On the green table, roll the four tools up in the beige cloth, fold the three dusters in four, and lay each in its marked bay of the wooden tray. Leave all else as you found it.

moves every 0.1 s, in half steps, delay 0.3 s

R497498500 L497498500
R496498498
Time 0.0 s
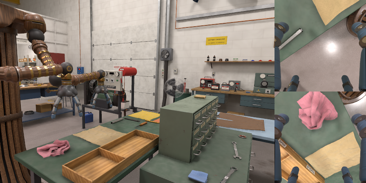C508 R392576531500600500541500591195t500390679i609500679m500609679r391500679e318511458 L422589656500600500459500409195t500610679i610500679m500390679r390500679e356526575

hold
B500501500
R495500496 B500502500
R494500495 B501503499
R495498496 L497498500 B501503499
R495498496 B501503499
R494498495 B500504499
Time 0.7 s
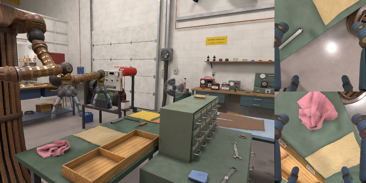C508 R392576531500600500541500591195t500390679i609500679m500609679r391500679e318511459 L422589656500600500459500409195t500610679i610500679m500390679r390500679e356526576

R492498493 B501505499
R490498493 B501505499
R490498493500498500500 B501505499
R491500492 B501506499
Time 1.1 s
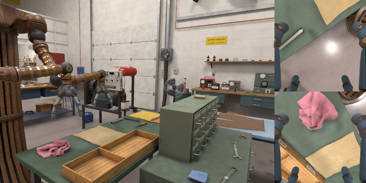C508 R392576531500600500542500591195t500390679i609500679m500609679r391500679e317511459 L423589657500600500459500409195t500610679i610500679m500390679r390500679e357526576

R491498492 B501507499
R490498490 B501507498
R490498490 B502507498
R490498490 B502508498
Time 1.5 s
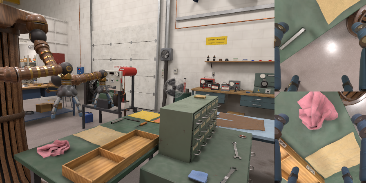C508 R392576531500600500541500591195t500390679i609500679m500609679r391500679e317512459 L425589659500600500458500409195t500610679i610500679m500390679r390500679e359526578

R489500488 B502509499
R486500488500498500500 B502509498
R487498490 B502510498
R488498487 B501510498
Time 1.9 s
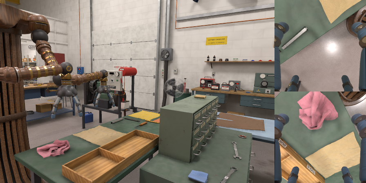C508 R392576531500600500542500591195t500390679i609500679m500609679r391500679e316512460 L428589660500600500458500409195t500610679i610500679m500390679r390500679e361526580

R485498486 B502510498
R485498486 B502511498
R486500485500498500500 B502512497
R486500485 B502512497
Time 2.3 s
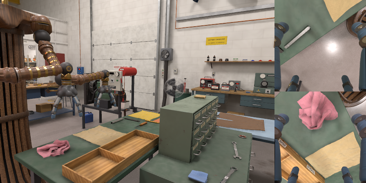C508 R392576531500600500541500591195t500390679i609500679m500609679r391500679e315513461 L431589663500600500457500410195t500610679i610500679m500390679r390500679e363526583

R485498486 B503512497
R485498484 B503512498
R484498482 B502513497
R484498482500498500500 B502513497
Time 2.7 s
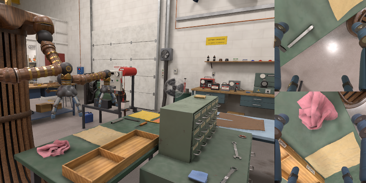C508 R392576531500600500541500591195t500390679i609500679m500609679r391500679e314514462 L434589666500600500456500410195t500610679i610500679m500390679r390500679e366526586

R482498483 B503514497
R482498483e489494486 B503514497
R484500482 B502514497
R484500482500498500500 B502515497
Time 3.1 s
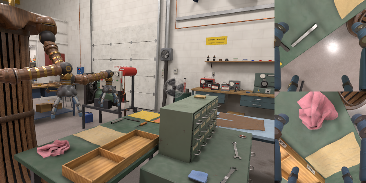C508 R392576531500600500541500591195t500390679i609500679m500609679r391500679e312514464 L438589669500600500456500410195t500610679i610500679m500390679r390500679e370526590

R481498482 B503515497
R481498482 B503515497
R483500480498498501500 B503515497
R481500479 B503516496
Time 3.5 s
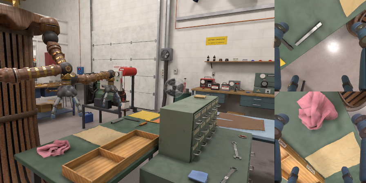C508 R392576531500600500541500591195t500390679i609500679m500609679r391500679e311514465 L443589672500600500455500411195t500610679i610500679m500390679r390500679e373526594

R481498479500498500500 B503516496
R480498480 B503516497
R481498482 B503516497
R481498482 B503517496
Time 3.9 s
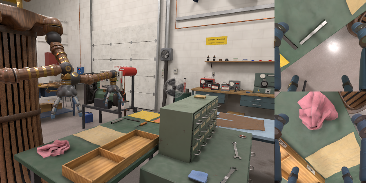C508 R392576531500600500541500591195t500390679i609500679m500609679r391500679e310514467 L448589676500600500454500411195t500610679i610500679m500390679r390500679e378526599

R480498480500498500500 B503517496
R480498480 B504517497
R481500479 B504517497
R481500479 B503517496
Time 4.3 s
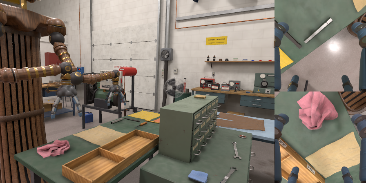C508 R392576531500600500542500591195t500390679i609500679m500609679r391500679e307514470 L453589680500600500453500412195t500610679i610500679m500390679r390500679e382526603

R481498479498498501500 B503517496
R480498480 B503517496
R480498480500498500500 B503517497
R480500480 B503517497
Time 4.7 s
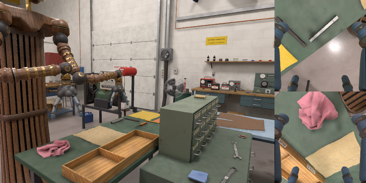C508 R392576531500600500542500591195t500390679i609500679m500609679r391500679e305514473 L459589684500600500452500412195t500610679i610500679m500390679r390500679e387526608

R479500479 B504517496
R480498480501498502500 B504517496
R481498479 B503517496
R481498479500498500500 B503517496
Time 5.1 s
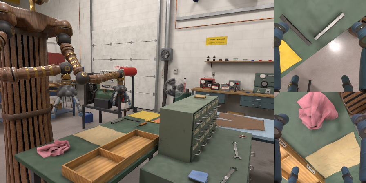C508 R392576531500600500541500591195t500390679i609500679m500609679r391500679e303513476 L464589688500600500451500413195t500610679i610500679m500390679r390500679e392526613

R480498480 B503517496
R478498481 B503517497
R480500480 B503517497
R483498480498498501500 B503517496
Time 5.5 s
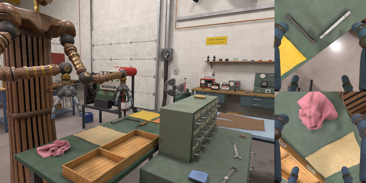C508 R392576531500600500541499591195t500390679i609500679m500609679r391500679e301512479 L470589692500600500450500413195t500610679i610500679m500390679r390500679e397526618

R483498480e488486487 B503516496
R481500482500498500500 B503516497
R480500480 B504516497
R481498482 B504516496
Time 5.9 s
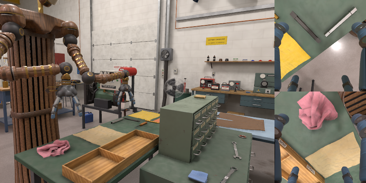C508 R392576531500600500541500591195t500390679i609500679m500609679r391500679e299511483 L476589696500600500449500414195t500610679i610500679m500390679r390500679e401526622

R483498480500498500500 B503516496
R484498482 B503516497
R482498483 B503516497
R481498484 B503515497
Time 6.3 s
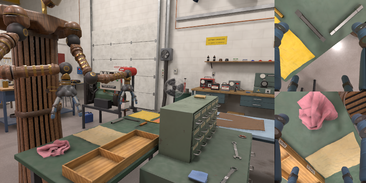C508 R392576531500600500541500591195t500390679i609500679m500609679r391500679e297509487 L481589699500600500448500415195t500610679i610500679m500390679r390500679e406526626

R482500483 B502515497
R484500482500498500500 B503514497
R482498483 B503514497
R485498484 B503514497
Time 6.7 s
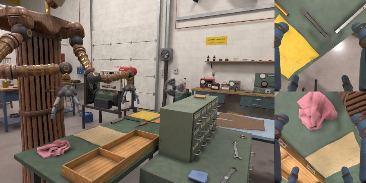C508 R392576531500600500542500591195t500390679i609500679m500609679r391500679e295508491 L487589702500600500447500415195t500610679i610500679m500390679r390500679e411526631

R486498485500498500500 B502514497
R485498486 B502513497
R485498486 B502513497
R485498486 B503513497
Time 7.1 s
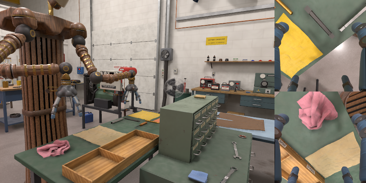C508 R392576531500600500541500591195t500390679i609500679m500609679r391500679e294507495 L491589705500600500446500416195t500610679i610500679m500390679r390500679e415526635

R485500486 B503512497
R488500487498498501500 B502511498
R488498487 B502511498
R486498488 B502511498
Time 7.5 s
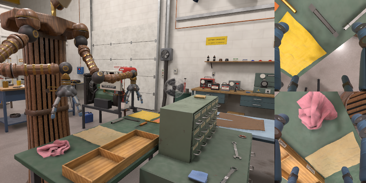C508 R392576531500600500542499591195t500390679i609500679m500609679r391500679e292505499 L496589708500600500446500416195t500610679i610500679m500390679r390500679e419526638

R487498490 B502511497
R488498491 B502510498
R488498491500498500500 B502509498
R491498492 B502509498
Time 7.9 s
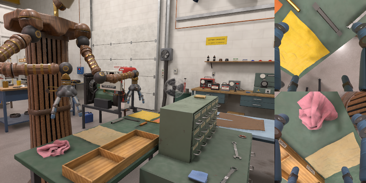C508 R392576531500600500541500591195t500390679i609500679m500609679r391500679e292504502 L500589710500600500445500416195t500610679i610500679m500390679r390500679e422526641

R490498490 B502509498
R491498492 B501508498
R492498493 B501507498
R491498494 B501507499
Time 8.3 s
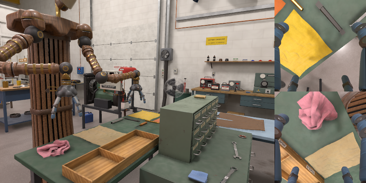C508 R392576532500600500541500591195t500390679i609500679m500609679r391500679e291503505 L503589712500600500445500417195t500610679i610500679m500390679r390500679e425526643

R491498494 B501507499
R492500493500498500500 B501506499
R494500495 B501505499
R492498496 B501505499
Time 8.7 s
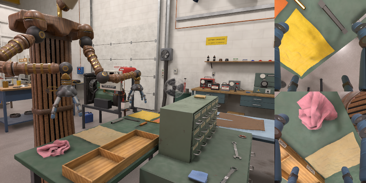C508 R392576532500600500541500591195t500390679i609500679m500609679r391500679e290502507 L505589714500600500444500417195t500610679i610500679m500390679r390500679e427526645

R493498498 B501505499
R494498499 B501504499
R496498498 B501503499
R496498498 B501503499
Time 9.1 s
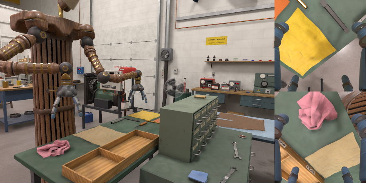C508 R392576531500600500541500591195t500390679i609500679m500609679r391500679e290502509 L507589715500600500444500417195t500610679i610500679m500390679r390500679e429526647

hold
R498500501 B500501500
hold
R496498501 B500501500
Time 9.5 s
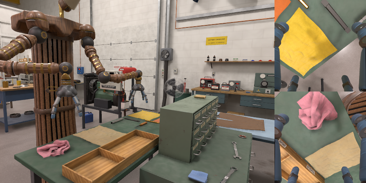C508 R392576531500600500541500591195t500390679i609500679m500609679r391500679e290501510 L509589715500600500444500417195t500610679i610500679m500390679r390500679e430526647

hold
hold
hold
Li503500499r497500499
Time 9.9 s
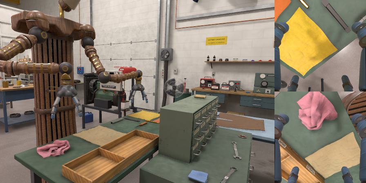C508 R392576531500600500541500591195t500390679i609500679m500609679r391500679e289501511 L509589715500600500444500417195t500610679i610500679m500390679r390500679e430526648

Li514500494r486500494
Li519500491r481500491
Li523500487r477500487
Li517500489r483500489
Li515500490r485500489
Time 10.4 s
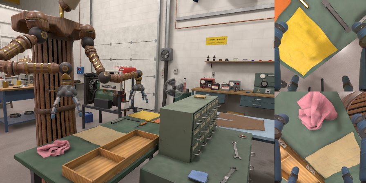C508 R392576531500600500541500591195t500390679i609500679m500609679r391500679e289501511 L509589716500600500444500417195t500610679i614500677m500390679r386500677e430526648

Li510500492r490500492
Li507500494r493500495
Lr496500497
Li503500497
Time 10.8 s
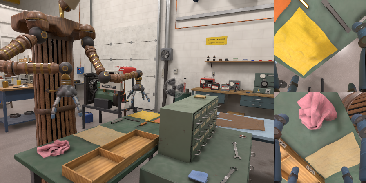C508 R392576531500600500541500591195t500390679i609500679m500609679r391500679e289501511 L509589716500600500444500417195t500610679i639500663m500390679r362500663e430526648

L501500502500502500500
L503500500500504500500r498500498
L507498500499506498500i503500497
L512498499499508498500i503500497
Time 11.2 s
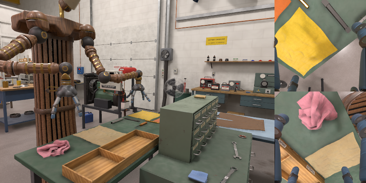C508 R392576531500600500541500591195t500390679i609500679m500609679r391500679e289501511 L509589716500600500444500417195t500610679i642500661m500390679r355500659e430526648

L513500498500510497500i503500497e498508511
L514500495500512497500i507500494e495512514
L517500492499514498500e498510514
L518502491499516498500i508500493e501510514
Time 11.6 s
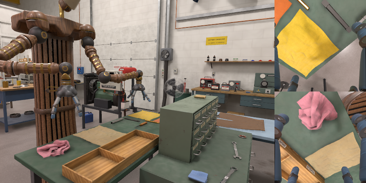C508 R392576531500600500541500591195t500390679i609500679m500609679r391500679e289501511 L511589715500600500440500420195t500610679i639500663m500390679r356500660e431526648

L520502490499520496500i503500497e499512516
L522504486499522496500e498512517
L522504483499524498500e497512520
L520506483499526498500e497514522
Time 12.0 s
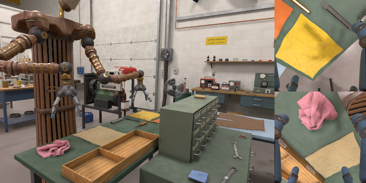C508 R392576531500600500541500591195t500390679i609500679m500609679r391500679e289501511 L514589713501600500432501427195t500610679i645500658m500390679r356500660e430528652

L519510478499528498500e494514522
L516514475499530498500e494516525
L514516472497532500500e494518525
L510518470497534500500e493518528
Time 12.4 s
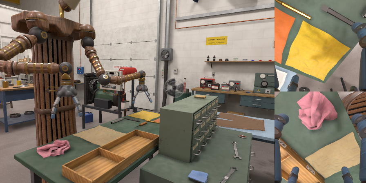C508 R392576531500600500541500591195t500390679i609500679m500609679r391500679e289501511 L520590709503600499419502441195t500610679i646500657m500390679r356500660e429532656

L506522468497536502500e492518529
L501528464497536502500e490518530
L494534462495538504500e487520530
L487538462495540506500e489518531
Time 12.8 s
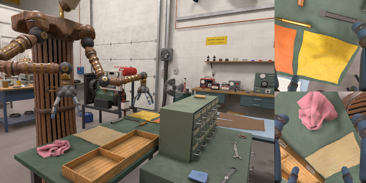C508 R392576532500600500541500591195t500390679i609500679m500609679r391500679e289501511 L523594702502600498407501462195t500610679i646500657m500390679r356500659e427536662

L481542464496540508500e488518534
L476544468496536508500e487518535
L473544475495530506500e487518535
L472540483495524506500e488516537
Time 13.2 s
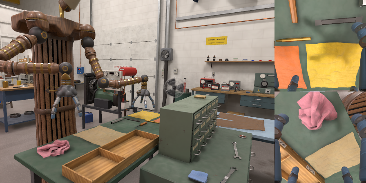C508 R392576532500600500541500591195t500390679i609500679m500609679r391500679e289501511 L522601693497600496400496491195t500610679i646500657m500390679r356500659e424540668

L474536495496516508500e492514539
L480530507e496512538
L492518519498494501500e498510534
L499510528500486500500e501506532
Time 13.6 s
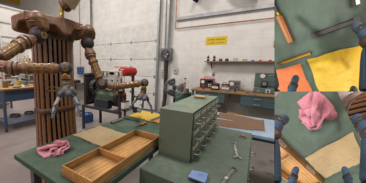C508 R392576531500600500541500591195t500390679i609500679m500609679r391500679e289501511 L516611687490599495402491516195t500610679i646500657m500390679r356500659e420544677

L507504535500480497500e504504532
L509498538502474496500e503504530
L511494542504472495500e502504529
L511494542502470493500e502502529
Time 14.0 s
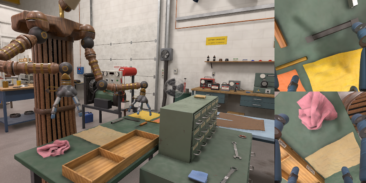C508 R392576532500600500541500591195t500390679i609500679m500609679r391500679e289501511 L514616690487599495402488514195t500610679i646500657m500390679r356500659e419547685

L511494542502468493500e501502527
L511492542502468493500e501502527
L507494542502468496500e501504527
L505496539501468494500e499504528
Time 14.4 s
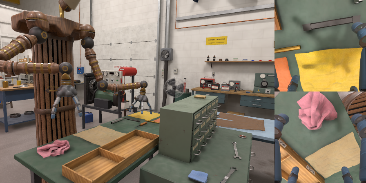C508 R392576532500600500541500591195t500390679i609500679m500609679r391500679e289501511 L516615699492600495401491492195t500610679i646500657m500390679r356500659e418548692

L503496538501468494500e495504526
L502496539499468496500e495502526
L499498536499468496500e494504525
L498500534499468496500e491504524
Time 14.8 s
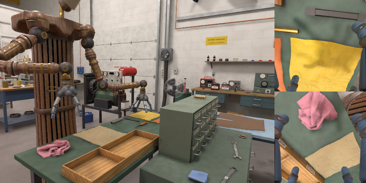C508 R392576532500600500541500591195t500390679i609500679m500609679r391500679e289501511 L519614707497600495405495468195t500610679i646500657m500390679r356500659e418549698

L496500531498468497500e490504523
L493500530498468497500e490504523
L493502528498468497500e489504521
L491502524498466497500e487504520
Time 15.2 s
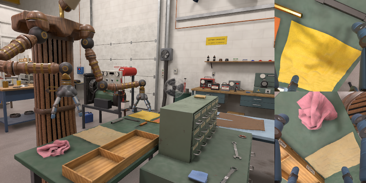C508 R392576532500600500541500591195t500390679i609500679m500609679r391500679e289501511 L519614715501600495416498445195t500610679i646500657m500390679r356500659e415550704

L489502521496466498500e486504518
L489504521496468498500e486502518
L490504517495470496500e485502516
L488504514493470498500e485504514
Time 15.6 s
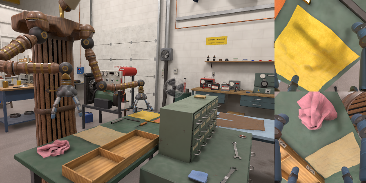C508 R392576532500600500541500591195t500390679i609500679m500609679r391500679e289501511 L518614721505600494433498425195t500610679i646500657m500390679r356500659e412551708

L487502510494470499500e487504512
L489500506494472499500e487502512
L493500500494474499500e488502511
L495496494494478499500
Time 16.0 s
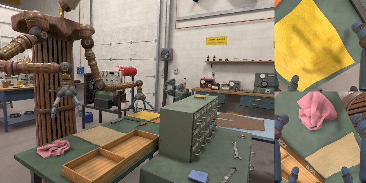C508 R392576532500600500541500591195t500390679i609500679m500609679r391500679e290501511 L516615724508599491454496412195t500610679i646500657m500390679r356500659e408552712

L498492487496484498500e493502510
L501488479497492500500e495500514
L501486474e500498513
L503484468500502500500e501498512
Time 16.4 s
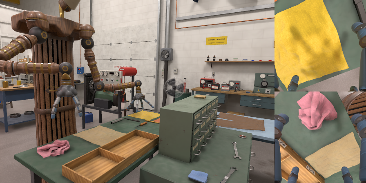C508 R392576532500600500541500591195t500390679i609500679m500609679r391500679e290501511 L515615724510599489472493404195t500610679i646500657m500390679r356500659e405553714

L503482468502506499500e502498513
L502482466502508499500e505498514
L499486466503510500500e505496514
L495488466503510500500e505496514
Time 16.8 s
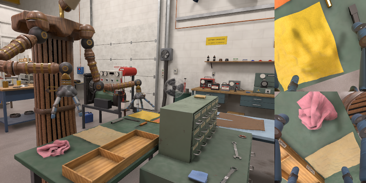C508 R392576532500600500541500591195t500390679i609500679m500609679r391500679e290501511 L515612718511599489476492403195t500610679i646500657m500390679r356500659e404553716

L491488469503510500500e502496513
L490492470503510500500e502498513
L490494470503510500500e504498515
L487494472504510502500e504498515
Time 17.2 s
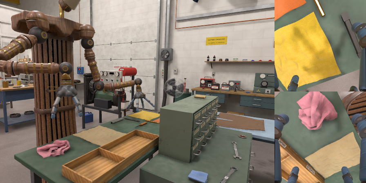C508 R392576532500600500541500591195t500390679i609500679m500609679r391500679e290501511 L516609710511599491469495405195t500610679i646500657m500390679r356500659e405552719

L485496474502508503500e504496515
L483498475501508502500e502496513
L480500477502508503500e501498514
L479500479502508503500e502498513
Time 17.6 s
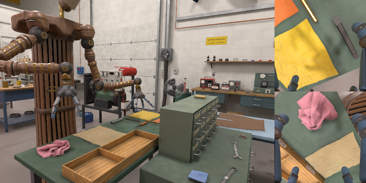C508 R392576532500600500541500591195t500390679i609500679m500609679r391500679e290501511 L513608703509599494462498408195t500610679i646500657m500390679r356500659e404552721

L479500479502508503500e501498514
L480502480502508503500e501496514
L480504483502506503500e500496513
L480504483501506502500e500498513
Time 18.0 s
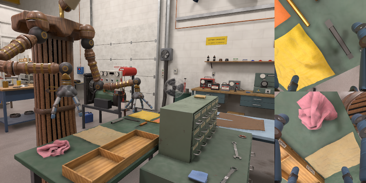C508 R392576532500600500541500591195t500390679i609500679m500609679r391500679e290501511 L509608698507600495457499410195t500610679i646500657m500390679r356500659e403552723

L478504484501506502500e500498513
L478504487501506504500e501498512
L479504489501504504500e503496510
L479504489502504503500e503498510
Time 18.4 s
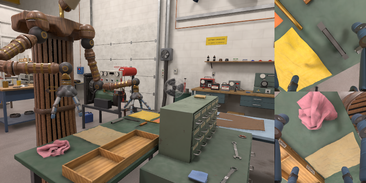C508 R392576532500600500541500591195t500390679i609500679m500609679r391500679e290501511 L505609693505600497452500412195t500610679i646500657m500390679r356500659e402552725

L480504490502504503500e502498509
L483504490501504502500e502498509
L484502492500504503500e502498509
L484502495500504503500e503498508
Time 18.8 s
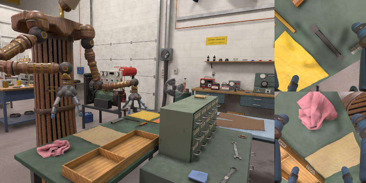C508 R392576532500600500541500591195t500390679i609500679m500609679r391500679e290501511 L501610690503600499449500414195t500610679i646500657m500390679r356500659e401552727

L486504495e502498506
L488504497501502502500e502498506
L489502496e504498505
L489500496501502502500
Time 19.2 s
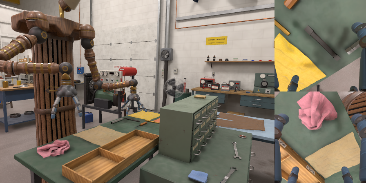C508 R392576532500600500541500591195t500390679i609500679m500609679r391500679e290501511 L497611688501600499446500416195t500610679i646500657m500390679r356500659e400552728

L492500499
hold
hold
hold
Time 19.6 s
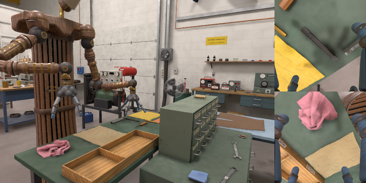C508 R392576532500600500541500591195t500390679i609500679m500609679r391500679e290501511 L495612687500600500445500417195t500610679i646500657m500390679r356500659e400551729

hold
hold
L497500502
L495498504
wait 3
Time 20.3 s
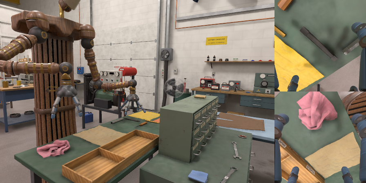C508 R392576532500600500541500591195t500390679i609500679m500609679r391500679e290501511 L495612687500600500445500417195t500610679i646500657m500390679r356500659e400552729

hold
hold
hold
hold
L498500501
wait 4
L497500502t500495500m500505500r498500498
L497502502t500489500m500511500
L500504503t500488500m500512500
L500504503t500491500m500511500
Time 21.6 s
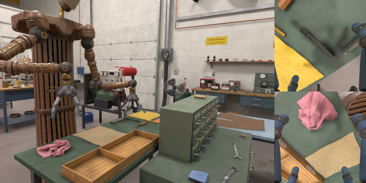C508 R392576532500600500541500591195t500390679i609500679m500609679r391500679e290501511 L494612687500600500445500417195t500609679i646500657m500390679r356500659e399552729

Lt500494500m500511500
L497502502t500495500m500511500
L497504502t500495500m500511500
L498504501t500493500m500511500
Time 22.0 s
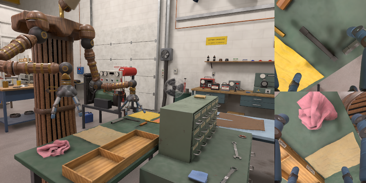C508 R392576532500600500541500591195t500390679i609500679m500609679r391500679e290501511 L494613687500600500445500417171t500595679i646500657m500405679r357500660e399552729

L498504501t500492500m500511500
L498504501t500492500m500511500
L498506504t500492500m500512500
L498506504t500492500m500512500
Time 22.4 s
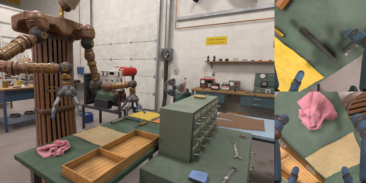C508 R392576532500600500541500591195t500390679i609500679m500609679r391500679e290501511 L494613687500600500445500417149t500588679i646500657m500419679r357500660e399552729

L497504502t500492500m500512500
L497504502t500492500m500512500
L497506502t500492500m500512500
L498506501t500489500m500512500
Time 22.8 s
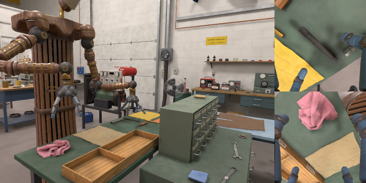C508 R392576532500600500541500591195t500390679i609500679m500609679r391500679e290501511 L494615687500600500445500417124t500577679i646500657m500434679r357500660e399552728

L498506501t500488500m500513499
L498506504t500488500m500513494
L498506504t500487500m500512489
L498506501t500487499m500511486
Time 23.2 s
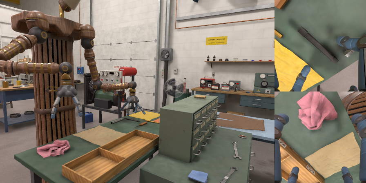C508 R392576532500600500541500591195t500390679i609500679m500609679r391500679e290501511 L494616687500600500445500417097t500565679i646500657m500448679r357500660e398552728

L498506501t500487495m500511490e505498506
L497506502t500487489m500511495
L498506504t500490488m500504498
L497506502t500489489m500505499
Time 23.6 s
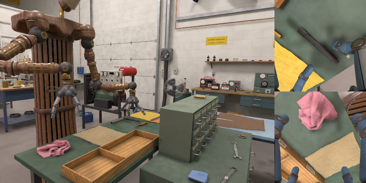C508 R392576532500600500541500591195t500390679i609500679m500609679r391500679e290501511 L494618687500600500445500417064t500548679i646500657m500464666r357500660e398552728

L497506502t500490494
L498506501t500492497
L500504503t500495499
L497504502t500504502i498500502m500505497r498500498
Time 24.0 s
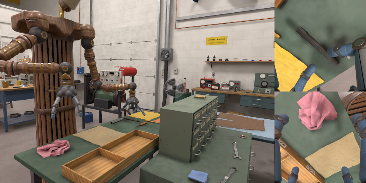C508 R392576532500600500541500591195t500390679i609500679m500609679r391500679e290501511 L494619687500600500445500417041t500533664i646500657m500472663r357500660e398552728

L497506502t500507502i500500501m500501500r497500497
L498506501t500500499m500499501
L498506501t500494497m500501500r497500497
L497506502t500489495i497500503m500508495r500500499
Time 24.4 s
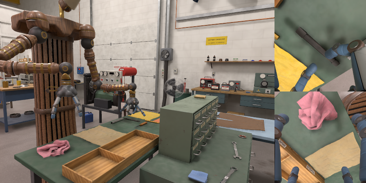C508 R392576532500600500541500591195t500390679i609500679m500609679r391500679e290501511 L494621687500600500445500417034t500530664i646500658m500476661r357500661e398552728

L498504504t500499500i501500499m500499500r496500496
L498504504497502500500t500501502r497500497
L498504501t500502502m500495503r497500497
L498504501500500500500
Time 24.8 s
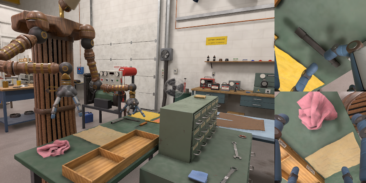C508 R392576532500600500541500591195t500390679i609500679m500609679r391500679e290501511 L494622688500600500445500417025t500524661i644500660m500479660r360500663e398552728

L498504501r497500497
L497504502
L497504502
L498504501r494500495
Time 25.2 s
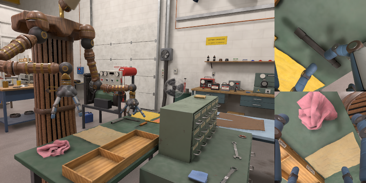C508 R392576532500600500541500591195t500390679i609500679m500609679r391500679e290501511 L494623688500600500444500417032t500526663i646500658m500475662r362500665e398552728

L498504501
hold
L497502502r495500496
L497504502r495500496
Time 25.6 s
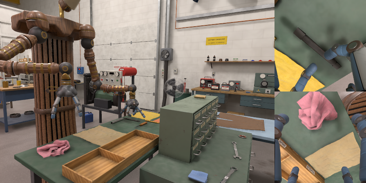C508 R392576532500600500541500591195t500390679i609500679m500609679r391500679e290501511 L494624688500600500444500417032t500526663i646500658m500475662r362500665e397552728

Lr495500496
Lr496500496
hold
Lr497500497
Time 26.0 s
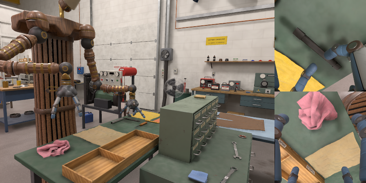C508 R392576532500600500541500591195t500390679i609500679m500609679r391500679e290501511 L494625688500600500444500417032t500526663i646500658m500475662r357500660e397552727

L500500503
L500510503
L497520502r496500496
L498524501r496500496
L498522501
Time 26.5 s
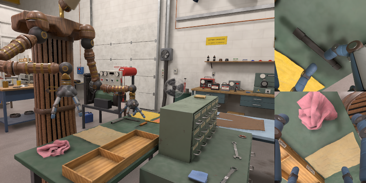C508 R392576532500600500541500591195t500390679i609500679m500609679r391500679e290501511 L494625688500600500444500417032t500526663i646500658m500475662r357500660e397552727

L498522501r497500497e505498504
L498522501
L498514504
hold
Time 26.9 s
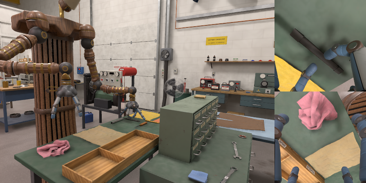C508 R392576532500600500541500591195t500390679i609500679m500609679r391500679e290501511 L494630688500600500444500417032t500526663i646500658m500475662r357500660e397552727

Lr497500497
hold
hold
L498500501r497500497
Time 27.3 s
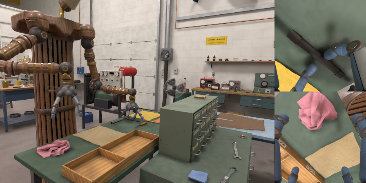C508 R392576532500600500541500591195t500390679i609500679m500609679r391500679e290501511 L494634688500600500444500417032t500526663i646500658m500475663r358500661e398552727

L498502501
L498504501r497500497
L497504502r497500497
L497504502r497500497
Lr494500494
L498502501
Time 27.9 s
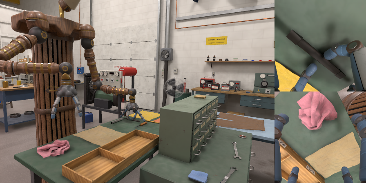C508 R392576532500600500541500591195t500390679i609500679m500609679r391500679e290501511 L494634688500600500444500417032t500526663i646500658m500475663r360500663e398552727

L498504501
L498504501
L498504501
L498504501
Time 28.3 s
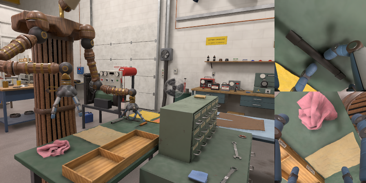C508 R392576532500600500541500591195t500390679i609500679m500609679r391500679e290501511 L494635688500600500444500417032t500526663i646500658m500475663r360500663e398552727

L497504502
L497504502
L498504501
L498500501m500499501r493500494
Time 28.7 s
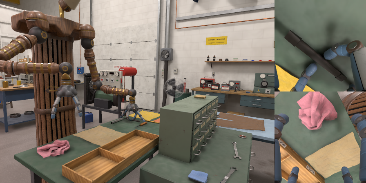C508 R392576532500600500541500591195t500390679i609500679m500609679r391500679e290501511 L494636688500600500444500417032t500526663i646500658m500475662r360500663e398552727

Lt500500501r493500493
Lr494500495
hold
Lm500498501
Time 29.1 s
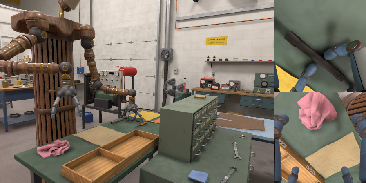C508 R392576531500600500541500591195t500390679i609500679m500609679r391500679e290501511 L494636688500600500444500417031t500526662i646500658m500475662r359500662e398552726

Lt500501501
Lt500500501m500499501r499500499
Lt500496501m500504501
Lt500495500
Lt500495500m500505500
Lt500495500m500505500
Lt500500501m500505500
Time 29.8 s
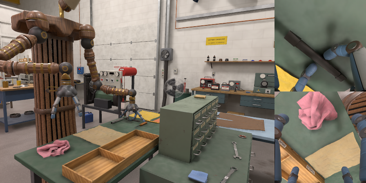C508 R392576532500600500541500591195t500390679i609500679m500609679r391500679e290501511 L494636688500600500444500417029t500524663i646500658m500475663r356500659e398552726

Lt500501500m500501500
Lt500496497i498500502m500505496r499500499
Lt500492494i494500505m500510492r503500503
Lt500489493i493500506m500514490r507500506
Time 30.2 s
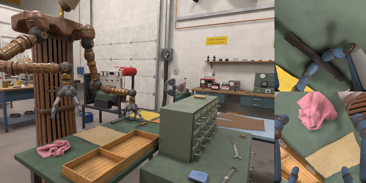C508 R392576532500600500541500591195t500390679i609500679m500609679r391500679e290501511 L494636688500600500444500417018t500519663i646500658m500481663r356500659e398552726

Lt500491494i492500506r509500507
L498500501i492500506r509500507
Li492500506r509500507
Li492500506
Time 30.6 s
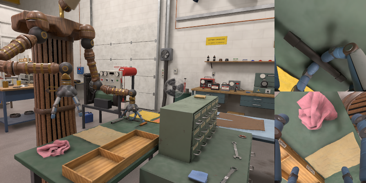C508 R392576532500600500541500591195t500390679i609500679m500609679r391500679e290501511 L494637688500600500444500417015t500517661i641500662m500482661r359500662e398552726

Lr510500507
hold
hold
hold
hold
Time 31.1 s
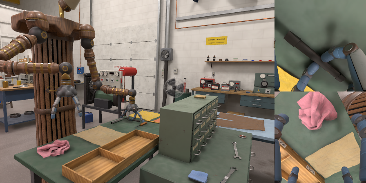C508 R392576532500600500541500591195t500390679i609500679m500609679r391500679e290501511 L494636688500600500444500417015t500517662i639500664m500482661r362500665e398552726

hold
L498500501
hold
Li492500506
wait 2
L497494502
L498488504
L500484503i493500505r508500505
L498480504i495500503r508500505
L497476502r507500504
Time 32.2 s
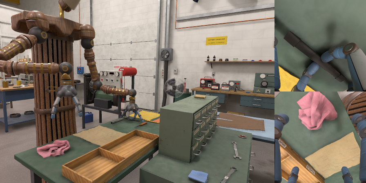C508 R392576532500600500541500591195t500390679i609500679m500609679r391500679e290501511 L494635688500600500444500417015t500517662i635500667m500482661r365500667e398552726

L497472502r507500504
L497476502i496500502
L498482501
L498490501i495500503r503500501
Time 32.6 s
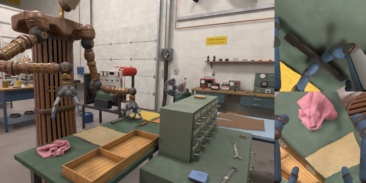C508 R392576532500600500541500591195t500390679i609500679m500609679r391500679e290501511 L494632688500600500444500417015t500517662i628500672m500482661r375500673e397553726

Li495500502
hold
Li497500501r503500501
L496494501i496500502r503500501
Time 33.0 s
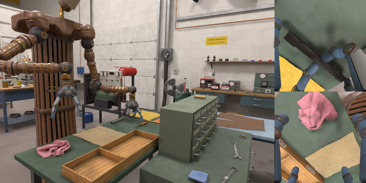C508 R392576532500600500541500591195t500390679i609500679m500609679r391500679e290501511 L494628688500600500444500417015t500517662i624500674m500482661r380500675e397553727

L491484492500506500500e502498509
L484474482499514498500e509492528
L480466477500520500500e517486545
L479464476500522500500e525482549
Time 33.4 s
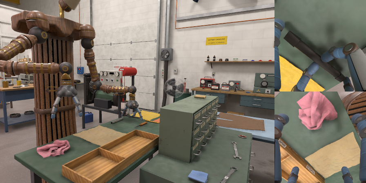C508 R392576532500600500541500591195t500390679i609500679m500609679r391500679e290501511 L494628687500600500444500417015t500517662i618500676m500482661r384500677e397553727

L477468470500522500500e530480550
L473474468500522500500e535478546
L471482462498524501500e539478541
L469492459498526501500e542476536
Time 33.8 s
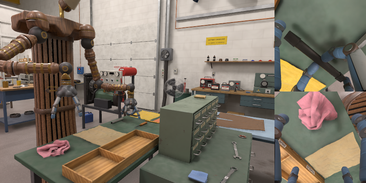C508 R392576532500600500541500591195t500390679i609500679m500609679r391500679e290501511 L490621682501600500432501427015t500517662i616500677m500482661r384500677e399550735

L466496455498528501500e552470536
L465496451498528501500e560466533
L464498449498530501500e548478511
L462498446498530501500e531492491
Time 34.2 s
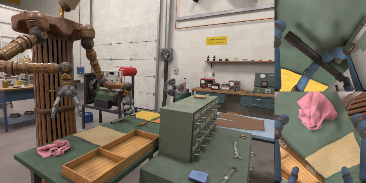C508 R392576532500600500541500591195t500390679i609500679m500609679r391500679e290501511 L483618673501600500419501441015t500517662i616500677m500482661r384500677e407545745

L457498443500530500500
L454496439500532500500
L454496437498532501500
L453498435498532501500
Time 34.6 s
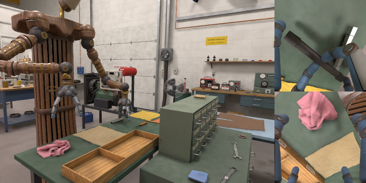C508 R392576532500600500541500591195t500390679i609500679m500609679r391500679e290501511 L475618661500600500408500460015t500517662i616500677m500482661r384500677e417540748

L453498435497532500500
L452498433497532500500
L452498433500532500500
L450498435500532500500
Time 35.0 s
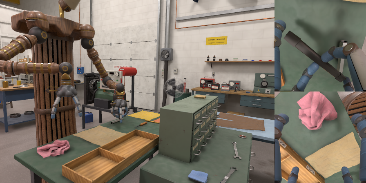C508 R392576532500600500541500591195t500390679i609500679m500609679r391500679e290501511 L465618647500600500401500484015t500517662i616500677m500482661r384500677e421541742

L453498435499532498500
L453496435499532498500
L453496435498532501500e522500446
L453496438498530501500e522500446
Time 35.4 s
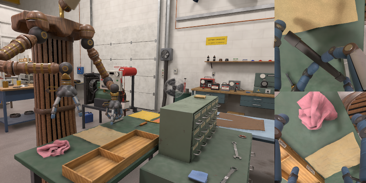C508 R392576531500600500541500591195t500390679i609500679m500609679r391500679e290501511 L455618632500600500400500509015t500517662i616500677m500482661r384500677e425542733

L458498441499528498500
L459498443497528500500
L460498447498526501500
L463500451500522500500
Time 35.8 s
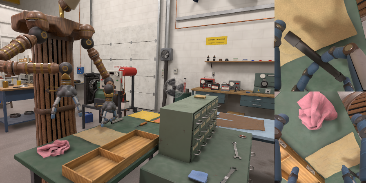C508 R392576531500600500541500591195t500390679i609500679m500609679r391500679e290501511 L445618617500600500406500533015t500517662i616500677m500482661r384500677e429543722

L464510452499516498500
L465520454497510500500
L466528455497506500500e481510452
L470532460497506500500
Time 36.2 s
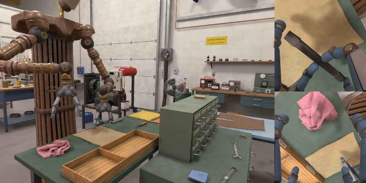C508 R392576531500600500541500591195t500390679i609500679m500609679r391500679e290501511 L436619605500600501413500550015t500517662i616500677m500482661r384500677e431543710

L471534465497506500500
L476530468497506500500
L487516482
hold
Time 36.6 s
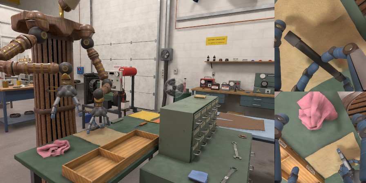C508 R392576531500600500541500591195t500390679i609500679m500609679r391500679e290501511 L429626594500600500416500554015t500517662i616500677m500482661r384500677e428545700

hold
hold
hold
hold
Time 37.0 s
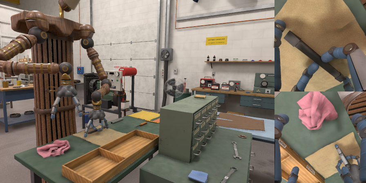C508 R392576531500600500541500591195t500390679i609500679m500609679r391500679e290501511 L427630591500600500417500556015t500517662i616500677m500482661r384500677e427545695

hold
L501496502
hold
hold
hold
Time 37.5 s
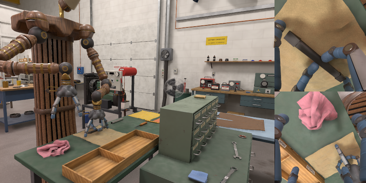C508 R392576531500600500541500591195t500390679i609500679m500609679r391500679e290501511 L427630591500600499417501556015t500517662i616500677m500482661r384500677e427545695

Li504500497m499514490r495500497
L500498503502500499500r494500496
Li505500497r493500496
L500496503500500500500i507500496r492500496
Li507500496r492500495
Li506500496r494500496
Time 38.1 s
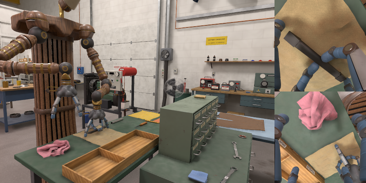C508 R392576531500600500541500591195t500390679i609500679m500609679r391500679e290501511 L427630591501600500417501556015t500517662i618500675m500482661r381500675e427545695

L498498504i506500496r495500496
Li506500496r493500495
hold
hold
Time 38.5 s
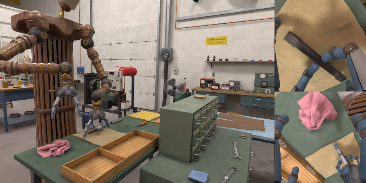C508 R392576531500600500541500591195t500390679i609500679m500609679r391500679e290501511 L427629591500600500417500556015t500517662i626500671m500482661r372500670e427545695

L500502503
L500506503
L500508503
L500510503
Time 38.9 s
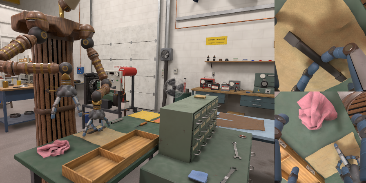C508 R392576531500600500541500591195t500390679i609500679m500609679r391500679e290501511 L427630591501600500417500556015t500517662i631500667m500482661r366500665e427545695

L500512503
L500512503
L500508503
L498506504
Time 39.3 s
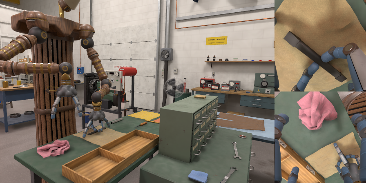C508 R392576531500600500541500591195t500390679i609500679m500609679r391500679e290501511 L427632591500600500417500556015t500517662i631500667m500482661r365500665e427545694

hold
L500500503
hold
hold
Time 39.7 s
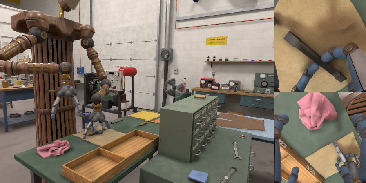C508 R392576531500600500541500591195t500390679i609500679m500609679r391500679e290501511 L427635591500600500417500556015t500517662i632500667m500482661r365500665e426545694

Lt500505501i512500492m500496501r492500495
Lt500512502i514500491m500489502
Lt500512501i510500493m500488501
Lt500506500i505500496m500492501r497500498
Lt500500499i501500499m500499500r497500498
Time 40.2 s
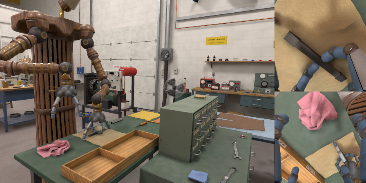C508 R392576531500600500541500591195t500390679i609500679m500609679r391500679e290501511 L427635591500600500417500556017t500518662i635500665m500482662r363500664e426545694

Lt500498500r497500498
hold
hold
hold
L500472503
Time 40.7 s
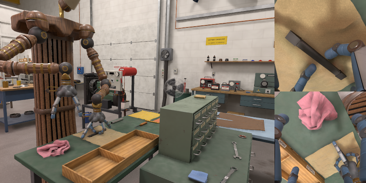C508 R392576531500600500541500591195t500390679i609500679m500609679r391500679e290501511 L427635591501600500417500556035t500527663i646500658m500473663r354500658e426545694

L498444504e515492504
L500438507
L502446513
L510452530
L519458551e518494544
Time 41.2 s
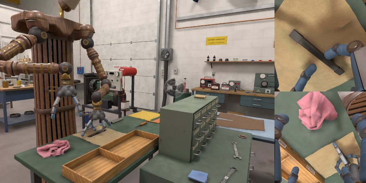C508 R392576531500600500541500591195t500390679i609500679m500609679r391500679e290501511 L427629591501600500417501556035t500527663i646500657m500473663r354500658e427545695

L527466572e546478563
L532474586e548472574
L533484590e531476577
L529492581
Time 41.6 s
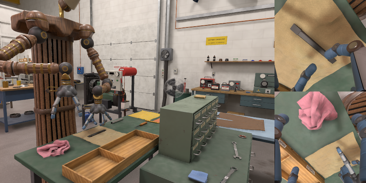C508 R392576531500600500541500591195t500390679i609500679m500609679r391500679e290501511 L429618597501600499417501556035t500527663i646500657m500473663r354500658e429544702

L517498550
L504500519
hold
hold
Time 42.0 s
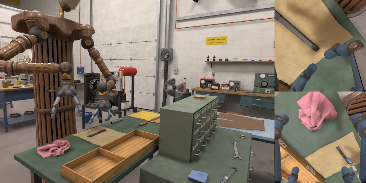C508 R392576532500600500541500591195t500390679i609500679m500609679r391500679e290501511 L436614615501600499417501556035t500527663i646500657m500473663r354500658e436539720

hold
hold
Lt500503503m500497503
Lt500520513m500479514
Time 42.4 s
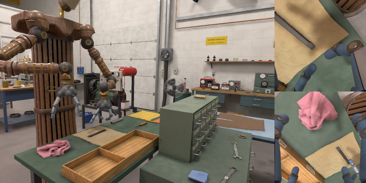C508 R392576531500600500541500591195t500390679i609500679m500609679r391500679e290501511 L437614617501600500417501556035t500527663i646500657m500473663r354500658e437538721

Lt500546518m500456518
Lt500565513m500436513
Lt500558502m500443503
Lt500535497
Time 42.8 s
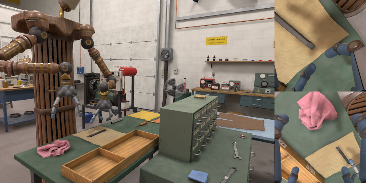C508 R392576532500600500541500591195t500390679i609500679m500609679r391500679e290501511 L437614617501600500417500556047t500533668i646500657m500467668r354500658e437538721

Lt500515497m500481497
Lt500505499m500491498
Lt500503499
hold
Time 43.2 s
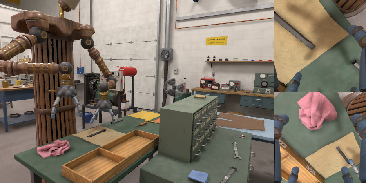C508 R392576531500600500541500591195t500390679i609500679m500609679r391500679e290501511 L437614617501600500417500556186t500605680i646500657m500400681r354500658e437538721

Lt500499500
L502498506t500490500m500506500
L505498514t500487500m500511500
L506500521t500489500m500512500
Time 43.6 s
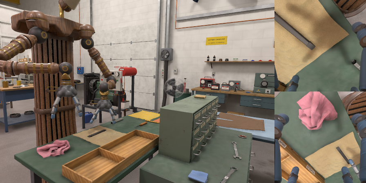C508 R392576531500600500541500591195t500390679i609500679m500609679r391500679e290501511 L437614617501600500417500556195t500611679i646500657m500391679r354500658e437538721

L505500524t500493500m500511500
L508498524t500495500m500511500
L509498526t500495500m500511500
L508500527t500494500m500511500
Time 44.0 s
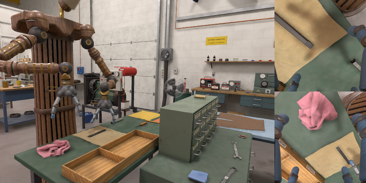C508 R392576531500600500541500591195t500390679i609500679m500609679r391500679e290501511 L438614619501600500417501556177t500598679i646500657m500401679r354500658e437538723

L508500527t500493500m500511500
L509500526t500492500m500511500
L508498527t500492500m500511500
L509498528t500492500m500512500
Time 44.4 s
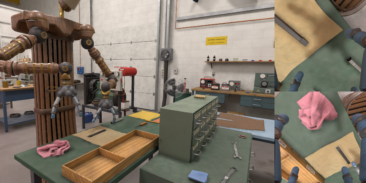C508 R392576531500600500541500591195t500390679i609500679m500609679r391500679e289501511 L439614624501600500417501556156t500590679i646500657m500415679r354500658e438536728

L509500528t500492500m500512500
L510500530500498500500t500492500m500512500
L510498530t500492500m500512500
L510500530t500491500m500512500
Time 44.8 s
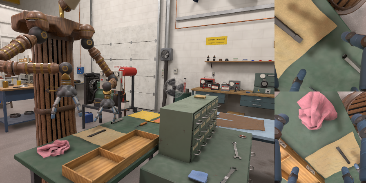C508 R392576531500600500541500591195t500390679i609500679m500609679r391500679e289501511 L442614629501600500417501556132t500580679i646500657m500429679r354500658e438535734

L509500528t500489500m500512500
L510500530t500488500m500513500
L509500531t500488500m500513500
L509500531t500488500m500513500
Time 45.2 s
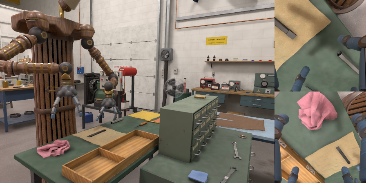C508 R392576532500600500541500591195t500390679i609500679m500609679r391500679e290501511 L444615635501600500417501555107t500570679i646500657m500443679r354500658e438532739

L511500532t500487500m500513500
L511500532t500487500m500512500
L509500528t500487500m500506500
L509500528t500487499m500504499
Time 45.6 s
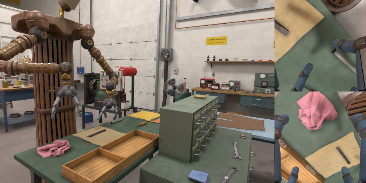C508 R392576532500600500541500591195t500390679i609500679m500609679r391500679e290501511 L446615642501600500417501555076t500554679i646500657m500459679r354500658e438530745

L510500530t500494500m500503499
L509500528500498500500t500497498i498500502m500508496r502500502
L509500528t500499500i501500500m500501500r500500499
L509500528t500499500i501500500m500501500r500500499
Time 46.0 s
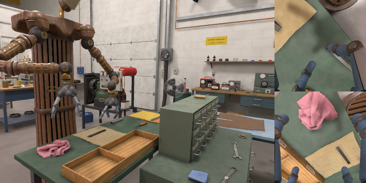C508 R392576532500600500541500591195t500390679i609500679m500609679r391500679e290501511 L449615648501600500417501555049t500537679i646500657m500469679r354500658e438527751

L509500528t500493498i498500502m500507497r503500502
L508500527t500488495i494500505m500517492r505500504
L508500527t500498501i501500499m500496502r498500499
L508500527t500502501i501500499m500497502r498500499
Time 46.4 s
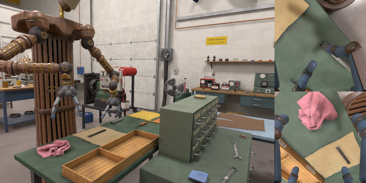C508 R392576532500600500541500591195t500390679i609500679m500609679r391500679e290501511 L451615654501600500416501555042t500534678i646500657m500472678r356500658e438525756

L507500525t500504503i503500497m500488505r497500497
L507502522r499500499
L507502522
L507504522
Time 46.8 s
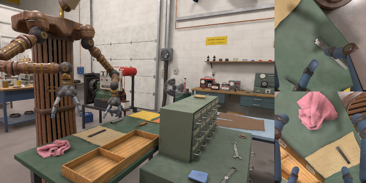C508 R392576532500600500541500591195t500390679i609500679m500609679r391500679e290501511 L453615659501600500416501555032t500528677i644500659m500477677r355500658e437522760

L506508521
L506512521
L506514518
L506516518
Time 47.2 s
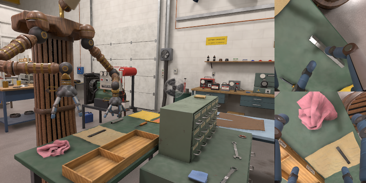C508 R392576532500600500541500591195t500390679i609500679m500609679r391500679e290501511 L455616664501600500416501555039t500529679i645500658m500471679r354500657e436520764

L505516516
L504516515
L504514515
L504514515
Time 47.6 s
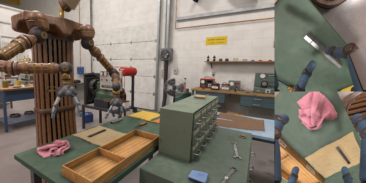C508 R392576532500600500541500591195t500390679i609500679m500609679r391500679e290501511 L456620668501600500416501555039t500529679i645500658m500470679r354500657e435519766

L502514513
L502510509
hold
L500498503
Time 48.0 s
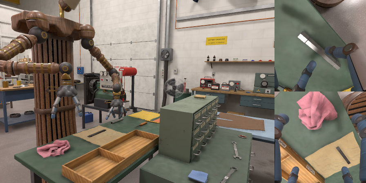C508 R392576532500600500541500591195t500390679i609500679m500609679r391500679e290501511 L458623671501600500416501555039t500529679i645500658m500470679r354500657e435518767

hold
hold
hold
L497500500
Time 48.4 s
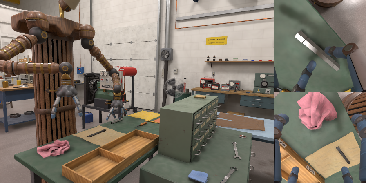C508 R392576532500600500541500591195t500390679i609500679m500609679r391500679e290501511 L458624672501600500416501555039t500529679i645500658m500470679r354500657e434518768

hold
L497500500
hold
hold
hold
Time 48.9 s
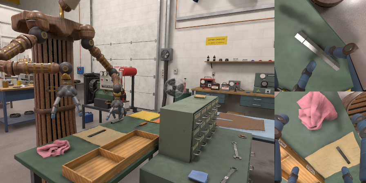C508 R392576532500600500541500591195t500390679i609500679m500609679r391500679e290501511 L458625672501600500416501555039t500529679i645500658m500470679r354500657e434518768

L498504501
L498510501
L498516501
L498518501
L498518501
L498518501
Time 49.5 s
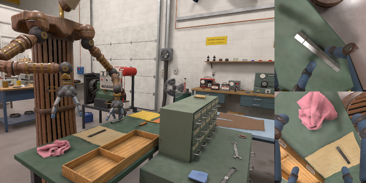C508 R392576532500600500541500591195t500390679i609500679m500609679r391500679e290501511 L458626672501600500416501555039t500529679i646500658m500470679r354500657e434519767

L498516501
L497512500
L498506501
hold
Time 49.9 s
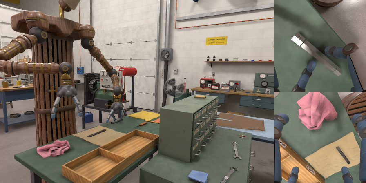C508 R392576532500600500541500591195t500390679i609500679m500609679r391500679e290501511 L458630672501600500416501555039t500529679i646500658m500470679r354500657e433520766

hold
L498500501t500498500m500503500
Lt500496500m500505500
hold
Lt500496500m500505500
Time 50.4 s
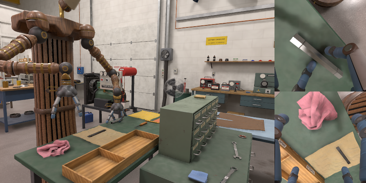C508 R392576532500600500541500591195t500390679i609500679m500609679r391500679e290501511 L458632672501600500416501555039t500529678i646500658m500470679r354500657e433521765

Lt500496500m500505500
Lt500496500m500505500
Lt500496501m501500500
Lt500496501m500499500
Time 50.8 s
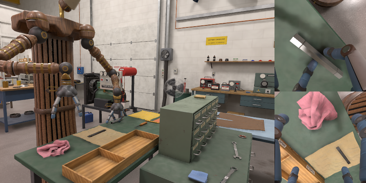C508 R392576532500600500541500591195t500390679i609500679m500609679r391500679e290501511 L458632672501600500416501555029t500524678i646500658m500476679r354500657e433521765

Lt500496498i498500502m500509496r502500502
Lt500492494i494500505m500520490r507500506
Lt500488491i492500506m500527485r507500506
Li492500506m500523486r508500506
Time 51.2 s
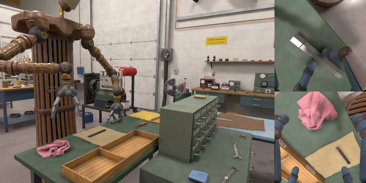C508 R392576532500600500541500591195t500390679i609500679m500609679r391500679e290501511 L458632672501600500416501555024t500520679i645500658m500476679r354500657e433521765

Lt500485492i492500506m500522487r508500506
Li492500505r508500506
Li492500505r508500505
Li492500505r508500505
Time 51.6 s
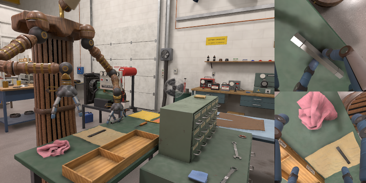C508 R392576532500600500541500591195t500390679i609500679m500609679r391500679e290501511 L458632672501600500416501555020t500520678i637500664m500481678r362500664e433521765

Li492500504r508500505
Li492500504r508500505
Li493500504r508500504
L498496501
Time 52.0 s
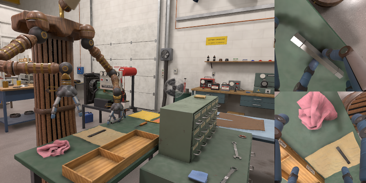C508 R392576532500600500541500591195t500390679i609500679m500609679r391500679e290501511 L458632672501600500416501555020t500520678i627500671m500481678r372500671e433521765

L497476500i496500503r504500502
L496456495i496500502m500521488r504500502
L496456491
L494466489
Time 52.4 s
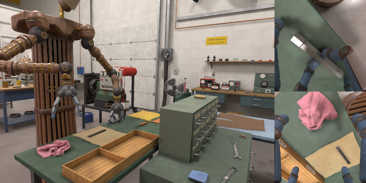C508 R392576532500600500541500591195t500390679i609500679m500609679r391500679e290501511 L458631672501600500416501555020t500520678i619500675m500481678r381500676e433521765

L490478483
L485486474
L481488462
L478490454
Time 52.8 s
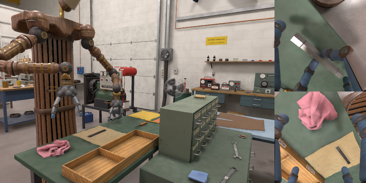C508 R392576532500600500541500591195t500390679i609500679m500609679r391500679e290501511 L457623670501600500416501555020t500520678i616500677m500481678r384500677e434519767

L473490445
L469490436
L464492427
L461492419
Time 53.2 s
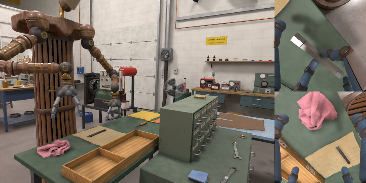C508 R392576532500600500541500591195t500390679i609500679m500609679r391500679e290501511 L453621661501600500416501554020t500520678i616500677m500481678r384500677e435522761

L460492415
L458494411
L457494410
L458494411
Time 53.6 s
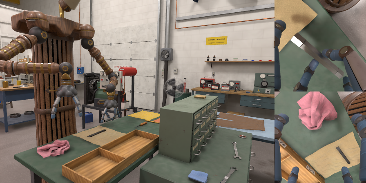C508 R392576532500600500541500591195t500390679i609500679m500609679r391500679e290501511 L445619644501600500416500555020t500520678i616500677m500481678r384500677e436530748

L459496416
L462498421499498498500
L466496428e484520426
L468498434497500500500
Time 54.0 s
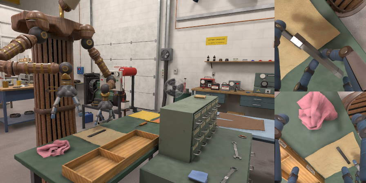C508 R392576531500600500541500591195t500390679i609500679m500609679r391500679e290501511 L436618623500600500416500555020t500520678i616500677m500481678r384500677e434538730

L472504443
L475510451
L479518456
L479526459
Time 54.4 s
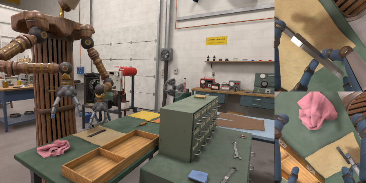C508 R392576531500600500541500591195t500390679i609500679m500609679r391500679e290501511 L429619607500600501416500554020t500520678i616500677m500481678r384500677e430543713

L481528464
L483524470
L491514484
hold
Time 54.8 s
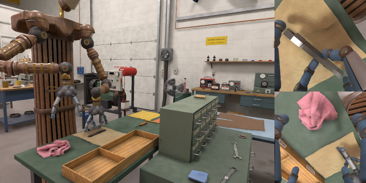C508 R392576531500600500541500591195t500390679i609500679m500609679r391500679e290501511 L424624597500600501416500554020t500520678i616500677m500481678r384500677e426546702

hold
hold
hold
hold
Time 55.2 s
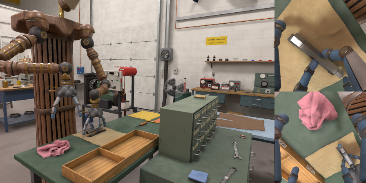C508 R392576531500600500541500591195t500390679i609500679m500609679r391500679e290501511 L422627594501600500416500554020t500520678i616500677m500481678r384500677e424546698

hold
L502496503
hold
hold
hold
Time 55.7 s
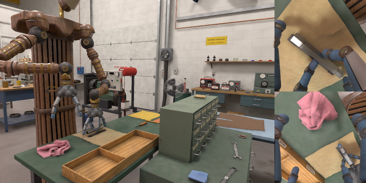C508 R392576531500600500541500591195t500390679i609500679m500609679r391500679e290501511 L422627594501600500416501554020t500520678i616500677m500481678r384500677e424546698

L498502504
L498506504
L500508503
L500506503
hold
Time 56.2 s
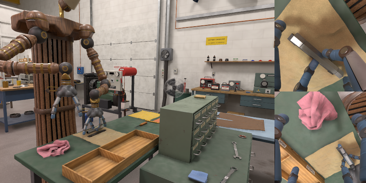C508 R392576531500600500541500591195t500390679i609500679m500609679r391500679e290501511 L422627594501600500416501554020t500520678i616500677m500481678r384500677e424546698

Le509496496
hold
L500498503
hold
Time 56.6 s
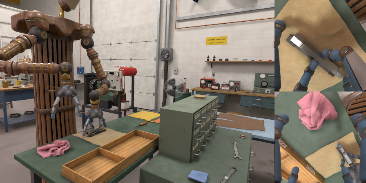C508 R392576531500600500541500591195t500390679i609500679m500609679r391500679e290501511 L422628594501600500416501554020t500520678i616500677m500481678r384500677e424546698

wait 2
L498498504
hold
Lt500485491m499520488
hold
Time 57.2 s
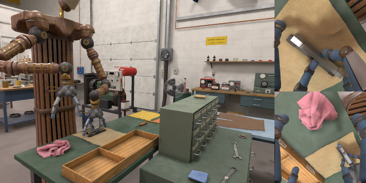C508 R392576531500600500541500591195t500390679i609500679m500609679r391500679e290501511 L422628594501600500416501554020t500520678i616500677m500481678r384500677e425546698

hold
Lt500492496m500511495
Lt500500501m501500500
Lt500501500m500499500
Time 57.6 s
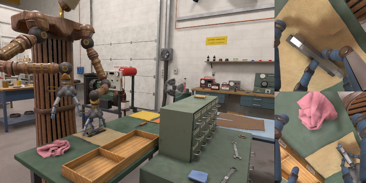C508 R392576531500600500541500591195t500390679i609500679m500609679r391500679e290501511 L422628594501600500416501554020t500520678i616500677m499480678r384500677e425546698

Lt500501499m500499499
Lt500503499i504500498m500497499r496500498
L500500503t500503500i512500494m500496500r487500493
Lt500502501i519500489r483500491
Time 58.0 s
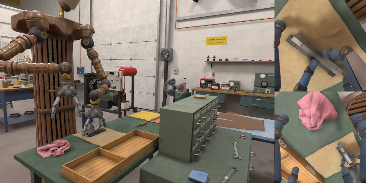C508 R392576531500600500541500591195t500390679i609500679m500609679r391500679e290501511 L422628594501600500416501554022t500521678i616500677m500479678r384500677e425546698

Lt500501501i520500488r482500489
Li516500489r485500489
Lt500501500i510500492r489500491
Li506500495r492500493
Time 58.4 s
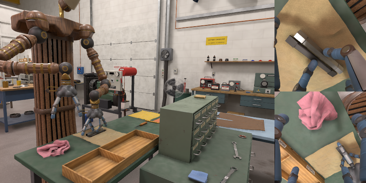C508 R392576531500600500541500591195t500390679i609500679m500609679r391500679e290501511 L422628594501600500416501554029t500524678i630500669m499476678r370500670e425546698

Lr495500496
Li502500498
Li501500499r498500499
hold
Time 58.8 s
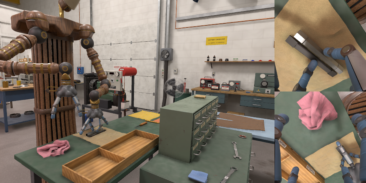C508 R392576531500600500541500591195t500390679i609500679m500609679r391500679e290501511 L422628594501600500416501554030t500525679i645500659m499476678r357500659e425546698

L501486504
L501462504
L505452506500498500500
L508458507500494500500r498500498
L514470512500490500500
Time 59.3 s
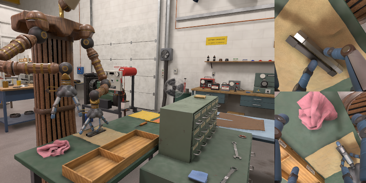C508 R392576531500600500541500591195t500390679i609500679m500609679r391500679e290501511 L422627594501600499416501554030t500525679i646500657m499476678r355500659e425546698

L522478519500484500500
L531482524500480500500
L540484533500480500500e506498521
L551484541500478500500
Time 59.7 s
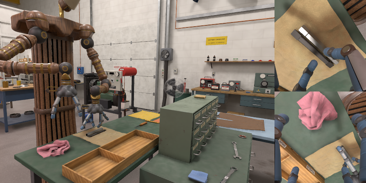C508 R392576531500600500541500591195t500390679i609500679m500609679r391500679e290501511 L424619595501600499414501550030t500525679i646500657m499476678r356500659e425546700

L562486548501476502500
L568488554501476502500
L577490559502476499500e509494538
L583490563502476499500e512492539
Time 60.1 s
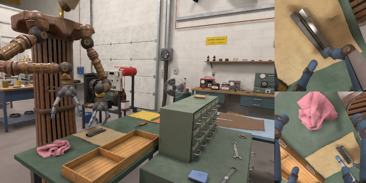C508 R392576531500600500541500591195t500390679i609500679m500609679r391500679e290501511 L433615602501600499407501536030t500525679i646500657m499476678r356500659e425546707

L584492564500474500500e508492537
L584494564500472500500
L584496562502472499500
L582496558502472499500
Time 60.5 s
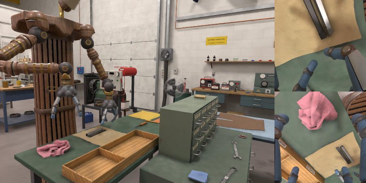C508 R392576531500600500541500591195t500390679i609500679m500609679r391500679e290501511 L450613614500600499402500518030t500525679i646500657m499476678r356500660e426545716

L578498556500472500500e510492517
L581500557500472500500e515490516
L583500557500470500500e516490511
L587498559500470497500e519488508
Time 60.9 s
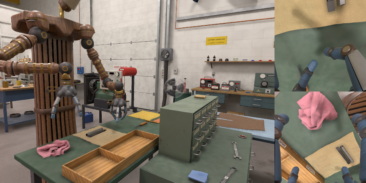C508 R392576531500600500541500591195t500390679i609500679m500609679r391500679e289501511 L469612627500600500400500496030t500525679i646500657m499476678r356500660e426544722

L589500558500470497500e526486508
L589500558500470500500e529484505
L586500558500470500500e532482503
L585500556500472497500e535478503
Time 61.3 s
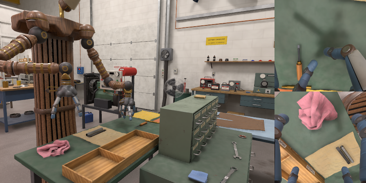C508 R392576531500600500541500591195t500390679i609500679m500609679r391500679e289501511 L487612639500600500403500474030t500525679i646500657m499475678r356500660e429542726

L581502551500472497500e536478501
L579502551499472498500e536478498
L572502548499474498500e535478496
L567502545499474498500e535476496
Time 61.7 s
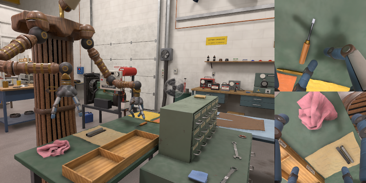C508 R392576532500600500541500591195t500390679i609500679m500609679r391500679e289501511 L507613651500600500412500453030t500525679i646500657m499475678r356500660e435538727

L560502543500474497500
L555502539500476497500
L547504535500476500500
L541504531500478500500
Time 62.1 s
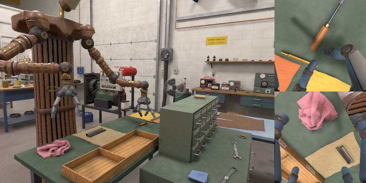C508 R392576532500600500541500591195t500390679i609500679m500609679r391500679e289501511 L524613661500600499424499435030t500525679i646500657m499475678r356500660e443533727

L536504528500480497500
L529508525500482497500
L524516522500488497500
L519528518e520486490
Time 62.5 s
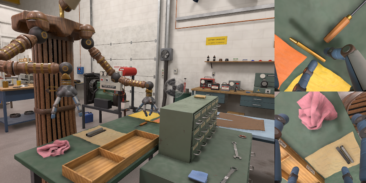C508 R392576532500600500541500591195t500390679i609500679m500609679r391500679e289501511 L535615669499600500437499422030t500525679i646500657m499475678r356500660e448530725

L514542515500498500500
L508538511
L502518506
hold
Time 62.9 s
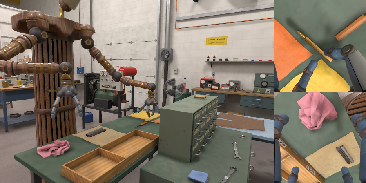C508 R392576532500600500541500591195t500390679i609500679m500609679r391500679e289501511 L541619674500600500445500417030t500525679i646500657m499475678r356500660e451527724

hold
hold
hold
hold
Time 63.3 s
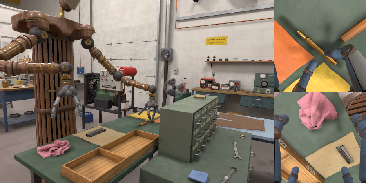C508 R392576532500600500541500591195t500390679i609500679m500609679r391500679e289501511 L543624675500600500445500416030t500525679i646500657m499475678r356500660e453526722

L498498497
hold
hold
hold
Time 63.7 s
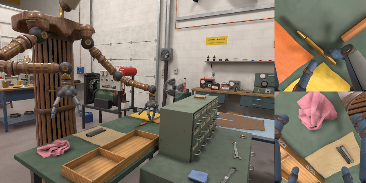C508 R392576532500600500541500591195t500390679i609500679m500609679r391500679e289501511 L542624675500600500445500416030t500525679i646500657m499475678r356500660e453527722

L498504501
L498512501
L498516501
L498516501
L497516502
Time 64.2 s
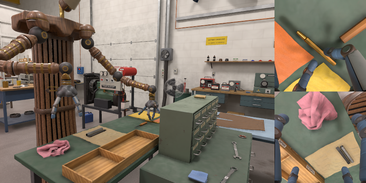C508 R392576532500600500541500591195t500390679i609500679m500609679r391500679e289501511 L542625675500600500445500416030t500525679i646500657m499475678r356500660e453527721

L497518502
L498516501
L498512501
hold
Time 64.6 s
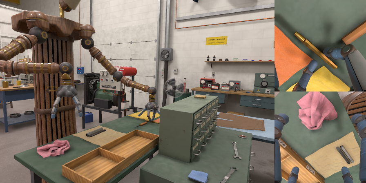C508 R392576532500600500541500591195t500390679i609500679m500609679r391500679e289501511 L543629675500600500445500416030t500525679i646500657m499475678r356500660e453526720

L498500501
hold
hold
Lt500498500m501502500r498500498
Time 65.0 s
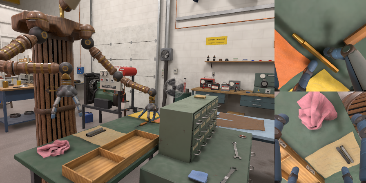C508 R392576532500600500541500591195t500390679i609500679m500609679r391500679e289501511 L543632675500600500445500416030t500525679i646500657m499475678r356500660e454526718

Lt500496500m501504500
Lt500496500
Lt500496500m500504500
Lt500496500m500504500
Lt500496500m500504500
Lt500496500m500504500
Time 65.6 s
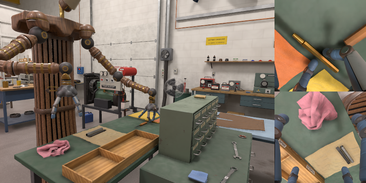C508 R392576532500600500541500591195t500390679i609500679m500609679r391500679e289501511 L543632675500600500445500416024t500522679i646500657m500478678r357500660e454526718

Lt500496500m500504500
Lt500496500m500504500
Lt500501500m500505500
Lt500498499m500504498
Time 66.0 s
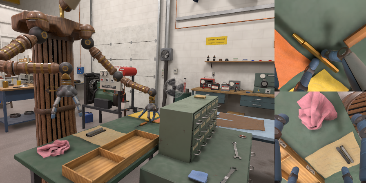C508 R392576532500600500541500591195t500390679i609500679m500609679r391500679e289501511 L543632675500600500445500416014t500517679i646500657m500483679r357500660e454526718

Lt500491495i495500504m500512493r500500499
Lt500484491i493500506m500518488r504500503
Lt500484490i492500506m500521486r507500506
Li492500506m500522486r506500505
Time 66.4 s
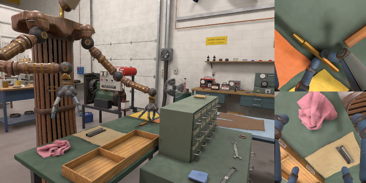C508 R392576532500600500541500591195t500390679i609500679m500609679r391500679e289501511 L543632675500600500445500416009t500515679i646500657m500486679r357500660e454526718

Lt500485491i492500506r505500503
Li492500505r504500503
Li492500505r502500501
Li492500505r499500499
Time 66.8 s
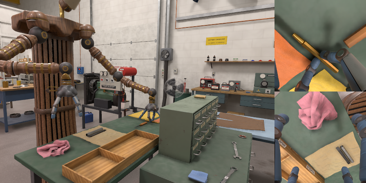C508 R392576532500600500541500591195t500390679i609500679m500609679r391500679e289501511 L543632675500600500445500416007t500513678i636500665m500487678r366500668e454526718

Li492500505
Li491500505r504500502
Li492500504r505500503
Li494500503r506500503
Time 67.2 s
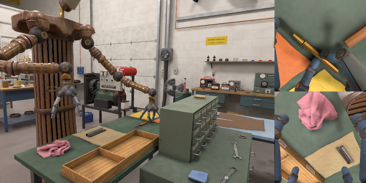C508 R392576532500600500541500591195t500390679i609500679m500609679r391500679e289501511 L543632675500600500445500416007t500513678i626500672m500487678r371500671e454526718

L496494501
L494472499i497500501r504500502
L494450499r505500502
L492448496499502498500e500498520
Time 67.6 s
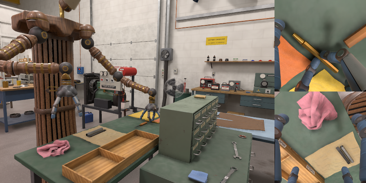C508 R392576532500600500541500591195t500390679i609500679m500609679r391500679e289501511 L543632675500600500445500416007t500513678i618500676m500487678r377500674e454526718

L488456491500506500500
L484466489500514500500r503500501
L480476483500520500500
L470482477500522500500
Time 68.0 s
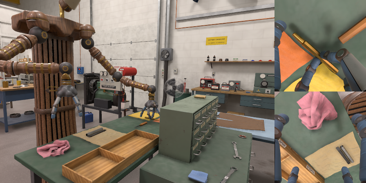C508 R392576532500600500541500591195t500390679i609500679m500609679r391500679e289501511 L542623674501600500444500417007t500513678i615500677m500487678r382500676e451527722

L464480472500524500500
L456480465501526502500
L447482457501526502500e490508500
L439484453500528500500e486512501
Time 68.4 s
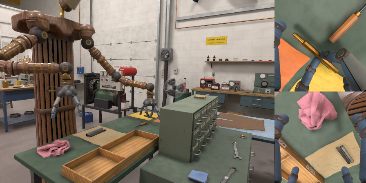C508 R392576532500600500541500591195t500390679i609500679m500609679r391500679e289501511 L537618669501600500432500426007t500513678i615500677m500487678r384500677e449529725

L435486451498528501500e482514499
L429488446500528503500e482514493
L427490443500530500500e486514491
L425492441500532500500e484512489
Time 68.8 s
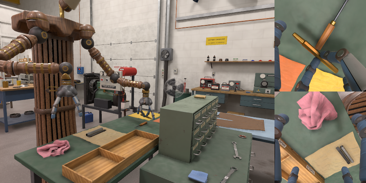C508 R392576532500600500541500591195t500390679i609500679m500609679r391500679e289501511 L525615660501600500418501442007t500513678i615500677m500487678r384500677e444532726

L424494442501530502500e488510487
L426496446501530502500e492508486
L429498449498530501500e492508486
L427498447498530501500e492508486
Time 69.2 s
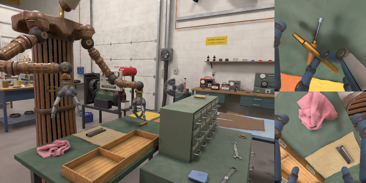C508 R392576532500600500541500591195t500390679i609500679m500609679r391500679e289501511 L509613647501600500407501463007t500513678i615500677m500487678r384500677e439536726

L425500447500530500500e494508482
L423500448500530500500e496508481
L420500448500528503500e497506480
L419502449500528503500e497504477
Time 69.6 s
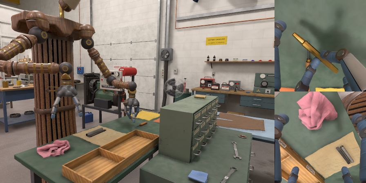C508 R392576532500600500541500591195t500390679i609500679m500609679r391500679e289501511 L493613635501600500401501485007t500513678i615500677m500487678r384500677e436539723

L419502449500528500500e498504474
L421502449500528500500e499504473
L424504450498528501500e501504469
L425504451498528501500e503502468
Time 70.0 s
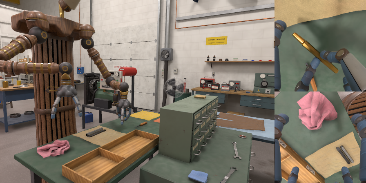C508 R392576531500600500541500591195t500390679i609500679m500609679r391500679e289501511 L475614623501600500400501508007t500513678i615500677m500487678r384500677e434540720

L429504453498526501500e503500465
L433506455500524500500e505500464
L437506457500524500500e505500461
L441506459498524501500e507498462
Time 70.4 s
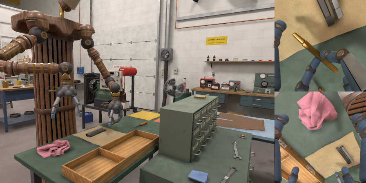C508 R392576531500600500541500591195t500390679i609500679m500609679r391500679e289501511 L459615611501600500404501529007t500513678i615500677m500487678r384500677e434541714

L447506460498522501500
L452506463498520501500
L456508465498516501500
L461518469
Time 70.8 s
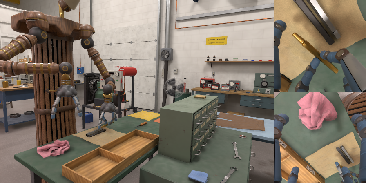C508 R392576531500600500541500591195t500390679i609500679m500609679r391500679e289501511 L445617601501600500411500546007t500513678i615500677m501487678r384500677e434541706

L465526471
L469532473
L472530476e496498468
L483518488e500496480
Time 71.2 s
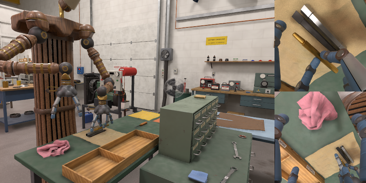C508 R392576531500600500541500591195t500390679i609500679m500609679r391500679e290501511 L436621593500600500416500554007t500513678i615500677m501487678r384500677e434542698

Le501498492
hold
L500496503
hold
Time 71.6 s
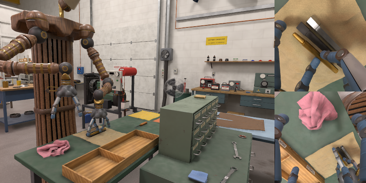C508 R392576531500600500541500591195t500390679i609500679m500609679r391500679e290501511 L431627588500600500416500554007t500513678i615500677m501487678r384500677e432542692

L500500503
L500504503
L498506504
L498506504
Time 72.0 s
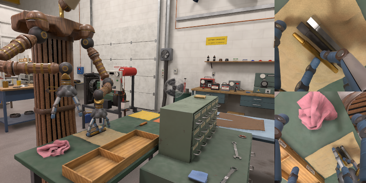C508 R392576532500600500541500591195t500390679i609500679m500609679r391500679e290501511 L432627588500600500416500554007t500513678i615500677m501487678r384500677e432542692

hold
hold
hold
hold
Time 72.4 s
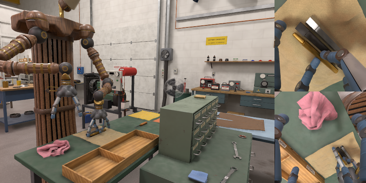C508 R392576531500600500541500591195t500390679i609500679m500609679r391500679e290501511 L431628588500600500416500554007t500513678i615500677m501487678r384500677e431542692

Lm498521486
L501498504
hold
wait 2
Lt500492496m500511494
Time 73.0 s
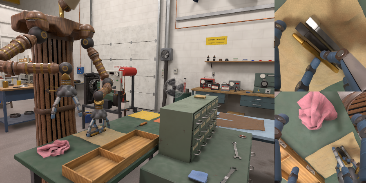C508 R392576531500600500541500591195t500390679i609500679m500609679r391500679e290501511 L432628588500600500416500554007t500513678i615500677m500487678r384500677e431542692

Lt500499500m500501500
Lt500501500m500499500
Lt500502499m500498499
Lt500506501i514500493m500493501r486500493
Lt500505501i521500489r479500489
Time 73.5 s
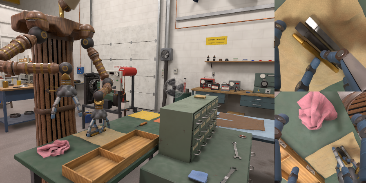C508 R392576531500600500541500591195t500390679i609500679m500609679r391500679e290501511 L432628588500600500416500554008t500514679i615500677m500487678r384500677e431542692

Li520500488r480500488
Li516500489r486500490
Lt500501500i511500491m500499500r495500496
Li507500494r495500496
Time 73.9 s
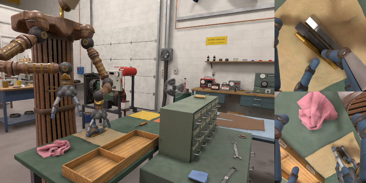C508 R392576531500600500541500591195t500390679i609500679m500609679r391500679e290501511 L432628588500600500416500554016t500518679i627500671m500483678r372500671e431542692

Li503500497r495500496
Li505500496r495500496
Lr495500496
Lr496500496
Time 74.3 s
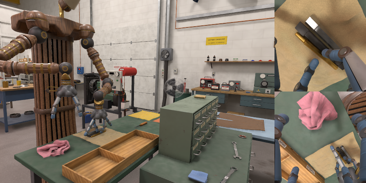C508 R392576531500600500541500591195t500390679i609500679m500609679r391500679e290501511 L432628588500600500416500554019t500520679i642500661m500481679r361500663e431542692

Li501500499
L501486504t500506500m500494500
L504462505t500511500m500489500
L509452508
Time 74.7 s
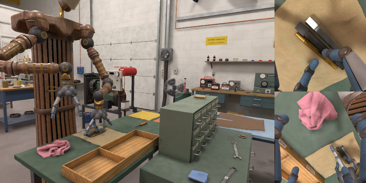C508 R392576531500600500541500591195t500390679i609500679m500609679r391500679e290501511 L432628588500600500416500554019t500520679i646500658m500481679r356500659e431542692

L513462510500502500500
L520476517
L531482524e519492516
L544482535m500499500e522490526
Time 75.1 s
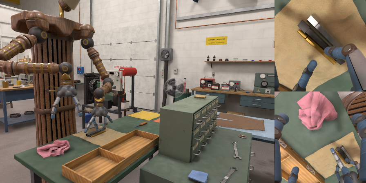C508 R392576531500600500541500591195t500390679i609500679m500609679r391500679e290501511 L433622589500600499416500554037t500529679i646500658m500472678r354500658e432542694

L559484545502502499500e522488536
L568486554e521488541
L577488562e523486547
L582490566e525482549
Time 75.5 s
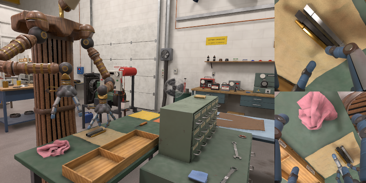C508 R392576531500600500541500591195t500390679i609500679m500609679r391500679e290501511 L440617594500600499416501554041t500531679i646500658m500470679r354500658e436540699

L585492566500502500500e525480546
L587494565e524480542
L583498560e524480535
L581498557500502500500
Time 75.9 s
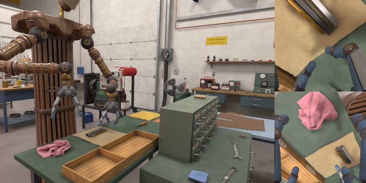C508 R392576531500600500541500591195t500390679i609500679m500609679r391500679e289501511 L456615606501600500417501555042t500531679i646500658m500469679r354500658e440538710

L582498558
L586498558500502500500
L585500556500504500500e529472518
L584502554e532472516
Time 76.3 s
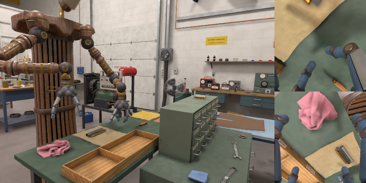C508 R392576531500600500541500591195t500390679i609500679m500609679r391500679e289501511 L475614619500600499418501557042t500531679i646500658m500469679r354500658e445534719

L579502551502502499500e528476511
L575502549502502499500e523478507
L569500545499502498500e520478507
L558502544500502500500
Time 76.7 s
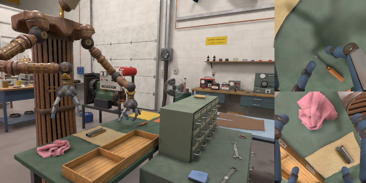C508 R392576532500600500541500591195t500390679i609500679m500609679r391500679e289501511 L494615631500600499419500558042t500531679i646500658m500469679r354500658e450528725

L551504541
L544506535499502498500
L535508529
L528516527
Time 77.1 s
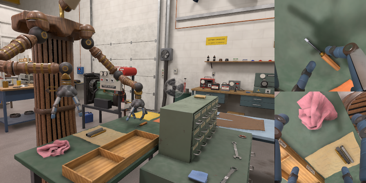C508 R392576532500600500541500591195t500390679i609500679m500609679r391500679e289501511 L509616641500600500420500560042t500531679i646500658m500469679r354500657e454524728

L521534524502500499500
L512534516
L503516508
hold
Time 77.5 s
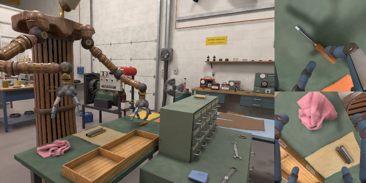C508 R392576532500600500541500591195t500390679i609500679m500609679r391500679e289501511 L518618648500600499421501561042t500531679i646500658m500469679r354500657e455522728

hold
hold
hold
L497500500
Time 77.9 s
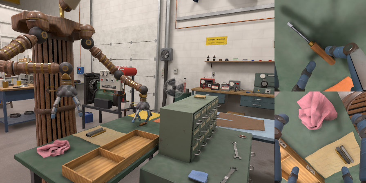C508 R392576532500600500541500591195t500390679i609500679m500609679r391500679e289501511 L520623650500600500421500561042t500531679i646500658m500469679r354500657e455523727

Le508494494
L497498500
hold
L498498501
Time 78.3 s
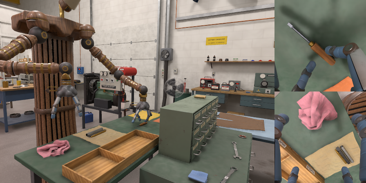C508 R392576532500600500541500591195t500390679i609500679m500609679r391500679e289501511 L520623649500600500421500561042t500531679i646500658m500469679r354500657e455523727

hold
L497502500
L496508498
L496516498
L495518496
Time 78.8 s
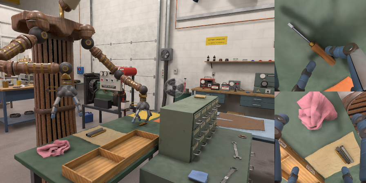C508 R392576532500600500541500591195t500390679i609500679m500609679r391500679e289501511 L520623649500600500421500561042t500531679i646500658m500469679r354500657e456523727

L495520496
L495522496
L495520496
L496516498
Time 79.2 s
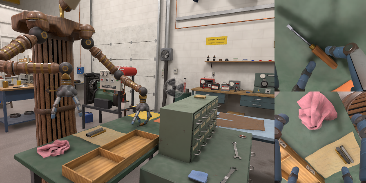C508 R392576532500600500541500591195t500390679i609500679m500609679r391500679e289501511 L519627648500600500421500561042t500531679i646500658m500469679r354500657e455523725

L497510500
hold
hold
hold
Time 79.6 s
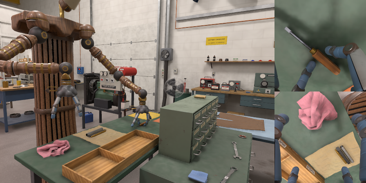C508 R392576532500600500541500591195t500390679i609500679m500609679r391500679e289501511 L518631647500600500421500561042t500531679i646500658m500469679r354500657e454525723

Lt500495500m500505500
hold
Lt500495500m500505500
Lt500495500m500505500
Lt500495500m500505500
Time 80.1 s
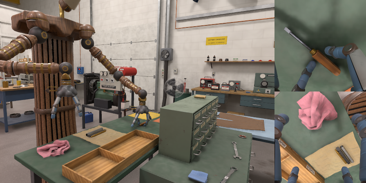C508 R392576532500600500541500591195t500390679i609500679m500609679r391500679e289501511 L518632647500600500421500561037t500528679i646500658m500471679r354500657e454525722

Lt500495500m500505500
Lt500495500m500505500
Lt500495500m500505500
Lt500495500m500506500
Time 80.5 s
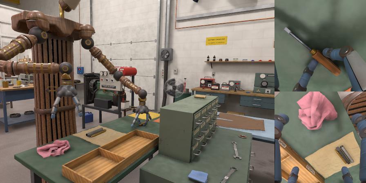C508 R392576532500600500541500591195t500390679i609500679m500609679r391500679e289501511 L518632647500600500421500561025t500522679i646500658m500477679r354500657e454525722

Lt500496498i499500501m500506497r501500501
Lt500491494i495500504m500515491r506500505
Lt500485490i493500506m500523485r508500506
Lt500485490i492500506m500523485r508500506
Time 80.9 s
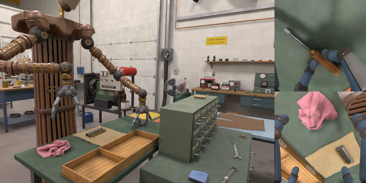C508 R392576532500600500541500591195t500390679i609500679m500609679r391500679e289501511 L518631647501600500421500561018t500518680i646500658m500480680r354500658e454525722

Lt500485491i492500506m500523486r508500506
Li492500506r508500505
Li492500505r508500505
Li492500505r508500505
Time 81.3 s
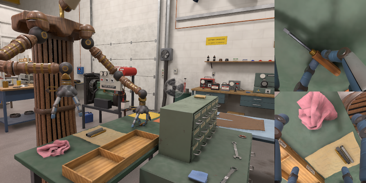C508 R392576532500600500541500591195t500390679i609500679m500609679r391500679e289501511 L518632647500600500421500561015t500516678i638500664m500482678r362500664e454525722

Li492500505r507500504
Li492500505r507500504
Li491500505r507500504
hold
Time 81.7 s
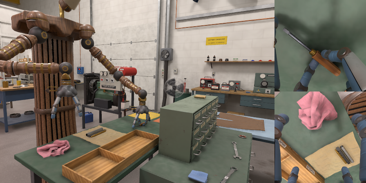C508 R392576532500600500541500591195t500390679i609500679m500609679r391500679e289501511 L518632647500600500421500561015t500516678i628500670m500482679r372500670e454525722

L497484500i496500502r506500503
L494462499i497500501r505500503
L492450496e509486516
L488456494
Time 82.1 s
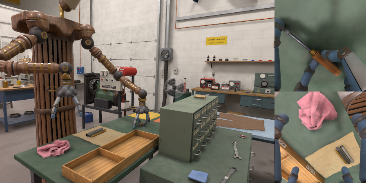C508 R392576532500600500541500591195t500390679i609500679m500609679r391500679e289501511 L518631647500600500421500561015t500516678i619500676m500482679r380500675e454525722

L480466490t500486492i498500501
L468476481500498500500
L454480472500496500500
L439480466
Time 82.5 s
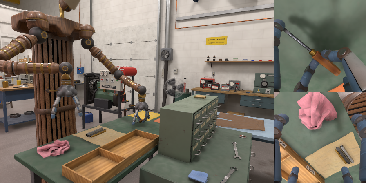C508 R392576532500600500541500591195t500390679i609500679m500609679r391500679e289501511 L517622646501600500421501561015t500516678i618500676m500482679r384500677e455523726

L427482460500498500500e488514491
L418486452500496500500e486516485
L413488448501496502500e483520478
L410490448500496503500e481522474
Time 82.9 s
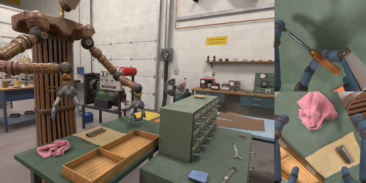C508 R392576532500600500541500591195t500390679i609500679m500609679r391500679e289501511 L506618639501600500419501559015t500516678i618500676m500482679r384500677e452526727

L410494450e479522476
L415498454500498500500e479520473
L416500456500498500500m500524485e480520470
L415500457e480520470
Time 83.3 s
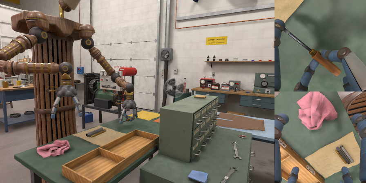C508 R392576532500600500541500591195t500390679i609500679m500609679r391500679e289501511 L486616628501600500418501557015t500516678i618500676m500482679r384500677e447530724

L415500457e479520469
L416500458500498500500e479520466
L419500459e479518466
L423500461e479518466
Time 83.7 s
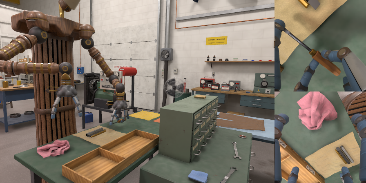C508 R392576531500600500541500591195t500390679i609500679m500609679r391500679e289501511 L468616617501600500417501556015t500516678i618500676m500482678r384500677e442535719

L427500463e479514466
L431502465498498501500e481514464
L437502467
L445502467
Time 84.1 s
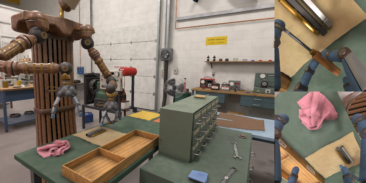C508 R392576531500600500541500591195t500390679i609500679m500609679r391500679e289501511 L450616608501600500416501555015t500516678i618500676m500482678r384500677e437540712

L451508469
L457518473
L463526475
L469534479
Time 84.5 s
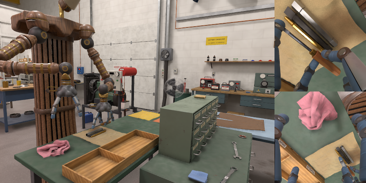C508 R392576531500600500541500591195t500390679i609500679m500609679r391500679e290501511 L437617600500600500416501554015t500516678i618500676m500482678r384500677e433543705

L479530486e496500478
L489514496
L498500501
hold
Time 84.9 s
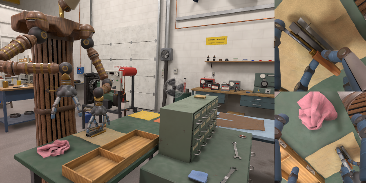C508 R392576531500600500541500591195t500390679i609500679m500609679r391500679e290501511 L429624594500600500416500554015t500516678i618500676m500482678r384500677e429544699

hold
hold
hold
L501498504
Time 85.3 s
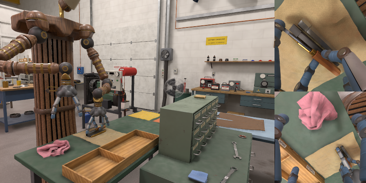C508 R392576531500600500541500591195t500390679i609500679m500609679r391500679e290501511 L429624593500600500416501554015t500516678i618500676m500482678r384500677e429544698

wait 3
L500502503
L498506501
L498508501
L500508503
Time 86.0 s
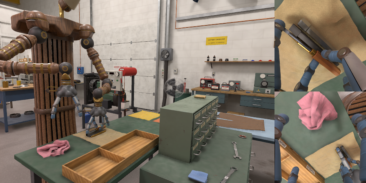C508 R392576531500600500541500591195t500390679i609500679m500609679r391500679e290501511 L429624594500600500416501554015t500516678i618500676m500482678r384500677e429544698

L500504503
hold
hold
Lt500493497i499500500m500513493
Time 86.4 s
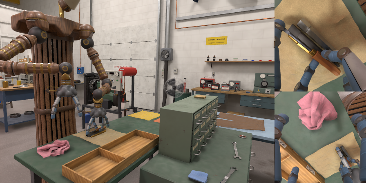C508 R392576531500600500541500591195t500390679i609500679m500609679r391500679e290501511 L429626593500600500416500554015t500516678i618500676m500482678r384500677e428544698

Lt500499500i500500501m500501500
Lt500501500i500500501m500499500
Lt500501499i499500500m500498500
Lt500502499i499500500m500499499
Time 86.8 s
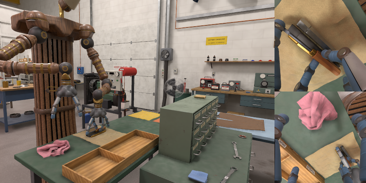C508 R392576531500600500541500591195t500390679i609500679m500609679r391500679e290501511 L429627593500600500416501554016t500517679i618500676m500482679r384500677e428544698

Lt500502499m500498499
Lt500505500i512500493m500496500r488500493
Li517500490r481500489
Lt500504501i517500490r480500488
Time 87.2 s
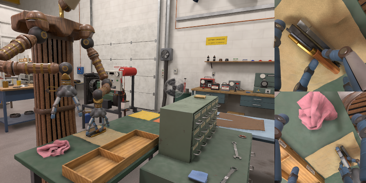C508 R392576531500600500541500591195t500390679i609500679m500609679r391500679e290501511 L429627593500600500416501554020t500519678i617500677m500479679r384500677e428544698

Lt500503501i515500490r482500488
Li512500491r488500491
Lt500503502i509500493r493500494
hold
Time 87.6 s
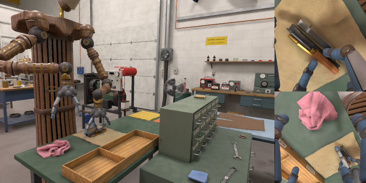C508 R392576531500600500541500591195t500390679i609500679m500609679r391500679e290501511 L429626593500600500416501554028t500523678i635500667m500476679r365500666e428544698

Li502500498r496500496
hold
Li502500498r495500496
Li503500497
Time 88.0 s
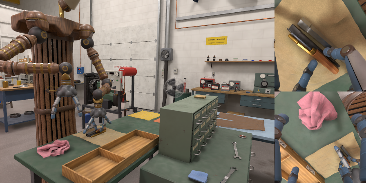C508 R392576531500600500541500591195t500390679i609500679m500609679r391500679e290501511 L429626593500600500416501554030t500525679i645500659m500476679r358500662e428544698

L500484503t500505500m500497500
L499458506t500506500i504500496r499500499
L502448509500496500500t500503500
L501458512500492500500t500499500
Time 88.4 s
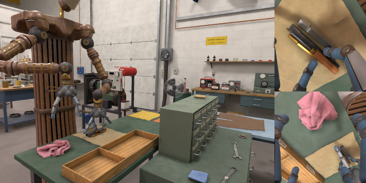C508 R392576531500600500541500591195t500390679i609500679m500609679r391500679e290501511 L429626593500600500416500554030t500525679i643500660m500475679r355500658e428544698

L501470514500486500500
L500480517500478500500e492504506
L502484519500474500500
L500486523500472500500
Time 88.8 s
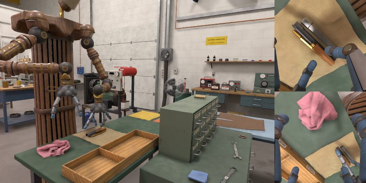C508 R392576531500600500541500591195t500390679i609500679m500609679r391500679e290501511 L429617595500600499414501550037t500529679i643500660m500473679r354500658e428544700

L499486526500470500500
L499488528502468499500
L498490534503468500500
L499490538501468502500
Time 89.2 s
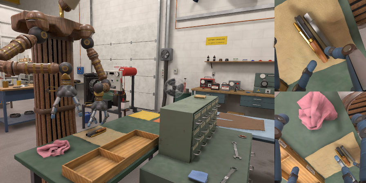C508 R392576531500600500541500591195t500390679i609500679m500609679r391500679e290501511 L430613599500600499405501532036t500528679i643500660m500473679r354500658e424546703

L497492540500468500500
L497492542500468500500
L495492544500468500500
L495494546502470499500
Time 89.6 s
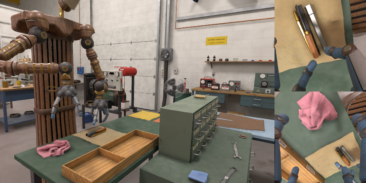C508 R392576531500600500541500591195t500390679i609500679m500609679r391500679e290501511 L429611606500600499400500507036t500528679i643500660m500473679r354500658e416550708

L495496546503472500500
L495496546501472502500
L495498546501474502500
L497498545500476500500
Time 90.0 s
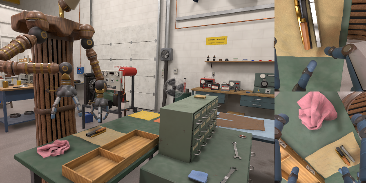C508 R392576531500600500541500591195t500390679i609500679m500609679r391500679e290501511 L428610615501600499401501483036t500528679i643500660m500473679r354500658e412550717

L497498542500478500500
L496500541501480502500
L496500531501486502500
hold
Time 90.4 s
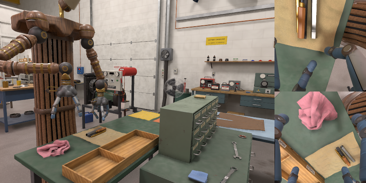C508 R392576531500600500541500591195t500390679i609500679m500609679r391500679e290501511 L428609624501600499407501464036t500528679i643500660m500473679r354500658e412549727

hold
hold
Ri503500499r497500499
Ri512500495r488500495
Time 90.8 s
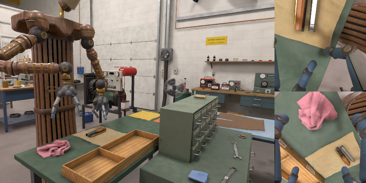C508 R392576532500600500541500591195t500390679i609500679m500609679r391500679e290501511 L427609629501600499410500456036t500528679i643500660m500473679r354500658e412547733

Ri521500490r479500490
Ri524500487r476500487
Ri520500487r480500487
Ri515500488r485500488
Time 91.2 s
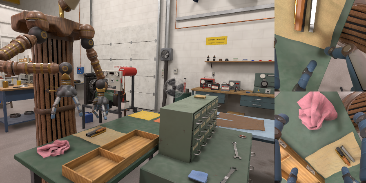C508 R392576531500600500541500591195t500390679i617500676m500609679r383500676e290501511 L427609629500600500410500457036t500528679i643500660m500473679r354500658e412547732

Ri511500492r489500492
hold
hold
R497500510t500505500m500495500 L498500504500498500500
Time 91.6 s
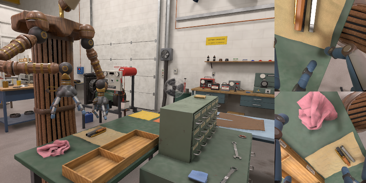C508 R392576531500600500541500591195t500390679i641500661m500609679r359500661e290501511 L427609629500600500410500457036t500528679i643500660m500473679r354500658e412547732

R493504518t500511500m500489500 L498500504499496498500
R493506520499502498500t500512500m500489500 L498500504499494498500
R493506520t500509500m500489500 L495500504499494498500
R492506519499502498500t500506500m500489500 L495500504499494498500e506498501
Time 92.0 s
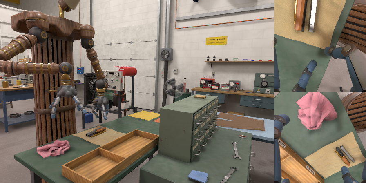C508 R391577532500600500541500591192t500394679i646500657m500606679r354500657e290501511 L427610629500600500410500456036t500528679i643500660m500473679r354500658e412547732

R491506522499502498500t500505500m500489500 L497500502e514494502
R493508523t500505500m500489500 L498502501497496500500e517494502
R493508523499502498500t500507500m500489500 L498502504497494500500e515494504
R491510524t500508500m500489500 L496502505499492498500e507498502
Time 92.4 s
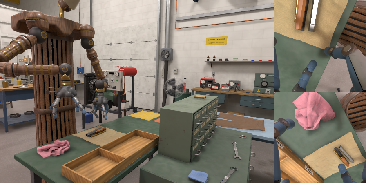C508 R390579536501600499543500590165t500406679i646500657m500591679r354500657e288503512 L426610629502600499412501452036t500528679i643500660m500473679r354500658e412547733

R491510524499502498500t500508500m500489500 L495502504499492498500
R491510524t500508500m500489500 L495502504497494500500
R491510524499502498500t500508500m500489500 L495502504497494500500
R491512524499502498500t500508500m500488500 L497502502500494500500
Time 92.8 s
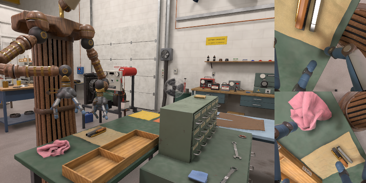C508 R388581541502600499544500590142t500415679i646500657m500577679r354500657e286505514 L426610629503600498415501447036t500528679i643500660m500473679r354500658e415546734

R491512527t500508500m500488500 L497502502500492500500
R493512528499502498500t500508500m500488500 L497504502499492498500
R493514528499504498500t500511500m500487500 L495504504498492497500
R491514527t500512500m500487500 L495504504499492498500e504496505
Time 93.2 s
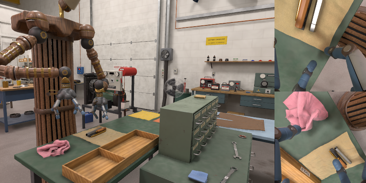C508 R386584546503600498545500589118t500426679i646500657m500564679r354500657e285508516 L425611629503600498418501443036t500528679i643500660m500473679r354500658e414546735

R492514526499502498500t500512500m500487500 L495504504497492500500e512494503
R492516526499502498500t500513500m500487500 L495504504497492500500e515494504
R493516528499502498500t500513499m500487499 L495504504499492498500
R493516528499502498500t500513499m500486499 L495504504499492498500e506496501
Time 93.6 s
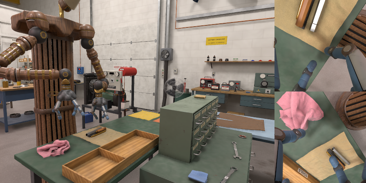C508 R385587551504600497547501588089t500439679i646500657m500548679r354500657e284510519 L424612629504600497421501438036t500528679i643500660m500473679r354500658e414546736

R495516526499504498500t500513500m500494500 L494506502499492498500
R495516526t500511500m500495500 L494506502499492498500
R495518526499502498500t500512500m500496500 L497506502497492500500
R497518525500502497500t500503499m500498499 L497506502497492500500
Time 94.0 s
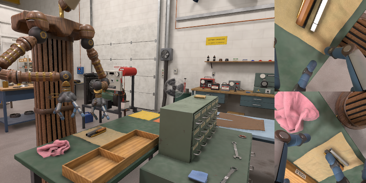C508 R383591557505600496549501587057t500456679i646500657m500532679r354500657e283513521 L424613630506600496426502433036t500528679i643500660m500473679r354500658e416545737

R498518524499504496500t500505498i497500503m500489496r503500503 L495506504498492497500
R497520525t500502500i500500501m500499500r500500501 L495506504498492497500
R499520526499502498500t500503501 L494506502499492498500
R501518524499502498500t500502501i501500499r499500499 L497506502499490498500
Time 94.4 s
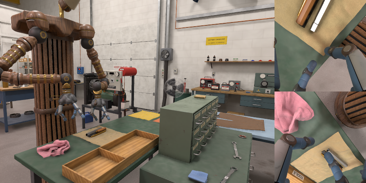C508 R383595562507600496551500586042t500467678i646500657m500528678r354500657e283516524 L423615630507600495430501429036t500528679i643500660m500473679r354500658e415545737

R501518524499502498500t500501499m500498499 L496506501497490500500
R501520522499502498500t500507497i498500502m500488495r502500502 L494506502497494500500
R501520522499502498500t500501500i502500498m500499500r498500498e505518516 L495506504499496498500
R501520522499502498500t500504499i500500499m500495498r500500499 L495506504499496498500
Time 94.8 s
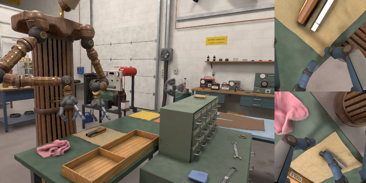C508 R383600567508600495552500585037t500470679i645500659m500527679r355500659e283519526 L422616630509599494435501424036t500528679i643500660m500473679r354500658e414545738

R501520522499502498500t500498502i503500497m500507503r497500497 L494506502
R503520520i504500496r496500496 L494508502499498498500
R503520520499500498500i505500496r495500496 L496508501499498498500
R503522520498500497500i505500496r495500496 L497508502499498498500
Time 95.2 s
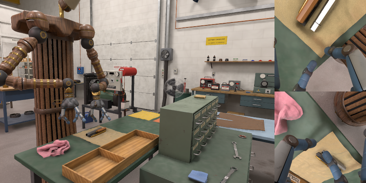C508 R384605571509599494554500584027t500474677i642500661m500521676r358500661e284523529 L421618630510599493438501421036t500528679i643500660m500473679r354500658e413545739

R503522520 L495508504499498498500e514494502
R502520519499502498500i501500499r499500499 L495510504499498498500e524492502
R502520519i501500499r499500499 L497510502497498500500e521492501
R502522519499500498500 L497508502497498500500
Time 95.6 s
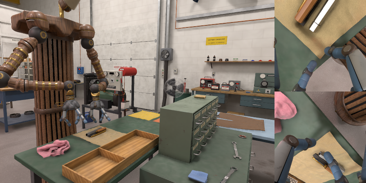C508 R385610575511599493554501584035t500472679i645500658m500527679r355500658e286525532 L420620630511599493439501421036t500528679i643500660m500473679r354500658e413545739

R502520519 L496508501499498498500
R502520516500500497500 L496508501499498498500
R504520515500502497500 L496508501499498498500
R501520514499502498500e503514518 L497508502499498498500
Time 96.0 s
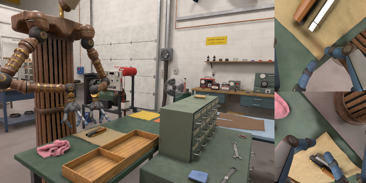C508 R385615579511599492554501584035t500472679i645500659m500527679r355500659e288528534 L420622630512599492441501420036t500528679i643500660m500473679r354500658e417544739

R502518516 L496508501499498498500
R502518513499500498500 L497508502
R504518515 L497508502497498500500
R502518513499500498500 L497508502
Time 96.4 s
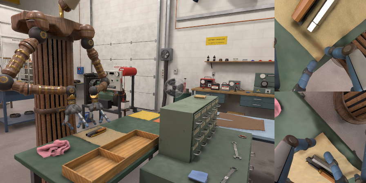C508 R386619582513599491555500583035t500472679i645500659m500527679r355500659e289530537 L419624630513599491442501419036t500528679i643500660m500473679r354500658e416544739

R501518512 L496508501499498498500
R503516510499502498500 L496506501
R503514510 L496506501
R503514510 L497506502499498498500
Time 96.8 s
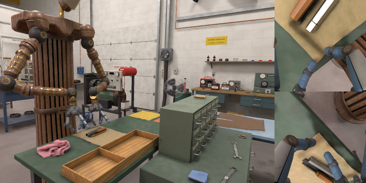C508 R387624584513599491555500583036t500472679i645500659m500527679r355500659e290532539 L419626630514599490443500418036t500528679i643500660m500473679r354500658e416544740

R503514510499500498500 L497506502
hold
hold
hold
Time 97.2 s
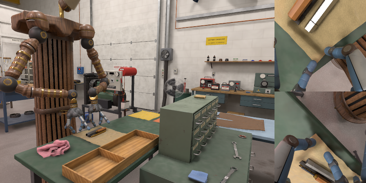C508 R388627586514599490556500583036t500472679i645500659m500527679r355500659e291534541 L418628630515598490444500417036t500528679i643500660m500473679r354500658e415544740

hold
hold
R497498502
hold
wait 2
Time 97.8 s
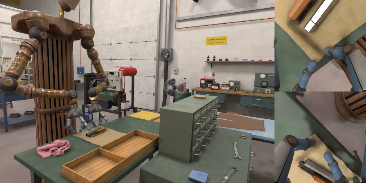C508 R388628587514598490556500583036t500472679i645500659m500527679r355500659e292534541 L418628630515598490444500417036t500528679i643500660m500473679r354500658e415544740

R498506501 L500506500
R498512501e498506507 L500512500
R498514501 L500512500
R500512500 L500510500
L500506500
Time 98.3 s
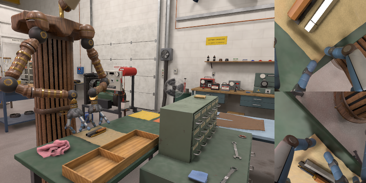C508 R388628587514598490556500583036t500472679i645500659m500527679r355500659e292534541 L418629630515598490444500417036t500528679i643500660m500473679r354500658e415544739

R500502503
hold
hold
R498498501
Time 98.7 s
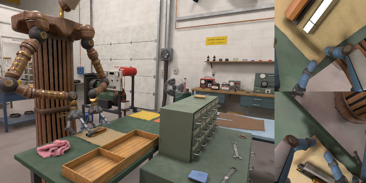C508 R388631587514598490556500583036t500472679i645500659m500527679r355500659e292535542 L419631629515598490444500417036t500528679i643500660m500473679r354500658e415545739

L498502501
R498500501
R500502500 L498502501
hold
L500502503
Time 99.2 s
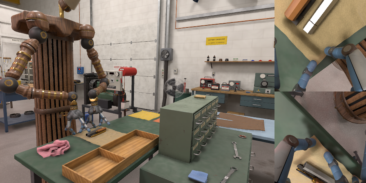C508 R388631587514598490556500583036t500472679i645500659m500527679r355500659e292535542 L419631629515598490444500417036t500528679i643500660m500473679r354500658e415545739

Lm500499500
R498502501
L500504503
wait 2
Rt500505500m500496500 Lt500495500i503500497m500504500
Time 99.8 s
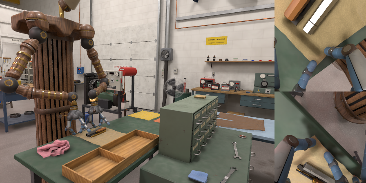C508 R388632587514598490556500583035t500472679i645500659m500527679r355500659e292535542 L419632629515598490444500417036t500528679i643500660m500473679r354500658e415545739

R498502501
Rt500505500m500495500 Lt500495500m500505500
Rt500505500m500495500 Lt500495500m500505500
R499504498t500505500m501495500 Lt500494500m500505500
R499504498t500505500m501500500 Lt500494499m500505500
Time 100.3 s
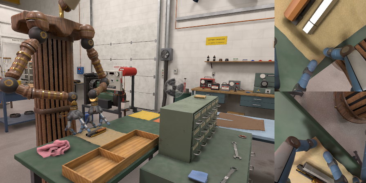C508 R388632587515598490556500583029t500476679i645500659m499525679r355500659e292535542 L418632629515598490444500417029t500524679i643500661m500476679r354500658e415545739

Rt500505500 Lt500498499m500505500
Rt500505500 L504506505m500505500
R497502500t500505500 Lm500505500
Rt500505500 Lm500505500
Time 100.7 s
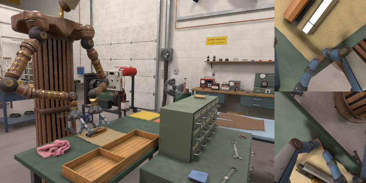C508 R388631587515598490556500583021t500482679i645500659m499523679r355500659e292535542 L418631629514598489444499417021t500521680i642500661m500481679r354500658e415545739

Rt500505500 Lm500505500
Rt500505500 Lm500505500
Rt500505500 L501504504m500505500
R500504500t500506500 Lm500506501
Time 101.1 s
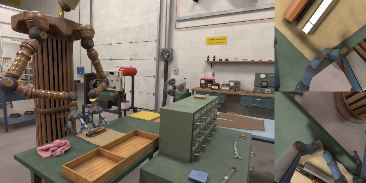C508 R388631587515598490556500583016t500489679i645500659m499524679r355500659e292535542 L418631629514598489444499417015t500522680i642500661m500487679r354500658e415545739

Rt500506501 Lm500506501
R497504500t500508495i499500500m501487494r501500500 Lm500506501
Rt500514488i496500503m500474486r504500503 Lt500489495i502500498m499511492r503500502
R498502501t500518484i493500506m500468480r507500506 Lt500481490i498500501m499521483r506500505
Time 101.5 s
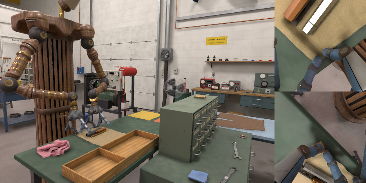C508 R389631587515598490556500583008t500496679i645500659m500524679r355500659e292535542 L418631629515598490444500417009t500522680i642500661m500494680r354500658e415545739

R498500501t500518486i494500505m500471482r506500505 Lt500476486i495500504m500527477r508500506
Ri495500504r505500504 L502502506i493500505m500521483r508500506
R497502500i495500503r505500503 Li495500504r508500506
Ri496500503r504500503 L502504506i497500502r508500505
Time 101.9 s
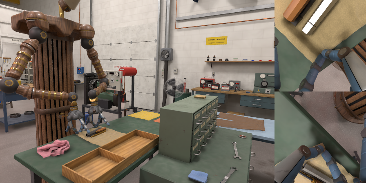C508 R388632587515598490556500583000t500499677i636500666m500518677r364500666e292535542 L418632629515598490444500417000t500518678i638500664m500505673r358500661e415545739

Ri498500501r503500502 Lr508500505
Rr505500503 Li500500499r508500505
R499504498r502500501 Li501500499r508500505
Ri503500498r502500501 Lr509500505
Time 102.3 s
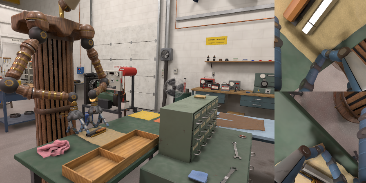C508 R388632587515598490556500583000t500499677i628500672m500518677r369500670e292535542 L418632629515598489444499417000t500518678i629500671m500505673r369500668e415545739

Rr503500502 Lr509500504
Rr504500502 Lr507500504
hold
hold
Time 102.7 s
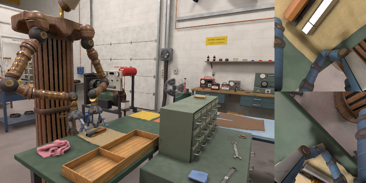C508 R389632587515598490556500583000t500499677i625500674m500518677r373500672e292535543 L418632629515598489444499417000t500518678i624500674m500506673r379500674e415545739

R496502498r503500501
Rr504500502 Lr501500500
Rr504500502
R499504498r504500502
hold
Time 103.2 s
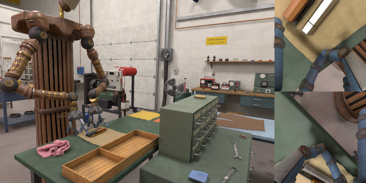C508 R388632587515598490556500583000t500499677i626500673m500518677r379500675e292535542 L418632629515598489444499417000t500518678i624500674m500505673r384500677e415545739

hold
Rr502500500
R497502500
Rr501500500
hold
R498504497
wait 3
R500496497 L504498505
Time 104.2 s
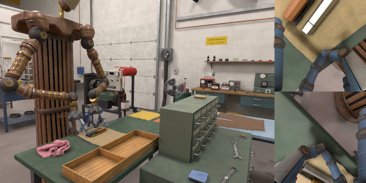C508 R389632587515598490556500583000t500499677i626500673m500518677r384500677e292535542 L418632629515598489444499417000t500518678i624500674m500506673r385500677e415545739

R502486496501500502500 L505490504503500500500
R504480495 L506482501
R505478494 L507478500503500500500
R507474492500500503500 L507478500
R508474491 L509476498503500500500
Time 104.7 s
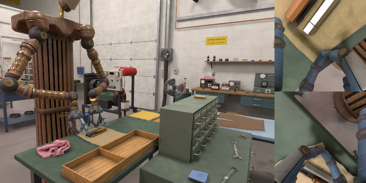C508 R389630587514599491556500583000t500499677i626500673m500518677r384500677e292535542 L419630629514598490444500417000t500518679i624500674m500506673r385500677e415545739

R510474490501502502500 L512474496504500502500
R514474489502502503500e507502502 L514474495505500504500
R515472486502500506500e512504503 L517474492504500505500
R516472485502500506500 L518474491504500505500
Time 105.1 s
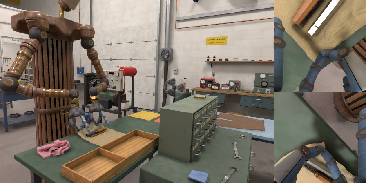C508 R391625585513599492556500583000t500499677i626500673m500518677r384500677e294535541 L421625628513599491444500417000t500518679i624500674m500506673r385500677e415545738

R519474486502500506500 L520476490504500505500
R521478484502500506500 L523478487505500504500
R521482484504500505500 L523482487505500504500
R520486483504500505500 L522486489504500505500
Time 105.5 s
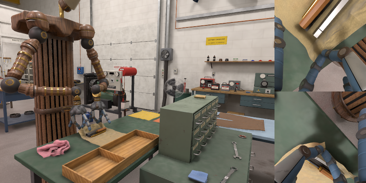C508 R395620583509599494556500583000t500499677i626500673m500518677r384500677e296535541 L424620625509599494444500417000t500518679i624500674m500506673r385500677e414546734

R521488481502500506500 L523488487504500505500
R522488483502500506500 L523490487504500505500
R521490484504500505500e520506507 L522492489505500504500
R519492486502500503500 L521494491505500504500
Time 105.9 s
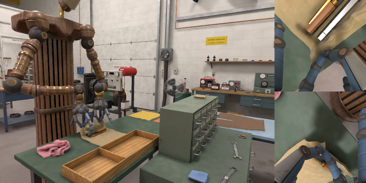C508 R400616580505600497556500583000t500499677i626500673m500518677r384500677e300536541 L429616622505600497444500417000t500518679i624500674m500506673r385500677e413548728

R516494485501500504500 L520494490502500503500
R513496488501500504500 L517496492501500502500
R507498492 L509498496
L504498502502500499500
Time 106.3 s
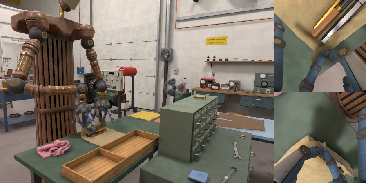C508 R404615577501600500556500583000t500499677i626500673m500518677r384500677e305537542 L434615619501600500444500417000t500518679i624500674m500506673r385500677e410550721

hold
hold
hold
R505498494501500502500 L507502500501498502500
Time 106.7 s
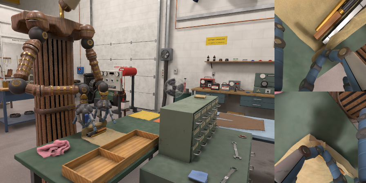C508 R406615575500600500556500583000t500499677i626500673m500518677r384500677e308537542 L435614618500600501444500417000t500518679i624500674m500506673r385500677e409551718

R513500488504500505500 L515502494502498503500e480510467
R518504484503500508500 L520504490504500505500e476510455
R518506484503500508500 L520506490505500506500e483506455
R519506486503500508500 L521508491506500505500e503500460
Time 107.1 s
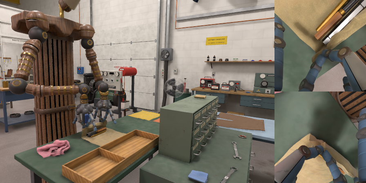C508 R407615575499600501556499583000t500499677i626500673m500518677r384500677e308537542 L436615617499600501444500417000t500518679i624500674m500506673r385500677e408552717

R519508486503500508500 L520510490506500505500e523496467
R519510486505500506500 L520512490505500506500e549488475
R521510484505502506500 L523512490505500506500e560482480
R520512483503500508500 L523512490505500506500
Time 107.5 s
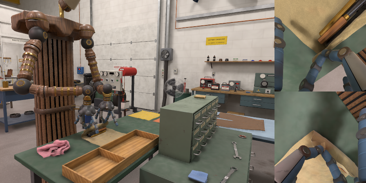C508 R411616572493600505556500583000t500499677i626500673m500518677r384500677e315537543 L440616614494600505444501417000t500518679i624500674m500506673r385500677e405553708

R516516485503500508500 L520514490503500508500
R515516486504500505500 L518516491502500506500
R513516488504500505500 L517516492504500505500
R510514487501500504500 L515516494502500503500
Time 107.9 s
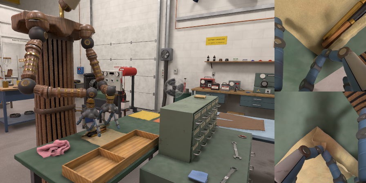C508 R416620569487599509556500583000t500499677i626500673m500518677r384500677e322537543 L445620611488599510444501417000t500518679i624500674m500506673r385500677e415550703

R510512493502500503500t500514491i502500498m500479488r501500501 L510514493501500504500i505500497
R506506498t500508495i502500499m500487493r503500501 L505506496t500499500i518500487m500491507r477500486
Rt500507496m500489495r502500501 Lt500496501i521500484m500493507r469500480
Rm500489494r501500500 Lt500495500
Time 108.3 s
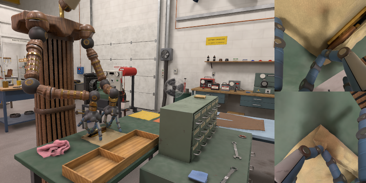C508 R418623566483598511556500583000t500499677i626500673m500518677r384500677e328536543 L448624609484598512444501417000t500518678i624500674m500506673r385500677e422547699

Ri503500498r499500499 Lt500494499i509500492
Ri503500498 Lt500493499
Rr498500500
Lt500493499
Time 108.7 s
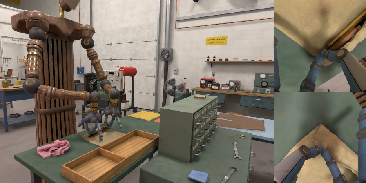C508 R419624566483598512556500583000t500498677i626500673m500518677r386500678e330536543 L449624609483598512444500417000t500515680i642500661m500497680r356500659e424546698

Lt500492499
Lt500492499
Lt500490498
Lt500486492i501500499m500520490r504500503
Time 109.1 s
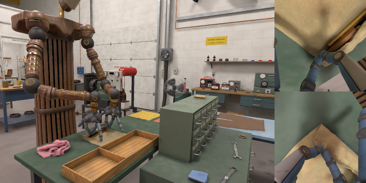C508 R419624566483598512556500583000t500498677i627500673m500518677r384500677e330536543 L449624609483598512444500417000t500511681i642500661m500495682r354500657e424546698

Lt500479485i498500502m500533479r507500506
Lt500475481i494500505m500542472r508500506
Li492500506r508500506
Li492500506r508500506
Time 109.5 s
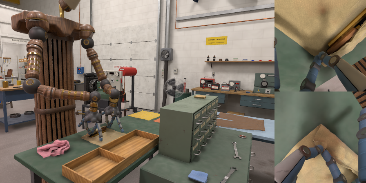C508 R419624566483598512556500583000t500498677i627500673m500518677r384500677e330536543 L449624609483598512444500417000t500507681i642500662m500494682r356500659e424546698

Li494500504r508500505
R498500501 Li494500504r508500505
R498504501498500497500 Li494500504r508500505
R498506501496500495500 Li494500503r508500505
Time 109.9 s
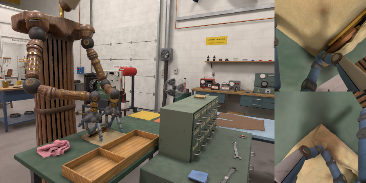C508 R419624566483598512556500583000t500498677i627500673m500518677r384500677e330536543 L449624609483598512444500417000t500509681i633500668m500496681r366500667e424546698

R500506500496500495500 Li496500502r509500505
R500504500 Li497500502r508500504
R498502501 Li495500503r507500503
Li496500502
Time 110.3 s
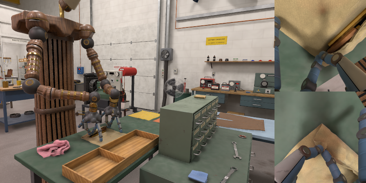C508 R419625566485598511556500583000t500498677i627500673m500518677r384500677e329536544 L449624609483598512444500417000t500509681i625500673m500496681r376500673e424546698

Li499500500
Ri503500498 Li499500500
Rt500504496i505500497m500491495r496500498 Li498500501
R499498498t500493500i510500493m500498499r485500492 Li497500501
R500498497t500483502i515500488m500505501r480500489 Li497500501
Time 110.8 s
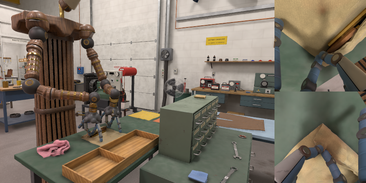C508 R419626566485598510556500583000t500498677i627500673m500518677r384500677e328536544 L449624609483598512444500417000t500509681i621500675m500496681r384500677e424546698

R500498497t500481502m500508502r476500484 Li497500501
R502498499t500484501i509500492r483500487 Li497500501
R502498499t500492500r491500493
R500498497t500497500r496500496
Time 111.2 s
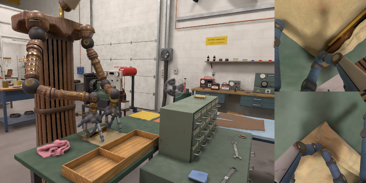C508 R420626565485598510556500583013t500486678i637500665m500519677r368500669e328536544 L449624609483598512444500417000t500509681i618500676m500496681r384500677e424546698

R500496497i507500494
Rr497500497 Lt500497498i510500495m500498498r491500496
R500498500i503500497 Li519500490r482500490
Ri504500496 Li522500487r479500487
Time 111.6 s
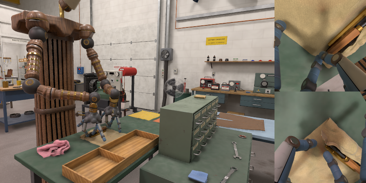C508 R420625564485598510556500583030t500475679i640500663m500525678r357500660e329536543 L449624609483598512444500417000t500509681i615500677m500496681r384500677e424546698

R500498500r495500496 Lt500491495i507500496m500511492r492500495
Ri505500496 Lt500493496i492500505m500512493r508500505
Rr498500498 Lt500497498i492500505m500507496r508500505
Lt500498499i498500501m500505497r502500502
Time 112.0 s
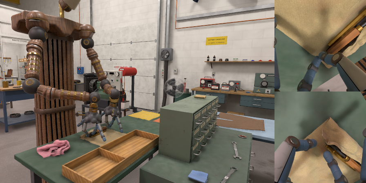C508 R420625564485598510556500583030t500475679i641500662m500525678r357500660e329536543 L449624609483598512444500417000t500507679i635500666m500491681r366500667e424546698

Li506500496r493500496
Li509500494r492500495
R498496501499500498500t500497500m500503500 L500496503t500499499m500504497r494500495
R502486499498500497500 L502488503498500497500t500506499i507500495m500497498r493500495
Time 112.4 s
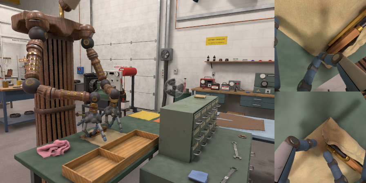C508 R421625564485598510556500583030t500475679i646500658m500525678r354500657e329536543 L449624609483598512444500417000t500507679i629500670m500491680r371500670e424546698

R502476496496500495500 L505480504495500494500t500516500i509500493m500486499r491500493
R504470495495500494500 L508476504493500490500t500519500i509500493m500483499r491500493
R507470492495500494500 L510474503493500490500t500515500m500483500
R509470488495500494500 L514474502494500489500m500490501r497500497
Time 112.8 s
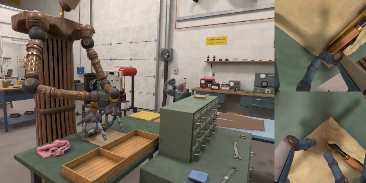C508 R421623563487599509556500583035t500472679i646500658m500527678r354500658e329536543 L449622609484598511444500417001t500510678i638500664m500490679r361500664e423547698

R509468486495500494500 L518472501494500489500
R511468482496500495500 L522472499495500494500m500499500
R513470480496500495500 L525472496496500495500r496500496e528488501
R513472478496500495500 L528472494496500495500t500499500r495500496
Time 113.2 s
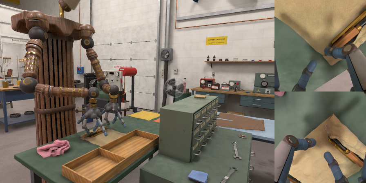C508 R423617561492600505556500583036t500472679i646500658m500527678r354500658e326535541 L453617609492600506444500417036t500528679i646500658m500472679r355500659e420548702

R515472476496500495500 L532474496
R513472475 L531474494498500497500r497500497
R512476473498500497500 L534476495498500494500
R512480473496500495500 L532478493
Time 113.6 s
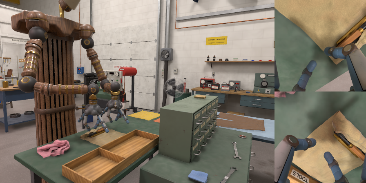C508 R426611556496600502556500583036t500472679i646500658m500527678r354500658e326533538 L459611607496600503444500417036t500528679i646500658m500472679r355500659e423547703

R513482475 L531482491498500497500
R512484476498500497500 L530484493
R510488483 L524486495498500497500r501500501
R504492492
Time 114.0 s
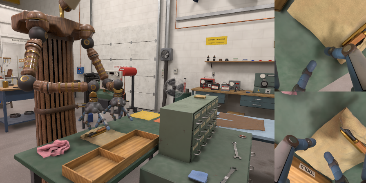C508 R430606550498600501556500583036t500472679i646500658m500527678r354500658e327530535 L466606605498600502444501417036t500527679i646500658m500472679r353500657e428544701

L501496502
hold
hold
R494500519 L502500506e511494504
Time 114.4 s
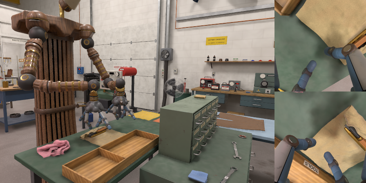C508 R432604546499600500556500583036t500472679i646500658m500527678r354500658e328528533 L471604604500600501444501417036t500527679i646500658m500472679r354500658e432543700

R491500537 L507500512
R487500550499498498500 L510498517
R485500554 L510498517
R485502556e501510512 L510498517
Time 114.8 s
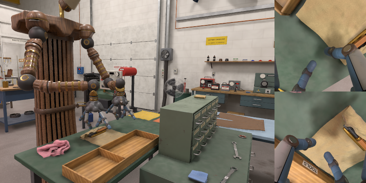C508 R431604549499600500556500583036t500472679i646500658m500527678r354500658e328529534 L471604605500600501444501417036t500527679i646500658m500472679r354500658e432542701

R485506556 L512498519
R488506557501498502500 L514500519
R486508558 L514500519
R486510558 L516498521
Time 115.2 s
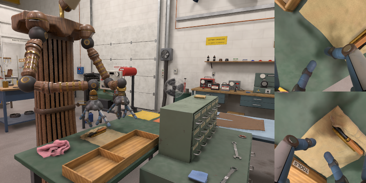C508 R428605560500600499555500583036t500472679i646500658m500527678r354500658e326532537 L474604608500600500444500417036t500527679i646500658m500472679r354500658e432543703

R487512555500498500500 L516498521
R487512552 L517498520
R487514550500498500500 L517498520e513492510
R489516546 L517498520
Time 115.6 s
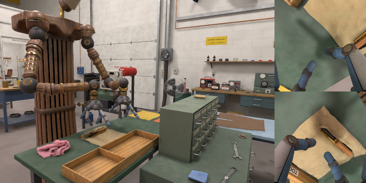C508 R426607573500600500555500584036t500472679i646500658m500527678r354500658e326535541 L478604612500600500444500417036t500527679i646500658m500472679r354500658e432543705

R491518542 L519500518
R491526537 L518500517
R491534532 L516498518
R492538529 L515498516
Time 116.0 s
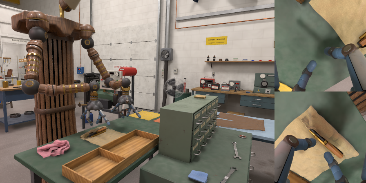C508 R424610583500600499554501584036t500472679i646500658m500527678r354500658e326538546 L482604616500600500444500417036t500527679i646500658m500472679r354500658e433542708

R492540526 L515498514
R494538519 L514498512
R496532515 L510498510
R497520510 L505498506
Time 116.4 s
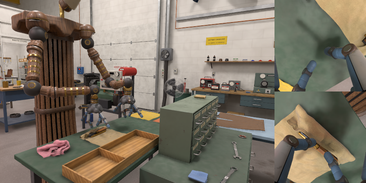C508 R422618590500600500554501584036t500472679i646500658m500527678r354500658e326541550 L486604620500600500444500417036t500527679i646500658m500472679r354500658e433542709

hold
hold
hold
R497498500
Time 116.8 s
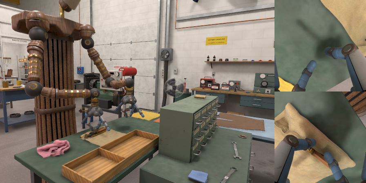C508 R422624593500600500554501584036t500472679i646500658m500527678r354500658e326542553 L488604621500600500444500417036t500527679i646500658m500472679r354500658e434541710

hold
L497498500
L496498498
hold
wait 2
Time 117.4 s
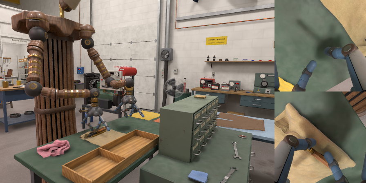C508 R422624593500600500554500584036t500472679i646500658m500527678r354500658e326542553 L488604621500600501444500417036t500527679i646500658m500472679r354500658e434541710

hold
hold
R497500500
R497502500
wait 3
R498500501
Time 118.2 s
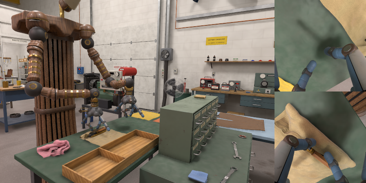C508 R422625593500600500554500584036t500472679i646500658m500527678r354500658e326542553 L488604621500600501444500417036t500527679i646500658m500472679r354500658e434541710

hold
R498500501
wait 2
R497500500
R497504500502498499500
R497506500
R497504500
R497504500
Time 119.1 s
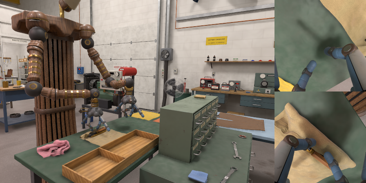C508 R422625593500600500554500584036t500472679i646500658m500527678r354500658e326542553 L488604621500600501444500417036t500527679i646500658m500472679r354500658e434541710

hold
Rm500501501
R497502502t500499501
hold
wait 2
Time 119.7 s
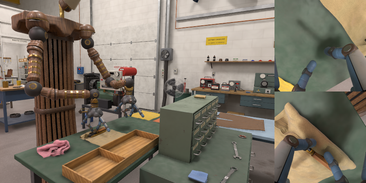C508 R422626593500600500553500585035t500473678i646500658m500527678r354500658e326542553 L488604621500600501444500417036t500527679i646500658m500472679r354500658e434541710

hold
hold
R497502500t500498501m500502501
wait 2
Rt500502501m500498501
Rt500504500m500496500
R497502502t500505500m500495500
Rt500505500m500495500
Rt500504500m500495500
Rt500504500m500495500
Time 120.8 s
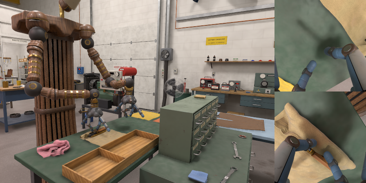C508 R422626592500600500553500585031t500475679i646500658m500525679r354500658e326542553 L488604621500600501444500417036t500527679i646500658m500472679r354500658e434541710

Rt500504500m500495500
R497502500t500504500m500495500
Rt500504500m500496500
Rt500504500m500496500
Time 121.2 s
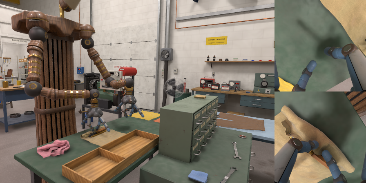C508 R422626593500600500553500585018t500481678i646500658m500519679r354500658e326542553 L488604621500600501444500417036t500527679i646500658m500472679r354500658e434541710

Rt500504500m500496500
Rt500504501m500496501
R496504501t500504501m500496501
Rt500504500m500495500
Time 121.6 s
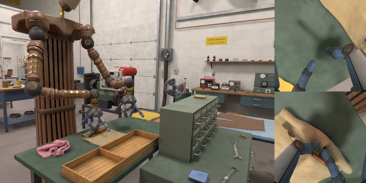C508 R422626593500600500553500585007t500487678i646500658m500513678r354500658e326542553 L488604621500600501444500417036t500527679i646500658m500472679r354500658e434541710

R496504501t500505497m500493496
R497504500t500514492i496500503m500480488r505500504
Rt500522485i493500506m500469478r507500506
Rt500525484i492500506m500466475r508500506
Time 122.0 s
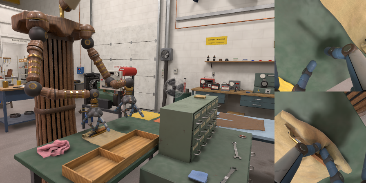C508 R422625593501600500553499585000t500490680i646500658m500510680r354500658e326542553 L488604621500600501444500417036t500527679i646500658m500472679r354500658e434541710

R497502502i492500506r508500506
Ri492500506r508500506
Ri492500505r508500505
Ri492500505r508500505
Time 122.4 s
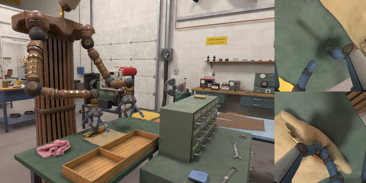C508 R422626592500600500553499585000t500491679i638500664m500510679r362500664e326542553 L488604621500600501444500417036t500527679i646500658m500472679r354500658e434541710

R496500501i492500505r508500505
Ri492500505r508500505
R497502500i491500505r509500505
Ri493500504r508500504
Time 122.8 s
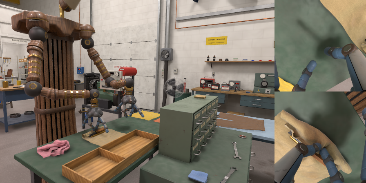C508 R422625593500600500553500585000t500491680i629500670m500510680r371500670e326542553 L488604621500600501444500417036t500527679i646500658m500472679r354500658e434541710

Ri495500502
Ri496500501r504500502
Ri497500501
hold
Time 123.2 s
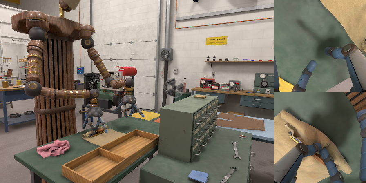C508 R422626592500600500553499585000t500491680i619500676m500510680r381500676e326542553 L488604621500600501444500417036t500527679i646500658m500472679r354500658e434541710

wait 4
R498492501
R498486501
R500484500
R502482499
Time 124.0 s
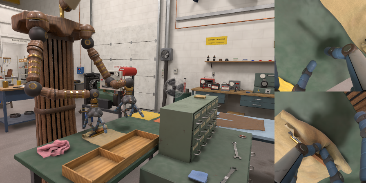C508 R422625592500600500553500585000t500491680i616500677m500510680r384500677e326542553 L488604621500600501444500417036t500527679i646500658m500472679r354500658e434541710

R503478498
R505478496498500501500
R506482495
R509482496
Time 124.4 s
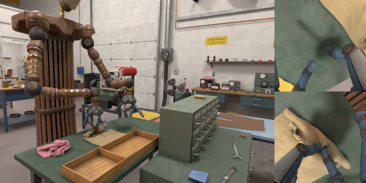C508 R422622592500600500553500585000t500491680i616500677m500510680r384500677e326542552 L488604621500600501444500417036t500527679i646500658m500472679r354500658e434541710

R511482494
R510484493
R511486492
R514488492
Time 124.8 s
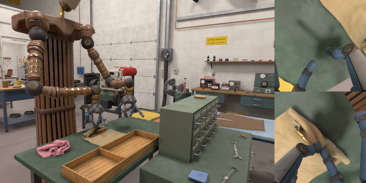C508 R424618591500600500553500585000t500491680i616500677m500510680r384500677e328541551 L488604621500600501444500417036t500527679i646500658m500472679r354500658e434541710

R514490492
R513490490
R511490492
R511492492
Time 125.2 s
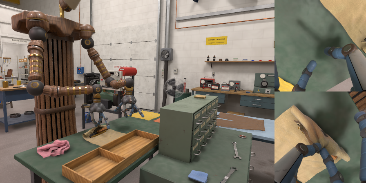C508 R428615589499600500553500585000t500491680i616500677m500510680r384500677e331540550 L488604621500600501444500417036t500527679i646500658m500472679r354500658e434541710

hold
hold
hold
hold
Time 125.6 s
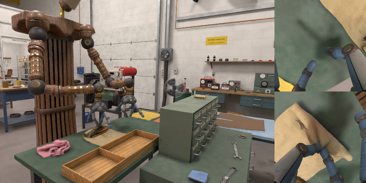C508 R431614587499600500553501585000t500491680i616500677m500510680r384500677e334539550 L488604621500600501444500417036t500527679i646500658m500472679r354500658e434541710

hold
R503498498
R506496495
R508496494
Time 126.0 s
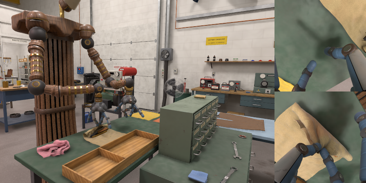C508 R431614588500600500553500585000t500491680i616500677m500510680r384500677e334539550 L488604621500600501444500417036t500527679i646500658m500472679r354500658e434541710

R510498493
R511498492
R511496492
R511496492
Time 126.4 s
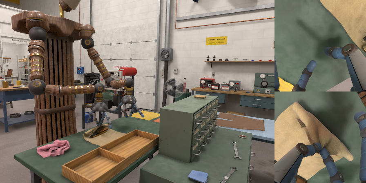C508 R432613586499600500553500585000t500491680i616500677m500510680r384500677e335538549 L488604621500600501444500417036t500527679i646500658m500472679r354500658e434541710

R511498492
R513500490
R513500490
R511502492
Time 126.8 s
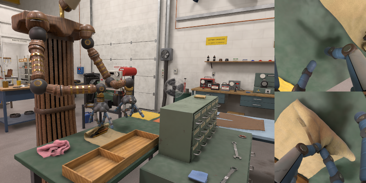C508 R435613585499600500553501585000t500491680i616500677m500510680r384500677e337537549 L488604621500600501444500417036t500527679i646500658m500472679r354500658e434541710

R511504494
R510504493
R508504491
R508504494
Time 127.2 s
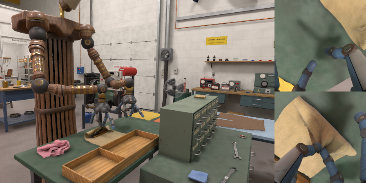C508 R439614583499600500553501585000t500491680i616500677m500510680r384500677e340536549 L488604621500600501444500417036t500527679i646500658m500472679r354500658e434541710

R506504495
hold
hold
hold
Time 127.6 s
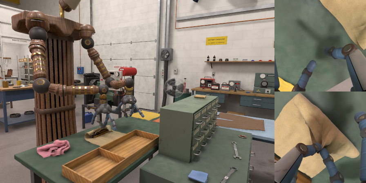C508 R441615581499600500553500585000t500491680i616500677m500510680r384500677e342536549 L488604621500600501444500417036t500527679i646500658m500472679r354500658e434541710

hold
R500504497
R502508496
R504510495
R505512494
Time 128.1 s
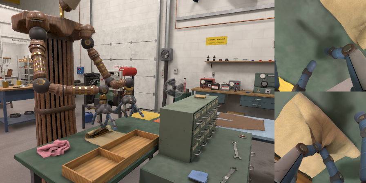C508 R441616581500600500553500585000t500491680i616500677m500510680r384500677e343536549 L488604621500600501444500417036t500527679i646500658m500472679r354500658e434541710

R504514492
R502514493
R499516496
R498518497
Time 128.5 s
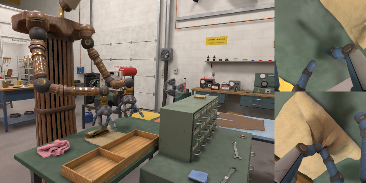C508 R443619579499600500553501585000t500491680i616500677m500510680r384500677e344535549 L488604621500600501444500417036t500527679i646500658m500472679r354500658e434541710

R498518497
R498518497
R496518498
R494516499
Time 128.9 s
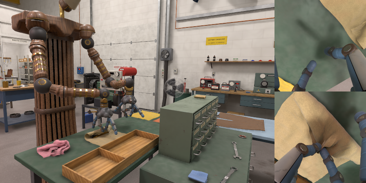C508 R443623578499600500553500585000t500491680i616500677m500510680r384500677e344536550 L488604621500600501444500417036t500527679i646500658m500472679r354500658e434541710

R494516499
R494516499
R496514501
R496510501
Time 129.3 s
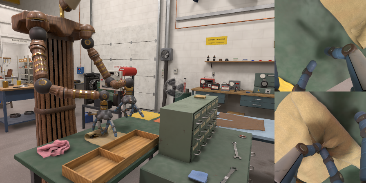C508 R443627578499600500553500585000t500491680i616500677m500510680r384500677e344536551 L488604621500600501444500417036t500527679i646500658m500472679r354500658e434541710

R496506501
hold
R497498500
hold
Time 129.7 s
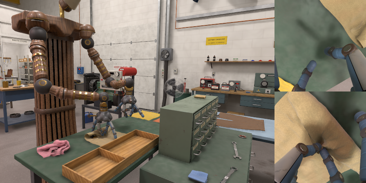C508 R442630578499600500553500585000t500491680i616500677m500510680r384500677e344537552 L488604621500600501444500417036t500527679i646500658m500472679r354500658e434541710

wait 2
Rt500521486i503500499m500470478r497500498
Rt500506493i514500493m500487489r486500492
Rt500486501i521500487m500508497r476500485
Rt500485500i524500484m500516500r479500487
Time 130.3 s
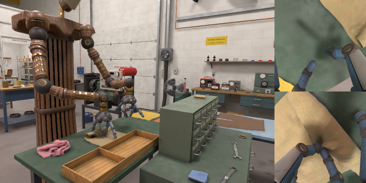C508 R442630578500600500553500585000t500491680i616500677m500510680r384500677e343537552 L488604621500600501444500417036t500527679i646500658m500472679r354500658e434541710

Rt500483501i517500487m500519502r486500490
Rt500493500i510500492m500512503r491500493
Rt500498500m500504501r494500495
hold
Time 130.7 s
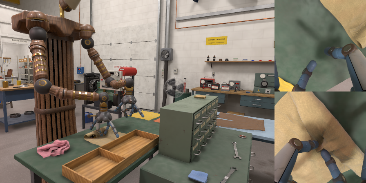C508 R442630578500600500553500585021t500478679i640500663m500519677r361500663e343537552 L488604621500600501444500417036t500527679i646500658m500472679r354500658e434541710

hold
hold
hold
hold
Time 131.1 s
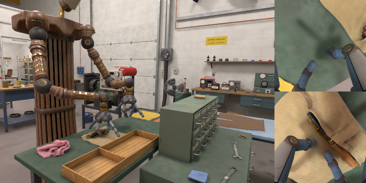C508 R442630578500600500553500585033t500474679i646500657m500526679r355500658e343537552 L488604621500600501444500417036t500527679i646500658m500472679r354500658e434541710

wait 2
R499476498 L500498497m500501500
R501452494 L504498495t500495498i498500501m500507497r503500502
R503442490e506484478 L504498489t500499500i500500499m500501500r500500499
R505446486e510482477 L502498483t500495498i499500501m500507497r502500502
R507452472500502500500e510482477 L505500474t500501501i502500498m500499501r497500498
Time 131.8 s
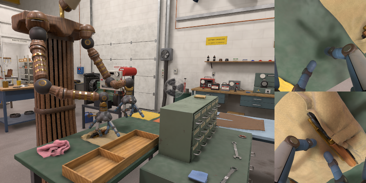C508 R442628578500600500553500585033t500474679i646500657m500526679r354500658e343537551 L488604621500600501444500417036t500527679i646500658m500472679r354500658e434541710

R509458458 L506500465t500499499i500500501m500502499r500500501
R511462439500502500500 L505500451t500502501i499500500m500497502r499500499
R514462422500504500500 L504500439t500499500i501500499m500501500r501500500
R516468415 L502500430t500496499i496500503m500506498r504500503
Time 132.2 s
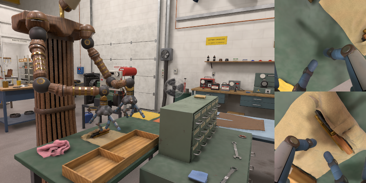C508 R444616574500600499553500585033t500474679i646500657m500526679r354500658e343534546 L490604617500600501444501417027t500523677i646500657m500477677r355500658e438539707

R519478413500502500500 L501502429t500501501i502500499m500498501r499500499e534470442
R521488421500502500500 L496504432e529470443
R522494430 L496506435e522472443
R527502442 L491510439
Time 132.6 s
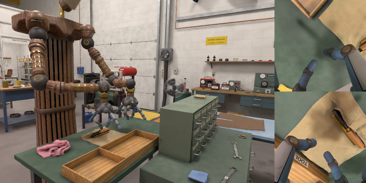C508 R447609558500600500555500583033t500474679i646500657m500526679r354500658e344529540 L491605604500600501444501417026t500523677i644500659m500478677r356500659e444535696

R529508448 L492514443
R527512457 L490518447
R522512463 L491516454
R513508480 L493508475
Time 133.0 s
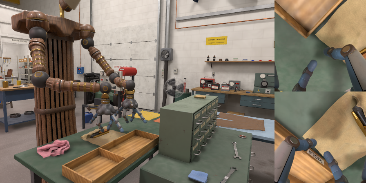C508 R453608542499600500556500583033t500474679i646500657m500526679r354500658e349523536 L491607589500600501444501417031t500525679i646500658m500475679r355500658e449529684

hold
hold
hold
hold
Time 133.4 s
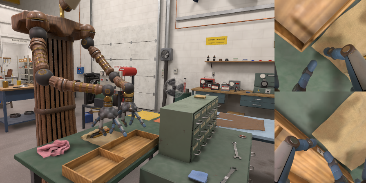C508 R458611534499600500556500583033t500474679i646500657m500526679r354500658e355520535 L489610579500600501444501417031t500525679i646500658m500474679r355500658e449526674

L498500501
hold
L500500503
hold
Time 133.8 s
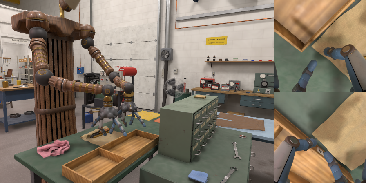C508 R458610534500600500556500583033t500474679i646500657m500526679r354500658e355520535 L489610579500600501444501417031t500525679i646500658m500474679r355500658e449526675

hold
hold
L480494510
L460488517
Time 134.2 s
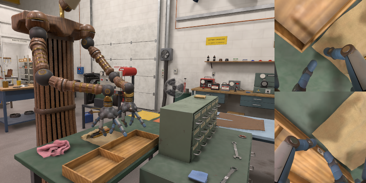C508 R458611534500600500556500583033t500474679i646500657m500526679r354500658e355520535 L490611579500600501444501417031t500525679i646500658m500474679r355500658e449526675

L450486523e485522529
L447486525e485520529
L442490526e478524527
L439492526e472526526
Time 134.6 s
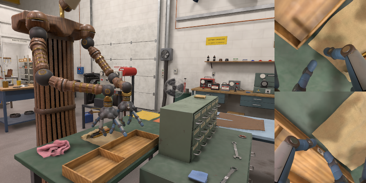C508 R458611534500600500556500583033t500474679i646500657m500526679r354500658e355520535 L484609581500600500444500417031t500525679i646500658m500474679r355500658e447529678

L435496527e468526524
L432496526e465526524
L429500526501502502500e461526522
L427502523e459526519
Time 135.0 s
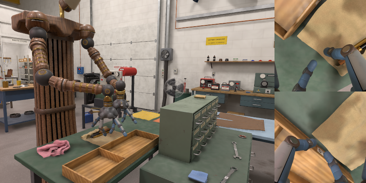C508 R458611534500600500556500583033t500474679i646500657m500526679r354500658e355520535 L471607587501600500444500417031t500525679i646500658m500474679r355500658e441536686

L420508513e458522511
L414514505501502502500e460520503
L416520498500504500500e462518499
L421524495e466516495
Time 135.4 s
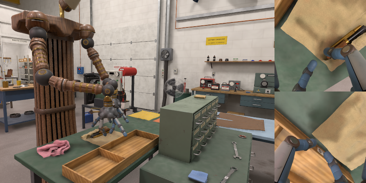C508 R458611534500600500556500583033t500474679i646500657m500526679r354500658e355520535 L456607592500600500443500418031t500525679i646500658m500474679r355500658e431543693

L434526495502502499500
L445528494
L461534495501502502500
L472540499
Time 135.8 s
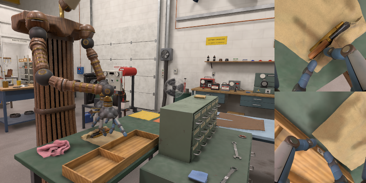C508 R458611534500600500556500583033t500474679i646500657m500526679r354500658e355520536 L438612591500600500442500419031t500525679i646500658m500474679r355500658e421547694

L483542500
L487542500e496500498
L493526500e502498499
Le503498500
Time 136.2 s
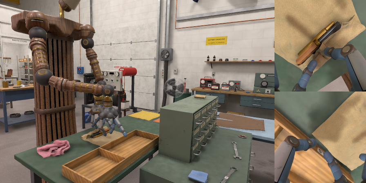C508 R458611534500600500556500583033t500474679i646500657m500526679r354500658e355520535 L430620589500600501441501419031t500525679i646500658m500474679r355500658e416549692

hold
hold
hold
hold
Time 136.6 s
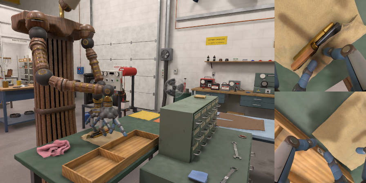C508 R458611534500600500556500583033t500474679i646500657m500526679r354500658e355520535 L429625589500600501441501419031t500525679i646500658m500474679r355500658e414550692

hold
L500498503
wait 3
L498504504
L498508504
L500508503
L500506503
hold
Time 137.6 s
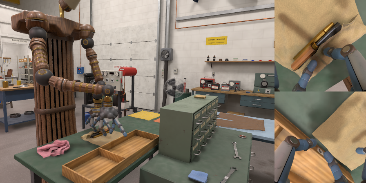C508 R458611534500600500556500583033t500474679i646500657m500526679r354500658e355520535 L429625589500600501441500419031t500525679i646500658m500474679r355500658e414550692

Lt500502501
L498504504
hold
Lt500503501m500499501
hold
Lt500503502
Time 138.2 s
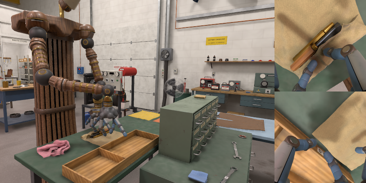C508 R458611534500600500556500583033t500474679i646500657m500526679r354500658e355520536 L429626589500600500441500419030t500524678i646500658m500475678r355500658e414550692

hold
Lt500503502
L500504503
Lt500499501m500502501
Lt500496501m500504501
L498504504t500496500m500505500
Lt500495500m500505500
Lt500495500m500505500
Lm500504500
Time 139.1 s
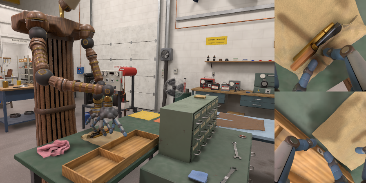C508 R458611534500600500556500583033t500474679i646500657m500526679r354500658e355520536 L429626589500600500441500419026t500523679i646500658m500477679r355500658e414550692

Lt500496500m500504500
Lt500497501m500504501
Lt500497501m500504501
Lt500497501m500504501
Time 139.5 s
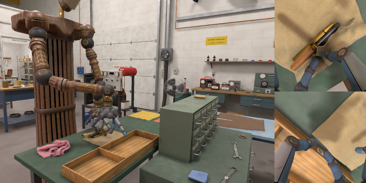C508 R458611534500600500556500583033t500474679i646500657m500526679r354500658e355520536 L429626589500600500441500419012t500515678i646500658m500484678r355500658e414550692

Lt500496500m500505500
Lt500495500m500505500
Lt500499499m500503500
Lt500490494i497500502m500515491r503500503
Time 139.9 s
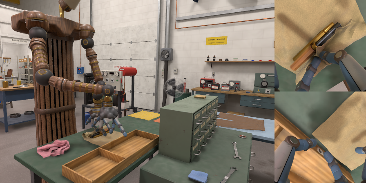C508 R458611534500600500556500583033t500474679i646500657m500526679r354500658e355520536 L429626589500600500441500419002t500511679i646500658m500489679r355500658e414550692

L498506504t500481488i494500505m500527482r507500506
L498504504t500474484i492500506m500534475r508500506
Lt500475484i492500506r508500506
Li492500506r508500506
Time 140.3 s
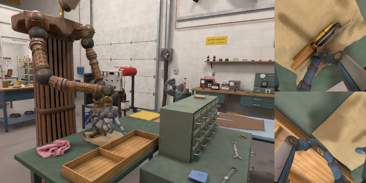C508 R458611534500600500556500583033t500474679i646500657m500526679r354500658e355520536 L429626589500600501441500419000t500511680i645500658m500491680r355500658e414550692

Li492500505r508500505
L498504504i492500505r508500505
Li492500505r508500505
Li492500505r508500505
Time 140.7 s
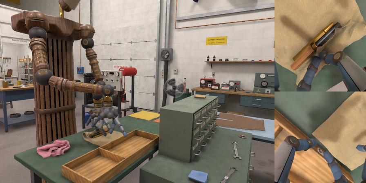C508 R458611534500600500556500583033t500474679i646500657m500526679r354500658e355520536 L429626589500600501441500419000t500509680i635500666m500491680r365500666e414550692

Li491500505r509500505
Li491500504r508500504
Li493500504r506500503
Lr504500502
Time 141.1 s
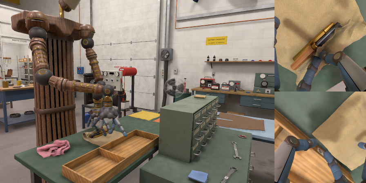C508 R458611534500600500556500583033t500474679i646500657m500526679r354500658e355520536 L429626589500600501441500419000t500509680i626500672m500491680r375500672e414550692

hold
hold
Li499500500
hold
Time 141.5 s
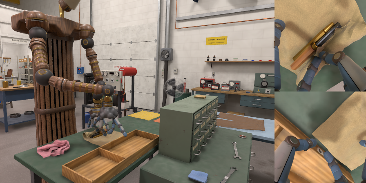C508 R458611534500600500556500583033t500474679i646500657m500526679r354500658e355520536 L429626589500600501441500419000t500509680i617500677m500491680r383500677e414550692

hold
L500496503
L500492503
L500488503
L500486503
L501484502497500500500
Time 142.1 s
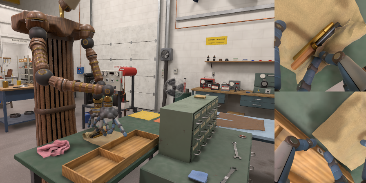C508 R458611534500600500556500583033t500474679i646500657m500526679r354500658e355520536 L429625589500600501441500419000t500509680i615500677m500491680r384500677e414550692

L503484500
L503484500
L504484499
L506484498
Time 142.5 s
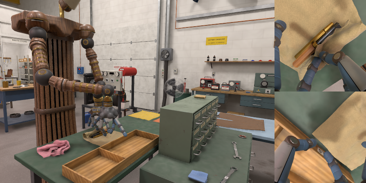C508 R458611534500600500556500583033t500474679i646500657m500526679r354500658e355520535 L430622589500600500441500419000t500509680i615500677m500491680r384500677e414550693

L506486498
L508486497
L509486496
L512486493
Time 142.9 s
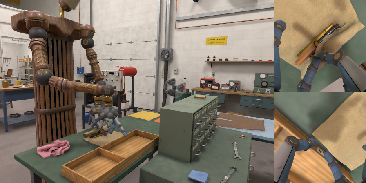C508 R458611534500600500556500583033t500474679i646500657m500526679r354500658e355520536 L431619588500600500441500419000t500509680i615500677m500491680r384500677e415549692

L514488492
L517488492e530486487
L517490492
L517492490
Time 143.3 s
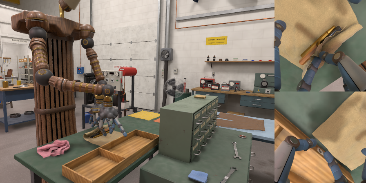C508 R458611534500600500556500583033t500474679i646500657m500526679r354500658e355520535 L434616586500600500441500419000t500509680i615500677m500491680r384500677e418548690

L517494490
L519496488
L519498488
L520502490
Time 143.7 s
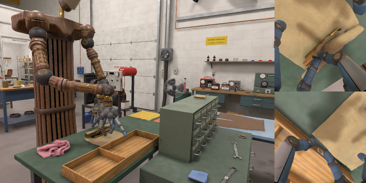C508 R458611534500600500556500583033t500474679i646500657m500526679r354500658e355520535 L437615584500600500441500419000t500509680i615500677m500491680r384500677e423546688

L519504488
L518508491
L514508492
L509510496
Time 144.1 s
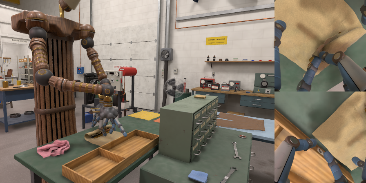C508 R458611534500600500556500583033t500474679i646500657m500526679r354500658e355520535 L442615581500600500441500419000t500509680i615500677m500491680r384500677e426544685

L506512498
L503514500e511492492
L503516500
L503520500
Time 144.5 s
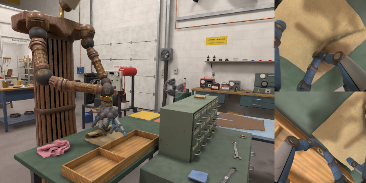C508 R458611534500600500556500583033t500474679i646500657m500526679r354500658e355520535 L445618579500600500441500419000t500509680i615500677m500491680r384500677e428542682

L501520502
L501518502
L501518502
L500516503
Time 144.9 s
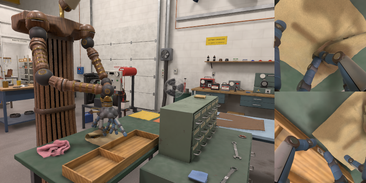C508 R458611534500600500556500583033t500474679i646500657m500526679r354500658e355520535 L445622578500600500441500419000t500509680i615500677m500491680r384500677e429541681

L498516504
L495514504
L495512504
L495512504
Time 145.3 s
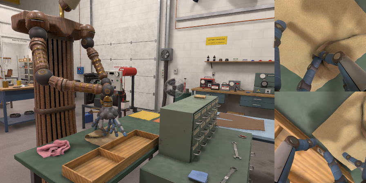C508 R458611534500600500556500583033t500474679i646500657m500526679r354500658e355520536 L446626578500600500441500419000t500509680i615500677m500491680r384500677e428542681

L494512505
L494512505
L496510505
L498504504
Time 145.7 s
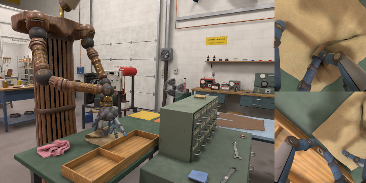C508 R458611534500600500556500583033t500474679i646500657m500526679r354500658e355520536 L445629579500600500441500419000t500509680i615500677m500491680r384500677e427542681

hold
L500500503
hold
hold
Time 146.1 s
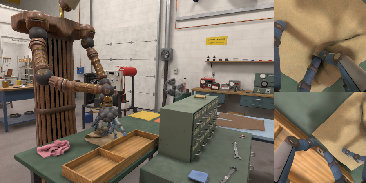C508 R458611534500600500556500583033t500474679i646500657m500526679r354500658e355520536 L444631579500600500441500419000t500509680i615500677m500491680r384500677e426543681

hold
L497500502
L495502504
L496504505
L495504506
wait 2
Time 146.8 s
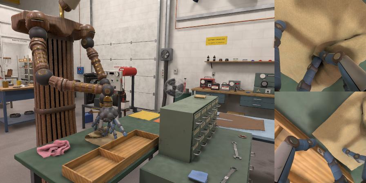C508 R458611534500600500556500583033t500474679i646500657m500526679r354500658e355520536 L444631579500600500441500419000t500509680i615500677m500491680r384500677e426543681

hold
L500498503
hold
hold
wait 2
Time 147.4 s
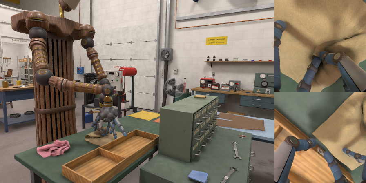C508 R458611534500600500556500583033t500474679i646500657m500526679r354500658e355520536 L444631580500600500441500419000t500509680i615500677m500491680r384500677e426543682

Lt500476484i501500500m500533475
Lt500487490i509500495m500521484r491500496
Lt500504497i520500489m500499495r478500487
Lt500515501i522500487m500484500r479500487
Lt500517501i519500487m500482501r484500489
Li511500491r488500490
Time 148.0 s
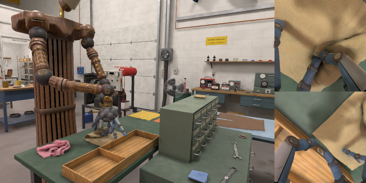C508 R458611534500600500556500583033t500474679i646500657m500526679r354500658e355520535 L444631580500600500441500419000t500510679i621500675m500491679r379500675e426543682

Lt500504500m500494501
Li505500496
Lr495500496
Li504500496
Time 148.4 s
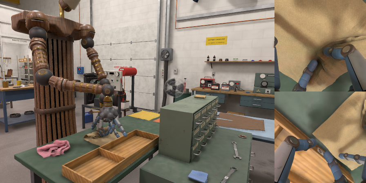C508 R458611534500600500556500583033t500474679i646500657m500526679r354500658e355520536 L444631580500600500441500419032t500526679i641500662m500475679r357500661e426543682

Lr496500496
Lr499500499
hold
hold
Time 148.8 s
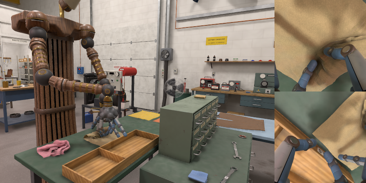C508 R458611534500600500556500583033t500474679i646500657m500526679r354500658e355520536 L444631580500600500441500419032t500526679i645500658m500474679r354500658e426543682

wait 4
L498496501
L498494501
L501488502
L501482502
L503480500
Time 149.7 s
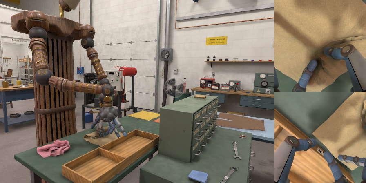C508 R458611534500600500556500583033t500474679i646500657m500526679r354500658e355520536 L444631579500600500441500419032t500526679i646500657m500474679r354500657e426543682

L503478500
L506478501
L506478501
L507478502
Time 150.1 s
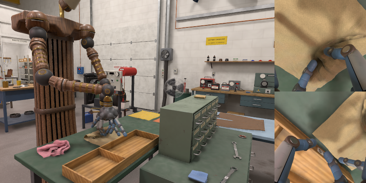C508 R458611534500600500556500583033t500474679i646500657m500526679r354500658e355520535 L444627579500600500441500419032t500526679i646500657m500474679r354500657e426543682

L507478502
L507480502
L507482502
L505484504
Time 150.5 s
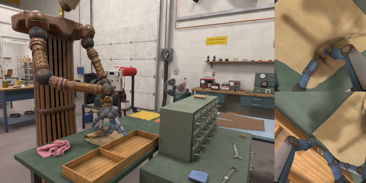C508 R458611534500600500556500583033t500474679i646500657m500526679r354500658e355520536 L446623579500600500441500419032t500526679i646500657m500474679r354500657e427543682

L505486504e516490495
hold
hold
hold
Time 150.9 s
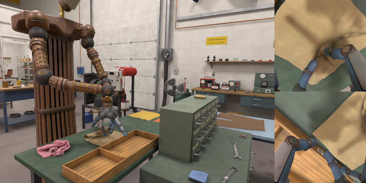C508 R458611534500600500556500583033t500474679i646500657m500526679r354500658e355520535 L447619579500600500441500419032t500526679i646500657m500474679r354500657e428542682

hold
L512488509
L525478516
R500500503 L534474519
R500502503 L539474518500498500500
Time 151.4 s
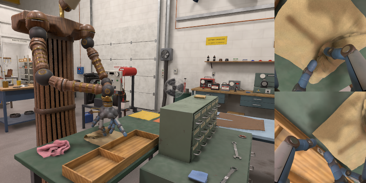C508 R458611534500600500556500583033t500474679i646500657m500526679r354500658e355520536 L448619579500600500441500419032t500526679i646500657m500474679r354500657e429541682

R498502501 L545476516
R498502501 L550480513
R497504502 L553488507500498500500
R497506502 L560496503e539474485
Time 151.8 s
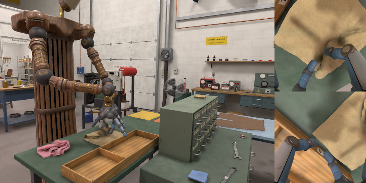C508 R458611534500600500556500583033t500474679i646500657m500526679r354500658e355520536 L455614582500600499442499419032t500526679i646500657m500474679r354500657e431541685

R498506501 L568500496e546466478
R500508503 L575502493500498500500e545464471
R498510504 L576504490e539464465
R497512502 L567504489e533464465
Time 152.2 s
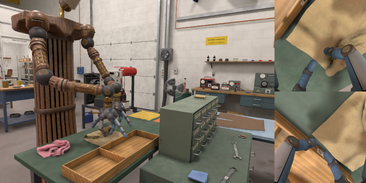C508 R458612534500600500556500583033t500474679i646500657m500526679r354500658e355520536 L467611583500600500443499418032t500526679i646500657m500474679r354500657e437537684

R497514502 L548506491
R496518505 L532510493499498498500
R498522504 L519522498
R498528504 L509534498
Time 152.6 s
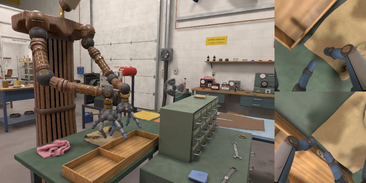C508 R458615534500600500556500583033t500474679i646500657m500526679r354500658e356521537 L483613581499600500443500418032t500526679i646500657m500474679r354500657e445530678

R497536502 L504546499
R498540501 L503550498
R498538501 L502550499
R500532503 L498546501
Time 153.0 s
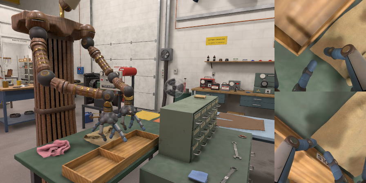C508 R458620534500600500556500583033t500474679i646500657m500526679r354500658e357522539 L488618580499600500444500417032t500526679i646500657m500474679r354500657e447527674

R498516501 L497526502
L497506502
hold
hold
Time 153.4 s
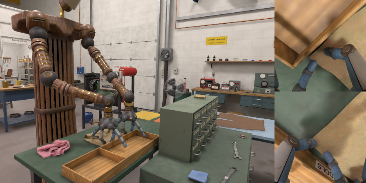C508 R458629534500600500556500583033t500474679i646500657m500526679r354500658e359523542 L489629579499600500444500417032t500526679i646500657m500474679r354500657e445527668

hold
hold
R500502503 L498502501499500498500
R498506501499500498500 L498506501
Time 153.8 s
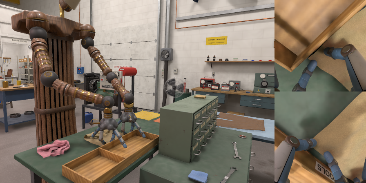C508 R458630534500600500556500583033t500474679i646500657m500526679r354500658e359523543 L489630579500600500444500417032t500526679i646500657m500474679r354500657e444527668

R497506502 L497506502499500498500
R497506502499500498500 L500504503
R497504502499500498500 L498504504499500498500
hold
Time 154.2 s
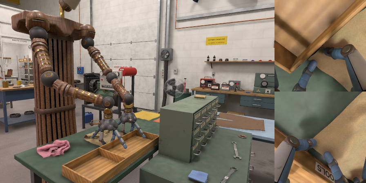C508 R458631534500600499556500583033t500474679i646500657m500526679r354500658e360524543 L489632579500600499444500417032t500526679i646500657m500475679r354500657e444527668

hold
Lm500499501
hold
hold
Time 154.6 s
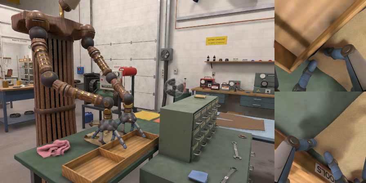C508 R458632534501600499556500583032t500474679i646500657m500526679r354500658e359524543 L489632579501600498444499417031t500526679i646500657m500475678r354500657e444528669

Lm500498501
R498502501
Rm499499500
L497506502
hold
R498500501 L498504504m500497501
hold
Lm500497502
hold
Lt500501500
hold
Rt500502500m500497500 Lt500498500m500500501
R498502504t500505500m500495500 L497504502t500496501m500503501
R499502506m500495500 L496504501t500496500m500504500
R501502504t500505500m500495500 L496504498t500495500m500504500
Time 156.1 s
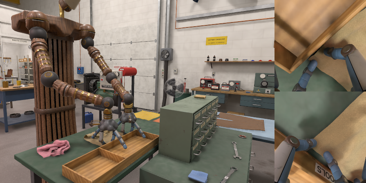C508 R458632534501600499556500583031t500474679i646500657m500525679r354500658e359524543 L489632579501600499444500417031t500526678i646500657m500475678r354500657e444528669

R500502503t500504500m500494500 L497504500t500494499m500504500
R498502504t500504500m500495500 L496504501t500495500m500504501
R498502504t500504500m500499499 L496504501t500501500m500504501
R500504503t500505500 L496504501t500501500m500504501
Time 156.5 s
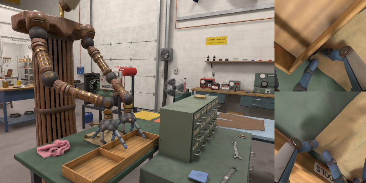C508 R459632535501600499556500583020t500481679i646500657m500521679r354500658e360524544 L489632578501600498444499417021t500521679i646500657m500480678r354500657e444528668

R501502504t500505500m500501500 L496504501m500504500
R500502507t500504500 L494504499m500504500
Rt500504500 L493504498m500504501
R500502507t500504501 L493502498m500503501
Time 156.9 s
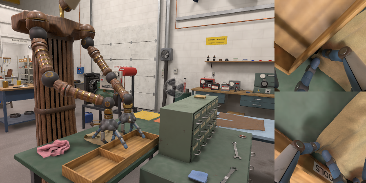C508 R459632536501600499556500583012t500487678i646500657m500519678r354500658e360524544 L489632577501600498444499417013t500519679i646500657m500487678r354500657e443527667

R500502507t500503501 L493502498m500503501
Rt500504501 L496504501m500504503
Rt500505501 L497504502m500504503
R498502504t500505499i499500501m500494497 Lt500499500m500503501
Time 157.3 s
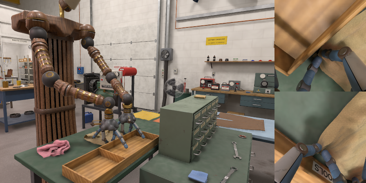C508 R459632537501600499556500583005t500493678i646500657m500518678r354500658e361524544 L488632576501600499444500417006t500518678i646500657m500493678r354500657e443527667

Rt500510492i494500505m500481490r506500505 Lt500490496i497500503m500511492r504500503
Rt500517486i493500506m500470481r508500506 Lt500482490i493500506m500523483r507500506
Rt500519485i492500506m500468479r508500506 Lt500477486i492500506m500531476r508500506
Ri492500506r508500506 Li492500506r508500506
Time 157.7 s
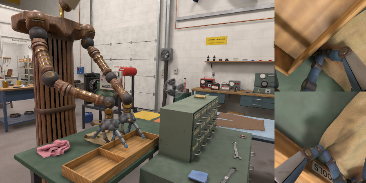C508 R459632537501600499556501583000t500499679i645500658m500518679r355500658e361524544 L488632576501600499444500417000t500520679i646500657m500500679r354500658e443527666

Ri492500506m500470480r508500506 Li492500506r508500506
R500498503i492500505r508500505 L495504504i492500505r508500505
R498488504i492500505r508500505 L495496504i492500505r508500505
R499478506i492500505r508500505 L495484504i492500505r508500505
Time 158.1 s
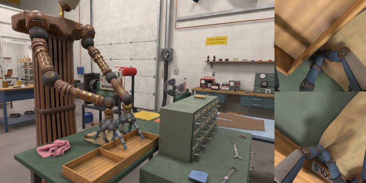C508 R459632537501600499556500583000t500497678i636500666m500516678r365500666e361524545 L488631576501600499444500417000t500517678i637500665m500499679r364500665e443527667

R498472507i492500505r508500505 L495474504i492500505r508500505
R496468508i491500505r509500504 L494468505i491500505r509500505
R493466508r507500504 L493468508i491500504r508500504
R496466508i495500502r506500503 L492468509i493500503r507500503
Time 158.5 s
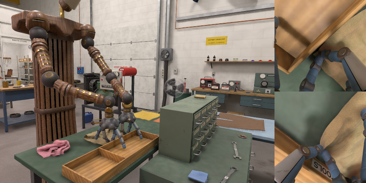C508 R460629537501600499556500583000t500497678i626500672m500516678r375500672e360524544 L488629576501600499444500417000t500516678i627500671m500498680r373500671e443528668

R495466506i496500501 L492466509502500499500
R493464508i497500501 L492466509
R487464510499500498500 L487464510i499500501
R482462513 L484462512500500500500e505502516
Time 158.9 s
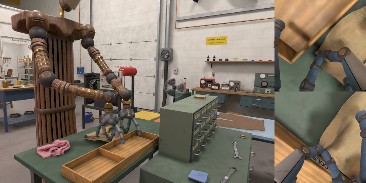C508 R459622539501600499556500583000t500497678i617500676m500516678r383500677e357524542 L486623578501600499444500417000t500516678i617500676m500498680r383500676e443529672

R479462516 L480460513499502498500e503504520
R478462514500500500500 L478462517
R476466515499500498500e479502489 L476466518499500498500
R474468519498500497500e476504491 L474470519
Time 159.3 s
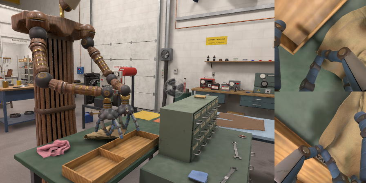C508 R456614541503600498556500583000t500497678i615500677m500516678r384500677e352525540 L484614579503600498444500417000t500516678i616500677m500498680r384500677e443531677

R470470520498500497500 L471472522499500498500
R467470523 L470470523499500496500
R465474527499500498500 L464472525499500496500
R465474527498500497500 L462474526498500497500
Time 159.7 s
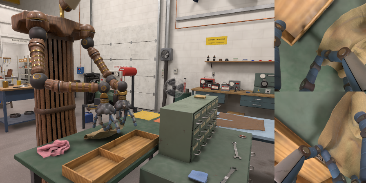C508 R451606544505600497556500583000t500497678i615500677m500516678r384500677e345527538 L479607583504600497444500417000t500516678i616500677m500498680r384500677e440535683

R463480528496500495500 L463480528498500497500e475520527
R462482526 L463484528499500496500e474518525
R461486527498500497500 L463488528499500496500e467520523
R462488529498500497500 L462488529499500496500e463520523
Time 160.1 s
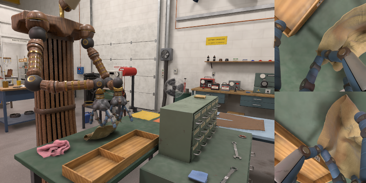C508 R444601549508600495556500583000t500497678i615500677m500516678r384500677e336530538 L471601588507600495444499417000t500516678i616500677m500498680r384500677e434541690

R462490529498500497500 L461490527498500497500e459520521
R461490527498500497500 L461490527498500497500e454520519
R462492526498500497500 L462494529499500496500e450520517
R464494525496500498500 L463496528499500496500e445520514
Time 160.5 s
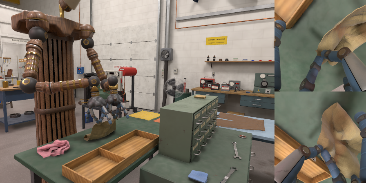C508 R436598555511599493556500583000t500497678i615500677m500516678r384500677e327535541 L463598594511599493444500417000t500516678i616500677m500498680r384500677e425546697

R465498527496500498500 L465498527499500496500e438520512
R467500525498500497500 L467500525499500496500e430518508
R474502519 L473502521e428516497
R482502513499500498500 L480502513499498498500e428512484
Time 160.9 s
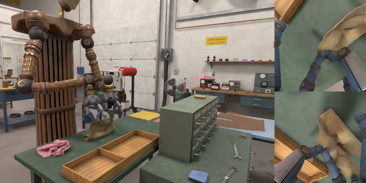C508 R428596561514598490556500583000t500497678i615500677m500516678r384500677e318537543 L455597600514599490443500418000t500516678i616500677m500498680r384500677e411551701

R486502511 L486500505498498497500e415510467
R486502511499500498500 L487502510499500496500e393504455
R482506513 L478510517e381498455
R476510518498500497500 L473512523499500496500e388492465
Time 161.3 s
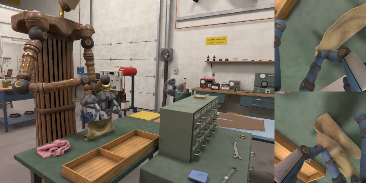C508 R423597564517598489556500583000t500497678i615500677m500516678r384500677e312538545 L451597603516598488444499417000t500516678i616500677m500498680r384500677e393555700

R473512521496500495500 L471512525498500494500
R473512521498500497500 L473514523498500494500
R479512519498500497500 L477514520498500494500
R482512516 L480516517
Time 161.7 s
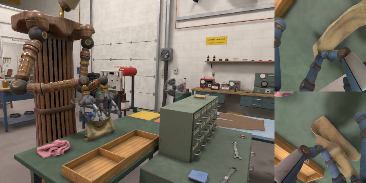C508 R419599567519597488556500583000t500497678i615500677m500516678r384500677e307539545 L446599606518598487444499417000t500516678i616500677m500498680r384500677e367555690

R486510511499500498500 L487512512500498497500
hold
L498498504502500499500
L500498503
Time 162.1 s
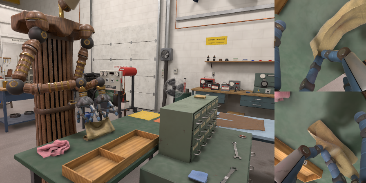C508 R414602570521597486556500583000t500497678i615500677m500516678r384500677e302538545 L442602609521597485443500417000t500516678i616500677m500498680r384500677e352552689

hold
hold
hold
R499498506
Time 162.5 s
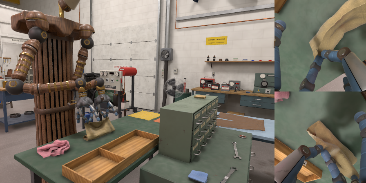C508 R414602570522597486556500583000t500497678i615500677m500516678r384500677e301538545 L441602609522597486444501417000t500516678i616500677m500498680r384500677e350551689

hold
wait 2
Le508502507
Le518506517
R500498503 Le525510523
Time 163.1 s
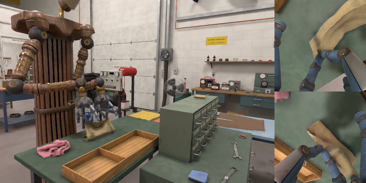C508 R414602571522597486556500583000t500497678i615500677m500516678r384500677e301538545 L441602609522597486444501417000t500516678i616500677m500498680r384500677e350551689

Le527510522
L500498503498500501500e526508521
Le526508521
Le526508518
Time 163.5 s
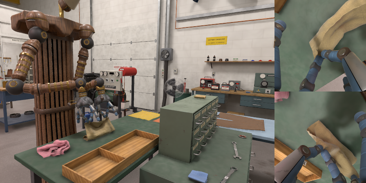C508 R414602571522597486556500583000t500497678i615500677m500516678r384500677e301538545 L441603609522597486444501417000t500516678i616500677m500498680r384500677e353552692

Le524506515
Le522504513
Le522504513
Le522504513
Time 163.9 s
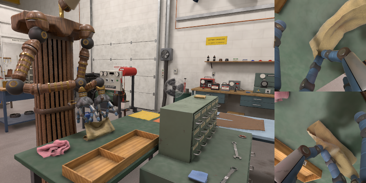C508 R414602571522597486556500583000t500497678i615500677m500516678r384500677e301538545 L441602609522597486444500417000t500516678i616500677m500498680r384500677e358554696

R498500504 L498500504
R493504508 L493504508e502502509
R486510511 L487508512
R482514513 L481512514
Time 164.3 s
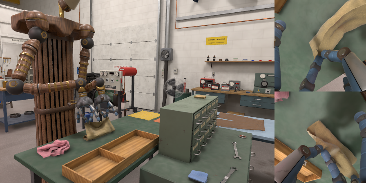C508 R414602571522597486556500583000t500497678i615500677m500516678r384500677e301538545 L441602609522597486444500417000t500516678i616500677m500498680r384500677e362555699

R481516514 L479514516
R480518517501500502500 L479518516501500502500e484496512
R480522517 L479522516e492498519
R481524514 L481524514e493498520
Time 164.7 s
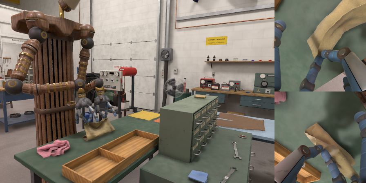C508 R411605573522597486556500583000t500497678i615500677m500516678r384500677e300538545 L438605611521597485444500417000t500516678i616500677m500498680r384500677e359554701

R481526514500500503500 L482524516e488498517
R481528514501500504500 L482526516502500503500e494500515
R481530514504500505500 L481530514502500506500e497500510
R482530513504500505500 L482530513502500506500
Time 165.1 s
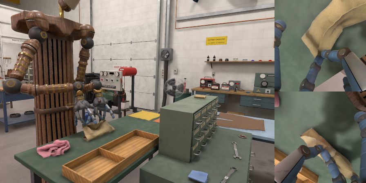C508 R407610576521597486556500583000t500497678i615500677m500516678r384500677e297537545 L434610614521597486444500417000t500516678i616500677m500498680r384500677e355554704

R484532512504500505500 L484532512504500505500
R488532511504500505500 L487532510504500505500
R493530508504500505500 L492532509504500505500
R498526504504500505500 L498528504504500505500
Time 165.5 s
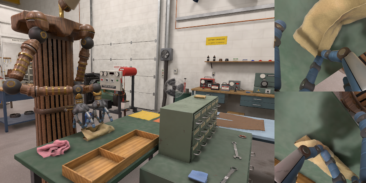C508 R403617578517598488556500583000t500497678i615500677m500516678r384500677e296538545 L430617617517598488444499417000t500516678i616500677m500498680r384500677e353553707

R503524500504500505500e507508512 L504524499
R506522498 L508520497501500504500
R508518497502500503500 L508518497501500504500
R506508498 L504510499
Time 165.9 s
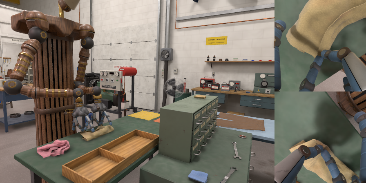C508 R402624579514599491556500583000t500497678i615500677m500516678r384500677e297538546 L429623618514599491444500417000t500516678i616500677m500498680r384500677e354553706

L501502502
R500498503 L500498503500500500500
hold
hold
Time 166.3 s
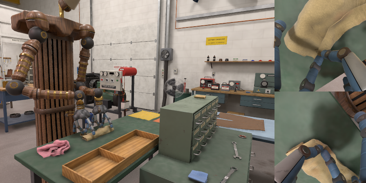C508 R403627578512599493556500583000t500497678i615500677m500516678r384500677e299540548 L430627617512599491444500417000t500516678i616500677m500498680r384500677e357554705

hold
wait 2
R501500502 L501502502
R503502500 L502504499
R503504500 L503504498
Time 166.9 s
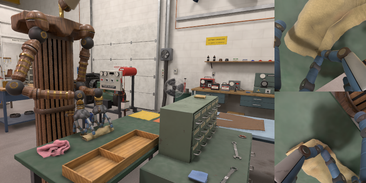C508 R403627578512599493556500583000t500497678i615500677m500516678r384500677e299540548 L430627617512599492444500417000t500516678i616500677m500498680r384500677e358554705

R503504500 L504504499
hold
hold
R498498501
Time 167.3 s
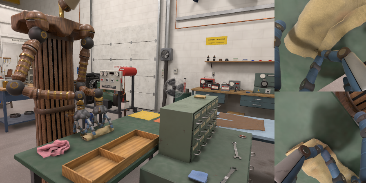C508 R404628578512599493556499583000t500497678i615500677m500516678r384500677e299540548 L431628616512599492444500417000t500516678i616500677m500498680r384500677e359554704

hold
hold
hold
hold
hold
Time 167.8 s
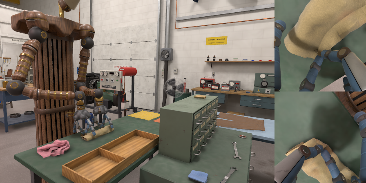C508 R404628578512599493556499583000t500497678i615500677m500516678r384500677e299540548 L431628616512599492444500417000t500516678i616500677m500498680r384500677e359554704

Rt500516488i503500499m500473483r497500498 Lt500482489i503500499m500528480r497500499
Rt500501495i514500493m500487491r485500492 Lt500492494i514500492m500506493r487500493
Rt500485500i521500488m500503499r478500487 Lt500504499i517500490m500485498r479500488
Rt500480502m500510502r475500484 Lt500509501i521500487m500478499r475500483
Rt500480503i516500489m500514504r483500487 Lt500511503i519500486m500476500r482500487
Rt500490502i512500490m500509503 Lt500506502m500486502
Rt500498500i508500493m500503501 Lt500501501
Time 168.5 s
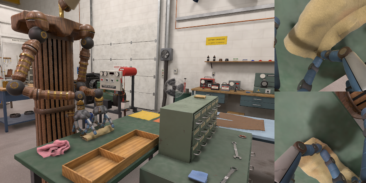C508 R404628578512599493556499583006t500488677i632500669m500514675r367500668e299540548 L431628616512599492444500417005t500517676i630500669m500493677r368500668e359554704

Li505500496m500500501
Li505500496
hold
Li503500497
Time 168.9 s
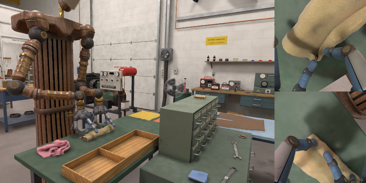C508 R404628578512599493556500583031t500474679i645500658m500525679r355500658e299540548 L431628616512599492444500417032t500525679i641500662m500474679r354500658e359554704

hold
hold
hold
hold
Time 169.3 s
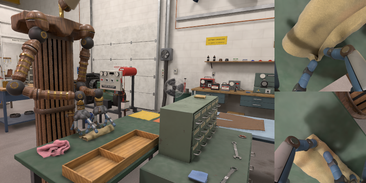C508 R404628578512599493556500583031t500475679i646500657m500525679r354500657e299540548 L431628616512599492444500417030t500525679i645500658m500475679r354500658e359554704

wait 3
R486486508 L490484513
R474470512 L480470523
R474456509501502502500 L484456525502504503500
R481448502503504508500e494498495 L497444525505510506500
R489446498504504509500e498502501 L508440527508514507500
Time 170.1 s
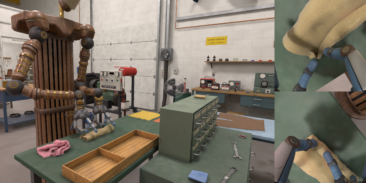C508 R402626578512599493556500583031t500475679i646500657m500525679r354500657e298540548 L430626618512599492444500417030t500525679i646500657m500475679r354500658e358554705

R495448496506506508500 L515444529508514507500
R496454495505510506500 L521454534505518506500
R498462497504512505500 L527464539505524506500
R499466498504512505500 L535468543505526504500
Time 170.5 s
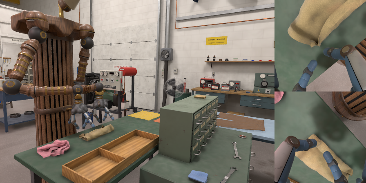C508 R398615579508600495559500581030t500475679i646500657m500525679r354500657e296538546 L429614623508600494438500422030t500525679i646500657m500475679r354500658e356554706

R499470498502512503500 L545472546504526502500
R500474497501512504500 L553478547504524502500
R502478496501514504500 L559482548504522502500
R505482496502512503500e507512520 L562486546502522503500
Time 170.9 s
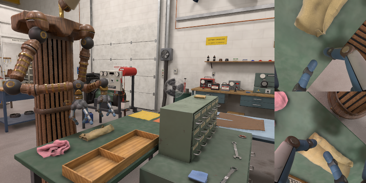C508 R398607577504600498566499575030t500475679i646500657m500525679r354500657e296539547 L436606632504600496425500434030t500525679i646500657m500475679r354500658e359555705

R506488498502510503500 L561490544502520503500
R506492498501510502500 L557492542504516502500
R507496500501508502500 L548496537503514500500
L530498523503508500500
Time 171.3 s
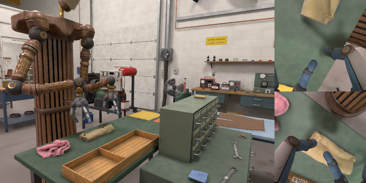C508 R398602576501600499572499569030t500475679i646500657m500525679r354500657e297541550 L449602642501600498414500449030t500525679i646500657m500475679r354500658e366555704

hold
hold
hold
R498498501
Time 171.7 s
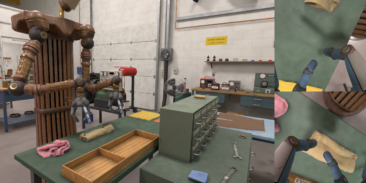C508 R400602576500600500576500566030t500475679i646500657m500525679r354500657e299542552 L458602648500600500410499456030t500525679i646500657m500475679r354500658e373556703

hold
R500498500
hold
hold
hold
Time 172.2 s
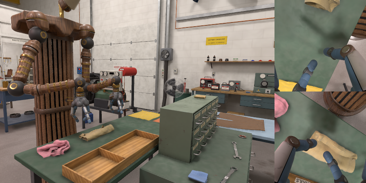C508 R400602576500600500575500566030t500475679i646500657m500525679r354500657e299542552 L458602647500600500410500456030t500525679i646500657m500475679r354500658e373556703

Rt500496502i499500502m500504502r501500502
Rt500476507i490500508m500524507r510500508
Rt500449508i478500516m500554507r523500516
Rt500430499i470500518m500569500r530500518
Ri474500513m500557494r526500513
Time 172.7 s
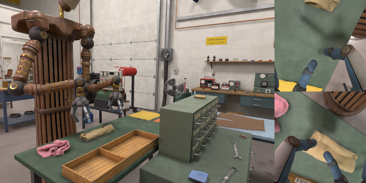C508 R400602575500600500575500566036t500472680i645500658m500528680r355500658e299542552 L458602647500600500410500456030t500525679i646500657m500475679r354500658e373556703

Rt500467492i484500507m500536492
Rt500485496
Rt500491497
hold
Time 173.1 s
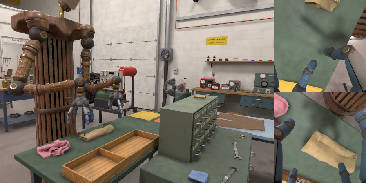C508 R400602575500600500575500566179t500400682i614500677m500599683r387500677e299542552 L458602647500600500410500456030t500525679i646500657m500475679r354500658e373556703

Rt500499499
R502498503500502500500t500512500i494500500m500495499r507500500
R510498507500506500500t500514500i489500500m500489499r512500500
R517500512500508500500t500512500i489500500m500489500r512500500
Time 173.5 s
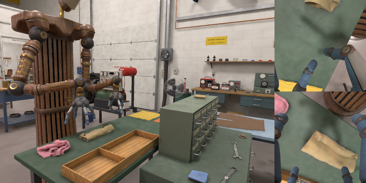C508 R400602575500600500575500566195t500388678i610500679m500609679r390500678e299542552 L458602647500600500410500456030t500525679i646500657m500475679r354500658e373556703

R518500514500510500500t500507500i489500500m500489500r512500500
R520500513499510498500t500505500i489500500m500488500r512500500
R522500513499510498500t500505500i489500500m500489500r512500500
R521502514500512500500t500506500i489500500m500489500r512500500
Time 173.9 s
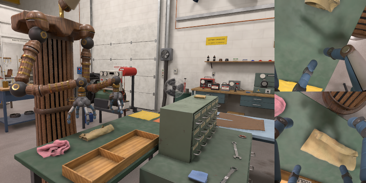C508 R403602577500600501578500562175t500403679i598500679m500598679r403500679e301543554 L458602647500600500410500456030t500525679i646500657m500475679r354500658e373556703

R522502513500512500500t500507500i489500500m500489500r505500500
R524504515499512498500t500508500i496500500m500495500r505500500
R525504513497512500500t500508500i496500500m500495500r504500500
R525506513500514500500i500500499m500499500r501500500e527516539
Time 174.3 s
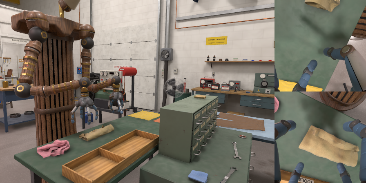C508 R407602579500600501584500555154t500411679i584500679m500584679r418500679e306546559 L458602648500600500410500456030t500525679i646500657m500475679r354500658e373556703

R525506513500514500500i489500500m500489500r510500500
R527506512499514498500t500499500i498500500m500499500r502500500
R527506512499514498500t500500501i499500500m500499500r501500500
R526508511499514498500t500504500m500504500r497500500
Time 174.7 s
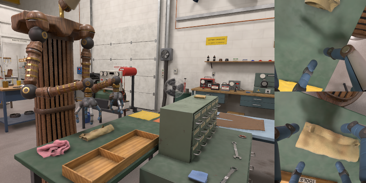C508 R413604582499600501589500546139t500419679i579500679m500578679r421500679e311549566 L458602648500600500410500456030t500525679i646500657m500475679r354500658e373556703

R526510511499514498500t500504500m500502500
R524510509499514498500
R523510507499514498500
R522510509499512498500
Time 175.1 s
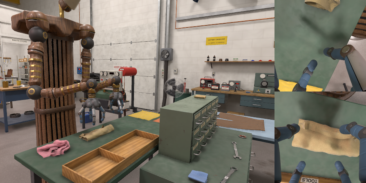C508 R420606584500600500593500536135t500421679i577500679m500576679r424500679e317551573 L458602648500600500410500456030t500525679i646500657m500475679r354500658e373556703

R520514507499510498500
R519518506499508498500
R518522504500506497500
R517522502500506497500
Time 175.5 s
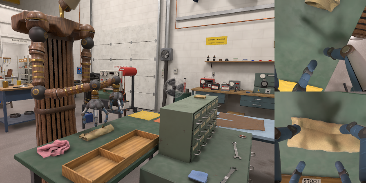C508 R425608586500600500596500527135t500423679i577500679m500577679r423500679e322552577 L458602648500600500410500456030t500525679i646500657m500475679r354500658e373556703

R514524502500506500500
R512524503500506500500
R512522503
R510516503500502497500
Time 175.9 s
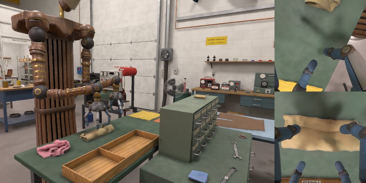C508 R430614586500600500598500522135t500423679i577500679m500577679r423500679e326552577 L458602648500600500410500456030t500525679i646500657m500475679r354500658e373556703

hold
hold
hold
hold
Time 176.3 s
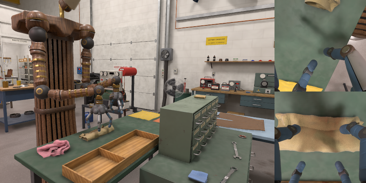C508 R432618587500600500598500519135t500423679i577500679m500577679r423500679e329551576 L458602648500600500410500456030t500525679i646500657m500475679r354500658e373556703

hold
hold
R497500500
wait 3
R498504501t500504500i495500500m500495500r505500500
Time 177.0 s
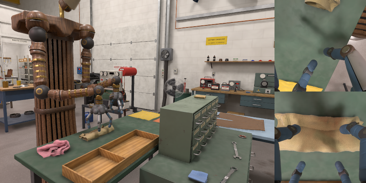C508 R432618587500600500598500519135t500423679i577500679m500577679r423500679e328551576 L458602648500600500410500456030t500525679i646500657m500475679r354500658e373556703

R500508500501500502500
R502510499t500505500i495500500r505500500
R502512499501500502500t500504500i495500500m500495500r505500500
R502514499501500502500t500504500
R502514499501500502500i496500500m500496500r504500500
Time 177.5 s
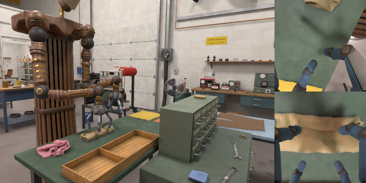C508 R432619587500600500598500519127t500426679i573500679m500573679r427500679e329551576 L458602648500600500410500456030t500525679i646500657m500475679r354500658e373556703

R502516499501500502500t500508499i488500499m500489499r511500499
R500516500501500502500t500502500i498500500m500497500r502500500
R498516501t500499500i503500500m500502500r498500500
R498516501
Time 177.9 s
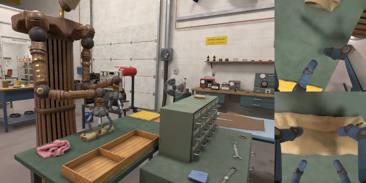C508 R433623586498600501598502519118t500431679i568500679m500568679r432500679e331550575 L458602648500600500410500456030t500525679i646500657m500475679r354500658e373556703

R500516500r497500500
R500516500500500500500
R497514500
R497512500
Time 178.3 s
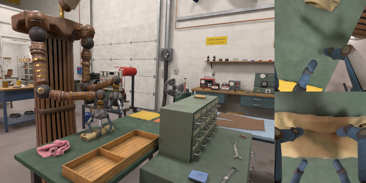C508 R434627586497600502598502519116t500432679i568500679m500568679r433500679e332550574 L458602648500600500410500456030t500525679i646500657m500475679r354500658e373556703

R498512501500500500500
R498510501
hold
hold
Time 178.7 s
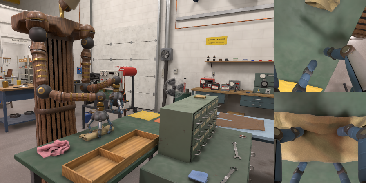C508 R434630586497600502598503519117t500431679i568500679m500568679r432500679e332550574 L458602648500600500410500456030t500525679i646500657m500475679r354500658e373556703

Rm500501500
Rt500503500i497500500m500497500r503500500 L498498501
Rt500505500i495500500m500495500r505500500
Rt500505500
Rt500505500i495500500m500495500r505500500
Rt500505500i495500500m500495500r505500500
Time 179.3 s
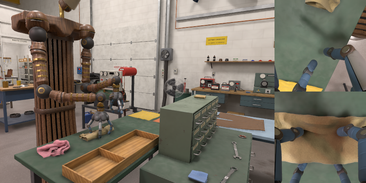C508 R434631586497600502598503519117t500432679i568500679m500568679r432500679e333550574 L458602648500600500410500456030t500525679i646500657m500475679r354500658e373556703

Rt500505500i495500500m500495500r505500500
Rt500505500i495500500m500495500r505500500
Rt500505500i495500500m500495500r505500500
Rt500505500i495500500m500495500r505500500
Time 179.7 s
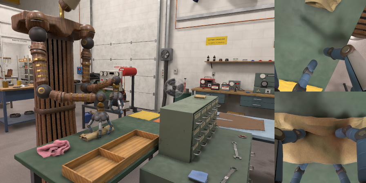C508 R434631586497600502598503519104t500438679i563500679m500563679r438500679e332550574 L458602648500600500410500456030t500525679i646500657m500475679r354500658e373556703

Rt500505500i495500500m500495500r505500500
Rt500506500i495500500m500495500r505500500
Rt500506500i495500500m500495500r505500500
Rt500506500i495500500m500495500r506499500
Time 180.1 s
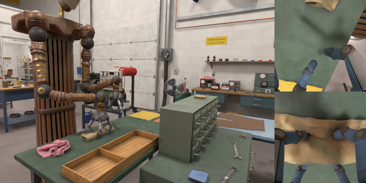C508 R434631586497600502598503519094t500443679i558500679m500557679r443500679e333550574 L458602648500600500410500456030t500525679i646500657m500475679r354500658e373556703

R498500501t500507499i495500500m500494500
Rt500502499i494500500r506499500
Rm501494499r507499499
Ri494500499m501493499r507499499
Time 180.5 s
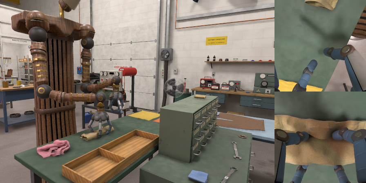C508 R434631586497600502598503519087t500447680i554500679m499554679r445501679e333550574 L458602648500600500410500456030t500525679i646500657m500475679r354500658e373556703

Ri493501499r507499499
Rm501494499r507499499
Rm501494499r507499499
Ri494501500
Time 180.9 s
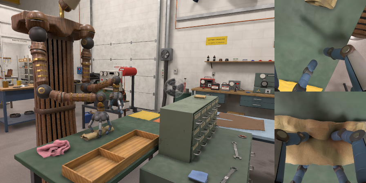C508 R434631586497600502598503519084t500448679i551499679m499551679r448501680e333550574 L458602648500600500410500456030t500525679i646500657m500475679r354500658e373556703

Rm501494500r507499500
Ri493501500
Ri498501499m501493499r507499499
Rm501492499r508499499
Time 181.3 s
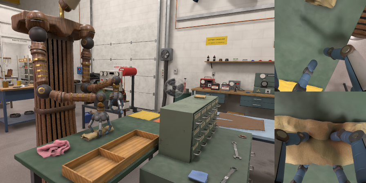C508 R434631586497600502598503519081t500448679i549499679m499549679r452501679e333550574 L458602648500600500410500456030t500525679i646500657m500475679r354500658e373556703

Rr508499499
Rm501498499r508499499
Rm501497499r504499499
Rt500510498i486501496m501485495r515499495
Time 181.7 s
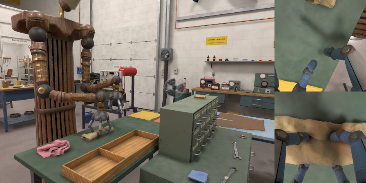C508 R434631586497600502598503519079t500448679i548499680m499547680r455501680e333550574 L458602648500600500410500456030t500525679i646500657m500475679r354500658e373556703

Rt500518494i474501490m500473489r525500488
Rt500524491i466501485m501465484r534499483
Rt500519493i470503487m502469486r528499486
Rt500514495i478504491m503479491r521497491
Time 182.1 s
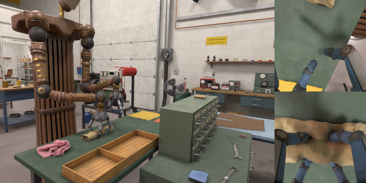C508 R434631586497600502598503519074t500450679i546499679m499544679r459501679e333550574 L458602648500600500410500456030t500525679i646500657m500475679r354500658e373556703

Rt500509497i482507493m504484493r517495493
R500502500502500499500t500509497i481508492m504483492r518495492
Rt500509497i480508491m504481491r519495491
Rt500510497i479508490m504480490r520495490
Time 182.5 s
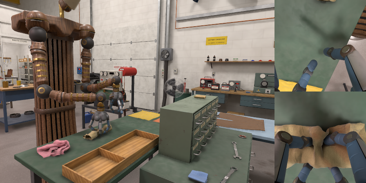C508 R434631586496600502598503519042t500465674i532492674m496527674r474505673e333549574 L458602648500600500410500456030t500525679i646500657m500475679r354500658e373556703

Rt500511496i477508489m504478489r522494489
Rt500512496m504477488r522494488
Ri477509489r523494488
Rt500512495i477509489
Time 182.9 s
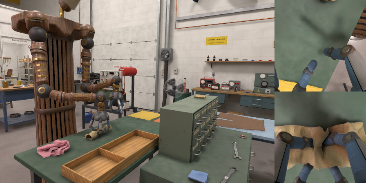C508 R434631586496600502598504519040t500467674i531492675m496527675r475506674e333549574 L458602648500600500410500456030t500525679i646500657m500475679r354500658e373556703

Rt500512495m505477488r523493488
Rt500512495i477510489
Rm505476487r524493487
Rt500513495
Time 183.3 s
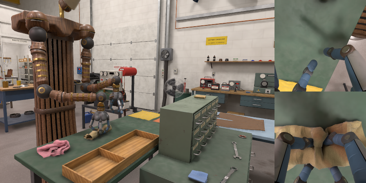C508 R434631586496600502598504519038t500468674i529490675m495526675r476507674e333549574 L458602648500600500410500456030t500525679i646500657m500475679r354500658e373556703

Ri477510488
hold
Ri476511488m505475486
Rr524492486
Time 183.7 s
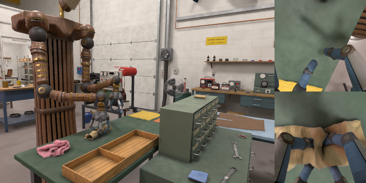C508 R434631586496600502598504519037t500469674i528490675m496526675r477507675e333549574 L458602648500600500410500456030t500525679i646500657m500475679r354500658e373556703

Rt500513494
R497500500r525492487
R498494501
R498488501
R498482501t500514494i476511488m504475486
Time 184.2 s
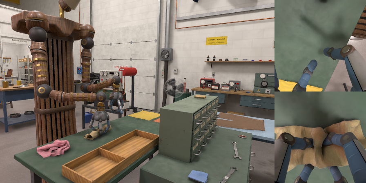C508 R434630586496600502598504519036t500469675i527489675m495525676r477508675e333549574 L458602648500600500410500456030t500525679i646500657m500475679r354500658e373556703

R500476500499500498500r523492486
R500474500i477511488r523492487
R500472500499500498500t500514493i477512488m503475486
R502472499
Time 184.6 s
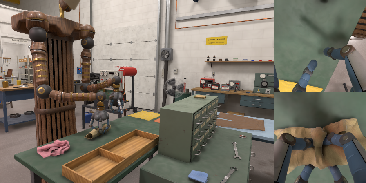C508 R434629586496600502598503519033t500470675i526489675m497523675r480508674e333550574 L458602648500600500410500456030t500525679i646500657m500475679r354500658e373556703

R502468499499500498500r523492487e503496488
R503468498498500497500t500514493i477512488m503476486e503494488
R505472496
R505476496t500514493i477512487r523492486
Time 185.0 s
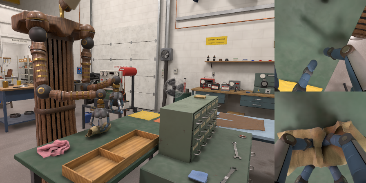C508 R434624586497600501598502519031t500471675i524488675m497522675r481508674e332550574 L458602648500600500410500456030t500525679i646500657m500475679r354500658e373556703

R505476496500500497500m503475485
R505478494i477512487r524492486
R504480495499500498500t500514493
R505482496
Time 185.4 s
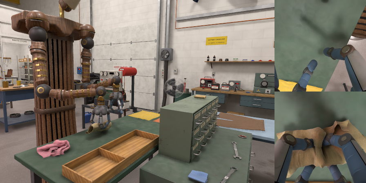C508 R436619585499600500598501519031t500472675i523488675m497522676r482508675e333549572 L458602648500600500410500456030t500525679i646500657m500475679r354500658e373556703

hold
Rt500515493m503474485
hold
Ri476512487r524492485
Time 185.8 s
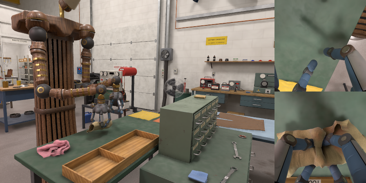C508 R437616584500600500598500519030t500472675i523488675m497522676r482508675e333548571 L458602648500600500410500456030t500525679i646500657m500475679r354500658e373556703

Rt500515492m503473484r525492485
hold
Rt500516492i476512486
hold
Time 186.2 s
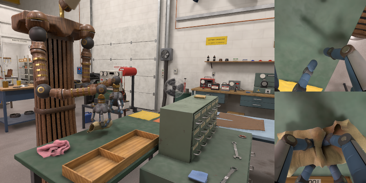C508 R437616584500600500598500519030t500472676i523488675m497522676r482508675e334548571 L458602648500600500410500456030t500525679i646500657m500475679r354500658e373556703

hold
Ri475513486
R502494496499500498500r525492484
R513492488496502495500
R522490483497502492500m503472483r526491484
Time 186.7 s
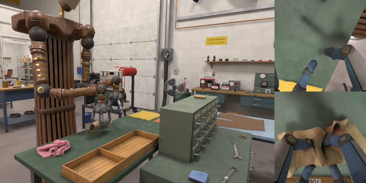C508 R437616584500600500598500519030t500473676i523487675m497522676r482508675e334548571 L458602648500600500410500456030t500525679i646500657m500475679r354500658e373556703

R526490481496502491500
R527490479494502489500
R529492478494502489500
R529492478494502489500
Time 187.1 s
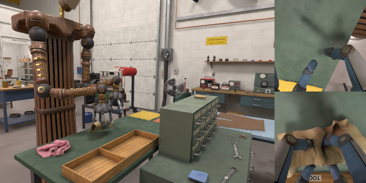C508 R441615581504600498598497518030t500473676i522487675m497522677r482509675e335548570 L458602648500600500410500456030t500525679i646500657m500475679r354500658e373556703

R529492478494502489500e512492483
R529492478493504488500e511492484
R529492478492504486500
R526492481492502486500
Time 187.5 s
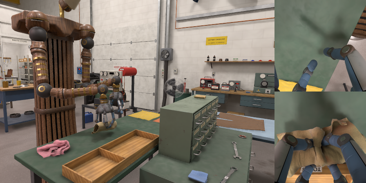C508 R448615576511599493598490517030t500473676i522487675m498522677r482509675e337546568 L458602648500600500410500456030t500525679i646500657m500475679r354500658e373556703

R524494482492502486500
R525494483492502486500
R525496483492502486500t500516491
R524496482489500486500
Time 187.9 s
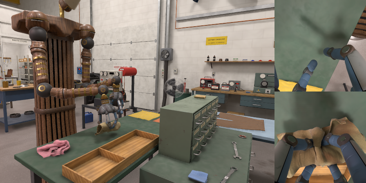C508 R455614571520597487597482515029t500473676i522486675m498522677r483509675e338546566 L458602648500600500410500456030t500525679i646500657m500475679r354500658e373556703

R522498483491500484500
R522500486491502484500
R520502487491502484500
R516502488491500484500
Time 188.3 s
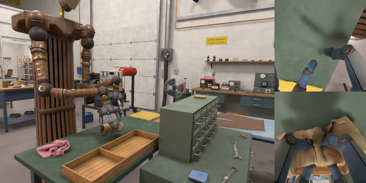C508 R462615566529594480595474516029t500473676i522486675m498522676r483508675e338546567 L458602648500600500410500456030t500525679i646500657m500475679r354500658e373556703

R512504489491500484500
R506508495491502484500e487506510
R501510502492502486500e487508512
R495516504493500490500
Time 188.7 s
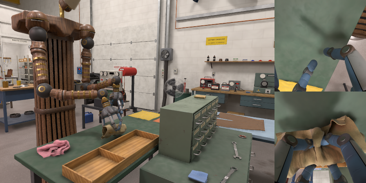C508 R467616563539588474592465517029t500473676i522486675m499522676r483509675e336547568 L458602648500600500410500456030t500525679i646500657m500475679r354500658e373556703

R488528507495500494500
R483532510498500494500
R481524512
R476514515499500498500
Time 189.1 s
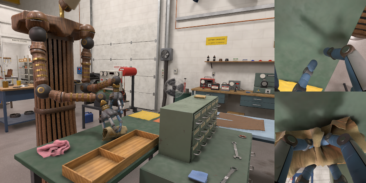C508 R468621563546583469589458519029t500473676i522486675m499521676r483509675e333549572 L458602648500600500410500456030t500525679i646500657m500475679r354500658e373556703

R473508518
R470504520
R470502520
R475502517498500501500
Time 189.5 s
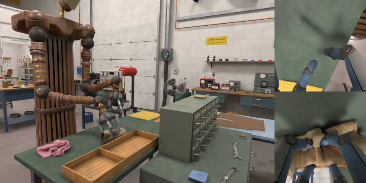C508 R464626565548582468588456519029t500473676i522486675m498521676r483508675e328551578 L458602648500600500410500456030t500525679i646500657m500475679r354500658e373556703

Rt500513494i481514490m502477487r521492488
Rt500509496i486514494m502482491r516492492
Rt500505498i491514497m502487494r511491495
Rt500502499i497514499m503492497r506491497
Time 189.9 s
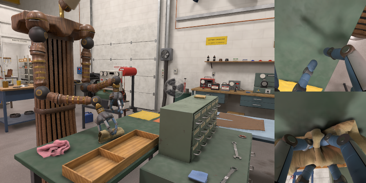C508 R459627569548582468588456519029t500473676i521486675m498522676r483509676e322554587 L458602648500600500410500456030t500525679i646500657m500475679r354500658e373556703

Rt500501500i499513500m503494498r504491498
Ri498512500
Ri494510498m504492496r508493496
Rt500504498i492509497m504490496r510493496
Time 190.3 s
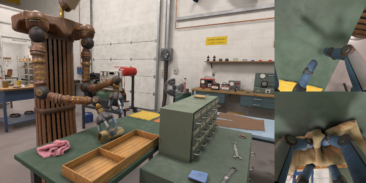C508 R459627569548582468588456519032t500472677i524489676m496523678r480508678e322554587 L458602648500600500410500456030t500525679i646500657m500475679r354500658e373556703

Rt500505498i490508496m504489495r511493495
R496494501t500506497i489508495m504488494r512493494
Rt500507497i488508495m504487493r513493493
Ri487508494m504486493r515493493
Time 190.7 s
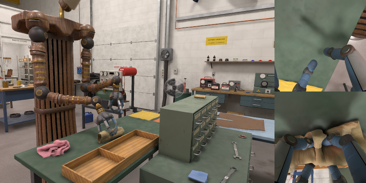C508 R459627569547582468588457520033t500471678i526492677m496523678r479507678e322554587 L458602648500600500410500456030t500525679i646500657m500475679r354500658e373556703

Rt500508496i486508493m504485492r515493492
R496494501t500509496i485508493m504484492r517493492
Rt500510495i483508492m503483491r518493491
Rt500511495m503482491r519493490
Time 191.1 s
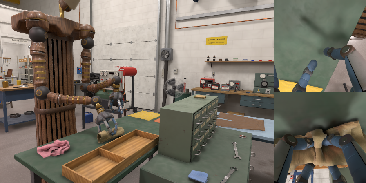C508 R459627569547582468588457519032t500471678i526492677m497523678r479507678e322554587 L458602648500600500410500456030t500525679i646500657m500475679r354500658e373556703

Ri481509491m503481490r519493489
Rt500512494i480509490m504480489r521493488
R498502501t500509495i485509492m504485491r516496490
R500504500500500500500t500494499i504509499m504505498r495496498
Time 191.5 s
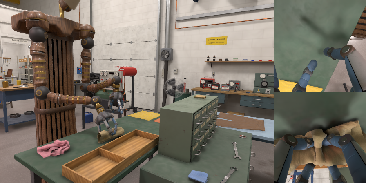C508 R459626569547582468588457520031t500471678i525491677m496522678r480507678e322554588 L458602648500600500410500456030t500525679i646500657m500475679r354500658e373556703

R497502500501500502500t500478501i525509502m504527501r479496500
Rt500475502i532509503m504534502r470493502
R497496500501500502500t500475502i531505501m502533501r466495502
R497498502t500481501i522502499m501518500r479497501
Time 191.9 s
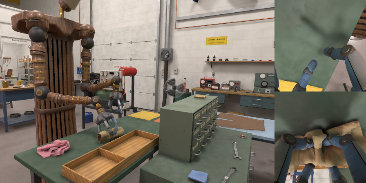C508 R459627569547582468588457519038t500468677i527493677m497525677r477506677e322554587 L458602648500600500410500456030t500525679i646500657m500475679r354500658e373556703

R497502502501500502500t500484501i515501499m500505500r490499500
R497504502502500503500t500487501r498500500
R497504502t500498501i498499500m500497499r505500499
R496504501501500502500t500507500i486499499m500490498r512500498
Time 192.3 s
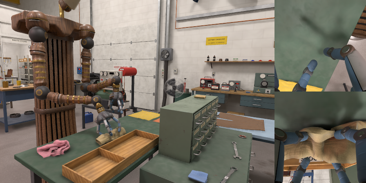C508 R459626569546583469589458519095t500445677i561501678m500560678r443500679e323554586 L458602648500600500410500456030t500525679i646500657m500475679r354500658e373556703

R496504501503500500500t500514498i476499497m500481496r521500495
R498502501503500500500t500516497i475499495m500479495r522500494
R498498501501500502500t500510498i486500497m500488497r512500497
R497496502501500502500t500504500i496500500m500497500r503500500
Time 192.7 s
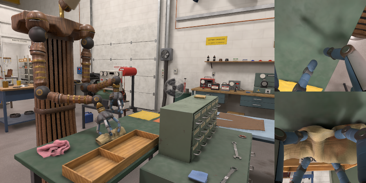C508 R458626569544584469590460519086t500447677i557501677m500553677r450500677e324553584 L458602648500600500410500456030t500525679i646500657m500475679r354500658e373556703

R497496502501500502500t500500502i502500503m500502503r498500503
R498496501501500502500t500499502i504500503m500504503r496500503
R497496500501500502500t500499502i504500502m500504502r496500503
R497498502501500502500
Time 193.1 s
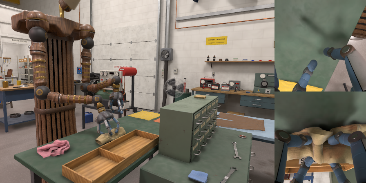C508 R458627569543585471590461518060t500459675i540500675m500539675r465500674e325553583 L458602648500600500410500456030t500525679i646500657m500475679r354500658e373556703

R497498502501500502500i502500501m500502501
Ri502500501r499500501
Rt500499501m500501501r499500501
Rm500501501r499500501
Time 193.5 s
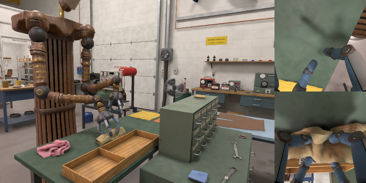C508 R458626569542586471591462518065t500458678i544500677m500543677r461500678e326553582 L458602648500600500410500456030t500525679i646500657m500475679r354500658e373556703

Rr499500500
R496494501501500502500
R492484503504498505500t500501500
R492474506506498508500
R490470507507500512500t500497500i501500501m500502500r495500500
R488470507508498514500t500491500i507500501m500507500r489500500
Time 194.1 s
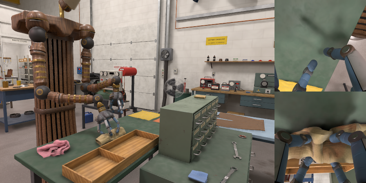C508 R458626569541587472591463518068t500457679i545500678m500544679r459500678e326553581 L458602648500600500410500456030t500525679i646500657m500475679r354500658e373556703

R486470508510498513500t500486500i512500500m500513500r485500500
R486468505508498514500i510500500
R485468506509498516500
R485470506509498516500m500502500
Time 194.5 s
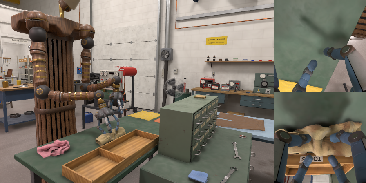C508 R456620571534591477594469517073t500454679i547500679m500547679r455500678e328551578 L458602648500600500410500456030t500525679i646500657m500475679r354500658e373556703

R485470506509498516500
R483470508510498517500
R484472505512496516500
R484476505511496514500
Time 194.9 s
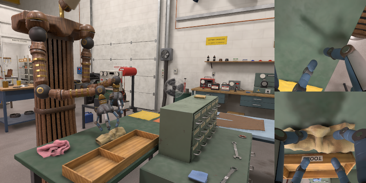C508 R453614572524596483596478517094t500443679i556500679m500557679r444500678e332549573 L458602648500600500410500456030t500525679i646500657m500475679r354500658e373556703

R482478503509498516500e525482471
R484480505508498514500
R486482501508498514500
R487484502508498511500
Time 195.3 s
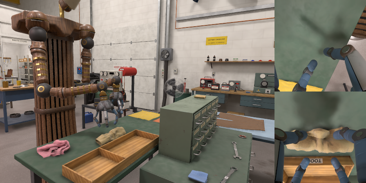C508 R449608574513599492598488518094t500443679i557500679m500557679r443500678e336546568 L458602648500600500410500456030t500525679i646500657m500475679r354500658e373556703

R488486501507500510500
R490490503505500506500
hold
hold
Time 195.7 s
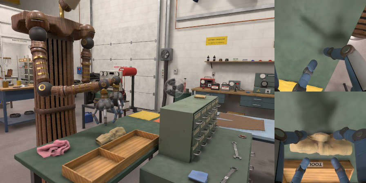C508 R446604575504600498598497519094t500443679i557500679m500557679r443500678e340544564 L458602648500600500410500456030t500525679i646500657m500475679r354500658e373556703

hold
B500498500
B500491500
B500480500
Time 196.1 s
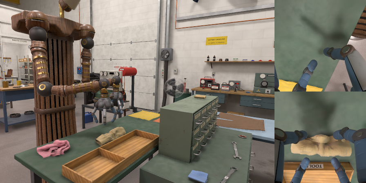C508 R445603575501600500598499519094t500443679i557500679m500557679r443500678e341543563 L458602648500600500410500456030t500525679i646500657m500475679r354500658e373556703

R495498496500500500500 B500470500
B501461500
B501453500
B501447500
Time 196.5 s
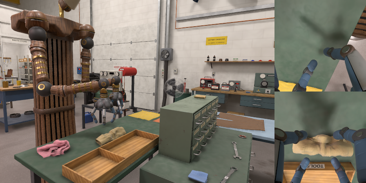C508 R443603573501600499598500519094t500443679i557500679m500557679r443500678e339543560 L456602645499600499410499456030t500525679i646500657m500475679r354500658e370556699

B501443500
B501440500
B500438500
B500438500
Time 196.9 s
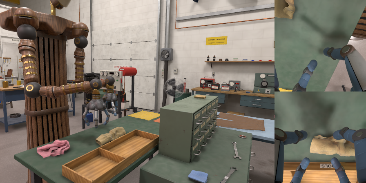C508 R432603555501600500598500518094t500443679i557500679m500557679r443500678e328543543 L445602628500600500410500456030t500525679i646500657m500475679r354500658e360556683

B501440500
B501444500
B501449500
B501456500
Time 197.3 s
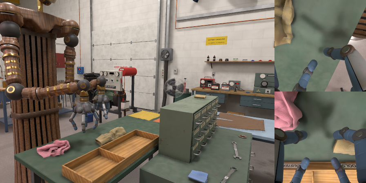C508 R417603532501600500598500519094t500443679i557500679m500557679r443500678e313543520 L430602605500600500410500456030t500525679i646500657m500475679r354500658e344556660

B501464500
B500473500
B500483500
B500493500
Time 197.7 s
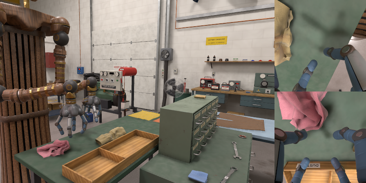C508 R404603513501600500598499519094t500443679i557500679m500557679r443500678e301543501 L417602585500600500410500456030t500525679i646500657m500475679r354500658e332556641

hold
hold
hold
hold
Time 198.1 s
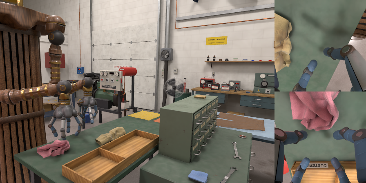C508 R399603506501600500598499519094t500443679i557500679m500557679r443500678e296543494 L412602579500600500410500456030t500525679i646500657m500475679r354500658e327556634

hold
Ri501500500r499500501
Rt500493502i511500502m500506502r489500502
Rt500481504i530500503m500523504r465500503
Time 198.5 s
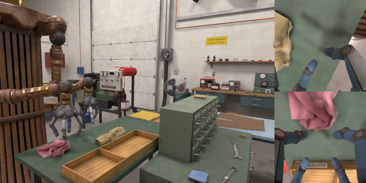C508 R400603507500600500598500519094t500443679i557500679m500557679r443500678e296543495 L413602580500600500410500456030t500525679i646500657m500475679r354500658e328556634

Rt500460502i564500493m500540502r442500496
Rt500460499i565500486m500541498r431500481
Rt500471496i552500479m500530496r455500483
Rt500486497i525500485r475500486
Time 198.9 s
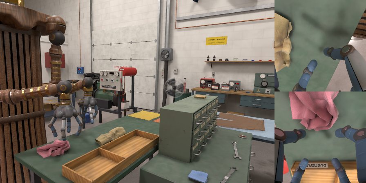C508 R400603506501600500598499519111t500434681i569500681m500565681r430500681e296543494 L413602579500600500410500456030t500525679i646500657m500475679r354500658e327556634

Ri515500488r488500491
Rt500497499r490500492
Ri505500496
Rt500505500m500498500
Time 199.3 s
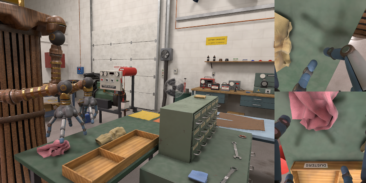C508 R400603507501600500598499519195t500393679i638500664m500608680r364500665e296543494 L413602579500600500410500456030t500525679i646500657m500475679r354500658e327556634

R497498500500496500500t500512500m500493500
R494498499500490500500t500512500m500489500
R493498498500488500500t500509500m500489500
R492498499500488500500t500506500m500490499
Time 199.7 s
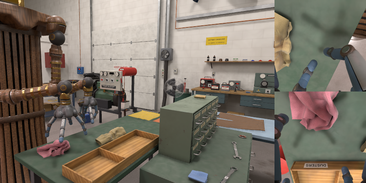C508 R400603507501600500598499519195t500391679i646500657m500609679r355500658e296543494 L413602579500600500410500456030t500525679i646500657m500475679r354500658e327556634

R492500499500486500500t500505500m500490499
R492500499500486500500t500505500m500489500
R492498496500486500500t500506500m500488500
R490498497500484500500t500507500m500488500
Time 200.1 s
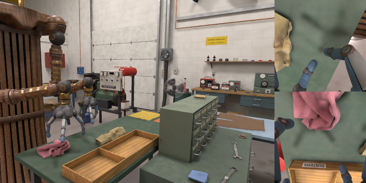C508 R399603506501600500596500527169t500406679i646500657m500595679r354500658e295543494 L413602579500600500410500456030t500525679i646500657m500475679r354500658e327556634

R490500497500484500500t500508500m500488500
R490500497500484500500t500508500m500488500
R490498497500484500500t500508500m500488500
R489498498500484500500t500508500m500488500
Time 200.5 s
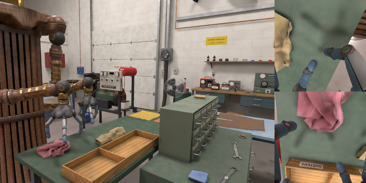C508 R397603505501600500593499538147t500413679i646500657m500580679r354500658e294543492 L413602579500600500410500456030t500525679i646500657m500475679r354500658e327556634

R489500498500482500500t500508500m500488500
R489500498500482500500t500508500m500488500
R488500497498482501500t500510500m500488500
R488500497498480501500t500512500m500488500
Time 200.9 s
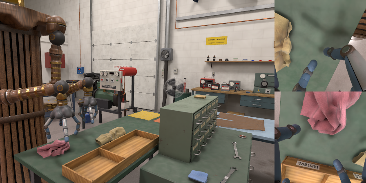C508 R395603505501600500587499549122t500424679i646500657m500566679r354500658e292543491 L413602579500600500410500456030t500525679i646500657m500475679r354500658e327556634

R489500498500480500500t500512500m500488500
R487500500500480500500t500512500m500488500e494492482
R487500500500480500500t500512500m500488500
R486500498501480502500t500513500m500487500
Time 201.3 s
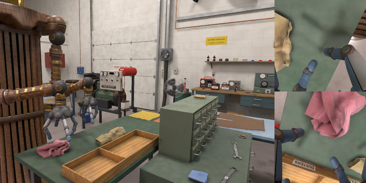C508 R393603504500600499579500562096t500436679i646500657m500551679r354500658e290543489 L413602579500600500410500456030t500525679i646500657m500475679r354500658e327556634

R486500498501478502500t500513500m500487500
R486500498500478500500t500513500m500488500
R484502499500478500500t500513500m500494500
R484500499500478500500t500513500m500496500
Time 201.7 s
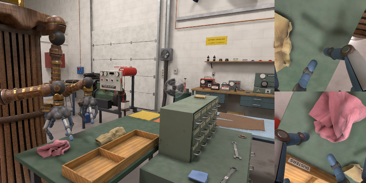C508 R391604504500600500568500573065t500452679i646500657m500537679r354500658e288542486 L413602579500600500410500456030t500525679i646500657m500475679r354500658e327556634

R486500498500478500500t500502499m500495498
R486502498500478500500t500507496i495500504m500486494r504500504
R483502498500478500500t500505500i500500501m500499500r499500500
R483502500500478500500t500506499i498500502m500495498r502500502
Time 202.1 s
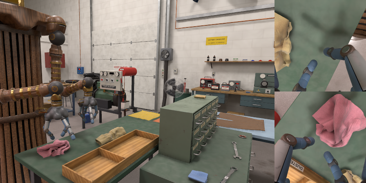C508 R388604503500600500554500584038t500469679i646500657m500527679r354500658e285541484 L413602579500600500410500456030t500525679i646500657m500475679r354500658e327556634

R484502499500478500500t500509496i494500505m500490494r504500503
R484502499500478500500t500500501i502500499m500505502r499500498
R483502498501478502500r496500496
R484502499501480502500r497500497
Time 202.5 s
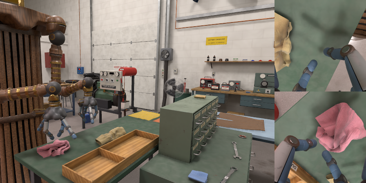C508 R385605502501600500539500592025t500475678i644500659m500520677r355500659e282540481 L413602579500600500410500456030t500525679i646500657m500475679r354500658e327556634

R484502499500480500500
R484502499498478501500r497500497
R484502499500478500500r496500497
R486502501500478500500
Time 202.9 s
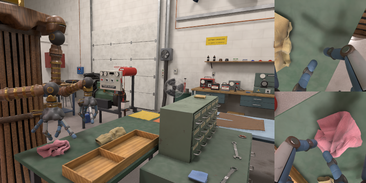C508 R382606502500600500523500597028t500476679i645500658m500523679r360500662e280538477 L413602579500600500410500456030t500525679i646500657m500475679r354500658e327556634

R484502499500480500500r495500496
R484504499500480500500r495500496
R484504499500480500500r495500496
R484504499500480500500
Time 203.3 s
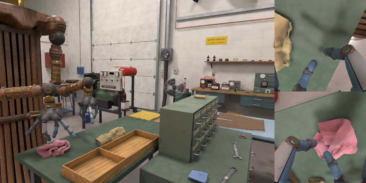C508 R379607501500600500506500600029t500475679i646500658m500524679r360500663e278536474 L413602579500600500410500456030t500525679i646500657m500475679r354500658e327556634

R484504499500482500500
R484506502501482502500
R481510502501482502500
R480514500500482500500
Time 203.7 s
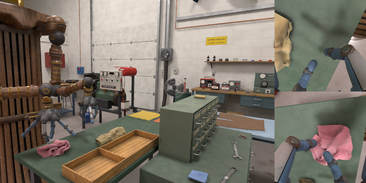C508 R376608501501600500491500600029t500475679i646500658m500524679r355500659e276534470 L413602579500600500410500456030t500525679i646500657m500475679r354500658e327556634

R481516502500482500500
R483520500500484500500
R484522499500484500500
R488520501500484500500
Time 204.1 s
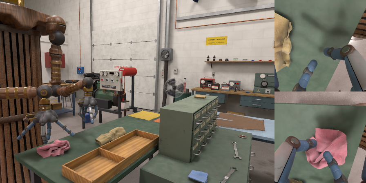C508 R372610501500600500477500597029t500475679i646500658m500524679r354500658e273531467 L413602579500600500410500456030t500525679i646500657m500475679r354500658e327556634

R492520503500486500500
R495522504500490500500
R497528502500494500500
R498532501
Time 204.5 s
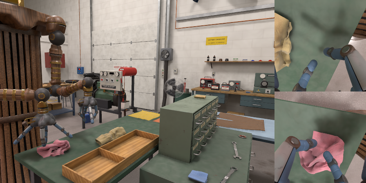C508 R369615501500600500464500593029t500475679i646500658m500524679r354500658e272530465 L413602579500600500410500456030t500525679i646500657m500475679r354500658e327556634

R498534501
R498534501
R500522503
hold
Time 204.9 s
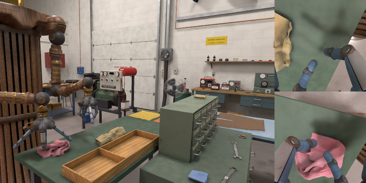C508 R368621501500600500460500591029t500475679i646500658m500524679r354500658e273530465 L413602579500600500410500456030t500525679i646500657m500475679r354500658e327556634

R498498501
hold
hold
hold
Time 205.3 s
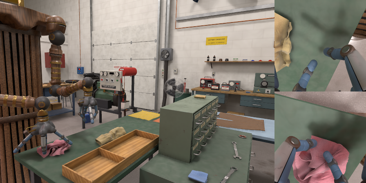C508 R368627501500600500460500591029t500475679i646500658m500524679r354500658e273531467 L413602579500600500410500456030t500525679i646500657m500475679r354500658e327556634

R500498503
R501498504
hold
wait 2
R498504501
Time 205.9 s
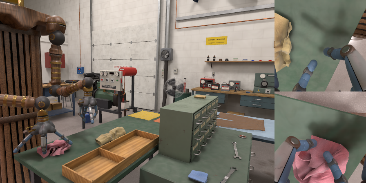C508 R368626501500600500460500591029t500475679i646500658m500524679r354500658e273531467 L413602579500600500410500456030t500525679i646500657m500475679r354500658e327556634

R498512501
R498514501
R498514501
R500512503
R500512503
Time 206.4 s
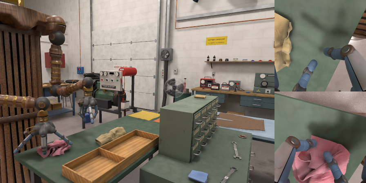C508 R368628501500600500460500591029t500475679i646500658m500524679r354500658e273531467 L413602579500600500410500456030t500525679i646500657m500475679r354500658e327556634

hold
hold
hold
R498500501
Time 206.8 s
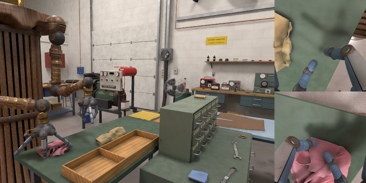C508 R369631501500600500460500591029t500475679i646500658m500524679r354500658e274532468 L413602579500600500410500456030t500525679i646500657m500475679r354500658e327556634

R498502501
hold
R500502503
hold
hold
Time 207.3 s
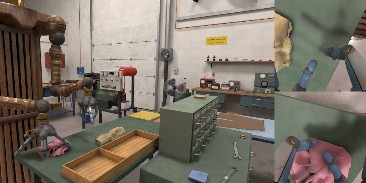C508 R369632501500600500460500592029t500475679i646500658m500524679r354500658e274532468 L413602579500600500410500456030t500525679i646500657m500475679r354500658e327556634

hold
Rt500499500m499501500
hold
hold
Rt500499501
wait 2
Rt500504500m500496500
hold
Rt500504500m500495500
R498502501t500504500m500496500
Rt500504500m500496500
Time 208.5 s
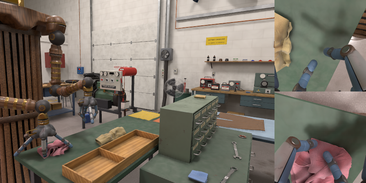C508 R369632501500600500460500592025t500478679i646500658m500523679r354500658e274532468 L413602579500600500410500456030t500525679i646500657m500475679r354500658e327556634

Rt500504501m500496501
Rt500503501m500496501
Rt500504500m500496500
Rt500505500m500495500
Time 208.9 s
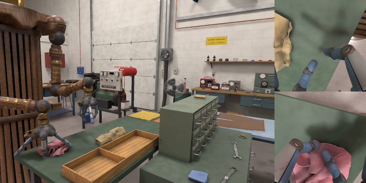C508 R369632501500600500460500591014t500484678i646500658m500518678r354500658e274532468 L413602579500600500410500456030t500525679i646500657m500475679r354500658e327556634

Rm500495500
Rt500504500m500495500
Rt500504500m500495500
Rt500505500m500498500
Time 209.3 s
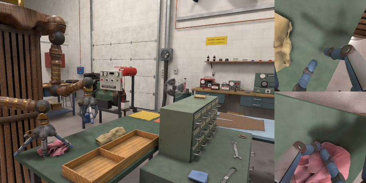C508 R369632501500600500460500592002t500490678i646500658m500512679r354500658e274532468 L413602579500600500410500456030t500525679i646500657m500475679r354500658e327556634

Rt500506497i499500501m500491496r501500501
Rt500515491i494500505m500478487r505500504
Rt500523485i493500506m500467477r507500506
R497504502t500525483i492500506m500465474r508500506
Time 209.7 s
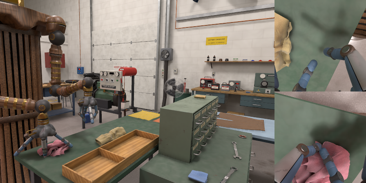C508 R369631501500600500460500592000t500492680i646500658m500510680r354500658e274532468 L413602579500600500410500456030t500525679i646500657m500475679r354500658e328556634

Ri492500506r508500506
R498502501i492500506r508500506
Ri492500505r508500505
R498504501i492500505r508500505
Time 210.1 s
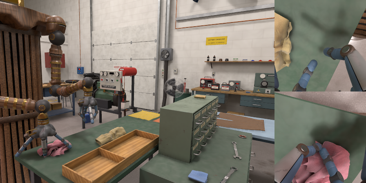C508 R369631501500600500460500592000t500492680i638500664m500510680r362500664e274532468 L413602579500600500410500456030t500525679i646500657m500475679r354500658e328556634

Ri492500505r508500505
Ri492500505r508500505
Ri491500505r509500505
Ri494500503
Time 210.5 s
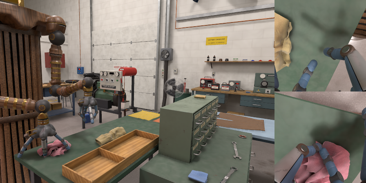C508 R369631501500600500460500592000t500492680i628500671m500510680r372500670e274532468 L413602579500600500410500456030t500525679i646500657m500475679r354500658e328556634

R498502501r505500502
Ri497500501r504500501
Rr503500501
Ri497500501
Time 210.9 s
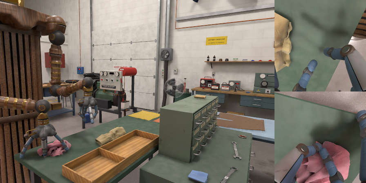C508 R369631501500600500460500592000t500492680i619500676m500510680r381500676e274532468 L413602579500600500410500456030t500525679i646500657m500475679r354500658e328556634

R498504501
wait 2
R498490501 L506498511500508500500
R497474502500502500500 L513496520500518500500
R500466503 L515494524500520500500
R501462504498502501500 L514494525500522500500
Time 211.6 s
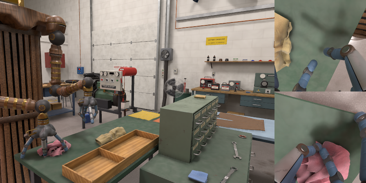C508 R369631501500600500460500592000t500492680i615500677m500510680r384500677e274532468 L413602579500600500410500456030t500525679i646500657m500475679r354500658e328556634

R500460503498502501500 L515494526500524500500
R501460504500504500500 L515494526500524500500
R501460504500504500500 L515492526500524500500
R499460506 L515492524500526500500
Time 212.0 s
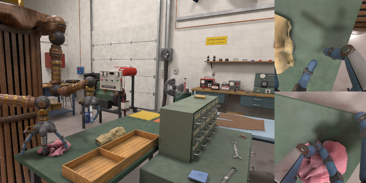C508 R369625501500600500461500592000t500492680i615500677m500510680r384500677e273531466 L416601584500600500405500470030t500525679i646500657m500475679r354500658e328556634

R500458507500504500500 L514494522500526500500
R502458506500506500500 L513494520502528499500
R502458509500508500500 L513494520502530499500
R502458509500510500500e504506505 L512494519500530500500
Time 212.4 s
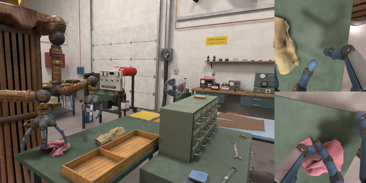C508 R369616502500600500463500593000t500492680i615500677m500510680r384500677e273529464 L420599589500600500401500489030t500525679i646500657m500475679r354500658e330556635

R501458512500512500500e506508508 L512494519500530500500
R504456515500512500500e510504507 L512494519500532500500
R506456518500510500500e516502508 L512494519500532500500
R507456520500512500500 L512494519500532500500
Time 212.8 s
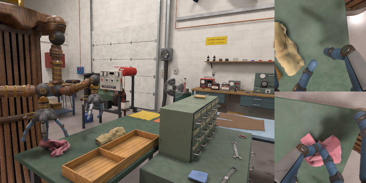C508 R369607503500600500469500595000t500492680i615500677m500510680r384500677e273529464 L423598593500600500401500512030t500525679i646500657m500475679r354500658e331556635

R506456521500512500500 L512494519500534500500
R507456522498512501500 L510494517500534500500
R507456525500512500500 L510492517500534500500
R507456525500514500500e530494497 L510492517500536500500
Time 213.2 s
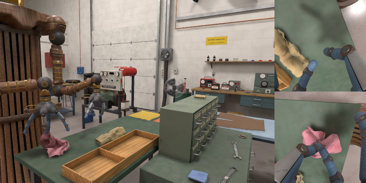C508 R371597507501600500478500597000t500492680i615500677m500510680r384500677e275530466 L426597597500600500407500536030t500525679i646500657m500475679r354500658e333556635

R508454527500514500500e538478481 L511494514502536499500
R509456526501512502500e543470475 L510494513500536497500
R509456526501512502500e543468475 L508494514500538500500
R508458524500512500500e543466475 L507494512500538500500
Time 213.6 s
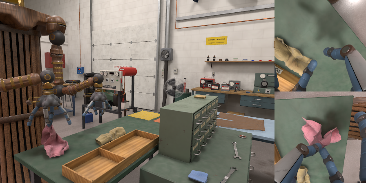C508 R373587512500600500488501599000t500492680i615500677m500510680r384500677e280531467 L428596600499600500420500560030t500525679i646500657m500475679r354500658e335556635

R508458524500514500500e542464476 L506494511500536500500
R507458525500514500500e543464477 L504496512500536500500
R507460522500512500500e541462479 L504496509500536500500
R506462521502512499500e541460479 L503496508500536500500
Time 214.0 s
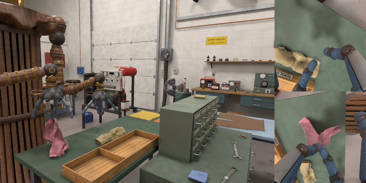C508 R375578517500600499497501600000t500492680i615500677m500510680r384500677e289524461 L431595603500600500441500581030t500525679i646500657m500475679r354500658e336556635

R506460518502512499500e539458478 L503494508500538500500
R506462518501512502500e540456480 L503494508500536500500
R506462518501512502500e541452481 L502494506502536499500
R506464518500512500500e540452483 L500496507502536499500
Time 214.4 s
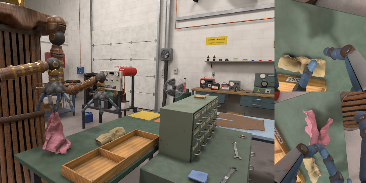C508 R377569522500600499508501600000t500492680i615500677m500510680r384500677e298515456 L432594605500600500466500594030t500525679i646500657m500475679r354500658e337556634

R505466516502512499500e537450482 L500496507500536500500
R505466516502512499500e538448484 L502496506500534500500
R506466515500512500500e536452488 L502496506500534500500
R506468515501510502500e532464496 L502496506499534498500
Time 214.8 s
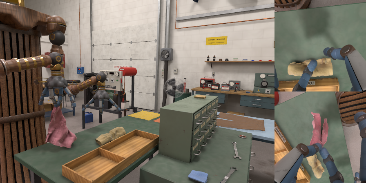C508 R379561525500600499517501598000t500492680i615500677m501510680r384500677e307505452 L433593606500600500494500600030t500525679i646500657m500475679r354500658e338556634

R506470515501510502500e528464494 L501496504499532498500
R505470514500510500500e530456493 L499496506500532500500
R505470514502510499500e523468497 L501496504500530500500
R505474514502510499500e517484502 L500496503500530500500
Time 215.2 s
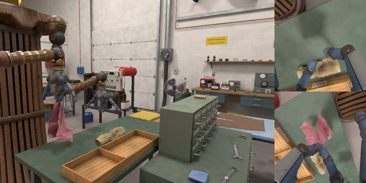C508 R381554529500600499526501597000t500492680i615500677m501510680r384500677e315495450 L434593607500600500521500598030t500525679i646500657m500475679r354500658e339556635

R504476512500510500500e520482503 L500496503500530500500
R503474510500510500500e521472501 L500496503500528500500
R504476512500510500500e520472500 L500498503500526500500
R504478509500508500500e519470498 L498498504500526500500
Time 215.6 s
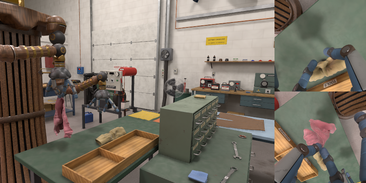C508 R382548532500600500534500594000t500492680i615500677m501510680r384500677e320488449 L434592608500600500544500590030t500525679i646500657m500475679r354500658e339556634

R504480509500508500500e516480501 L497498502502526499500
R503480510500508500500e512490503 L498498501502524499500
R502482509500508500500e511494504 L498498501500522500500
R503482508500508500500 L498498501499522498500
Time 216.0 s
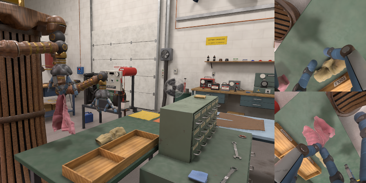C508 R384543534500600499540501591000t500492680i615500677m501510680r384500677e325482450 L435592609500600500562500578030t500525679i646500657m500475679r354500658e340556634

R503484508500506500500 L498498501499520498500
R500486507500506500500 L497498500500518500500
R499490506 L497498500500512500500
hold
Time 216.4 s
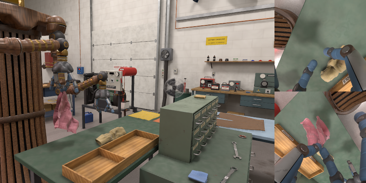C508 R385539536500600499546501589000t500492680i615500677m501510680r384500677e328480451 L435592609500600500575500566030t500525679i646500657m500475679r354500658e339556635

hold
R497500500
hold
hold
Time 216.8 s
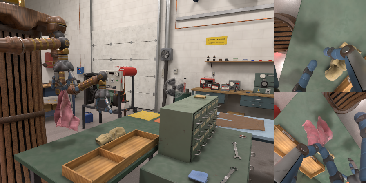C508 R386537537500600499549501587000t500492680i615500677m501510680r384500677e329480451 L435592609500600500581500558030t500525679i646500657m500475679r354500658e339556635

hold
hold
hold
R494498499
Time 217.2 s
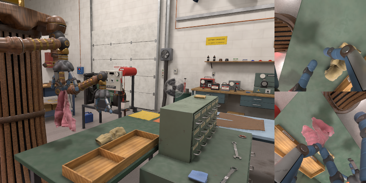C508 R386537537500600499549501587000t500492680i615500677m501510680r384500677e329480451 L435592609500600500581500559030t500525679i646500657m500475679r354500658e339556635

hold
hold
hold
hold
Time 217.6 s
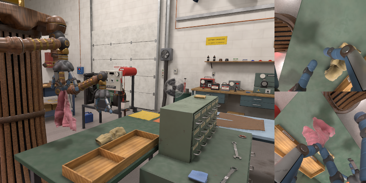C508 R386537537500600499548501587000t500492680i615500677m501510680r384500677e329480451 L435592609500600500581500559030t500525679i646500657m500475679r354500658e339556635

hold
hold
hold
hold
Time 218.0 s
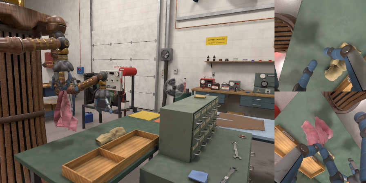C508 R385537537500600499548501587000t500492680i615500677m501510680r384500677e329480451 L435592609500600500581500559030t500525679i646500657m500475679r354500658e339556635

hold
hold
hold
hold
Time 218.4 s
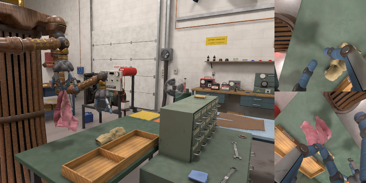C508 R385537537500600499548501587000t500492680i615500677m501510680r384500677e329480451 L435592609500600500581500559030t500525679i646500657m500475679r354500658e339556635

hold
hold
hold
hold
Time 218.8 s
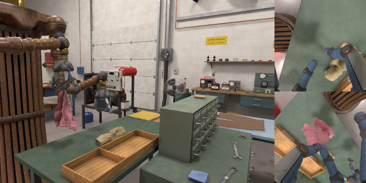C508 R385537537500600499548501587000t500492680i615500677m501510680r384500677e329480451 L435592609500600500581500559030t500525679i646500657m500475679r354500658e339556635

hold
hold
hold
hold
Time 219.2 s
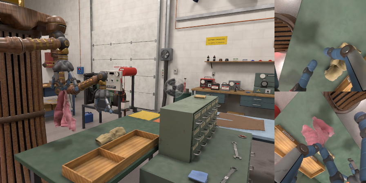C508 R385537537500600499548501587000t500492680i615500677m501510680r384500677e329480451 L435592609500600500581500559030t500525679i646500657m500475679r354500658e339556635

hold
hold
hold
hold
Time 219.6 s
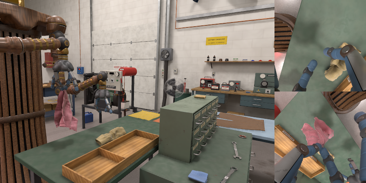C508 R385537537500600499548501587000t500492680i615500677m501510680r384500677e329480451 L435592609500600500581500559030t500525679i646500657m500475679r354500658e339556635

hold
hold
hold
hold
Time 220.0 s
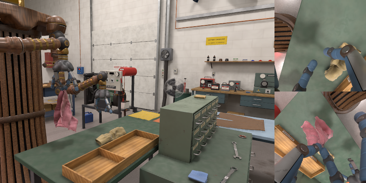C508 R385537537500600499548501587000t500492680i615500677m501510680r384500677e329480451 L435592609500600500581500559030t500525679i646500657m500475679r354500658e339556635

hold
hold
hold
hold
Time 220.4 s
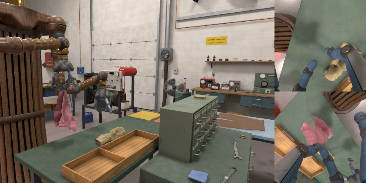C508 R385537537500600499548501587000t500492680i615500677m501510680r384500677e329480451 L435592609500600500581500559030t500525679i646500657m500475679r354500658e339556635

hold
hold
hold
hold
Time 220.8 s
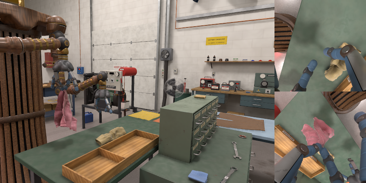C508 R385537537500600499548501587000t500492680i615500677m501510680r384500677e329480451 L435592609500600500581500559030t500525679i646500657m500475679r354500658e339556635

hold
hold
hold
hold
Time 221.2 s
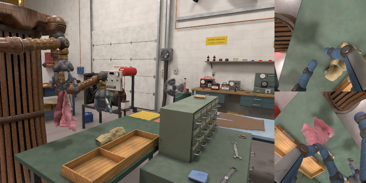C508 R385537537500600499548501587000t500492680i615500677m501510680r384500677e329480451 L435592609500600500581500559030t500525679i646500657m500475679r354500658e339556635

hold
hold
hold
hold
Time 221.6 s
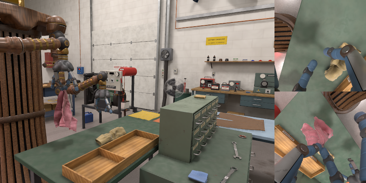C508 R385537537500600499548501587000t500492680i615500677m501510680r384500677e329480451 L435592609500600500581500559030t500525679i646500657m500475679r354500658e339556635

hold
hold
hold
hold
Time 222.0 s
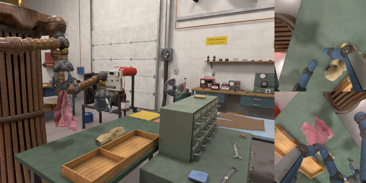C508 R385537537500600499548501587000t500492680i615500677m501510680r384500677e329480451 L435592609500600500581500559030t500525679i646500657m500475679r354500658e339556635

hold
hold
hold
hold
hold
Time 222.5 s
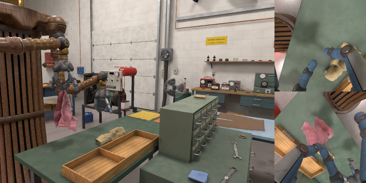C508 R385537537500600499548501587000t500492680i615500677m501510680r384500677e329480451 L435592609500600500581500559030t500525679i646500657m500475679r354500658e339556635

hold
hold
hold
hold
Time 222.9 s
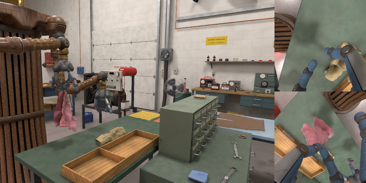C508 R385537537500600499548501587000t500492680i615500677m501510680r384500677e329480451 L435592609500600500581500559030t500525679i646500657m500475679r354500658e339556635

hold
hold
hold
hold
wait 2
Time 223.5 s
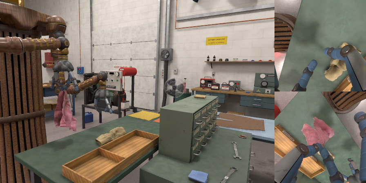C508 R385537537500600499548501587000t500492680i615500677m501510680r384500677e329480451 L435592609500600500581500559030t500525679i646500657m500475679r354500658e339556635

hold
hold
hold
hold
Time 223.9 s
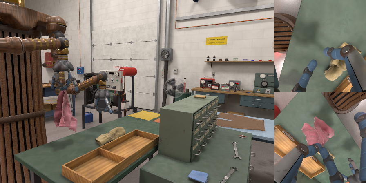C508 R385537537500600499548501587000t500492680i615500677m501510680r384500677e329480451 L435592609500600500581500559030t500525679i646500657m500475679r354500658e339556635

hold
hold
hold
hold
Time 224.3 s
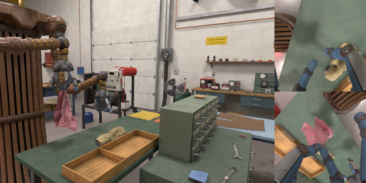C508 R385537537500600499548501587000t500492680i615500677m501510680r384500677e329480451 L435592609500600500581500559030t500525679i646500657m500475679r354500658e339556635

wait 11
Le508498507
hold
L497498500
hold
hold
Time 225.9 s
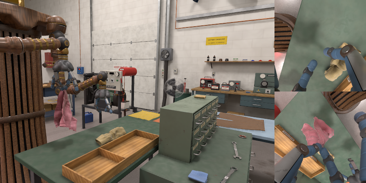C508 R385537537500600499548501587000t500492680i615500677m501510680r384500677e329480451 L435592609500600500581500559030t500525679i646500657m500475679r354500658e339556635

hold
hold
hold
hold
Le508500504
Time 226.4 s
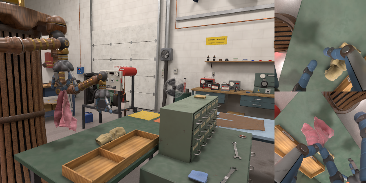C508 R385537537500600499548501587000t500492680i615500677m501510680r384500677e329480451 L435592609500600500581500559030t500525679i646500657m500475679r354500658e340556636

hold
hold
hold
hold
Le507500502
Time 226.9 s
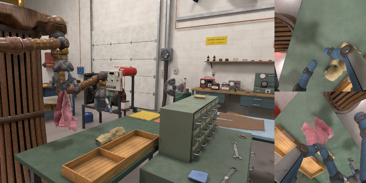C508 R385537537500600499548501587000t500492680i615500677m501510680r384500677e329480451 L435592609500600500581500558030t500525679i646500657m500475679r354500658e340556637

hold
hold
hold
Le507498502
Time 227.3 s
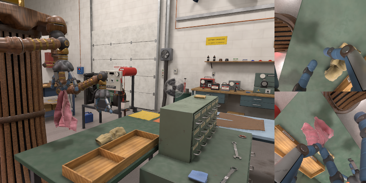C508 R385537537500600499548501587000t500492680i615500677m501510680r384500677e329480451 L435592609500600500581500559030t500525679i646500657m500475679r354500658e340556637

hold
hold
Le507500502
hold
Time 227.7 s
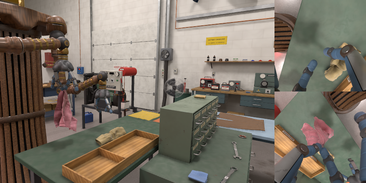C508 R385537537500600499548501587000t500492680i615500677m501510680r384500677e329480451 L435592609500600500581500559030t500525679i646500657m500475679r354500658e340556638

L497498500500500500500e507500502
Le507500502
hold
Le504498499
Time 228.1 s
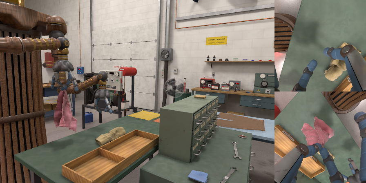C508 R385537537500600499548501587000t500492680i615500677m501510680r384500677e329480451 L435592609500600500581500559030t500525679i646500657m500475679r354500658e341556640

hold
Le505500504
Le508500507
Le508500507
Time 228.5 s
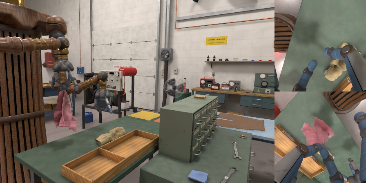C508 R385537537500600499548501587000t500492680i615500677m501510680r384500677e329480451 L435592609500600500581500559030t500525679i646500657m500475679r354500658e342556642

Le506498508
Le507498510
Le508498511
Le509498516
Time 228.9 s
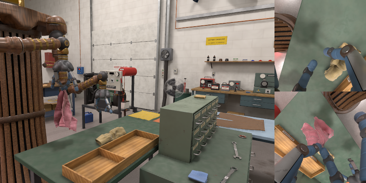C508 R385537537500600499548501587000t500492680i615500677m501510680r384500677e329480451 L435592609500600500581500559030t500525679i646500657m500475679r354500658e343555645

Le510496517
Le513496520
Le514496522
Le515494524
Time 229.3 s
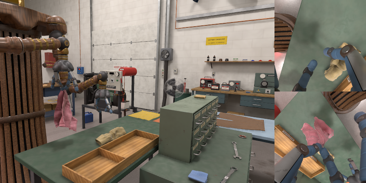C508 R385537537500600499548501587000t500492680i615500677m501510680r384500677e329480451 L435592609500600500581500559030t500525679i646500657m500475679r354500658e345555650

Le517492525
Le516492528
Le518492527
Le519490528
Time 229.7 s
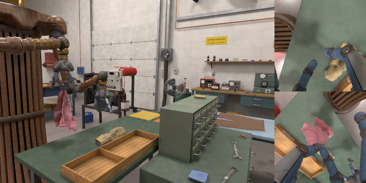C508 R385537537500600499548501587000t500492680i615500677m501510680r384500677e329480451 L435592609500600500581500559030t500525679i646500657m500475679r354500658e347553656

Le520488530
Le522488529
Le522488529
Le522486529
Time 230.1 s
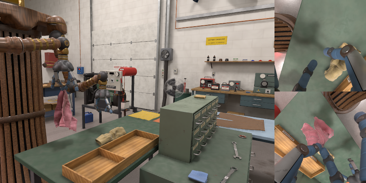C508 R385537537500600499548501587000t500492680i615500677m501510680r384500677e329480451 L435592609500600500581500559030t500525679i646500657m500475679r354500658e351551663

Le523486527
Le525486529
Le525484529
Le525482526
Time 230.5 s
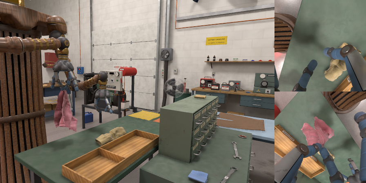C508 R385537537500600499548501587000t500492680i615500677m501510680r384500677e329480451 L435592609500600500581500559030t500525679i646500657m500475679r354500658e355548671

Le525482526
Le526482528
Le528480527
Le527478525
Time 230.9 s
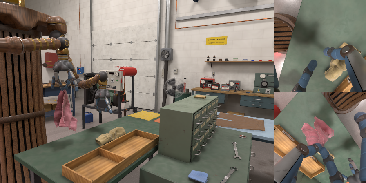C508 R386537537500600499548501587000t500492680i615500677m501510680r384500677e329480451 L435592609500600500581500559030t500525679i646500657m500475679r354500658e360545678

Le528478524
Le528478524
Le528478524
Le530476523
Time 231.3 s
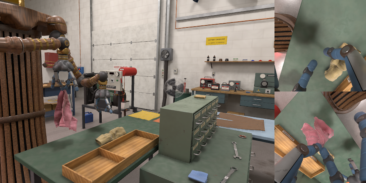C508 R386537537500600499548501587000t500492680i615500677m501510680r384500677e329480451 L435592609500600500581500559030t500525679i646500657m500475679r354500658e365540684

Le529476521
Le530474520
Le530472520
Le532472519
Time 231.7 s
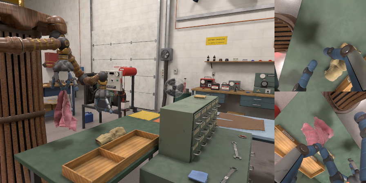C508 R385537537500600499548501587000t500492680i615500677m501510680r384500677e329480451 L435592609500600500581500559030t500525679i646500657m500475679r354500658e370535690

Le530472517
Lt500503500m500497500e529474515
R497498500502496499500 L499496498498494504500t500509500m500491500e523480507
R497500500502490499500 L499496496495488506500t500514500m500486500e517490500
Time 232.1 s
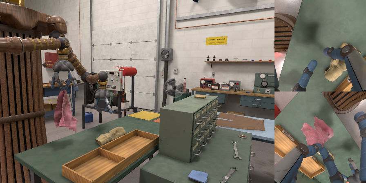C508 R385537537500600499548501587000t500492680i615500677m501510680r384500677e329480451 L435592609500600500581500559030t500525679i646500657m500475679r354500658e376529695

R496500498500488500500 L499496496495486506500
R496498498500488500500 L498496494496486508500
R497498500500486500500 L498496494496484508500
R496498501500486500500 L498496494496482508500
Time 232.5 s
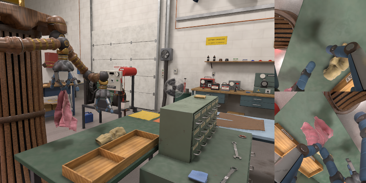C508 R386537537500600500544500590000t500492680i615500677m501510680r384500677e328480451 L435591608497600498577504563051t500536679i646500657m500465679r354500658e381525698

R496498501500486500500 L498496494496482508500
R496498501500486500500 L500496493494482509500
R497500500500484500500 L498496491494482509500
R496500498500484500500 L498496491494482509500
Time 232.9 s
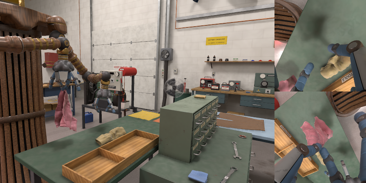C508 R386537537500600500535500594000t500492680i615500677m501510680r384500677e329479451 L435591607491599494568510572059t500539679i646500657m500461679r354500658e379527695

R496498498500484500500 L498496491494480509500
R496498498500482500500 L497496490494480509500
R497498500500482500500 L496496488496480511500
R497498500500482500500 L497496490494478512500
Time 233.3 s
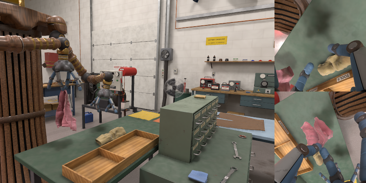C508 R386537537500600500523500597000t500492680i615500677m501510680r384500677e329478451 L435590605485598488556518581059t500539679i646500657m500461679r354500658e378530692

R496498501502482499500 L496496488493478510500e504502495
R496500501502482499500 L499494488493476510500e512492506
R497498500499480498500e503486498 L496494488494476512500e506498498
R497498500499480498500 L495496486494476512500
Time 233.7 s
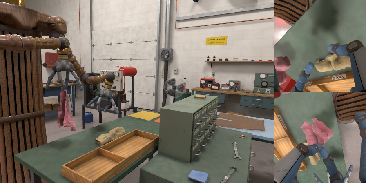C508 R386537537499600500509500600000t500492680i615500677m501510680r384500677e329476450 L435590602479596481540526588059t500539679i646500657m500461679r354500658e376534689

R496498498500480500500 L494496485491476512500
R496498498500480500500 L496494485491476512500
R496498498500480500500 L496494485494476512500
R496500501500480500500 L494496485494476512500
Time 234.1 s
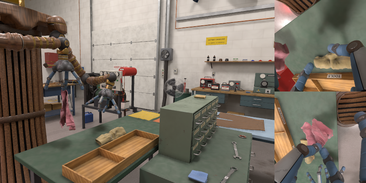C508 R386537537500600500494500600000t500492680i615500677m501510680r384500677e330474450 L435589599475593472520533592059t500539679i646500657m500461679r354500658e375534689

R497500500500478500500 L494496485492476513500
R497498500500478500500 L495496484494476515500
R496498501500480500500 L495496484496480518500
R494498499500480500500 L494494482497482522500e524494492
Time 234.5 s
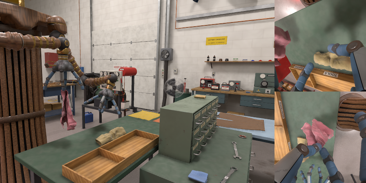C508 R386537537500600499478501598000t500492680i615500677m501510680r384500677e330473449 L434588596472588462500539592059t500539679i646500657m500461679r354500658e371538685

R496498498500480500500 L493494480498484524500e532486503
R497498500500480500500 L494496482500484523500e526492495
R497500500502480499500 L493496480499484521500e515502484
R496498498502480499500 L491494479497484522500e512502483
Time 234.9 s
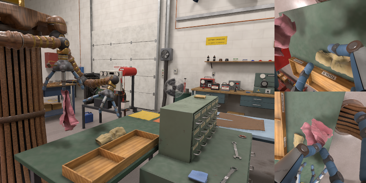C508 R385537537500600499463501593000t500492680i615500677m500510680r384500677e330471449 L433587592465582455479540589059t500539679i646500657m500461679r354500658e371539682

R496498498500482500500 L491494479497484522500e518494494
R497498500500482500500 L491496479499484521500e521488501
R497498502500482500500 L491496479499484521500e515494496
R496498501500482500500 L491496479499484521500
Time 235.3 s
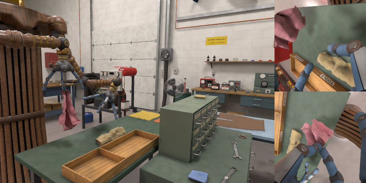C508 R386537537500600500449500586000t500492680i615500677m500510680r384500677e330470449 L432586587457575449461536585059t500539679i646500657m500461679r354500658e374539680

R496500498500482500500 L490496477499484521500
R496500498500482500500 L490494477497484520500
R496498498500482500500 L490494477497486520500
R497498500500482500500 L489496478497486520500
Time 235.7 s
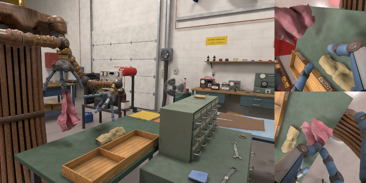C508 R386537537500600500437500578000t500492680i615500677m500510680r384500677e331469449 L431585582452567443446528579059t500539679i646500657m500461679r354500658e376538679

R497498500500484500500 L490496480499486518500
R496498501502486499500e502488499 L490496480498486517500
R496498501502486499500 L490496480498488517500
R496498498500486500500 L490496480499488516500
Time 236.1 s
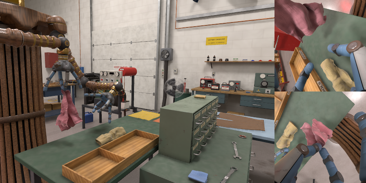C508 R386537537500600499427500568000t500492680i615500677m500510680r384500677e331468449 L429584577449558437433520572059t500539679i646500657m500461679r354500658e375540675

R496500498500486500500 L490496480499488516500
R497500500500486500500 L490496480498488514500
R496498501500486500500 L491496482498490514500
R496498501500488500500 L491496482498490514500
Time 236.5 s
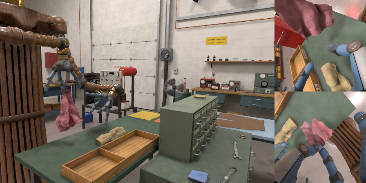C508 R386537537500600500420500560000t500492680i615500677m500510680r384500677e331466448 L428584572448551431425511565059t500539679i646500657m500461679r354500658e373542672

R497498500500490500500 L491496484500490513500
R497498500500490500500 L492496486500492510500
L494498492499496506500
L495498496
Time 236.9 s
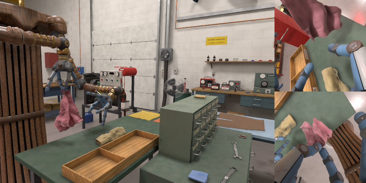C508 R386537537500600500414500552000t500492680i615500677m500510680r384500677e332465448 L426583568449544427419503558059t500539679i646500657m500461679r354500658e370544669

hold
hold
hold
hold
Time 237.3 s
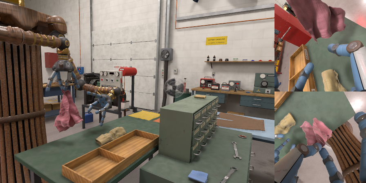C508 R386537537500600500413500549000t500492680i615500677m500510680r384500677e332465448 L426583567449542425417500556059t500539679i646500657m500461679r354500658e369545668

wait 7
L494498499
hold
hold
hold
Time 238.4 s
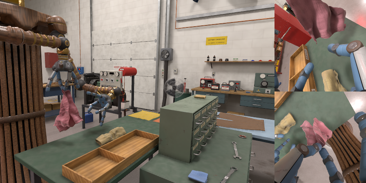C508 R386537537500600500413500549000t500492680i615500677m500510680r384500677e332465448 L426583567449542425417500556059t500539679i646500657m500461679r354500658e369545668

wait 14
L496498498t500499500m500501500
L493500490t500494500m500505500
L488500484
L486500478t500494500m500505500
L485502474t500495500m500505500
L484504472t500499500m500501500
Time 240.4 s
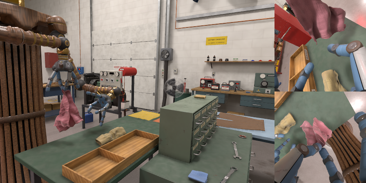C508 R386537537500600500413500549000t500492680i615500677m500510680r384500677e332465448 L425583566449542425417500556056t500538679i646500657m500462679r354500658e369546667

L483504470t500495498i498500502m500507497r502500502
L481504469t500499500i500500501m500503500r500500499
L480504467t500497499i499500501m500504499r501500501
L480504467t500494498i496500503m500508497r503500503e494508479
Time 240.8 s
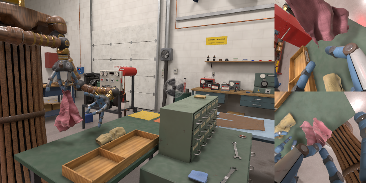C508 R386537537500600500413500549000t500492680i615500677m500510680r384500677e332465448 L423584560449542425417500556044t500531679i646500657m500467679r354500658e368546665

L480504467t500501501i501500499m500499501r496500496e494508479
L479504469t500503501i505500496r497500497e497504482
L477506470i505500496
L478506471i503500497
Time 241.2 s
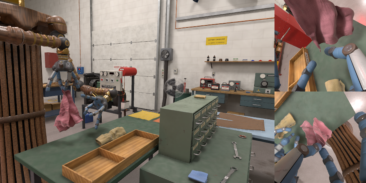C508 R386537537500600500413500549000t500492680i615500677m500510680r384500677e332465449 L419585553449542425417500556034t500527678i643500661m500473677r357500660e367548662

L481506474
L480506477
L480506477
L481504479
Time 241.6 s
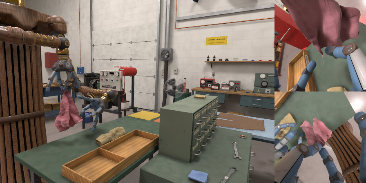C508 R386537537500600500413500549000t500492680i615500677m500510680r384500677e332465449 L415587546449542425417500556040t500530679i645500658m500470679r354500658e365549658

L484504485
L490502493
hold
L497498500
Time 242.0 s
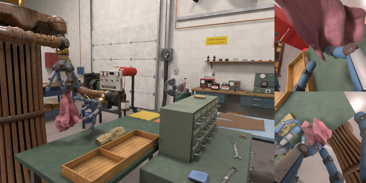C508 R386537537500600500413500549000t500492680i615500677m500510680r384500677e332465449 L412588541449542425417500556040t500530679i646500657m500470679r354500657e364550656

hold
Lt500497500m500503500
Lt500495500m500505500
Lm500506500
Lt500495500m500506500
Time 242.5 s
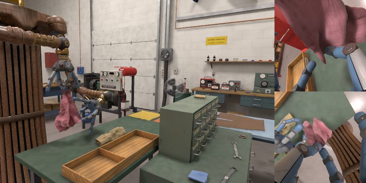C508 R386537537500600500413500549000t500492680i615500677m500510680r384500677e332465449 L411589540449542425417500556040t500530679i646500657m500470679r354500657e363550655

Lt500495500m500506500
Lt500495500m500506499
Lt500495500m500506499
Lt500495500m500506500
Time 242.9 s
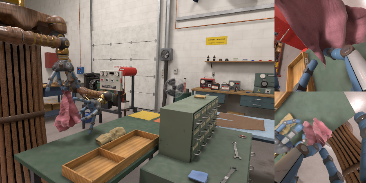C508 R386537537500600500413500549000t500492680i615500677m500510680r384500677e332465449 L411589540449542425417500556027t500523679i646500657m500477679r354500657e363550655

Lt500495500
Lt500495500m500505500
Lt500495500m500506500
Lt500495500m500506500
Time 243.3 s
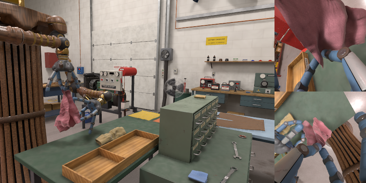C508 R386537537500600500413500549000t500492680i615500677m500510680r384500677e332465449 L411589540449542425417500556014t500517679i646500657m500484679r354500657e363550655

Lt500495500m500506500
Lt500495500m500507501
Lt500494499m500508500
Lt500492500m500509499
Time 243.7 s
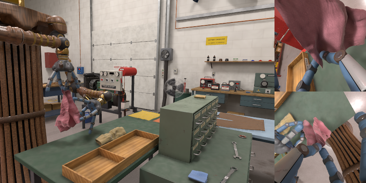C508 R386537537500600500413500549000t500492680i615500677m500510680r384500677e332465449 L411589540449542425417500556002t500511679i646500657m500490680r354500657e363550655

Lt500489498i499500501m500511495
Lt500483489i494500505m500526486r505500505
Lt500475482i493500506m500540475r507500506
Lt500471479i492500506m500543471r508500506
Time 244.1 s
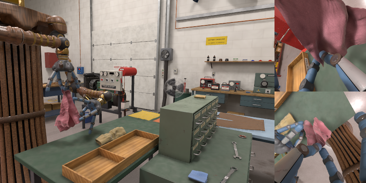C508 R386537537500600500413500549000t500492680i615500677m500510680r384500677e332465449 L411589540449542425417500556000t500509683i646500657m500490684r354500657e363550655

Li492500506r508500506
Li492500506r508500506
Lt500470480i492500505r508500505
Li492500505r508500505
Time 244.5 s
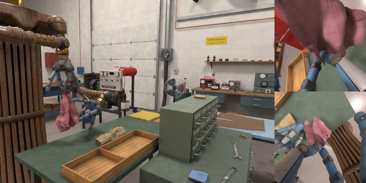C508 R386537537500600500413500549000t500492680i615500677m500510680r384500677e332465449 L411589540449542425417500556000t500511682i638500664m500493682r362500664e363550655

Li492500505r508500505
Li492500505r508500505
Li491500505r509500505
hold
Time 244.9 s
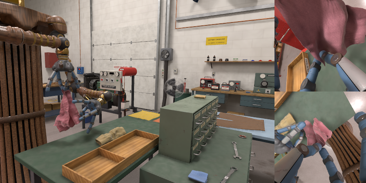C508 R386537537500600500413500549000t500492680i615500677m500510680r384500677e332465449 L411589540449542425417500556000t500511682i628500670m500493683r372500670e363550655

Li495500502r505500502
Li496500501r504500501
Li497500501r503500501
hold
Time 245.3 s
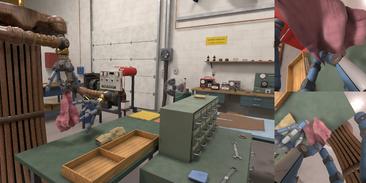C508 R386537537500600500413500549000t500492680i615500677m500510680r384500677e332465449 L411589540449542425417500556000t500511682i619500676m500493683r381500676e363550655

hold
hold
hold
hold
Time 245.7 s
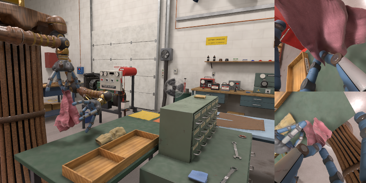C508 R386537537500600500413500549000t500492680i615500677m500510680r384500677e332465449 L411589540449542425417500556000t500511682i616500677m500493683r384500677e363550655

hold
hold
hold
hold
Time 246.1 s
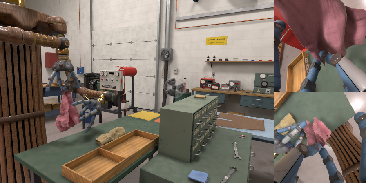C508 R386537537500600500413500549000t500492680i615500677m500510680r384500677e332465449 L411589540449542425417500556000t500511682i615500677m500493683r384500677e363550655

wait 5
R494500495500502500500 L498492507502500499500
R490502487500506500500 L500486513503500498500
R489504486500508500500 L500484517505500496500
R489504486500508500500 L498482517506500495500
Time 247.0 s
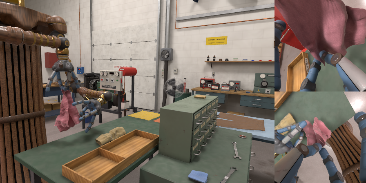C508 R386537537500600500413500549000t500492680i615500677m500510680r384500677e332465449 L411589540449542425417500556000t500511682i615500677m500493683r384500677e363550655

R490504483500508500500 L500480517506500495500
R490504483500510500500 L500480517505500496500
R488504481500510500500 L499480518506500498500
R488506481499510498500 L499478518508500497500
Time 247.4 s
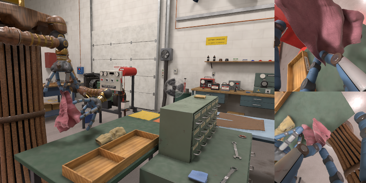C508 R384538534499600500415500553000t500492680i615500677m500510680r384500677e329466447 L412586543450546426417500556000t500511682i615500677m500493683r384500677e362550658

R488506481499510498500 L499476518508502494500
R487506480500510500500 L498476517508502494500
R487506480500512500500 L498476514506500495500
R486508478500512500500 L497474512506500495500
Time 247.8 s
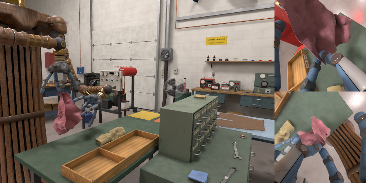C508 R382540530500600500420500560000t500492680i615500677m500510680r384500677e324467444 L412581547452551429417500556000t500511682i615500677m500493683r384500677e363549661

R486508478500512500500 L494474509508500494500
R487508477500512500500 L492474506508500494500
R489508478500512500500 L491472504508500494500
R489508478500514500500 L490472503508500494500
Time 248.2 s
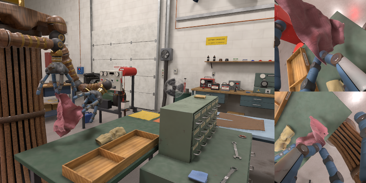C508 R380541525500600500425500566000t500492680i615500677m500510680r384500677e319468441 L413576551454557432417500556000t500511682i615500677m500493683r384500677e364548664

R487508477500514500500 L490472500508502497500
R487510477500512500500 L490472503509502496500
R489510476498514501500e480500490 L490472503508500494500
R489512476497514500500e481500492 L488472504505502494500
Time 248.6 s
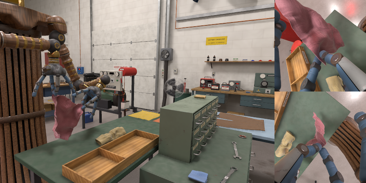C508 R378543520500600500432500573000t500492680i615500677m500510680r384501677e314470439 L412571552457564436417500556000t500511682i615499677m500493683r384500677e366547666

R491512474497516500500e484502495 L488472504505502494500
R493512475497518502500 L487470502505504494500
R493512475497518502500 L485470504502506493500
R495512476497518502500r499491500 L485472504502506493500e513496498
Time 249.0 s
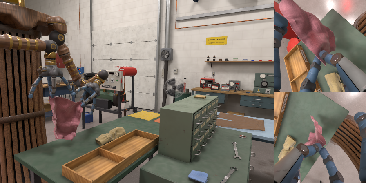C508 R376545516501600501438500578000t500492680i615500677m500510680r383508676e308471436 L411566552460570441416499555000t500511682i609492679m500493683r384500677e370545667

R493510480498516501500 L490476503505504494500t500472482m500538475r501500500
R491508482498514501500 L491478502505502494500t500478487i499501500m500529483r502500501
R492508483498512501500 L491478502504502495500t500482490m500523488e528486507
R494508485500510500500 L491478502505502496500i500500501e537478512
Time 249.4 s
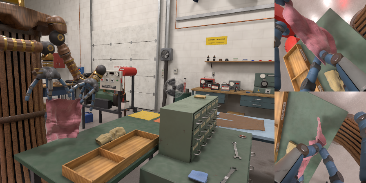C508 R374548511500600500446500584000t500492680i615500677m500510680r385501677e303472435 L409560553463575445417500555000t500511682i614499677m500493683r384500677e373544668

R492508486500508500500 L491482502505500496500i501500500r499500500e541476514
R493506488500508500500 L491482502505500496500i501500500e537478512
R494506489500508500500 L492482503505500496500e529482505
R494506489499506498500 L493484500503500498500
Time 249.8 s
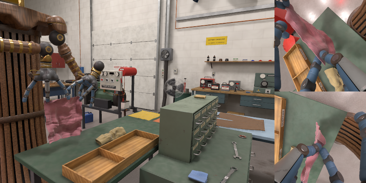C508 R373550507500600500454500589000t500492680i615500677m500510680r385500677e299474434 L407556553465579449417500556000t500511682i614500678m500493682r386500678e379541670

L494492499502500499500
R496500498500502500500 L496496501
hold
hold
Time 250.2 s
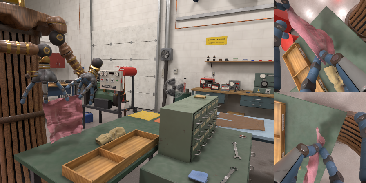C508 R372552504500600500459500591000t500492680i615500677m500510680r385500677e296475433 L406552553468581452417500556000t500511682i615500678m500493682r385500677e385537671

hold
hold
hold
hold
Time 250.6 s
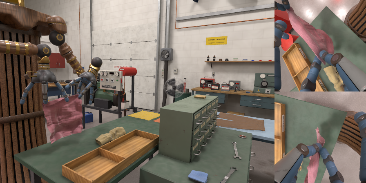C508 R372552503500600500460500592000t500492680i615500677m500510680r385500677e296475433 L406552553468582452417500556000t500511682i615500678m500493682r385500677e385537671

hold
hold
hold
hold
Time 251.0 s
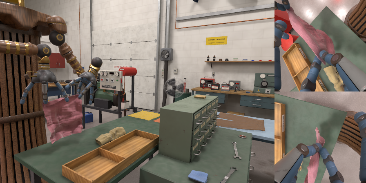C508 R372552503500600500460500592000t500492680i615500677m500510680r385500677e296475433 L406552553468582452417500556000t500511682i615500678m500493682r385500677e385537671

hold
L500500503
hold
hold
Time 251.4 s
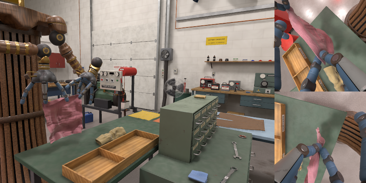C508 R372552503500600500460500592000t500492680i615500677m500510680r385500677e296475433 L406552553468582452417500556000t500511682i615500678m500493682r385500677e385537671

hold
hold
hold
hold
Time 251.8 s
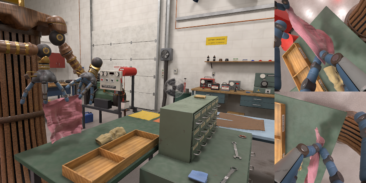C508 R372552503500600500460500592000t500492680i615500677m500510680r385500677e296475433 L406552553468582452417500556000t500511682i615500678m500493682r385500677e385537672

hold
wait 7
R503506498 L504508499
R510516493 L511516494
R513522490 L511520492498500501500
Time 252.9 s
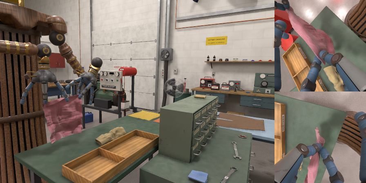C508 R372552503500600500460500592000t500492680i615500677m500510680r385500677e296475433 L406552553468582452417500556000t500511682i615500678m500493682r385500677e385537671

R511522492 L512522493497498502500
R508524494 L509524496
R503526498 L503526498498500501500
R498528501 L498528501
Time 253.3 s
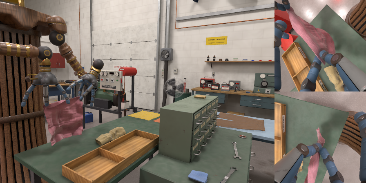C508 R374556502500600500460500592000t500492680i615500677m500510680r385500677e296476434 L408556552467581452417500556000t500511682i615500678m500493682r385500677e385537671

R494530502 L495530504503500498500
R489532506 L490532507504500495500
R486534508 L484534509505500496500
R483536510 L483534510505500496500
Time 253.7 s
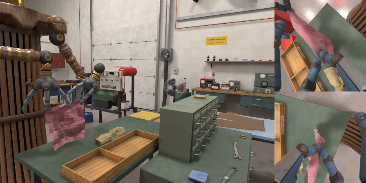C508 R376562501500600500460500592000t500492680i615500677m500510680r385500677e297479435 L410562551466580451417499556000t500511682i615500678m500493682r385500677e383539670

R481536512 L480534510505500496500
R480534513 L480534513506500495500
R478532514 L480532513506500495500
R476530515 L476530515505500496500
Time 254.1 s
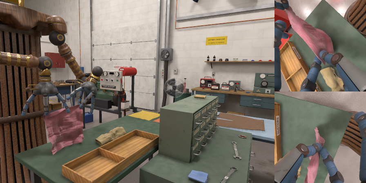C508 R373571503500600500460500592000t500492680i615500677m500510680r385500677e295484436 L407570553468583454417500556000t500511682i615500678m500493682r385500677e379540672

R475530517 L475530517505500496500
R473528518 L473528518508500497500
R472528519 L470528517508500497500
R470528517 L470528517506500495500t500481489m500524487
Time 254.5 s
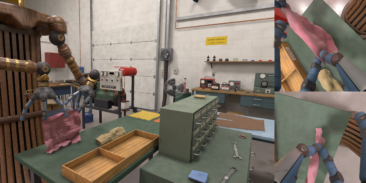C508 R368578506500600500460500592000t500492680i615500677m500510680r385500677e293488437 L402578556471585457417500556000t500511682i615500678m500493682r385500677e374541675

R470528517 L472526519505500496500t500482490m500523488
R473528518 L472526519506500498500
R473528518 L473526518506500495500
R475526517 L474526515506500495500
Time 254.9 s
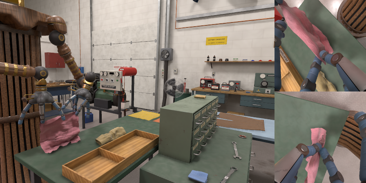C508 R362584510500600500460500592000t500492680i615500677m500510680r385500677e290492438 L397584559474588461417500556000t500511682i615500678m500493682r385500677e371541679

R475524517 L475524517506500498500e501494514
R475524517 L476524515506500498500
R476522515 L476522515505500496500
R478520514 L476520515505500496500
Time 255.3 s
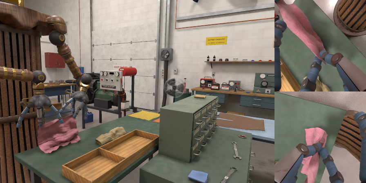C508 R357591513500600500460500592000t500492680i615500677m500510680r385500677e288496440 L391591563477591465417500556000t500511682i615500678m500493682r385500677e368540683

R480520513 L478520514505502496500
R480520513 L480518513505502496500
R481518512 L481516512503500498500
R481516512 L483516510504500499500
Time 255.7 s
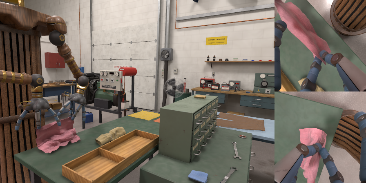C508 R352596517500600500460500592000t500492680i615500677m500510680r385500677e286500441 L386596566479592468417500556000t500511682i615500678m500493682r385500677e367538687

R483512510 L483514510504500499500
R490506507
hold
hold
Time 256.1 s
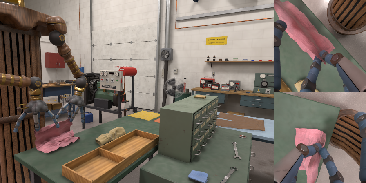C508 R349600519500600500460500592000t500492680i615500677m500510680r385500677e284502442 L383600569480594471417500556000t500511682i615500678m500493682r385500677e366538689

hold
R497500500
L496500501
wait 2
R498498501 L498498501
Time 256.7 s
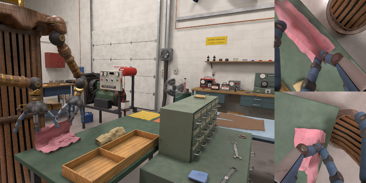C508 R348600520500600500460500592000t500492680i615500677m500510680r385500677e284503443 L382600569480594472417500556000t500511682i615500678m500493682r385500677e366537689

hold
hold
hold
hold
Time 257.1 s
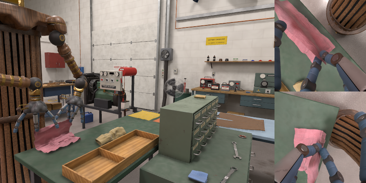C508 R348600519500600500460500592000t500492680i615500677m500510680r385500677e284503443 L382600569480594472417500556000t500511682i615500678m500493682r385500677e366537689

Le492504496
Le472514489
Le458522481
Le454524479
Le456524478
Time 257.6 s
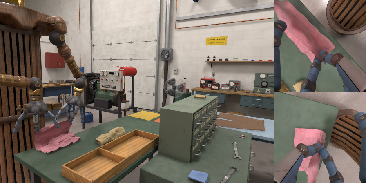C508 R348600519500600500460500592000t500492680i615500677m500510680r385500677e284503443 L382600569480594472417500556000t500511682i615500678m500493682r385500677e365538689

Le459522476
L498500501502500499500e462520476
Le462518476
Le462516476
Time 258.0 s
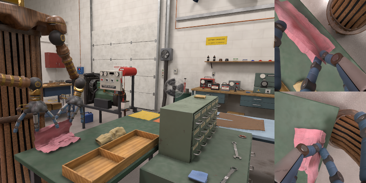C508 R348600520500600500460500592000t500492680i615500677m500510680r385500677e284503443 L382600569480594471417500556000t500511682i615500678m500493682r385500677e356542685

Le463516475
Le465516474
Le467514473
Le468512474
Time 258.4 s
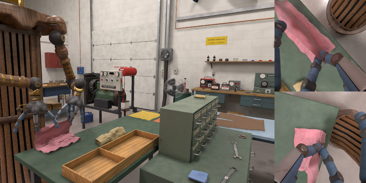C508 R348600519500600500460500592000t500492680i615500677m500510680r385500677e284502443 L382600569481594472417500556000t500511682i615500678m500493682r385500677e347546681

L500498500e471512475
Le473512475
Le473510475
Le473510475
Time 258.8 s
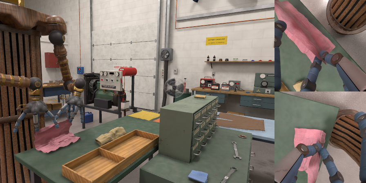C508 R348600519500600500460500592000t500492680i615500677m500510680r385500677e284502443 L382600569481594472417500556000t500511682i615500678m500493682r385500677e339548676

Le475508477
Le477508477
Le477506477
Le477506477
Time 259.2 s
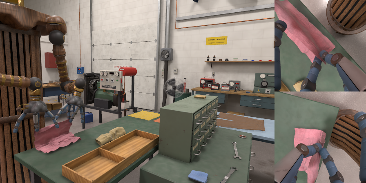C508 R348600519500600500460500592000t500492680i615500677m500510680r385500677e284502443 L382600569481594472417500556000t500511682i615500678m500493682r385500677e333550671

Le479506479
Le480506477
Le478506474
Le480506477
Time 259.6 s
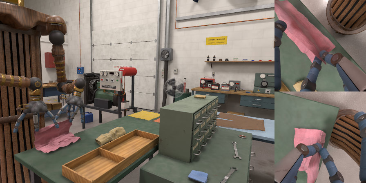C508 R348600519500600500460500592000t500492680i615500677m500510680r385500677e284502443 L382600569481594472417500556000t500511682i615500678m500493682r385500677e328551667

Le481504479
Le483504478
Le484504479
Le486504481
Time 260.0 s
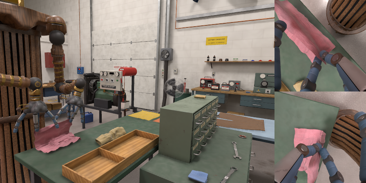C508 R348600519500600500460500592000t500492680i615500677m500510680r385500677e284502443 L382600569481594472417500556000t500511682i615500678m500493682r385500677e324552663

Le486502481
Le486502481
Le486502481
Le487504480
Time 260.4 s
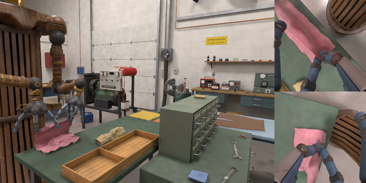C508 R348600519500600500460500592000t500492680i615500677m500510680r385500677e284502443 L382600569481594472417500556000t500511682i615500678m500493682r385500677e320553658

Le487502480
Le487502480
Le487502480
Le488502481
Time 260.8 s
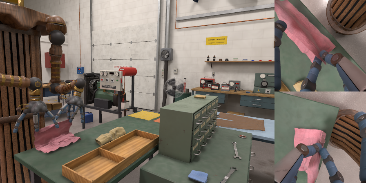C508 R348600519500600500460500592000t500492680i615500677m500510680r385500677e284502443 L382600569481594472417500556000t500511682i615500678m500493682r385500677e317553654

Le488500481
R501502502 L501502502501500502500
R504506499 L504504499504500502500
R508508497 L509506496507502502500
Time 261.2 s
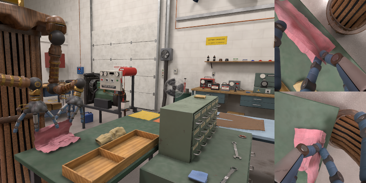C508 R348600519500600500460500592000t500492680i615500677m500510680r385500677e284503443 L382600569481594472417500556000t500511682i615500678m500493682r385500677e314553650

R510508497 L511508494507502502500
R510510497 L511510494508502504500
R509512498 L511510494508502504500
R510512497 L512510493510500503500
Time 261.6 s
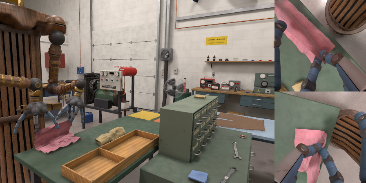C508 R349602519500600500460500592000t500492680i615500677m500510680r385500677e284503443 L383601568479595475418497556000t500511682i615500678m500493682r385500677e315554647

R512514496 L512512493511500504500
R514516495 L514514492511502504500
R514516495 L516516491511502504500
R515514494 L516516491511502504500
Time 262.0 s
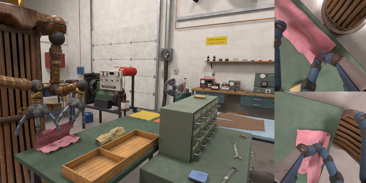C508 R352604518500600500460500592000t500492680i615500677m500510680r385500677e286503444 L386604567477595481418491557000t500511682i615500678m500493682r385500677e321555643

R518514494 L517516490511502504500
R518516494 L519516488511502504500
R518518494 L519518488510502507500
R518520494 L518518487510502507500
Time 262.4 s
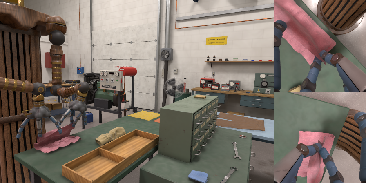C508 R355608516500600500460500592000t500492680i615500677m500510680r385500677e287504445 L389608565473596490419483557000t500511682i615500678m500493682r385500677e329556638

R516520495 L516520488511502504500
R514520495 L514522489511502504500
R512522496 L513522490511502504500
R512524496 L512522493510502503500t500481489m500523487
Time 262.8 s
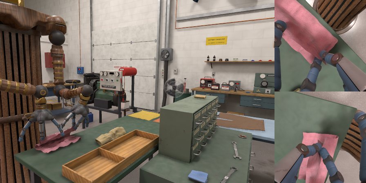C508 R359613514500600500460500592000t500492680i615500677m500510680r385500677e290506446 L393612562468595499421474556000t500511682i615500678m500493682r385500677e338556632

R510524497 L511522494511502502500t500482490m500522488
R509524498 L509524496511502502500
R508526497 L508524494508500501500m500523488
R506526498 L506524495507500502500m500522488e529494485
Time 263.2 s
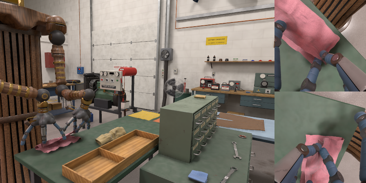C508 R363618513500600500460500592000t500492680i615500677m500510680r385500677e292508448 L396617560465593507423467555000t500511682i615500678m500493682r385500677e345555626

R504526499 L506522495507502502500e532494486
R504524499 L507522500508502501500
R504520499 L504520499506502501500
R503514500 L502512499503500500500
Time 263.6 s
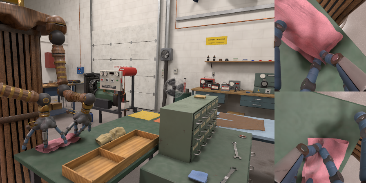C508 R365624512500600500460500592000t500492680i615500677m500510680r385500677e293510450 L398623558463592515425461553000t500511682i615500678m500493683r385500677e350554622

hold
hold
hold
hold
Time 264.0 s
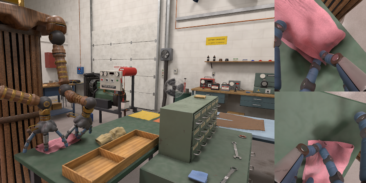C508 R366629511500600500460500592000t500492680i615500677m500510680r385500677e294512452 L399627558462590520426458552000t500511682i615500678m500493683r385500677e354553620

R502500499 L503500500
R503502498 L504500499
R503502498 L503498498
R502500496 L503498498
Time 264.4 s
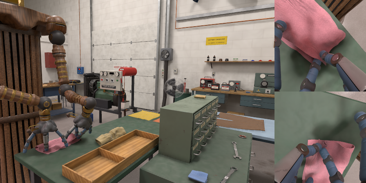C508 R366629511500600500460500592000t500492680i615500677m500510680r385500677e294512452 L399627558462591519425458552000t500511682i615500678m500493683r385500677e354553620

R502500496 L504498499
R503500498 L504498499
hold
hold
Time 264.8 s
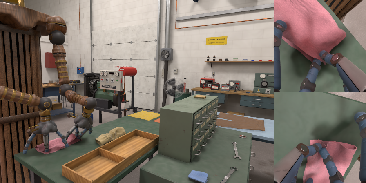C508 R367629510500600500460500592000t500492680i615500677m500510680r385500677e294512452 L400627557462591519425458552000t500511682i615500678m500493683r385500677e355552619

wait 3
R500500503
hold
hold
R500498503
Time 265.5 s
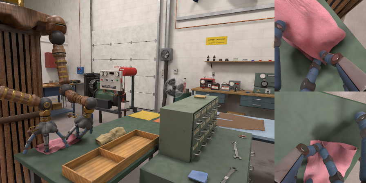C508 R367629510500600500460500592000t500492680i615500677m500510680r385500677e295512452 L401627556462591519425458552000t500511682i615500678m500493683r385500677e356552618

hold
Rt500524484i501500500r499500500 Li501500499r499500499
Rt500515489i508500496m500476483r491500496 Lt500488492i509500496m500516491r492500496
Rt500495498i517500491m500498494r480500489 Lt500499495i519500489m500498498r481500490
Rt500487499i522500486m500514499r479500487 Lt500506497i519500489m500490498r480500488
Rt500483501i520500486m500517500r482500488 Lt500508498i516500489m500489496r484500489
Rt500487501i515500489r486500489 Li514500490m500489497r487500490
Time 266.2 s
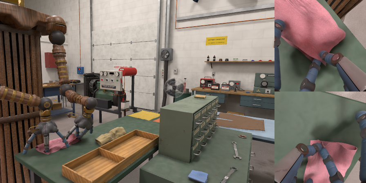C508 R367629510500600500460500592000t500491679i620500675m500509679r380500675e295512452 L401627556462591519425458552000t500511681i620500675m500492683r380500675e356552618

Rt500495500m500507501 Lt500503500i511500491m500495499r490500492
Ri504500497
Rt500501500r497500497 Lt500499500
hold
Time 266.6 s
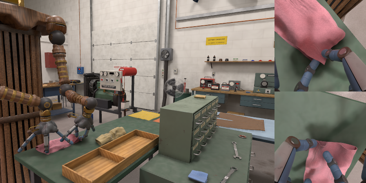C508 R367629510500600500460500592030t500475679i644500659m500524678r356500660e295512452 L401627556462591519425458552016t500519679i642500661m500483678r358500661e356552618

Li503500497
Li503500497
Li503500497
Li503500497
Li503500497
Li503500497
Li503500497
Li503500497
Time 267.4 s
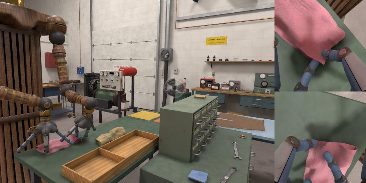C508 R367629510500600500460500592030t500475679i646500657m500525678r356500660e295512452 L401627556462591519425458552016t500518679i640500663m500482678r354500658e356552618

hold
R498496501t500497500m500503500 L501498502t500504500i505500496m500497500
R500482500 L514492499499500498500t500509500m500491500
R502468496 L528484497496500495500t500509500i506500495
R502464493 L532480499495502494500i505500496
R500466493 L527480502495502494500i505500496
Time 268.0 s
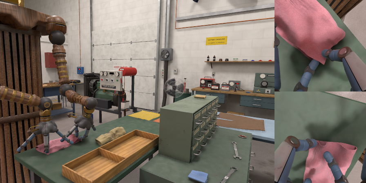C508 R367629510500600500460500592033t500474679i646500657m500526678r356500660e295512452 L402627556462591519425458552020t500520679i639500664m500480678r354500658e356552618

R497470492500504500500 L520478507494506492500
R494474492500508500500 L514478512493512490500
R493474490500510500500 L510478517493516490500i502500498m500499500
R493474490500510500500 L513476520493516490500
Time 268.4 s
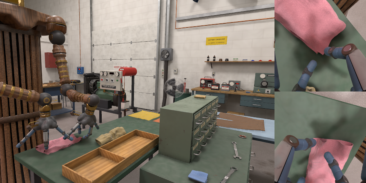C508 R368622508500600500460500592036t500472679i646500657m500528678r356500660e294508449 L409623556467593516424463554035t500527679i645500659m500473678r354500658e358552618

R493476488500510500500 L514476522493516490500
R492476486500510500500 L516476521493516490500
R490478487500510500500 L515476524493516490500
R489480486500510500500 L516476528493518490500
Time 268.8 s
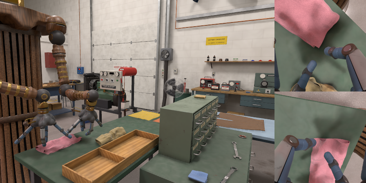C508 R366616506500600500467500594036t500472679i646500657m500528678r356500660e291506447 L412618559475596514429472565036t500528679i644500659m500472679r354500658e354553621

R486480485498510501500 L516476531493518490500
R485480484498510501500 L514478532493516490500
R485484484500510500500 L514478532493516490500
R484488485500510500500 L514480535493516490500
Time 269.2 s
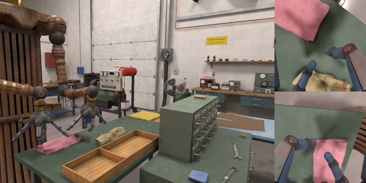C508 R364611502501600500475500597036t500472679i646500657m500528678r356500660e286504444 L416613564484598511437482575036t500528679i644500659m500472679r354500658e350554625

R484490485500508500500 L515482534493514490500
R484492485500508500500 L513484533494514492500
R483494488500508500500 L513484533494512492500
R483494488500508500500 L511486532495512494500
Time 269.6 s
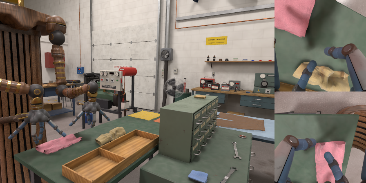C508 R361608498500600500482500598036t500472679i646500657m500528678r356500660e281503442 L420608571492600506445491583036t500528679i644500659m500472679r354500658e344555629

R483496488500506500500 L512488529495510494500
R484498489498504501500 L509490526495508494500
R491498494 L503494518498506497500
R497498500501502502500
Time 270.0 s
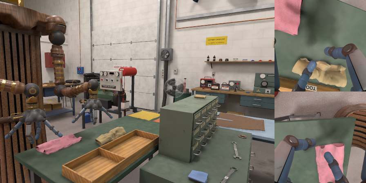C508 R357607495501600500488500599036t500472679i646500657m500528678r356500660e276502441 L423605577498600502454497589036t500528679i644500659m500472679r354500658e339556632

hold
R500500503500500500500
hold
hold
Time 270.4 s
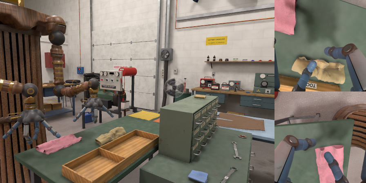C508 R356607493500600500490500599036t500472679i646500657m500528678r356500660e273501441 L424604580500600500457500590036t500528679i644500659m500472679r354500658e337556633

R507498520500506500500t500504500m500496500r498500498 L504496509
R517498540500512500500t500505498i499500501m500493497r499500499 L510492517500504500500
R523500550500516500500t500502500i499500500m500499500r497500497 L516492521500506500500
R527500552499518498500t500502499m500498499r497500497 L517492522500506500500
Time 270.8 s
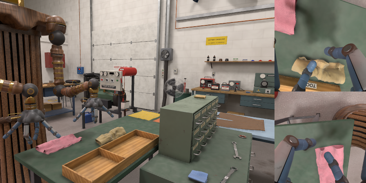C508 R356607493500600500490500600036t500472679i646500657m500528678r356500660e273501441 L424604580500600500457500590036t500528679i644500659m500472679r354500658e337556633

R529502558497518500500t500508496i498500502m500490495r500500499 L517490525500506500500
R529502561498518501500t500499500i504500497m500501501r497500497 L516488528500506500500
R530502563500520500500t500503499i503500497m500495498r497500498 L519490531500506500500
R532504566500522497500t500496503i504500496m500505504r494500494 L520490533500508500500
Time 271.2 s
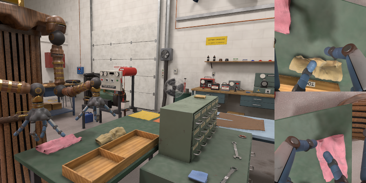C508 R362607504500600500503500600027t500477678i641500662m500524677r358500661e279508445 L428602584500600500460500592036t500528679i644500659m500472679r354500658e338556633

R534506567499524498500t500501500i503500498m500499500r496500496 L521492534500508500500
R534506567500524500500t500505497i500500499m500492496r503500502 L522492536500508500500
R534508567500524500500t500498501i504500496m500502501r498500498 L522494539500508500500
R534510567499524498500 L520494540500508500500
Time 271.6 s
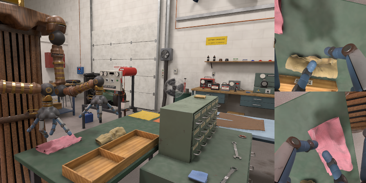C508 R369609518500600500519500598023t500478678i641500662m500521677r357500660e287517454 L432600591500600500466500594036t500528679i644500659m500472679r354500658e340556633

R534510565499522498500 L519496538500508500500
R533512563500518497500i501500499 L520498540500510500500
R530518560500514497500 L520498543502510499500
R529524558500512497500 L519498541502510499500
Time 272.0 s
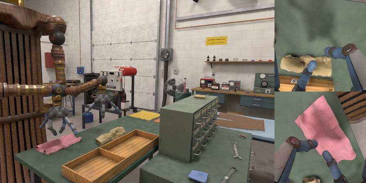C508 R377611533499600500537501593025t500477678i645500658m500522678r355500658e296526466 L437599599500600500472500596036t500528679i644500659m500472679r354500658e342556633

R528530554500512497500 L517498540500510500500
R527534549500510497500 L516498538500512500500
R524534545499510498500 L517498535502510499500
R522532539499510498500 L515498534500508497500
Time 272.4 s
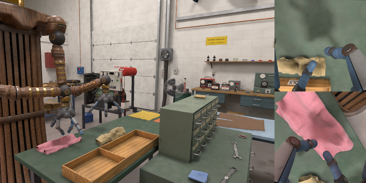C508 R384615546499600500547501588027t500476679i646500657m500523678r354500657e304531478 L442599608500600500479500598036t500528679i644500659m500472679r354500658e344555633

R519530536502508499500 L513498533499508498500
R516526531503506498500 L509498528500508500500
R508514517 L504498515
R501504504
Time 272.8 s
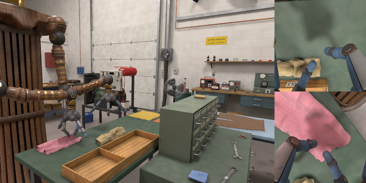C508 R390623555499600499554501584027t500476679i646500657m500523678r354500657e311535489 L446599616500600500487500599036t500528679i644500659m500472679r354500658e346555634

R498498497499500498500
hold
hold
hold
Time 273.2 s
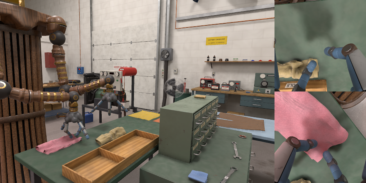C508 R392626559499600500556500583027t500476679i646500657m500523678r354500657e313536494 L447599619500600500490500599036t500528679i644500659m500472679r354500658e347555634

hold
hold
R498498497
hold
hold
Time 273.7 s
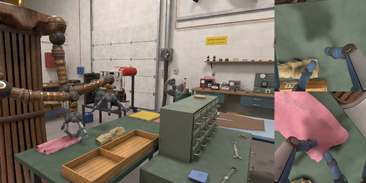C508 R392626558500600499556501583027t500476679i646500657m500523678r354500657e313536494 L447599619500600500490500599036t500528679i644500659m500472679r354500658e347555634

hold
R497506500
R498512501
R498514501
R500512500
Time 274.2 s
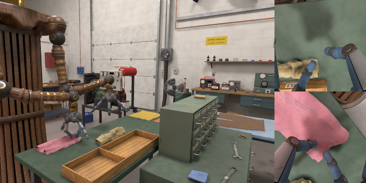C508 R392626558500600500556501583027t500476679i646500657m500523678r354500657e313536493 L447599619500600500490500599036t500528679i644500659m500472679r354500658e347555634

R500514500
R497512500
R497506500
hold
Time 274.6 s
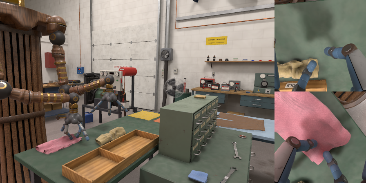C508 R392629558499600499556501583027t500476679i646500657m500523678r354500657e313536495 L447599619500600500490500599036t500528679i644500659m500472679r354500658e347555634

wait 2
R497500500
R497502500
R497502500
Rm500501501
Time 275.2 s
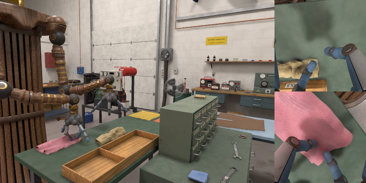C508 R392631558500600499556501583027t500476679i646500657m500523678r354500657e313537495 L447599619500600500490500599036t500528679i644500659m500472679r354500658e347555634

R497502500
hold
Rm500502501
R496504498
hold
Rm499503502
hold
Rm499504502
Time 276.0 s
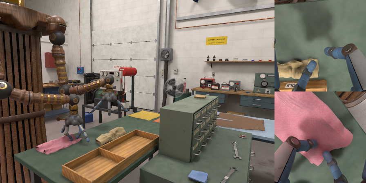C508 R392632558500600500556500583026t500476679i646500657m500522678r354500657e313537495 L447599619500600500490500599036t500528679i644500659m500472679r354500658e347555634

Rt500502500m500500501
R496502498t500505500m500497501
R495504496
R494504495t500505500m500497501
R494502495t500505500m500497501
R494504495t500505500m500497501
R492504496t500505500m500496501
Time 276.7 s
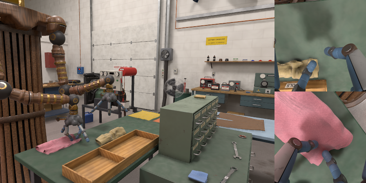C508 R392632558500600500556500583019t500480679i646500657m500519678r354500657e313537495 L447599619500600500490500599036t500528679i644500659m500472679r354500658e347555634

R491504494t500506500m500501501
Rt500506500m500502500
R494506495t500506499
R494506495t500502498m500498499
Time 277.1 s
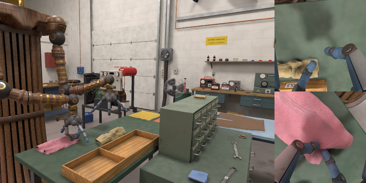C508 R392631557500600500556500583010t500486679i646500657m500515679r354500657e312537495 L447599619500600500490500599036t500528679i644500659m500472679r354500658e347555634

R494504495t500509494i497500503m500486493r502500502
R492504496t500515490i494500505m500474485r505500504
Rt500520487i492500506m500470480r508500506
R496500498i492500506r508500506
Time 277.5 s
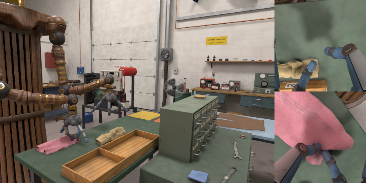C508 R391631556500600500556500583007t500491679i646500657m500518679r354500657e311537494 L447599619500600500490500599036t500528679i644500659m500472679r354500658e347555634

R496502498i492500506r508500506
Ri492500505r508500505
Ri492500505r508500505
Ri492500505r508500505
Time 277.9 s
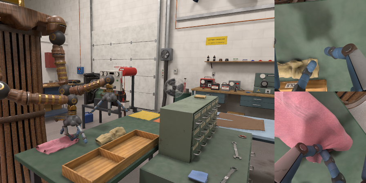C508 R391632556500600500556500583000t500494677i638500664m500513677r361500663e311537494 L447599619500600500490500599036t500528679i644500659m500472679r354500658e347555634

Ri492500504
R497498500i492500504r506500504
R496490498502500499500i493500504r506500504
R495482496505500496500r506500504
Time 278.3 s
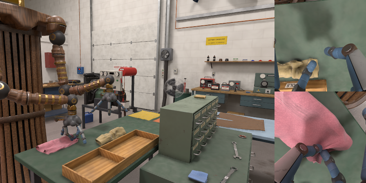C508 R391632556500600500556500583000t500494677i628500670m500513677r371500669e310537494 L447599619500600500490500599036t500528679i644500659m500472679r354500658e347555634

R494476492505500496500i496500503r507500504
R494474492505500496500i496500502r507500503
R493472490506500495500
R492470489508500497500
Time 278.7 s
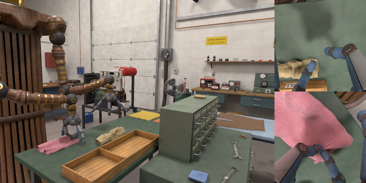C508 R390630555501600501556499583000t500494677i620500675m500513677r378500674e309537492 L447599619500600500490500599036t500528679i644500659m500472679r354500658e347555634

R489472488509500496500
R489474488510500493500
R489476486510500493500
R489478486509500496500
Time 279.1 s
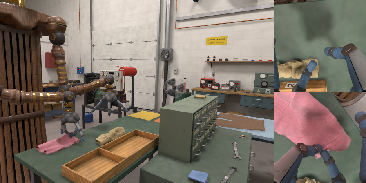C508 R389624553504600506556493583000t500494677i616500677m500513677r385500677e304537488 L447599619500600500490500599036t500528679i644500659m500472679r354500658e347555634

R488480484509500496500
R489484486508500494500
R489486488506500495500
R490490490506500498500
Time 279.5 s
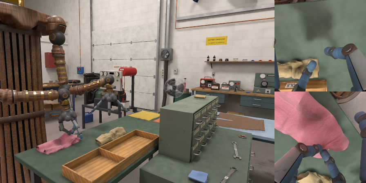C508 R388619551509599513555484582000t500494677i616500677m500513677r385500677e296538483 L447599619500600500490500599036t500528679i644500659m500472679r354500658e347555634

R492494493504500499500
hold
hold
hold
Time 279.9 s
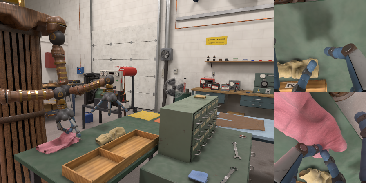C508 R386616548512598518555478581000t500494677i616500677m500513677r385500677e290537479 L447599619500600500490500599036t500528679i644500659m500472679r354500658e347555634

R502502506498500501500
R506508511494500502500
R508512514491500504500
R509514516491500504500
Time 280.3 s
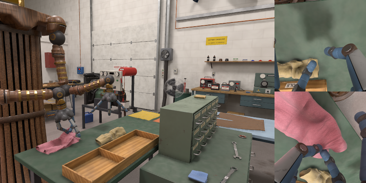C508 R386616548512597519555478581000t500494677i616500677m500513677r385500677e289537479 L447599619500600500490500599036t500528679i644500659m500472679r354500658e347555634

R509516518492500506500
R509520518490500507500
R508522517489500506500
R508522517489500506500
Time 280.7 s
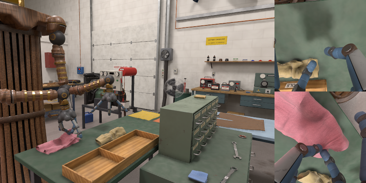C508 R388619551509599513555484582000t500494677i616500677m500513677r385500677e295538483 L447599619500600500490500599036t500528679i644500659m500472679r354500658e347555634

R506524515491500504500
R505524514492500503500
R504522509492500503500
R503518508494500502500
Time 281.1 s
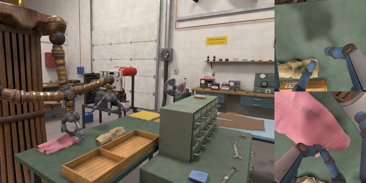C508 R390624555503600505556494583000t500494677i616500677m500513677r385500677e304538489 L447599619500600500490500599036t500528679i644500659m500472679r354500658e347555634

R501510504
hold
R497498500500500500500
hold
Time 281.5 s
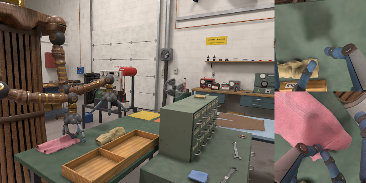C508 R391629557500600500556500583000t500494677i616500677m500513677r385500677e310537494 L447599619500600500490500599036t500528679i644500659m500472679r354500658e347555634

hold
hold
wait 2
R496498498
hold
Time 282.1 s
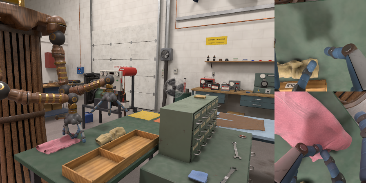C508 R392629557500600500556500583000t500494677i616500677m500513677r385500677e310537494 L447599619500600500490500599036t500528679i644500659m500472679r354500658e347555634

hold
R497500500
hold
Rt500515489i503500499m500476483r497500499
R498498501t500502495i514500493m500490492r485500493
R500498503t500487501i521500488m500506500r479500488
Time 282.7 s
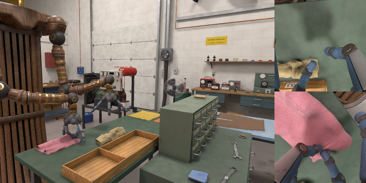C508 R391629557500600500556500583000t500494677i616500677m500513677r385500677e310537494 L447599619500600500490500599036t500528679i644500659m500472679r354500658e347555634

R500500503t500482503m500513503r479500487
R500500503t500482504i516500489m500515505r484500489
R500498503t500492502i512500491m500509503r489500491
R500498503
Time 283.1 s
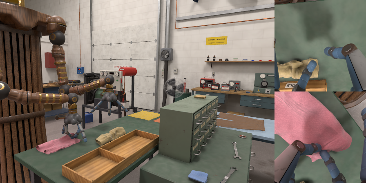C508 R392629557500600500556500583006t500487676i632500668m500513675r369500669e311537494 L447599619500600500490500599036t500528679i644500659m500472679r354500658e347555634

Rt500501500r496500496
R498500501
R500500503i502500498
hold
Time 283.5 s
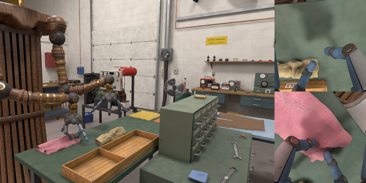C508 R392629558500600500556500583031t500475679i645500659m500525679r358500661e311537495 L447599619500600500490500599036t500528679i644500659m500472679r354500658e347555634

hold
hold
R496474498t500498500m500502500
R496452498
R495452496500504500500e504492485
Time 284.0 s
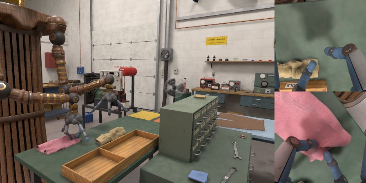C508 R392629558500600500556500583030t500475679i644500659m500525679r358500661e312537495 L447599619500600500490500599036t500528679i644500659m500472679r354500658e347555634

R492464496500510500500e500494490
R488472494500516500500e491502494
R486476491500522500500
R480478487500524500500
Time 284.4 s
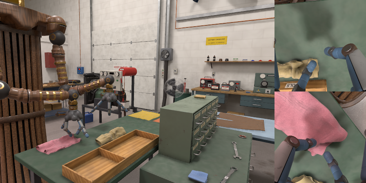C508 R392622558500600500557500582034t500473679i644500659m500527679r358500661e311537493 L447599619500600500490500599036t500528679i644500659m500472679r354500658e347555634

R476478481500526500500
R471480475500528500500
R465482471498528501500
R459484466500528503500
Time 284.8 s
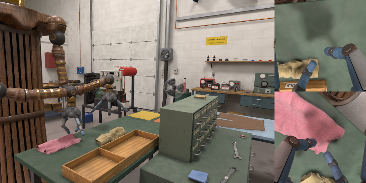C508 R389616556501600500569499572034t500473679i644500659m500527679r358500661e307538492 L447599619500600500490500599036t500528679i644500659m500472679r354500658e347555634

R457486463501528502500
R453488458500526500500
R449490456498526501500e444502479
R448492454498526501500
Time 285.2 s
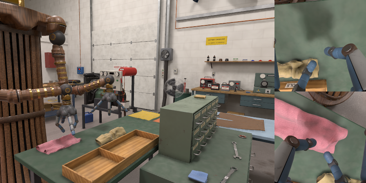C508 R382612550500600500583499556034t500473679i644500659m500527679r358500661e296542491 L447599619500600500490500599036t500528679i644500659m500472679r354500658e347555634

R447494453500524503500
R447496453500522503500
R449498453498520501500
R453498458498518501500
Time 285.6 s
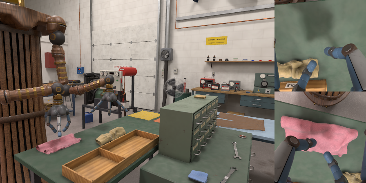C508 R372610540501600500593499538034t500473679i644500659m500527679r358500661e282543487 L447599619500600500490500599036t500528679i644500659m500472679r354500658e347555634

R458498464500514503500
R474500479501508502500
R491500492
hold
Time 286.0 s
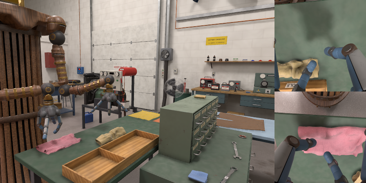C508 R361609530501600500597499522034t500473679i644500659m500527679r358500661e269541481 L447599619500600500490500599036t500528679i644500659m500472679r354500658e347555634

hold
hold
L498498501
L493498498500496500500t500499500i502500498m500502500
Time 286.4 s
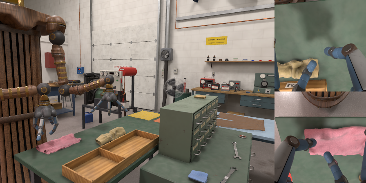C508 R358610527501600501598499519034t500473679i644500659m500527679r358500661e265540479 L447599619500600500490500599036t500528679i644500659m500472679r354500658e347555634

R494498499500502500500 L487498492500490500500t500496498i500500499m500506497r503500502
R493500498500504500500 L480498487500486500500t500499500i502500498m500501500r500500499
R493500498500506500500 L479500486500484500500t500496499i501500499m500505498r502500502
R496500498500506500500 L475500484500482500500t500501501i505500496m500499501r498500499
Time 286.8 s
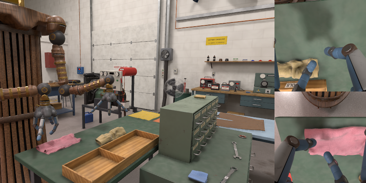C508 R358610527500600500598500519034t500473679i644500659m500527679r358500661e266540479 L447599618500600500488500599035t500527679i644500660m500472679r354500658e347555634

R496500498500504500500 L474500482500482500500t500497499i502500498m500504498r502500502
R493500498500506500500 L473502481500480500500t500502501i504500496m500497502r499500499
R492500496500506500500 L469502479500478500500
R492500496500506500500 L467502477500478500500
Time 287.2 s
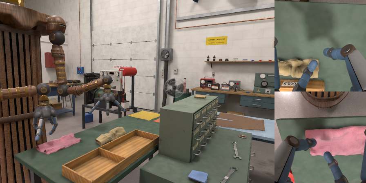C508 R358610527500600501599500515034t500473679i644500659m500527679r358500661e265540479 L443599615500600500476500597028t500524678i642500661m500477677r355500659e344555634

R493502498500506500500 L463504475500478500500
R493502498500506500500 L462504473500476500500
R493502498500506500500 L459506473498474501500
R493502498500508500500 L458506471498474501500
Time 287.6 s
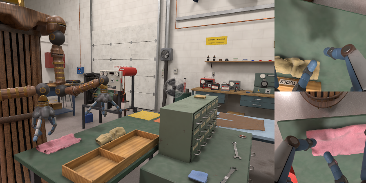C508 R356610526500600501599500511034t500473679i644500659m500527679r358500661e263540479 L436600611500600500461500592032t500526679i645500658m500474679r355500658e338556635

R492504499500508500500 L457506470500474500500
R490504497500508500500 L456508468500474500500
R492504496500508500500 L453510468500474500500
R493504498500506500500 L449510466500474500500
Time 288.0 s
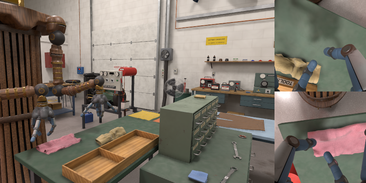C508 R355611525500600501600500505034t500473679i644500659m500527679r358500661e261540480 L428601604500600500443500582032t500526679i646500657m500474679r354500658e332556636

R492504499498506501500 L449510466497472500500
R492504499497508500500 L451510465497472500500
R493504500499508498500 L449510463498474501500
R494504499500508500500 L448512464500474500500
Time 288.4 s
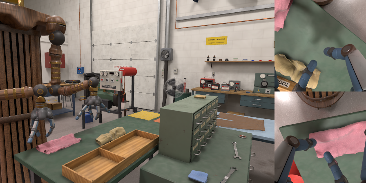C508 R354612524500600501600500500034t500473679i644500659m500527679r358500661e259540480 L418604597500600501428499569032t500526679i646500657m500474679r354500658e325556638

R493506498500506500500 L445514464500474500500
R493506500500506500500 L440514457498476501500
R493506500500506500500 L434516452498478501500
R493508500500506500500 L431520452500478500500
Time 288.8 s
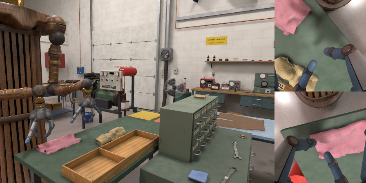C508 R353613524500600500600500494034t500473679i644500659m500527679r358500661e258541481 L407606589500600501414500552032t500526679i646500657m500474679r354500658e318555639

R493510500500506500500 L431524452500480500500
R493512500500504500500 L436526456498480501500
R494514502500504500500 L448528464497480500500
R496516501500504500500 L461530475497482500500
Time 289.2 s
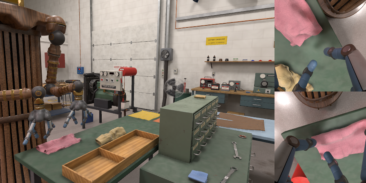C508 R351615523500600500599500489034t500473679i644500659m500527679r358500661e256541481 L393610578500600501406500535032t500526679i646500657m500474679r354500658e311554641

R496516501500504500500e493506510 L475532484498486501500
R497524502500504500500 L488536494498490501500
R497536502 L494540499
R497544502 L497544502
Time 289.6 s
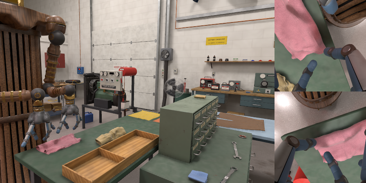C508 R350618523500600500599500486034t500473679i644500659m500527679r358500661e255541482 L381617570500600500402500520032t500526679i646500657m500474679r354500658e306553642

R498548501 L497548502
R500538503 L497538502
R500518503 L500516503
hold
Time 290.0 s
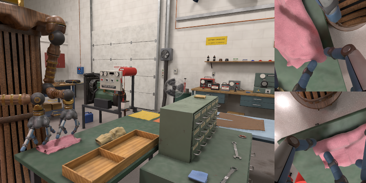C508 R349626523500600500599500484034t500473679i644500659m500527679r358500661e254542483 L379626568500600500401500516032t500526679i646500657m500474679r354500658e306552642

hold
hold
hold
hold
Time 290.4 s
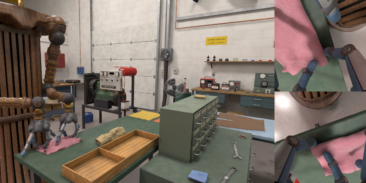C508 R350631523500600500599500484034t500473679i644500659m500527679r358500661e255542484 L379631569500600500401500516032t500526679i646500657m500474679r354500658e306552642

R500498503
hold
hold
R500500503
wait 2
R501498502t500504500i502500498m500497500r497500497 L501500502t500498500m500503500
Rt500506500m500494500 L503500500t500495500m500505500
R501500502t500506500 Lm500505500
R503500500t500506499m500494499r496500496 L503500500t500495500m500506500
R504498502t500506499m500494499 L504500502t500495500m500506500
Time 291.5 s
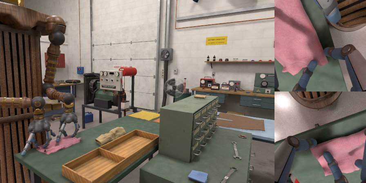C508 R350631523500600500599500484030t500475679i644500660m500526679r358500661e255543484 L379631568500600500401500516030t500525679i646500657m500475679r354500658e306552642

R504498502t500506500m500494500 L504498502t500495500m500506500
R503498500t500505500m500495500 L503498500t500495500m500506499
R503498500t500505500m500495500 L503500500t500495500m500506499
R503498500t500505500m500494500 L503500500t500495500m500506500
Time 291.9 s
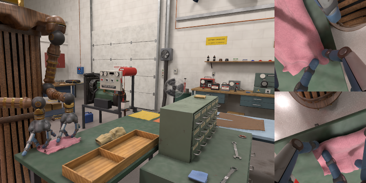C508 R351631523500600500599500484015t500483679i643500660m500518679r359500662e256543485 L380631568500600500401500516017t500518679i646500657m500482679r354500658e307553642

R503500500t500505500m500494500 Lt500495500m500505500
Rt500506499m500493499 L501500502t500495500m500506500
Rt500507499m500491499 Lt500494500m500507501
Rt500505499m500495498 Lt500493499m500508501
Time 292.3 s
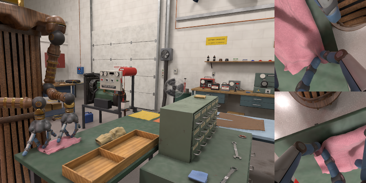C508 R352631523500600500599500484007t500488680i643500660m500514680r359500662e256543485 L381631568500600500401500516005t500512679i646500657m500488680r354500658e307553641

Rt500511494i501500499m500483490r497500497 Lt500493499m500507499
Rt500521487i497500502m500470480r501500500 Lt500485491i497500503m500518491r503500503
Rt500526483i494500505m500462473r504500503 Lt500475484i493500506m500531481r508500506
Ri493500506r505500504 Lt500469479i492500506m500541473
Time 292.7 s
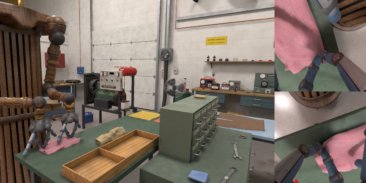C508 R352631523500600500599500484000t500492681i643500660m500512681r359500662e256543485 L381631568500600500401500516000t500512683i646500657m500493682r354500658e308553641

Rt500525483i494500504r504500503 Lt500469480i492500506r508500506
Ri495500503r503500502 Li492500506r508500506
Ri495500503 Li492500505r508500505
R497500502i493500504r501500501 L496500501i492500505r508500505
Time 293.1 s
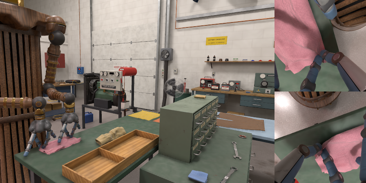C508 R352631523500600500599500484000t500493680i634500667m500511681r367500668e256543485 L382631568500600500401500516000t500514683i638500663m500496681r362500664e308553641

R494494495i492500504 L491496494i492500505r508500505
R486490485i493500504 L486490485i492500505r508500505
R482490476i494500503 L483490478i491500505r509500505
R478494471i494500503 L479496473i491500504r508500504
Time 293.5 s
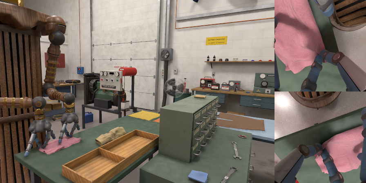C508 R352631523500600500599500484000t500493680i627500672m500511681r372500672e256543485 L381630568500600500401500516000t500514683i629500670m500496681r371500670e308553641

R477498470i496500502e475488484 L477498470i493500503
R477500470i496500501 L476498468r504500502
R477500470i497500501 L477500470
R479498469 L478500471i499500501
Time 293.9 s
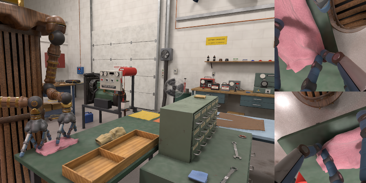C508 R348629517500600500599500484000t500493680i619500676m500511681r371500671e253540481 L377629562500600500401500516000t500514683i618500675m500496681r382500676e309553641

R482498473 L481498474500500500500
R484500479 L484498479
R490500490 L490500487
R496498498
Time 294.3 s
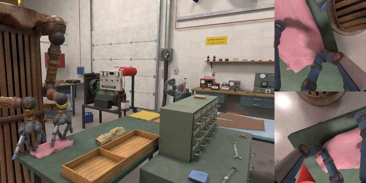C508 R343629510500600500599500484000t500493680i615500677m500511681r371500671e247537477 L372629555500600500401500516000t500514683i616500677m500496681r384500677e311554640

hold
hold
hold
hold
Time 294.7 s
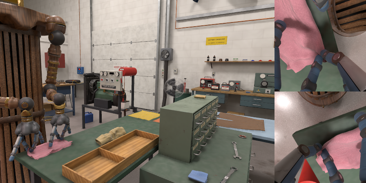C508 R341629507500600500599500484000t500493680i615500677m500511681r371500671e245535475 L371629552500600501401500516000t500514683i616500677m500496681r384500677e313554639

R492500493 L494500495
R485500484 L488500484
R481500479 L482500476
R482500476 L479500473
R478502471 L479500473
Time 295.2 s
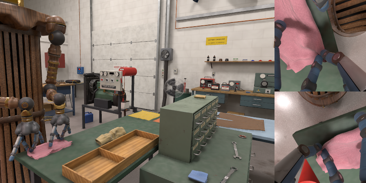C508 R341629507500600500599500484000t500493680i615500677m500511681r371500671e245535474 L370629552500600500401500516000t500514683i616500677m500496681r384500677e313554639

R477502473 L478500471
R478500474 L478500471
R479500473e478488494 L481500472
R482500476 L482500476
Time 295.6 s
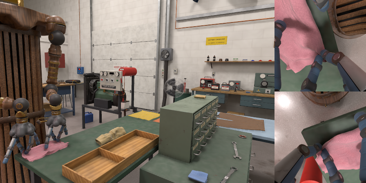C508 R336630501500600500599500484000t500493680i615500677m500511681r371500671e241532471 L366630546500600501401500516000t500514683i616500677m500496681r384500677e316555637

R484500482 L484500482
R491500492 L491500492
L497500500
hold
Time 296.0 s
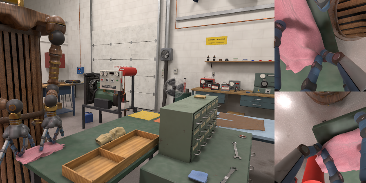C508 R332630495500600500599500484000t500493680i615500677m500511681r371500671e236529470 L362630539500600501401500516000t500514683i616500677m500496681r384500677e321555635

hold
hold
Ri501500500m500463473 Lm500536475
R497498502t500515488i508500496m500474481r496500497 L498498501t500477485i508500496m500522487r492500496
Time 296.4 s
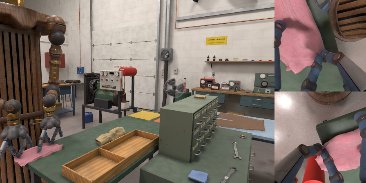C508 R331630493500600500599500484000t500493680i615500677m500511681r371500671e235528469 L361630538500600500401500516000t500514683i616500677m500496681r384500677e321555634

Rt500497496i517500491m500496493r489500491 Lt500496493i519500490m500500495r483500491
R498496504t500485499i522500486m500514499 L498498504t500507495i523500486m500481498r472500482
R498496504t500484500i520500487m500515499r489500491 L498498504t500512498i520500485m500477498
R495498504t500485502i515500489m500516502r491500493 L498496504t500512499i513500489m500475500
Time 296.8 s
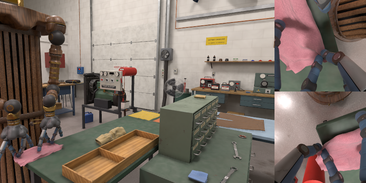C508 R331630493500600500599500484000t500492679i620500675m500511680r369500670e235528469 L360630537500600500401500516000t500516683i620500675m500497681r380500675e321555634

Rt500494501m500507501 Lt500504500m500489501r495500496
R498498504t500499501i503500497m500502501 L497498502m500498501
Rt500501500m500499500
Ri502500498 Lr498500498
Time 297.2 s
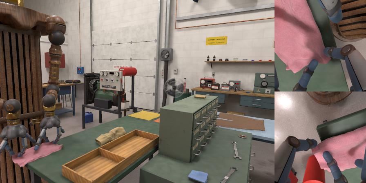C508 R330630493500600500599500484031t500475679i644500659m500525678r355500658e234528469 L360629538500600500401500516032t500526679i644500659m500475678r356500659e321555634

Ri504500496
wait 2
R498468501t500497500i503500497m500503500 L501470504
R499442498t500492500m500508500 L502442506
R498444497502498499500t500491500i503500497m500509500 L502436509
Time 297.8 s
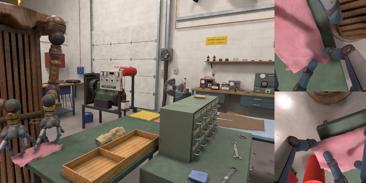C508 R330630494500600500599500484030t500475679i643500660m500525679r354500657e234528469 L360629538500600500401500516030t500525679i645500658m500475679r356500659e321555634

R496460495502496496500 L504444512500502500500
R494476489505488494500 L510454517500508500500
R495492484507480490500i503500497 L517464525500514500500
R495500476510476487500 L523468537500518500500
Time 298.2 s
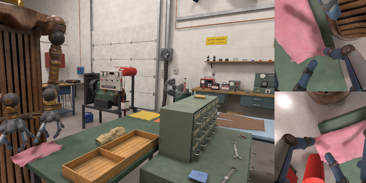C508 R330620493501600501599499485046t500467679i642500661m500532679r354500657e232525466 L360618539500600500401500516030t500525679i645500658m500475679r356500659e320555635

R493500470512476486500 L529470548502518499500
R489498463514474485500i503500497 L537472559503518500500
R490498460512472483500 L546472571501518502500
R493498458512472483500i503500497 L553476580500520500500
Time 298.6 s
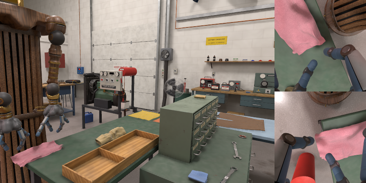C508 R329619488508599508600492500049t500465679i641500662m500534679r354500657e227518461 L365610545500600499404500527030t500525679i645500658m500475679r356500659e318555637

R493500458514472482500i503500497 L555480586502520499500
R495500461514472482500i503500497e492462476 L558482589502520499500
R497498467514472482500i503500497e498470481 L557484592502522499500
R500498477514474479500e499480488 L555488589502520499500
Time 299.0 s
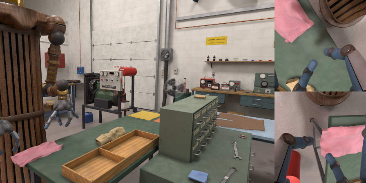C508 R327618480517596520596479519049t500465679i639500663m500534679r354500657e222507455 L375605561500600499409500542030t500525679i645500658m500475679r356500659e312554641

R504500485513476478500i505500496e494494499 L550492585502518499500
R504504492513478475500i506500495e486514515 L548494584502516499500
R503506498515482471500i505500496e482530529 L548494584502516499500
R504510499515484471500i505500496 L547494582503514500500
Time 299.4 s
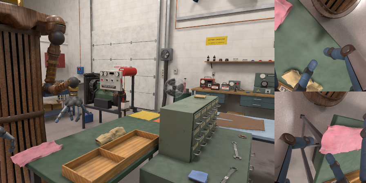C508 R328619473525590535586462535049t500465679i637500665m500534679r354500657e221500450 L388602579500600499417500555030t500525679i645500658m500475679r356500659e308553644

R503514498514484472500i505500496 L546494581503514500500
R504518499513484470500i505500496 L545494579502514499500
R504520499514486472500 L545496579502512499500
R504520499512486473500 L542498579502512499500
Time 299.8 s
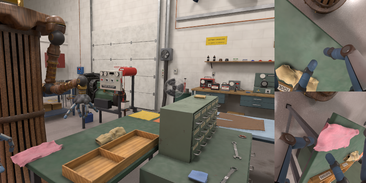C508 R329620472537579549570442541049t500465679i642500661m500534679r354500657e218505455 L398600597499600499424500565030t500525679i645500658m500475679r356500659e308553645

R504522499511486474500 L540498575502512499500
R503522500512488476500i502500498 L537498572502512499500
R503522500511488479500 L536496568502510499500
R504522502510488480500 L534498565502510499500
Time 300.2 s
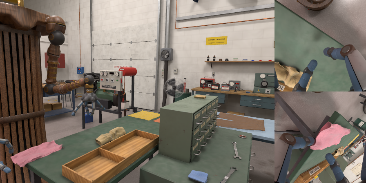C508 R330624472546564561551424541049t500465679i644500659m500534679r354500657e220518465 L408600614500600500431500573030t500525679i645500658m500475679r356500659e311554645

R504520502510490480500i503500497 L532500561500510500500
R501518502508490481500 L529500558500508500500
R501516502506492485500 L523498550502506499500
R502510503504496492500 L513498530502504499500
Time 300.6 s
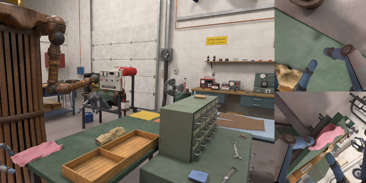C508 R331629472550550571534413537049t500465679i644500660m500534679r354500657e230527470 L416599629500600500438500579030t500525679i645500658m500475679r356500659e316555644

hold
L500500503
hold
R498498501
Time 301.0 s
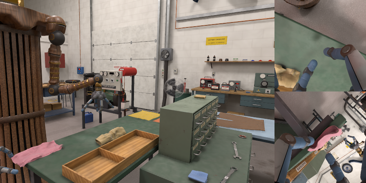C508 R332632472551541575523409534049t500465679i644500660m500534679r354500657e240532472 L420599637500600500442500581030t500525679i645500658m500475679r356500659e320555643

hold
hold
L501502502
hold
L500500503
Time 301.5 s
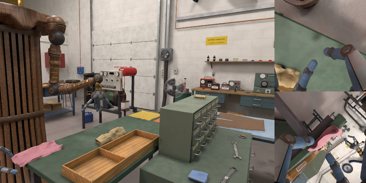C508 R332632472551542575524409534049t500465679i644500660m500534679r354500657e240532472 L420599637500600500441500581030t500525679i645500658m500475679r356500659e320555643

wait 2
R500504507503500498500t500505500i502500498m500495500
R501512512506500495500t500506498i501500499m500492497r501500501
R506516518508500494500t500502500i502500498m500498500r500499500e542512503
R509516521510500493500t500503499m500496499r501500500e545512503
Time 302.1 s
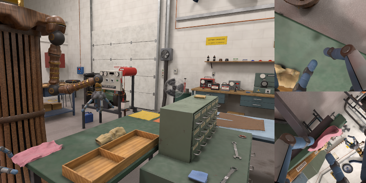C508 R332632472551542575524409535049t500465679i644500660m500534679r354500657e240532472 L420599637500600500441500581030t500525679i645500658m500475679r356500659e320555643

R510512523508500494500t500509496i499500500m500488495r503500503e539514508
R510506530506500495500t500501500i503500497m500499500r499500499
R514502532505500496500t500503499i502500498m500495498r500500499
R517500530t500495503i509500492m500507504r497500497
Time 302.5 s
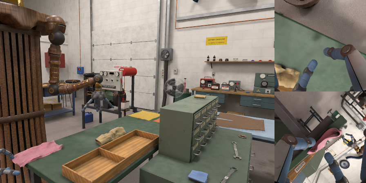C508 R333635475553535577520406529040t500470678i642500661m500529678r355500658e247534473 L420599637500600500441500581030t500525679i645500658m500475679r356500659e320555643

R517500530i508500493
R517500525i505500496
R509498516
hold
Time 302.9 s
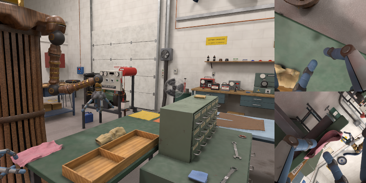C508 R336636481554530579517405525031t500474677i641500662m500524676r357500659e251537476 L420599637500600500441500581030t500525679i645500658m500475679r356500659e320555643

hold
Rt500503500m500497500
Rt500505500m500494500
Rt500505500
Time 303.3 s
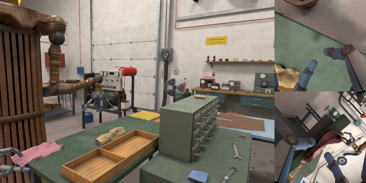C508 R339636484554530579517405525039t500471679i645500658m500529679r354500658e250538478 L420599637500600500441500581030t500525679i645500658m500475679r356500659e320555643

Rt500505500m500494500
Rt500505500m500494500
Rt500505500m500494500
Rt500505500m500494499
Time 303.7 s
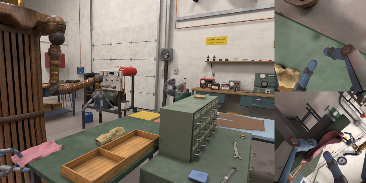C508 R339636484554530579517405525029t500476679i645500658m500524679r354500658e250538478 L420599637500600500441500581030t500525679i645500658m500475679r356500659e320555643

Rt500505500m500494499
Rt500505500m500494500
Rt500505500m500495500
Rt500505500m500494500
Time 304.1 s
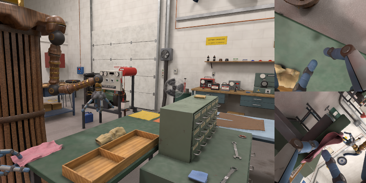C508 R339636484554530579517405525015t500482679i645500658m500517679r354500658e250538478 L420599637500600500441500581030t500525679i645500658m500475679r356500659e320555643

Rt500505500m500494500
Rt500506500m500494500
Rt500506499m500492500
Rt500508500
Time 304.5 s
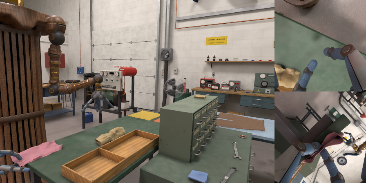C508 R339636484554530579517405525003t500488679i645500658m500511680r354500658e250538478 L420599637500600500441500581030t500525679i645500658m500475679r356500659e320555643

Rt500509499m500494497
Rt500513492i498500501m500478490r503500503
Rt500520485i495500505m500464480r508500506
Rt500526480i492500506m500454471
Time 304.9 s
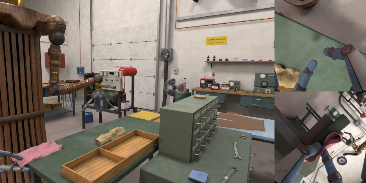C508 R338636484554530579517405525000t500492682i645500658m500511684r354500658e250538477 L420599637500600500441500581030t500525679i645500658m500475679r356500659e320555643

R501500504i492500506r508500506
Rt500528481i492500506r508500506
Ri492500505r508500505
Ri492500505r508500505
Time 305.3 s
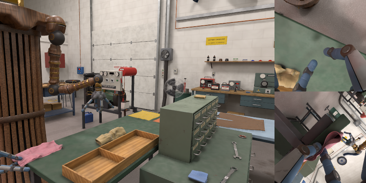C508 R338636484554530579517405525000t500491681i639500663m500509683r362500664e250538477 L420599637500600500441500581030t500525679i645500658m500475679r356500659e320555643

Ri492500505r508500505
Ri492500505r508500505
Ri491500505r509500505
Ri491500504r509500504
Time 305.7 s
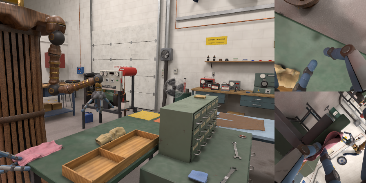C508 R338636484554530579517405525000t500491681i629500670m500509683r371500670e250538477 L420599637500600500441500581030t500525679i645500658m500475679r356500659e320555643

Ri493500504r507500503
hold
hold
Ri498500500
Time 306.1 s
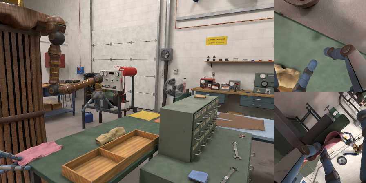C508 R338636484554530579517405525000t500491681i619500675m500509683r382500676e250538477 L420599637500600500441500581030t500525679i645500658m500475679r356500659e320555643

Ri499500500
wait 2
R502490503495500504500
R502478506490500507500e454484489
R502474506488500507500e448480487
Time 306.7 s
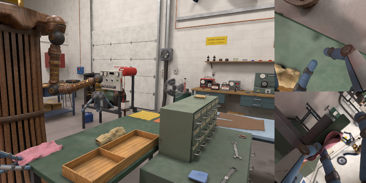C508 R338636484554530579517405525000t500491681i616500677m500509683r384500677e250538477 L420599637500600500441500581030t500525679i645500658m500475679r356500659e320555643

R499474506488500507500
R501476504489500508500
R502476506487500510500
R503478508486500508500
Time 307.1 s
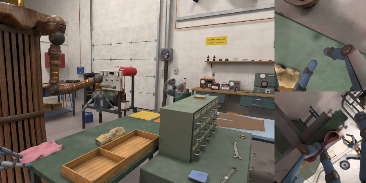C508 R339632484552538576521407532000t500491681i616500677m500509683r384500677e242535476 L420599637500600500441500581030t500525679i645500658m500475679r356500659e320555643

R503480508486500508500
R504480512486500508500
R504480512484500509500
R506482511486500511500
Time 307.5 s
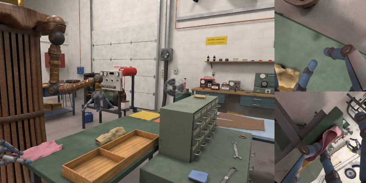C508 R340628485549549572527413541000t500491681i616500677m500509683r384500677e233531474 L420599637500600500441500581030t500525679i645500658m500475679r356500659e320555643

R507480512484500512500
R508480514483500510500e493462460
R508480514483500510500e499460458
R508478517483500510500e504462459
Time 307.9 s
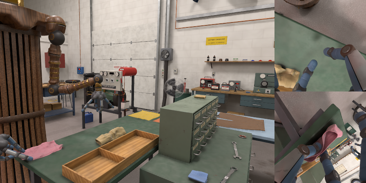C508 R341624487545561566534420550000t500491681i616500677m500509683r384500677e227525469 L420599637500600500441500581030t500525679i645500658m500475679r356500659e320555643

R509478518481500512500e510464460
R510478520482500513500
R511478522482498513500
R513478520481498512500
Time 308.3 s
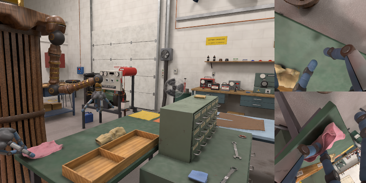C508 R342620490539572557541431560000t500491681i616500677m500509683r384500677e226516460 L420599636500600500441500581030t500525679i645500658m500475679r356500659e320555643

R513480520481500512500
R513482523480500513500
R513484523480500513500
R513486523480500513500
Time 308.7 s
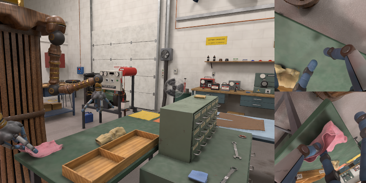C508 R345616493531583546546444569000t500491681i616500677m500509683r384500677e231509452 L420599637500600500441500581030t500525679i645500658m500475679r356500659e320555643

R513486523481500514500
R515486524481500514500
R514490525480500513500
R514490525480500513500
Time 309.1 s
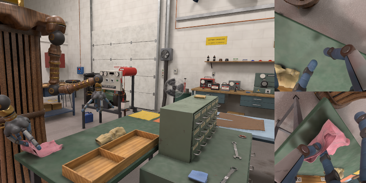C508 R347614497522592533551460576000t500491681i616500677m500509683r384500677e239507448 L420599637500600500441500581030t500525679i645500658m500475679r356500659e320555643

R514490525481500512500
R514490525481500512500
R514492525480500513500
R514494525480500513500
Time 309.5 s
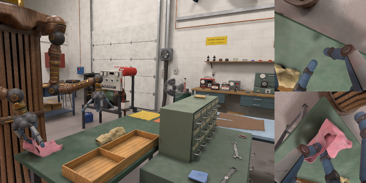C508 R351611501513597519554477581000t500491681i616500677m500509683r384500677e250510447 L420599637500600500441500581030t500525679i645500658m500475679r356500659e320555643

R514494525481500512500
R513496523481500512500
R513498523482500513500
R514500525484500512500
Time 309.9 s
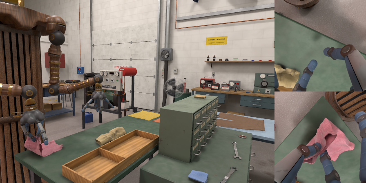C508 R353610506503600505556494583000t500491681i616500677m500509683r384500677e264513448 L420599637500600500441500581030t500525679i645500658m500475679r356500659e320555643

R514500522483500510500
R511502522483500510500
R511504522483500510500
R511506522484500509500
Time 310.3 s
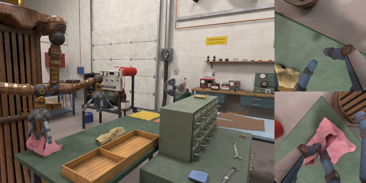C508 R357610510494600492556510582000t500491681i616500677m500509683r384500677e279517452 L421599637500600500441500581030t500525679i645500658m500475679r356500659e320555643

R512506519486500508500
R510506517486500508500
R509506518486500508500
R509506518486500508500
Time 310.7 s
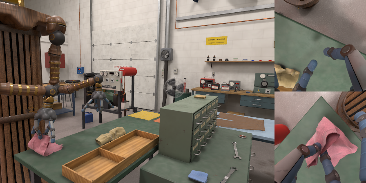C508 R359611514486597480555524580000t500491681i616500677m500509683r384500677e293520458 L421599637500600500441500581030t500525679i645500658m500475679r356500659e320555643

R509508518488498507500
R509508516489500506500
R505506514490500507500
R502502509
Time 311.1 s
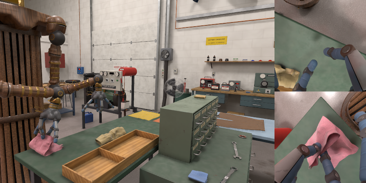C508 R361613518480593470553536577000t500491681i616500677m500509683r384500677e303522466 L421599637500600500441500581030t500525679i645500658m500475679r356500659e320555643

R500500503
hold
hold
hold
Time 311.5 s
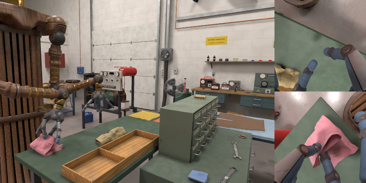C508 R363614520476591465551542575000t500491681i616500677m500509683r384500677e310524471 L421599637500600500441500581030t500525679i645500658m500475679r356500659e320555643

hold
R497500500
R496500498
hold
R497498500
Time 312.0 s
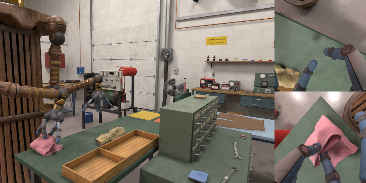C508 R363614520477591466551542575000t500491681i616500677m500509683r384500677e310524471 L421599637500600500441500581030t500525679i645500658m500475679r356500659e320555643

hold
hold
R502502506495500504500e520496510
R504504512492500506500e540492520
R508506517489500506500e549490525
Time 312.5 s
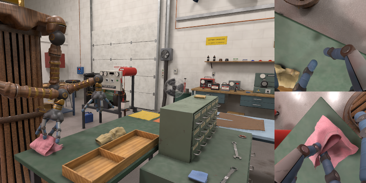C508 R363614519477591466551542575000t500491681i616500677m500509683r384500677e309524471 L421599637500600500441500581030t500525679i645500658m500475679r356500659e320555643

R510508517489500506500e550490530
R510512517488500507500e553492537
R510514517488500507500e555492543
R510516520487500510500e559488548
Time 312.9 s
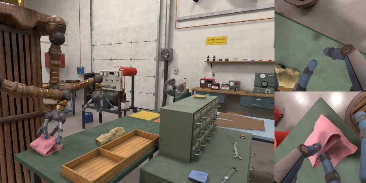C508 R364615522473588460549548573000t500491681i616500677m500509683r384500677e316522475 L421599637500600500441500581030t500525679i645500658m500475679r356500659e320555643

R510516520487500510500e564482552
R510520520486500508500e559482555
R512520519488500507500e545492559
R510522517490500507500e530504560
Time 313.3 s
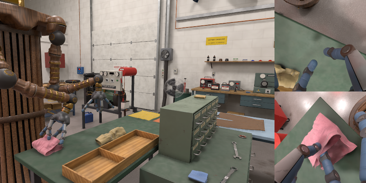C508 R367619526467581452545559567000t500491681i616500677m500509683r384500677e329520484 L421599637500600500441500581030t500525679i645500658m500475679r356500659e320555643

R506522515490500507500
R504522512491500504500
R504518509492500503500
R502510506
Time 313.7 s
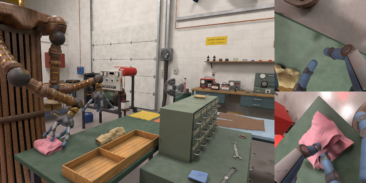C508 R369623529461574444541568561000t500491681i616500677m500509683r384500677e339519497 L421600637500600500441500581030t500525679i645500658m500475679r356500659e320555643

hold
R497500500500498500500
hold
hold
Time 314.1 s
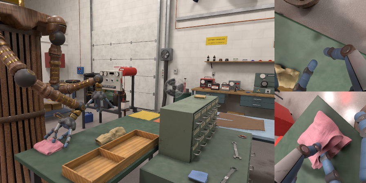C508 R371626531459570441539572558000t500491681i616500677m500509683r384500677e342520507 L421599637500600500441500581030t500525679i645500658m500475679r356500659e320555643

R501498504
R506500511
R507502512
R505500514
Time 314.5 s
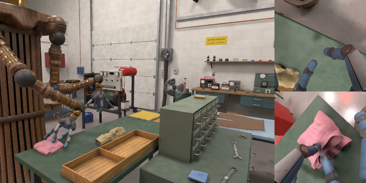C508 R371627531460570441539572558000t500491681i616500677m500509683r384500677e342521507 L421599637500600500441500581030t500525679i645500658m500475679r356500659e320555643

hold
R498500501
hold
R497498500
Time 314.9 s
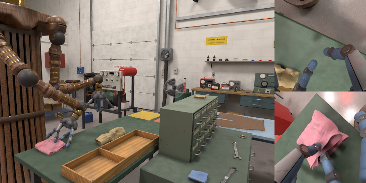C508 R372627534460569441539572558000t500491681i616500677m500509683r384500677e343521511 L421600637500600500441500581030t500525679i645500658m500475679r356500659e320555643

hold
hold
Rt500524484i503500499m500462475r497500499
Rt500510491i514500492m500483490r487500493
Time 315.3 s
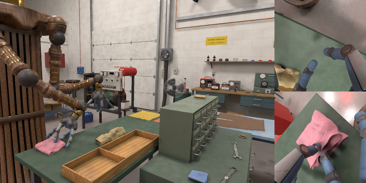C508 R372627534460570441539572558000t500491681i616500677m500509683r384500677e343521511 L421599637500600500441500581030t500525679i645500658m500475679r356500659e320555643

Rt500492499i524500485m500503495r479500488
Rt500488499i521500486m500512496r478500486
Rt500487500i514500490m500519499r482500487
Rt500493500i508500494m500513500
Rt500499500i506500496m500504500
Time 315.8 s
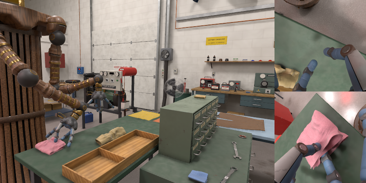C508 R373627534460570441539572558000t500490679i629500670m500509682r373500671e343521511 L421599637500600500441500581030t500525679i645500658m500475679r356500659e320555643

Ri504500497r498500498
hold
Rm500499500
hold
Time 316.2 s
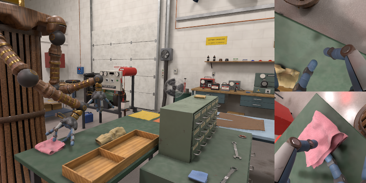C508 R373627534460570441539572558025t500478679i645500659m500523679r355500658e343521511 L421599637500600500441500581030t500525679i645500658m500475679r356500659e320555643

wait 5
R507496512t500496500m500504500
R515494526
R521486534503500498500m500503500
R522478536506500495500
R519470528511500492500
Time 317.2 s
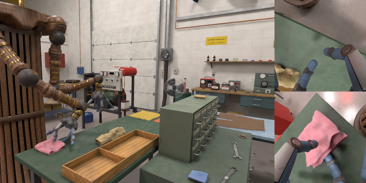C508 R373627535460570441539572558024t500478679i646500658m500522679r354500658e344520512 L421599637500600500441500581030t500525679i645500658m500475679r356500659e320555643

R510466520514500489500e507484462
R507464510516500488500
R504462502516500488500
R501464502517502490500
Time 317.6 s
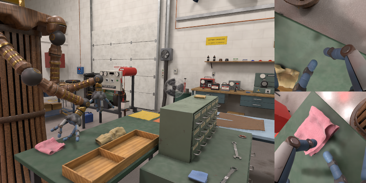C508 R378623543462573444541568561030t500475679i646500658m500525679r354500658e346519514 L421600637500600500441500581030t500525679i645500658m500475679r356500659e320555643

R501466502516502491500
R500468500514500492500
R499472498514500492500
R498474497512500493500
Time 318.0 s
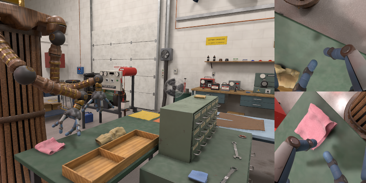C508 R380615545469583454547556569030t500475679i646500658m500525679r354500658e344516501 L421599637500600500441500581030t500525679i645500658m500475679r356500659e320555643

R496478498510500493500
R497486500506500495500
hold
hold
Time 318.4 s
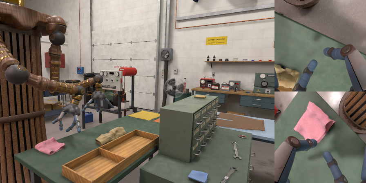C508 R381609545475589463550545574030t500475679i646500658m500525679r354500658e340515491 L421599637500600500441500581030t500525679i645500658m500475679r356500659e320555643

hold
R499486476505500496500
R501472449510500493500e472480436
R504464429516502491500e459474416
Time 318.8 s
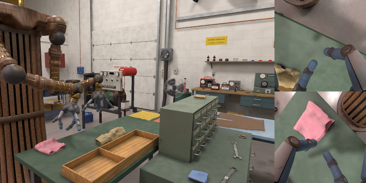C508 R381607545477591465551542575030t500475679i646500658m500525679r354500658e338514489 L421599637500600500441500581030t500525679i645500658m500475679r356500659e320555643

R504464422517500490500
R503466415519500488500
R505472411519500488500
R506484405517500490500
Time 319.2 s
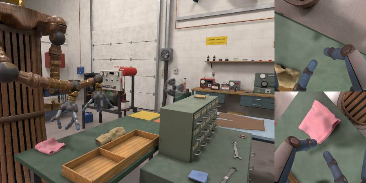C508 R382603536481594471553534578030t500475679i646500658m500525679r354500658e333511477 L421599637500600500441500581030t500525679i645500658m500475679r356500659e320555643

R504492402514500489500
R501498402513502490500e427478443
R500500404514502492500
R501502409511500492500
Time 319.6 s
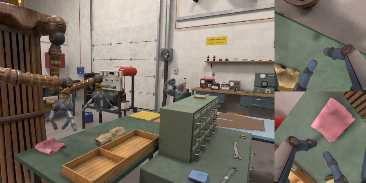C508 R384597517490598485555518582030t500475679i646500658m500525679r354500658e316506458 L421599637500600500441500581030t500525679i645500658m500475679r356500659e320555643

R500506417510500493500
R499508426508500494500
R500508437508500494500
R499504466
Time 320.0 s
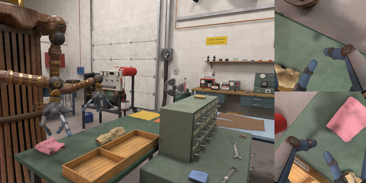C508 R385598496496600495556506583030t500475679i646500658m500525679r354500658e300503448 L421599637500600500441500581030t500525679i645500658m500475679r356500659e320555643

hold
R500498503
hold
hold
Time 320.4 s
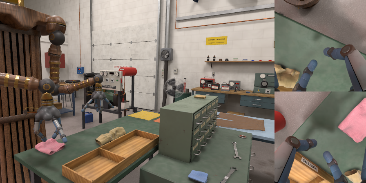C508 R385599483500600501556499583030t500475679i646500658m500525679r354500658e292502444 L420599637500600500441500581030t500525679i645500658m500475679r356500659e320555643

hold
hold
hold
R498498504
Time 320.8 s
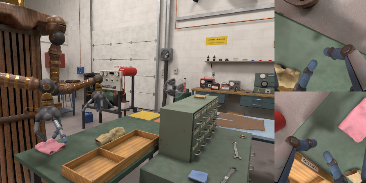C508 R385599483500600500556500583030t500475679i646500658m500525679r354500658e292502444 L421599637500600500441500581030t500525679i645500658m500475679r356500659e320555643

hold
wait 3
L500498497
L505498486497502500500
L509498476496506498500
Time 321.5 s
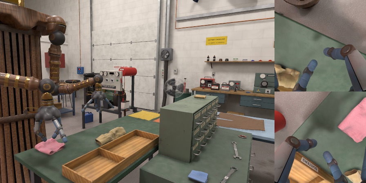C508 R385599483500600500556500583030t500475679i646500658m500525679r354500658e292502444 L421599637500600500441500581030t500525679i645500658m500475679r356500659e320555643

L512498466496508498500e515504486
L516496455495508496500e520504483
L520492447493510498500e524502485
L522492436492514496500e528502487
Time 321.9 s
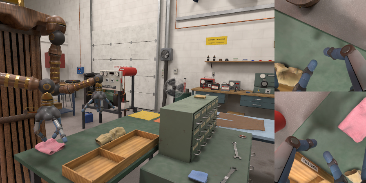C508 R385599483500600500556500583030t500475679i646500658m500525679r354500657e292502444 L422599633501600498444502583030t500525679i645500658m500475679r356500659e321555643

R498500501 L524490429491514494500e529502485
L525486421491516494500e532502483
L525484413489518496500e537502482
L523484407489520496500e540502483
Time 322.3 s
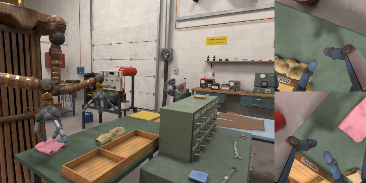C508 R385599483500600500556500583030t500475679i646500658m500525679r354500658e292502444 L427598619503600493451507587030t500525679i645500658m500475679r356500659e325556640

L522480403490522493500e540500483
L521476399490524493500
L517474397490524493500
L513472395490526493500
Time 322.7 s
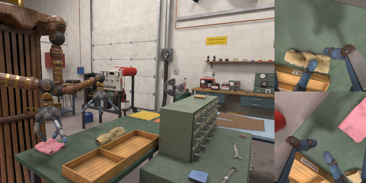C508 R385600483500600500556500583030t500475679i646500658m500525679r354500658e292502444 L433595599505599486465515592030t500525679i645500658m500475679r356500659e332556636

L510472394490528493500
L504472396491528492500
L498472398492528493500e550492490
L494474402494528492500e556492495
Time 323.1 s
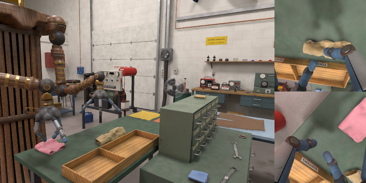C508 R385599483500600500556500583030t500475679i646500658m500525679r354500658e292502444 L437589575506597478484522596030t500525679i645500658m500475679r356500659e342556632

L493474398494532492500e564490494
L485476401497532492500e565486493
L482478413497528492500e560484497
L480484424498524494500e560484500
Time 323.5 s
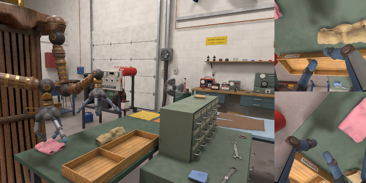C508 R385600483500600500556500583030t500475679i646500658m500525679r354500658e292502444 L437584553506596473505526596030t500525679i645500658m500475679r356500659e351554629

L478486431499524496500e563482500
L477490440500522497500e564478502
L478494451500520497500e565476506
L477500463502518499500e563476507
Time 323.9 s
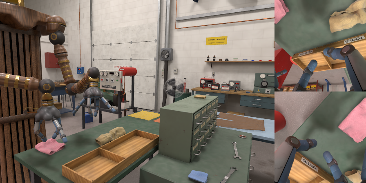C508 R385600483500600500556500583030t500475679i646500658m500525679r354500658e292502444 L433580534505596472527526593030t500525679i645500658m500475679r356500659e365551628

L475506471504516499500e563474507
L476514481507516500500e562470508
L480520493508514501500e558470511
L481524502508512501500e557470512
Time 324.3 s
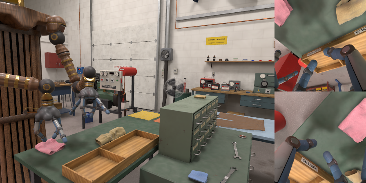C508 R385600483500600500556500583030t500475679i646500658m500525679r354500658e292502444 L428580523503596474541523589030t500525679i645500658m500475679r356500659e378547629

L483526510510510500500e552470513
L486528518511508502500e548470511
L489530521511508502500e544470509
L492530526511506502500e540472510
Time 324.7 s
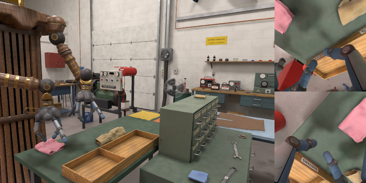C508 R385600483500600500556500583030t500475679i646500658m500525679r354500658e292502444 L423585522502598481550516585030t500525679i645500658m500475679r356500659e390541632

L493528528511504502500e536474508
L495526529511504502500e532476506
L497524530510504500500e529478505
L498520527508502501500e524480505
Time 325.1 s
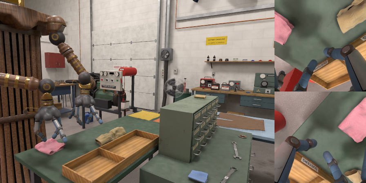C508 R385599483500600500556500583030t500475679i646500658m500525679r354500658e292502444 L421592527501599490554508584030t500525679i645500658m500475679r356500659e399535635

L498516524508502501500e520484503
L500512520e516486501
L499510516503500500500e512490499
L498506511503500500500
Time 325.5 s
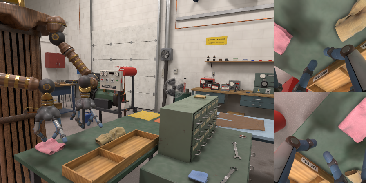C508 R385599483500600500556500583030t500475679i646500658m500525679r354500657e292502444 L421597533500600497556502583030t500525679i645500658m500475679r356500659e404531638

hold
hold
hold
hold
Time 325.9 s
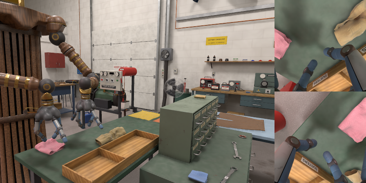C508 R385599483500600500556500583030t500475679i646500658m500525679r354500658e292502444 L421599536500600500556500583030t500525679i645500658m500475679r356500659e406529639

L498498501
L498496501
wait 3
B500501500
B500504500
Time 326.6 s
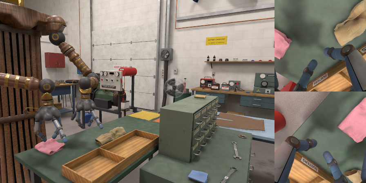C508 R385599483500600500556500583030t500475679i646500658m500525679r354500658e292502444 L421599535500600500556500583030t500525679i645500658m500475679r356500659e406529639

B500509500
B500513500
B501517500
B501520500
B501524500
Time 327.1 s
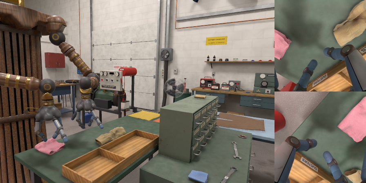C508 R386600484500600501556499583030t500475679i646500658m500525679r354500658e293502446 L421599536500600500556500583030t500525679i645500658m500475679r356500659e407529641

B500528500
L497498502 B501532500
B501535500
B501538500
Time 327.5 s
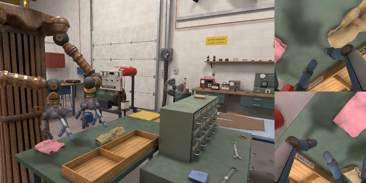C508 R391600492500600500556500583030t500475679i646500658m500525679r354500658e298502453 L427599544500600500556500583030t500525679i645500658m500475679r356500659e412529648

B501541500
B501545501
B501548501
B501551500
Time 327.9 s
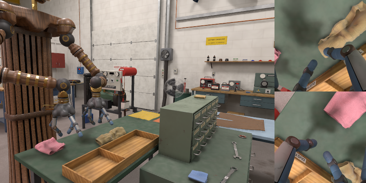C508 R400600504500600500556500583030t500475679i646500658m500525679r354500658e307502465 L435599556500600500556500583030t500525679i645500658m500475679r356500659e421529660

B502554500
B502556500
B502558500
B501560500
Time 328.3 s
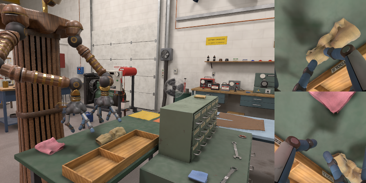C508 R412600521500600500556500583030t500475679i646500658m500525679r354500658e319502482 L448599573500600500556500583030t500525679i645500658m500475679r356500659e433529677

B501563500
B502564500
B502566500
B501567501
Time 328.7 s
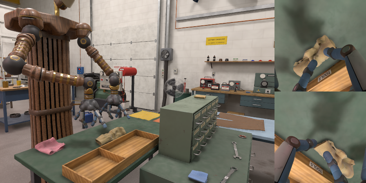C508 R427600542500600500556500583030t500475679i646500658m500525679r354500658e334502503 L463599594500600500556500583030t500525679i645500658m500475679r356500659e448529698

B501568501
B502569500
B502570500
B502571500
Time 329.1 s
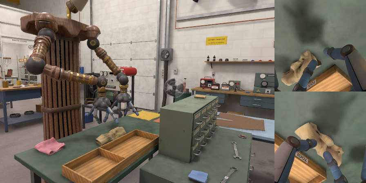C508 R444600566500600500556500583030t500475679i646500658m500525679r354500658e351502527 L480599618500600500556500583030t500525679i645500658m500475679r356500659e465529722

B502571500
B502571500
B502570501
B502570500
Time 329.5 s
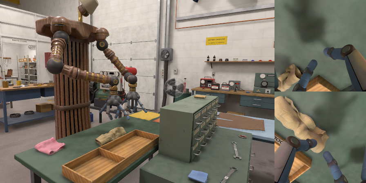C508 R462599591500600500556500583030t500475679i646500658m500525679r354500658e369502552 L498599643500600500556500583030t500525679i645500658m500475679r356500659e483529747

B502569500
B502568500
B502567501
B501566500
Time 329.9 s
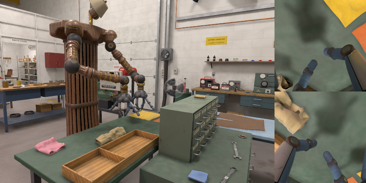C508 R481599617500600500556500583030t500475679i646500658m500525679r354500658e388502577 L516599669500600500556500583030t500525679i645500658m500475679r356500659e501529773

B501564500
B502563500
B502561500
B501558500
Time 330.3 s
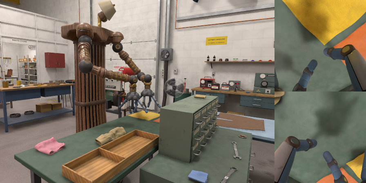C508 R498600641500600500556500583030t500475679i646500658m500525679r354500658e405502602 L534599693500600500556500583030t500525679i645500658m500475679r356500659e519529797

B501556501
B502554501
B502551500
B501548500
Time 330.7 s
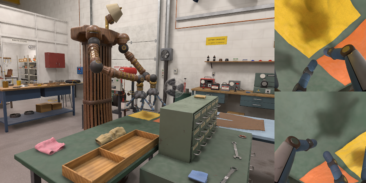C508 R514599663500600500556500583030t500475679i646500658m500525679r354500658e421502624 L549599715500600500556500583030t500525679i645500658m500475679r356500659e534529819

B501545500
B501542500
B501538500
B501535500
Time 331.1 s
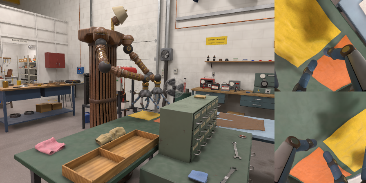C508 R527599682500600500556500583030t500475679i646500658m500525679r354500658e434502642 L563599734500600500556500583030t500525679i645500658m500475679r356500659e548529838

B501532500
B501528500
B501524500
B500520500
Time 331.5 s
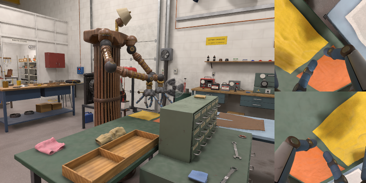C508 R537599696500600500556500583030t500475679i646500658m500525679r354500658e444502656 L573599748500600500556500583030t500525679i645500658m500475679r356500659e558529852

B500517500
B500513500
B500509500
B500505500
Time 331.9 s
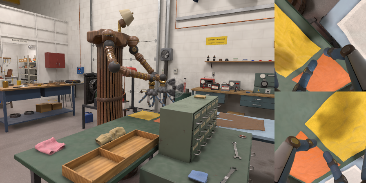C508 R544599705500600500556500583030t500475679i646500658m500525679r354500658e450502665 L579599757500600500556500583030t500525679i645500658m500475679r356500659e564529861

hold
hold
hold
hold
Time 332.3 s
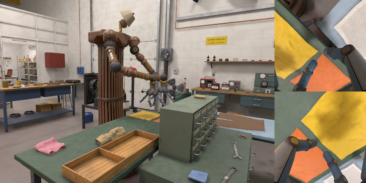C508 R546599709500600500556500583030t500475679i646500658m500525679r354500658e453502669 L581599761500600500556500583030t500525679i645500658m500475679r356500659e566529864

hold
hold
R492512489 L491512484
R482526473 L482528463
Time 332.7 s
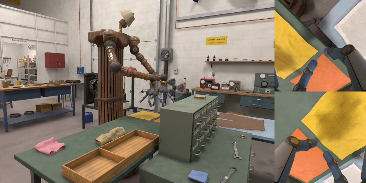C508 R546600708500600500556500583030t500475679i646500658m500525679r354500658e453502669 L581599760500600500556500583030t500525679i645500658m500475679r356500659e566529864

R479538466 L477540450
R478548464 L476548448
R480556467 L476556455
R482558473 L479560463
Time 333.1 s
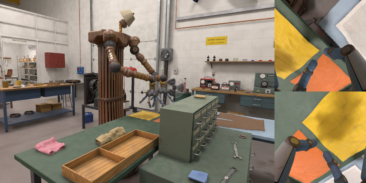C508 R545602706500600500556500583030t500475679i646500658m500525679r354500657e451503669 L580602757500600500556500583030t500525679i645500658m500475679r356500659e566529860

R487560482 L487564472
R490562487497502500500e508520517 L490564480
R494558492 L493560488
R496548495 L495552494
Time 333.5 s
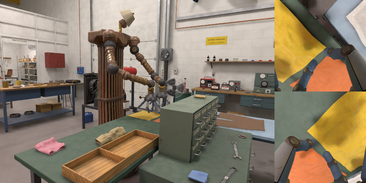C508 R540615698500600501555499583030t500475679i646500658m500525679r354500657e447507670 L575614746500600501556500583030t500525679i645500658m500475679r356500659e563531849

R497528500 L497530500
hold
hold
hold
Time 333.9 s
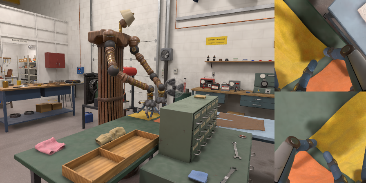C508 R539628695500600500556500583030t500475679i646500658m500525679r354500657e448511674 L574628743500600501556500583030t500525679i645500658m500475679r356500659e560532843

hold
hold
hold
R501498502
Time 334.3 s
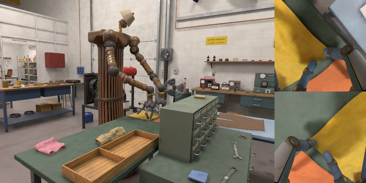C508 R539629695500600500556500583030t500475679i646500658m500525679r354500657e448512674 L573629743500600500556500583030t500525679i645500658m500475679r356500659e559533843

hold
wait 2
R500504503 L498504501
R500508503 L498508501
R500510503 L500510503
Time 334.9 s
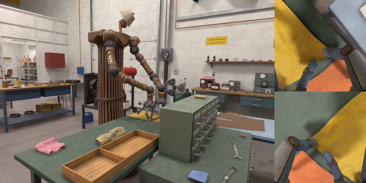C508 R539629695500600500556500583030t500475679i646500658m500525679r354500657e448512674 L574629742500600500556500583030t500525679i645500658m500475679r356500659e559533843

R498508501 L500508503
R497504502 L500504503
hold
hold
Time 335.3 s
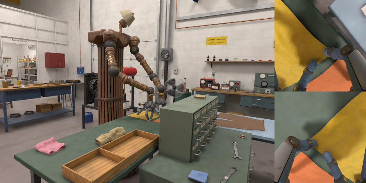C508 R539631695500600500556500583030t500475679i646500658m500525679r354500657e448512675 L574631742500600500556500583030t500525679i645500658m500475679r356500659e559533843

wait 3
R500500503 L500502503
R500502503 L498504504
L498504504
hold
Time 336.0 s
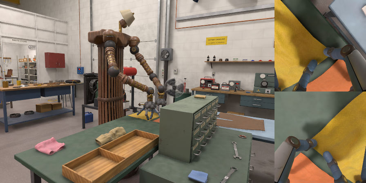C508 R539631695500600500556500583030t500475679i646500658m500525679r354500657e448513675 L574631742500600500556500583030t500525679i645500658m500475679r356500659e559533842

L500504503
R500502503
hold
R498502501 Lm500498500
Rm501501500 Lm500498501
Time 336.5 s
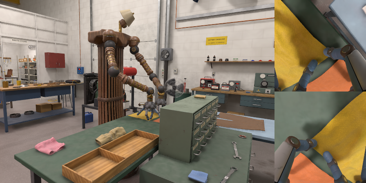C508 R539632695500600500556500583029t500475679i646500658m500524679r354500657e448513676 L573632742500600500556500583029t500525679i645500658m500476678r356500659e558533842

hold
Lt500500501
hold
Rt500502500m500498500 Lt500498501m500501501r498500498
R501502504t500504500m500496500 L497506502t500495500m500504500
R502502506t500504500 L496506501t500495500m500505500
R502502506t500504500m500496500 L496504501t500495500m500505500
R501502504t500504500m500496500 L497504500t500495500m500504500
R499502506t500504500m500496500 L497504500t500495500m500505500
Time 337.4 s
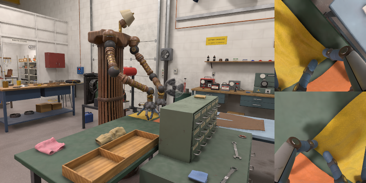C508 R539632695500600500556500583024t500479678i646500658m500523678r354500657e449513676 L573632742500600500556500583023t500520679i645500658m500478679r357500660e558533842

R500502507t500504500m500496500 L496504501t500495500
Rt500504500m500496500 L496504501t500496500m500504500
R501500504t500504501m500496501 L496504501t500496500m500499500
R502500506t500504501m500496501 L497504500t500496500
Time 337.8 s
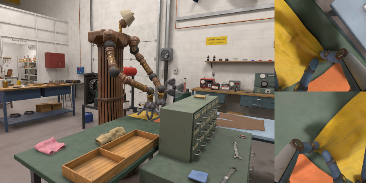C508 R540632696500600500556500583015t500484678i646500658m500519678r354500657e449513676 L573632741500600499556501583011t500513679i645500658m500483679r357500660e558533841

R502502506t500504500m500495500 L497504500t500496501
R500502507t500505500m500494500 L496504501t500496501
Rt500505500m500495500 L496504501t500496502
R501502504m500494500 L496506501500502500500t500495499m500505498
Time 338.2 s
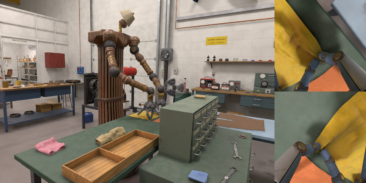C508 R541631697500600500556500583004t500490679i646500658m500514679r354500657e450513676 L572632740500600500556500583003t500507678i645500658m500484678r357500660e558533840

Rt500507496m500491495r501500501 Lt500489492i496500504m500518491r501500500
R500504503t500517490i496500503m500477486r504500504 L498506501t500482485i493500506m500530481r504500504
Rt500526483i493500506m500467476r507500506 L498504501t500480484i492500506m500532479r507500506
R498502504t500527482i490500508m500464474r508500506 Li492500506r507500505
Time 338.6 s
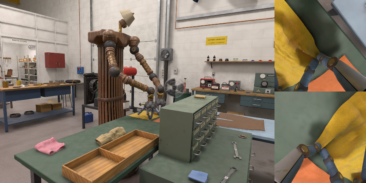C508 R541631697500600499556500583001t500491681i646500658m500511681r354500658e450513676 L572632740500600500556500583000t500502679i645500658m500482679r357500660e558533840

Ri493500505r508500506 Li492500506m500530480r507500505
Ri495500504r508500506 L498502504i492500505r507500505
Ri498500501r508500505 Li492500505r507500505
R500498503r508500505 L498500504i492500505r505500503
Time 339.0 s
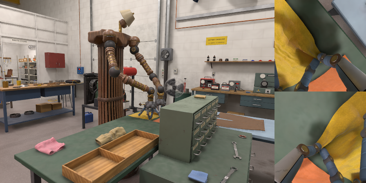C508 R541631697500600500556500583000t500492680i634500667m500511680r362500664e450514676 L572632740500600500556500583000t500504678i636500665m500485677r366500667e558533840

R500484503499500498500i499500500r508500505 L496484505499500498500i492500505r501500501
R498466504499500496500i495500503r508500505 L493464508498500497500i491500505r499500499
R498452504498500494500i493500504r509500505 L490450510495500494500i492500504
R498446507495500494500r508500504 L490444513495500494500i494500503
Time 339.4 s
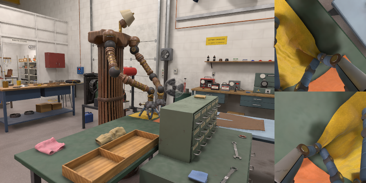C508 R541631697500600499556500583000t500492680i629500670m500511680r372500670e450513676 L572632740500600500556500583000t500504678i626500672m500485677r374500673e558533840

R497440512494500492500i496500502 L489440516494500492500i496500502
R494438519493500490500i496500502r504500502 L487440520494500489500
R489436526492500489500 L488438527493500488500e503502540
R486434531490500487500i497500501 L489434531493500488500e505500546
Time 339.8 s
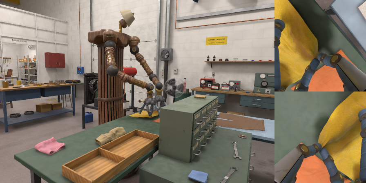C508 R541620698505600497556500583000t500492680i623500674m500511680r382500676e445511673 L570620741505600496556501583000t500504678i617500676m500485677r376500674e558534847

R484432535490500487500 L488432534492500489500e502500546
R483432538493500488500i497500501 L485432536492500489500e501500544
R482432539493500488500i497500501 L486432541493500488500
R484434542492498489500 L485432544493500488500
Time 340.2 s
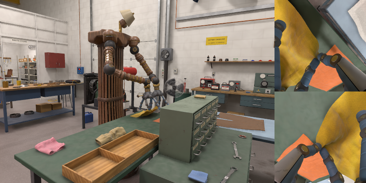C508 R539606703515598490556500583000t500492680i619500676m500511680r384500677e438507669 L568606747514598490556500583000t500504678i616500677m500485677r376500674e558535857

R485434544492500489500 L485434544493500488500
R487436545492500489500e502492496 L485436544493500488500
R487436542492500489500 L487438542494500489500
R487438540492500489500 L489440541494498489500
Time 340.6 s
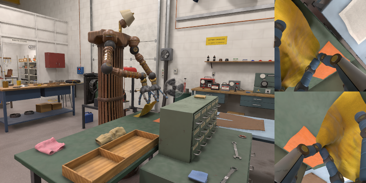C508 R536591712524596485556499583000t500492680i616500677m500511680r385500677e433506668 L565591755523596483556501583000t500504678i616500677m500485677r376500674e557535869

R489442538493500490500 L491442537494498489500
R489444536493500490500 L491442534494500489500
R491446532493500490500 L493446530494500489500
R493450528493500490500 L493450528496500491500
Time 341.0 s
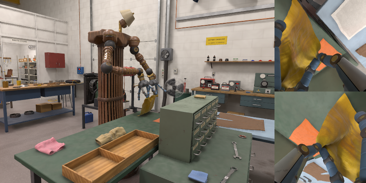C508 R533577720533592479556499583000t500492680i616500677m500511680r385500677e432504667 L562577764532592477556501583000t500504678i616500677m500485677r376500674e558533879

R495456524494500492500 L494456525496500491500
R496462521495500494500 L496462521497500492500
R496476515 L497476512
hold
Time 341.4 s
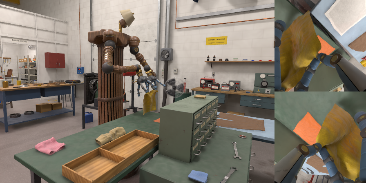C508 R532565726539588474556499583000t500492680i616500677m500511680r385500677e435504667 L561565770539588473556501583000t500504678i616500677m500485677r376500674e561530885

L498500501500500500500
hold
hold
hold
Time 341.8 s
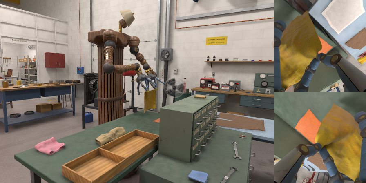C508 R532561728541587473556500583000t500492680i616500677m500511680r385500677e437505668 L561561772541587472556500583000t500504678i616500677m500485677r376500674e562529887

hold
hold
R498500501
hold
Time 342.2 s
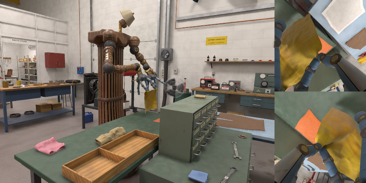C508 R532561728541587473556500583000t500492680i616500677m500511680r385500677e437505668 L561561772541587472556500583000t500504678i616500677m500485677r376500674e562529887

R497500502
hold
hold
hold
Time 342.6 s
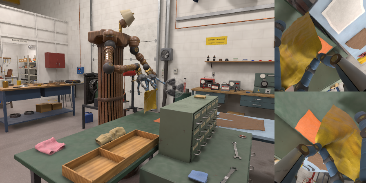C508 R532561728541587473556500583000t500492680i616500677m500511680r385500677e437505668 L561561772541587472556500583000t500504678i616500677m500485677r376500674e562529887

hold
hold
hold
hold
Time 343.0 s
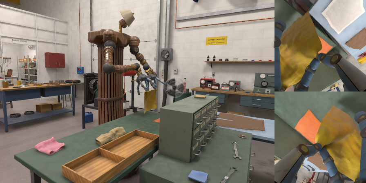C508 R532561728541587473556500583000t500492680i616500677m500511680r385500677e437505668 L561561772541587472556500583000t500504678i616500677m500485677r376500674e562529887

hold
hold
hold
hold
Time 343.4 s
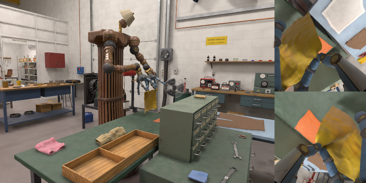C508 R532561728541587473556500583000t500492680i616500677m500511680r385500677e437505668 L561561772541587472556500583000t500504678i616500677m500485677r376500674e562529887

hold
hold
hold
hold
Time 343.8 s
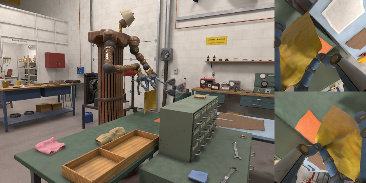C508 R532561728541587473556500583000t500492680i616500677m500511680r385500677e437505668 L561561772541587472556500583000t500504678i616500677m500485677r376500674e562529887

hold
hold
hold
R510508493 L511508494
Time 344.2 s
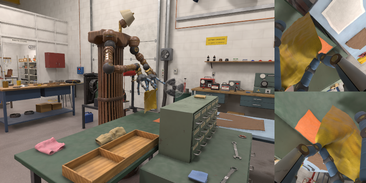C508 R532561728541587473556500583000t500492680i616500677m500511680r385500677e437505668 L561561772541587472556500583000t500504678i616500677m500485677r376500674e562529887

R519518486 L520518487
R519524488 L518526487
R511528494 L508528494
R494534505499500498500 L492532506
R478536514 L479536516
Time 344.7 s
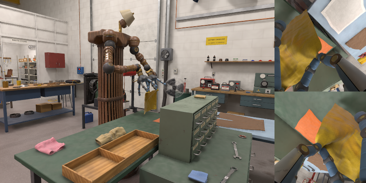C508 R535564726541587473556500583000t500492680i616500677m500511680r385500677e437505668 L564564770541587472556500583000t500504678i616500677m500485677r376500674e562528887

R470536520500500500500 L473538521500500500500e484508519
R467538523502500503500 L469538521502500503500
R467538523504500505500 L467538523504500505500
R465538524504500505500 L465536524504500505500
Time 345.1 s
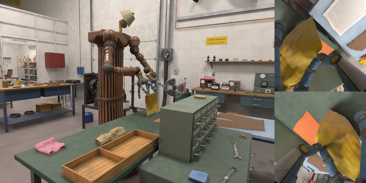C508 R533572727541587472556500583000t500492680i616500677m500511680r385500677e436507669 L563572771541587472556500583000t500504678i616500677m500485677r376500674e561529889

R464538525505500506500 L464536525502500506500
R464536525503500508500 L462536526503500508500
R462534526503500508500 L462536526505500506500
R462536526505500506500 L464538525505500506500
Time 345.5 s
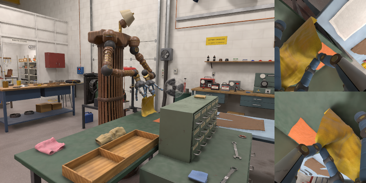C508 R526581733539589475556499583000t500492680i616500677m500511680r385500677e432510671 L555581776539589474556500583000t500504678i616500677m500485677r376500674e558530893

R465536524505500506500 L467538523506500508500
R469536521505500506500 L469536521506500508500e488506507
R472536519506500508500 L469534519506500508500e486506508
R473534518504500509500 L472534519503500508500e490504507
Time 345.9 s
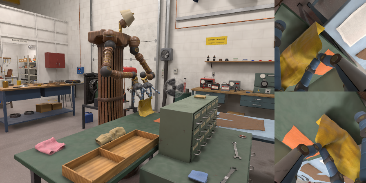C508 R518589738534591477556500583000t500492680i616500677m500511680r385500677e430513673 L547589781534591477556500583000t500504678i616500677m500485677r376500674e557530896

R473530518503500508500 L476532518505500506500e495502506
R475530517505500506500 L476528518505500506500
R478526514505500506500 L478524514503500508500
R482522513504500505500 L481524512504500505500
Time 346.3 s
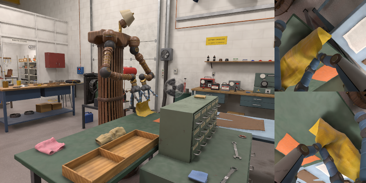C508 R512597742529594480556500583000t500492680i616500677m500511680r385500677e428515675 L541598786529593480556500583000t500504678i616500677m500485677r376500674e554531898

R489512508 L489514508
hold
L498498501
hold
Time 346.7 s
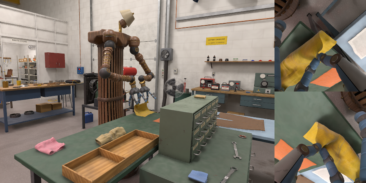C508 R507603745525595483556500583000t500492680i616500677m500511680r385500677e427517676 L537603788526595483556500583000t500504678i616500677m500485677r376500674e553531898

hold
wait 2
R502512499502500503500 L502512499501500504500
R508526497505500506500 L508526497503500508500
R512534493506500508500 L514532492506500508500
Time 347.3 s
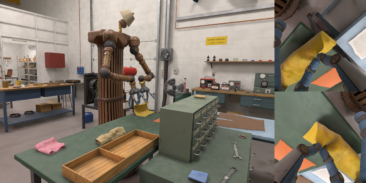C508 R507603745525595483556500583000t500492680i616500677m500511680r385500677e427517676 L537603788526595483556500583000t500504678i616500677m500485677r376500674e553531898

R516534491506500508500 L516534491506500508500e495510486
R519534488506500508500 L519536488504500509500e494510485
R522534489506498508500 L522534486504500509500e497510482
R528532484506500508500 L528532484506500508500e499510476
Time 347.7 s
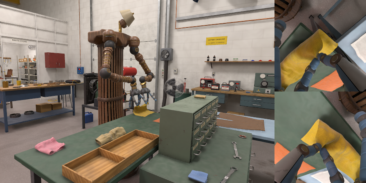C508 R509608744521597486556500583000t500492680i616500677m500511680r385500677e428517676 L538608787522597486556500583000t500504678i616500677m500485677r376500674e553532897

R531530479506500508500 L533530480506500508500e499510473
R536528475505500506500 L535528476504500509500
R536528475505500506500 L536528475503500508500
R535526476505500506500 L535526476504500505500
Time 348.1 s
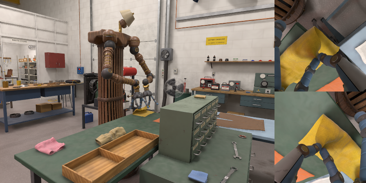C508 R514616741515598490556500583000t500492680i616500677m500511680r385500677e432518677 L543616784515598490556500583000t500504678i616500677m500485677r376500674e552534893

R533526477505500506500 L531526479504500505500
R530524480504500505500 L530524480504500505500
R527522482502500503500 L527522482501500504500
R524518485502500503500 L524518485501500504500
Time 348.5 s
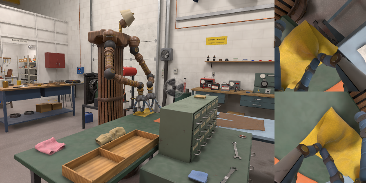C508 R522622735509599494556500583000t500492680i616500677m500511680r385500677e438519678 L551623779509599494556500583000t500504678i616500677m500485677r376500674e553536885

R519516488502500503500 L519516488502500503500
R510508493 L510508493
hold
R498498501
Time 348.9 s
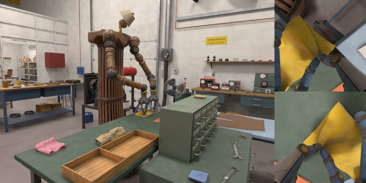C508 R528628731505600497556500583000t500492680i616500677m500511680r385500677e444519680 L558628774504600497556500583000t500504678i616500677m500485677r376500674e553537879

hold
hold
hold
hold
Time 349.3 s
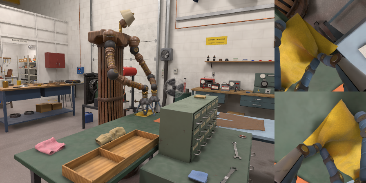C508 R530629730504600497556500583000t500492680i616500677m500511680r385500677e445519680 L559629773504600497556500583000t500504678i616500677m500485677r376500674e554537877

R497500500 L500500503r496500498
R496500498t500521486i504500498m500471479r495500497 L502500506t500484488i504500498m500524484
R495500496t500503495i516500492m500490491r484500491 L504500505t500501496i517500491m500509494r488500492
R496500495501500502500t500488499i523500487m500509498r483500491 L504500505t500516500i524500485m500494500r484500488
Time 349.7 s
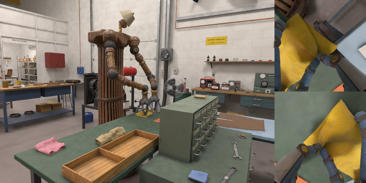C508 R530629730504600497556500583000t500492680i616500677m500511680r385500677e445519680 L559629773504600497556500583000t500504678i616500677m500485677r376500674e554537877

R496502495t500484499m500514499r479500486 L502502506501500502500t500517502i521500486m500489503r487500490
R496502495t500483501i513500490m500517502r484500488 L502502506t500518502i514500489m500486504
R498500497t500493500m500510502r488500490 L502500503t500509501i508500493m500493502r495500496
R498500497i505500496m500503501 L502498506t500503500r495500496
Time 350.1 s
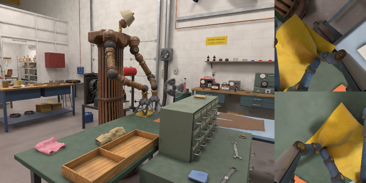C508 R529629729503600498556500583007t500486678i635500667m500512677r369500669e445519680 L560629774504600497556500583009t500513677i634500667m500485676r363500666e554537878

R496500495501500502500t500501500i505500496 L502500506r495500496
Ri505500496 L501500504r495500495
L501500504501500502500
R497500500
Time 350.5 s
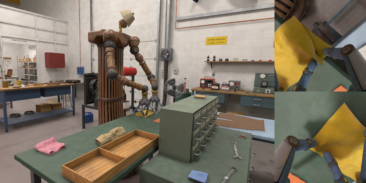C508 R529630728503600498556500583031t500475679i642500661m500525679r355500658e444519680 L561630775503600498556500583031t500525679i645500658m500475679r358500661e554536878

Lr499500499
hold
hold
R497474500t500497500m500503500 L500474503t500503500m500497500
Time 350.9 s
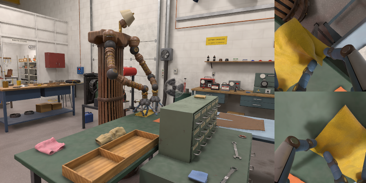C508 R529630727503600499556500583030t500475679i646500658m500525679r354500657e444519680 L561630776502600498556500583031t500525679i645500658m500475679r354500657e554536879

R496450498501500502500t500495500m500505500 L502450503501500502500t500507500m500493500
R495442494502500503500 L505446506502500503500
R494446492502500503500 L504454509501500504500e506494505
R492456489502500503500 L504472512496500508500
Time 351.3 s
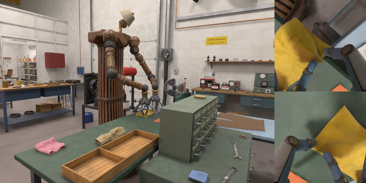C508 R528626727503600499556500583033t500473679i646500658m500526679r354500657e444518679 L561626776502600498556500583034t500527679i645500658m500474679r354500657e555536879

R485466484 L504488515492500509500
R475472474 L504496519486500511500
R466472465 L504498525481500512500
R456474455 L507500530481500512500
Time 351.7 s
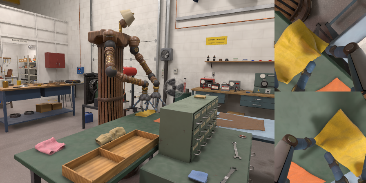C508 R527616725501600501556499583040t500470679i646500658m500530679r354500657e442513674 L563618778498600497556504583044t500532679i645500658m500468679r354500657e556534882

R448476444 L507500532480500513500
R440478435 L505500534481500514500
R436480428 L507500535481500514500
R432482424 L505500534478500514500
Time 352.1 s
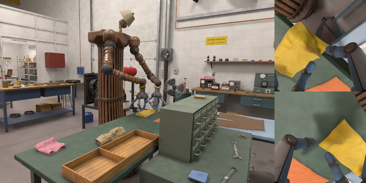C508 R519610716501600501556499583040t500470679i646500658m500530679r354500657e433508669 L564618783489598484555519581044t500532679i645500658m500468679r354500657e554532894

R429486423 L504500532476500515500
R432488426 L501500532479500516500
R432490431 L501500527479500516500
R438492434 L500504520478500517500
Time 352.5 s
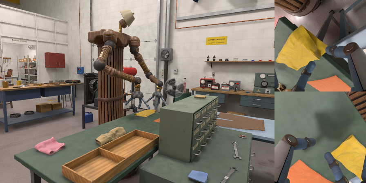C508 R505606700501600501556499583040t500470679i646500658m500530679r354500657e416498663 L565618789479593468552538577044t500532679i645500658m500468679r354500657e549530907

R442492436 L500508517476500515500
R444494437 L498510517476500515500
R444494439 L496512515476500515500
R444494439 L496516515478500514500
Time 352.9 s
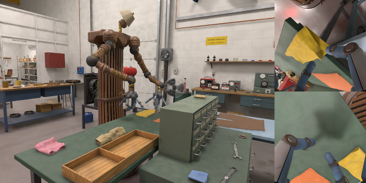C508 R490604684501600501556499583040t500470679i646500658m500530679r354500657e401489662 L565619794468583454546556569044t500532679i645500658m500468679r354500657e544528915

R445494441 L498518514481500514500
R448494444 L497520512481500514500
R450494447 L496522511480500513500
R454496449 L496522511481500512500
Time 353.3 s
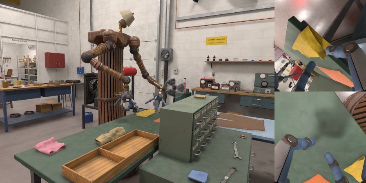C508 R478603670500600501556499583040t500470679i646500658m500530679r354500657e389481662 L564621796460570441539571558044t500532679i645500658m500468679r354500657e537531917

R455498451 L496522511484500512500
R457498457 L496522508484500512500
R460498460498500501500 L496520505484500509500
R464496462 L495518506486500508500
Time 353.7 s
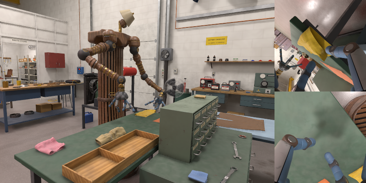C508 R468602658500600501556499583040t500470679i646500658m500530679r354500657e381475663 L563626798454556431531583547044t500532679i645500658m500468679r354500657e532536912

R467496467e492482499 L495516506489500508500
R481498482 L498510504494500505500
R495498496
hold
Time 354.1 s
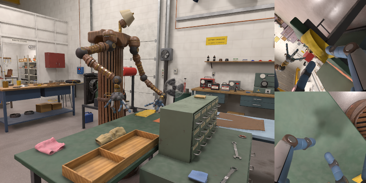C508 R459602649500600500556500583040t500470679i646500658m500530679r354500657e376471664 L562630799450544426525590537044t500532679i645500658m500468679r354500657e530540905

hold
hold
hold
L496506498495500504500t500505500m500495500
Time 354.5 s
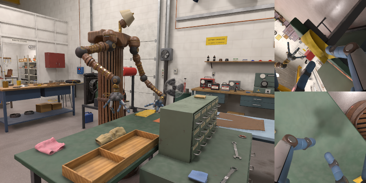C508 R458602647500600500556500583040t500470679i646500658m500530679r354500657e375470664 L562630799449542425524591535044t500532679i645500658m500468679r354500657e530541903

L492514493490500507500t500508500m500492500
L489520488484500509500
L488522487483500510500
L488522487484500512500
L489522488486500511500
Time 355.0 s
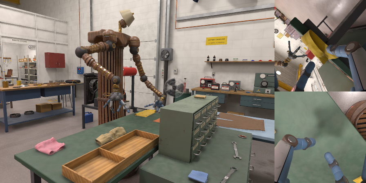C508 R458602647500600500556500583040t500470679i646500658m500530679r354500657e375470664 L561632798448538424521592532053t500537679i645500658m500464679r354500657e530543900

L487520490486500508500
L488516491488500507500
hold
hold
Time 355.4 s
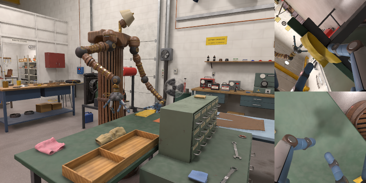C508 R458602647500600500556500583040t500470679i646500658m500530679r354500657e376470664 L559636794445524420513597520060t500540679i645500658m500460679r354500657e533545886

hold
hold
L492500496
L486500488
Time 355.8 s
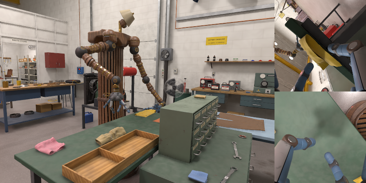C508 R458602647500600500556500583040t500470679i646500658m500530679r354500657e375470664 L558638793445517418510599514060t500540679i645500658m500460679r354500657e537546879

L481498484
L481498484
L478498484
L478498484
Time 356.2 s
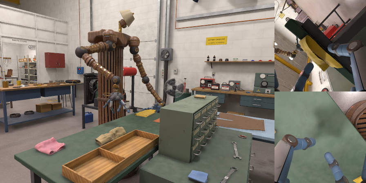C508 R458602647500600500556500583040t500470679i646500658m500530679r354500657e375470664 L556638791445517419510598515060t500540679i645500658m500460679r354500657e535546879

L481498484e493502500
L483498488
hold
L497500500
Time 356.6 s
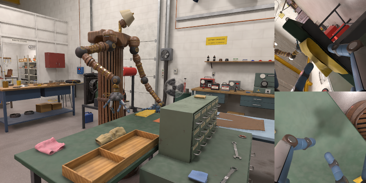C508 R458602647500600500556500583040t500470679i646500658m500530679r354500657e375470664 L552638787445518419510598515060t500540679i645500658m500460679r354500657e531548880

hold
hold
L498494504t500497500m500503500
L499492506t500495500m500505500
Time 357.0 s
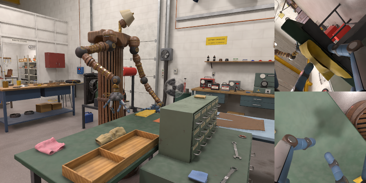C508 R458602647500600500556500583040t500470679i646500658m500530679r354500657e376470664 L550638785445518419510598515060t500540679i645500658m500460679r354500657e530548880

L501490504t500495500m500505500
L501490504t500495500m500505500
L500490503t500495500m500505500
L500492503t500495500m500505500
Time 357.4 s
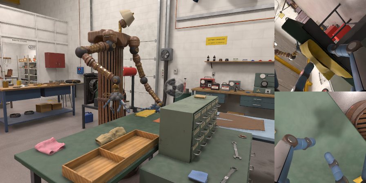C508 R458602647500600500556500583040t500470679i646500658m500530679r354500657e376470664 L550638786445518419510598515055t500537679i645500658m500462679r354500657e529548881

L501490504t500495500m500505500
L501490504t500495500m500506500
L499490506502500499500t500495500m500506500
L498490504t500495500m500506500
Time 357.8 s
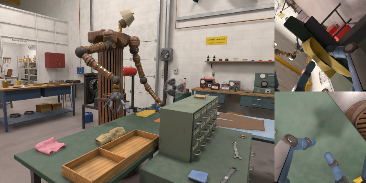C508 R458602647500600500556500583040t500470679i646500658m500530679r354500657e375470664 L550636786445518419510598515043t500531679i645500658m500468679r354500657e528548883

L500492503t500495500m500506500
L500492503500500500500t500495500m500506500
L500492503502500499500t500495500m500506500
L498492501t500495500m500506500
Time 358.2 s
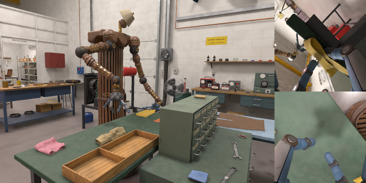C508 R458602647500600500556500583040t500470679i646500658m500530679r354500657e376470664 L550634786445519419510598516030t500524679i645500658m500475679r354500657e527548885

L497492500502500499500t500494500m500506500
L498492501503500498500t500494500m500507499
L497492500t500494500m500507499
L496492498502500499500t500494499m500507499
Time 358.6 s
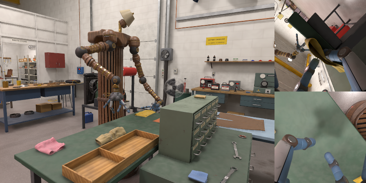C508 R458602647500600500556500583040t500470679i646500658m500530679r354500657e376470664 L550633786445520419511598517017t500518679i645500658m500482680r354500657e526548887

Lt500493499m500506499
Lt500494499m500506501
Lt500494499m500507501
Lt500494499m500508499
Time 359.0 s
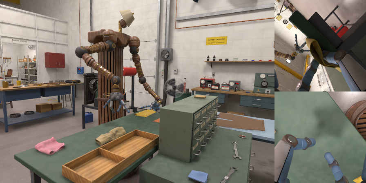C508 R458602647500600500556500583040t500470679i646500658m500530679r354500657e376470664 L550631786445523419512597519002t500511679i645500658m500489679r354500657e524548890

Lt500488493i497500503m500519489r503500503
Lt500479487i495500505m500533480r507500506
Lt500473482i492500506m500543472r508500506
Li492500506r508500506
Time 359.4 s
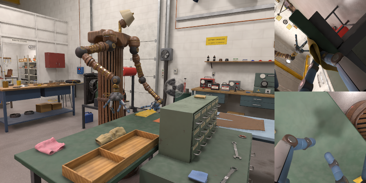C508 R458602647500600500556500583040t500470679i646500658m500530679r354500657e375470664 L549631785445523419512597519000t500509681i645500658m500490684r354500657e524548889

Li492500506m500542472r508500506
Li492500505r508500505
Li492500505r508500505
L498492501503500498500i492500505r508500505
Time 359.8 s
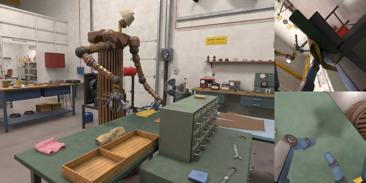C508 R458602647500600500556500583040t500470679i646500658m500530679r354500657e376470664 L549631785445522419512597519000t500510681i637500664m500491683r362500664e524548889

L497486500508500494500i492500505r508500505
L497484500511500492500i492500505r509500505
L497482500511500492500i491500504r509500504e502488536
L499484498511500492500i493500503r507500503e512484536
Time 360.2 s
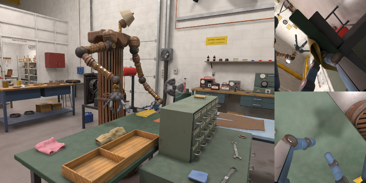C508 R458602647500600500556500583040t500470679i646500658m500530679r354500657e376470664 L549631785445524420513597520000t500510681i628500670m500491683r372500670e524548891

L497484500512500493500i495500502r504500502e518482537
L496484498512500493500e522478536
L495482496511500492500e527476535
L495482496513500490500
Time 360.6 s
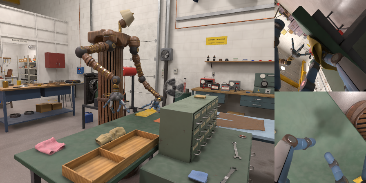C508 R458602647500600500556500583040t500470679i646500658m500530679r354500657e376470664 L549628784447534422519594528000t500510681i618500676m500491683r383500676e524545899

L495482496513500490500
L495480494513500490500
L494482492513500490500
L495484494514500489500
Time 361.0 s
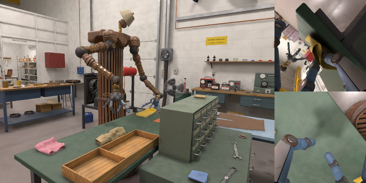C508 R458602647500600500556500583040t500470679i646500658m500530679r354500657e376470664 L548625783450545426525589538000t500510681i616500677m500491683r384500677e529540907

L494484492516500488500
L493482490517500490500
L491482492517500490500
L492482489516500488500
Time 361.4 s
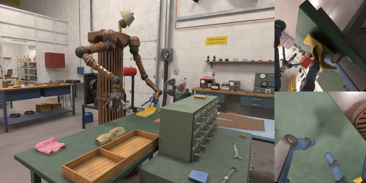C508 R458602647500600500556500583040t500470679i646500658m500530679r354500657e376470664 L547621782454557432532582547000t500510681i616500677m500491683r384500677e533536911

L490482487516500488500
L489482486516500488500
L489482486518500487500
L488482487519500488500
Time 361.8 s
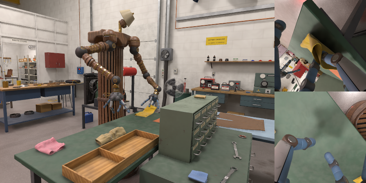C508 R458602647500600500556500583040t500470679i646500658m500530679r354500657e376470664 L546618779459569440538572557000t500510681i616500677m500491683r384500677e541531913

L488484484519500488500
L487486482518500487500
L487486482519500486500
L487486482520500487500
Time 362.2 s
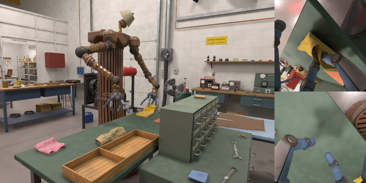C508 R458602647500600500556500583040t500470679i646500658m500530679r354500657e375470664 L544615776466580450545560566000t500509681i616500677m500491683r384500677e546530909

L487488482519500488500
L487490482519500486500
L485490484519500486500
L483490480519500486500
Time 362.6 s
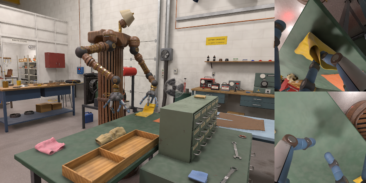C508 R458602647500600500556500583040t500470679i646500658m500530679r354500657e375470664 L541612772474589463550545574000t500509681i616500677m500491683r384500677e550532901

L484492479519500486500
L484492479520500487500
L486492481520500487500
L484494479518500487500
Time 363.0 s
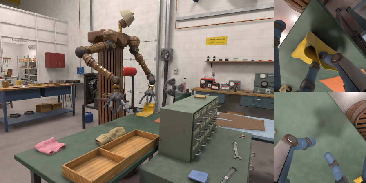C508 R458602647500600500556500583040t500470679i646500658m500530679r354500657e375470664 L539610768484596476553528580000t500509681i616500677m500491683r384500677e552535889

L484494479518500487500
L484496479519500486500
L481498479519502486500
L481500479518502487500
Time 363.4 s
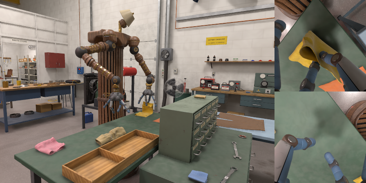C508 R458602647500600500556500583040t500470679i646500658m500530679r354500657e375470664 L536609763493599491555511583000t500509681i616500677m500491683r384500677e553538874

L484500479518500487500
L484502479516500488500
L484504479516500488500
L483506480516500488500m500542471
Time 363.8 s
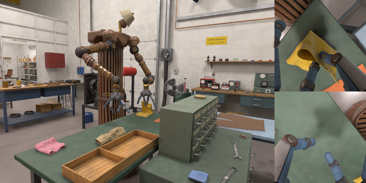C508 R458602647500600500556500583040t500470679i646500658m500530679r354500657e375470664 L533609759503600506556493583000t500509681i616500677m500491683r384500677e552539857

L483506480516500488500
L483506478516500488500
L483508478514500489500
L483508478514500489500
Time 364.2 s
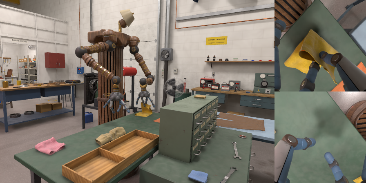C508 R458602647500600500556500583040t500470679i646500658m500530679r354500657e375470664 L530610754512597519555477581000t500509681i616500677m500491683r384500677e550539841

L485508476514500489500
L482512476513500490500
L481516474513502490500
L482518473513502490500
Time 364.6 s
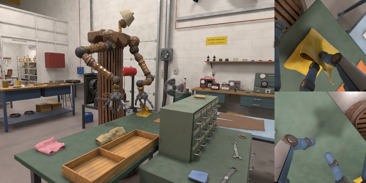C508 R458602647500600500556500583040t500470679i646500658m500530679r354500657e375470664 L526612749521593531552462577000t500509681i616500677m500491684r384500677e546536825

L481522474511500492500
L482522476510500493500
L483524478510500493500
L486524478510500493500
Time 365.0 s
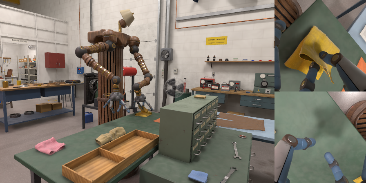C508 R458602647500600500556500583040t500470679i646500658m500530679r354500657e375470664 L523615743528587542549450571000t500509681i616500677m500491684r384500677e540532809

L486526481508500494500
L486526481506502495500
L488526484505502494500
L493514490502500496500
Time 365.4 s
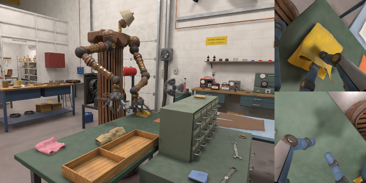C508 R458602647500600500556500583040t500470679i646500658m500530679r354500657e375470664 L519621738532580550545441567000t500509681i616500677m500491684r384500677e529527795

hold
hold
hold
hold
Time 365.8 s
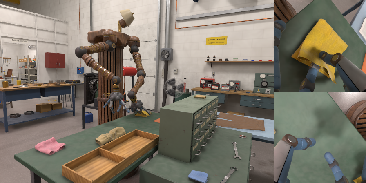C508 R458602647500600500556500583040t500470679i646500658m500530679r354500657e375470664 L517626734536576554543435563000t500509681i616500677m500490684r384500677e517523785

hold
L498498504
hold
hold
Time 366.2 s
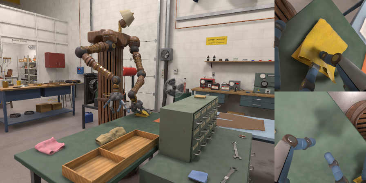C508 R458602647500600500556500583040t500470679i646500658m500530679r354500657e375470664 L517626734535577553543436564000t500509681i616500677m500490684r384500677e518523785

hold
L498500501
L496502498
L495502496
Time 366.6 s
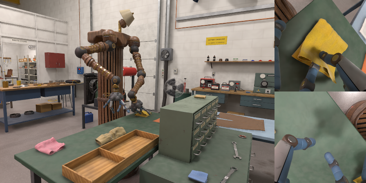C508 R458602647500600500556500583040t500470679i646500658m500530679r354500657e375470664 L517626734536577553543436564000t500509681i616500677m500490684r384500677e518523786

L495500496
L496500498
hold
hold
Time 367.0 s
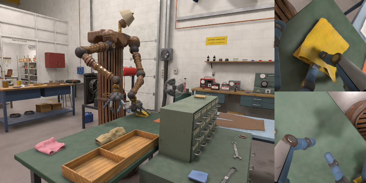C508 R458602647500600500556500583040t500470679i646500658m500530679r354500657e375470664 L516627733535577553543436564000t500509681i616500677m500490684r384500677e516522784

L501496504
hold
Lt500473482m500542472
Lt500482487i508500497m500530480r492500496
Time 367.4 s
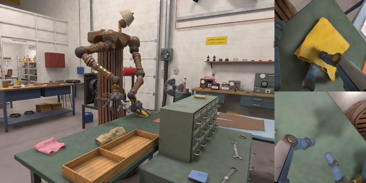C508 R458602647500600500556500583040t500470679i646500658m500530679r354500657e375470664 L516627732535577553543436564000t500509681i616500677m500490684r384500677e515522783

Lt500502497i517500491m500508492r480500489
Lt500512500i522500487m500491496r480500488
Lt500514500i516500489m500484498r484500489
Lt500511499i513500490m500484498r486500489
Lt500503499i505500496m500493500
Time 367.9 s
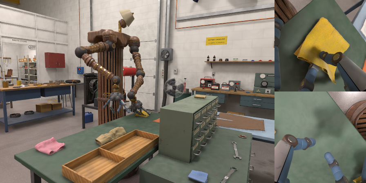C508 R458602647500600500556500583040t500470679i646500658m500530679r354500657e375470664 L516627732535577553543436564000t500509679i624500673m500491683r376500673e515522783

Lt500499500
Li504500496
Li503500497m500501500
Lm500501500
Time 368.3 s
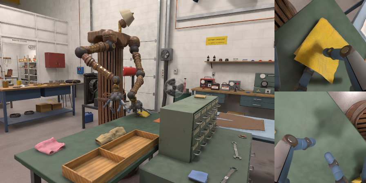C508 R458602647500600500556500583040t500470679i646500658m500530679r354500657e375470664 L516627732535577553543436564025t500523678i642500662m500478678r356500659e515522783

hold
hold
hold
hold
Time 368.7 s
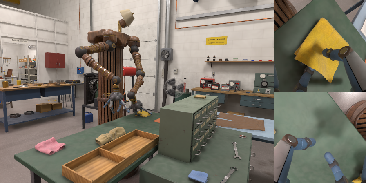C508 R458602647500600500556500583040t500470679i646500658m500530679r354500657e375470664 L516627732536577553543436564022t500521679i646500658m500479679r354500658e515522783

hold
L489494488497500502500t500504500m500496500
L479490473490500507500
L473482465486500508500
L473476465484500509500
L481470474481500512500
L490464487480500513500
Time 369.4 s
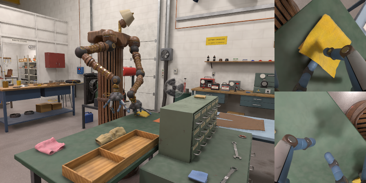C508 R458602647500600500556500583040t500470679i646500658m500530679r354500657e375470664 L513626728533580550545440566029t500524679i646500658m500476679r354500657e515521782

L499458498481500514500e561514541
L505456504482500513500e558514544
L508456504482500513500e551514544
L511456504484500512500
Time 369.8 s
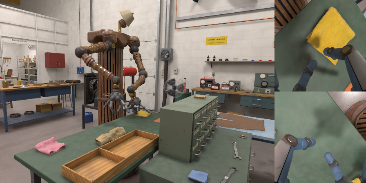C508 R458602647500600500556500583040t500470679i646500658m500530679r354500657e375470664 L509619721526589538550454574030t500525679i646500658m500475679r354500657e523523787

L512458503487500510500
L512466503489500508500
L508480504
L502492503498498501500
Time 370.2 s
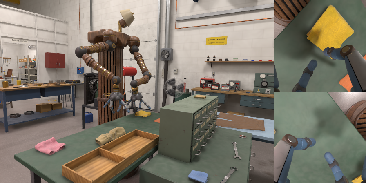C508 R458602647500600500556500583040t500470679i646500658m500530679r354500657e375469664 L511609721517595525554470579030t500525679i646500658m500475679r354500657e536527799

L500498503
hold
hold
hold
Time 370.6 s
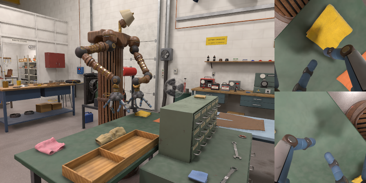C508 R458602647500600500556500583040t500470679i646500658m500530679r354500657e375470664 L512606721514597521554475580030t500525679i646500658m500475679r354500657e539528804

L509500518495500504500t500502500m500498500
L518500534492500506500
L524502542488500507500
L525504546486500508500
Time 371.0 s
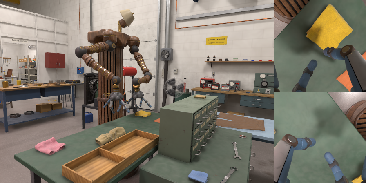C508 R458602647500600500556500583040t500470679i646500658m500530679r354500657e375470664 L512606721514597521554475580030t500525679i646500658m500475679r354500657e539528804

L527508549486500511500
L527510549486500511500
L526512548487500510500
L525512543488500507500e484530578
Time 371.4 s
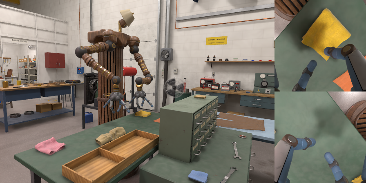C508 R458602647500600500556500583040t500470679i646500658m500530679r354500657e375469664 L517607730508599511555486582034t500527679i646500658m500473679r354500657e543535819

L525512543488500507500e490522573
L527512545490500507500e515504566
L531514547492500506500e539488561
L531520551490500507500e554478565
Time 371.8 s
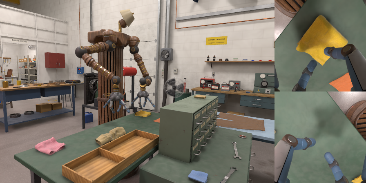C508 R458602647500600500556500583040t500470679i646500658m500530679r354500657e375470664 L523610739500600500556500583034t500527679i646500658m500473679r354500657e541543840

L532528556489500508500e552474571
L529532551490500510500e528484567
L519532536490500510500e507494552
L509536518492500506500
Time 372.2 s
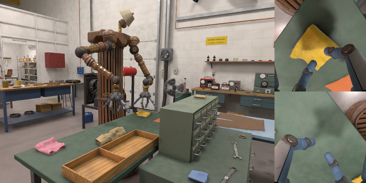C508 R458602647500600500556500583040t500470679i646500658m500530679r354500657e375470664 L530614749495600492556509582034t500527679i646500658m500473679r354500657e548542856

L503540508
L498542501
L497540500
L498526501
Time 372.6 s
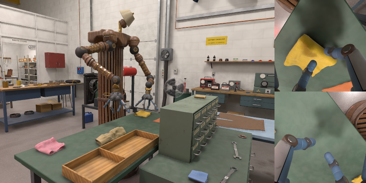C508 R458602647500600500556500583040t500470679i646500658m500530679r354500657e375470664 L533622755490598485555518581034t500527679i646500658m500473679r354500657e551540868

L500510503
hold
hold
L500500503
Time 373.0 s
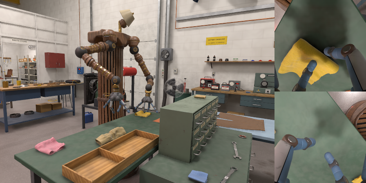C508 R458602647500600500556500583040t500470679i646500658m500530679r354500657e375470664 L533629754490598486555518582034t500527679i646500658m500473679r354500657e549541867

L500504503
L498506501
L498504501
hold
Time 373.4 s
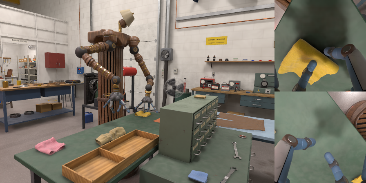C508 R458602647500600500556500583040t500470679i646500658m500530679r354500657e375470664 L533630754490598485555518582034t500527679i646500658m500473679r354500657e549541867

hold
hold
L500500503
L500502503
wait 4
Lt500502501
hold
hold
L498500501t500496500m500505500
L497500500
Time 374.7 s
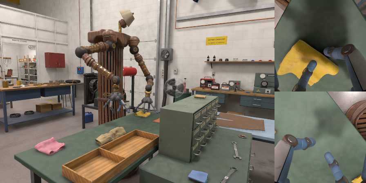C508 R458602647500600500556500583040t500470679i646500658m500530679r354500657e375470664 L533631754490598486555517582033t500526679i646500658m500473679r354500657e549541867

L496500498t500495500m500506500
L496500498t500496500m500506499
L496500498t500496500m500506499
L496498498t500496500m500506500
L496498498t500496500
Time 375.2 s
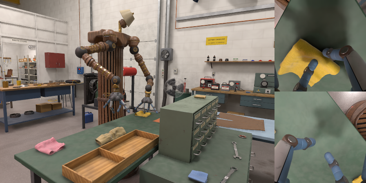C508 R458602647500600500556500583040t500470679i646500658m500530679r354500657e375470664 L532631754490598486555517582023t500521679i646500658m500479679r354500657e548541866

L498500497t500495500m500505500
L498500497t500495500m500506499
L495500496t500495500m500507499
L493502498t500498499m500506498
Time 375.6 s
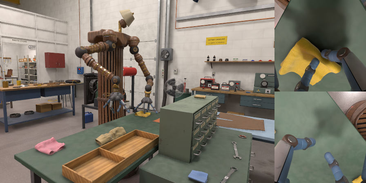C508 R458602647500600500556500583040t500470679i646500658m500530679r354500657e375470664 L532631753490598486555518582013t500517679i646500658m500484680r354500657e548542865

L493502498t500489494i497500502m500517491r503500502
L494500499t500481489i492500506m500529482r508500506
Lt500475484i492500506m501537474r508500506
L498500501i492500506m502531477r508500506
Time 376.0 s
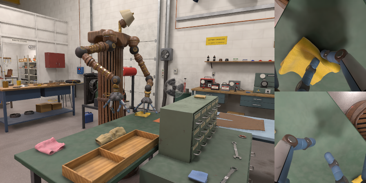C508 R458602647500600500556500583040t500470679i646500658m500530679r354500657e375470664 L531631751490598486555517582011t500515680i646500658m500484681r354500658e548542864

Li492500506r508500506
Lt500480487i492500505r508500505
Li492500505r508500505
Li492500505r508500505
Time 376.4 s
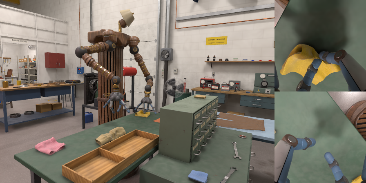C508 R458602647500600500556500583040t500470679i646500658m500530679r354500657e375470664 L531631751490598485555518582000t500510678i636500665m498490678r364500665e547542864

Li493500504r507500504
Li493500504r507500504
L496498498i493500504r507500504
L491496492i494500503r506500503
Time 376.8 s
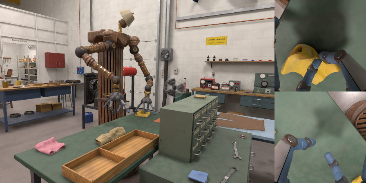C508 R458602647500600500556500583040t500470679i646500658m500530679r354500657e375470664 L531631751490598485555518582000t500510678i626500671m498490678r374500671e547542864

L487496482i494500503r506500503
L485496476
L481498474502500499500
L481498474
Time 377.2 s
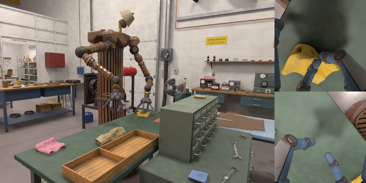C508 R458602647500600500556500583040t500470679i646500658m500530679r354500657e375470664 L529630749490598486555518582000t500510678i618500675m498490678r381500675e547542862

L478498474
L481500474
L483500478
L486498481
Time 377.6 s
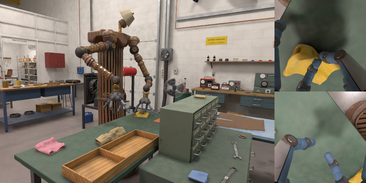C508 R458602647500600500556500583040t500470679i646500658m500530679r354500657e375470664 L525630743490599487555516582000t500510678i616500677m498490678r384500677e545543856

L488498487
hold
hold
hold
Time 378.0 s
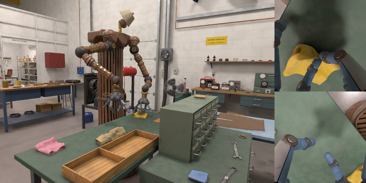C508 R458602647500600500556500583040t500470679i646500658m500530679r354500657e375470664 L522630738490599487555516582000t500510678i615500677m498490678r384500677e543544850

L498498494
L497498482
L497498477
L496500475
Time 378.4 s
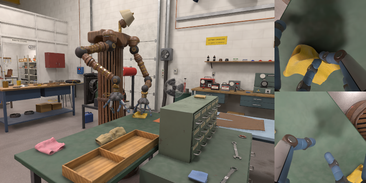C508 R458602647500600500556500583040t500470679i646500658m500530679r354500657e375470664 L521630737490599486555517582000t500510678i615500677m498490678r384500677e543544849

L495500474
L495498471
L494496469
L493498468
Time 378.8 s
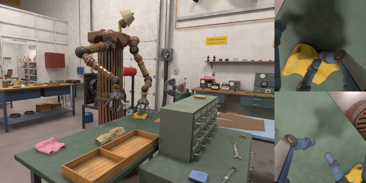C508 R458602647500600500556500583040t500470679i646500658m500530679r354500657e375470664 L520630731490599487555516582000t500510678i615500677m498490678r384500677e543543844

L492498466
L491498464
L492498466
L491498469
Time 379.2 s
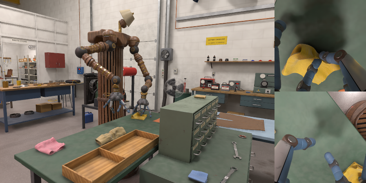C508 R458602647500600500556500583040t500470679i646500658m500530679r354500657e375470664 L519630724490599487555516582000t500510678i615500677m498490678r384500677e543541836

L490498470
L490498470
L492498473
L492498476
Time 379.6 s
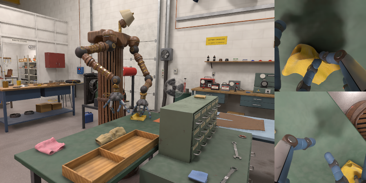C508 R458602647500600500556500583040t500470679i646500658m500530679r354500657e375470664 L517630716490599487555516582000t500510678i615500677m498490678r384500677e543538827

L493498478
L494498482
L496498491
hold
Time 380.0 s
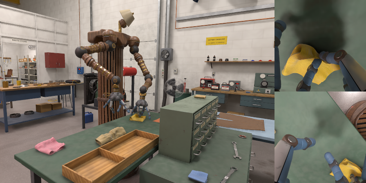C508 R458602647500600500556500583040t500470679i646500658m500530679r354500657e375470664 L516630709490599487555516582000t500510678i615500677m498490678r384500677e542536819

hold
hold
L497498492
L494500482
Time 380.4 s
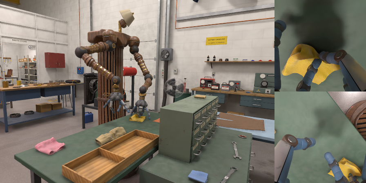C508 R458602647500600500556500583040t500470679i646500658m500530679r354500657e375470664 L515630707490599486555517582000t500510678i615500677m498490678r384500677e542535816

L492498476
L492498476
L493498478
L493498480e496484468
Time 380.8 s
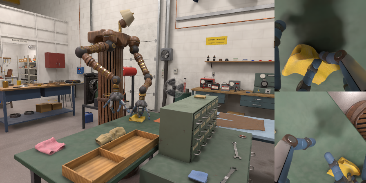C508 R458602647500600500556500583040t500470679i646500658m500530679r354500657e375470664 L514631704490599487555516582000t500510678i615500677m498490678r384500677e541534814

L497496490e500486477
hold
hold
hold
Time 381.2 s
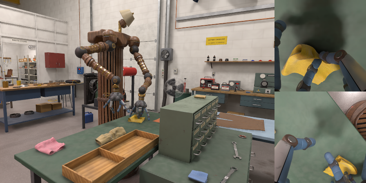C508 R458602647500600500556500583040t500470679i646500658m500530679r354500657e375470664 L513630699491599487555516582000t500510678i615500677m498490678r384500677e540531807

Lm502530478
L502498506t500488491i508500496m502520485r492500496
L503498508t500503497i517500491m502501495r483500491
L502498509t500513501i526500483m502487500r477500486
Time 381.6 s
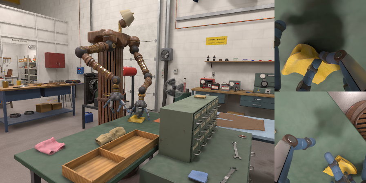C508 R458602647500600500556500583040t500470679i646500658m500530679r354500657e375470664 L513630699490599486555517582000t500510678i615500677m498490678r384500677e540530807

L502498509t500515502i519500487m502484502r483500489
L502498509t500513503i514500489m501485504r487500490
L503498508t500504501i506500495m500493502r491500493
L503498508i504500497m500499501
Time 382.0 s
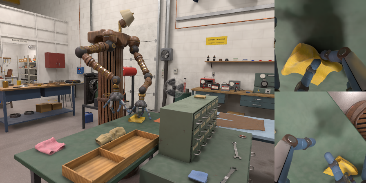C508 R458602647500600500556500583040t500470679i646500658m500530679r354500657e375470664 L513630700490599486555517582014t500518677i636500665m500485676r365500666e540531808

L503498508
L503498508
hold
hold
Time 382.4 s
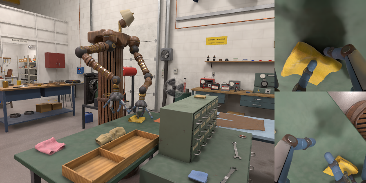C508 R458602647500600500556500583040t500470679i646500658m500530679r354500657e375470664 L514630701490599486555517582031t500525679i645500658m500475679r354500657e541531809

hold
R514498512t500505500m500495500 L501472504
R531498521 L502446506
R541498527t500501500m500498500 L504438509
R545498529t500504498i498500502m500493497r502500502 L507444512
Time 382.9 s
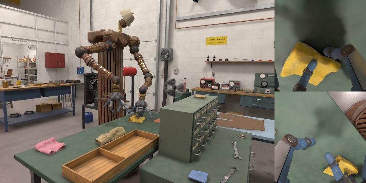C508 R458602647500600500556500583040t500470679i646500658m500530679r354500657e375470664 L514630701490599486555517582030t500525679i646500657m500475679r354500657e541531810

R551498531t500501500i500500499m500499500r499500500 L511458514502500499500
R556498531t500503499i499500501m500495498r501500501 L516472518503500498500
R561500531t500505498i496500503m500493497r507500506 L531480524506500498500e521488501
R568502534t500499501i504500497m500502501r499500500 L546482531508500497500
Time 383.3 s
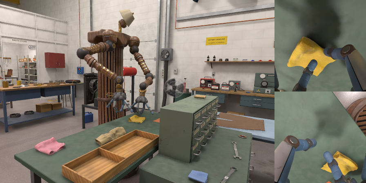C508 R466602652500600500556500583031t500474678i646500658m500525678r355500658e381472662 L515618703491599486555517582030t500525679i646500657m500475679r354500657e545531813

R574504534 L561482537506500495500
R579504535i505500496 L571484544506500495500
R582506538i503500497m500502501 L582486548508500497500
R583506537e581526491 L589488551509500496500e538486527
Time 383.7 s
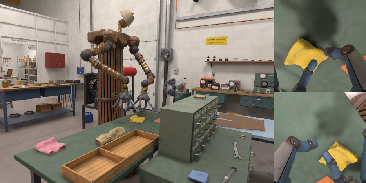C508 R480603658500600500556500583021t500478677i641500662m500520676r358500661e391477660 L522613707493599489556513582030t500525679i646500657m500475679r354500657e549530816

R586508538i501500499 L593488550508500494500e538482524
R588510536 L593490547508500494500e533482523
R585510536 L585496543509500496500e528484517
R585510536 L579498538508500497500e527484512
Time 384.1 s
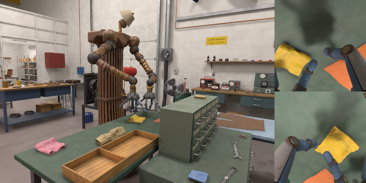C508 R498605666500600500556500583030t500475679i645500658m500525679r354500657e407483658 L540611717496600494556507583030t500525679i646500657m500475679r354500657e556529825

R587512539 L574500534
R590514540 L570504532
R591516541 L569510531
R589516541 L566514528
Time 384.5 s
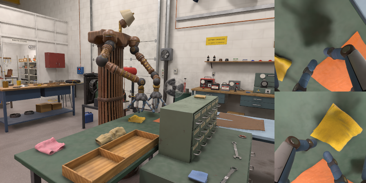C508 R517607673499600501556500583030t500475679i646500657m500525679r354500657e426489658 L560610726499600500556501583030t500525679i646500657m500475679r354500657e563527831

R581520537e587520529 L558516524
R570524530e580518530 L550520520
R557526522 L540522513
R542528516 L529524508
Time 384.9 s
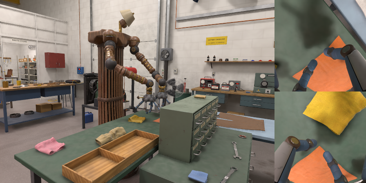C508 R537611681499600501556500583030t500475679i646500657m500525679r354500657e445495663 L575612732499600500556500583030t500525679i646500657m500475679r354500657e566525835

R529534508 L518532504
R519542506 L511542502
R512548503 L507550500
R508548501 L506550501e491498472
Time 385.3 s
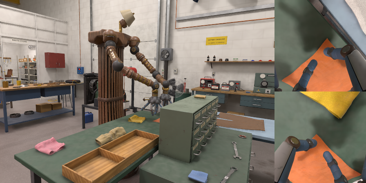C508 R551618686499600501556500583030t500475679i646500657m500525679r354500657e459499669 L585617735499600500556500583030t500525679i646500657m500475679r354500657e567524836

R503530500 L503530500
L501508502
L498498504499500498500
hold
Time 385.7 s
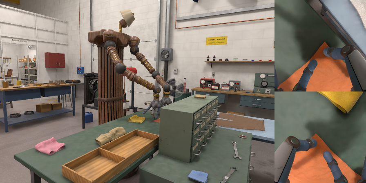C508 R554628686499600501556500583030t500475679i646500657m500525679r354500657e465505675 L587628735499600501556500583030t500525679i646500657m500475679r354500657e565525831

R500498503
hold
L500498500
hold
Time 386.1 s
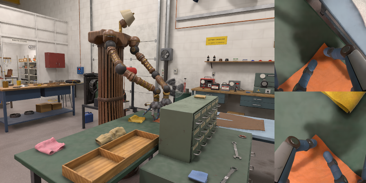C508 R554629686500600500556500583030t500475679i646500657m500525679r354500657e465506676 L587629735500600500556500583030t500525679i646500657m500475679r354500657e565525831

L498498501
hold
hold
R498502501 L500504503
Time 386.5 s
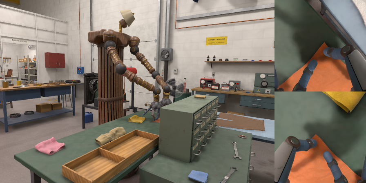C508 R555630686500600500556500583030t500475679i646500657m500525679r354500657e465506676 L587629734500600500556500583030t500525679i646500657m500475679r354500657e565525831

R498508501 L500508503
R500510503 L498508501
R500508503 L500508503
R498504504
Lm500499500
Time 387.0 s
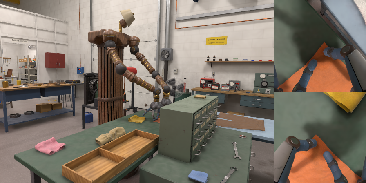C508 R555631686500600500556500583030t500475679i646500657m500525679r354500657e465506676 L587631734500600500556500583030t500525679i646500657m500475679r354500657e564525830

L500502503
hold
hold
hold
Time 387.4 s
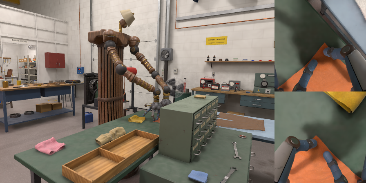C508 R555632686500600500556500583029t500475679i646500657m500524679r354500657e465507677 L587632734500600500556500583030t500525679i646500657m500476679r354500657e564525830

hold
R500502503 L500502503
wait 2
Rm500501501 L500504503t500500501
hold
Lm499499501
Rm500502501
hold
Lt500502501
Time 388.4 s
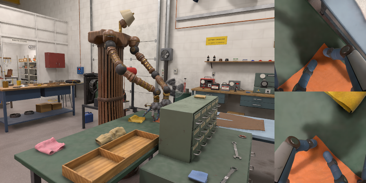C508 R555632686500600500556500583029t500475679i646500657m500524679r354500657e466507677 L587632734500600500556500583029t500524679i646500657m500476679r354500657e564525830

hold
Rt500503500m500498500 Lt500498500m499502500
R498502504t500505500m500496500 L498502501t500495500m500505500
R499502506t500505500m500495500
R499502506t500505500m500495500 L497504500t500495500m500505500
R499502506t500505500m500495500 L496504501t500495500m500505500
R499502506t500505500m500495500 L496502501t500495500m500505500
R501502504t500505500m500499500 Lt500496500m500505500
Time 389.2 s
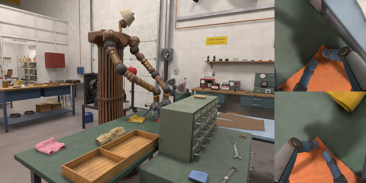C508 R555632687500600500556500583021t500481679i646500657m500521679r354500657e466507677 L587632734500600500556500583021t500519679i646500657m500479679r354500657e564525829

R501502504t500505500m500501500 L497504500t500495500m500499500
R499502506t500505500 L497504500t500495500m500499500
R500502507t500505500 L497502500t500496500
R502502509t500505500 L497502500t500496501
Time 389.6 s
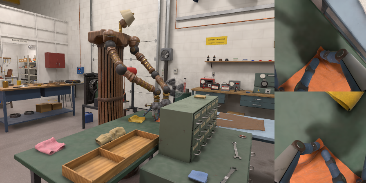C508 R556632688500600500556500583011t500487679i646500657m500518679r354500657e466507677 L586631733500600500556500583010t500513679i646500657m500484679r354500657e564525829

R503502508t500505500 L496504498t500496501
R503502508t500505502 Lt500495502
Rt500506500i499500501m500495498r501500501 L496504501t500494500m500505498
Rt500511492i495500504m500481490r505500505 Lt500489492i494500505m500519490r504500503
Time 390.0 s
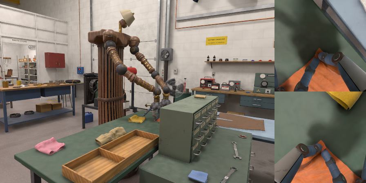C508 R556632688500600500556500583003t500494679i646500657m500517678r354500657e466507678 L586632732500600500556500583002t500506679i646500657m500484678r354500657e564525828

Rt500518485i493500506m500469481r508500506 Lt500482485i492500506m500532480r507500506
R500502503t500520483i492500506m500467478r508500506 Lt500480483i492500506m500535477r508500506
Ri492500506r508500506 L498504504i492500506r508500506
R497500502i492500506r508500506 Li492500506r508500506
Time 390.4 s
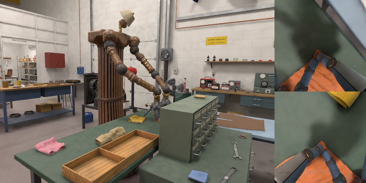C508 R556632689500600500556500583000t500498679i643500660m500517678r356500659e467507678 L586631732500600500556500583000t500502679i643500660m500482679r356500660e563525827

Rt500522485i492500505m500470480r508500505 Li492500505r508500505
Ri492500505r508500505 Li492500505r508500505
Ri492500505r508500505 Li492500505r508500505
Ri492500505r508500505 Li492500505r508500505
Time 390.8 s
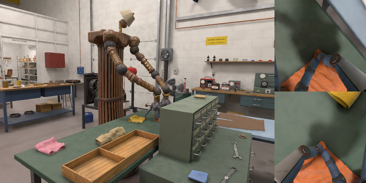C508 R556632689500600500556500583000t500496678i634500667m500515677r367500668e467508678 L586632731500600500556500583000t500504678i633500668m500484678r366500667e563525827

R500496503i491500505r509500505 L498500504i491500504r509500505
R501482502i493500504r507500504 L499486506i492500504r508500504
R504464502i495500502r505500502 L501468504i494500503
R502452503i497500501r503500501 L501456504r504500502
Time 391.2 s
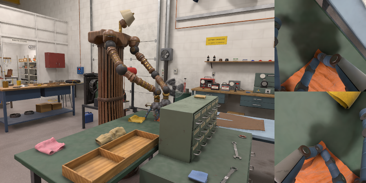C508 R556632689500600500556500583000t500496679i624500673m500515677r377500674e467508678 L586632732500600500556500583000t500504678i623500673m500484678r376500673e563525827

R501450504i497500501r502500501 L498452504
R501448504 L499448506
R502446509e504472485 L500446507500500500500
R502442509r501500500e505470484 L502444509
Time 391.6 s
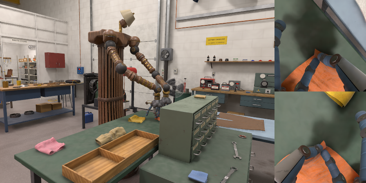C508 R557624689500600500556500583000t500496679i617500677m500515677r383500677e465505675 L586625732500600500556500583000t500504678i616500677m500484678r383500677e565525830

R502438509e504472485 L501440512
R501436512e504474485 L501436514
R502434516e505472486 L501434514
R502432519e506472488 L502434516
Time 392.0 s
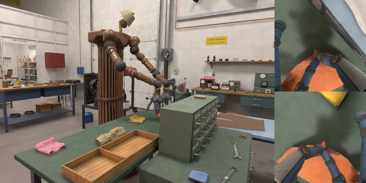C508 R557612690500600500556500583000t500496679i616500677m500515677r385500677e464499671 L586613733500600500556500583000t500504678i616500677m500484678r384500677e568523834

R502430519e506472488 L502430519
R500428520e508470487 L500428523
R499424526e508468487 L501424527e523480517
R497424530e507468490 L497424530e523480520
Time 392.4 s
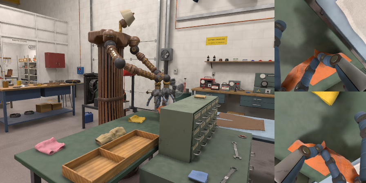C508 R558597693500600500556500583000t500496679i616500677m500515677r385500677e463492667 L587598736500600500556500583000t500504678i615500677m500484678r384500677e572521839

R494430532e508472491 L495428534e517484520
R491436534e508476494 L489436536e513488520
R486442538e506480495 L486444538e511492522
R475448544e502484493 L477450543e513490528
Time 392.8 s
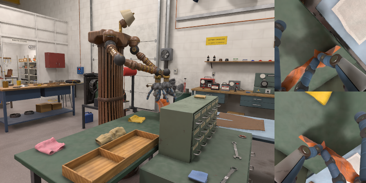C508 R558581699500600500556500583000t500496679i616500677m500515677r385500677e463485663 L586582741500600499556500583000t500504678i615500677m500484678r384500677e576518845

R465452549e497486492 L465452547e527472535
R455458557e491490494 L453456553e543448543
R446462558e488494494 L445462559e551434547
R442470556e486498495 L442472559e547434542
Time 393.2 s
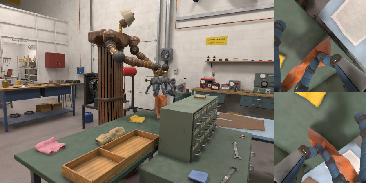C508 R554569707500600500556500583000t500496679i616500677m500515677r385500677e462480661 L583569750500600499556500583000t500504678i615500677m500484678r384500677e578517852

R441480555e488504497 L439482556e527458535
R443492551e487508500 L440492550e506490531
R444498545e487510500 L442498546501500502500e505490526
R444500542 L445500544e513476520
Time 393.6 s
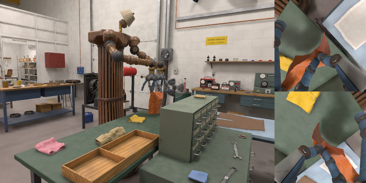C508 R542561719501600500556500583000t500496679i616500677m500515677r385500677e458478659 L571562762501600499556500583000t500504678i615500677m500484678r384500677e588505863

R445498544 L445500544e506486521
R445500544 L444500542e494504519
R446500541 L445500539
R446500538 L446500538e498500511
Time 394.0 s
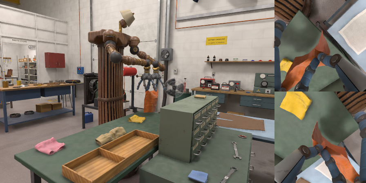C508 R530561729500600500556500583000t500496679i616500677m500515677r385500677e454480659 L559561772501600500556500583000t500504678i615500677m500484678r384500677e590501871

R448498537 L448500534e514474505
R450498533 L450500533e514476502
R451500532 L451500532
R453500531 L453500531
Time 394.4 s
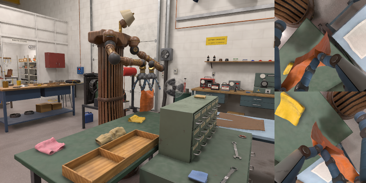C508 R519561738500600500556500583000t500496679i616500677m500515677r385500677e451483659 L547562781501600500556500583000t500504678i615500677m500484678r384500677e589502875

R455498529 L455498529
R455498527 L455498527
R461500522 L461498522
R477500513 L477500513
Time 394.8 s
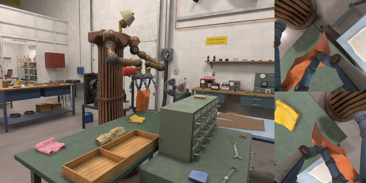C508 R508561744500600500556500583000t500496679i616500677m500515677r385500677e449486659 L537562787501600500556500583000t500504678i615500677m500484678r384500677e589500876

hold
L498500501501500502500
hold
hold
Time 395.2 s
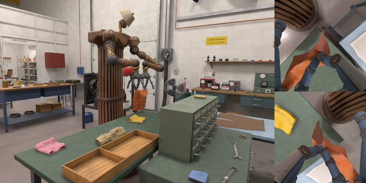C508 R502561748500600500556500583000t500496679i616500677m500515677r385500677e447488660 L530562791501600500556500583000t500504678i615500677m500484678r384500677e588502876

hold
hold
hold
hold
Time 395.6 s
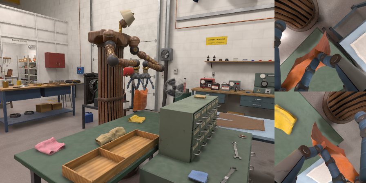C508 R502561748500600500556500583000t500496679i616500677m500515677r385500677e447488660 L530562791500600500556500583000t500504678i615500677m500484678r384500677e588502876

L498500501
hold
hold
hold
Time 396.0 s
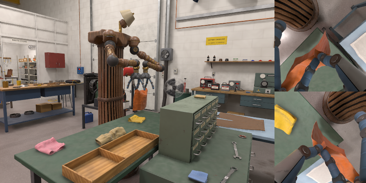C508 R502561748500600500556500583000t500496679i616500677m500515677r385500677e447488660 L530562791500600500556500583000t500504678i615500677m500484678r384500677e588502876

hold
hold
hold
hold
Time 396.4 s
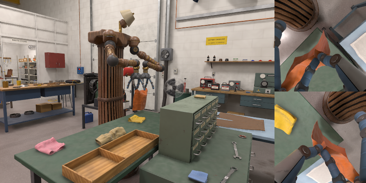C508 R502561748500600500556500583000t500496679i616500677m500515677r385500677e448488660 L530562791500600500556500583000t500504678i615500677m500484678r384500677e588502876

hold
hold
hold
hold
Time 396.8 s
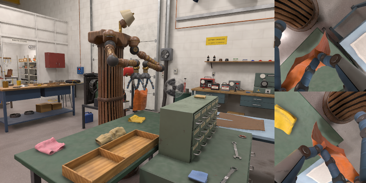C508 R502561748500600500556500583000t500496679i616500677m500515677r385500677e447488660 L530562791500600500556500583000t500504678i615500677m500484678r384500677e588502876

hold
hold
hold
hold
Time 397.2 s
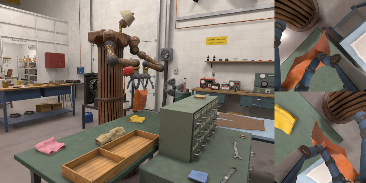C508 R502561748500600500556500583000t500496679i616500677m500515677r385500677e448488660 L530562791500600500556500583000t500504678i615500677m500484678r384500677e588502876

hold
hold
hold
hold
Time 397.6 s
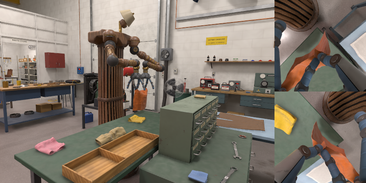C508 R502561748500600500556500583000t500496679i616500677m500515677r385500677e447488660 L530562791500600500556500583000t500504678i615500677m500484678r384500677e588502876

hold
hold
hold
R494512505 L495514504
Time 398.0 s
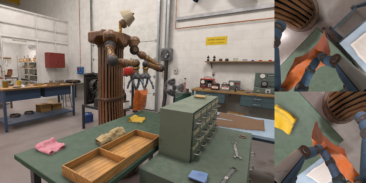C508 R502561748500600500556500583000t500496679i616500677m500515677r385500677e448488660 L530562791500600500556500583000t500504678i615500677m500484678r384500677e588502876

R492528506 L492528506
R495534504 L494534505
R498536501 L498536501
R505540496 L506540495
R514540492 L513540490
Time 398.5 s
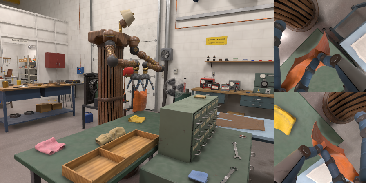C508 R501564749500600500556500583000t500496679i616500677m500515677r385500677e447489660 L530565791500600500556500583000t500504678i615500677m500484678r384500677e587503877

R522540486 L522540486
R525540483501500502500 L525540483501500502500
R528538481502500503500 L527538482502500503500
R530536480502500503500 L530536480501500504500
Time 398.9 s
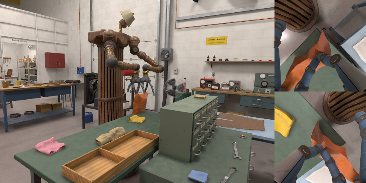C508 R503573748500600500556500583000t500496679i616500677m500515677r385500677e446492662 L531574790500600500556500583000t500504678i615500677m500484678r384500677e586505878

R533536477502500503500 L534536479501500504500
R535536476502500503500 L536534478502500503500
R536534478502500503500 L536534475502500503500
R533534477502500503500 L535534476502500503500
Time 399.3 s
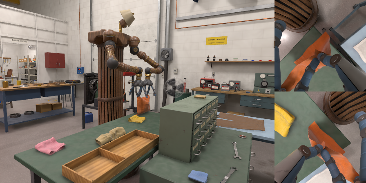C508 R509582743497600502556500583000t500496679i616500677m500515677r385500677e447494663 L538583786498600502556500583000t500504678i615500677m500484678r384500677e585506877

R531536479504500502500 L531536479501500504500
R531534479504500502500 L531534481500500503500
R528532481502500503500 L528532481501500502500
R525532483502500503500e522504509 L527530482502500503500
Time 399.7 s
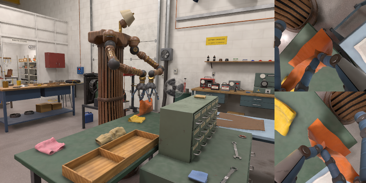C508 R517590738493600504556501583000t500496679i616500677m500515677r385500677e450495664 L546591781494600505556499583000t500504678i615500677m500484678r384500677e586507874

R524530485 L525530483502498503500
R524526485501500502500 L524528485501498502500
R519524486502500503500 L520524487501500502500
R516520488 L517520490500500503500
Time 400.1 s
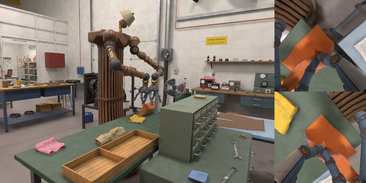C508 R524598733490599507556500583000t500496679i616500677m500515677r385500677e454497666 L552598776491599507556499583000t500504678i615500677m500484678r384500677e585508870

R509510496 L508510494
L500502500
R498498501
hold
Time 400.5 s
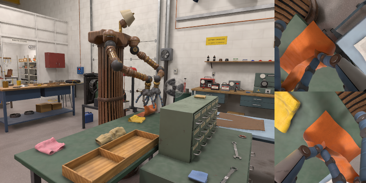C508 R529603730488599508556500583000t500496679i616500677m500515677r385500677e457498668 L557604773489599508556500583000t500504678i615500677m500484678r384500677e584509867

hold
hold
hold
hold
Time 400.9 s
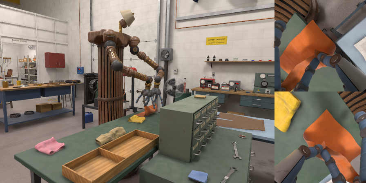C508 R529604730489599508556500583000t500496679i616500677m500515677r385500677e457499668 L558605773489599507556500583000t500504678i615500677m500484678r384500677e584510867

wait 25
R495514504 L495512504
R492528506 L492528506
R489536508499500498500 L489536508500500497500
R484536509498500497500 L487536510499500496500
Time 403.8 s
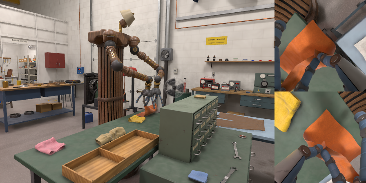C508 R529604730489599508556500583000t500496679i616500677m500515677r385500677e457499668 L558605773489599507556500583000t500504679i615500677m500484678r384500677e584510867

R478538514 L480536513498500497500
R473536518498500497500 L473538518498500497500
R469534521 L469536521498500497500
R464532525498500497500 L464532525498500497500e487512512
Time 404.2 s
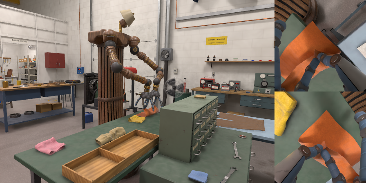C508 R527612731490599507556500583000t500496679i616500677m500515677r385500677e456503670 L555613774490599507556499583000t500504679i615500677m500484678r384500677e582513867

R462532526498500497500 L462532526498500497500e487512512
R464530525496500495500 L464530525498500497500
R465528524 L465528524498500497500
R469526521498500497500 L469526521498500497500
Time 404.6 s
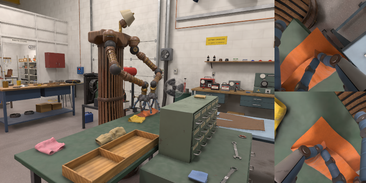C508 R520620736492600506556500583000t500496679i616500677m500515677r385500677e452507672 L548621779492600506556500583000t500504679i615500677m500484678r384500677e578516870

R472522519498502497500 L472522519498500497500
R475516517 L478516517498500497500
R486508511499500498500 L486508511
hold
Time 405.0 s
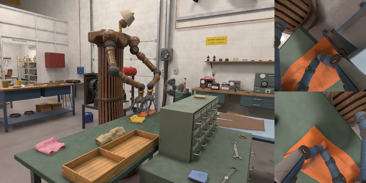C508 R513627741495600503556500583000t500496679i616500677m500515677r385500677e448511674 L541628784495600504556500583000t500504679i615500677m500484678r384500677e575520873

R497500500
L500500500
hold
hold
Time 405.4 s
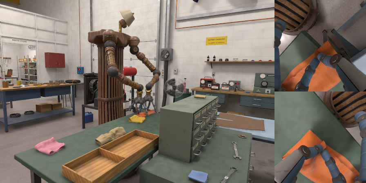C508 R511628743496600503556500583000t500496679i616500677m500515677r385500677e446513675 L539629785496600503556500583000t500504679i615500677m500484678r384500677e573521875

hold
R494500505 L494500505
R489500508 L489500508
R490500507 L490500507
hold
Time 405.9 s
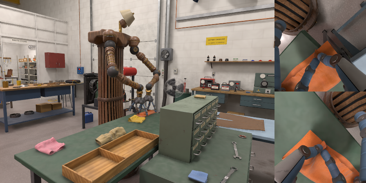C508 R511629742496600503556500583000t500496679i616500677m500515677r385500677e446513675 L539629785496600503556500583000t500504679i615500677m500484678r384500677e573521875

hold
hold
hold
R497500500t500521485 L500500503t500479485m500531479
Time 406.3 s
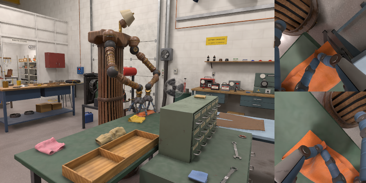C508 R509629743496600503556500583000t500496679i616500677m500515677r384500677e445514675 L538630786496600503556500583000t500504679i615500677m500484678r384500677e573521875

R495502496t500511491i508500496m500479487r492500496 L502500506t500489491i508500496m500522486r492500496
R494502495t500491499i517500491m500497496r480500489 L503500508t500510499i517500491m500504495r483500491
R494502495499500498500t500479500i522500487m500510501r478500487 L502500509499500498500t500521500i522500487m500490500r472500482
R495500496t500479501i519500487m501514503r480500487 L500500507t500521501i522500485m500486502
R495500496i514500489r487500490 L502500506t500515501i515500488r490500492
R495502496i509500493m500506502 L502500506t500505501i508500493m500494502r496500496
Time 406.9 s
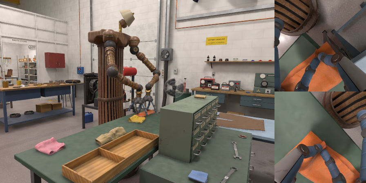C508 R509629743496600503556500583000t500493678i623500673m500513676r376500673e445513675 L538630787496600503556500583001t500506678i623500673m500486677r376500673e573521876

R495502494t500499500 L503500508r496500496
R495502494499500498500 L503500508499500498500i505500496
R495500496r499500499 L500500507r497500497
L498500504i503500497r497500497
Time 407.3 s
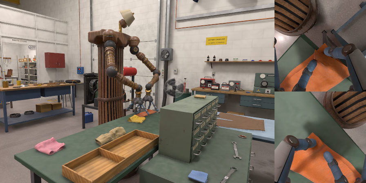C508 R508630741496600502556500583034t500473679i644500659m500526679r356500659e444513675 L539630788497600502556500583035t500527679i643500660m500473679r358500661e574520877

hold
R498500501 Lr497500497
hold
R498494501 L500494503t500502500m500498500r497500497
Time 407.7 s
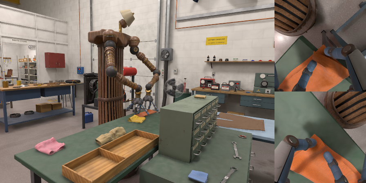C508 R507630740497600502556500583034t500473679i646500658m500527679r354500658e443513674 L540630789497600502556500583035t500527679i646500657m500473679r359500662e574520879

R497472500499500498500 L501474504499500498500t500508500m500492500r497500497
R496450498498500497500 L502452506498500497500t500510500m500490500r497500497
R494442495498500497500 L504446509499500496500
R492444489498500497500 L506452511498500497500r495500496
R490454483e491466474 L507472512491500502500
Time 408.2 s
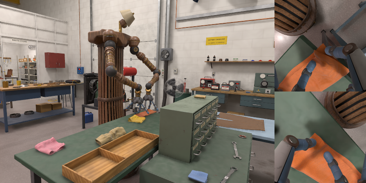C508 R507626740498600501556500583034t500473679i646500658m500527679r354500658e442512673 L540627790498600501556500583044t500532679i646500657m500469679r362500664e574519879

R488464474 L512490516486500508500r494500495
R484470462500500500500 L517498520484500512500r495500496
R479472446 L524498522480500513500r495500496
R473474428 L524500525478500514500
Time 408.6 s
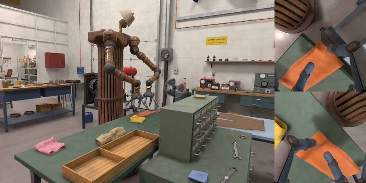C508 R505615737500600500556500583034t500473679i646500658m500527679r354500658e439505668 L542618792498600496556504583055t500538679i646500657m500463679r359500662e577514885

R468474419 L528500527479500516500
R463478408 L529500525478500517500r498500498
R460480400 L531500524476500515500
R460482397 L529500521476500515500
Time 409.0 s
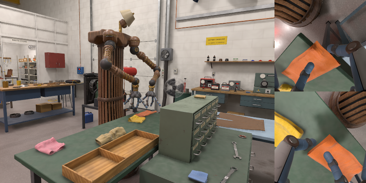C508 R501609723500600500556500583034t500473679i646500658m500527679r354500658e432496662 L547618796488598482555522581055t500538679i646500657m500463679r356500659e576509900

R460486400 L525500516475500517500
R460490405 L521502511475500517500e506472521
R461492412 L519504508475500517500e490494523
R462492416e447472500 L515508504475500517500e463526528
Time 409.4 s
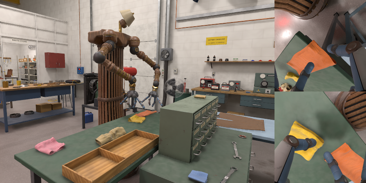C508 R492605701500600500556500583034t500473679i646500658m500527679r354500658e418481656 L553618800477591466551542575055t500538679i646500657m500463679r356500659e576501912

R463492418e439488509 L514512502475500517500e446546528
R462492421e450484507 L510516503475500517500e436560521
R464494422e465480504 L508518501475500517500
R466494423e456496511 L508522501476500515500
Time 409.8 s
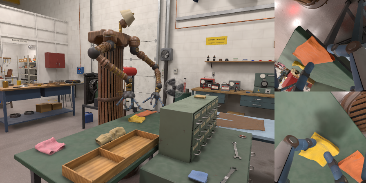C508 R484603682500600500556500583034t500473679i646500658m500527679r354500658e406471654 L557620800466579449544561566056t500538679i646500657m500463679r356500659e572499918

R467496427e455504514 L508524501478500514500
R466496433 L507524500478500514500
R470496435 L506524501480500513500
R471498439 L506524501481500512500
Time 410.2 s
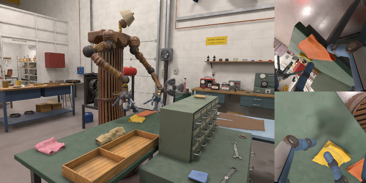C508 R476602664500600501556500583034t500473679i646500658m500527679r354500658e395468656 L559624800457564436536577553056t500538679i646500657m500463679r356500659e557514921

R473498445 L504524499483500510500
R476496448e483506508 L503522500484500509500
R479496456e474522515 L501518502489500508500
R486498475e481518512 L501510502494500505500
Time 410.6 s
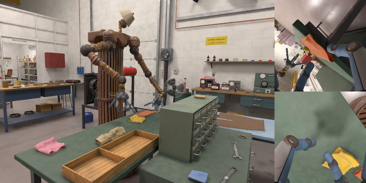C508 R470602650500600501556500583034t500473679i646500658m500527679r354500658e389466657 L560628800451549428528587541056t500538679i646500657m500463679r356500659e546526916

hold
R500498503 L500500503
hold
hold
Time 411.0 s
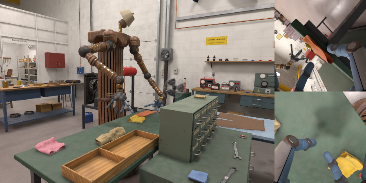C508 R466602642500600501556499583034t500473679i646500658m500527679r354500658e384468660 L561631799449541424523591534056t500538679i646500657m500463679r356500659e543533908

hold
hold
R500498503
hold
hold
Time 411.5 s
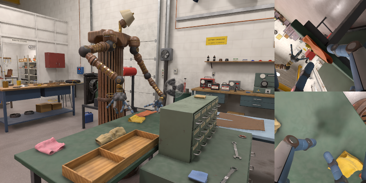C508 R466602642500600500556500583034t500473679i646500658m500527679r354500658e385468660 L561632799449541424523591534056t500538679i646500657m500463679r356500659e543532908

L496502498497500502500t500497500m500502500r498500498
L492506493492500506500t500493498i498500502m500509497r499500499
L489510488489500506500t500498500i500500501m500503500r498500498
L489512486489500506500t500497499i499500501m500505498
L489512486490500507500t500490496i496500503m500513494r501500500
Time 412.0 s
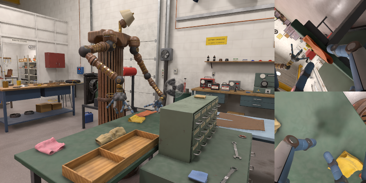C508 R466602642500600500556500583034t500473679i646500658m500527679r354500658e385469660 L560632799448539424522592532053t500536679i646500657m500464679r356500660e543533908

L490512487490500507500t500499500i500500499m500502500r497500497
L490510487489500506500t500496498i500500499m500506498r499500499
L491508492491500504500t500503502i506500495m500495503r494500495
L495506496t500503502i505500496m500494503r495500496
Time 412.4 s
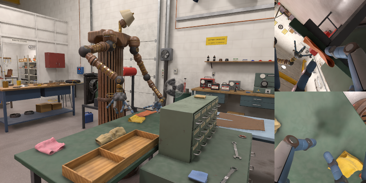C508 R466602642500600500556500583034t500473679i646500658m500527679r354500658e385469660 L558634795447530421517595525033t500527676i641500662m500474675r360500662e541538900

hold
Li503500497r498500498
L498498504i502500498
Li502500498r499500499
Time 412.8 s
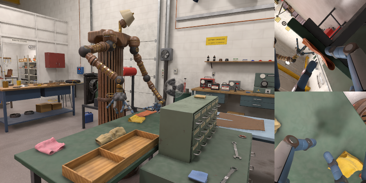C508 R466602642500600500556500583034t500473679i646500658m500527679r354500658e385469660 L557636793446525420514597520041t500531678i643500660m500470678r356500659e540541893

L498498501i504500496
L495498494e506498495
L490498487e505500494
L488500484e500504493
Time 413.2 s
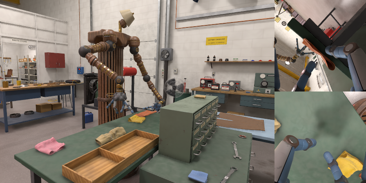C508 R466602642500600500556500583034t500473679i646500658m500527679r354500658e385469660 L557636793446525420514597520044t500532679i643500660m500468679r355500658e540541893

L484500482i504500496e497506492
R500496503 L483498480e495506494
L483498480e497506492
L487500482i503500497
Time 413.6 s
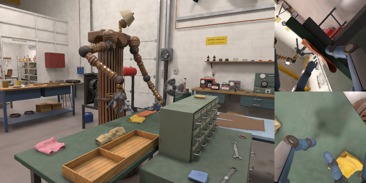C508 R466602642500600500556500583034t500473679i646500658m500527679r354500658e385469660 L555636790446525420514597520044t500532679i643500660m500468679r354500658e540541892

L489500486
hold
L497498500i503500497
hold
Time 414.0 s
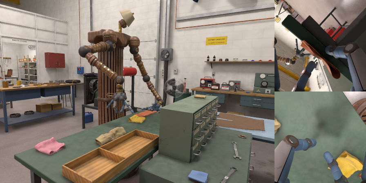C508 R466602642500600500556500583034t500473679i646500658m500527679r354500658e385468660 L551636785446525420514597520044t500532679i643500660m500468679r354500658e539542891

hold
Li503500497
hold
L500498503
Li503500497
hold
Li503500497
Li506500494
hold
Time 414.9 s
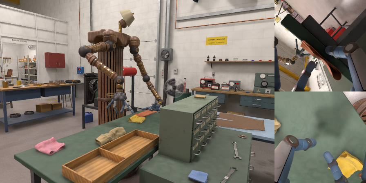C508 R466602642500600500556500583034t500473679i646500658m500527679r354500658e385468660 L551636785446525420514597520044t500532679i640500663m500468679r354500658e538542891

L500498503t500495500m500505500
L501496504
L501494504t500495500m500505500
L501492504t500495500m500505500
L501492504t500495500m500505500
L501494504t500495500m500506500
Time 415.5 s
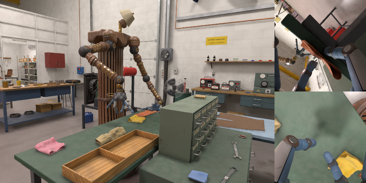C508 R466602642500600500556500583034t500473679i646500658m500527679r354500658e385468660 L551635785446525420514597520036t500527679i640500663m500472679r354500658e538542892

L500494503t500495500m500506500
L500494503t500495500m500506500
L500494503t500495500m500506500
L498494501t500495500m500506500
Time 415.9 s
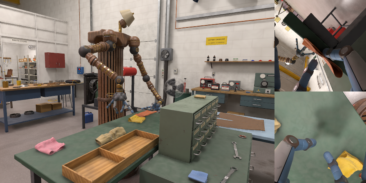C508 R466602642500600500556500583034t500473679i646500658m500527679r354500658e385468660 L551634785446525420515597520024t500521679i640500663m500478679r354500658e538541893

L498492501t500495500m500506499
L498492501t500495500m500507499
L498494501498500501500t500495500m500506500
L497494500t500494500m500505500
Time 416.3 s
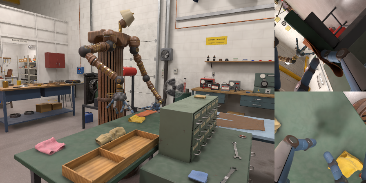C508 R466602642500600500556500583034t500473679i646500658m500527679r354500658e385468660 L551633785446525420514597520011t500515679i640500663m500484680r354500658e538541894

L496494498t500494499m500507501
Lt500492499m500508500
Lt500492499m500509498
Lt500487493i504500496m500520490r503500502
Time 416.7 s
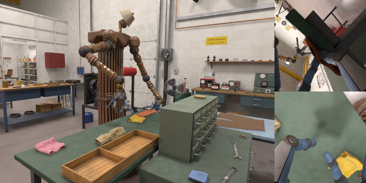C508 R466602642500600500556500583034t500473679i646500658m500527679r354500658e385468660 L551632785446524420514597520001t500510680i640500663m500490680r354500658e538541895

Lt500479486i501500500m500534481r507500506
Lt500473480i497500503m500544471r508500506
Lt500472481i494500505r508500506
Li492500506r508500506
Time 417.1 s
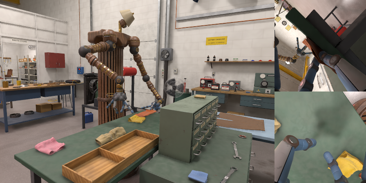C508 R466602642500600500556500583034t500473679i646500658m500527679r354500658e385468660 L551631784446524420514597520000t500509682i640500663m500490683r356500659e538541895

Li493500505m500541472r508500505
L498496501503500498500i496500503r508500505
L497490500506500495500i499500500r508500505
L496484498510500493500r508500505
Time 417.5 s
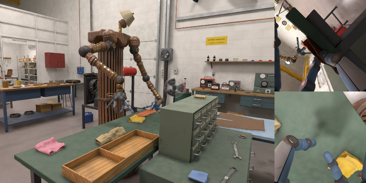C508 R466602642500600500556500583034t500473679i646500658m500527679r354500658e385468660 L551631784446524420514597520000t500510682i632500669m500492683r366500667e538541895

L494480499511500494500r509500505e517478535
L496480501511500494500i495500503r508500504
L496482498511500492500i492500504r506500503
L498482497513500490500r504500502
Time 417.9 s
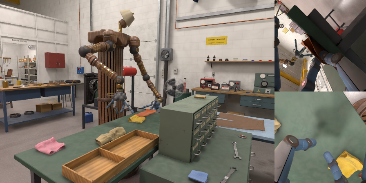C508 R466602642500600500556500583034t500473679i646500658m500527679r354500658e385468660 L551629784447531421518595526000t500510682i629500671m500492683r376500673e538539899

L495480496511500492500i495500502
L495480496511500492500i495500502
L494482495513500490500i495500502
L492482493516500491500
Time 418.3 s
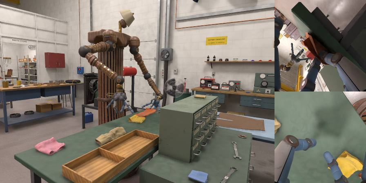C508 R466602642500600500556500583034t500473679i646500658m500527679r354500658e385468660 L550626783449542425523591534000t500510682i621500675m500492683r383500677e543534907

L492480493516500491500e555456506
L494480492514500489500e563452500
L493482490514500489500
L491482492514500489500
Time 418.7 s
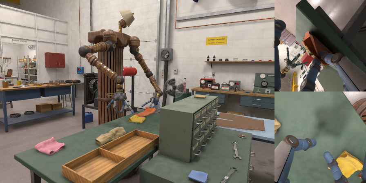C508 R466602642500600500556500583034t500473679i646500658m500527679r354500658e385469660 L549622781453553430529585544000t500510682i616500677m500492683r384500677e550527911

L491482492517500490500
L490482490517500490500e581438458
L489480486516502488500e563452457
L488480484518502487500e545466461
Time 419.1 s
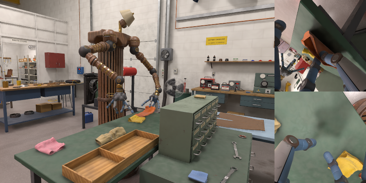C508 R466602642500600500556500583034t500473679i646500658m500527679r354500658e385468660 L547619779458564436536576553000t500510682i616500677m500492683r384500677e564516910

L486480485519500488500e535478461
L486482485519498488500e523490465
L487482482519498488500
L487484482518500487500
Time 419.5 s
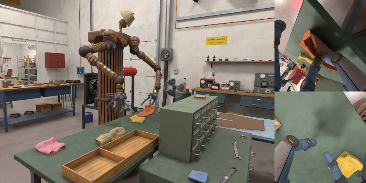C508 R466602642500600500556500583034t500473679i646500658m500527679r354500658e385468660 L545615776463576446543565562000t500510682i616500677m500492683r384500677e578505902

L487486482518500487500
L487488482520500487500
L486488481520500487500
L486488481519500486500
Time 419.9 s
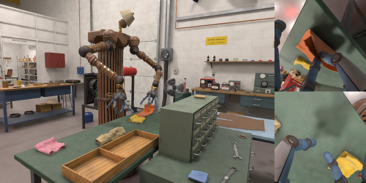C508 R466602642500600500556500583034t500473679i646500658m500527679r354500658e385468660 L542612772471586457548552571000t500510682i616500677m500492683r384500677e581505895

L486488481519500486500
L484488479519500486500
L481490479520500487500
L481492479520500487500
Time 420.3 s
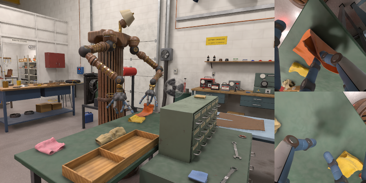C508 R466602642500600500556500583034t500473679i646500658m500527679r354500658e385468660 L540610768480594471553535577000t500510682i616500677m500492683r384500677e583508884

L483492478518500487500
L483492478518500487500
L481494479519500486500
L483496478519500486500
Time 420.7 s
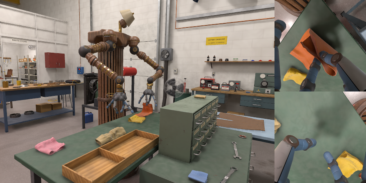C508 R466602642500600500556500583034t500473679i646500658m500527679r354500658e385468660 L537608763490598485555518581000t500510681i616500677m500492683r384500677e584509867

L482496476519500488500
L483498478519500488500
L481502479518500487500
L481504479518500487500
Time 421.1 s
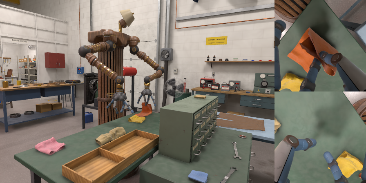C508 R466602642500600500556500583034t500473679i646500658m500527679r354500658e385468660 L533607758500600499556500583000t500510681i616500677m500492683r384500677e583510849

L483504478518500487500
L484506479516500488500e471490412
L483508478516500488500e471482412
L483508478516500488500e462490416
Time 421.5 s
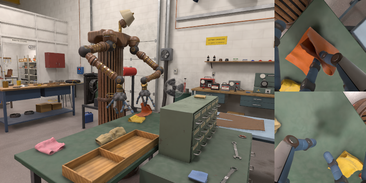C508 R466602642500600500556500583034t500473679i646500658m500527679r354500658e385468660 L530608753509599514555484582000t500510681i616500677m500492683r384500677e578511831

L482508476516500488500
L482510476514500489500
L480512477516500491500
L482514476514500489500
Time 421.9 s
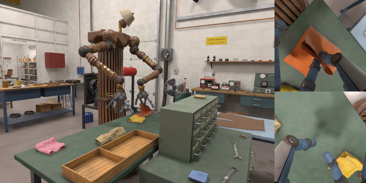C508 R466602642500600500556500583034t500473679i646500658m500527679r354500658e385468660 L527610748518595526553468579000t500510681i616500677m500492683r384500677e571509813

L481518474513500490500
L479520473513500490500
L479524473513502490500
L479526473511502492500
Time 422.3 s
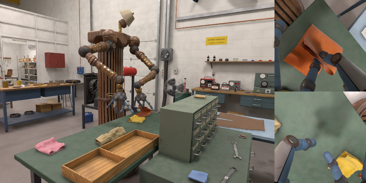C508 R466602642500600500556500583034t500473679i646500658m500527679r354500658e385468660 L523613742525589538550455574000t500509681i616500677m500492683r384500677e559509799

L482526476508500491500
L483524478508500491500
L484526479508502494500
L486526481506502495500
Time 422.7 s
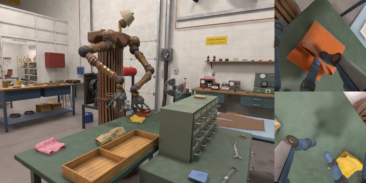C508 R466602642500600500556500583034t500473679i646500658m500527679r354500658e385468660 L519618736531583547546444569000t500509681i616500677m500492683r384500677e543511786

L487526482505500494500
L489520488504500495500
L494508495
hold
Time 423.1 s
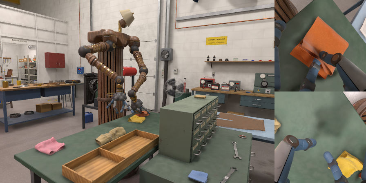C508 R466602642500600500556500583034t500473679i646500658m500527679r354500658e385468660 L516624731535578553544437564000t500509681i616500677m500492683r384500677e524512777

hold
hold
hold
hold
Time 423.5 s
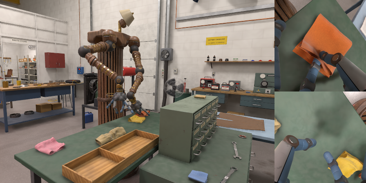C508 R466602642500600500556500583034t500473679i646500658m500527679r354500658e385468660 L515627729536576554542435563000t500509681i616500677m500492683r384500677e513512774

L498496507
hold
hold
L501496504
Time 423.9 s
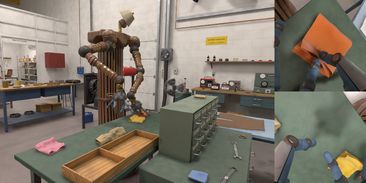C508 R466602642500600500556500583034t500473679i646500658m500527679r354500658e385468660 L515627729536577553543436564000t500509681i616500677m500492683r384500677e513512774

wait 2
L497498500498500501500
L494498495495500504500
L491498492495500504500
L491498492494500502500
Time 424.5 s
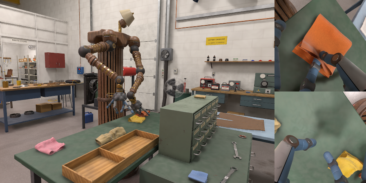C508 R466602642500600500556500583034t500473679i646500658m500527679r354500658e385468660 L515626730536577553543436564000t500509681i616500677m500492683r384500677e514512775

L492498496
L498498501498500501500
hold
hold
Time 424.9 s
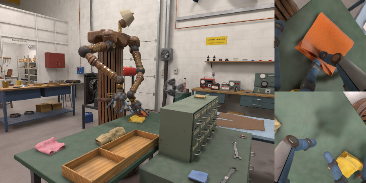C508 R466602642500600500556500583034t500473679i646500658m500527679r354500658e385468660 L513627727534579551544439566000t500509681i616500677m500492683r384500677e514512774

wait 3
Lt500480486i506500497m500531480r494500497
Lt500496494i520500489m500509492r483500491
Lt500509497i522500487m500497493r476500485
Lt500512499i520500486m500485498r479500486
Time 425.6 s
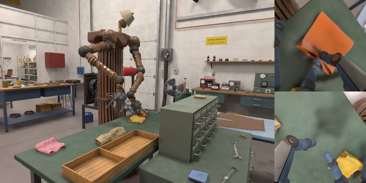C508 R466602642500600500556500583034t500473679i646500658m500527679r354500658e385468660 L513627727534579550544439566000t500509681i616500677m500492683r384500677e515512774

Lt500512500i513500490m500482498r487500490
Lt500505501i509500493m500487501r492500494
Lt500500501m500497500
Lt500498500i501500499
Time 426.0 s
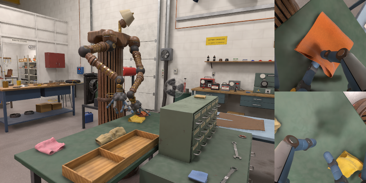C508 R466602642500600500556500583034t500473679i646500658m500527679r354500658e385468660 L513627727534579550544439566008t500517678i637500664m500490678r362500664e515512774

hold
hold
Lm500501500
hold
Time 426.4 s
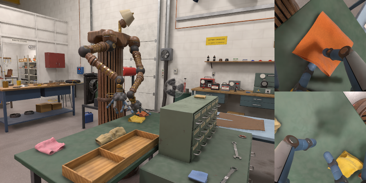C508 R466602642500600500556500583034t500473679i646500658m500527679r354500658e385468660 L513627727534579550544439566024t500521679i646500657m500478679r355500658e515512774

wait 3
L491494492494500505500t500504500m500496500
L480488477488500507500
L478480471486500508500e520482493
L479474473486500511500e535478496
L486466481482500513500
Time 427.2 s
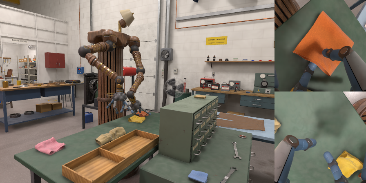C508 R466602642500600500556500583034t500473679i646500658m500527679r354500658e385468660 L512627726533581549545441567023t500521679i646500657m500479679r355500658e516512775

L494460492481500514500
L503456500481500514500
L508456507482500513500
L510458510484498512500
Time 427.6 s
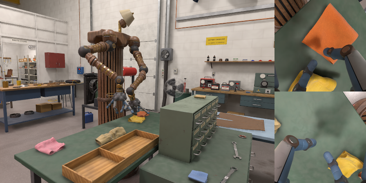C508 R466602642500600500556500583034t500473679i646500658m500527679r354500658e385468660 L507622719527588539549453573029t500524679i646500657m500475679r355500658e526508775

L511460512484498512500
L514462512486500511500
L514468512489500508500e545490529
L510482507
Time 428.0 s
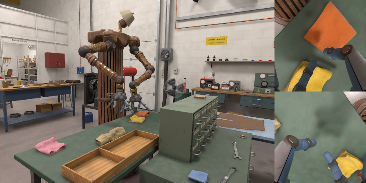C508 R466602642500600500556500583034t500473679i646500658m500527679r354500658e385468660 L508613719518595526553469579030t500524679i646500657m500475679r355500658e546507785

L502494503498500501500
hold
L500498503
hold
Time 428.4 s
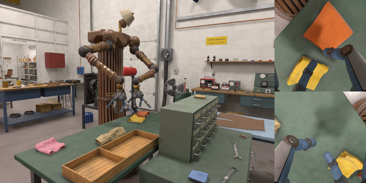C508 R466602642500600500556500583034t500473679i646500658m500527679r354500658e385468660 L511606720512598517555479581030t500524679i646500657m500475679r355500658e556506792

hold
hold
L501500502
L501500502
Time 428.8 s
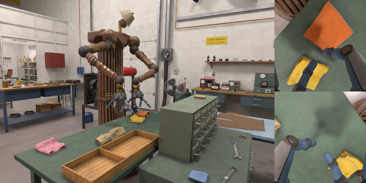C508 R466602642500600500556500583034t500473679i646500658m500527679r354500658e385468660 L511606720512598517555479581030t500524679i646500657m500475679r355500658e556506792

hold
hold
R512498519500498500500t500497500m500504500 L505498514498500501500t500506500m500494500
R524498535502496499500 L514498525495500504500
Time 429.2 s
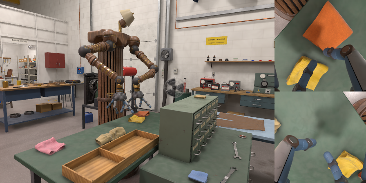C508 R466602642500600500556500583034t500473679i646500658m500527679r354500658e385468660 L511607720512598517555479581030t500524679i646500657m500475679r355500658e556506792

R534498545t500497500 L519498531494500505500t500505500
R536500548502496499500 L518498534494500505500
R537502549 L517498532494500505500
R539504551502496499500 L518500534494500505500
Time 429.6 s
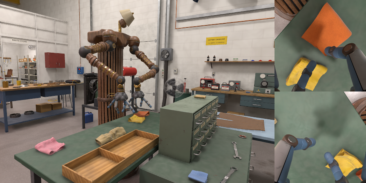C508 R470602646500600501555499584040t500470679i646500658m500530679r354500658e386469659 L513607723510598515555482581039t500530679i646500657m500471679r355500658e559507796

R541506557502494499500 L517498535492500506500e532504546
R543506557502494499500 L518498537491500504500e533502547
R546506561503494498500 L521498537491500504500
R547508562503494498500 L519500538492500506500
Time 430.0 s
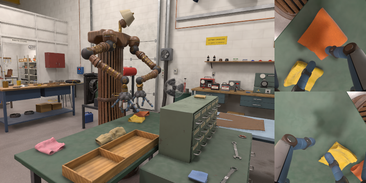C508 R479603657501600502552498585042t500469679i646500658m500530679r354500658e391473659 L517607730507599510556488582042t500531679i646500657m500469679r355500658e566509806

R547510562502496499500e548526497 L518498537492500506500
R550510565502496499500e553526497 L518500537494500505500
R552512569503494498500 L519504536498500501500
R556514573503494498500 L518510537506500498500
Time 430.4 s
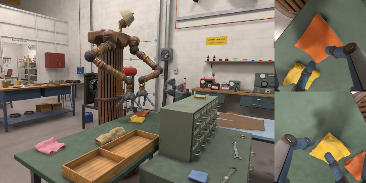C508 R489605670502600504548495587042t500469679i646500658m500530679r354500658e398478658 L521606737503600503556496583042t500531679i646500657m500469679r355500658e574510818

R557518572503494498500 L515516536508500497500
R556520571503496498500 L515522534506500495500
R548522564503496498500 L512526529506500495500
R539524551503496498500 L508528524506498495500
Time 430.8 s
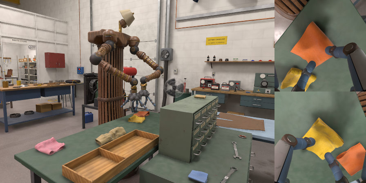C508 R501608685503600506545493589042t500469679i646500658m500531679r354500658e409485658 L525608744502600503556496583042t500531679i646500657m500469679r355500658e577510827

R525528533503496498500 L505532516505498496500
R514532522 L503534508503500498500e489506486
R507542512 L500542503e486510485
R503548508 L498548501
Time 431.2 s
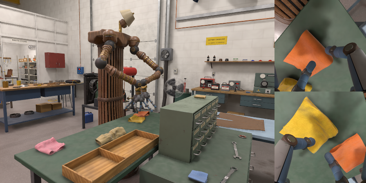C508 R511614697504600509542490590042t500469679i646500658m500531679r354500658e421493661 L528614750505600507555491583042t500531679i646500657m500469679r355500658e577511829

R501550504 L500552503500500500500
R500546503499498498500 L500548503
R499528506 L497530502
hold
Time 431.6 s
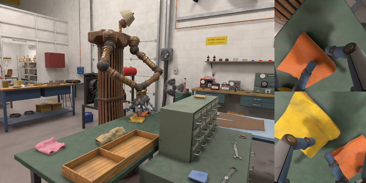C508 R513624699504599510541489590042t500469679i646500658m500531679r354500658e424500664 L528625750506599509555489583042t500531679i646500657m500469679r355500658e574514827

hold
hold
hold
hold
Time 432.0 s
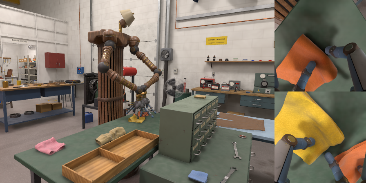C508 R513629699504599510540489591042t500469679i646500658m500531679r354500658e426503666 L528630750506599509555489582042t500531679i646500657m500470679r355500659e571517826

hold
L498498501
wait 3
R500502503495500504500 L501502504495500504500
R501504504489500506500 L501502504489500506500
R502504506485500506500 L502502506486500508500
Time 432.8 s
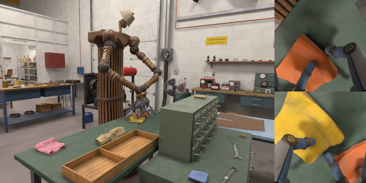C508 R513629699505599510540489591042t500469679i646500658m500531679r354500658e425503666 L528630750506599509555489583042t500531679i646500657m500470679r355500659e571517826

R499502506485500506500 L502504506487500510500
R499504506485500506500 L501504504487500510500
R500504503486500505500e535502503 L500502503488500507500
R500502503492500503500 L498500504491500504500
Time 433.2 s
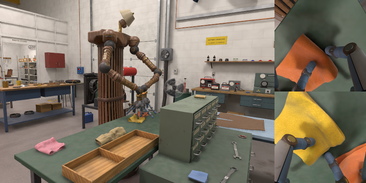C508 R513630699501600503541497591042t500469679i646500658m500531679r354500658e429504666 L528630750502600503556497583042t500531679i646500657m500469679r355500659e572518832

L498500504497500502500
hold
hold
hold
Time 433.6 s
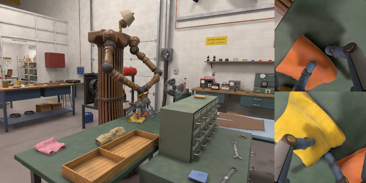C508 R513631699497600494541506591042t500469679i646500658m500531679r354500658e434504667 L528631750497600494556506583042t500531679i646500657m500470679r355500659e574519839

hold
hold
R500500503 L500500503
L500502503
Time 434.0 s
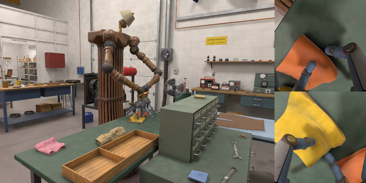C508 R513631699497600494541506591042t500469679i646500658m500531679r354500658e435504667 L528631750497600494556507583041t500530679i646500657m500470679r355500659e574519839

Lt500501501
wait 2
R498498501t500505500m500495500 L498500501t500496500m500504500
R497498500 L497500500
R498498497t500505500m500494500 L496500498t500495500m500505500
R498496497t500505500m500494500 L496500498t500496500m500505500
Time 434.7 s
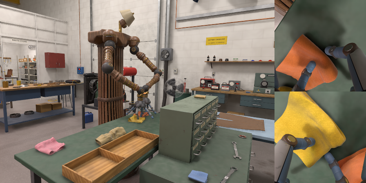C508 R513631699497600494541506591041t500469679i646500658m500530679r354500658e435505667 L528631750497600495556506583041t500530679i646500657m500470679r355500659e574519839

R496498498t500505500m500494499 L496500498t500496500m500505500
R496500498t500505500m500494499 L496500498t500496500m500505500
R498498497t500505500m500494500 L497500500t500495500m500505500
R498498497t500505500 L497500500t500495500m500505500
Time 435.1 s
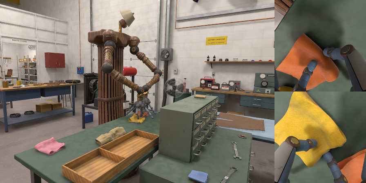C508 R512631698497600494541506591027t500476679i646500658m500523679r354500658e434504667 L528631749497600494556506583029t500524679i646500657m500475679r355500659e573519838

R497500500t500505500m500495500 L498502497t500495500m500505500
R496500498t500505500m500494499 L498502497t500495500m500506500
R496498498t500505500m500494499 L496502498t500495500m500506500
R498498497t500505500m500494500 L496502498t500494500m500506500
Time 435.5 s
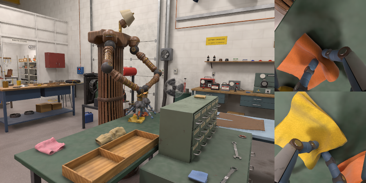C508 R512631697497600494541506591015t500483679i646500658m500518679r354500658e433504667 L527631748496600494556507583019t500519679i646500657m500480679r355500659e573519838

R498498497t500506500m500494500 L496502498t500493499m500507499
R498498497t500506499m500493499 L497500500t500493499m500507499
R496500498t500507499m500490500 L496500498t500499498m500507499
R496500498t500507497m500490495 L498500497t500492496i499500501m500509495
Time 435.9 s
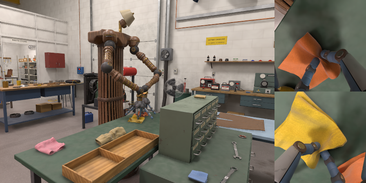C508 R511631696497600494541506591006t500488680i646500658m500513680r354500658e433503666 L526631747497600494556507583008t500514680i646500657m500486680r355500659e572519836

R496502495t500517490i497500503m500477485r505500504 L498500497t500482490i493500506m500521486r503500502
R498502497t500526484i493500506m500465475r507500506 Lt500474485m499531477r507500506
R498498501t500527482i492500506m500460472r508500506 L498500501t500475484i492500506m499534475r509500507
Rt500526483i492500506r508500506 Li492500506r507500505
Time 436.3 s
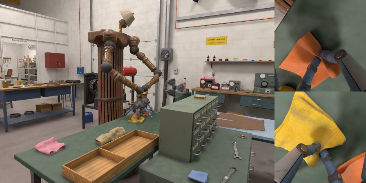C508 R511631695497600495540506591002t500489681i646500658m500511682r354500658e432503666 L526631746497600494556507583004t500513680i645500658m501490680r355500659e572520836

Ri492500506r508500506 Li492500506r505500504
Ri492500505r508500505 Li492500505r502500501
Ri492500505r508500505 Li492500505
Ri492500505r508500505 Li492500505r501500500
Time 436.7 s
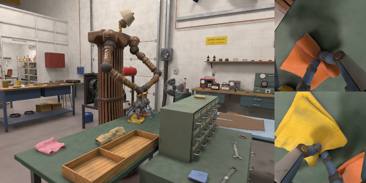C508 R511631695497600494541506591000t500491680i637500665m499511682r364500665e432503666 L526631746497600494556507583001t500510679i635500666m500489680r370500670e572520835

Ri492500505r508500505 Li492500505r505500503
R498494501i491500505r509500505 L500494503i491500505r507500504
R498482501r508500504 L500482503i494500503
R498472501i495500502 L500470503502500499500i496500502r504500502
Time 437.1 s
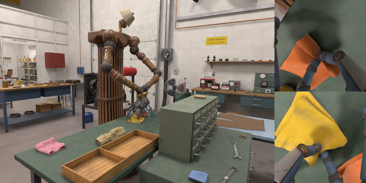C508 R511631695497600494541506591000t500491680i627500672m499511682r374500672e432503666 L526631746497600494556507583001t500509679i626500672m500489680r371500671e572520835

R498464501i496500502r504500502 L498464501i497500501r504500502
R497460500i496500501 L497462500502502499500i497500501
R496460498502500499500 L497460500r503500501
R495458494503500498500 L496458498504500499500
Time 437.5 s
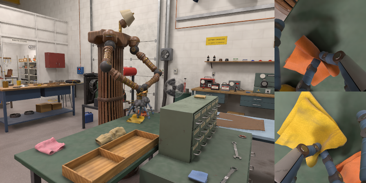C508 R510626695497600494541506591000t500491680i618500676m499511682r382500676e431501665 L526626746497600495556506583001t500509679i618500676m500489680r378500674e573519836

R494458489503500498500 L498458497r503500501
R492460486504500499500 L495460496503500498500r503500501
R489464486504500499500 L494464495503500498500e507482477
R489468486504500499500 L494468495503500498500
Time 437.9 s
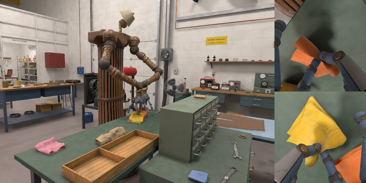C508 R510618693499600496541504591000t500491680i615500677m499511682r384500677e428496662 L525618745498600497556504583001t500509679i616500677m500489680r382500676e575516834

R489472486 L495472496503500498500
R493478490502500499500 L496480498
hold
hold
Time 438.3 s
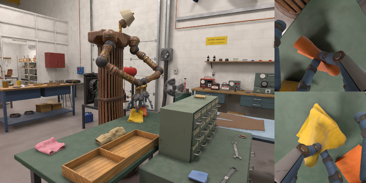C508 R508610689499600499541501591000t500491680i615500677m499511682r384500677e423490659 L524610744500600499556501583001t500509679i616500677m500489680r384500677e577512830

hold
hold
hold
R496478498500502500500 L500478503
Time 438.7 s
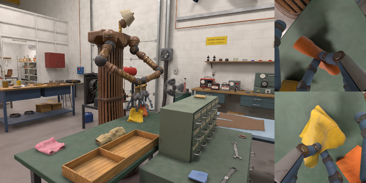C508 R507608688500600499541501591000t500491680i615500677m499511682r384500677e421488658 L524609743500600500556500583001t500509679i616500677m500489680r384500677e577511829

R495458494500504500500 L500458503
R494448492 L500450503
R495448496500502500500 L500450503
R499452498500504500500 L501452502
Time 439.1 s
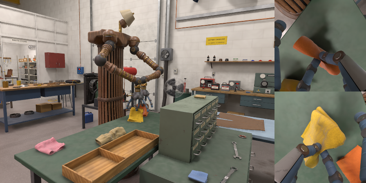C508 R507605687500600499542501591000t500491680i615500677m499511682r384500677e420487658 L524605743500600500556501583001t500509679i616500677m500489680r384500677e578511829

R502456499 L505456504e514478492
R507458502500504500500e508476491 L513458510
R513460508500506500500 L522460519
R521460514 L533460530
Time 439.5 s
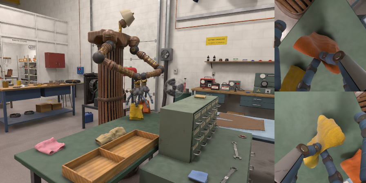C508 R506595686500600499544501590000t500491680i615500677m499511682r384500677e417481656 L524595743500600500556501583001t500509679i616500677m500489680r384500677e580507830

R526460518500504500500 L543462540
R533464523500504500500 L553464550
R537466522500506500500 L559468558
R541472524 L562472561e529466568
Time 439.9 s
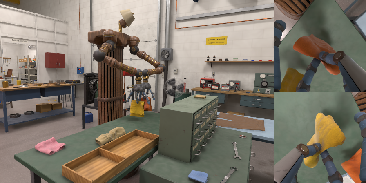C508 R510586687500600499547500588000t500491680i615500677m499511682r384500677e419477654 L530586748500600499556501583001t500509679i616500677m500489680r384500677e585502834

R539476525500504500500 L564476562
R539484525500504500500 L562484558
R537490522500504500500 L557490555
R535494523500504500500 L553494553
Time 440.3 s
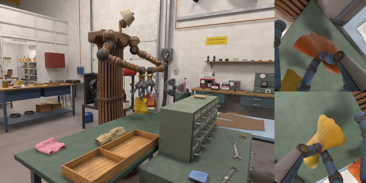C508 R518580692500600499550500587000t500491680i615500677m499511682r384500677e426476654 L543580760500600499556501583001t500509679i616500677m500489680r384500677e592496849

R535494523 L553496553
R535496523500502500500 L551496554
R535496523 L550496553502500499500e507472555
R534496525499502498500 L549498551e504472552
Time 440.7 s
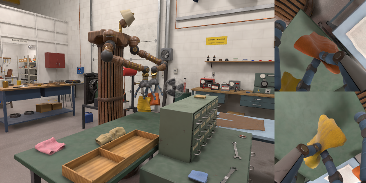C508 R527578697500600500553500585000t500491680i615500677m499511682r384500677e435478654 L556578771500600499556501583001t500509679i616500677m500489680r384500677e595491865

R533496523 L549498551e500476553
R531498521500502500500 L546496548e498478554
R531498521500502500500 L545496546e496480548
R529496521499502498500 L542498546e495480544
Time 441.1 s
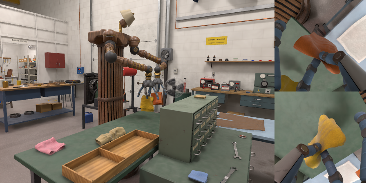C508 R535577702500600499554501584000t500491680i615500677m499511682r384500677e444479656 L568577783500600500556500583001t500509679i616500677m500489680r384500677e596485879

R527498519499502498500 L538498544
R524498519 L536498541
R524498519500502500500e536500511 L533498537
R523498517 L531498534
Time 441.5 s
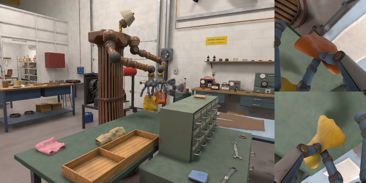C508 R542577706500600499555501584000t500491680i615500677m499511682r384500677e452481658 L578577793500600500557500583001t500509679i616500677m500489680r384500677e595481891

R519498516 L529498531
R510500510 L516498518
L502498506
hold
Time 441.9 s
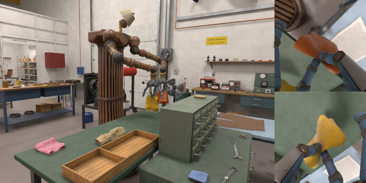C508 R548577710500600499556501583000t500491680i615500677m499511682r384500677e459481660 L586577801500600500557500582001t500509679i616500677m500489680r384500677e593477900

hold
hold
R497498500
R496498498
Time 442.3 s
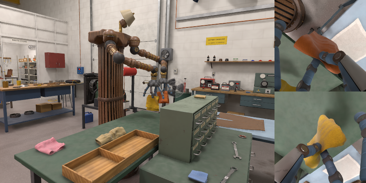C508 R549577711500600499556501583000t500491680i615500677m499511682r384500677e461481661 L587577802500600500556500583001t500509679i616500677m500489680r384500677e592476902

L496498498
R496498498
hold
hold
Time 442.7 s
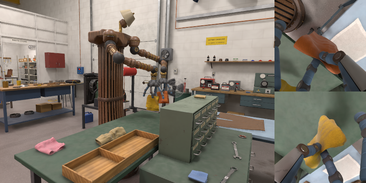C508 R549577710500600499556501583000t500491680i615500677m499511682r384500677e460481661 L587577802500600500556500583001t500509679i616500677m500489680r384500677e593476902

hold
hold
hold
hold
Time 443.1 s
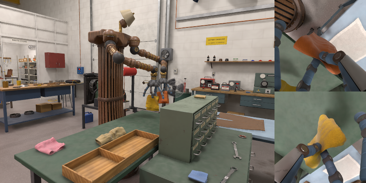C508 R549577710500600499556501583000t500491680i615500677m499511682r384500677e460481661 L587577802500600500556500583001t500509679i616500677m500489680r384500677e593476902

hold
hold
hold
hold
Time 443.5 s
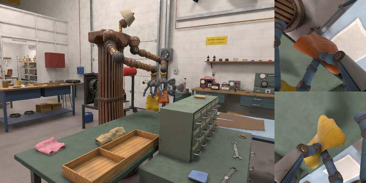C508 R549577710500600499556501583000t500491680i615500677m499511682r384500677e460481661 L587577802500600500556500583001t500509679i616500677m500489680r384500677e593476902

hold
hold
hold
hold
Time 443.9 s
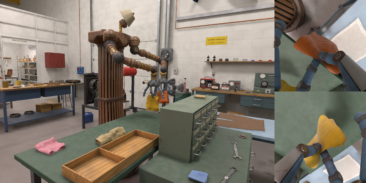C508 R549577710500600499556501583000t500491680i615500677m499511682r384500677e460481661 L587577802500600500556500583001t500509679i616500677m500489680r384500677e593476902

hold
hold
hold
hold
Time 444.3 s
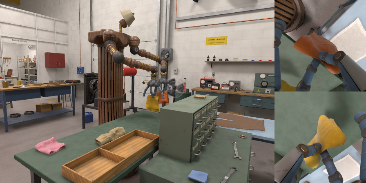C508 R549577710500600499556501583000t500491680i615500677m499511682r384500677e460481661 L587577802500600500556500583001t500509679i616500677m500489680r384500677e593476902

hold
B500499500
B500496500
B500492500
B500488500
B500484500
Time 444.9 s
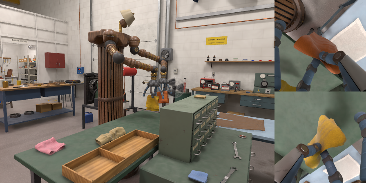C508 R548577710500600499556501583000t500491680i615500677m499511682r384500677e460481661 L587577802500600500556500583001t500509679i616500677m500489680r384500677e593476902

B500479500
B500476500
B500472500
B500469500
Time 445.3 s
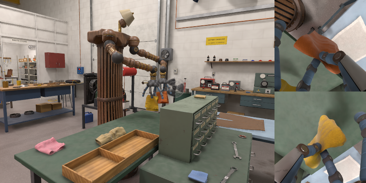C508 R546577706500600499556501583000t500491680i615500677m499511682r384500677e457481657 L584577798500600500556500583001t500509679i616500677m500489680r384500677e590476897

B500465500
B500462500
B500459500
B500456501
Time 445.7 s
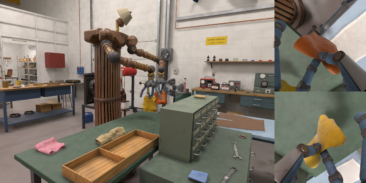C508 R539577696500600499556501583000t500491680i615500677m499511682r384500677e450481647 L577577788500600500556500583001t500509679i616500677m500489680r384500677e583476887

B500452500
B500449500
B500447500
B500444500
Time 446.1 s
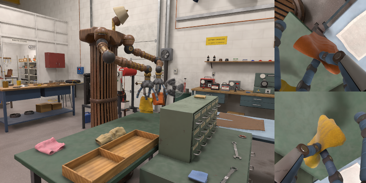C508 R529577681500600499556501583000t500491680i615500677m499511682r384500677e441481632 L567577773500600500556500583001t500509679i616500677m500489680r384500677e573476873

B500442500
B500440501
B500438501
B500435500
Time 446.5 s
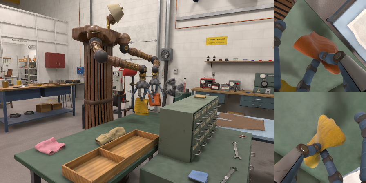C508 R516577662500600499556501583000t500491680i615500677m499511682r384500677e427481612 L554577753500600500556500583001t500509679i616500677m500489680r384500677e560476853

B500434500
B501433500
B501431500
B500430500
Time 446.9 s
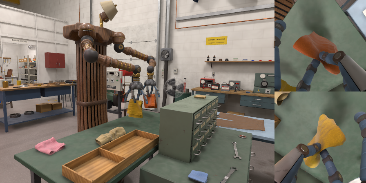C508 R501577639500600499556501583000t500491680i615500677m499511682r384500677e413481590 L539577731500600500556500583001t500509679i616500677m500489680r384500677e544476831

B500430500
L496498501 B500430500
B500429500
B500429501
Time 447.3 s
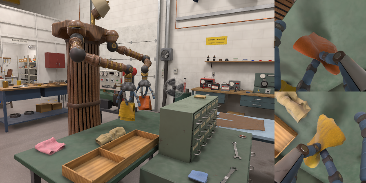C508 R484577614500600499556501583000t500491680i615500677m499511682r384500677e396481564 L522577705500600500556500583001t500509679i616500677m500489680r384500677e528476805

B500429501
B500429500
B500430500
B500431500
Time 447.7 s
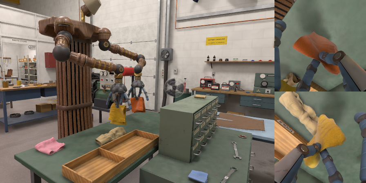C508 R467577588500600499556501583000t500491680i615500677m499511682r384500677e379481538 L505577680500600500556500583001t500509679i616500677m500489680r384500677e510476780

B500432500
B500433500
B500435501
B500437500
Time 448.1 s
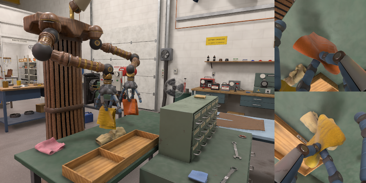C508 R450577562500600499556501583000t500491680i615500677m499511682r384500677e362481512 L488577654500600500556500583001t500509679i616500677m500489680r384500677e493476754

B500439500
B500441500
B500443501
B500445500
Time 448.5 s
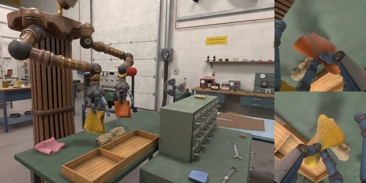C508 R434577538500600499555501583000t500491680i615500677m499511682r384500677e346481488 L471577630500600500556500583001t500509679i616500677m500489680r384500677e477476730

B500447500
B500450500
B500454500
B500457500
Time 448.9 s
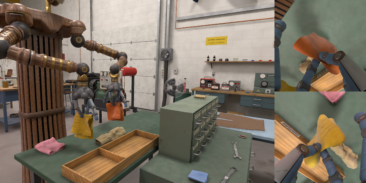C508 R420577517500600499555501583000t500491680i615500677m499511682r384500677e332481467 L457577609500600500556500583001t500509679i616500677m500489680r384500677e463476709

B500460500
B500463500
B500467500
B500471500
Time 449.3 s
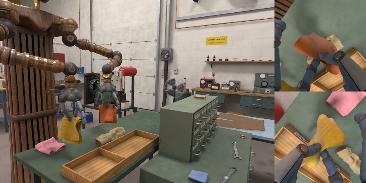C508 R408577499500600499555501583000t500491680i615500677m499511682r384500677e320481450 L446577591500600500556500583001t500509679i616500677m500489680r384500677e451476691

B500475500
B500478500
B500481501
B500485501
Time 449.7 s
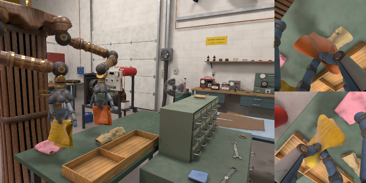C508 R400577487500600499555501583000t500491680i615500677m499511682r384500677e312481437 L438577579500600500556500583001t500509679i616500677m500489680r384500677e443476679

B500490500
B500494499
hold
hold
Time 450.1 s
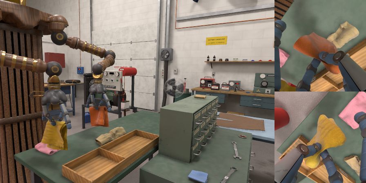C508 R395577480500600499555501583000t500491680i615500677m499511682r384500677e308481430 L433577572500600500556500583001t500509679i616500677m500489680r384500677e438476672

hold
hold
hold
hold
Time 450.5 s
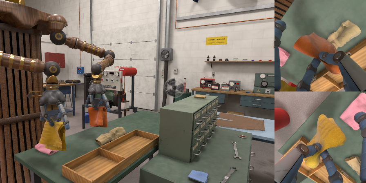C508 R394577478500600499555501583000t500491680i615500677m499511682r384500677e306481429 L432577570500600500556500583001t500509679i616500677m500489680r384500677e438476670

hold
hold
hold
hold
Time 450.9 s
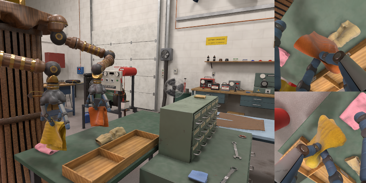C508 R395577479500600499555501583000t500491680i615500677m499511682r384500677e307481429 L432577571500600500556500583001t500509679i616500677m500489680r384500677e438476671

hold
hold
hold
hold
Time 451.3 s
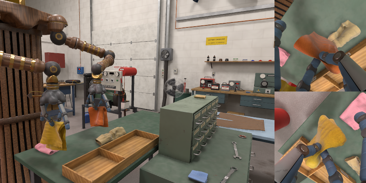C508 R395577479500600499555501583000t500491680i615500677m499511682r384500677e306481429 L432577571500600500556500583001t500509679i616500677m500489680r384500677e438476671

hold
hold
hold
hold
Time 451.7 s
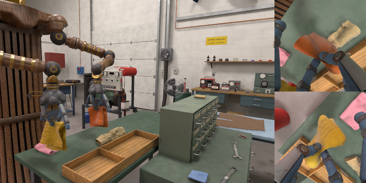C508 R395577479500600499555501583000t500491680i615500677m499511682r384500677e307481429 L432577571500600500556500583001t500509679i616500677m500489680r384500677e438476671

hold
hold
Re504504499 Le502504496
R497496500e504508499 L497496500e503508498
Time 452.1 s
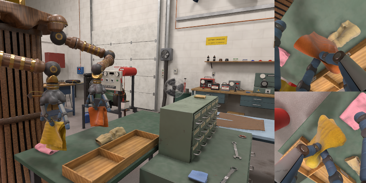C508 R395577479500600499555501583000t500491680i615500677m499511682r384500677e307481429 L432577571500600500556500583001t500509679i616500677m500489680r384500677e438476671

Re503512498 Le504510499
Re505512496 Le506510498
Re505514496 Le506514498
Re505516496 Le506516498
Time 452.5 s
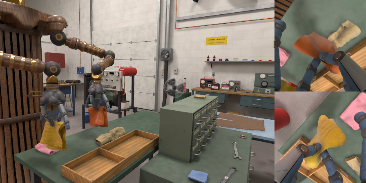C508 R395577479500600499555501583000t500491680i615500677m499511682r384500677e306482429 L432577571500600500556500583001t500509679i616500677m500489680r384500677e438477671

Re505518496 Le506516498
Re505520496 Le506518498
Re505520496 Le506518498
Re505520496 Le506518498
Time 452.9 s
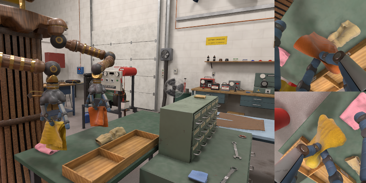C508 R395577478500600499555501583000t500491680i615500677m499511682r384500677e306485427 L432577571500600500556500583001t500509679i616500677m500489680r384500677e438480672

Re505520496 Le506518498
R498498501e505520496 Le506518498
Re505520496 Le506518498
Re505520496 L498498501e506520498
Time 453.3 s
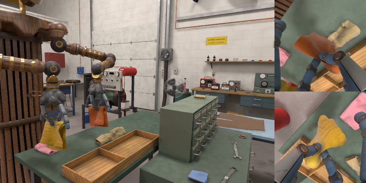C508 R395577478500600499555501583000t500491680i615500677m499511682r384500677e306489426 L432577571500600500556500583001t500509679i616500677m500489680r384500677e439484672

Re505522496 Le504520499
Re505522496 Le505520496
Re505520496 Le505520496
R496500501e506518498 Le505518496
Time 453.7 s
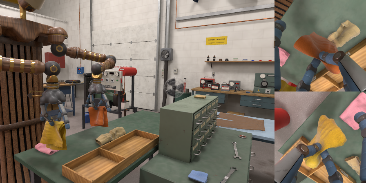C508 R395577479500600499555501583000t500491680i615500677m499511682r384500677e306493425 L432577571500600500556500583001t500509679i616500677m500489680r384500677e440487673

R497500500e504514499 L497500500
Re506512501 Le502510496
Re506510501 Le502510496
R498502501
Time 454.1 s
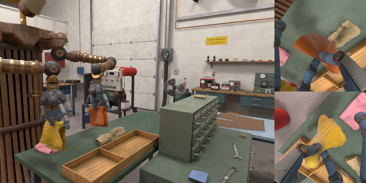C508 R395577479500600499555501583000t500491680i615500677m499511682r384500677e306497424 L432577571500600500556500583001t500509679i616500677m500489680r384500677e441491674

R498500501
hold
hold
hold
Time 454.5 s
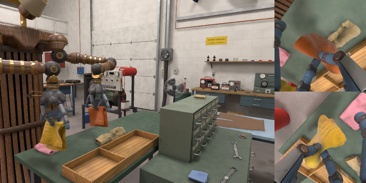C508 R395577479500600499555501583000t500491680i615500677m499511682r384500677e307499424 L432577571500600500556500583001t500509679i616500677m500489680r384500677e441493674

hold
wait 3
R517498502503500498500
R538496504505500496500
R548496504506500495500
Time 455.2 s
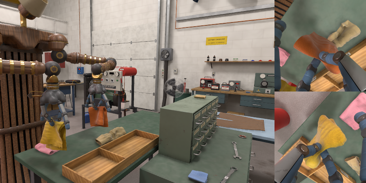C508 R395577479500600499555501583000t500491680i615500677m499511682r384500677e307499424 L432577571500600500556500583001t500509679i616500677m500489680r384500677e441493674

R554498505508500494500 L498500501
R558498507510500493500
R562496508510502493500
R566496510510502493500e540512520
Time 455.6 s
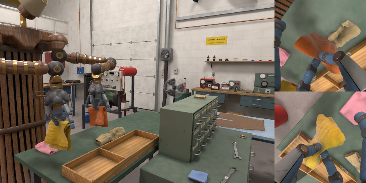C508 R402576479502600502555497583000t500491680i615500677m499511682r384500677e310501425 L432577571500600500556500583001t500509679i616500677m500489680r384500677e441493674

R570498510511500492500e541510521
R573498510510500490500e543510523
R574498512510500490500
R574498514513500490500
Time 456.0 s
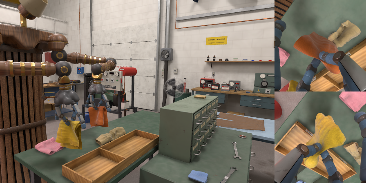C508 R416576481506599510556489582000t500491680i615500677m499511682r384500677e318503429 L432577571500600500556500583001t500509679i616500677m500489680r384500677e441493674

R575500516514502489500
R575504516513502488500
R572508516513500488500
R569510518512500489500e542516536
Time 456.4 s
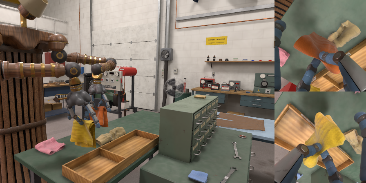C508 R434576484511598519554478581000t500491680i615500677m499511682r384500677e327506434 L432577571500600500556500583001t500509679i616500677m500489680r384500677e441493674

R569510518512502489500e543514537
R565508516512502489500e542518539
R560512517512500489500e537520539
R555512516510500490500e537516539
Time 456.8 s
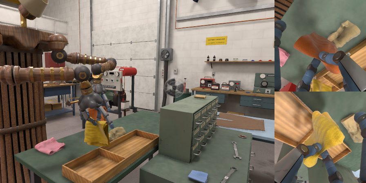C508 R451578488518594528553466578000t500491680i615500677m499511682r384500677e336510442 L432577571500600500556500583001t500509679i616500677m500489680r384500677e441493674

R549512515508502491500e537514539
R545510516510502493500e536514541
R538508514508500491500e532512536
R520504507
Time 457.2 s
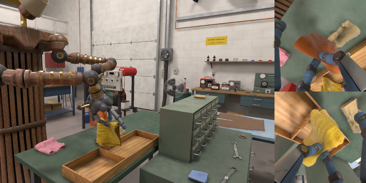C508 R465580492524590536550457575000t500492680i615500677m499511682r384500677e345514450 L432577571500600500556500583001t500509679i616500677m500489680r384500677e441493674

hold
hold
hold
hold
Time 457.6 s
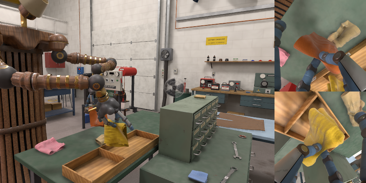C508 R474583495527587541548450572000t500492680i615500677m499511682r384500677e350516456 L432577571500600500556500583001t500509679i616500677m500489680r384500677e441493674

hold
hold
hold
Ri508500495r495500497
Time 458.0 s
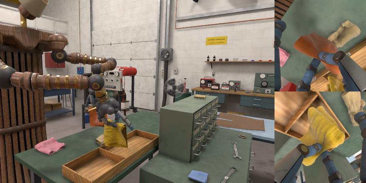C508 R474582495528587541548450572000t500492680i615500677m499511682r384500677e350516456 L432577571500600500556500583001t500509679i616500677m500489680r384500677e441493674

Ri510500495
Ri510500494r494500496
Ri510500494r494500496
Ri509500494r493500495
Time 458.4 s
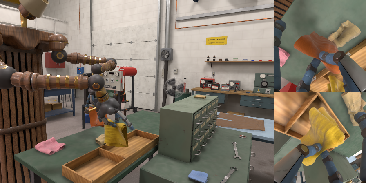C508 R474582495528587541548450572000t500492680i616500676m499511682r384500677e350516456 L432577571500600500556500583001t500509679i616500677m500489680r384500677e441493674

Ri509500494r492500495
Ri509500494r491500494
Ri507500494r491500494
Rr492500494
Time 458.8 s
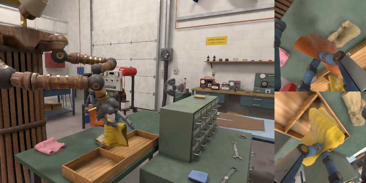C508 R474582495528587541548450572000t500492680i629500668m499511682r376500672e350516456 L432577571500600500556500583001t500509679i616500677m500489680r384500677e441493674

Rr493500494
hold
hold
hold
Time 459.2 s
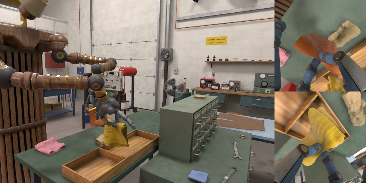C508 R474582495528587541548450572000t500492680i638500662m499511682r365500665e350516456 L432577571500600500556500583001t500509679i616500677m500489680r384500677e441493674

hold
R502510503502500499500
R508524504503500498500
R506530505503500498500
R503532500503500498500
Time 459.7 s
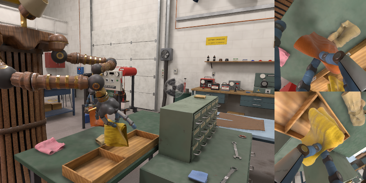C508 R474583495528587541548450572000t500492680i637500662m499511682r362500662e350516456 L432577571500600500556500583001t500509679i616500677m500489680r384500677e441493674

R498532494
R490532487502502499500
R483532480
R479528473
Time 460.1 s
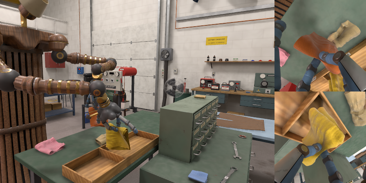C508 R476590496529585543547448571000t500492680i637500662m499511682r362500662e351519459 L432577571500600500556500583001t500509679i616500677m500489680r384500677e441493674

R477520467498500501500e494502495
R473518465497500502500
R471514462494500502500
R469512459495500504500
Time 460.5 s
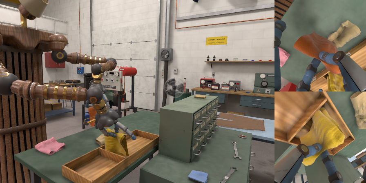C508 R473597491530585544548447570000t500492680i637500662m499511682r362500662e349524459 L432577571500600500556500583001t500509679i616500677m500489680r384500677e441493674

R466510458495500504500
R466512455495500504500
R467514457494500505500e493494490
R469516459492500506500
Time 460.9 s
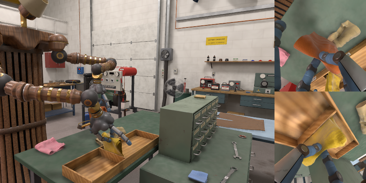C508 R468600482528587541549451572000t500492680i637500662m499511682r362500662e344524455 L432577571500600500556500583001t500509679i616500677m500489680r384500677e441493674

R470516460490498507500
R470520460489500508500
R471520462488500507500
R472518463488500507500
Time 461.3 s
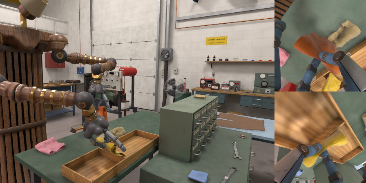C508 R461604473524590536551457575000t500492680i637500662m499511682r362500662e340524451 L432577571500600500556500583001t500509679i616500677m500489680r384500677e441493674

R475518467490500507500
R476520468490500507500e508492504
R477520470489500506500e511490502
R479518473488500507500
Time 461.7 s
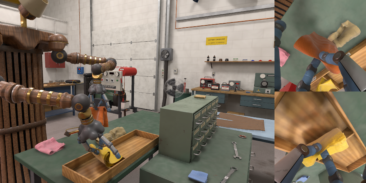C508 R455609464519594528553466578000t500491680i637500662m499511682r362500662e338524449 L432577571500600500556500583001t500509679i616500677m500489680r384500677e441493674

R480518477489500508500
R481520479490500507500
R483518480491500504500
R484516482491500504500
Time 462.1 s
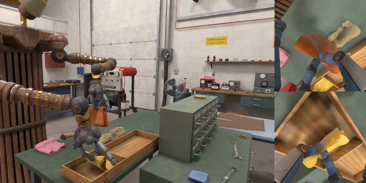C508 R451614458514597521554475580000t500491680i637500662m499511682r362500662e338522448 L432577571500600500556500583001t500509679i616500677m500489680r384500677e441493674

R490510490
hold
hold
hold
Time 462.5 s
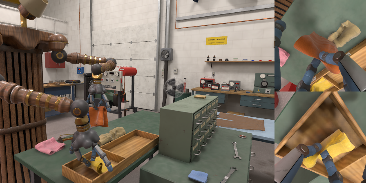C508 R448618453510598514555482582000t500491680i637500662m499511682r362500662e339522449 L432577571500600500556500583001t500509679i616500677m500489680r384500677e441493674

hold
hold
R496498501
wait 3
R495504496
R492512493498500501500
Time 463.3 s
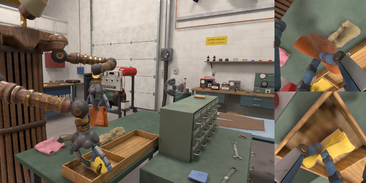C508 R448619453510598514555483582000t500491680i637500662m499511682r362500662e339523449 L432577571500600500556500583001t500509679i616500677m500489680r384500677e441493674

R492518493
R492520493498500501500
R492522493497500502500
R492520493
R494518495497500500500
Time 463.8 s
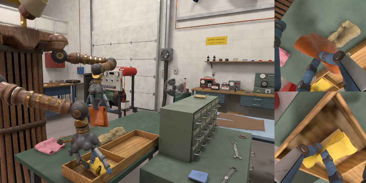C508 R447621452509599514555484582000t500491680i637500662m499511682r362500662e339524450 L432577571500600500556500583001t500509679i616500677m500489680r384500677e441493674

R493516498497500500500
R494510499
hold
hold
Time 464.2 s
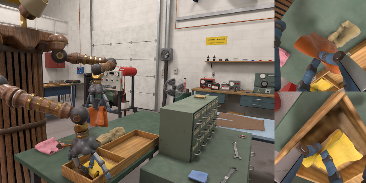C508 R446626451508599512555486582000t500491680i637500662m499511682r362500662e340526452 L432577571500600500556500583001t500509679i616500677m500489680r384500677e441493674

hold
R502498509498500501500
R508498517497500502500
R510498520497500502500
R509498518497502502500
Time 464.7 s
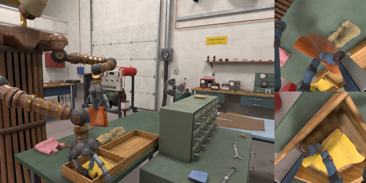C508 R446628451508599511555486582000t500491680i637500662m499511682r362500662e340526452 L432577571500600500556500583001t500509679i616500677m500489680r384500677e441493674

R509496518496500501500e529492521
R509496518496500501500e530492523
R503496510497500502500e523494520
hold
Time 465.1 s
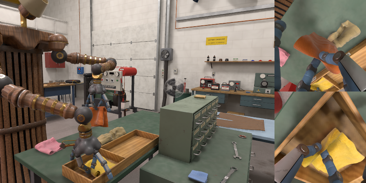C508 R448628454506599509556489582000t500491680i637500662m499511682r362500662e344526455 L432577571500600500556500583001t500509679i616500677m500489680r384500677e441493674

hold
hold
R497498500
R497498500t500504497i505500498m501482489r495500498
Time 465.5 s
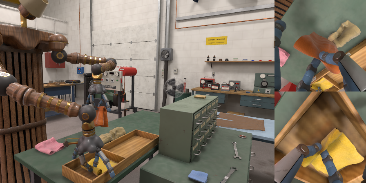C508 R450627457504600507556492583000t500491680i637500662m499511682r362500662e347524457 L432577571500600500556500583001t500509679i616500677m500489680r384500677e441493674

R496496498t500494498m501503495
R494494495t500487497m501514497
R494494495t500483496i501500500m501522496r498500499
R494494495t500481499i502500499m500522499r497500498
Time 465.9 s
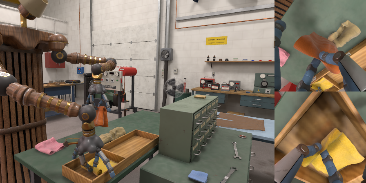C508 R450627457505600507556492583000t500491680i639500661m499511682r360500661e347524457 L432577571500600500556500583001t500509679i616500677m500489680r384500677e441493674

R493492498498500501500t500484501i503500498m500517501
R493492498t500488502m500513502
R494492499m500507502
R496492498
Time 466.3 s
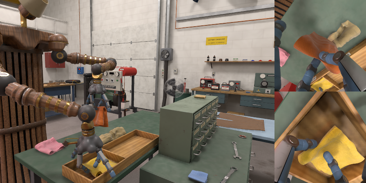C508 R449627456505600507556492583035t500472677i644500659m500527676r355500658e346524456 L432577571500600500556500583001t500509679i616500677m500489680r384500677e441493674

R496492498
R494494499
R496492501
R497492500
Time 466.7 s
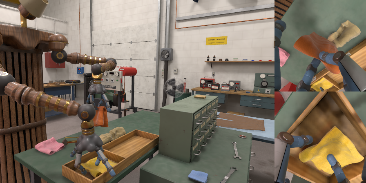C508 R449625455504600506556493583059t500461679i646500658m500539679r354500657e346523455 L432577571500600500556500583001t500509679i616500677m500489680r384500677e441493674

R497492500
R496492501
R496490501
R497490500
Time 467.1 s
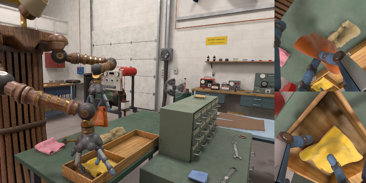C508 R449624455504600506556493583059t500460679i646500658m500539679r354500657e346522455 L432577571500600500556500583001t500509679i616500677m500489680r384500677e441493674

R497490500
R498492501
hold
R496496501
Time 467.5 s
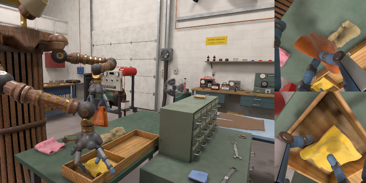C508 R449623455504600506556493583059t500460679i646500658m500539679r354500657e345522454 L432577571500600500556500583001t500509679i616500677m500489680r384500677e441493674

hold
hold
R497498500
hold
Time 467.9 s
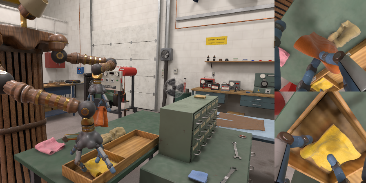C508 R449622455504600506556493583059t500460679i646500658m500539679r354500657e345522454 L432577571500600500556500583001t500509679i616500677m500489680r384500677e441493674

hold
hold
R498504504
R502508509
R503512510
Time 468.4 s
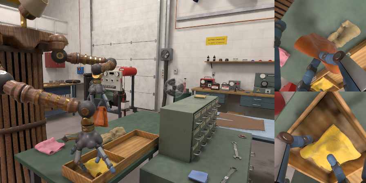C508 R449622455504600506556493583059t500460679i646500658m500539679r354500657e345522454 L432577571500600500556500583001t500509679i616500677m500489680r384500677e441493674

R503516508
R500518507
R499518506
R496516501
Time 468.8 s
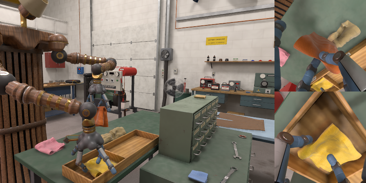C508 R450624457504600506556493583059t500460679i646500658m500539679r354500657e347522456 L432577571500600500556500583001t500509679i616500677m500489680r384500677e441493674

R496514501
hold
hold
R497498500
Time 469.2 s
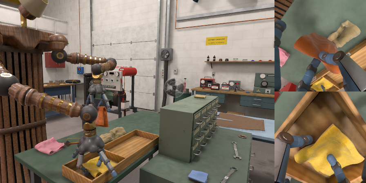C508 R451628458504600506556493583059t500460679i646500658m500539679r354500657e348525459 L432577571500600500556500583001t500509679i616500677m500489680r384500677e441493674

hold
Rt500502500m500497500
R497498502t500508500m500492500
R498498504t500511500m500488500
R499498506502500499500t500512500m500488500
R501498504503500498500t500512500m500487500
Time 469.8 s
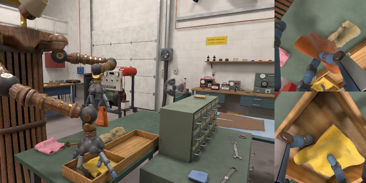C508 R451629458504600506556493583058t500461679i646500658m500539679r354500657e348525459 L432577571500600500556500583001t500509679i616500677m500489680r384500677e441493674

R501498504t500507500m500494499
R499498506t500508496i497500503m500486494r503500503
R499498506502500499500t500516491i493500506m500475486r507500506
R499496506503500498500t500520488i493500506m500470481r507500506
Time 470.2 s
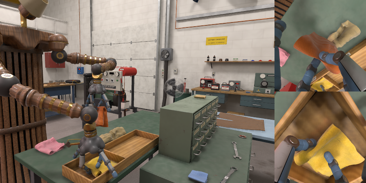C508 R451629459505600507556492583031t500475679i646500658m500526679r354500657e348526460 L432577571500600500556500583001t500509679i616500677m500489680r384500677e441493674

R499496506t500514492i492500506m500480487r508500506
R499498506500500497500i492500506r508500506
R499498506502500499500t500510494i492500506m499485490r508500506
R500498503503500498500t500509495i492500505m499486491r508500505
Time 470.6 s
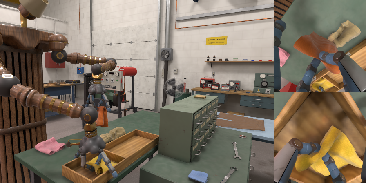C508 R452629460505599509556490582000t500488673i640500662m501508671r359500662e349526460 L432577571500600500556500583001t500509679i616500677m500489680r384500677e441493674

R501498504t500505498i492500505m499493496r508500505
R501500504502500499500i492500505m500492496r508500505
R501500504502500499500t500506497i492501505m500491495r508500505
R499500506t500507496i492501505m500489494e510496510
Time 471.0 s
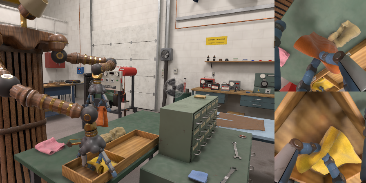C508 R453629461507599510555488582000t500488673i633500668m500508672r369500669e348526460 L432577571500600500556500583001t500509679i616500677m500489680r384500677e441493674

R499500506502500499500t500506497m499491495r506501503
Rt500505497i492501505m499493496
Rt500504498m500495497r506501503
Rt500503499m500496498r508501504
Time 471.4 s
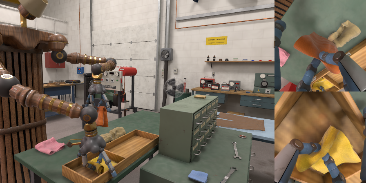C508 R453629462507599511555487582000t500488674i631499669m501508673r373499672e348526460 L432577571500600500556500583001t500509679i616500677m500489680r384500677e441493674

Rt500502499i492501505m500497499
Rt500502499m500498499r508501504
Rt500501500m500499500r509501504
Ri507500495r491500494
Ri510500493r488500492
Ri510500492r488500492
Ri504501496r490501493
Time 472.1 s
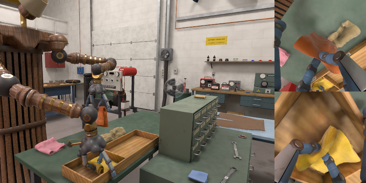C508 R454629462508599512555486582002t500487676i631498669m500509674r376499673e349526460 L432577571500600500556500583001t500509679i616500677m500489680r384500677e441493674

Ri504501496r493501494
Rr497501496
Ri502501498
Ri501501499
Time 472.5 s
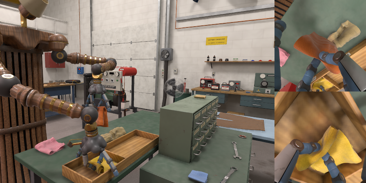C508 R454629462508599512555486582002t500487676i640499662m500509674r362499663e349526460 L432577571500600500556500583001t500509679i616500677m500489680r384500677e441493674

hold
Ri500500499
hold
Ri499500500
Ri497500502
R496496498
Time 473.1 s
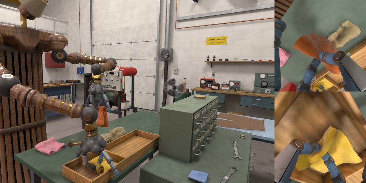C508 R454629462508599512555486582002t500487676i643500659m500509674r362500662e349526460 L432577571500600500556500583001t500509679i616500677m500489680r384500677e441493674

R495484496
R495468496
R492458496
R491456494
R490452490498500501500
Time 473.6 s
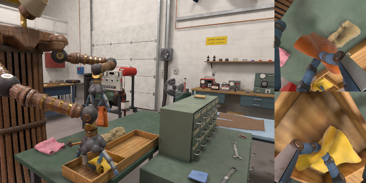C508 R454628462508599512555486582002t500487676i640500661m501509674r362500662e348525459 L432577571500600500556500583001t500509679i616500677m500489680r384500677e441493674

R489450488e502472486
R486448485497500502500
R487444482497500502500
R483446480497500502500
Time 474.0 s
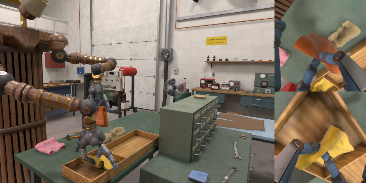C508 R453618461508599511555487582002t500487676i640500661m501509674r362500662e345522454 L432577571500600500556500583001t500509679i616500677m500489680r384500677e441493674

R483444478497500502500
R480442477496500505500
R478440471495500506500e500462487
R476440468494500505500e498460484
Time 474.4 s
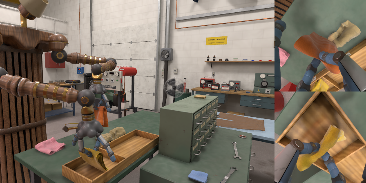C508 R450607457506599508556490583002t500487676i640500661m501509674r362500662e342515448 L432577571500600500556500583001t500509679i616500677m500489680r384500677e441493674

R473442465494500505500e494466485
R471458462494500505500e493476488
R469476459494500505500e492484489
R463492451e482496486
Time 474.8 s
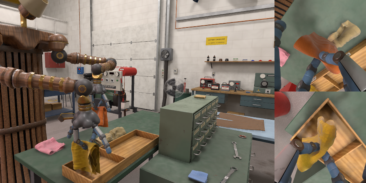C508 R446594451503600504556495583002t500487676i640500661m501509674r362500662e340508443 L432577571500600500556500583001t500509679i616500677m500489680r384500677e441493674

R461500445e475502484
R458506441e472506483
R462508446e475508487
R471510462e487506492
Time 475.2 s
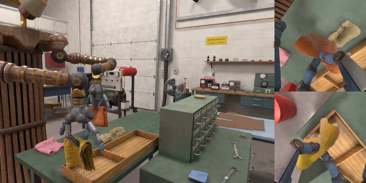C508 R439588441500600500556500583002t500487676i640500661m501509674r362500662e335504439 L432577571500600500556500583001t500509679i616500677m500489680r384500677e441493674

R480512477
R489522488
R492534493
R495540496
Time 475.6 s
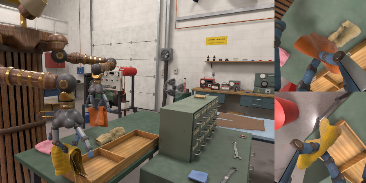C508 R432591430500600500556500583002t500487676i640500661m501509674r362500662e328504434 L432577571500600500556500583001t500509679i616500677m500489680r384500677e441493674

R496540498
R497524500
hold
hold
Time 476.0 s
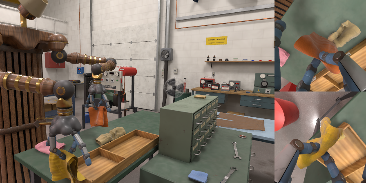C508 R431598428500600500556500583002t500487676i640500661m501509674r362500662e327508435 L432577571500600500556500583001t500509679i616500677m500489680r384500677e441493674

hold
hold
hold
hold
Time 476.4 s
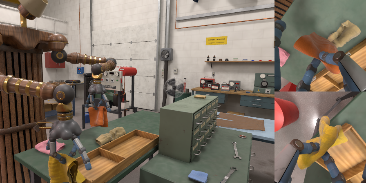C508 R430601428500600500556500583002t500487676i640500661m501509674r362500662e327510436 L432577571500600500556500583001t500509679i616500677m500489680r384500677e441493674

hold
hold
hold
R485494484
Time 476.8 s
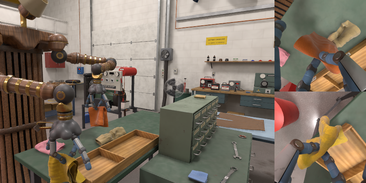C508 R431601428500600500556500583002t500487676i640500661m501509674r362500662e327510436 L432577571500600500556500583001t500509679i616500677m500489680r384500677e441493674

R475490467e488492491
R470490460e484492489
R472492463e490496493
R479496473
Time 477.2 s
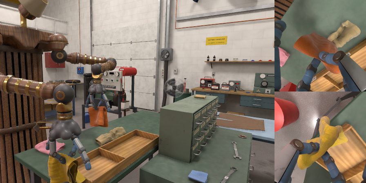C508 R430600427500600500556500583002t500487676i640500661m501509674r362500662e326510435 L432577571500600500556500583001t500509679i616500677m500489680r384500677e441493674

R488500484
R496516498
R502528509
R510524520
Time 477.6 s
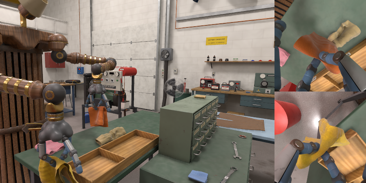C508 R424599419500600500556500583002t500487676i640500661m501509674r362500662e322508432 L432577571500600500556500583001t500509679i616500677m500489680r384500677e441493674

R515510526
R517502530
R516500531
R510498520
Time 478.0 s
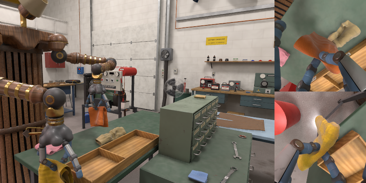C508 R425604420500600500556500583002t500487676i640500661m501509674r362500662e323511434 L432577571500600500556500583001t500509679i616500677m500489680r384500677e441493674

R502498509
hold
hold
R496498498
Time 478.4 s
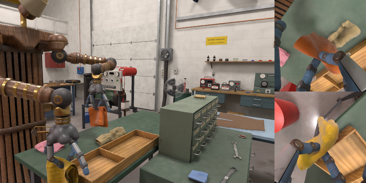C508 R429605426500600500556500583002t500487676i640500661m501509674r362500662e327512436 L432577571500600500556500583001t500509679i616500677m500489680r384500677e441493674

hold
hold
hold
hold
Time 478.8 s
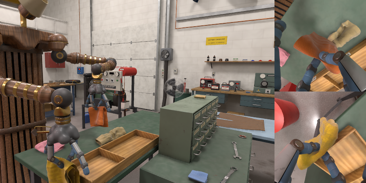C508 R429605426500600500556500583002t500487676i640500661m501509674r362500662e326512436 L432577571500600500556500583001t500509679i616500677m500489680r384500677e441493674

hold
hold
hold
hold
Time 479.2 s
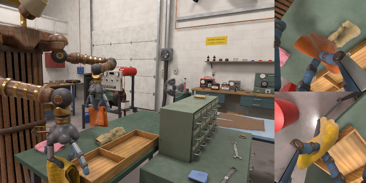C508 R429605426500600500556500583002t500487676i640500661m501509674r362500662e326512436 L432577571500600500556500583001t500509679i616500677m500489680r384500677e441493674

hold
hold
hold
hold
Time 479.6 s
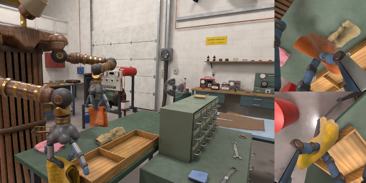C508 R429605426500600500556500583002t500487676i640500661m501509674r362500662e326512436 L432577571500600500556500583001t500509679i616500677m500489680r384500677e441493674

hold
R504498512e517496510
R513496523e525494513
R517494530
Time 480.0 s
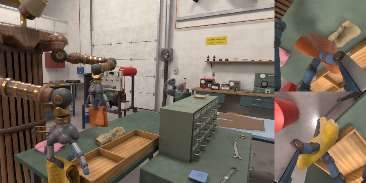C508 R429605426500600500556500583002t500487676i640500661m501509674r362500662e326512436 L432577571500600500556500583001t500509679i616500677m500489680r384500677e441493674

R519496531
R519496531
R520498533
R521500537
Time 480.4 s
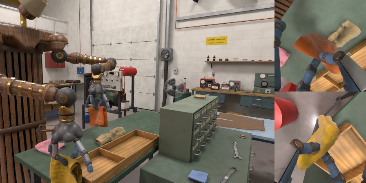C508 R432604431500600500556500583002t500487676i640500661m501509674r362500662e329511437 L432577571500600500556500583001t500509679i616500677m500489680r384500677e441493674

R523502540
R524504542
R524506542e536498528
R524510542
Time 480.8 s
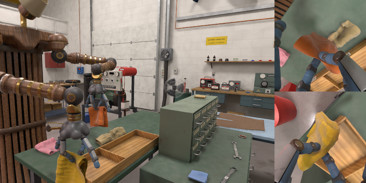C508 R437604438500600500556500583002t500487676i640500661m501509674r362500662e334512440 L432577571500600500556500583001t500509679i616500677m500489680r384500677e441493674

R524510542
R525512543
R525514543
R525516543503500498500
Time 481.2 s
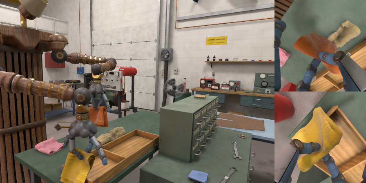C508 R444607447500600500556500583002t500487676i640500661m501509674r362500662e340512445 L432577571500600500556500583001t500509679i616500677m500489680r384500677e441493674

R524516542
R523518540502500496500
R522522536502500496500
R519524531503500498500e529510538
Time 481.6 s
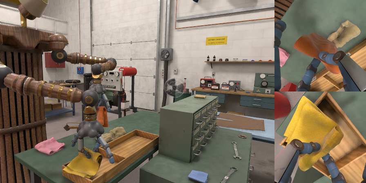C508 R450610457500600501556499583002t500487676i640500661m501509674r362500662e347515452 L432577571500600500556500583001t500509679i616500677m500489680r384500677e441493674

R515526529503500498500e525510536
R513528523504500495500
R510532520504500495500
R506532515503500498500
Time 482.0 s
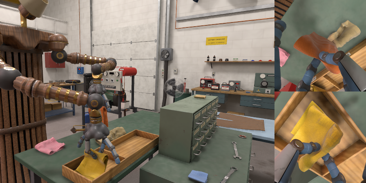C508 R456616465502600503556497583002t500487676i640500661m501509674r362500662e352517459 L432577571500600500556500583001t500509679i616500677m500489680r384500677e441493674

R505530514503500498500
R506526511502500496500
R503524510
R498514507
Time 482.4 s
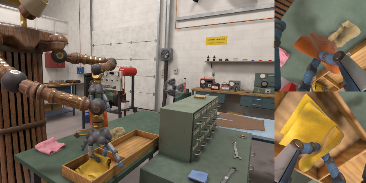C508 R458623469503600506556493583002t500487676i640500661m501509674r362500662e355521465 L432577571500600500556500583001t500509679i616500677m500489680r384500677e441493674

hold
R497496500502500499500
hold
hold
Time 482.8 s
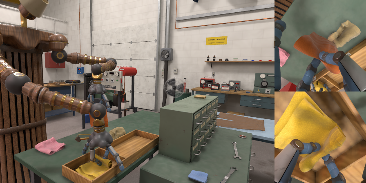C508 R460628471505600506556492583002t500487676i640500661m501509674r362500662e356524468 L432577571500600500556500583001t500509679i616500677m500489680r384500677e441493674

R496498501
hold
Rt500491503i503500499m499512505r495500499
Rt500484504m499521506
R496500501t500480503m499524504
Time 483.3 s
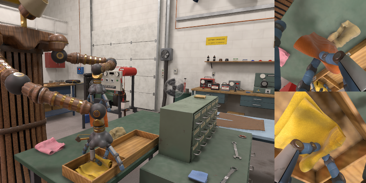C508 R460628471505600507556491583002t500487676i640500661m501509674r362500662e356524468 L432577571500600500556500583001t500509679i616500677m500489680r384500677e441493674

R496502501t500489501i503500498m500514501r498500498
R496502501502500499500m500505500
hold
R497500500502500499500r496500496
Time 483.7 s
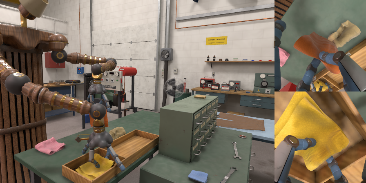C508 R460628471505600507556491583040t500469679i643500659m500530679r357500660e356524468 L432577571500600500556500583001t500509679i616500677m500489680r384500677e441493674

hold
R496500501t500500499
hold
R497500502
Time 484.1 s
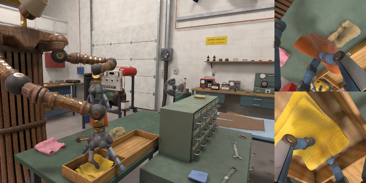C508 R460628471506600508556490582044t500469679i646500658m500532679r357500660e356525469 L432577571500600500556500583001t500509679i616500677m500489680r384500677e441493674

R498500504t500499500
R498500504t500499501
R498500504
R498500504
R498500504
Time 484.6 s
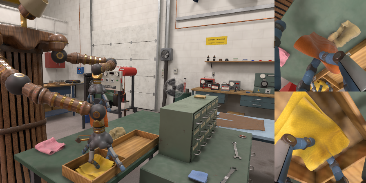C508 R460629471505600508556490582044t500469678i646500658m500532679r357500660e356525469 L432577571500600500556500583001t500509679i616500677m500489680r384500677e441493674

hold
hold
hold
R497482502
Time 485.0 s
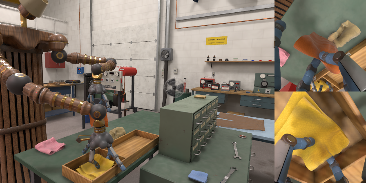C508 R460628472505600508556490582044t500468679i646500658m500532679r357500660e357525470 L432577571500600500556500583001t500509679i616500677m500489680r384500677e441493674

R497462502
R498446501e497474482
R496440501e500468480
R489436498498500501500
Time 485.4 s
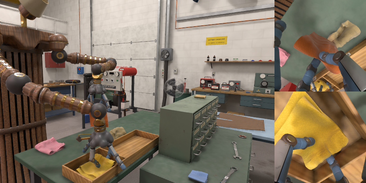C508 R461626472505600508556490583044t500468679i646500658m500532679r357500660e357524469 L432577571500600500556500583001t500509679i616500677m500489680r384500677e441493674

R483436498
R476440495498500504500
R471446492496500505500
R467454493497500502500
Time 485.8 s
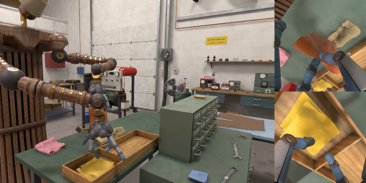C508 R460613472506600507556491583044t500468679i646500658m500532679r357500660e354518462 L432577571500600500556500583001t500509679i616500677m500489680r384500677e441493674

R468462491498500501500
R481478494e498486491
R492492499
hold
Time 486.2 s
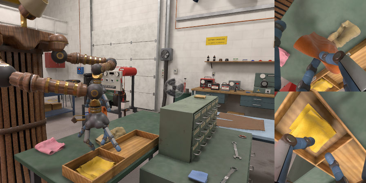C508 R454603471504600504556494583044t500468679i646500658m500532679r357500660e349513454 L432577571500600500556500583001t500509679i616500677m500489680r384500677e441493674

hold
hold
hold
hold
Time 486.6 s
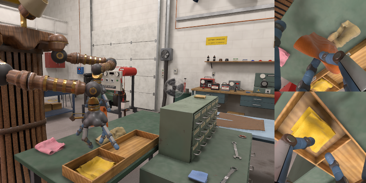C508 R453601470503600504556494583044t500468679i646500658m500532679r357500660e348511452 L432577571500600500556500583001t500509679i616500677m500489680r384500677e441493674

hold
hold
hold
R478494504t500503500m500498500r497500497 L499498498
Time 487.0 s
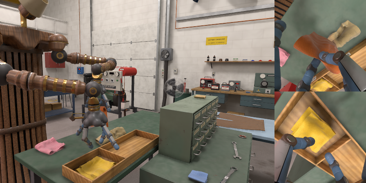C508 R452601470503600505556494583044t500468679i646500658m500532679r357500660e348511452 L432577571500600500556500583001t500509679i616500677m500489680r384500677e441493674

R459490506t500503499i499500501m500495498r498500498 L500496497
R449490506t500502500i501500500m500498500r497500497 L501494494
R448490507r495500496 L501494494
R446492508 L504496495
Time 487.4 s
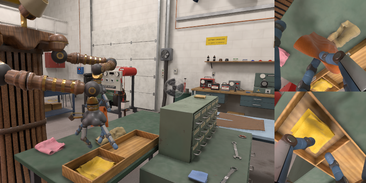C508 R450600471503600504556495583042t500469679i646500658m500531679r357500660e346511450 L433577571500600500556500583001t500509679i616500677m500489680r384500677e441493674

R446492511r497500497e469500476 L508498494
R442494513e469498476 L510498493
R441494515 L508496491
R438494514 L509496488
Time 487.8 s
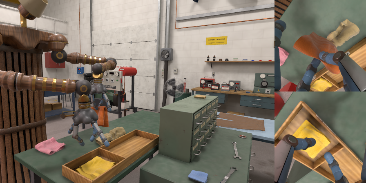C508 R439599473504600504556494583040t500470679i646500658m500530679r354500657e337513443 L434576570500600500556500583001t500509679i616500677m500489680r384500677e441493673

R436494516 L510496487
R436496518 L513498488
R436498521e468502484 L515498486
R435498524 L515498484
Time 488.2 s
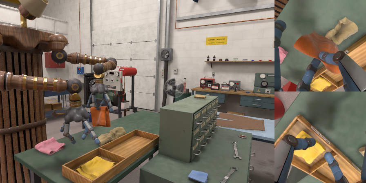C508 R426597476504600504556494583040t500470679i645500658m500530679r354500657e327513436 L437576567500600500556500583001t500509679i616500677m500489680r384500677e442493671

R434498525 L518498481
R432500529500498503500 L519498478497500500500
R430502530500496503500 L522496473496500501500
R427506536501494502500e467508490 L523498460492500503500
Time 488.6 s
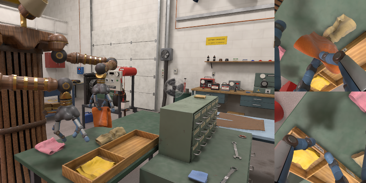C508 R412597481504600504556494583040t500470679i645500658m500530679r354500657e318514432 L441576564500600500556500583001t500509679i616500677m500489680r384500677e443493668

R424510542501492502500e467508490 L523500447491500504500e511512462
R423514548501492502500e471512495 L523500435491500504500e515512446
R422516549501492502500e472516496 L525500421491500504500e513516435
R423520551501492502500 L522502413491500504500e514520426
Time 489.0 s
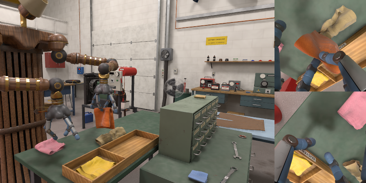C508 R397598488503600504553495584040t500470679i645500658m500530679r354500657e309516429 L446576557497600496556505583001t500509679i616500677m500489680r384500677e444495664

R427522550500492500500 L520502407491500504500e512520420
R437522546500492500500 L516500405491500504500e510520420
R445520539501492502500 L513500408489500506500m500534475e506518422
R456520531501492502500 L506502412488498504500
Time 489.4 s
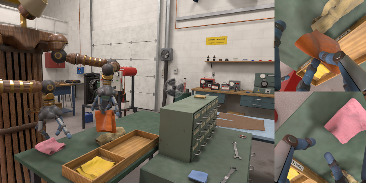C508 R380602499503600504548495588040t500470679i645500658m500530679r354500657e301519427 L452577538493599490556512582001t500509679i616500677m500489680r384500677e447497651

R467518525501494502500 L503500418488498504500
R473518521 L498502421489500506500
R476516515 L496502422489500506500e496516438
R480516513 L494502422488500504500e494516439
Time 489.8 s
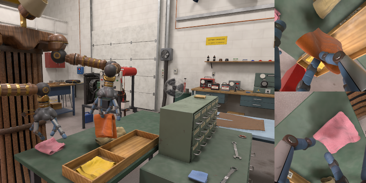C508 R369607507503600505543495590040t500470679i645500658m500530679r354500657e298523428 L454577518488598483555521581001t500509679i616500677m500489680r384500677e449501635

R481516512 L494502422486500505500e491520439
R481516512 L491502422488500507500e488520438
R486514511 L489502423489498506500e486520435
R487516510 L486502422488498504500e486516438
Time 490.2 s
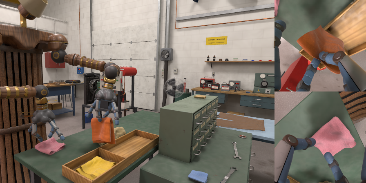C508 R365611511502600505542494590040t500470679i645500658m500530679r354500657e296526429 L454578500483596476554529579001t500509679i616500677m500489680r384500677e448505622

R488516507 L485504424488500504500
R489514506 L481504429489500506500
R492514506 L478502431489500506500
R496516505 L477502437488498504500e481516449
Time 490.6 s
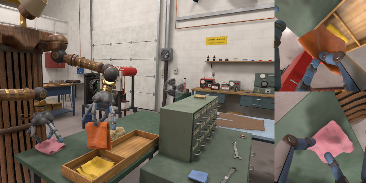C508 R362615512502600505542494590040t500470679i645500658m500530679r354500657e295528430 L451579482478592469552538577001t500509679i616500677m500488680r384500677e445508608

R498516504 L476504438488498504500e481512452
R498514504 L475506441491500504500e477512447
R497514502 L474506442491500504500e476512445
R498514501 L475504444491498504500
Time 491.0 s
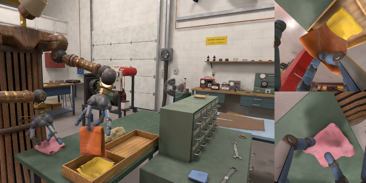C508 R361618513502600505542494590040t500470679i645500658m500530679r354500657e294530430 L447580466474589462550546574001t500509679i616500677m500488680r384500677e441511596

R498514501 L476504445492498503500
R500514503 L474506449492500503500
R500512503 L475506451492500503500
R500512503 L478506454492498503500
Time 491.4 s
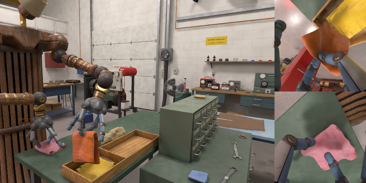C508 R361622513502600505542494590040t500470679i645500658m500530679r354500657e294532431 L441581452471585457548552571000t500508678i616500677m500488680r384500677e437514586

R498512504 L478506454492500503500e471502452
R498512504 L479506459492500503500
R500510503 L480504460494498502500
R500510503 L482504463494498502500
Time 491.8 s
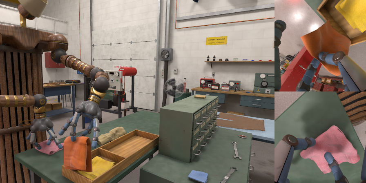C508 R361625513502600505542494590040t500470679i645500658m500530679r354500657e294533432 L436583441468582453546557568000t500508678i616500677m500488680r384500677e431516576

R500508503 L483504468494500502500
R500504503 L490502483
L495500496
hold
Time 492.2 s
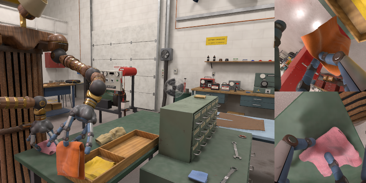C508 R361628513502600505542494590040t500470679i645500658m500530679r354500657e293535432 L432585431466580450545560566000t500508678i616500677m500488680r384500677e425516567

hold
hold
hold
R501500502 L499496508
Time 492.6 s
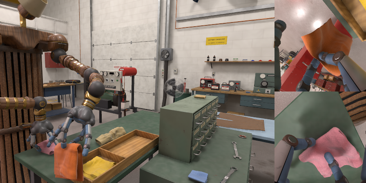C508 R361628513502600505542494590040t500470679i645500658m500530679r354500657e293535433 L431585429466579449544561565000t500508678i616500677m500488680r384500677e423517564

hold
L500496507
hold
hold
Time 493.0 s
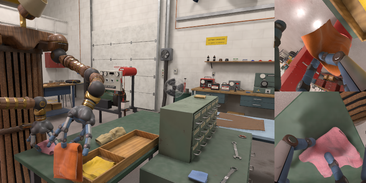C508 R361628513502600505542494590040t500470679i645500658m500530679r354500657e293535433 L431585430466579449545561565000t500508678i616500677m500488680r384500677e423517565

hold
hold
hold
Li506500496r493500496
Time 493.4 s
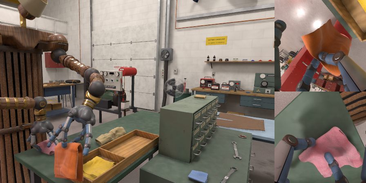C508 R361628513502600505542494590040t500470679i645500658m500530679r354500657e294535433 L431585430466579449544561565000t500508678i616500677m500488680r384500677e424517565

Li507500496r492500495
Li508500495r492500495
Li509500495r492500495
Li508500495r491500494
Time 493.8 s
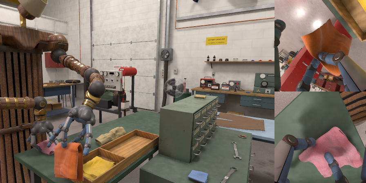C508 R361628513502600505542494590040t500470679i645500658m500530679r354500657e294535433 L431585430466579449545561565000t500508678i618500675m500488680r381500675e424517565

Li508500494r491500494
Li507500495r491500494
Li508500494r492500494
Li508500494r494500495
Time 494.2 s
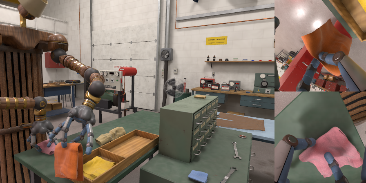C508 R361628513502600505542494590040t500470679i645500658m500530679r354500657e294535433 L431585430466579449545561565000t500508678i628500669m500488680r371500668e424517565

hold
hold
L498512504
L498530504
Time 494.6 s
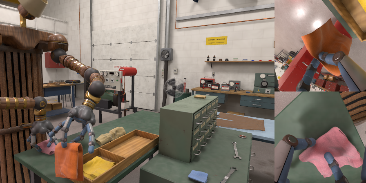C508 R361628513502600505542494590040t500470679i645500658m500530679r354500657e294535433 L431585430466579449545561565000t500508678i637500662m500488680r362500662e424517565

L498538504
L501534504
L499532506
L499530506e481504479
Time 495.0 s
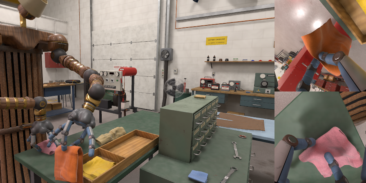C508 R361628513502600505542494590040t500470679i645500658m500530679r354500657e294535433 L431590430466579449545561565000t500508678i639500661m500488680r361500661e422519565

L503524510502500499500
L510518520503498498500
L519516536506500495500
L528512547506500495500
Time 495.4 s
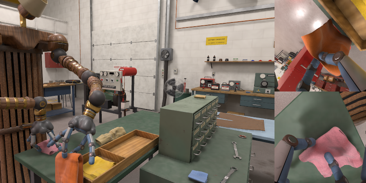C508 R361628513502600505542494590040t500470679i645500658m500530679r354500657e294535433 L432597430466579450545561566000t500508678i639500661m500488680r361500661e419521563

L527510549506500495500
L527512549509500496500
L526510548511500494500
L528508547510500493500e514490512
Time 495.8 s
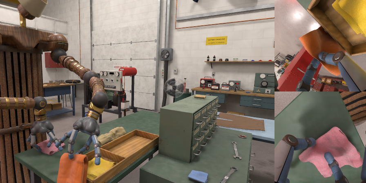C508 R361628513502600505542494590040t500470679i645500658m500530679r354500657e294535433 L437601437469582453546557568000t500508678i639500661m500488680r361500661e422522566

L529508548510500493500e515488514
L528508547511500494500
L528510547511500494500
L525512543511500492500
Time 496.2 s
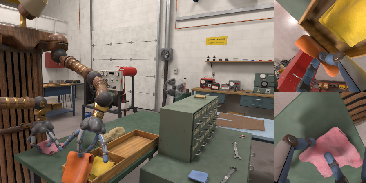C508 R361628513502600505542494590040t500470679i645500658m500530679r354500657e293535433 L443604447473587459549549572000t500508678i639500661m500488680r361500661e426522573

L524514542513500490500
L522516539516500491500
L521518537516500491500
L518522534516502491500e492486483
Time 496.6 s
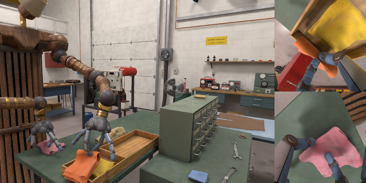C508 R361628513502600505542494590040t500470679i645500658m500530679r354500657e293535433 L450607457478591466551541576000t500508678i639500661m500488680r361500661e430521577

L519524531514500489500
L517524530513500490500
L513528528512500493500
L512528526511500492500
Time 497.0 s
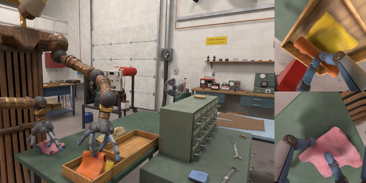C508 R361628513502600505542494590040t500470679i645500658m500530679r354500657e293535433 L455613465484596477554528579000t500508678i639500661m500488680r361500661e430519577

L512526526510500493500
L511520524508500494500
L513514523506500495500
L513510523506500495500
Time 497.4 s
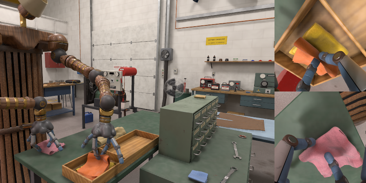C508 R361628513502600505542494590040t500470679i645500658m500530679r354500657e294535433 L459619470490598485555518582000t500508678i639500661m500488680r361500661e429519575

L508504517
hold
hold
hold
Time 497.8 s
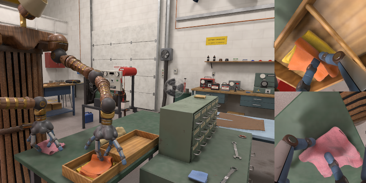C508 R361628513502600505542494590040t500470679i645500658m500530679r354500657e294535433 L462623475493599490555512582000t500508679i639500661m500488680r361500661e428520574

hold
L498500504t500507501i507500496m500497499r493500496
L499504506t500515500m500490498
L499504506t500521500m500482497
L501502504t500518499m500482499r499500500
L502500506t500507500m500490501
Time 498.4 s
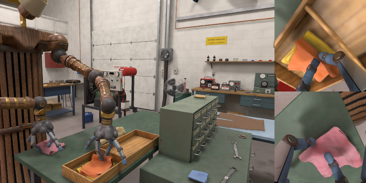C508 R361628513502600505542494590040t500470679i645500658m500530679r354500657e293535433 L462623475493599490555512582002t500510679i642500660m500488680r359500660e428520575

L500498507t500500501m500498502
L502498509t500498501
L500498507
L500496507t500499500
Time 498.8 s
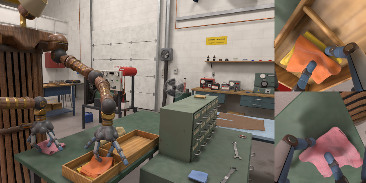C508 R361628513502600505542494590040t500470679i645500658m500530679r354500657e293535433 L462624475493599490556512582039t500530678i646500657m500471677r353500657e428521574

L502496509
L502496509
L502496509t500501501
hold
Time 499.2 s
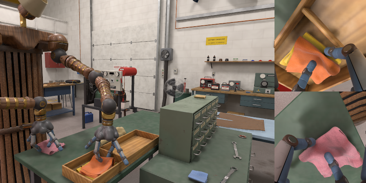C508 R361628513502600505542494590040t500470679i645500658m500530679r354500657e293535433 L463624476493599490556512582036t500527679i646500657m500472679r354500657e428521575

Lt500502501
hold
Lt500503501
hold
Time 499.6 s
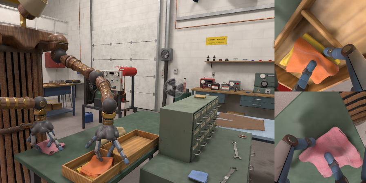C508 R361628513502600505542494590040t500470679i645500658m500530679r354500657e293535433 L463623477493599490556512582034t500526679i646500657m500472679r354500657e429521576

Lt500504501
L501494504
L502482506t500504501
L500466507
L499454506t500500499e512476506
L500450507t500498499e514472505
L500448510
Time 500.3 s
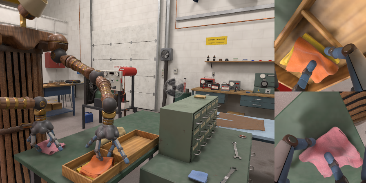C508 R361628513502600505542494590040t500470679i645500658m500530679r354500657e294535433 L464622477493599490555512582037t500529679i646500657m500472679r354500657e430520577

L498448514503500500500t500499500
L498450524504500499500
L496454531503500498500
L492458539503500498500
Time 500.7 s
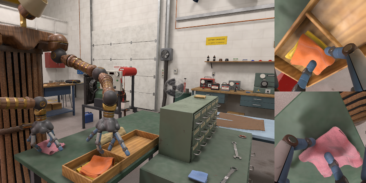C508 R361628513502600505542494590040t500470679i645500658m500530679r354500657e294535433 L464612478494599490555512582036t500528679i646500657m500472679r354500657e434515581

L491462542e520480533
L493468540503500500500
L494476535503500500500
L496486521
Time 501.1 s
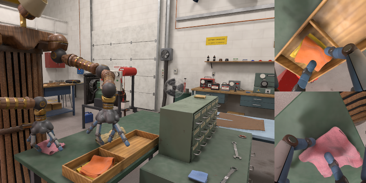C508 R361628513502600505542494590040t500470679i645500658m500530679r354500657e293535433 L463602484496600493556509583036t500528679i646500657m500472679r354500657e439510589

L497494510
hold
hold
hold
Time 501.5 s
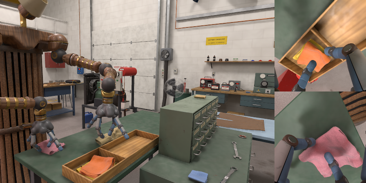C508 R361628513502600505542494590040t500470679i645500658m500530679r354500657e293535433 L462597491496600494556507583036t500528679i646500657m500472679r354500657e443507596

hold
L498500501
hold
hold
L498498501
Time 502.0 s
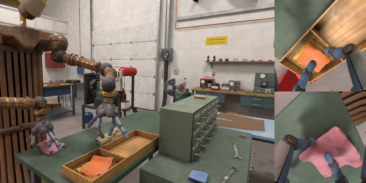C508 R361628513502600505542494590040t500470679i645500658m500530679r354500657e293535433 L462597491496600494556507583036t500528679i646500657m500472679r354500657e443507596

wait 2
R500502503497500500500
R500506503
R498508504498500501500
R498508501
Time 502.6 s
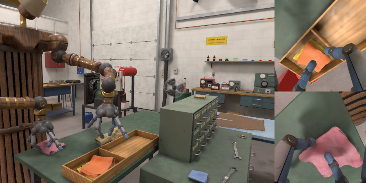C508 R361628513502600505542494590040t500470679i645500658m500530679r354500657e293535433 L462597491496600494556507583036t500528679i646500657m500472679r354500657e443507596

R498508501498500501500
R498506501
R497504502
hold
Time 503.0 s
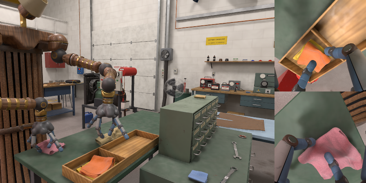C508 R361630513502600504542496591040t500470679i645500658m500530679r354500657e295536433 L462597491496600494556507583036t500528679i646500657m500472679r354500657e443507596

hold
hold
Rm501500499
hold
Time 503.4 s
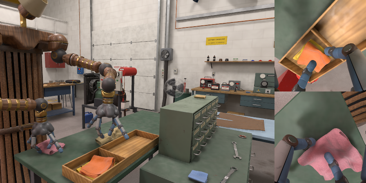C508 R361631513502600503542496591039t500470679i645500658m500529679r354500657e295536434 L462597491496600494556507583036t500528679i646500657m500472679r354500657e443507596

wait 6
R500500503t500505500m500496501
R502500506
R503498508t500506500m500495500
R500498507t500506500m500494500
R500500507t500506500m500494500
R502500509t500506500m500494500
R502500509t500506499m500494499
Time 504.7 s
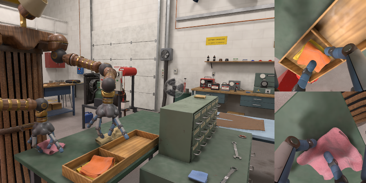C508 R361631514502600503542496591031t500475679i645500658m500526679r354500657e296536434 L462597491496600494556507583036t500528679i646500657m500472679r354500657e443507596

R500500507t500506499m500494499
R500498507t500506499m500494499
R503498508t500505500m500495500
R503500508t500505500m500495500
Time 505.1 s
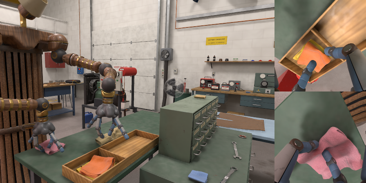C508 R362631515501600503542496591018t500482680i645500658m500519679r354500657e297537435 L462597491496600494556507583036t500528679i646500657m500472679r354500657e443507596

R502500509t500505500m500495500
R500500507t500506499m500494499
R500500507t500507499m500493499
R502500506t500503498m499496499
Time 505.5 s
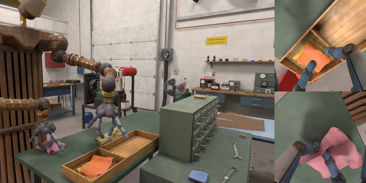C508 R362631517501600503542496591007t500488680i645500658m500514679r354500657e298538435 L462597491496600494556507583036t500528679i646500657m500472679r354500657e443507596

Rt500512493i499500501m499484491r503500503
Rt500522487i495500504m499472482r507500506
R498500501t500528482i491500507m499465474r507500506
Ri492500507r508500506
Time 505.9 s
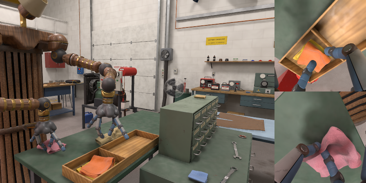C508 R363631518502600503542496591003t500489681i645500658m501512681r354500657e299538436 L462597491496600494556507583036t500528679i646500657m500472679r354500657e443507596

Ri492500506m499465475r508500506
Ri492500506r508500506
Ri492500505r508500505
Ri492500505r508500505
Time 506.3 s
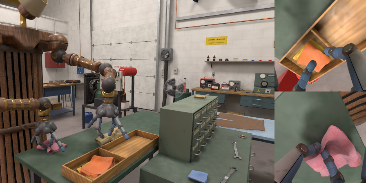C508 R363631518502600503542496591001t500490681i638500664m501511680r361500664e299538436 L462597491496600494556507583036t500528679i646500657m500472679r354500657e443507596

R498500501i494500504r508500505 L500496510502498499500t500506500m500494500
R498498501i494500504r508500505 L501494524502492499500t500512500m500488500
R498496501i496500502r507500504 L501492534502486499500t500516500m500484500
R500494503i499500500r504500502 L500490540500484500500t500517500m500482500
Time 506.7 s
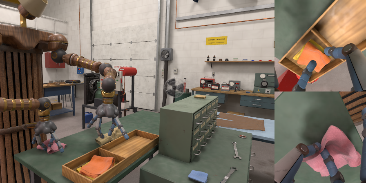C508 R363631518502600503542496591001t500490681i628500671m501511680r371500670e299538436 L462597491496600494556507583036t500528679i646500657m500472679r354500657e443507596

R500492503i500500499r502500501 L501490542501482502500t500517500m500482500e509494531
R498492501i498500501r502500501 L501492542503480500500t500517500m500481500
R498492501i495500502 L500490543503480500500t500514500m500484500
R498490501i495500502 L501490547503480500500
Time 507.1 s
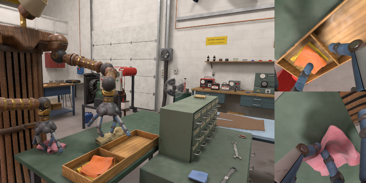C508 R363630518502600503542496591001t500490681i622500675m501511680r380500675e299538436 L463596497497600495548506588069t500545679i646500657m500457679r354500657e445507603

R498490504r501500500 L502490549503480500500
R498490504i497500501 L502492549503478500500
R500488503r501500500 L500492550503476500500e505496534
R500488500r503500501 L499492551503476500500e505494536
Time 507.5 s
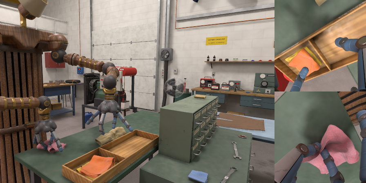C508 R363628518502600503542496591001t500490681i618500676m501511680r381500676e299537436 L463594507498600496534505594107t500564679i646500657m500437679r354500657e447505612

R500488503 L500492550504476499500e504494535
R500488503 L500492550504474499500
R500486503 L499494551503474500500
R498486504 L497496550503474500500
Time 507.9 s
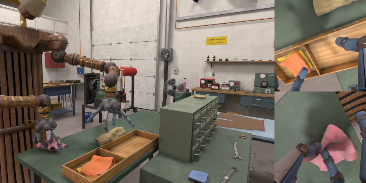C508 R363626518501600503542496591001t500490681i616500677m501511680r383500677e299536435 L464593518499600497516503599109t500564679i646500657m500436679r354500657e448504622

R498486504 L496496548503474500500
R498484501498500501500 L496496548502474499500
R500484503 L496498548502472499500
R501484504 L496500548501472502500e496502538
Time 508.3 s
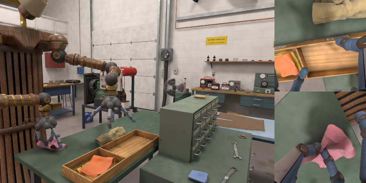C508 R363623519502600503542496591001t500490681i616500677m501511680r385500677e300536435 L464592529500600499496501600109t500564679i646500657m500435679r354500657e448504631

R501484504 L495500546501474502500e495502536
R501484504497500500500 L495498546500474500500e493504538
R499484506 L494500545500472500500e492508536
R500482507 L493500543500474500500e493508533
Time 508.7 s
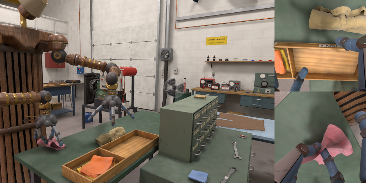C508 R364620519501600503542497591001t500490681i616500677m501511680r385500677e302535435 L464591539500600500475500597109t500564679i646500657m500435679r354500657e447505641

R502482506 L493500540500474500500e491508532
R502482506498500501500 L495500539500474500500e491506532
R502484509 L493500538501476502500
R502484509 L492500536501476502500
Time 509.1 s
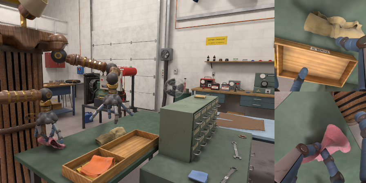C508 R364616521501600502542498591001t500490681i616500677m501511680r385500677e304534435 L463592549500600500455500589109t500564679i646500657m500435679r354500657e446506651

R500482507 L493500533500478500500
R500484507 L491502532500478500500
R500484507498500501500 L492502529500478500500
R502484506 L491502527500480500500
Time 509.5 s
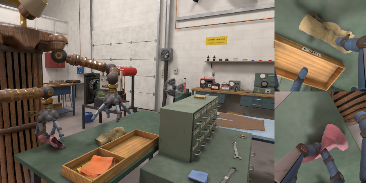C508 R365613522501600501542499591001t500490681i616500677m501511680r385500677e307533436 L462592558500600500439500579109t500564679i646500657m500435679r354500657e443507660

R502486506 L492502526502482499500
R500486507 L493502523502484499500
R500486507 L492502519500484500500
R501488504 L492502519501484502500e494504512
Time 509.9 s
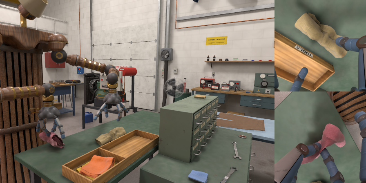C508 R366609524500600500542500591001t500490681i616500677m501511680r385500677e310533436 L461593564500600499426500568109t500564679i646500657m500435679r354500657e440510666

R500492503 L494500515501488502500e498500507
R498496501 L495500506
R497498500
hold
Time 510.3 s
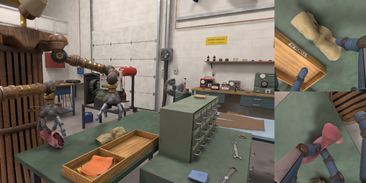C508 R367606525500600500543500591001t500490681i616500677m501511680r385500677e312532437 L460594569500600500418500558109t500564679i646500657m500435679r354500657e438511671

hold
hold
hold
R496500498 L496496498
hold
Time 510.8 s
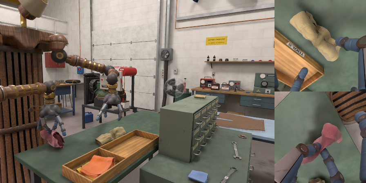C508 R367606525500600500542500591001t500490681i616500677m501511680r385500677e312532437 L460594570500600500417500556109t500564679i646500657m500435679r354500657e438511671

L496498498
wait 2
R500476497
R505454496500502500500
R508444497
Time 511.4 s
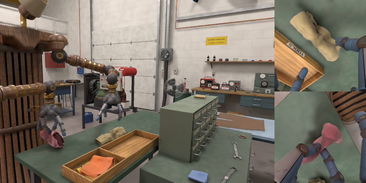C508 R367606525500600500542500591001t500490681i616500677m501511680r385500677e312532437 L459594570500600500417500556109t500564679i646500657m500435679r354500657e438511671

R511444494500502500500
R514446492
R518452491500504500500
R523462487
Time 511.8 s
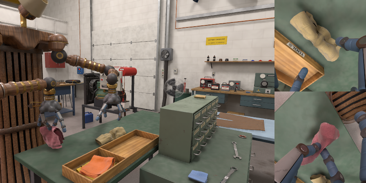C508 R368598524500600500543500590001t500490681i616500677m501511680r385500677e313529436 L459594570500600500417500556109t500564679i646500657m500435679r354500657e438511671

R526472485502504499500
R533480480505504496500
R538482474506504495500e490486490
R547482467506506495500
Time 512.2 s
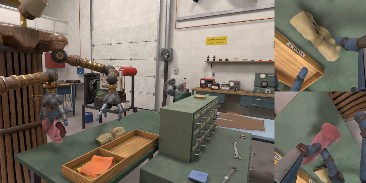C508 R373588522500600500545500589001t500490681i616500677m501511680r385500677e316524435 L459594570500600500417500556109t500564679i646500657m500435679r354500657e438511671

R557484462506506495500
R563486457506506495500
R568486454506506495500
R572488453506504495500e509488498
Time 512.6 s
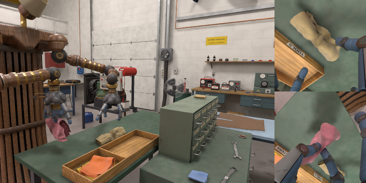C508 R382584517502600504549495587001t500490681i616500677m501511680r385500677e315522434 L459594570500600500417500556109t500564679i646500657m500435679r354500657e438511671

R575490453505504494500e513488500
R575492453505506494500e515492504
R575494456506506495500e518496507
R573496460508506494500e520500510
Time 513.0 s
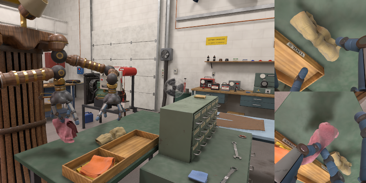C508 R398581507505599509552489585001t500490680i616500677m501511680r385500677e316520433 L459594570500600500417500556109t500564679i646500657m500435679r354500657e438511671

R570498467508504491500e518504511
R571498471508502491500e521506514
R571500478510500490500e529506518
R574502484510500490500e531508521
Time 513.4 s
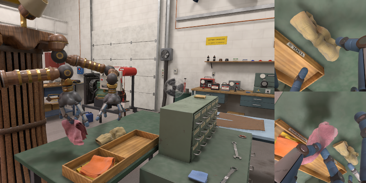C508 R415580498508599514555483582001t500491680i616500677m501511680r385500677e320518434 L459594570500600500417500556109t500564679i646500657m500435679r354500657e438511671

R576502490510502490500e537508525
R575502493510502490500e542506529
R572502496510500490500e543504530
R569502498508500491500
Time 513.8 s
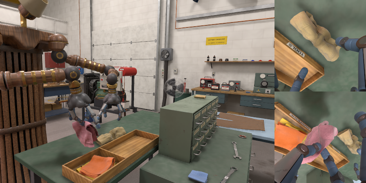C508 R432580493514597522554474580001t500491680i616500677m501511680r385500677e326519438 L459594570500600500417500556109t500564679i646500657m500435679r354500657e438511671

R564502502508500491500
R561504504508500491500
R556504505510502490500t500526483
R552506509511502492500
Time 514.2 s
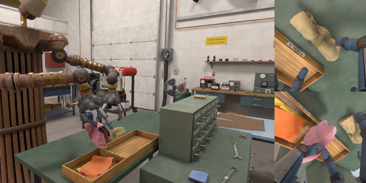C508 R449581492519594529552465578001t500491680i616500677m501511680r385500677e335519444 L459594570500600500417500556109t500564679i646500657m500435679r354500657e438511671

R550508513510500493500
R548510517508500491500
R543512517508502491500e533502533
R538512517507502492500
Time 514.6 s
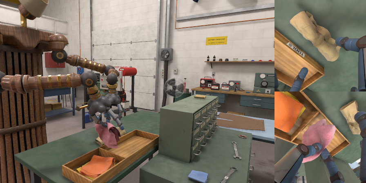C508 R463582493524590537551456574001t500491680i616500677m501511680r385500677e342521451 L459594570500600500417500556109t500564679i646500657m500435679r354500657e438511671

R535508516505500494500
R518504511504500495500
R502500503
hold
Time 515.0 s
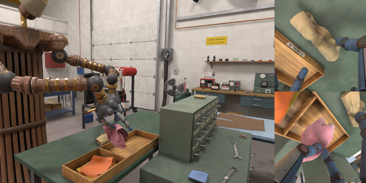C508 R474584497528586542549449571001t500491680i616500677m501511680r385500677e349521458 L459594570500600500417500556109t500564679i646500657m500435679r354500657e438511671

hold
hold
hold
hold
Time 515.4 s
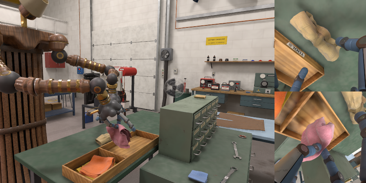C508 R477585498530585544547447570001t500491680i616500677m501511680r385500677e351522460 L459594570500600500417500556109t500564679i646500657m500435679r354500657e438511671

R497496502
hold
hold
hold
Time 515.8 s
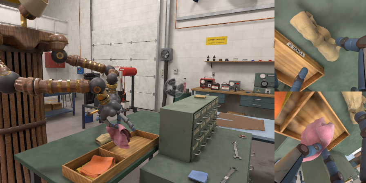C508 R477585498530585544547447570001t500491680i616500677m501511680r385500677e351522460 L459594570500600500417500556109t500564679i646500657m500435679r354500657e438511671

hold
hold
Ri506500496r495500496
Ri508500495r493500496
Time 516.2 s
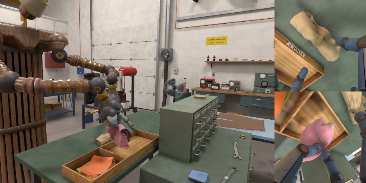C508 R477585498530585544547447570001t500491680i616500677m501511680r385500677e351522460 L459594570500600500417500556109t500564679i646500657m500435679r354500657e438511671

Ri509500495r491500495
Ri510500494r490500494
Ri510500494r491500494
Ri509500494r492500494
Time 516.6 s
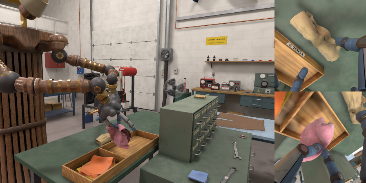C508 R477585498530585544547447570001t500491680i620500674m501511680r381500675e351522460 L459594570500600500417500556109t500564679i646500657m500435679r354500657e438511671

Ri508500494r491500494
Ri507500494r491500493
Ri506500495r493500495
hold
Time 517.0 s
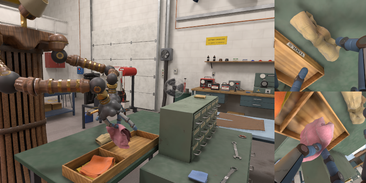C508 R477585498530585544547447570001t500491680i631500667m501511680r370500668e351522460 L459594570500600500417500556109t500564679i646500657m500435679r354500657e438511671

hold
R495512496r499500499
R494526495
R491532492
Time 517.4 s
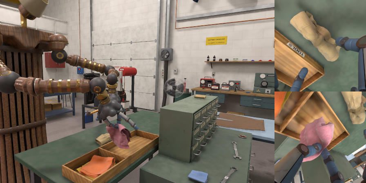C508 R477585498530585544547447570001t500491680i639500661m501511680r362500662e351522460 L459594570500600500417500556109t500564679i646500657m500435679r354500657e438511671

R492530489
R491528484
R487526482
R481524474498500501500
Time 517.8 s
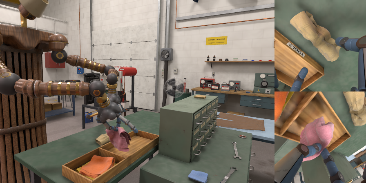C508 R476590497530585544547447570001t500491680i639500661m501511680r361500661e350524461 L459594570500600500417500556109t500564679i646500657m500435679r354500657e438511671

R476520468
R472518463498500501500e490500490
R471516462497500502500
R470512460494500502500
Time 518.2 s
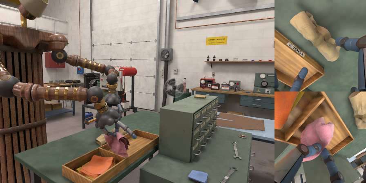C508 R474596493529585543548448571001t500491680i639500661m501511680r361500661e348527461 L459594570500600500417500556109t500564679i646500657m500435679r354500657e438511671

R470512460494500505500
R470512460494500505500
R469512459494500505500
R469514459492500506500
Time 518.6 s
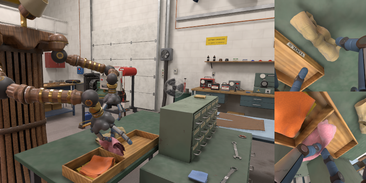C508 R468600485528587541548450572001t500491680i639500661m501511680r361500661e344528457 L459594570500600500417500556109t500564679i646500657m500435679r354500657e438511671

R469514459490500507500e497492492
R470514460488500507500e498488491
R470514460486500508500e502488493
R471516462487500510500e504488499
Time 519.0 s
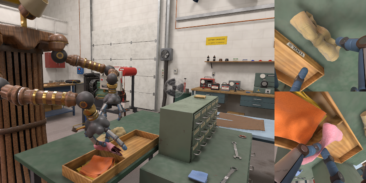C508 R462604475525590537550456574001t500491680i639500661m501511680r361500661e340529454 L459594570500600500417500556109t500564679i646500657m500435679r354500657e438511671

R472520466489500508500
R476518468489500508500
R477520470487500510500
R479520473486500508500
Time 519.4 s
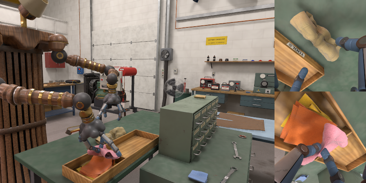C508 R456608466519594528553466578001t500491680i639500661m501511680r361500661e338527450 L459594570500600500417500556109t500564679i646500657m500435679r354500657e438511671

R480522477488500507500
R483520480489500508500
R484520482489500508500
R485520484489500506500
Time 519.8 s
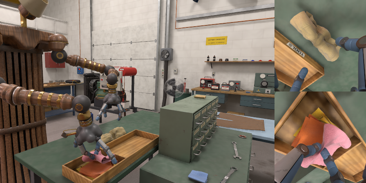C508 R451613459513597519555477580001t500491680i639500661m501511680r361500661e338526450 L459594570500600500417500556109t500564679i646500657m500435679r354500657e438511671

R487518482492500503500
R490508490
hold
hold
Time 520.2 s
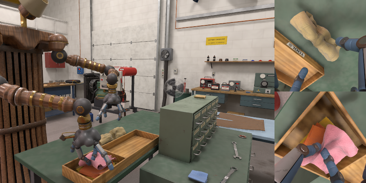C508 R448618455508599511556486582001t500491681i639500661m501511680r361500661e340526452 L459594570500600500417500556109t500564679i646500657m500435679r354500657e438511671

R497498500
hold
hold
R497504500495500504500
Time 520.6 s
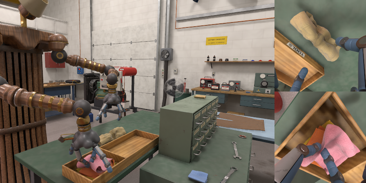C508 R447619454507599510556488582001t500491681i639500661m501511680r361500661e340526452 L459594570500600500417500556109t500564679i646500657m500435679r354500657e438511671

R498508501492500506500
R498510504491500504500
R497510502491500504500
R497510502492500506500
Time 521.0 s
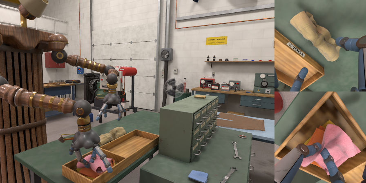C508 R447620453506599509556489582001t500491681i639500661m501511680r361500661e341526452 L459594570500600500417500556109t500564679i646500657m500435679r354500657e438511671

R498510501492500506500
R497506500492500503500
Re514492509
R496498501
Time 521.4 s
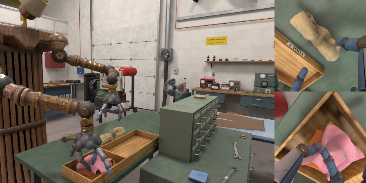C508 R448623454502600503556497583001t500490681i639500661m501511680r361500661e344526456 L459594570500600500417500556109t500564679i646500657m500435679r354500657e438511671

hold
Rt500506495i504500499m498491495r496500499
Rt500493498m498505498
Rt500486497m498513498
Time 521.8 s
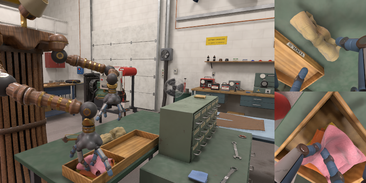C508 R448624454500600499556501583001t500490681i639500661m501511680r361500661e346524457 L459594570500600500417500556109t500564679i646500657m500435679r354500657e438511671

Rt500481497i503500498m498521498r497500498
R496498501498500501500t500483499m500520500
Rt500492501m500511502
R497498500
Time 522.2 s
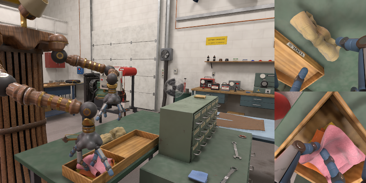C508 R448624454500600499556501583010t500484678i643500660m500514677r356500660e346525457 L459594570500600500417500556109t500564679i646500657m500435679r354500657e438511671

Rm500500501
R497498500498500501500
hold
hold
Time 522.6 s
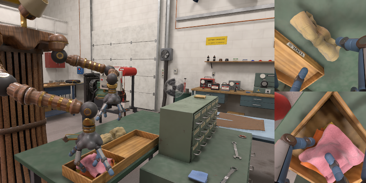C508 R448624454499600499556502583043t500469678i646500657m500532679r354500657e347524457 L459594570500600500417500556109t500564679i646500657m500435679r354500657e438511671

R494498499
R494498499498500501500
hold
hold
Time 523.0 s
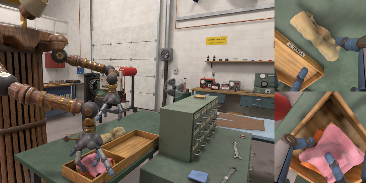C508 R448624454499600498556503583043t500469679i646500657m500531679r354500657e347524458 L459594570500600500417500556109t500564679i646500657m500435679r354500657e438511671

hold
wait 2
R496482498
R495464496502500499500
R495452496503500498500
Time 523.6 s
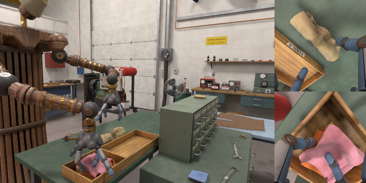C508 R447624454498600497556504583043t500469679i646500657m500531679r354500657e348524458 L459594570500600500417500556109t500564679i646500657m500435679r354500657e438511671

R493450498505500496500
R490446497
R488444497e494476482
R479446499e489474478
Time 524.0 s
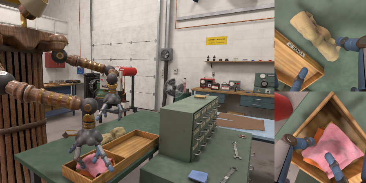C508 R447618453499600498556502583043t500469679i646500657m500531679r354500657e346522455 L459594570500600500417500556109t500564679i646500657m500435679r354500657e438511671

R473448501
R467452503
R464456505
R463462508
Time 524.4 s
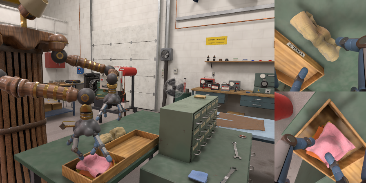C508 R445606453500600499556501583043t500469679i646500657m500531679r354500657e341517448 L459594570500600500417500556109t500564679i646500657m500435679r354500657e438511671

R468470507
R480484503
R493494500
hold
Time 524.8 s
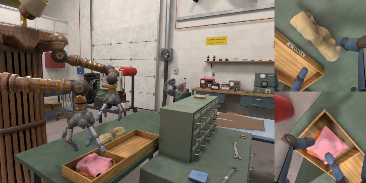C508 R438596454501600499556501583043t500469679i646500657m500531679r354500657e334515441 L459594570500600500417500556109t500564679i646500657m500435679r354500657e438511671

hold
R477494513t500497500m500503500
R455490527t500491500m500509500e472502483
R444488535t500486500m500514500e467502480
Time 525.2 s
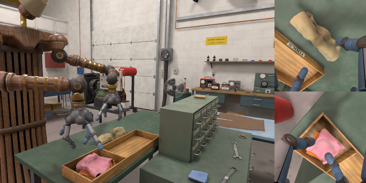C508 R436594454500600499556501583043t500469679i646500657m500531679r354500657e332514440 L459594570500600500417500556109t500564679i646500657m500435679r354500657e438511671

R440488540t500484500m500517500e467508483
R438492547t500485500m500516500e466512485
R437494550e466514488
R437496556503500500500e467516490
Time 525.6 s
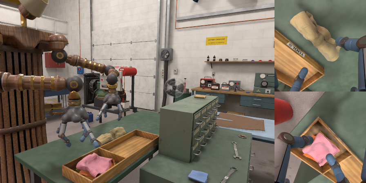C508 R428593459500600499556501583059t500460679i646500657m500539679r354500657e326515436 L459594570500600500417500556109t500564679i646500657m500435679r354500657e438511671

R436498561504500499500e466520491
R437500563509498496500e461528495
R440504566514498495500e455536497
R443508571515500494500e458540501
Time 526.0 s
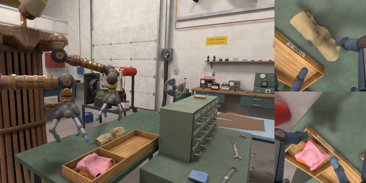C508 R415592470501600499556500583089t500445679i646500657m500554679r354500657e317518433 L459594570500600500417500556109t500564679i646500657m500435679r354500657e438511671

R447512573514500492500e461542505
R454514572512500493500
R460514573512500493500
R465516569512500493500
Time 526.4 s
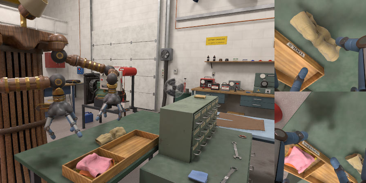C508 R403592485506600507556491583090t500445679i646500657m500555679r354500657e306525431 L459594570500600500417500556109t500564679i646500657m500435679r354500657e438511671

R470518566511500494500
R475516559509500496500
R477514550509498496500
R486508528
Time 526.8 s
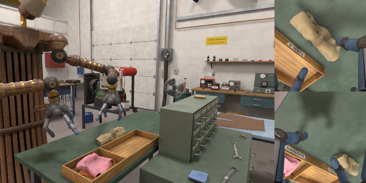C508 R394596502512598515555481581090t500445679i646500657m500555679r354500657e299534434 L459594570500600500417500556109t500564679i646500657m500435679r354500657e438511671

R494502509
hold
hold
hold
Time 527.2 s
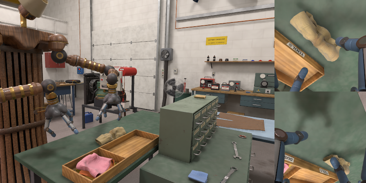C508 R390599512515597521554474580090t500445679i646500657m500555679r354500657e296541437 L459594570500600500417500556109t500564679i646500657m500435679r354500657e438511671

hold
hold
R498500497
hold
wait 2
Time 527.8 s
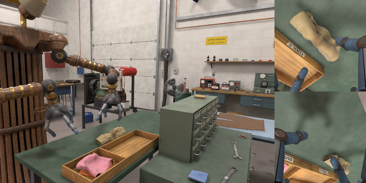C508 R390599512514597521554474580090t500445679i646500657m500555679r354500657e296541437 L459594570500600500417500556109t500564679i646500657m500435679r354500657e438511671

L498510497t500495500m500505500
L498524491t500489500m500511500
L499536488t500488500m500512500
L499540488t500498500m500502500
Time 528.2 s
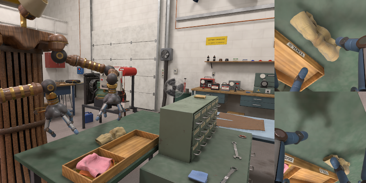C508 R390599512514597521554474580090t500445679i646500657m500555679r354500657e296541437 L459594570500600500417500556109t500564679i646500657m500436679r354500657e438511671

L498540487t500494498i497500503m500509498r502500501e500520480
L499538488t500498500i500500501m500502500r501500500e501516479
L499534488t500496501m500504501r499500499
L497528490t500496499i499500501m500506499r499500500
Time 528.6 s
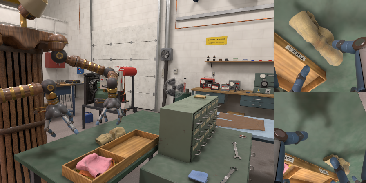C508 R390599512514597521554474580090t500445679i646500657m500555679r354500657e296541437 L460603567499600500417499556090t500555679i646500657m500445679r354500658e438516668

L496516495t500487496i496500504m500519494r505500504
Lt500500501i501500499m500500501r501500500
Lt500504502m500494502r497500498
Lr492500493
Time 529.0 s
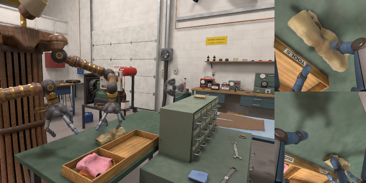C508 R390599512514597521554474580090t500445679i646500657m500555679r354500657e296540437 L460610565499600500417499556076t500548678i644500659m500452678r354500657e438519665

L500498500t500501500m500497501r495500496
L506506498
L509512496
L511518494
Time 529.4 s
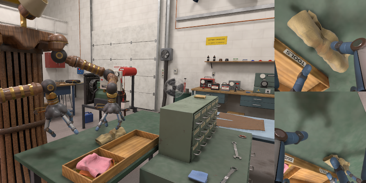C508 R390599512514597521554474580090t500445679i646500657m500555679r354500657e296540437 L460610565500600500417500556078t500549679i646500658m500451678r354500658e438520665

L510520493
L506522495
L504524499
L503526500e500510490
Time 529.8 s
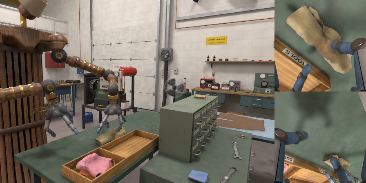C508 R390599512514597521554474580090t500445679i646500657m500555679r354500657e296540437 L462614564500600500417499556078t500549679i646500658m500451679r354500658e438521663

L500526500e500508490
L492524503
L486526508
L483524510
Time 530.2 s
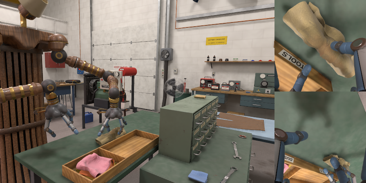C508 R390599512514597521554474580090t500445679i646500657m500555679r354500657e296541437 L464620563500600500417499556078t500549679i646500658m500451679r354500658e437523661

L483520510
L486520508
L489520506
L492518503
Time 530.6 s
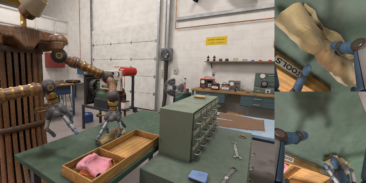C508 R390599512514597521554474580090t500445679i646500657m500555679r354500657e296540437 L461625565500600500417500556078t500549679i646500658m500451679r354500658e436526662

L494516502
L496510501
hold
hold
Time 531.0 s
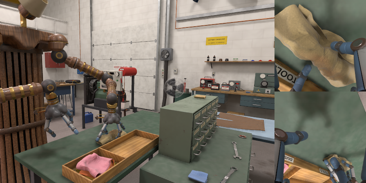C508 R390599512514597521554474580090t500445679i646500657m500555679r354500657e296540437 L460630566500600500417500556078t500549679i646500658m500451679r354500658e434529663

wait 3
Lt500495500m500506500
Lt500489500m500512500
Lt500489500m500513500
Lt500488500m500513500
Lt500488500m500513499
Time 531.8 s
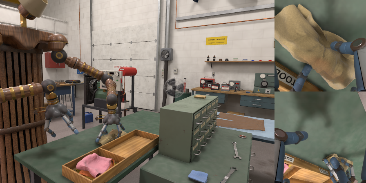C508 R390599512514597521554474580090t500445679i646500657m500555679r354500657e296540437 L459631566500600500417500556076t500547679i646500658m500452679r354500658e434530663

Lt500488500m500512499
L498498501t500490496i498500502m500516494r503500502
Lt500481490i494500505m500530485r506500505
Lt500477487i493500506m499537480r508500506
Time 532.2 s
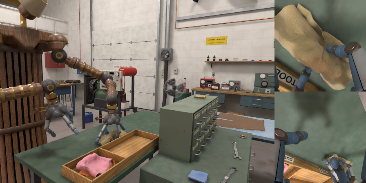C508 R390599512514597521554474580090t500445679i646500657m500555679r354500657e296540437 L459631566500600500417500556050t500534680i646500658m500465680r354500658e434530663

Li492500506r508500506
Lt500483491i492500506r508500506
Li492500506r508500505
Lt500485492i492500505m500524486r508500505
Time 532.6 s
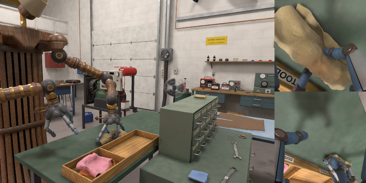C508 R390599512514597521554474580090t500445679i646500657m500555679r354500657e296540437 L460630566500600500417500556028t500524676i641500662m501477676r360500662e434530663

Lt500487493i492500505m500522487r508500505
Lt500488494i492500505m500521488r508500505
Lt500489495i492500505m499520489r509500505
Li493500504r509500504
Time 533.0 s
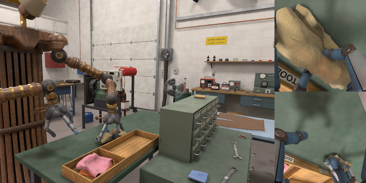C508 R390599512514597521554474580090t500445679i646500657m500555679r354500657e296540437 L460630566500600500417500556023t500521675i632500669m500479676r370500669e434530663

Lt500490495i496500502m499519490r508500504
Lt500491495m499518490
Lt500492496i498500501m499517491
Lm499515492
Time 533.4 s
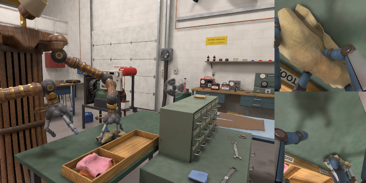C508 R390599512514597521554474580090t500445679i646500657m500555679r354500657e296540437 L460630566500600500417500556023t500521676i622500675m501479676r380500675e434530663

Lt500493497i498500501
Lm498514493
Lt500494497m498513493
Li499500500m498513494
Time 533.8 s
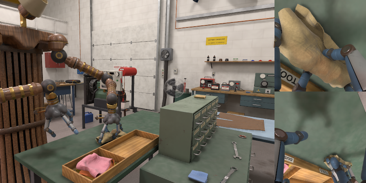C508 R390599512514597521554474580090t500445679i646500657m500555679r354500657e296540437 L460630566500600500417500556023t500521676i619500676m502479676r382500676e434530663

hold
Li499500500m499512494
Li498500501
Lt500495498
Lt500490495i501500500m498519490r501500500
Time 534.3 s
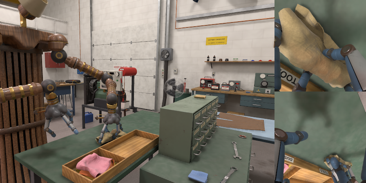C508 R390599512514597521554474580090t500445679i646500657m500555679r354500657e296540437 L460630566500600500417500556023t500522676i618500676m501479677r382500676e434529663

Lt500485491i501500499m498526484
Lt500484491i500500499r502500501
Li499500500
hold
Li499500501r503500501
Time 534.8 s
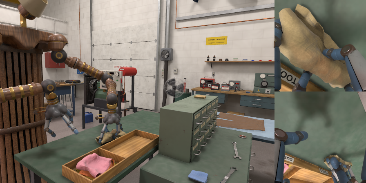C508 R390599512514597521554474580090t500445679i646500657m500555679r354500657e296540437 L460630566500600500417500556023t500522676i617500677m501479676r382500675e434529663

hold
hold
hold
Lm498526484
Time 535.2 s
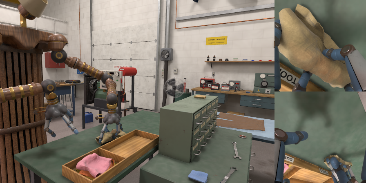C508 R390599512514597521554474580090t500445679i646500657m500555679r354500657e296540437 L460630566500600500417500556022t500521676i616500677m502479676r382500676e434529663

hold
L496500501
L496496501
L498490501
L498484501e506488498
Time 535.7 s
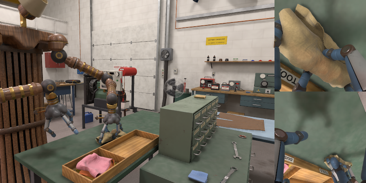C508 R390599512514597521554474580090t500445679i646500657m500555679r354500657e296540437 L460630566500600500417500556022t500521676i616500677m502479676r382500676e434529663

L497482500t500485491
L496480498
L496480498t500488493
L497480500
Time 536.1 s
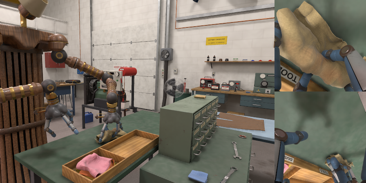C508 R391599512514597521554474580090t500445679i646500657m500555679r354500657e296540437 L460628566500600500417500556013t500518674i616500677m501485674r382500676e434528663

Lr502500501
Lm499521486
L498490501
hold
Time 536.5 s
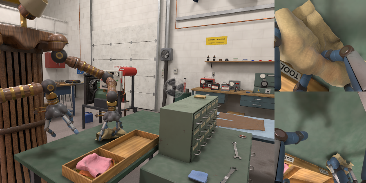C508 R390599512514597521554474580090t500445679i646500657m500555679r354500657e296540437 L459625566500600500417500556012t500517674i616500677m501485674r383500676e435527664

hold
L497494500
hold
hold
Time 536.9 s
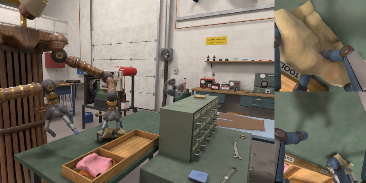C508 R391599512514597521554474580090t500445679i646500657m500555679r354500657e296540437 L460625566500600500417500556012t500517674i616500677m501485674r384500676e435527664

hold
hold
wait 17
Lt500488493
hold
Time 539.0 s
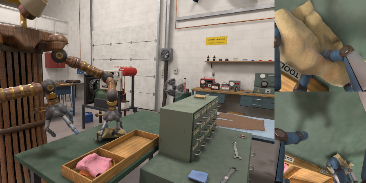C508 R390599512514597521554474580090t500445679i646500657m500555679r354500657e296540437 L460625566500600500417500556012t500516674i616500677m501485674r384500676e435527664

hold
hold
hold
hold
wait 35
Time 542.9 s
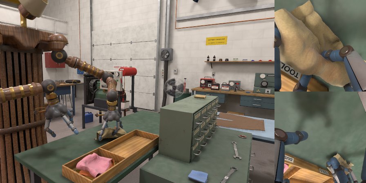C508 R390599512514597521554474580090t500445679i646500657m500555679r354500657e296540437 L460625566500600500417500556012t500516674i616500677m501485674r384500676e435527664

hold
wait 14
L497482500
L497472500
L499466498
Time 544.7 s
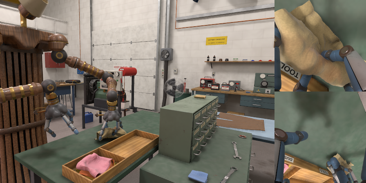C508 R390599512514597521554474580090t500445679i646500657m500555679r354500657e296540437 L460625566500600500417500556012t500516674i616500677m501485674r384500676e435527664

L498462497
L496460495
L496458495e512480493
L498458494e512478493
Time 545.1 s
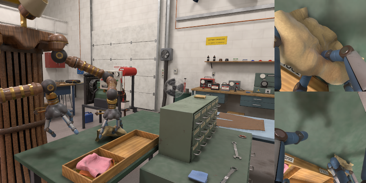C508 R391599512514597521554474580090t500445679i646500657m500555679r354500657e296540437 L460621566500600500417500556012t500516674i616500677m501485674r384500677e435525665

L500456493e511478492
L501458492e512480489
L504460489e514480485
L506462485
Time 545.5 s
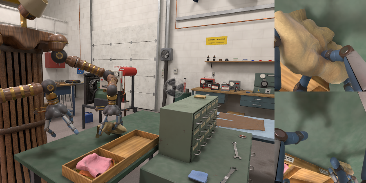C508 R390599512514597521554474580090t500445679i646500657m500555679r354500657e296541437 L460613565500600500417500556012t500516674i616500677m501485674r385500677e437521665

L510462483
L511466482m499521486
L511470482
L510472483
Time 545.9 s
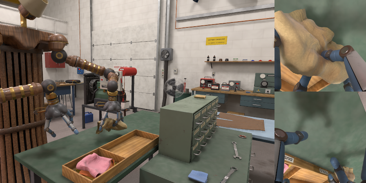C508 R390599512514597521554474580090t500445679i646500657m500555679r354500657e296541437 L461605563500600500417500556012t500516674i616500677m501485674r385500677e439517664

L508476487
L504482492
hold
hold
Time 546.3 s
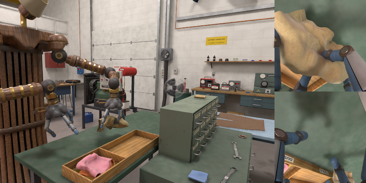C508 R391599512514597521554474580090t500445679i646500657m500555679r354500657e296540437 L464600559499600500417499556012t500517674i616500677m501485674r385500677e441515660

hold
hold
hold
hold
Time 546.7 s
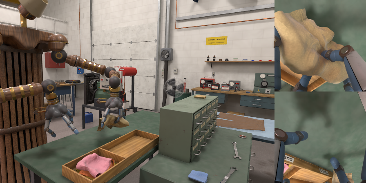C508 R390599512514597521554474580090t500445679i646500657m500555679r354500657e296540437 L465599558499600500417500556012t500517674i616500677m501485674r385500677e442514659

hold
hold
hold
hold
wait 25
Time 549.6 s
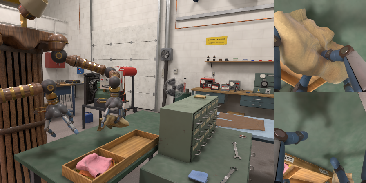C508 R390599512514597521554474580090t500445679i646500657m500555679r354500657e296541437 L465599558499600500417500556012t500517674i616500677m501485674r385500677e442514659

hold
hold
hold
hold
hold
hold
hold
hold
Lm499521486
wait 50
L506490491500500497500
L515486484499500496500
L521482479499498496500t500487493m499521486e511488474
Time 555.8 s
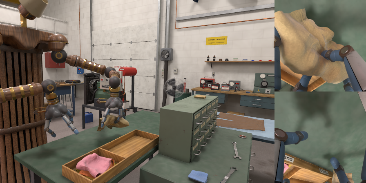C508 R390599512514597521554474580090t500445679i646500657m500555679r354500657e296541437 L465599558499600500417500556012t500517674i616500677m501485674r385500677e442514659

L523482475499498496500e511488472
L525482473498498494500e510492470
L527482472496498495500t500487492m499522485e508494471
L529482473496498495500e509492468
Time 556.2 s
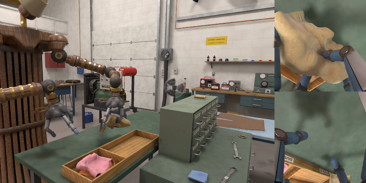C508 R391599512514597521554474580090t500445679i646500657m500555679r354500657e296541437 L468597555501600499417502555012t500517674i616500677m501485674r385500677e443513656

L531484471498498494500e509492466
L533486467498498494500e508494464
L536488468497498492500e508494461
L537490467497500492500e507496462
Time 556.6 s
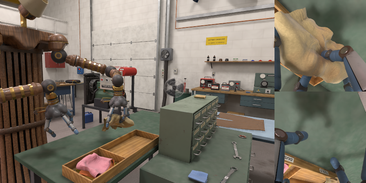C508 R390599512514597521554474580090t500445679i646500657m500555679r354500657e296540437 L475595549504600497416505554012t500516675i616500677m501485675r385500677e444512651

L539492468496498491500e505500464
L539494465494498492500e503500465
L542494466493498490500e504500462
L542496466494498489500e502502463
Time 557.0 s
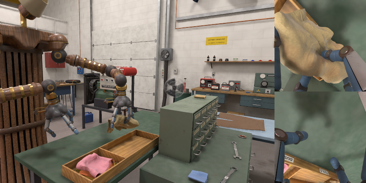C508 R391599512514597521554474580090t500445679i646500657m500555679r354500657e296541437 L484594541508600495416509553012t500517675i616500677m500485675r385500677e446511644

L540498467494496489500e502502463
L537500469494496489500e501504464
L533500475494498489500e500504470
L526504478494498489500e497508477
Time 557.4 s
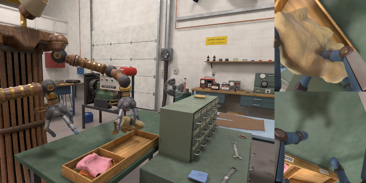C508 R390599512514597521554474580090t500445679i646500657m500555679r354500657e296540437 L494594533514599491416516551012t500517675i616500677m500485675r385500677e446511637

L520510483493498490500e499512478
L516518485494500492500e496516481
L514526489496500491500e494520479
L512532489496498491500e493522480
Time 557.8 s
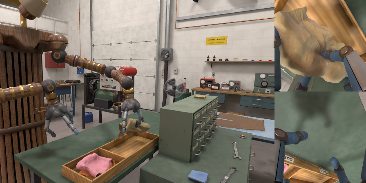C508 R390599512514597521554474580090t500445679i646500657m500555679r354500657e296541437 L502596527520597487416524548012t500517675i616500677m500485674r385500677e446512632

L508532491495498494500e494522482
L506532495495498494500e494522485
L505526496497500492500m500522486e494520485
L502512499e496512485
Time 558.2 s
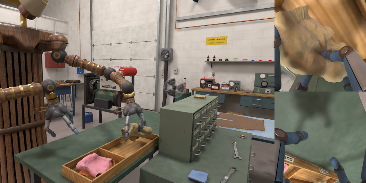C508 R390599512514597521554474580090t500445679i646500657m500555679r354500657e296540437 L507603524525595483417530547011t500517675i616500677m500486674r385500677e445516629

Lt500486492e499504488
Lm500522485
L496492501
Lt500485491
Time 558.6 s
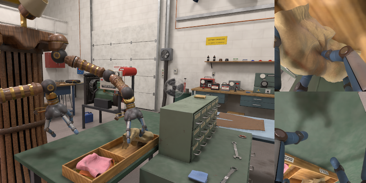C508 R390599512514597521554474580090t500445679i646500657m500555679r354500657e296540437 L508610522528594481418534546011t500517675i616500677m500486675r385500677e444520628

hold
Lm500523485
hold
hold
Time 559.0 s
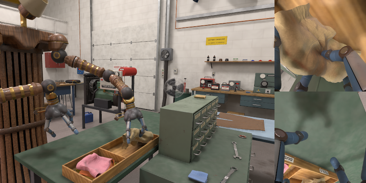C508 R390599512514597521554474580090t500445679i646500657m500555679r354500657e296540437 L508610522528594481418534546012t500517675i616500677m500486675r385500677e444520628

Lt500484491
Lm500523484
L499496498
L502502496499500498500
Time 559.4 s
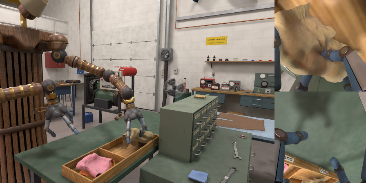C508 R390599512514597521554474580090t500445679i646500657m500555679r354500657e296540437 L508610522528594481418534546011t500517675i616500677m500486675r385500677e444520628

L504508495
L505510496499500496500
L503510498
L502510499498498497500
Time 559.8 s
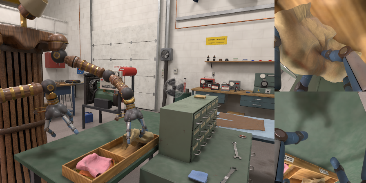C508 R390599512514597521554474580090t500445679i646500657m500555679r354500657e296540437 L509611522528594481418534545011t500517676i616500677m500486675r385500677e443521627

L498512501498498497500
L495516504
L494518505e498508487
L489518506e497508492
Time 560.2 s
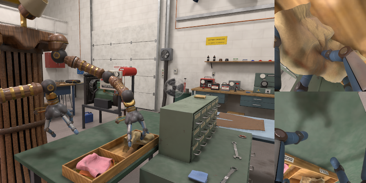C508 R390599512514597521554474580090t500445679i646500657m500555679r354500657e296540437 L511615521530593480418536545011t500517676i616500677m500486675r385500677e442523626

L486514508e496512495
L484508509501500502500e498506494
L481502512504500505500
L478500514505500506500
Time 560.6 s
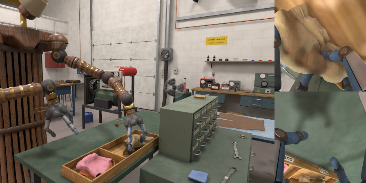C508 R390599512514597521554474580090t500445679i646500657m500555679r354500657e296541437 L510620521531593479418537544011t500517676i616500677m501486675r384500677e442525626

L476500515504500509500
L475498517506500511500
L475496514506500508500
L477496513506500508500
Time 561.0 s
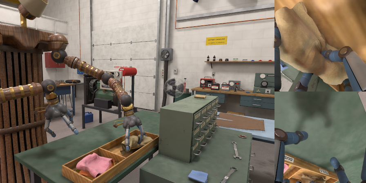C508 R390599512514597521554474580090t500445679i646500657m500555679r354500657e296540437 L506622524528594481417534545010t500516676i616500677m502486675r384500677e441526627

L481498512506500511500
L483496510506500511500
L482496509506500508500
L483496510506498508500
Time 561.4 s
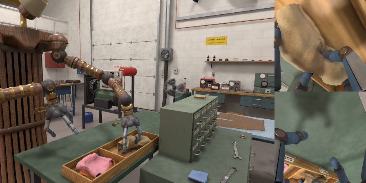C508 R390599512514597521554474580090t500445679i646500657m500555679r354500657e296540437 L502623527522596486416526547010t500516676i616500677m503486675r384500677e441526628

L484496509506498508500e501494484
L486496508504500509500e502492483
L488496507503500508500
L489494508505500506500
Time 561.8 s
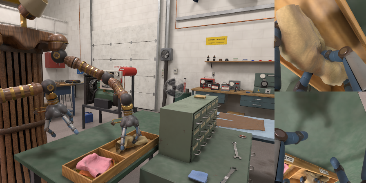C508 R390599512514597521554474580090t500445679i646500657m500555679r354500657e296540437 L498624529515598490414518548010t500516675i616500677m503486675r384500677e441526627

L489496508506500508500
L489496506504500509500
L489498506505500506500
L491498504504500505500
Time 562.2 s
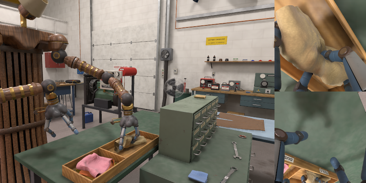C508 R390599512514597521554474580090t500445679i646500657m500555679r354500657e296541437 L496624531510599494413512548010t500516675i616500677m503486675r384500677e442525625

L494500505504498505500
L494502505504498505500
L492502503502500506500
L492502503502500506500
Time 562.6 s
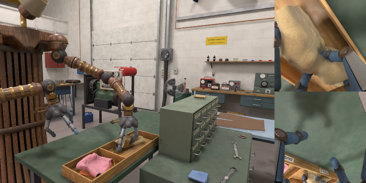C508 R390599512514597521554474580090t500445679i646500657m500555679r354500657e296541437 L494625532505600497413505549009t500515675i616500677m502486675r384500676e442525623

L495502504
hold
L497500502
hold
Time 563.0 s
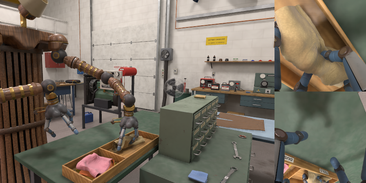C508 R390599512514597521554474580090t500445679i646500657m500555679r354500657e296541437 L493626533501600500413501549009t500515675i616500677m502486675r383499676e442525620

hold
hold
hold
hold
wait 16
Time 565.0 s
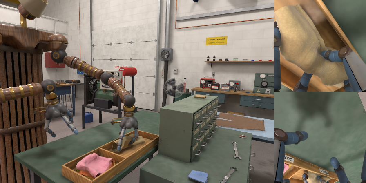C508 R390599512514597521554474580090t500445679i646500657m500555679r354500657e296541437 L493626533501600500413500549009t500515675i616500677m502486675r383499676e441525619

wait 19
L498494501500500500500
hold
hold
hold
L497496502
L497494502
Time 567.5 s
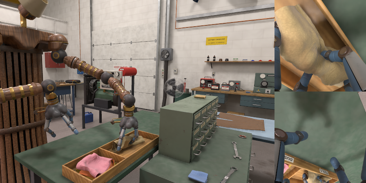C508 R390599512514597521554474580090t500445679i646500657m500555679r354500657e296541437 L493626533501600501413500549009t500515675i616500677m502486675r383500676e442525619

hold
hold
L497496500
L497498500r501500501
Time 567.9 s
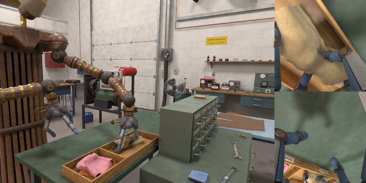C508 R390599512514597521554474580090t500445679i646500657m500555679r354500657e296541437 L493625533501600501413500549009t500515675i616500677m502486675r383500676e442525620

L498502501t500495496i507500497m498513491r494500498
L497504502498500501500t500514501i517500491m498489500r485500492
L497502502t500524503i522500486m498471504r479500487
Lt500524503i518500488m498468504r481500487
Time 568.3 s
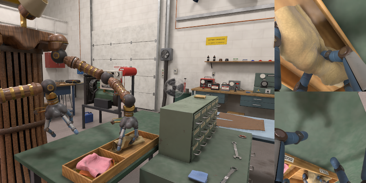C508 R390599512514597521554474580090t500445679i646500657m500555679r354500657e296541437 L493626533501600501413500549009t500515675i616500677m502486675r383500676e442525619

Lt500523502i514500489m499474503r486500489
Li509500492m500489501r491500493
L498498501t500504500m500498500
Lt500497500
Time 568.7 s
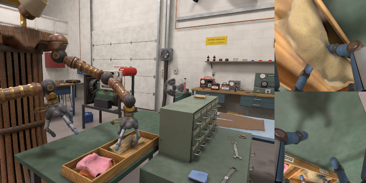C508 R390599512514597521554474580090t500445679i646500657m500555679r354500657e296541437 L493626533500600500413500549062t500541678i639500664m500459678r361500663e441525619

hold
Lm500501500
hold
hold
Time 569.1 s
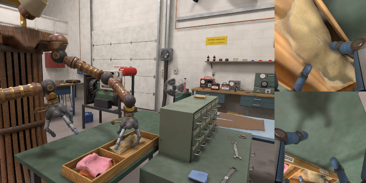C508 R390599512514597521554474580090t500445679i646500657m500555679r354500657e296541437 L493626533500600500413500549074t500547678i645500657m500453679r354500657e441525619

hold
hold
L500496500
hold
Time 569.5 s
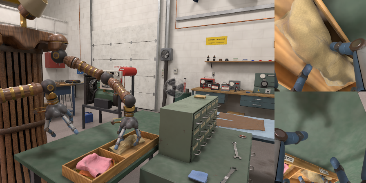C508 R390599512514597521554474580090t500445679i646500657m500555679r354500657e296541437 L493626533500600500413500549073t500546678i646500657m500454679r354500658e441525619

hold
L499498498
L499496498
hold
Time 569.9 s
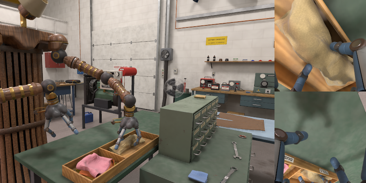C508 R390599512514597521554474580090t500445679i646500657m500555679r354500657e296541437 L493626533500600500413500549073t500546679i646500657m500454679r354500658e441525619

L500496500
hold
L500496500
hold
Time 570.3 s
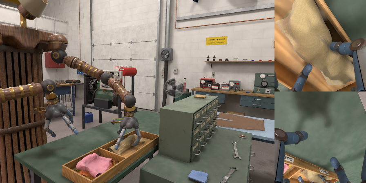C508 R390599512514597521554474580090t500445679i646500657m500555679r354500657e296541437 L493626532500600500413500549073t500546679i646500657m500454679r354500658e441525619

hold
L499498498
hold
hold
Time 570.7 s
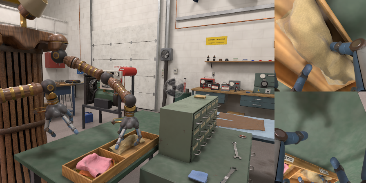C508 R390599512514597521554474580090t500445679i646500657m500555679r354500657e296541437 L494626532500600500413500549073t500546679i646500657m500454679r354500658e441525618

L498496501t500499500
hold
hold
hold
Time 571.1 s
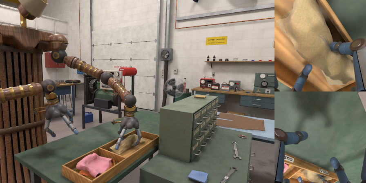C508 R390599512514597521554474580090t500445679i646500657m500555679r354500657e296541437 L494626532500600500413500549073t500546679i646500657m500454679r354500658e441525618

hold
L498486501
L498474501
L498466501
L496464501
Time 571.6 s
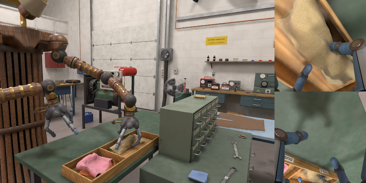C508 R390599512514597521554474580090t500445679i646500657m500555679r354500657e296541437 L494625532500600500413500549072t500546679i646500657m500454679r354500658e441525618

L497460502
L497458502e509478498
L497456502e508476501
L494454502499500498500e508480507
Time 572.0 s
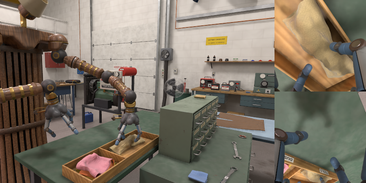C508 R390599512514597521554474580090t500445679i646500657m500555679r354500657e296541437 L494618532500600500413500549072t500546679i646500657m500454679r354500658e443522620

L491454504e505482514
L489452508499500498500e506482515
L486454511498500497500e508484517
L484456512
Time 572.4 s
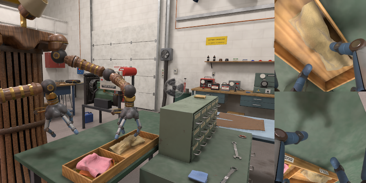C508 R390599512514597521554474580090t500445679i646500657m500555679r354500657e296541437 L493609532501600499413502549072t500546679i646500657m500454679r354500658e445518623

L484458512499500498500
L484460512499500498500
L481462512499500498500
L481466512499500498500
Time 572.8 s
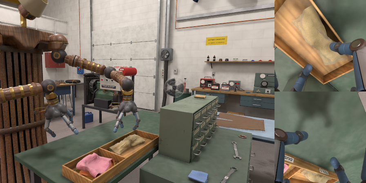C508 R390599512514597521554474580090t500445679i646500657m500555679r354500657e296541437 L491599534504600498413504549072t500546679i646500657m500454679r354500658e446514630

L481470512499500498500
L484474512499500498500e502486513
L490484507
hold
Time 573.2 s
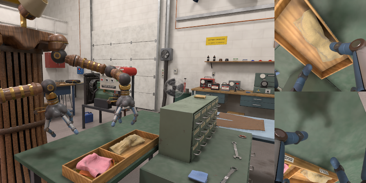C508 R390599512514597521554474580090t500445679i646500657m500555679r354500657e296541437 L487591537506600497413506549072t500546679i646500657m500454679r354500658e446511636

hold
hold
L488492514t500504500m500497500
L478486527500502500500t500509500m500491500
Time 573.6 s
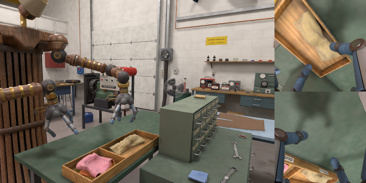C508 R390599512514597521554474580090t500445679i646500657m500555679r354500657e296541437 L486589538506600496413507549072t500546679i646500657m500454679r354500658e447509639

R497498502 L473482533500504500500t500514500m500486500
L471482535500504500500t500516500m500483500
L469482539500504500500t500517500m500482500e497492535
L467482543501504502500t500517500m500482500
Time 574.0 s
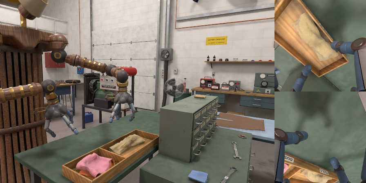C508 R390599512514597521554474580090t500445679i646500657m500555679r354500657e296541437 L483587542506600496413507549084t500552679i646500657m500449679r354500658e446509643

L467482545501506502500t500514500m500485500
L463484548
L463488551500504500500
L461492552501506502500e486494548
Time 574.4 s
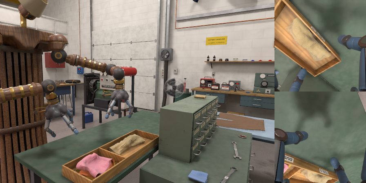C508 R390599512514597521554474580090t500445679i646500657m500555679r354500657e296541437 L477583550506600496415507552127t500574679i646500657m500427679r354500658e445508653

L463496553502508503500
L463498553502508503500
L463498553502508503500
L463498553502508503500
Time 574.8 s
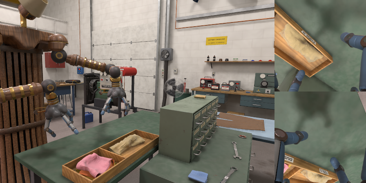C508 R390599512514597521554474580090t500445679i646500657m500555679r354500657e296541437 L469581562506600496417507556139t500579679i646500657m500421679r354500658e442507665

L464500552504510505500e483494540
L466502551505510504500e485490536
L469502549504508502500e482494536
L468504547502506503500e479498536
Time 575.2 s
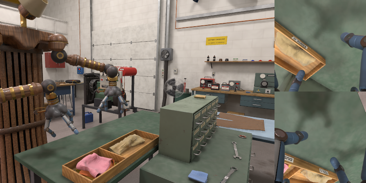C508 R390599512514597521554474580090t500445679i646500657m500555679r354500657e296541437 L461581574504600497421505561139t500579679i646500657m500421679r354500658e437508677

L471504545502506503500
L474504542502506503500
L478504537502506503500
L480504530502506503500
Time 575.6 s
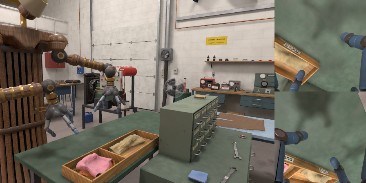C508 R390599512514597521554474580090t500445679i646500657m500555679r354500657e296541437 L455582585502600499425503566139t500579679i646500657m500421679r354500658e432506686

L486502518
hold
hold
hold
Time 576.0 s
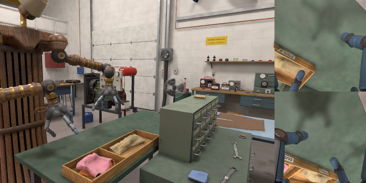C508 R390599512514597521554474580090t500445679i646500657m500555679r354500657e296541437 L451584592500600500428500570139t500579679i646500657m500421679r354500658e427506693

hold
hold
hold
hold
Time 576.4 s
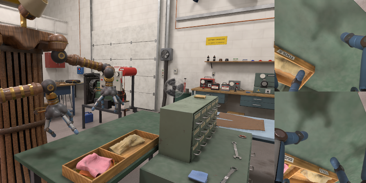C508 R391599512514597521554474580090t500445679i646500657m500555679r354500657e296541437 L450584592500600500428500570139t500579679i646500657m500421679r354500658e427506694

hold
hold
hold
hold
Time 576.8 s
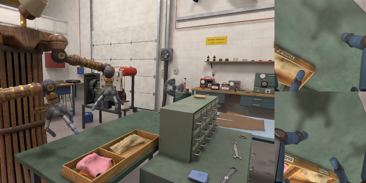C508 R390599512514597521554474580090t500445679i646500657m500555679r354500657e296541437 L450584592500600500428500570139t500579679i646500657m500421679r354500658e427506694

hold
hold
hold
hold
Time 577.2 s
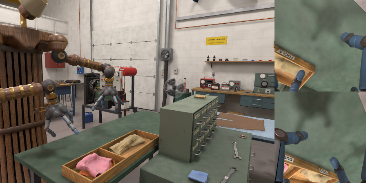C508 R390599512514597521554474580090t500445679i646500657m500555679r354500657e296541437 L450584592500600500428500570139t500579679i646500657m500421679r354500658e427506694

done
